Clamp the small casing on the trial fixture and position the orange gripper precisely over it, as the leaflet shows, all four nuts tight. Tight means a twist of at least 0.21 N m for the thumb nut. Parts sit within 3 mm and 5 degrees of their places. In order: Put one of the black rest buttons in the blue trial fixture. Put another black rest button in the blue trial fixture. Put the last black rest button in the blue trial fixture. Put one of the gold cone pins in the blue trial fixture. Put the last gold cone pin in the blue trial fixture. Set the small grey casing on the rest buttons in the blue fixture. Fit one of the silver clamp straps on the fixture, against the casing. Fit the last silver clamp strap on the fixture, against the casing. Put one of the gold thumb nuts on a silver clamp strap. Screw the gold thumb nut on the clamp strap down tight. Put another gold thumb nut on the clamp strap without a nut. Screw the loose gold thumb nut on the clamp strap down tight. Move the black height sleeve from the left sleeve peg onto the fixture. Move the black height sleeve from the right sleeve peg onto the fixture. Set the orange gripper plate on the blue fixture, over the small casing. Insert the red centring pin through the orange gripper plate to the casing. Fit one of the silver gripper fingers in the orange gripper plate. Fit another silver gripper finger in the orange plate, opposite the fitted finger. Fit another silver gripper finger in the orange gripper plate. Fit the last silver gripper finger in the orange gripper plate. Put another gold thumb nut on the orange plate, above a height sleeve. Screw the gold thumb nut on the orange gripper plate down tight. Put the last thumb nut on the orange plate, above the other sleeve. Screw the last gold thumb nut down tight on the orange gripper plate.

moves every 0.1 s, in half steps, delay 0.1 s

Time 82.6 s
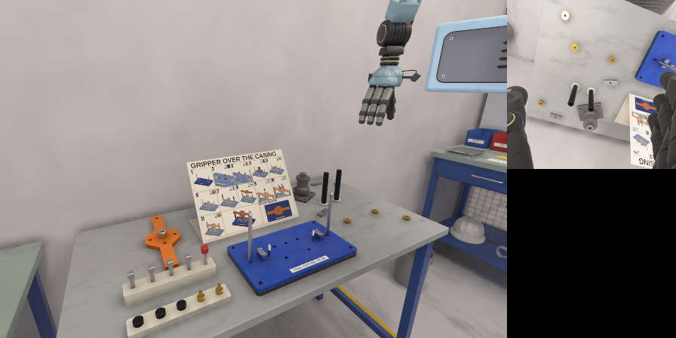C518 R619531495500600501427501431152t500408676i530590678m500590678r470590678e621362438

hold
Ri500503499r500503499
Ri500513494r500513494
Ri500520490r500520490
Ri500528483r500528483
Ri500522485r500522485
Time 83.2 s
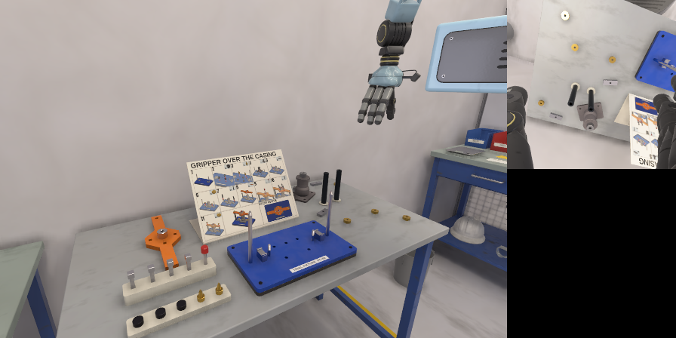C518 R619531495500600501427501432152t500408676i530605671m500590678r470605671e621362438

Ri500512491r500512491
Ri500506495r500506495
Ri500503497r500503497
hold
R496490498t500504500i500502498m500497500r500502498
R488474495t500507500m500493500
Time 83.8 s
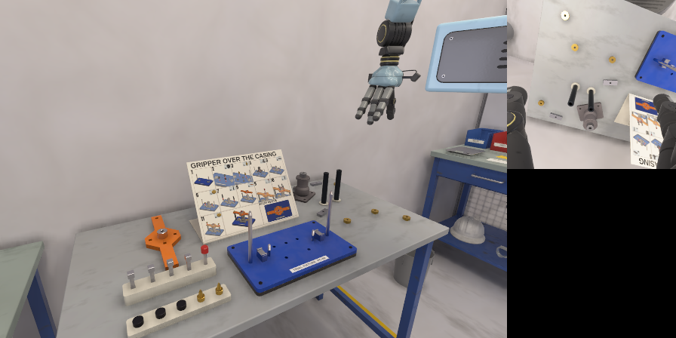C518 R619531495500600500427501432152t500407676i530622660m500590678r470622660e621362438

R460462482t500510500m500490500
R425462468t500510499m500490499
R393472456t500510499m500490499
R378484451t500508500m500490500
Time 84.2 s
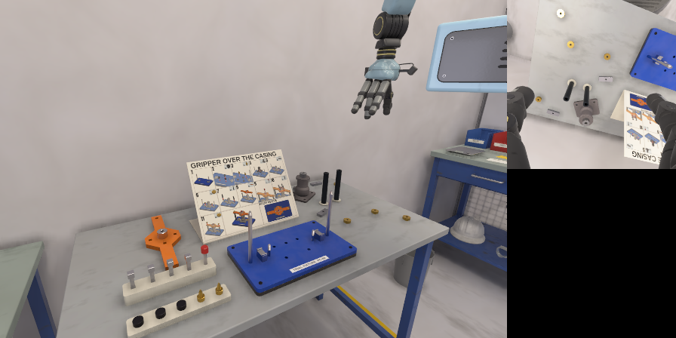C518 R612525492500600501427501432138t500418676i530622660m500579678r470622660e617358432

R371496447t500507500m500490500
R373500445t500506500m500489500
R371500444t500507500m500489500
R370500445t500507500m500488500e421496472
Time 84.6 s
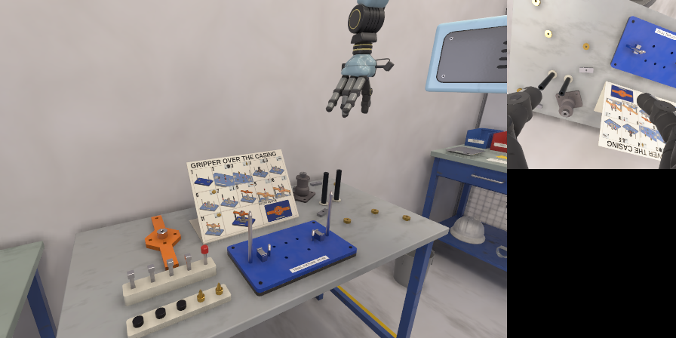C518 R587523482501600501427501432117t500426676i530622660m500567678r470622660e602355426

R371500447t500508500m500488500
R370500448t500508500m500488500
R371500447t500509499m500489497
R371500447t500509500m500489492
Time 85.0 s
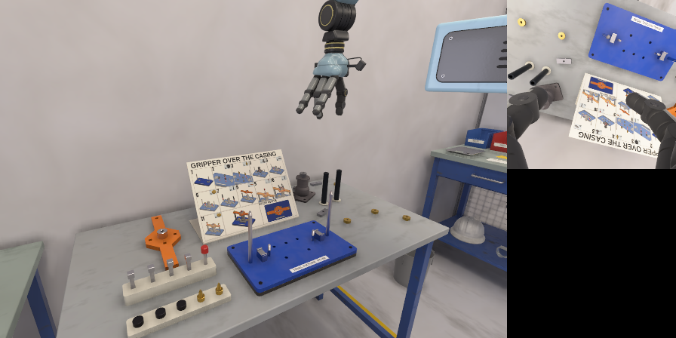C518 R560523471501600501427501432095t500434676i530622660m500552678r470622660e587354420

R373500445t500509500m500489488
R371500447t500510500m500489485
R371500447t500510500m500490490
R371500447t500510496m500490494
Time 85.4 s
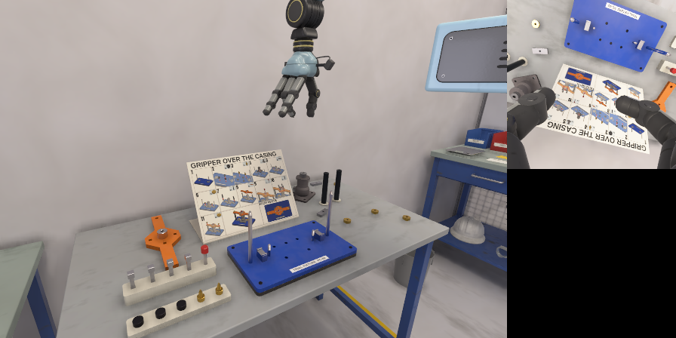C518 R534523460501600501427501432070t500444676i530622660m500537666r470622660e572356414

R373500445t500510491m500491498
R373502445500500500500t500511486m500494499e428522465
R377508447t500510485e428528468
R384518452t500510489e431534474
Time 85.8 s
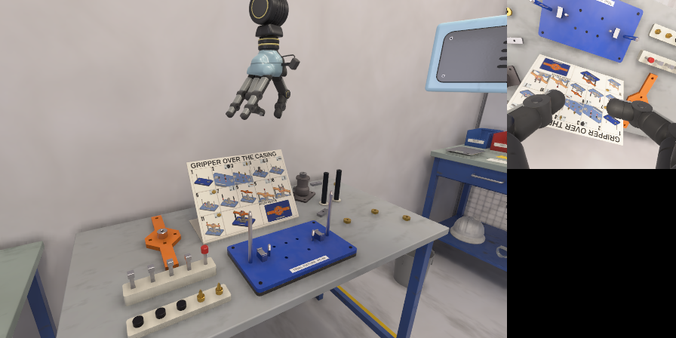C518 R508523449501600501427501432045t500458668i530622660m500526660r470622660e558360407

R410526463t500508494m500499500e443534487
R445530477t500507499e456530496
R476524489t500506501e476520503
R493512498t500500501i500501499m500493498r500501499e493510504
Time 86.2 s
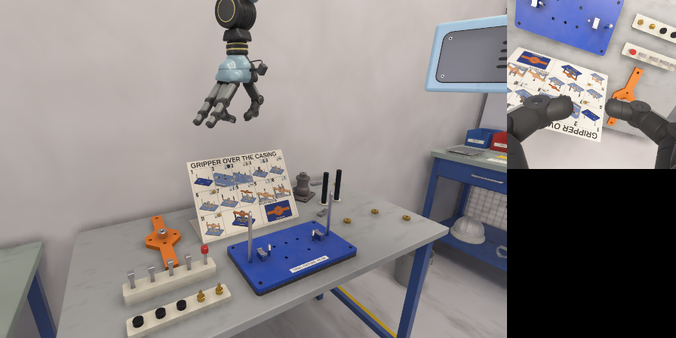C518 R489528441501600501427501432033t500469657i530622660m500525660r470622660e546366404

Rt500503500i500504496m500500501r500504496e500502503
Rt500502500
Rm500503501
B500500498
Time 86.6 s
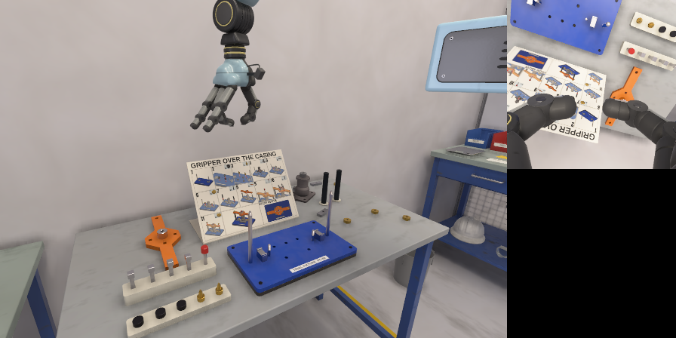C518 R488529441501600501427501432028t500472658i530622660m500523660r470622660e545368404

B500500488
B500500473
R503500503 B500500463
R504500504 B500500464
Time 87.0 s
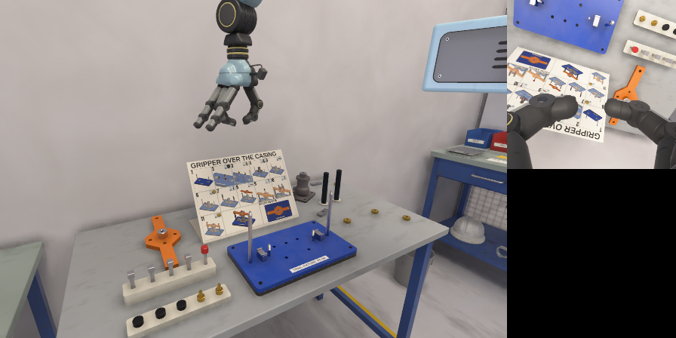C518 R491529445501600501425501434029t500473658i530622660m500525660r470622660e547367406

B500500477
B506500492
R497500494 B518500500
B528500501
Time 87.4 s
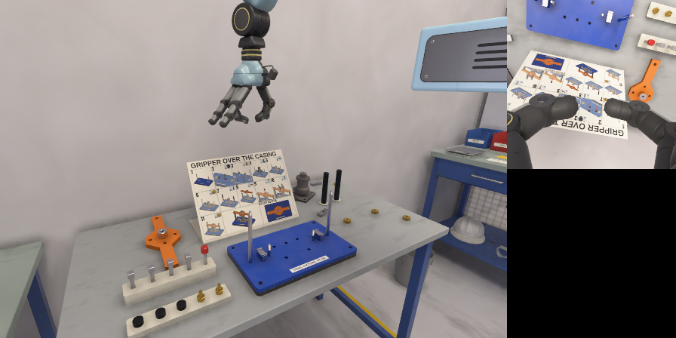C518 R499529455500600501420501439029t500473658i530622660m500525660r470622660e551367413

R495504507 B528500500
B517500500
hold
hold
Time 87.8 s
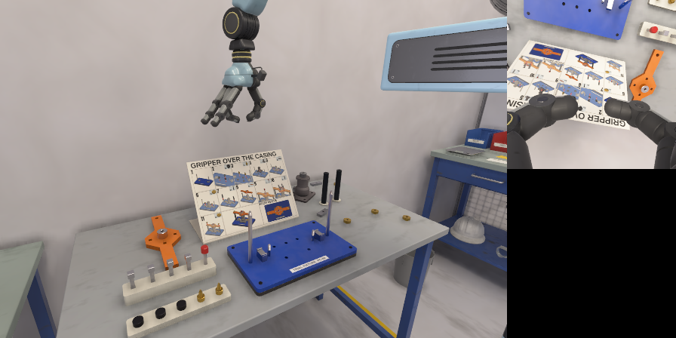C518 R492530463501600500420501439029t500473658i530622660m500525660r470622660e545367420

hold
hold
hold
R500500497
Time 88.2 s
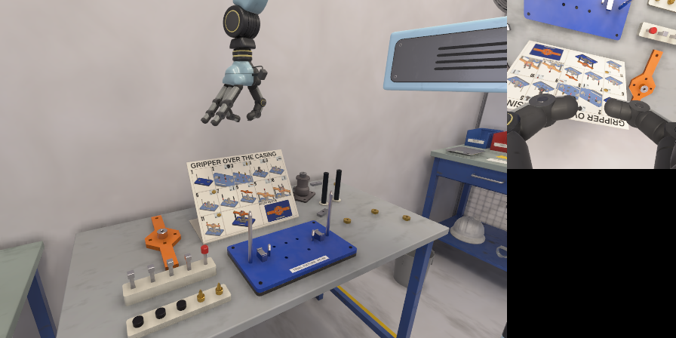C518 R492530462501600501420501439029t500473658i530622660m500525660r470622660e545367420

R502506496e500510500
R500520500e501520499
R500530503e501528499
R500534500e501534499
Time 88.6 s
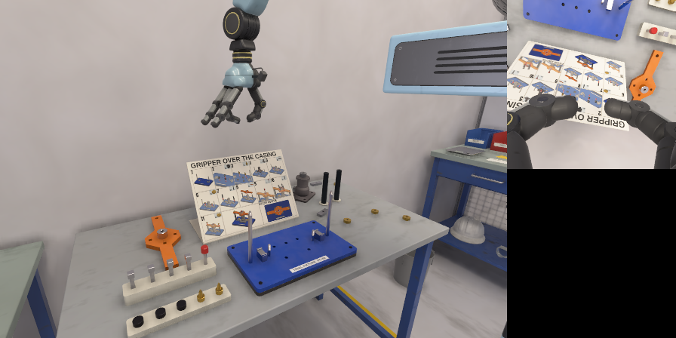C518 R492531462501600501420501439029t500473658i530622660m500525660r470622660e545369420

R501540499e500542500
R501550499e499548501
R500556500e496552504
R500554500e496550504
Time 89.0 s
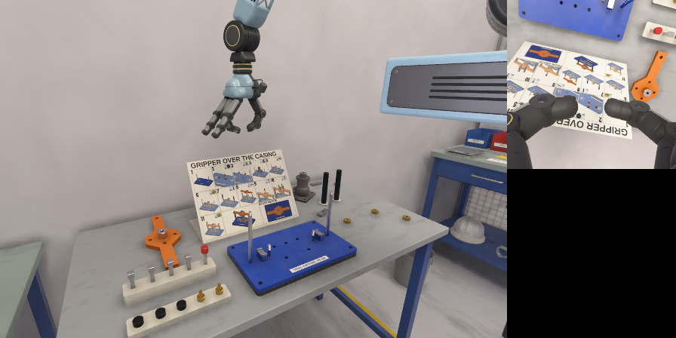C518 R492540462500600501420501439029t500473658i530622660m500525660r470622660e545378420

R500546500e499546501
R501544501e500544500
R500542500e501544499
R500546500e500546500
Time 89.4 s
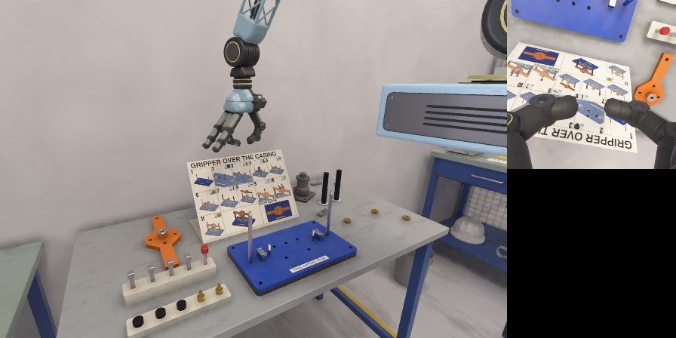C518 R492550462501600501420501439029t500473658i530622660m500525660r470622660e544387421

R500542500e501544499
R501546501e500546500
R500546500e500546500
R500546500e500546500
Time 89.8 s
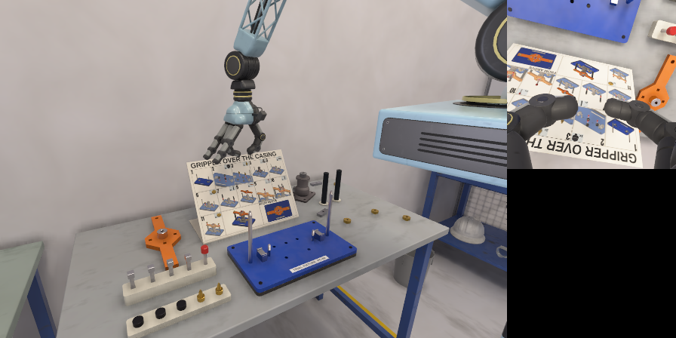C518 R492559462500600501420501439029t500473658i530622660m500525660r470622660e544396421

R500546500e500544500
R500544500e500544500
R500542500e501544499
R500544500e501544499
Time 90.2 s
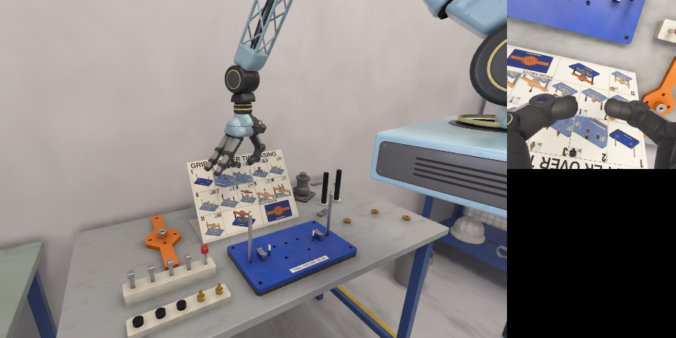C518 R492569462501600501420501439029t500473658i530622660m500525660r470622660e544406421

R501544499e501544499
R501546499e500546500
R500546500e500546500
R500544500e500546500
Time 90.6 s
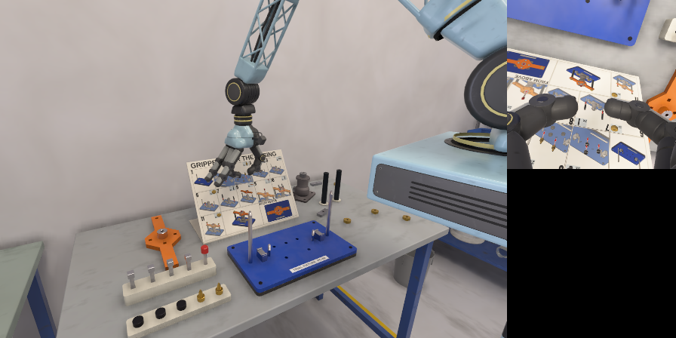C518 R492578462500600501420501439029t500473658i530622660m500525660r470622660e544415421

R500544500e500544500
R501544501e500544500
R501544501e500544500
R500542500e501544499
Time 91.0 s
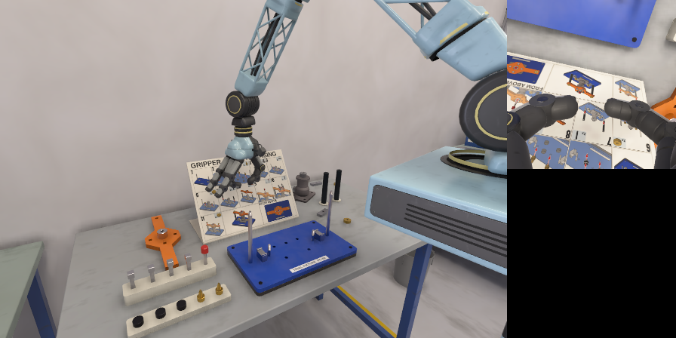C518 R492587462501600501420501439029t500473658i530622660m500525660r470622660e544424421

R500544500e501544499
R500546500e500546500
R500546500e500546500
R500546500e500546500
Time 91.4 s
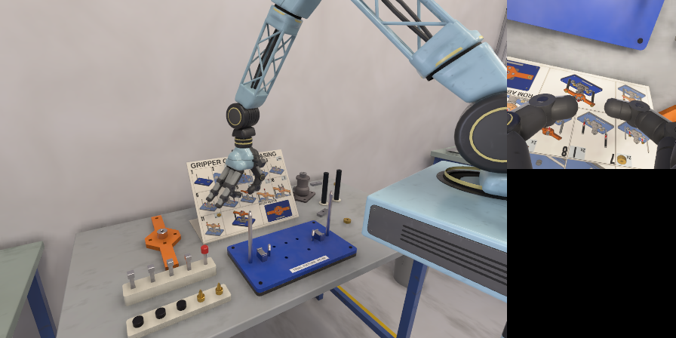C518 R492596462500600501420501439029t500473658i530622660m500525660r470622660e544433421

R501544499e500546500
R500542500e501544499
R500536500e504540496
R500528500e504532496
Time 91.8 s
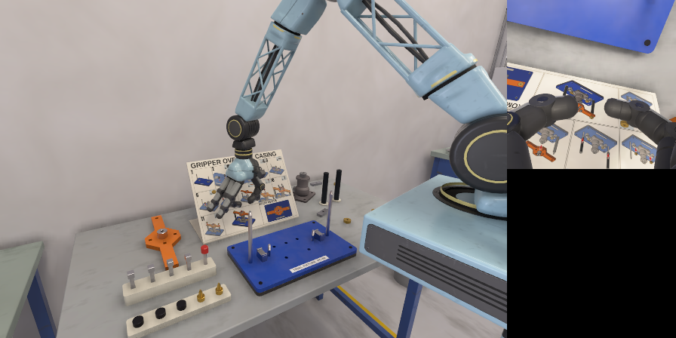C518 R492605462501600501420501439029t500473658i530622660m500525660r470622660e544442420

R500518500e503522497
R500510500
hold
hold
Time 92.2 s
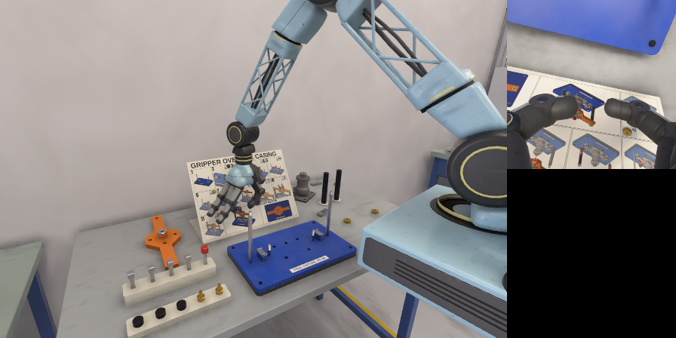C518 R492609462500600501420501439029t500473658i530622660m500525660r470622660e545447420

hold
R498486491500496500500
R490472477500488500500
R473466441500472500500
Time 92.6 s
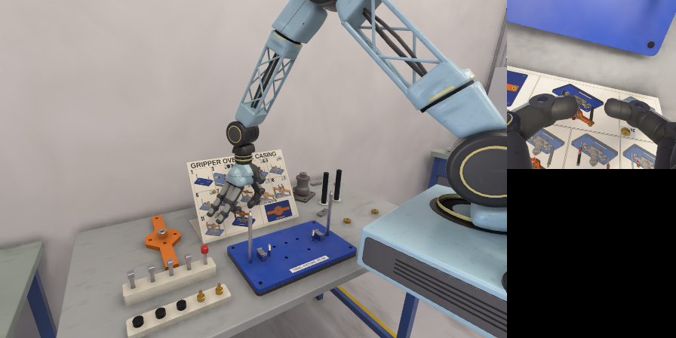C518 R492607461501600501422501438029t500473658i530622660m500525660r470622660e545447419

R458470406500456500500
R447476381500444500500
R443476374500440500500
R443480371500438500500
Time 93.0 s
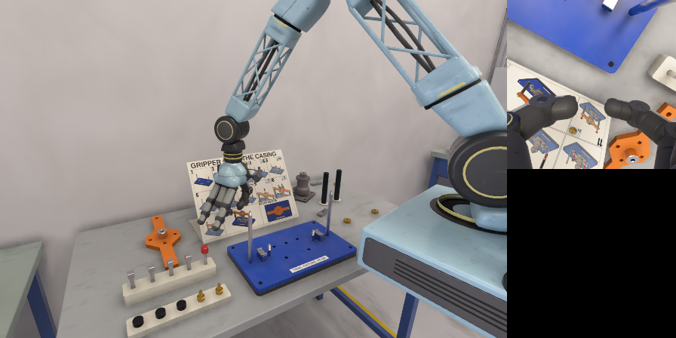C518 R483602442500600501445501416029t500473658i530622660m500525660r470622660e546442412

R443484368500438500500
R443492368497438500500e478500458
R442500370497438500500
R441516372499440501500
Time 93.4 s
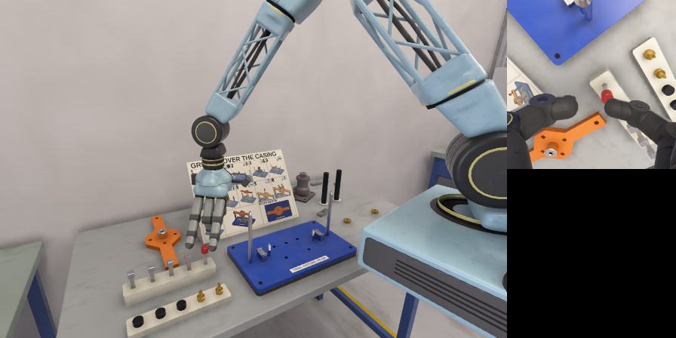C518 R472599416500600501486501401029t500473658i530622660m500525660r470622660e543440402

R443528374499440501500
R447548378499442501500
R450564388499448501500
R461584406500458500500
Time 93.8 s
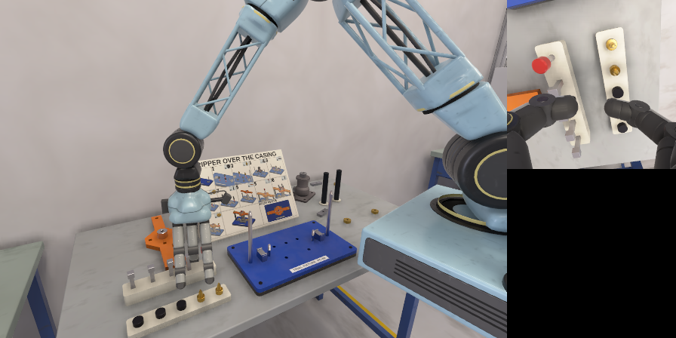C518 R460606390500600501528501404029t500473658i530622660m500525660r470622660e533446396

R471594429499468501500
R484584461499480501500
R495560486
R500530497
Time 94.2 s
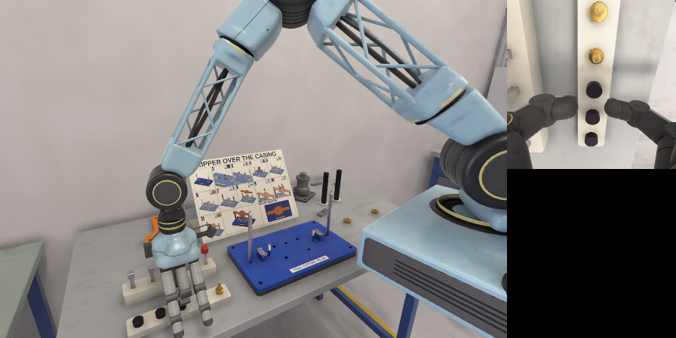C518 R455623378500600501547500412029t500473658i530622660m500525660r470622660e519458392

R503510500500500503500
hold
hold
hold
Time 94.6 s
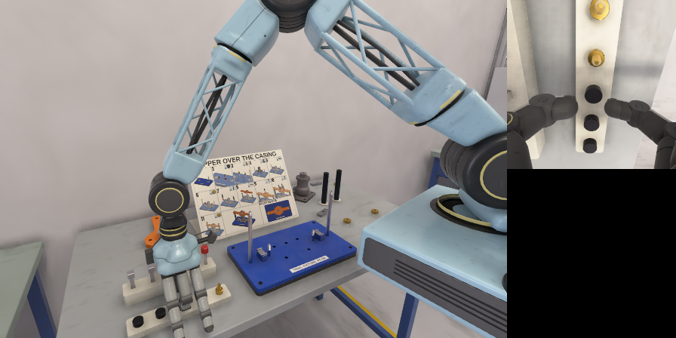C518 R455625378499600501547501412029t500473658i530622660m500525660r470622660e517461392

hold
R500500500
R499504499
R500508497
R500512497
R502512496
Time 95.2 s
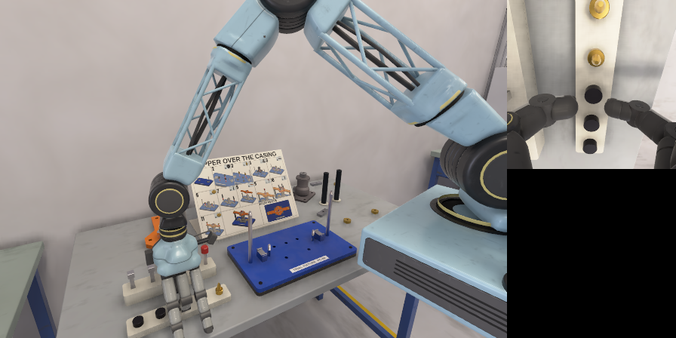C518 R455626378499600501547501412029t500473658i530622660m500525660r470622660e517461391

R502512496
R500512497
R500510500
R500510500
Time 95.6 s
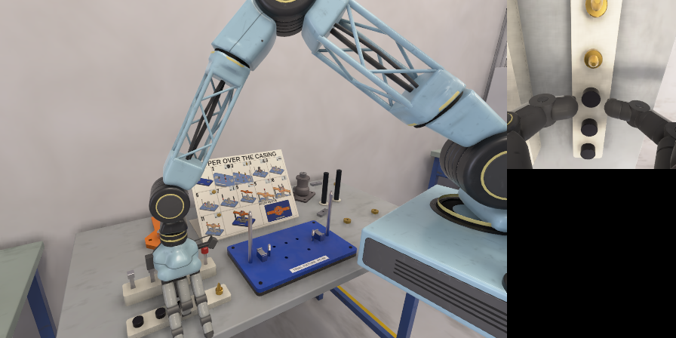C518 R455629377499600501547501412029t500473658i530622660m500525660r470622660e515463391

R500510500
R500510500
R501510501
R501508501
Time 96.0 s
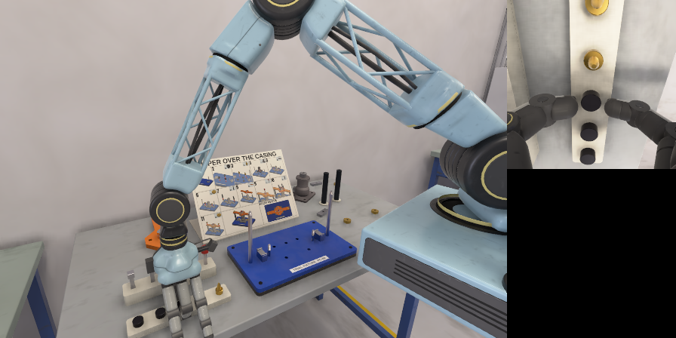C518 R455631377499600501547501412029t500473658i530622660m500525660r470622660e514464391

R500506500
R500506500
hold
R500504500
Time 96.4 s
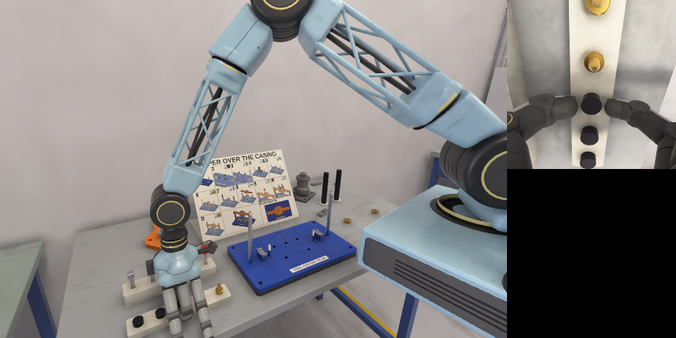C518 R455632377499600501547501412029t500473658i530622660m500525660r470622660e513465391

R500500500
Rm500501501
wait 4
R501500499500502500500t500503500i500503497m500497500r500503497
R503502497t500507500m500493500
Rt500510500m500490500
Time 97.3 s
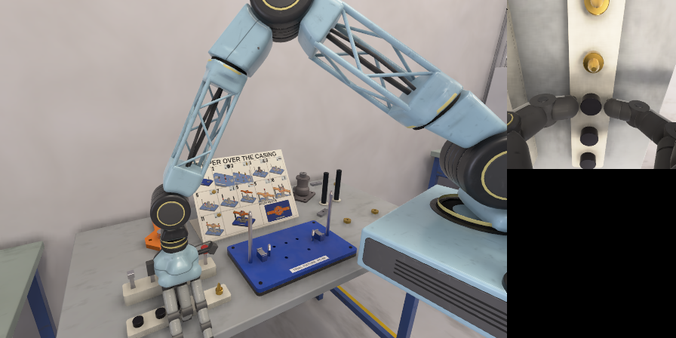C518 R455632377499600500546501411026t500474658i530621660m500523660r470621660e513465391

Rt500500499i500503497m500499500r500503497
Rt500501498i500501499m500496497r500501499
Rt500504497i500497503m500492495r500497503
Rt500505497i500494505m500491495r500494505
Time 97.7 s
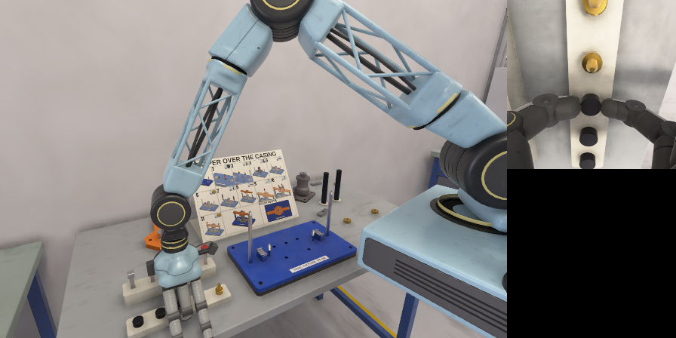C518 R455633377499600500546501411020t500476657i530620661m500520659r470620661e513465390

R500496500t500507498i500492506m500490496r500492506
R500480500t500507498i500492506r500492506
R503458500i500494504r500494504
R521434502i500495503r500495503
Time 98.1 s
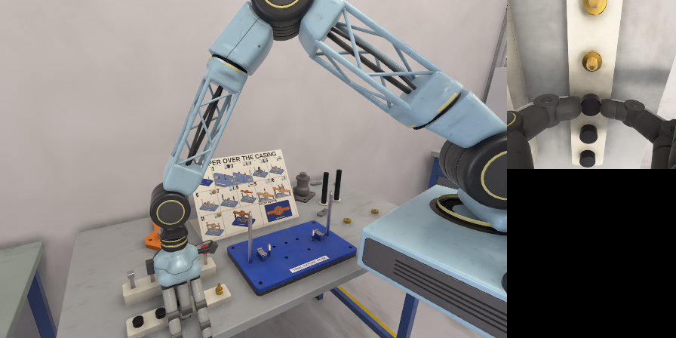C518 R455630377499600501546501411019t500477657i530611668m500519659r470611668e514465390

R548424505
R586430511i500495503r500495503
R617446516i500494503m500490495r500494503
R636462523
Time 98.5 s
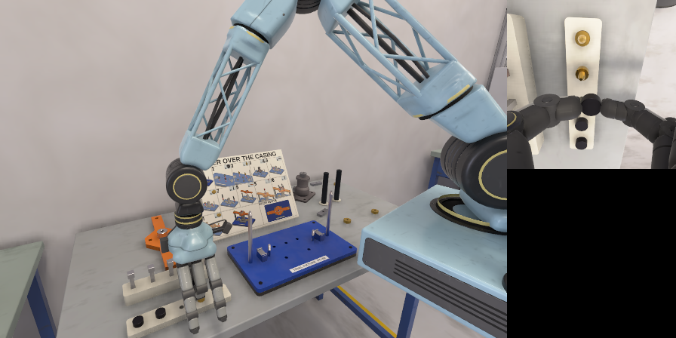C518 R467617378499600501546501411018t500477657i530606671m500519659r470606671e525452391

R640472527i500496502r500496502
R638482540i500495502r500495502
R635490551e563458513
R627500566i500495502r500495502
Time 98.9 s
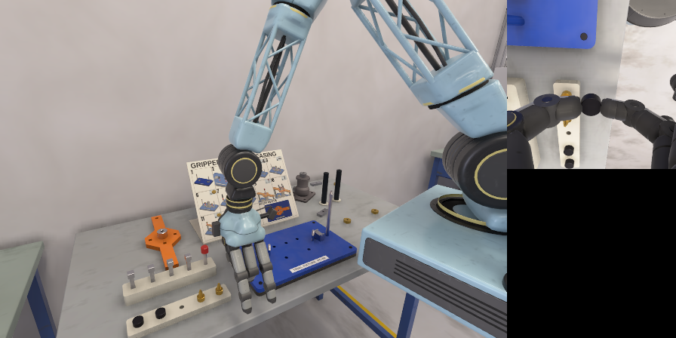C518 R495612385498600501546501411018t500477657i530599674m500519659r470599674e541439393

R618508580
R601518600
R585526612
R565536617
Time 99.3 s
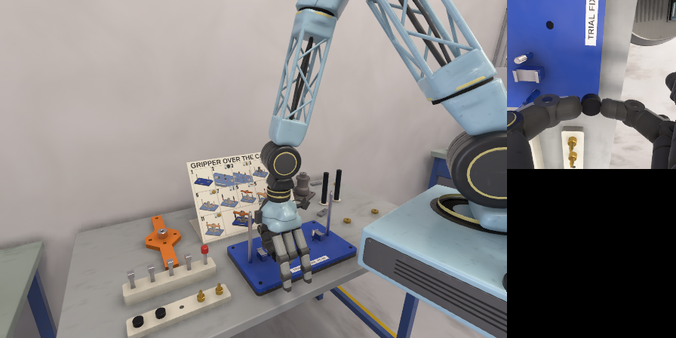C518 R517614402499600500546501411018t500477657i530596676m500519659r470596676e550434400

R547542609501498499500
R529542579
R513538545
R503524516
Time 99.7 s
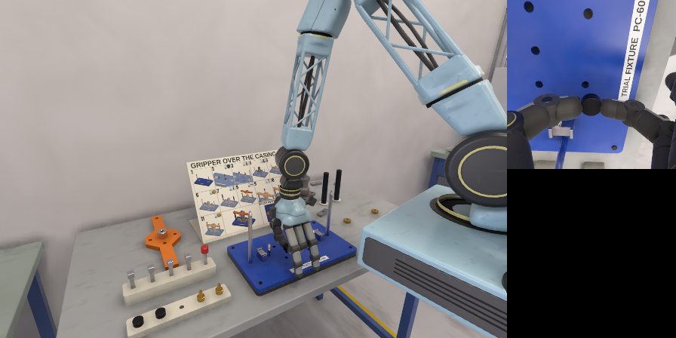C518 R526622421499600500547500412018t500477657i530596676m500519659r470596676e552440416

R498508504
hold
hold
hold
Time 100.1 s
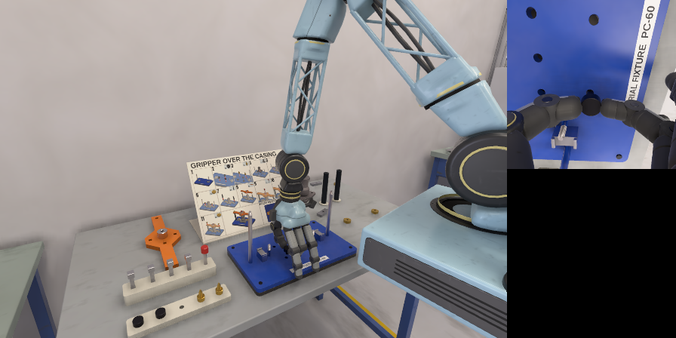C518 R526624422499600501547501412018t500477657i530596676m500519659r470596676e549443417

R500502500
R500506500
R499510501
R497512503
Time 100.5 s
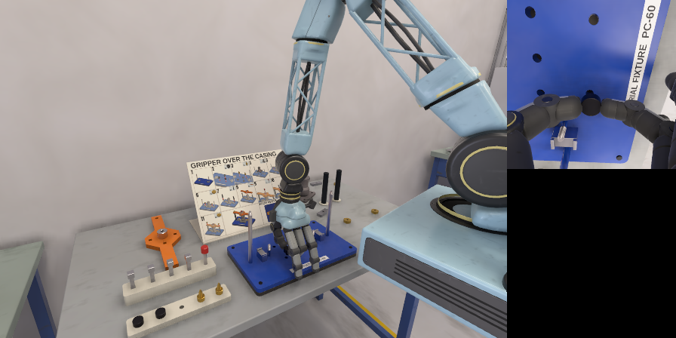C518 R526625422499600501547501412018t500477657i530596676m500519659r470596676e548443417

R500512503
R501512501
R500512500
R500512500
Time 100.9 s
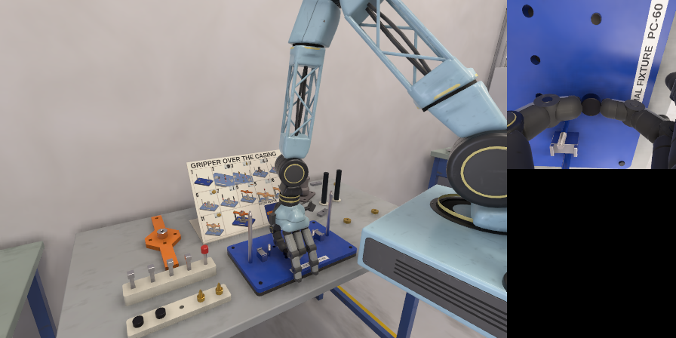C518 R526628422499600501547501412018t500477657i530596676m500519659r470596676e546445417

R500512500
R500512500
R500508500
hold
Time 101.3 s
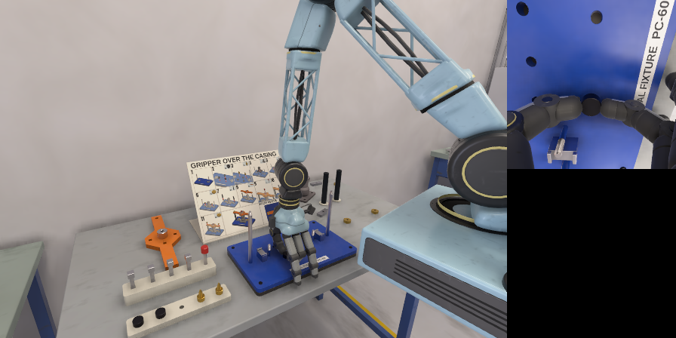C518 R526630422499600501547501412018t500477657i530596676m500519659r470596676e543447417

hold
Ri500499501m500490496r500499501
R500500500500502500500t500503499i500499500m500495498r500499500
Rt500499500i500500499m500499500r500500499
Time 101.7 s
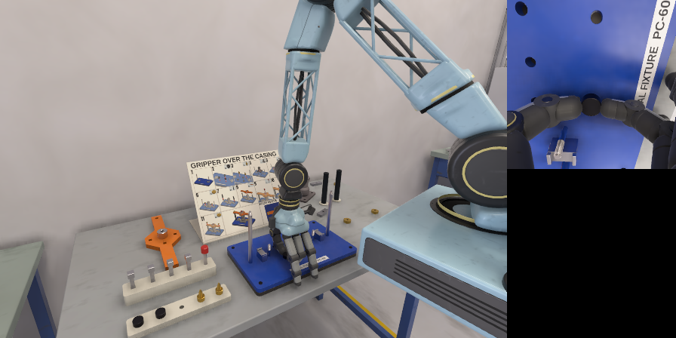C518 R526630422499600501547501412019t500477657i530596676m500519659r470596676e542447417

R500500500500502500500i500501500m500501500r500501500
Ri500501500r500501500
Rt500499500m500501500
R500496500t500498500m500501500
R500478500t500496499m500503499
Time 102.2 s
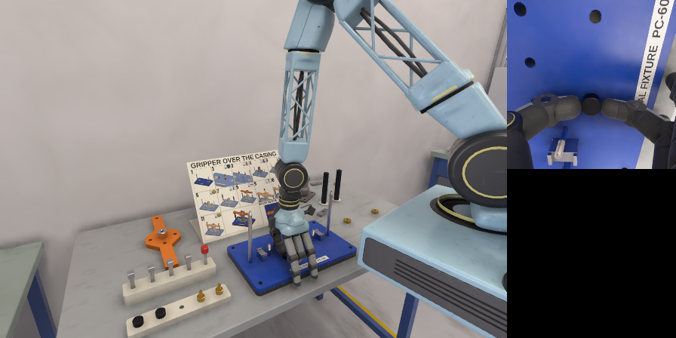C518 R526630422499600501546501411022t500476658i530596676m500521660r470596676e542448416

R500456497m500503499
R493434477t500498500i500508496r500508496
R484426450i500517491m500502501r500517491
R466436412i500519488m500501501r500519488
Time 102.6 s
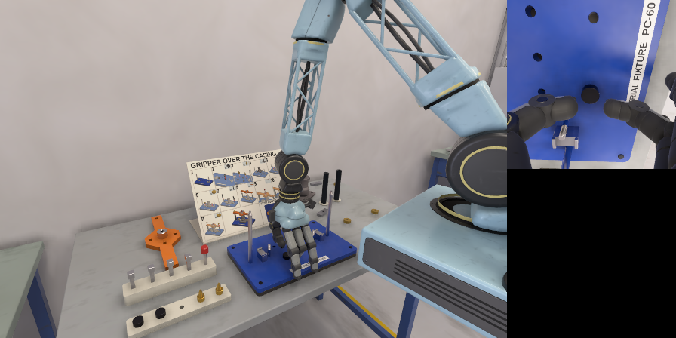C518 R525623421499600501546501411028t500473657i530597675m500524659r470597675e550441415

R451454386i500516489r500516489e500468419
R436472375i500512490r500512490e476484417
R424482377i500510492r500510492e464496425
R412492385e455510438
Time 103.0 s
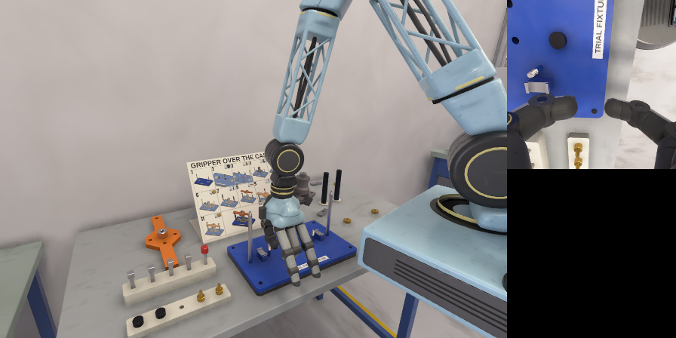C518 R516612400499600501546502411029t500472657i530618662m500525660r470618662e552434400

R399498394e446520449
R383502409e442530463
R372500424e442536474
R366502444499498501500e440544487
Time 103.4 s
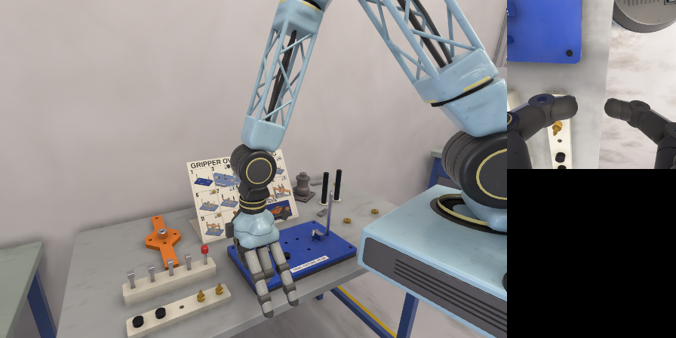C518 R496611379500600501546501411029t500472657i530624657m500525660r470624657e542437388

R359504460499498501500e437550495
R355514477e430562504
R356526493e426572508
R368544503e424582509
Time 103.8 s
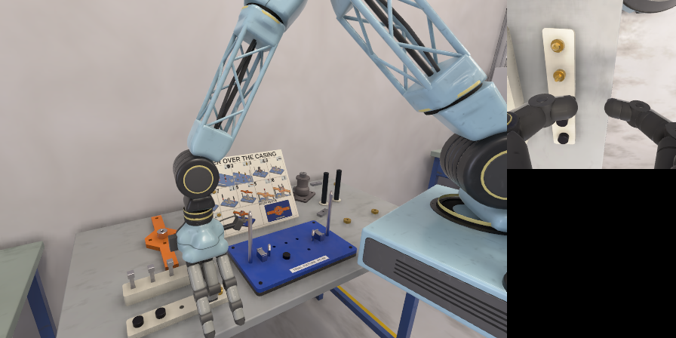C518 R468612370500600501546501411029t500472657i530624657m500525660r470624657e529447387

R386560511e427586509
R426564510e443572506
R466556507e462548499
R493534504
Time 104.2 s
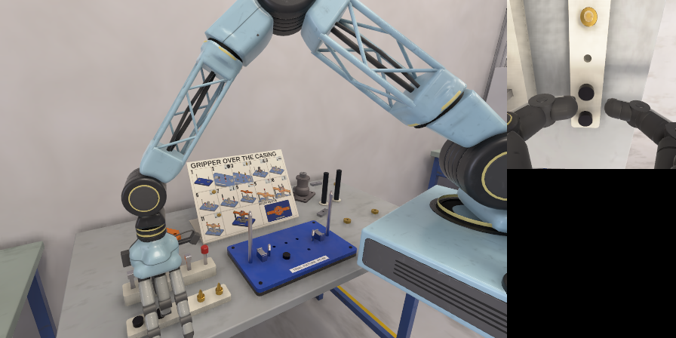C518 R445623371501600500546500411029t500472657i530624657m500525660r470624657e514464389

hold
hold
hold
R503500500
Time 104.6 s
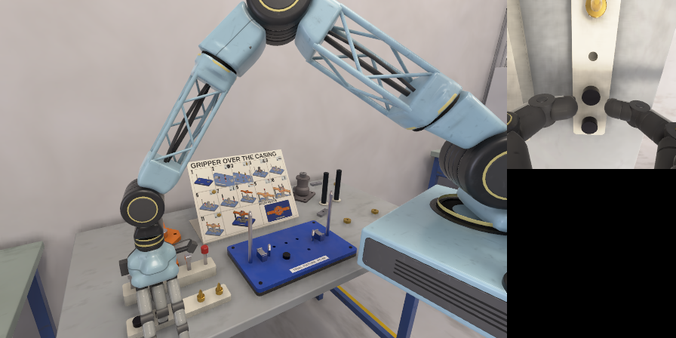C518 R444627371499600501547501411029t500472657i530624657m500525660r470624657e512467388

hold
hold
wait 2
R501502501
R500506500
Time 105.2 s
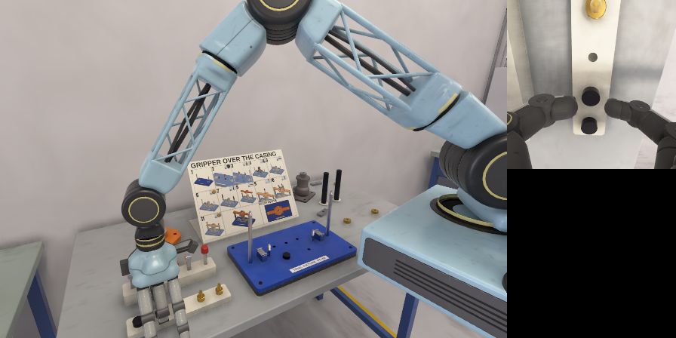C518 R444627371499600501547501411029t500472657i530624657m500525660r470624657e512467388

R500510500
R500510497
R501510499
R500510500
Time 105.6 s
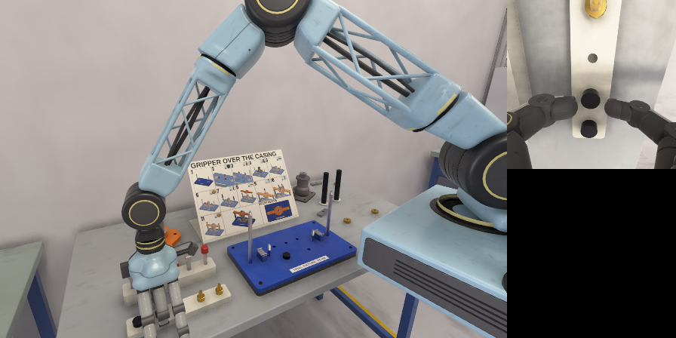C518 R444629371499600501547501411029t500472657i530624657m500525660r470624657e511468388

R501512501
R500512500
R500510500
R500506500
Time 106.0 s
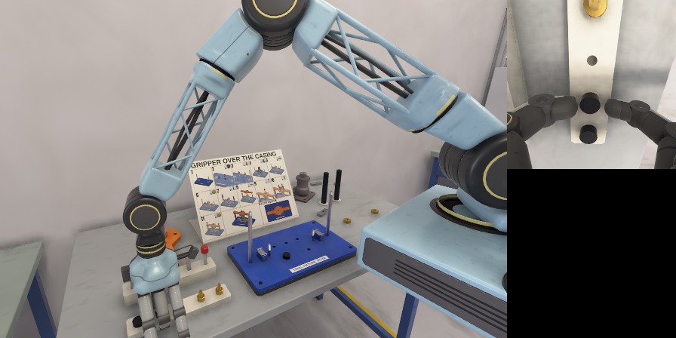C518 R444631371499600501547501411029t500472657i530624657m500525660r470624657e510469388

R501504501
R501504501
R500504500
R500504500
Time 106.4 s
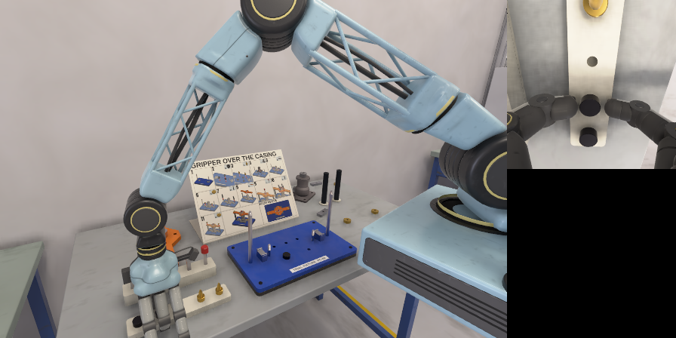C518 R444632371499600501547501411029t500472657i530624657m500525660r470624657e509470388

R500500500
Rt500501501
Rm500501501
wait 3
Rt500503500m500497500
R500502500500502500500t500507500m500493500
Rt500510500m500490500
Rt500500499m500499499
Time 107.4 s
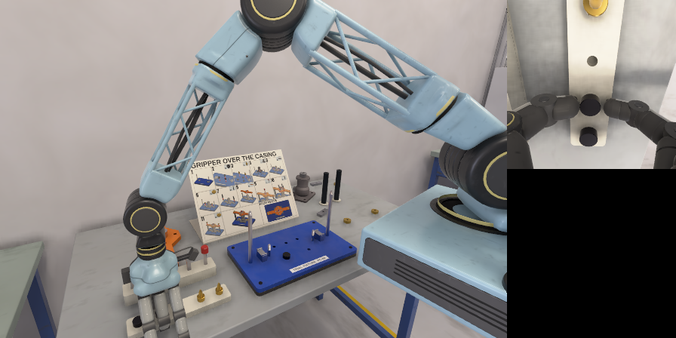C518 R444632371499600501546501411024t500475658i530624657m500522660r470624657e509470388

R500502500t500501498i500496504m500496497r500496504
Rt500503496i500493506m500492494r500493506
Rt500505497i500493506m500491495r500493506
R500496500t500506498i500492506m500490496r500492506
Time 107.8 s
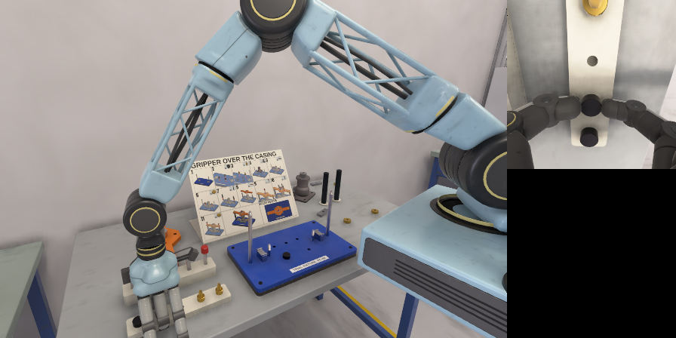C518 R444633371499600501546501411020t500477657i530621660m500520659r470621660e509470388

R500480500i500492506r500492506
R503458500t500506498i500492506r500492506
R514424501t500507498i500492505r500492505
R531398499i500492505m500490496r500492505
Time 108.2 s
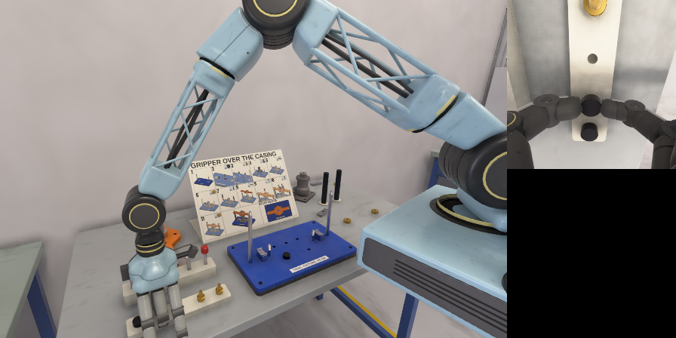C518 R444629371499600501546501411019t500477657i530612667m500519659r470612667e511468388

R561388499
R586396500i500493504r500493504
R606408507
R613416514
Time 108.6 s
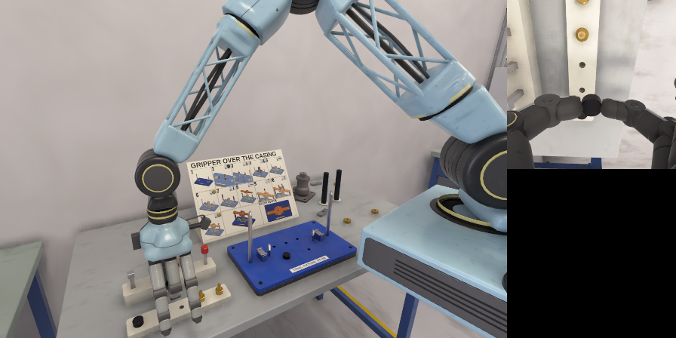C518 R455609371498600501546502411018t500478657i530604672m500520659r470604672e526450389

R619424524i500497501r500497501
R622432533e612426501
R622444546i500497501r500497501e610434503
R622454554i500496502r500496502e606444504
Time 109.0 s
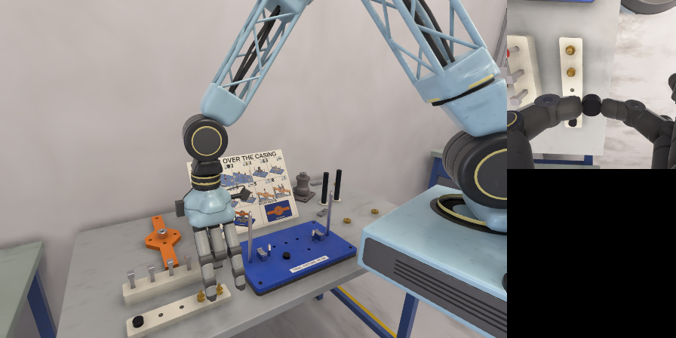C518 R478593375498600501546502411018t500478657i530598675m500520659r470598675e548433389

R621472568e597456509
R619490578500498497500e583468511
R612510585e564480517
R606524590e545490526
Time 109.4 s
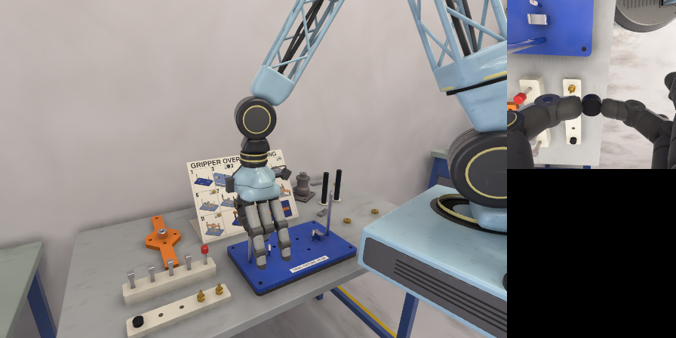C518 R503587388498600501546502411018t500478657i530595676m500520659r470595676e569423390

R600538593e528500537
R596548594e513508547
R591556595e500516559
R586562595e491524568
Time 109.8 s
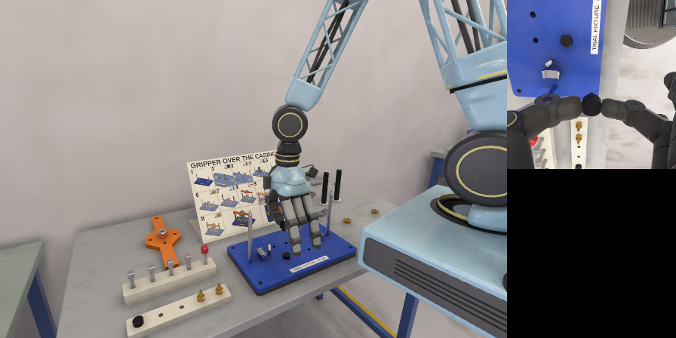C518 R523594406499600500547501412018t500478657i530595677m500520659r470595677e576423398

R582570593e479534575
R576578590e469544579
R563586575e449554575
R549588558e430562563
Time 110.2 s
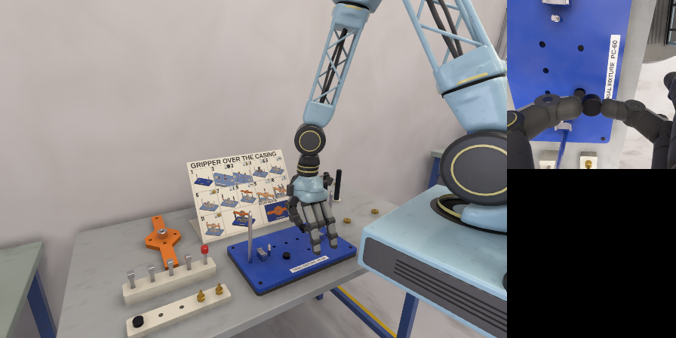C518 R540608425499600500547500412018t500478657i530595677m500520659r470595677e573429414

R528576531e422556538
R511556512e427544515
R501530501e449526497
Re474510492
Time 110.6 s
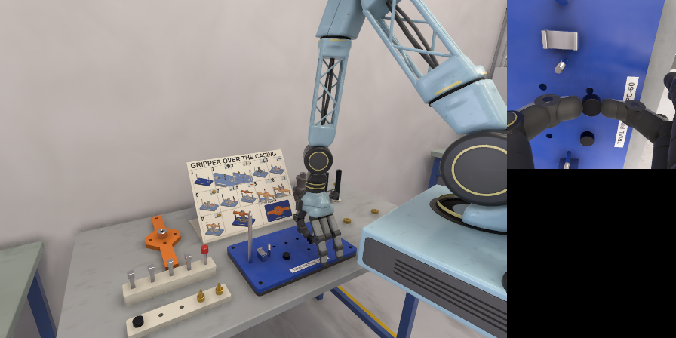C518 R547623433499600500547500412018t500478657i530595677m500520659r470595677e561440425

R499500501
hold
hold
hold
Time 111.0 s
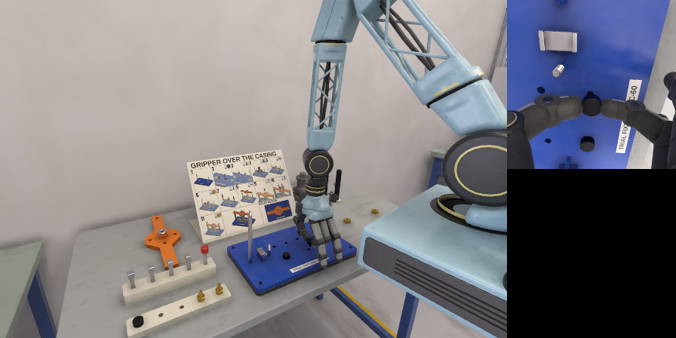C518 R546625433499600501546501411018t500478657i530595677m500520659r470595677e558441424

hold
R499500499
hold
hold
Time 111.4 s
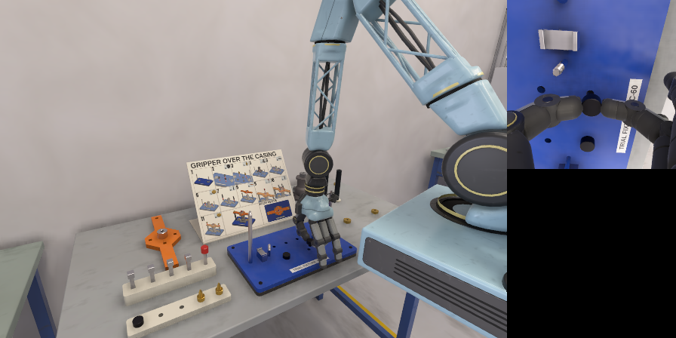C518 R546625433499600501547501411018t500478657i530595677m500520659r470595677e558441424

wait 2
R499504501
R497508503
R497512503
R500512503
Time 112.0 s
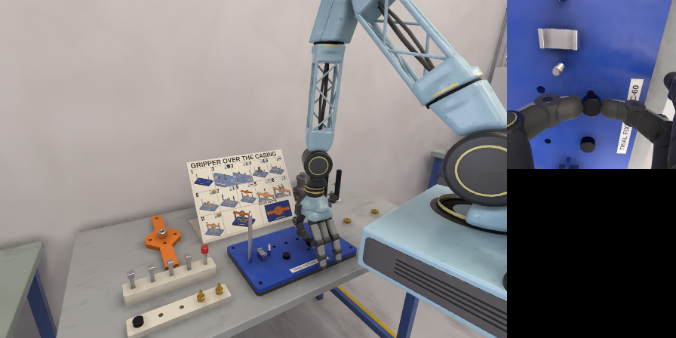C518 R546625433499600501547501411018t500478657i530595677m500520659r470595677e556442424

R500510503
R499510501
R499512499
R501512499
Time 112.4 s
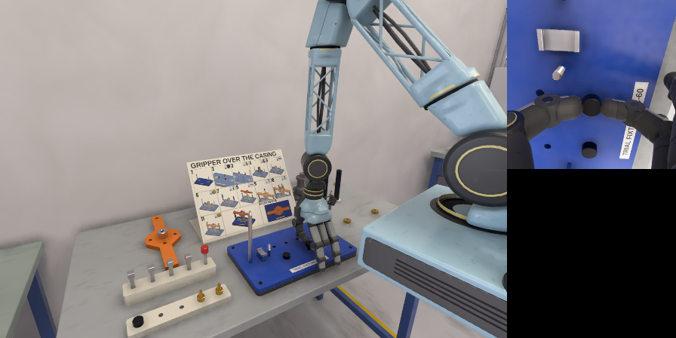C518 R546628433499600501546501411018t500478657i530595677m500520659r470595677e554444425

R500498500
hold
hold
hold
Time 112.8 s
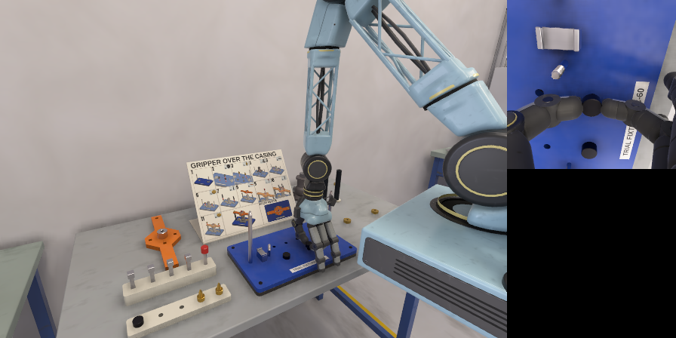C518 R545628433499600501546501411018t500478657i530595677m500520659r470595677e553444425

hold
hold
R501496501
R500492500
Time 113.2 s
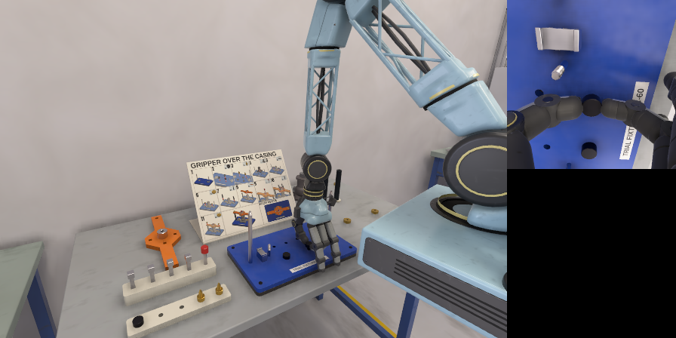C518 R546628433499600501546501411018t500478657i530595677m500520659r470595677e553444425

R501492499
hold
hold
hold
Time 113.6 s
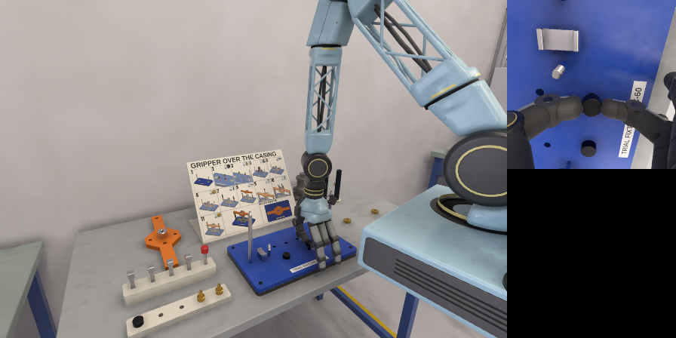C518 R546627433500600501546501411019t500478657i530595677m500520659r470595677e555443425

hold
R499500501
hold
R500504500
R500508500
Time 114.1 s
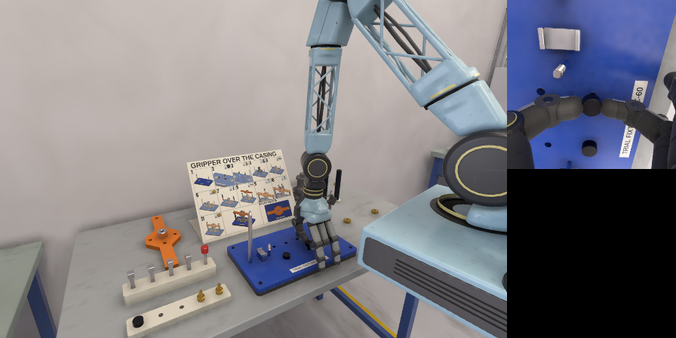C518 R546627433499600501546501411019t500478657i530595677m500520659r470595677e555443425

R500512500
R500514500
R501514499
R500498500
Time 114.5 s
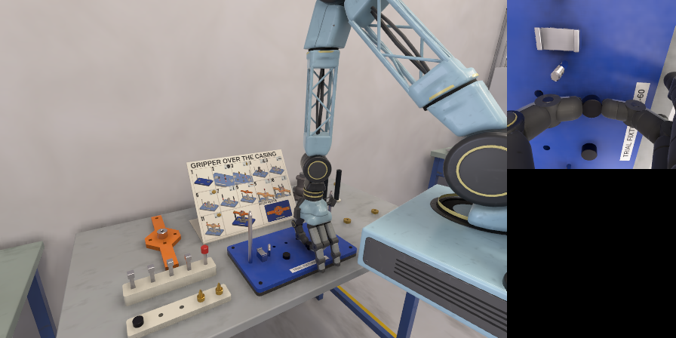C518 R546629433499600501547501412018t500479656i530595677m500520659r470595677e552445425

hold
hold
hold
hold
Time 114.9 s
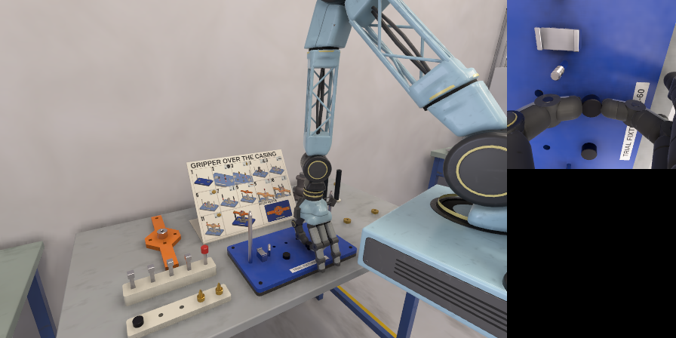C518 R545628433499600501547501412018t500478657i530595677m500520659r470595677e553445425

hold
R500502500
R500506500
R500512500
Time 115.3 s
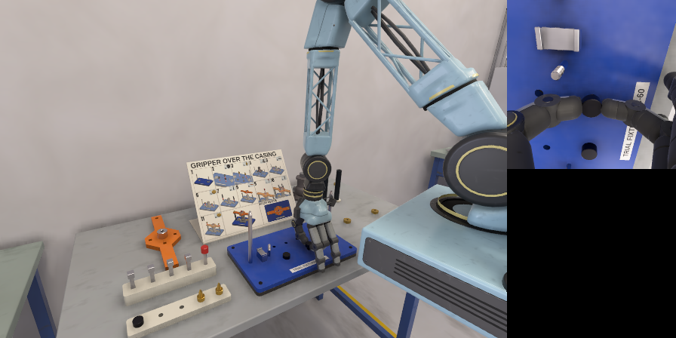C518 R545628433499600501547501411018t500478657i530595677m500520659r470595677e553445425

R500516500
R500498500
hold
hold
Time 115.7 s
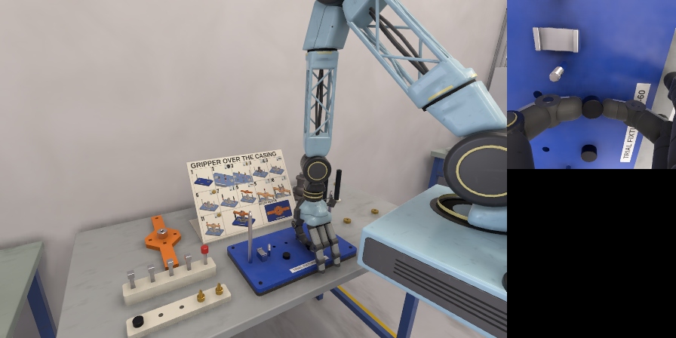C518 R545628433499600501546501411018t500478657i530595677m500520659r470595677e552445425

hold
hold
hold
R500492500
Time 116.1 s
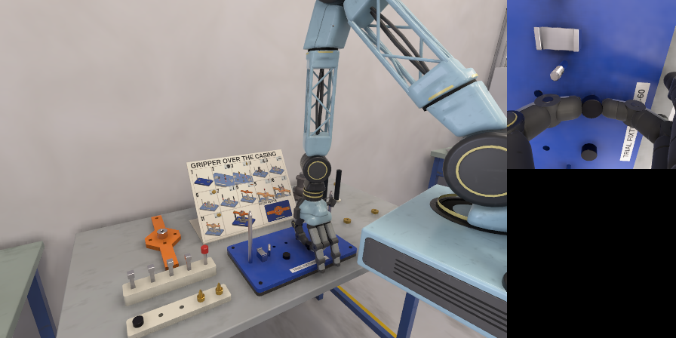C518 R545629433499600501547501411018t500478657i530595677m500520659r470595677e552445425

R500488500
R501488501
hold
hold
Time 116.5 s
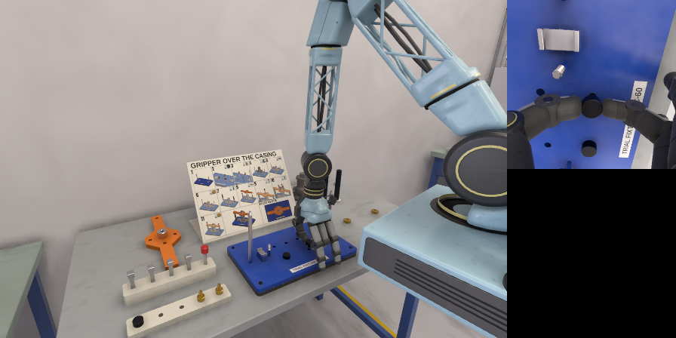C518 R546627433500600501546501411018t500478657i530595677m500520659r470595677e555443425

R499500499
hold
R500502500500500497500
R499504499500500492500
R497504497501500489500
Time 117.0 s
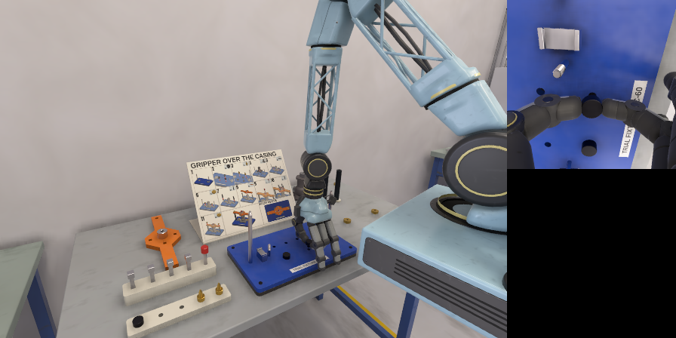C518 R546627433500600501546501411018t500478657i530595677m500520659r470595677e554443425

R496506496501500486500
R500508497501500489500
R500510500
R500510500
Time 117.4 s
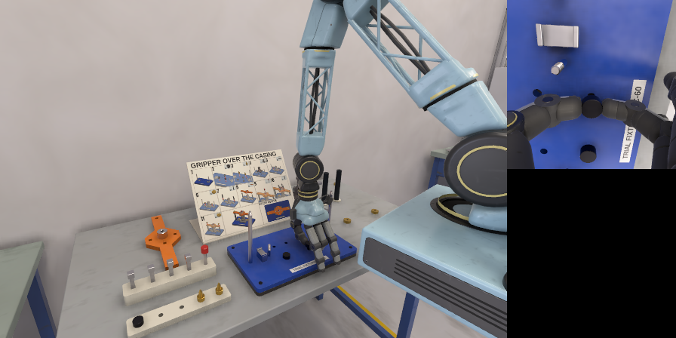C518 R545628433508600501546497411018t500478657i530595677m500520659r470595677e551445423

R500512500
R500516500
R500498500
hold
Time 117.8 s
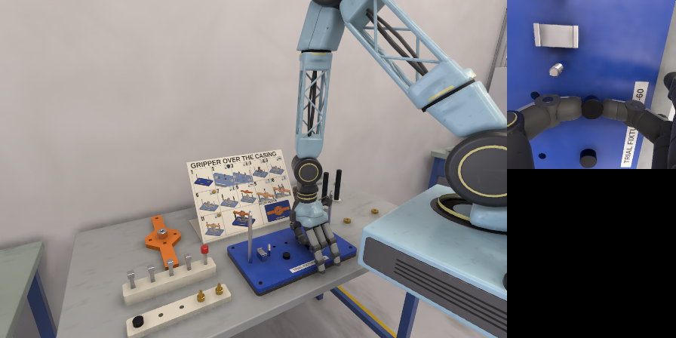C518 R545630433509600501546497411018t500479656i530595677m500520659r470595677e548447424

hold
hold
hold
hold
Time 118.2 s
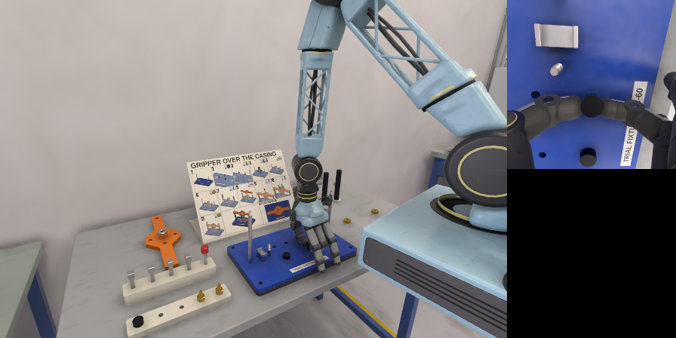C518 R545629433509600501546497411017t500478657i530595677m500519659r470595677e549446423

R501494499t500504499i500499500m500492497r500499500
R500492500t500502500m500496499
R500492500i500501499r500501499
Rt500502499i500503499r500503499
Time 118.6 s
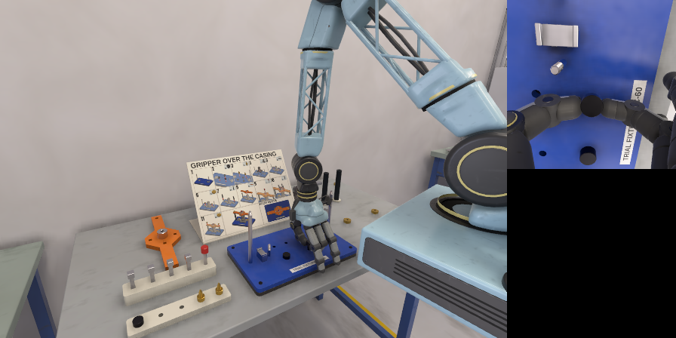C518 R545628433509600501546497411018t500478658i530593677m500519659r470593677e550445423

hold
hold
R500500500499500499500
R500500500497500497500i500501499r500501499
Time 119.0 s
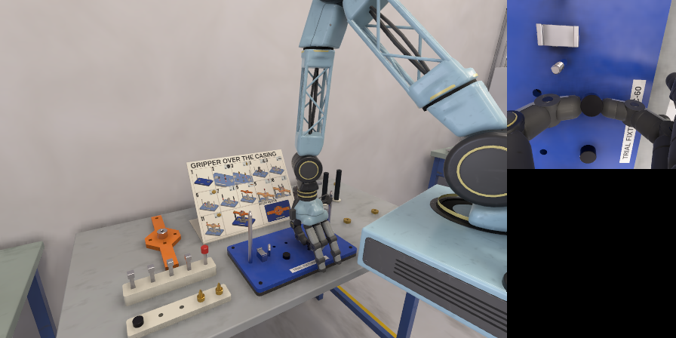C518 R545628433509600501546497411018t500478658i530597676m500519660r470597676e551445423

R500500500496500496500
R500500500495500494500
R500504500495500494500
R501508501
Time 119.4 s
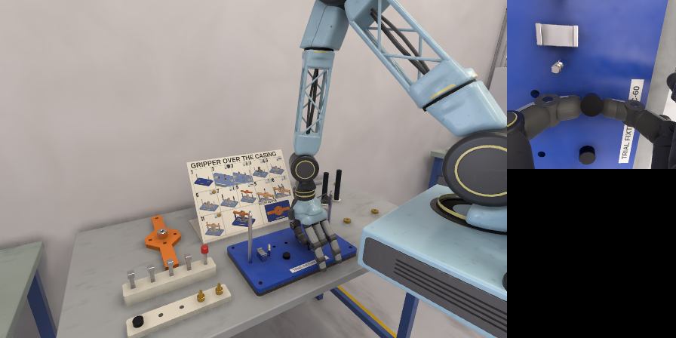C518 R545628433512599499546493412018t500478658i530597675m500519660r470597675e553446427

R501512499
R501512499
R500512500
R500512500
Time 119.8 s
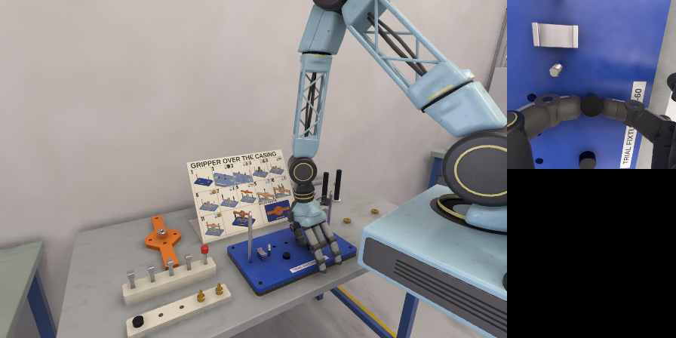C518 R546630433513599498546492412018t500478657i530597675m500520660r470597675e552448429

R501514499t500502500i500499500m500494497r500499500
R500498500t500503500i500498501m500492496r500498501
Rm500491496
Rm500492497
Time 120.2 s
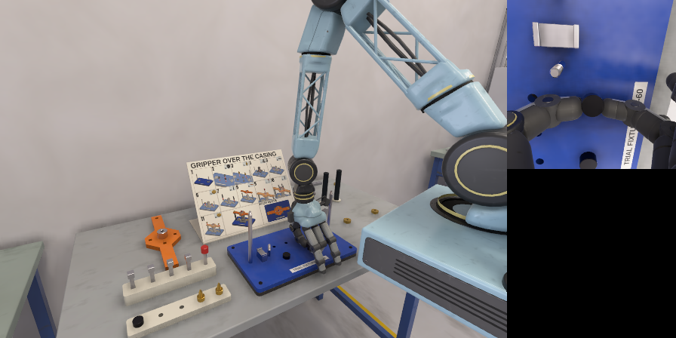C518 R545630433513599498546492412018t500478657i530596675m500519659r470596675e552448429

Rt500505498i500499501r500499501
hold
hold
R501502499t500503499i500499500m500495498r500499500
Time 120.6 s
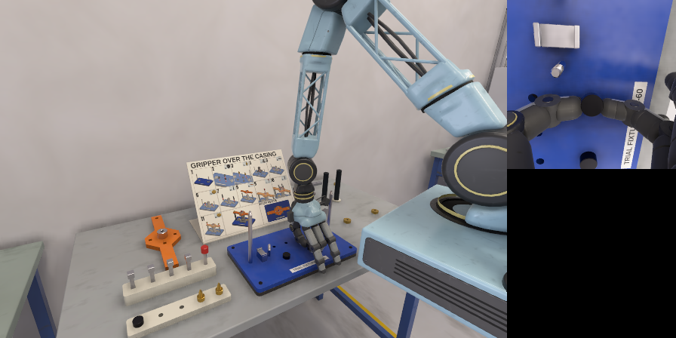C518 R545630433513599498546492412017t500478657i530595676m500519660r470595676e552448429

R500506497i500500499m500496498r500500499
R500508497i500501499m500495498r500501499
R501512499t500504499m500494498
R501512499m500492497
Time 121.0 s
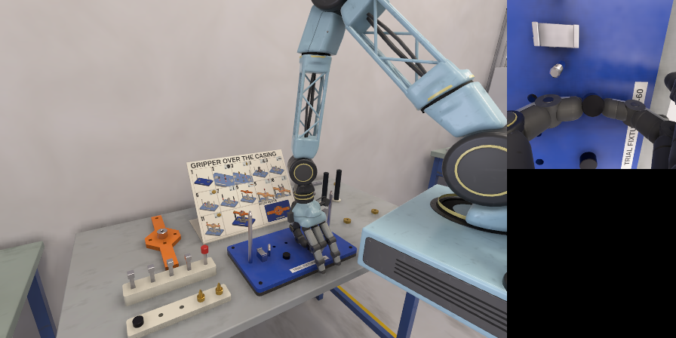C518 R545630433513599498546492412017t500479656i530595676m500520660r470595676e552448429

R501498499t500504500i500500501m500490496r500500501
Ri500499501r500499501
R500500500m500491496
Rt500505498
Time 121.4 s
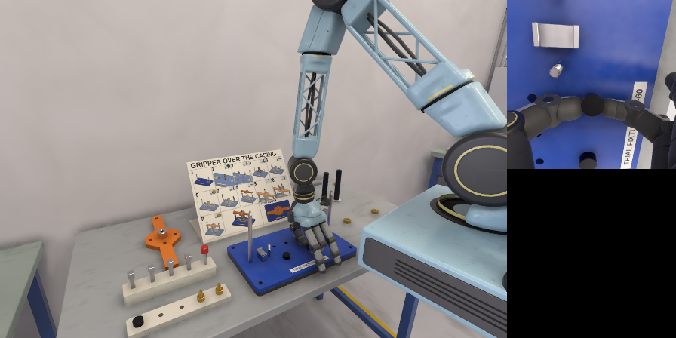C518 R545630433513599498546492412017t500479656i530596676m500519660r470596676e552448429

hold
hold
R501492499t500506498m500490496
R501486499m500489495
R500486500t500505498m500491496
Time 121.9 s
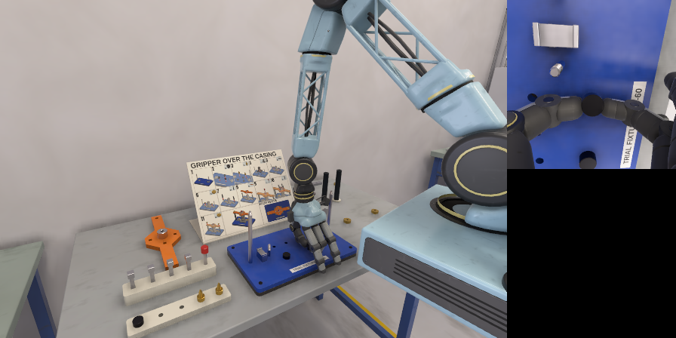C518 R545629433513599498546492412017t500479657i530595676m500519660r470595676e553448429

Rt500503499i500499500m500494498r500499500
Ri500500499m500496498r500500499
Ri500502499r500502499
Rt500503499m500495498
R500500500501500499500
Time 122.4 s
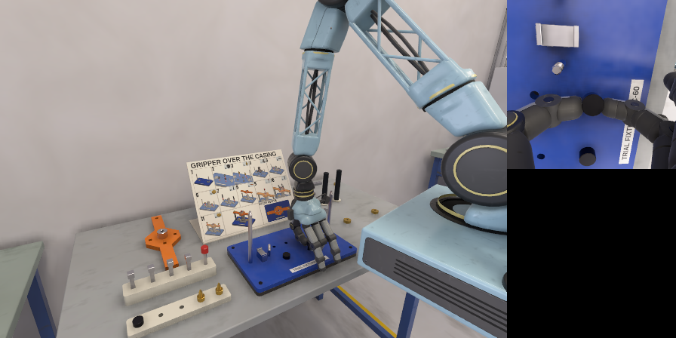C518 R545628433513599498546492412018t500479657i530595676m500520660r470595676e554446429

R500502500502500493500
R499502499505500488500
R497502500506500486500
R497502500506500486500t500503498
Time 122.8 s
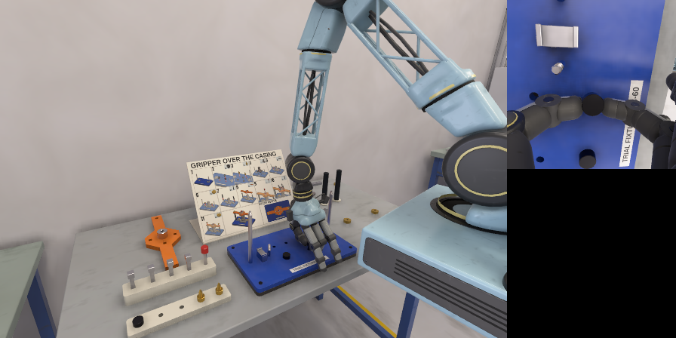C518 R546628433517598499546491411018t500479657i530597675m500520661r470597675e551447427

R499504501505500485500
R499504501503500489500
Ri500501500r500501500
hold
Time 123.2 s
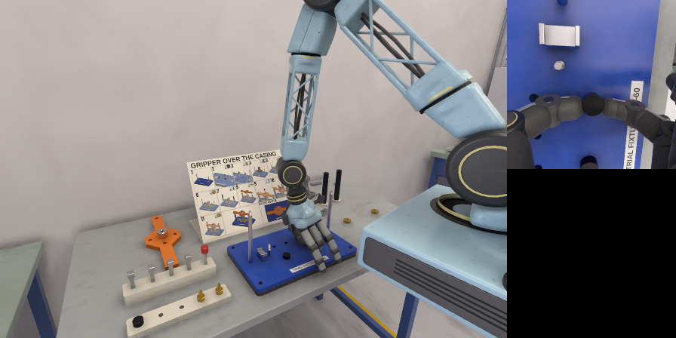C518 R545629433526596502545490411018t500479657i530597675m500520661r470597675e545449423

hold
hold
hold
hold
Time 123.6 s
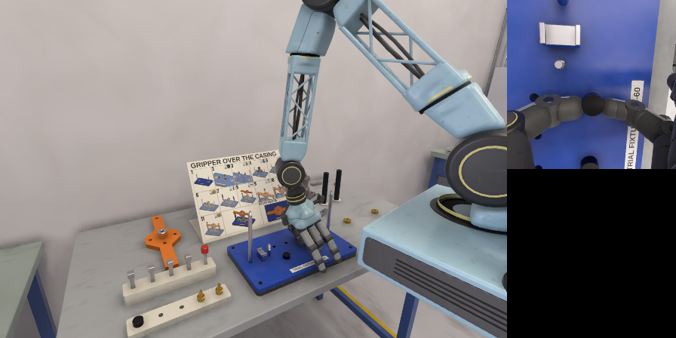C518 R545629433527596503545490411018t500479657i530598675m500520661r470598675e545449423

R503500500
R501502499
R500504500
R500504500
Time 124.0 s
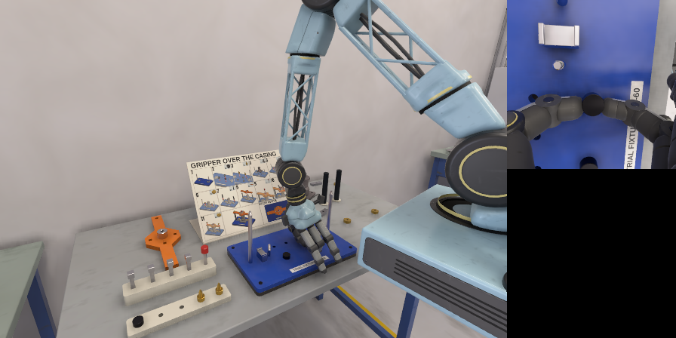C518 R545629433527596503545490411018t500479657i530598675m500520661r470598675e544449423

hold
R501502499
R500504500
R500500500
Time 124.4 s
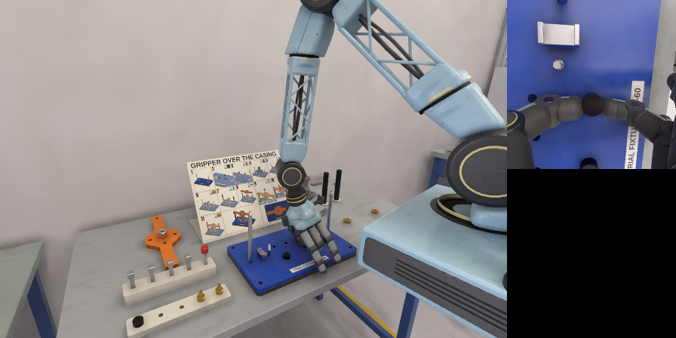C518 R545630433527596503545490411018t500479656i530598675m500520661r470598675e544450423

Rt500503499i500499500m500494497r500499500
hold
Ri500498501r500498501
hold
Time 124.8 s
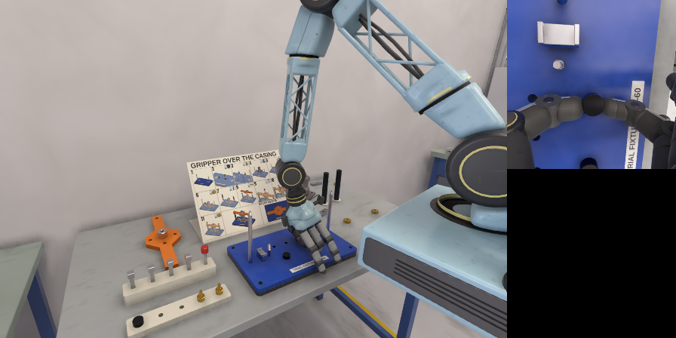C518 R545630433527596503545490411017t500479656i530597675m500520661r470597675e544450423

hold
Ri500498500m500494498r500498500
Rt500502499i500500499m500495498r500500499
R500500503i500502499r500502499
hold
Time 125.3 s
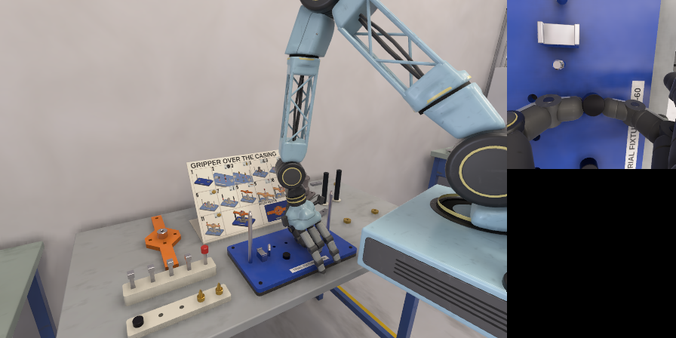C518 R545630433527596503545490411018t500479656i530595676m500520661r470595676e544450423

R500502500
R500502500t500503499
R500504500i500499500r500499500
R500500500m500493497
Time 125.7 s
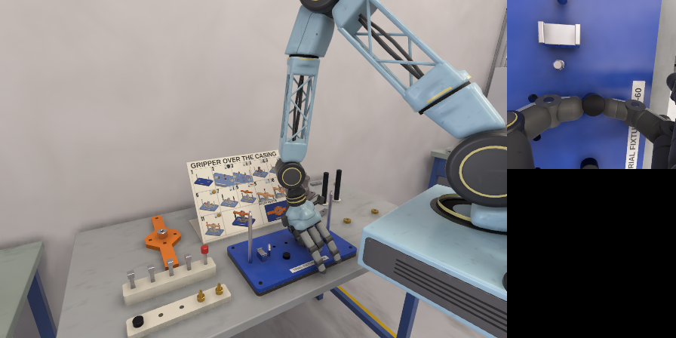C518 R545630433527596503545490411018t500479656i530597675m500520661r470597675e544450423

Ri500498501r500498501
hold
hold
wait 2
R501500501t500502500m500496499
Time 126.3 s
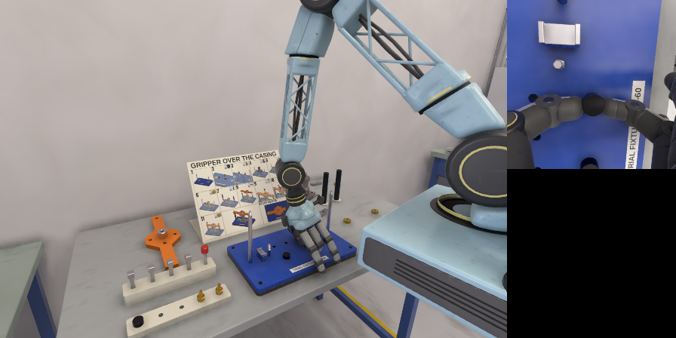C518 R545630433527596503545490411018t500479656i530595676m500520661r470595676e544450423

Rt500501500m500499500
Rt500499500m500501500
hold
Rt500498500m500501499
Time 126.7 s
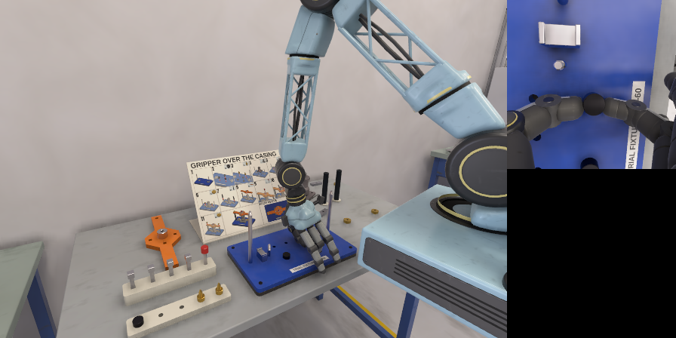C518 R545630433527596503545490411020t500479656i530595676m500522661r470595676e544450423

Rt500498500
Rt500495500m500504499
Rt500494500m500503500
hold
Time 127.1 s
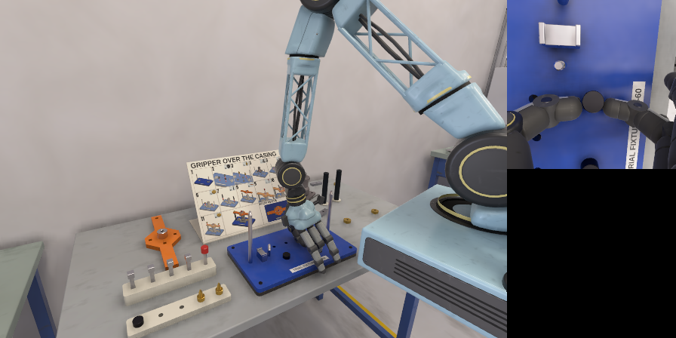C518 R545630433527596503545490411024t500476656i530595676m500524660r470595676e544450423

Rt500496500
Rt500497501
hold
Rt500499501
hold
Rt500500501
hold
R501498499498500510500t500501501
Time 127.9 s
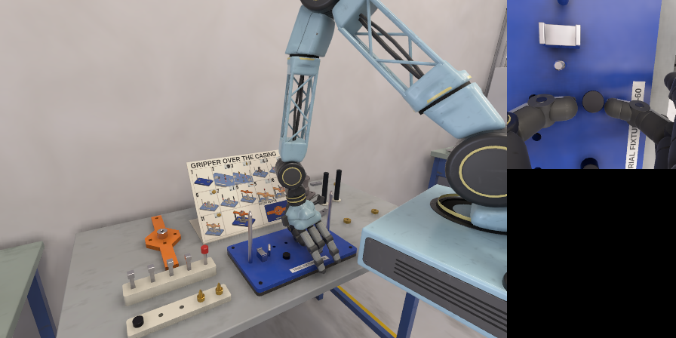C518 R545630433527596503545490411029t500472656i530595676m500525661r470595676e544450423

R504496499499500520500
R508494500499500525500i500502499m500501500r500502499
R507494502497498527500i500515492r500515492
R507496502497498527500t500500501i500520489m500500499r500519489
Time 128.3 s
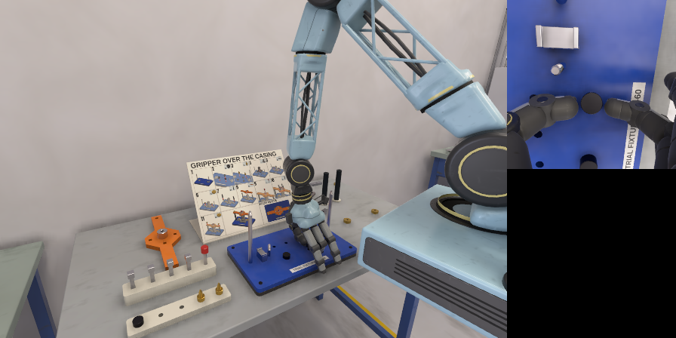C518 R546629433516599502546495411029t500473657i530595676m500525661r470595676e548447423

R507496505499500525500i500522486r500522486
R504496502499500517500i500514490r500516489
Ri500510492r500511492
Ri500506495r500505495
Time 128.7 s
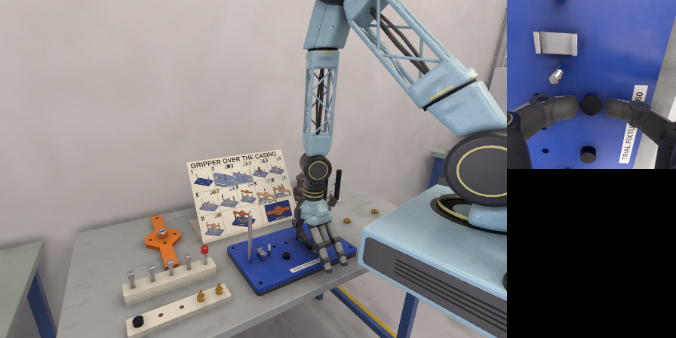C518 R546628433500600501547501412029t500473658i530618663m500525660r470619662e552445425

hold
Ri500502498r500502498
Rt500503500m500497500
R499502499500502500500t500507500m500494500
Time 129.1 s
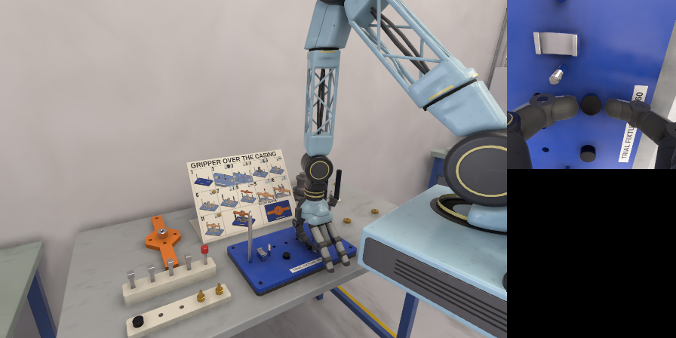C518 R546628433500600501547501412029t500473658i530624658m500525660r470623658e553445425

Rt500510500m500490500
Rt500499500m500499500
Rt500500499i500501499m500497498r500497503
Rt500502497i500497503m500493495r500493506
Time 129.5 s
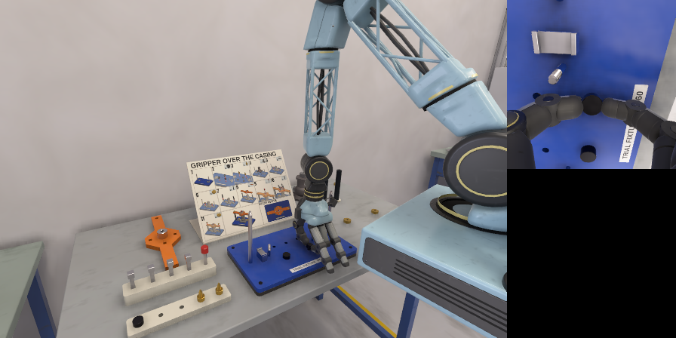C518 R546629433500600501546501411020t500478658i530622659m500521661r470625657e552445425

R500502500t500505497i500493506m500492495r500493506
Ri500491507m500493497r500492506
Rt500505498i500491507m500492498r500492506
R499498499i500493505r500492506
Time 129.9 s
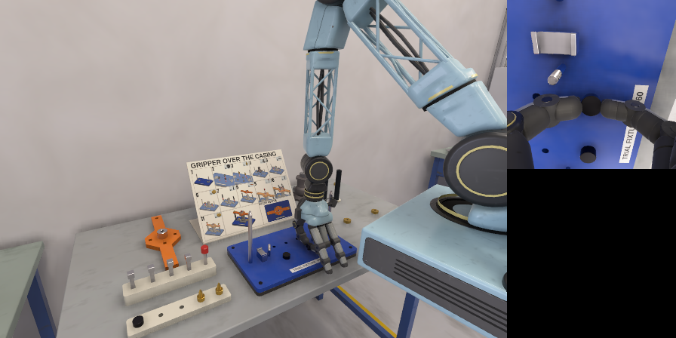C518 R546629433500600501546501411019t500477657i530616664m500519658r470617663e552445425

R497500497t500506498i500495503r500492505
R496500498m500492497r500492505
Ri500496502m500491496r500492505
Ri500494503r500492505
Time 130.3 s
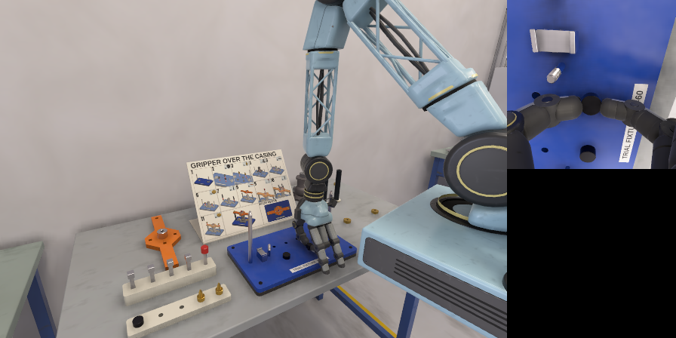C518 R546629433500600501546501411018t500478657i530608670m500519660r470607670e552445425

Ri500493504r500493504
Ri500493504r500496502
hold
R499500499i500496502r500498501
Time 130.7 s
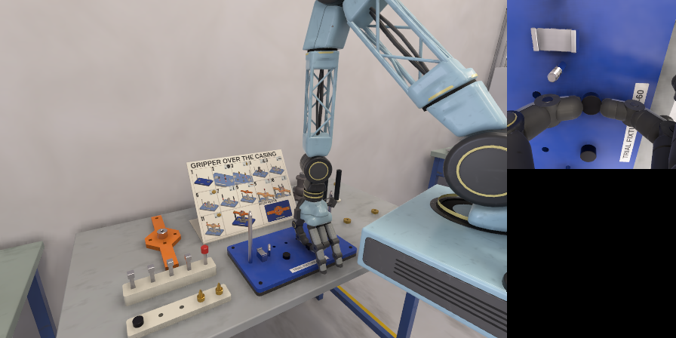C518 R546629433500600501546501411018t500478657i530601674m500519660r470599675e552445425

hold
R496502498
R496504498
R497506497
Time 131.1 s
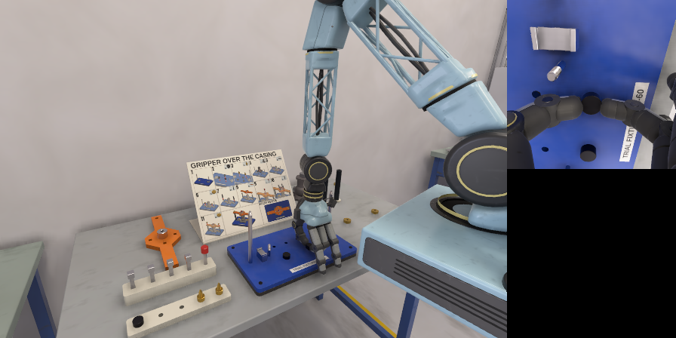C518 R545629433500600501546501411018t500478657i530598675m500519660r470598675e551445424

R499506499
R500504500
hold
hold
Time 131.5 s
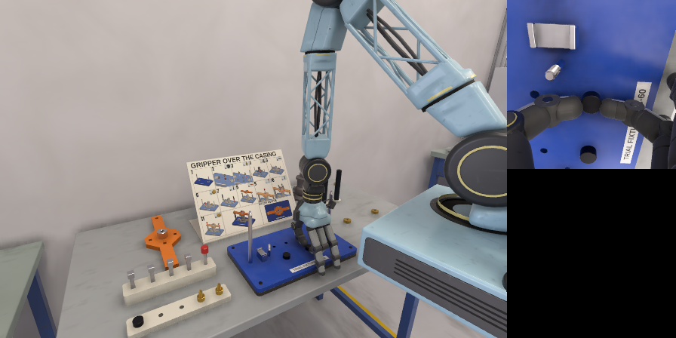C518 R545630432500600501546501411018t500478657i530597675m500519659r470598676e550446424

hold
R501502499500502500500t500503499i500499500m500495498
Rt500501500i500499500m500499500
Rt500499500i500501500m500501500
Rt500499500i500501500
Rt500499500m500501500
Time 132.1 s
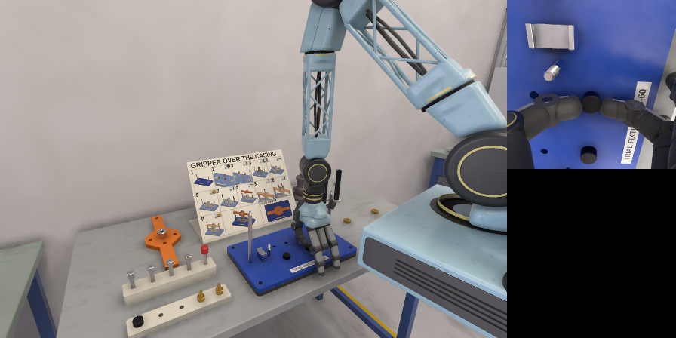C518 R545630432500600501545501411020t500477658i530598675m500520660r470598676e549447424

R500498500t500499500m500501500
R500480500t500496500m500504500
R500460500t500495500
R493438493t500497500i500505497r500505497
R481430479499502501500i500515491r500515491
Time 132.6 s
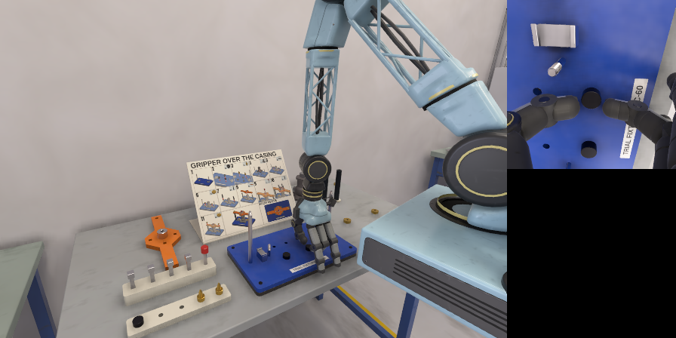C518 R545627432500600501545501411026t500474658i530598676m500523660r470598676e554443424

R456444448i500516490r500520487
R433466417500504500500i500516489
R416488395499504499500i500514490r500513490e451494437
R412496388499504499500i500511492r500509493e449502449
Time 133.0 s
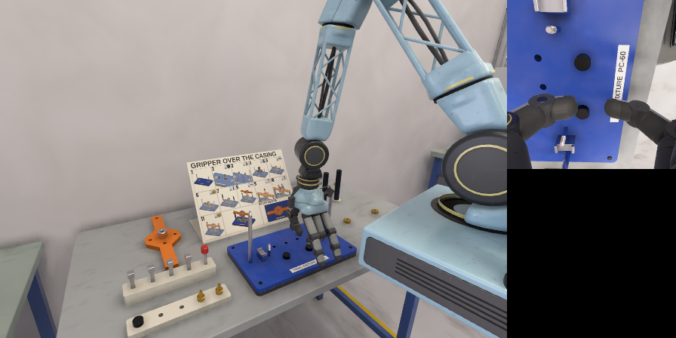C518 R538616423499600501544501410029t500472657i530613666m500524660r470615665e563434416

R419500392499504501500e450508454
R420500394499504501500e447508448
R416502392499504501500i500501499r500501499e446512446
R412500394500504500500i500503498e446514446
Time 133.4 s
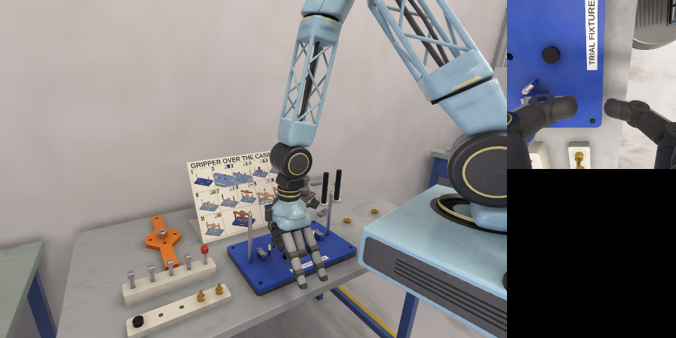C518 R521615401499600501541501409029t500472657i530623659m500524660r470624657e552435404

R406500399500504500500e449518449
R399500400499504501500i500502498e448522455
R394502407499504501500i500501499e448528463
R388500415499504501500e448532469
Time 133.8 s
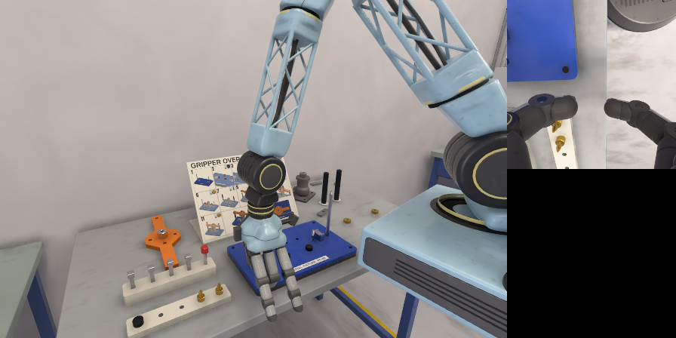C518 R502615380500600501538501407029t500472657i530624657m500525660r470623658e541439393

R380500430e447538477
R373500440499504501500r500502498e447544486
R368500458499504501500e445548496
R364500472499504501500e445554501
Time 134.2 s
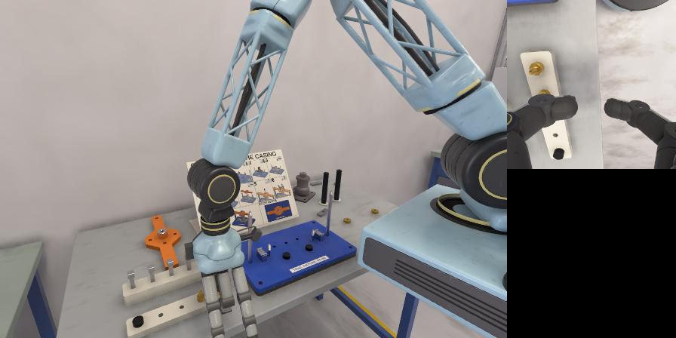C518 R478615365500600501535501406029t500472657i530625657m500525660r470623659e530446388

R360502491499504501500
R362510506499504501500r500503497
R373528518500504503500
R390548521500504503500
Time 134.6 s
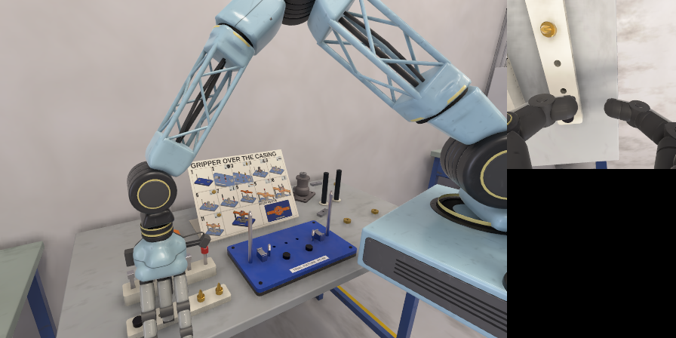C518 R450616362501600500533500405029t500472657i530625657m500525660r470623659e518459390

R425556519
R461550511
R490532504
R500512500
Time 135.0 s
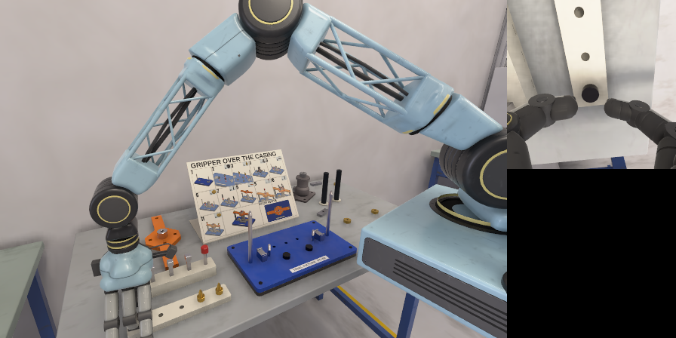C518 R433625365501600500531500405029t500472657i530625657m500525660r470622659e508474392

hold
hold
hold
hold
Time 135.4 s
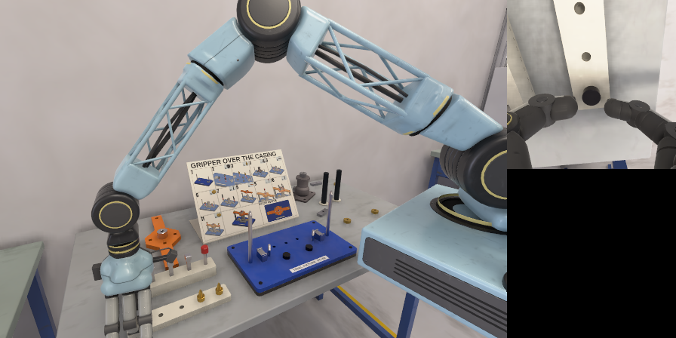C518 R433627365500600500531500405029t500472657i530625657m500525660r470622659e507474392

R500504500
R500508500
R501512501
R501512501
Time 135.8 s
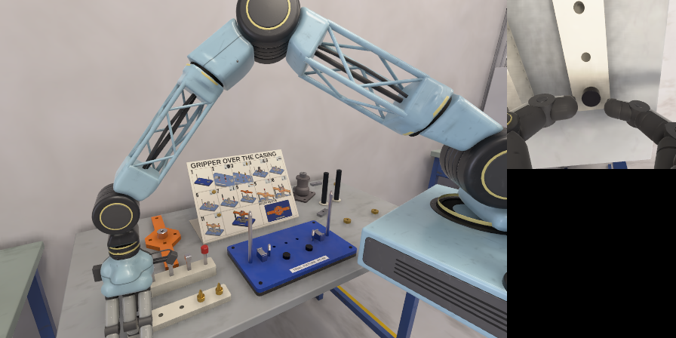C518 R433628365499600500531500405029t500472657i530625657m500525660r470622659e507475391

R501510501
R500508500
R500510500
R500510500
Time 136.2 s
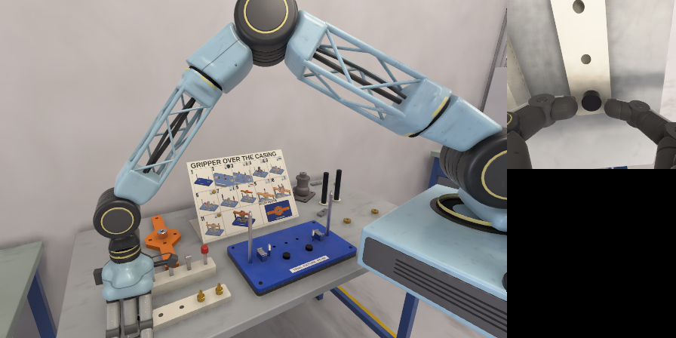C518 R433630365499600500531501405029t500472657i530625657m500525660r470622659e506476391

R500510500
R500506500
R503504500
R503504500
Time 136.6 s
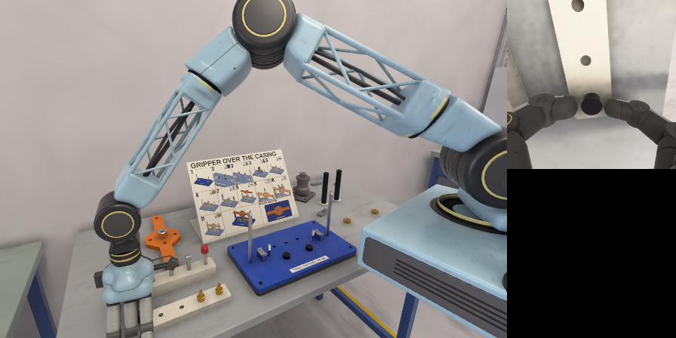C518 R433632365499600500531501405029t500472657i530625657m500525660r470622659e506478391

R500504500
R500506500
R500500500m500501501
hold
Rt500501501
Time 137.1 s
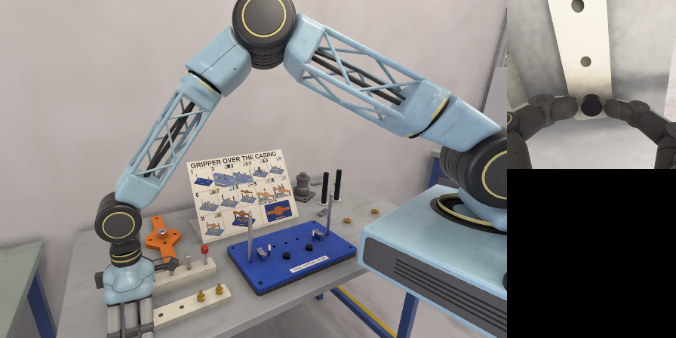C518 R433632365499600500531501405029t500472657i530625657m500525660r470622659e505478391

Rt500500501
hold
Rm500501501
R500500500500502500500t500503500m500497500r500502498
R499502499t500507500m500494500
R500502497500502500500t500510500m500490500
R500502497t500500499m500499500
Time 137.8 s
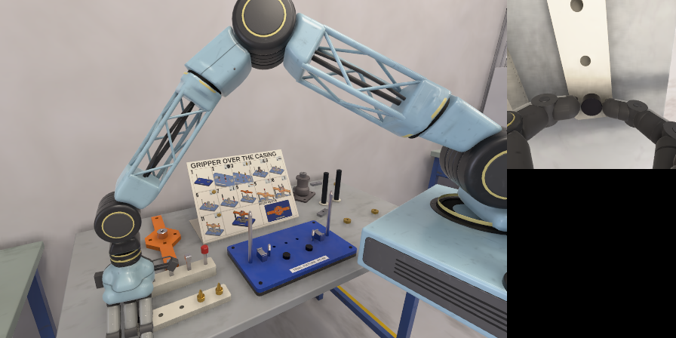C518 R433632365499600500530501405022t500476658i530625657m500521660r470622660e505478391

Rt500501498i500496504m500495497r500501499
Rt500503497i500493506m500491495r500497503
Rt500505497i500493506m500490495r500493506
Rt500507498i500492506m500490496r500492506
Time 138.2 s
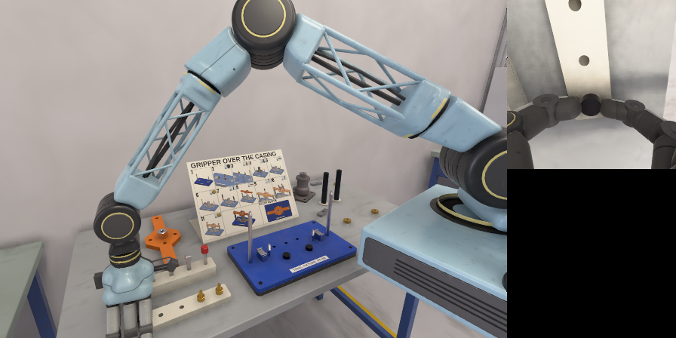C518 R433633365499600500530501405019t500477657i530620661m500519659r470619662e505478391

R500492500i500492506r500492506
R500472500i500492506r500493505
R505446509500506500500i500492505m500490496r500493504
R517420528500522500500i500492505
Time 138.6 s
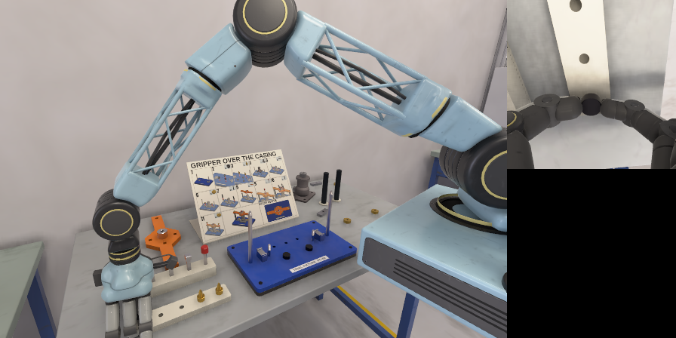C518 R433629365499600500530501404018t500478657i530611668m500519659r470610669e506477391

R534408556501542499500i500492505m500489495r500496502
R552412582501562499500i500492505r500494503
R563424600499576499500r500493504
R569432610499584499500
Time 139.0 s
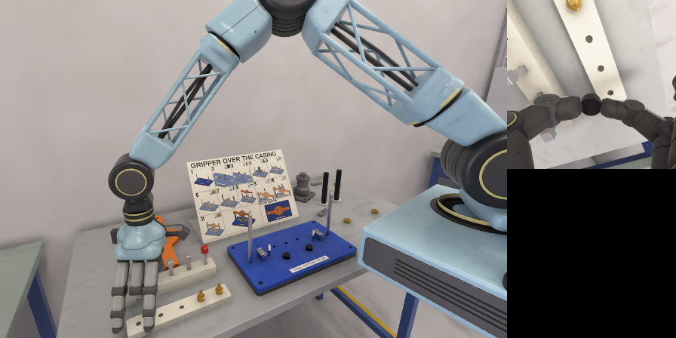C518 R441612377499600501497501400018t500478657i530602674m500519660r470603672e516462393

R574440611500588497500i500499500r500495502
R579446609500590497500
R584456610500590497500
R588466612500592497500i500498501r500498501
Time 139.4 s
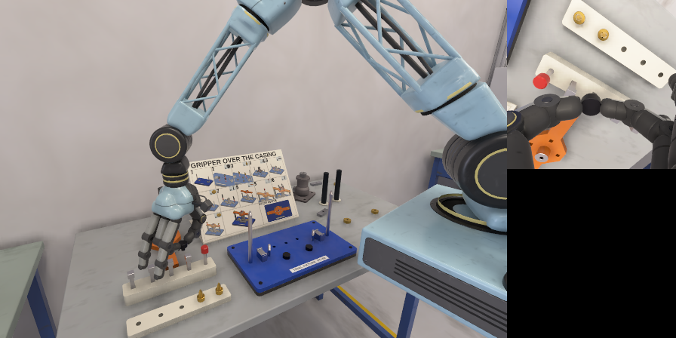C518 R456601399499600501439500421018t500478657i530599675m500519660r470597675e531448396

R595480608500594497500
R601494603500594497500i500497501r500498501
R608510596500594497500
R612524588500592497500e522486504
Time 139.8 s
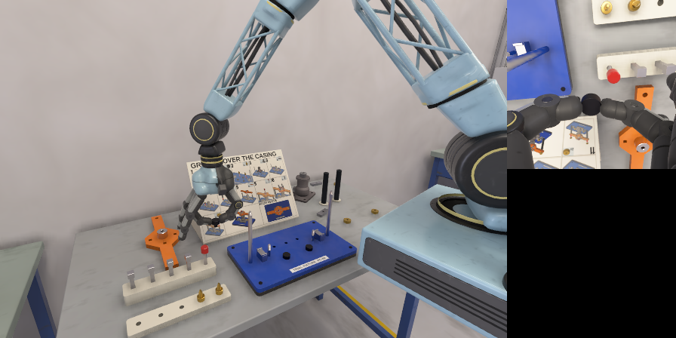C518 R475597421500600500403500475018t500478657i530597676m500519660r470595676e542439399

R616534578501592499500i500498501e514492506
R618542566501590499500
R625550557501588499500
R625558546500586497500
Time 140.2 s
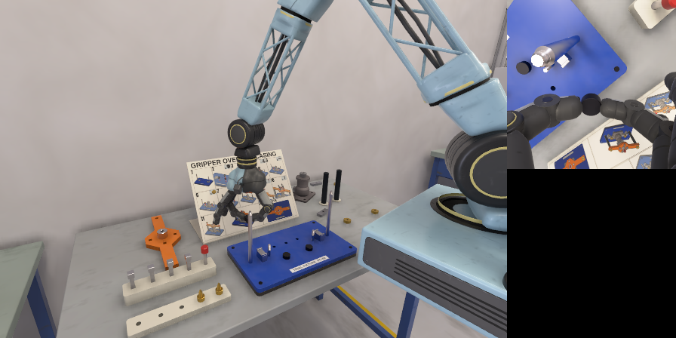C518 R499605436500600500408500539018t500478657i530595676m500519660r470595676e547437401

R623562535500582497500
R615566523501576499500
R594566515501560499500
R558558507501536499500
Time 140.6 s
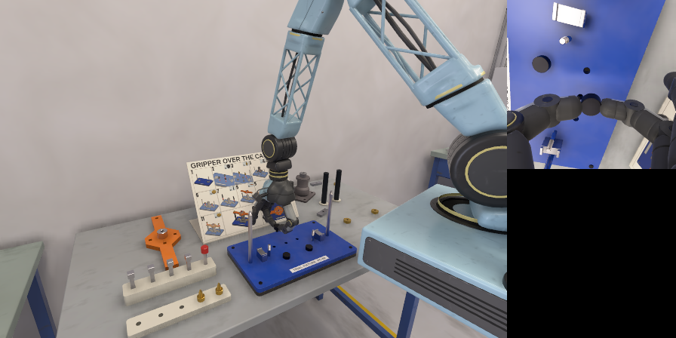C518 R523618442500600499443501582018t500478657i530594677m500519660r470595676e547440410

R524540503501516499500
R506520500
R501504499500500500500
hold
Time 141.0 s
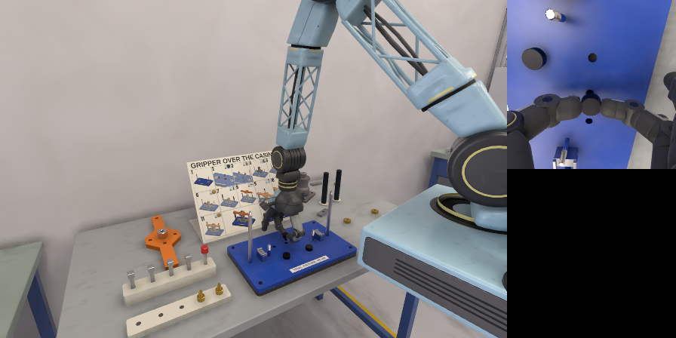C518 R528625443501600500453501588018t500478657i530594677m500519660r470595676e545445417

hold
R499506499
R499512496
R500512497
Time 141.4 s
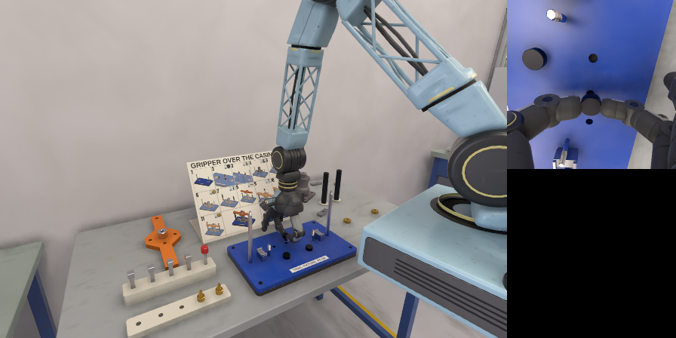C518 R528626442501600499453501588018t500478657i530594677m500519660r470595676e545446418

hold
hold
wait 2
R503500500
R503502500
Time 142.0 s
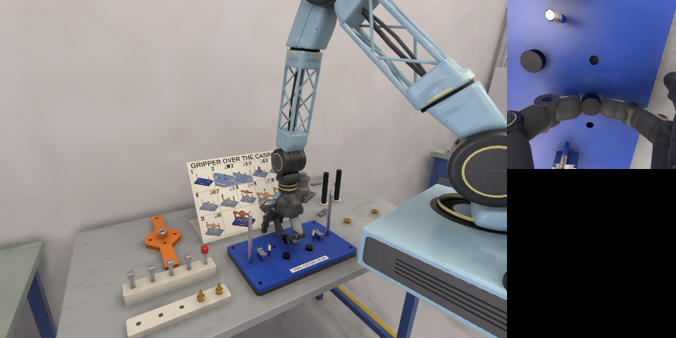C518 R528627442501600499453501588018t500478657i530594677m500519660r470595676e544447419

R503508500
R501512499
R500512500
R500512500
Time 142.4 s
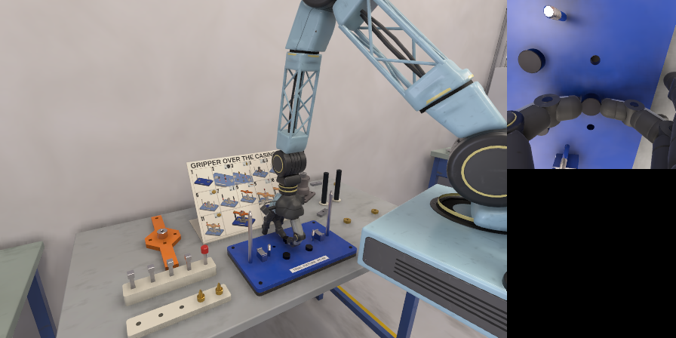C518 R528629442501600499453501588018t500478657i530594677m500519659r470595676e544448420

R500512500
R500510500
hold
R500500500
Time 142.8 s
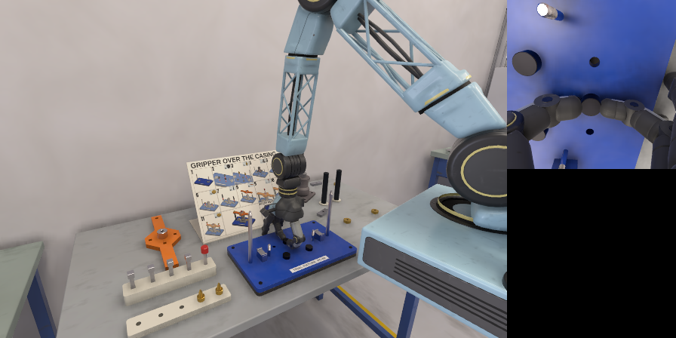C518 R528630442501600500453501588018t500478657i530594677m500519659r470595676e543449421

hold
R501500499
hold
hold
R500500500
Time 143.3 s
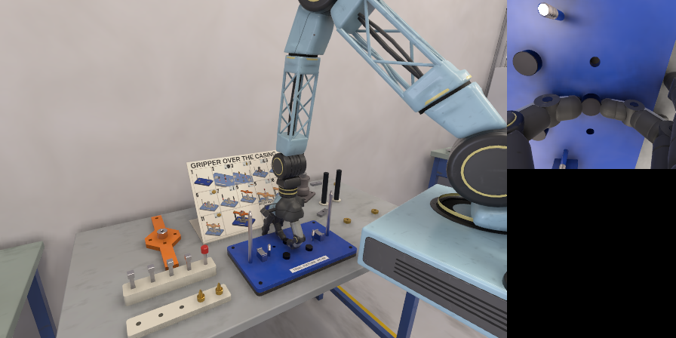C518 R528630442501600500453501588018t500478657i530594677m500519659r470595676e543449421

Rt500505498m500493497
R500500500500502500500t500501499m500498499
Rt500499500m500501500
hold
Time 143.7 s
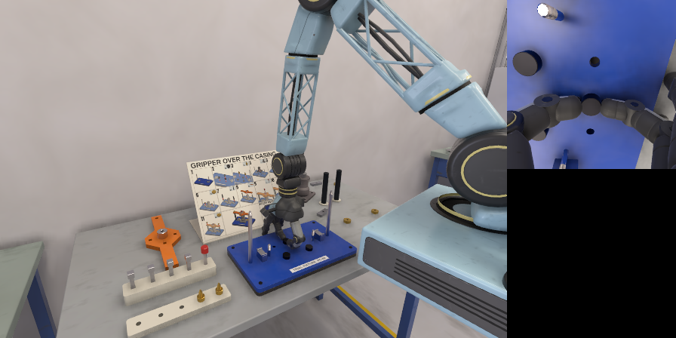C518 R528630442501600499454501589019t500477657i530594677m500520659r470595676e543449421

Rt500499500
Rt500499500m500501500
R500496500t500496500m500503500
R501480499t500496500m500504500
R497458500500498500500t500501501i500528482m500500501r500530481
R484430501500488500500
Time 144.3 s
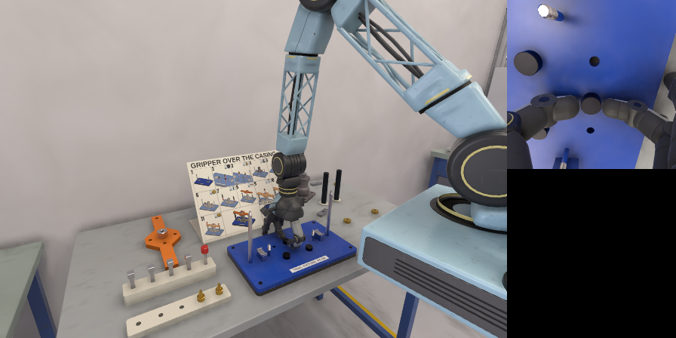C518 R528629442501600499454501589026t500474657i530594677m500523660r470595676e543448420

R466412501500474500500
R438410500500454500500t500502500i500511492r500508493
R418416499500436500500m500499500
R404428492499422499500
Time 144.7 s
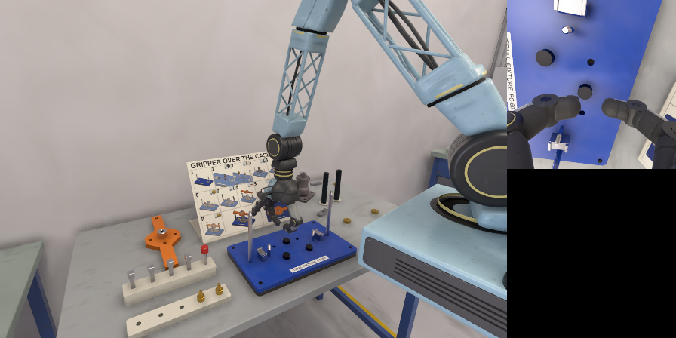C518 R522613442500600500439500579022t500476658i530622659m500522660r470623658e549438409

R397436485499418499500r500502498
R395448473500414500500
R397458461500412500500r500503497
R404472444499410501500
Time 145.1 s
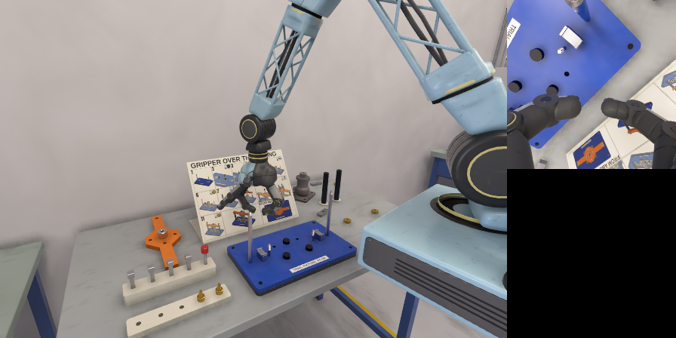C518 R502600439501600500406501534021t500476658i530625657m500521660r470623659e552434403

R410486430499410501500
R424506415499410501500
R440522403499410501500
R457536399500412503500
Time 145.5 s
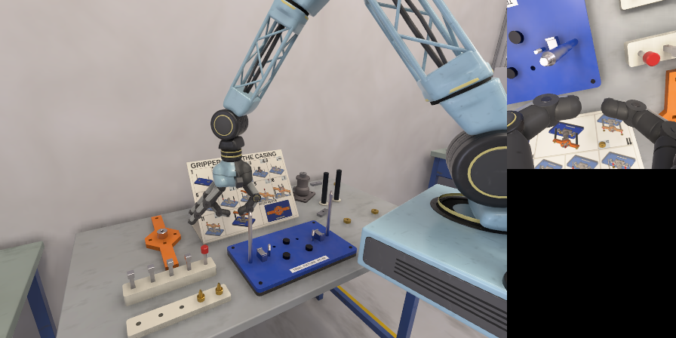C518 R484596426501600501404502471021t500476658i530625657m500521660r470622659e548436402

R471546397500416503500
R484556396499418501500e457526485
R492564399499422501500
R498570408499430501500
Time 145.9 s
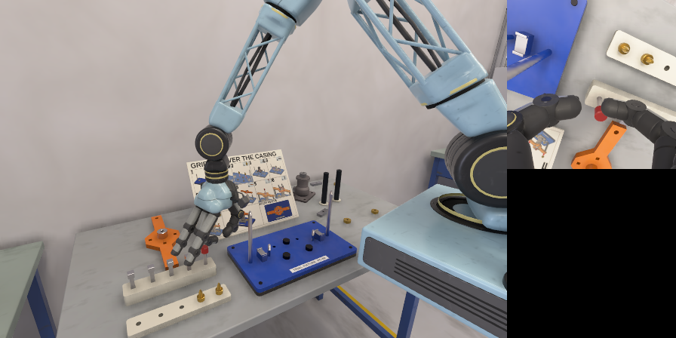C518 R477605405501600501439501421021t500476658i530625657m500521660r470622659e540441400

R504572424499442501500
R505562452499462501500
R503546476499480501500
R502522493
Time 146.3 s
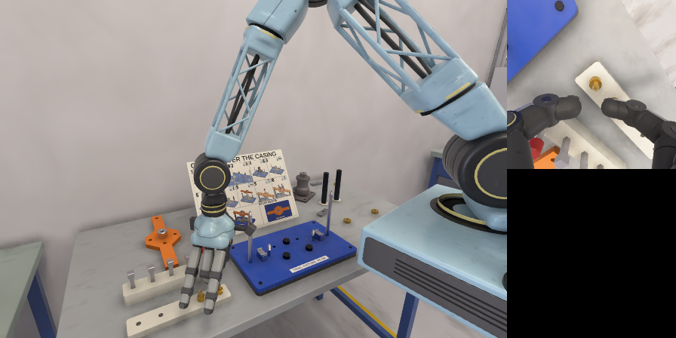C518 R477620390501600501476501403021t500476658i530625657m500521660r470622659e530449397

hold
hold
hold
R500500500
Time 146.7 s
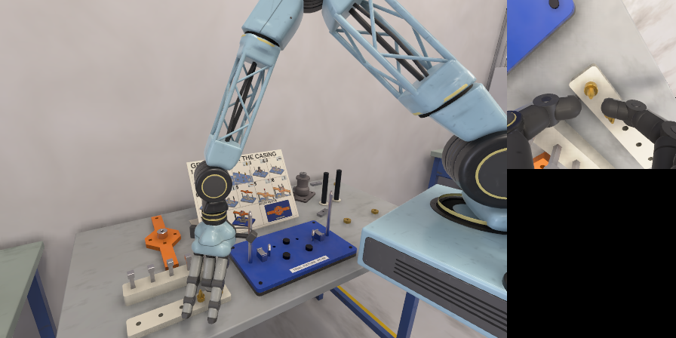C518 R477622389500600501479501402021t500476658i530625657m500521660r470622659e528451397

R500506500
R500512500
R500518500
R500522500
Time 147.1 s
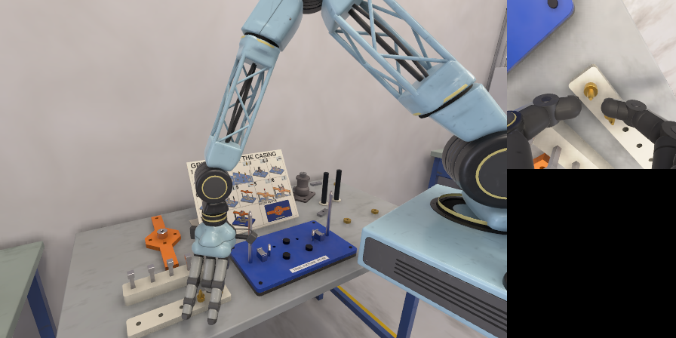C518 R477624389500600500479500402021t500476658i530625657m500521660r470622659e527451397

R501526501
R501526501
R500516500
hold
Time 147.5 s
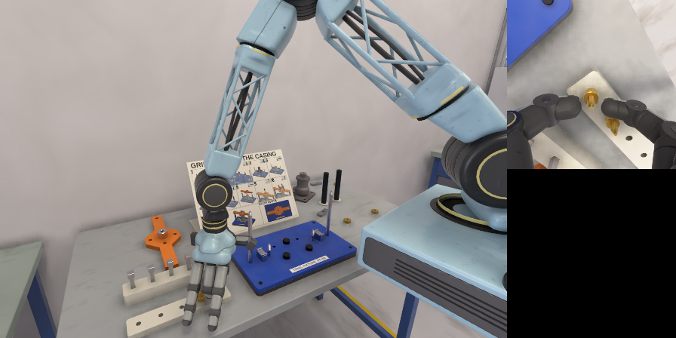C518 R477628389500600500479500402021t500476658i530625657m500521660r470622659e524455397

hold
hold
R503500500t500502500m500498500r500502498
R503500500500502500500t500505500m500495500
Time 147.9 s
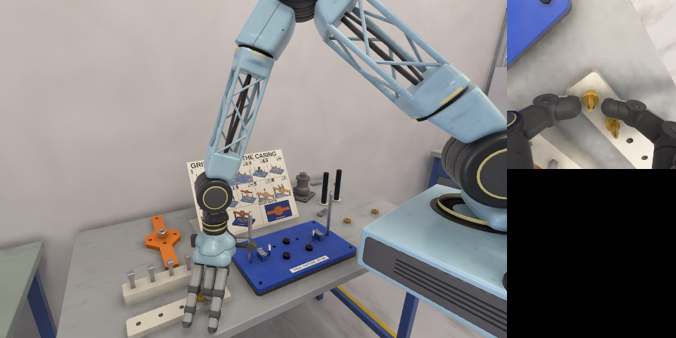C518 R477629389500600500479500402021t500476658i530625657m500521660r470622659e523455396

Rm500495500
Rt500504500m500495500r500503497
Rt500504500m500495500
Rm500495500
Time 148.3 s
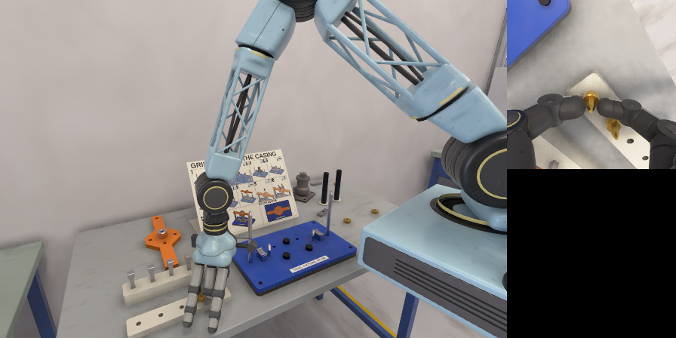C518 R477629389500600500478500402011t500481658i530625657m500516660r470621660e523455396

Rt500504500m500495500
Rt500500499m500499499
Rt500502498i500497502m500495497r500502498
R501496499t500504496i500493506m500491494r500499501
R500478500t500506496i500493506m500489493r500495504
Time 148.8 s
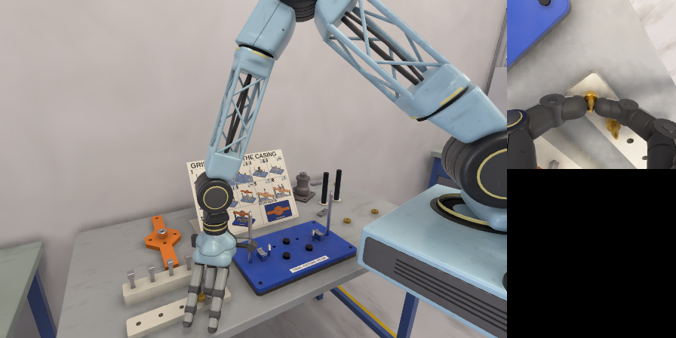C518 R477629389500600500478500402007t500483658i530624657m500513660r470621661e523455396

R500454503500502500500i500492506m500490494r500493506
R496426520500516500500t500507497i500492506m500490495r500492506
R491410541500536500500i500492506r500493505
R487408569500560500500i500492505r500495503
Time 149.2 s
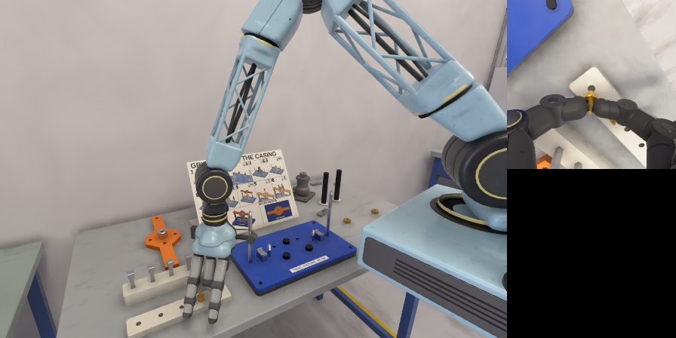C518 R477621390500600501474501403004t500484657i530615665m500511659r470613666e529450397

R487420587501578499500t500506497i500492505m500489495
R493434600500588497500i500492505r500501499
R502446606499592499500i500492505
R517458608500596500500i500492504
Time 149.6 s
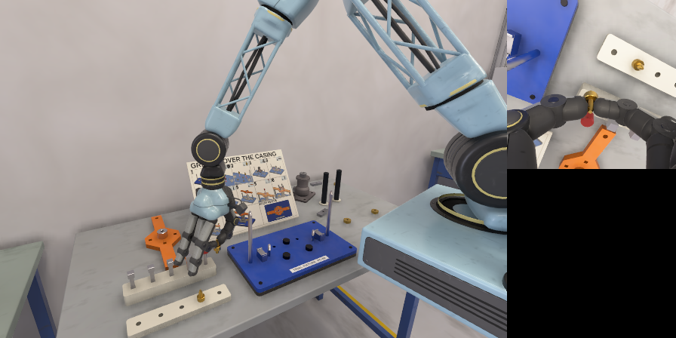C518 R475605406500600501431501428004t500484657i530605671m500512660r470603673e540441399

R536472605501598499500
R558490591501598499500
R575506580501598499500i500496501
R590522561501598499500
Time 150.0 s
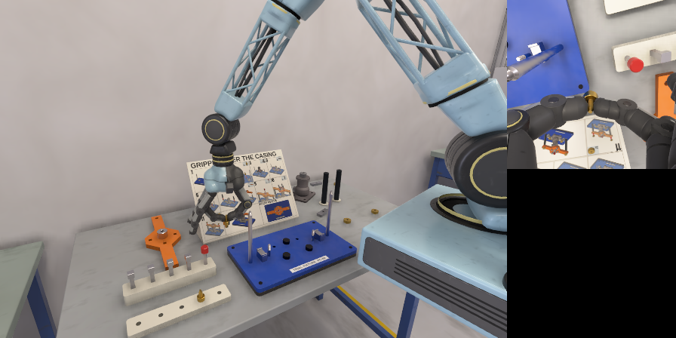C518 R481599426501600500401501488004t500484657i530597675m500512660r470603673e545438401

R600536545501598499500
R603548528501594499500e493504498
R604556517501590499500e488510505
R596564505500582500500e482518516
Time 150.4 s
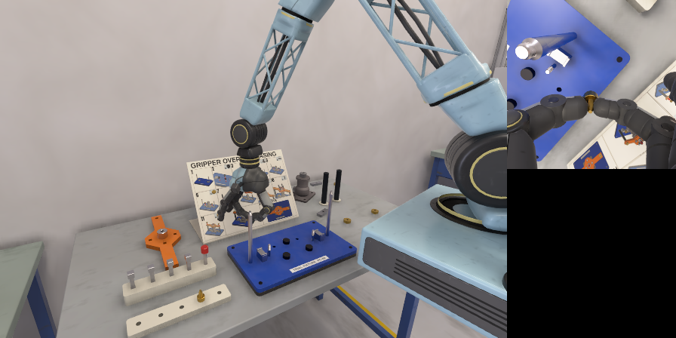C518 R500605436501600500416501554004t500484657i530594676m500511660r470603673e546437401

R584568500500572500500e477526529
R552564498501546499500e474532534
R524554500501520499500e476534533
R504532499e482522519
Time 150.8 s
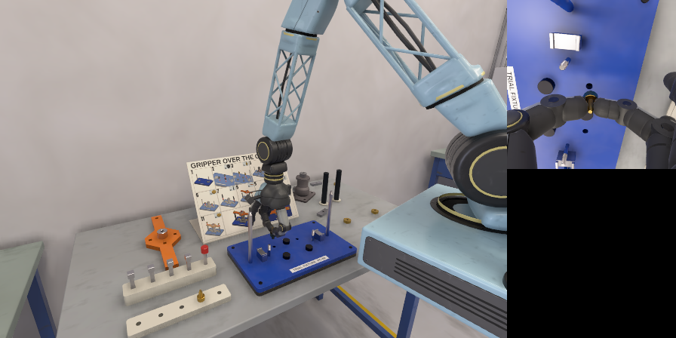C518 R517618437500600499452501588004t500484657i530594676m500511660r470603673e542442407

Re493508507
R500500500
hold
hold
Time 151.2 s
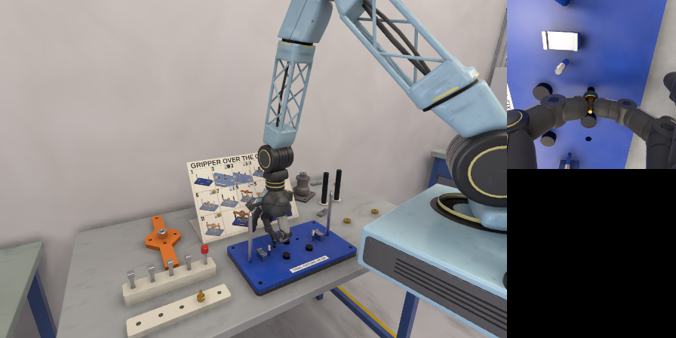C518 R517622437501600500454501589004t500484657i530594676m500511660r470603673e540445409

hold
hold
R499504499
R499508499
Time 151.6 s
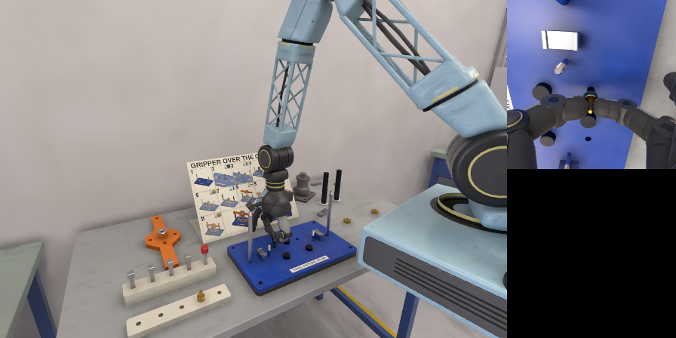C518 R517623437501600500454501589004t500484657i530594676m500511660r470603673e540445409

R499510499
R500510500
R500512500
R500512500
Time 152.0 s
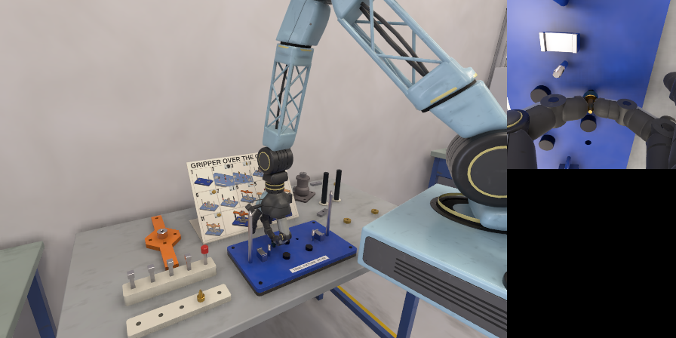C518 R517624437501600500454501589004t500484657i530594676m500511660r470603673e539446410

R500512500
R501512499
hold
R500502500
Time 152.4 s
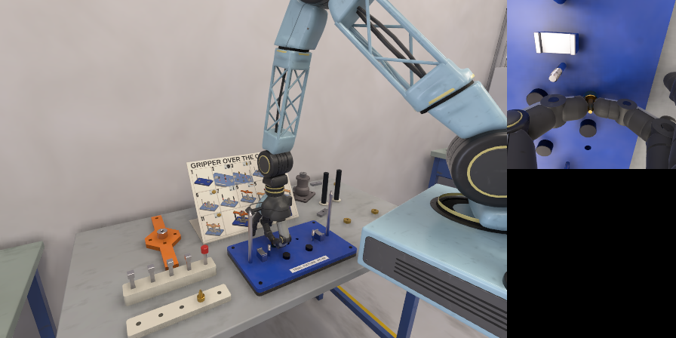C518 R517627437501600500454501589004t500484657i530594676m500511660r470603673e538448412

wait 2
Rt500503498m500494497r500503498
R500500500500502500500t500501500m500499500r500501500
Rt500499500m500501500
hold
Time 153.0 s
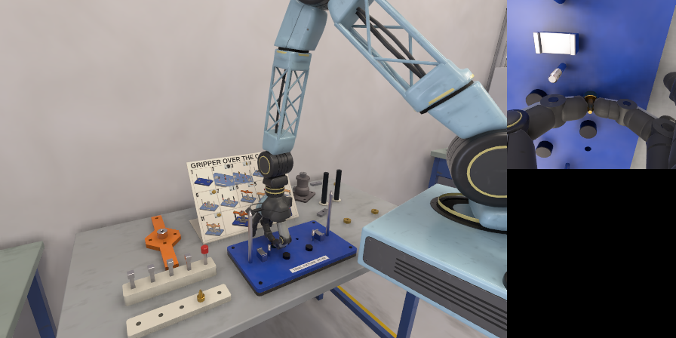C518 R517627437501600500454501589005t500483657i530594676m500512660r470602674e538448412

R500502500t500499500m500501500
R500498500t500499500i500502499m500501500
R500482500t500495500i500506498m500506500r500503498
R500460497t500492500i500518491m500509500r500512492
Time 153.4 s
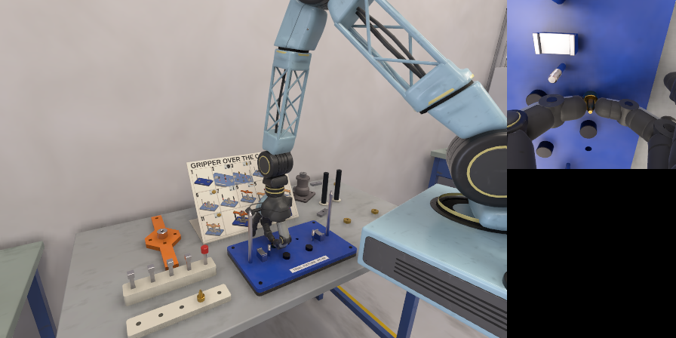C518 R517627437501600500454501589009t500482658i530595676m500514660r470604673e538448412

R502432487500506500500t500494500i500520489m500507500r500516488
R504416472500514500500t500498500i500518488r500515489
R504424442500528500500i500514490m500501500r500510492
R506444414499538499500i500509492r500509492e531454412
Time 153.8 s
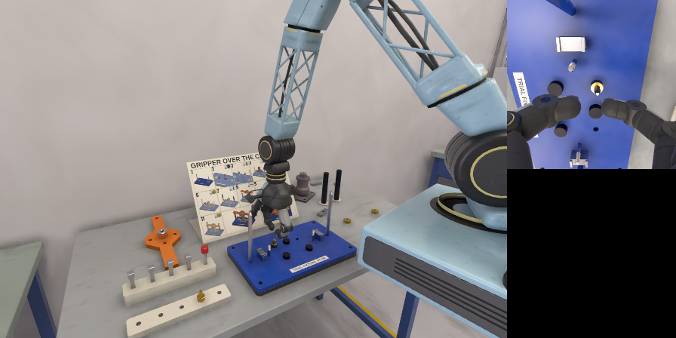C518 R518613433500600500460500592022t500476657i530616664m500521660r470617664e544439403

R502462398500546497500i500506495r500505496e529464425
R498474397500548497500r500503497e526470439
R495482396499548499500e520478447
R487490396499546499500e510486451
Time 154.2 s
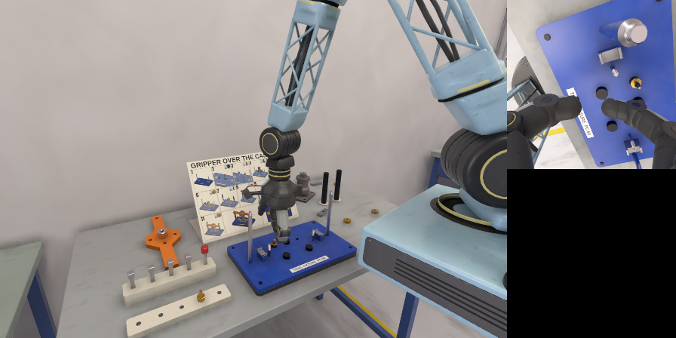C518 R518606413500600500491500600021t500477658i530624657m500521660r470624658e551431387

R478496398500546500500e501492453
R470500401500548500500e492498456
R452500411499548501500e486504461
R436498420497548500500e478510458
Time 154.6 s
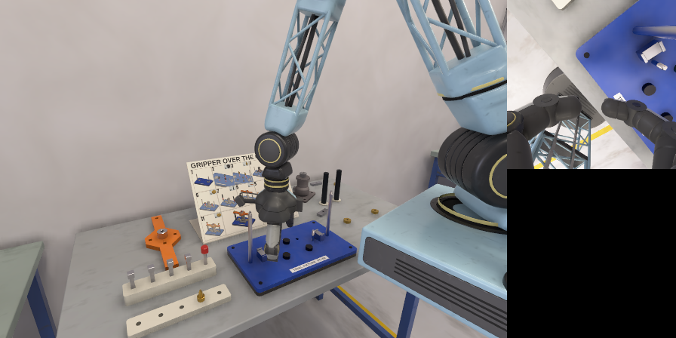C518 R513605393500600500525500597021t500477658i530624657m500521660r470624657e551429377

R416498433497552500500e467518452
R391502451500558500500e450530445
R370512472500562500500
R363526494500562500500
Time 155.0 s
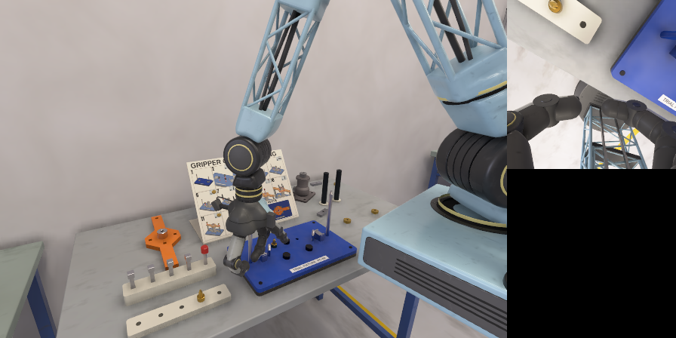C518 R494605380500600500559500581021t500477658i530624657m500521660r470625657e545432366

R373544512499558501500
R391564520500550503500
R421570520500538503500
R457564512501520501500
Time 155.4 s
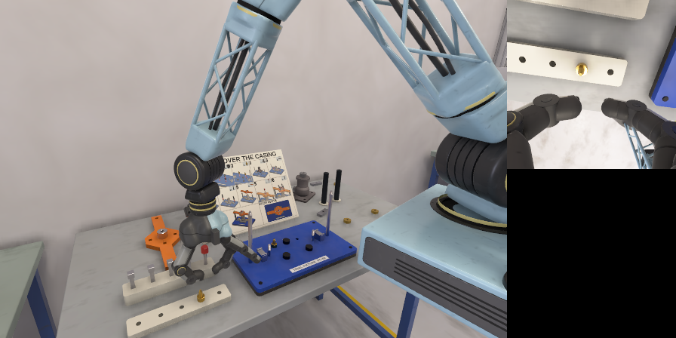C518 R470615382501600499585500552021t500477658i530624657m500521660r470625657e527446360

R484544506500508503500
R500522503
hold
hold
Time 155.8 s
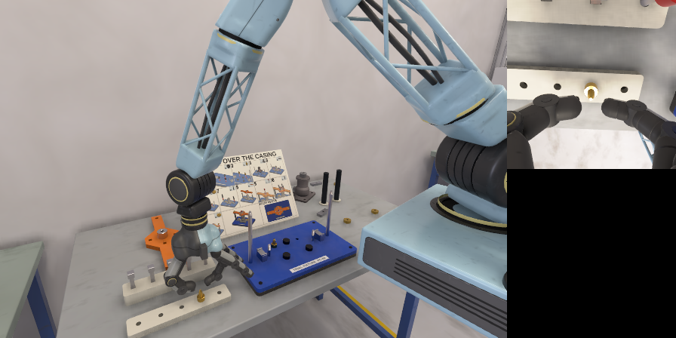C518 R466623383500600499589501546021t500477658i530624657m500521660r470625657e519454360

R500498500
hold
hold
hold
R501500501
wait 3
R500502500
R500508497
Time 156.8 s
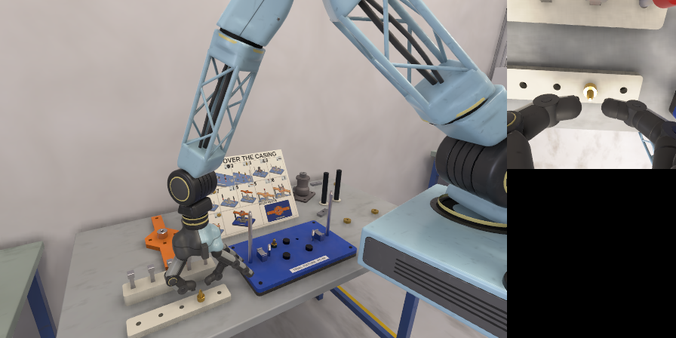C518 R466622383499600499588501547021t500477658i530624657m500521660r470625657e519454361

R500516497
R501522499
R500526500
R500526500
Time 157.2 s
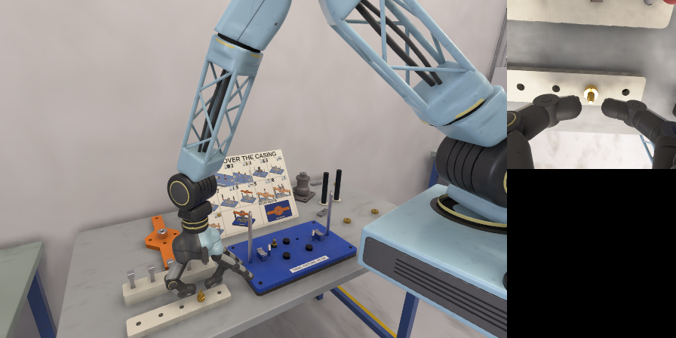C518 R466625383500600499588501547021t500477658i530624657m500521660r470625657e518456361

R500516500
hold
hold
hold
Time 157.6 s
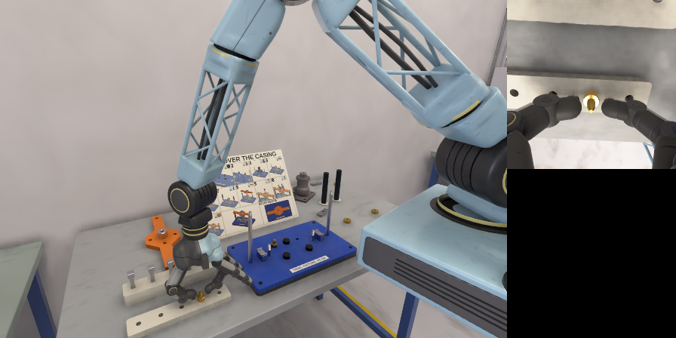C518 R466629383499600499588501547021t500477658i530624657m500521660r470625657e515458362

hold
R501500499500502500500t500503500m500496500
Rt500505500m500495500
Rm500495500
Rt500504500m500495500
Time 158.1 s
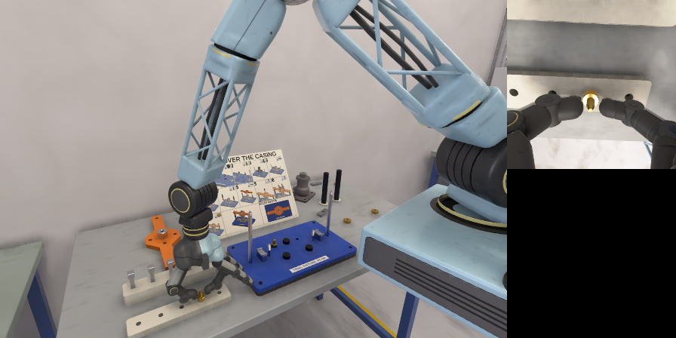C518 R466629383499600499589501546015t500480658i530624657m500518660r470625657e516458361

Rt500503500m500495500
Rt500503500m500495500
Rt500503500m500495500
Rt500499500m500499500
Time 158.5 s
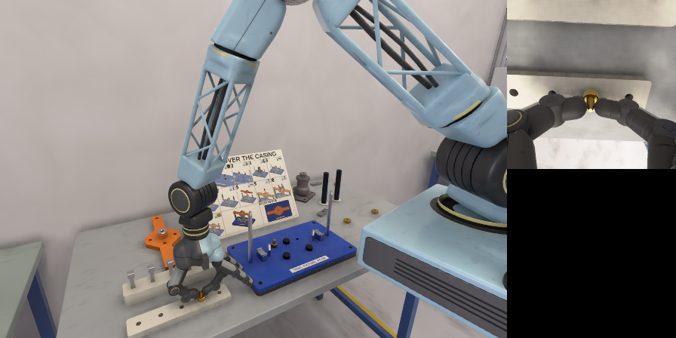C518 R466629383499600499589501546007t500483658i530624657m500513661r470625657e516458361

Rt500501498i500498502m500495497r500497502
R501496501t500504497i500493506m500491495r500493506
R501480501t500506496m500489493r500493506
R506456500500498500500i500492506m500491495r500492506
R527432494500488500500t500508497i500492506m500490495r500492506
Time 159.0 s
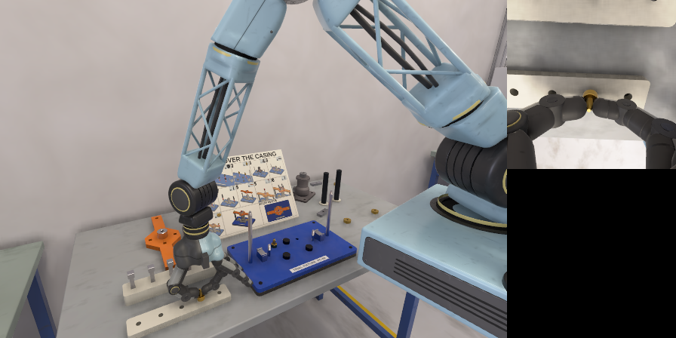C518 R466627383500600499589501546004t500483657i530619662m500511659r470619661e516457361

R557420489500476500500i500492506r500492506
R597426491500460500500i500492505r500492505
R623438499500448500500i500492505r500492505
R636452520501442499500i500492505m500489494r500492505
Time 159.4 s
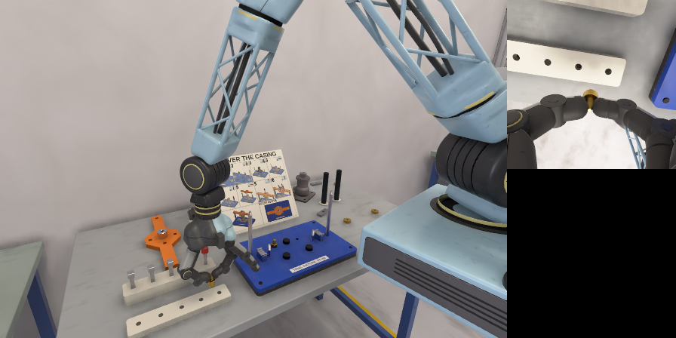C518 R477613381499600499580501559004t500484657i530610668m500511660r470610668e529444361

R632460542501442499500i500492505r500492505
R612472561499446499500r500492504
R590482575499452499500
R571490582500456497500
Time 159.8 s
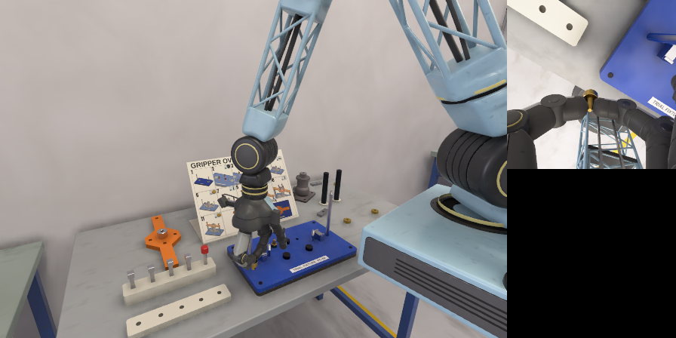C518 R503605388499600499551501586004t500484657i530601674m500511660r470600674e547431372

R558496582500458497500r500497501
R548502583500460497500
R544508587499462499500
R541512587499462499500
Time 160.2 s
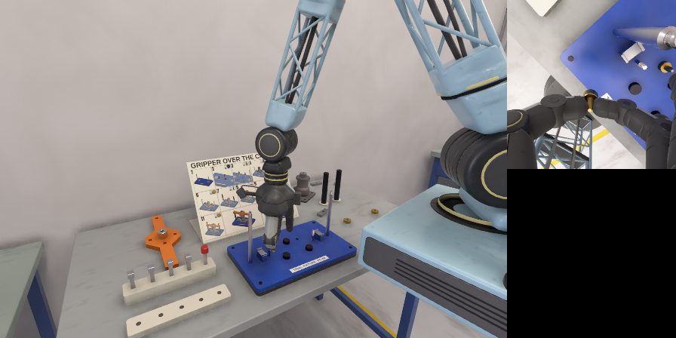C518 R515604405500600499523501597004t500484657i530600675m500511660r470595676e554429386

R537514588500462500500
R537518588500462500500
R538522587500460500500
R541526590500460500500
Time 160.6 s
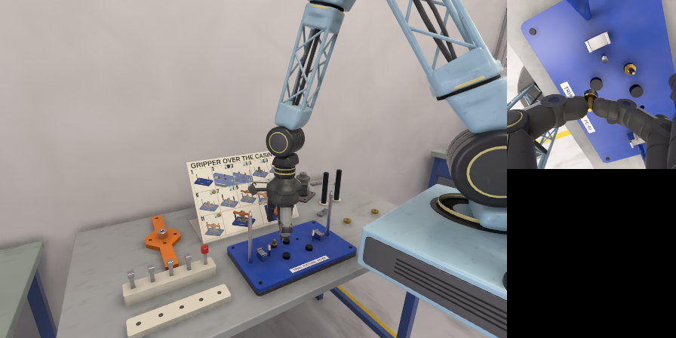C518 R523607422500600499495501600004t500484657i530600675m500511660r470595676e557431402

R545530589501460501500
R555540588501458501500
R558546582501460501500
R544550557500472500500
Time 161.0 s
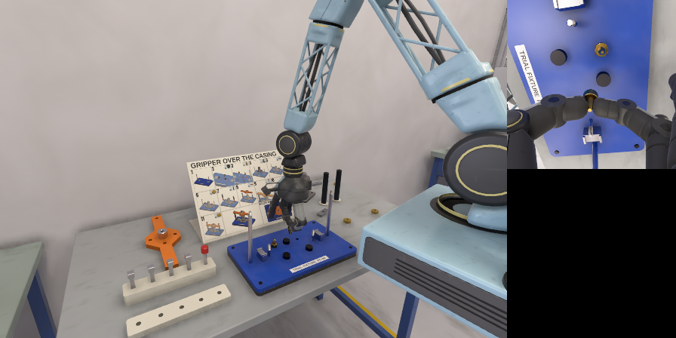C518 R532614440500600499466501594004t500484657i530600675m500511660r470595676e562436419

R525546528501486499500
R510528508501494499500
R501510501
hold
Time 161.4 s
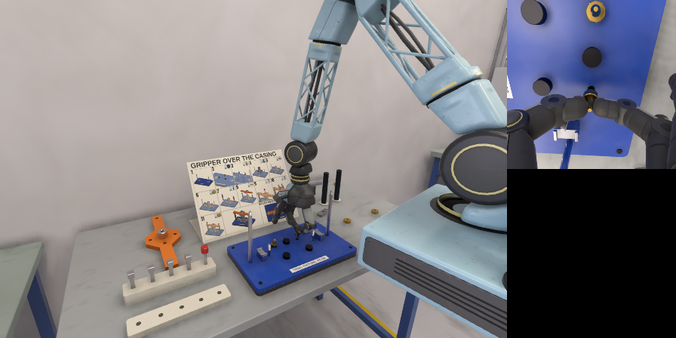C518 R539622448501600499453502588004t500484657i530600675m500511660r470595676e561442430

hold
hold
hold
hold
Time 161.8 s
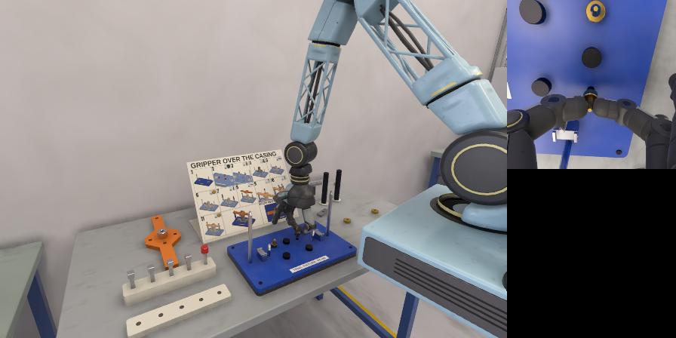C518 R539622448501600499453501588004t500484657i530600675m500511660r470595676e561443430

R500504500
R500508500
R500512500
R500512500
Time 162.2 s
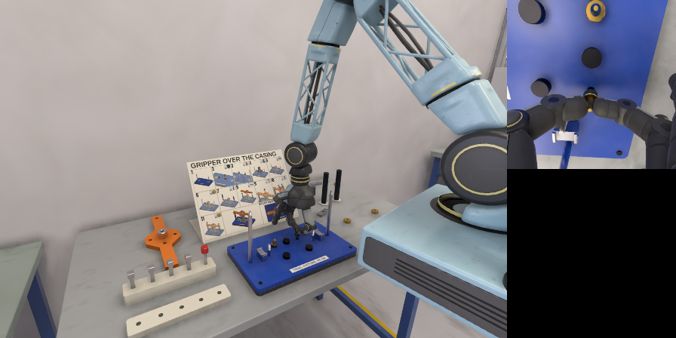C518 R539623448501600499453501588004t500484657i530600675m500511660r470595676e561443430

R501512499
R501512499
R500512500
R500512500501500501500
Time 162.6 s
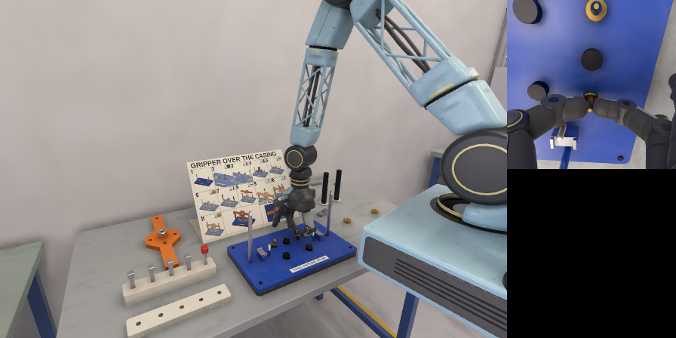C518 R539626448501600499453501588004t500484658i530600675m500511660r470595676e559445431

hold
R500500500500500500500
R500500500
hold
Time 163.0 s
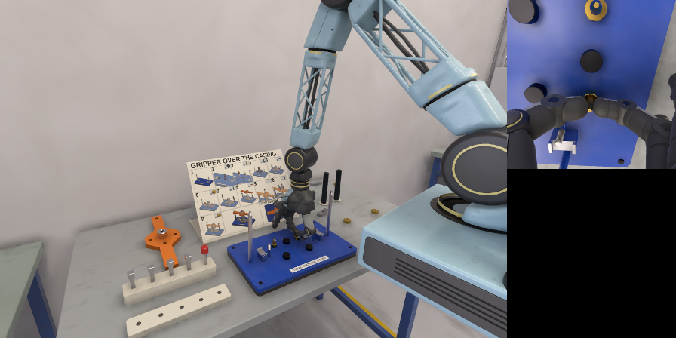C518 R539627448501600500453501588003t500484657i530600675m500511660r470595676e558446432

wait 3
Rt500506497m500490494
Rt500503499m500495498
R500500500500502500500t500499500m500499500
Rm500501500
Rt500499500
Rt500499500
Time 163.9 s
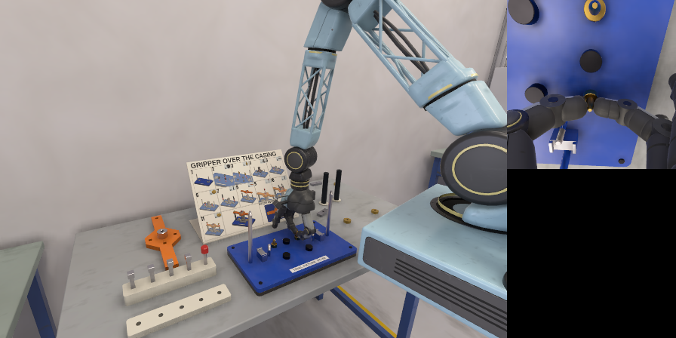C518 R538627449501600499454501589006t500483658i530600675m500512660r470595676e558446432

R500498500t500498500m500501500
R500480500t500494500i500503498m500506500r500504498
R501456501t500497500i500509494m500504500r500511494
R503418503t500496500i500513492m500505500r500515492
R505392509500502500500t500495500i500516489m500506500r500519489
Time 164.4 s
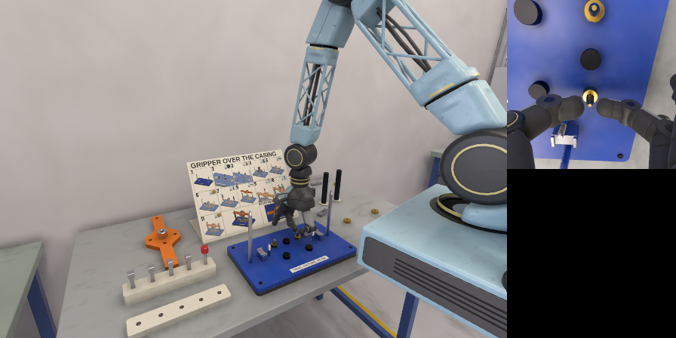C518 R538623449501600500454501589014t500479658i530602673m500517660r470599674e561443430

R516376526500504500500t500491501i500515489m500509500r500517489
R530376548497508500500t500489502i500511491m500511500r500513491
R544390576497512500500t500488501i500507494m500512500r500508493
R554410599497516500500t500488505i500504496m500512503
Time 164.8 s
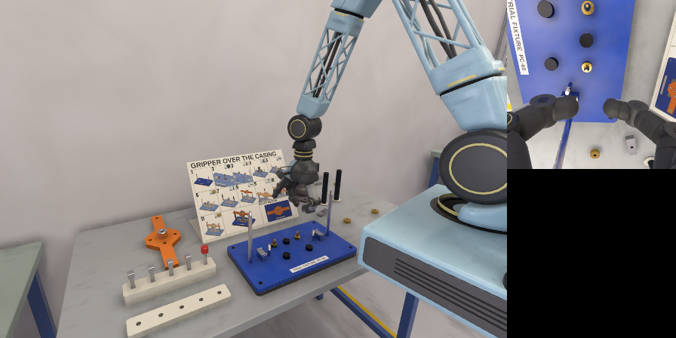C518 R542600453500600500456500590030t500472658i530620661m500525660r470620661e579428417

R558432615496520498500t500488510i500503498m500512509r500503497
R557446626496520498500t500489513m500510512r500503497
R554464634497520497500t500489513m500506512r500503497
R548478640499520499500t500491508m500509509r500503497
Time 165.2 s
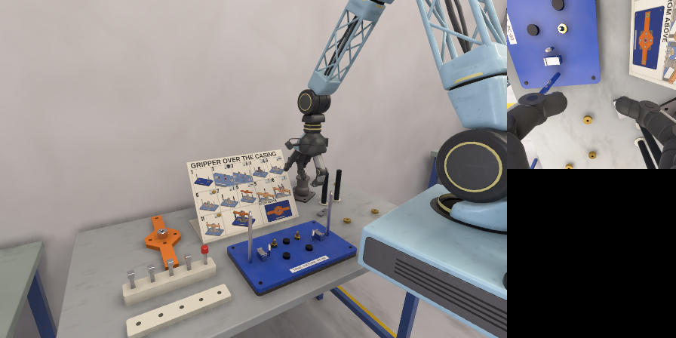C518 R553584475500600498468502595059t500458667i530625656m500540669r470620661e591425417

R539494642499522499500m500507506r500503497
R535506643500522500500t500499501r500503497
R525520644500520500500r500503497
R520528644501520499500r500503497
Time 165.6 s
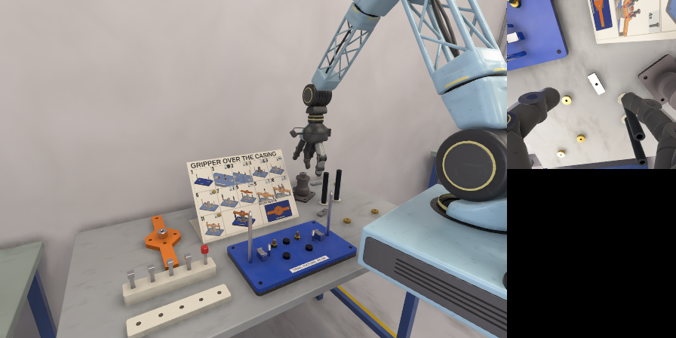C518 R561582503501600496482504598078t500448676i530625657m500550678r470618663e592432431

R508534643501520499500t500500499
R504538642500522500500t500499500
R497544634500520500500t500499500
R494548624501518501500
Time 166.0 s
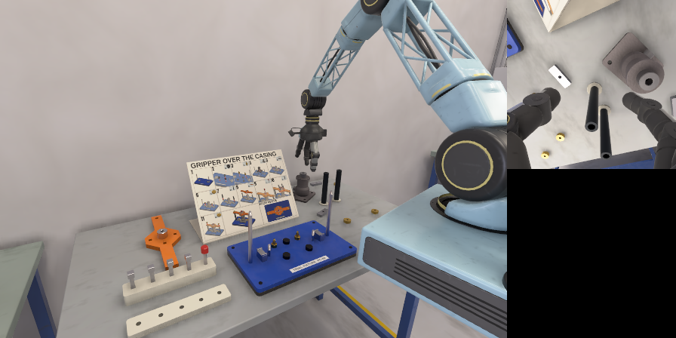C518 R564587532501600494496506600077t500449675i530625657m500550678r470616665e590447450

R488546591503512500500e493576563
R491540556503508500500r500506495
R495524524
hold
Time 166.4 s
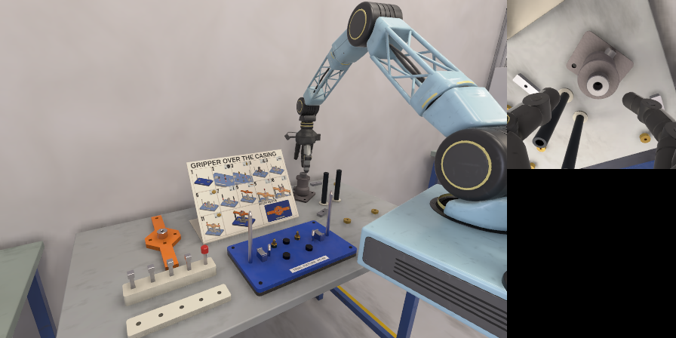C518 R562596551500600493506507600078t500448676i530625657m500550678r470616664e588464464

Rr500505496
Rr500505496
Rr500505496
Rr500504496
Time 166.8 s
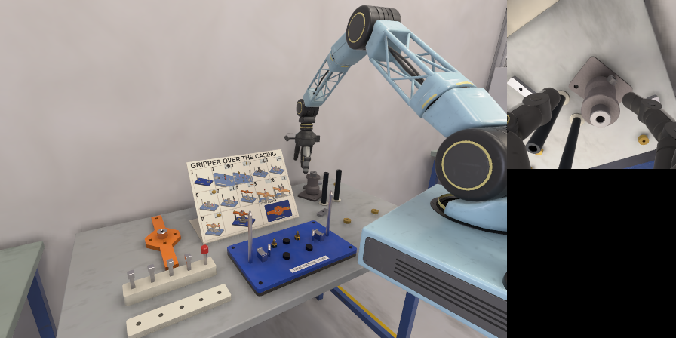C518 R562597552500600494507506600078t500448676i530625657m500550678r470621661e588464465

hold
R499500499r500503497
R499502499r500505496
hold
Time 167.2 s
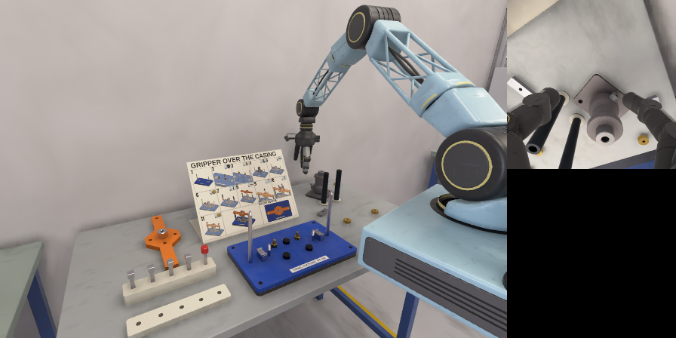C518 R562598552500600495506505600078t500448676i530625657m500550678r470621660e588464465

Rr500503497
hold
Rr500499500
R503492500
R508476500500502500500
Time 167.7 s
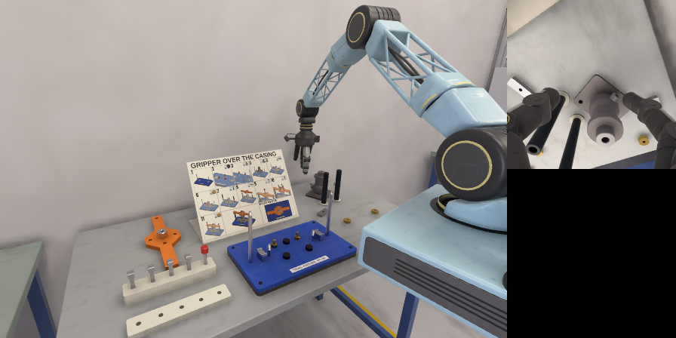C518 R562598552500600495506505600078t500448676i530625657m500550678r470624657e588464465

R529466506500504500500r500501500
R564468515500506500500r500500501
R594484523500510500500r500500501
R605504524500510500500
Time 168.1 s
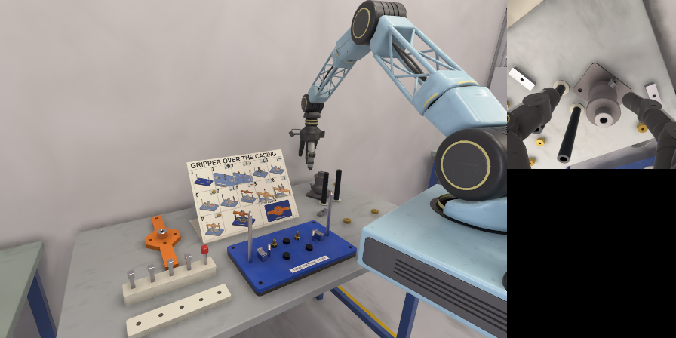C518 R570592554500600495510505599078t500448676i530625657m500550678r470625656e591462463

R588520520500508500500
R553532511500506500500
R524530505
R506518500
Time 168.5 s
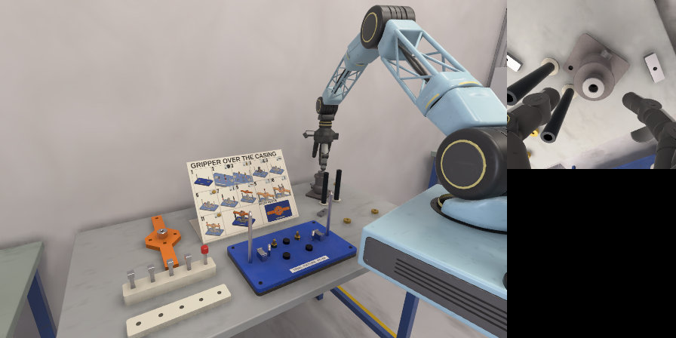C518 R585596558499600495515506599078t500448676i530625657m500550678r470623658e599464466

hold
hold
hold
R497502500
R497506500
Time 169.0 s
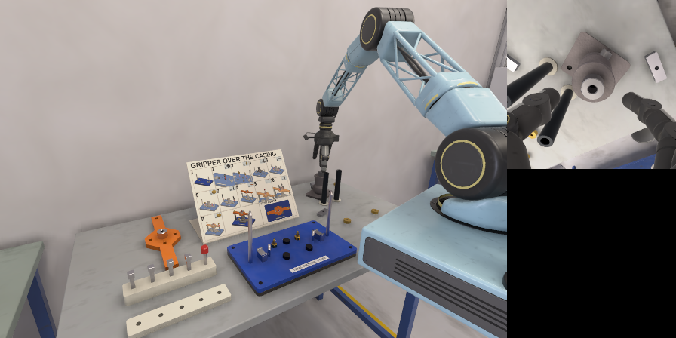C518 R586598558499600495515505599078t500448676i530625657m500550678r470623658e599465467

R497512500
R499518501
R500530500
R500540500
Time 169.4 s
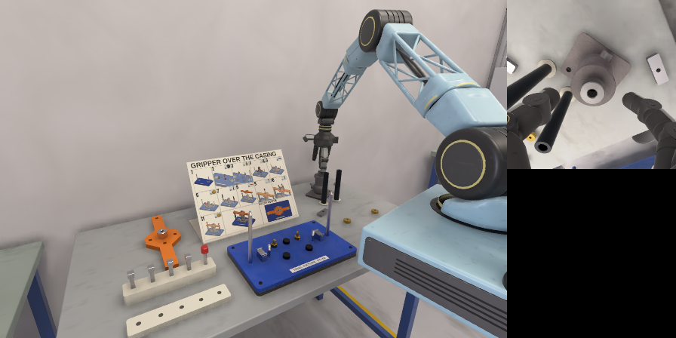C518 R585601558500600495515505599078t500448676i530625657m500550678r470623658e598466468

R500550500
R500552500
R500552500
R501546499
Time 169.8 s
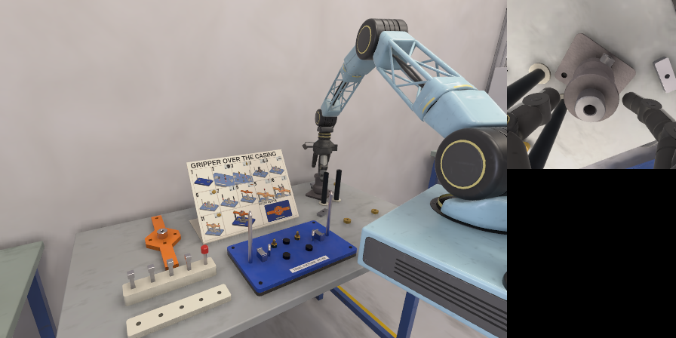C518 R585610558500600495515505599078t500448676i530625657m500550678r470623658e598471471

R500536497
R500524500
R499512499
hold
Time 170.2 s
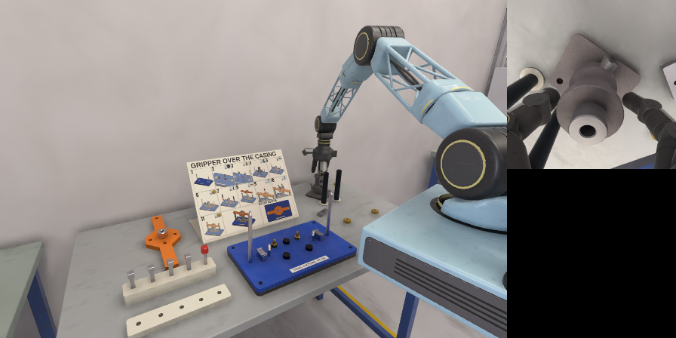C518 R585617558500600495515505599078t500448676i530625657m500550678r470623658e597475474

hold
hold
Rt500504499m500497499
R499500501500502500500t500507494m500493494
Rt500510489m500490489
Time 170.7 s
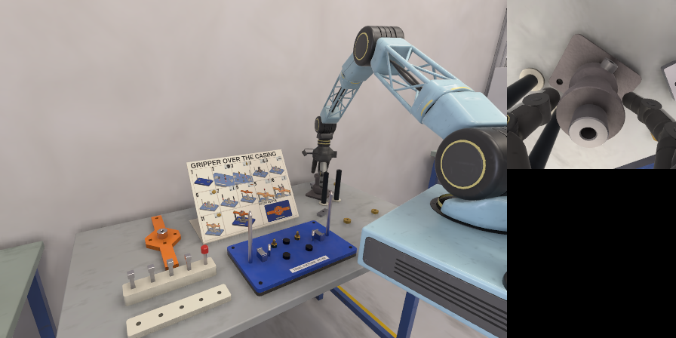C518 R585617558499600495515505599077t500449675i530625657m500549678r470623658e597475474

Rt500511485m500489486
Rt500511487m500490488
Rt500509491m500490492
Rt500503503m500501501
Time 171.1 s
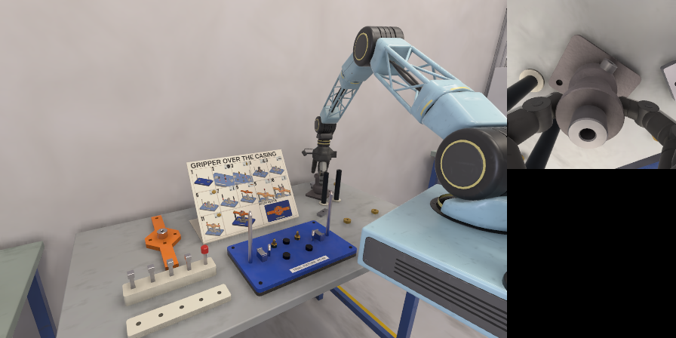C518 R585618558499600495516505599052t500460663i530625657m500536664r470623658e597476474

Rt500502507i500498502m500491499r500499500
Rt500509505i500494505m500481495r500496503
Rt500516500i500491508m500473490r500493506
Rt500517497i500492507r500493505
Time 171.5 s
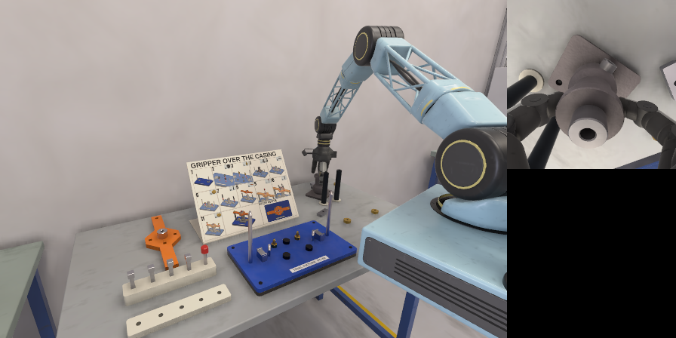C518 R585617558500600495516505599048t500462666i530623659m500533664r470619662e597475474

R500500497t500518491i500492506m500475485r500494504
Rt500518490i500492506r500495503
Ri500494504r500492505
Rt500517492m500475487r500492505
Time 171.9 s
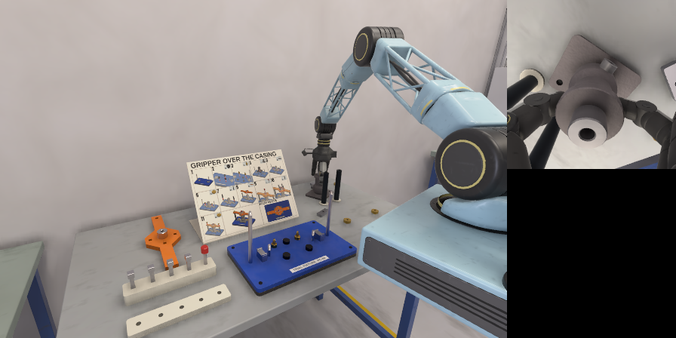C518 R585618558499600494516506599046t500463666i530610669m500533662r470610668e597476474

R500494500r500492505
R500484500
R500468500
R500444500
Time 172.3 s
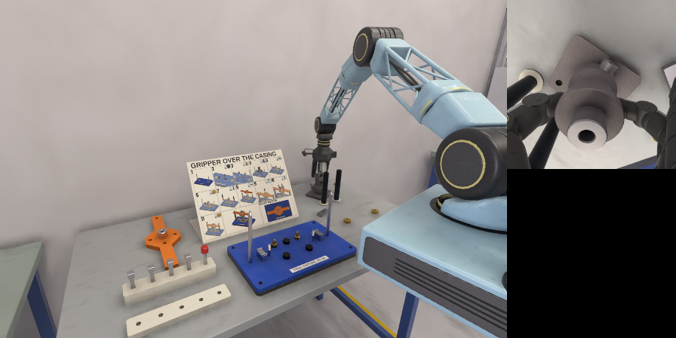C518 R585618558499600494516506599046t500463665i530604673m500533662r470602674e597476474

R500418500
R499388499
R499376499500498500500
R497372497500496500500
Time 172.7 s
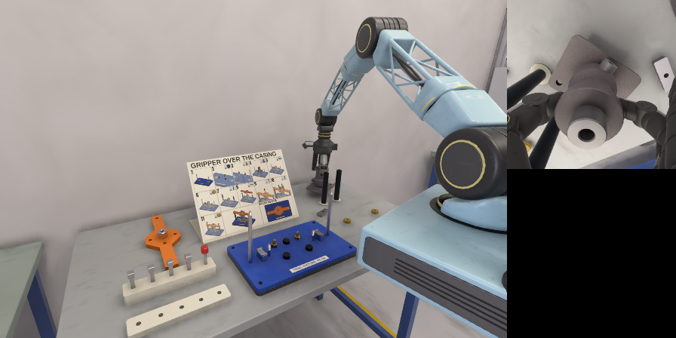C518 R585605558499600495516505599046t500463665i530604673m500533662r470601674e598468469

R498378491500494500500
R492378485500490500500
R489380475500484500500
R481390461500476500500
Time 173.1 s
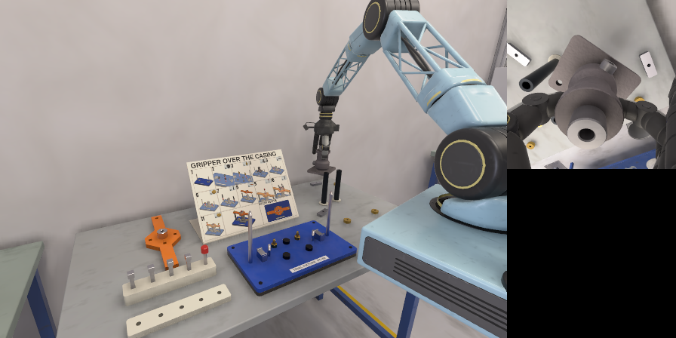C518 R584582556500600495512505599046t500463665i530604673m500533662r470601674e599456460

R476402446499466499500
R468420426497454500500
R461436412499444501500e512440435
R457454402499438501500e513444434
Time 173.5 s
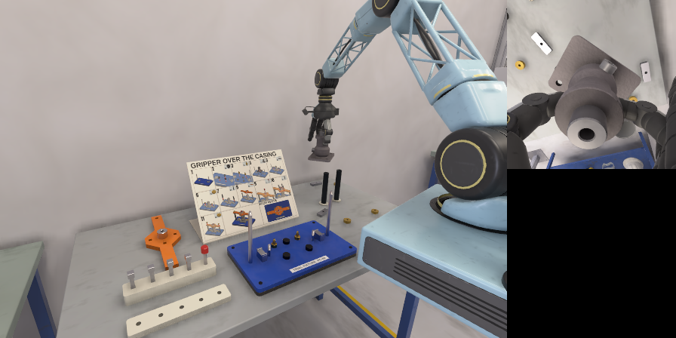C518 R580565546501600496489504599046t500463665i530604673m500533662r470601674e599444448

R456466400500436500500
R456476397499436499500
R456482397499436499500
R456484397499436501500
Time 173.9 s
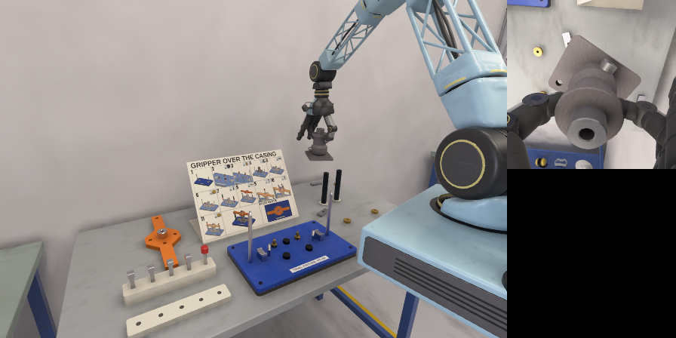C518 R571559526503600497447504585046t500463665i530604673m500533662r470601674e601433434

R454488399499436501500
R456488397499436501500
R456490397499436499500
R456490397500436500500
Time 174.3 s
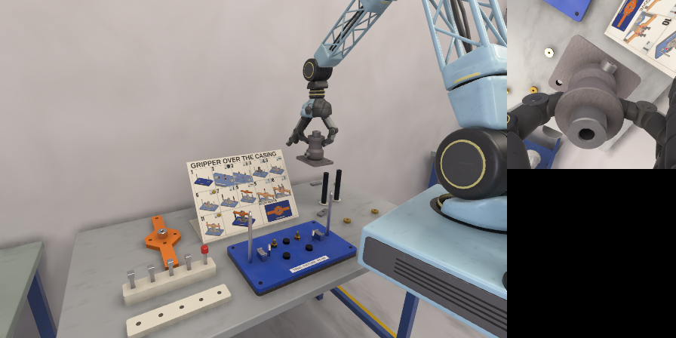C518 R562559506504600498415505553046t500463665i530604673m500533662r470601674e602426422

R456490397499436501500
R456492397499436501500
R456496397497436500500
R456504397499436501500
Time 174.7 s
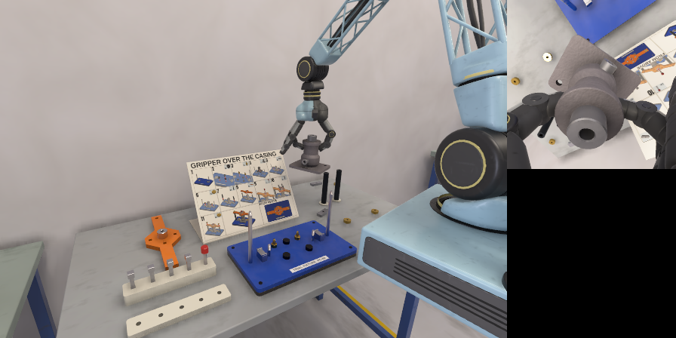C518 R553560485505600501401505510046t500463665i530604673m500533662r470601674e602421410

R457510399499438501500
R460518402500440500500
R461528406500440500500
R459540410499444501500
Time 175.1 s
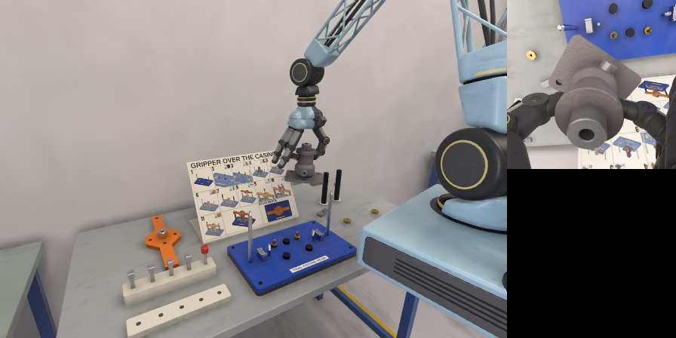C518 R545564465505600503406506466046t500463665i530604673m500533662r470601674e601418401

R463550415499448501500
R467560422499452501500
R471568429499454501500e471520545
R473574438499460501500e462528556
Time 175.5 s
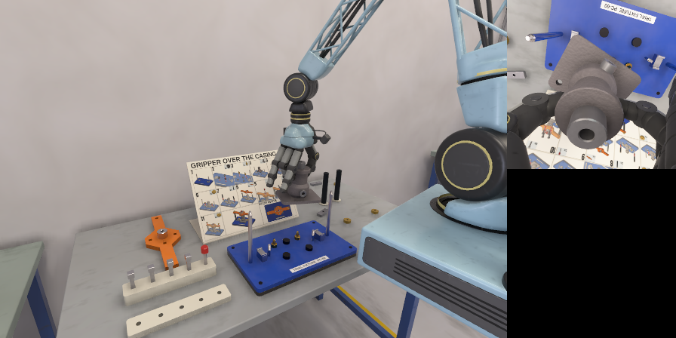C518 R537576448504600504426506433046t500463665i530604673m500533662r470601674e596419403

R479578447500468500500e450532556
R485572460500478500500e445534547
R491562473501484501500e449532536
R498544486500492503500e462526524
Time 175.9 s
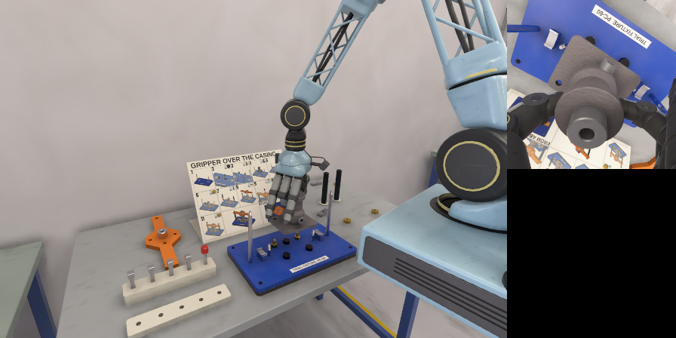C518 R532593437504600504444506417046t500463665i530604673m500533662r470601674e586425415

R502526493
R501506499
hold
hold
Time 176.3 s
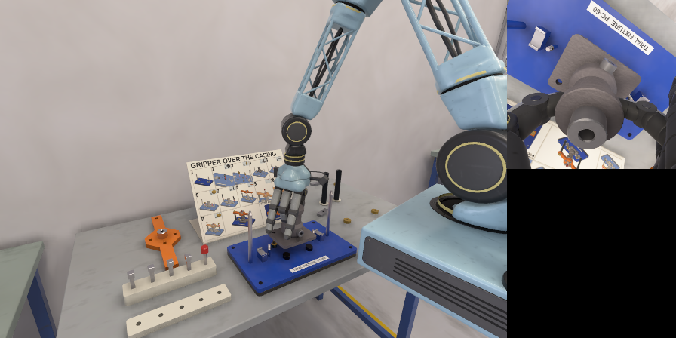C518 R532601435502600504447505415046t500463665i530604673m500533662r470601674e579429419

hold
R501492499
R501496499500500497500
R501502499
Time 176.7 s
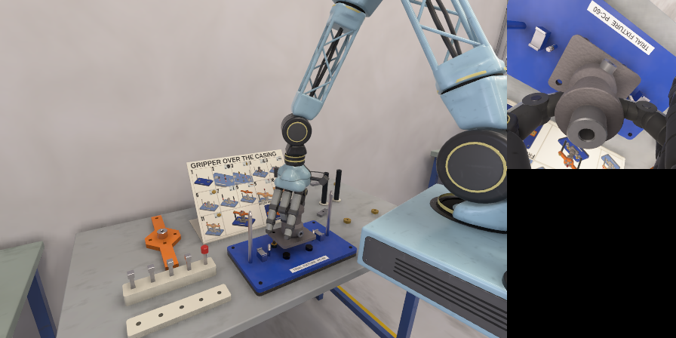C518 R532601435502600504447505415046t500463665i530604673m500533662r470601674e579429419

R500502500
R501502499501500499500
R501500499
R501502499
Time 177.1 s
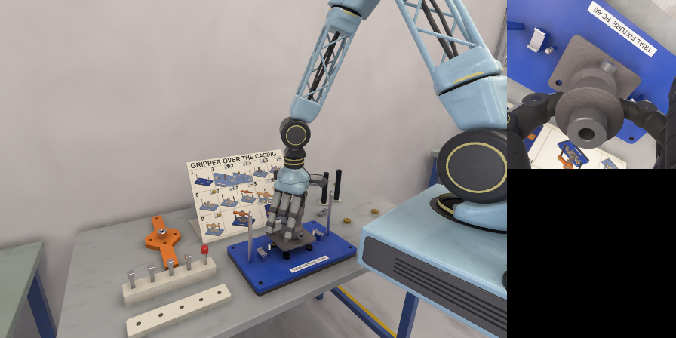C518 R532604435504600504447506416046t500463665i530604673m500533662r470601674e577430421

R500502500
R500502500
R500500497
R501502499
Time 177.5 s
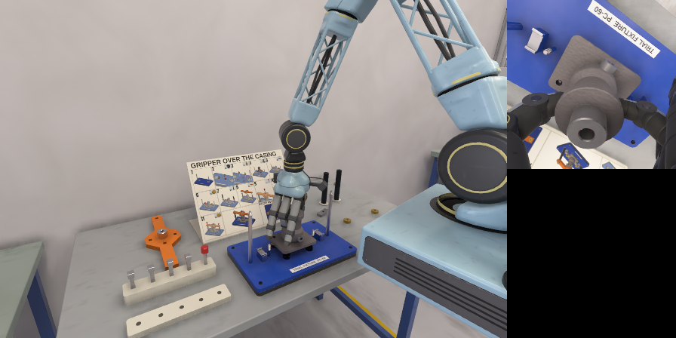C518 R532606435504600505447506416046t500463665i530604673m500533662r470601674e574432421

R501502499
R500500500
R500496500
R500496500
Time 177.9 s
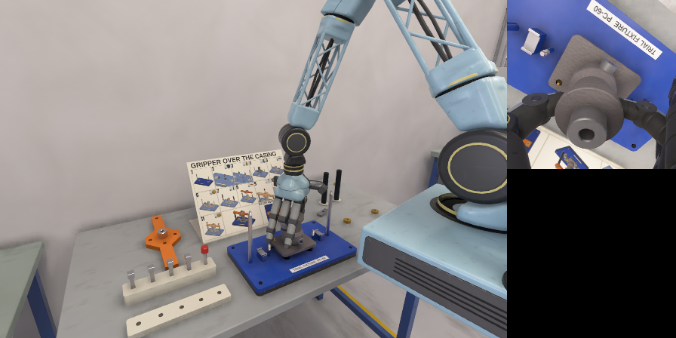C518 R532608435504600505447506416046t500463665i530604673m500533662r470601674e572433422

R501496499
R501496499
R500498500
R500500500
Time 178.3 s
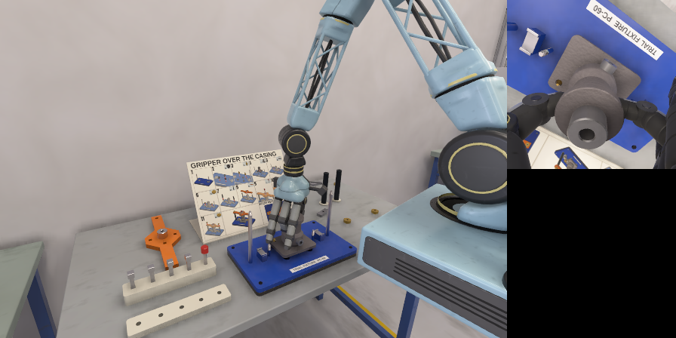C518 R532609435504600505447506416046t500463665i530604673m500533662r470601674e571433422

R500502500
R500490500t500516493i500504497m500475487r500499500
hold
hold
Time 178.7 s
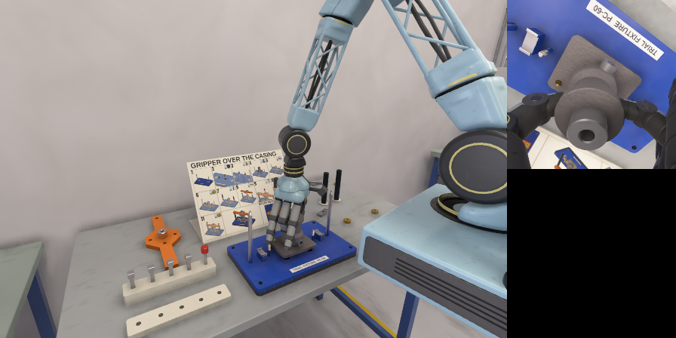C518 R532609435504600505447506416046t500463665i530604673m500532661r470601674e571433422

Ri500505497r500497501
hold
Rm500476487r500496501
R501500501t500509497i500501499m500485493r500499500
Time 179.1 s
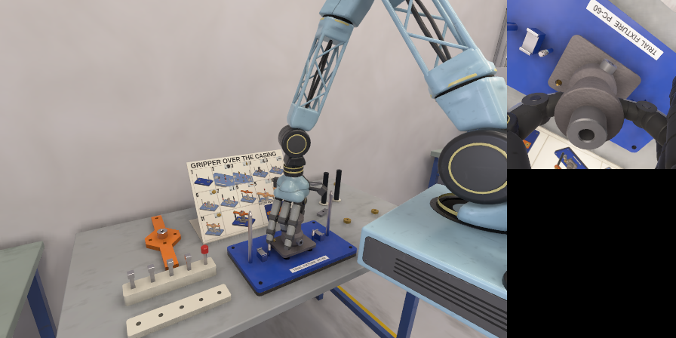C518 R532609435504600505447506416046t500463665i530605672m500532661r470597675e571433422

Rt500502499i500497502m500497499r500502499
R501498501500502500500t500499501m500500501
hold
R500500500t500499502m500499500
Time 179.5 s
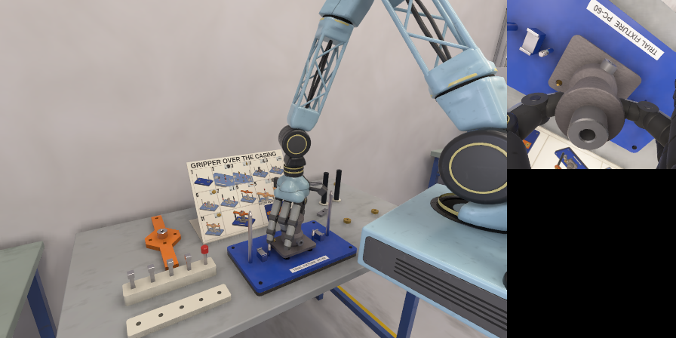C518 R532609435504600505447506416049t500462665i530605672m500535661r470597675e571433422

Rt500499502m500500499
Rt500495506i500502499m500503502r500504498
Rt500492508i500509494m500509511r500513493
R501494499t500490508i500510493m500510516r500516490
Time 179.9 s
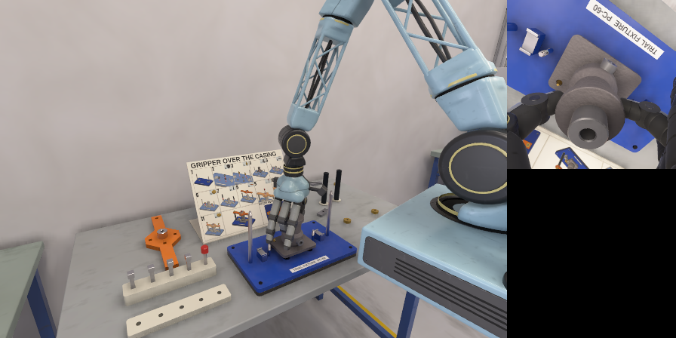C518 R532609435504600505446506416056t500458670i530604673m500537663r470600674e571434422

R501482499t500490505i500516488m500511513r500516489
R500460500t500502497i500515488m500493491r500516488
R501434501t500486500m500486484
R501418504t500490500m500487485
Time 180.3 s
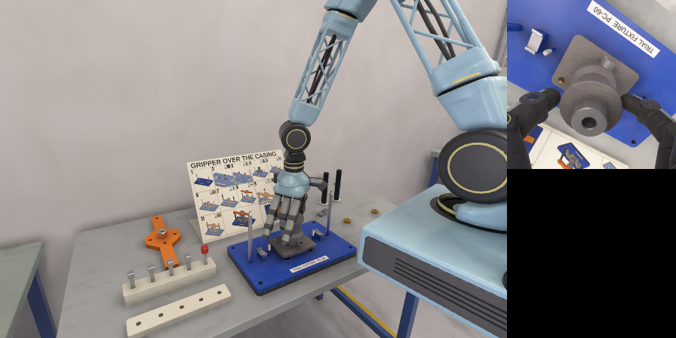C518 R532604435504600505446507416068t500450675i530621661m500542671r470620660e574431421

R507414510499506501500t500493501m500501504
R514424525497518500500t500504500
R530442551497538500500t500509500
R547460576496554501500t500510499
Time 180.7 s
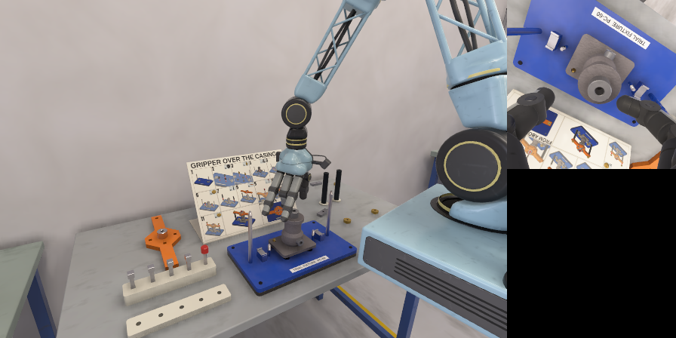C518 R534588438504600505440506420075t500443676i530624657m500542671r470624657e588423412

R559470592497566503500
R563474600497572503500t500507495
R563474600499574501500t500508491
R563478600500572503500t500510486
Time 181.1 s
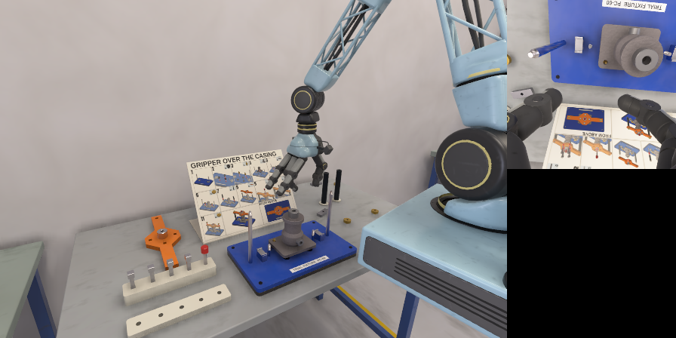C518 R545582456503600501410503456066t500453673i530624657m500542672r470624657e597422411

R564482601500572503500t500511486
R563490600500574503500t500510490
R563502600501574501500
R563520597501570501500
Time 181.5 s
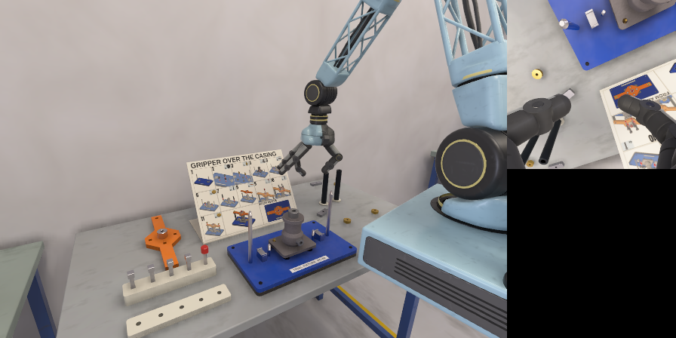C518 R558579476500600499400500507053t500466659i530624657m500542672r470624657e601423415

R559540592504566502500t500502500
R555560585504562502500t500502501
R547578573503554500500t500503501
R538592560503546500500t500495506i500499500m500492498r500499501
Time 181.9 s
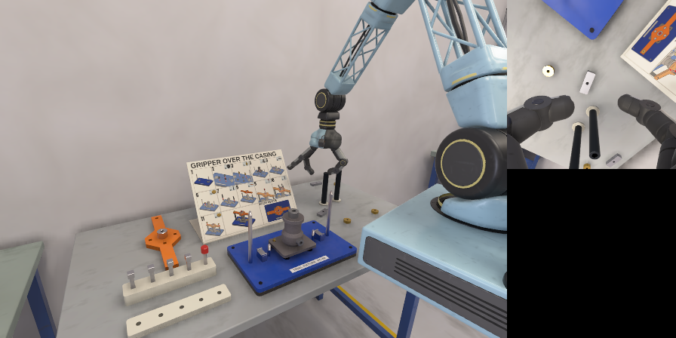C518 R570587495498600500414498551050t500469657i530624657m500542672r470624657e602428427

R529604544503534500500t500491505i500500499m500499499r500501500
R521612532503524500500t500495499i500501499m500497494
R515616519503516500500t500502497m500496490
R508614512503510500500t500508497m500492491
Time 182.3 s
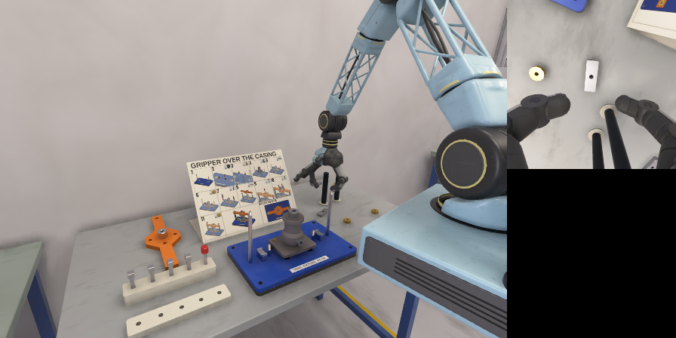C518 R576608504498600501428498570051t500464660i530625657m500538668r470624657e599440444

R503606506m500491495
R500590500503500500500t500498502i500498502m500496500r500500499
R499564499t500504496i500494505m500487493r500497502
R499538499t500493500i500499500m500497499r500502498
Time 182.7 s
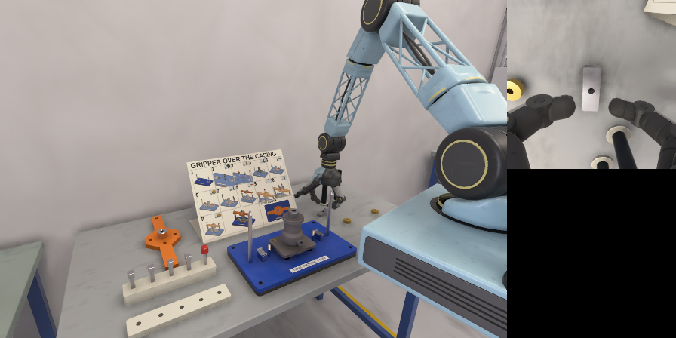C518 R577628506498600501431498572038t500469658i530624657m500530661r470622660e595454458

R499516499t500498500i500501499
Rt500501501i500504497
R499500499t500505499i500501499m500496499r500504496
Rt500510497i500493506m500487495r500499501
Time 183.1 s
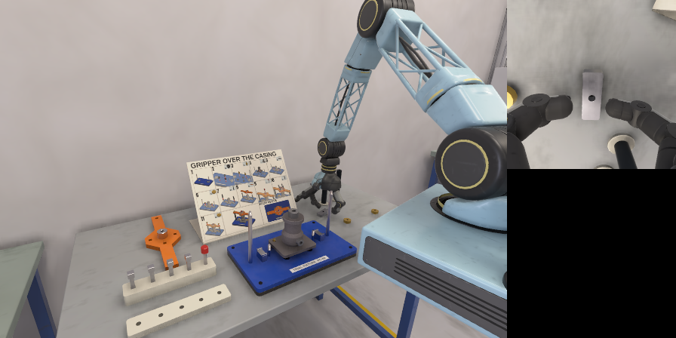C518 R577632505498600502431497572035t500468658i530625657m500526660r470621660e594458461

Rt500503500i500500499m500501500r500505496
R497502500t500500501i500502498m500505502r500505496
R496506498
R497508500
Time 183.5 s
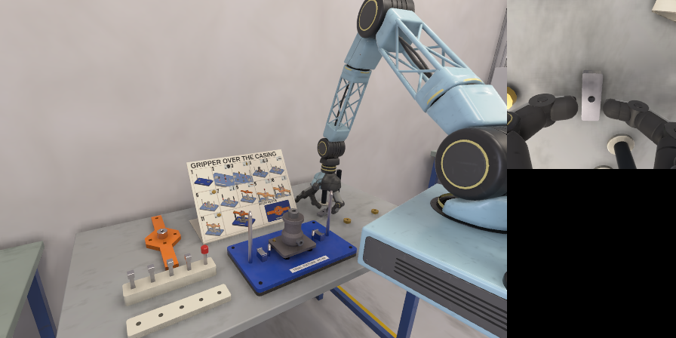C518 R576632505498600502431497572029t500472657i530623658m500524659r470624658e594458461

R497510500
R500510500
R500510500
R500510500
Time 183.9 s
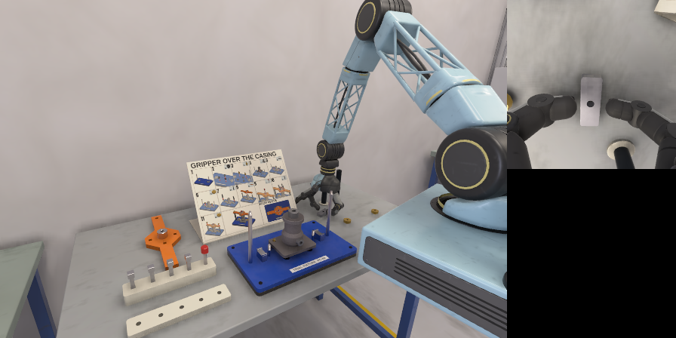C518 R576634505498600502431497572032t500471658i530624657m500526660r470625657e593459462

R500510500
R500508500
R500506500
R501504499
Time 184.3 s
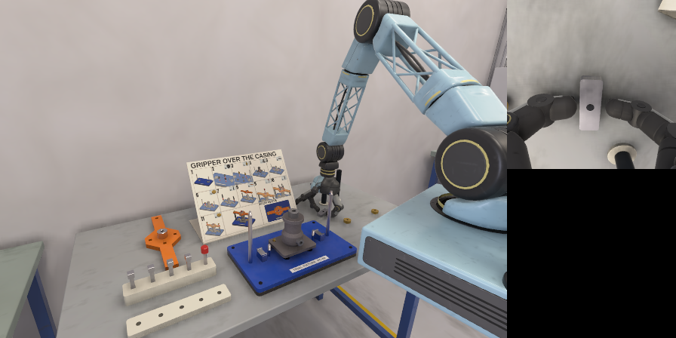C518 R576636506498600502431497572032t500471658i530624657m500526660r470625657e593461463

R501504499
R500506500
R500506500
R500498500
hold
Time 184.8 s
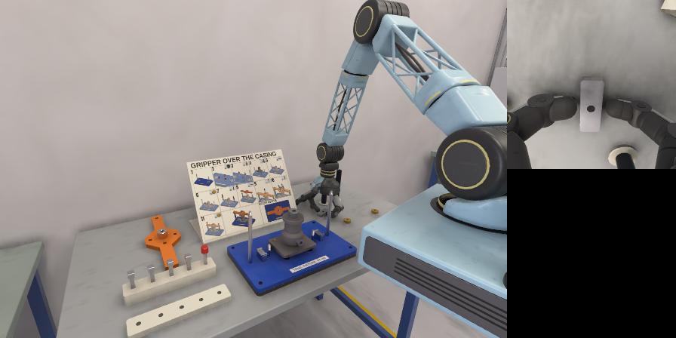C518 R576636505498600502431497572031t500472657i530624657m500526660r470625657e592461464

R500500500t500500501
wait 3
R500502500t500503500m500497500
R500504500t500507500m500494500
R500504500500502500500t500510500m500490500
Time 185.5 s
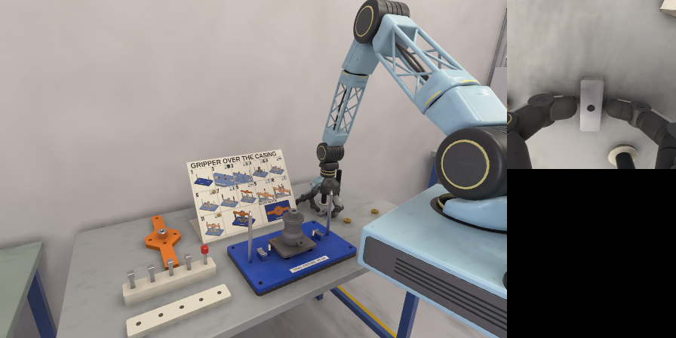C518 R576636505498600502431497572029t500472658i530624657m500525660r470625657e593461463

Rt500510500m500489500
Rt500498501m500499500
Rt500499499i500498502m500495497r500497502
Rt500502497i500495505m500490494r500494506
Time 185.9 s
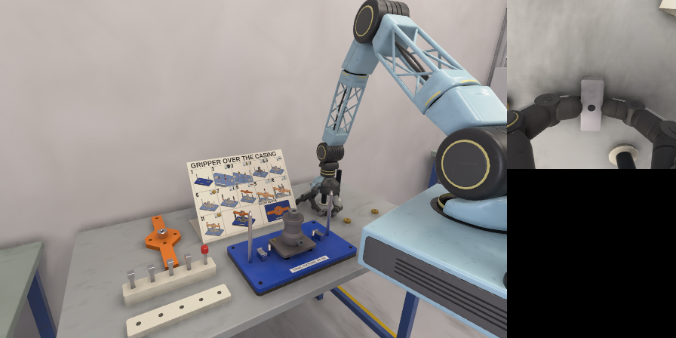C518 R576636505498600502431497573020t500477658i530624657m500521661r470625657e592461463

R500504500t500506496i500493506m500486492r500493506
Ri500492506m500488493r500492506
R500498500t500508497i500492506m500486494r500492506
R500480500i500492506r500492506
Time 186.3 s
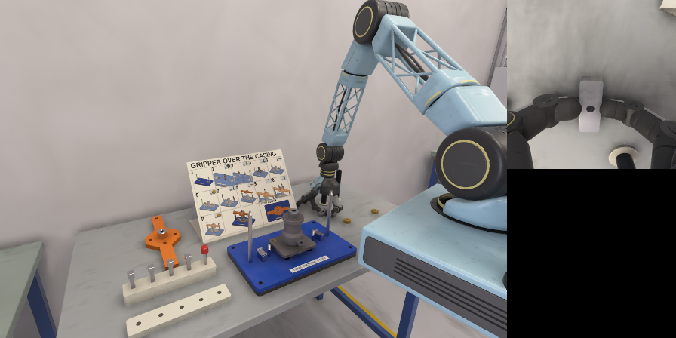C518 R576637506498600502431497573018t500477656i530617663m500519659r470617663e592461464

R501454499i500492505r500492505
R499414499i500492505r500492505
R497380497i500492505r500492505
R493360490i500492505r500492505
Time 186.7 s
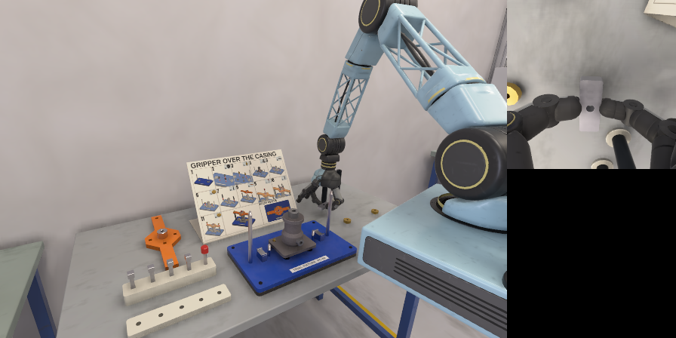C518 R576625505498600502431497573018t500477657i530608669m500518660r470608669e594455458

R488354478500502500500i500492505r500492505
R471364459500506500500i500493504r500493504
R452380438499510499500
R426414418499512499500
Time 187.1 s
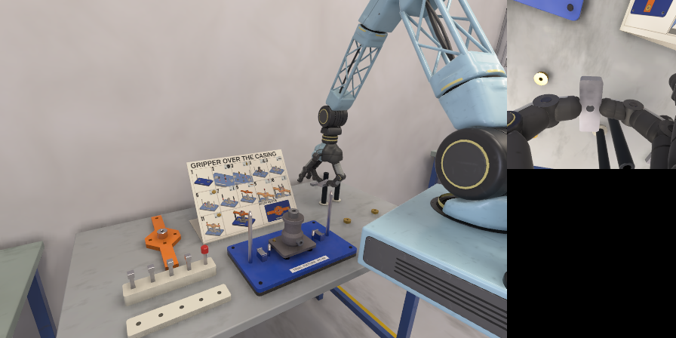C518 R572597499498600504433496574018t500477657i530599675m500518660r470599675e597436438

R409444405497514500500
R401474393497516500500
R405492386497516500500
R427508374499516499500
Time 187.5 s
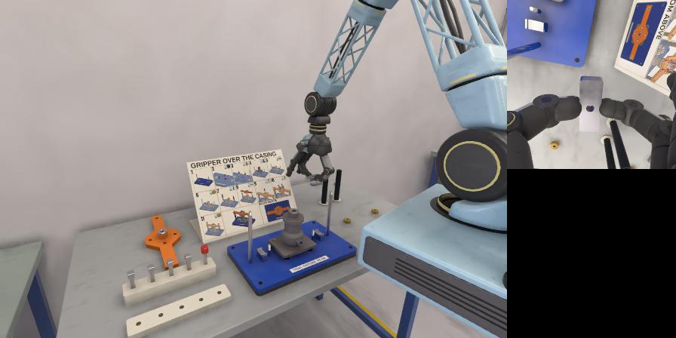C518 R554587480498600503442496581018t500477657i530598676m500518660r470598676e591426420

R456522367500516500500
R494546371500514500500
R521572386499512501500
R528596424497508500500
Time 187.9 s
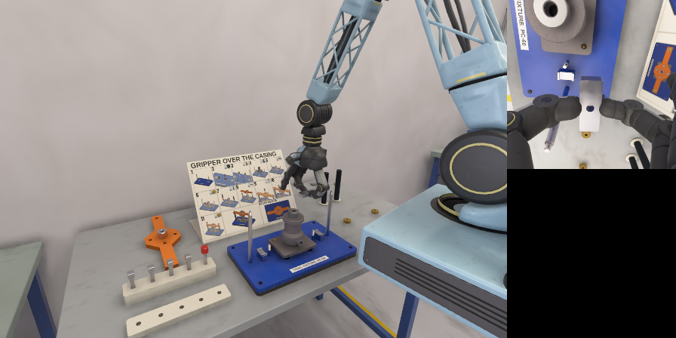C518 R548594454499600504450496587018t500477657i530598676m500518660r470598676e583424409

R521608457497506500500
R509596481
R503570492
R503536497
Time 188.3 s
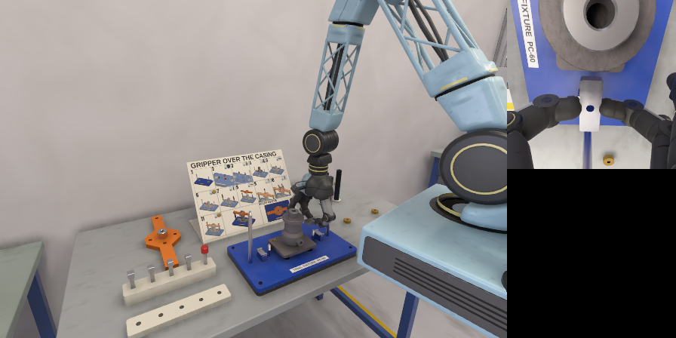C518 R551614446499600503454497589018t500477657i530597676m500518660r470597676e570432420

R503514500501500501500
hold
R500498500
hold
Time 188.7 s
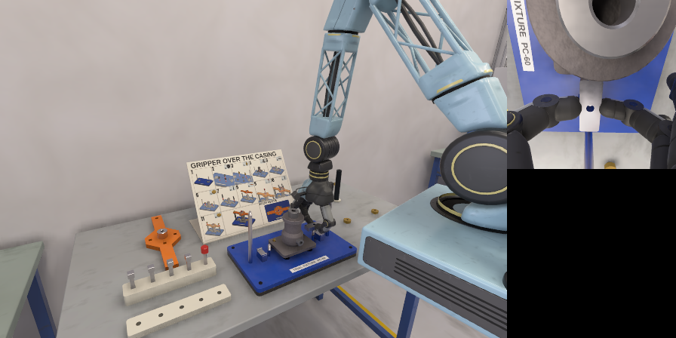C518 R551617445499600503454497589018t500477657i530597676m500518660r470597676e567436424

hold
R499504501
R499510501
R497512500499500501500
R499510499
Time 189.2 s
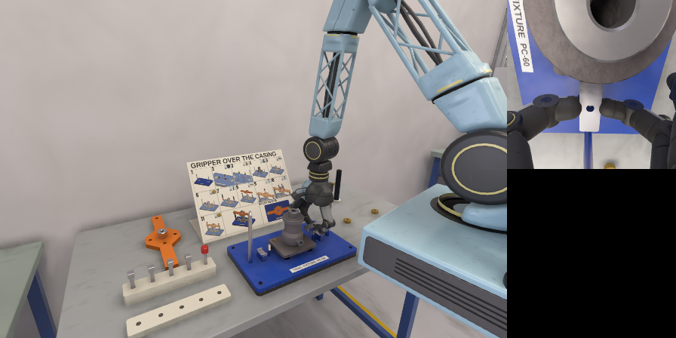C518 R551618446499600503454497589018t500477657i530597676m500518660r470597676e566437425

R500510500
R500510500
R499512501
R500510500
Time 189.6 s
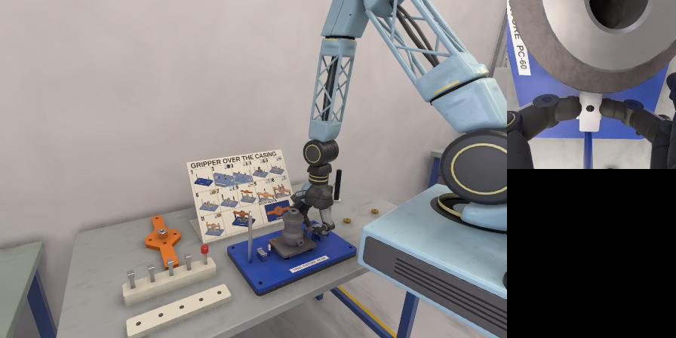C518 R551621445498600502454497589018t500477657i530597676m500518660r470597676e566439427

R500510500
R500510500
R500510500
R501510499
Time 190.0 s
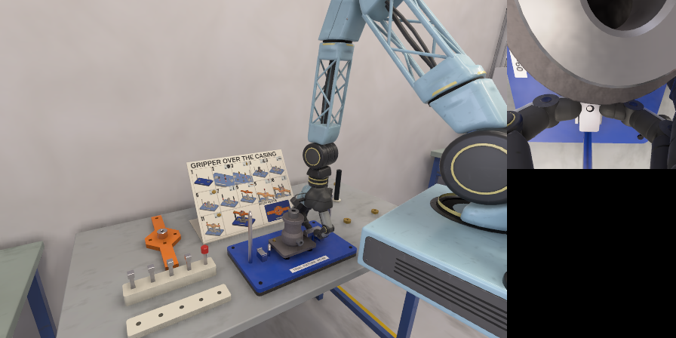C518 R551623446498600502454497589018t500477657i530597676m500518660r470597676e564441429

R501510499
hold
hold
Rt500507497m500487493
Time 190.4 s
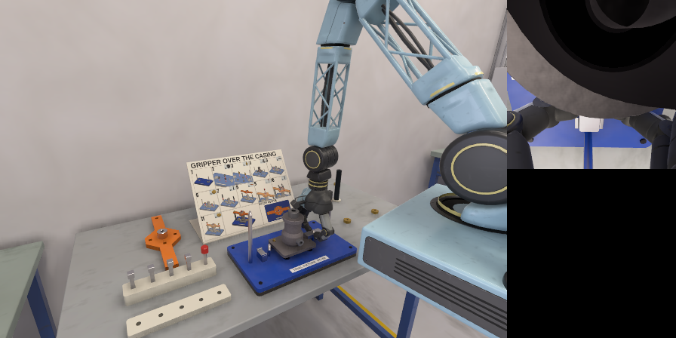C518 R551625445498600502454497589018t500477657i530597676m500518660r470597676e563442431

R500500500500502500500t500504499m500493497
Rt500500499m500499500
R500500500500502500500t500499500m500501500
hold
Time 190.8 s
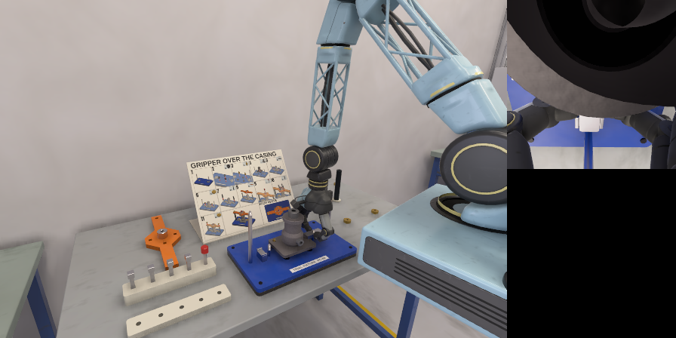C518 R551625445498600502454497589019t500476657i530597676m500519660r470597676e563442431

Rt500499500m500501500
R500498500t500498500m500501500
R500482500t500495500m500504499
R500460500t500498500m500502500
R499428501t500496500i500506497m500505500r500506497
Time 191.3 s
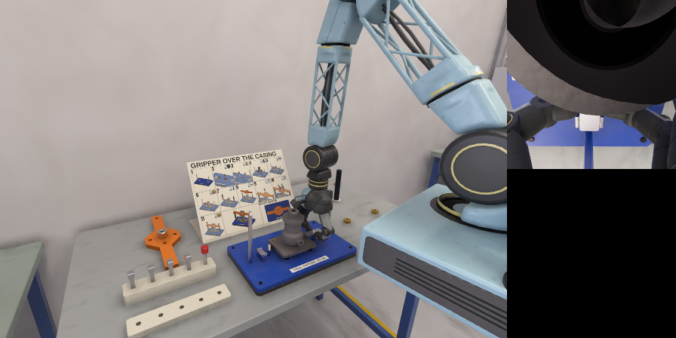C518 R551624445498600502455497589024t500474657i530597676m500521660r470597676e564441430

R500406503t500494500i500515491m500507500r500515491
R501390507500498500500t500491501i500516490m500510500r500516490
R504386513500496500500t500489507i500515490m500511504r500515490
R506384524499492499500t500488512i500514489m500512509r500514489
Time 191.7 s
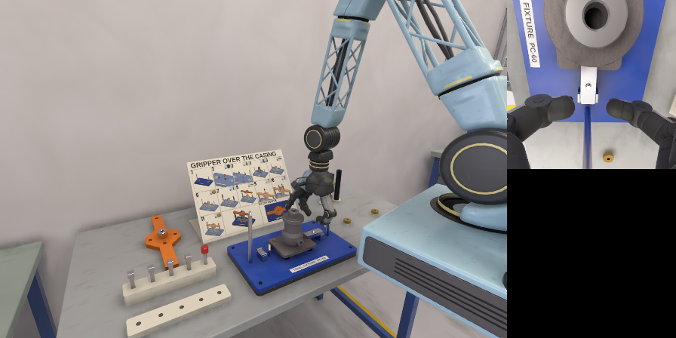C518 R551607446498600503454496589037t500468657i530609669m500529660r470609669e576429416

R511380542500488497500t500488515i500511491m500512513r500511491
R515382564499482496500t500488513m500510513
R523392585500474494500m500508509
R527410605500470494500t500497504m500504505
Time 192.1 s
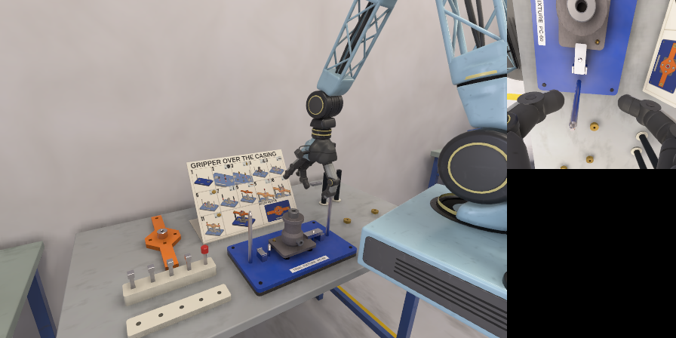C518 R553583453499600504447496585068t500453672i530623658m500544673r470623658e592418399

R531432621502466496500t500499501
R533452629502462496500t500501500
R536476635503460494500
R537494636506460495500
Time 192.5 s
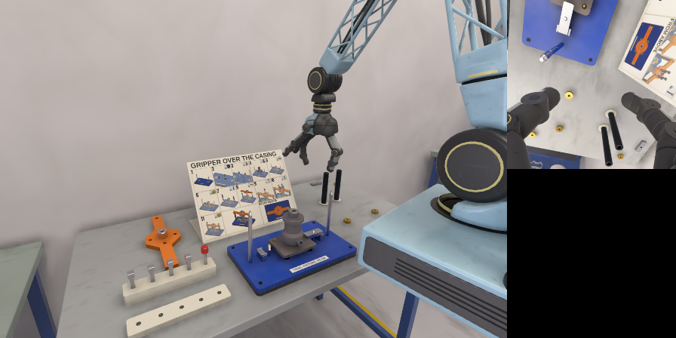C518 R559568476501600504429497570077t500448677i530624657m500548678r470624657e597418401

R538510635506460495500
R537518636507460496500
R537520636507460496500
R537512636507458496500
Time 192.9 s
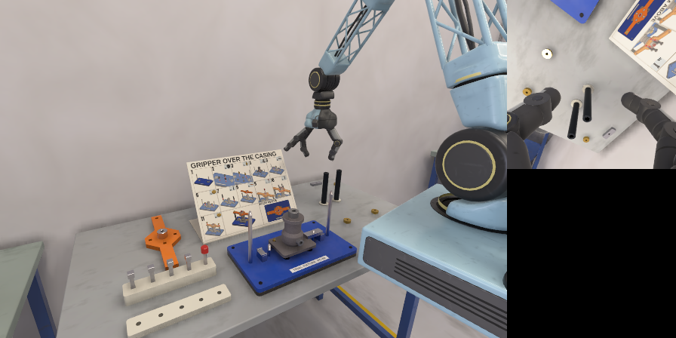C518 R566568503502600507412499547076t500449676i530624657m500548678r470624657e597424418

R538500635507458499500
R537490636507460499500
R538482635509460498500
R534482633510460499500
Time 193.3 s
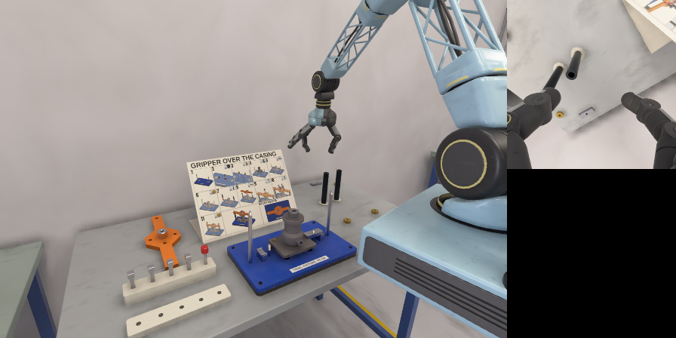C518 R573568530502599511402499520076t500449676i530624657m500548678r470624657e601433434

R537492634508460500500
R538508635508460500500
R537532631508462500500
R533556621508464500500
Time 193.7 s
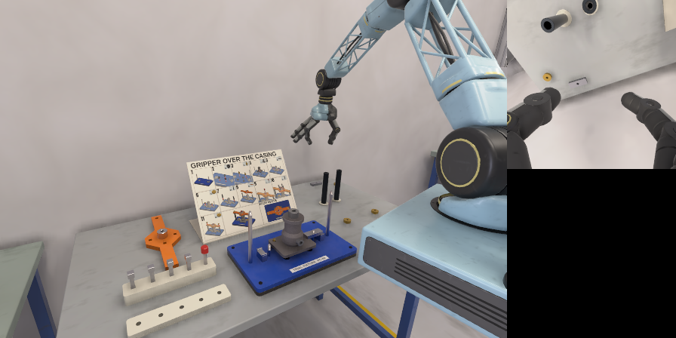C518 R581566558499599515400500491076t500449676i530624657m500548678r470624657e608444450

R530580608507468502500
R526600595507472502500
R520616576507478502500
R516628556507482502500
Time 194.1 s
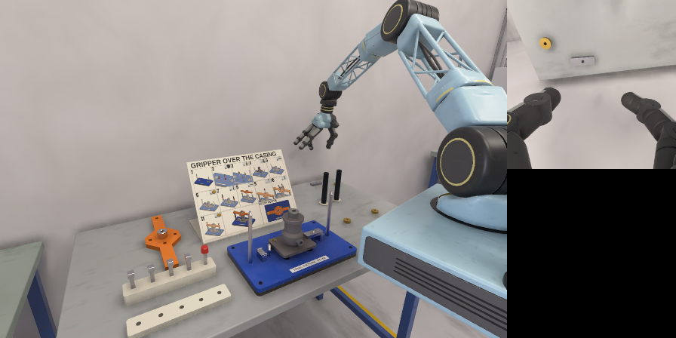C518 R587580580494598517405500468076t500449676i530624657m500548678r470624657e615464467

R509636537506488500500
R506638524504492502500
R501634513
R500616506
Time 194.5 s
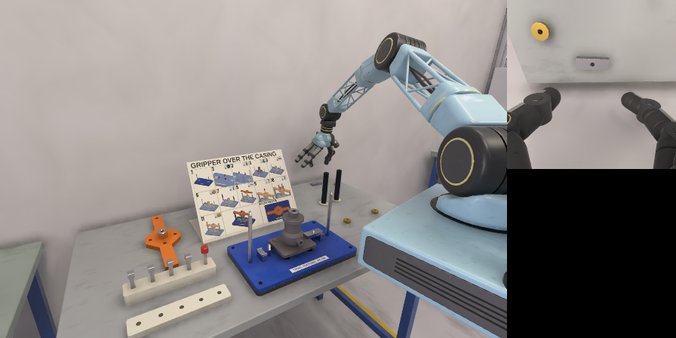C518 R589607590492598518409500459076t500449676i530624657m500548678r470624657e618484479

R497588500503500500500
R496554498
R497524497
hold
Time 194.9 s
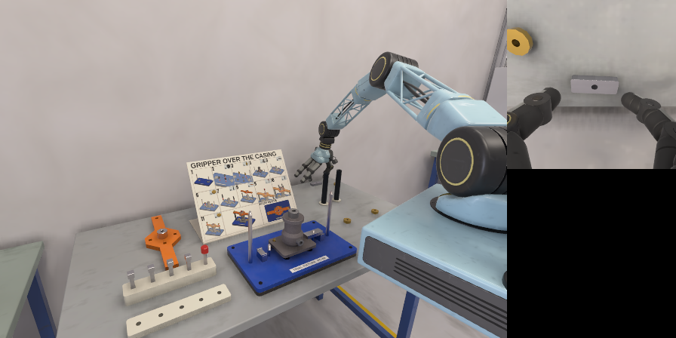C518 R589625591492598519409500458076t500449676i530624657m500548678r470624657e618495484

hold
hold
R499500499
R494502500
R492504500500498500500
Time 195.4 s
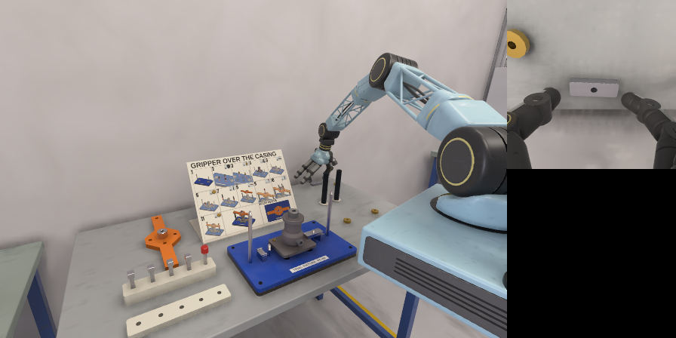C518 R589626591492598519409500458076t500449676i530624657m500548678r470624657e617495484

R493508498
R497510500
R500510500
R500510500
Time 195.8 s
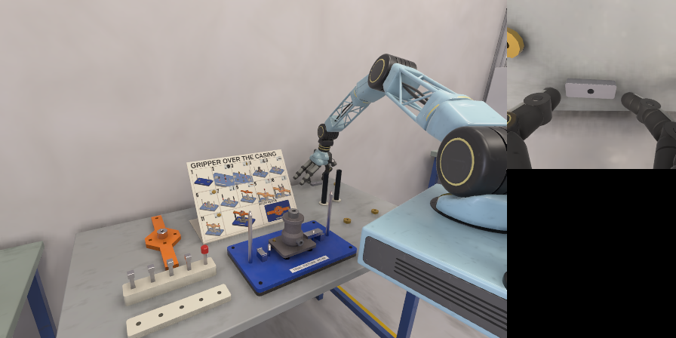C518 R588628591491598519410500457076t500449676i530624657m500548678r470624657e617496484

R499510499
R499508499
R500508500
R500510500
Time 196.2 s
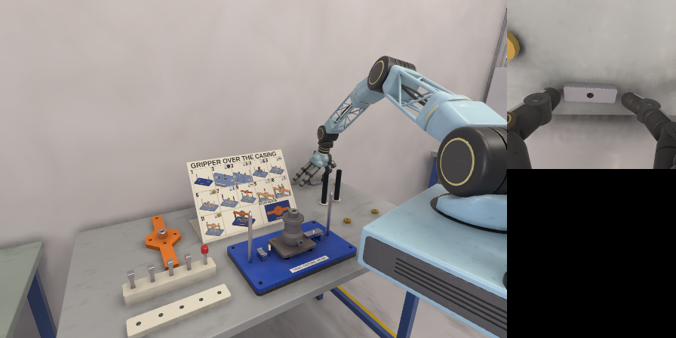C518 R588630591491598519410500457076t500449676i530624657m500548678r470624657e617498485

R500508500
R500506500
R500500500
hold
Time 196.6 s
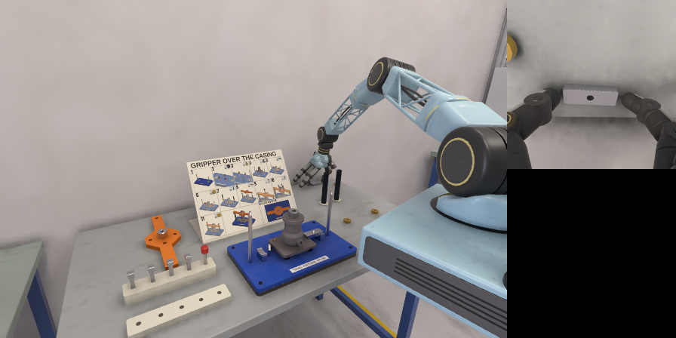C518 R588631591491598519410500457076t500449676i530624657m500548678r470624657e617499485

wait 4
Rt500502500m500498499
Rt500505496m500495495
Rt500505495
Rt500505493m500495492
R500500500t500504493m500497494
Rt500502500i500499501m500496499r500499501
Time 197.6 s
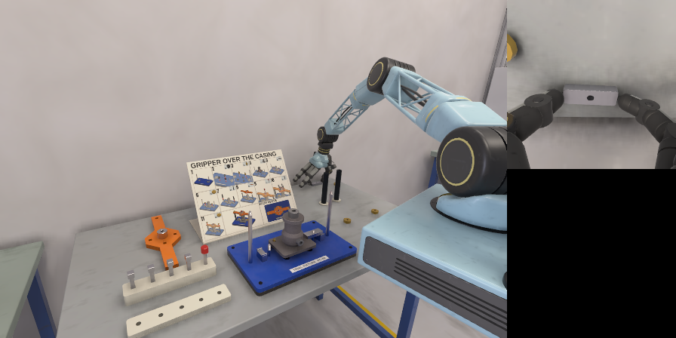C518 R588631591491598519410500457064t500455672i530624657m500542673r470624657e617499485

Rt500505499i500493506m500493499r500493506
R500502500m500493499
Rt500499500i500502498m500501500r500502498
Rt500500501i500502498m500499500r500502498
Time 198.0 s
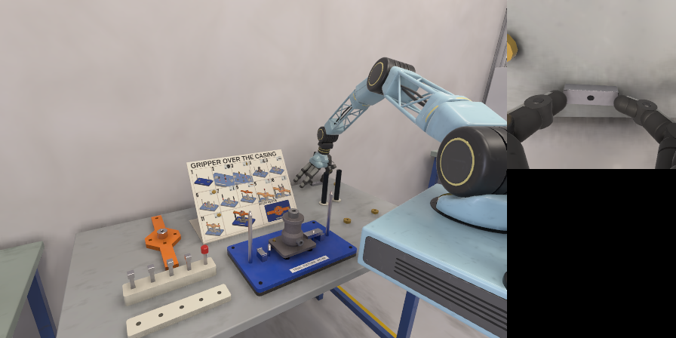C518 R588631591491598519410500457054t500459669i530619661m500536669r470619661e617499485

Rt500501500i500495503m500498500r500495503
Rt500502499i500492506m500497498r500492506
Rt500503498i500492506r500492506
R497502494500504500500i500493505m500497498r500493505
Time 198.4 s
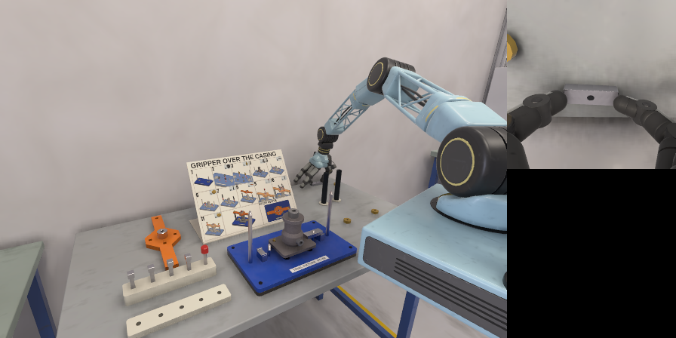C518 R588631591491598519410500457054t500459669i530616663m500536669r470616663e617499485

R493502490500506500500i500492505r500492505
R485502481500510500500i500493505m500498499r500492505
R482502474500516500500t500501499i500495504m500499499
R473502465500520500500t500500499i500500501m500500499r500500501
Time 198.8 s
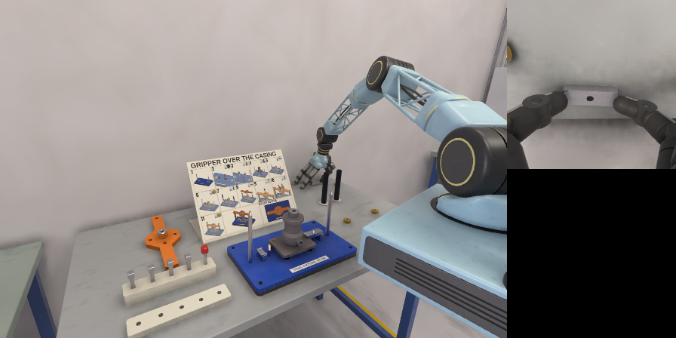C518 R587631589492598520408501461053t500460668i530608669m500536668r470608669e615497485

R468504459499524499500i500503498r500504498
R465504456499526499500t500500499i500506496m500500499r500507496
R461506451499530499500i500507495r500507495
R460506447500532500500i500508494m500501500r500507495
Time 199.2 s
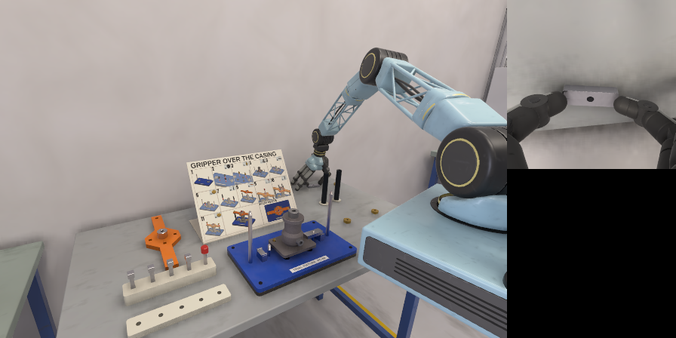C518 R581631581496598521403501476054t500459666i530609669m500536667r470609669e607490482

R459508446499532499500i500507495r500506495
R460508444499532499500i500505496r500505496
R458510444499532499500i500504497r500504497
R459510446499532499500i500503498r500504497
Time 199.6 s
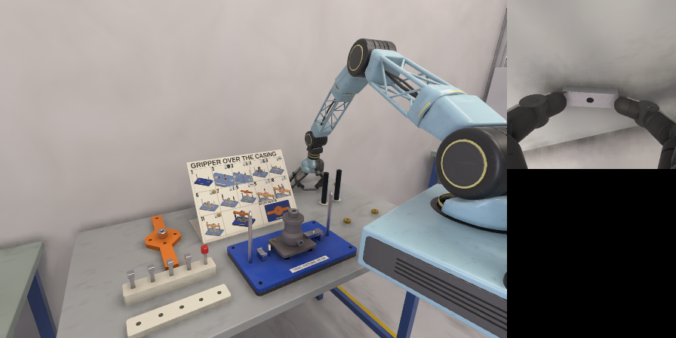C518 R574632571500598522400501499056t500458666i530618663m500537666r470617663e593483477

R460512447499530499500t500500501
R464512451499528499500i500501499
R467512454497526500500i500502498r500501499
R472512463497522500500r500501499
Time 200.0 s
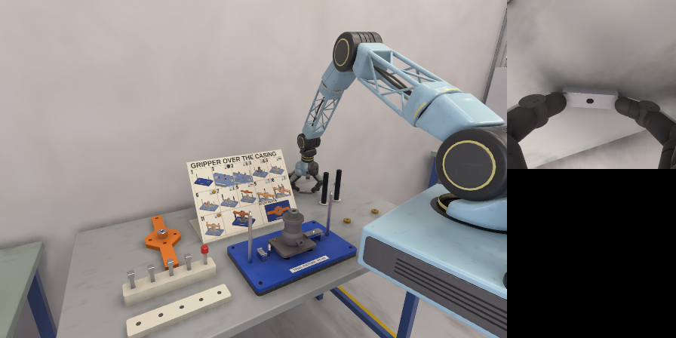C518 R566632561505598521402501520056t500458666i530621660m500538666r470621660e580479472

R478510469499518501500i500501499
R484510477500512500500m500499500r500501499
R490510482500508500500t500501500
R493510490
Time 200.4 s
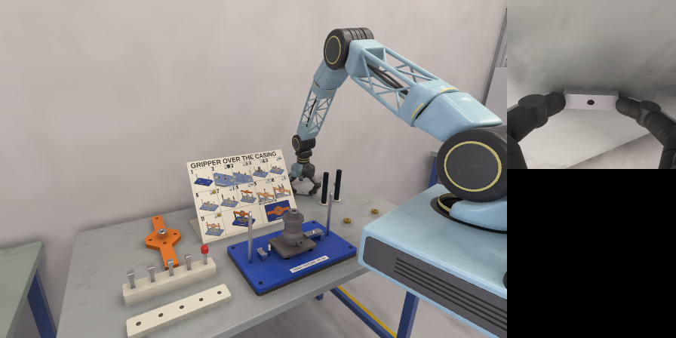C518 R562632555508598520406500533058t500457666i530622659m500539666r470621659e572477468

hold
hold
R500500500500500500500m500499501
R499500499t500501500
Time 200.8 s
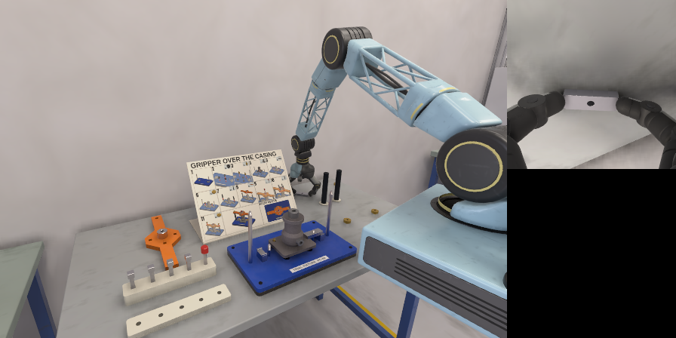C518 R561632554508598520406500534059t500457666i530622659m500539666r470622659e571477468

R497502497499502499500t500500501m500499500
Rt500499501m500500501
Rt500499502m500501502
Rt500499503m500502503
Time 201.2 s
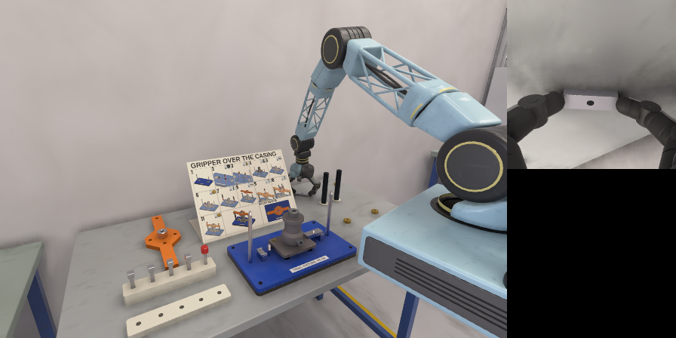C518 R561632553508598520407501535060t500456667i530622659m500539666r470622659e570477467

R500500500t500498503m500502503
R500482500t500496508m500505509
R501458501t500503500i500503498m500497500r500503498
R500418503499498501500t500509495i500499500m500491497r500499501
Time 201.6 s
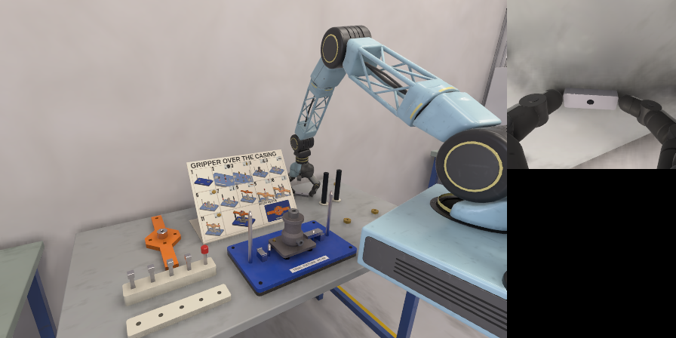C518 R561630553509598520406501535070t500452673i530622659m500545673r470622659e570476467

R500388503t500512492i500492506m500488493r500492506
R500366503499496501500t500504493i500502498m500501498r500501499
R500358500500492500500t500503490m500501495
R500354500499488501500t500505492m500499493
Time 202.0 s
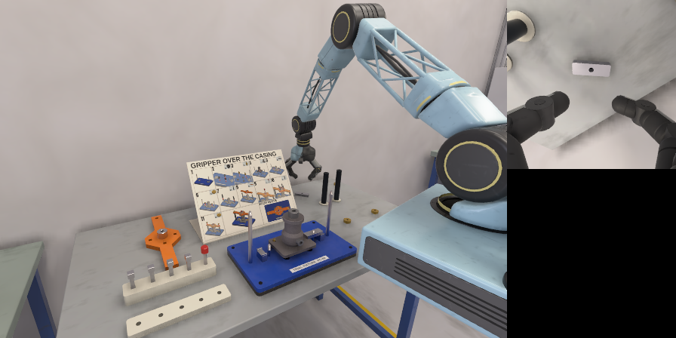C518 R561608553507598520406500533051t500462665i530621660m500536668r470621660e575464460

R501356501497484500500t500506495m500493493
R501360504496476501500t500506498m500491496
R500364503494468503500t500505500m500497499
R501370501491456502500m500497499
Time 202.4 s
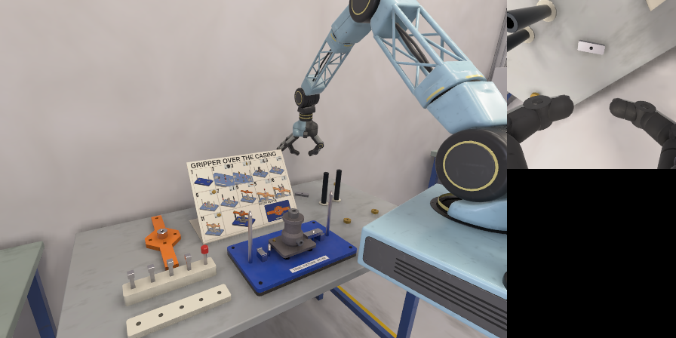C518 R561579553504598520402500520038t500469657i530625657m500530661r470625657e583449450

R503380503491446502500t500493504m500498499
R501398504490434501500t500501501
R501418504489424499500m500498500e548494502
R501446504489416499500e542510519
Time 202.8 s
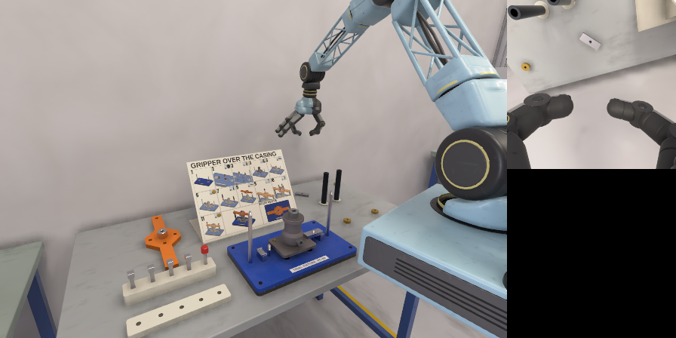C518 R561557553497599514402500480036t500468659i530625657m500528660r470625657e596441445

R500474506487412498500e537522532
R501514504487414498500e529536544
R500550503489418497500e521544551
R499590501490432495500
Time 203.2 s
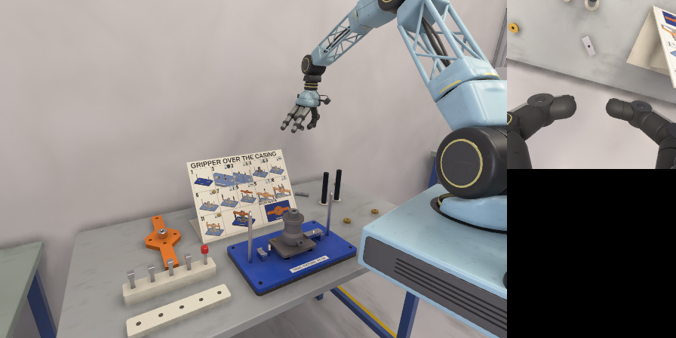C518 R561554554494600503431498428032t500471658i530625657m500527660r470625657e603444449

R499614501496448496500
R499632501497466497500
R499638499499478499500
R499642499499486499500
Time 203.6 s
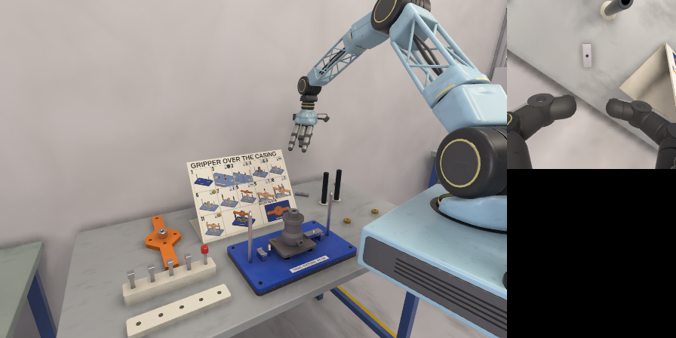C518 R561577554497600497459497409032t500471658i530625657m500527660r470625657e604455460

R500644497501490499500
R500644497501494499500
R500642497503496500500
R500638500
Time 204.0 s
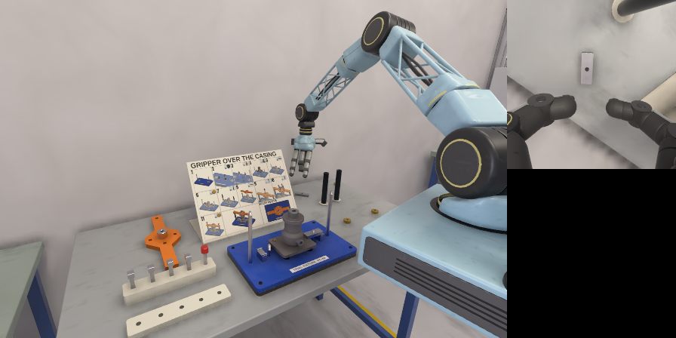C518 R561606554499600496465496406032t500471658i530625657m500527660r470625657e602469470

R501628499
R501600499
R500568500
R500532500
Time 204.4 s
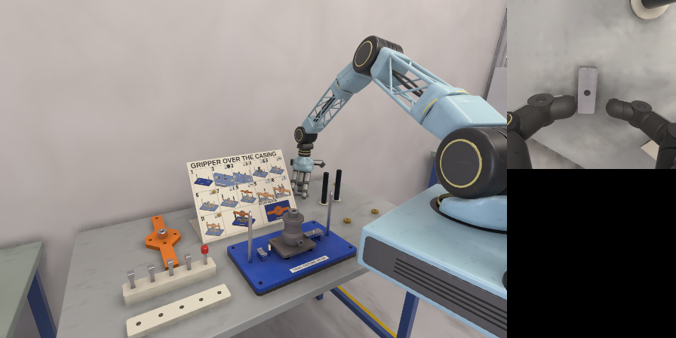C518 R561630554499600497466497406032t500471658i530625657m500527660r470625657e600484479

R501512499500500500500
R500498500
hold
hold
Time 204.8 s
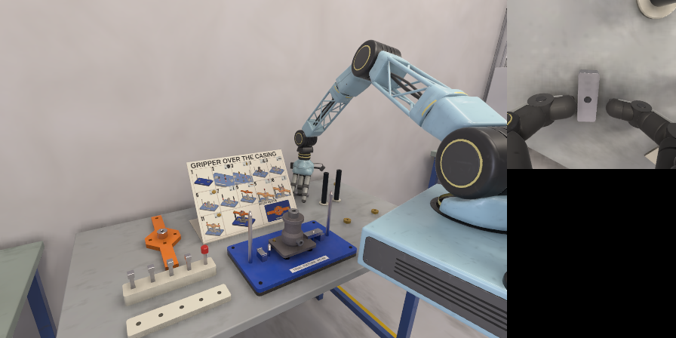C518 R561633554499600497466496406032t500471658i530625657m500527660r470625657e600487480

R501500501
R504500504500502500500
R507502505
R504504502500502500500
R501508501
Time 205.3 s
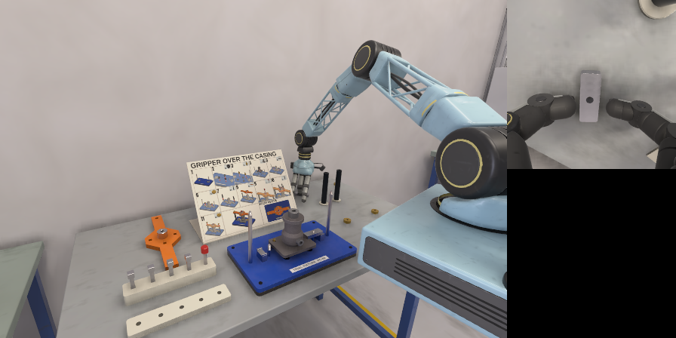C518 R562633554499600497465497406032t500471658i530625657m500527660r470625657e600487480

R500508500
R500510500
R500508500
R500508500
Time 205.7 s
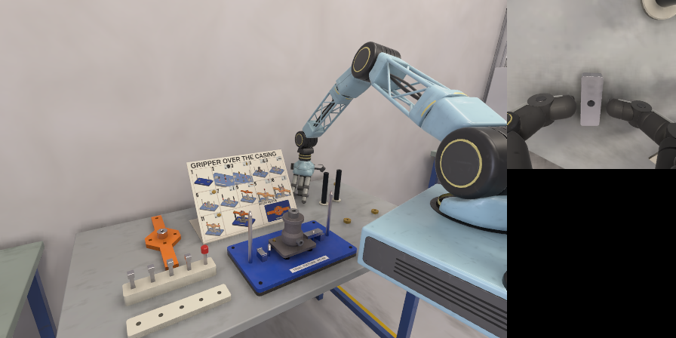C518 R562634555499600497465496407032t500471658i530625657m500527660r470625657e600488480

R500506500
R500506500
R500504500
R500504500
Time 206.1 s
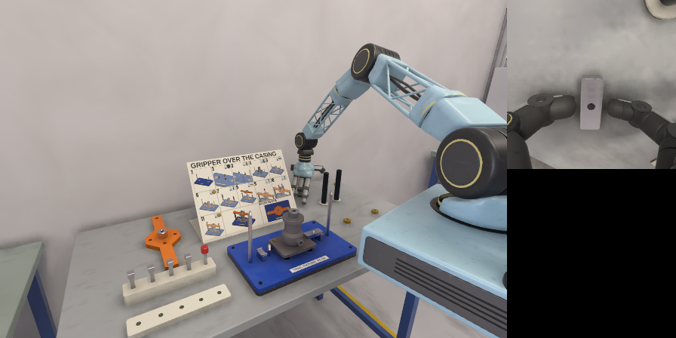C518 R562636555499600497465497407032t500471658i530625657m500527660r470625657e600489481

R500500500
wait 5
R500502497t500499500
R500504497500502500500t500503500m500496500
Rt500506500m500492500
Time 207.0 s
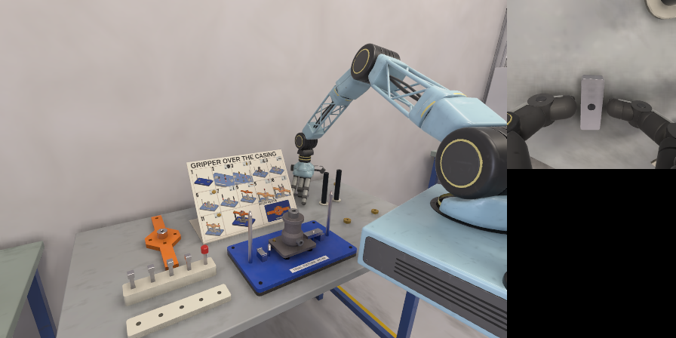C518 R562636555499600497465497407032t500471658i530625657m500526660r470625657e600489481

Rt500510500m500490500
R500502497t500510500m500490500
Rt500498500m500500499
Rt500499498i500497503m500494496r500497502
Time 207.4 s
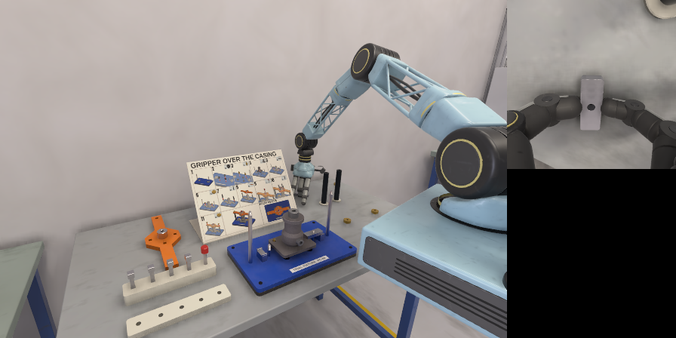C518 R562636555499600497464497407019t500478658i530625657m500520661r470625657e600489481

Rt500502496i500494505m500489493r500493506
Rt500506496i500493506m500486492r500493506
R500498500i500492506m500488494r500492506
R500480500t500508497i500492506m500487494r500492506
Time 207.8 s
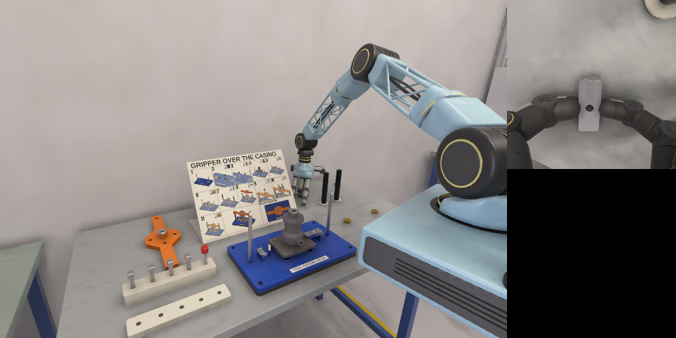C518 R562636554499600497464497407019t500476656i530619662m500518659r470618662e600489481

R500456500i500492506m500487495r500492506
R500420500t500509497i500492505r500492505
R500390497i500492505r500492505
R499368496i500492505r500492505
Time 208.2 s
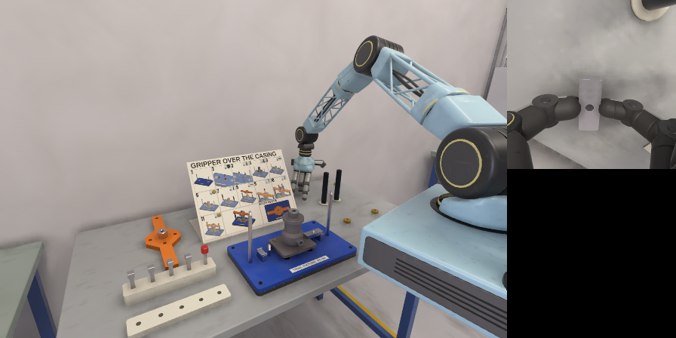C518 R562626554499600497464497407018t500476657i530609669m500518660r470608669e601484479

R499360490500498500500i500492505m500486493r500492505
R497360479500496500500i500492504r500492504
R493364463497492500500i500493504r500495502
R491382433497488500500
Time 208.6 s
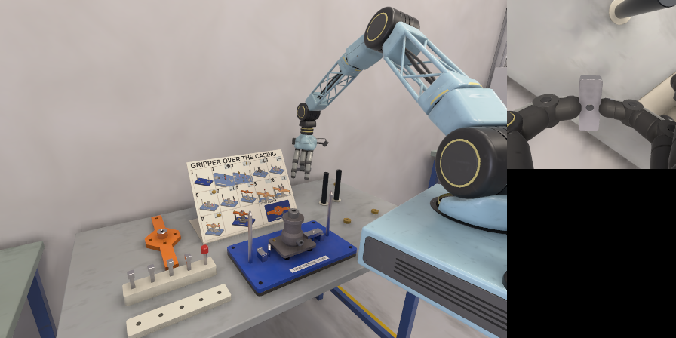C518 R561598551498600498465498406018t500476657i530600674m500518660r470599675e604466469

R485406406497482500500i500496502r500497501
R475440380500478500500
R466464369499476499500
R459488365497476500500
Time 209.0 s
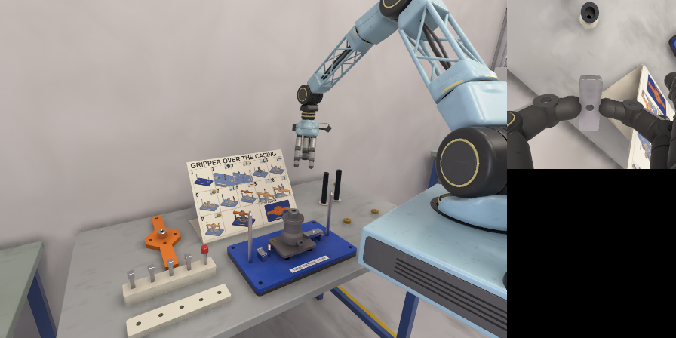C518 R558582531499600498478498403018t500476657i530595676m500518660r470596676e606448454

R454498366497474500500
R452506366497474500500
R446508366497474500500
R443508368497476500500e470468449
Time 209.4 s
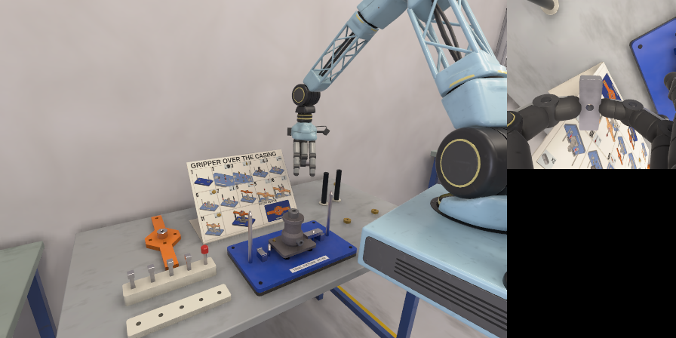C518 R549582504500600498495498400018t500476657i530595677m500518660r470595676e604437441

R440504371499476501500
R439496372499476501500
R439492372497474500500
R437492374499474499500
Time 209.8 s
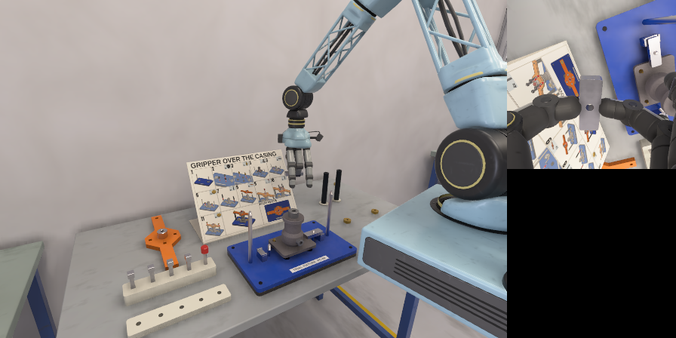C518 R537583478500600497512497401018t500476657i530595677m500518660r470595676e598431430

R437496374499474499500
R436500372499476501500
R438510375499476501500
R443526377499476501500
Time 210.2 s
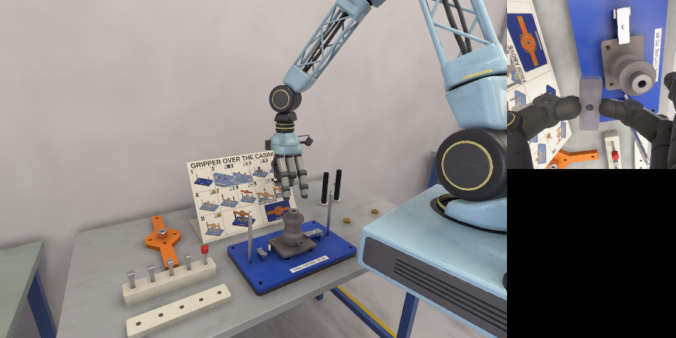C518 R524582452501600498529497404018t500476657i530595677m500518660r470595676e592427421

R445544382497476500500
R456572400497480500500
R467594422499486501500
R480612448499490501500
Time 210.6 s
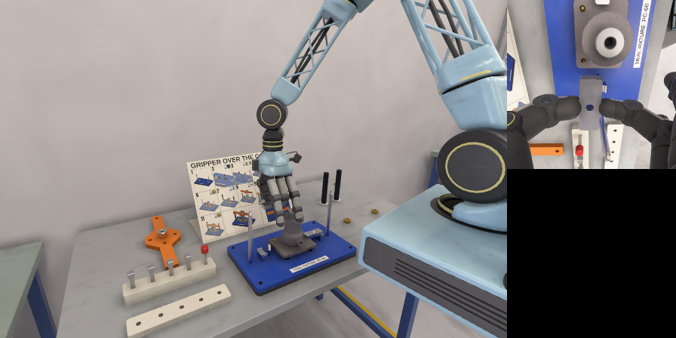C518 R514594430502600497544497410018t500476657i530595676m500518660r470595676e580429420

R490614471
R498594489
R500566497
R501532499
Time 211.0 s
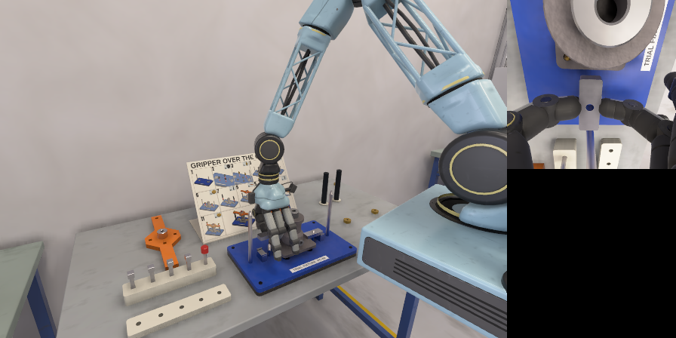C518 R512614425502600496547496412018t500476657i530595676m500518660r470595676e562441427

hold
hold
hold
hold
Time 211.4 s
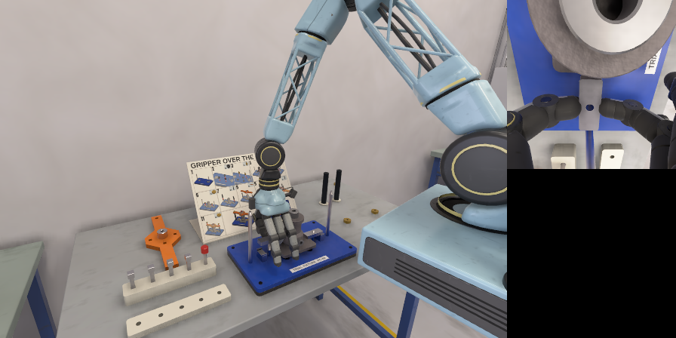C518 R512617425501600497547496412018t500476657i530595676m500518660r470595676e558443428

hold
hold
R501498501
hold
R501500501
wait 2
R500498500
R500500500
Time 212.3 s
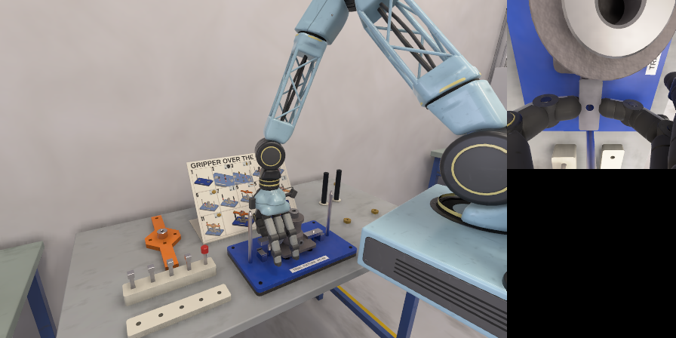C518 R512617425501600497547497412018t500476657i530595676m500518660r470595676e558443428

R501504499
R503510497503500500500
R504510496
R504510496
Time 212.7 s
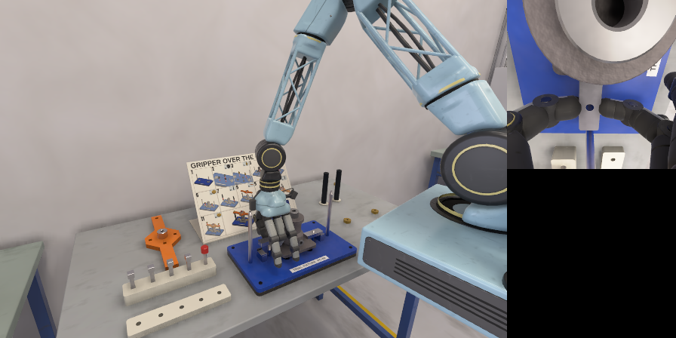C518 R513619425501600498547497412018t500476657i530595676m500518660r470595676e557443427

R503510500
R501512501
R499510499
R500510500
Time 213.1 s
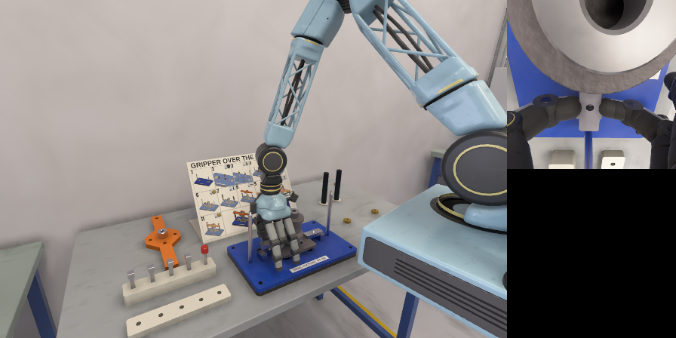C518 R513621424501600498546498411018t500476657i530595676m500518660r470595676e554445427

R500510500
R501510501
R500510500
R500510500
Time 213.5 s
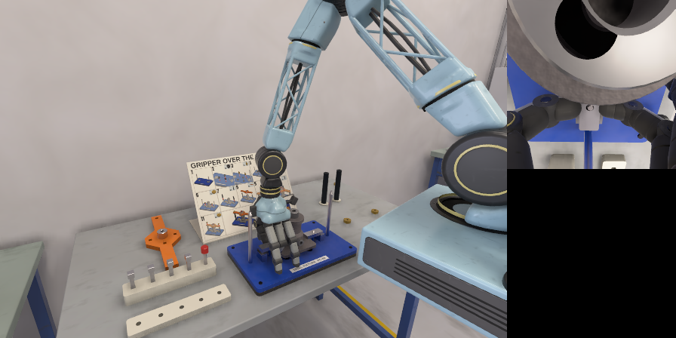C518 R513623425501600498547498412018t500477657i530595676m500518660r470595676e552446427

R500512500
R500510500
hold
R500498500
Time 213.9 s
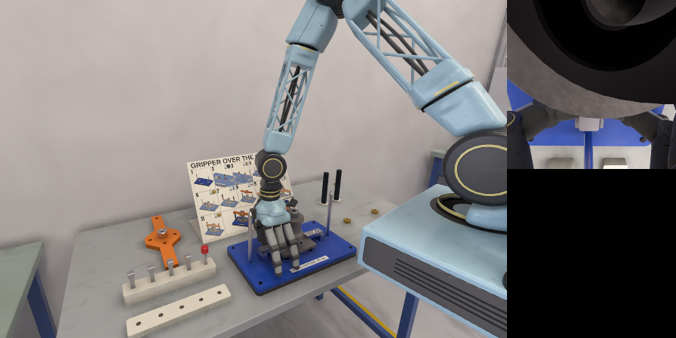C518 R513625424501600498546498411018t500477657i530595676m500518660r470595676e550447427

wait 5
R503500500t500505498m500491495
R503500500500502500500t500501499m500497499
Rt500499500m500500501
R500502500m500501500
Rt500499500
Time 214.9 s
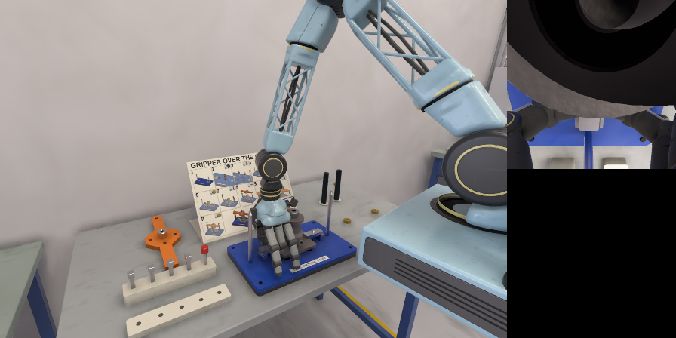C518 R513625424501600498546498411020t500475657i530595676m500519660r470595676e550447427

R500498500t500499500m500501499
R500480500t500496500m500503499
R500462500t500495501i500512494m500507500r500512494
R500450500i500519490m500506500r500520489
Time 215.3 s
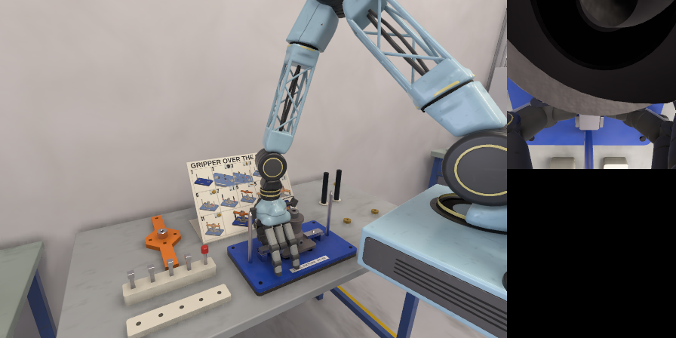C518 R513624424501600498546498411023t500474657i530595676m500521660r470595676e551447427

R500452500t500499500i500519489m500503500r500520488
R500470500t500501500i500513491r500516489
Ri500507495r500511491
Ri500505496r500508494
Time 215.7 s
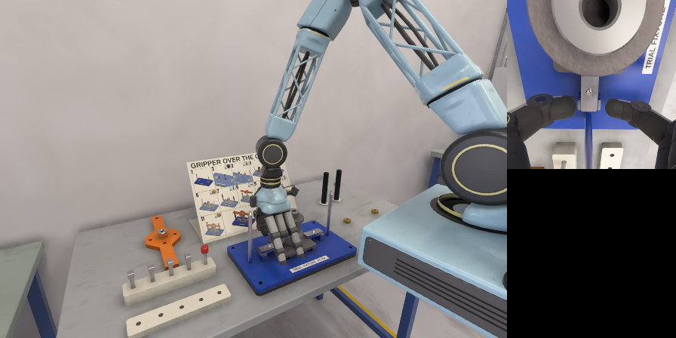C518 R513615424501600498546498411031t500471657i530615666m500526660r470616664e559441425

Ri500505496
Ri500506494
Rt500498503m500502503r500501499
Rt500486513i500504496m500516513
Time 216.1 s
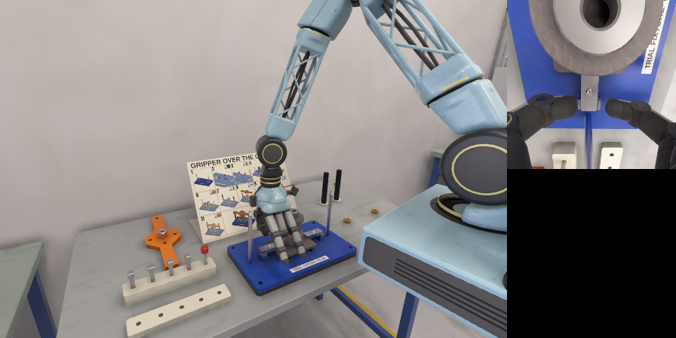C518 R513615424501600498546498411031t500472658i530620661m500526660r470624658e559441426

Rt500462521i500503497m500539520
Rt500449517i500503497m500550515
Rt500451506m500543506
Ri500503497
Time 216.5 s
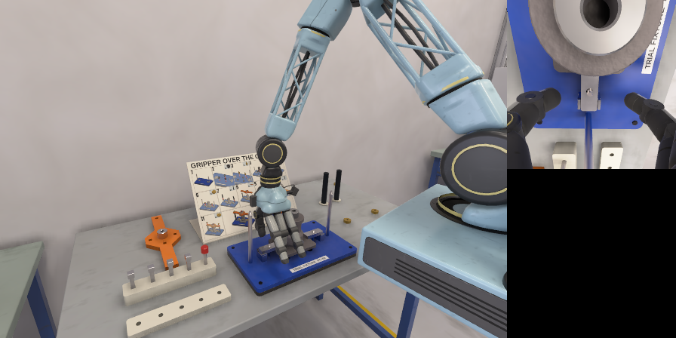C518 R513615424501600498546498411097t500441678i530618663m500561680r470624657e559441426

Rt500483497i500503497m500515498
Rt500493498
Ri500505496m500504499
R500496500i500506495
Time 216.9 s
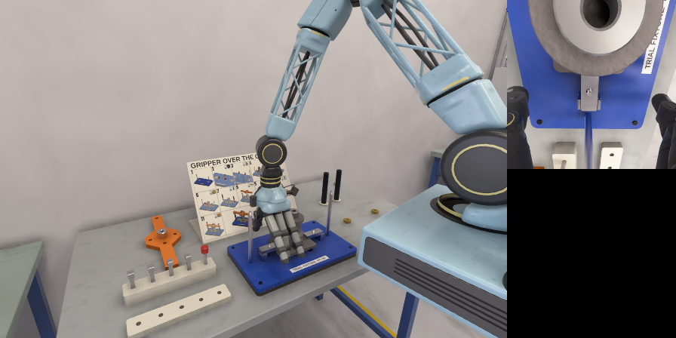C518 R513615424501600498546498411152t500408676i530615665m500590679r470625657e559441426

R500488500
R500478500t500503500i500507494m500497500
R501468501500502500500t500506500m500493500
R504456504500504500500t500509500m500491500
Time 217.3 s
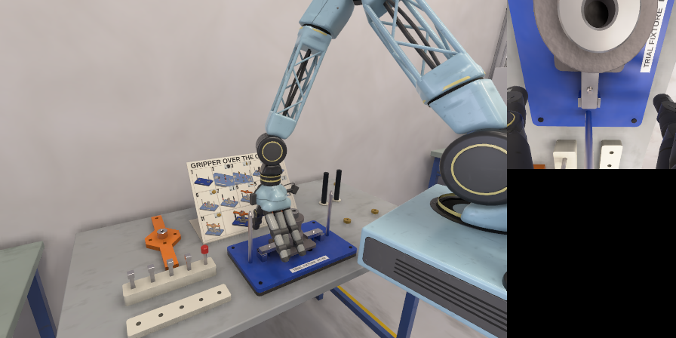C518 R513613424501600498546498411152t500408676i530619662m500589678r470625657e561440425

R508444506500506500500t500510499m500490499
R514434509500510500500t500509499m500490499
R520430517500516500500t500508499m500490499
R530434524499524499500t500507500m500490500
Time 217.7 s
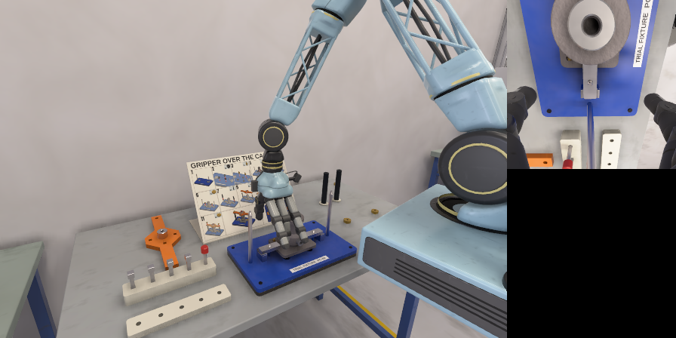C518 R515602426501600498542498409133t500420676i530625657m500576678r470625657e571433422

R538440530499532499500t500507500m500489500
R546448534500538500500t500507500m500489500
R550456538500540500500t500507500m500488500
R556462541500544500500t500508499m500489500
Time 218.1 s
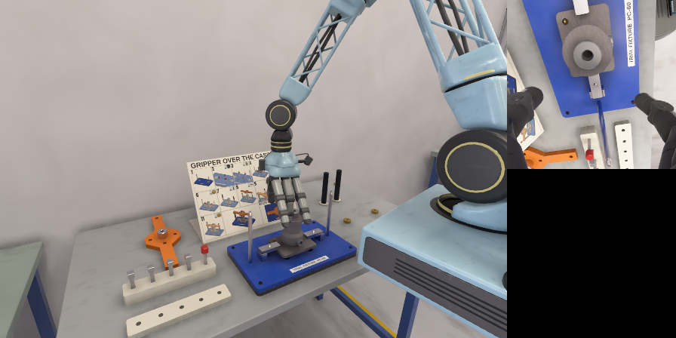C518 R522590431500600498522498402112t500428676i530625657m500563678r470625657e584426414

R557466545499546499500t500508499m500489500
R559470544500548500500t500509500m500489500
R559474544501548499500t500509500m500488500
R560478546501548499500t500509500m500488500
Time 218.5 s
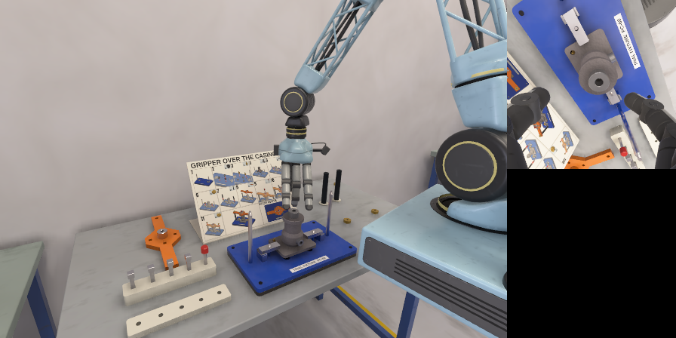C518 R533583440499600498490498401090t500437676i530625657m500550678r470625657e593421408

R561482547500548497500t500509500m500488500
R564486547500550497500t500509500m500488500
R563488546501550499500t500510500m500495500
R563490546501550499500t500511500m500495500
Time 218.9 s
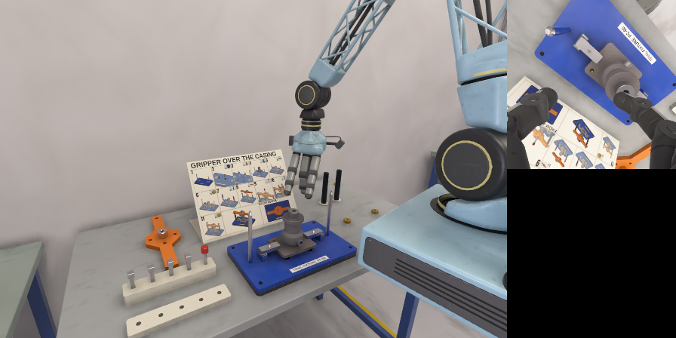C518 R546579449499600499456499410066t500447676i530625657m500536678r470625657e599419403

R563494546501550499500t500512500m500496500
R563500549501550499500t500512500
R563504549501550499500t500512500m500498500
R563510549500550497500t500503499i500499500m500494499r500499501
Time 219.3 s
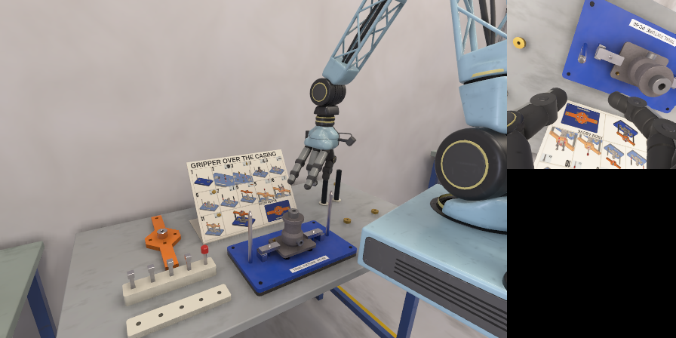C518 R558578458499600500428499431048t500459676i530625657m500531678r470625657e602418402

R563514546500550497500t500501500i500500499m500500501r500501500
R561520544500550497500t500502500i500501499m500501500
R561522544501548499500i500501499m500499500r500499500
R559528544501546499500t500507499i500497503m500490497r500496503
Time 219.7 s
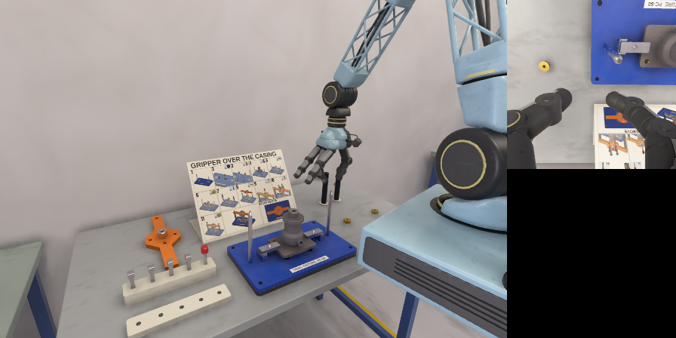C518 R571580468500600500408499461042t500464676i530624657m500529678r470625656e604419407

R557534543501546499500t500502500i500500501m500501500r500501499
R555540540500544497500t500501500r500503497
R552544537500542497500r500503497
R546550536501538499500r500505496
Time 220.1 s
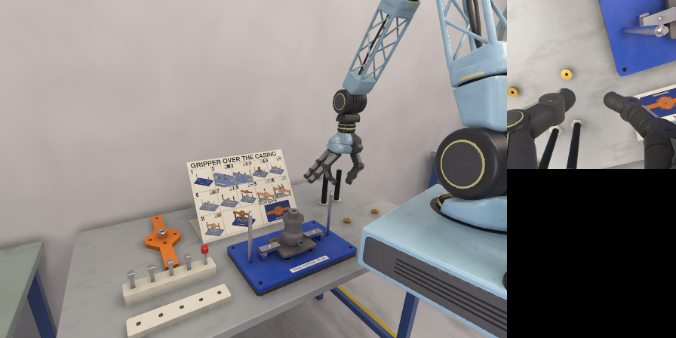C518 R583587476500600500400500492036t500468675i530625657m500527677r470620661e604423416

R542556532501534499500r500503497
R537564526501528499500r500503497
R530568521501524499500r500505496
R523572517501518499500r500505496
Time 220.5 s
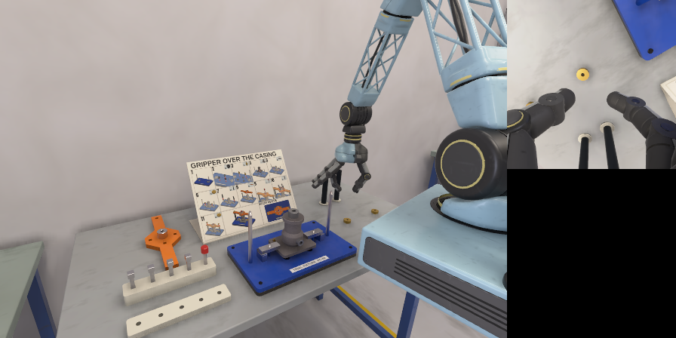C518 R591598483501600500401501517039t500468676i530624658m500530678r470619662e604429428

R518574511501514499500r500508493
R511574506500510500500r500504496
R507570505
R506562503503502500500
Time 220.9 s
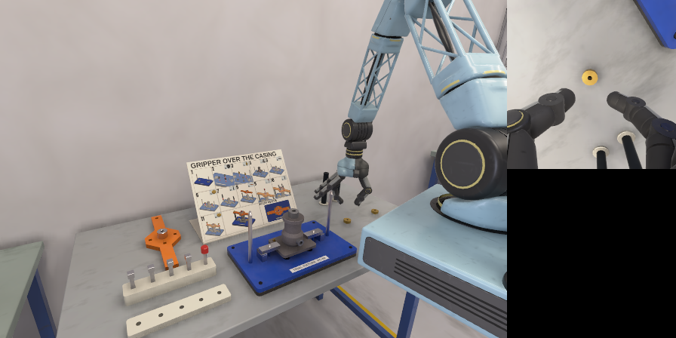C518 R595613486501600499404501528039t500468676i530624658m500530678r470625657e603438442

R503550500503502500500
R501538499
R500526500
R500516500
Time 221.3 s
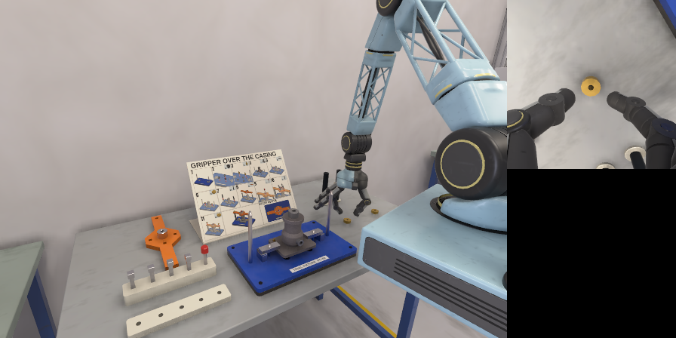C518 R596624486501600500404501530039t500468676i530624658m500530678r470625657e602446451

hold
hold
hold
R500500500
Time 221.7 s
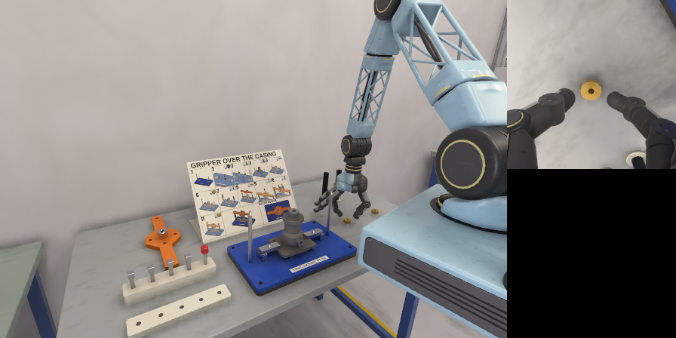C518 R596626486501600500404501529039t500468676i530624658m500530678r470625657e601447452

R500500500500498500500
R500502500500486500500
R500504500500474500500
R500504500500466500500
R500504500500466500500
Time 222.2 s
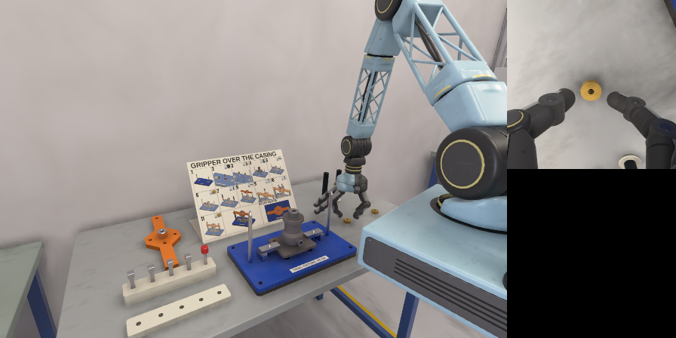C518 R596626486501600500402501518039t500468676i530624658m500530678r470625657e602448452

R500506500500478500500
R500510500
R500510500
R500510500
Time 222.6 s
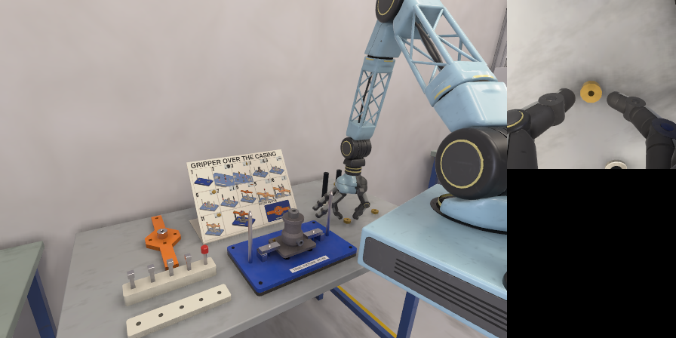C518 R596628486501600500400501505039t500468676i530624658m500530678r470625657e603449454

R500510500
R500510500
R499510499
R499510499
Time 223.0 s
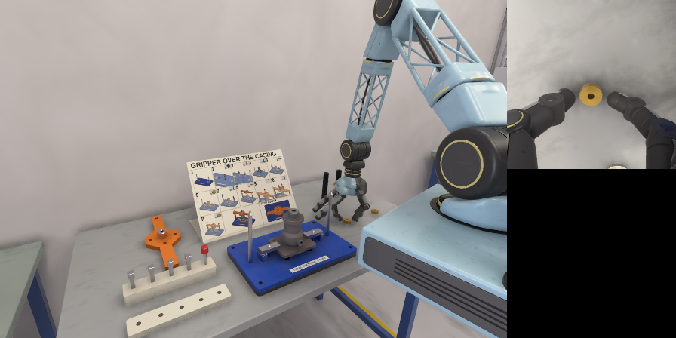C518 R596630486501600500400501505039t500468676i530624658m500530678r470625657e603450455

R500508500
R500506500
R501504499
R501504499
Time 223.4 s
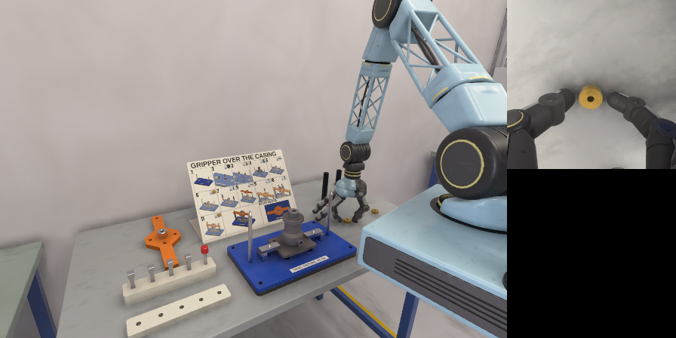C518 R596631486501600500400501505039t500468676i530624658m500530678r470625657e602452457

R500506500
R500500500
hold
hold
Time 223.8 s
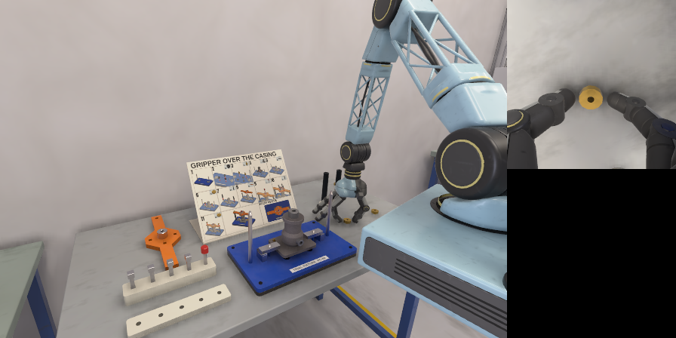C518 R596631486501600500400501505039t500467676i530624658m500530678r470625657e602452457

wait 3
Rt500501500m500499500
R499500499500502500500t500505500m500495500
Rt500508500m500492500
Rm500494500
Rt500503500i500500499m500495499r500499501
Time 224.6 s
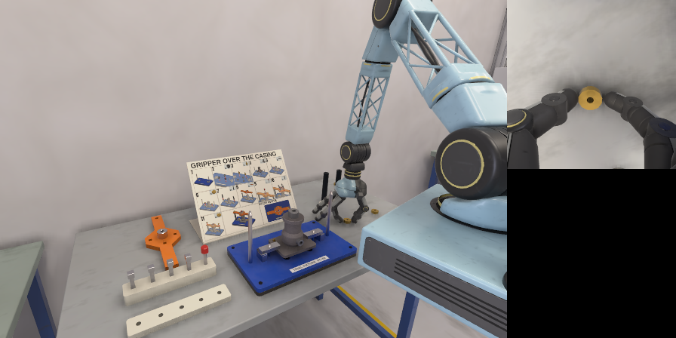C518 R596631486501600500400501506029t500472676i530624658m500525678r470625657e602452457

Rt500507498i500497503m500490497r500494505
Rt500509497i500493506m500486495r500493506
Ri500492506r500492506
Rt500509497i500491507m500487496r500492506
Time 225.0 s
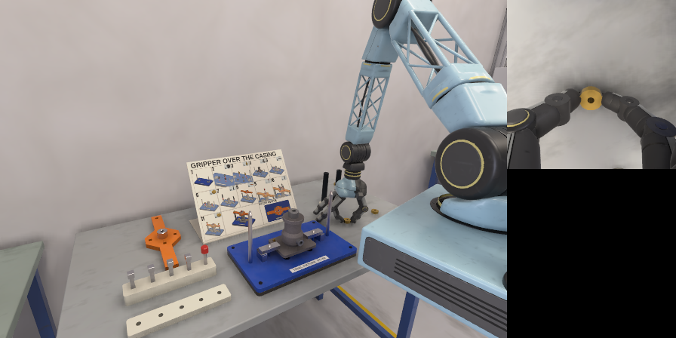C518 R596632486501600500400501506023t500475675i530619662m500522677r470619661e602452457

R500496500i500491507r500492506
R501480499i500492506r500492505
R500454500r500492505
R500416500r500492505
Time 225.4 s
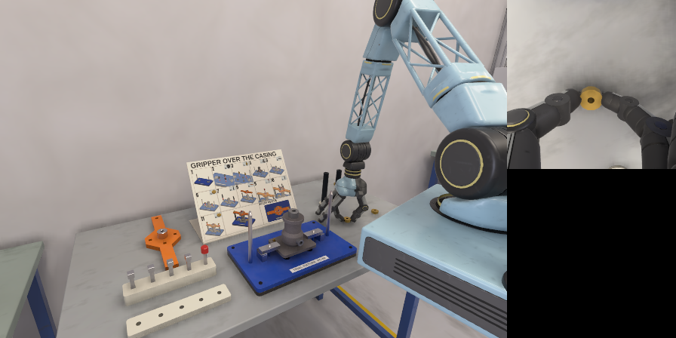C518 R596629486501600500400501506023t500475675i530610669m500521677r470609668e603451456

R497386500r500492505
R494368497500502500500r500492505
R490364492500504500500r500492504
R486364488497508500500
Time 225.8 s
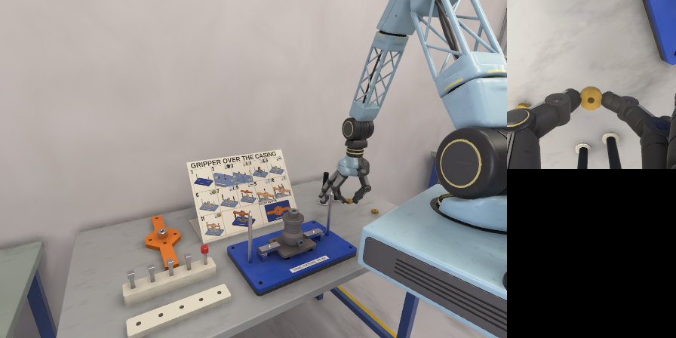C518 R595606485501600501400501507023t500475675i530608670m500521677r470600674e607436439

R478364482497510500500
R463370468497518500500r500498501
R446380452499526499500
R423404432499536499500
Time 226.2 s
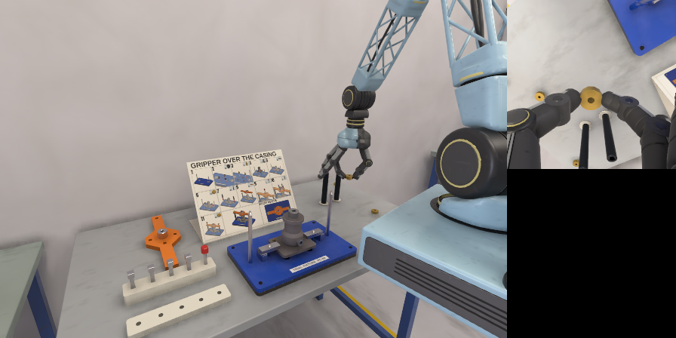C518 R590580480501600501401501517023t500475675i530608670m500521677r470596676e608422414

R407432417497544500500
R398472408497548500500
R397506407497550500500
R401544411499546501500
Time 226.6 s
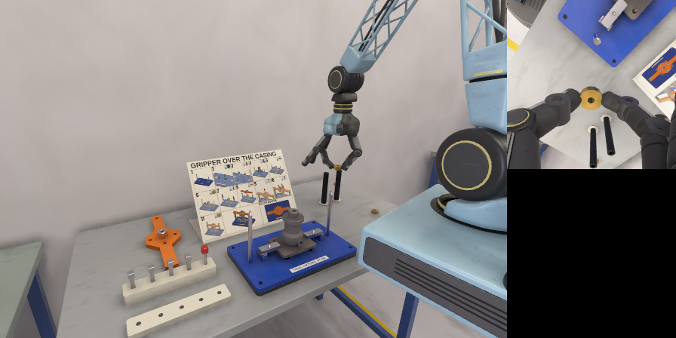C518 R571569464502600501411501545023t500475675i530608670m500521677r470595676e604416394

R409572417499542501500
R427598434499534501500
R450616454499524501500e436536593
R469624472499516501500
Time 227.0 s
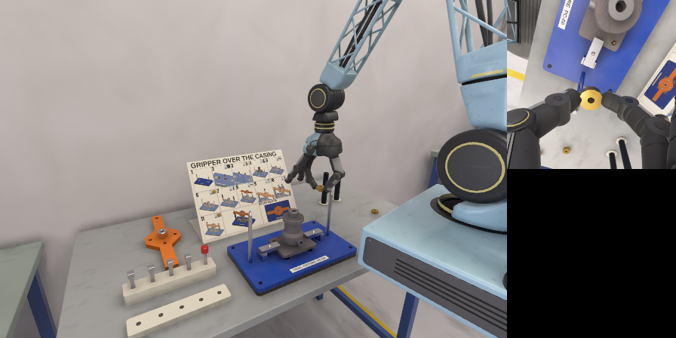C518 R555584449502600500427501568023t500475675i530608670m500521677r470595676e595418398

R484624482
R491614490500504503500
R497590494
R501560499
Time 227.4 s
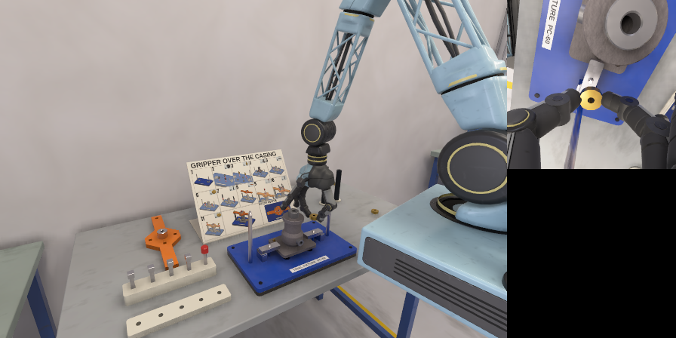C518 R551608446502600499431502572023t500475675i530608670m500521677r470595676e579429418

R501528499
hold
R500500500
hold
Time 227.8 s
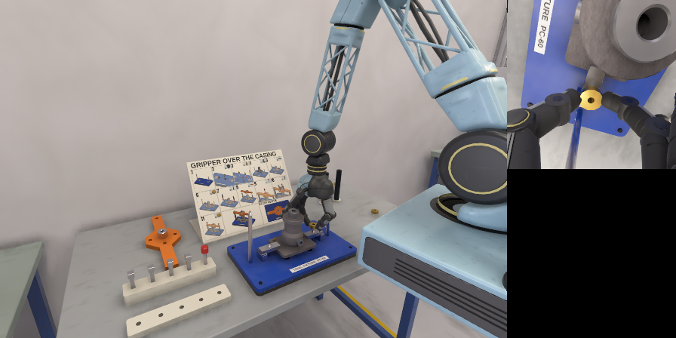C518 R551613445501600500431501572023t500475675i530608670m500521677r470595676e573434424

hold
R500502500
R501506499
R503508500
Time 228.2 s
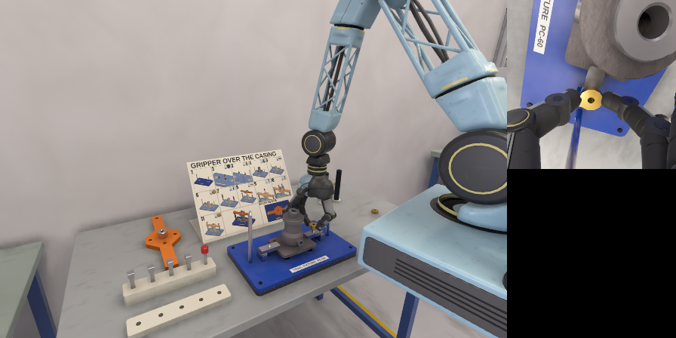C518 R551614446501600500431501572023t500475675i530608670m500521677r470595676e573434424

R501506499
R501504499
R501504499
R500506500
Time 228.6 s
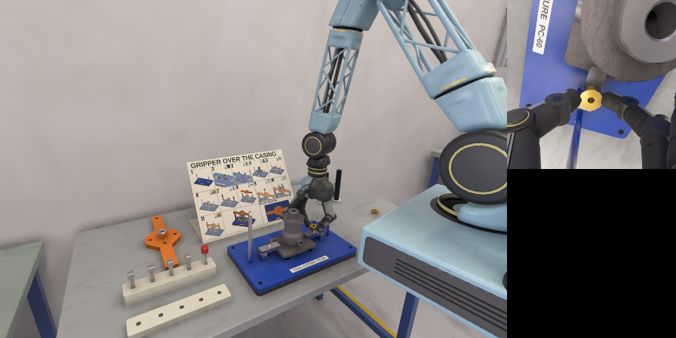C518 R551615445501600500431501572023t500475675i530608670m500521677r470595676e572435425

R500506500
R500506500
R500498500
hold
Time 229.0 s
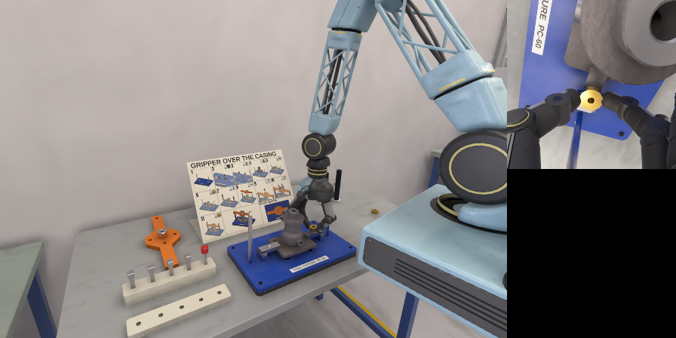C518 R551616445501600500431501572023t500475675i530608670m500521677r470595676e572435426

hold
hold
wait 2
R501500501500516500500
R501500501500532500500
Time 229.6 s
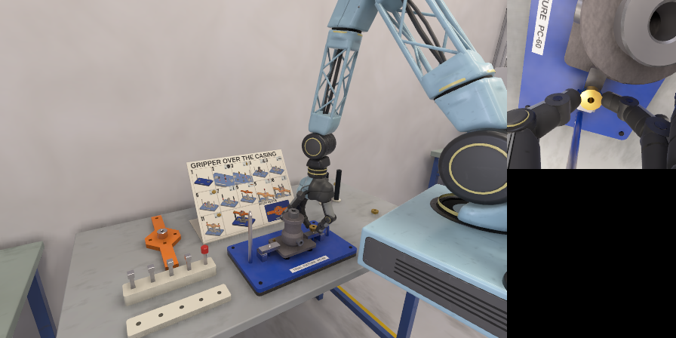C518 R551615445501600500431501572023t500475675i530608670m500521677r470595676e572435426

R501500501500540500500
R501502501500536500500t500507498m500491497
R501502501500524500500t500502499m500497499
Rt500499500m500501500
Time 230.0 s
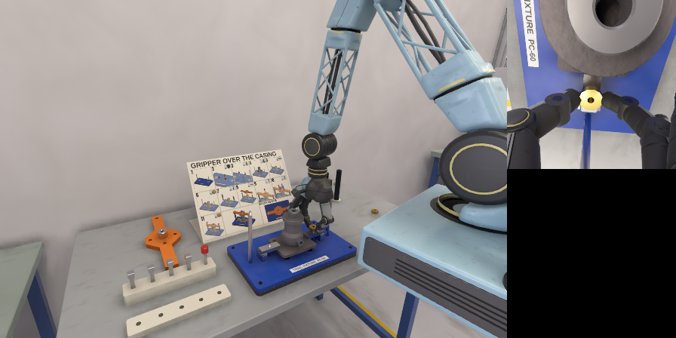C518 R551616445500600500452500587023t500475675i530608670m500521677r470595676e570435425

hold
R500502500t500499500m500501500
Rt500499500m500501500
Rt500498500m500502500
hold
Rm500501500
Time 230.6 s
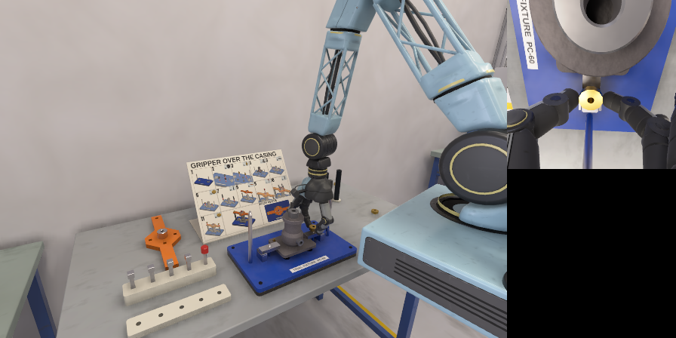C518 R551616445500600500453501588028t500472675i530608670m500524677r470595676e570435425

Ri500507495m500502500r500512494
R497500497i500511491r500517491
R479500489r500521487
R466500477i500509493r500515490
R475500463t500499501i500508493m500501501r500512491
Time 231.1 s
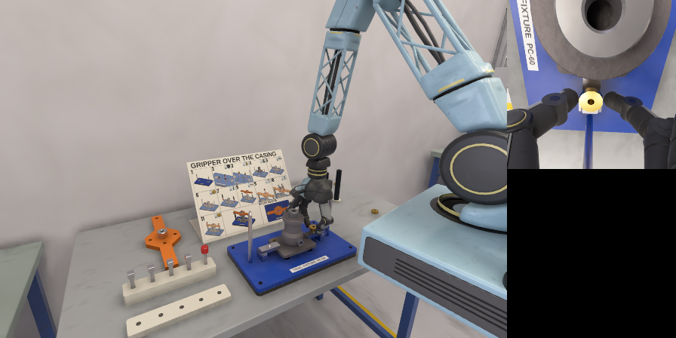C518 R550616445500600500453501588031t500472675i530614666m500526678r470611668e569435424

R503500462i500508493r500508493
R544498495i500508493
R566498537i500507494r500503497
R544502563i500505496m500498499r500505496
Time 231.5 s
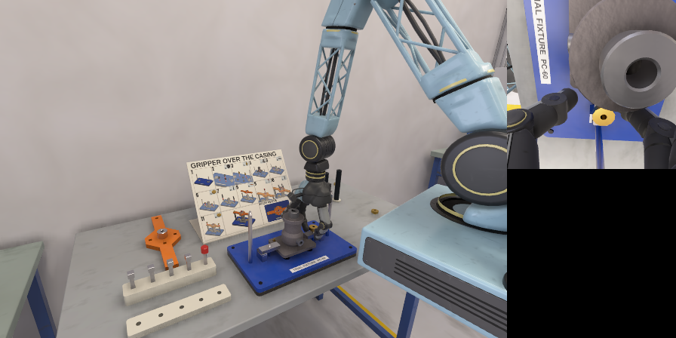C518 R549616439500600500453500588035t500471676i530619662m500529679r470621661e567435421

R503502560499502499500i500503497m500491498
R445500526
R421500485m500499500r500501499
R450500448t500505499
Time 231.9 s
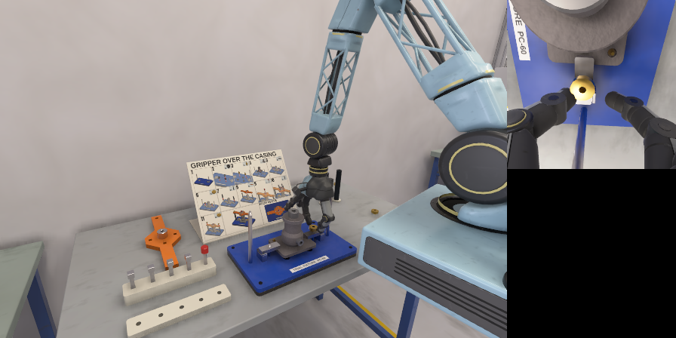C518 R552616449501600499453502588038t500466677i530624658m500527678r470625657e571436427

R506502435t500510498
R560500470t500504499
R574498525
R544500560
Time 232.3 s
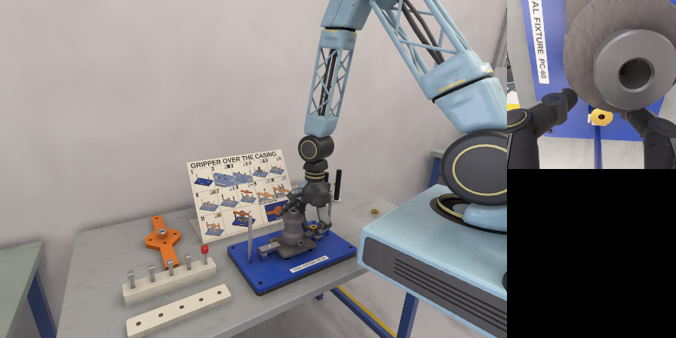C518 R550616440501600500453500588035t500471676i530625657m500529679r470625657e567435421

R500502559m500491498
R445500526
R421500485
R450498448m500499500
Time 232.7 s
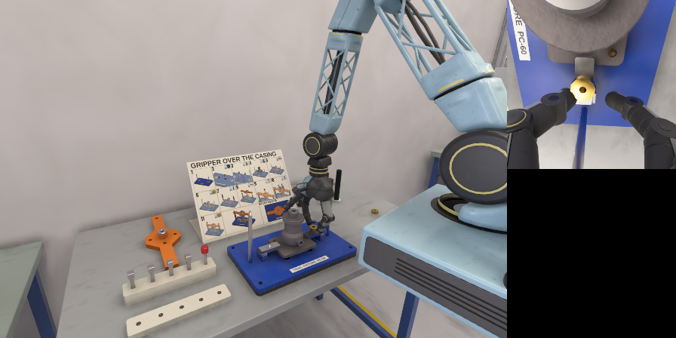C518 R552616449501600499453502588038t500466677i530625657m500527678r470625657e571436427

R505500437t500509498m500501500
R560500470t500504499
R574498525t500501500
R542502559m500498500
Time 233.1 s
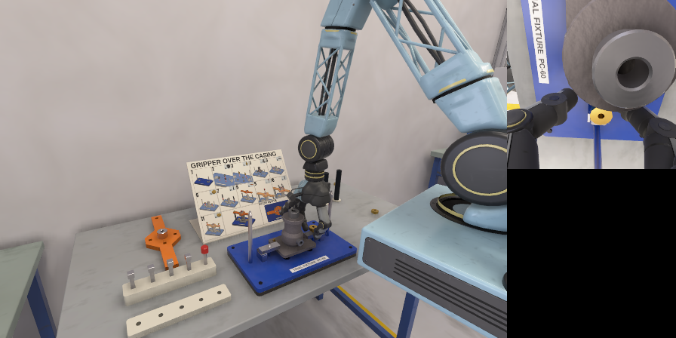C518 R550616440501600500453500588035t500471676i530625657m500529679r470625657e567435421

R500502559m500490498
R445500526m500495499
R421500485m500499500
R450500448
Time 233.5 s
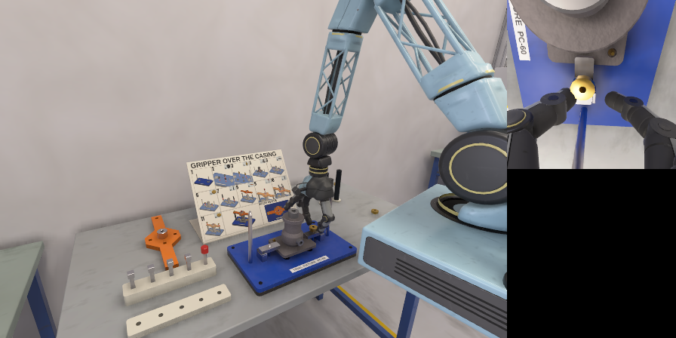C518 R552616449501600499453502588038t500466677i530625657m500527678r470625657e571436427

R506500435t500510498
R560498470t500504499
R574498525
R542502559
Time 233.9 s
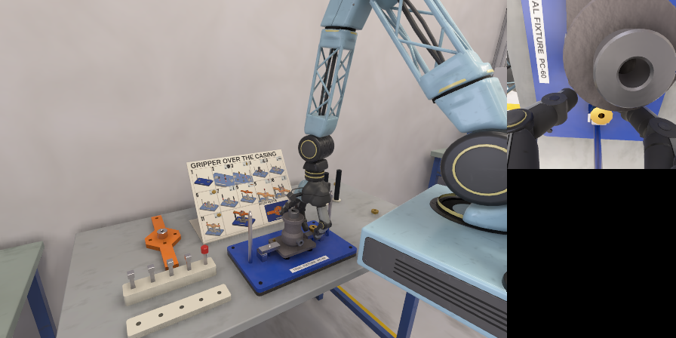C518 R550616440501600500453500588035t500471676i530625657m500529679r470625657e567435421

R500502559m500490498
R445500526m500495499
R421500485m500499499
R449500449
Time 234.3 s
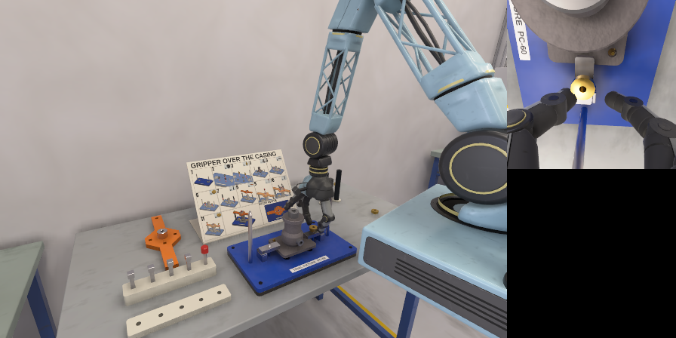C518 R552616449501600499453502588037t500466677i530625657m500527678r470625657e571436426

R505500437t500509498m500501500
R560500470t500504499
R575498524t500501500
R542502559
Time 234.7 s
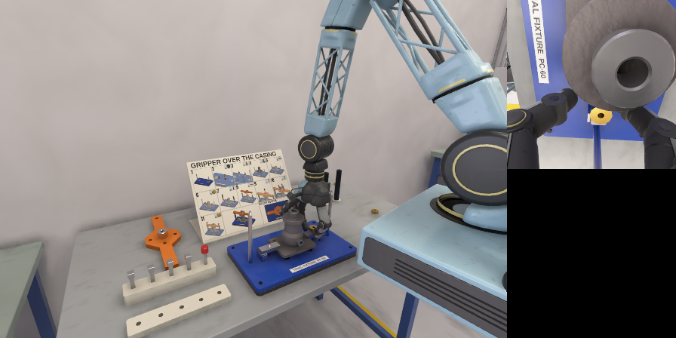C518 R550616440501600500453500588035t500471676i530625657m500529678r470625657e567435421

R501502558m500491498
R445500526
R420500486m500499500
R449500449
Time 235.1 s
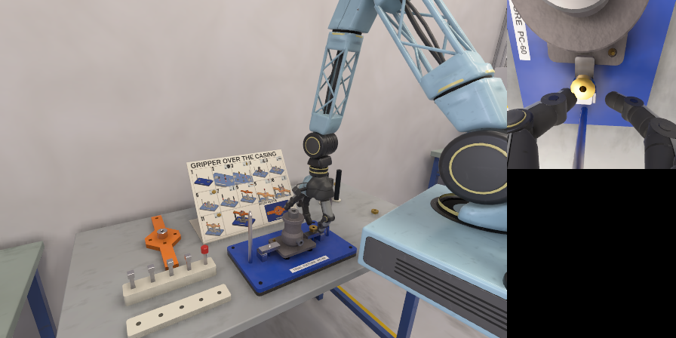C518 R552616449501600499453502588037t500466677i530625657m500527678r470625657e571436426

R506500435t500509498
R561500469
R574498525t500502500
R541502560
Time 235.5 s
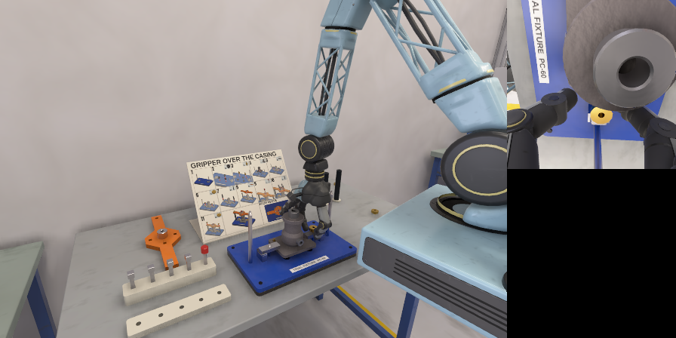C518 R550616440500600500453500588036t500471676i530625657m500530679r470625657e567435421

R500502559m500490498
R445500526t500499500e483512508
R421500485m500499500e458508484
R450500448t500505499e461496465
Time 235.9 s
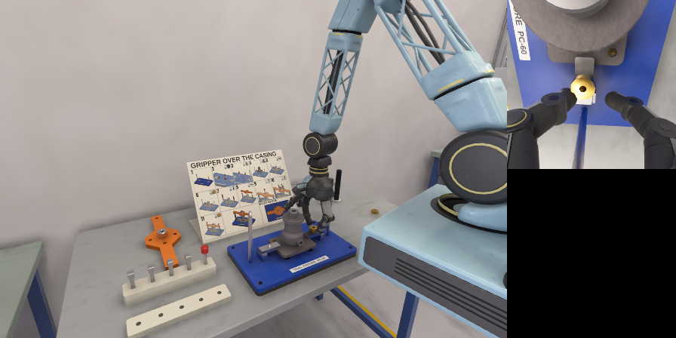C518 R552616449501600499453502588037t500466677i530625657m500527678r470625657e571436427

R506500435t500510498e482488465
R560498470t500505499
R572498524t500502500
R542502559
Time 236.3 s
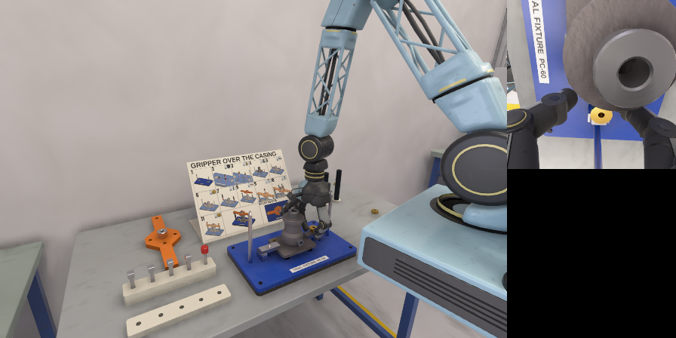C518 R550616440501600500453500588035t500471676i530625657m500529679r470625657e567435421

R500502559t500499500m500491498
R445500526
R423500486m500499500
R452500449t500505499
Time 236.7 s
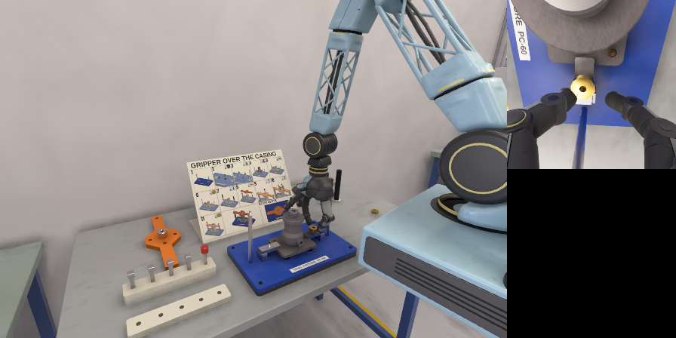C518 R552616449501600499453502588038t500466677i530625657m500527678r470625657e571436427

R506500435t500510498
R558500469t500505499
R572498524t500502500
R544502560m500498499
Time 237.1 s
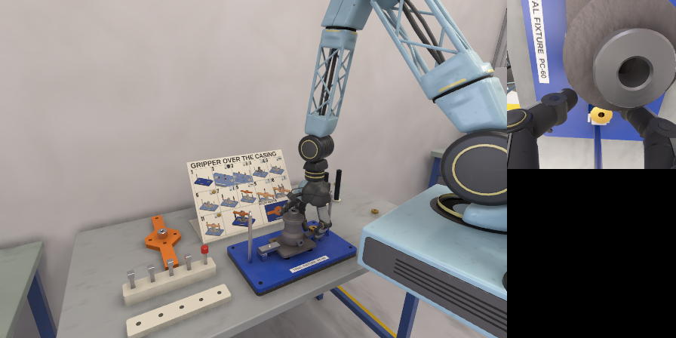C518 R550616440501600500453500588035t500471676i530625657m500529679r470625657e567435421

R501502558t500499500m500491498
R445500526
R417500492m500499500
R433500485t500505499
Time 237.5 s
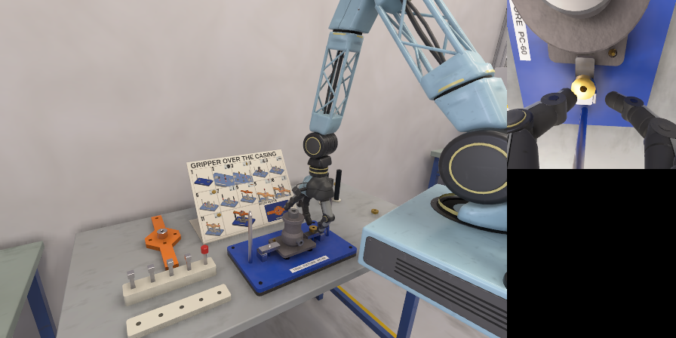C518 R552616449501600499453502588038t500466677i530625657m500527678r470625657e571436427

R466502495t500510498
hold
Rt500502500
hold
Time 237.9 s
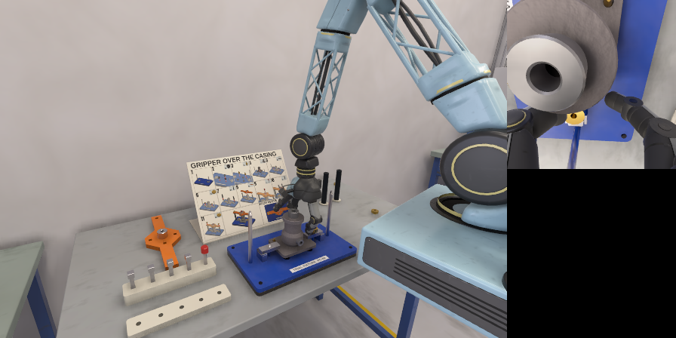C518 R543616447501600500453501588032t500471676i530625657m500527678r470625657e566437424

Rt500499500
R506500495
R519498464
R538498441
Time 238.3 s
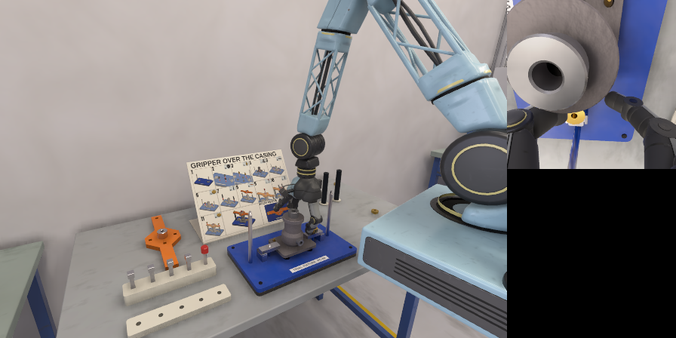C518 R543616447501600500453501588032t500471676i530625657m500527678r470625657e566437424

R562498471
R571500525
R542502562
R501502561m500491498
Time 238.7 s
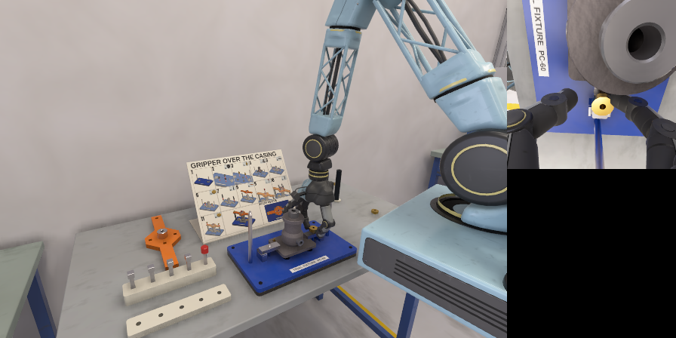C518 R553616442500600500453500588041t500471676i530625657m500535680r470625657e570434423

R445500526
R421500485
R452500449
R506502435t500509499m500501500
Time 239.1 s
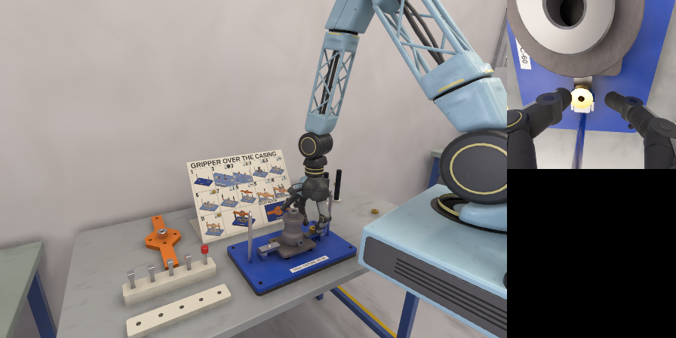C518 R547616447501600499453501588040t500463677i530625657m500527678r470625657e569436425

R560500470t500504500
R572498524
R542500562m500498500
R500502559m500490498
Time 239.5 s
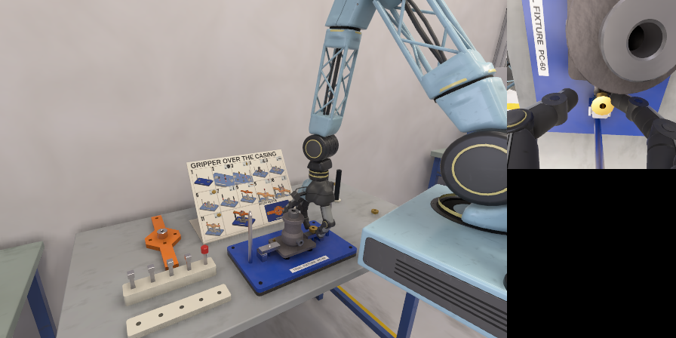C518 R553616442500600500453500588041t500471676i530625657m500536679r470625657e570435423

R445500526
R421500485t500499500m500498500
R450500451t500505499
R506502435t500509498m500501500
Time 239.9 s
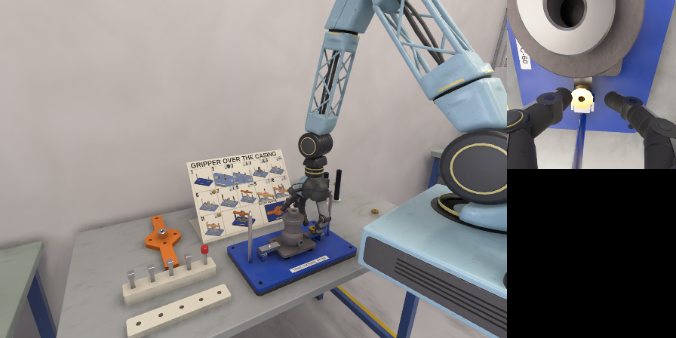C518 R547616447501600499453501588039t500464677i530625657m500526678r470625657e568436425

R561500469t500504499
R574496525t500501500
R542500562
R501502561m500490498
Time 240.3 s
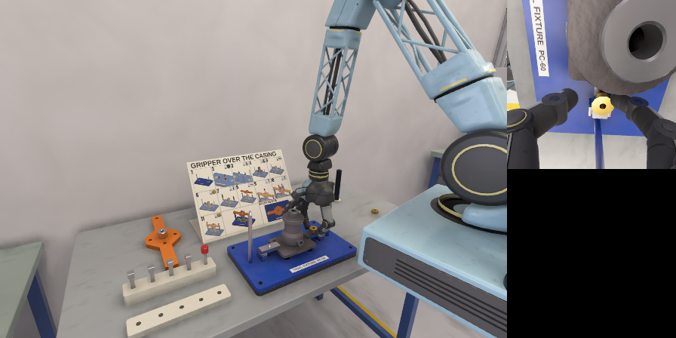C518 R553616442500600500453500588041t500471676i530625657m500536679r470625657e570435423

R445500526
R421500485m500499500
R450500448
R506502435t500509498
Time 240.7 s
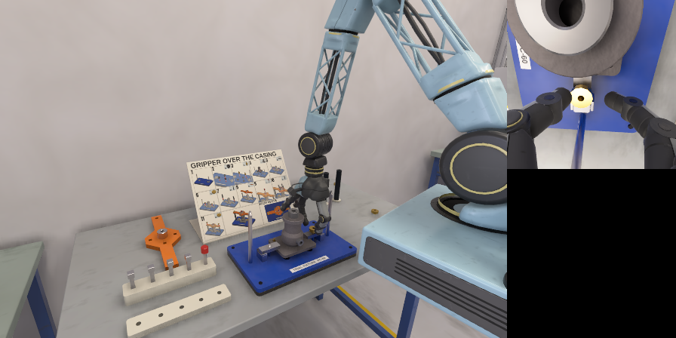C518 R547616447501600499453501588040t500463677i530625657m500526678r470625657e568436425

R560500470t500504499
R574498525
R544500560
R501502558m500491498
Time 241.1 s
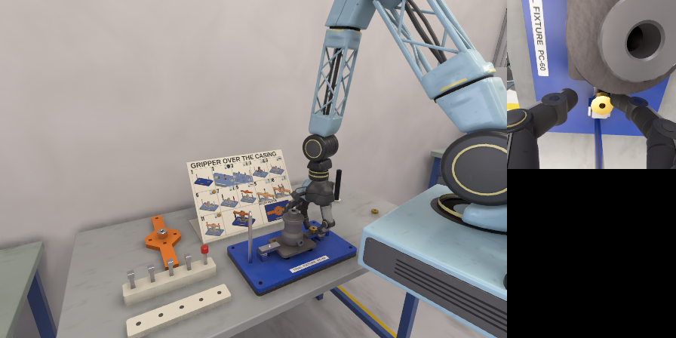C518 R553616442500600500453500588041t500471676i530625657m500535679r470625657e570435423

R445500526e484512509
R420500486m500499500e458508484
R450500451
R506502435t500509498
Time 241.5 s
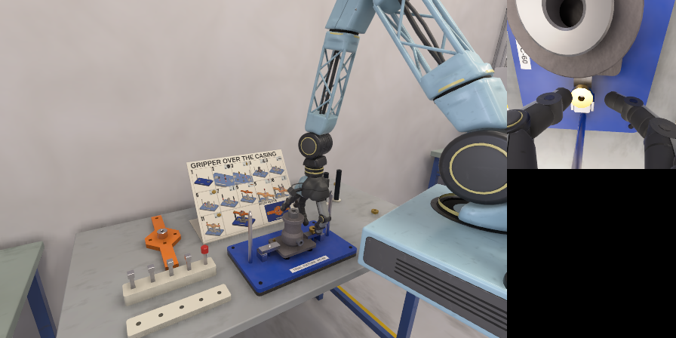C518 R547616447501600499453501588040t500464677i530625657m500527678r470625657e569436426

R561500469t500504499
R575498524t500501500
R542500559
R500502559m500490498
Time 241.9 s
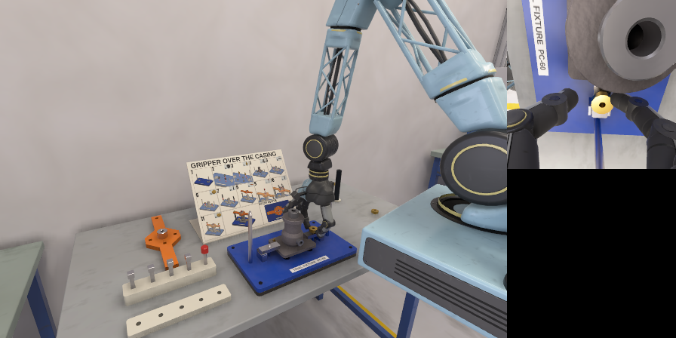C518 R553616442500600500453500588041t500471676i530625657m500535680r470625657e570435424

R445500526m500495499
R421500485m500499500
R450500448
R505502437t500508498
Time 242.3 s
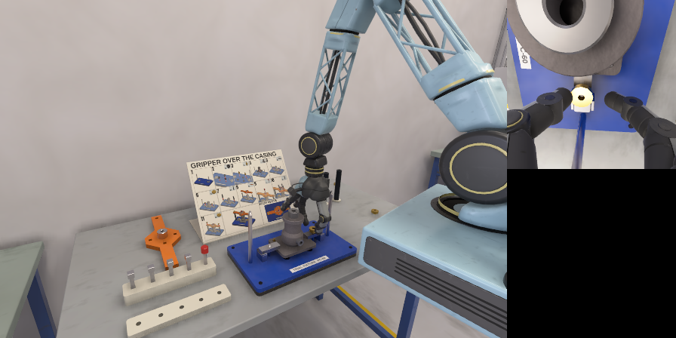C518 R548616447501600499453501588039t500464677i530625657m500526678r470625657e569436426

R560500470
R574498525t500501500
R542502559
R501504558m500491498
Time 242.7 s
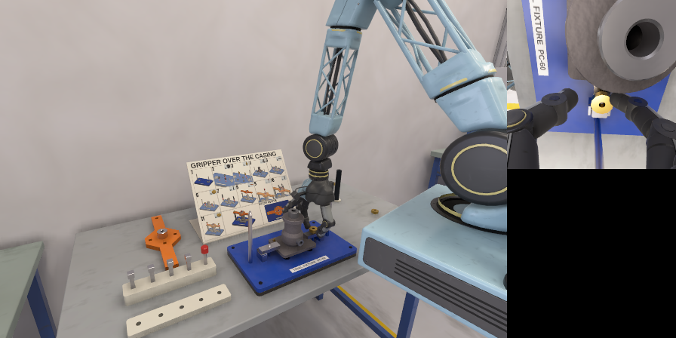C518 R553616442500600500453500588041t500471676i530625657m500535680r470625657e570434424

R445500526
R421500485m500499500
R450500448t500505499
R503502435t500510498
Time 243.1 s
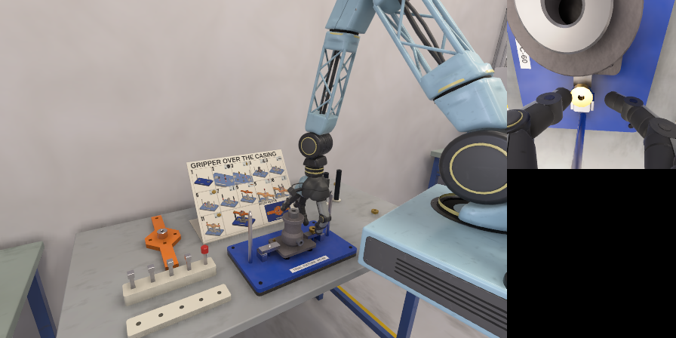C518 R548616447501600499453501588040t500463677i530625657m500527678r470625657e569436426

R560500470t500504499
R574498525t500501500
R542500559
R505504560m500491498
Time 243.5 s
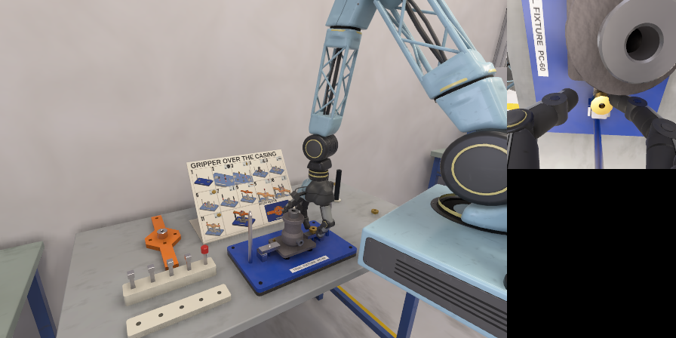C518 R552616442500600501452500588040t500471676i530625657m500535680r470625657e570434423

R446500527
R420500489m500499500
R441500467t500504499
R488504465t500510498
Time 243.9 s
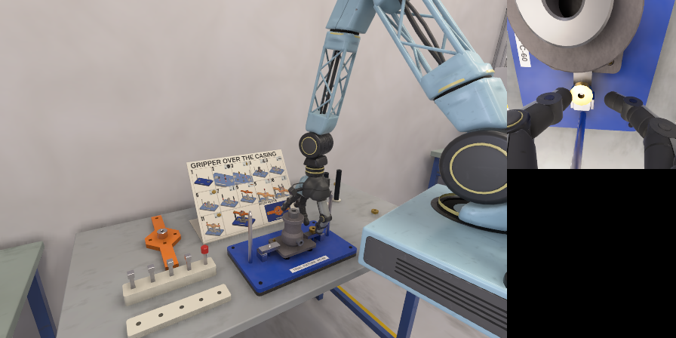C518 R548616448501600499453502588040t500463677i530625657m500526678r470625657e570436426

R535500485t500505499
R548498508t500502500
R530500516
Rt500499500
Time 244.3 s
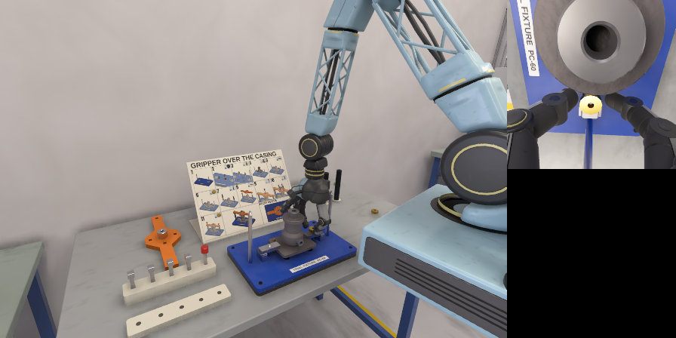C518 R550616444501600500453500588032t500471676i530625657m500527678r470625657e569435424

hold
R501498499
hold
R500500500501492501500
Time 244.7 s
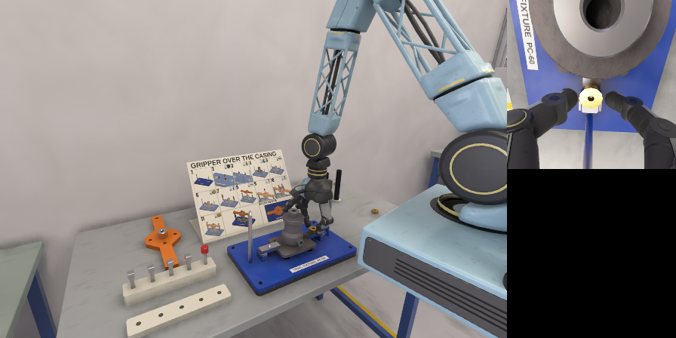C518 R551616445501600500453501588033t500471676i530625657m500527678r470625657e570435425

R499504499506478503500
R501506499508468506500
R503506497510464508500
R501504499508472506500t500504500m500496500
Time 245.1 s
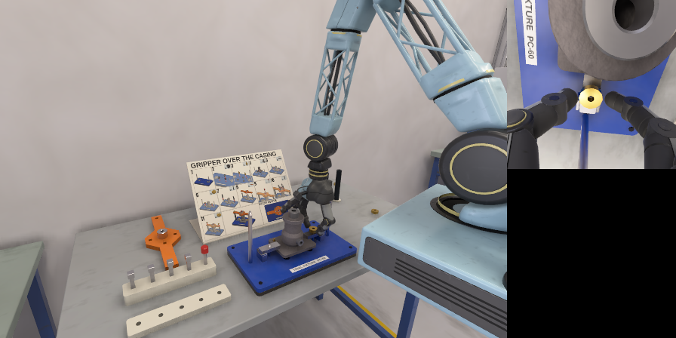C518 R551617445498600503442497582033t500470676i530625657m500527678r470625657e570435425

R500502500506486503500t500505500m500494500
Rt500505500
Rt500501500m500494500
Rt500509497i500497503m500487495r500497502
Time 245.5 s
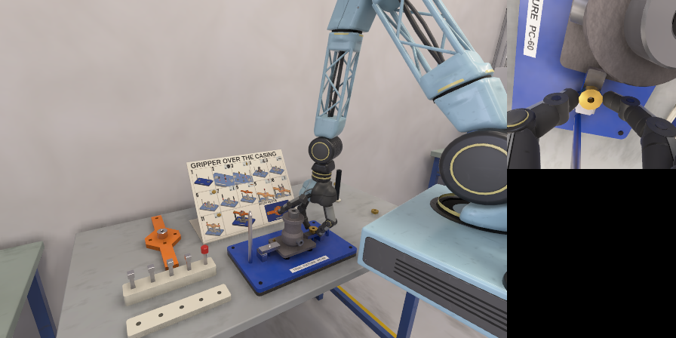C518 R551617445495600506433492573027t500473676i530625657m500523679r470625657e569435424

Rt500518493i500493506m500474488r500494505
Rt500525489i500493506m500465482r500493506
Rt500524490i500492506m500467484r500492506
R500500500500508500500t500525490i500492506m500465483r500492506
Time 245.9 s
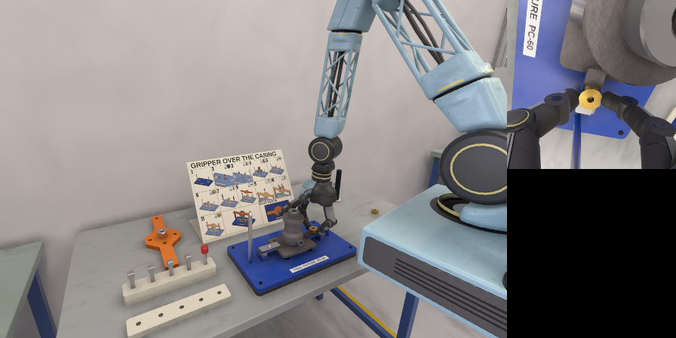C518 R551617445495600506433492574023t500474676i530619662m500521678r470620661e569436425

R500500500500520500500i500492506r500492506
R500498500500528500500i500492505r500492505
R500498500500532500500i500492505r500492505
R499500499500526500500t500521492i500492505m500470486r500492505
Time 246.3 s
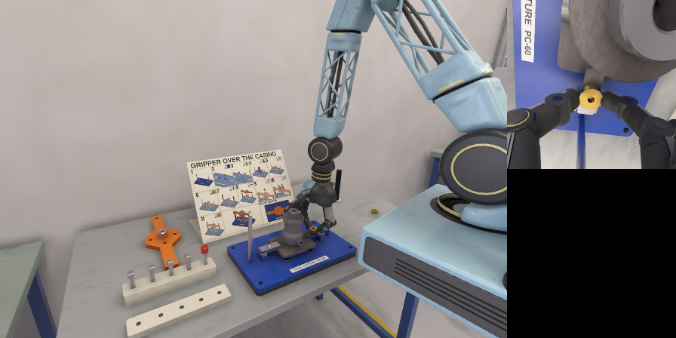C518 R552617445496600507442492581022t500475675i530610668m500520678r470610668e568436424

R499498499500514500500t500522491i500492505m500469485r500492505
R500498500t500523490i500493504m500466483r500492504
Rr500495502
Rt500523491m500467484r500497501
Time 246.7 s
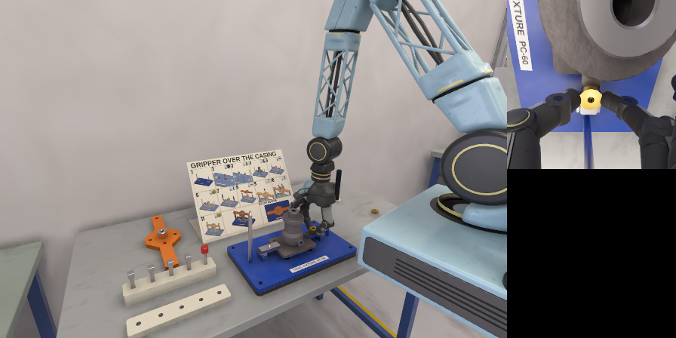C518 R552617445497600507452492587021t500476675i530601674m500520678r470600674e567436423

Ri500498501r500496501
hold
R500500500500504500500
R500500500500516500500
R500498500500528500500
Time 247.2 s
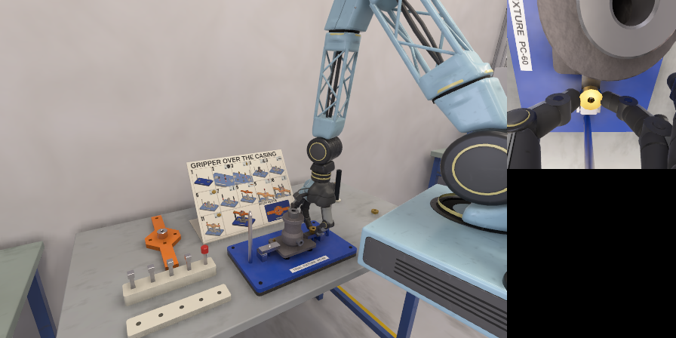C518 R552617445497600507453492588021t500476675i530598675m500520678r470594676e567436423

R500498500500536500500
R500500500500536500500
R500500500500524500500
Rt500521491i500499500m500468484
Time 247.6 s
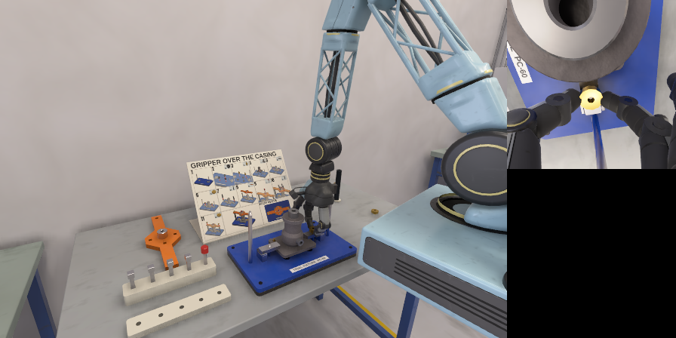C518 R552617445498600507474492596021t500476675i530598675m500520678r470594676e565436421

hold
hold
R500500500501504499500t500511496m500483493
Rt500500501m500499500
R500500500500504500500t500499500m500501500
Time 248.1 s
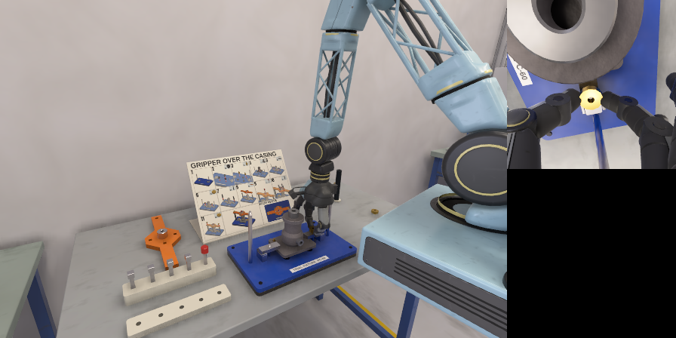C518 R552617445499600508476492597022t500476675i530597676m500521678r470594676e564436420

hold
Rt500499499
R499496501i500502499m500501500r500502499
R499478501t500495500i500506497m500505500r500506498
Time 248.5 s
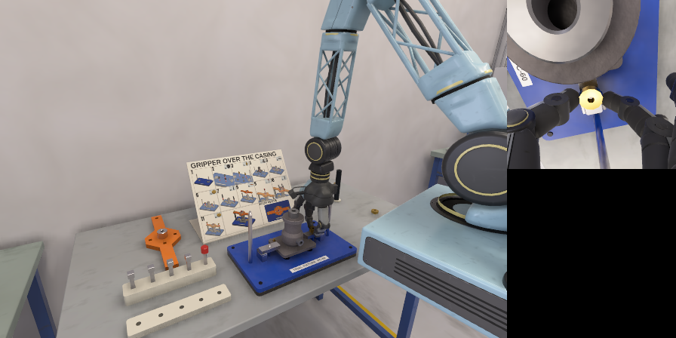C518 R552617445499600508477492597026t500473675i530597676m500523678r470594676e564436420

R501456501t500492500i500515491m500509500r500518491
R503426500t500492500i500516490m500506500r500520489
R504406502500498500500t500497500i500516489r500518488
R510394508500494500500i500513491r500514490
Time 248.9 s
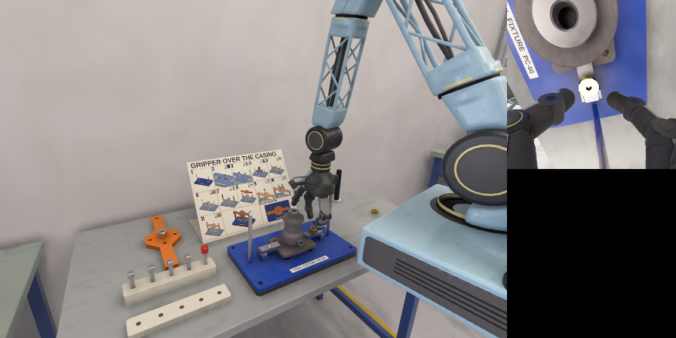C518 R552607446498600508477492597040t500466675i530611667m500530678r470612667e570430413

R520392517499488499500t500502500i500510493r500509492
R531392526499482499500i500507495r500506495
R546400536497474500500
R560410546496466498500
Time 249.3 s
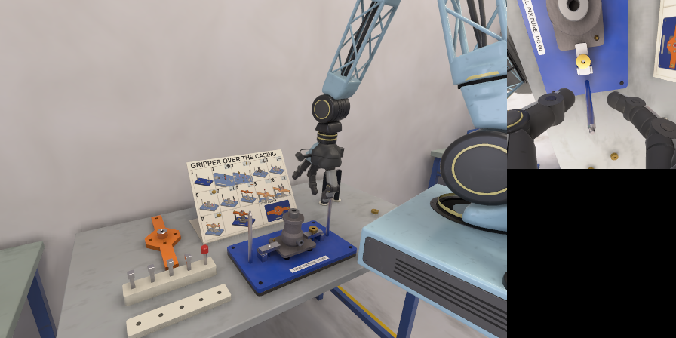C518 R556585449498600508468492594039t500467675i530623658m500530678r470623658e588418397

R571428555496460498500i500501499
R576444561497456497500
R582458561497454497500
R586466565497452497500
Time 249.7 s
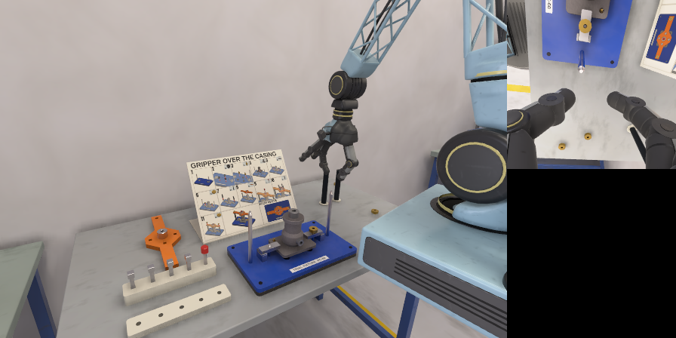C518 R571571460496600505442494581039t500468675i530624657m500530678r470624657e602415388

R589476565497452497500
R591484568497450497500
R594494571500448497500
R598504573500446497500
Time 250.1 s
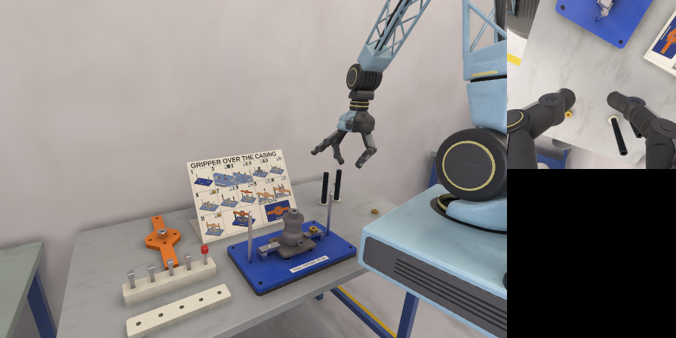C518 R588566473496600502418496557039t500468675i530625657m500530678r470624657e606415392

R602522575499444496500
R602540577499442496500
R601562576502442496500
R597578572502444496500
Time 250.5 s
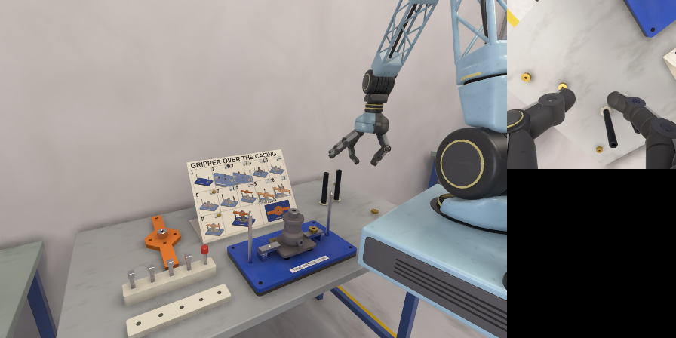C518 R609572488498600500402498520039t500468675i530625657m500530678r470624657e609419406

R590594564502450496500
R581606559503454497500
R565620549503462497500
R550630538503470497500
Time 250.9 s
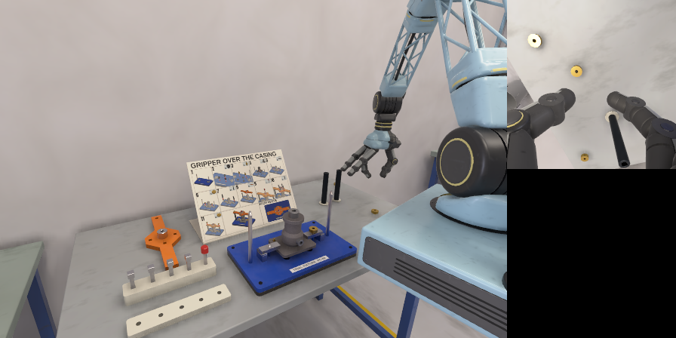C518 R627591501499600499401499485039t500468675i530625657m500530678r470624657e617429429

R530636524503480497500
R518634514504490499500
R507610505504496499500
R501580501
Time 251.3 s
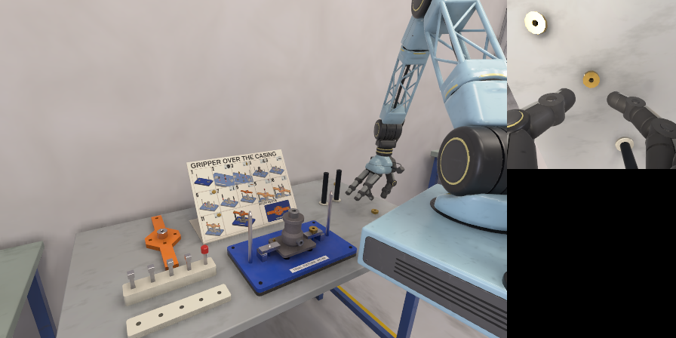C518 R633618506500600499404500473039t500468675i530625657m500530678r470624657e625446450

R497542500503498500500
R496516498
R499502499
hold
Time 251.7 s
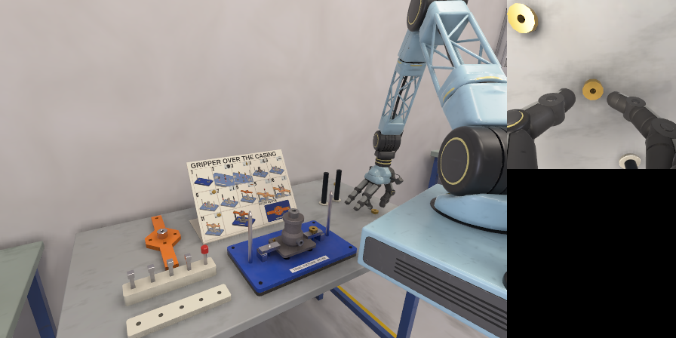C518 R633626506500600500404500472039t500468675i530625657m500530678r470624657e627453457

hold
R497504500500490500500
R494510497500480500500
R496516498500482500500
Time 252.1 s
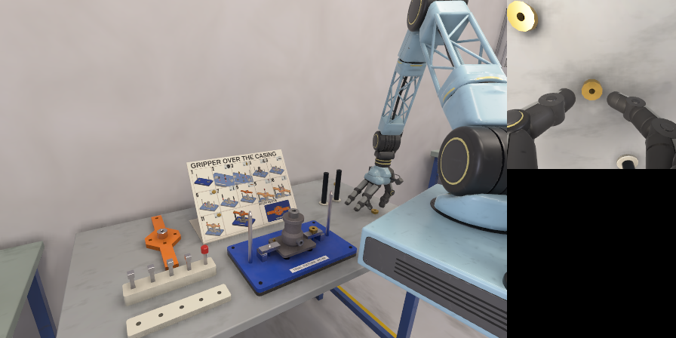C518 R633626506500600501405501468039t500468675i530625657m500530678r470624657e627453457

R499520499
R500522500
R500522500
R500514500
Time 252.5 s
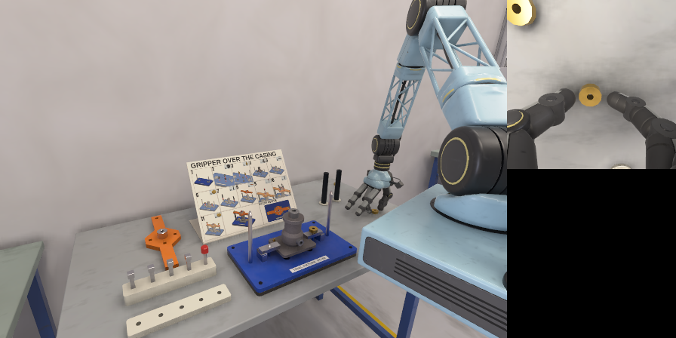C518 R633630506500600500407501462039t500468675i530625657m500530678r470624657e628456460

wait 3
R500502500m500499500
R500502500500502500500t500504500m500495500
Rt500508500m500492500
Rm500494500
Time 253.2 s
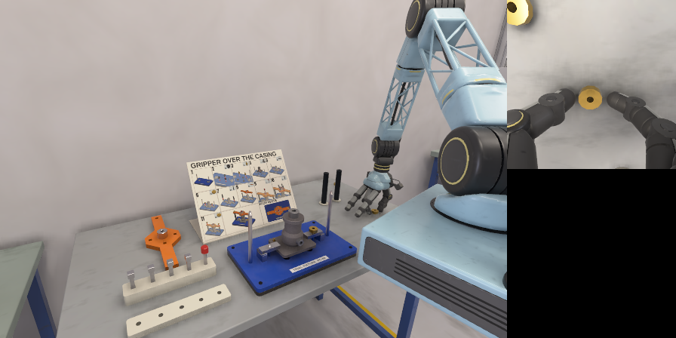C518 R633631506500600501407500463037t500468675i530625657m500529678r470624657e629457461

Rt500503500i500498501m500495499r500499501
Rt500507498i500494505m500489496r500493506
Rt500509497i500493506m500486495
Ri500492506r500492506
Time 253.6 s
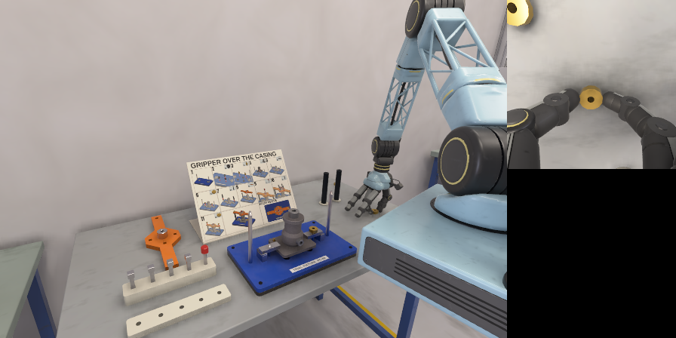C518 R633631506501600501407501463025t500473675i530622659m500522677r470623659e628457461

Ri500492506m500489497r500492506
R499498499i500492506r500492506
R500482500i500492505r500492505
R500458500t500509498i500492505m500488496r500492505
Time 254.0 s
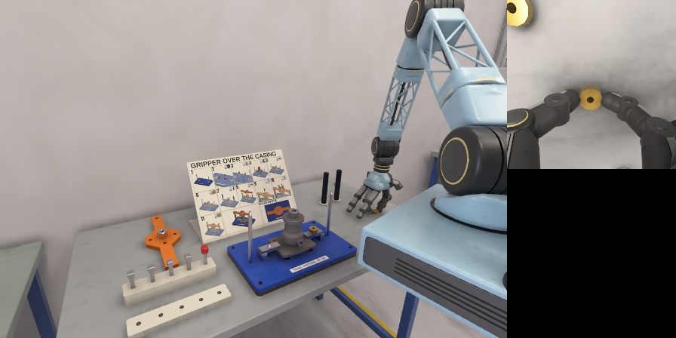C518 R633631506501600501407501463023t500475675i530613666m500521677r470613667e628457461

R499420499500498500500i500492505r500492505
R494390497i500492505r500492505
R488368495500494500500i500492504m500487496r500493504e479416411
R479362486500490500500
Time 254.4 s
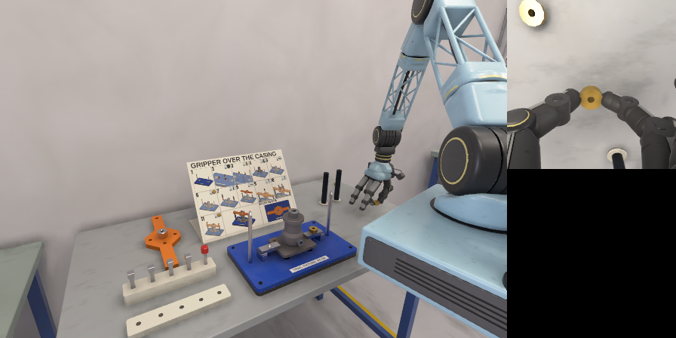C518 R632617506501600501407501462023t500475675i530603672m500521677r470603673e628447451

R462368475500482500500i500496502
R445376463499474501500i500496501r500498500
R426392451497466500500
R411406443497458500500i500498501r500498501
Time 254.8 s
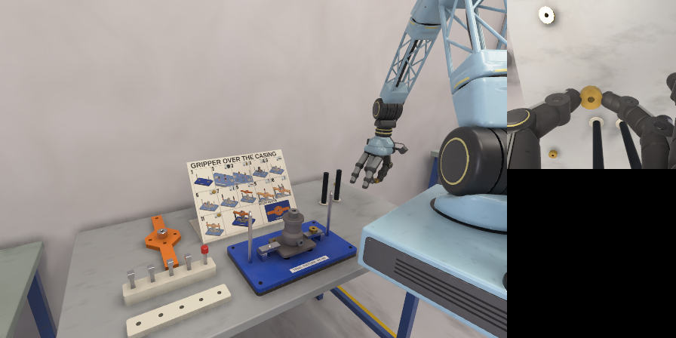C518 R625591501500600502412501452023t500475675i530596676m500521678r470598675e623431430

R397424434497454500500r500497501
R392436428499450501500
R389446425499448501500
R386454425499446501500
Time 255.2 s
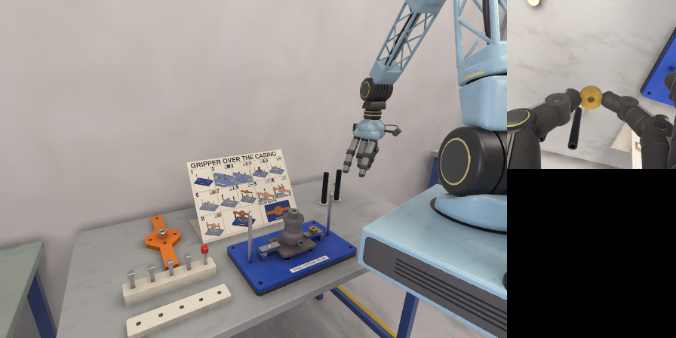C518 R606575488501600501431501428023t500475675i530595676m500521678r470594676e616421411

R382466423499446501500
R381478422499446501500
R379490420499444501500
R378502419499444501500
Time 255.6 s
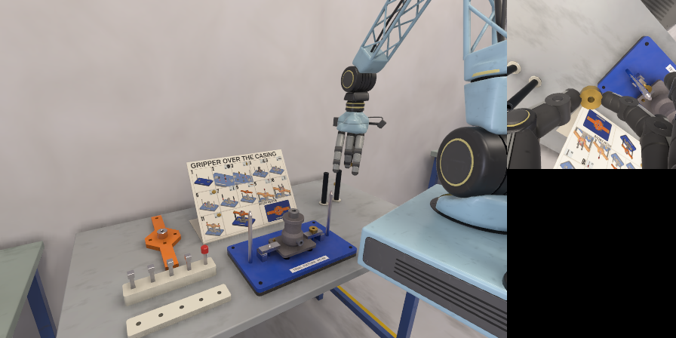C518 R583568473501600502462502407023t500475675i530595676m500521678r470594676e610416396

R378512419499444501500
R379520420497444503500
R382526420497444503500
R382532420497446503500
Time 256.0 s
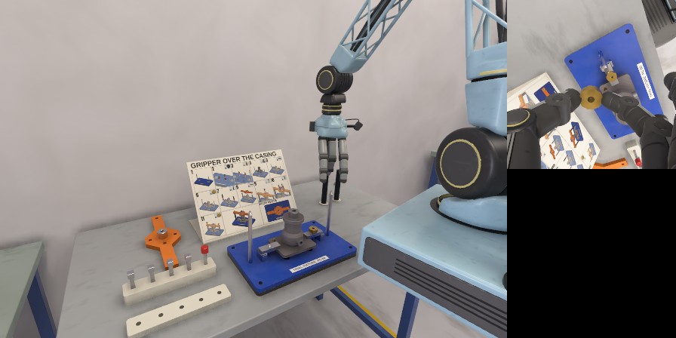C518 R559569457501600502500502400023t500475675i530595676m500521678r470594676e605416393

R384538422499446501500
R385544420499446501500
R389554425500448503500
R395564428500452503500
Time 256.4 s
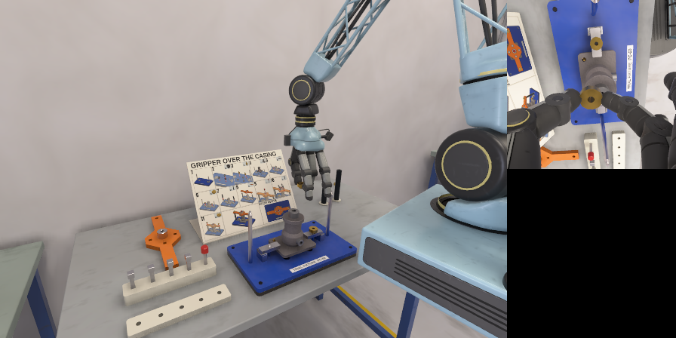C518 R536577441501600501537501407023t500475675i530595676m500521678r470594676e597418401

R408580437498458504500
R423592448499464501500
R445606463499474501500
R466614474500484503500
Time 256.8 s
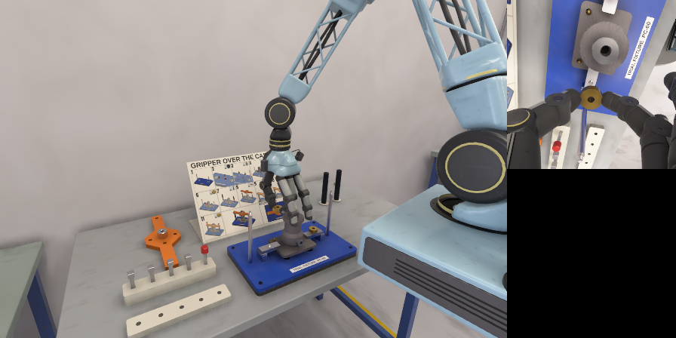C518 R518592428500600500563500423023t500475675i530595676m500521678r470594676e580427415

R485600486
R496572496501498501500
R500536500
hold
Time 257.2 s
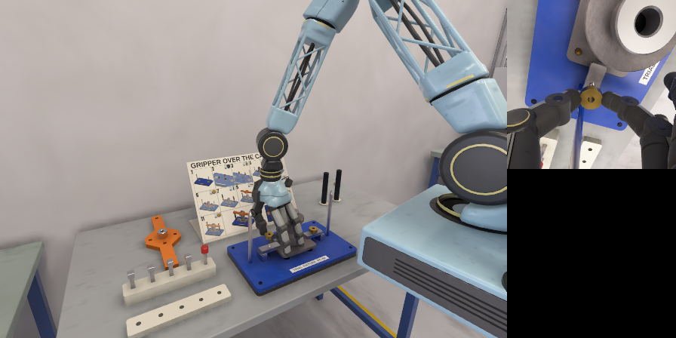C518 R513611425500600500569500428023t500475675i530594677m500521678r470594676e562438423

R501500501
hold
hold
R500502500
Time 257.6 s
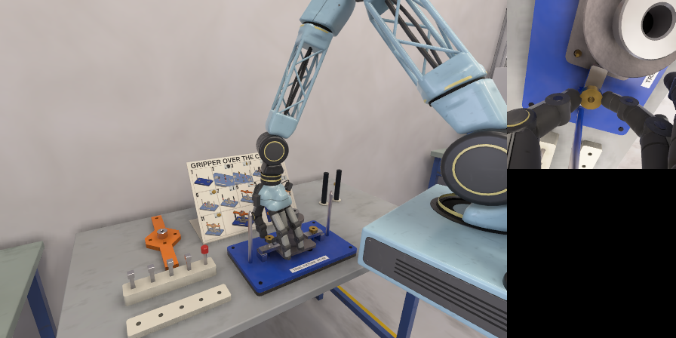C518 R513613425499600500569501428023t500475675i530594677m500521678r470594676e560439423

R501506499
R500510497
R500510497
hold
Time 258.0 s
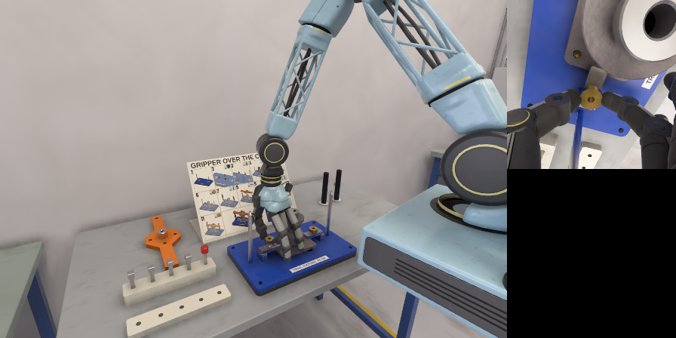C518 R513614425499600500569501428023t500475675i530594677m500521678r470594676e559440423

R500502500
R500504500
R500506500
R500506500
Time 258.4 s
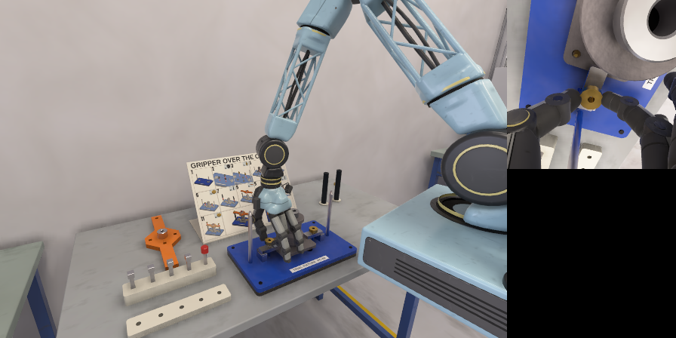C518 R513615425499600500569501428023t500475675i530594677m500522678r470594676e558440423

R500500500
hold
hold
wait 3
R501500501500516500500
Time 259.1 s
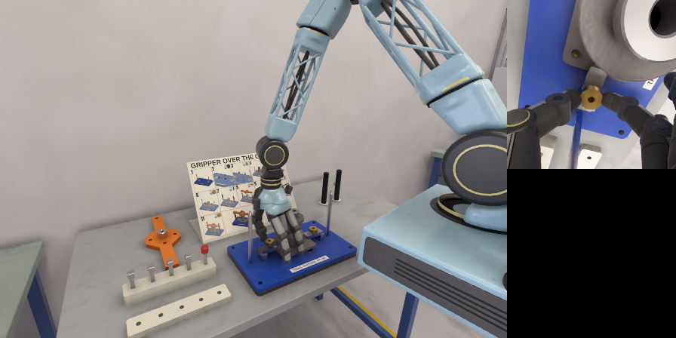C518 R513616424499600500569501428023t500475675i530594677m500522678r470594676e558441423

R501502501500530500500
R501502501500538500500
R501502501500538500500t500506498m500490497
R501502501500526500500t500502499m500496499
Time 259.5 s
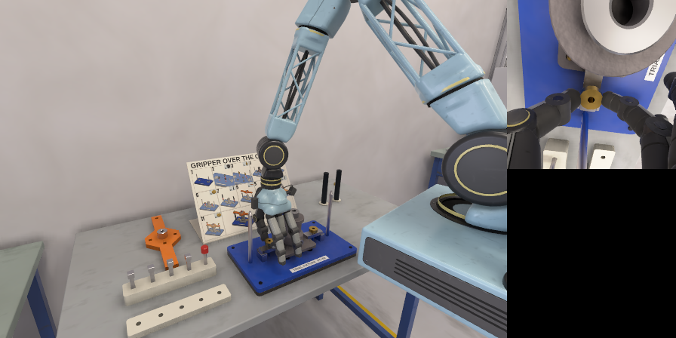C518 R513616425499600500554501416023t500476675i530594677m500522678r470594676e557440421

Rt500499500m500501500
hold
Rt500499500m500501500
R500502500t500499500
Rt500497500i500502499m500502500r500502499
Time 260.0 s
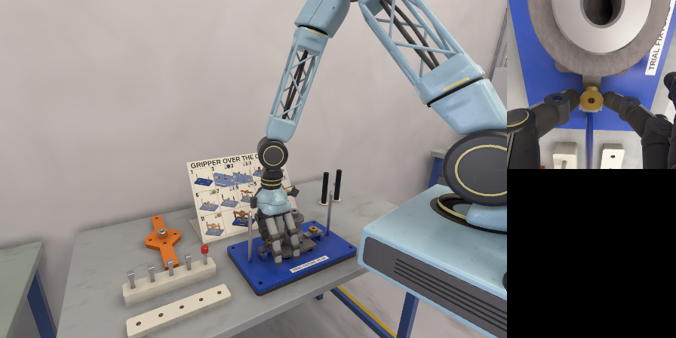C518 R513616425499600500547501412026t500474675i530594677m500524678r470594676e556440420

Rt500497500m500503500
Rm500502500
Rt500499500i500513493m500502500r500512494
Ri500519489r500516491
Ri500519488r500521488
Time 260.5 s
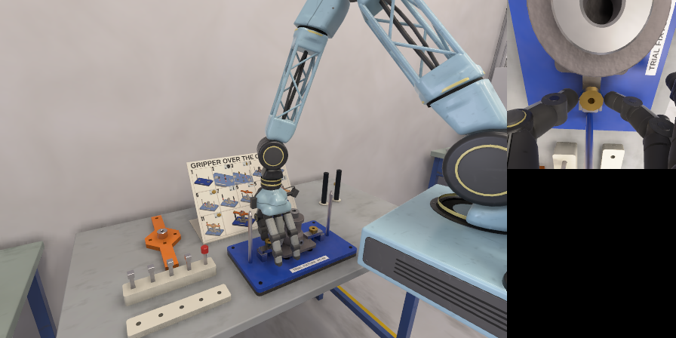C518 R513616425499600500547501412032t500471675i530598675m500526678r470598674e555440420

R504500502i500515489r500518488
R521500511i500511491r500512491
R536500522i500508494r500506495
R525500537i500505496r500505496
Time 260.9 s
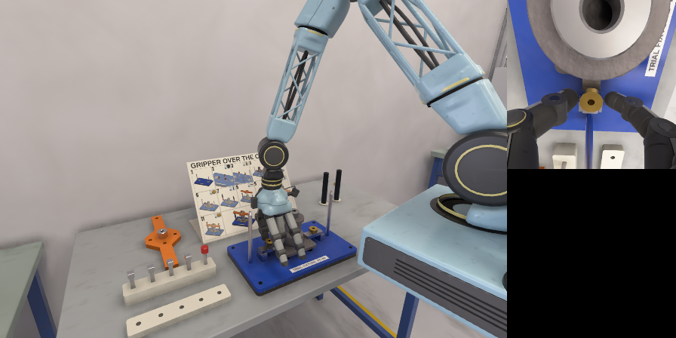C518 R514616425499600500547501412032t500471675i530619661m500527678r470621661e556440421

R497500538
R457500506
R437500463i500503497
R455500435
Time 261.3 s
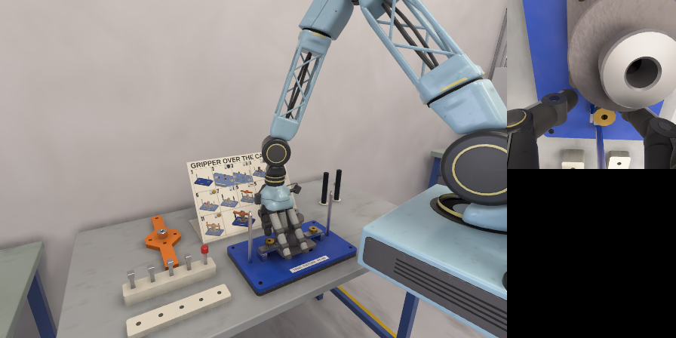C518 R515616431500600500547500411034t500471675i530621660m500528678r470623659e559441425

R495500437m500490498
R555500474
R580498514m500499500
R551500554
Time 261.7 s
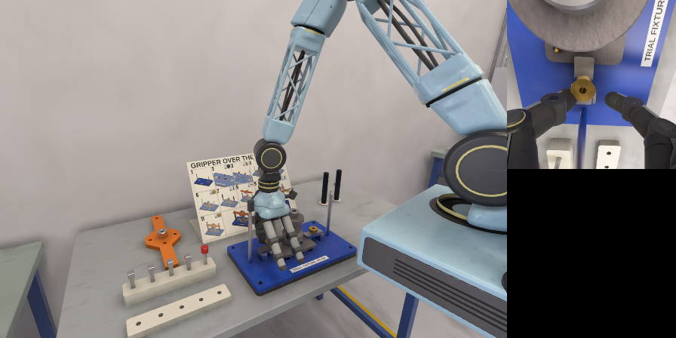C518 R512616421499600501547501412037t500466677i530622659m500527678r470623659e554439418

R494500565t500509498
R442500531t500504500e488518522
R428502476t500501500e460514485
R456500437
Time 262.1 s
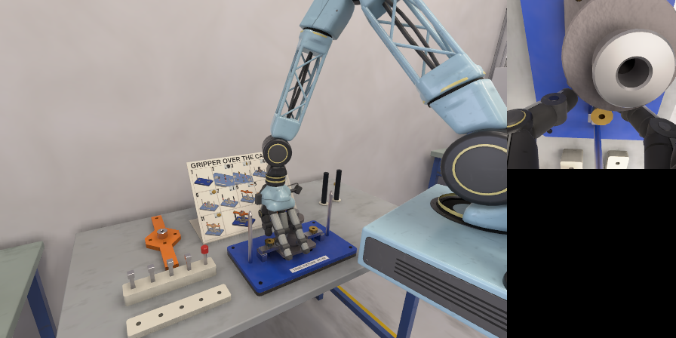C518 R515616431500600500547500412034t500471675i530622659m500528678r470623659e559441425

R498500438m500490498
R555500474
R579498515m500498500
R551500554t500505499
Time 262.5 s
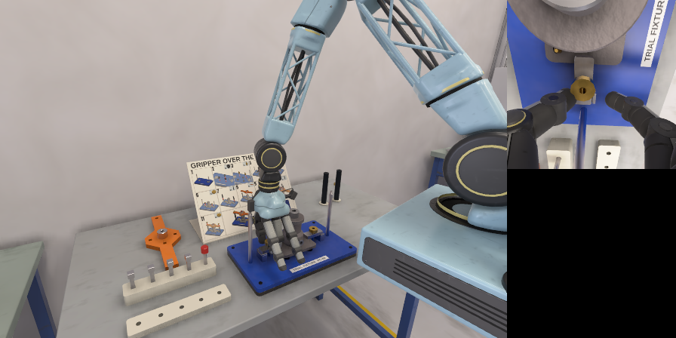C518 R512616421499600501547501412038t500466677i530622659m500527678r470623659e554439417

R495500566t500509498
R442500531t500504499
R428502476t500501500m500501500
R456500437
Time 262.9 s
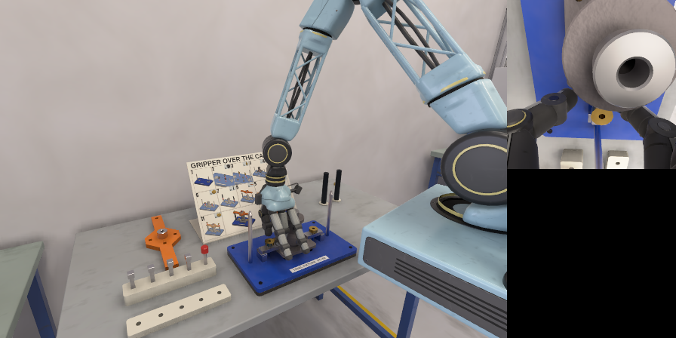C518 R515616431500600500547500412034t500471676i530622659m500528678r470623659e559441425

R496500439m500490498
R555500474
R580498514m500498500
R551500554t500505499
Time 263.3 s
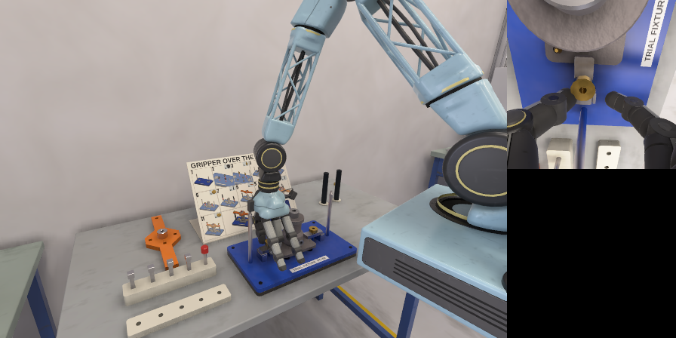C518 R512616421499600501547501412037t500466677i530623659m500527678r470623659e554440418

R495500566t500509498e522514545
R440500532t500504499
R428502476
R456498437
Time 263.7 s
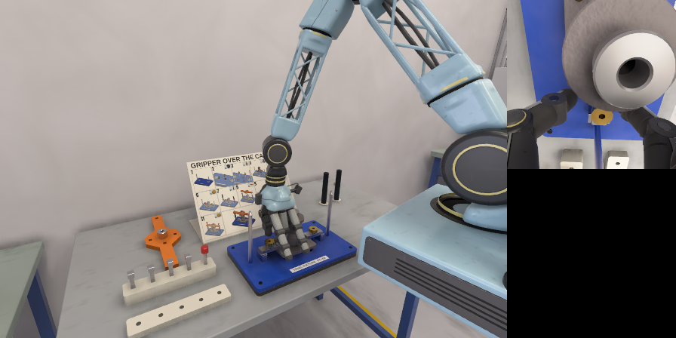C518 R515616431500600500547500412034t500471676i530623659m500528679r470623659e559441425

R498500438
R555500474m500495498
R579498515m500499499
R551500554t500505499
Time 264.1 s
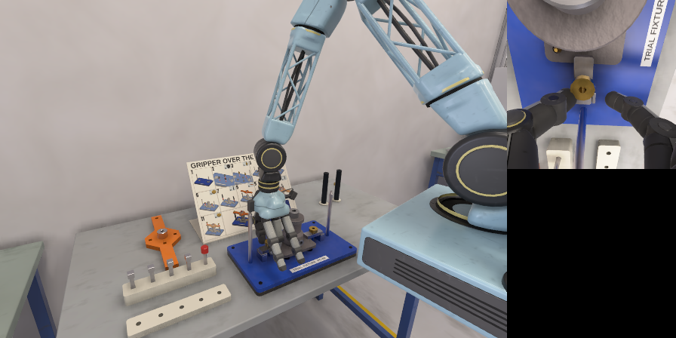C518 R512616421499600501547501412037t500466677i530623659m500527678r470623659e554439418

R495500566t500509498
R442500531t500504499
R429502478t500501500
R456500437
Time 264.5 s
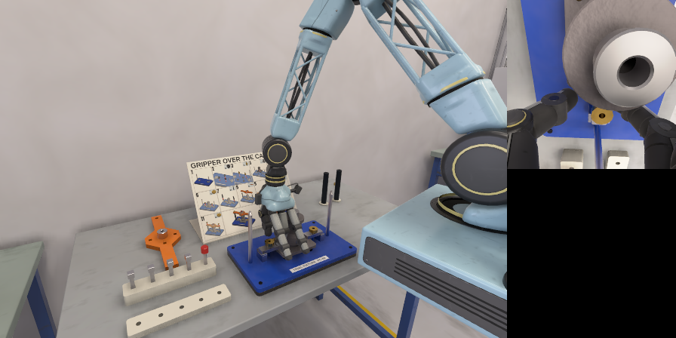C518 R515616431500600500547500412034t500471676i530623659m500528678r470623659e559441425

R498500438m500490498
R555500474
R581498515m500498500
R551500554m500500501
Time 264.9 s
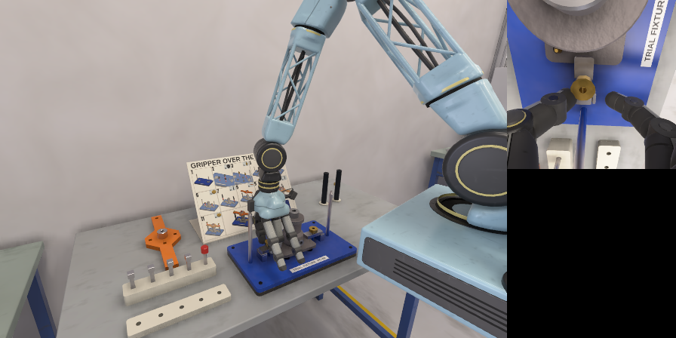C518 R512616421499600501547501412038t500466677i530623659m500527678r470623659e555440418

R494500565t500509498e522514542
R440500532t500504499
R428502476t500501500
R458498438m500498499
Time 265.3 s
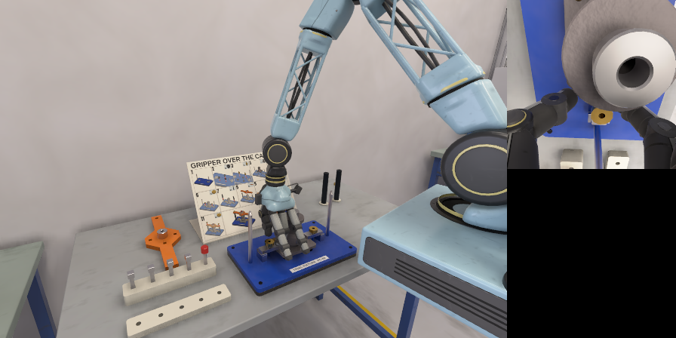C518 R515616431500600500547500412034t500471676i530623659m500529679r470623659e559441425

R499500439m500490497
R555500474m500495499
R580498514m500499500
R551500554
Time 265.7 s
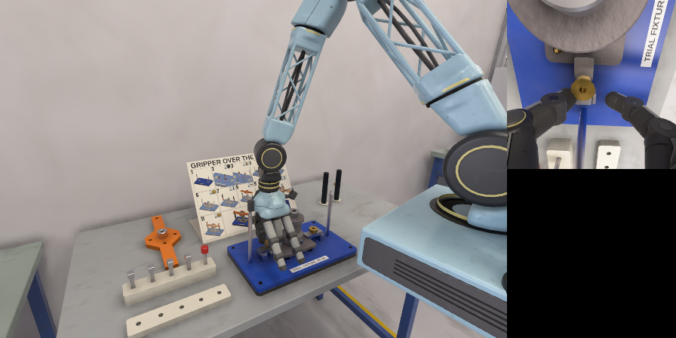C518 R512616421499600501547501412038t500466677i530623659m500527678r470623659e554440418

R494500565t500509498
R439500531t500504499
R428502476
R458500438
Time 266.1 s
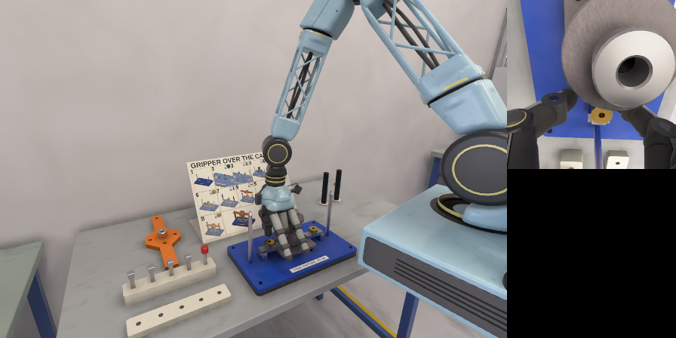C518 R515616431500600500547500412034t500471676i530623659m500529678r470623659e559441425

R499500439m500490498
R555500474t500499500
R579498515t500499500
R551500554t500505499m500500501
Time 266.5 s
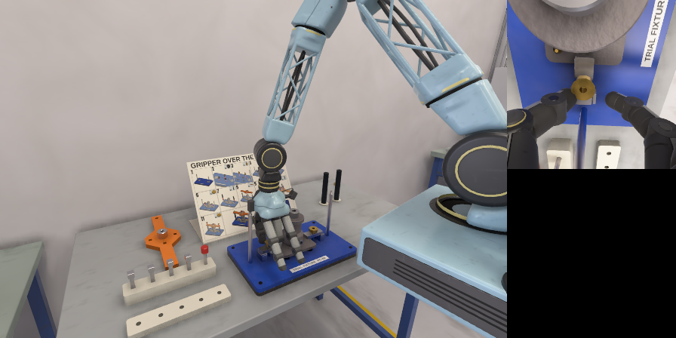C518 R512616421499600501547501412038t500466677i530623659m500527678r470623659e555440418

R495500566t500510498m500501500e522512545
R442500531t500505499
R428502476t500501500
R456500437m500498500
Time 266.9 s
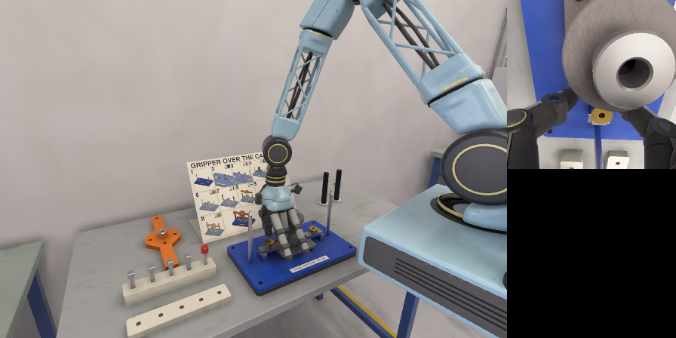C518 R515616431500600500547500412034t500471676i530623659m500529678r470623659e559441425

R499500439m500490498
R555500474
R583498508m500499500
R570500518t500505499
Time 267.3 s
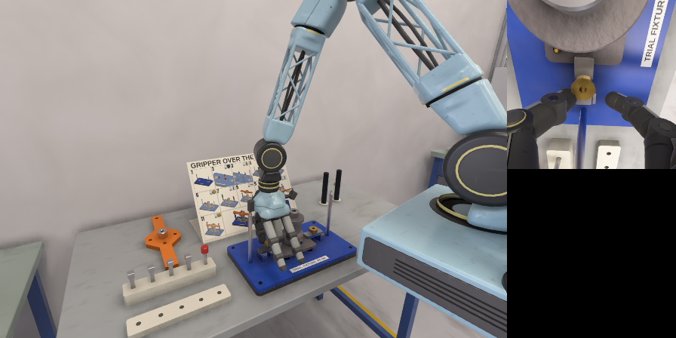C518 R512616421499600501547501412038t500466677i530623659m500527678r470623659e554440418

R534500505t500510498
Rt500505499
Rt500502499
hold
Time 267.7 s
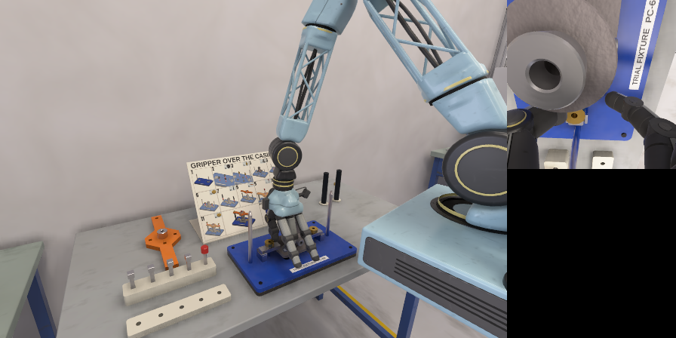C518 R521616423499600500547501412033t500471676i530623659m500527678r470623659e558438419

R492500521
R472500555t500499500
R449500551
R430500504
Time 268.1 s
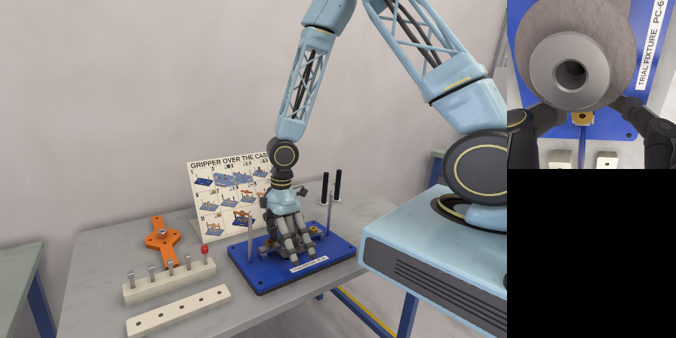C518 R519616427499600501547501412032t500471675i530623659m500527678r470623659e559439423

R442500450
R471500429m500493499
R529500455m500491498
R577498495m500497499
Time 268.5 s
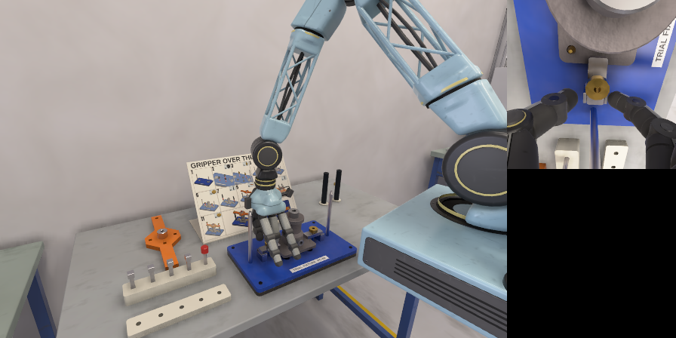C518 R509616423500600500547500412035t500471675i530623659m500529679r470623659e554441421

R569498538t500501500
R526502565t500509498m500501500e532508541
R465500553t500507499
R426502502t500503500
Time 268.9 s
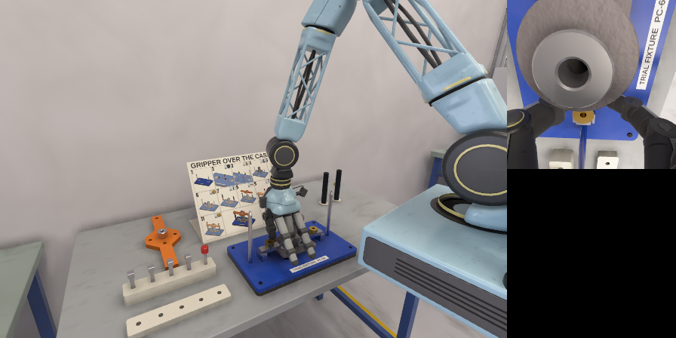C518 R519616428499600501547501412034t500469676i530623659m500526678r470623659e559439423

R440500452t500501500
R472498433m500493499
R529500455t500499500m500491499
R577498495m500497500
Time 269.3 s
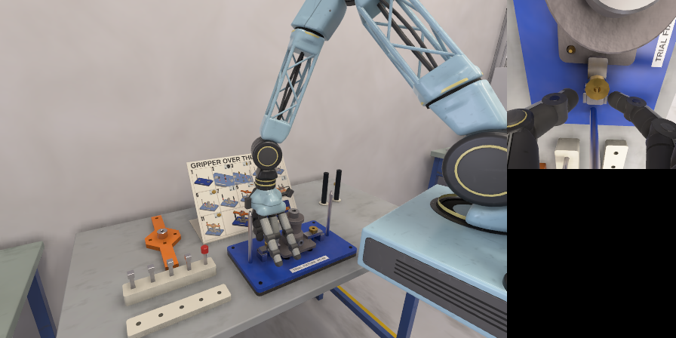C518 R509616423500600500547500412034t500471676i530623659m500529678r470623659e554441421

R568498536m500499500
R526502565t500509498m500501500
R465502553t500507499
R429502505t500503500
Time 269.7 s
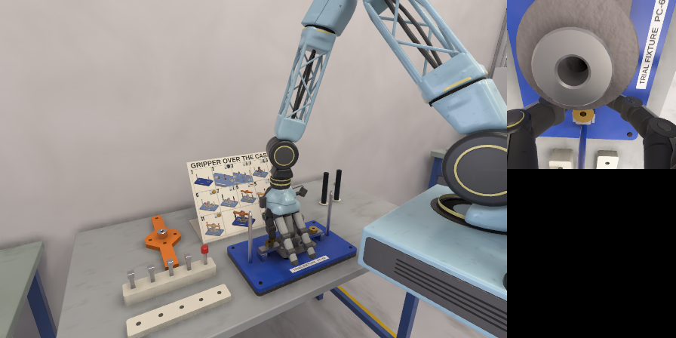C518 R519616427499600501547501412034t500469676i530623659m500526678r470623659e560439423

R442500453t500501500
R474498432m500493499
R529500455t500499500m500491498
R575498494m500497499
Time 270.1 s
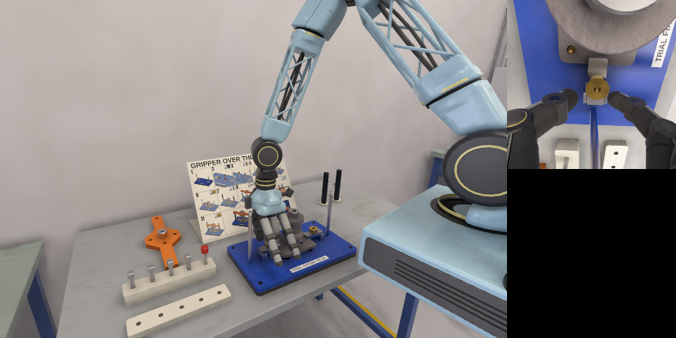C518 R509616423500600500547500412034t500471676i530623659m500529678r470623659e555441421

R569498538m500499500
R526502565t500509498
R465502553
R428502503t500503499e470518506
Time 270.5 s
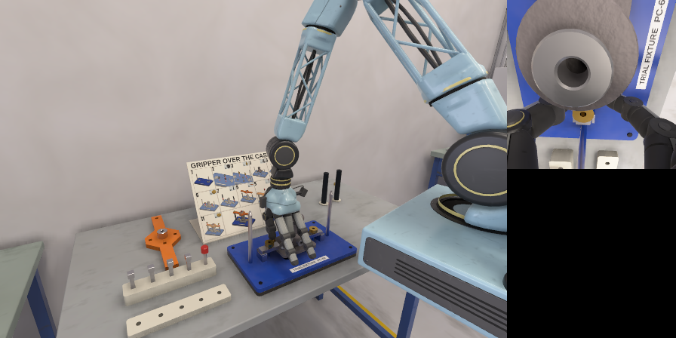C518 R519616427499600501547501412035t500469676i530623659m500527678r470623659e560439423

R442500453t500501500
R471498432
R529500455m500491498
R577498495m500498499
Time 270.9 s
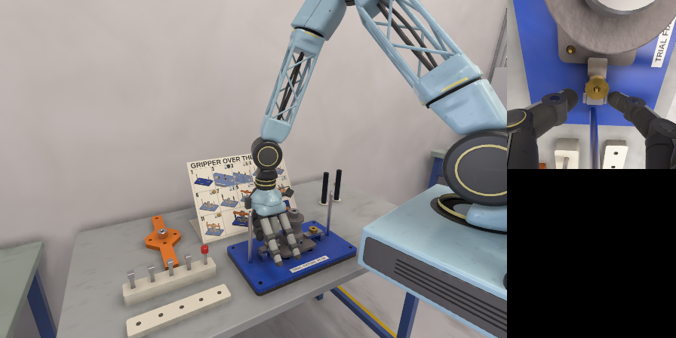C518 R509616423500600500547500412034t500471676i530623659m500529679r470623659e554441421

R569498538t500501500
R526502565m500501500
R465502553t500506499
R428502503
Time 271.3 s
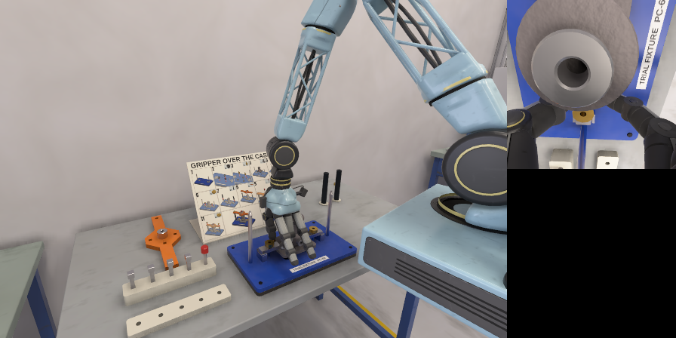C518 R519616427499600501547501412034t500469676i530623659m500527678r470623659e559439423

R442500453t500501500
R471498432m500493499
R529500455m500491499
R575498494m500497500
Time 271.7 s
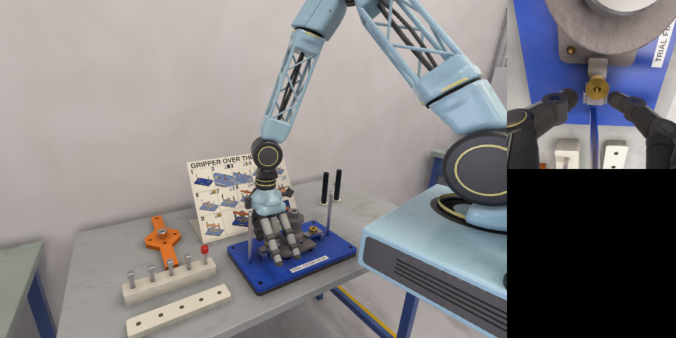C518 R509616423500600500547500412035t500471676i530623659m500529678r470623659e555441421

R569498538
R526502565m500501500
R465502553t500507498
R428502503t500502499
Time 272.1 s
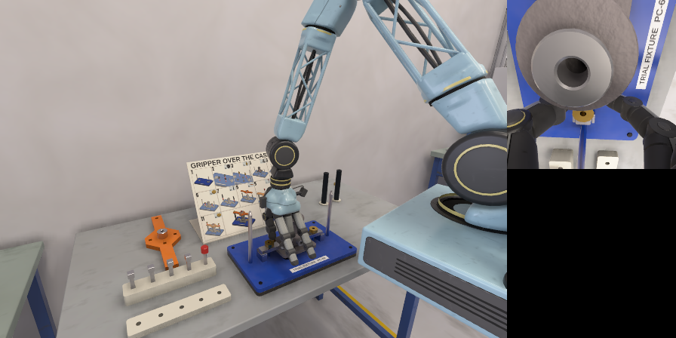C518 R519616427499600501547501412034t500469676i530623659m500526678r470623659e560439423

R442500453
R472498433m500493499
R528500456m500491498
R577498495m500497499
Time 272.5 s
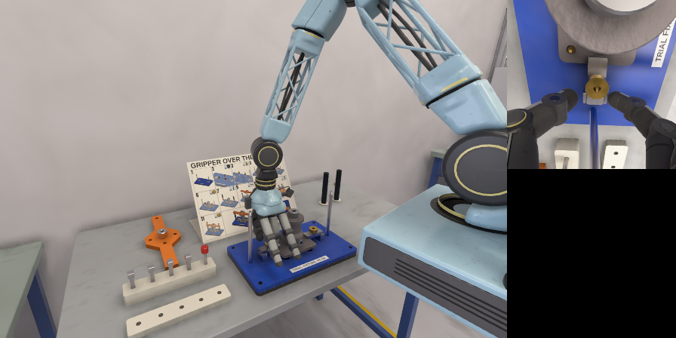C518 R509616423500600500547500412035t500471676i530623659m500529678r470623659e555441422

R569498538t500501500m500499500e535488512
R531502567t500508499
R465502553
R429502505t500502500
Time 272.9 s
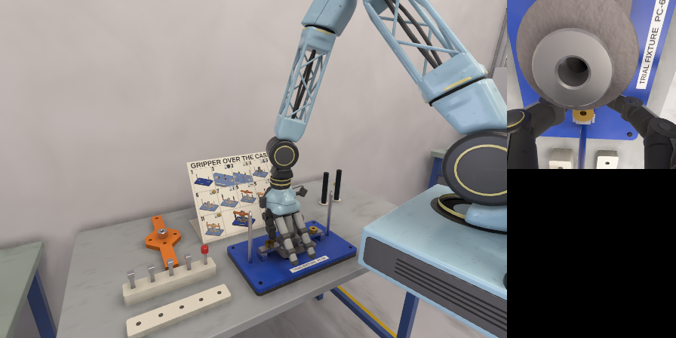C518 R519616427499600501547501412034t500469676i530623659m500527678r470623659e559439423

R442500453
R468498429
R524500452m500491498
R574498495m500497499
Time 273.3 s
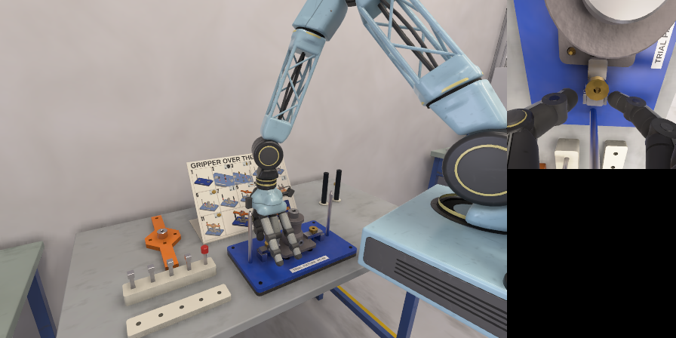C518 R509616423500600500547500412035t500471676i530623659m500529679r470623659e555441421

R572498529m500499500
R543504539t500507498m500501500
R486502526t500507498
R456500502t500503499
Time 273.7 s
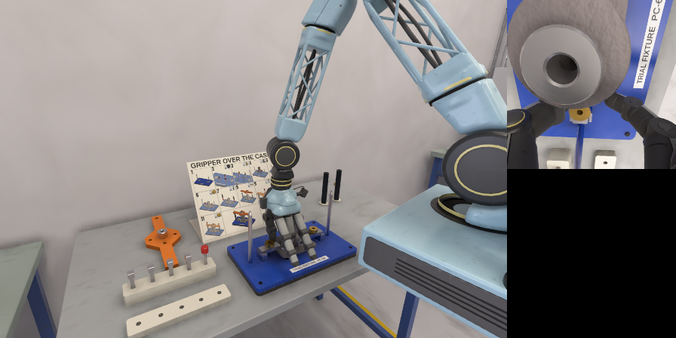C518 R520616425499600501547501412034t500469676i530623659m500526678r470623659e559439422

R461500487t500501500
R479500489
hold
hold
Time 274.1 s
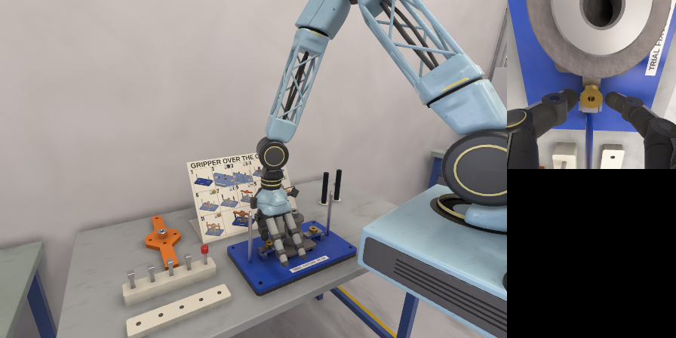C518 R513616424499600500547501412033t500471676i530623659m500527678r470623659e557441422

hold
R500502500496482498500
R499504501492462494500
R500506503490452492500
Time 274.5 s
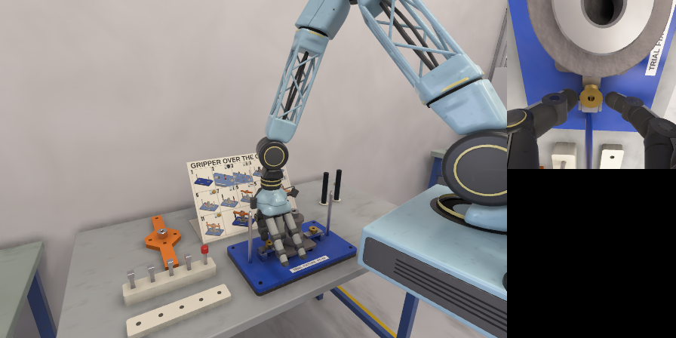C518 R513616424500600500550500413033t500471676i530623659m500527678r470623659e557441424

R499506501489454494500t500501500i500502498m500499500r500502498
R499504499493472495500t500505500m500495500
hold
Rt500505500i500502498m500495500r500502498
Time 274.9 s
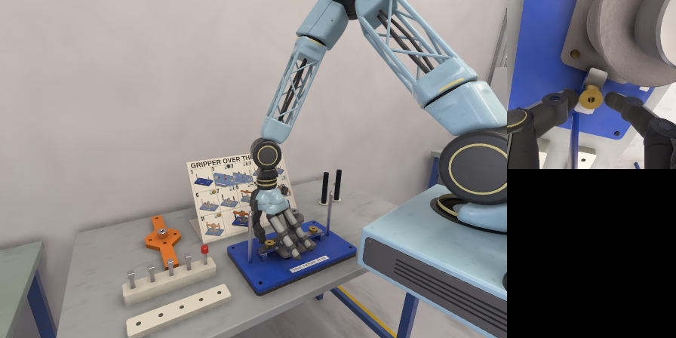C518 R513617425506600494573492432030t500472676i530623659m500526678r470623659e561446435

Rt500501500m500499500
Rt500509497i500501499m500487495r500500499
Rt500518493i500497502m500473489r500497502
Rt500524489i500494505m500464482r500494505
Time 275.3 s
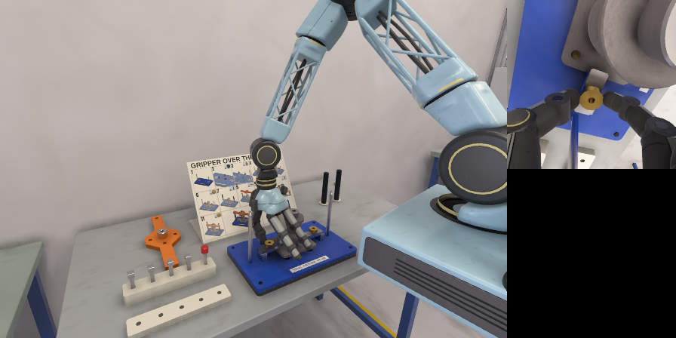C518 R513617425506600494573492432025t500474676i530622660m500523678r470621660e561446435

R500498500499502501500i500492506m500466483r500494505
R500498500500512500500t500524490i500494504m500465483r500495504e498494491
R500498500500522500500i500496503r500496503
R500498500500518500500i500499500r500496503
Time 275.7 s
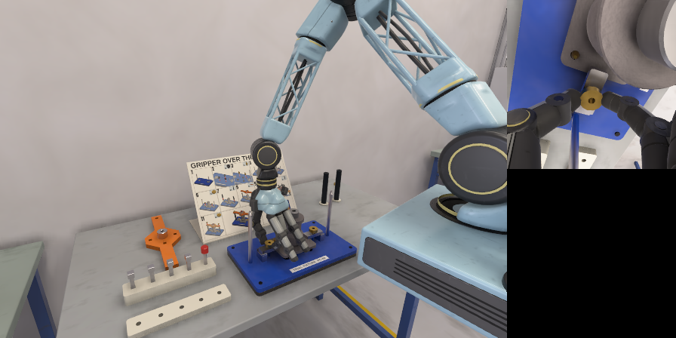C518 R513618425505600494570492430022t500476675i530610669m500521677r470613667e561446435

R500498500
hold
Ri500495503r500498501
Ri500492505
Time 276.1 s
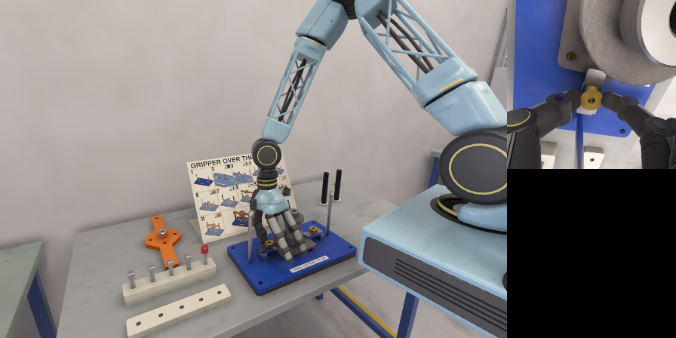C518 R513618425505600493565492424021t500477675i530608670m500521677r470609670e561446434

hold
Ri500496502r500497501
Rr500496502
Ri500499500r500495503
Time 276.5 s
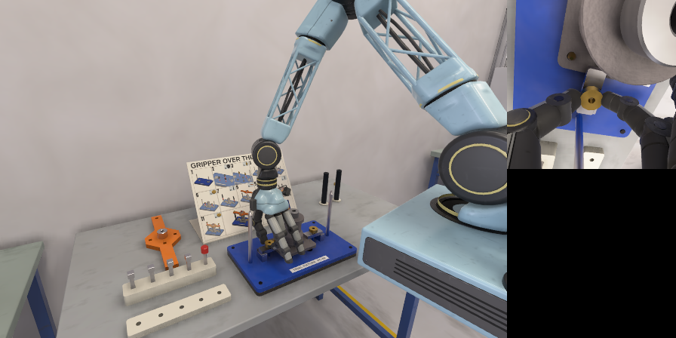C518 R513618425505600493565492424021t500477675i530600674m500521677r470605671e561446434

R500496497i500498501r500494503
hold
Ri500497501
Rr500497501
hold
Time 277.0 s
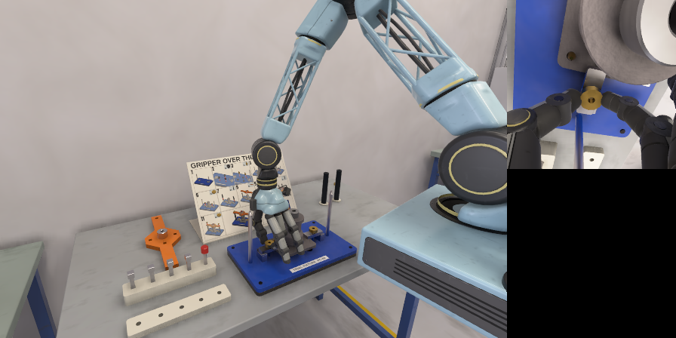C518 R513617425505600494565492424021t500476675i530596676m500521677r470598675e561446434

Ri500498501r500497501
R501498499500508500500
R501498499500522500500
R501496499500534500500
R501496499500538500500
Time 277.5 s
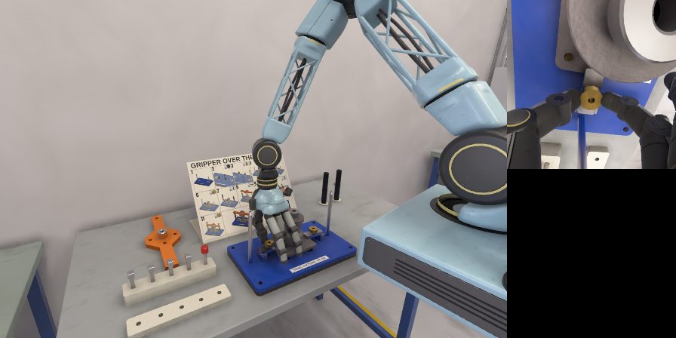C518 R513618425504600493558492419021t500476675i530595677m500521677r470595676e560446433

R501498499500532500500
hold
hold
hold
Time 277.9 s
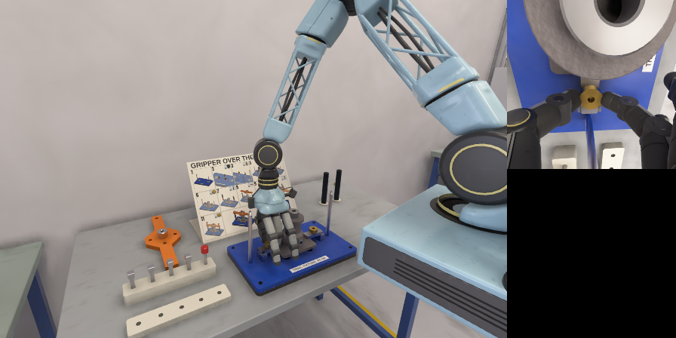C518 R512617425503600493544492410021t500476675i530594677m500521677r470595676e560445431

R501498499500504500500t500512496m500482493
Rt500499500m500499500
Rm500501500
hold
Rt500500499
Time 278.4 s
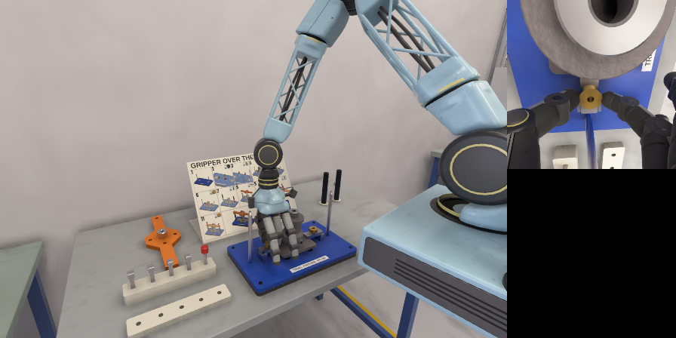C518 R513617424503600493543492410025t500474676i530594677m500522678r470595676e560444431

R501496501m500501500
R501480501t500496500i500502499m500505500r500502499
R501456501t500498500i500510495m500504500r500510495
R503420506500502500500t500497500i500512494r500512494
R509394516500504500500t500499500i500517490r500516491e581438459
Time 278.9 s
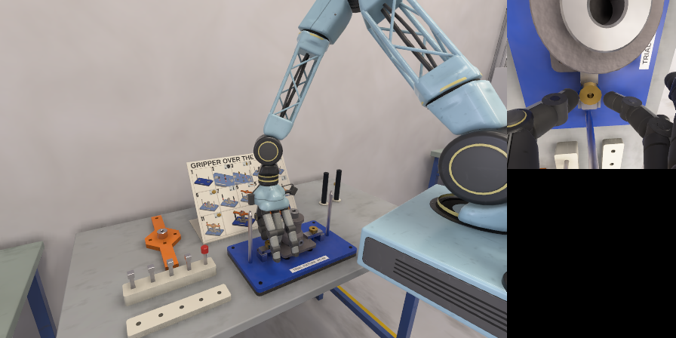C518 R513613425503600493542492410031t500472675i530597675m500526678r470598675e563442430

R526388541500512500500i500516489r500516490e590436451
R542398564500518500500i500515489r500515489e593444457
R559418589499524499500i500511491m500501500r500511491e589460471
R570434604499526499500t500500501i500508494r500507494
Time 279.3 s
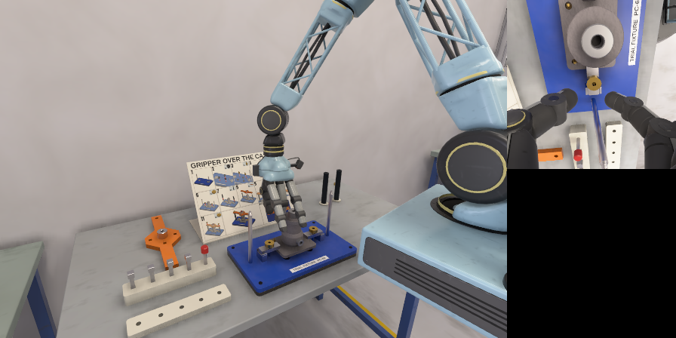C518 R517592431502600493536493407033t500471675i530616664m500527678r470617663e581430421

R575452613499530499500
R576466617500532500500i500502498
R579480620500532500500
R582488620501532499500
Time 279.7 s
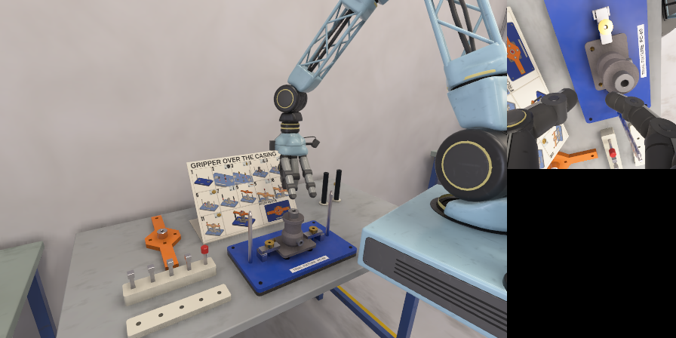C518 R532582453500600492516492402034t500470676i530624657m500528678r470624657e595425419

R582494620501532499500
R582502620501532499500
R580508619501532499500
R580512619501532499500
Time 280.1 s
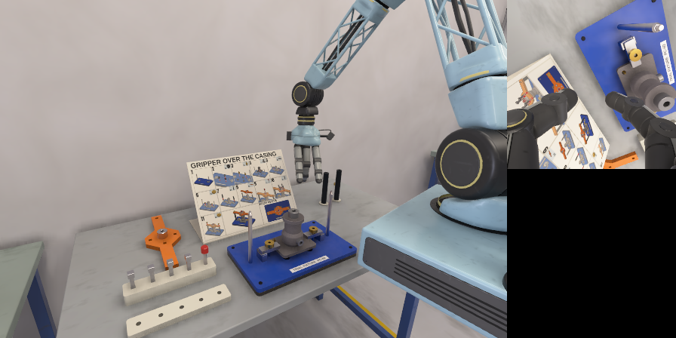C518 R548580477499600492494492400034t500470676i530624657m500528678r470624657e603428425

R579512617501532499500
R580514619503532497500
R580516619504532499500
R579518617504532499500
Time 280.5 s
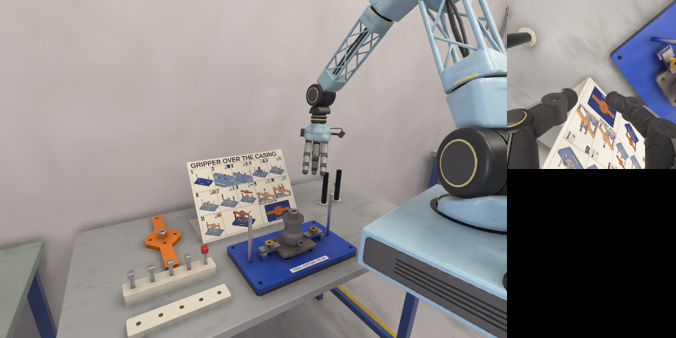C518 R564582501498600493472492404034t500470676i530624657m500528678r470624657e609434436

R576520612501530499500
R568524603501528499500e513542553
R551528578503520500500
R532528547503512500500
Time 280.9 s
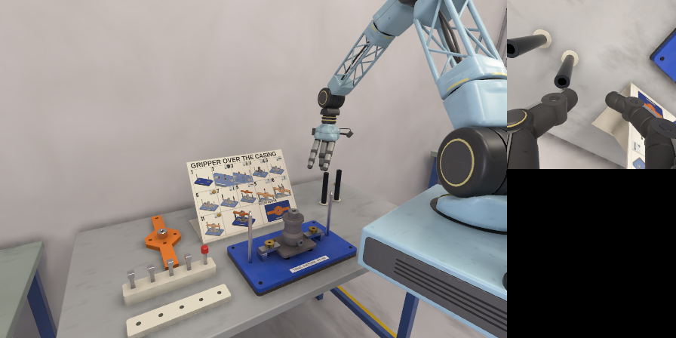C518 R579586524497600494452493413034t500470676i530624657m500528678r470624657e614442447

R515518519501506499500
hold
hold
hold
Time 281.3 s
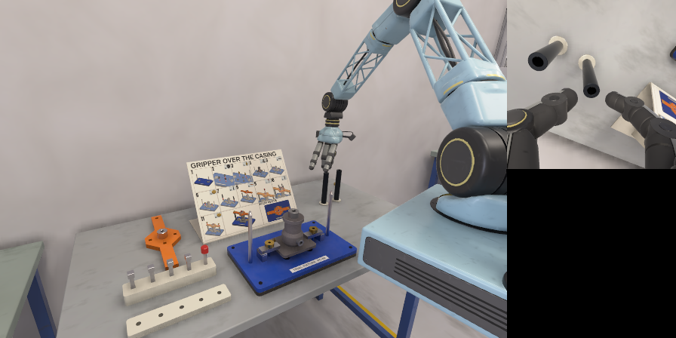C518 R584590530496600494447493416034t500470676i530624657m500528678r470624657e615446452

hold
hold
hold
R499500501
R499502501
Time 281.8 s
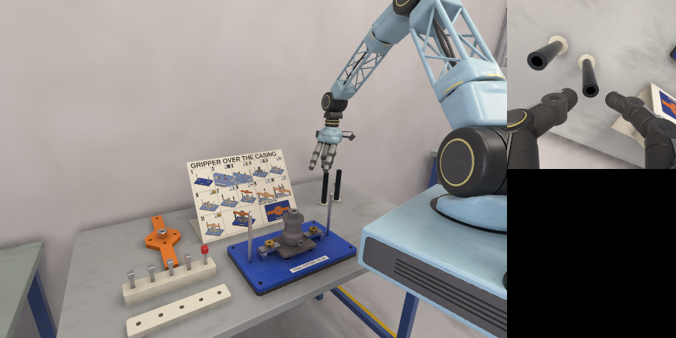C518 R583590530497600495447494416034t500470676i530624657m500528678r470624657e614446452

hold
hold
hold
R500504497
R499512496
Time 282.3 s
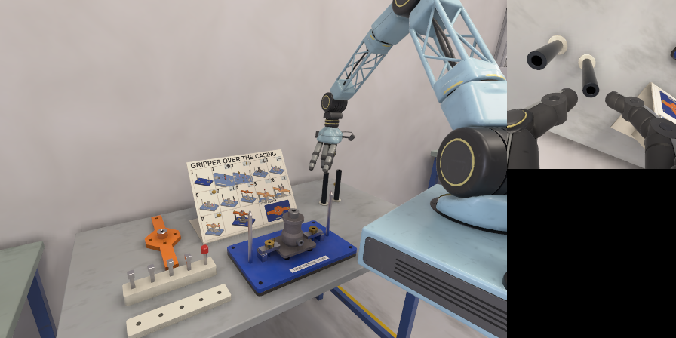C518 R583590530497600495447494416034t500470676i530624657m500528678r470624657e614446452

R499520496
R499528499
R500540500
R500550500
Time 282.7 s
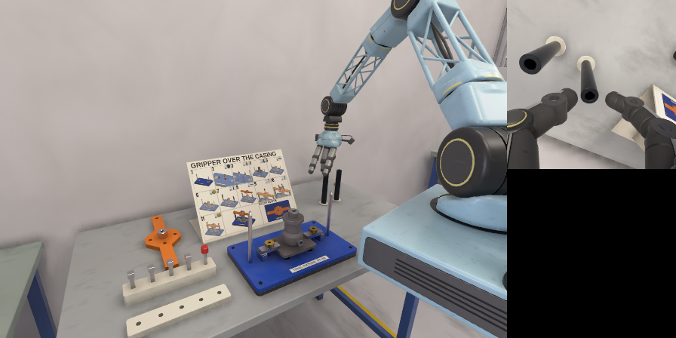C518 R583595530497600495447494416034t500470676i530624657m500528678r470624657e614448453

R500546500
R500536500
R500518500
hold
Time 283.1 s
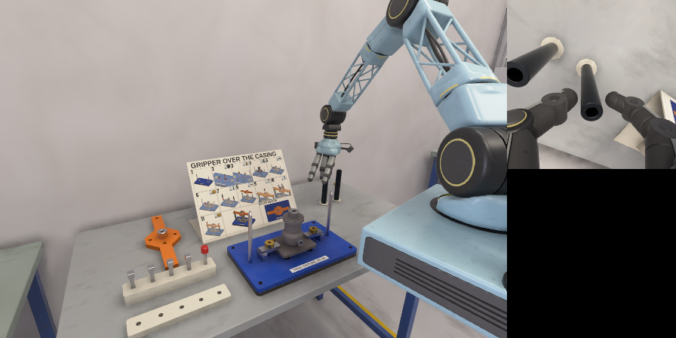C518 R583603530497600494447494416034t500470676i530624657m500528678r470624657e614452458

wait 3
Rt500502500m500499501
R500500500500502500500t500506500m500496501
Rt500509500m500492500
Rt500506500m500489500
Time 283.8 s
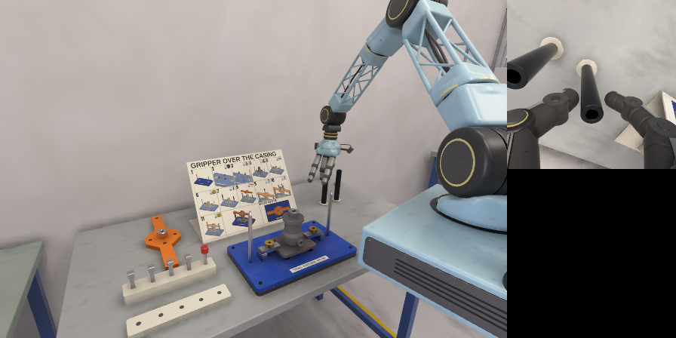C518 R583604530497600495446494416029t500473676i530624657m500526679r470624657e614453458

Rt500506500m500494500
Rt500501500m500499500
Rt500508497i500498502m500491496r500498502
Rt500513494i500495504m500480491r500494505
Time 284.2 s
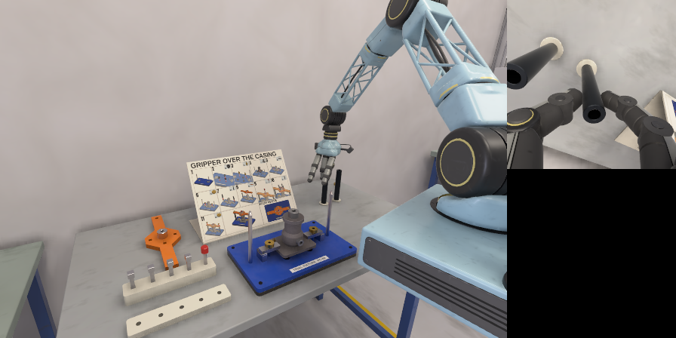C518 R583603530497600495446494416020t500478677i530624657m500521679r470624657e614453458

Rt500518493i500493506m500473488r500493506
R500496500i500492506r500492506
R500480500i500492506r500492506
R500458500i500492506r500492506
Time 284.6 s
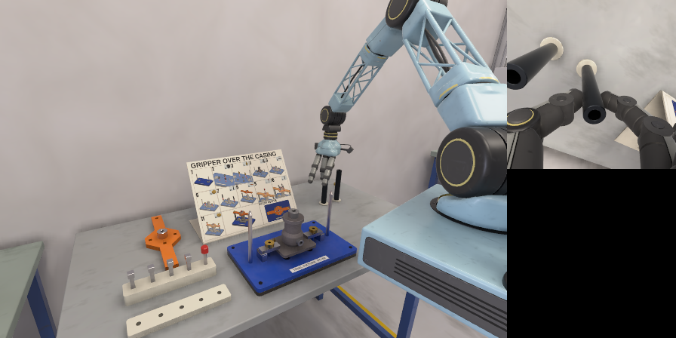C518 R583603530497600495446494416016t500480675i530617663m500519678r470616664e613453458

R500424500i500492505r500492505
R499394496i500492505r500492505
R493376477i500492505r500492505
R488376454500500500500i500492505r500492505
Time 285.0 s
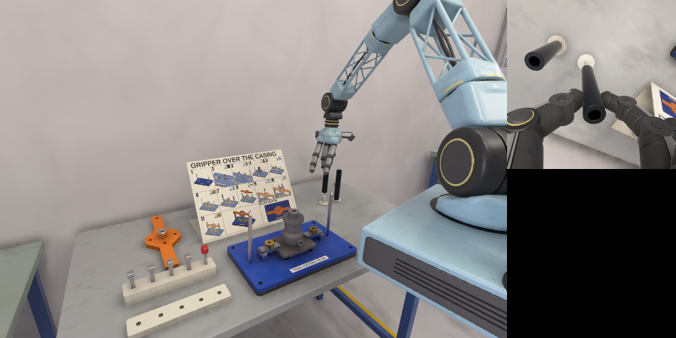C518 R583587529497600495446494416016t500480675i530607670m500519678r470607670e615446451

R482384430i500492504
R479394414i500492504
R478404401
R477412394
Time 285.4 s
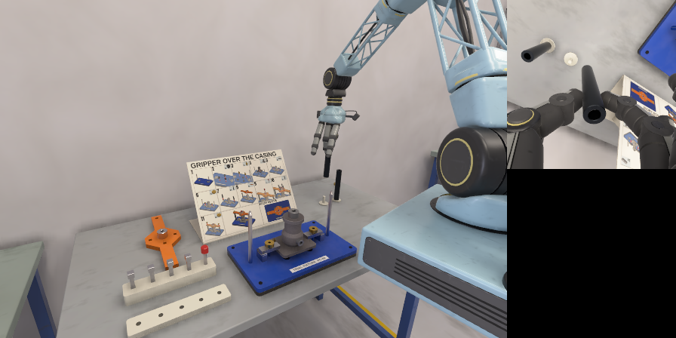C518 R579564515497600496446495416016t500480675i530598675m500519678r470600675e614431432

R475420388
R473428384
R471440378497498500500
R471454372
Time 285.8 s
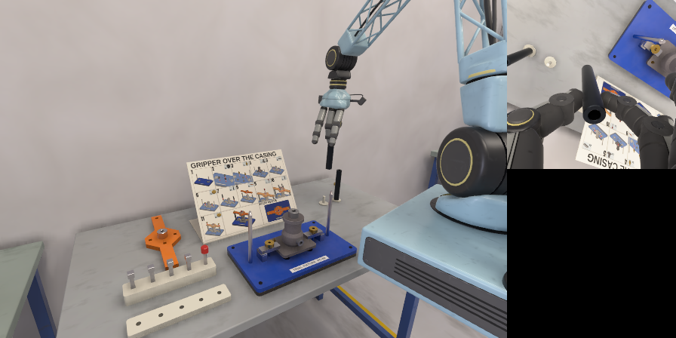C518 R574549492497600496446495416016t500480675i530596676m500519678r470600675e612419408

R470472368
R469490367
R471516375
R474536391
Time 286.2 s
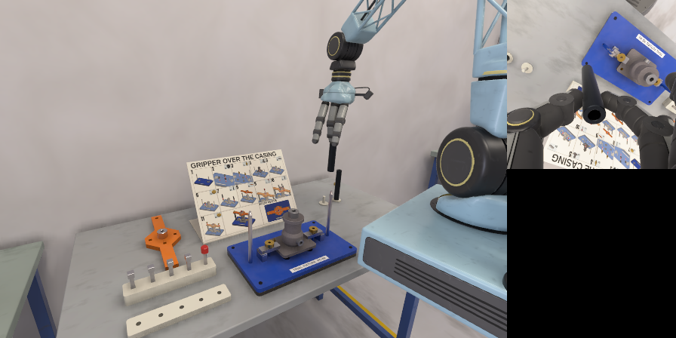C518 R569545466497600496447495416016t500480675i530596676m500519678r470600675e609414383

R484544428
R492540464
R498526489
hold
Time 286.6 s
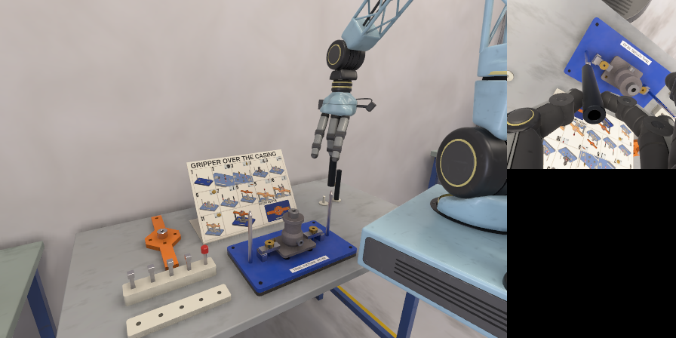C518 R566553453497600496447495416016t500480675i530596676m500519678r470600675e608413375

hold
hold
hold
hold
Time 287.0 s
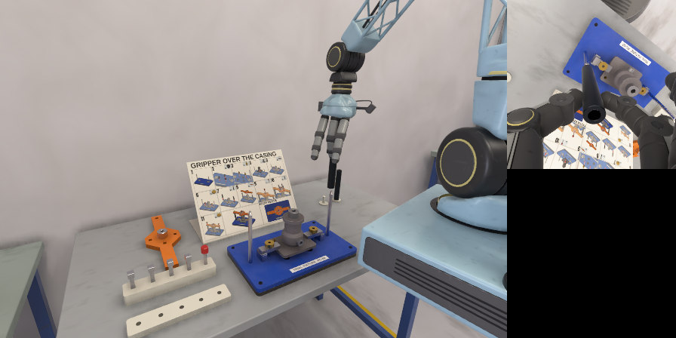C518 R566554453497600495447494416016t500480675i530596676m500519678r470600675e608413376

hold
R503504500
R506508503499500501500
R507510502496500501500
R506510503
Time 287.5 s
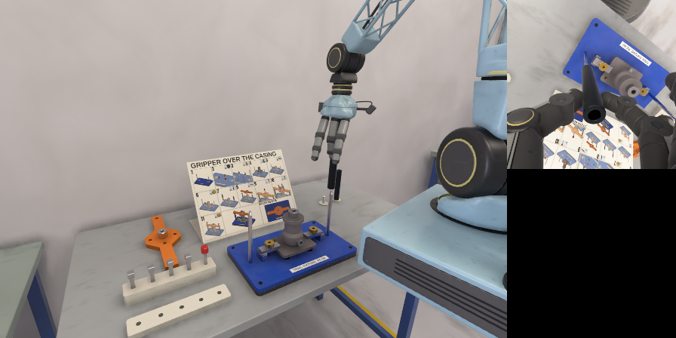C518 R566554453496600495447494416016t500480675i530596676m500519678r470600675e608413377

R501510501
R500508500
R500508500
R500508500
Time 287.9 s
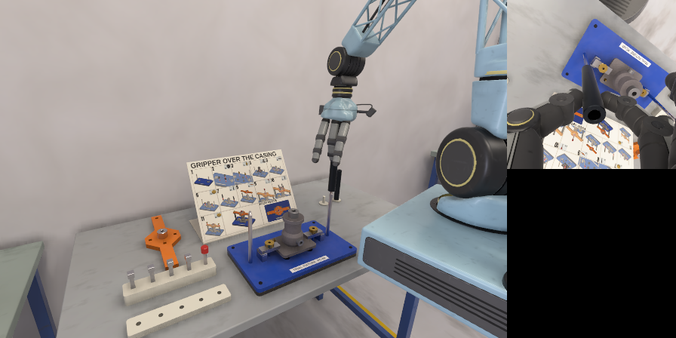C518 R567556454496600493447492416016t500480675i530596676m500519678r470600675e608413380

R500508500
R500506500
hold
hold
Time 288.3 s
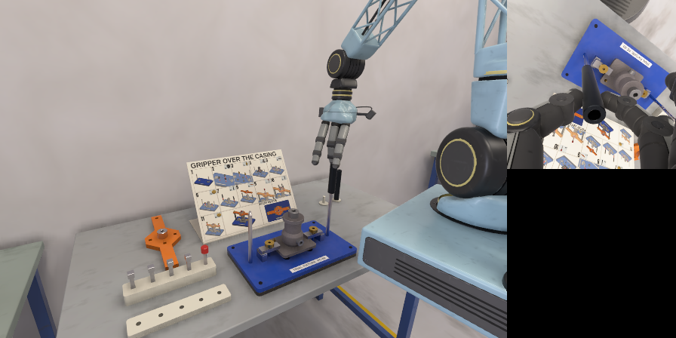C518 R567558454496600493447492416016t500480675i530596676m500519678r470600675e608413381

hold
R501508499
R501520499
R500538500
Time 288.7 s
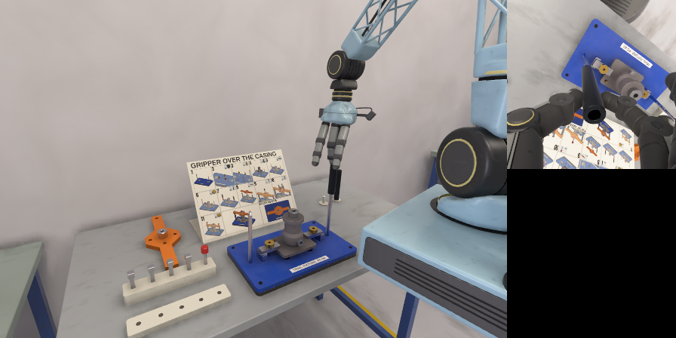C518 R567559453496600493447492416016t500480675i530596676m500519678r470600675e608413382

R500550500
R500564500
R500574500
R500582500
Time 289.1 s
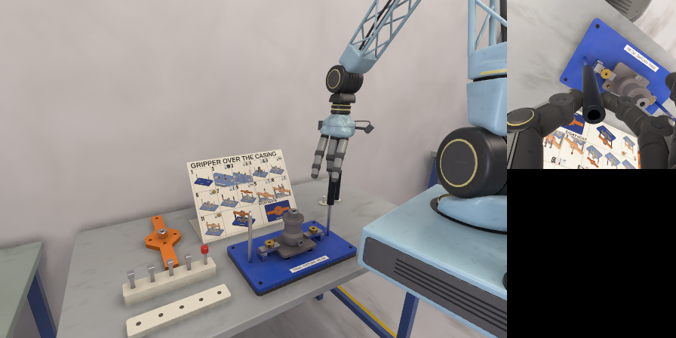C518 R567571454496600493447492416016t500480676i530596676m500519678r470600675e608415391

R501584499
R501582499
R500580500
R501572501
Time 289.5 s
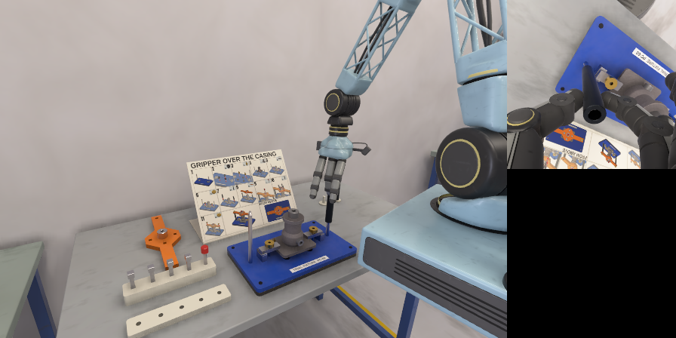C518 R567588453496600493447492416016t500480675i530596676m500519678r470600675e606420408

R501560501
R501542501
R500528500
R500512500
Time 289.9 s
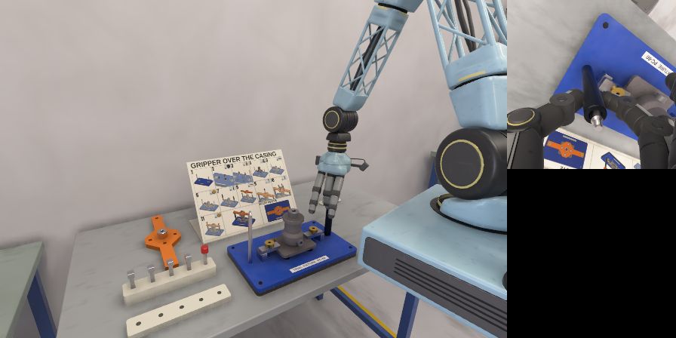C518 R567599454496600493447492416016t500480675i530596676m500520678r470600675e603426421

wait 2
R501502501t500512496i500499500m500480492
R501502501500502500500t500504499m500493498
Rt500499500i500501500m500500501
R500498500i500501500m500500499
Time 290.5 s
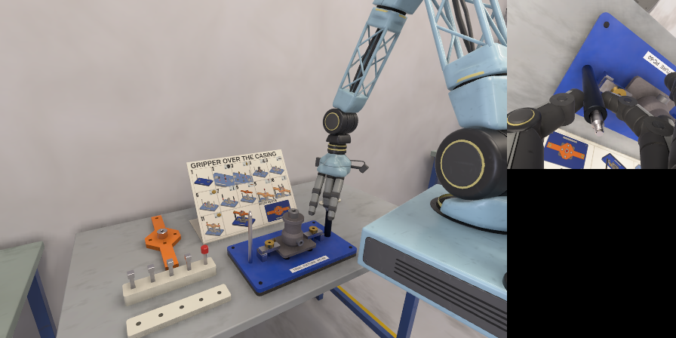C518 R567600454496600493446492416017t500480675i530595676m500520678r470600675e602426423

R501480499t500499500m500500499
R501454499t500499500m500500499
R500418500t500497500m500502500
R500394503t500492500i500509495m500505500r500508495
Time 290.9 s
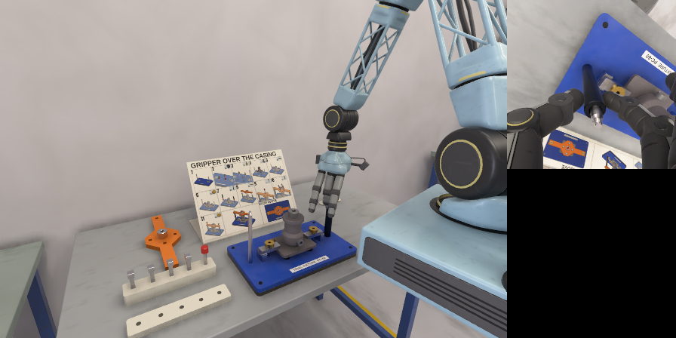C518 R567596454496600493446492416021t500479676i530596676m500523678r470600675e604424419

R506398519i500517491m500506500r500514491
R515418540i500520488m500504500r500519487
R531450579t500497500i500517488m500501500r500515489
R545472616500500500500i500512491r500511491
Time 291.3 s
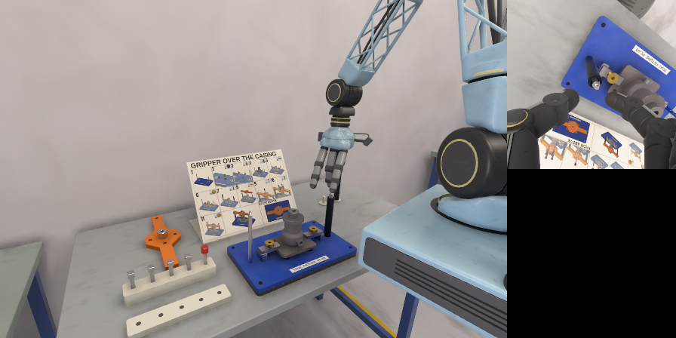C518 R568577457496600494446493416033t500472676i530611668m500528678r470612667e608417401

R554486634i500508493r500507494
R557490640i500505496
R555490639501500499500
R557494640
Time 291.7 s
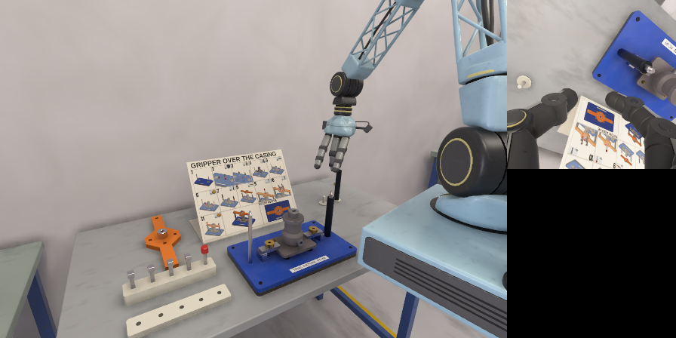C518 R578572482496600493446492416034t500471676i530623658m500528678r470623658e613421412

R557502640
R555514639
R554530634504500499500
R551544631
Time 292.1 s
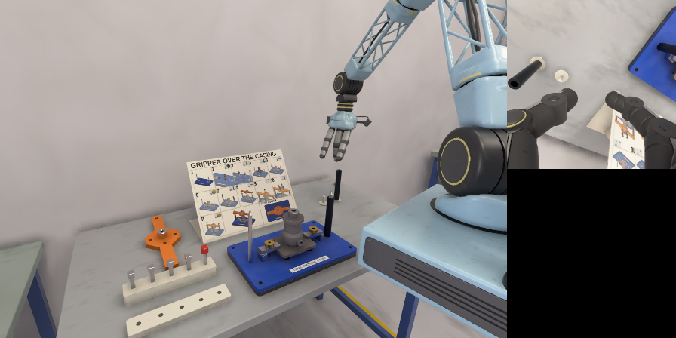C518 R589572510496600493446492416034t500470676i530624657m500528678r470624657e618430430

R549560620
R543570607
R527568572
R514556539
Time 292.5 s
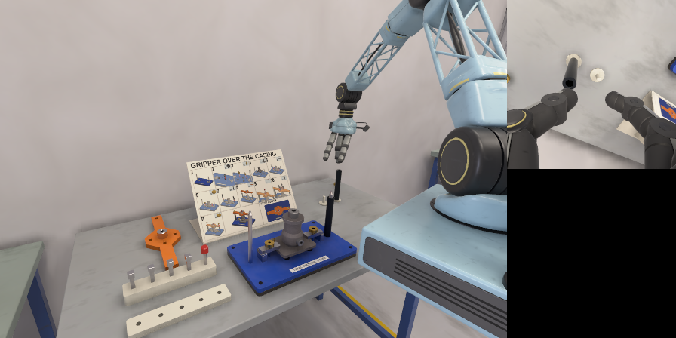C518 R599583534496600494446493416034t500470676i530624657m500528678r470624657e623445449

R504532513
R500512503
hold
hold
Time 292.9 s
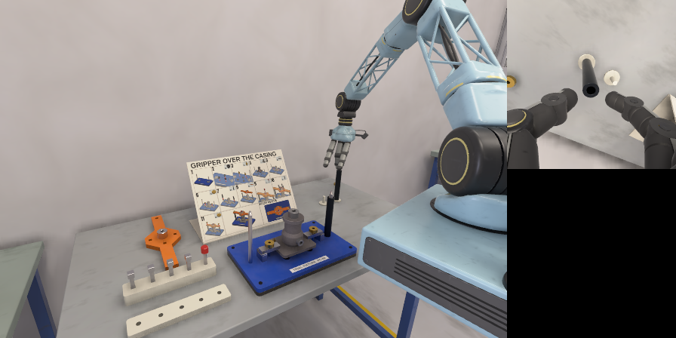C518 R601590540496600494446493416034t500470676i530624657m500528678r470624657e624451455

hold
R499506499
R499512499
R499520499
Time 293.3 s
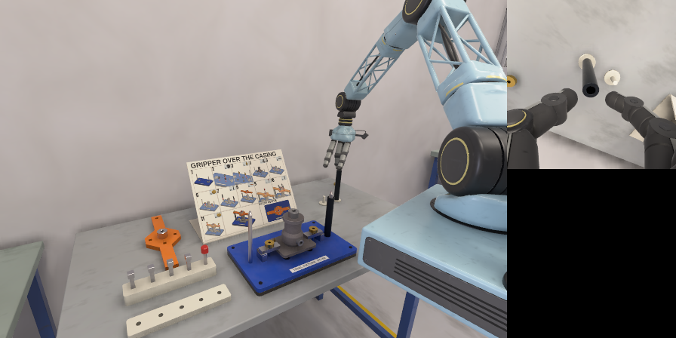C518 R601590540496600495446494416034t500470676i530624657m500528678r470624657e624450455

R499528499
R499542499
R499550499
R500546500
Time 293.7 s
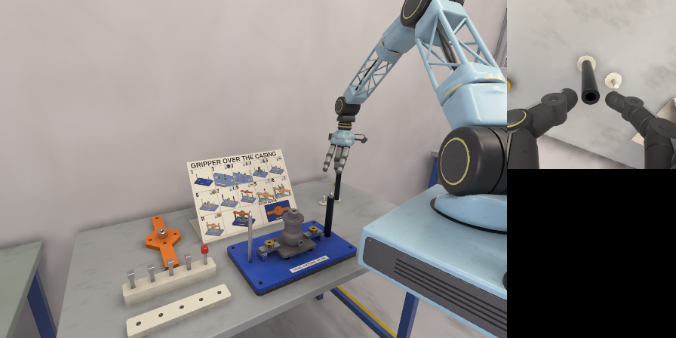C518 R601596539496600495446494416034t500470676i530624657m500528678r470624657e624453458

R500534500
R500520500
hold
hold
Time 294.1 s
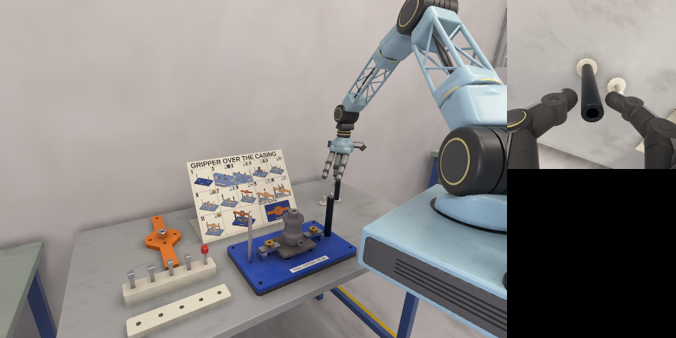C518 R600604540496600495446494416034t500470676i530624657m500528678r470624657e624457461

hold
hold
Rt500502500m500498500
R500498497t500505500m500494500
Rt500508500m500491500
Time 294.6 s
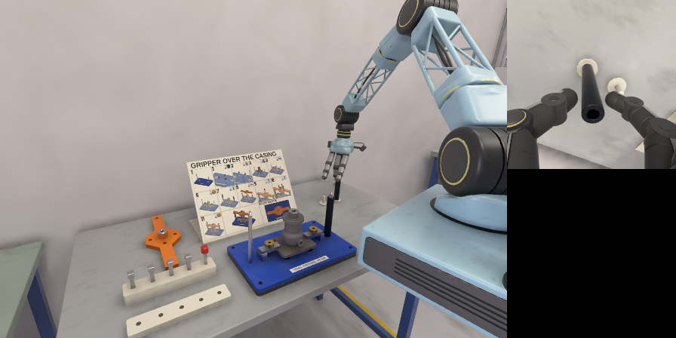C518 R601604540496600495446494416033t500471676i530624657m500527678r470624657e624457461

Rt500510500m500493500
Rt500505499m500493498r500499501
Rt500510497i500496503m500485494r500494505
Rt500514494i500492506m500475489r500493506
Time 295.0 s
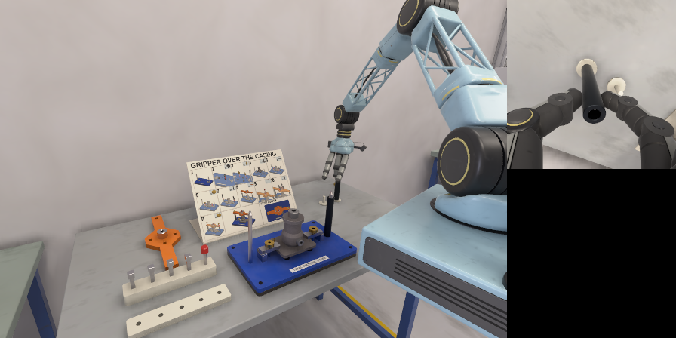C518 R601603539496600495446494416019t500478676i530624657m500521678r470624657e624457461

R500500500t500516493i500492506m500475488r500492506
Rt500517493i500492506m500475489r500492506
R500496500i500492506r500492506
R500478500i500492505r500492505
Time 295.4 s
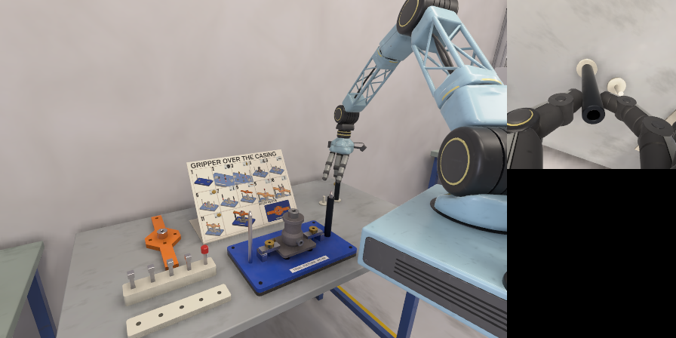C518 R601604539496600495446494416016t500479675i530616664m500518677r470615664e624457461

R500454500i500492505r500492505
R499416499i500492505r500492505
R495386494i500492505r500492505
R481366479i500492505r500492504
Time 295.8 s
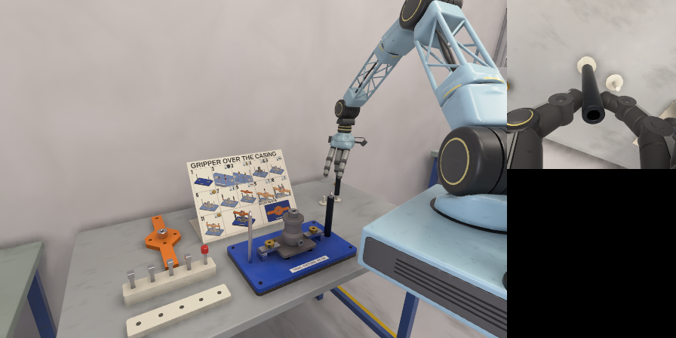C518 R601595539496600495446494416016t500479675i530606671m500518677r470606671e624452457

R467368460i500493503r500494503
R448378442e469428415
R436390429i500497501r500496502
R428402417i500498501
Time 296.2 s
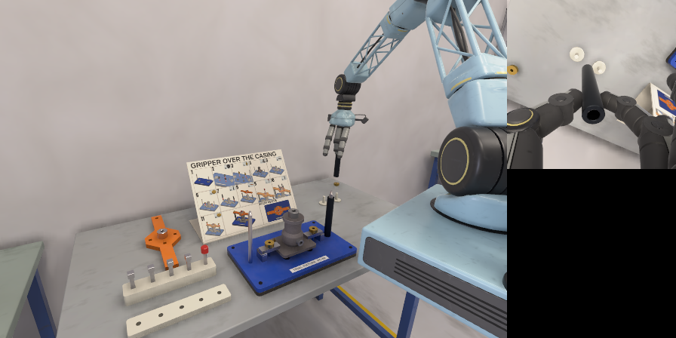C518 R595569532496600496446495416016t500479675i530597675m500518677r470598675e621438442

R424410410
R420420405
R414428402
R410440398
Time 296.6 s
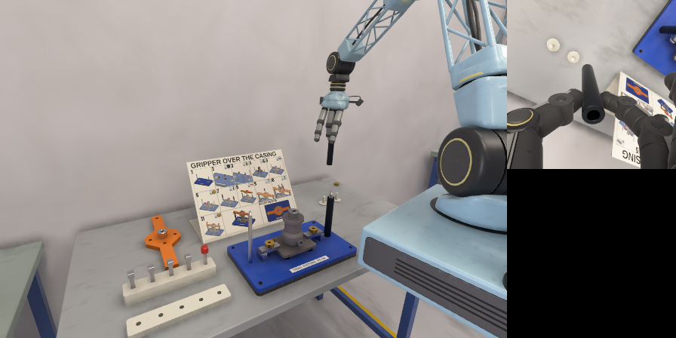C518 R580551515496600496446495416016t500479675i530595676m500518677r470595676e614426423

R409454393
R406474390
R405492389
R404508387497498500500
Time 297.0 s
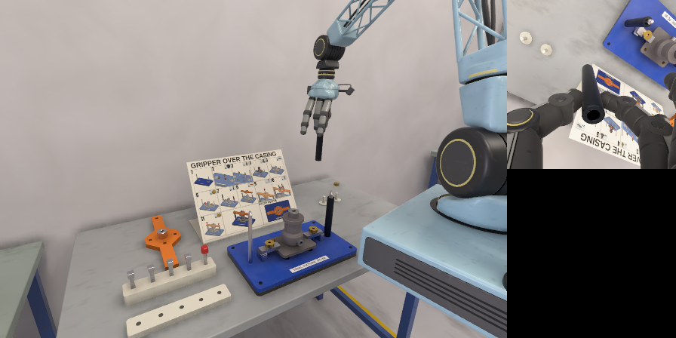C518 R562542494497600496446495416016t500479675i530595676m500518677r470595677e609419405

R404516387
R404520387
R405518389
R405514389
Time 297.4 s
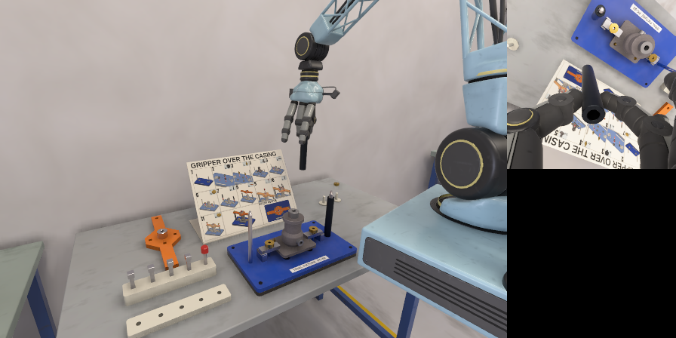C518 R543545471497600496447495416016t500479675i530595676m500518677r470595677e604416396

R405510389
R405504389
R405502386
R407504388
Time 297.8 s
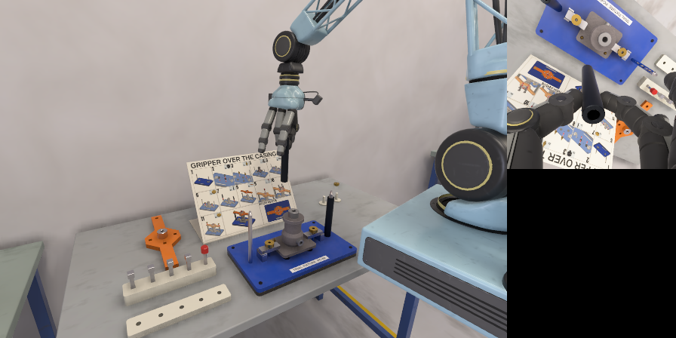C518 R524547449497600496447495416016t500479675i530595676m500518677r470595677e600415390

R406508390
R410510395
R420512408
R444522435499498501500
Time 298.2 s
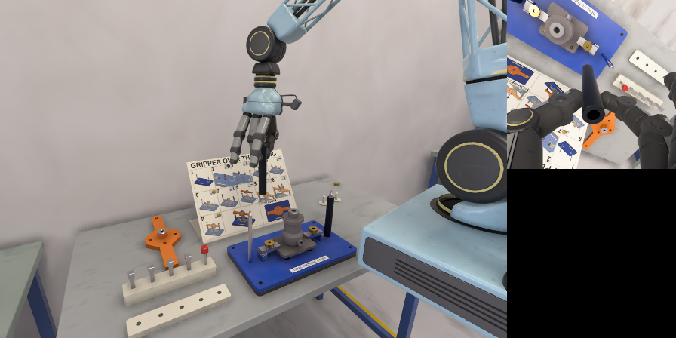C518 R505549426497600496447495416016t500479675i530595676m500518677r470595677e594416390

R471530465
R491524490
hold
hold
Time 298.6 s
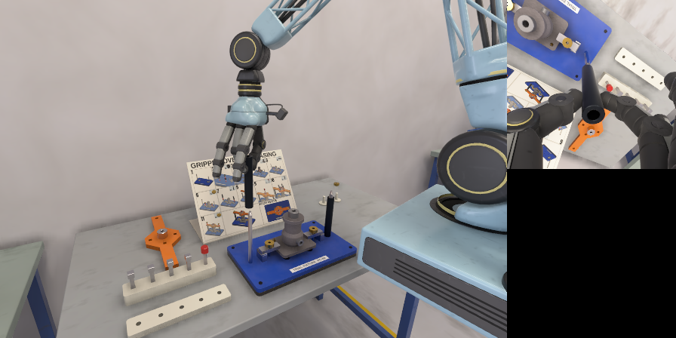C518 R497554417497600496447495415016t500479675i530595676m500518677r470595677e589418393

hold
hold
hold
hold
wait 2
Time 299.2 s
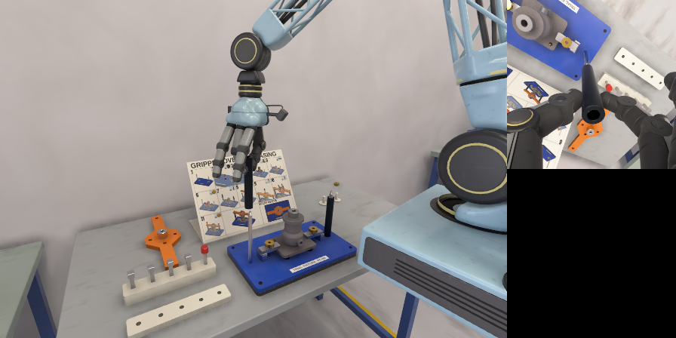C518 R497554417496600495447494415016t500479675i530595676m500518677r470595677e589418393

R503500500
R506502500
R508504500499500501500
R507506502
R507506502
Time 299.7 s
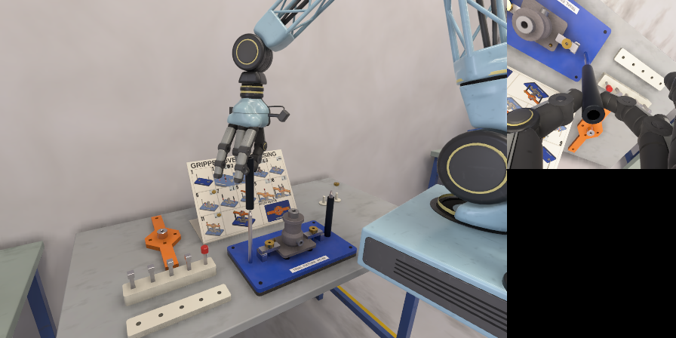C518 R498554417496600495447493415016t500479675i530595676m500518677r470595677e589418393

R503508500
R501508499e501502513
R500508500e499504514
R501508501e498502510
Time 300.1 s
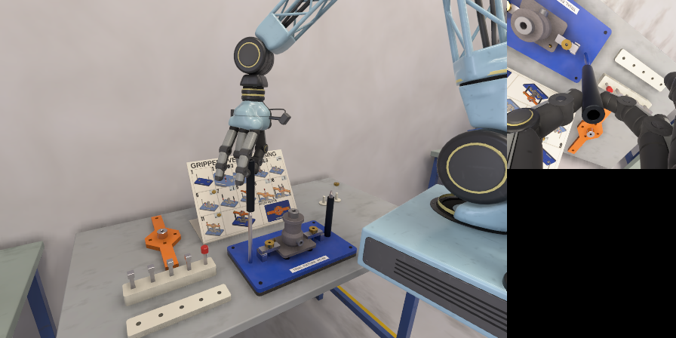C518 R499556417496600495448493415016t500479675i530595676m500518677r470595677e589418394

R500508500e496502504
R501506499
hold
hold
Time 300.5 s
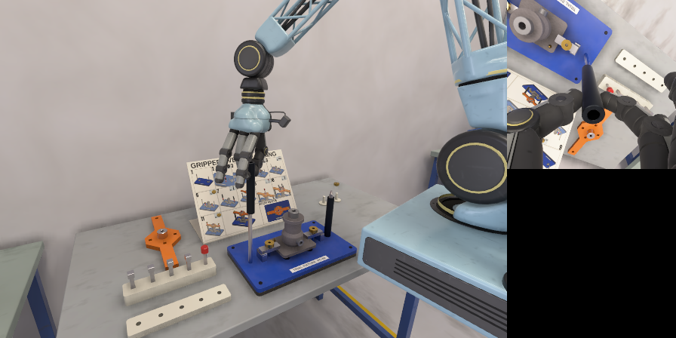C518 R499558417496600495447493415016t500479675i530595676m500518677r470595677e589418396

hold
hold
R500508500
R500520500
R500538500
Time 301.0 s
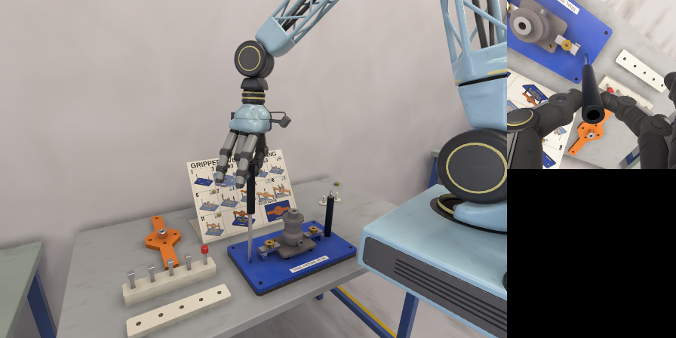C518 R499558417496600495447493415016t500479675i530595676m500518677r470595677e589418396

R500550500
R500564500
R501574501
R503584500m500476490
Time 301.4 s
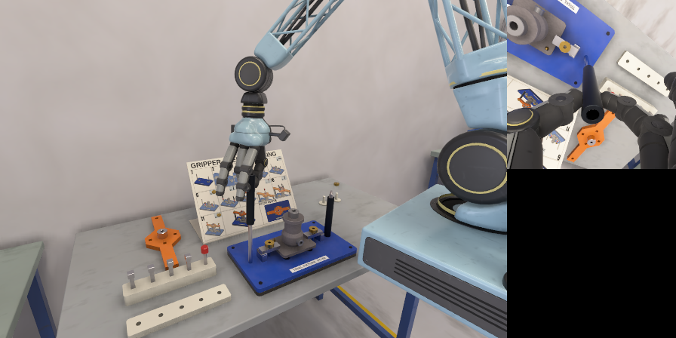C518 R499568417496600494447493415016t500479675i530595676m500518677r470595677e584421402

R503586500
R503586500
R504580502
R504572502
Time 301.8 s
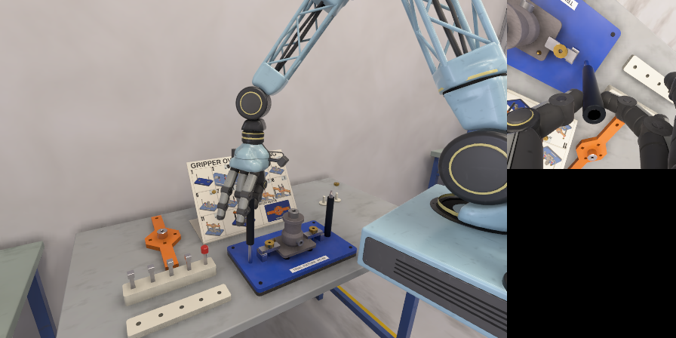C518 R498585417496600494448493415016t500480675i530595676m500519678r470595677e574427411

R504560502
R504544502
R504530502
hold
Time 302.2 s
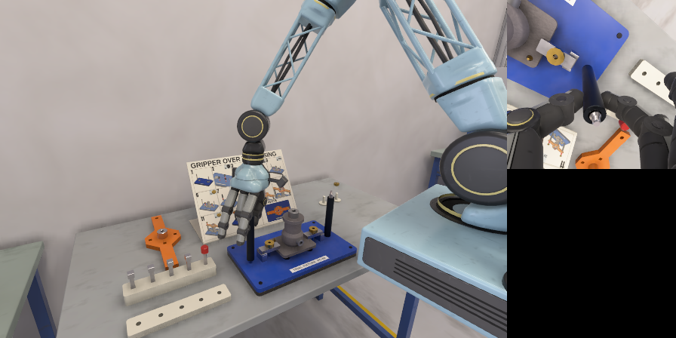C518 R498598417496600494448493415016t500480675i530595676m500519678r470595677e565433417

R504504502
hold
hold
R500498500
hold
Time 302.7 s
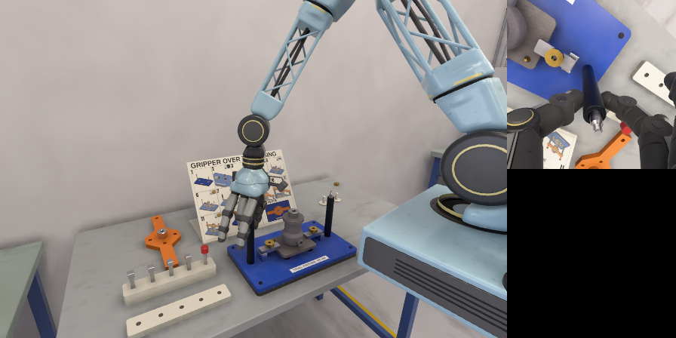C518 R498599417496600494448493415016t500480675i530595676m500519678r470595677e564434417

hold
hold
R504500502500502500500t500510496m500484494
Rt500502499m500497499
R506500503500502500500t500499500m500501500
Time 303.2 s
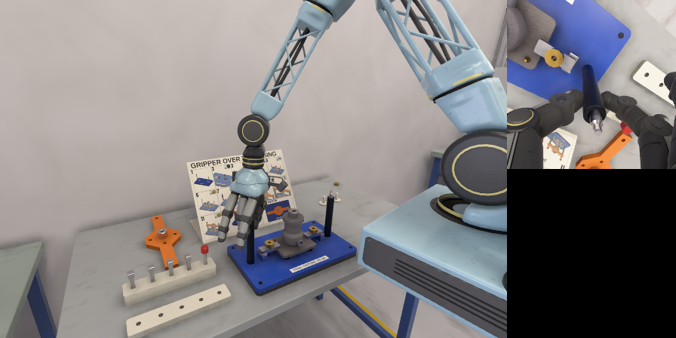C518 R498599417496600494447493416017t500480675i530595676m500520678r470595677e564434417

R504496502
R503478500t500499500
R500454500
R500416503t500496500m500501499
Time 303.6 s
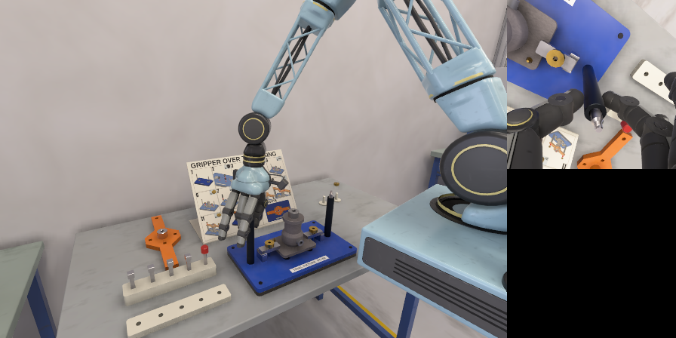C518 R499597417496600494447493416021t500479675i530595676m500523678r470595677e565433417

R497390503t500492500i500511494m500505499r500511494
R481388512500492500500t500489500i500517491m500510499r500517491
R456404520499484499500t500489500i500517490m500510500r500519489
R417434540499470499500t500492501i500516489r500516489
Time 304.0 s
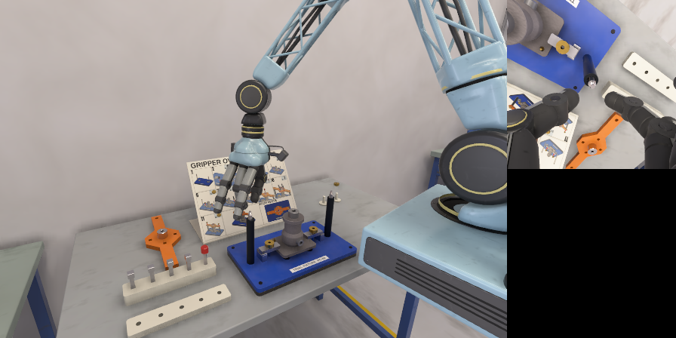C518 R497577419495600495449493414035t500471675i530607670m500529677r470607670e577425409

R387458554499460499500i500514489r500512491
R372486561500454500500i500511492r500510492
R371506563500454500500i500507495
R378526559503456500500r500503497
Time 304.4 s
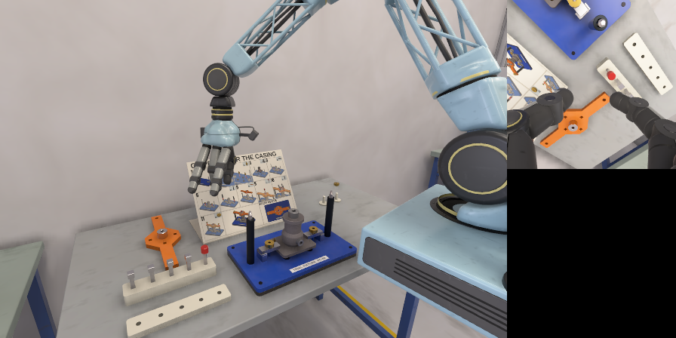C518 R475569429498600494475493404045t500465676i530623658m500533678r470623659e571431418

R382538558503458500500
R387552554503460503500
R388560552503460503500i500501499r500503497
R394572553503462503500e400594518
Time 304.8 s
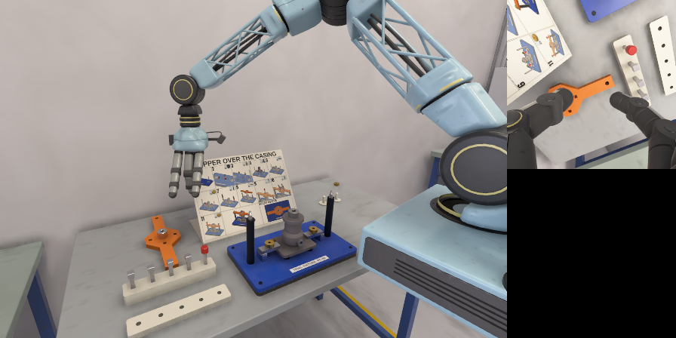C518 R452577440501600494503494400045t500465676i530624658m500533678r470621660e553449432

R393582551503462503500e386590484
R394592547503462503500e381590464
R401602546503464503500i500502498e383600460
R416610541503468503500e401606468
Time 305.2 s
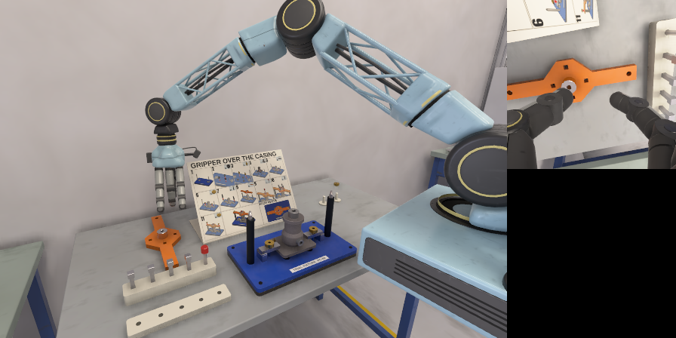C518 R430593450502600494530493405045t500465676i530623658m500533678r470622660e532469433

R436618531504476504500r500504496
R458608519506484503500
R480584510
R493550504503498503500r500503497
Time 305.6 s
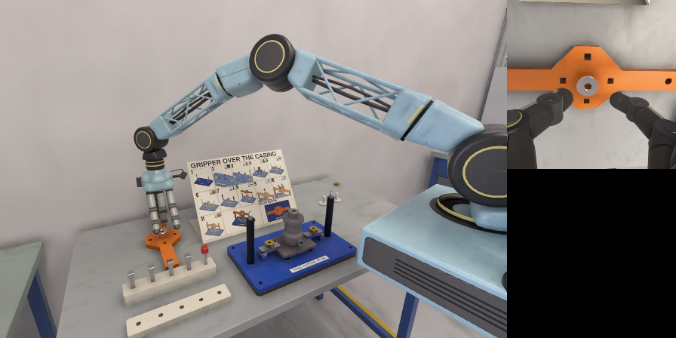C518 R419614456503600495544494410045t500465676i530623659m500533678r470622660e516491430

R500522500
hold
hold
R499508499r500503497
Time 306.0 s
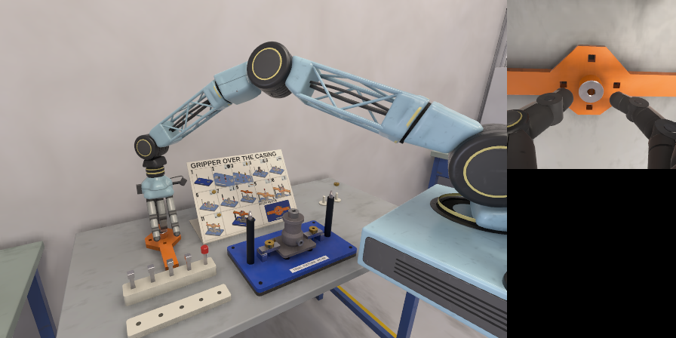C518 R418618456502600496544495410045t500465676i530623659m500533678r470621660e514495430

R497514497500498500500
R499518496
R500518497r500503497
R500520500
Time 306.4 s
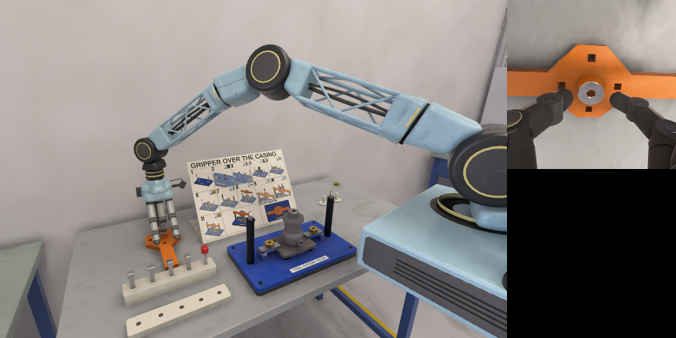C518 R418621455502600496545495411045t500465676i530623659m500533678r470620661e513497430

R500526500r500503497
R500524500r500503497
R500520500r500506494
hold
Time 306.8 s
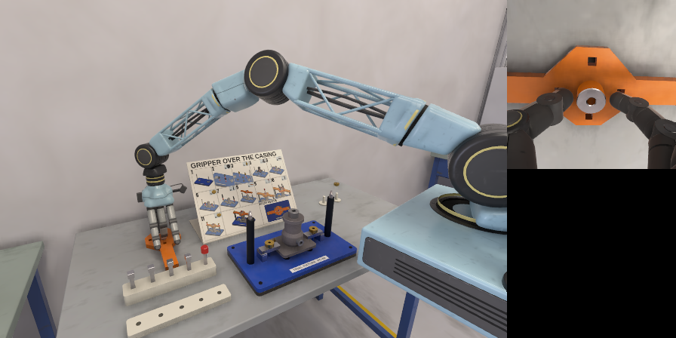C518 R418626455502600496545495411045t500465676i530623659m500533678r470618663e512500431

hold
hold
R501502499t500504500i500502498m500498501
R501502499500502500500t500507500m500494501
Rt500510500m500491500
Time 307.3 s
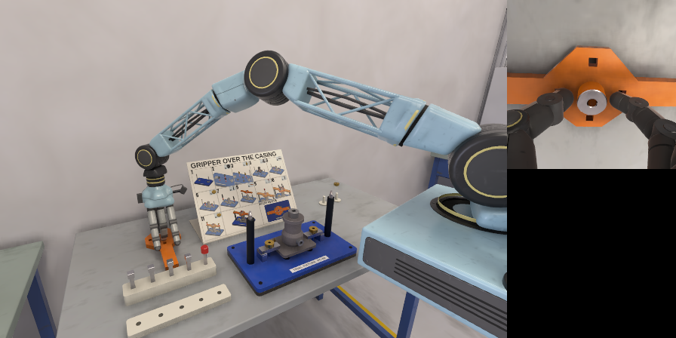C518 R418626456502600496545496411043t500466676i530622659m500533678r470619662e512500431

Rt500499500m500489500
Rt500503499i500502498m500495498r500505495
Rt500512496i500499500m500483494r500503498
R500502500t500522492i500496503m500471487r500499501
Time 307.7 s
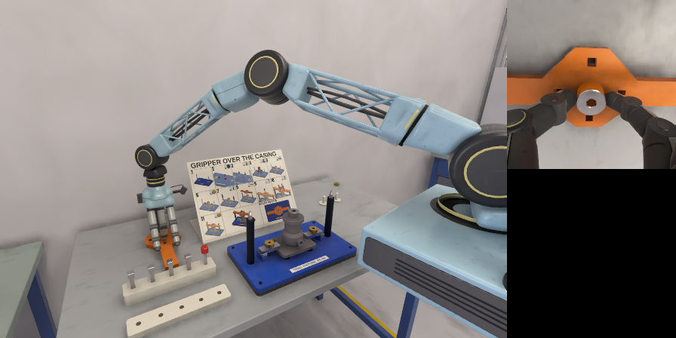C518 R418627455502600496544496410033t500470676i530621660m500526678r470619662e512500431

Rt500525490i500494505m500466484r500495504
Rt500525491i500494504m500465484r500492506
R501498499i500496503r500492506
R501488499i500496503m500465484r500494504
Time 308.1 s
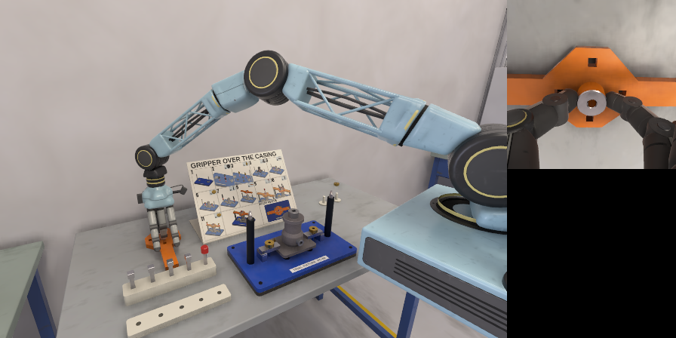C518 R418627456502600496544496410029t500473675i530612667m500525677r470614666e512500431

R501472499t500524491i500494504r500494504
R500444500i500497502r500495503
R500418500r500494503
R501392501i500499501r500495503
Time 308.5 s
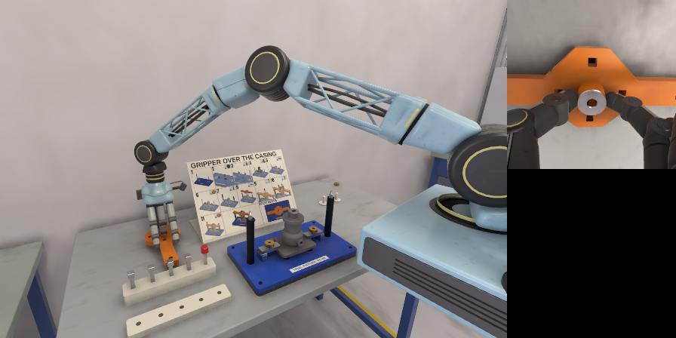C518 R418621455502600496544496410029t500473675i530607671m500525677r470607671e513497430

R504382502500502500500r500495503
R507376502500504500500r500495503
R511378498499506499500i500501499r500497502
R517380495499506499500
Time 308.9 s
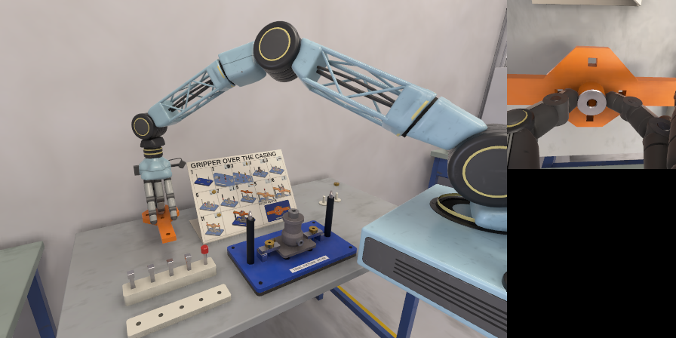C518 R419599455501600496543496410029t500473675i530606671m500525677r470601674e518484429

R523380496500508500500
R531382496500512500500i500497502r500501499
R538384495499516499500
R547390492499518499500e549424474
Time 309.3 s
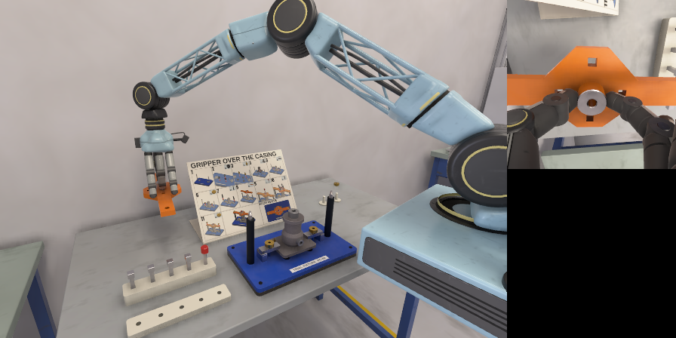C518 R424576454501600496536496407029t500473675i530606671m500525677r470600674e526470426

R559396490499522499500i500499500r500498501e555420472
R570402488499526499500e564416469
R580410487499530499500
R587424486499534499500i500497502
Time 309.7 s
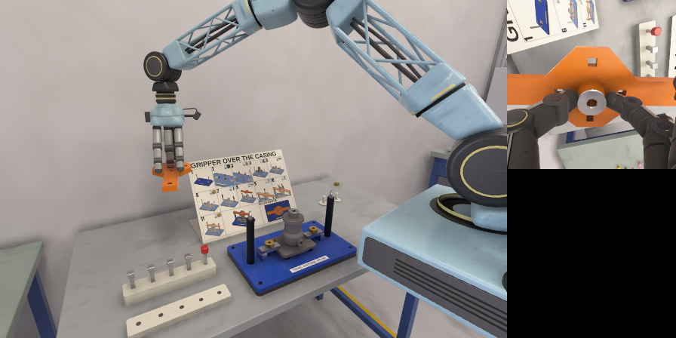C518 R436557452500600496520496402029t500473675i530604672m500525677r470599675e537453421

R597436482499536499500i500495503r500499500
R606452483500540497500
R610464482500542497500i500499500r500499500
R613480482499544499500i500500499r500497501
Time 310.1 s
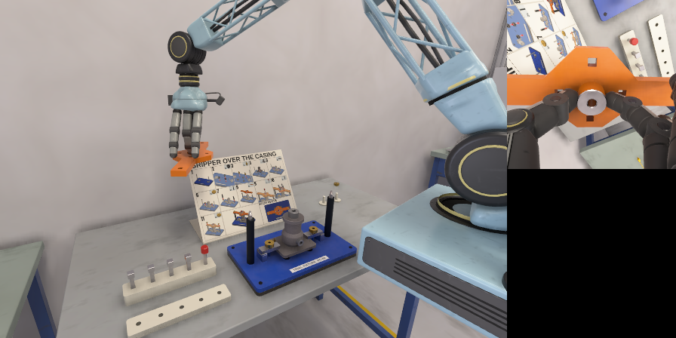C518 R456547449499600496494496400029t500473675i530600675m500525677r470598675e554437413

R613490482499544499500i500499500
R614502480499542499500i500497501
R611508480500542497500i500495502
R611516480500542497500
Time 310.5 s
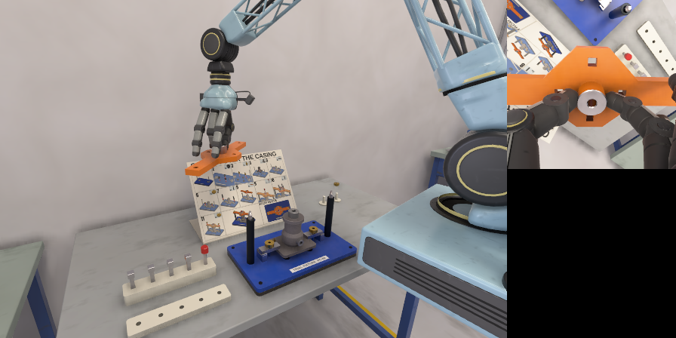C518 R479547445497600496464495407029t500473675i530598675m500525677r470595676e570426403

R610522482499542499500
R610526482499542499500
R608528483499542499500
R607530481500540497500
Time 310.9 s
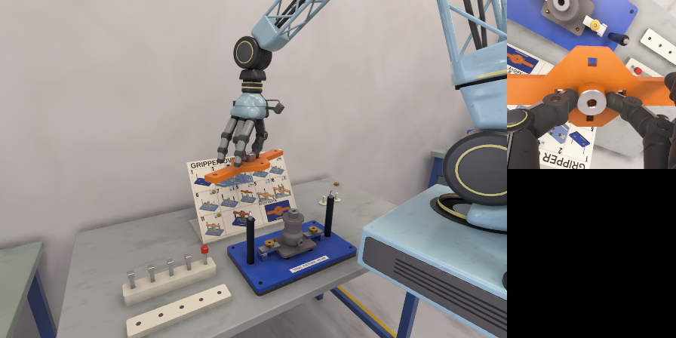C518 R501553441496600497438495422029t500473675i530595676m500525677r470595676e582419394

R604534481500540497500
R602542481499538499500
R596548484500536500500
R577552487501528499500
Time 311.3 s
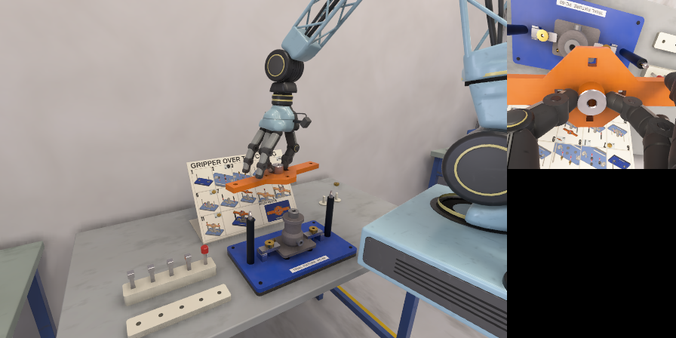C518 R521562437495600497419495442029t500473675i530595676m500525677r470595676e591416387

R556552490500520497500
R530544494499512499500
R514532498
R507512499500502500500
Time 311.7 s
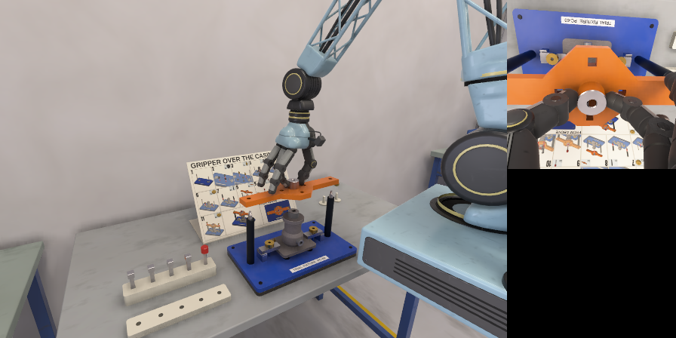C518 R531572436496600498412495453029t500473675i530595676m500525677r470595676e592416388

hold
hold
hold
hold
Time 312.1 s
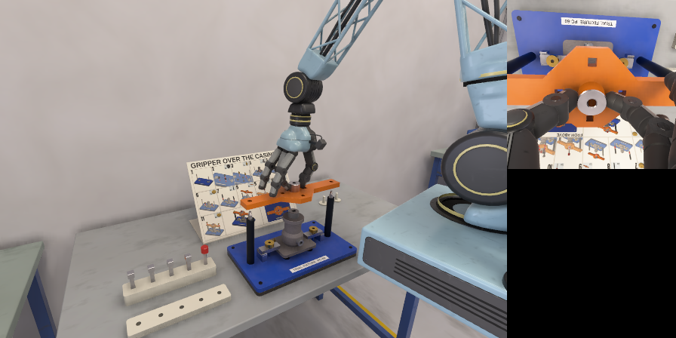C518 R532574435496600498412495454029t500473675i530595676m500525677r470595676e591416389

R500496500
R501502499
R503506497503500500500
R504506499
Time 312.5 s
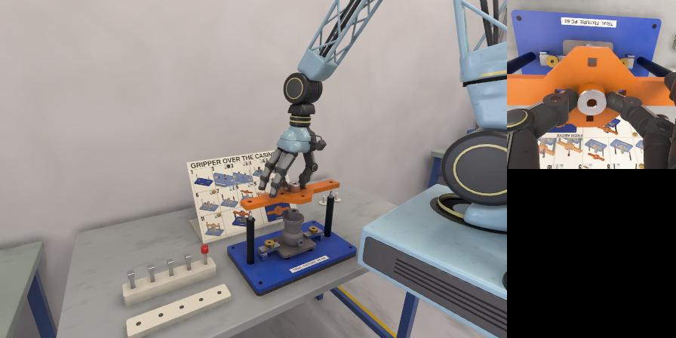C518 R532575435496600498412495454029t500473675i530595676m500525677r470595676e590416389

R504504499501502501500
R504506499501502501500
R501506499
R501506499
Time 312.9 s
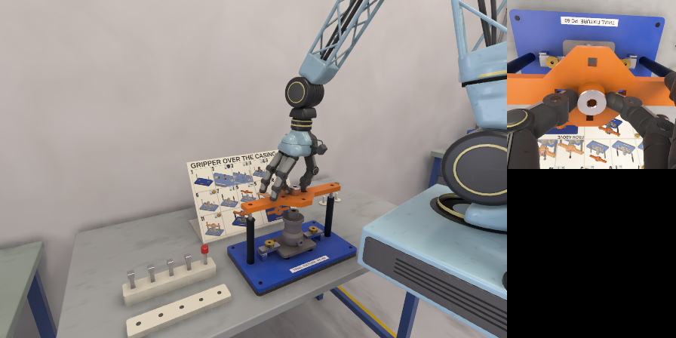C518 R533577435495600500411496454029t500473675i530595676m500525677r470595676e589417390

R500506500
R500506500
R500506500
R501506499
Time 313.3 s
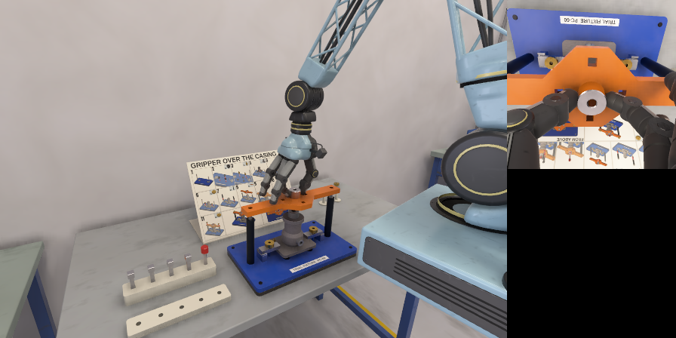C518 R532579435495600500411496454029t500473675i530595676m500525677r470595676e588417392

R501506499
R501506501
R501506501
R501504501
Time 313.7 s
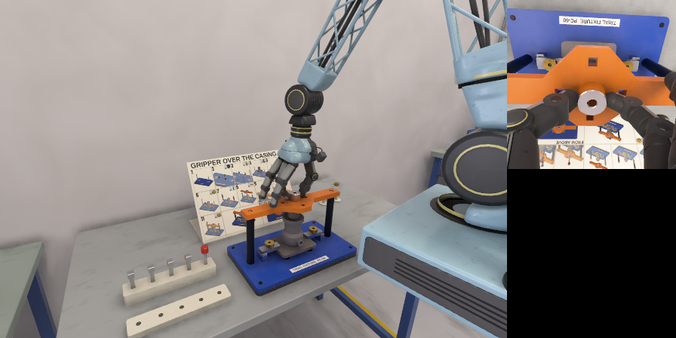C518 R532582435495600500411496454029t500473675i530595676m500526677r470595676e586418393

R503502500
R501502501
R501500501
R501500501
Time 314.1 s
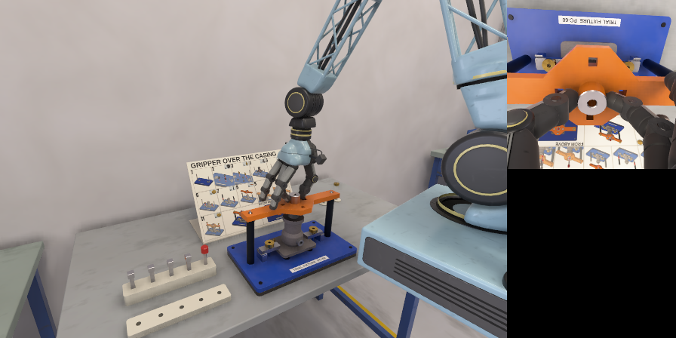C518 R532583435495600500411495454029t500473675i530595676m500526678r470595676e585419395

R501500501
R501502501
R500494500
hold
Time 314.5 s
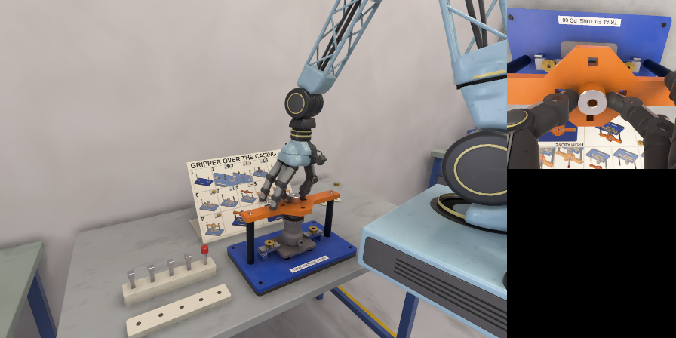C518 R532584435495600500411496454029t500473675i530595676m500526677r470595676e585419395

R501496501
hold
hold
hold
R500494500
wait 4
R501500501t500512496m500481494
R501500501500502500500t500499500m500499500
R501500501m500501500
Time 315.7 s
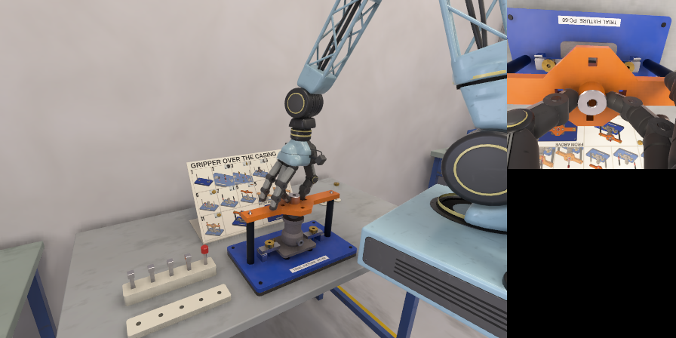C518 R532584435495600500411496454029t500473675i530595676m500526678r470595676e585419395

Rt500499500
hold
R500498500t500499500m500500499
R500480500t500495500i500502499m500503500r500502499
R499458499t500500501i500530481m500498500r500529481
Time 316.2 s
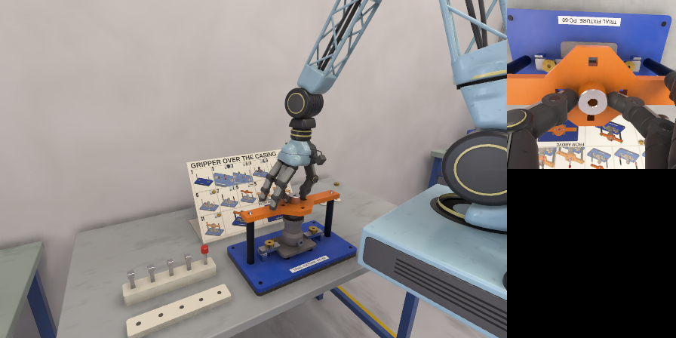C518 R532584435495600500411496455034t500471675i530595676m500529678r470595676e585419395

R490432495500504500500t500505499i500527484m500492498r500526484
R474420492500508500500t500512497i500514491m500483495r500514491
R434430481499518499500t500501500i500508493m500500501r500509493
R397452469499528499500m500505502
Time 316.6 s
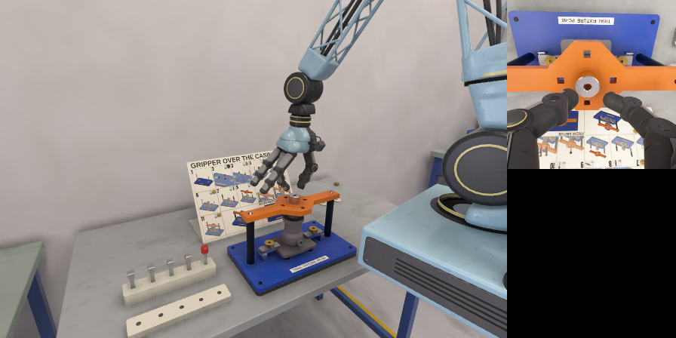C518 R530572434495600500410495457025t500474675i530619662m500522676r470619662e592416387

R370484461499536499500
R363506456499538499500
R366528456497538500500
R370544458499536501500
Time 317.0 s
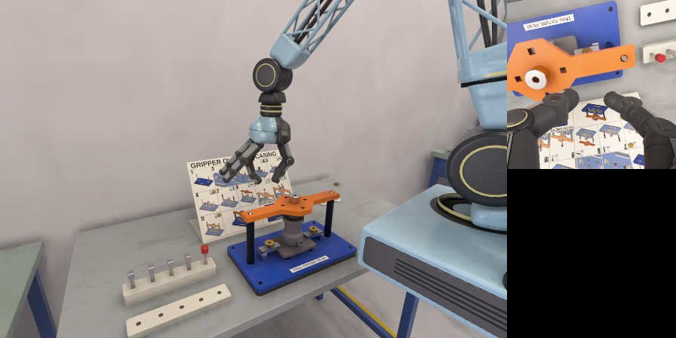C518 R507566427496600501402496479030t500472676i530624657m500526678r470625657e583418387

R377562460499534501500
R382572461500532503500
R391586466500530503500
R402596470500528503500
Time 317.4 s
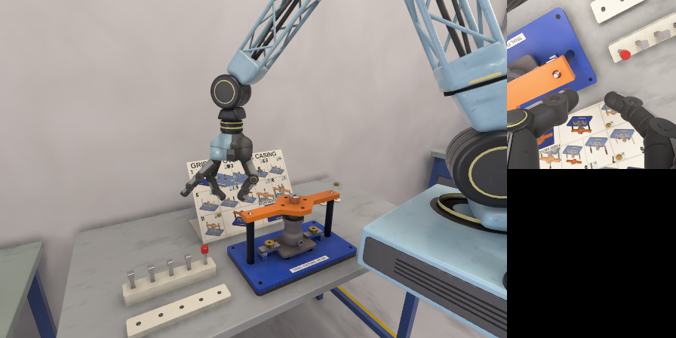C518 R482577419497600501400497504031t500472676i530624657m500526678r470625657e560427392

R425608476500522503500
R447610483500516503500
R474592492
R492564497
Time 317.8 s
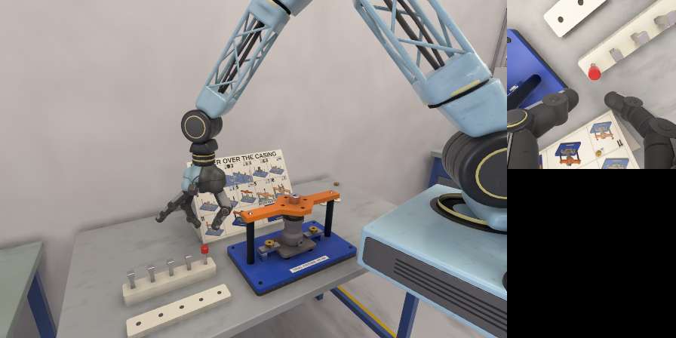C518 R465597414497600501402497520031t500472676i530625657m500526678r470625657e538440394

R500532500
hold
hold
hold
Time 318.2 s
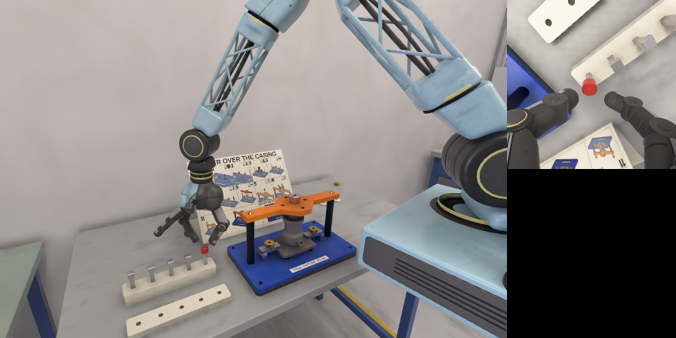C518 R464606414496600501402496521031t500472676i530625657m500526678r470624657e533445395

hold
R501504499
R501508499
R501512499
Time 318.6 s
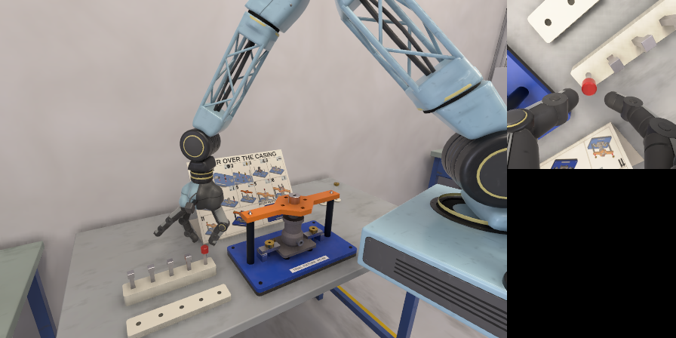C518 R464606414496600501402496521031t500472676i530625657m500526678r470624657e533445395

R501516499
R501522499
R501528499
R500526500
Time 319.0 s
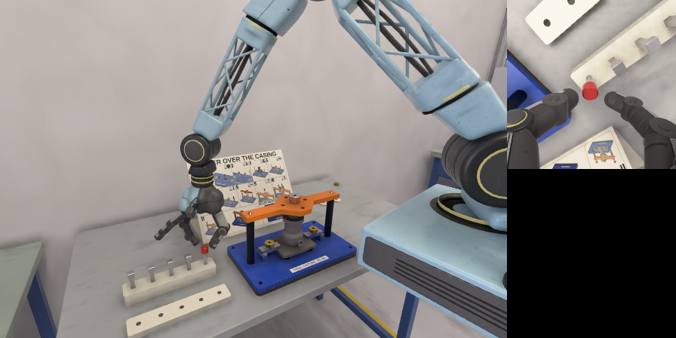C518 R464610413496600501402496521031t500472676i530625657m500526678r470624657e531447395

R500518500
R500508500
hold
hold
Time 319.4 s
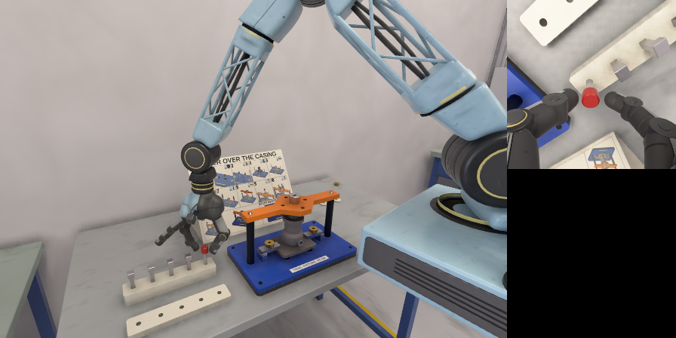C518 R464614413496600501402496521031t500472676i530625657m500526678r470624657e529449396

hold
R500500500500502500500t500503500m500497500
Rt500507500m500494500
R500500500500502500500t500510500m500490500
Rt500501500m500498500
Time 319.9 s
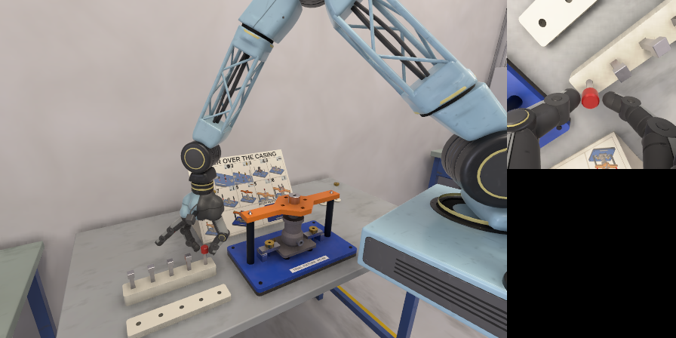C518 R464614413496600501402496521024t500475676i530625657m500523678r470624657e529449396

Rt500505498i500496503m500492497r500498502
Rt500508497i500493506m500486495r500494505
Rt500511496i500493506m500483494r500490508
Ri500492506m500485494
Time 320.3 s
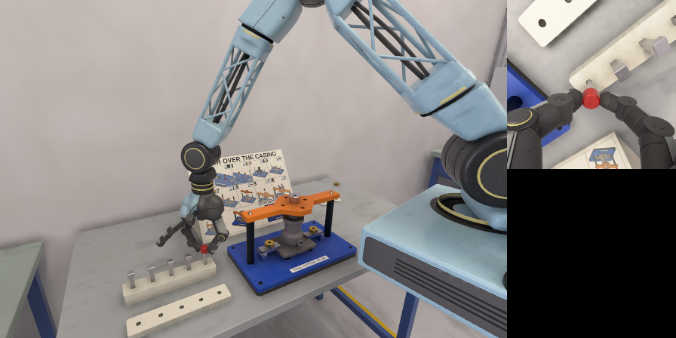C518 R464614413496600501403496522017t500478675i530620661m500519677r470621661e529449396

Rt500511496i500492506r500492506
R501496499i500492506r500492505
R501480499i500492505r500492505
R500458500i500492505r500492505
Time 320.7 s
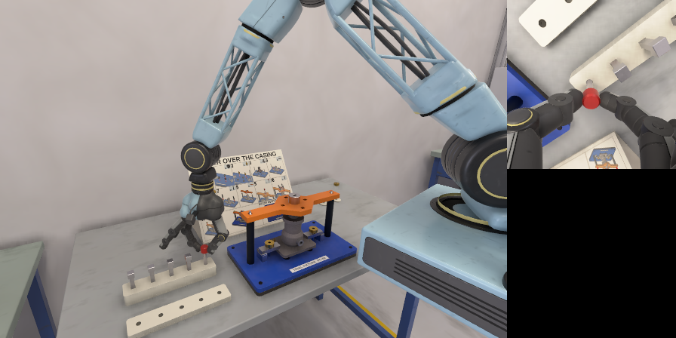C518 R464613413496600501403496522016t500479675i530611668m500518677r470610668e529449396

R501422501i500492505r500492505
R504394502i500492505r500492505
R514372506
R528366510
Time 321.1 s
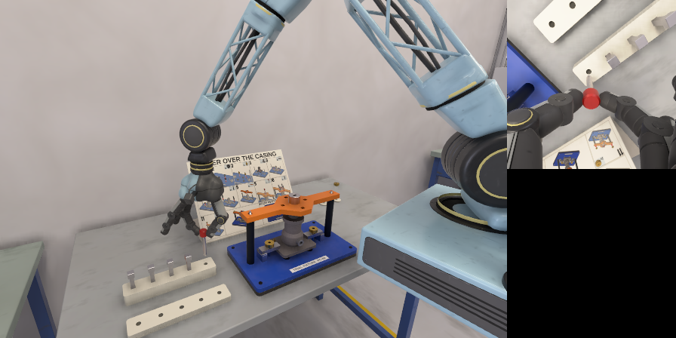C518 R465597413495600501403495522016t500479675i530601674m500518677r470601674e537441393

R544370516
R563378522
R579388528
R593400532500502497500
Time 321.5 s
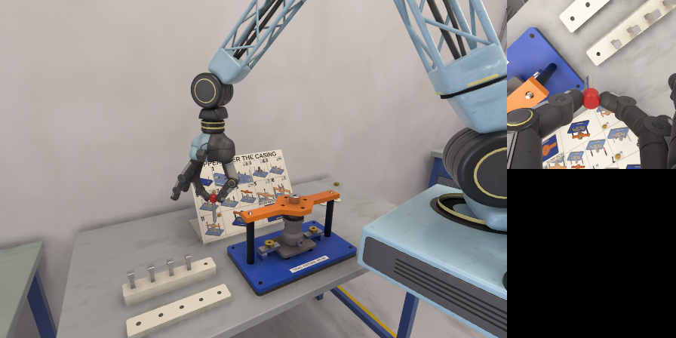C518 R475571417495600502403495522016t500479675i530599675m500518677r470599675e557428389

R604412535
R611424537
R618436541499502499500
R625448543
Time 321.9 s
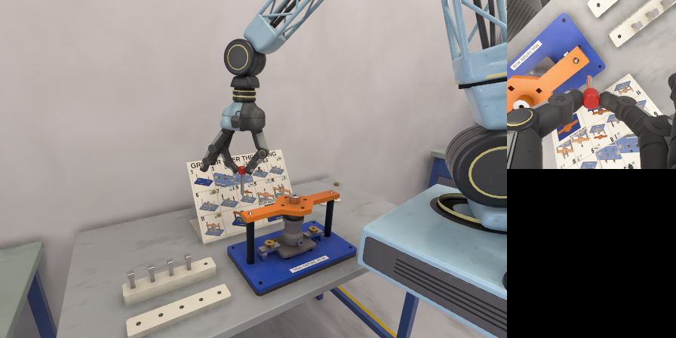C518 R496555423495600502403495523016t500479675i530599675m500518677r470599675e579418383

R629468545
R631488544
R618516539500502497500
R599538532
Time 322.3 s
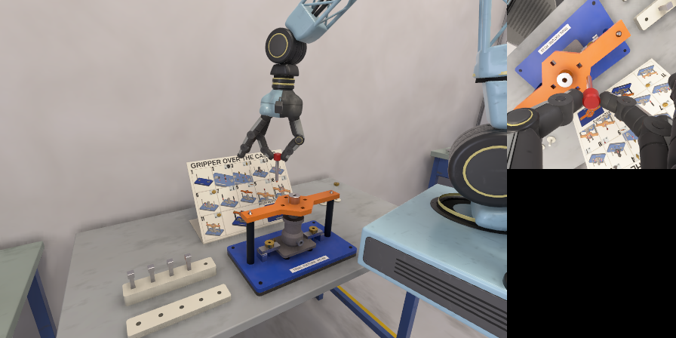C518 R521549432495600501403494524016t500479675i530599675m500518677r470599675e598413376

R561552520
R526548508
R506528503
R501510501
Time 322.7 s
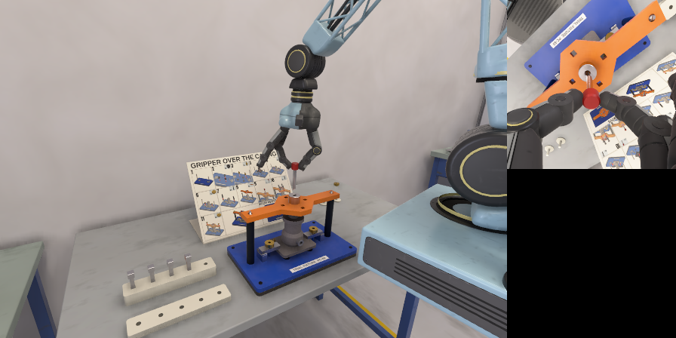C518 R532559435495600501403495524016t500479675i530599675m500518677r470599675e600413377

hold
hold
hold
R501502499
R503506497
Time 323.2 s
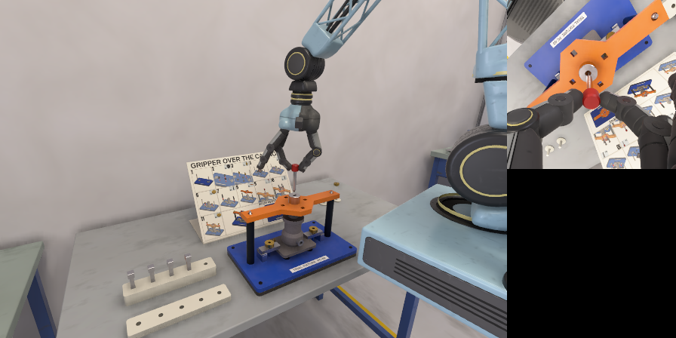C518 R532559435496600502403496524016t500479675i530599675m500518677r470599675e599414378

R504510496500500503500
R503510497
R503508500
R501508499
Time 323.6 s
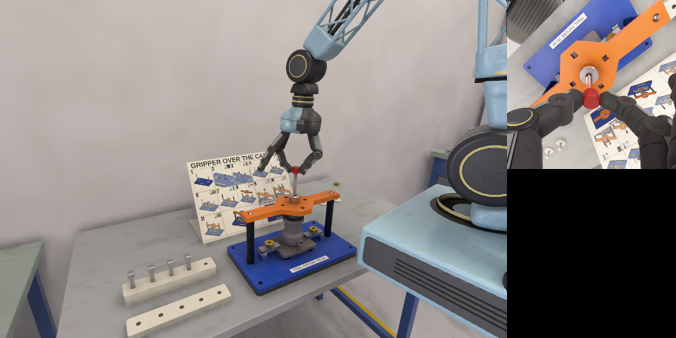C518 R532561435495600501403494524016t500479675i530599675m500518677r470599675e599414378

R500508500
R500508500
R500508500
R500506500
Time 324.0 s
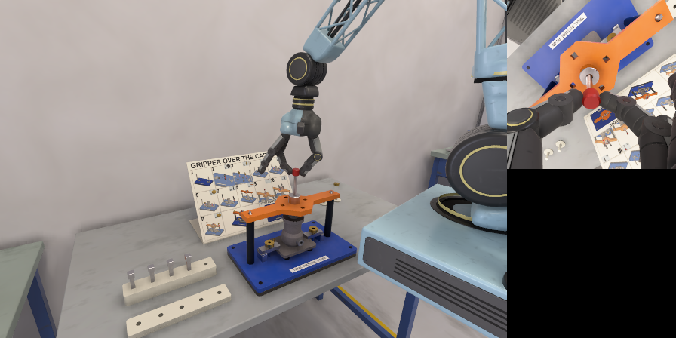C518 R533562435495600501403494524016t500479675i530599675m500518677r470599675e598414379

hold
hold
R501510499
R500520500
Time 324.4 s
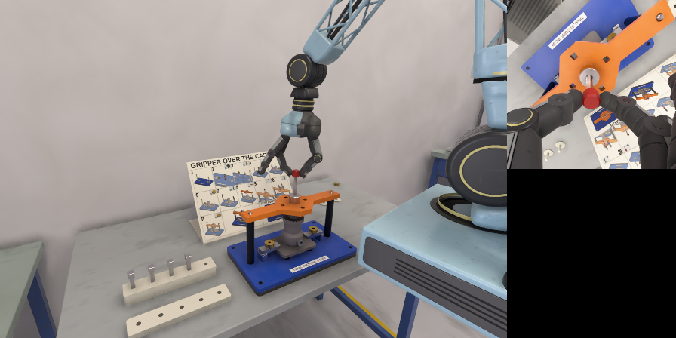C518 R532563435495600502403494524016t500479675i530599675m500518677r470599675e597414379

R500536500
R501544501
R503550500
R500548500
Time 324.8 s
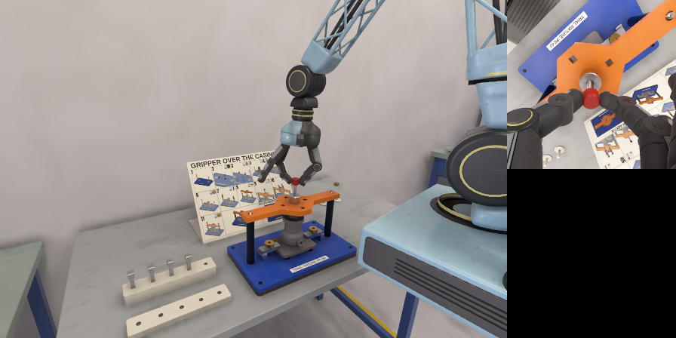C518 R533571435495600501403495524016t500479675i530599675m500518677r470599675e593415383

R500540500
R500528500e475508511
R501514499
hold
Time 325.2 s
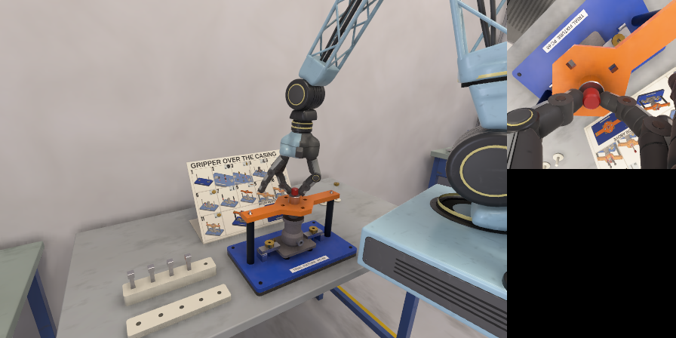C518 R532578435495600501403494524016t500479675i530599675m500518677r470599675e587417388

hold
hold
Rt500508497m500489496
R500500500499502499500t500503499m500496499
Rt500499500m500501500
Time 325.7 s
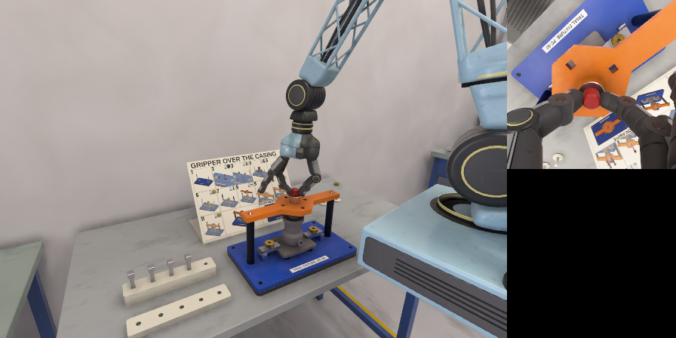C518 R533578435494600501403494524016t500479675i530599675m500519677r470599675e586417387

R500498500
R500480500t500499500
R499458499
R489430497501504501500t500499500m500500499
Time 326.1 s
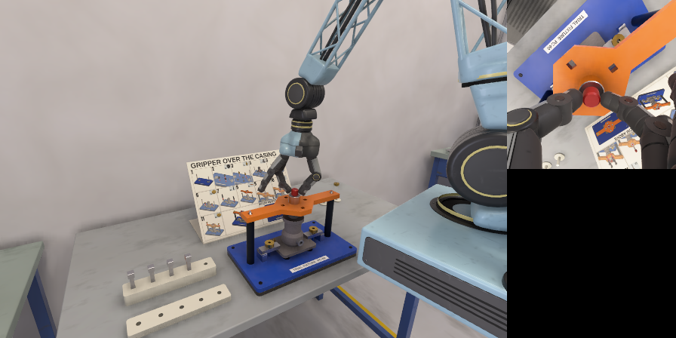C518 R532576435495600501403495525020t500477675i530599675m500521677r470599675e587417387

R472418490500510500500t500498500i500506497m500501500r500506497
R432426478500520500500i500514491m500502501r500514491
R394448466500530500500t500498500i500514491m500503501r500518488
R369478456500536500500i500513491r500516488
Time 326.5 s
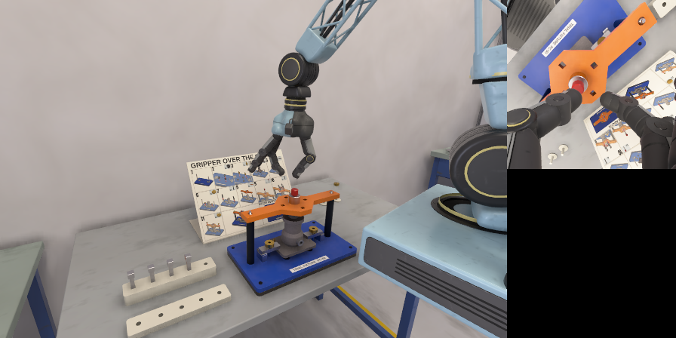C518 R524561432494600502406494535022t500476675i530607670m500521677r470607670e595414379

R365500452500540500500i500513490r500513490
R368526452500540500500i500511491
R369542454500538500500r500505496
R375560457501536501500
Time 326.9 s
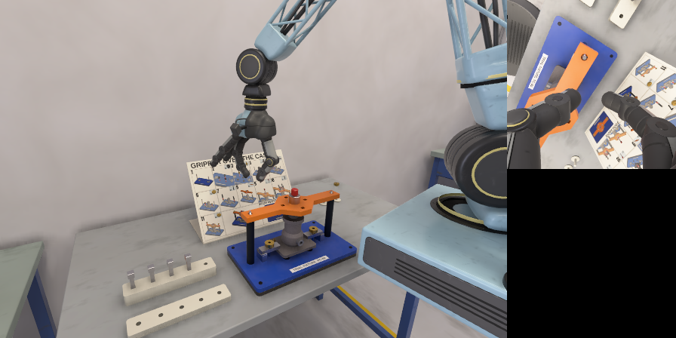C518 R497562423496600504419494559025t500475675i530622659m500523678r470623658e581417382

R380570460500536503500r500501499
R387580459500534503500
R390588462501532504500
R398598465503530503500
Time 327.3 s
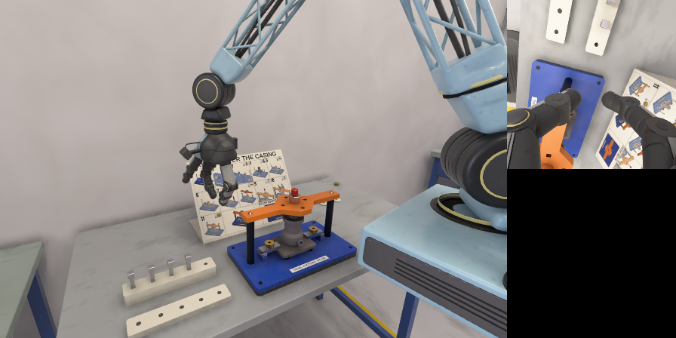C518 R473576414497600505436495577025t500475675i530624657m500523678r470623658e557427384

R410604468503528503500r500502498
R429612475500522503500
R449612482500516503500
R472592493r500503497
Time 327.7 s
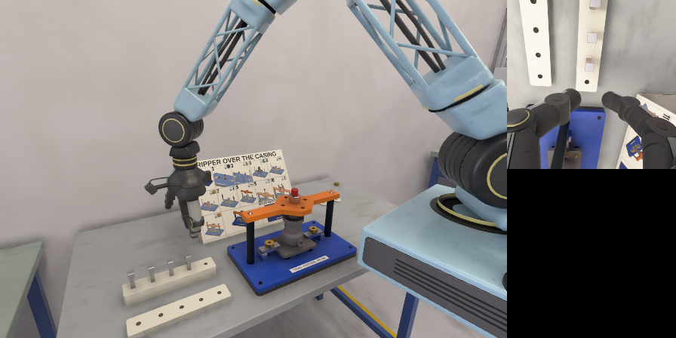C518 R456597408498600506451494587025t500475675i530624657m500523678r470623659e533442381

R490564498
R500532500
R503512500500500503500
hold
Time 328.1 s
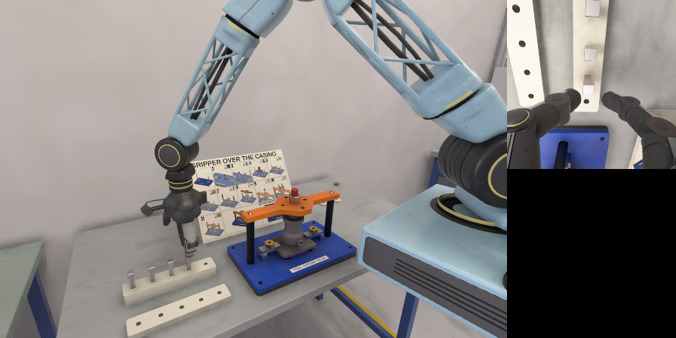C518 R453609408498600506453493588025t500475675i530624657m500523678r470622659e524451382

hold
R500504500500502500500
R501512499
R501520499
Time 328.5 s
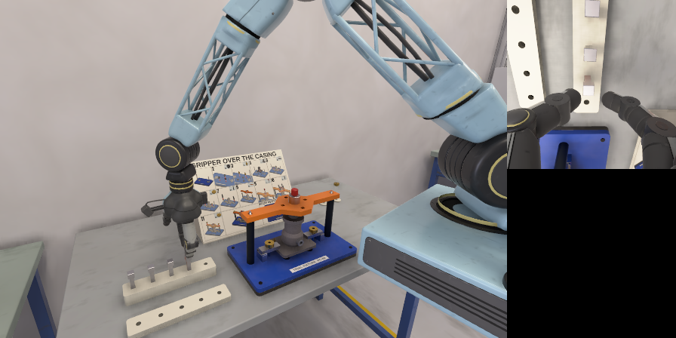C518 R453609407497600506454493589025t500475675i530624657m500523678r470622659e524451382

R501524499
R500526500
R500526500
R500516500
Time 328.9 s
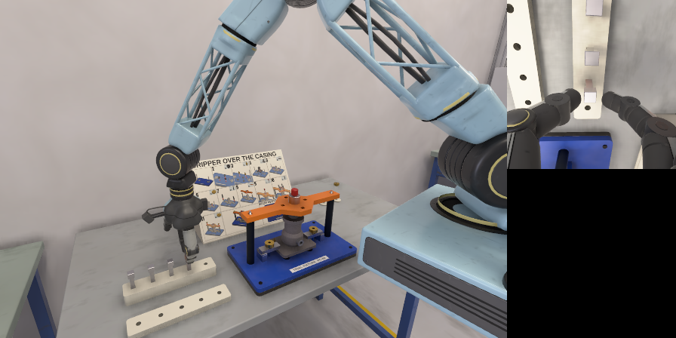C518 R453614407498600506454493589025t500475675i530624657m500523678r470622659e521453382

hold
hold
R503500500501502501500t500501500m500499500r500502498
Rt500504500m500496500
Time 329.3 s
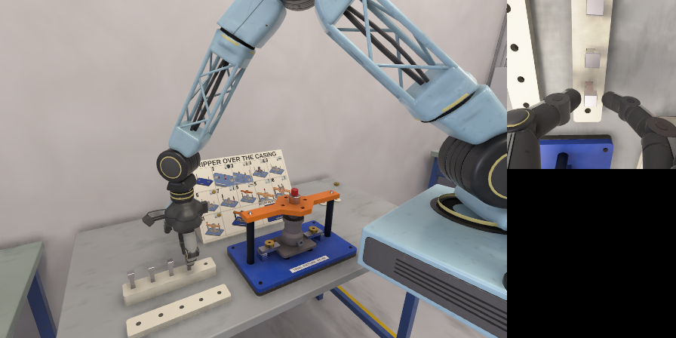C518 R453616407497600506454493589025t500475675i530624657m500523678r470622659e520455382

Rt500508500m500493500
Rt500503500m500497500
Rt500503499i500499501m500495498r500502498
Rt500507498i500493506m500489496r500499501
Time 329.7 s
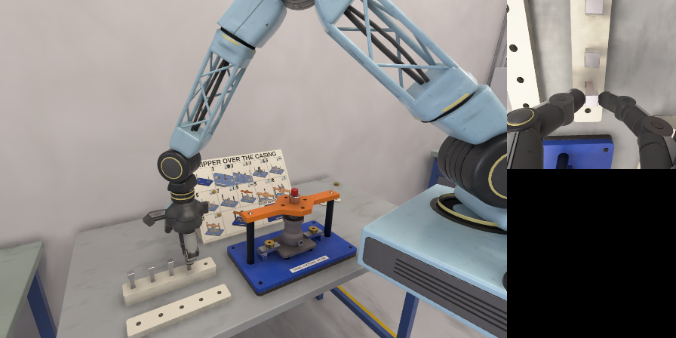C518 R453616407497600507455493589015t500480675i530624657m500518678r470621660e520454382

Rt500511496m500483494r500495504
Ri500492506m500485495r500492506
Ri500492506r500492506
R500496500t500510496i500492506r500492506
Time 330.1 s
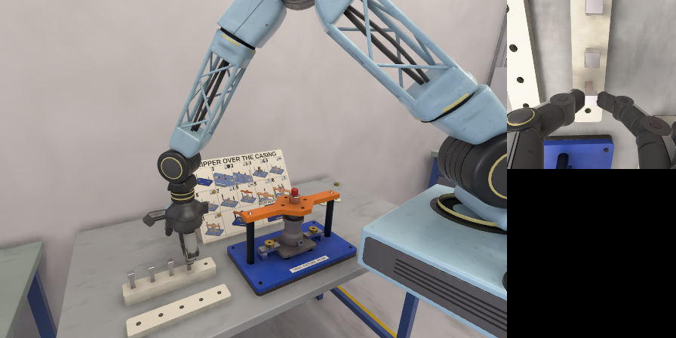C518 R453616407497600507455493589011t500481675i530616664m500515677r470615665e520455382

R500478500i500492505r500492505
R500454500i500492505r500494504
R503416500i500492505r500497502
R508388503i500492505r500496502
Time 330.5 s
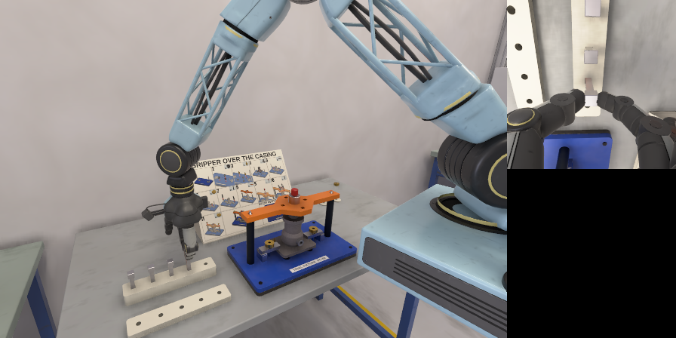C518 R453610407497600507455492589011t500481675i530606670m500515677r470606671e522452381

R525370510i500493504r500497501
R547370517
R572378526r500496502
R590392532i500498501r500494503
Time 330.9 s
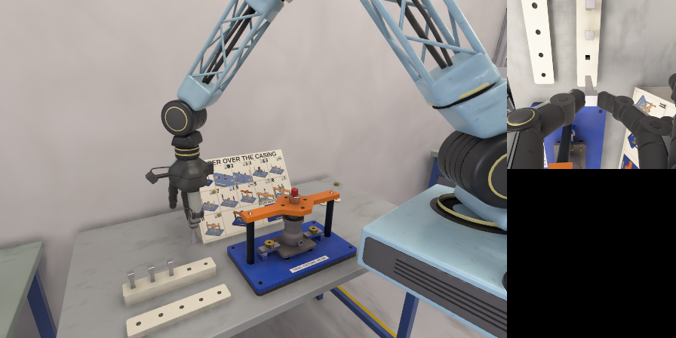C518 R460585409496600507455492589011t500481675i530599675m500515677r470603672e538438379

R609408537
R617424540
R627440542500498497500i500499500r500497501
R631452544
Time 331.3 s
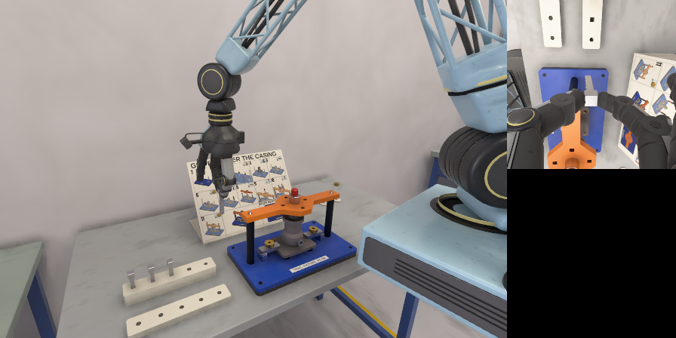C518 R481567417496600507455492589011t500481675i530598675m500515677r470597675e561424379

R636468547
R636482547i500498501r500499500
R629498545
R616510538
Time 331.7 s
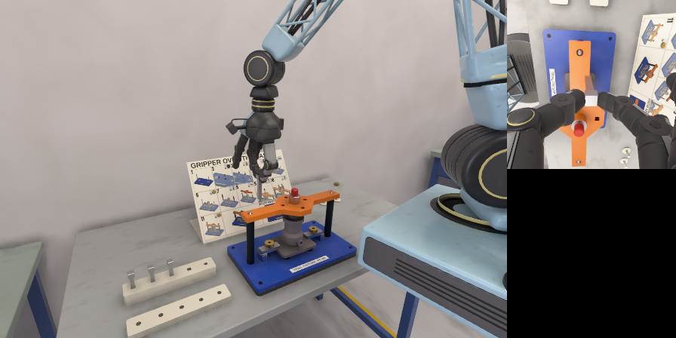C518 R508562425496600507454492588011t500481675i530596676m500515677r470595676e583417378

R578524527
R542532513500498497500
R514526506
hold
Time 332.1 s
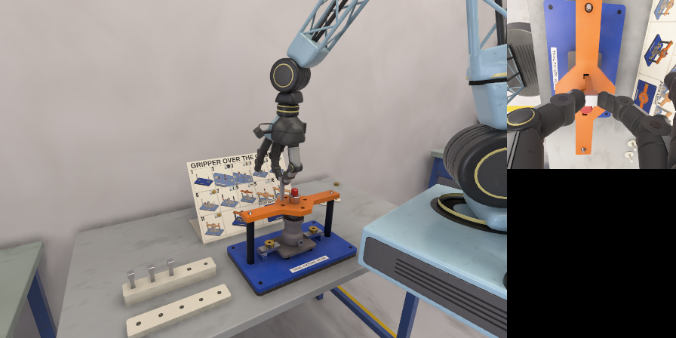C518 R522567430497600507453493588011t500481675i530595676m500515677r470594676e590415378

hold
hold
hold
hold
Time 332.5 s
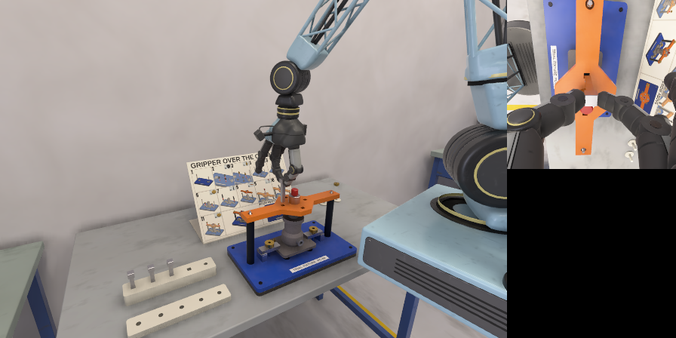C518 R522567430497600507453493588011t500481675i530595677m500515677r470594676e589415379

hold
R501504499
R502508496500500503500
R502510496501500504500
R501510499
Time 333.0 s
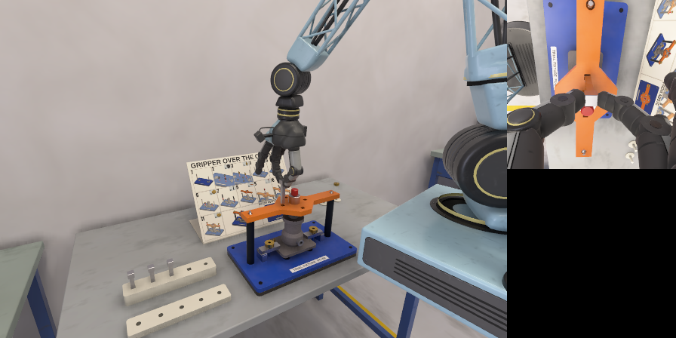C518 R523568430496600507453492588011t500481675i530595677m500515677r470594676e588415379

R501510499
R500510500
R500508500
R501508499
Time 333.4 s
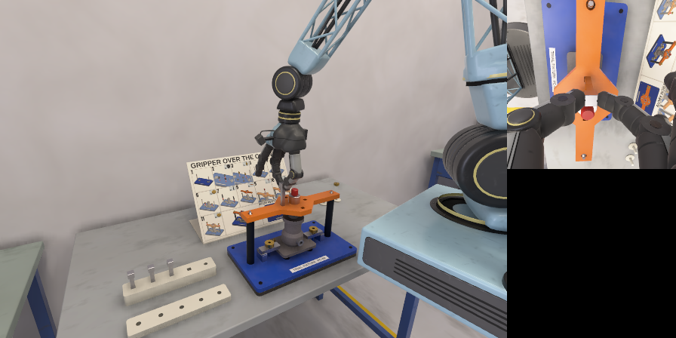C518 R523570430495600507453491588011t500481675i530595677m500515677r470594676e587416379

R500508500
hold
hold
hold
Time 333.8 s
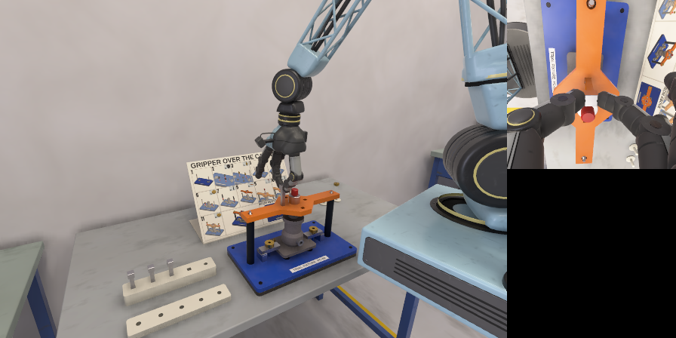C518 R523572430495600507453491588011t500481675i530595677m500515677r470594676e586416380

R501506499
R500516500
R500530500
R500538500
R501542499
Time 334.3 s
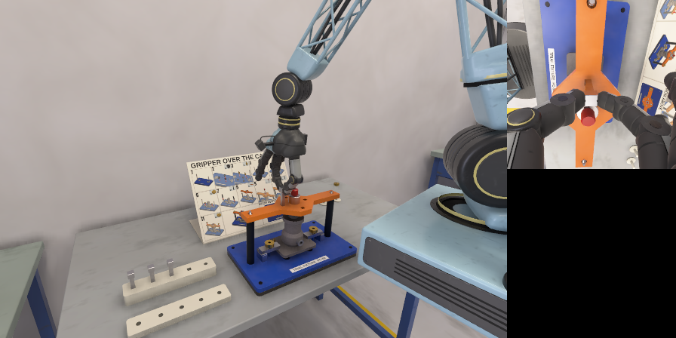C518 R523575430495600507453491588011t500481675i530595676m500515677r470594676e584417381

R503540500
R503532500
R500522500
R500512500
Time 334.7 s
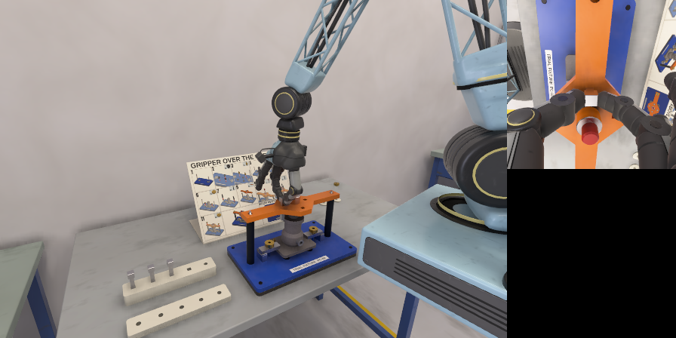C518 R523583430495600507453491588011t500481675i530595677m500515677r470594676e577419385

R500504500
hold
hold
R500500500
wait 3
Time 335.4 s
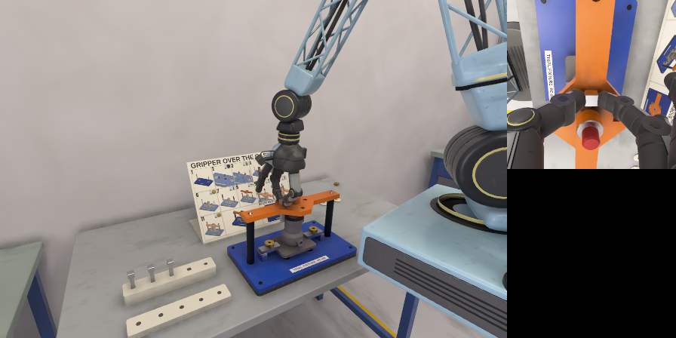C518 R523584430495600507453491588010t500482675i530595677m500515677r470594676e576419385

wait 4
R500502500t500506498m500489496
R500504500500502500500t500502499m500497499
Rt500499500m500501500
R500500500
R500482500t500498500
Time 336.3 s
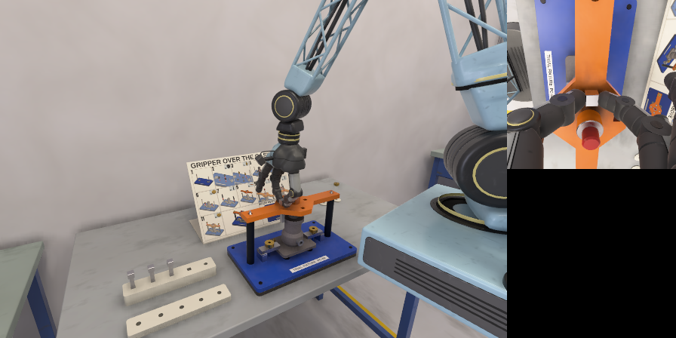C518 R523584430496600507454492588013t500481674i530595677m500518677r470594676e576419385

R496460498m500500499
R474436492t500496500m500503499
R446428482t500496501i500513493m500505501r500513493
R405444470t500496501i500517491m500505501r500520489
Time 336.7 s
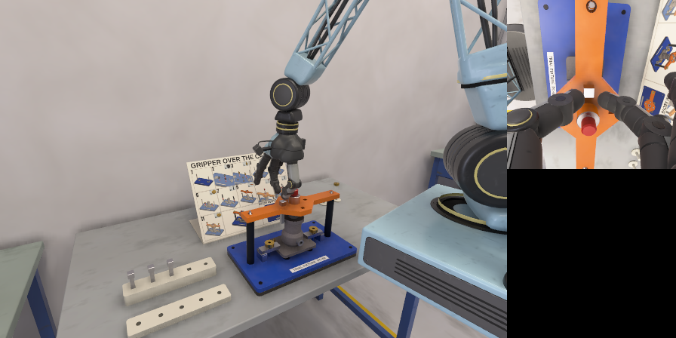C518 R520575429495600507454491588017t500478675i530595676m500519677r470595676e581417382

R378468457t500497501i500517490
R362498452i500515490r500514491
R359518452499500499500i500511491m500501500r500512491
R365538452i500510492r500510492
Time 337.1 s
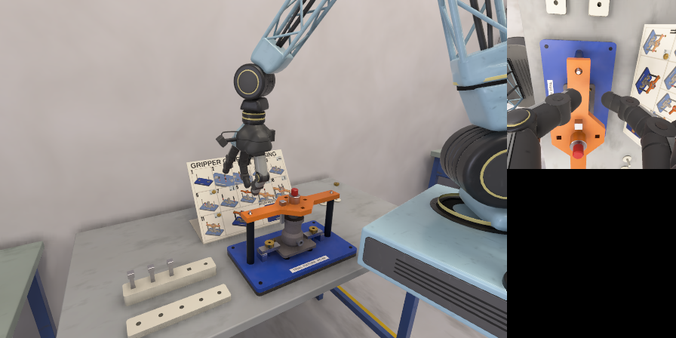C518 R495570420496600508454491588024t500475676i530616664m500523678r470616664e574419379

R368552455i500507494
R373564455499498501500
R378572457
R385582459499500501500
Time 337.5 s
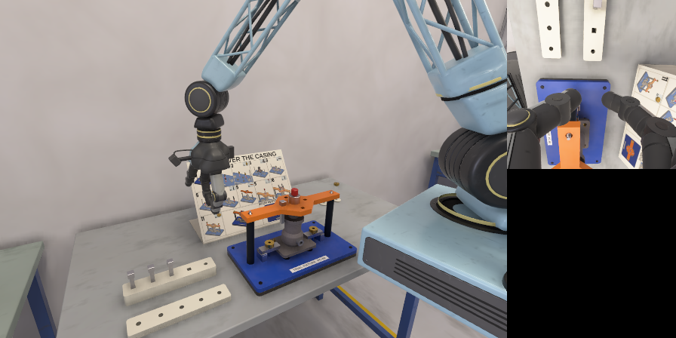C518 R469580411497600507454493588024t500475676i530624658m500523678r470624658e551429380

R389590460
R401598465
R418598472
R447584483
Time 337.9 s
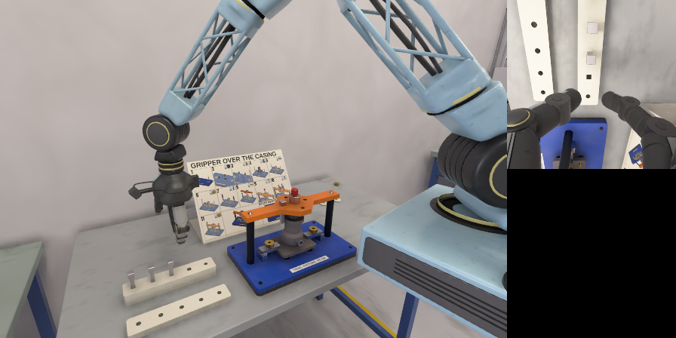C518 R447598403498600506454494588024t500475676i530624658m500523678r470624657e529445379

R474562492
R493532498
hold
hold
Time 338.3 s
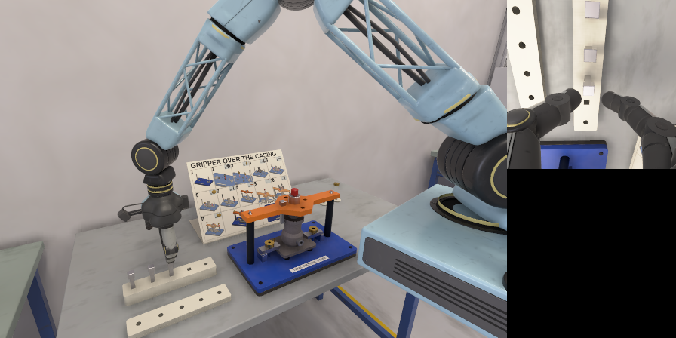C518 R442609402497600506454493588024t500475676i530624658m500523678r470624657e519455378

R501500501500500500500
hold
R501504501
R504508499
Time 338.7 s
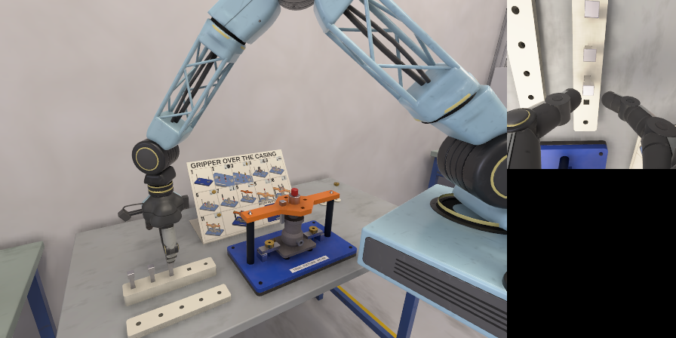C518 R442609402497600506454493588024t500475676i530624658m500523678r470624657e519455378

R504516499
R501522499
R500526500
R501526501
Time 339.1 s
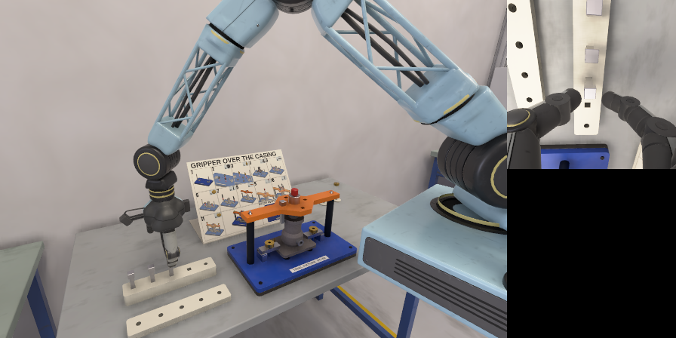C518 R442612401497600506454493588024t500475676i530624658m500523678r470624657e518457378

R501520501
R501512499
hold
hold
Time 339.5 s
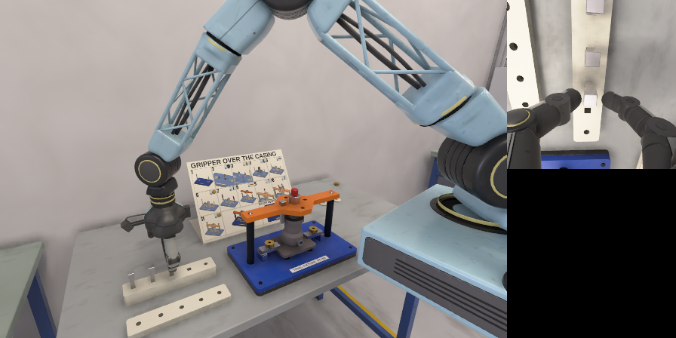C518 R442616401497600506454493588024t500475676i530624658m500523678r470624657e516459379

R501498501
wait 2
R499500501t500503500m500497500
R499500501500502500500t500506500m500494500
Rt500506500m500491500
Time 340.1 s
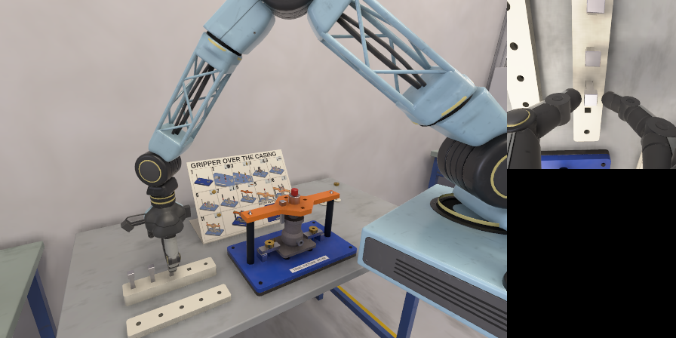C518 R442616402497600506454493588024t500475676i530624658m500523678r470624657e516459379

Rm500496500
Rt500504500m500496500
Rt500502499m500497498
Rt500506498i500497502m500490496r500495505
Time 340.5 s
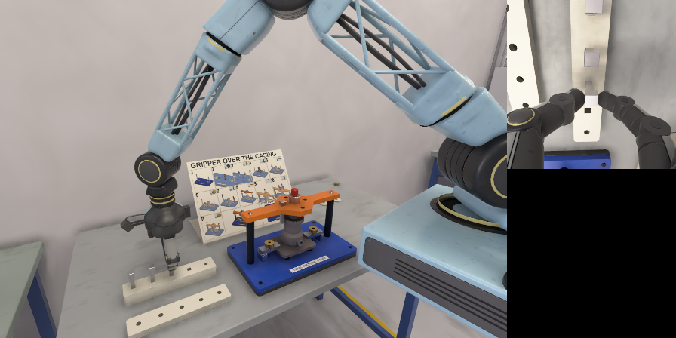C518 R442616402497600506454493589013t500480676i530624658m500517678r470624657e516459379

Rt500510496i500493506m500484493r500493506
Ri500491508m500484494r500493506
R500496500t500511496i500493506m500484494r500492506
R500480500i500494504r500492506
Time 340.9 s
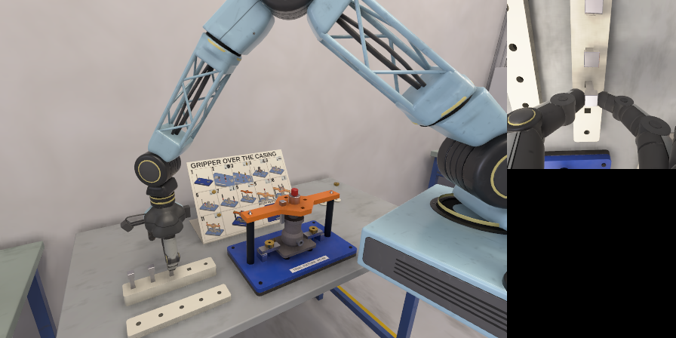C518 R442616402497600506454493589011t500481676i530616664m500515677r470618662e516459379

R500458500i500495503r500492506
R501424501i500496502r500492505
R507394505r500493505
R519376509
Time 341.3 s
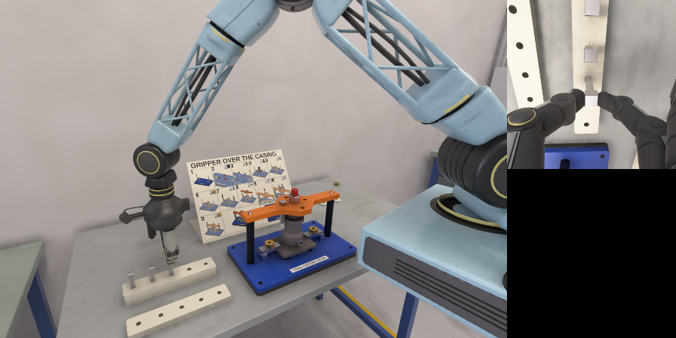C518 R442608402497600506454493589010t500481676i530604672m500515677r470609669e519455378

R537372515i500505497r500496502
R558378523r500501499
R575386529
R586396536r500498501
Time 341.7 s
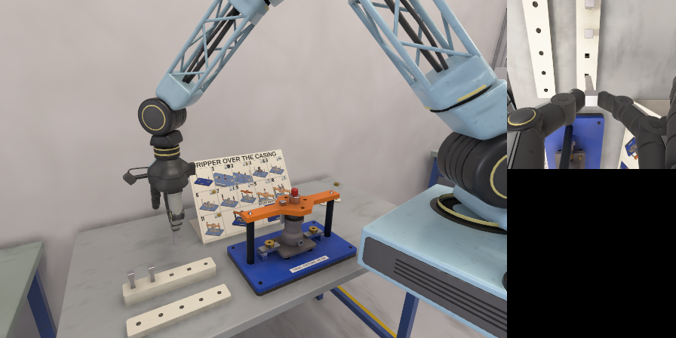C518 R449583404496600507455492589010t500481676i530605672m500515677r470604673e535440377

R593402537
R598408540
R604414541
R610420544r500498501
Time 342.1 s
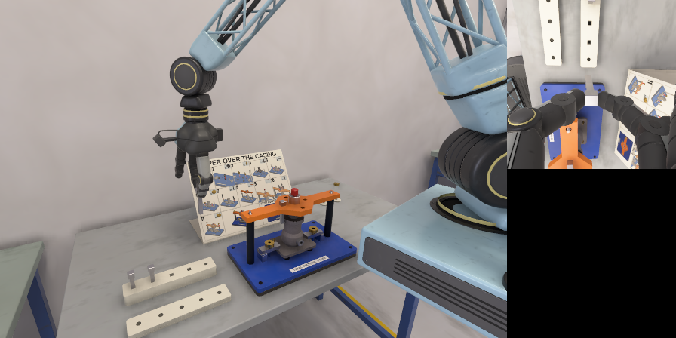C518 R467564411496600507455492589010t500481676i530608671m500515677r470602673e557426378

R612428544500498497500
R617436546
R619446549
R625460552r500498501
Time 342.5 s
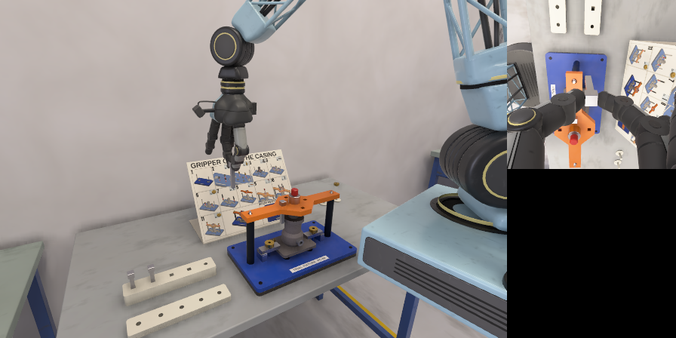C518 R489549420496600507454492588010t500481676i530608670m500515677r470601674e580417376

R629476550
R629496550
R629514550
R622538549
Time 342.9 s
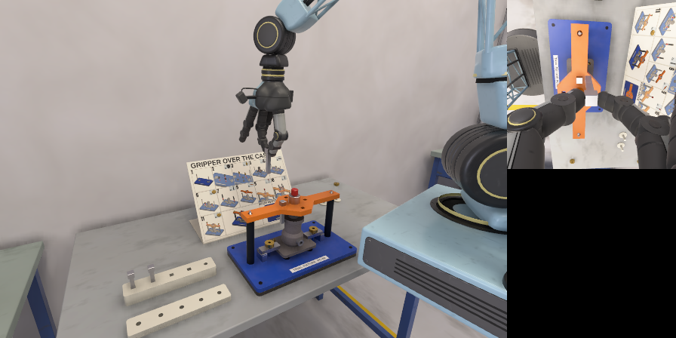C518 R515544430496600506454493588010t500481676i530608670m500515677r470599675e599413373

R612558544
R590580534
R565590525
R535580515
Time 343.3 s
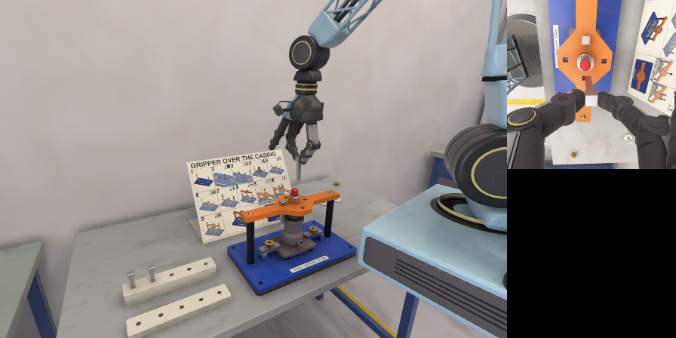C518 R537555438497600506454493588010t500481676i530608670m500515677r470599675e604413374

R514558506
R503530500
R501510499
hold
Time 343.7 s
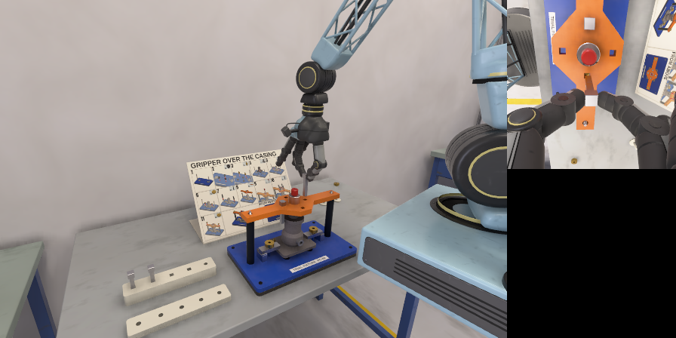C518 R541567440497600506454493588010t500481676i530608670m500515677r470599675e596414379

hold
hold
R500502500501500501500
R503506497
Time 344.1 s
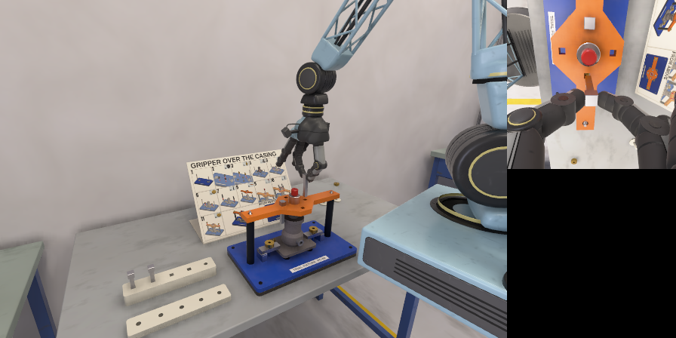C518 R542567440497600506454493588010t500481676i530608670m500515677r470599675e596414379

R504510496503500503500
R503510497
R501510499
R500508500
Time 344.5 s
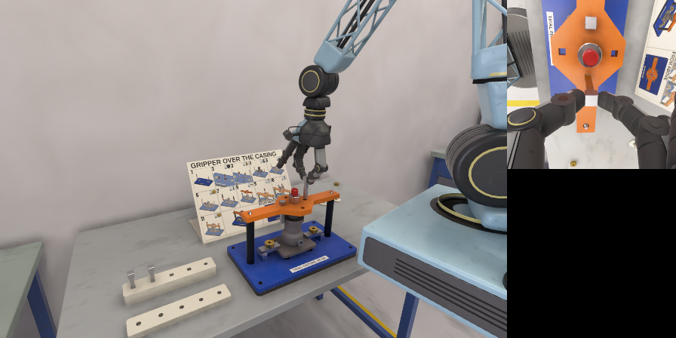C518 R542569440496600508454491588010t500481676i530608670m500515677r470599675e596414379

R500508500
R500508500
R500508500
R500506500
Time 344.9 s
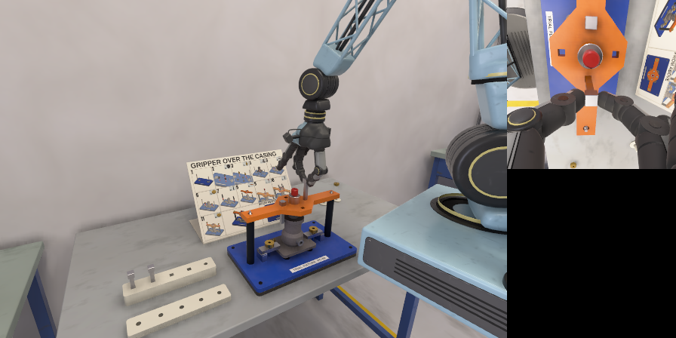C518 R542571440496600508454491588010t500481676i530608670m500515677r470599675e595414380

hold
hold
hold
R500506500
R500516500
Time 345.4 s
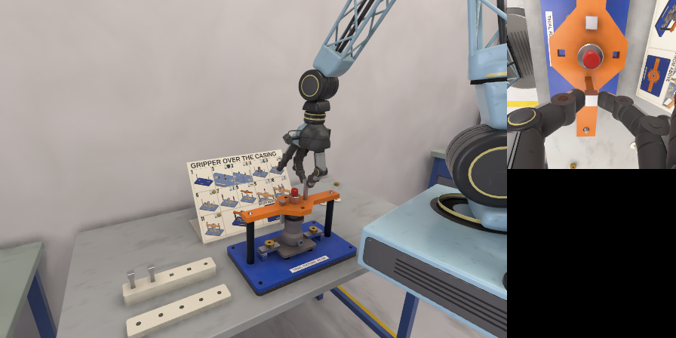C518 R542572440496600508454491588010t500481676i530608670m500515677r470599675e594414380

R500528500
R500536500
R500540500
R503540500e459512518
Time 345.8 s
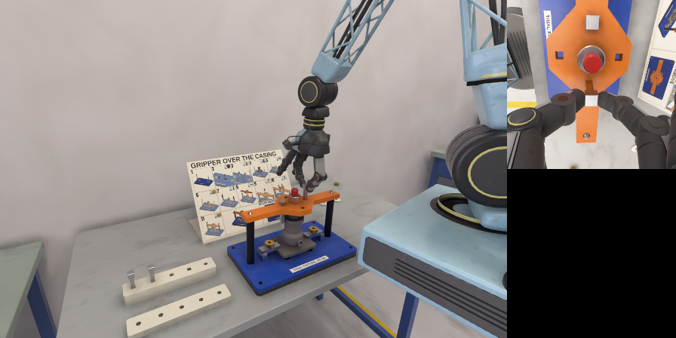C518 R542577440496600508454491588010t500481676i530608670m500515677r470599675e589416383

R501532501
R500522500
R500510500
hold
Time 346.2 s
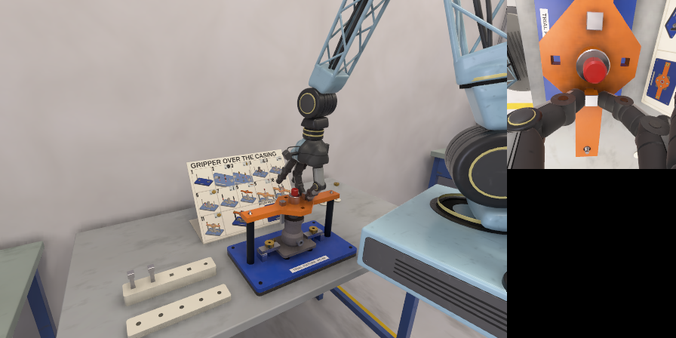C518 R542584440496600508454491588010t500481676i530608670m500515677r470599675e583418386

hold
hold
R500500500
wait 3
R500502500t500506498m500490497
R500502500500502500500t500501500m500498500
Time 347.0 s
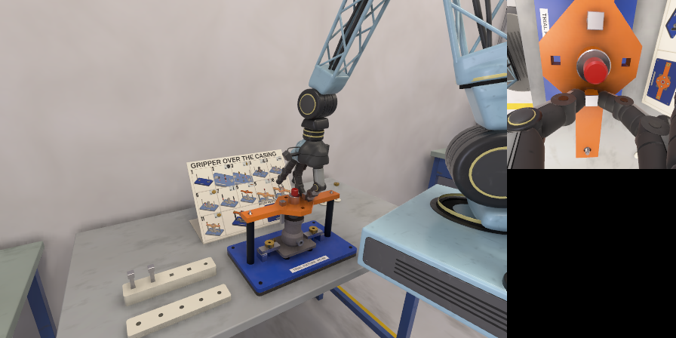C518 R542584440496600508454491588010t500482675i530608670m500515678r470599675e583418386

Rt500499500m500501500
R500500500
R500482500t500498500m500500499
R497458500t500498500m500500499
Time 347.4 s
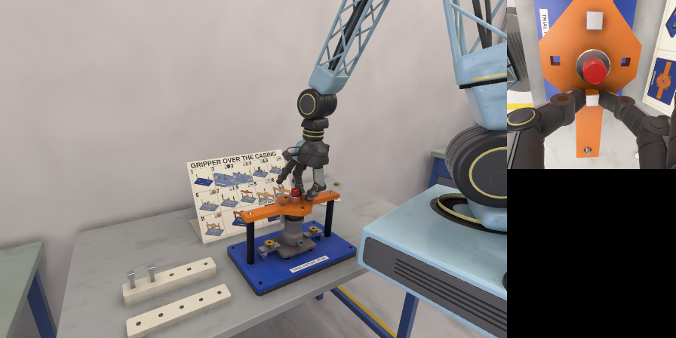C518 R542584440496600508455491589014t500481675i530608670m500518678r470599675e583418386

R488426495t500495500m500503499
R468408486t500495500i500508495m500506500r500511493
R432412470i500511492r500515490
R398430455i500509493r500516490
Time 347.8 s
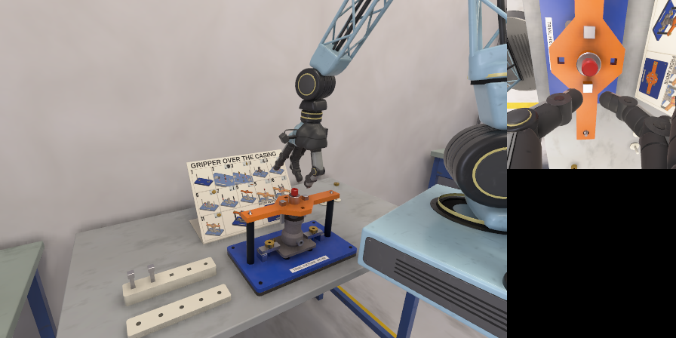C518 R538569438495600508455491589021t500476676i530611668m500521677r470604672e593415379

R375452443499498499500r500515489
R369464435t500499500i500505496r500511491
R370478431i500506495
R370490431r500503497
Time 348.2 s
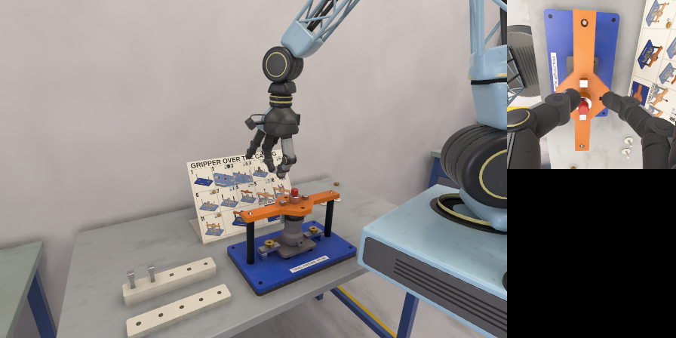C518 R514559427496600508454491588025t500475676i530617664m500523678r470619662e591415376

R370512431i500505496r500506495
R373532434i500505496
R379552437497500500500i500505496
R381564443i500503497r500503497
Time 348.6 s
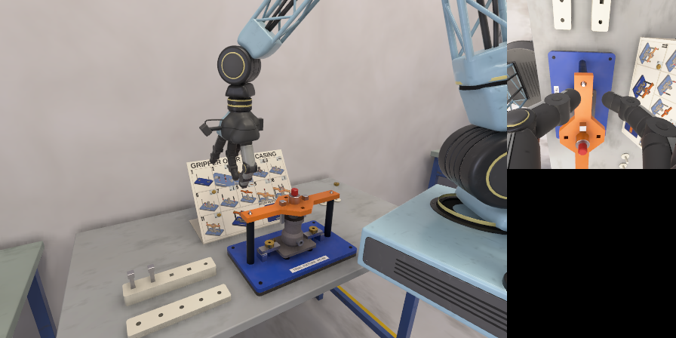C518 R488562413497600508454492588025t500474676i530622659m500523678r470623659e575419375

R382572447
R382576453r500501499
R385578459r500503497
R384582464500498503500
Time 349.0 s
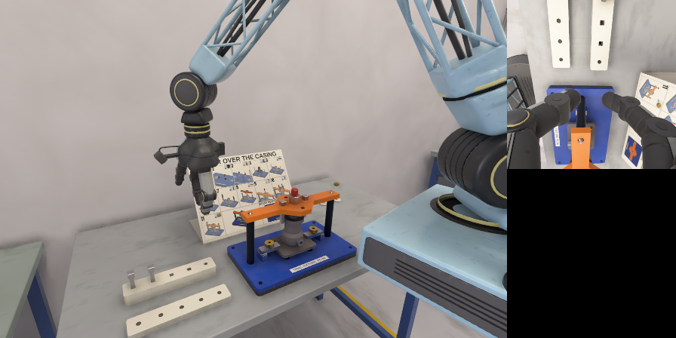C518 R464576403498600507454493589025t500474676i530624657m500523678r470622660e551429375

R387588473e389580490
R391594477
R400598485
R416598490500500503500
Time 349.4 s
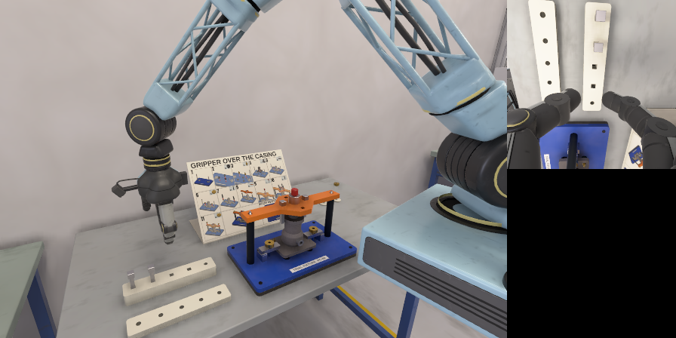C518 R441593397498600507454493588025t500474676i530624657m500523678r470622659e528445373

R444582497
R473560500
R491530502
hold
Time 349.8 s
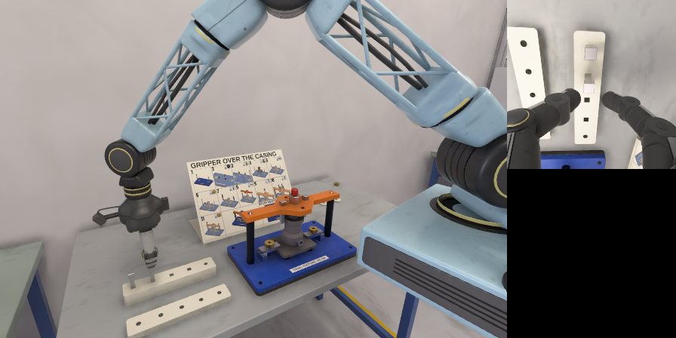C518 R431608396498600507453493588025t500474676i530624657m500523678r470622659e514460373

R501502501499500501500
hold
R501500501
R501502501
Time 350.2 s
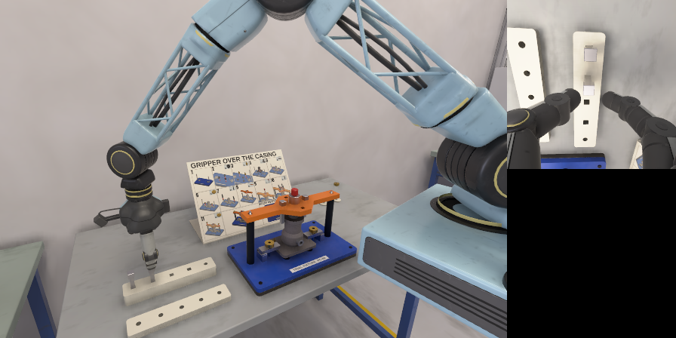C518 R431609396497600506454493588025t500474676i530624657m500523678r470622659e514461374

R501506499
R503514497
R501522499
R501526499
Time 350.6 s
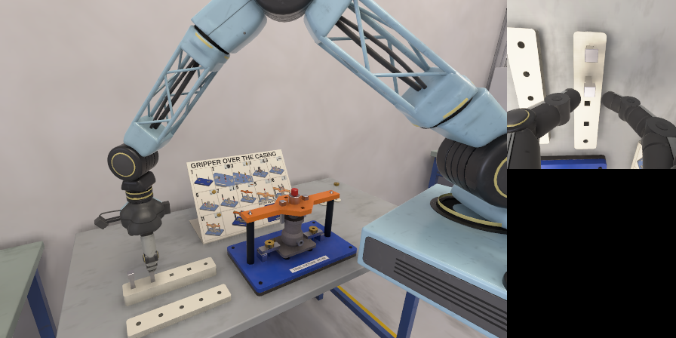C518 R431611395497600506454493588025t500474676i530624657m500523678r470622659e513461374

R501528501
R500520500
hold
R500502500
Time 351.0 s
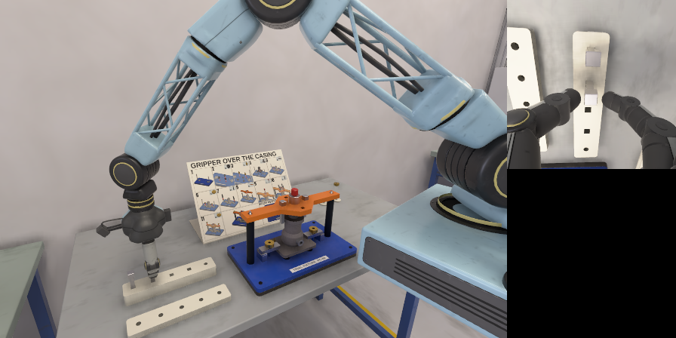C518 R431615395497600506454493588025t500474676i530624657m500523678r470622659e511464374

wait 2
Rt500501500m500499500r500503497
R500498500500502500500t500505500m500496500
Rt500508500m500492500
Rt500504500m500497500r500503497
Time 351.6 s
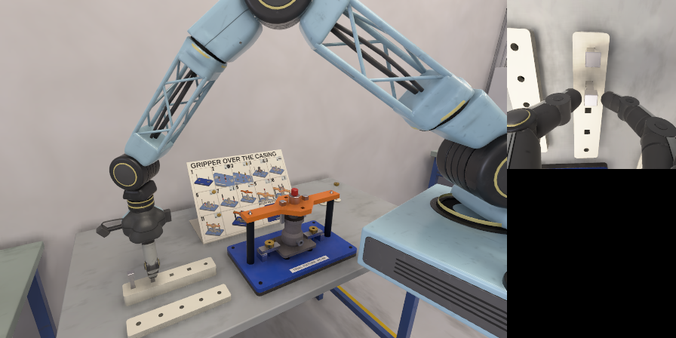C518 R431615395497600506454493589021t500477676i530624657m500521678r470622660e511464374

Rt500503499i500498501m500495498r500502498
Rt500507498i500493506m500489496r500499501
Rt500511496i500493506m500483493r500495504
Ri500492506m500485494r500493506
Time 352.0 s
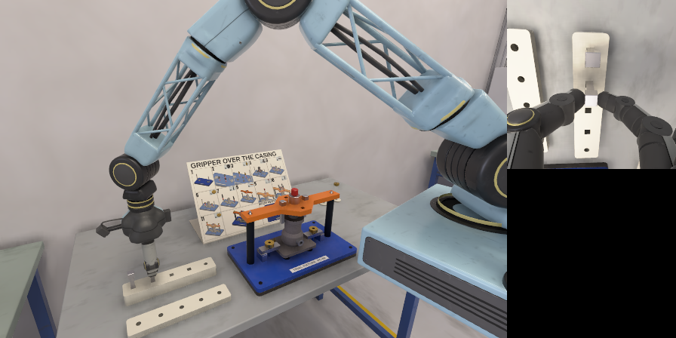C518 R431615395497600506454493589012t500481675i530621660m500516677r470620661e511464374

Ri500492506r500492506
R501496501t500510496i500492506r500493505
R501480501i500492505r500495504
R501456501i500492505
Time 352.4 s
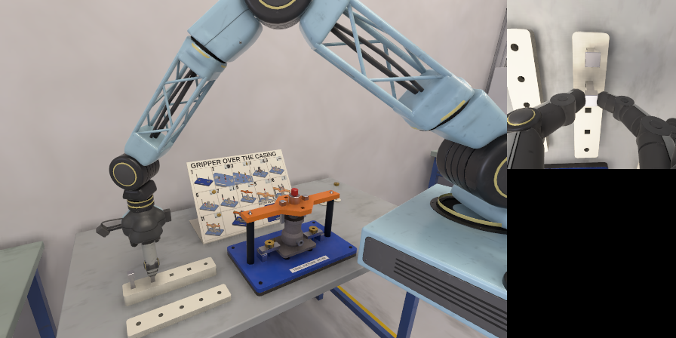C518 R431615395497600506454493589011t500481675i530611667m500515677r470608670e511464374

R511422506500494500500i500492505
R526396514500486500500i500492505
R555388528500474500500i500492504r500499500
R581394542500464500500
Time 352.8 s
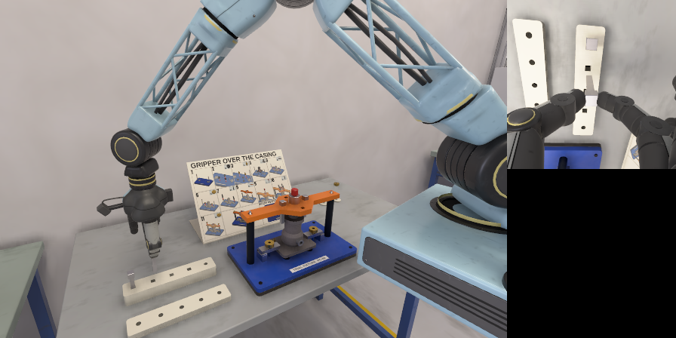C518 R435599397497600506449493586011t500482675i530602673m500516677r470609670e518455375

R597402550500456500500i500496502r500497502
R603408555499452499500i500497501r500494503
R606412555499450499500
R609418558499448499500m500486495r500497501
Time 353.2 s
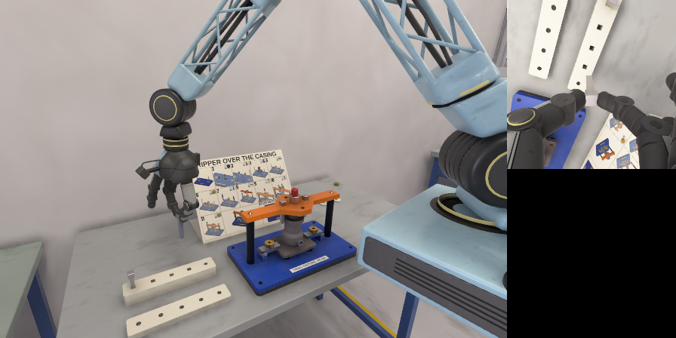C518 R454580407494600505425492566011t500482675i530596676m500516677r470603673e539437382

R612422558500448497500r500496502
R613426560500446497500r500495502
R617434561499446499500
R620444564499444499500
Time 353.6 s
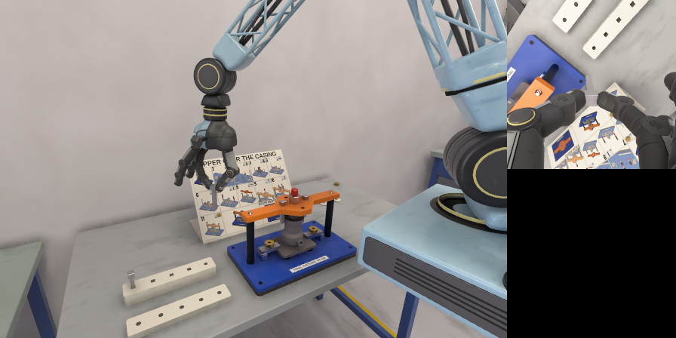C518 R476565419492600503406492534011t500482675i530595676m500516677r470598675e563424387

R619458563500444497500r500498501
R613472560500446497500
R613488560500448497500
R613500560499448499500
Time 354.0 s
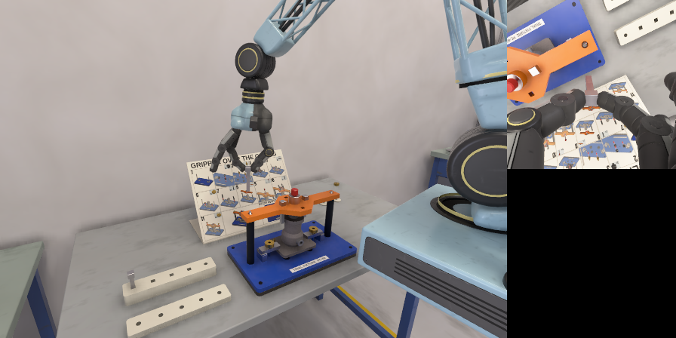C518 R500557431492600501400492496011t500482675i530595676m500516677r470595676e583418387

R613514560499448499500
R609532558499450499500
R591544547500458497500
R557546530501474499500
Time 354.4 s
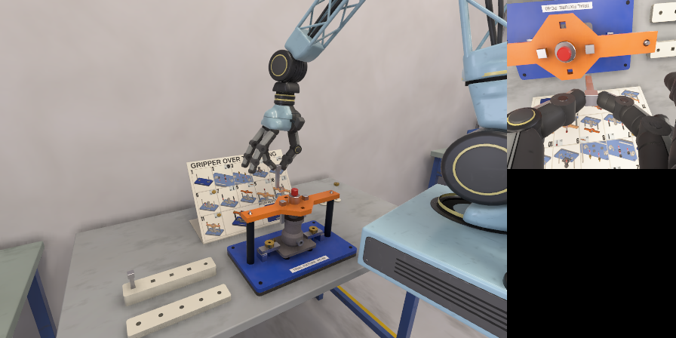C518 R522561442492600497408492462011t500482675i530595676m500516677r470595676e592416388

R525538513501488499500
hold
hold
hold
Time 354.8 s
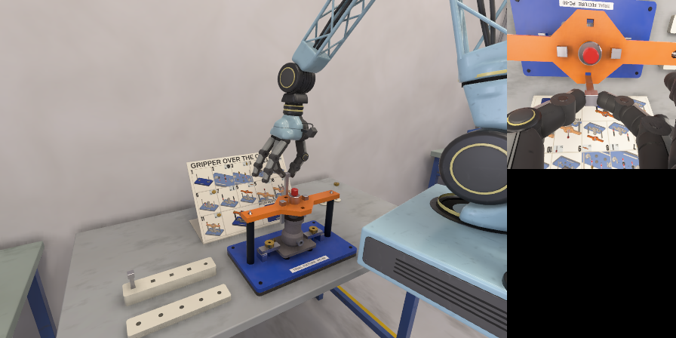C518 R527568445493600497412493454011t500482675i530595676m500516677r470595676e591417392

hold
R500500500
R501504499500498500500
R504508496
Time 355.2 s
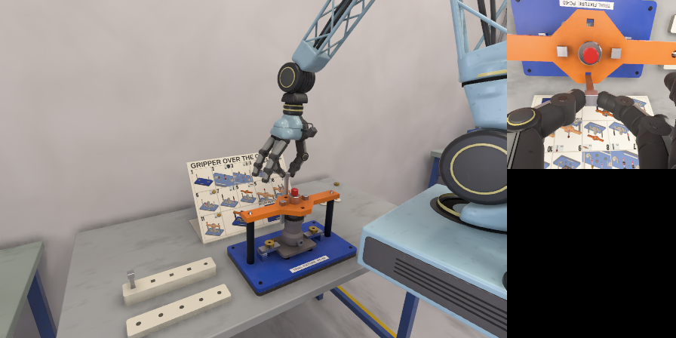C518 R527567445493600497412493454011t500482675i530595676m500516677r470595676e591417392

R502510496500498500500
R501510499
R500508500
R500508500
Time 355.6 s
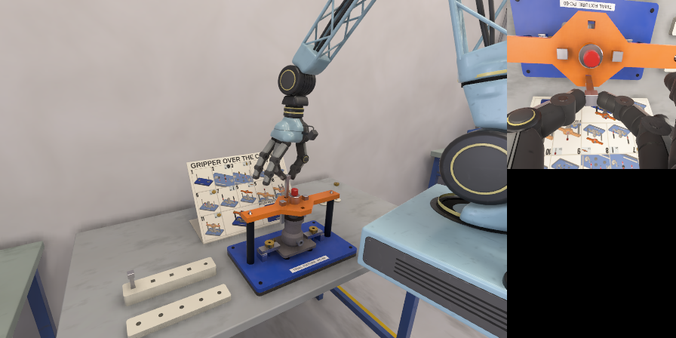C518 R527569444494600497412493453011t500482675i530595676m500516677r470595676e590417393

R500508500
R500510500
Re492502500
hold
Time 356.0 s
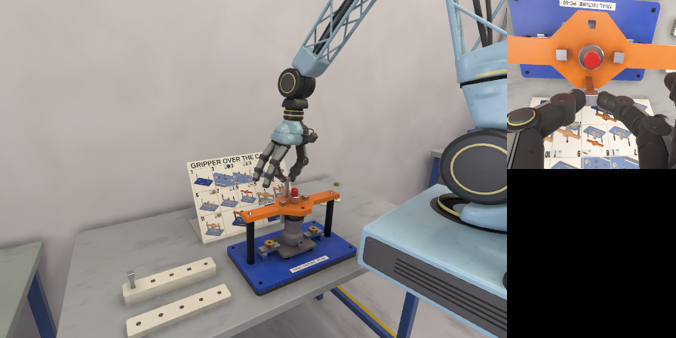C518 R527571444494600497412493453011t500482675i530595676m500516677r470595676e589418394

hold
hold
hold
R501508499
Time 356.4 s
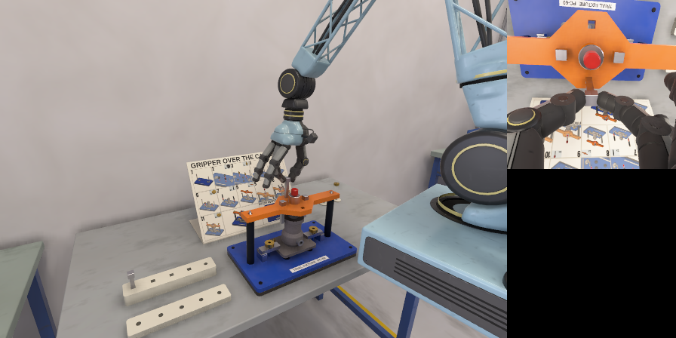C518 R527571444493600497412493453011t500482675i530595676m500516677r470595676e589418394

R501516499
R500530500
R500536500
R501542499
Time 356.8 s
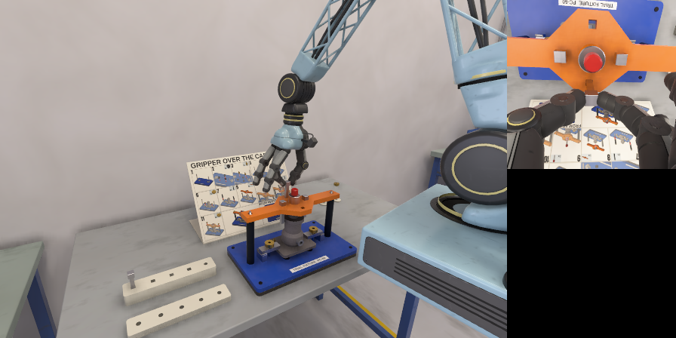C518 R527576444493600497412493453011t500482675i530595676m500516677r470595676e587418396

R501540499
R501534501
R500524500
hold
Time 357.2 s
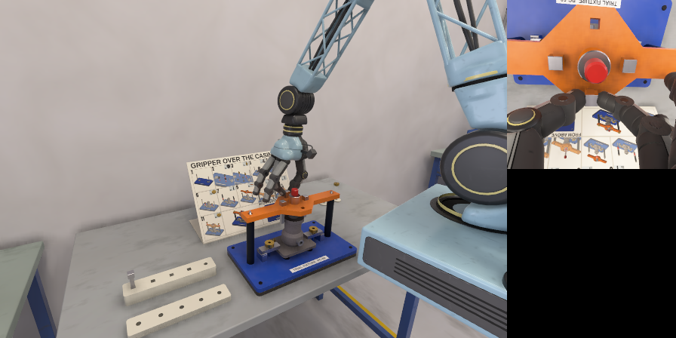C518 R527583444494600497412493453011t500482675i530595676m500516677r470595676e583421401

R501502499
hold
hold
R500502500t500505498m500492497
R500502500500502500500t500499500m500499500
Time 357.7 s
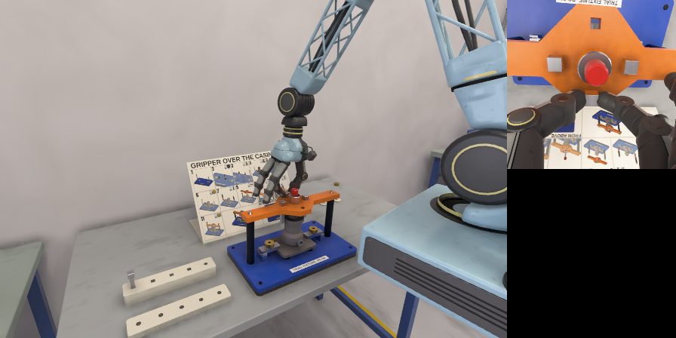C518 R527584444494600497412493453010t500482675i530595676m500516677r470595676e582421402

Rm500501500
R500498500t500499500
R501480501t500498500m500500499
R497460500m500500499
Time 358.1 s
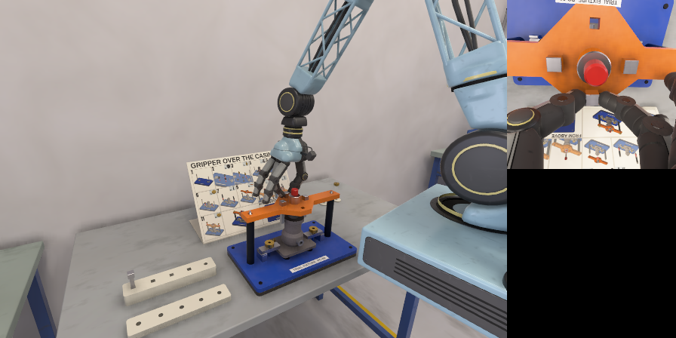C518 R527584444494600497412493453014t500481675i530595676m500518678r470595676e582421402

R479442489t500496500i500502499m500504500r500502499
R454440476t500496501i500515492m500505501r500515492
R419458458t500496501i500520489r500520489
R388478445t500497501i500520488m500503501r500522486
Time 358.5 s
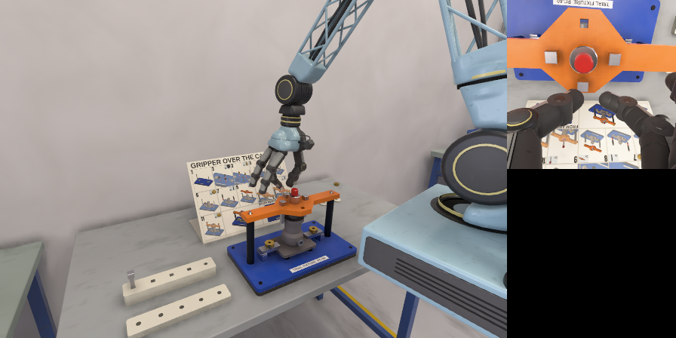C518 R523574442493600498412493453019t500478675i530598674m500520677r470599675e586419395

R372492435i500516489r500514490
R367492434i500511492r500510492
R370488431t500499500r500506495
R372484433i500503497
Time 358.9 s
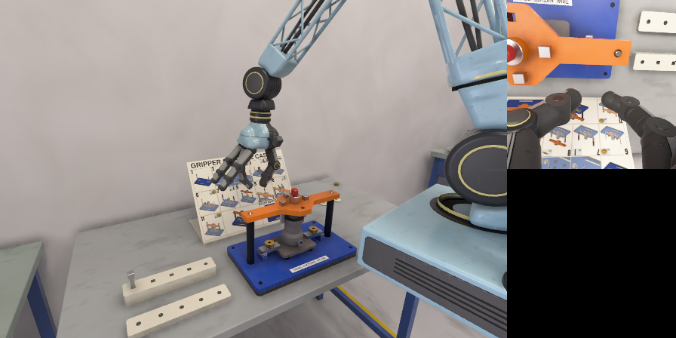C518 R499571430494600497412494454024t500475676i530622660m500523678r470621661e576421394

R372482435499500501500r500502498
R370482437i500503497
R370490434i500504496
R370504434r500502498
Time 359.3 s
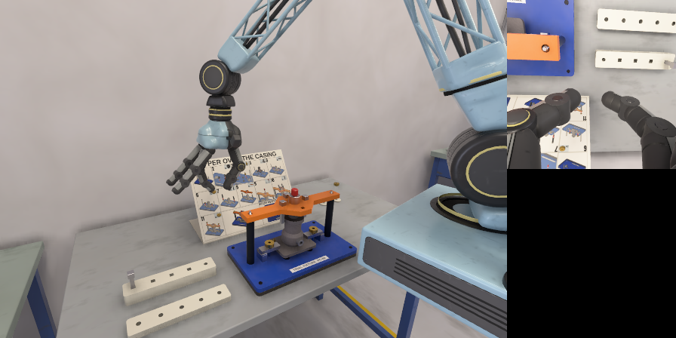C518 R473567417494600497412494454025t500475676i530622660m500523678r470623659e563426393

R374524436r500503497e407550487
R377542438
R383562439
R391576445
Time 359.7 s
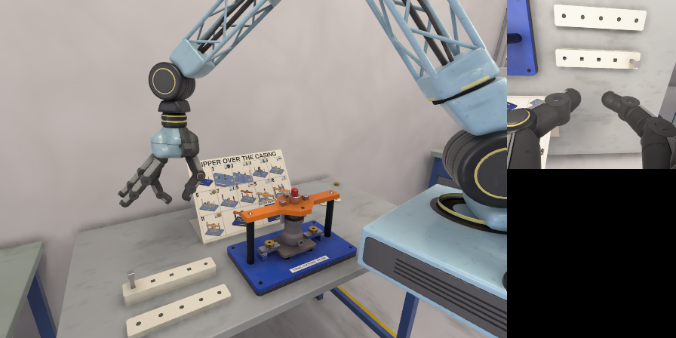C518 R447570404495600497412494454025t500475676i530622660m500523678r470622659e544436391

R400592452
R413604457
R432614467
R454616476
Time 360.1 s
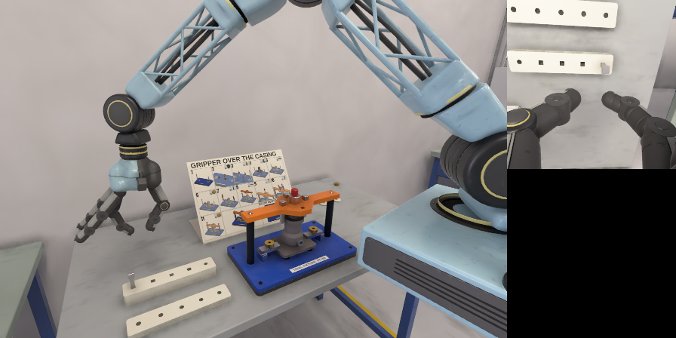C518 R427588393495600497412494454025t500475676i530622660m500523678r470622659e524452389

R476596489
R492568497
R500532503
hold
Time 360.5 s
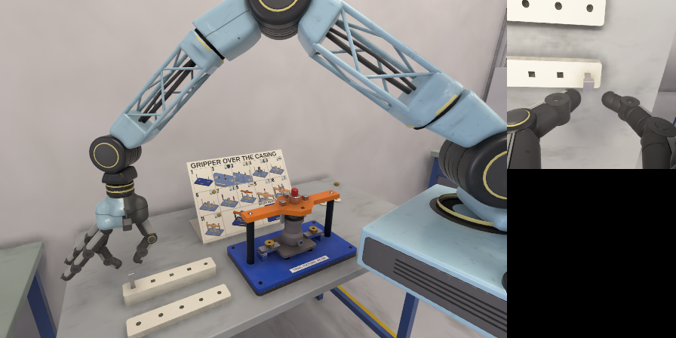C518 R420607390494600497412494453025t500475676i530622660m500523678r470622659e512466389

hold
hold
hold
R503504500
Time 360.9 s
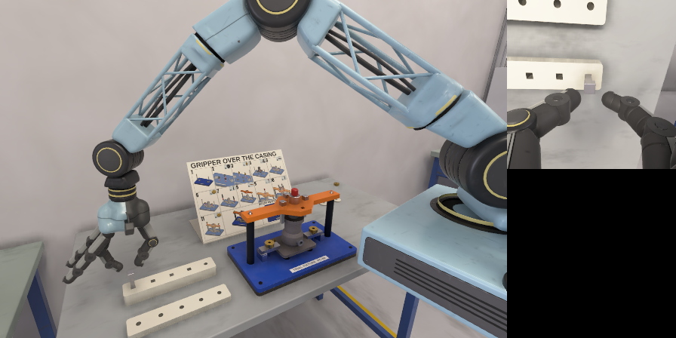C518 R420609390493600497412493453025t500475676i530622660m500523678r470622659e512466389

R503508497
R503516497
R501524499
R501528501
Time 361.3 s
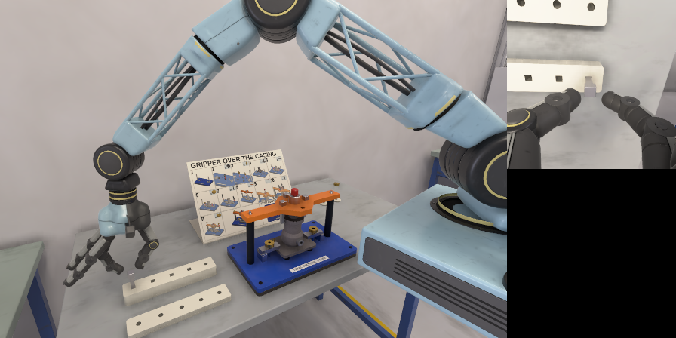C518 R420611390493600497412493453025t500475676i530622660m500523678r470622659e512467389

R501526501
R500516500
hold
hold
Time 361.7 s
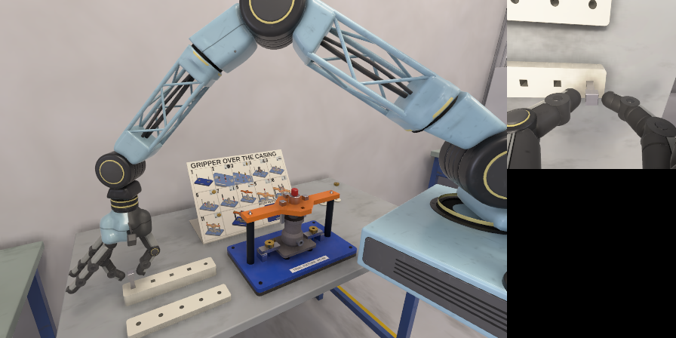C518 R420615390493600497412493453025t500475676i530622660m500523678r470622659e510469389

hold
Rt500503500i500503497m500496500r500503497
R500500497500502500500t500507500m500493500
Rm500495500
Rm500495500r500503497
Rt500505500m500495500
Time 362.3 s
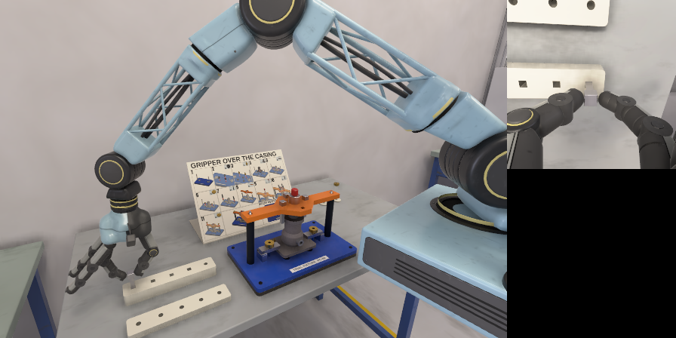C518 R420615389493600497411493454015t500479676i530621660m500518678r470621660e510469389

Rt500502499i500503497m500496498r500503497
Rt500506497i500500499m500490495r500500499
Rt500510495i500496503m500484492r500497503
Rt500511495i500494505m500483493r500494505
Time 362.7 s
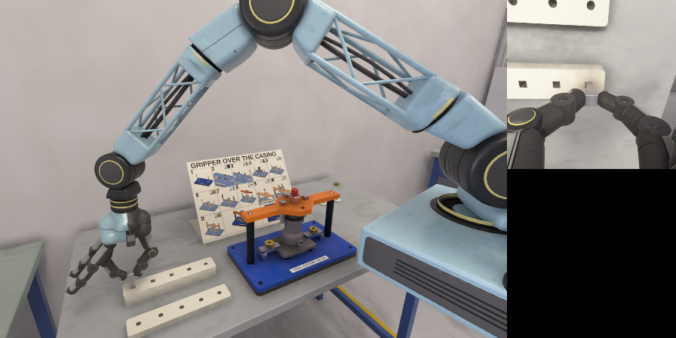C518 R420615389493600497411493454011t500481676i530618662m500516677r470619662e510469389

R500494500i500494504r500494505
R500478500t500510496i500496503r500493505
R500454500i500497502r500494504
R501418501i500495503r500496503
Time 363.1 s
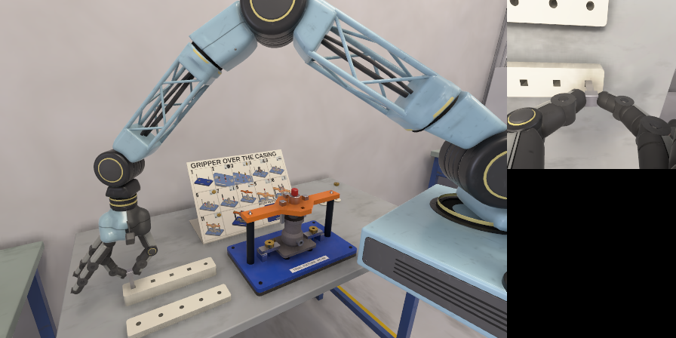C518 R420613389493600497411493454010t500482675i530611668m500516677r470611668e510469389

R506388503i500497502r500495503
R515368505i500497502
R529362509i500496502r500498501
R549366515i500497501r500497501
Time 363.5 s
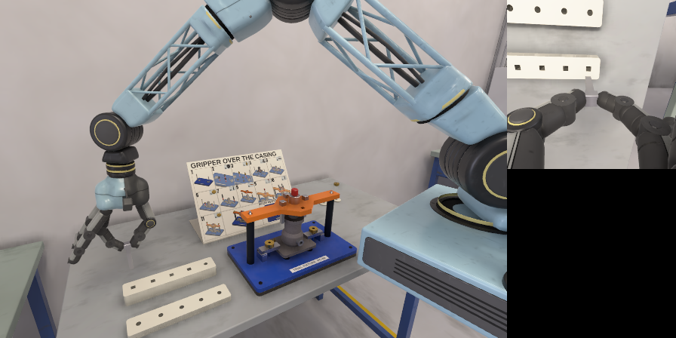C518 R422590390493600497411492454010t500482675i530607671m500516677r470605672e519457388

R568376522i500498501r500497502e588416493
R588390529i500496502r500496502
R602402532i500495503r500495502
R613418536i500496502r500498501
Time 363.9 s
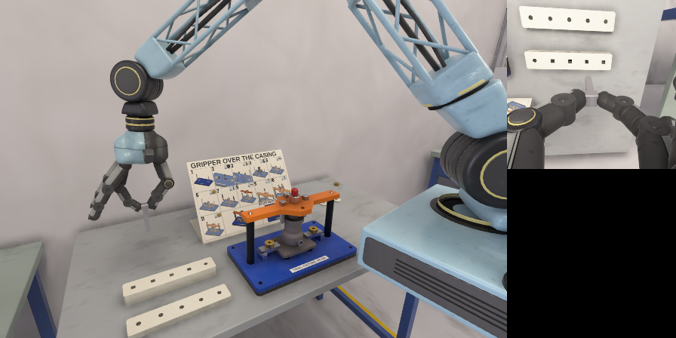C518 R437566394492600497412492454010t500482675i530602673m500516677r470602673e537440387

R623434540i500497501r500497501
R630452542r500496502
R635470542i500498501r500497501
R638492542i500496501r500497501
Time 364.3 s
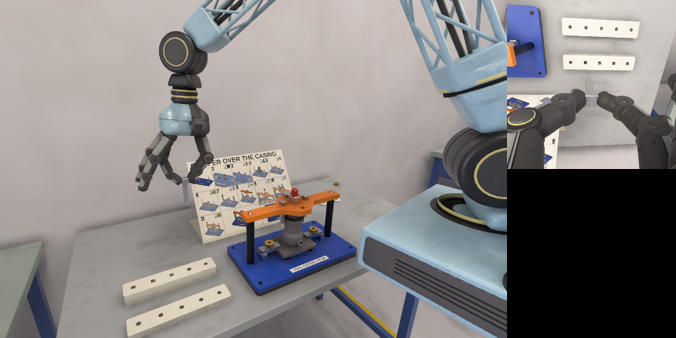C518 R461554402492600497411492454010t500482675i530598675m500516677r470597675e559426386

R638510542
R637522544
R637524544
R638524542
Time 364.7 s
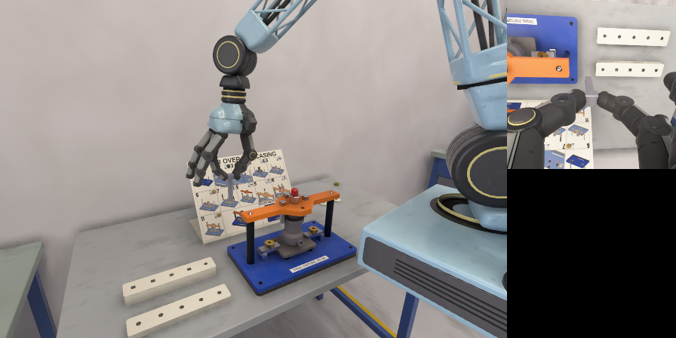C518 R489557411493600497411492454010t500482675i530594676m500516677r470595676e578418384

R638520542
R637518544
R635516542
R628514541
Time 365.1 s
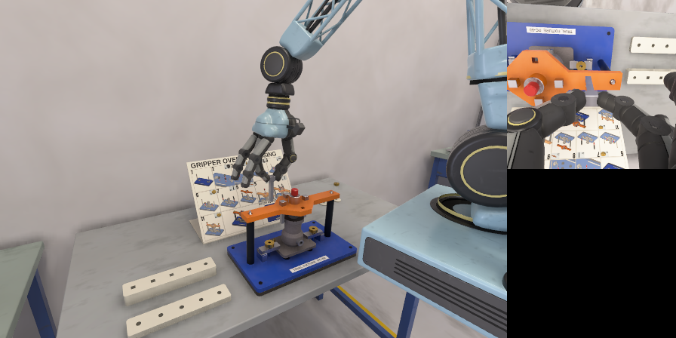C518 R517561419493600497412492454010t500482675i530594676m500516677r470595676e593415379

R613516536
R577524525
R539532513
R512524505
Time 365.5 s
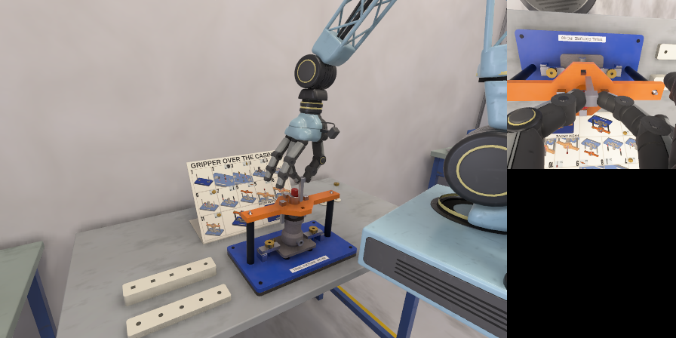C518 R536565425493600496411492454010t500482675i530594676m500516677r470595676e602413376

R501510501501498499500
hold
hold
hold
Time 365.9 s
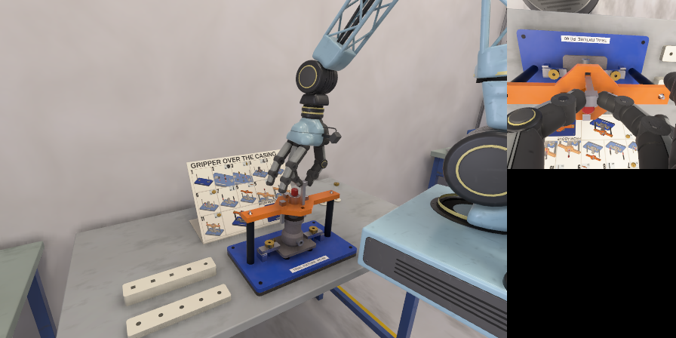C518 R537567426493600497412493453010t500482675i530594676m500516677r470595676e600414377

hold
hold
R503504500500502500500
R504508499499504501500
R503510497
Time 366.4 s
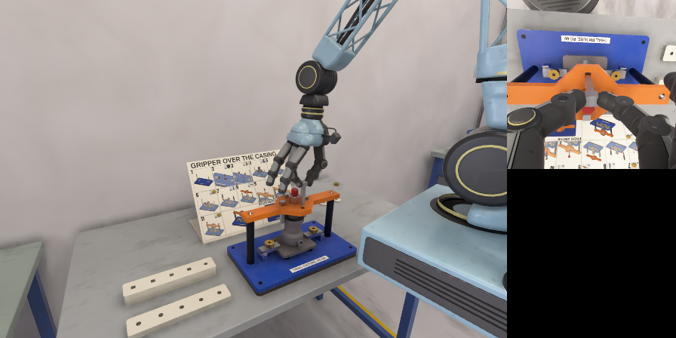C518 R537568426493600497411493454010t500482675i530594676m500516677r470595676e600414378

R501510499
R500510500
R500510500
R501508499
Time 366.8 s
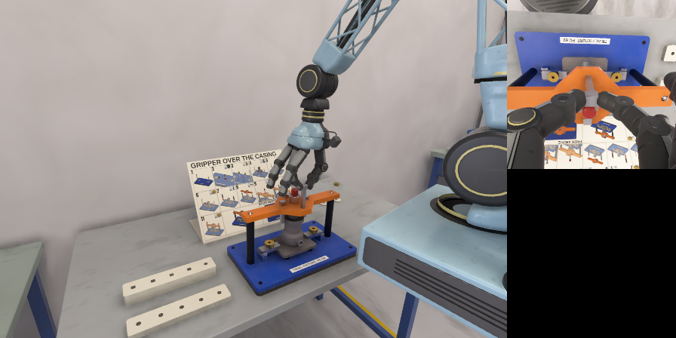C518 R537570426493600496411492455010t500482675i530594676m500516677r470595676e599414379

R501508499
R500506500
hold
hold
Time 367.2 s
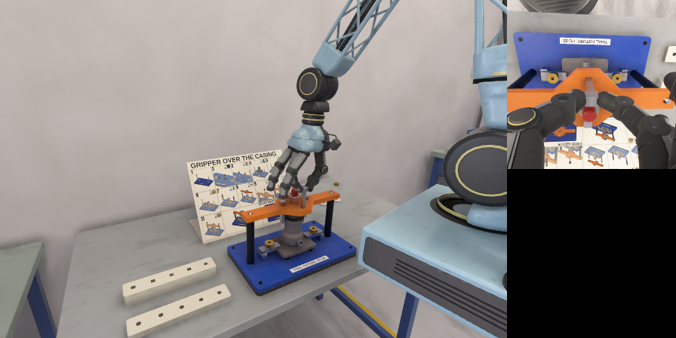C518 R538572425493600496411492455010t500482675i530594676m500516677r470595676e598414380

R500500500
hold
hold
R500506500
R500514500
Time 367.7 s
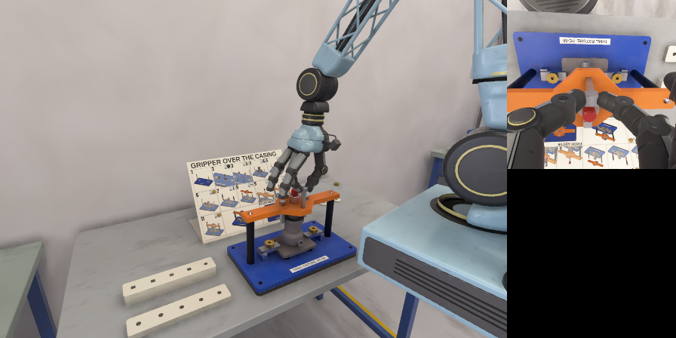C518 R537572425493600496411492455010t500482675i530594676m500516677r470595676e597414380

R500526500
R501534501
R503540500
R503542500
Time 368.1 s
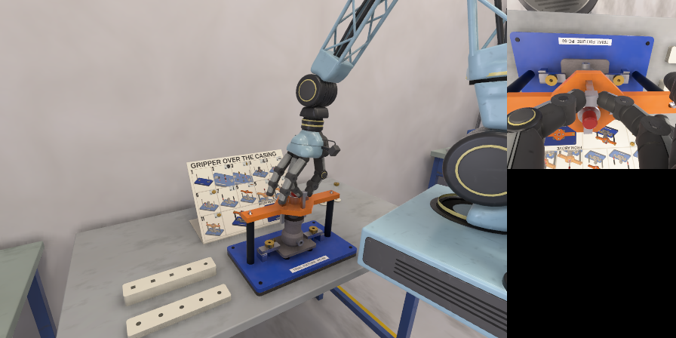C518 R537577426493600496411492455010t500482675i530594676m500516677r470595676e594415384

R500534500
R500524500
R500514500
hold
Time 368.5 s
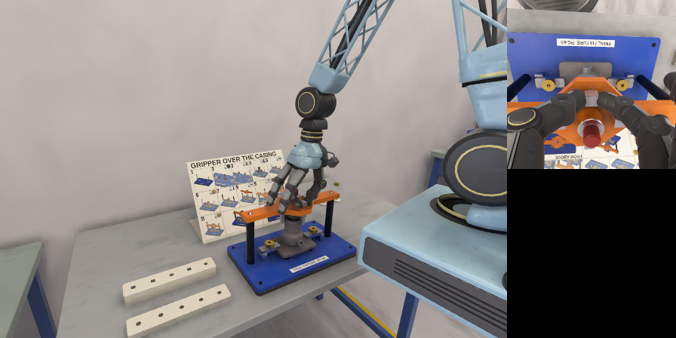C518 R537584426493600496411492455010t500482675i530594676m500516677r470595676e589417389

hold
R500500500
hold
hold
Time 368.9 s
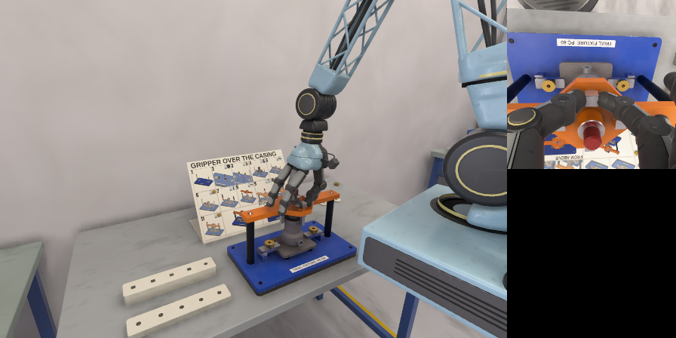C518 R538584425493600497411492455010t500482675i530594676m500516677r470595676e588417389

hold
R500500500
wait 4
R500500500
hold
hold
R500502500500502500500t500509497m500485495r500499500
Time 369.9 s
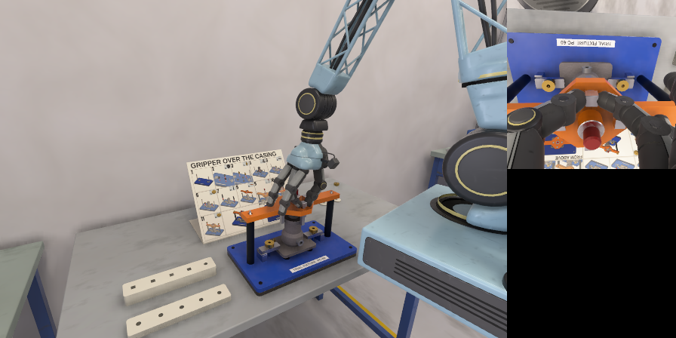C518 R538584425493600497411492455010t500482675i530594676m500516677r470595676e589417389

R500504500t500504499m500493498
Rt500499500m500499500r500501500
R501502501m500500499r500501500
R501484501t500499500m500500499
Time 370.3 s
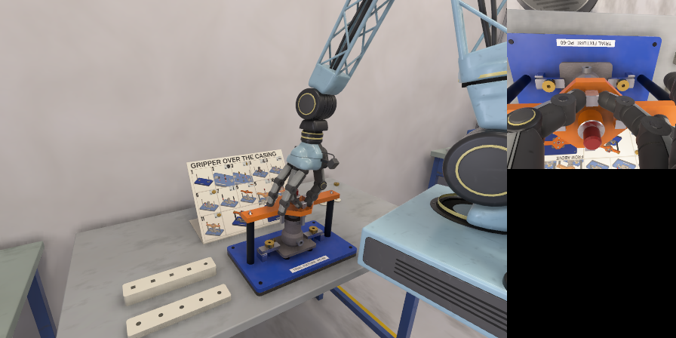C518 R538584425493600497411492456012t500482675i530594676m500518678r470595676e588417389

R503464503m500498499
R514442509500502500500t500499500i500502499m500499500r500502499
R533434519499504499500t500495500m500504500
R568448536499506499500t500491500i500513493m500508500r500514492
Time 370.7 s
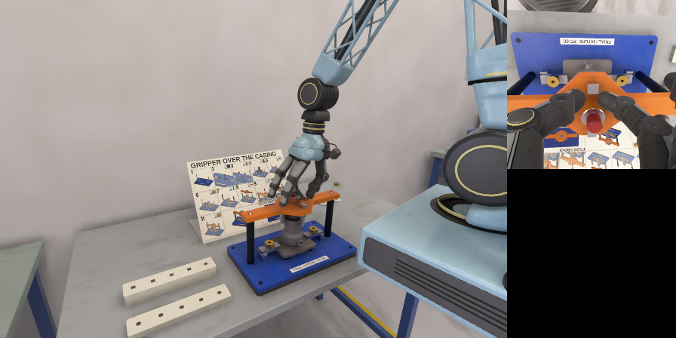C518 R539576427493600497410492457013t500481675i530595676m500517678r470596676e594415384

R599468553500508497500t500488500i500516491m500512500r500519489
R618482566500510497500t500491501i500521488r500520488
R624486569502510496500i500514491r500516489
R627486569502510496500i500511492r500510492
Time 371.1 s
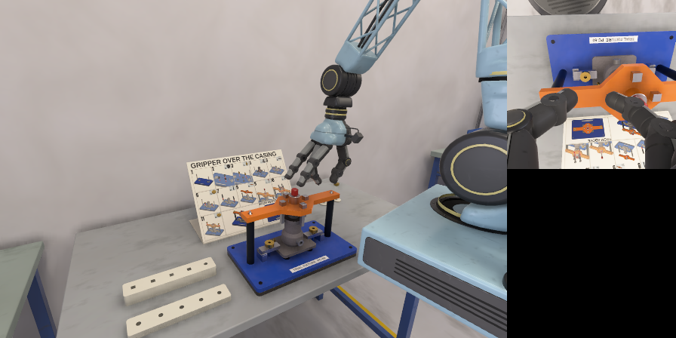C518 R559569437493600497408492462035t500470675i530614665m500529678r470617664e604413377

R625482567502510496500i500508494
R624476569503510494500t500499500r500503497
R624472569503510494500r500503497
R624472566502510493500i500501499
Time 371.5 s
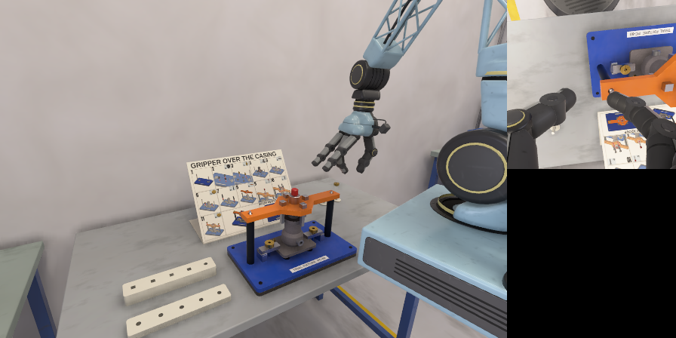C518 R584565451494600498406494468038t500469676i530624658m500530678r470622660e609413376

R625474567500510494500r500504496
R624486569500510494500
R625500570502510493500
R624522569502510493500
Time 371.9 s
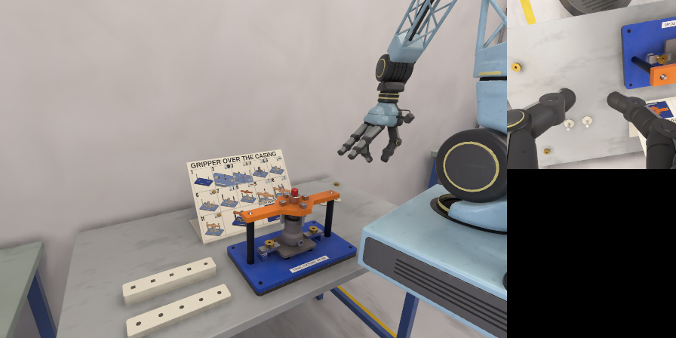C518 R608561464496600499404495474038t500468676i530624657m500530678r470622660e611413379

R621540566503510494500
R616560563502510496500
R610572559502508496500
R602586553502508496500
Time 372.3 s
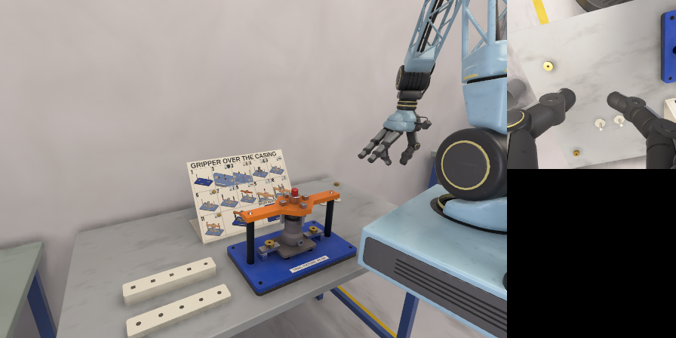C518 R632569477498600499402497480038t500468676i530625657m500530678r470622660e610416398

R595598549502508496500
R586608544502508496500
R574616541502506496500e535568625
R561626531503504497500e541574617
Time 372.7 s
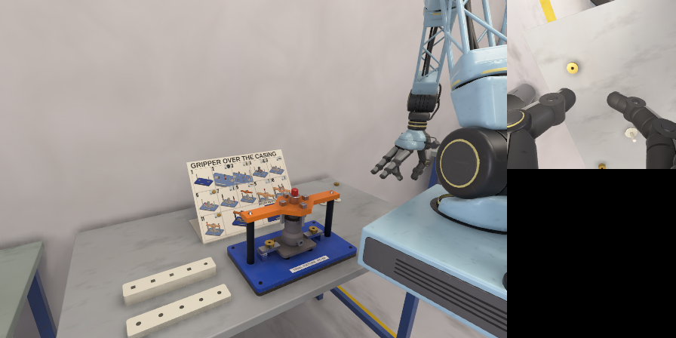C518 R650588487499600499401499486038t500468676i530625657m500530678r470622660e615426424

R547632525503504497500
R532632514
R518624508
R507598502
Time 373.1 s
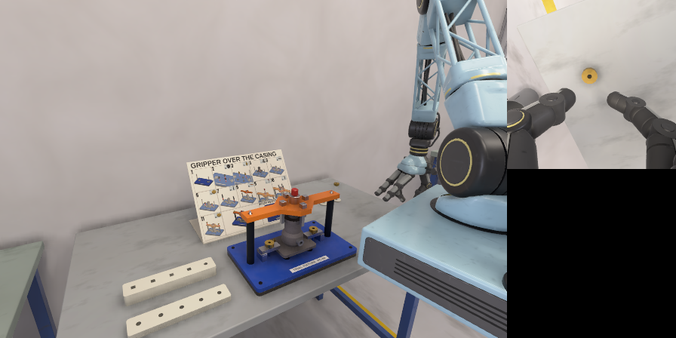C518 R659614492500600499401500488038t500468676i530625657m500530678r470622660e624442446

R503566500
R500534500
hold
hold
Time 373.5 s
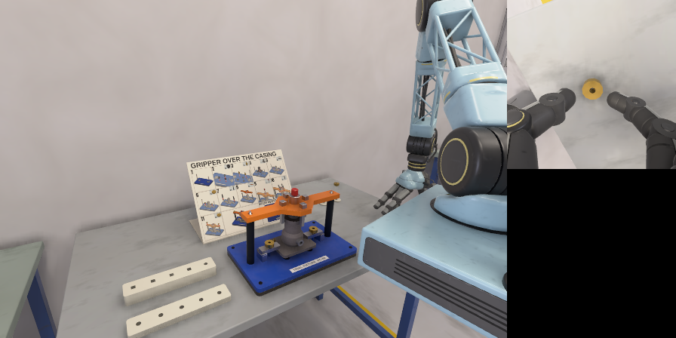C518 R659626492501600500401501488038t500468676i530625657m500530678r470622660e630452455

hold
R499502499501492499500
R499506499500484500500
R497506497501480501500
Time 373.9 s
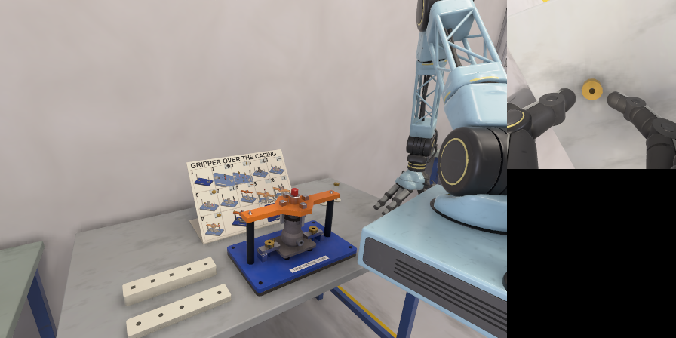C518 R659626492501600500401501484038t500468676i530625657m500530678r470622660e631452455

R499508499501482501500
R499512499500488500500
R499520499
R499524501
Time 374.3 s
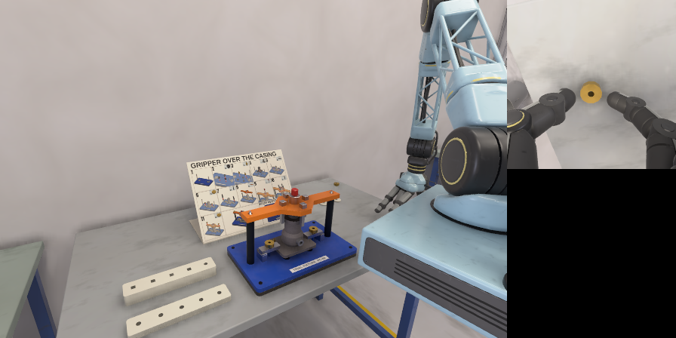C518 R659628491501600500403501474038t500468676i530625657m500530678r470622660e634452455

R500522500e505516514
R500512500e501508510
Re500504503
hold
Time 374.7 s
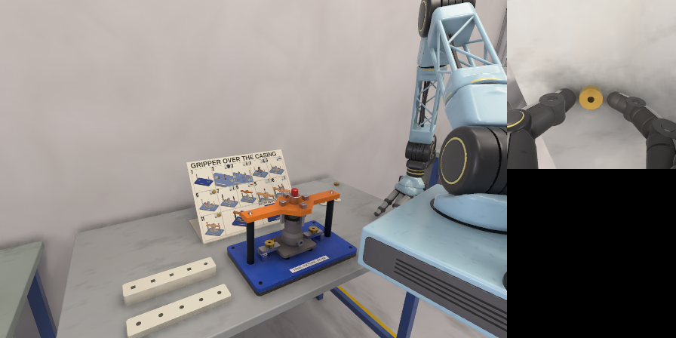C518 R659631492501600500403501474038t500468676i530625657m500530678r470622660e634455458

hold
Rt500499500
Rt500503500m500498500r500503497
Rt500507500m500494500
Rt500510500m500491500
Rt500502500m500498500
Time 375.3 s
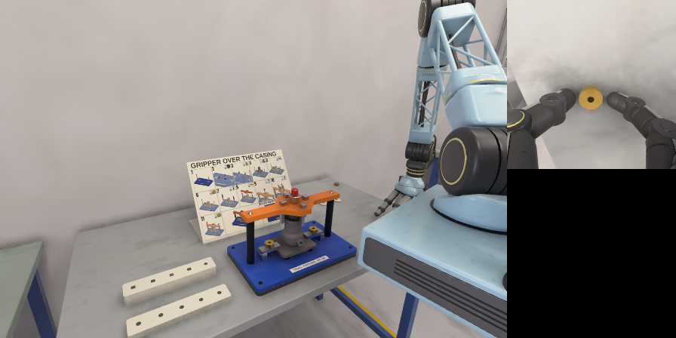C518 R659631492501600501403501474035t500470676i530625657m500528678r470621660e634455458

Rt500506499i500496504m500492498r500501499
Rt500508497i500493506m500488496r500497502
Rt500509497i500493506m500487496r500493505
Rt500510497i500492506m500488496r500493505
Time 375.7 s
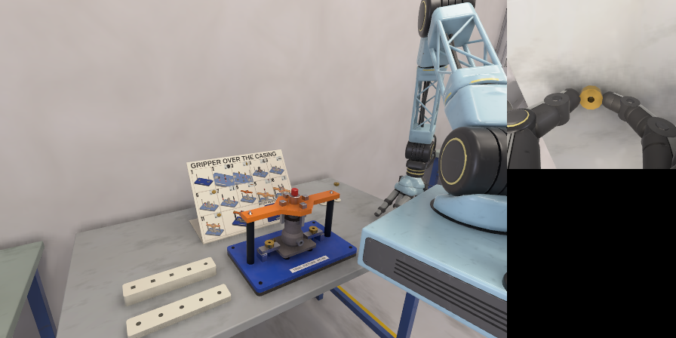C518 R659631492501600501403501474024t500474675i530622660m500522677r470619662e634455458

Ri500492506r500496503
Ri500492506r500499500
R499490499i500492505r500501499
R500472500i500492505r500501499
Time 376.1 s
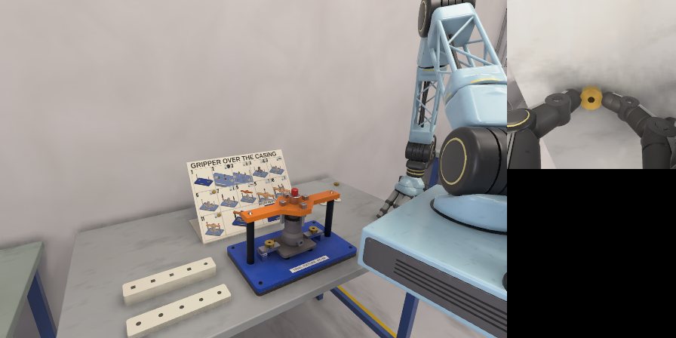C518 R659631492501600500403501474023t500475675i530612667m500522677r470607671e634455458

R493442498500504500500t500508498i500493504
R481408493500508500500i500493504
R461390484500514500500e427422431
R442388477500518500500i500495502e412422420
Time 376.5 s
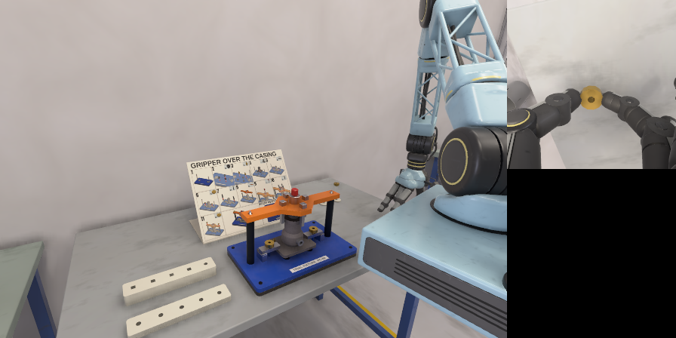C518 R657621491501600501403501476023t500476675i530603672m500522677r470603673e630448451

R425396471500524500500e418426412
R414402467497528500500i500496502e443428401
R410406463497530500500i500496502e466432393
R404412463497530500500e476440390
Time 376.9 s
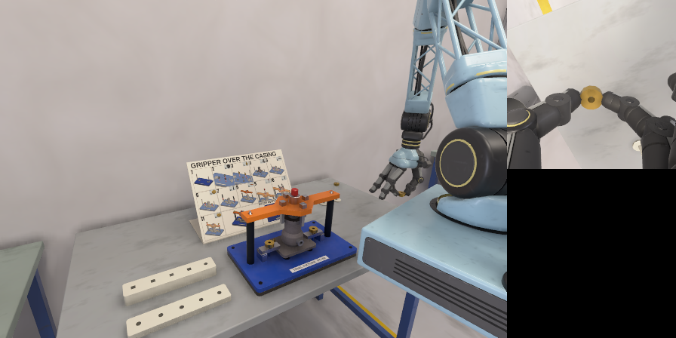C518 R643600485501600501400501492023t500476675i530598675m500522677r470603673e615432433

R402416460497532500500e470448392
R399422459497534500500
R396428459499534501500
R390436456499536501500
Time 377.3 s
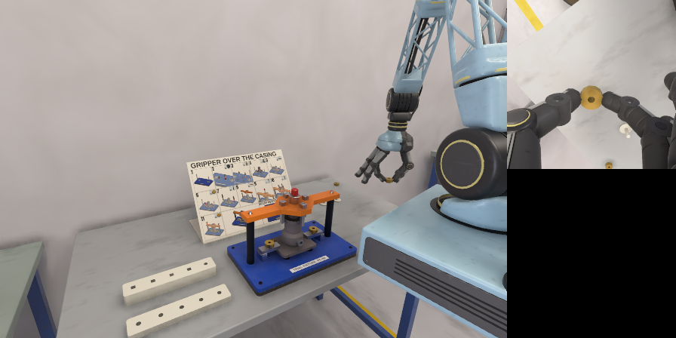C518 R624583477501600501401501514023t500476675i530595676m500522677r470603673e609421411

R383442454499538501500
R377456450497540500500
R372470448497540500500
R370490448499542501500
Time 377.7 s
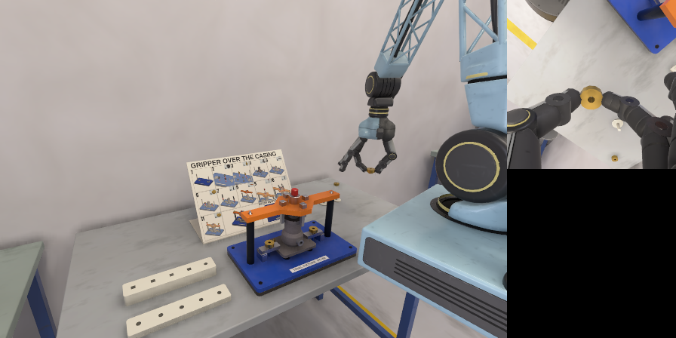C518 R601571468501600501408501540023t500476675i530595676m500522677r470603673e605415392

R370506448499542501500
R379528450499538501500
R395544458499534501500
R428548471500522503500
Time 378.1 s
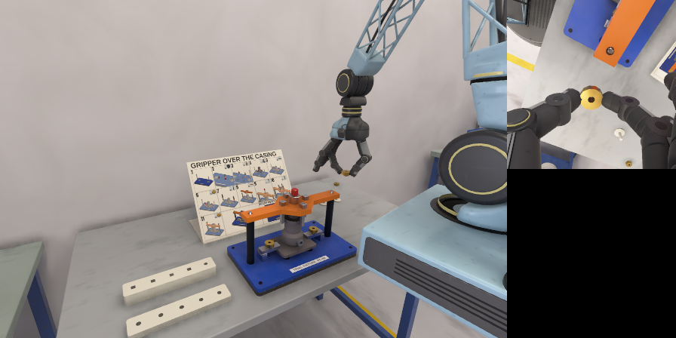C518 R576572458502600500423501564023t500476675i530595676m500522677r470603673e600415388

R463542485500512503500
R488526495
hold
hold
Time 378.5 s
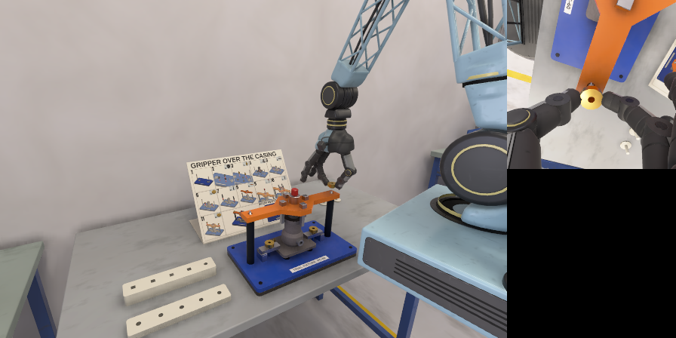C518 R566580453501600499431501572023t500476675i530595676m500522677r470603673e593417394

hold
R500500500
R500504500
R500508497
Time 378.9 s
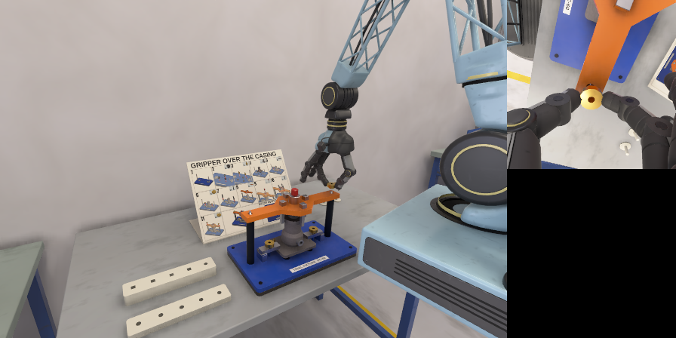C518 R566580454501600500431501572023t500476675i530595676m500522677r470603673e593417394

R502510496
R502508496
R500504497
R500504500
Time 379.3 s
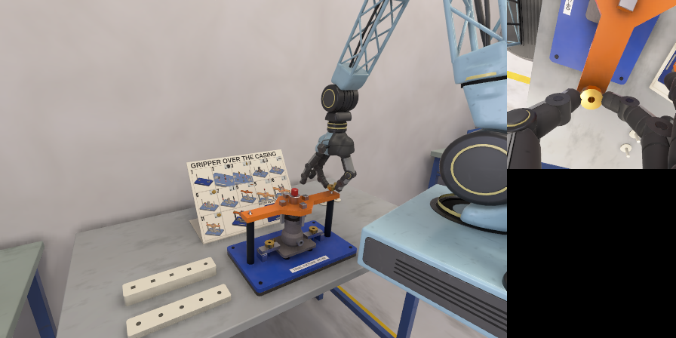C518 R566582453501600499431501572023t500476675i530595676m500522677r470603673e593417395

R500504500
R500506500
R500506500
R500506500
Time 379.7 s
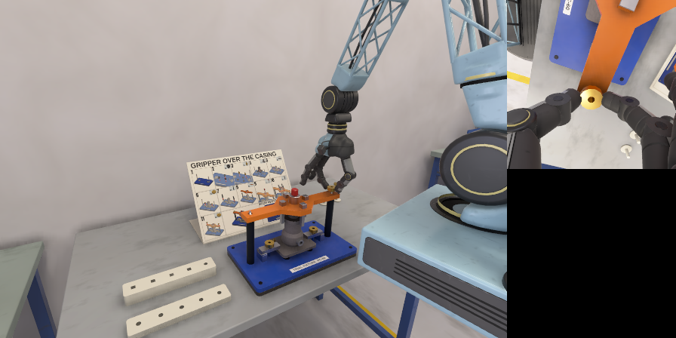C518 R566583453501600500431501572023t500475675i530595676m500522677r470603673e592418396

R500498500
R500498500
hold
hold
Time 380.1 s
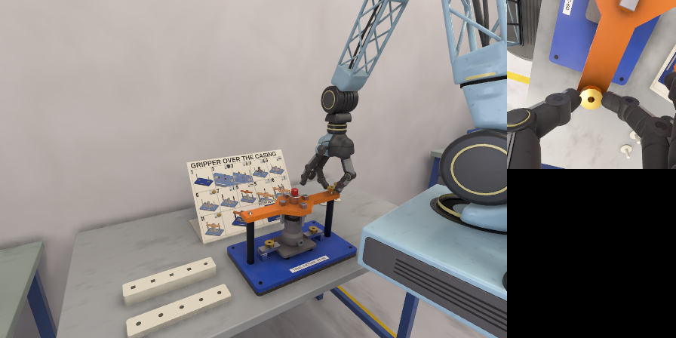C518 R566583453501600500431501572023t500475676i530595676m500522677r470603673e592418396

hold
hold
R500500500500516500500
R500502500500532500500
R500502500500540500500
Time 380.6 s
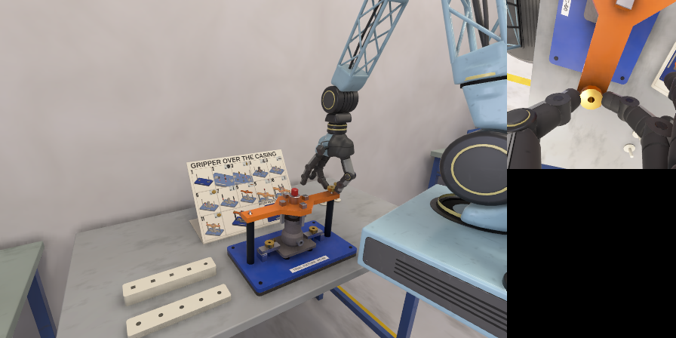C518 R566583453501600499436501577023t500475676i530595676m500522677r470603673e592418396

R500502500500536500500t500507498m500491498r500504498
R500502500500524500500t500502499m500497499r500501499
Rt500499500m500501500r500499500
Rr500499501
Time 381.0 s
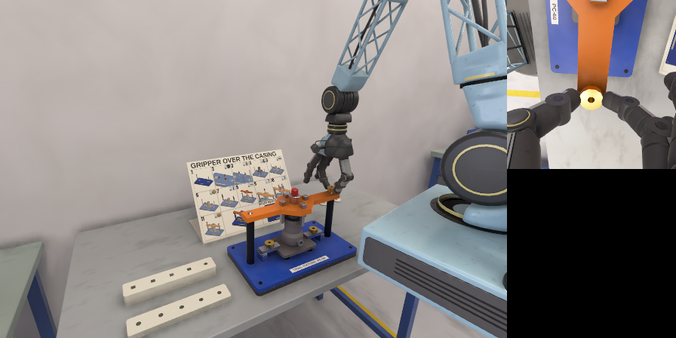C518 R566583453500600499453501588024t500475676i530595676m500522677r470604673e591418395

Rt500499500m500501500r500496502
R500502500t500499500m500501500r500497502
Rt500497500i500504498m500502500r500501500
Rr500502499
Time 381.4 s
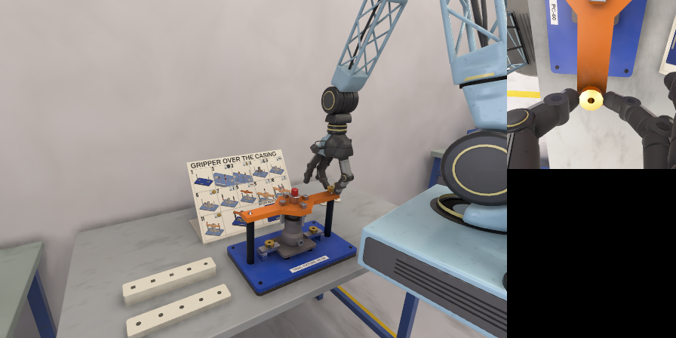C518 R566583453500600499453501588027t500473676i530595676m500524677r470601675e591418396

Rm500501500r500504497
Ri500514492m500501500r500512492
R497500497i500517490m500501501r500512492
R479500489i500516490r500518487
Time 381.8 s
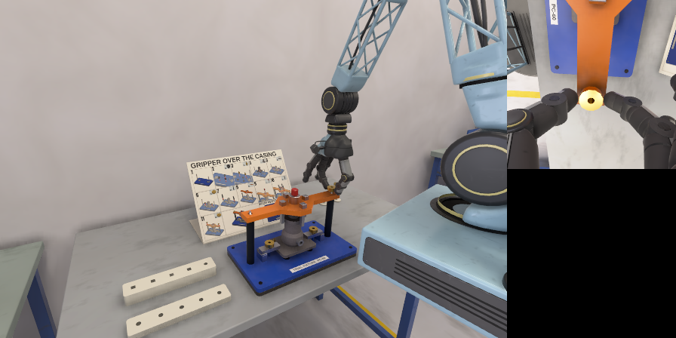C518 R566583453500600499453501588031t500471676i530604671m500525677r470606672e591418396

R466500477i500515489m500501501r500509493
R476500465i500511492m500501500r500509493
R503500462r500507494
R544500495500500500500i500503497r500506495
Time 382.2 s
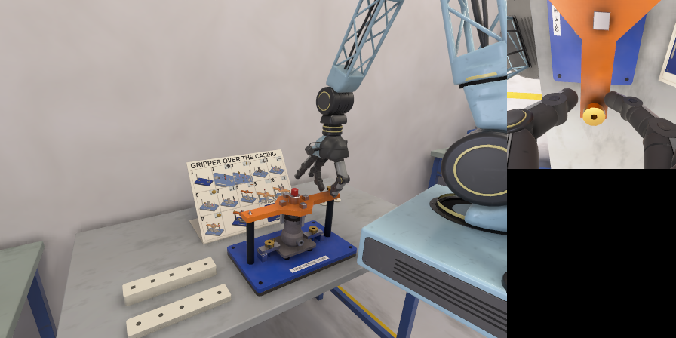C518 R562583448501600499453501588032t500471676i530623659m500527678r470620661e590418394

R565500536r500503497
R542500562i500503497
R503502560m500490498r500502498
R445500528r500504497
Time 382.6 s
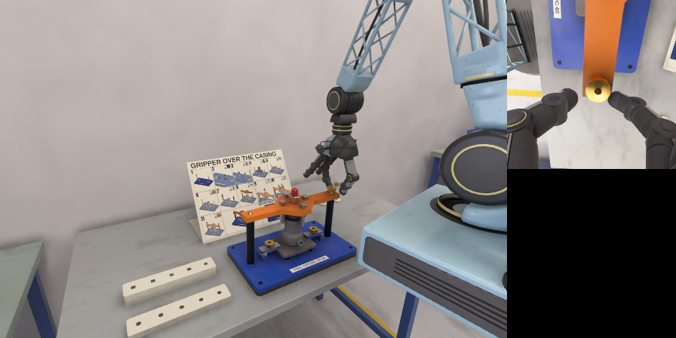C518 R570583454500600499453501588035t500471676i530621660m500529678r470622660e592417395

R420502486i500505496m500498500
R452498449r500502498
R506500435t500510498i500502498m500501500
R561498469t500504499
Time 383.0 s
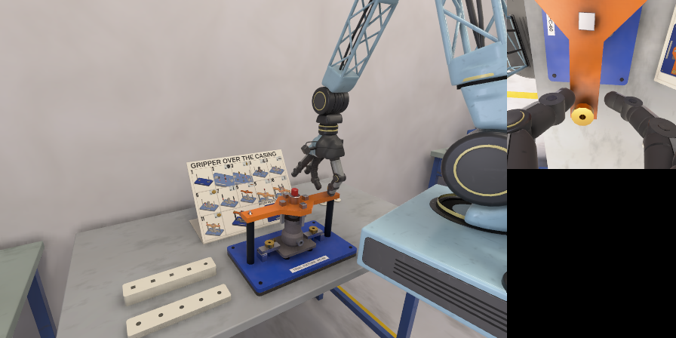C518 R560583450501600499453501588034t500469676i530625657m500526678r470625657e588419396

R574498522
R542502562
R501504561m500489498
R446500527
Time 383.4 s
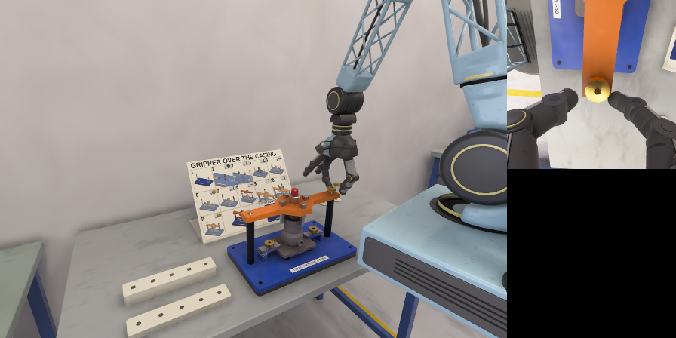C518 R570583455500600499453501588035t500471675i530625657m500529678r470625657e592418395

R421500485m500498500
R450498448
R506500435t500509499m500501500
R560500470t500504500
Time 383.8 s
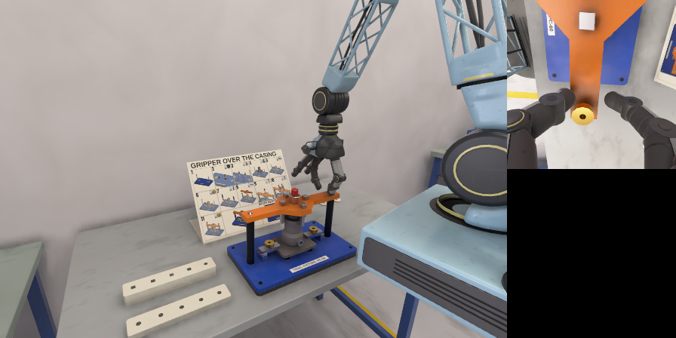C518 R560583450501600499453501588034t500469676i530625657m500526678r470625657e588418396

R574498522t500501500
R541502560
R500502559m500489498
R446500527
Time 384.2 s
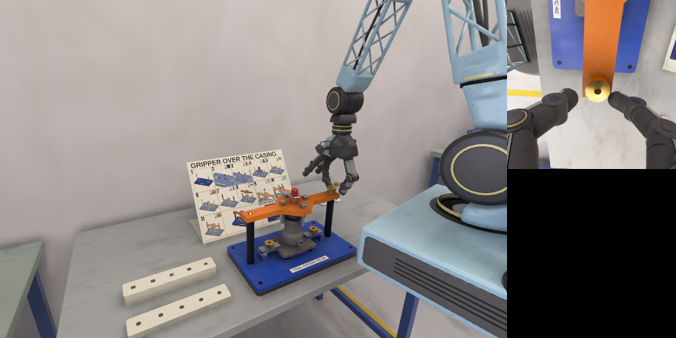C518 R570583455500600499453501588035t500471676i530625657m500529678r470625657e593417395

R421500485m500498500
R452500449
R506500435t500509498m500501500
R560500470t500504499
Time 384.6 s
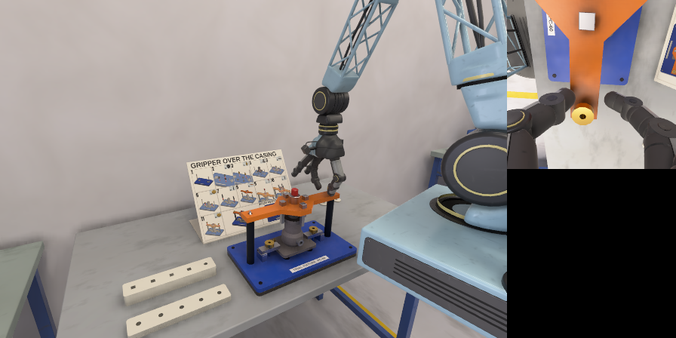C518 R560583450501600499453501588034t500469676i530625657m500526678r470625657e588418396

R574498522t500501500
R542502562
R500502559m500489498
R445500526
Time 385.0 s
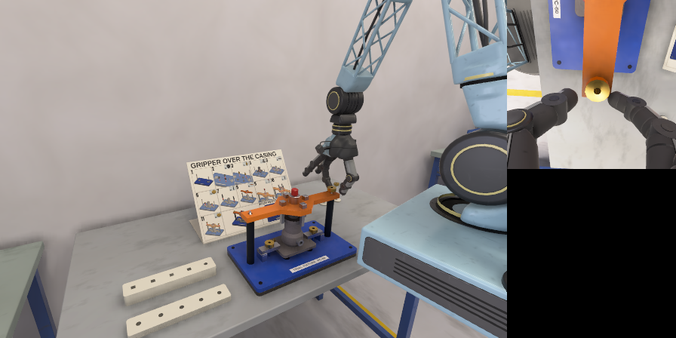C518 R570583455500600499453501588035t500471676i530625657m500529678r470625657e593418395

R421500485m500499500
R452500449
R506500435t500509498
R561498469t500504499
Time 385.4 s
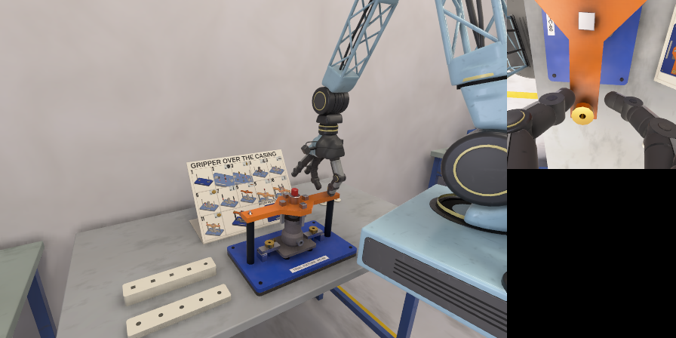C518 R560584450501600499453501588035t500469676i530625657m500527678r470625657e588419396

R574498522
R542502562
R498504561m500489498
R446500527
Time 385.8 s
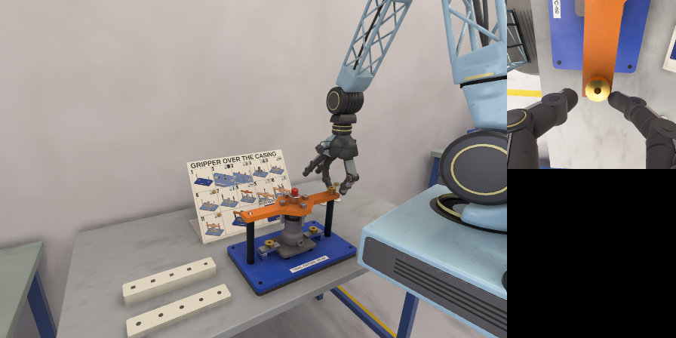C518 R570583455500600499453501588035t500471676i530625657m500529678r470625657e593417395

R421500485m500498500
R452498449
R506500435t500509498m500501500
R560500470t500504499
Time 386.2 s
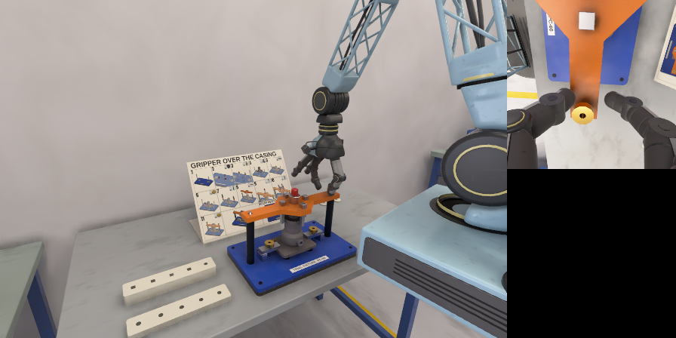C518 R560583450501600499453501588034t500469676i530625657m500526678r470625657e588418396

R574498522t500501500
R541502560
R500502559m500489498
R446500527
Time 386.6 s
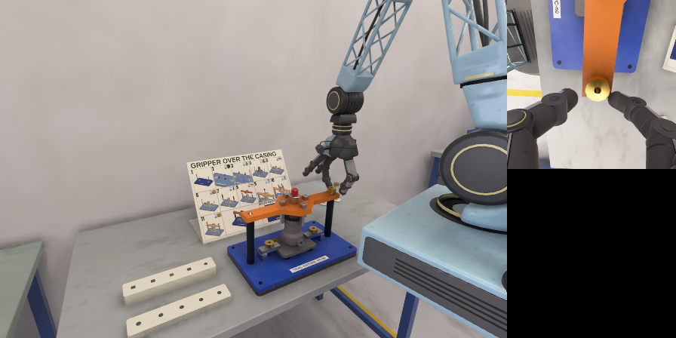C518 R570583455500600499453501588035t500471676i530625657m500529678r470625657e593417395

R421500485m500498500
R450500448
R506500435t500509498m500501500
R560500470t500504499
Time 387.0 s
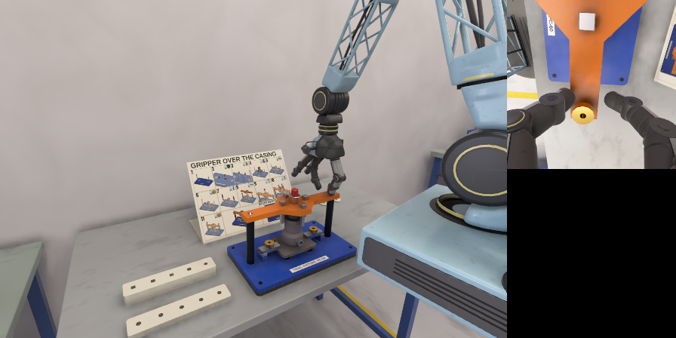C518 R560583450501600499453501588034t500469676i530625657m500526678r470625657e588418396

R575498524t500501500
R542502562e493508528
R500502559m500489498e473514533
R445500526m500495499e464512519
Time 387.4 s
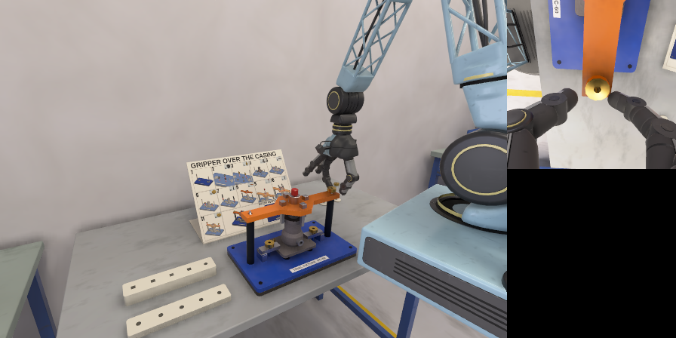C518 R570583455500600499453501588035t500471676i530625657m500529678r470625657e592418395

R421500485m500499500
R452500449
R506500435t500509498
R560500470t500504499
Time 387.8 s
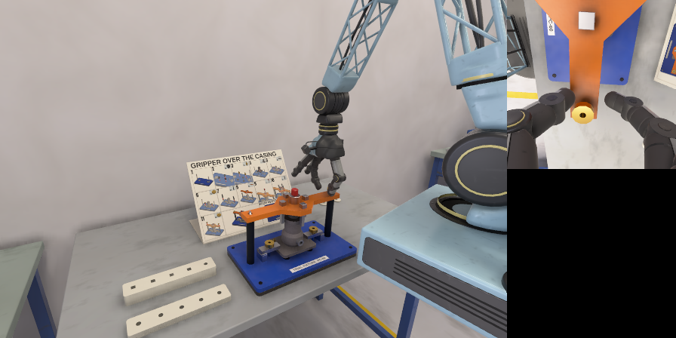C518 R560583450501600499453501588035t500469676i530625657m500527678r470625657e587419395

R574498522
R542502562
R500502559m500489498
R445500526
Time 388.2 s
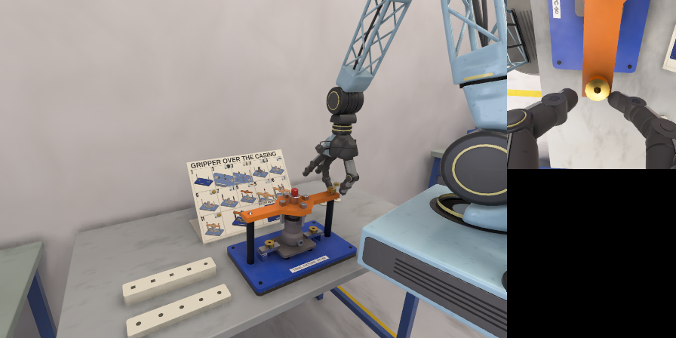C518 R570583455500600499453501588035t500471676i530625657m500529678r470625657e592418395

R418500490m500499500
R433500485
Rt500509498
R496502501t500505499
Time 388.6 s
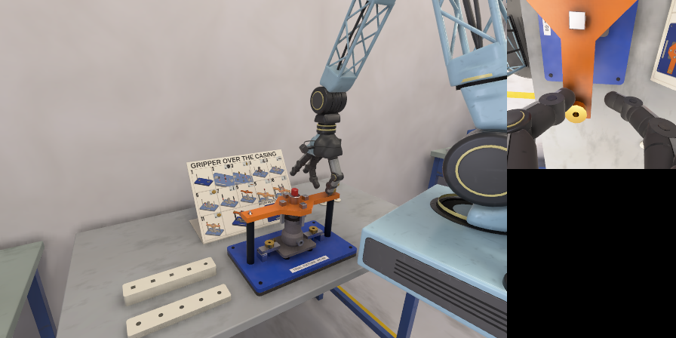C518 R558583454501600499453501588034t500469676i530625657m500527678r470625657e586419397

Rt500501500
hold
hold
R520498466
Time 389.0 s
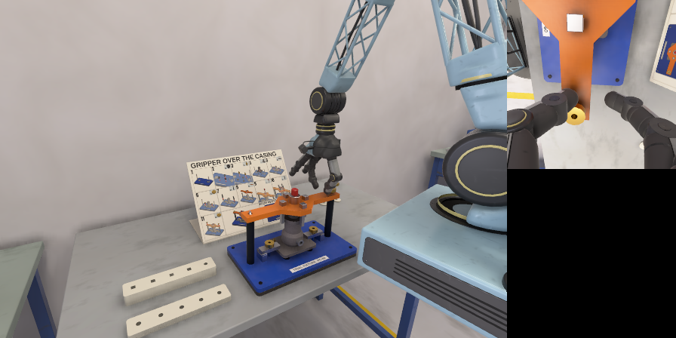C518 R558583454501600499453501588032t500471676i530625657m500527678r470625657e586419397

R541498438
R566498465
R571500522
R542502564
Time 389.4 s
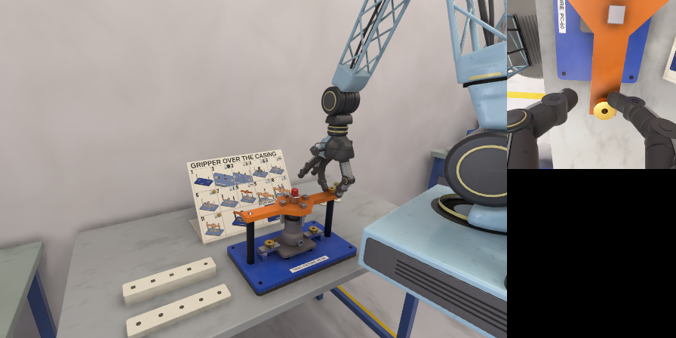C518 R566583448500600500453500588041t500471676i530625657m500535680r470625657e591417392

R501502561m500489498
R445500526m500495499
R420502486
R453500451m500501500
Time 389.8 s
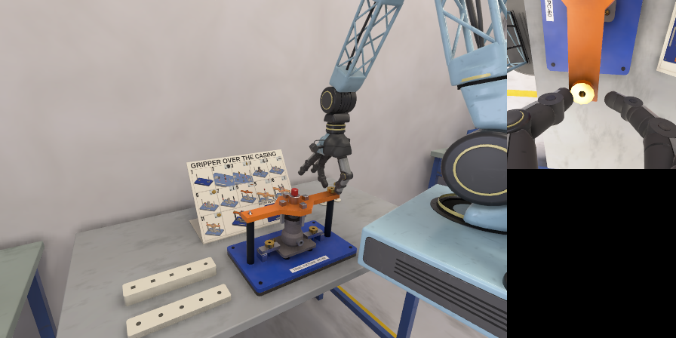C518 R564583455501600498453502588040t500463677i530625657m500527678r470625657e589419398

R507500437t500509498m500501500
R560498468t500504499
R574498522
R542502562m500496499
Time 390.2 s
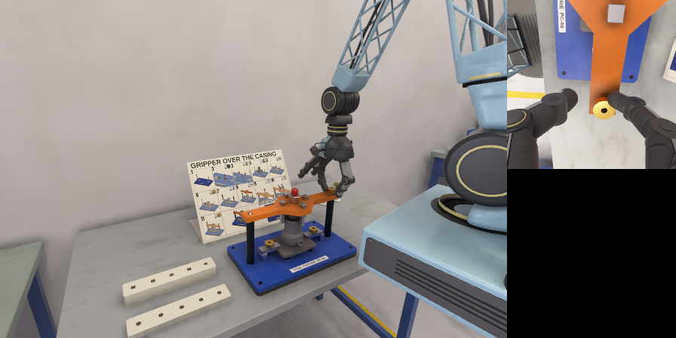C518 R566583448500600500453500588042t500471676i530625657m500536680r470625657e591417392

R500504562m500488498
R445500526m500494499
R421500485m500499500
R452500449
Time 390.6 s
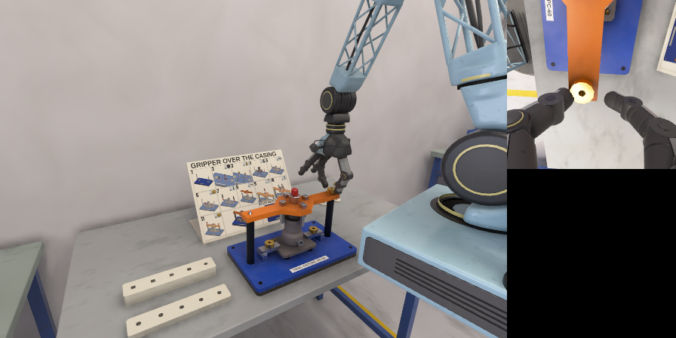C518 R564583456501600498453502588039t500463677i530625657m500526678r470625657e589419398

R506500435t500509499
R560498470t500504499
R574498522t500501500
R542502562
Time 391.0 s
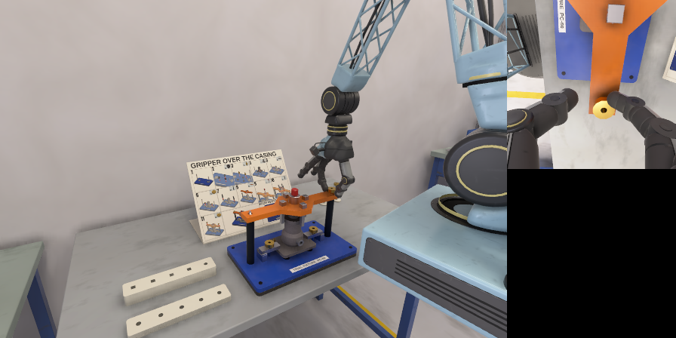C518 R566583448500600500453500588041t500471676i530625657m500535680r470625657e591417392

R500504559m500489497
R446500527m500495499
R421500485m500499500
R452500449
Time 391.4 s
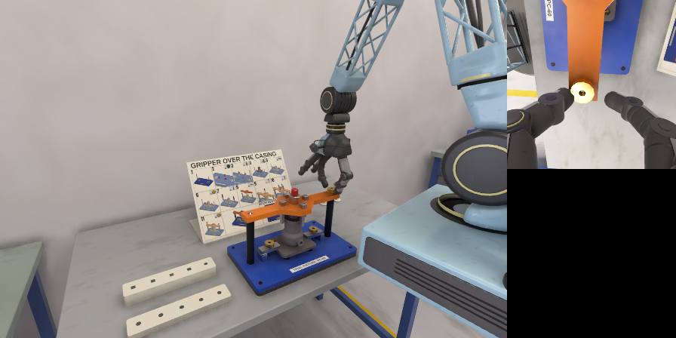C518 R565583456501600498453502588040t500463677i530625657m500526678r470625657e589419398

R506500435t500509498
R560500470t500504499
R574498522t500501500
R541502560
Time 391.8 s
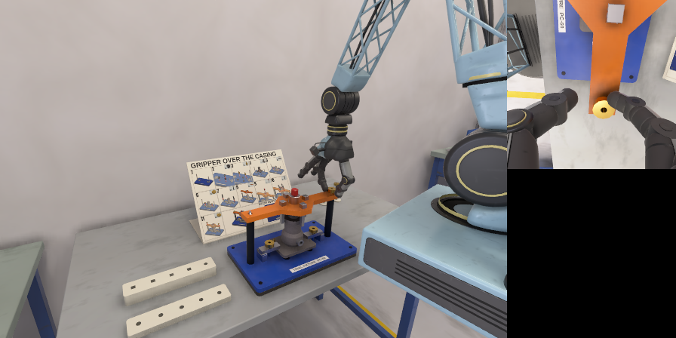C518 R566583448500600500453500588041t500471676i530625657m500535680r470625657e591417392

R500502559m500489498
R446500527
R421500485m500499500
R452500449
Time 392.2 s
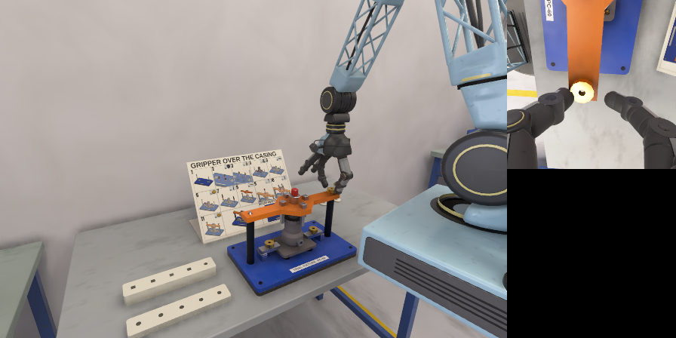C518 R564583456501600498453502588040t500463677i530625657m500526678r470625657e589419398

R506502435t500509498m500501500
R561500469t500504499
R574498522
R542502562e493508528
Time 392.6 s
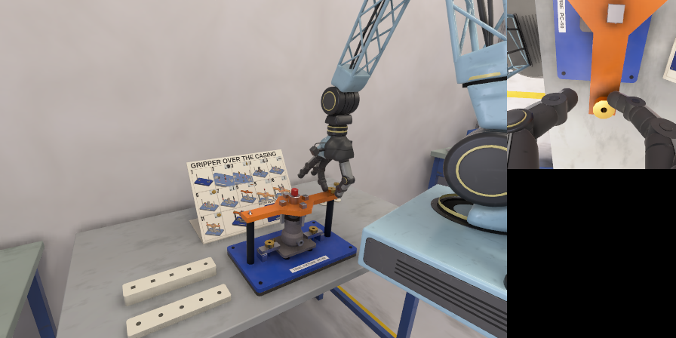C518 R566583448500600500453500588041t500471676i530625657m500536680r470625657e591417392

R498502561t500499500m500489498
R445500526t500499500
R421500485m500498500
R453500448t500506499
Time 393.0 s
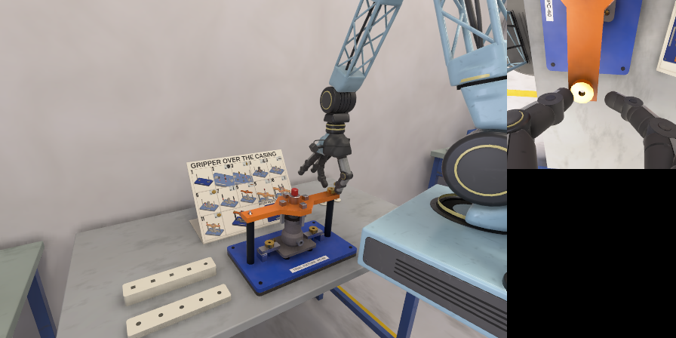C518 R564583456501600498453502588040t500463677i530625657m500527678r470625657e588419397

R506502435t500509499m500501500
R561500469t500504500
R575498524t500501500
R542502562
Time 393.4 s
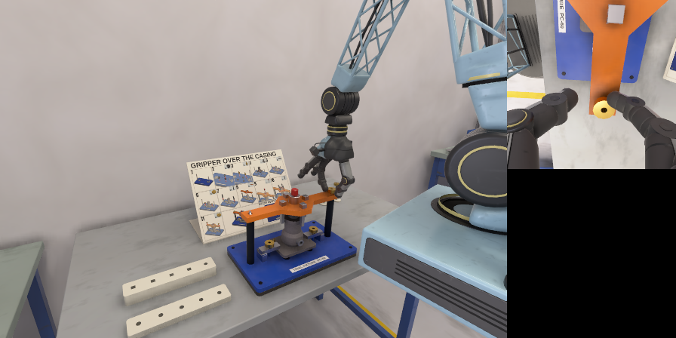C518 R566583448500600500453500588041t500471676i530625657m500536680r470625657e590417392

R498502561m500489498
R445500526
R421500485m500498500
R453500448
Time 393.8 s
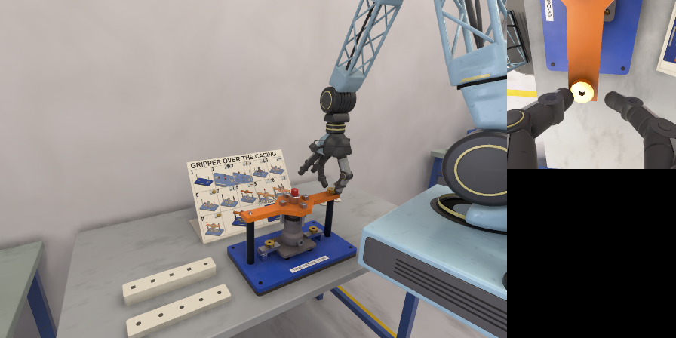C518 R564583456501600498453502588040t500463677i530625657m500526678r470625657e588419397

R505502437t500509498m500501500
R560500470t500504499
R575498524t500501500
R541502560
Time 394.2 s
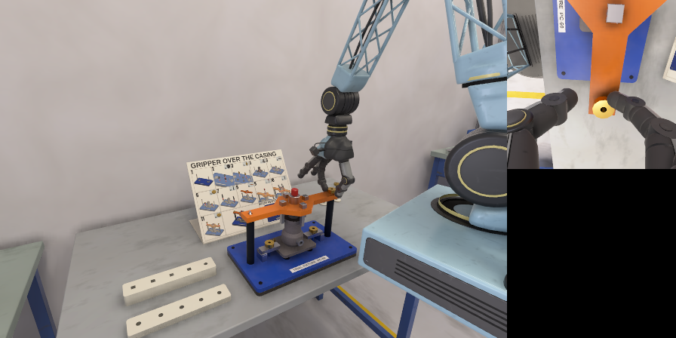C518 R566583448500600500453500588040t500471676i530625657m500535679r470625657e590417392

R504504561m500489498
R446500527
R420500489m500498500
R442500466t500505499
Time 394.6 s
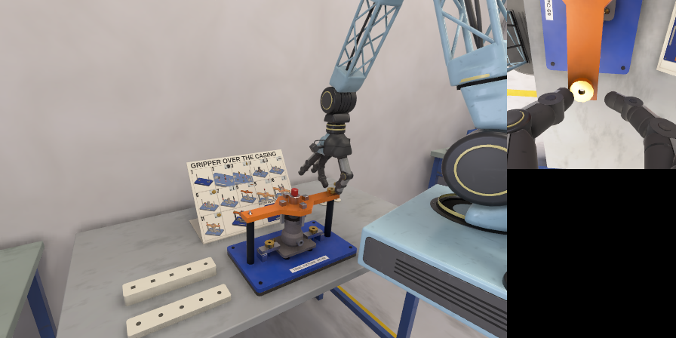C518 R565583456501600498453502588040t500462677i530625657m500526678r470625657e588419397

R488502465t500510498m500501500
R535500485
R549498507t500502499
R532498514
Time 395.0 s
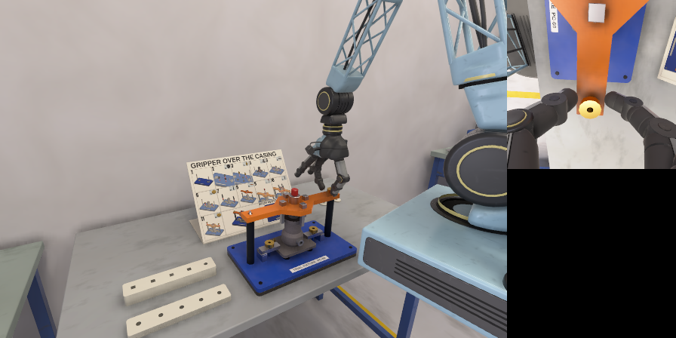C518 R564583451501600500453501588032t500471676i530625657m500527678r470625657e588418394

R512500508
Rt500499500
R500500500
hold
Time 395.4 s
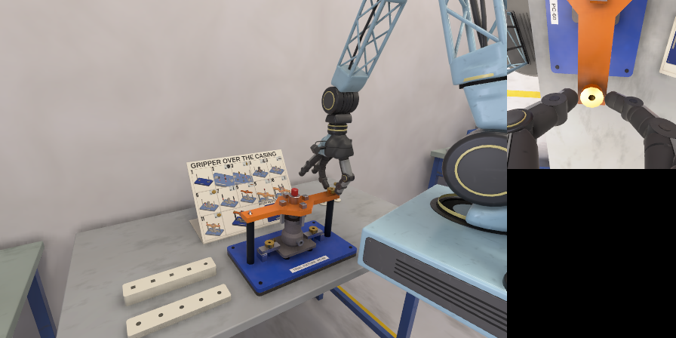C518 R566583453500600499453501588033t500471675i530625657m500527678r470625657e590418395

hold
R500502500504482502500
R500506500508464506500
R501506499510454508500
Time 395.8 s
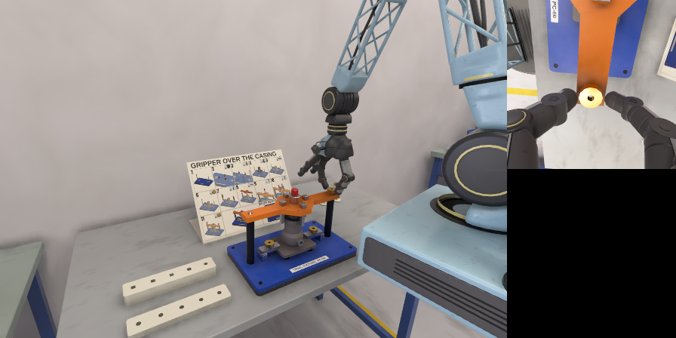C518 R566584453500600501447499585033t500471675i530625657m500527678r470625657e590418395

R503506497510458508500t500501500m500499500
R501504499507474505500t500504500m500496500
hold
Rt500504500m500496500
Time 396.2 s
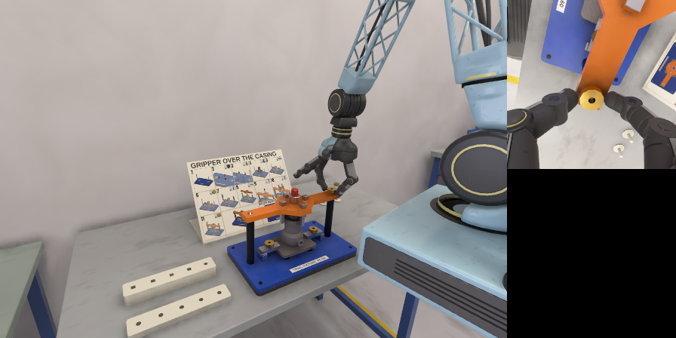C518 R566585453495600506428492569029t500472675i530625657m500525678r470625657e593417394

Rt500504500m500495500
Rt500499500m500499500
Rt500508497i500497503m500487495r500497503
Rt500517493i500493506m500473488r500493506
R500500500500504500500t500524490i500493506m500464482r500493506
R500498500500514500500i500492506r500492506
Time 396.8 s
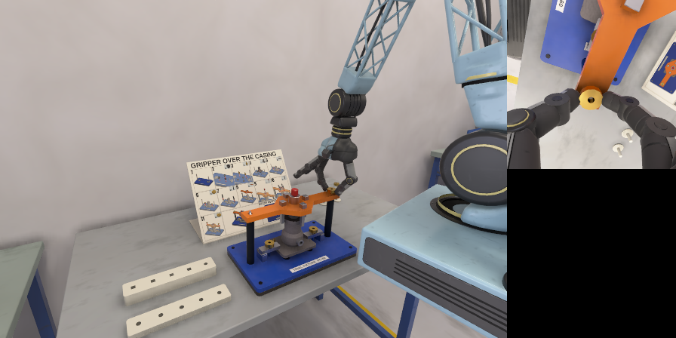C518 R566585453495600506428492569023t500475675i530622659m500522677r470622659e593417394

R500498500500526500500t500523491i500492506r500492506
R500498500500532500500i500492506r500492506
R500498500500532500500i500492505r500492505
R499498499500522500500i500492505r500492505
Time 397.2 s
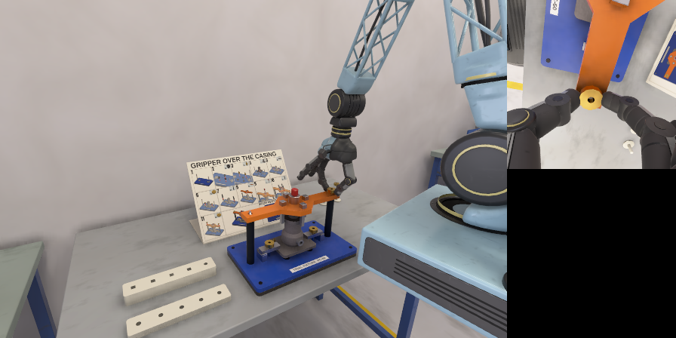C518 R566585453496600506439492579022t500475675i530613667m500521677r470613667e592417394

Ri500492505r500492505
Ri500492505r500492505
hold
hold
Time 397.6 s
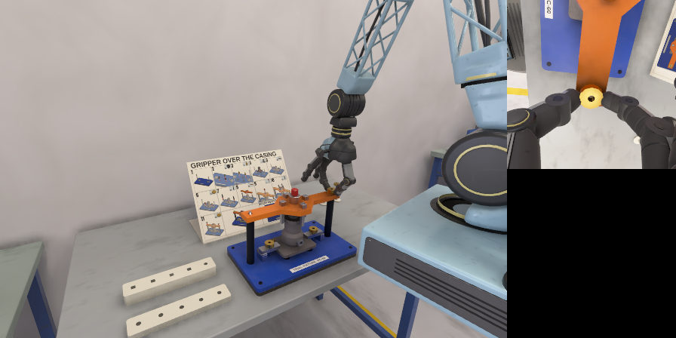C518 R567585453496600507446492584022t500476675i530603673m500521677r470603673e592417393

R496498498500516500500
R496498498500530500500
R496498498500538500500
R494498497501536501500
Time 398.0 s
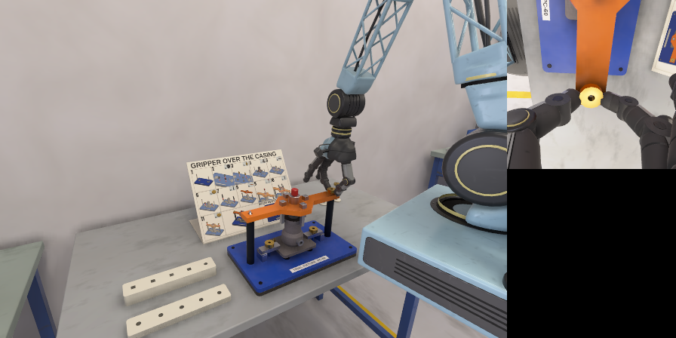C518 R567585453497600507454492589021t500476675i530600675m500520677r470600675e591417393

R493498498501524501500
hold
R493498498500504500500
hold
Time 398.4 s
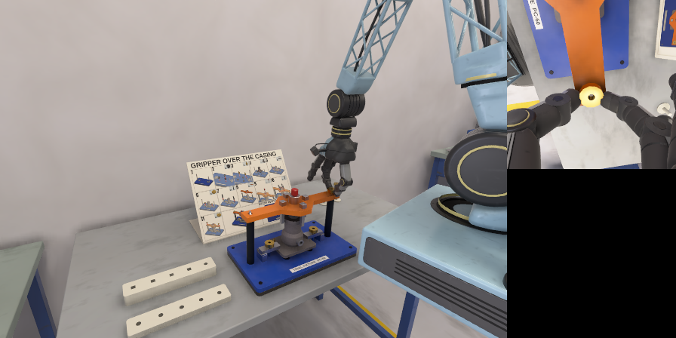C518 R567585453498600508469492595021t500476675i530600675m500520677r470600675e590417392

hold
R492498500500518500500
R492498500500532500500
R492498500500528500500
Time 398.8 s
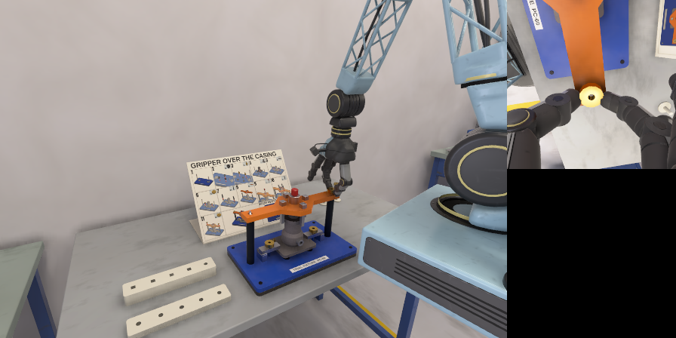C518 R567585453499600508473492596021t500476675i530600675m500520677r470600675e589417392

hold
hold
hold
R496500501500516500500
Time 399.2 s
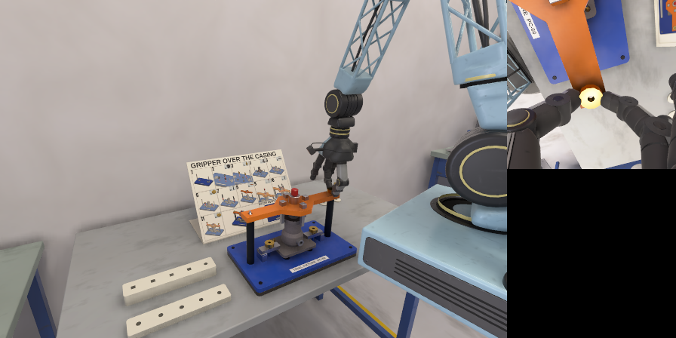C518 R567585453500600508485492599021t500476675i530600675m500520677r470600675e588418392

R497498500500528500500
R496498501501524501500
hold
hold
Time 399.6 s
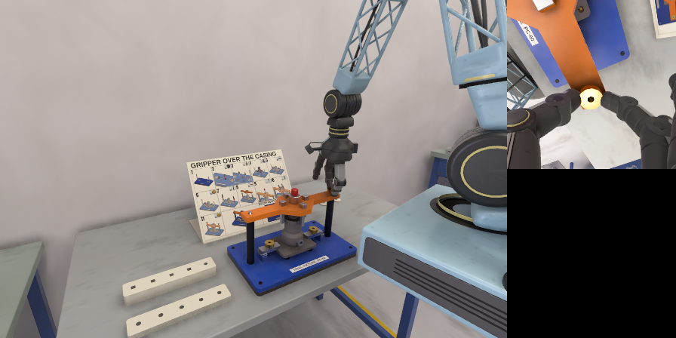C518 R567585453500600508497492600021t500476675i530600675m500520677r470600675e587418391

R497500500t500517493m500475489
R497500500500504500500t500506498m500491497
Rt500499500m500500501
Rm500501500
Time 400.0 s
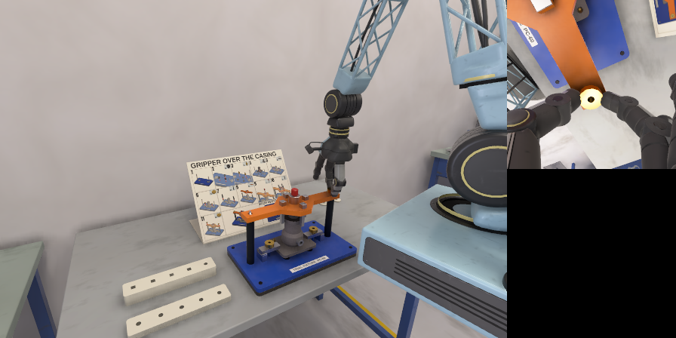C518 R567585453500600508498492600022t500476675i530600675m500521677r470600675e587418391

Rt500499500
R500496500t500499500m500500499
R500480500t500497500m500502500
R501460504t500494500i500508495m500506500r500508495
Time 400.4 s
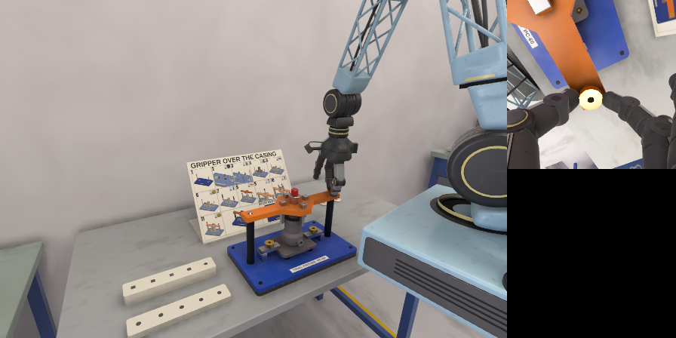C518 R566584453500600508499492600026t500473675i530600675m500523677r470600675e587418391

R506442516500502500500t500493500i500514491m500507500r500514491
R514438536500506500500t500496500i500515490m500505500r500519487
R526454571499514499500i500515489r500515490
R539476605497518500500i500512490m500501501r500512491
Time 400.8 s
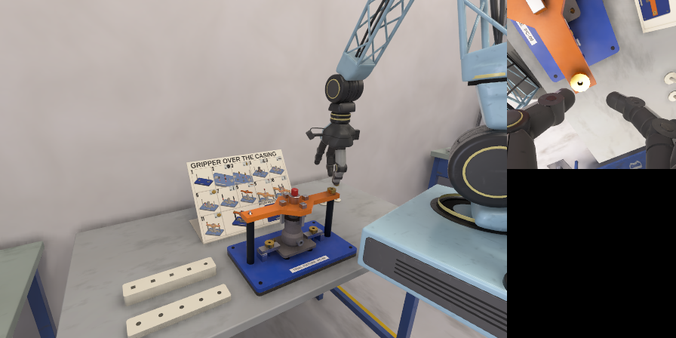C518 R568573457500600508502492600038t500467675i530613666m500529677r470615665e595415385

R546492628497522500500t500501501i500509493
R548498634497522500500i500505496r500504497e448528582
R550498633499524499500
R550496633500524500500
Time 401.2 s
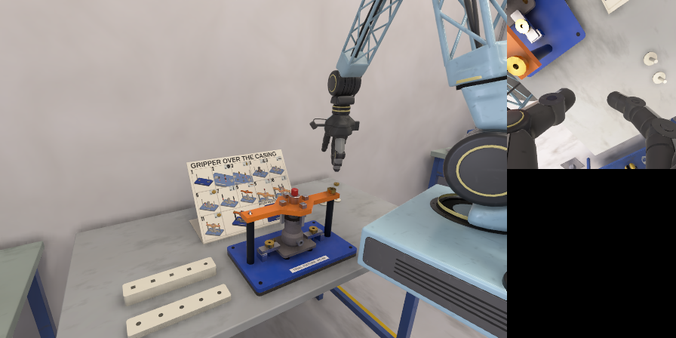C518 R577571482501600505517495598039t500468676i530624657m500530678r470624658e588419397

R551492634500524500500i500502498r500501499
R553484633499522501500
R549478631499522501500
R549478631500522500500r500502498
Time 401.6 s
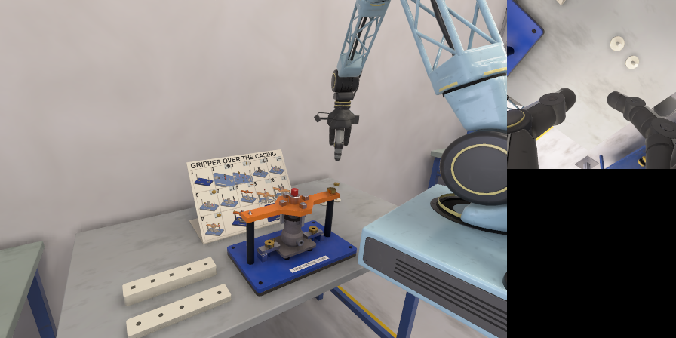C518 R587568509502600503533497594038t500468676i530622659m500530678r470623658e582427415

R549484631500524500500
R549494631500524500500
R549514631500522503500
R549532629501522501500
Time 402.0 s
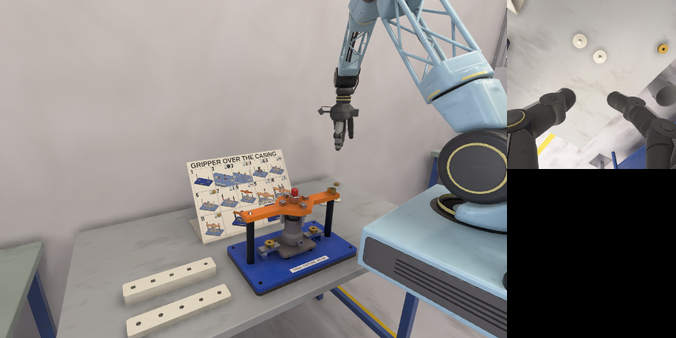C518 R597565536502600501549498587038t500468676i530622659m500530678r470623659e580438434

R547550624501522501500
R545562618501520501500
R543576610501518501500e518608600
R540584601501518501500
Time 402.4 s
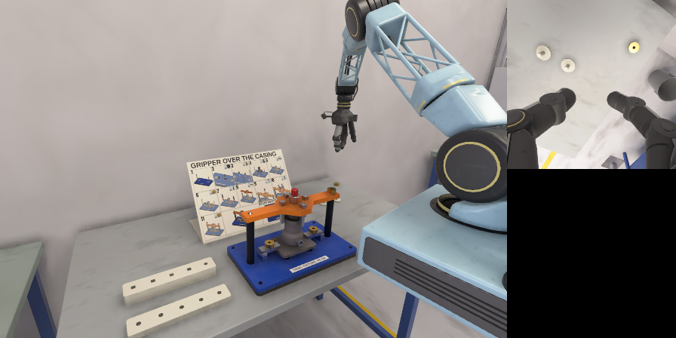C518 R606575561501600499561500580038t500468676i530622659m500530678r470623659e583456457

R535594592501518501500
R531600585501516501500
R529612574501512501500e550608565
R522622561504510502500e551602556
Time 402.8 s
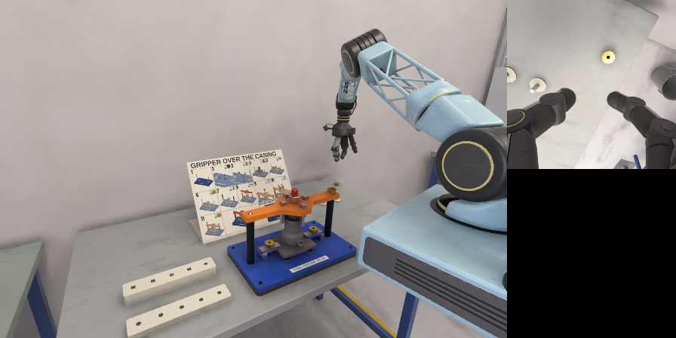C518 R613594580501600498570501572038t500468676i530622659m500530678r470623659e588481475

R516626542504508502500e535596544
R509624525504506502500
R501602513
R501572504
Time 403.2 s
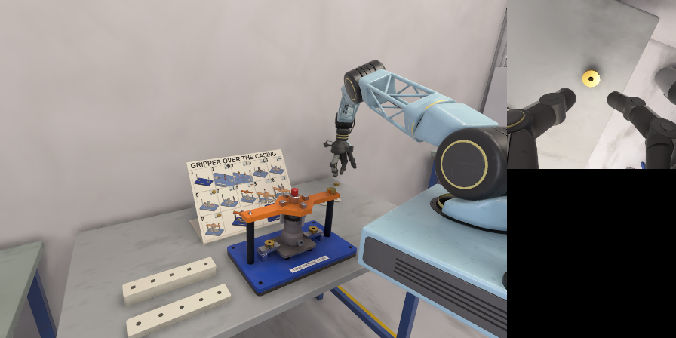C518 R616619588500600498573502568038t500468676i530622659m500530678r470623659e596502485

R500536500
R499514499
hold
hold
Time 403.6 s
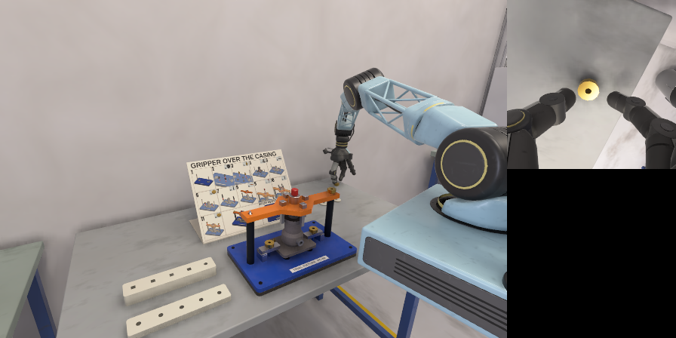C518 R616626588500600499573501568038t500468676i530622659m500530678r470623659e597508487

hold
R497500500500490500500
R496500498500478500500
R496500498500472500500
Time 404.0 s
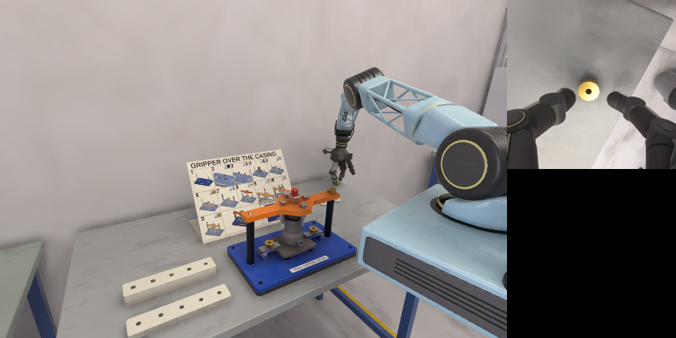C518 R616626588500600499570501571038t500468676i530622659m500530678r470623659e597507487

R496502498500474500500
R496510498500484500500
R499518499
R499524499500498500500
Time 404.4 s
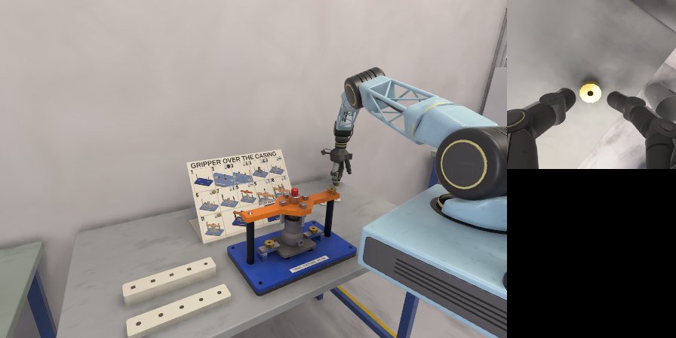C518 R615627588500600499558501581038t500468676i530622659m500530678r470623659e597507487

R500522500
hold
R500504500
hold
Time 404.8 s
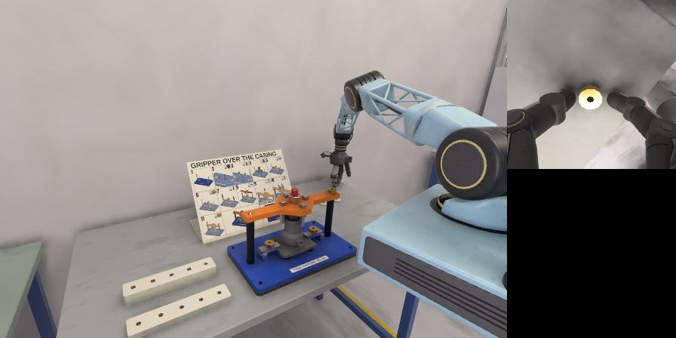C518 R615630588500600499558501581038t500468676i530622659m500530678r470623659e598510487

hold
R500502500500502500500t500503500m500498500r500502498
Rt500506500m500495500
Rm500495500
Rt500506500m500495500
Rt500506500m500495500
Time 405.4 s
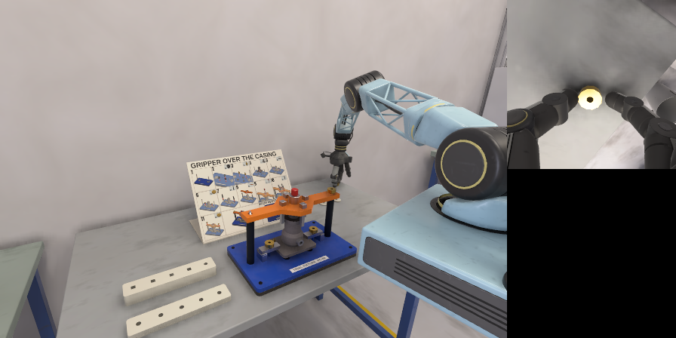C518 R616630588500600500559500581031t500472676i530622659m500527678r470622659e598510487

Rm500495500
Rt500501500m500499500
Rt500504498i500501499m500494498r500502498
Rt500507497i500498502m500488496r500498502
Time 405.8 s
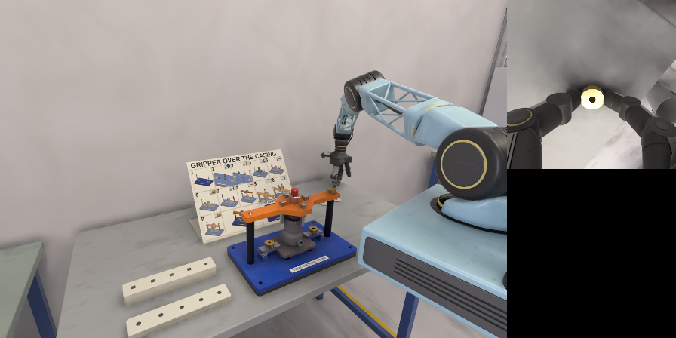C518 R616630588500600500559500581025t500476677i530622659m500524678r470622660e598510487

R499498499t500510496i500494505m500484494r500494505
R499480499i500491507m500485495r500492507
R499456499i500491507r500492506
R492418491500498500500t500509497i500494504r500493505
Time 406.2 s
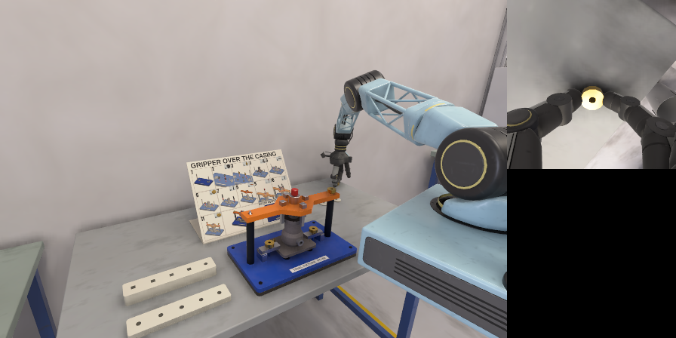C518 R615630588500600499559501581023t500477676i530616665m500523678r470616664e597509487

R484390479500494500500i500497502r500494504
R469376460500490500500r500494504
R461382441499486499500i500496502
R447390426497484500500
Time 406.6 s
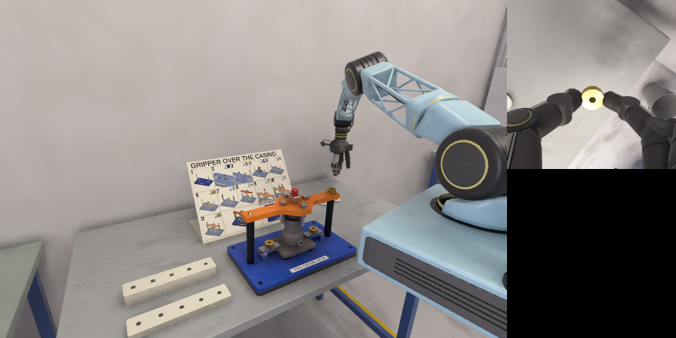C518 R612610584500600500556500583023t500477675i530609670m500523678r470608670e595492481

R441396416497480500500i500497502m500485495r500498501e456386427
R435402410497478500500i500495503
R433410405499478499500
R430416402497476500500i500498501r500497501
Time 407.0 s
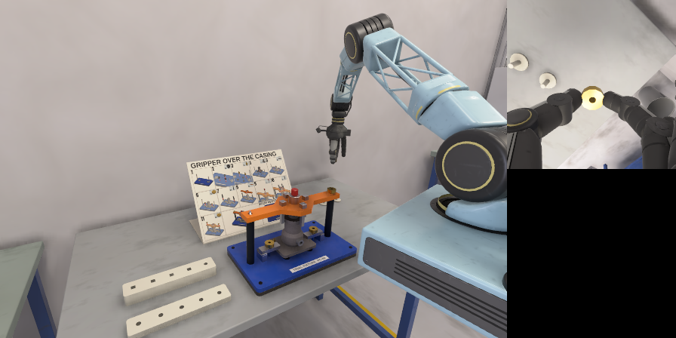C518 R601590567500600500545500589023t500477675i530605672m500523678r470605672e586468467

R429420397497476500500i500499500
R427426396497474500500i500499500r500496502
R423432391497474500500i500498501r500495502
R421444388497474500500i500497501r500495502
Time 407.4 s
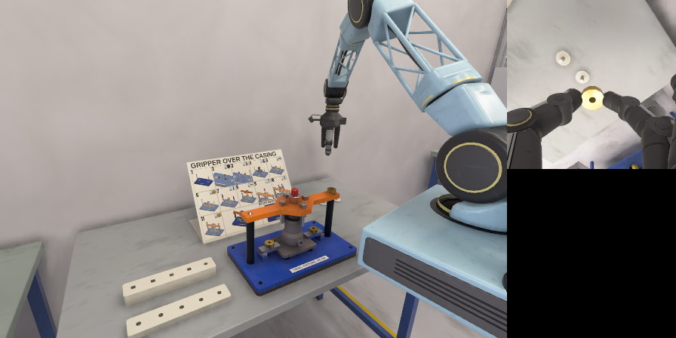C518 R587574547500600501529500596023t500477675i530601674m500523678r470601673e581448447

R419456387496474498500
R417472384496472498500i500497501r500497501
R417486381497472500500i500496501
R417502378497472500500
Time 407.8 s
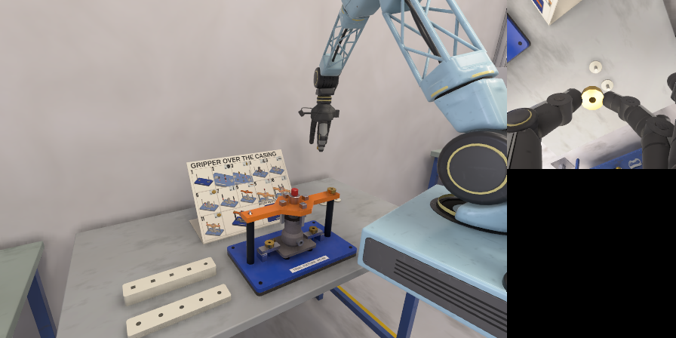C518 R571565524500600500511500599023t500477675i530598675m500523678r470596676e579434428

R416512380499472499500
R417522381499472499500
R418524383499472501500
R420522381499472501500
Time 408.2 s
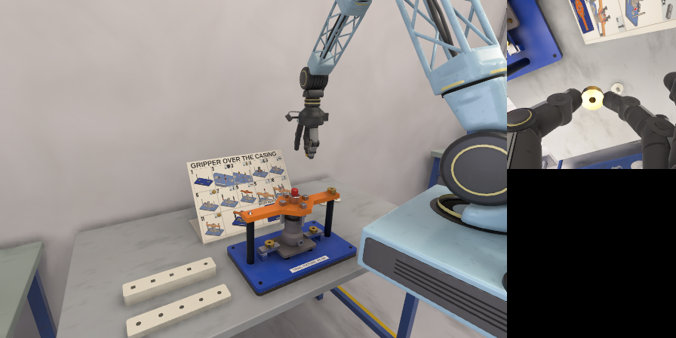C518 R555567500501600500491500600023t500477675i530594676m500523678r470595676e578427413

R418520383497472500500
R417514381497472500500
R417510381499472501500
R418506380499472501500
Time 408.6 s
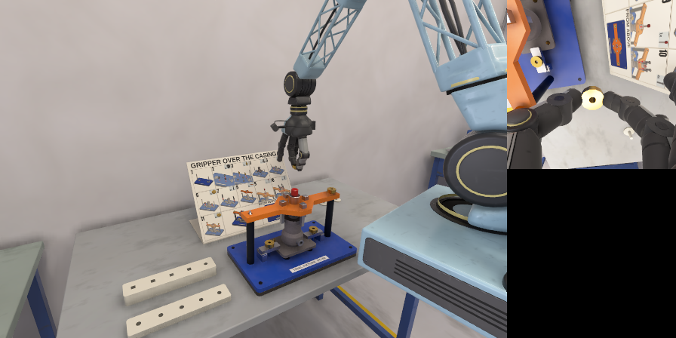C518 R538572476501600500472501596023t500477675i530594676m500523678r470595676e577424403

R418506380500472500500
R417508381500472500500
R417508381499474501500
R418510380497474500500
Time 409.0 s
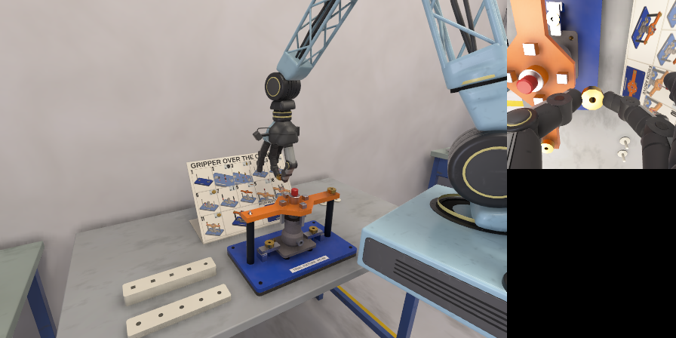C518 R521573452501600501453500588023t500477675i530594676m500523678r470595676e575421394

R417510381497472500500
R421512386499472501500
R427514396499476501500
R450522427499484501500e464508481
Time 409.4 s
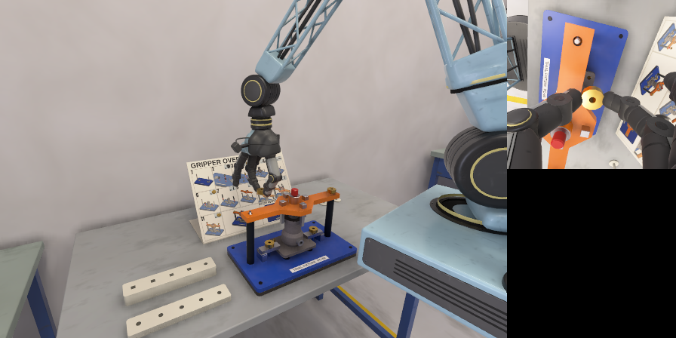C518 R505575428501600500437501578023t500477675i530594676m500523678r470595676e570422387

R471528459499490501500
R490522482
hold
hold
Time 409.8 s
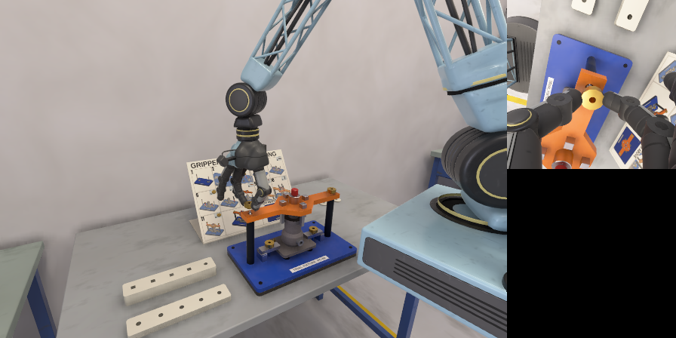C518 R498580417501600500431501572023t500477675i530594676m500523678r470595676e564424385

hold
hold
R501502501
R503504497
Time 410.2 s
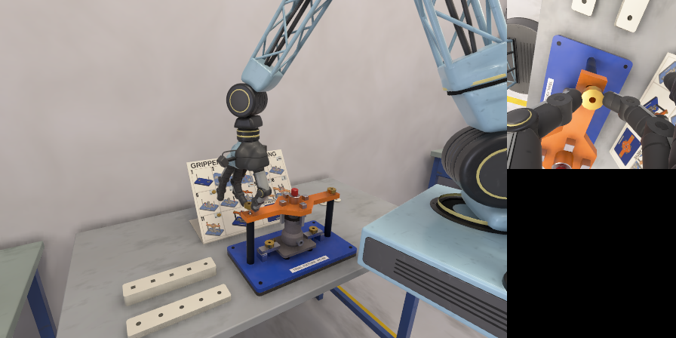C518 R498580417501600500431501572023t500477675i530594676m500523678r470595676e564424385

R504508496
R504506496
R501504499
R500502500
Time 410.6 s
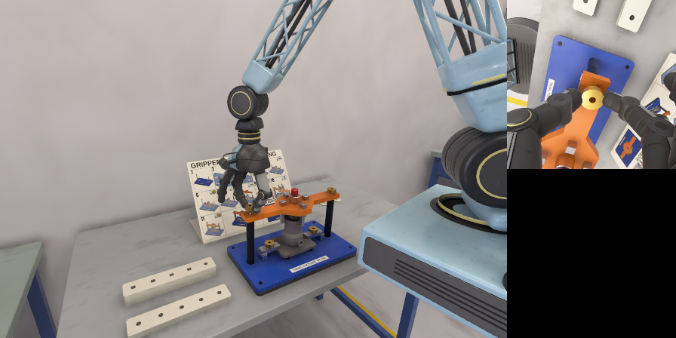C518 R498582417501600500431501572023t500477675i530594676m500523678r470595676e564424385

R500504500
R500506500
R500506500
R501506501
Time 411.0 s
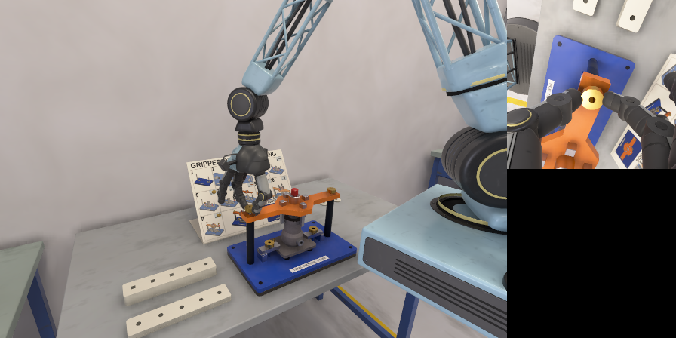C518 R498582416501600500431501572022t500477676i530594676m500523678r470595676e563424385

R500500500
R500498500
hold
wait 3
R501500501500514500500
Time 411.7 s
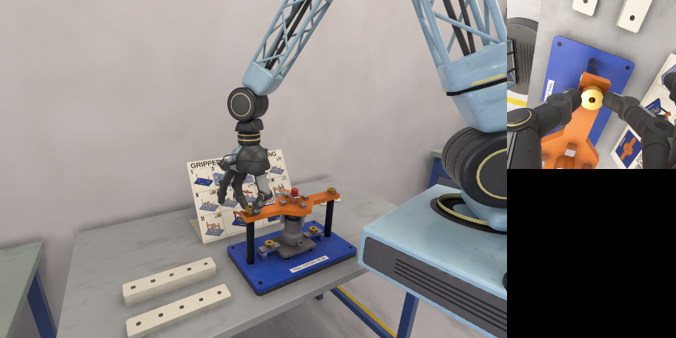C518 R498582416501600500431501572022t500477676i530594676m500523677r470595676e563424385

R501502501500530500500
R501502501500540500500
R501502501500538500500t500507498m500489497
R501502501500524500500t500502499m500496499
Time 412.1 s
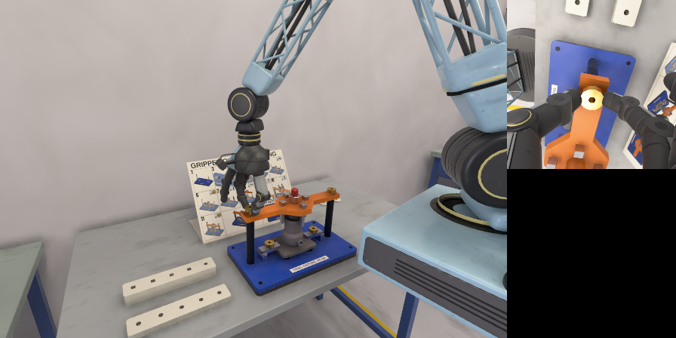C518 R498582416500600500444500583022t500477676i530594676m500522677r470595676e562424384

Rt500499500m500501500
R501502501499502499500
Rm500501500
R500502500t500499500m500501500
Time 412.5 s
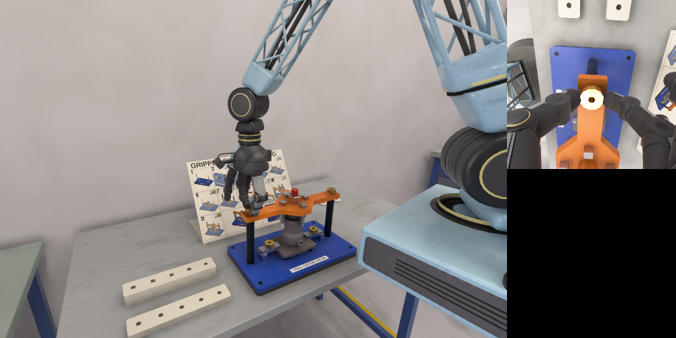C518 R498583417500600499453501588025t500475676i530594676m500524678r470595676e562424384

Rt500496500i500504498m500503500r500504498
hold
Ri500505498r500505498
Ri500513493r500513493
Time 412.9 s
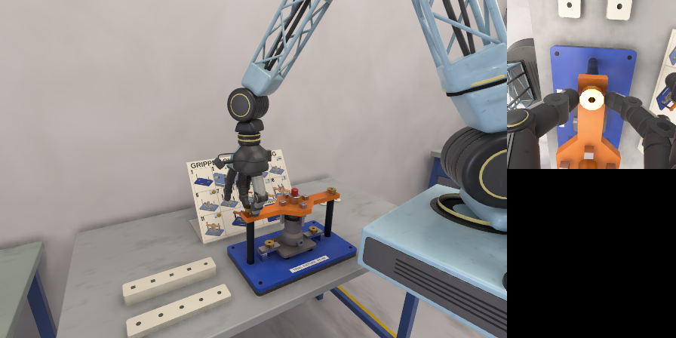C518 R498583417501600499454501589030t500472676i530596675m500526678r470597675e562425384

Ri500516491r500516490
Ri500516490r500516490
R496500498i500513491r500513491
R479500489i500510493r500509493
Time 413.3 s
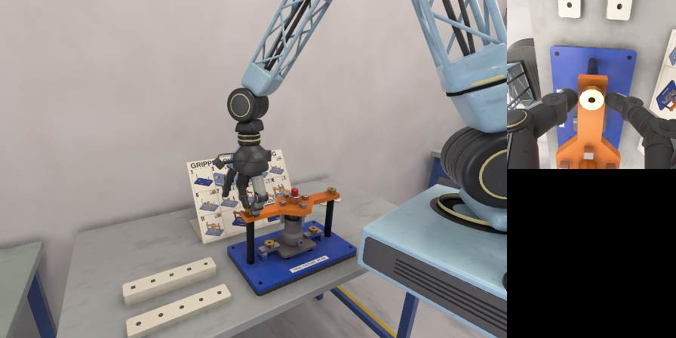C518 R498583417501600499454501589032t500471676i530612666m500527678r470613666e562425384

R466500477i500508494r500508494
R476500465i500505496
R505500463
R544498495i500502498
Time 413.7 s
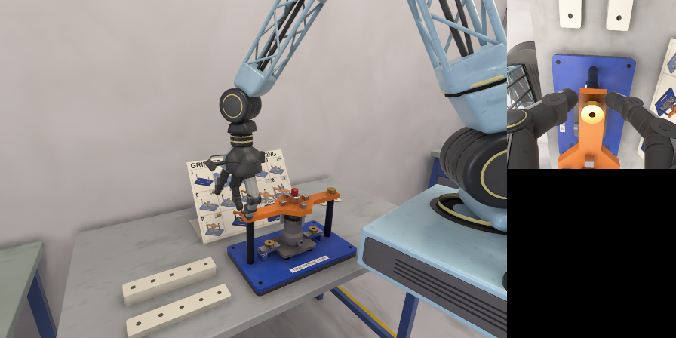C518 R493583413501600499454501589033t500471676i530623659m500527678r470624657e559425382

R565498536i500501499
R546502563
R504502561m500489498
R445500526
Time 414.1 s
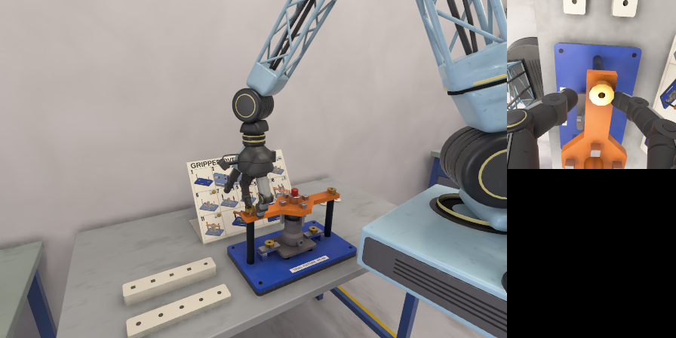C518 R502583417500600499453501588037t500471676i530624657m500531678r470625657e564423384

R420502486501500499500m500499500
R450500445
R506500435t500509498
R561498469t500504499
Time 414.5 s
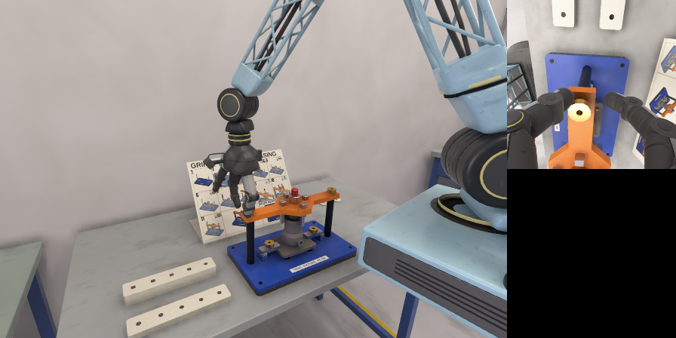C518 R491583416501600499453501588036t500467677i530624657m500526678r470625657e558426384

R575496524
R545502562
R501502561m500488498
R445500526
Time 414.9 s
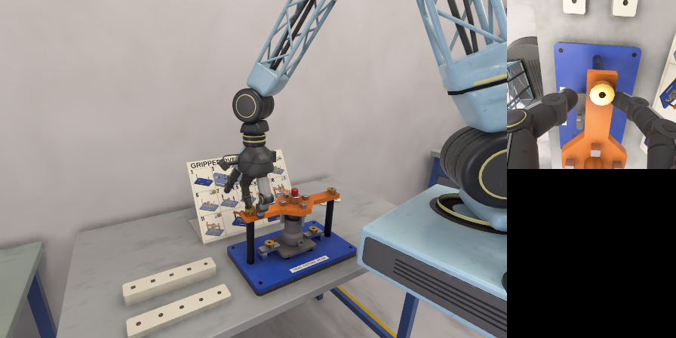C518 R502583417500600500453501588037t500471676i530624657m500531679r470625657e564423384

R421502485m500498500
R450500448
R506500435t500508499m500501500
R561498469
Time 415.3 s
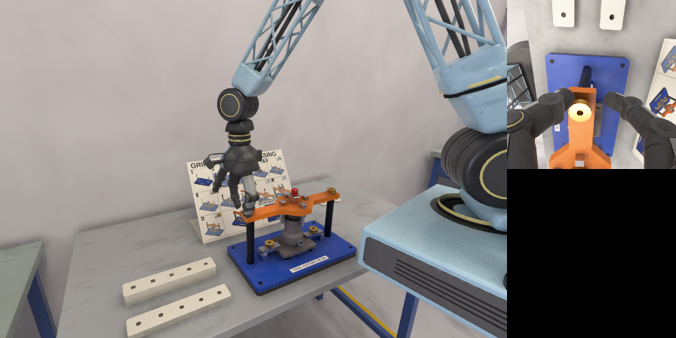C518 R491583416501600499453501588035t500468676i530624657m500526678r470625657e558426384

R575496524t500501500
R544502563
R502502562m500488498
R445500526
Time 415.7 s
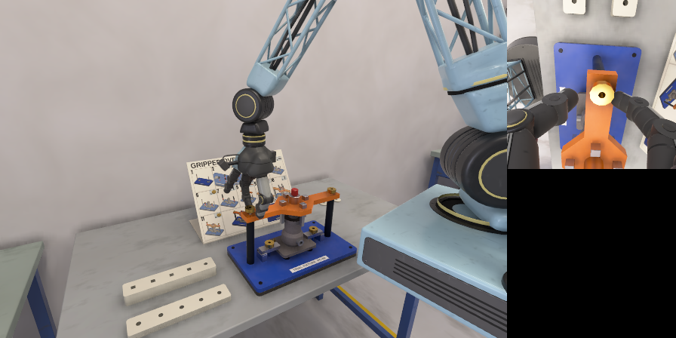C518 R502583417500600500453501588037t500471676i530624657m500531679r470625657e564423384

R421502485m500498500
R450500448
R506500435t500509498m500501500
R561498469t500504499
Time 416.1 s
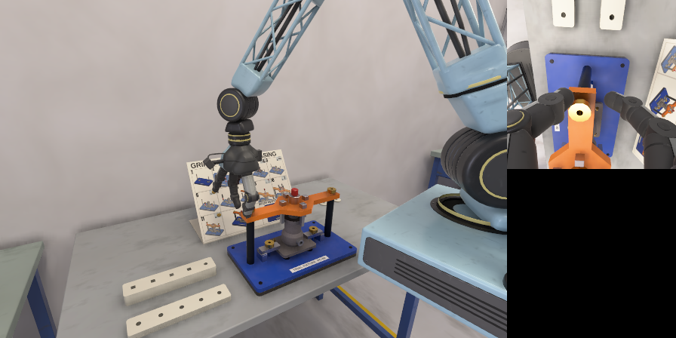C518 R491583416501600499453501588035t500468677i530624657m500526678r470625657e558426384

R575496524t500501500
R544502563
R502502562m500488497
R445500526m500494499
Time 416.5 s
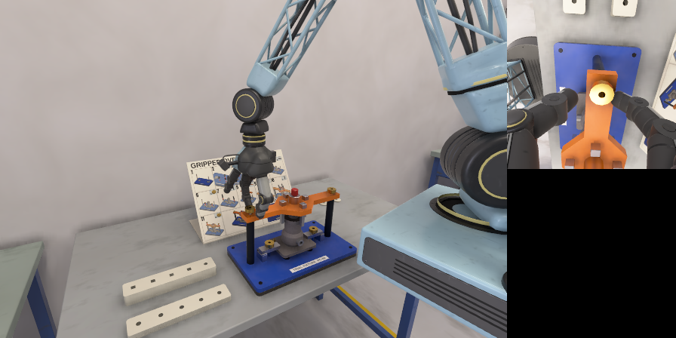C518 R502583417500600500453501588037t500471676i530624657m500531679r470624657e564423384

R421502485m500499500
R449500446
R506500435t500509498
R561498469t500504499
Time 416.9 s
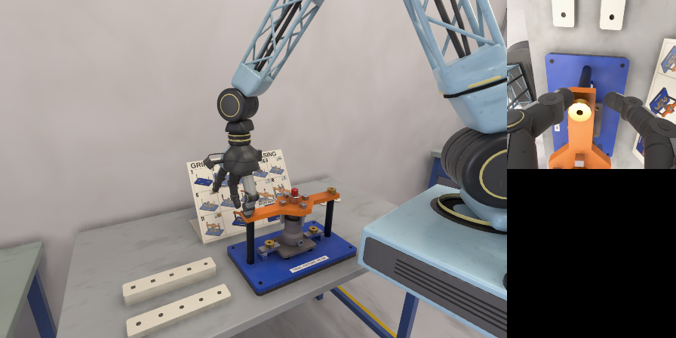C518 R491583416501600499453501588036t500468677i530624657m500527678r470624657e558426384

R575496524
R544502563t500500499
R502502562t500499500m500488498
R445500526e460520509
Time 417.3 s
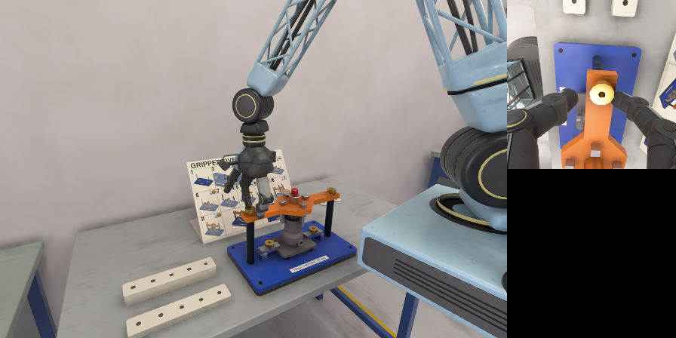C518 R502583417500600500453501588037t500471676i530624657m500531679r470624657e564423384

R421502485m500498500e452520489
R450500445t500505500
R508500434t500509499m500501500
R561498469
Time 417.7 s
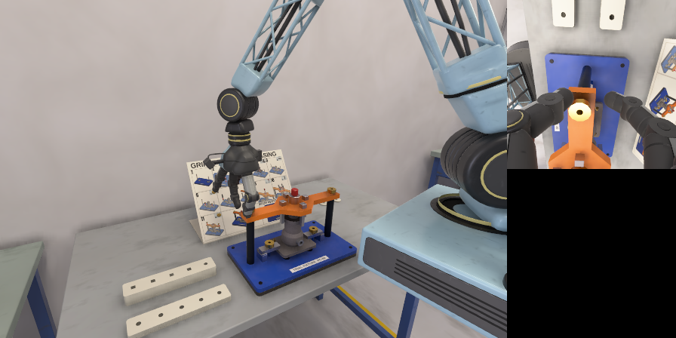C518 R491583416501600499453501588036t500467676i530624657m500526678r470624657e558426383

R574496525t500501500
R544502563
R502502562m500488498
R445500526
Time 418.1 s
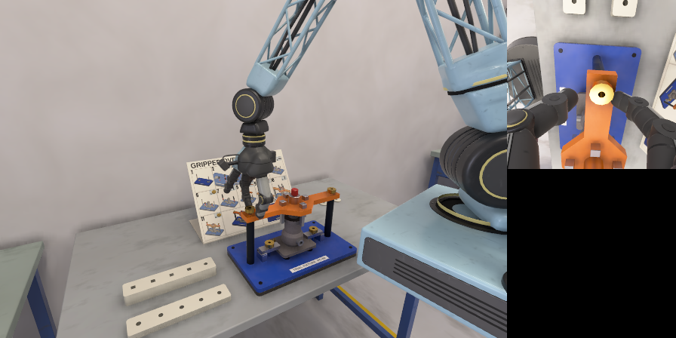C518 R502583417500600500453501588037t500471676i530624657m500531679r470624657e564424383

R421502485m500498500
R450500448t500504499
R508500434t500509498m500501500
R561498469t500504499
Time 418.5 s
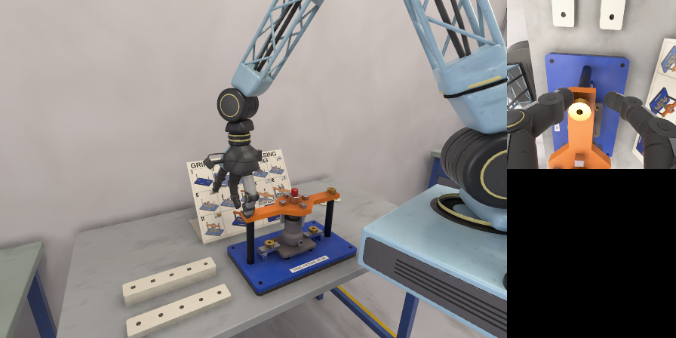C518 R491583416501600499453501588035t500467677i530624657m500526678r470624657e558426383

R574496522
R544502563
R502502562m500488497
R446500527
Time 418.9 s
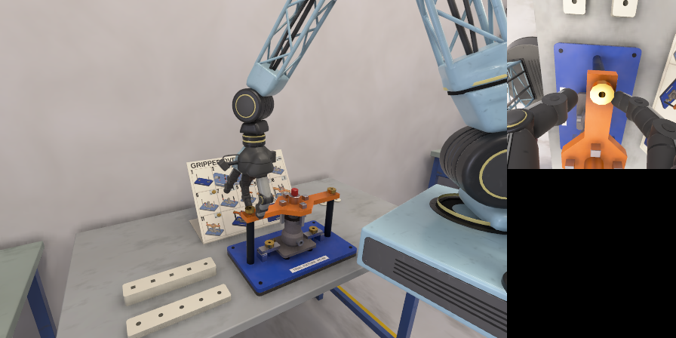C518 R502583417500600500453501588037t500471676i530624657m500531679r470624657e564423383

R421502485m500498500
R450500448t500504499
R505500434t500509498m500501500
R561498469t500504499
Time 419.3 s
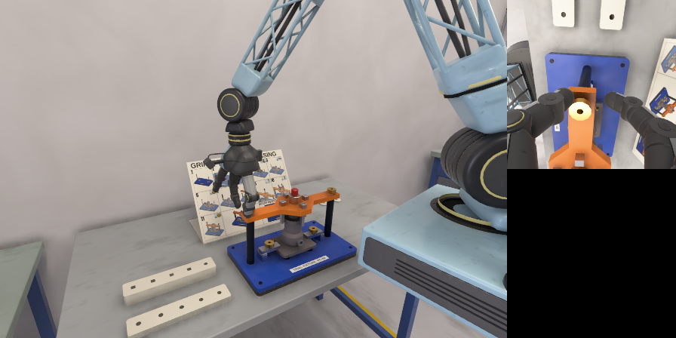C518 R491583416501600499453501588035t500468677i530624657m500526678r470624657e558426384

R575496524t500501500
R544502563
R501502561m500488498
R445500526
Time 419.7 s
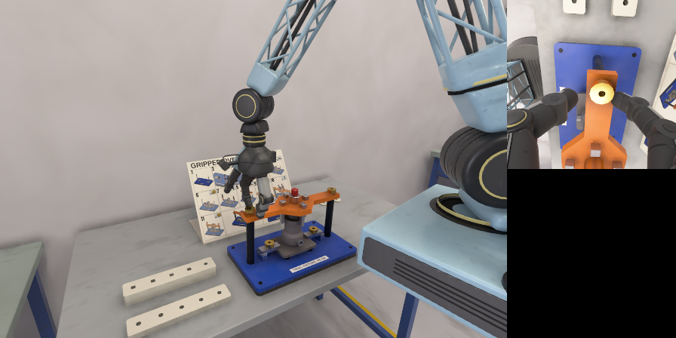C518 R502583417500600500453501588037t500471676i530624657m500531678r470624657e564423383

R418502490m500498500
R431500484
Rt500509498m500501500
hold
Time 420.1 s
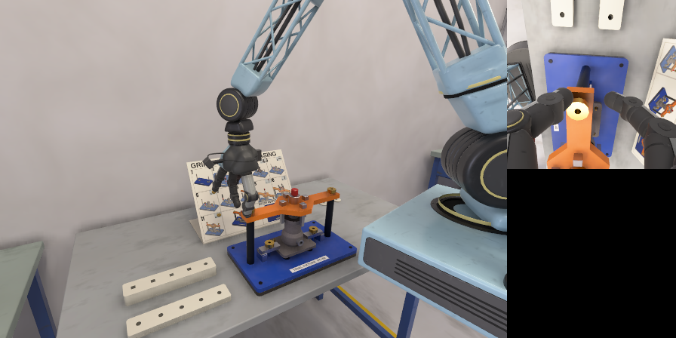C518 R490583418501600499453501588036t500467677i530624657m500526678r470624657e557427385

Rt500502499
hold
hold
R519498464t500499500
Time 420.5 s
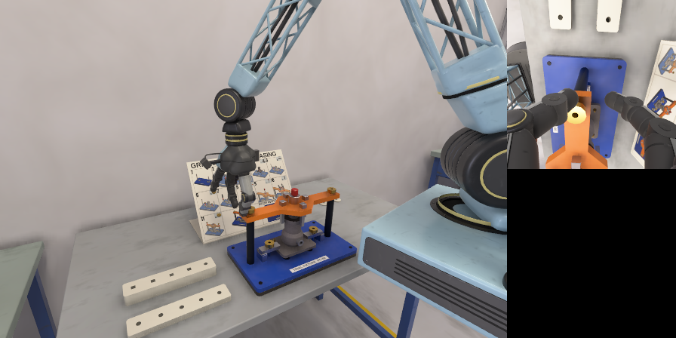C518 R490583418501600500453501588032t500471675i530624657m500527678r470624657e556427385

R540498437
R566498465
R572498524
R545502565m500498500
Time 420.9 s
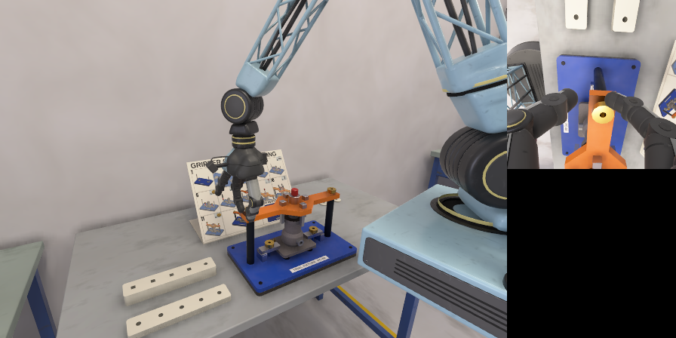C518 R496583410500600500453500588035t500471675i530624657m500529678r470624657e562424381

R502502562m500489498
R445500526
R420502486m500498500
R453500448
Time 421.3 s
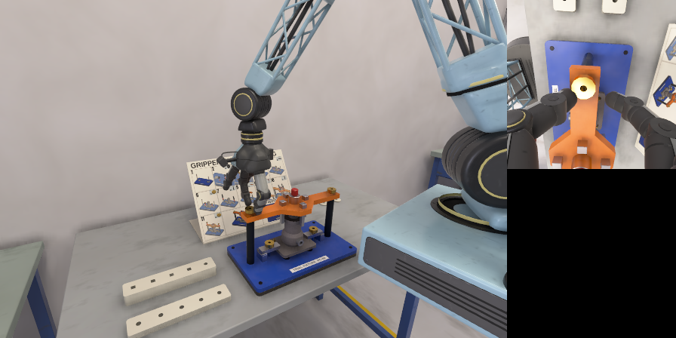C518 R498583420501600499453502588037t500466676i530624657m500527678r470624657e561425386

R508502434t500509499
R561500469t500504500
R572496524
R545502565m500498499
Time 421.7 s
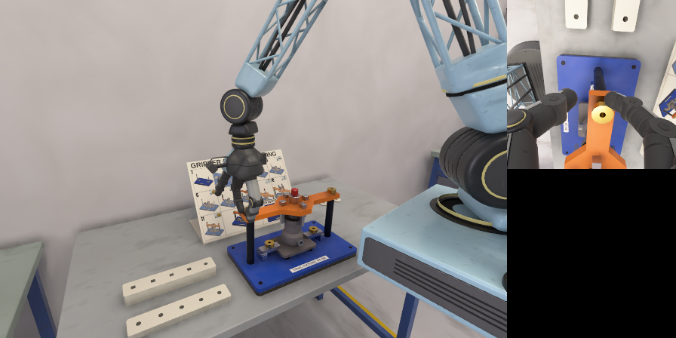C518 R496583410500600500453500588035t500471676i530624657m500529679r470624657e561424381

R502502562m500488497
R445500526e460520509
R421502485m500499500e452520489
R449500446t500504499
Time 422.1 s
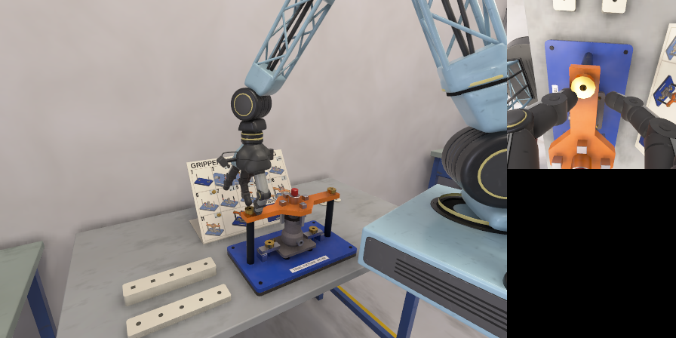C518 R499583420501600499453502588036t500467677i530624657m500526678r470624657e561425386

R506500435t500509498
R561498469t500504499
R575496524t500501500
R544502563
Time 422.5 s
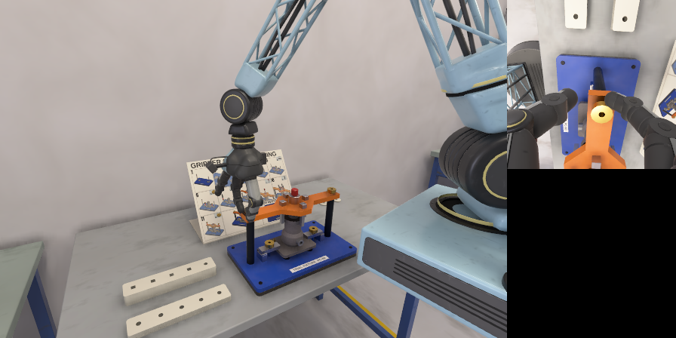C518 R496583410500600500453500588035t500471676i530624657m500530679r470624657e561424380

R501502561m500488497
R445500526m500494499
R421502485m500499500
R450500448t500504499
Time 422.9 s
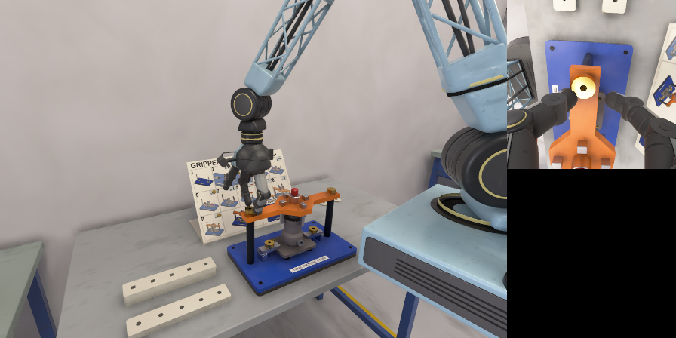C518 R499583420501600499453502588036t500467677i530624657m500526678r470624657e561425385

R506502435t500509498
R561498469t500504499
R575496524t500501500
R544502563
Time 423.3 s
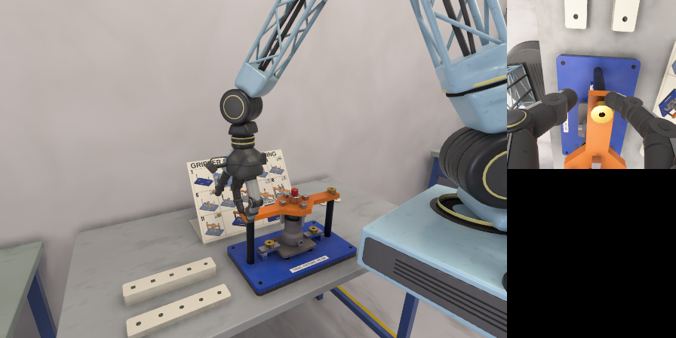C518 R496583410500600500453500588035t500471676i530624657m500530679r470624657e561424381

R502502562m500488497
R445500526
R421500485m500499500
R450500448t500504499
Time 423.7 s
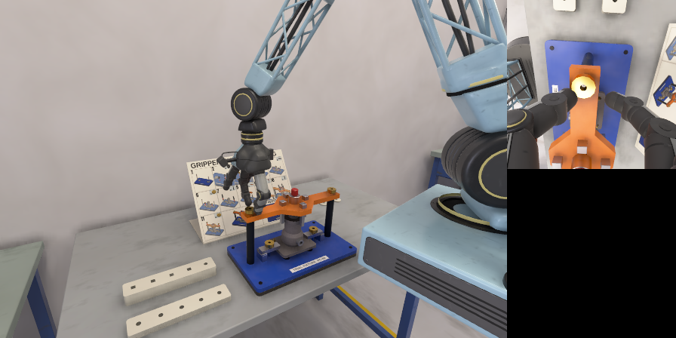C518 R499583420501600499453502588036t500467677i530624657m500527678r470624657e561425385

R506502435t500509498
R561500469t500504499
R575496524t500501500
R545502562
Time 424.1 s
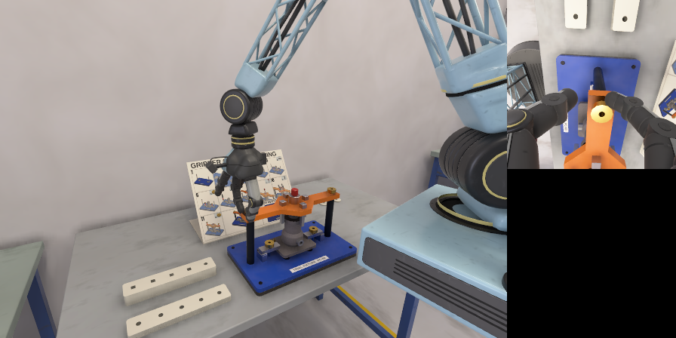C518 R496583411500600500453500588036t500471676i530624657m500530679r470624657e561424381

R501502561m500488497
R445500526m500494499
R420500486m500498500
R450500448m500501500
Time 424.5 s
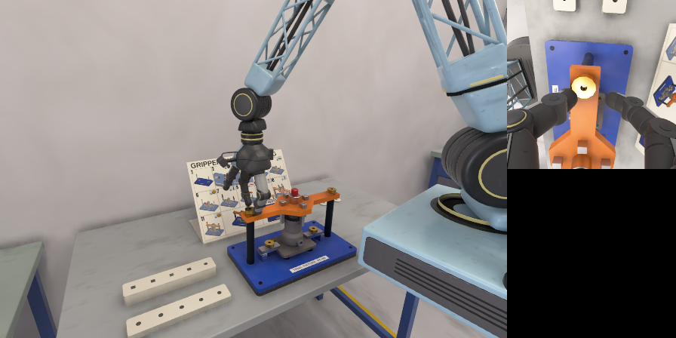C518 R499583420501600499453502588036t500467677i530624657m500527678r470624657e561425385

R508502434t500508498m500501500
R561500469t500504499
R575496524t500501499
R544502563
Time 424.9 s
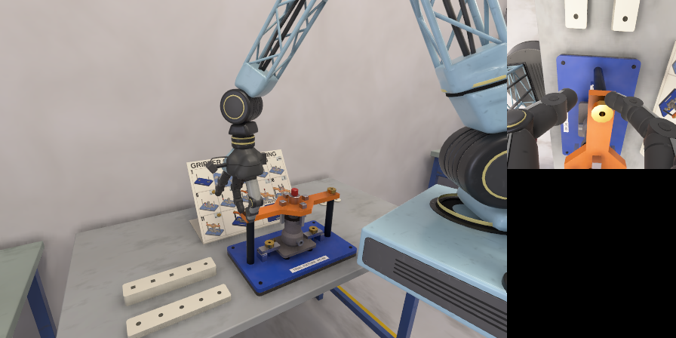C518 R496583410500600500453500588036t500471676i530624657m500530679r470624657e561424381

R502502562m500488498
R446500527m500495499
R421502485t500500501
R449500446t500504500
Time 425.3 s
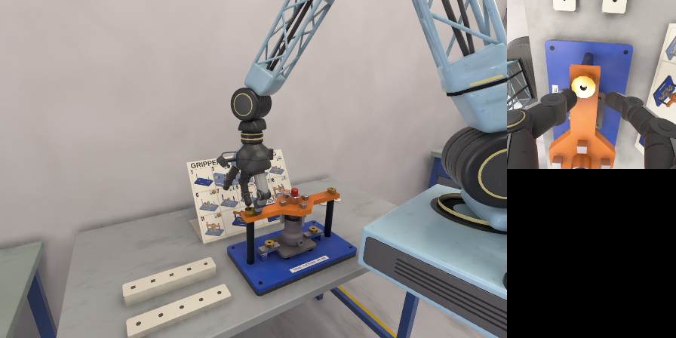C518 R499583420501600499453502588036t500467676i530624657m500527678r470624657e561425385

R501504432t500508499m500501500
R560500468
R577496525t500501500
R545500565m500498500e513496518
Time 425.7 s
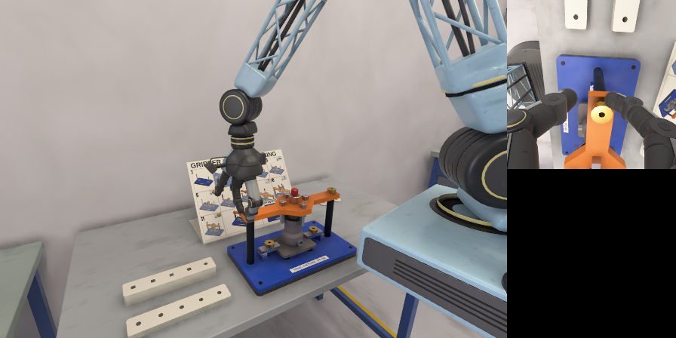C518 R496583410501600500453500588035t500471676i530624657m500529678r470624657e561424381

R511508566m500493500
R449504527
R420502486m500499500
R442500466t500504499
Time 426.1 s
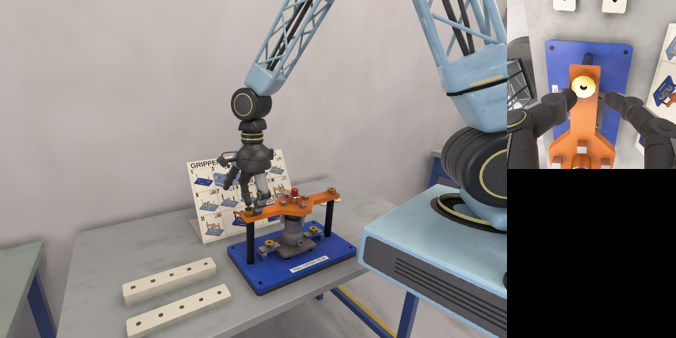C518 R499583420501600499453502588037t500467677i530624657m500527678r470624657e560425385

R489502467t500509498
R536500486t500504499
R548496508t500501500
R530500516
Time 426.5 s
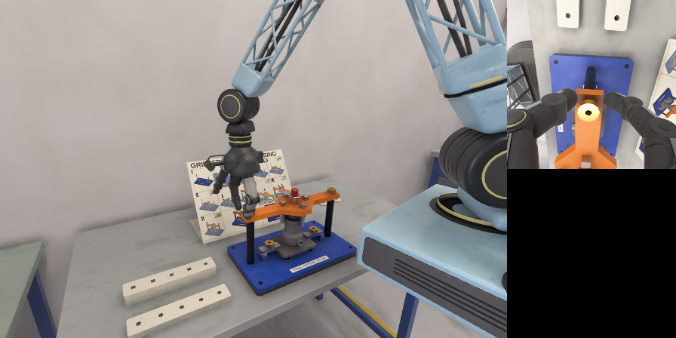C518 R494583415501600500453501588032t500471676i530624657m500527678r470624657e559426382

R511502509
R503500500
hold
hold
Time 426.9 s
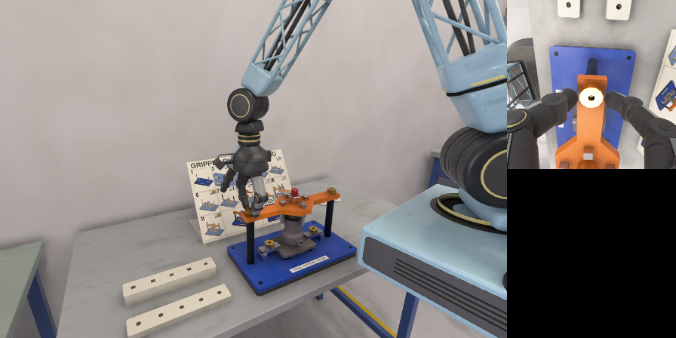C518 R498583417501600499453501588033t500471676i530624657m500527678r470624657e561425383

R501502499503482503500
R501506499508462506500
R501506499510452508500
R501504499510456508500t500502500m500498500
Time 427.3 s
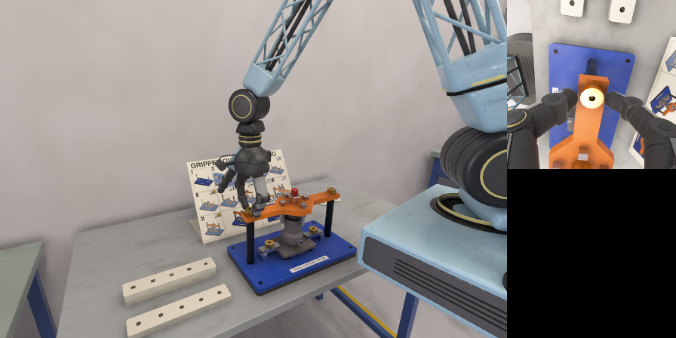C518 R498584416499600502443498582033t500471676i530624657m500527678r470624657e562424383

R503502500507472505500t500505500m500495500
Rt500505500m500495500
R499500501t500505500m500495500
Rt500505500m500500499
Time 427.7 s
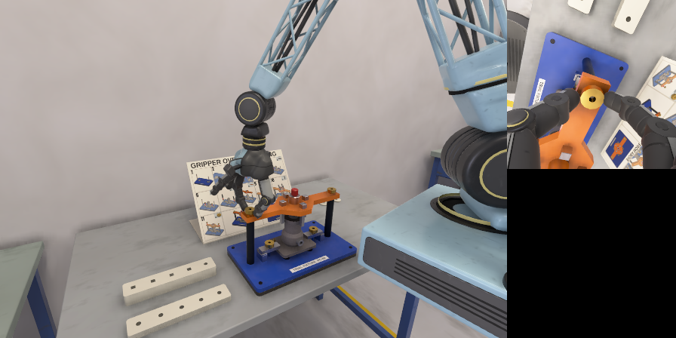C518 R499584416495600506427492568027t500474676i530624657m500524679r470624657e564423383

Rt500508497i500498502m500486495r500499501
Rt500516493i500493506m500474489r500495504
Rt500521490m500466484r500492507
R500500500500504500500t500521491i500492506m500467484r500492506
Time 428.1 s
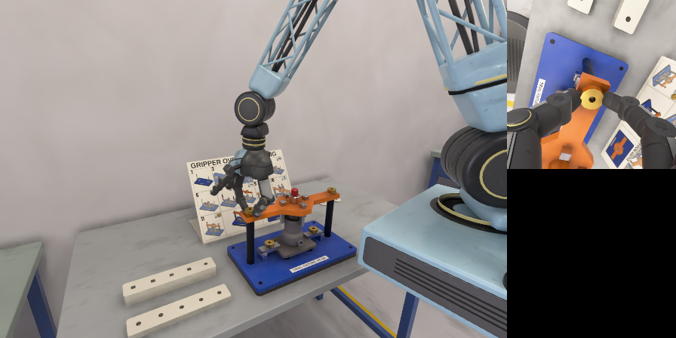C518 R498584417495600506427492568022t500476676i530622659m500522678r470623658e564423383

R500500500500524500500t500522491i500492506m500466484r500492506
R500500500500540500500t500523491i500492506m500464483r500492506
R500498500500532500500i500492505r500492505
Ri500492505m500465483r500492505
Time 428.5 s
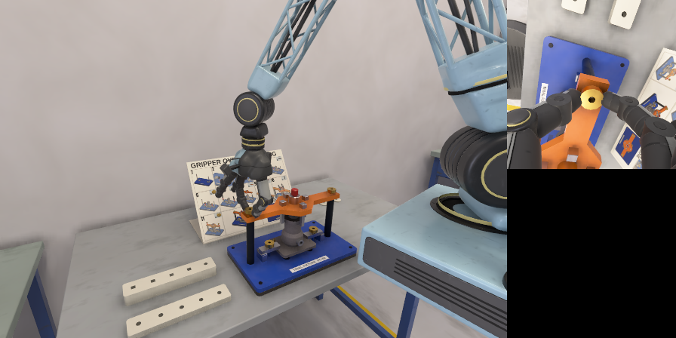C518 R498584416496600506437492578021t500477675i530613666m500521677r470613666e563424381

R500500500500504500500t500522491i500492505r500493505
Ri500492505m500466484r500492505
Ri500492504r500495503
Rr500501499
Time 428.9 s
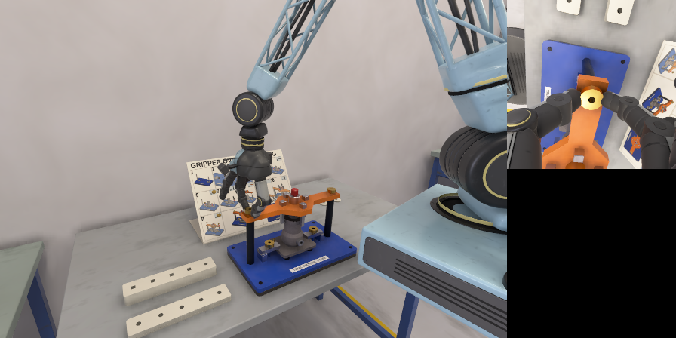C518 R498584416496600507442492581021t500477675i530603673m500521677r470605672e562424381

Ri500496502r500501499
Rt500511496i500501500m500482493
R500500500501504501500t500499500i500503499m500499500r500498501
Rm500501500
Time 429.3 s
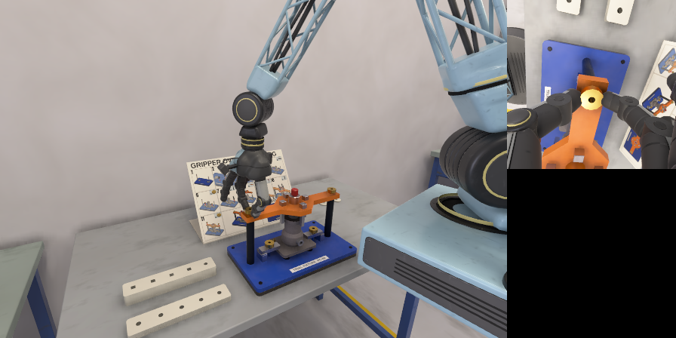C518 R498584416496600507442492581021t500477675i530598675m500522677r470602673e562424381

Rr500499501
R501500501t500499500
Rm500500499
R501488501t500495500i500502499m500504500r500501500
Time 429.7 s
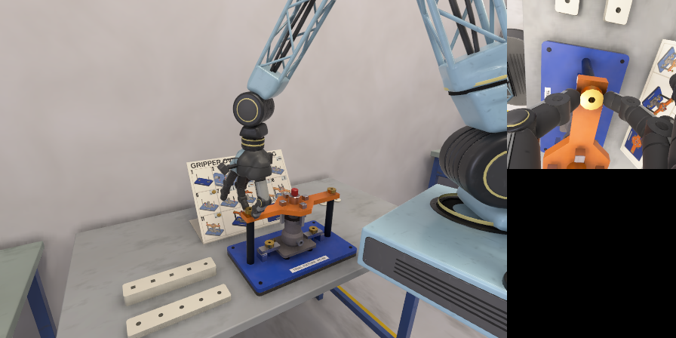C518 R498584416496600507443492582026t500474675i530600674m500524678r470602674e562424380

R500470500t500493500i500513492m500506500r500512492
R496438493t500496500m500504500r500510493
R490406480t500495500i500513491m500505500r500510492
R482390462t500493500i500512491m500507500r500509493
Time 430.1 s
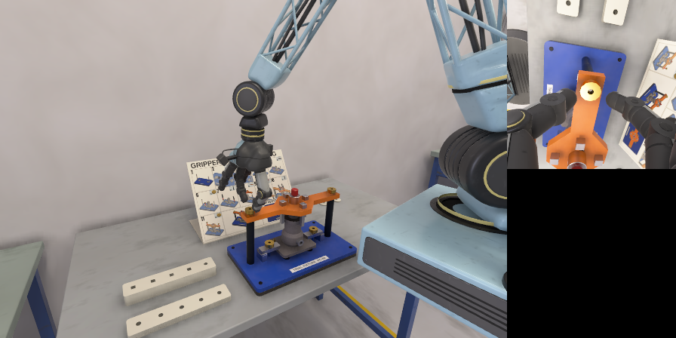C518 R498576416495600507443491582036t500469676i530611668m500529678r470607671e567421379

R476396446499498499500t500490500i500510492m500509500r500515488
R474424445t500489500i500508494m500511500r500516487
R478460455t500491500i500505496
R487486471
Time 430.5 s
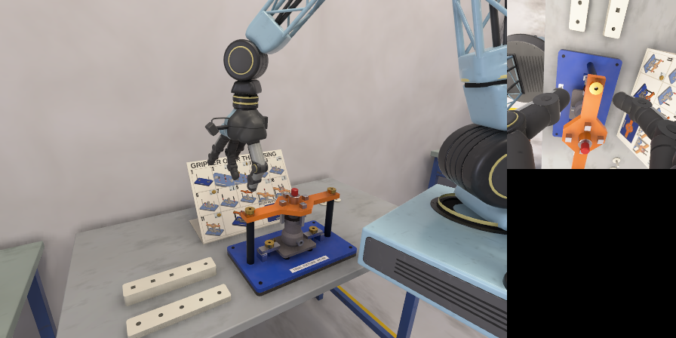C518 R494557406495600507443492582056t500459676i530623659m500539678r470617663e581417373

Ri500501499r500505496
Rr500505496
R500500500
Ri500502498
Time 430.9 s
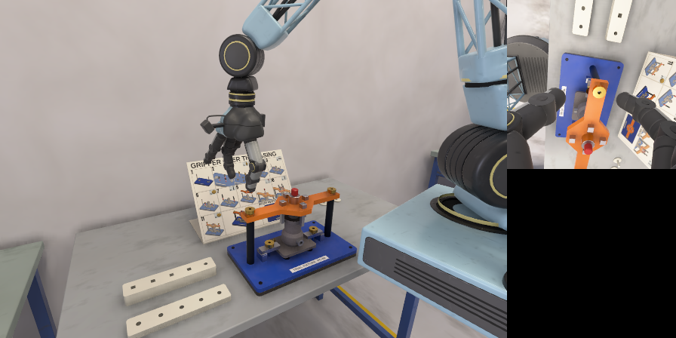C518 R492557404496600507443492582063t500456676i530623659m500542678r470623659e581416372

hold
hold
hold
hold
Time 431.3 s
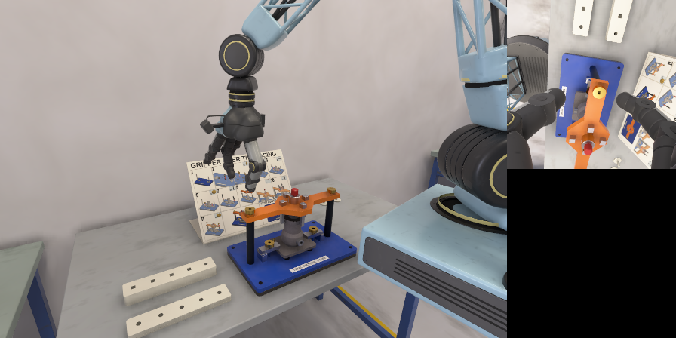C518 R492557404496600507443492582063t500455676i530622659m500542678r470623658e581416372

hold
hold
hold
hold
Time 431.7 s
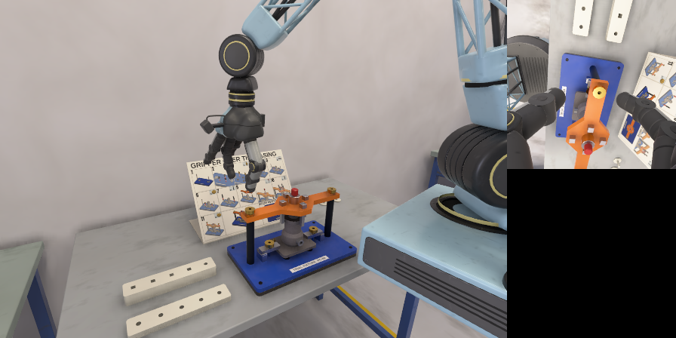C518 R492557404496600507443492582063t500455676i530622659m500542678r470623658e581416372

done
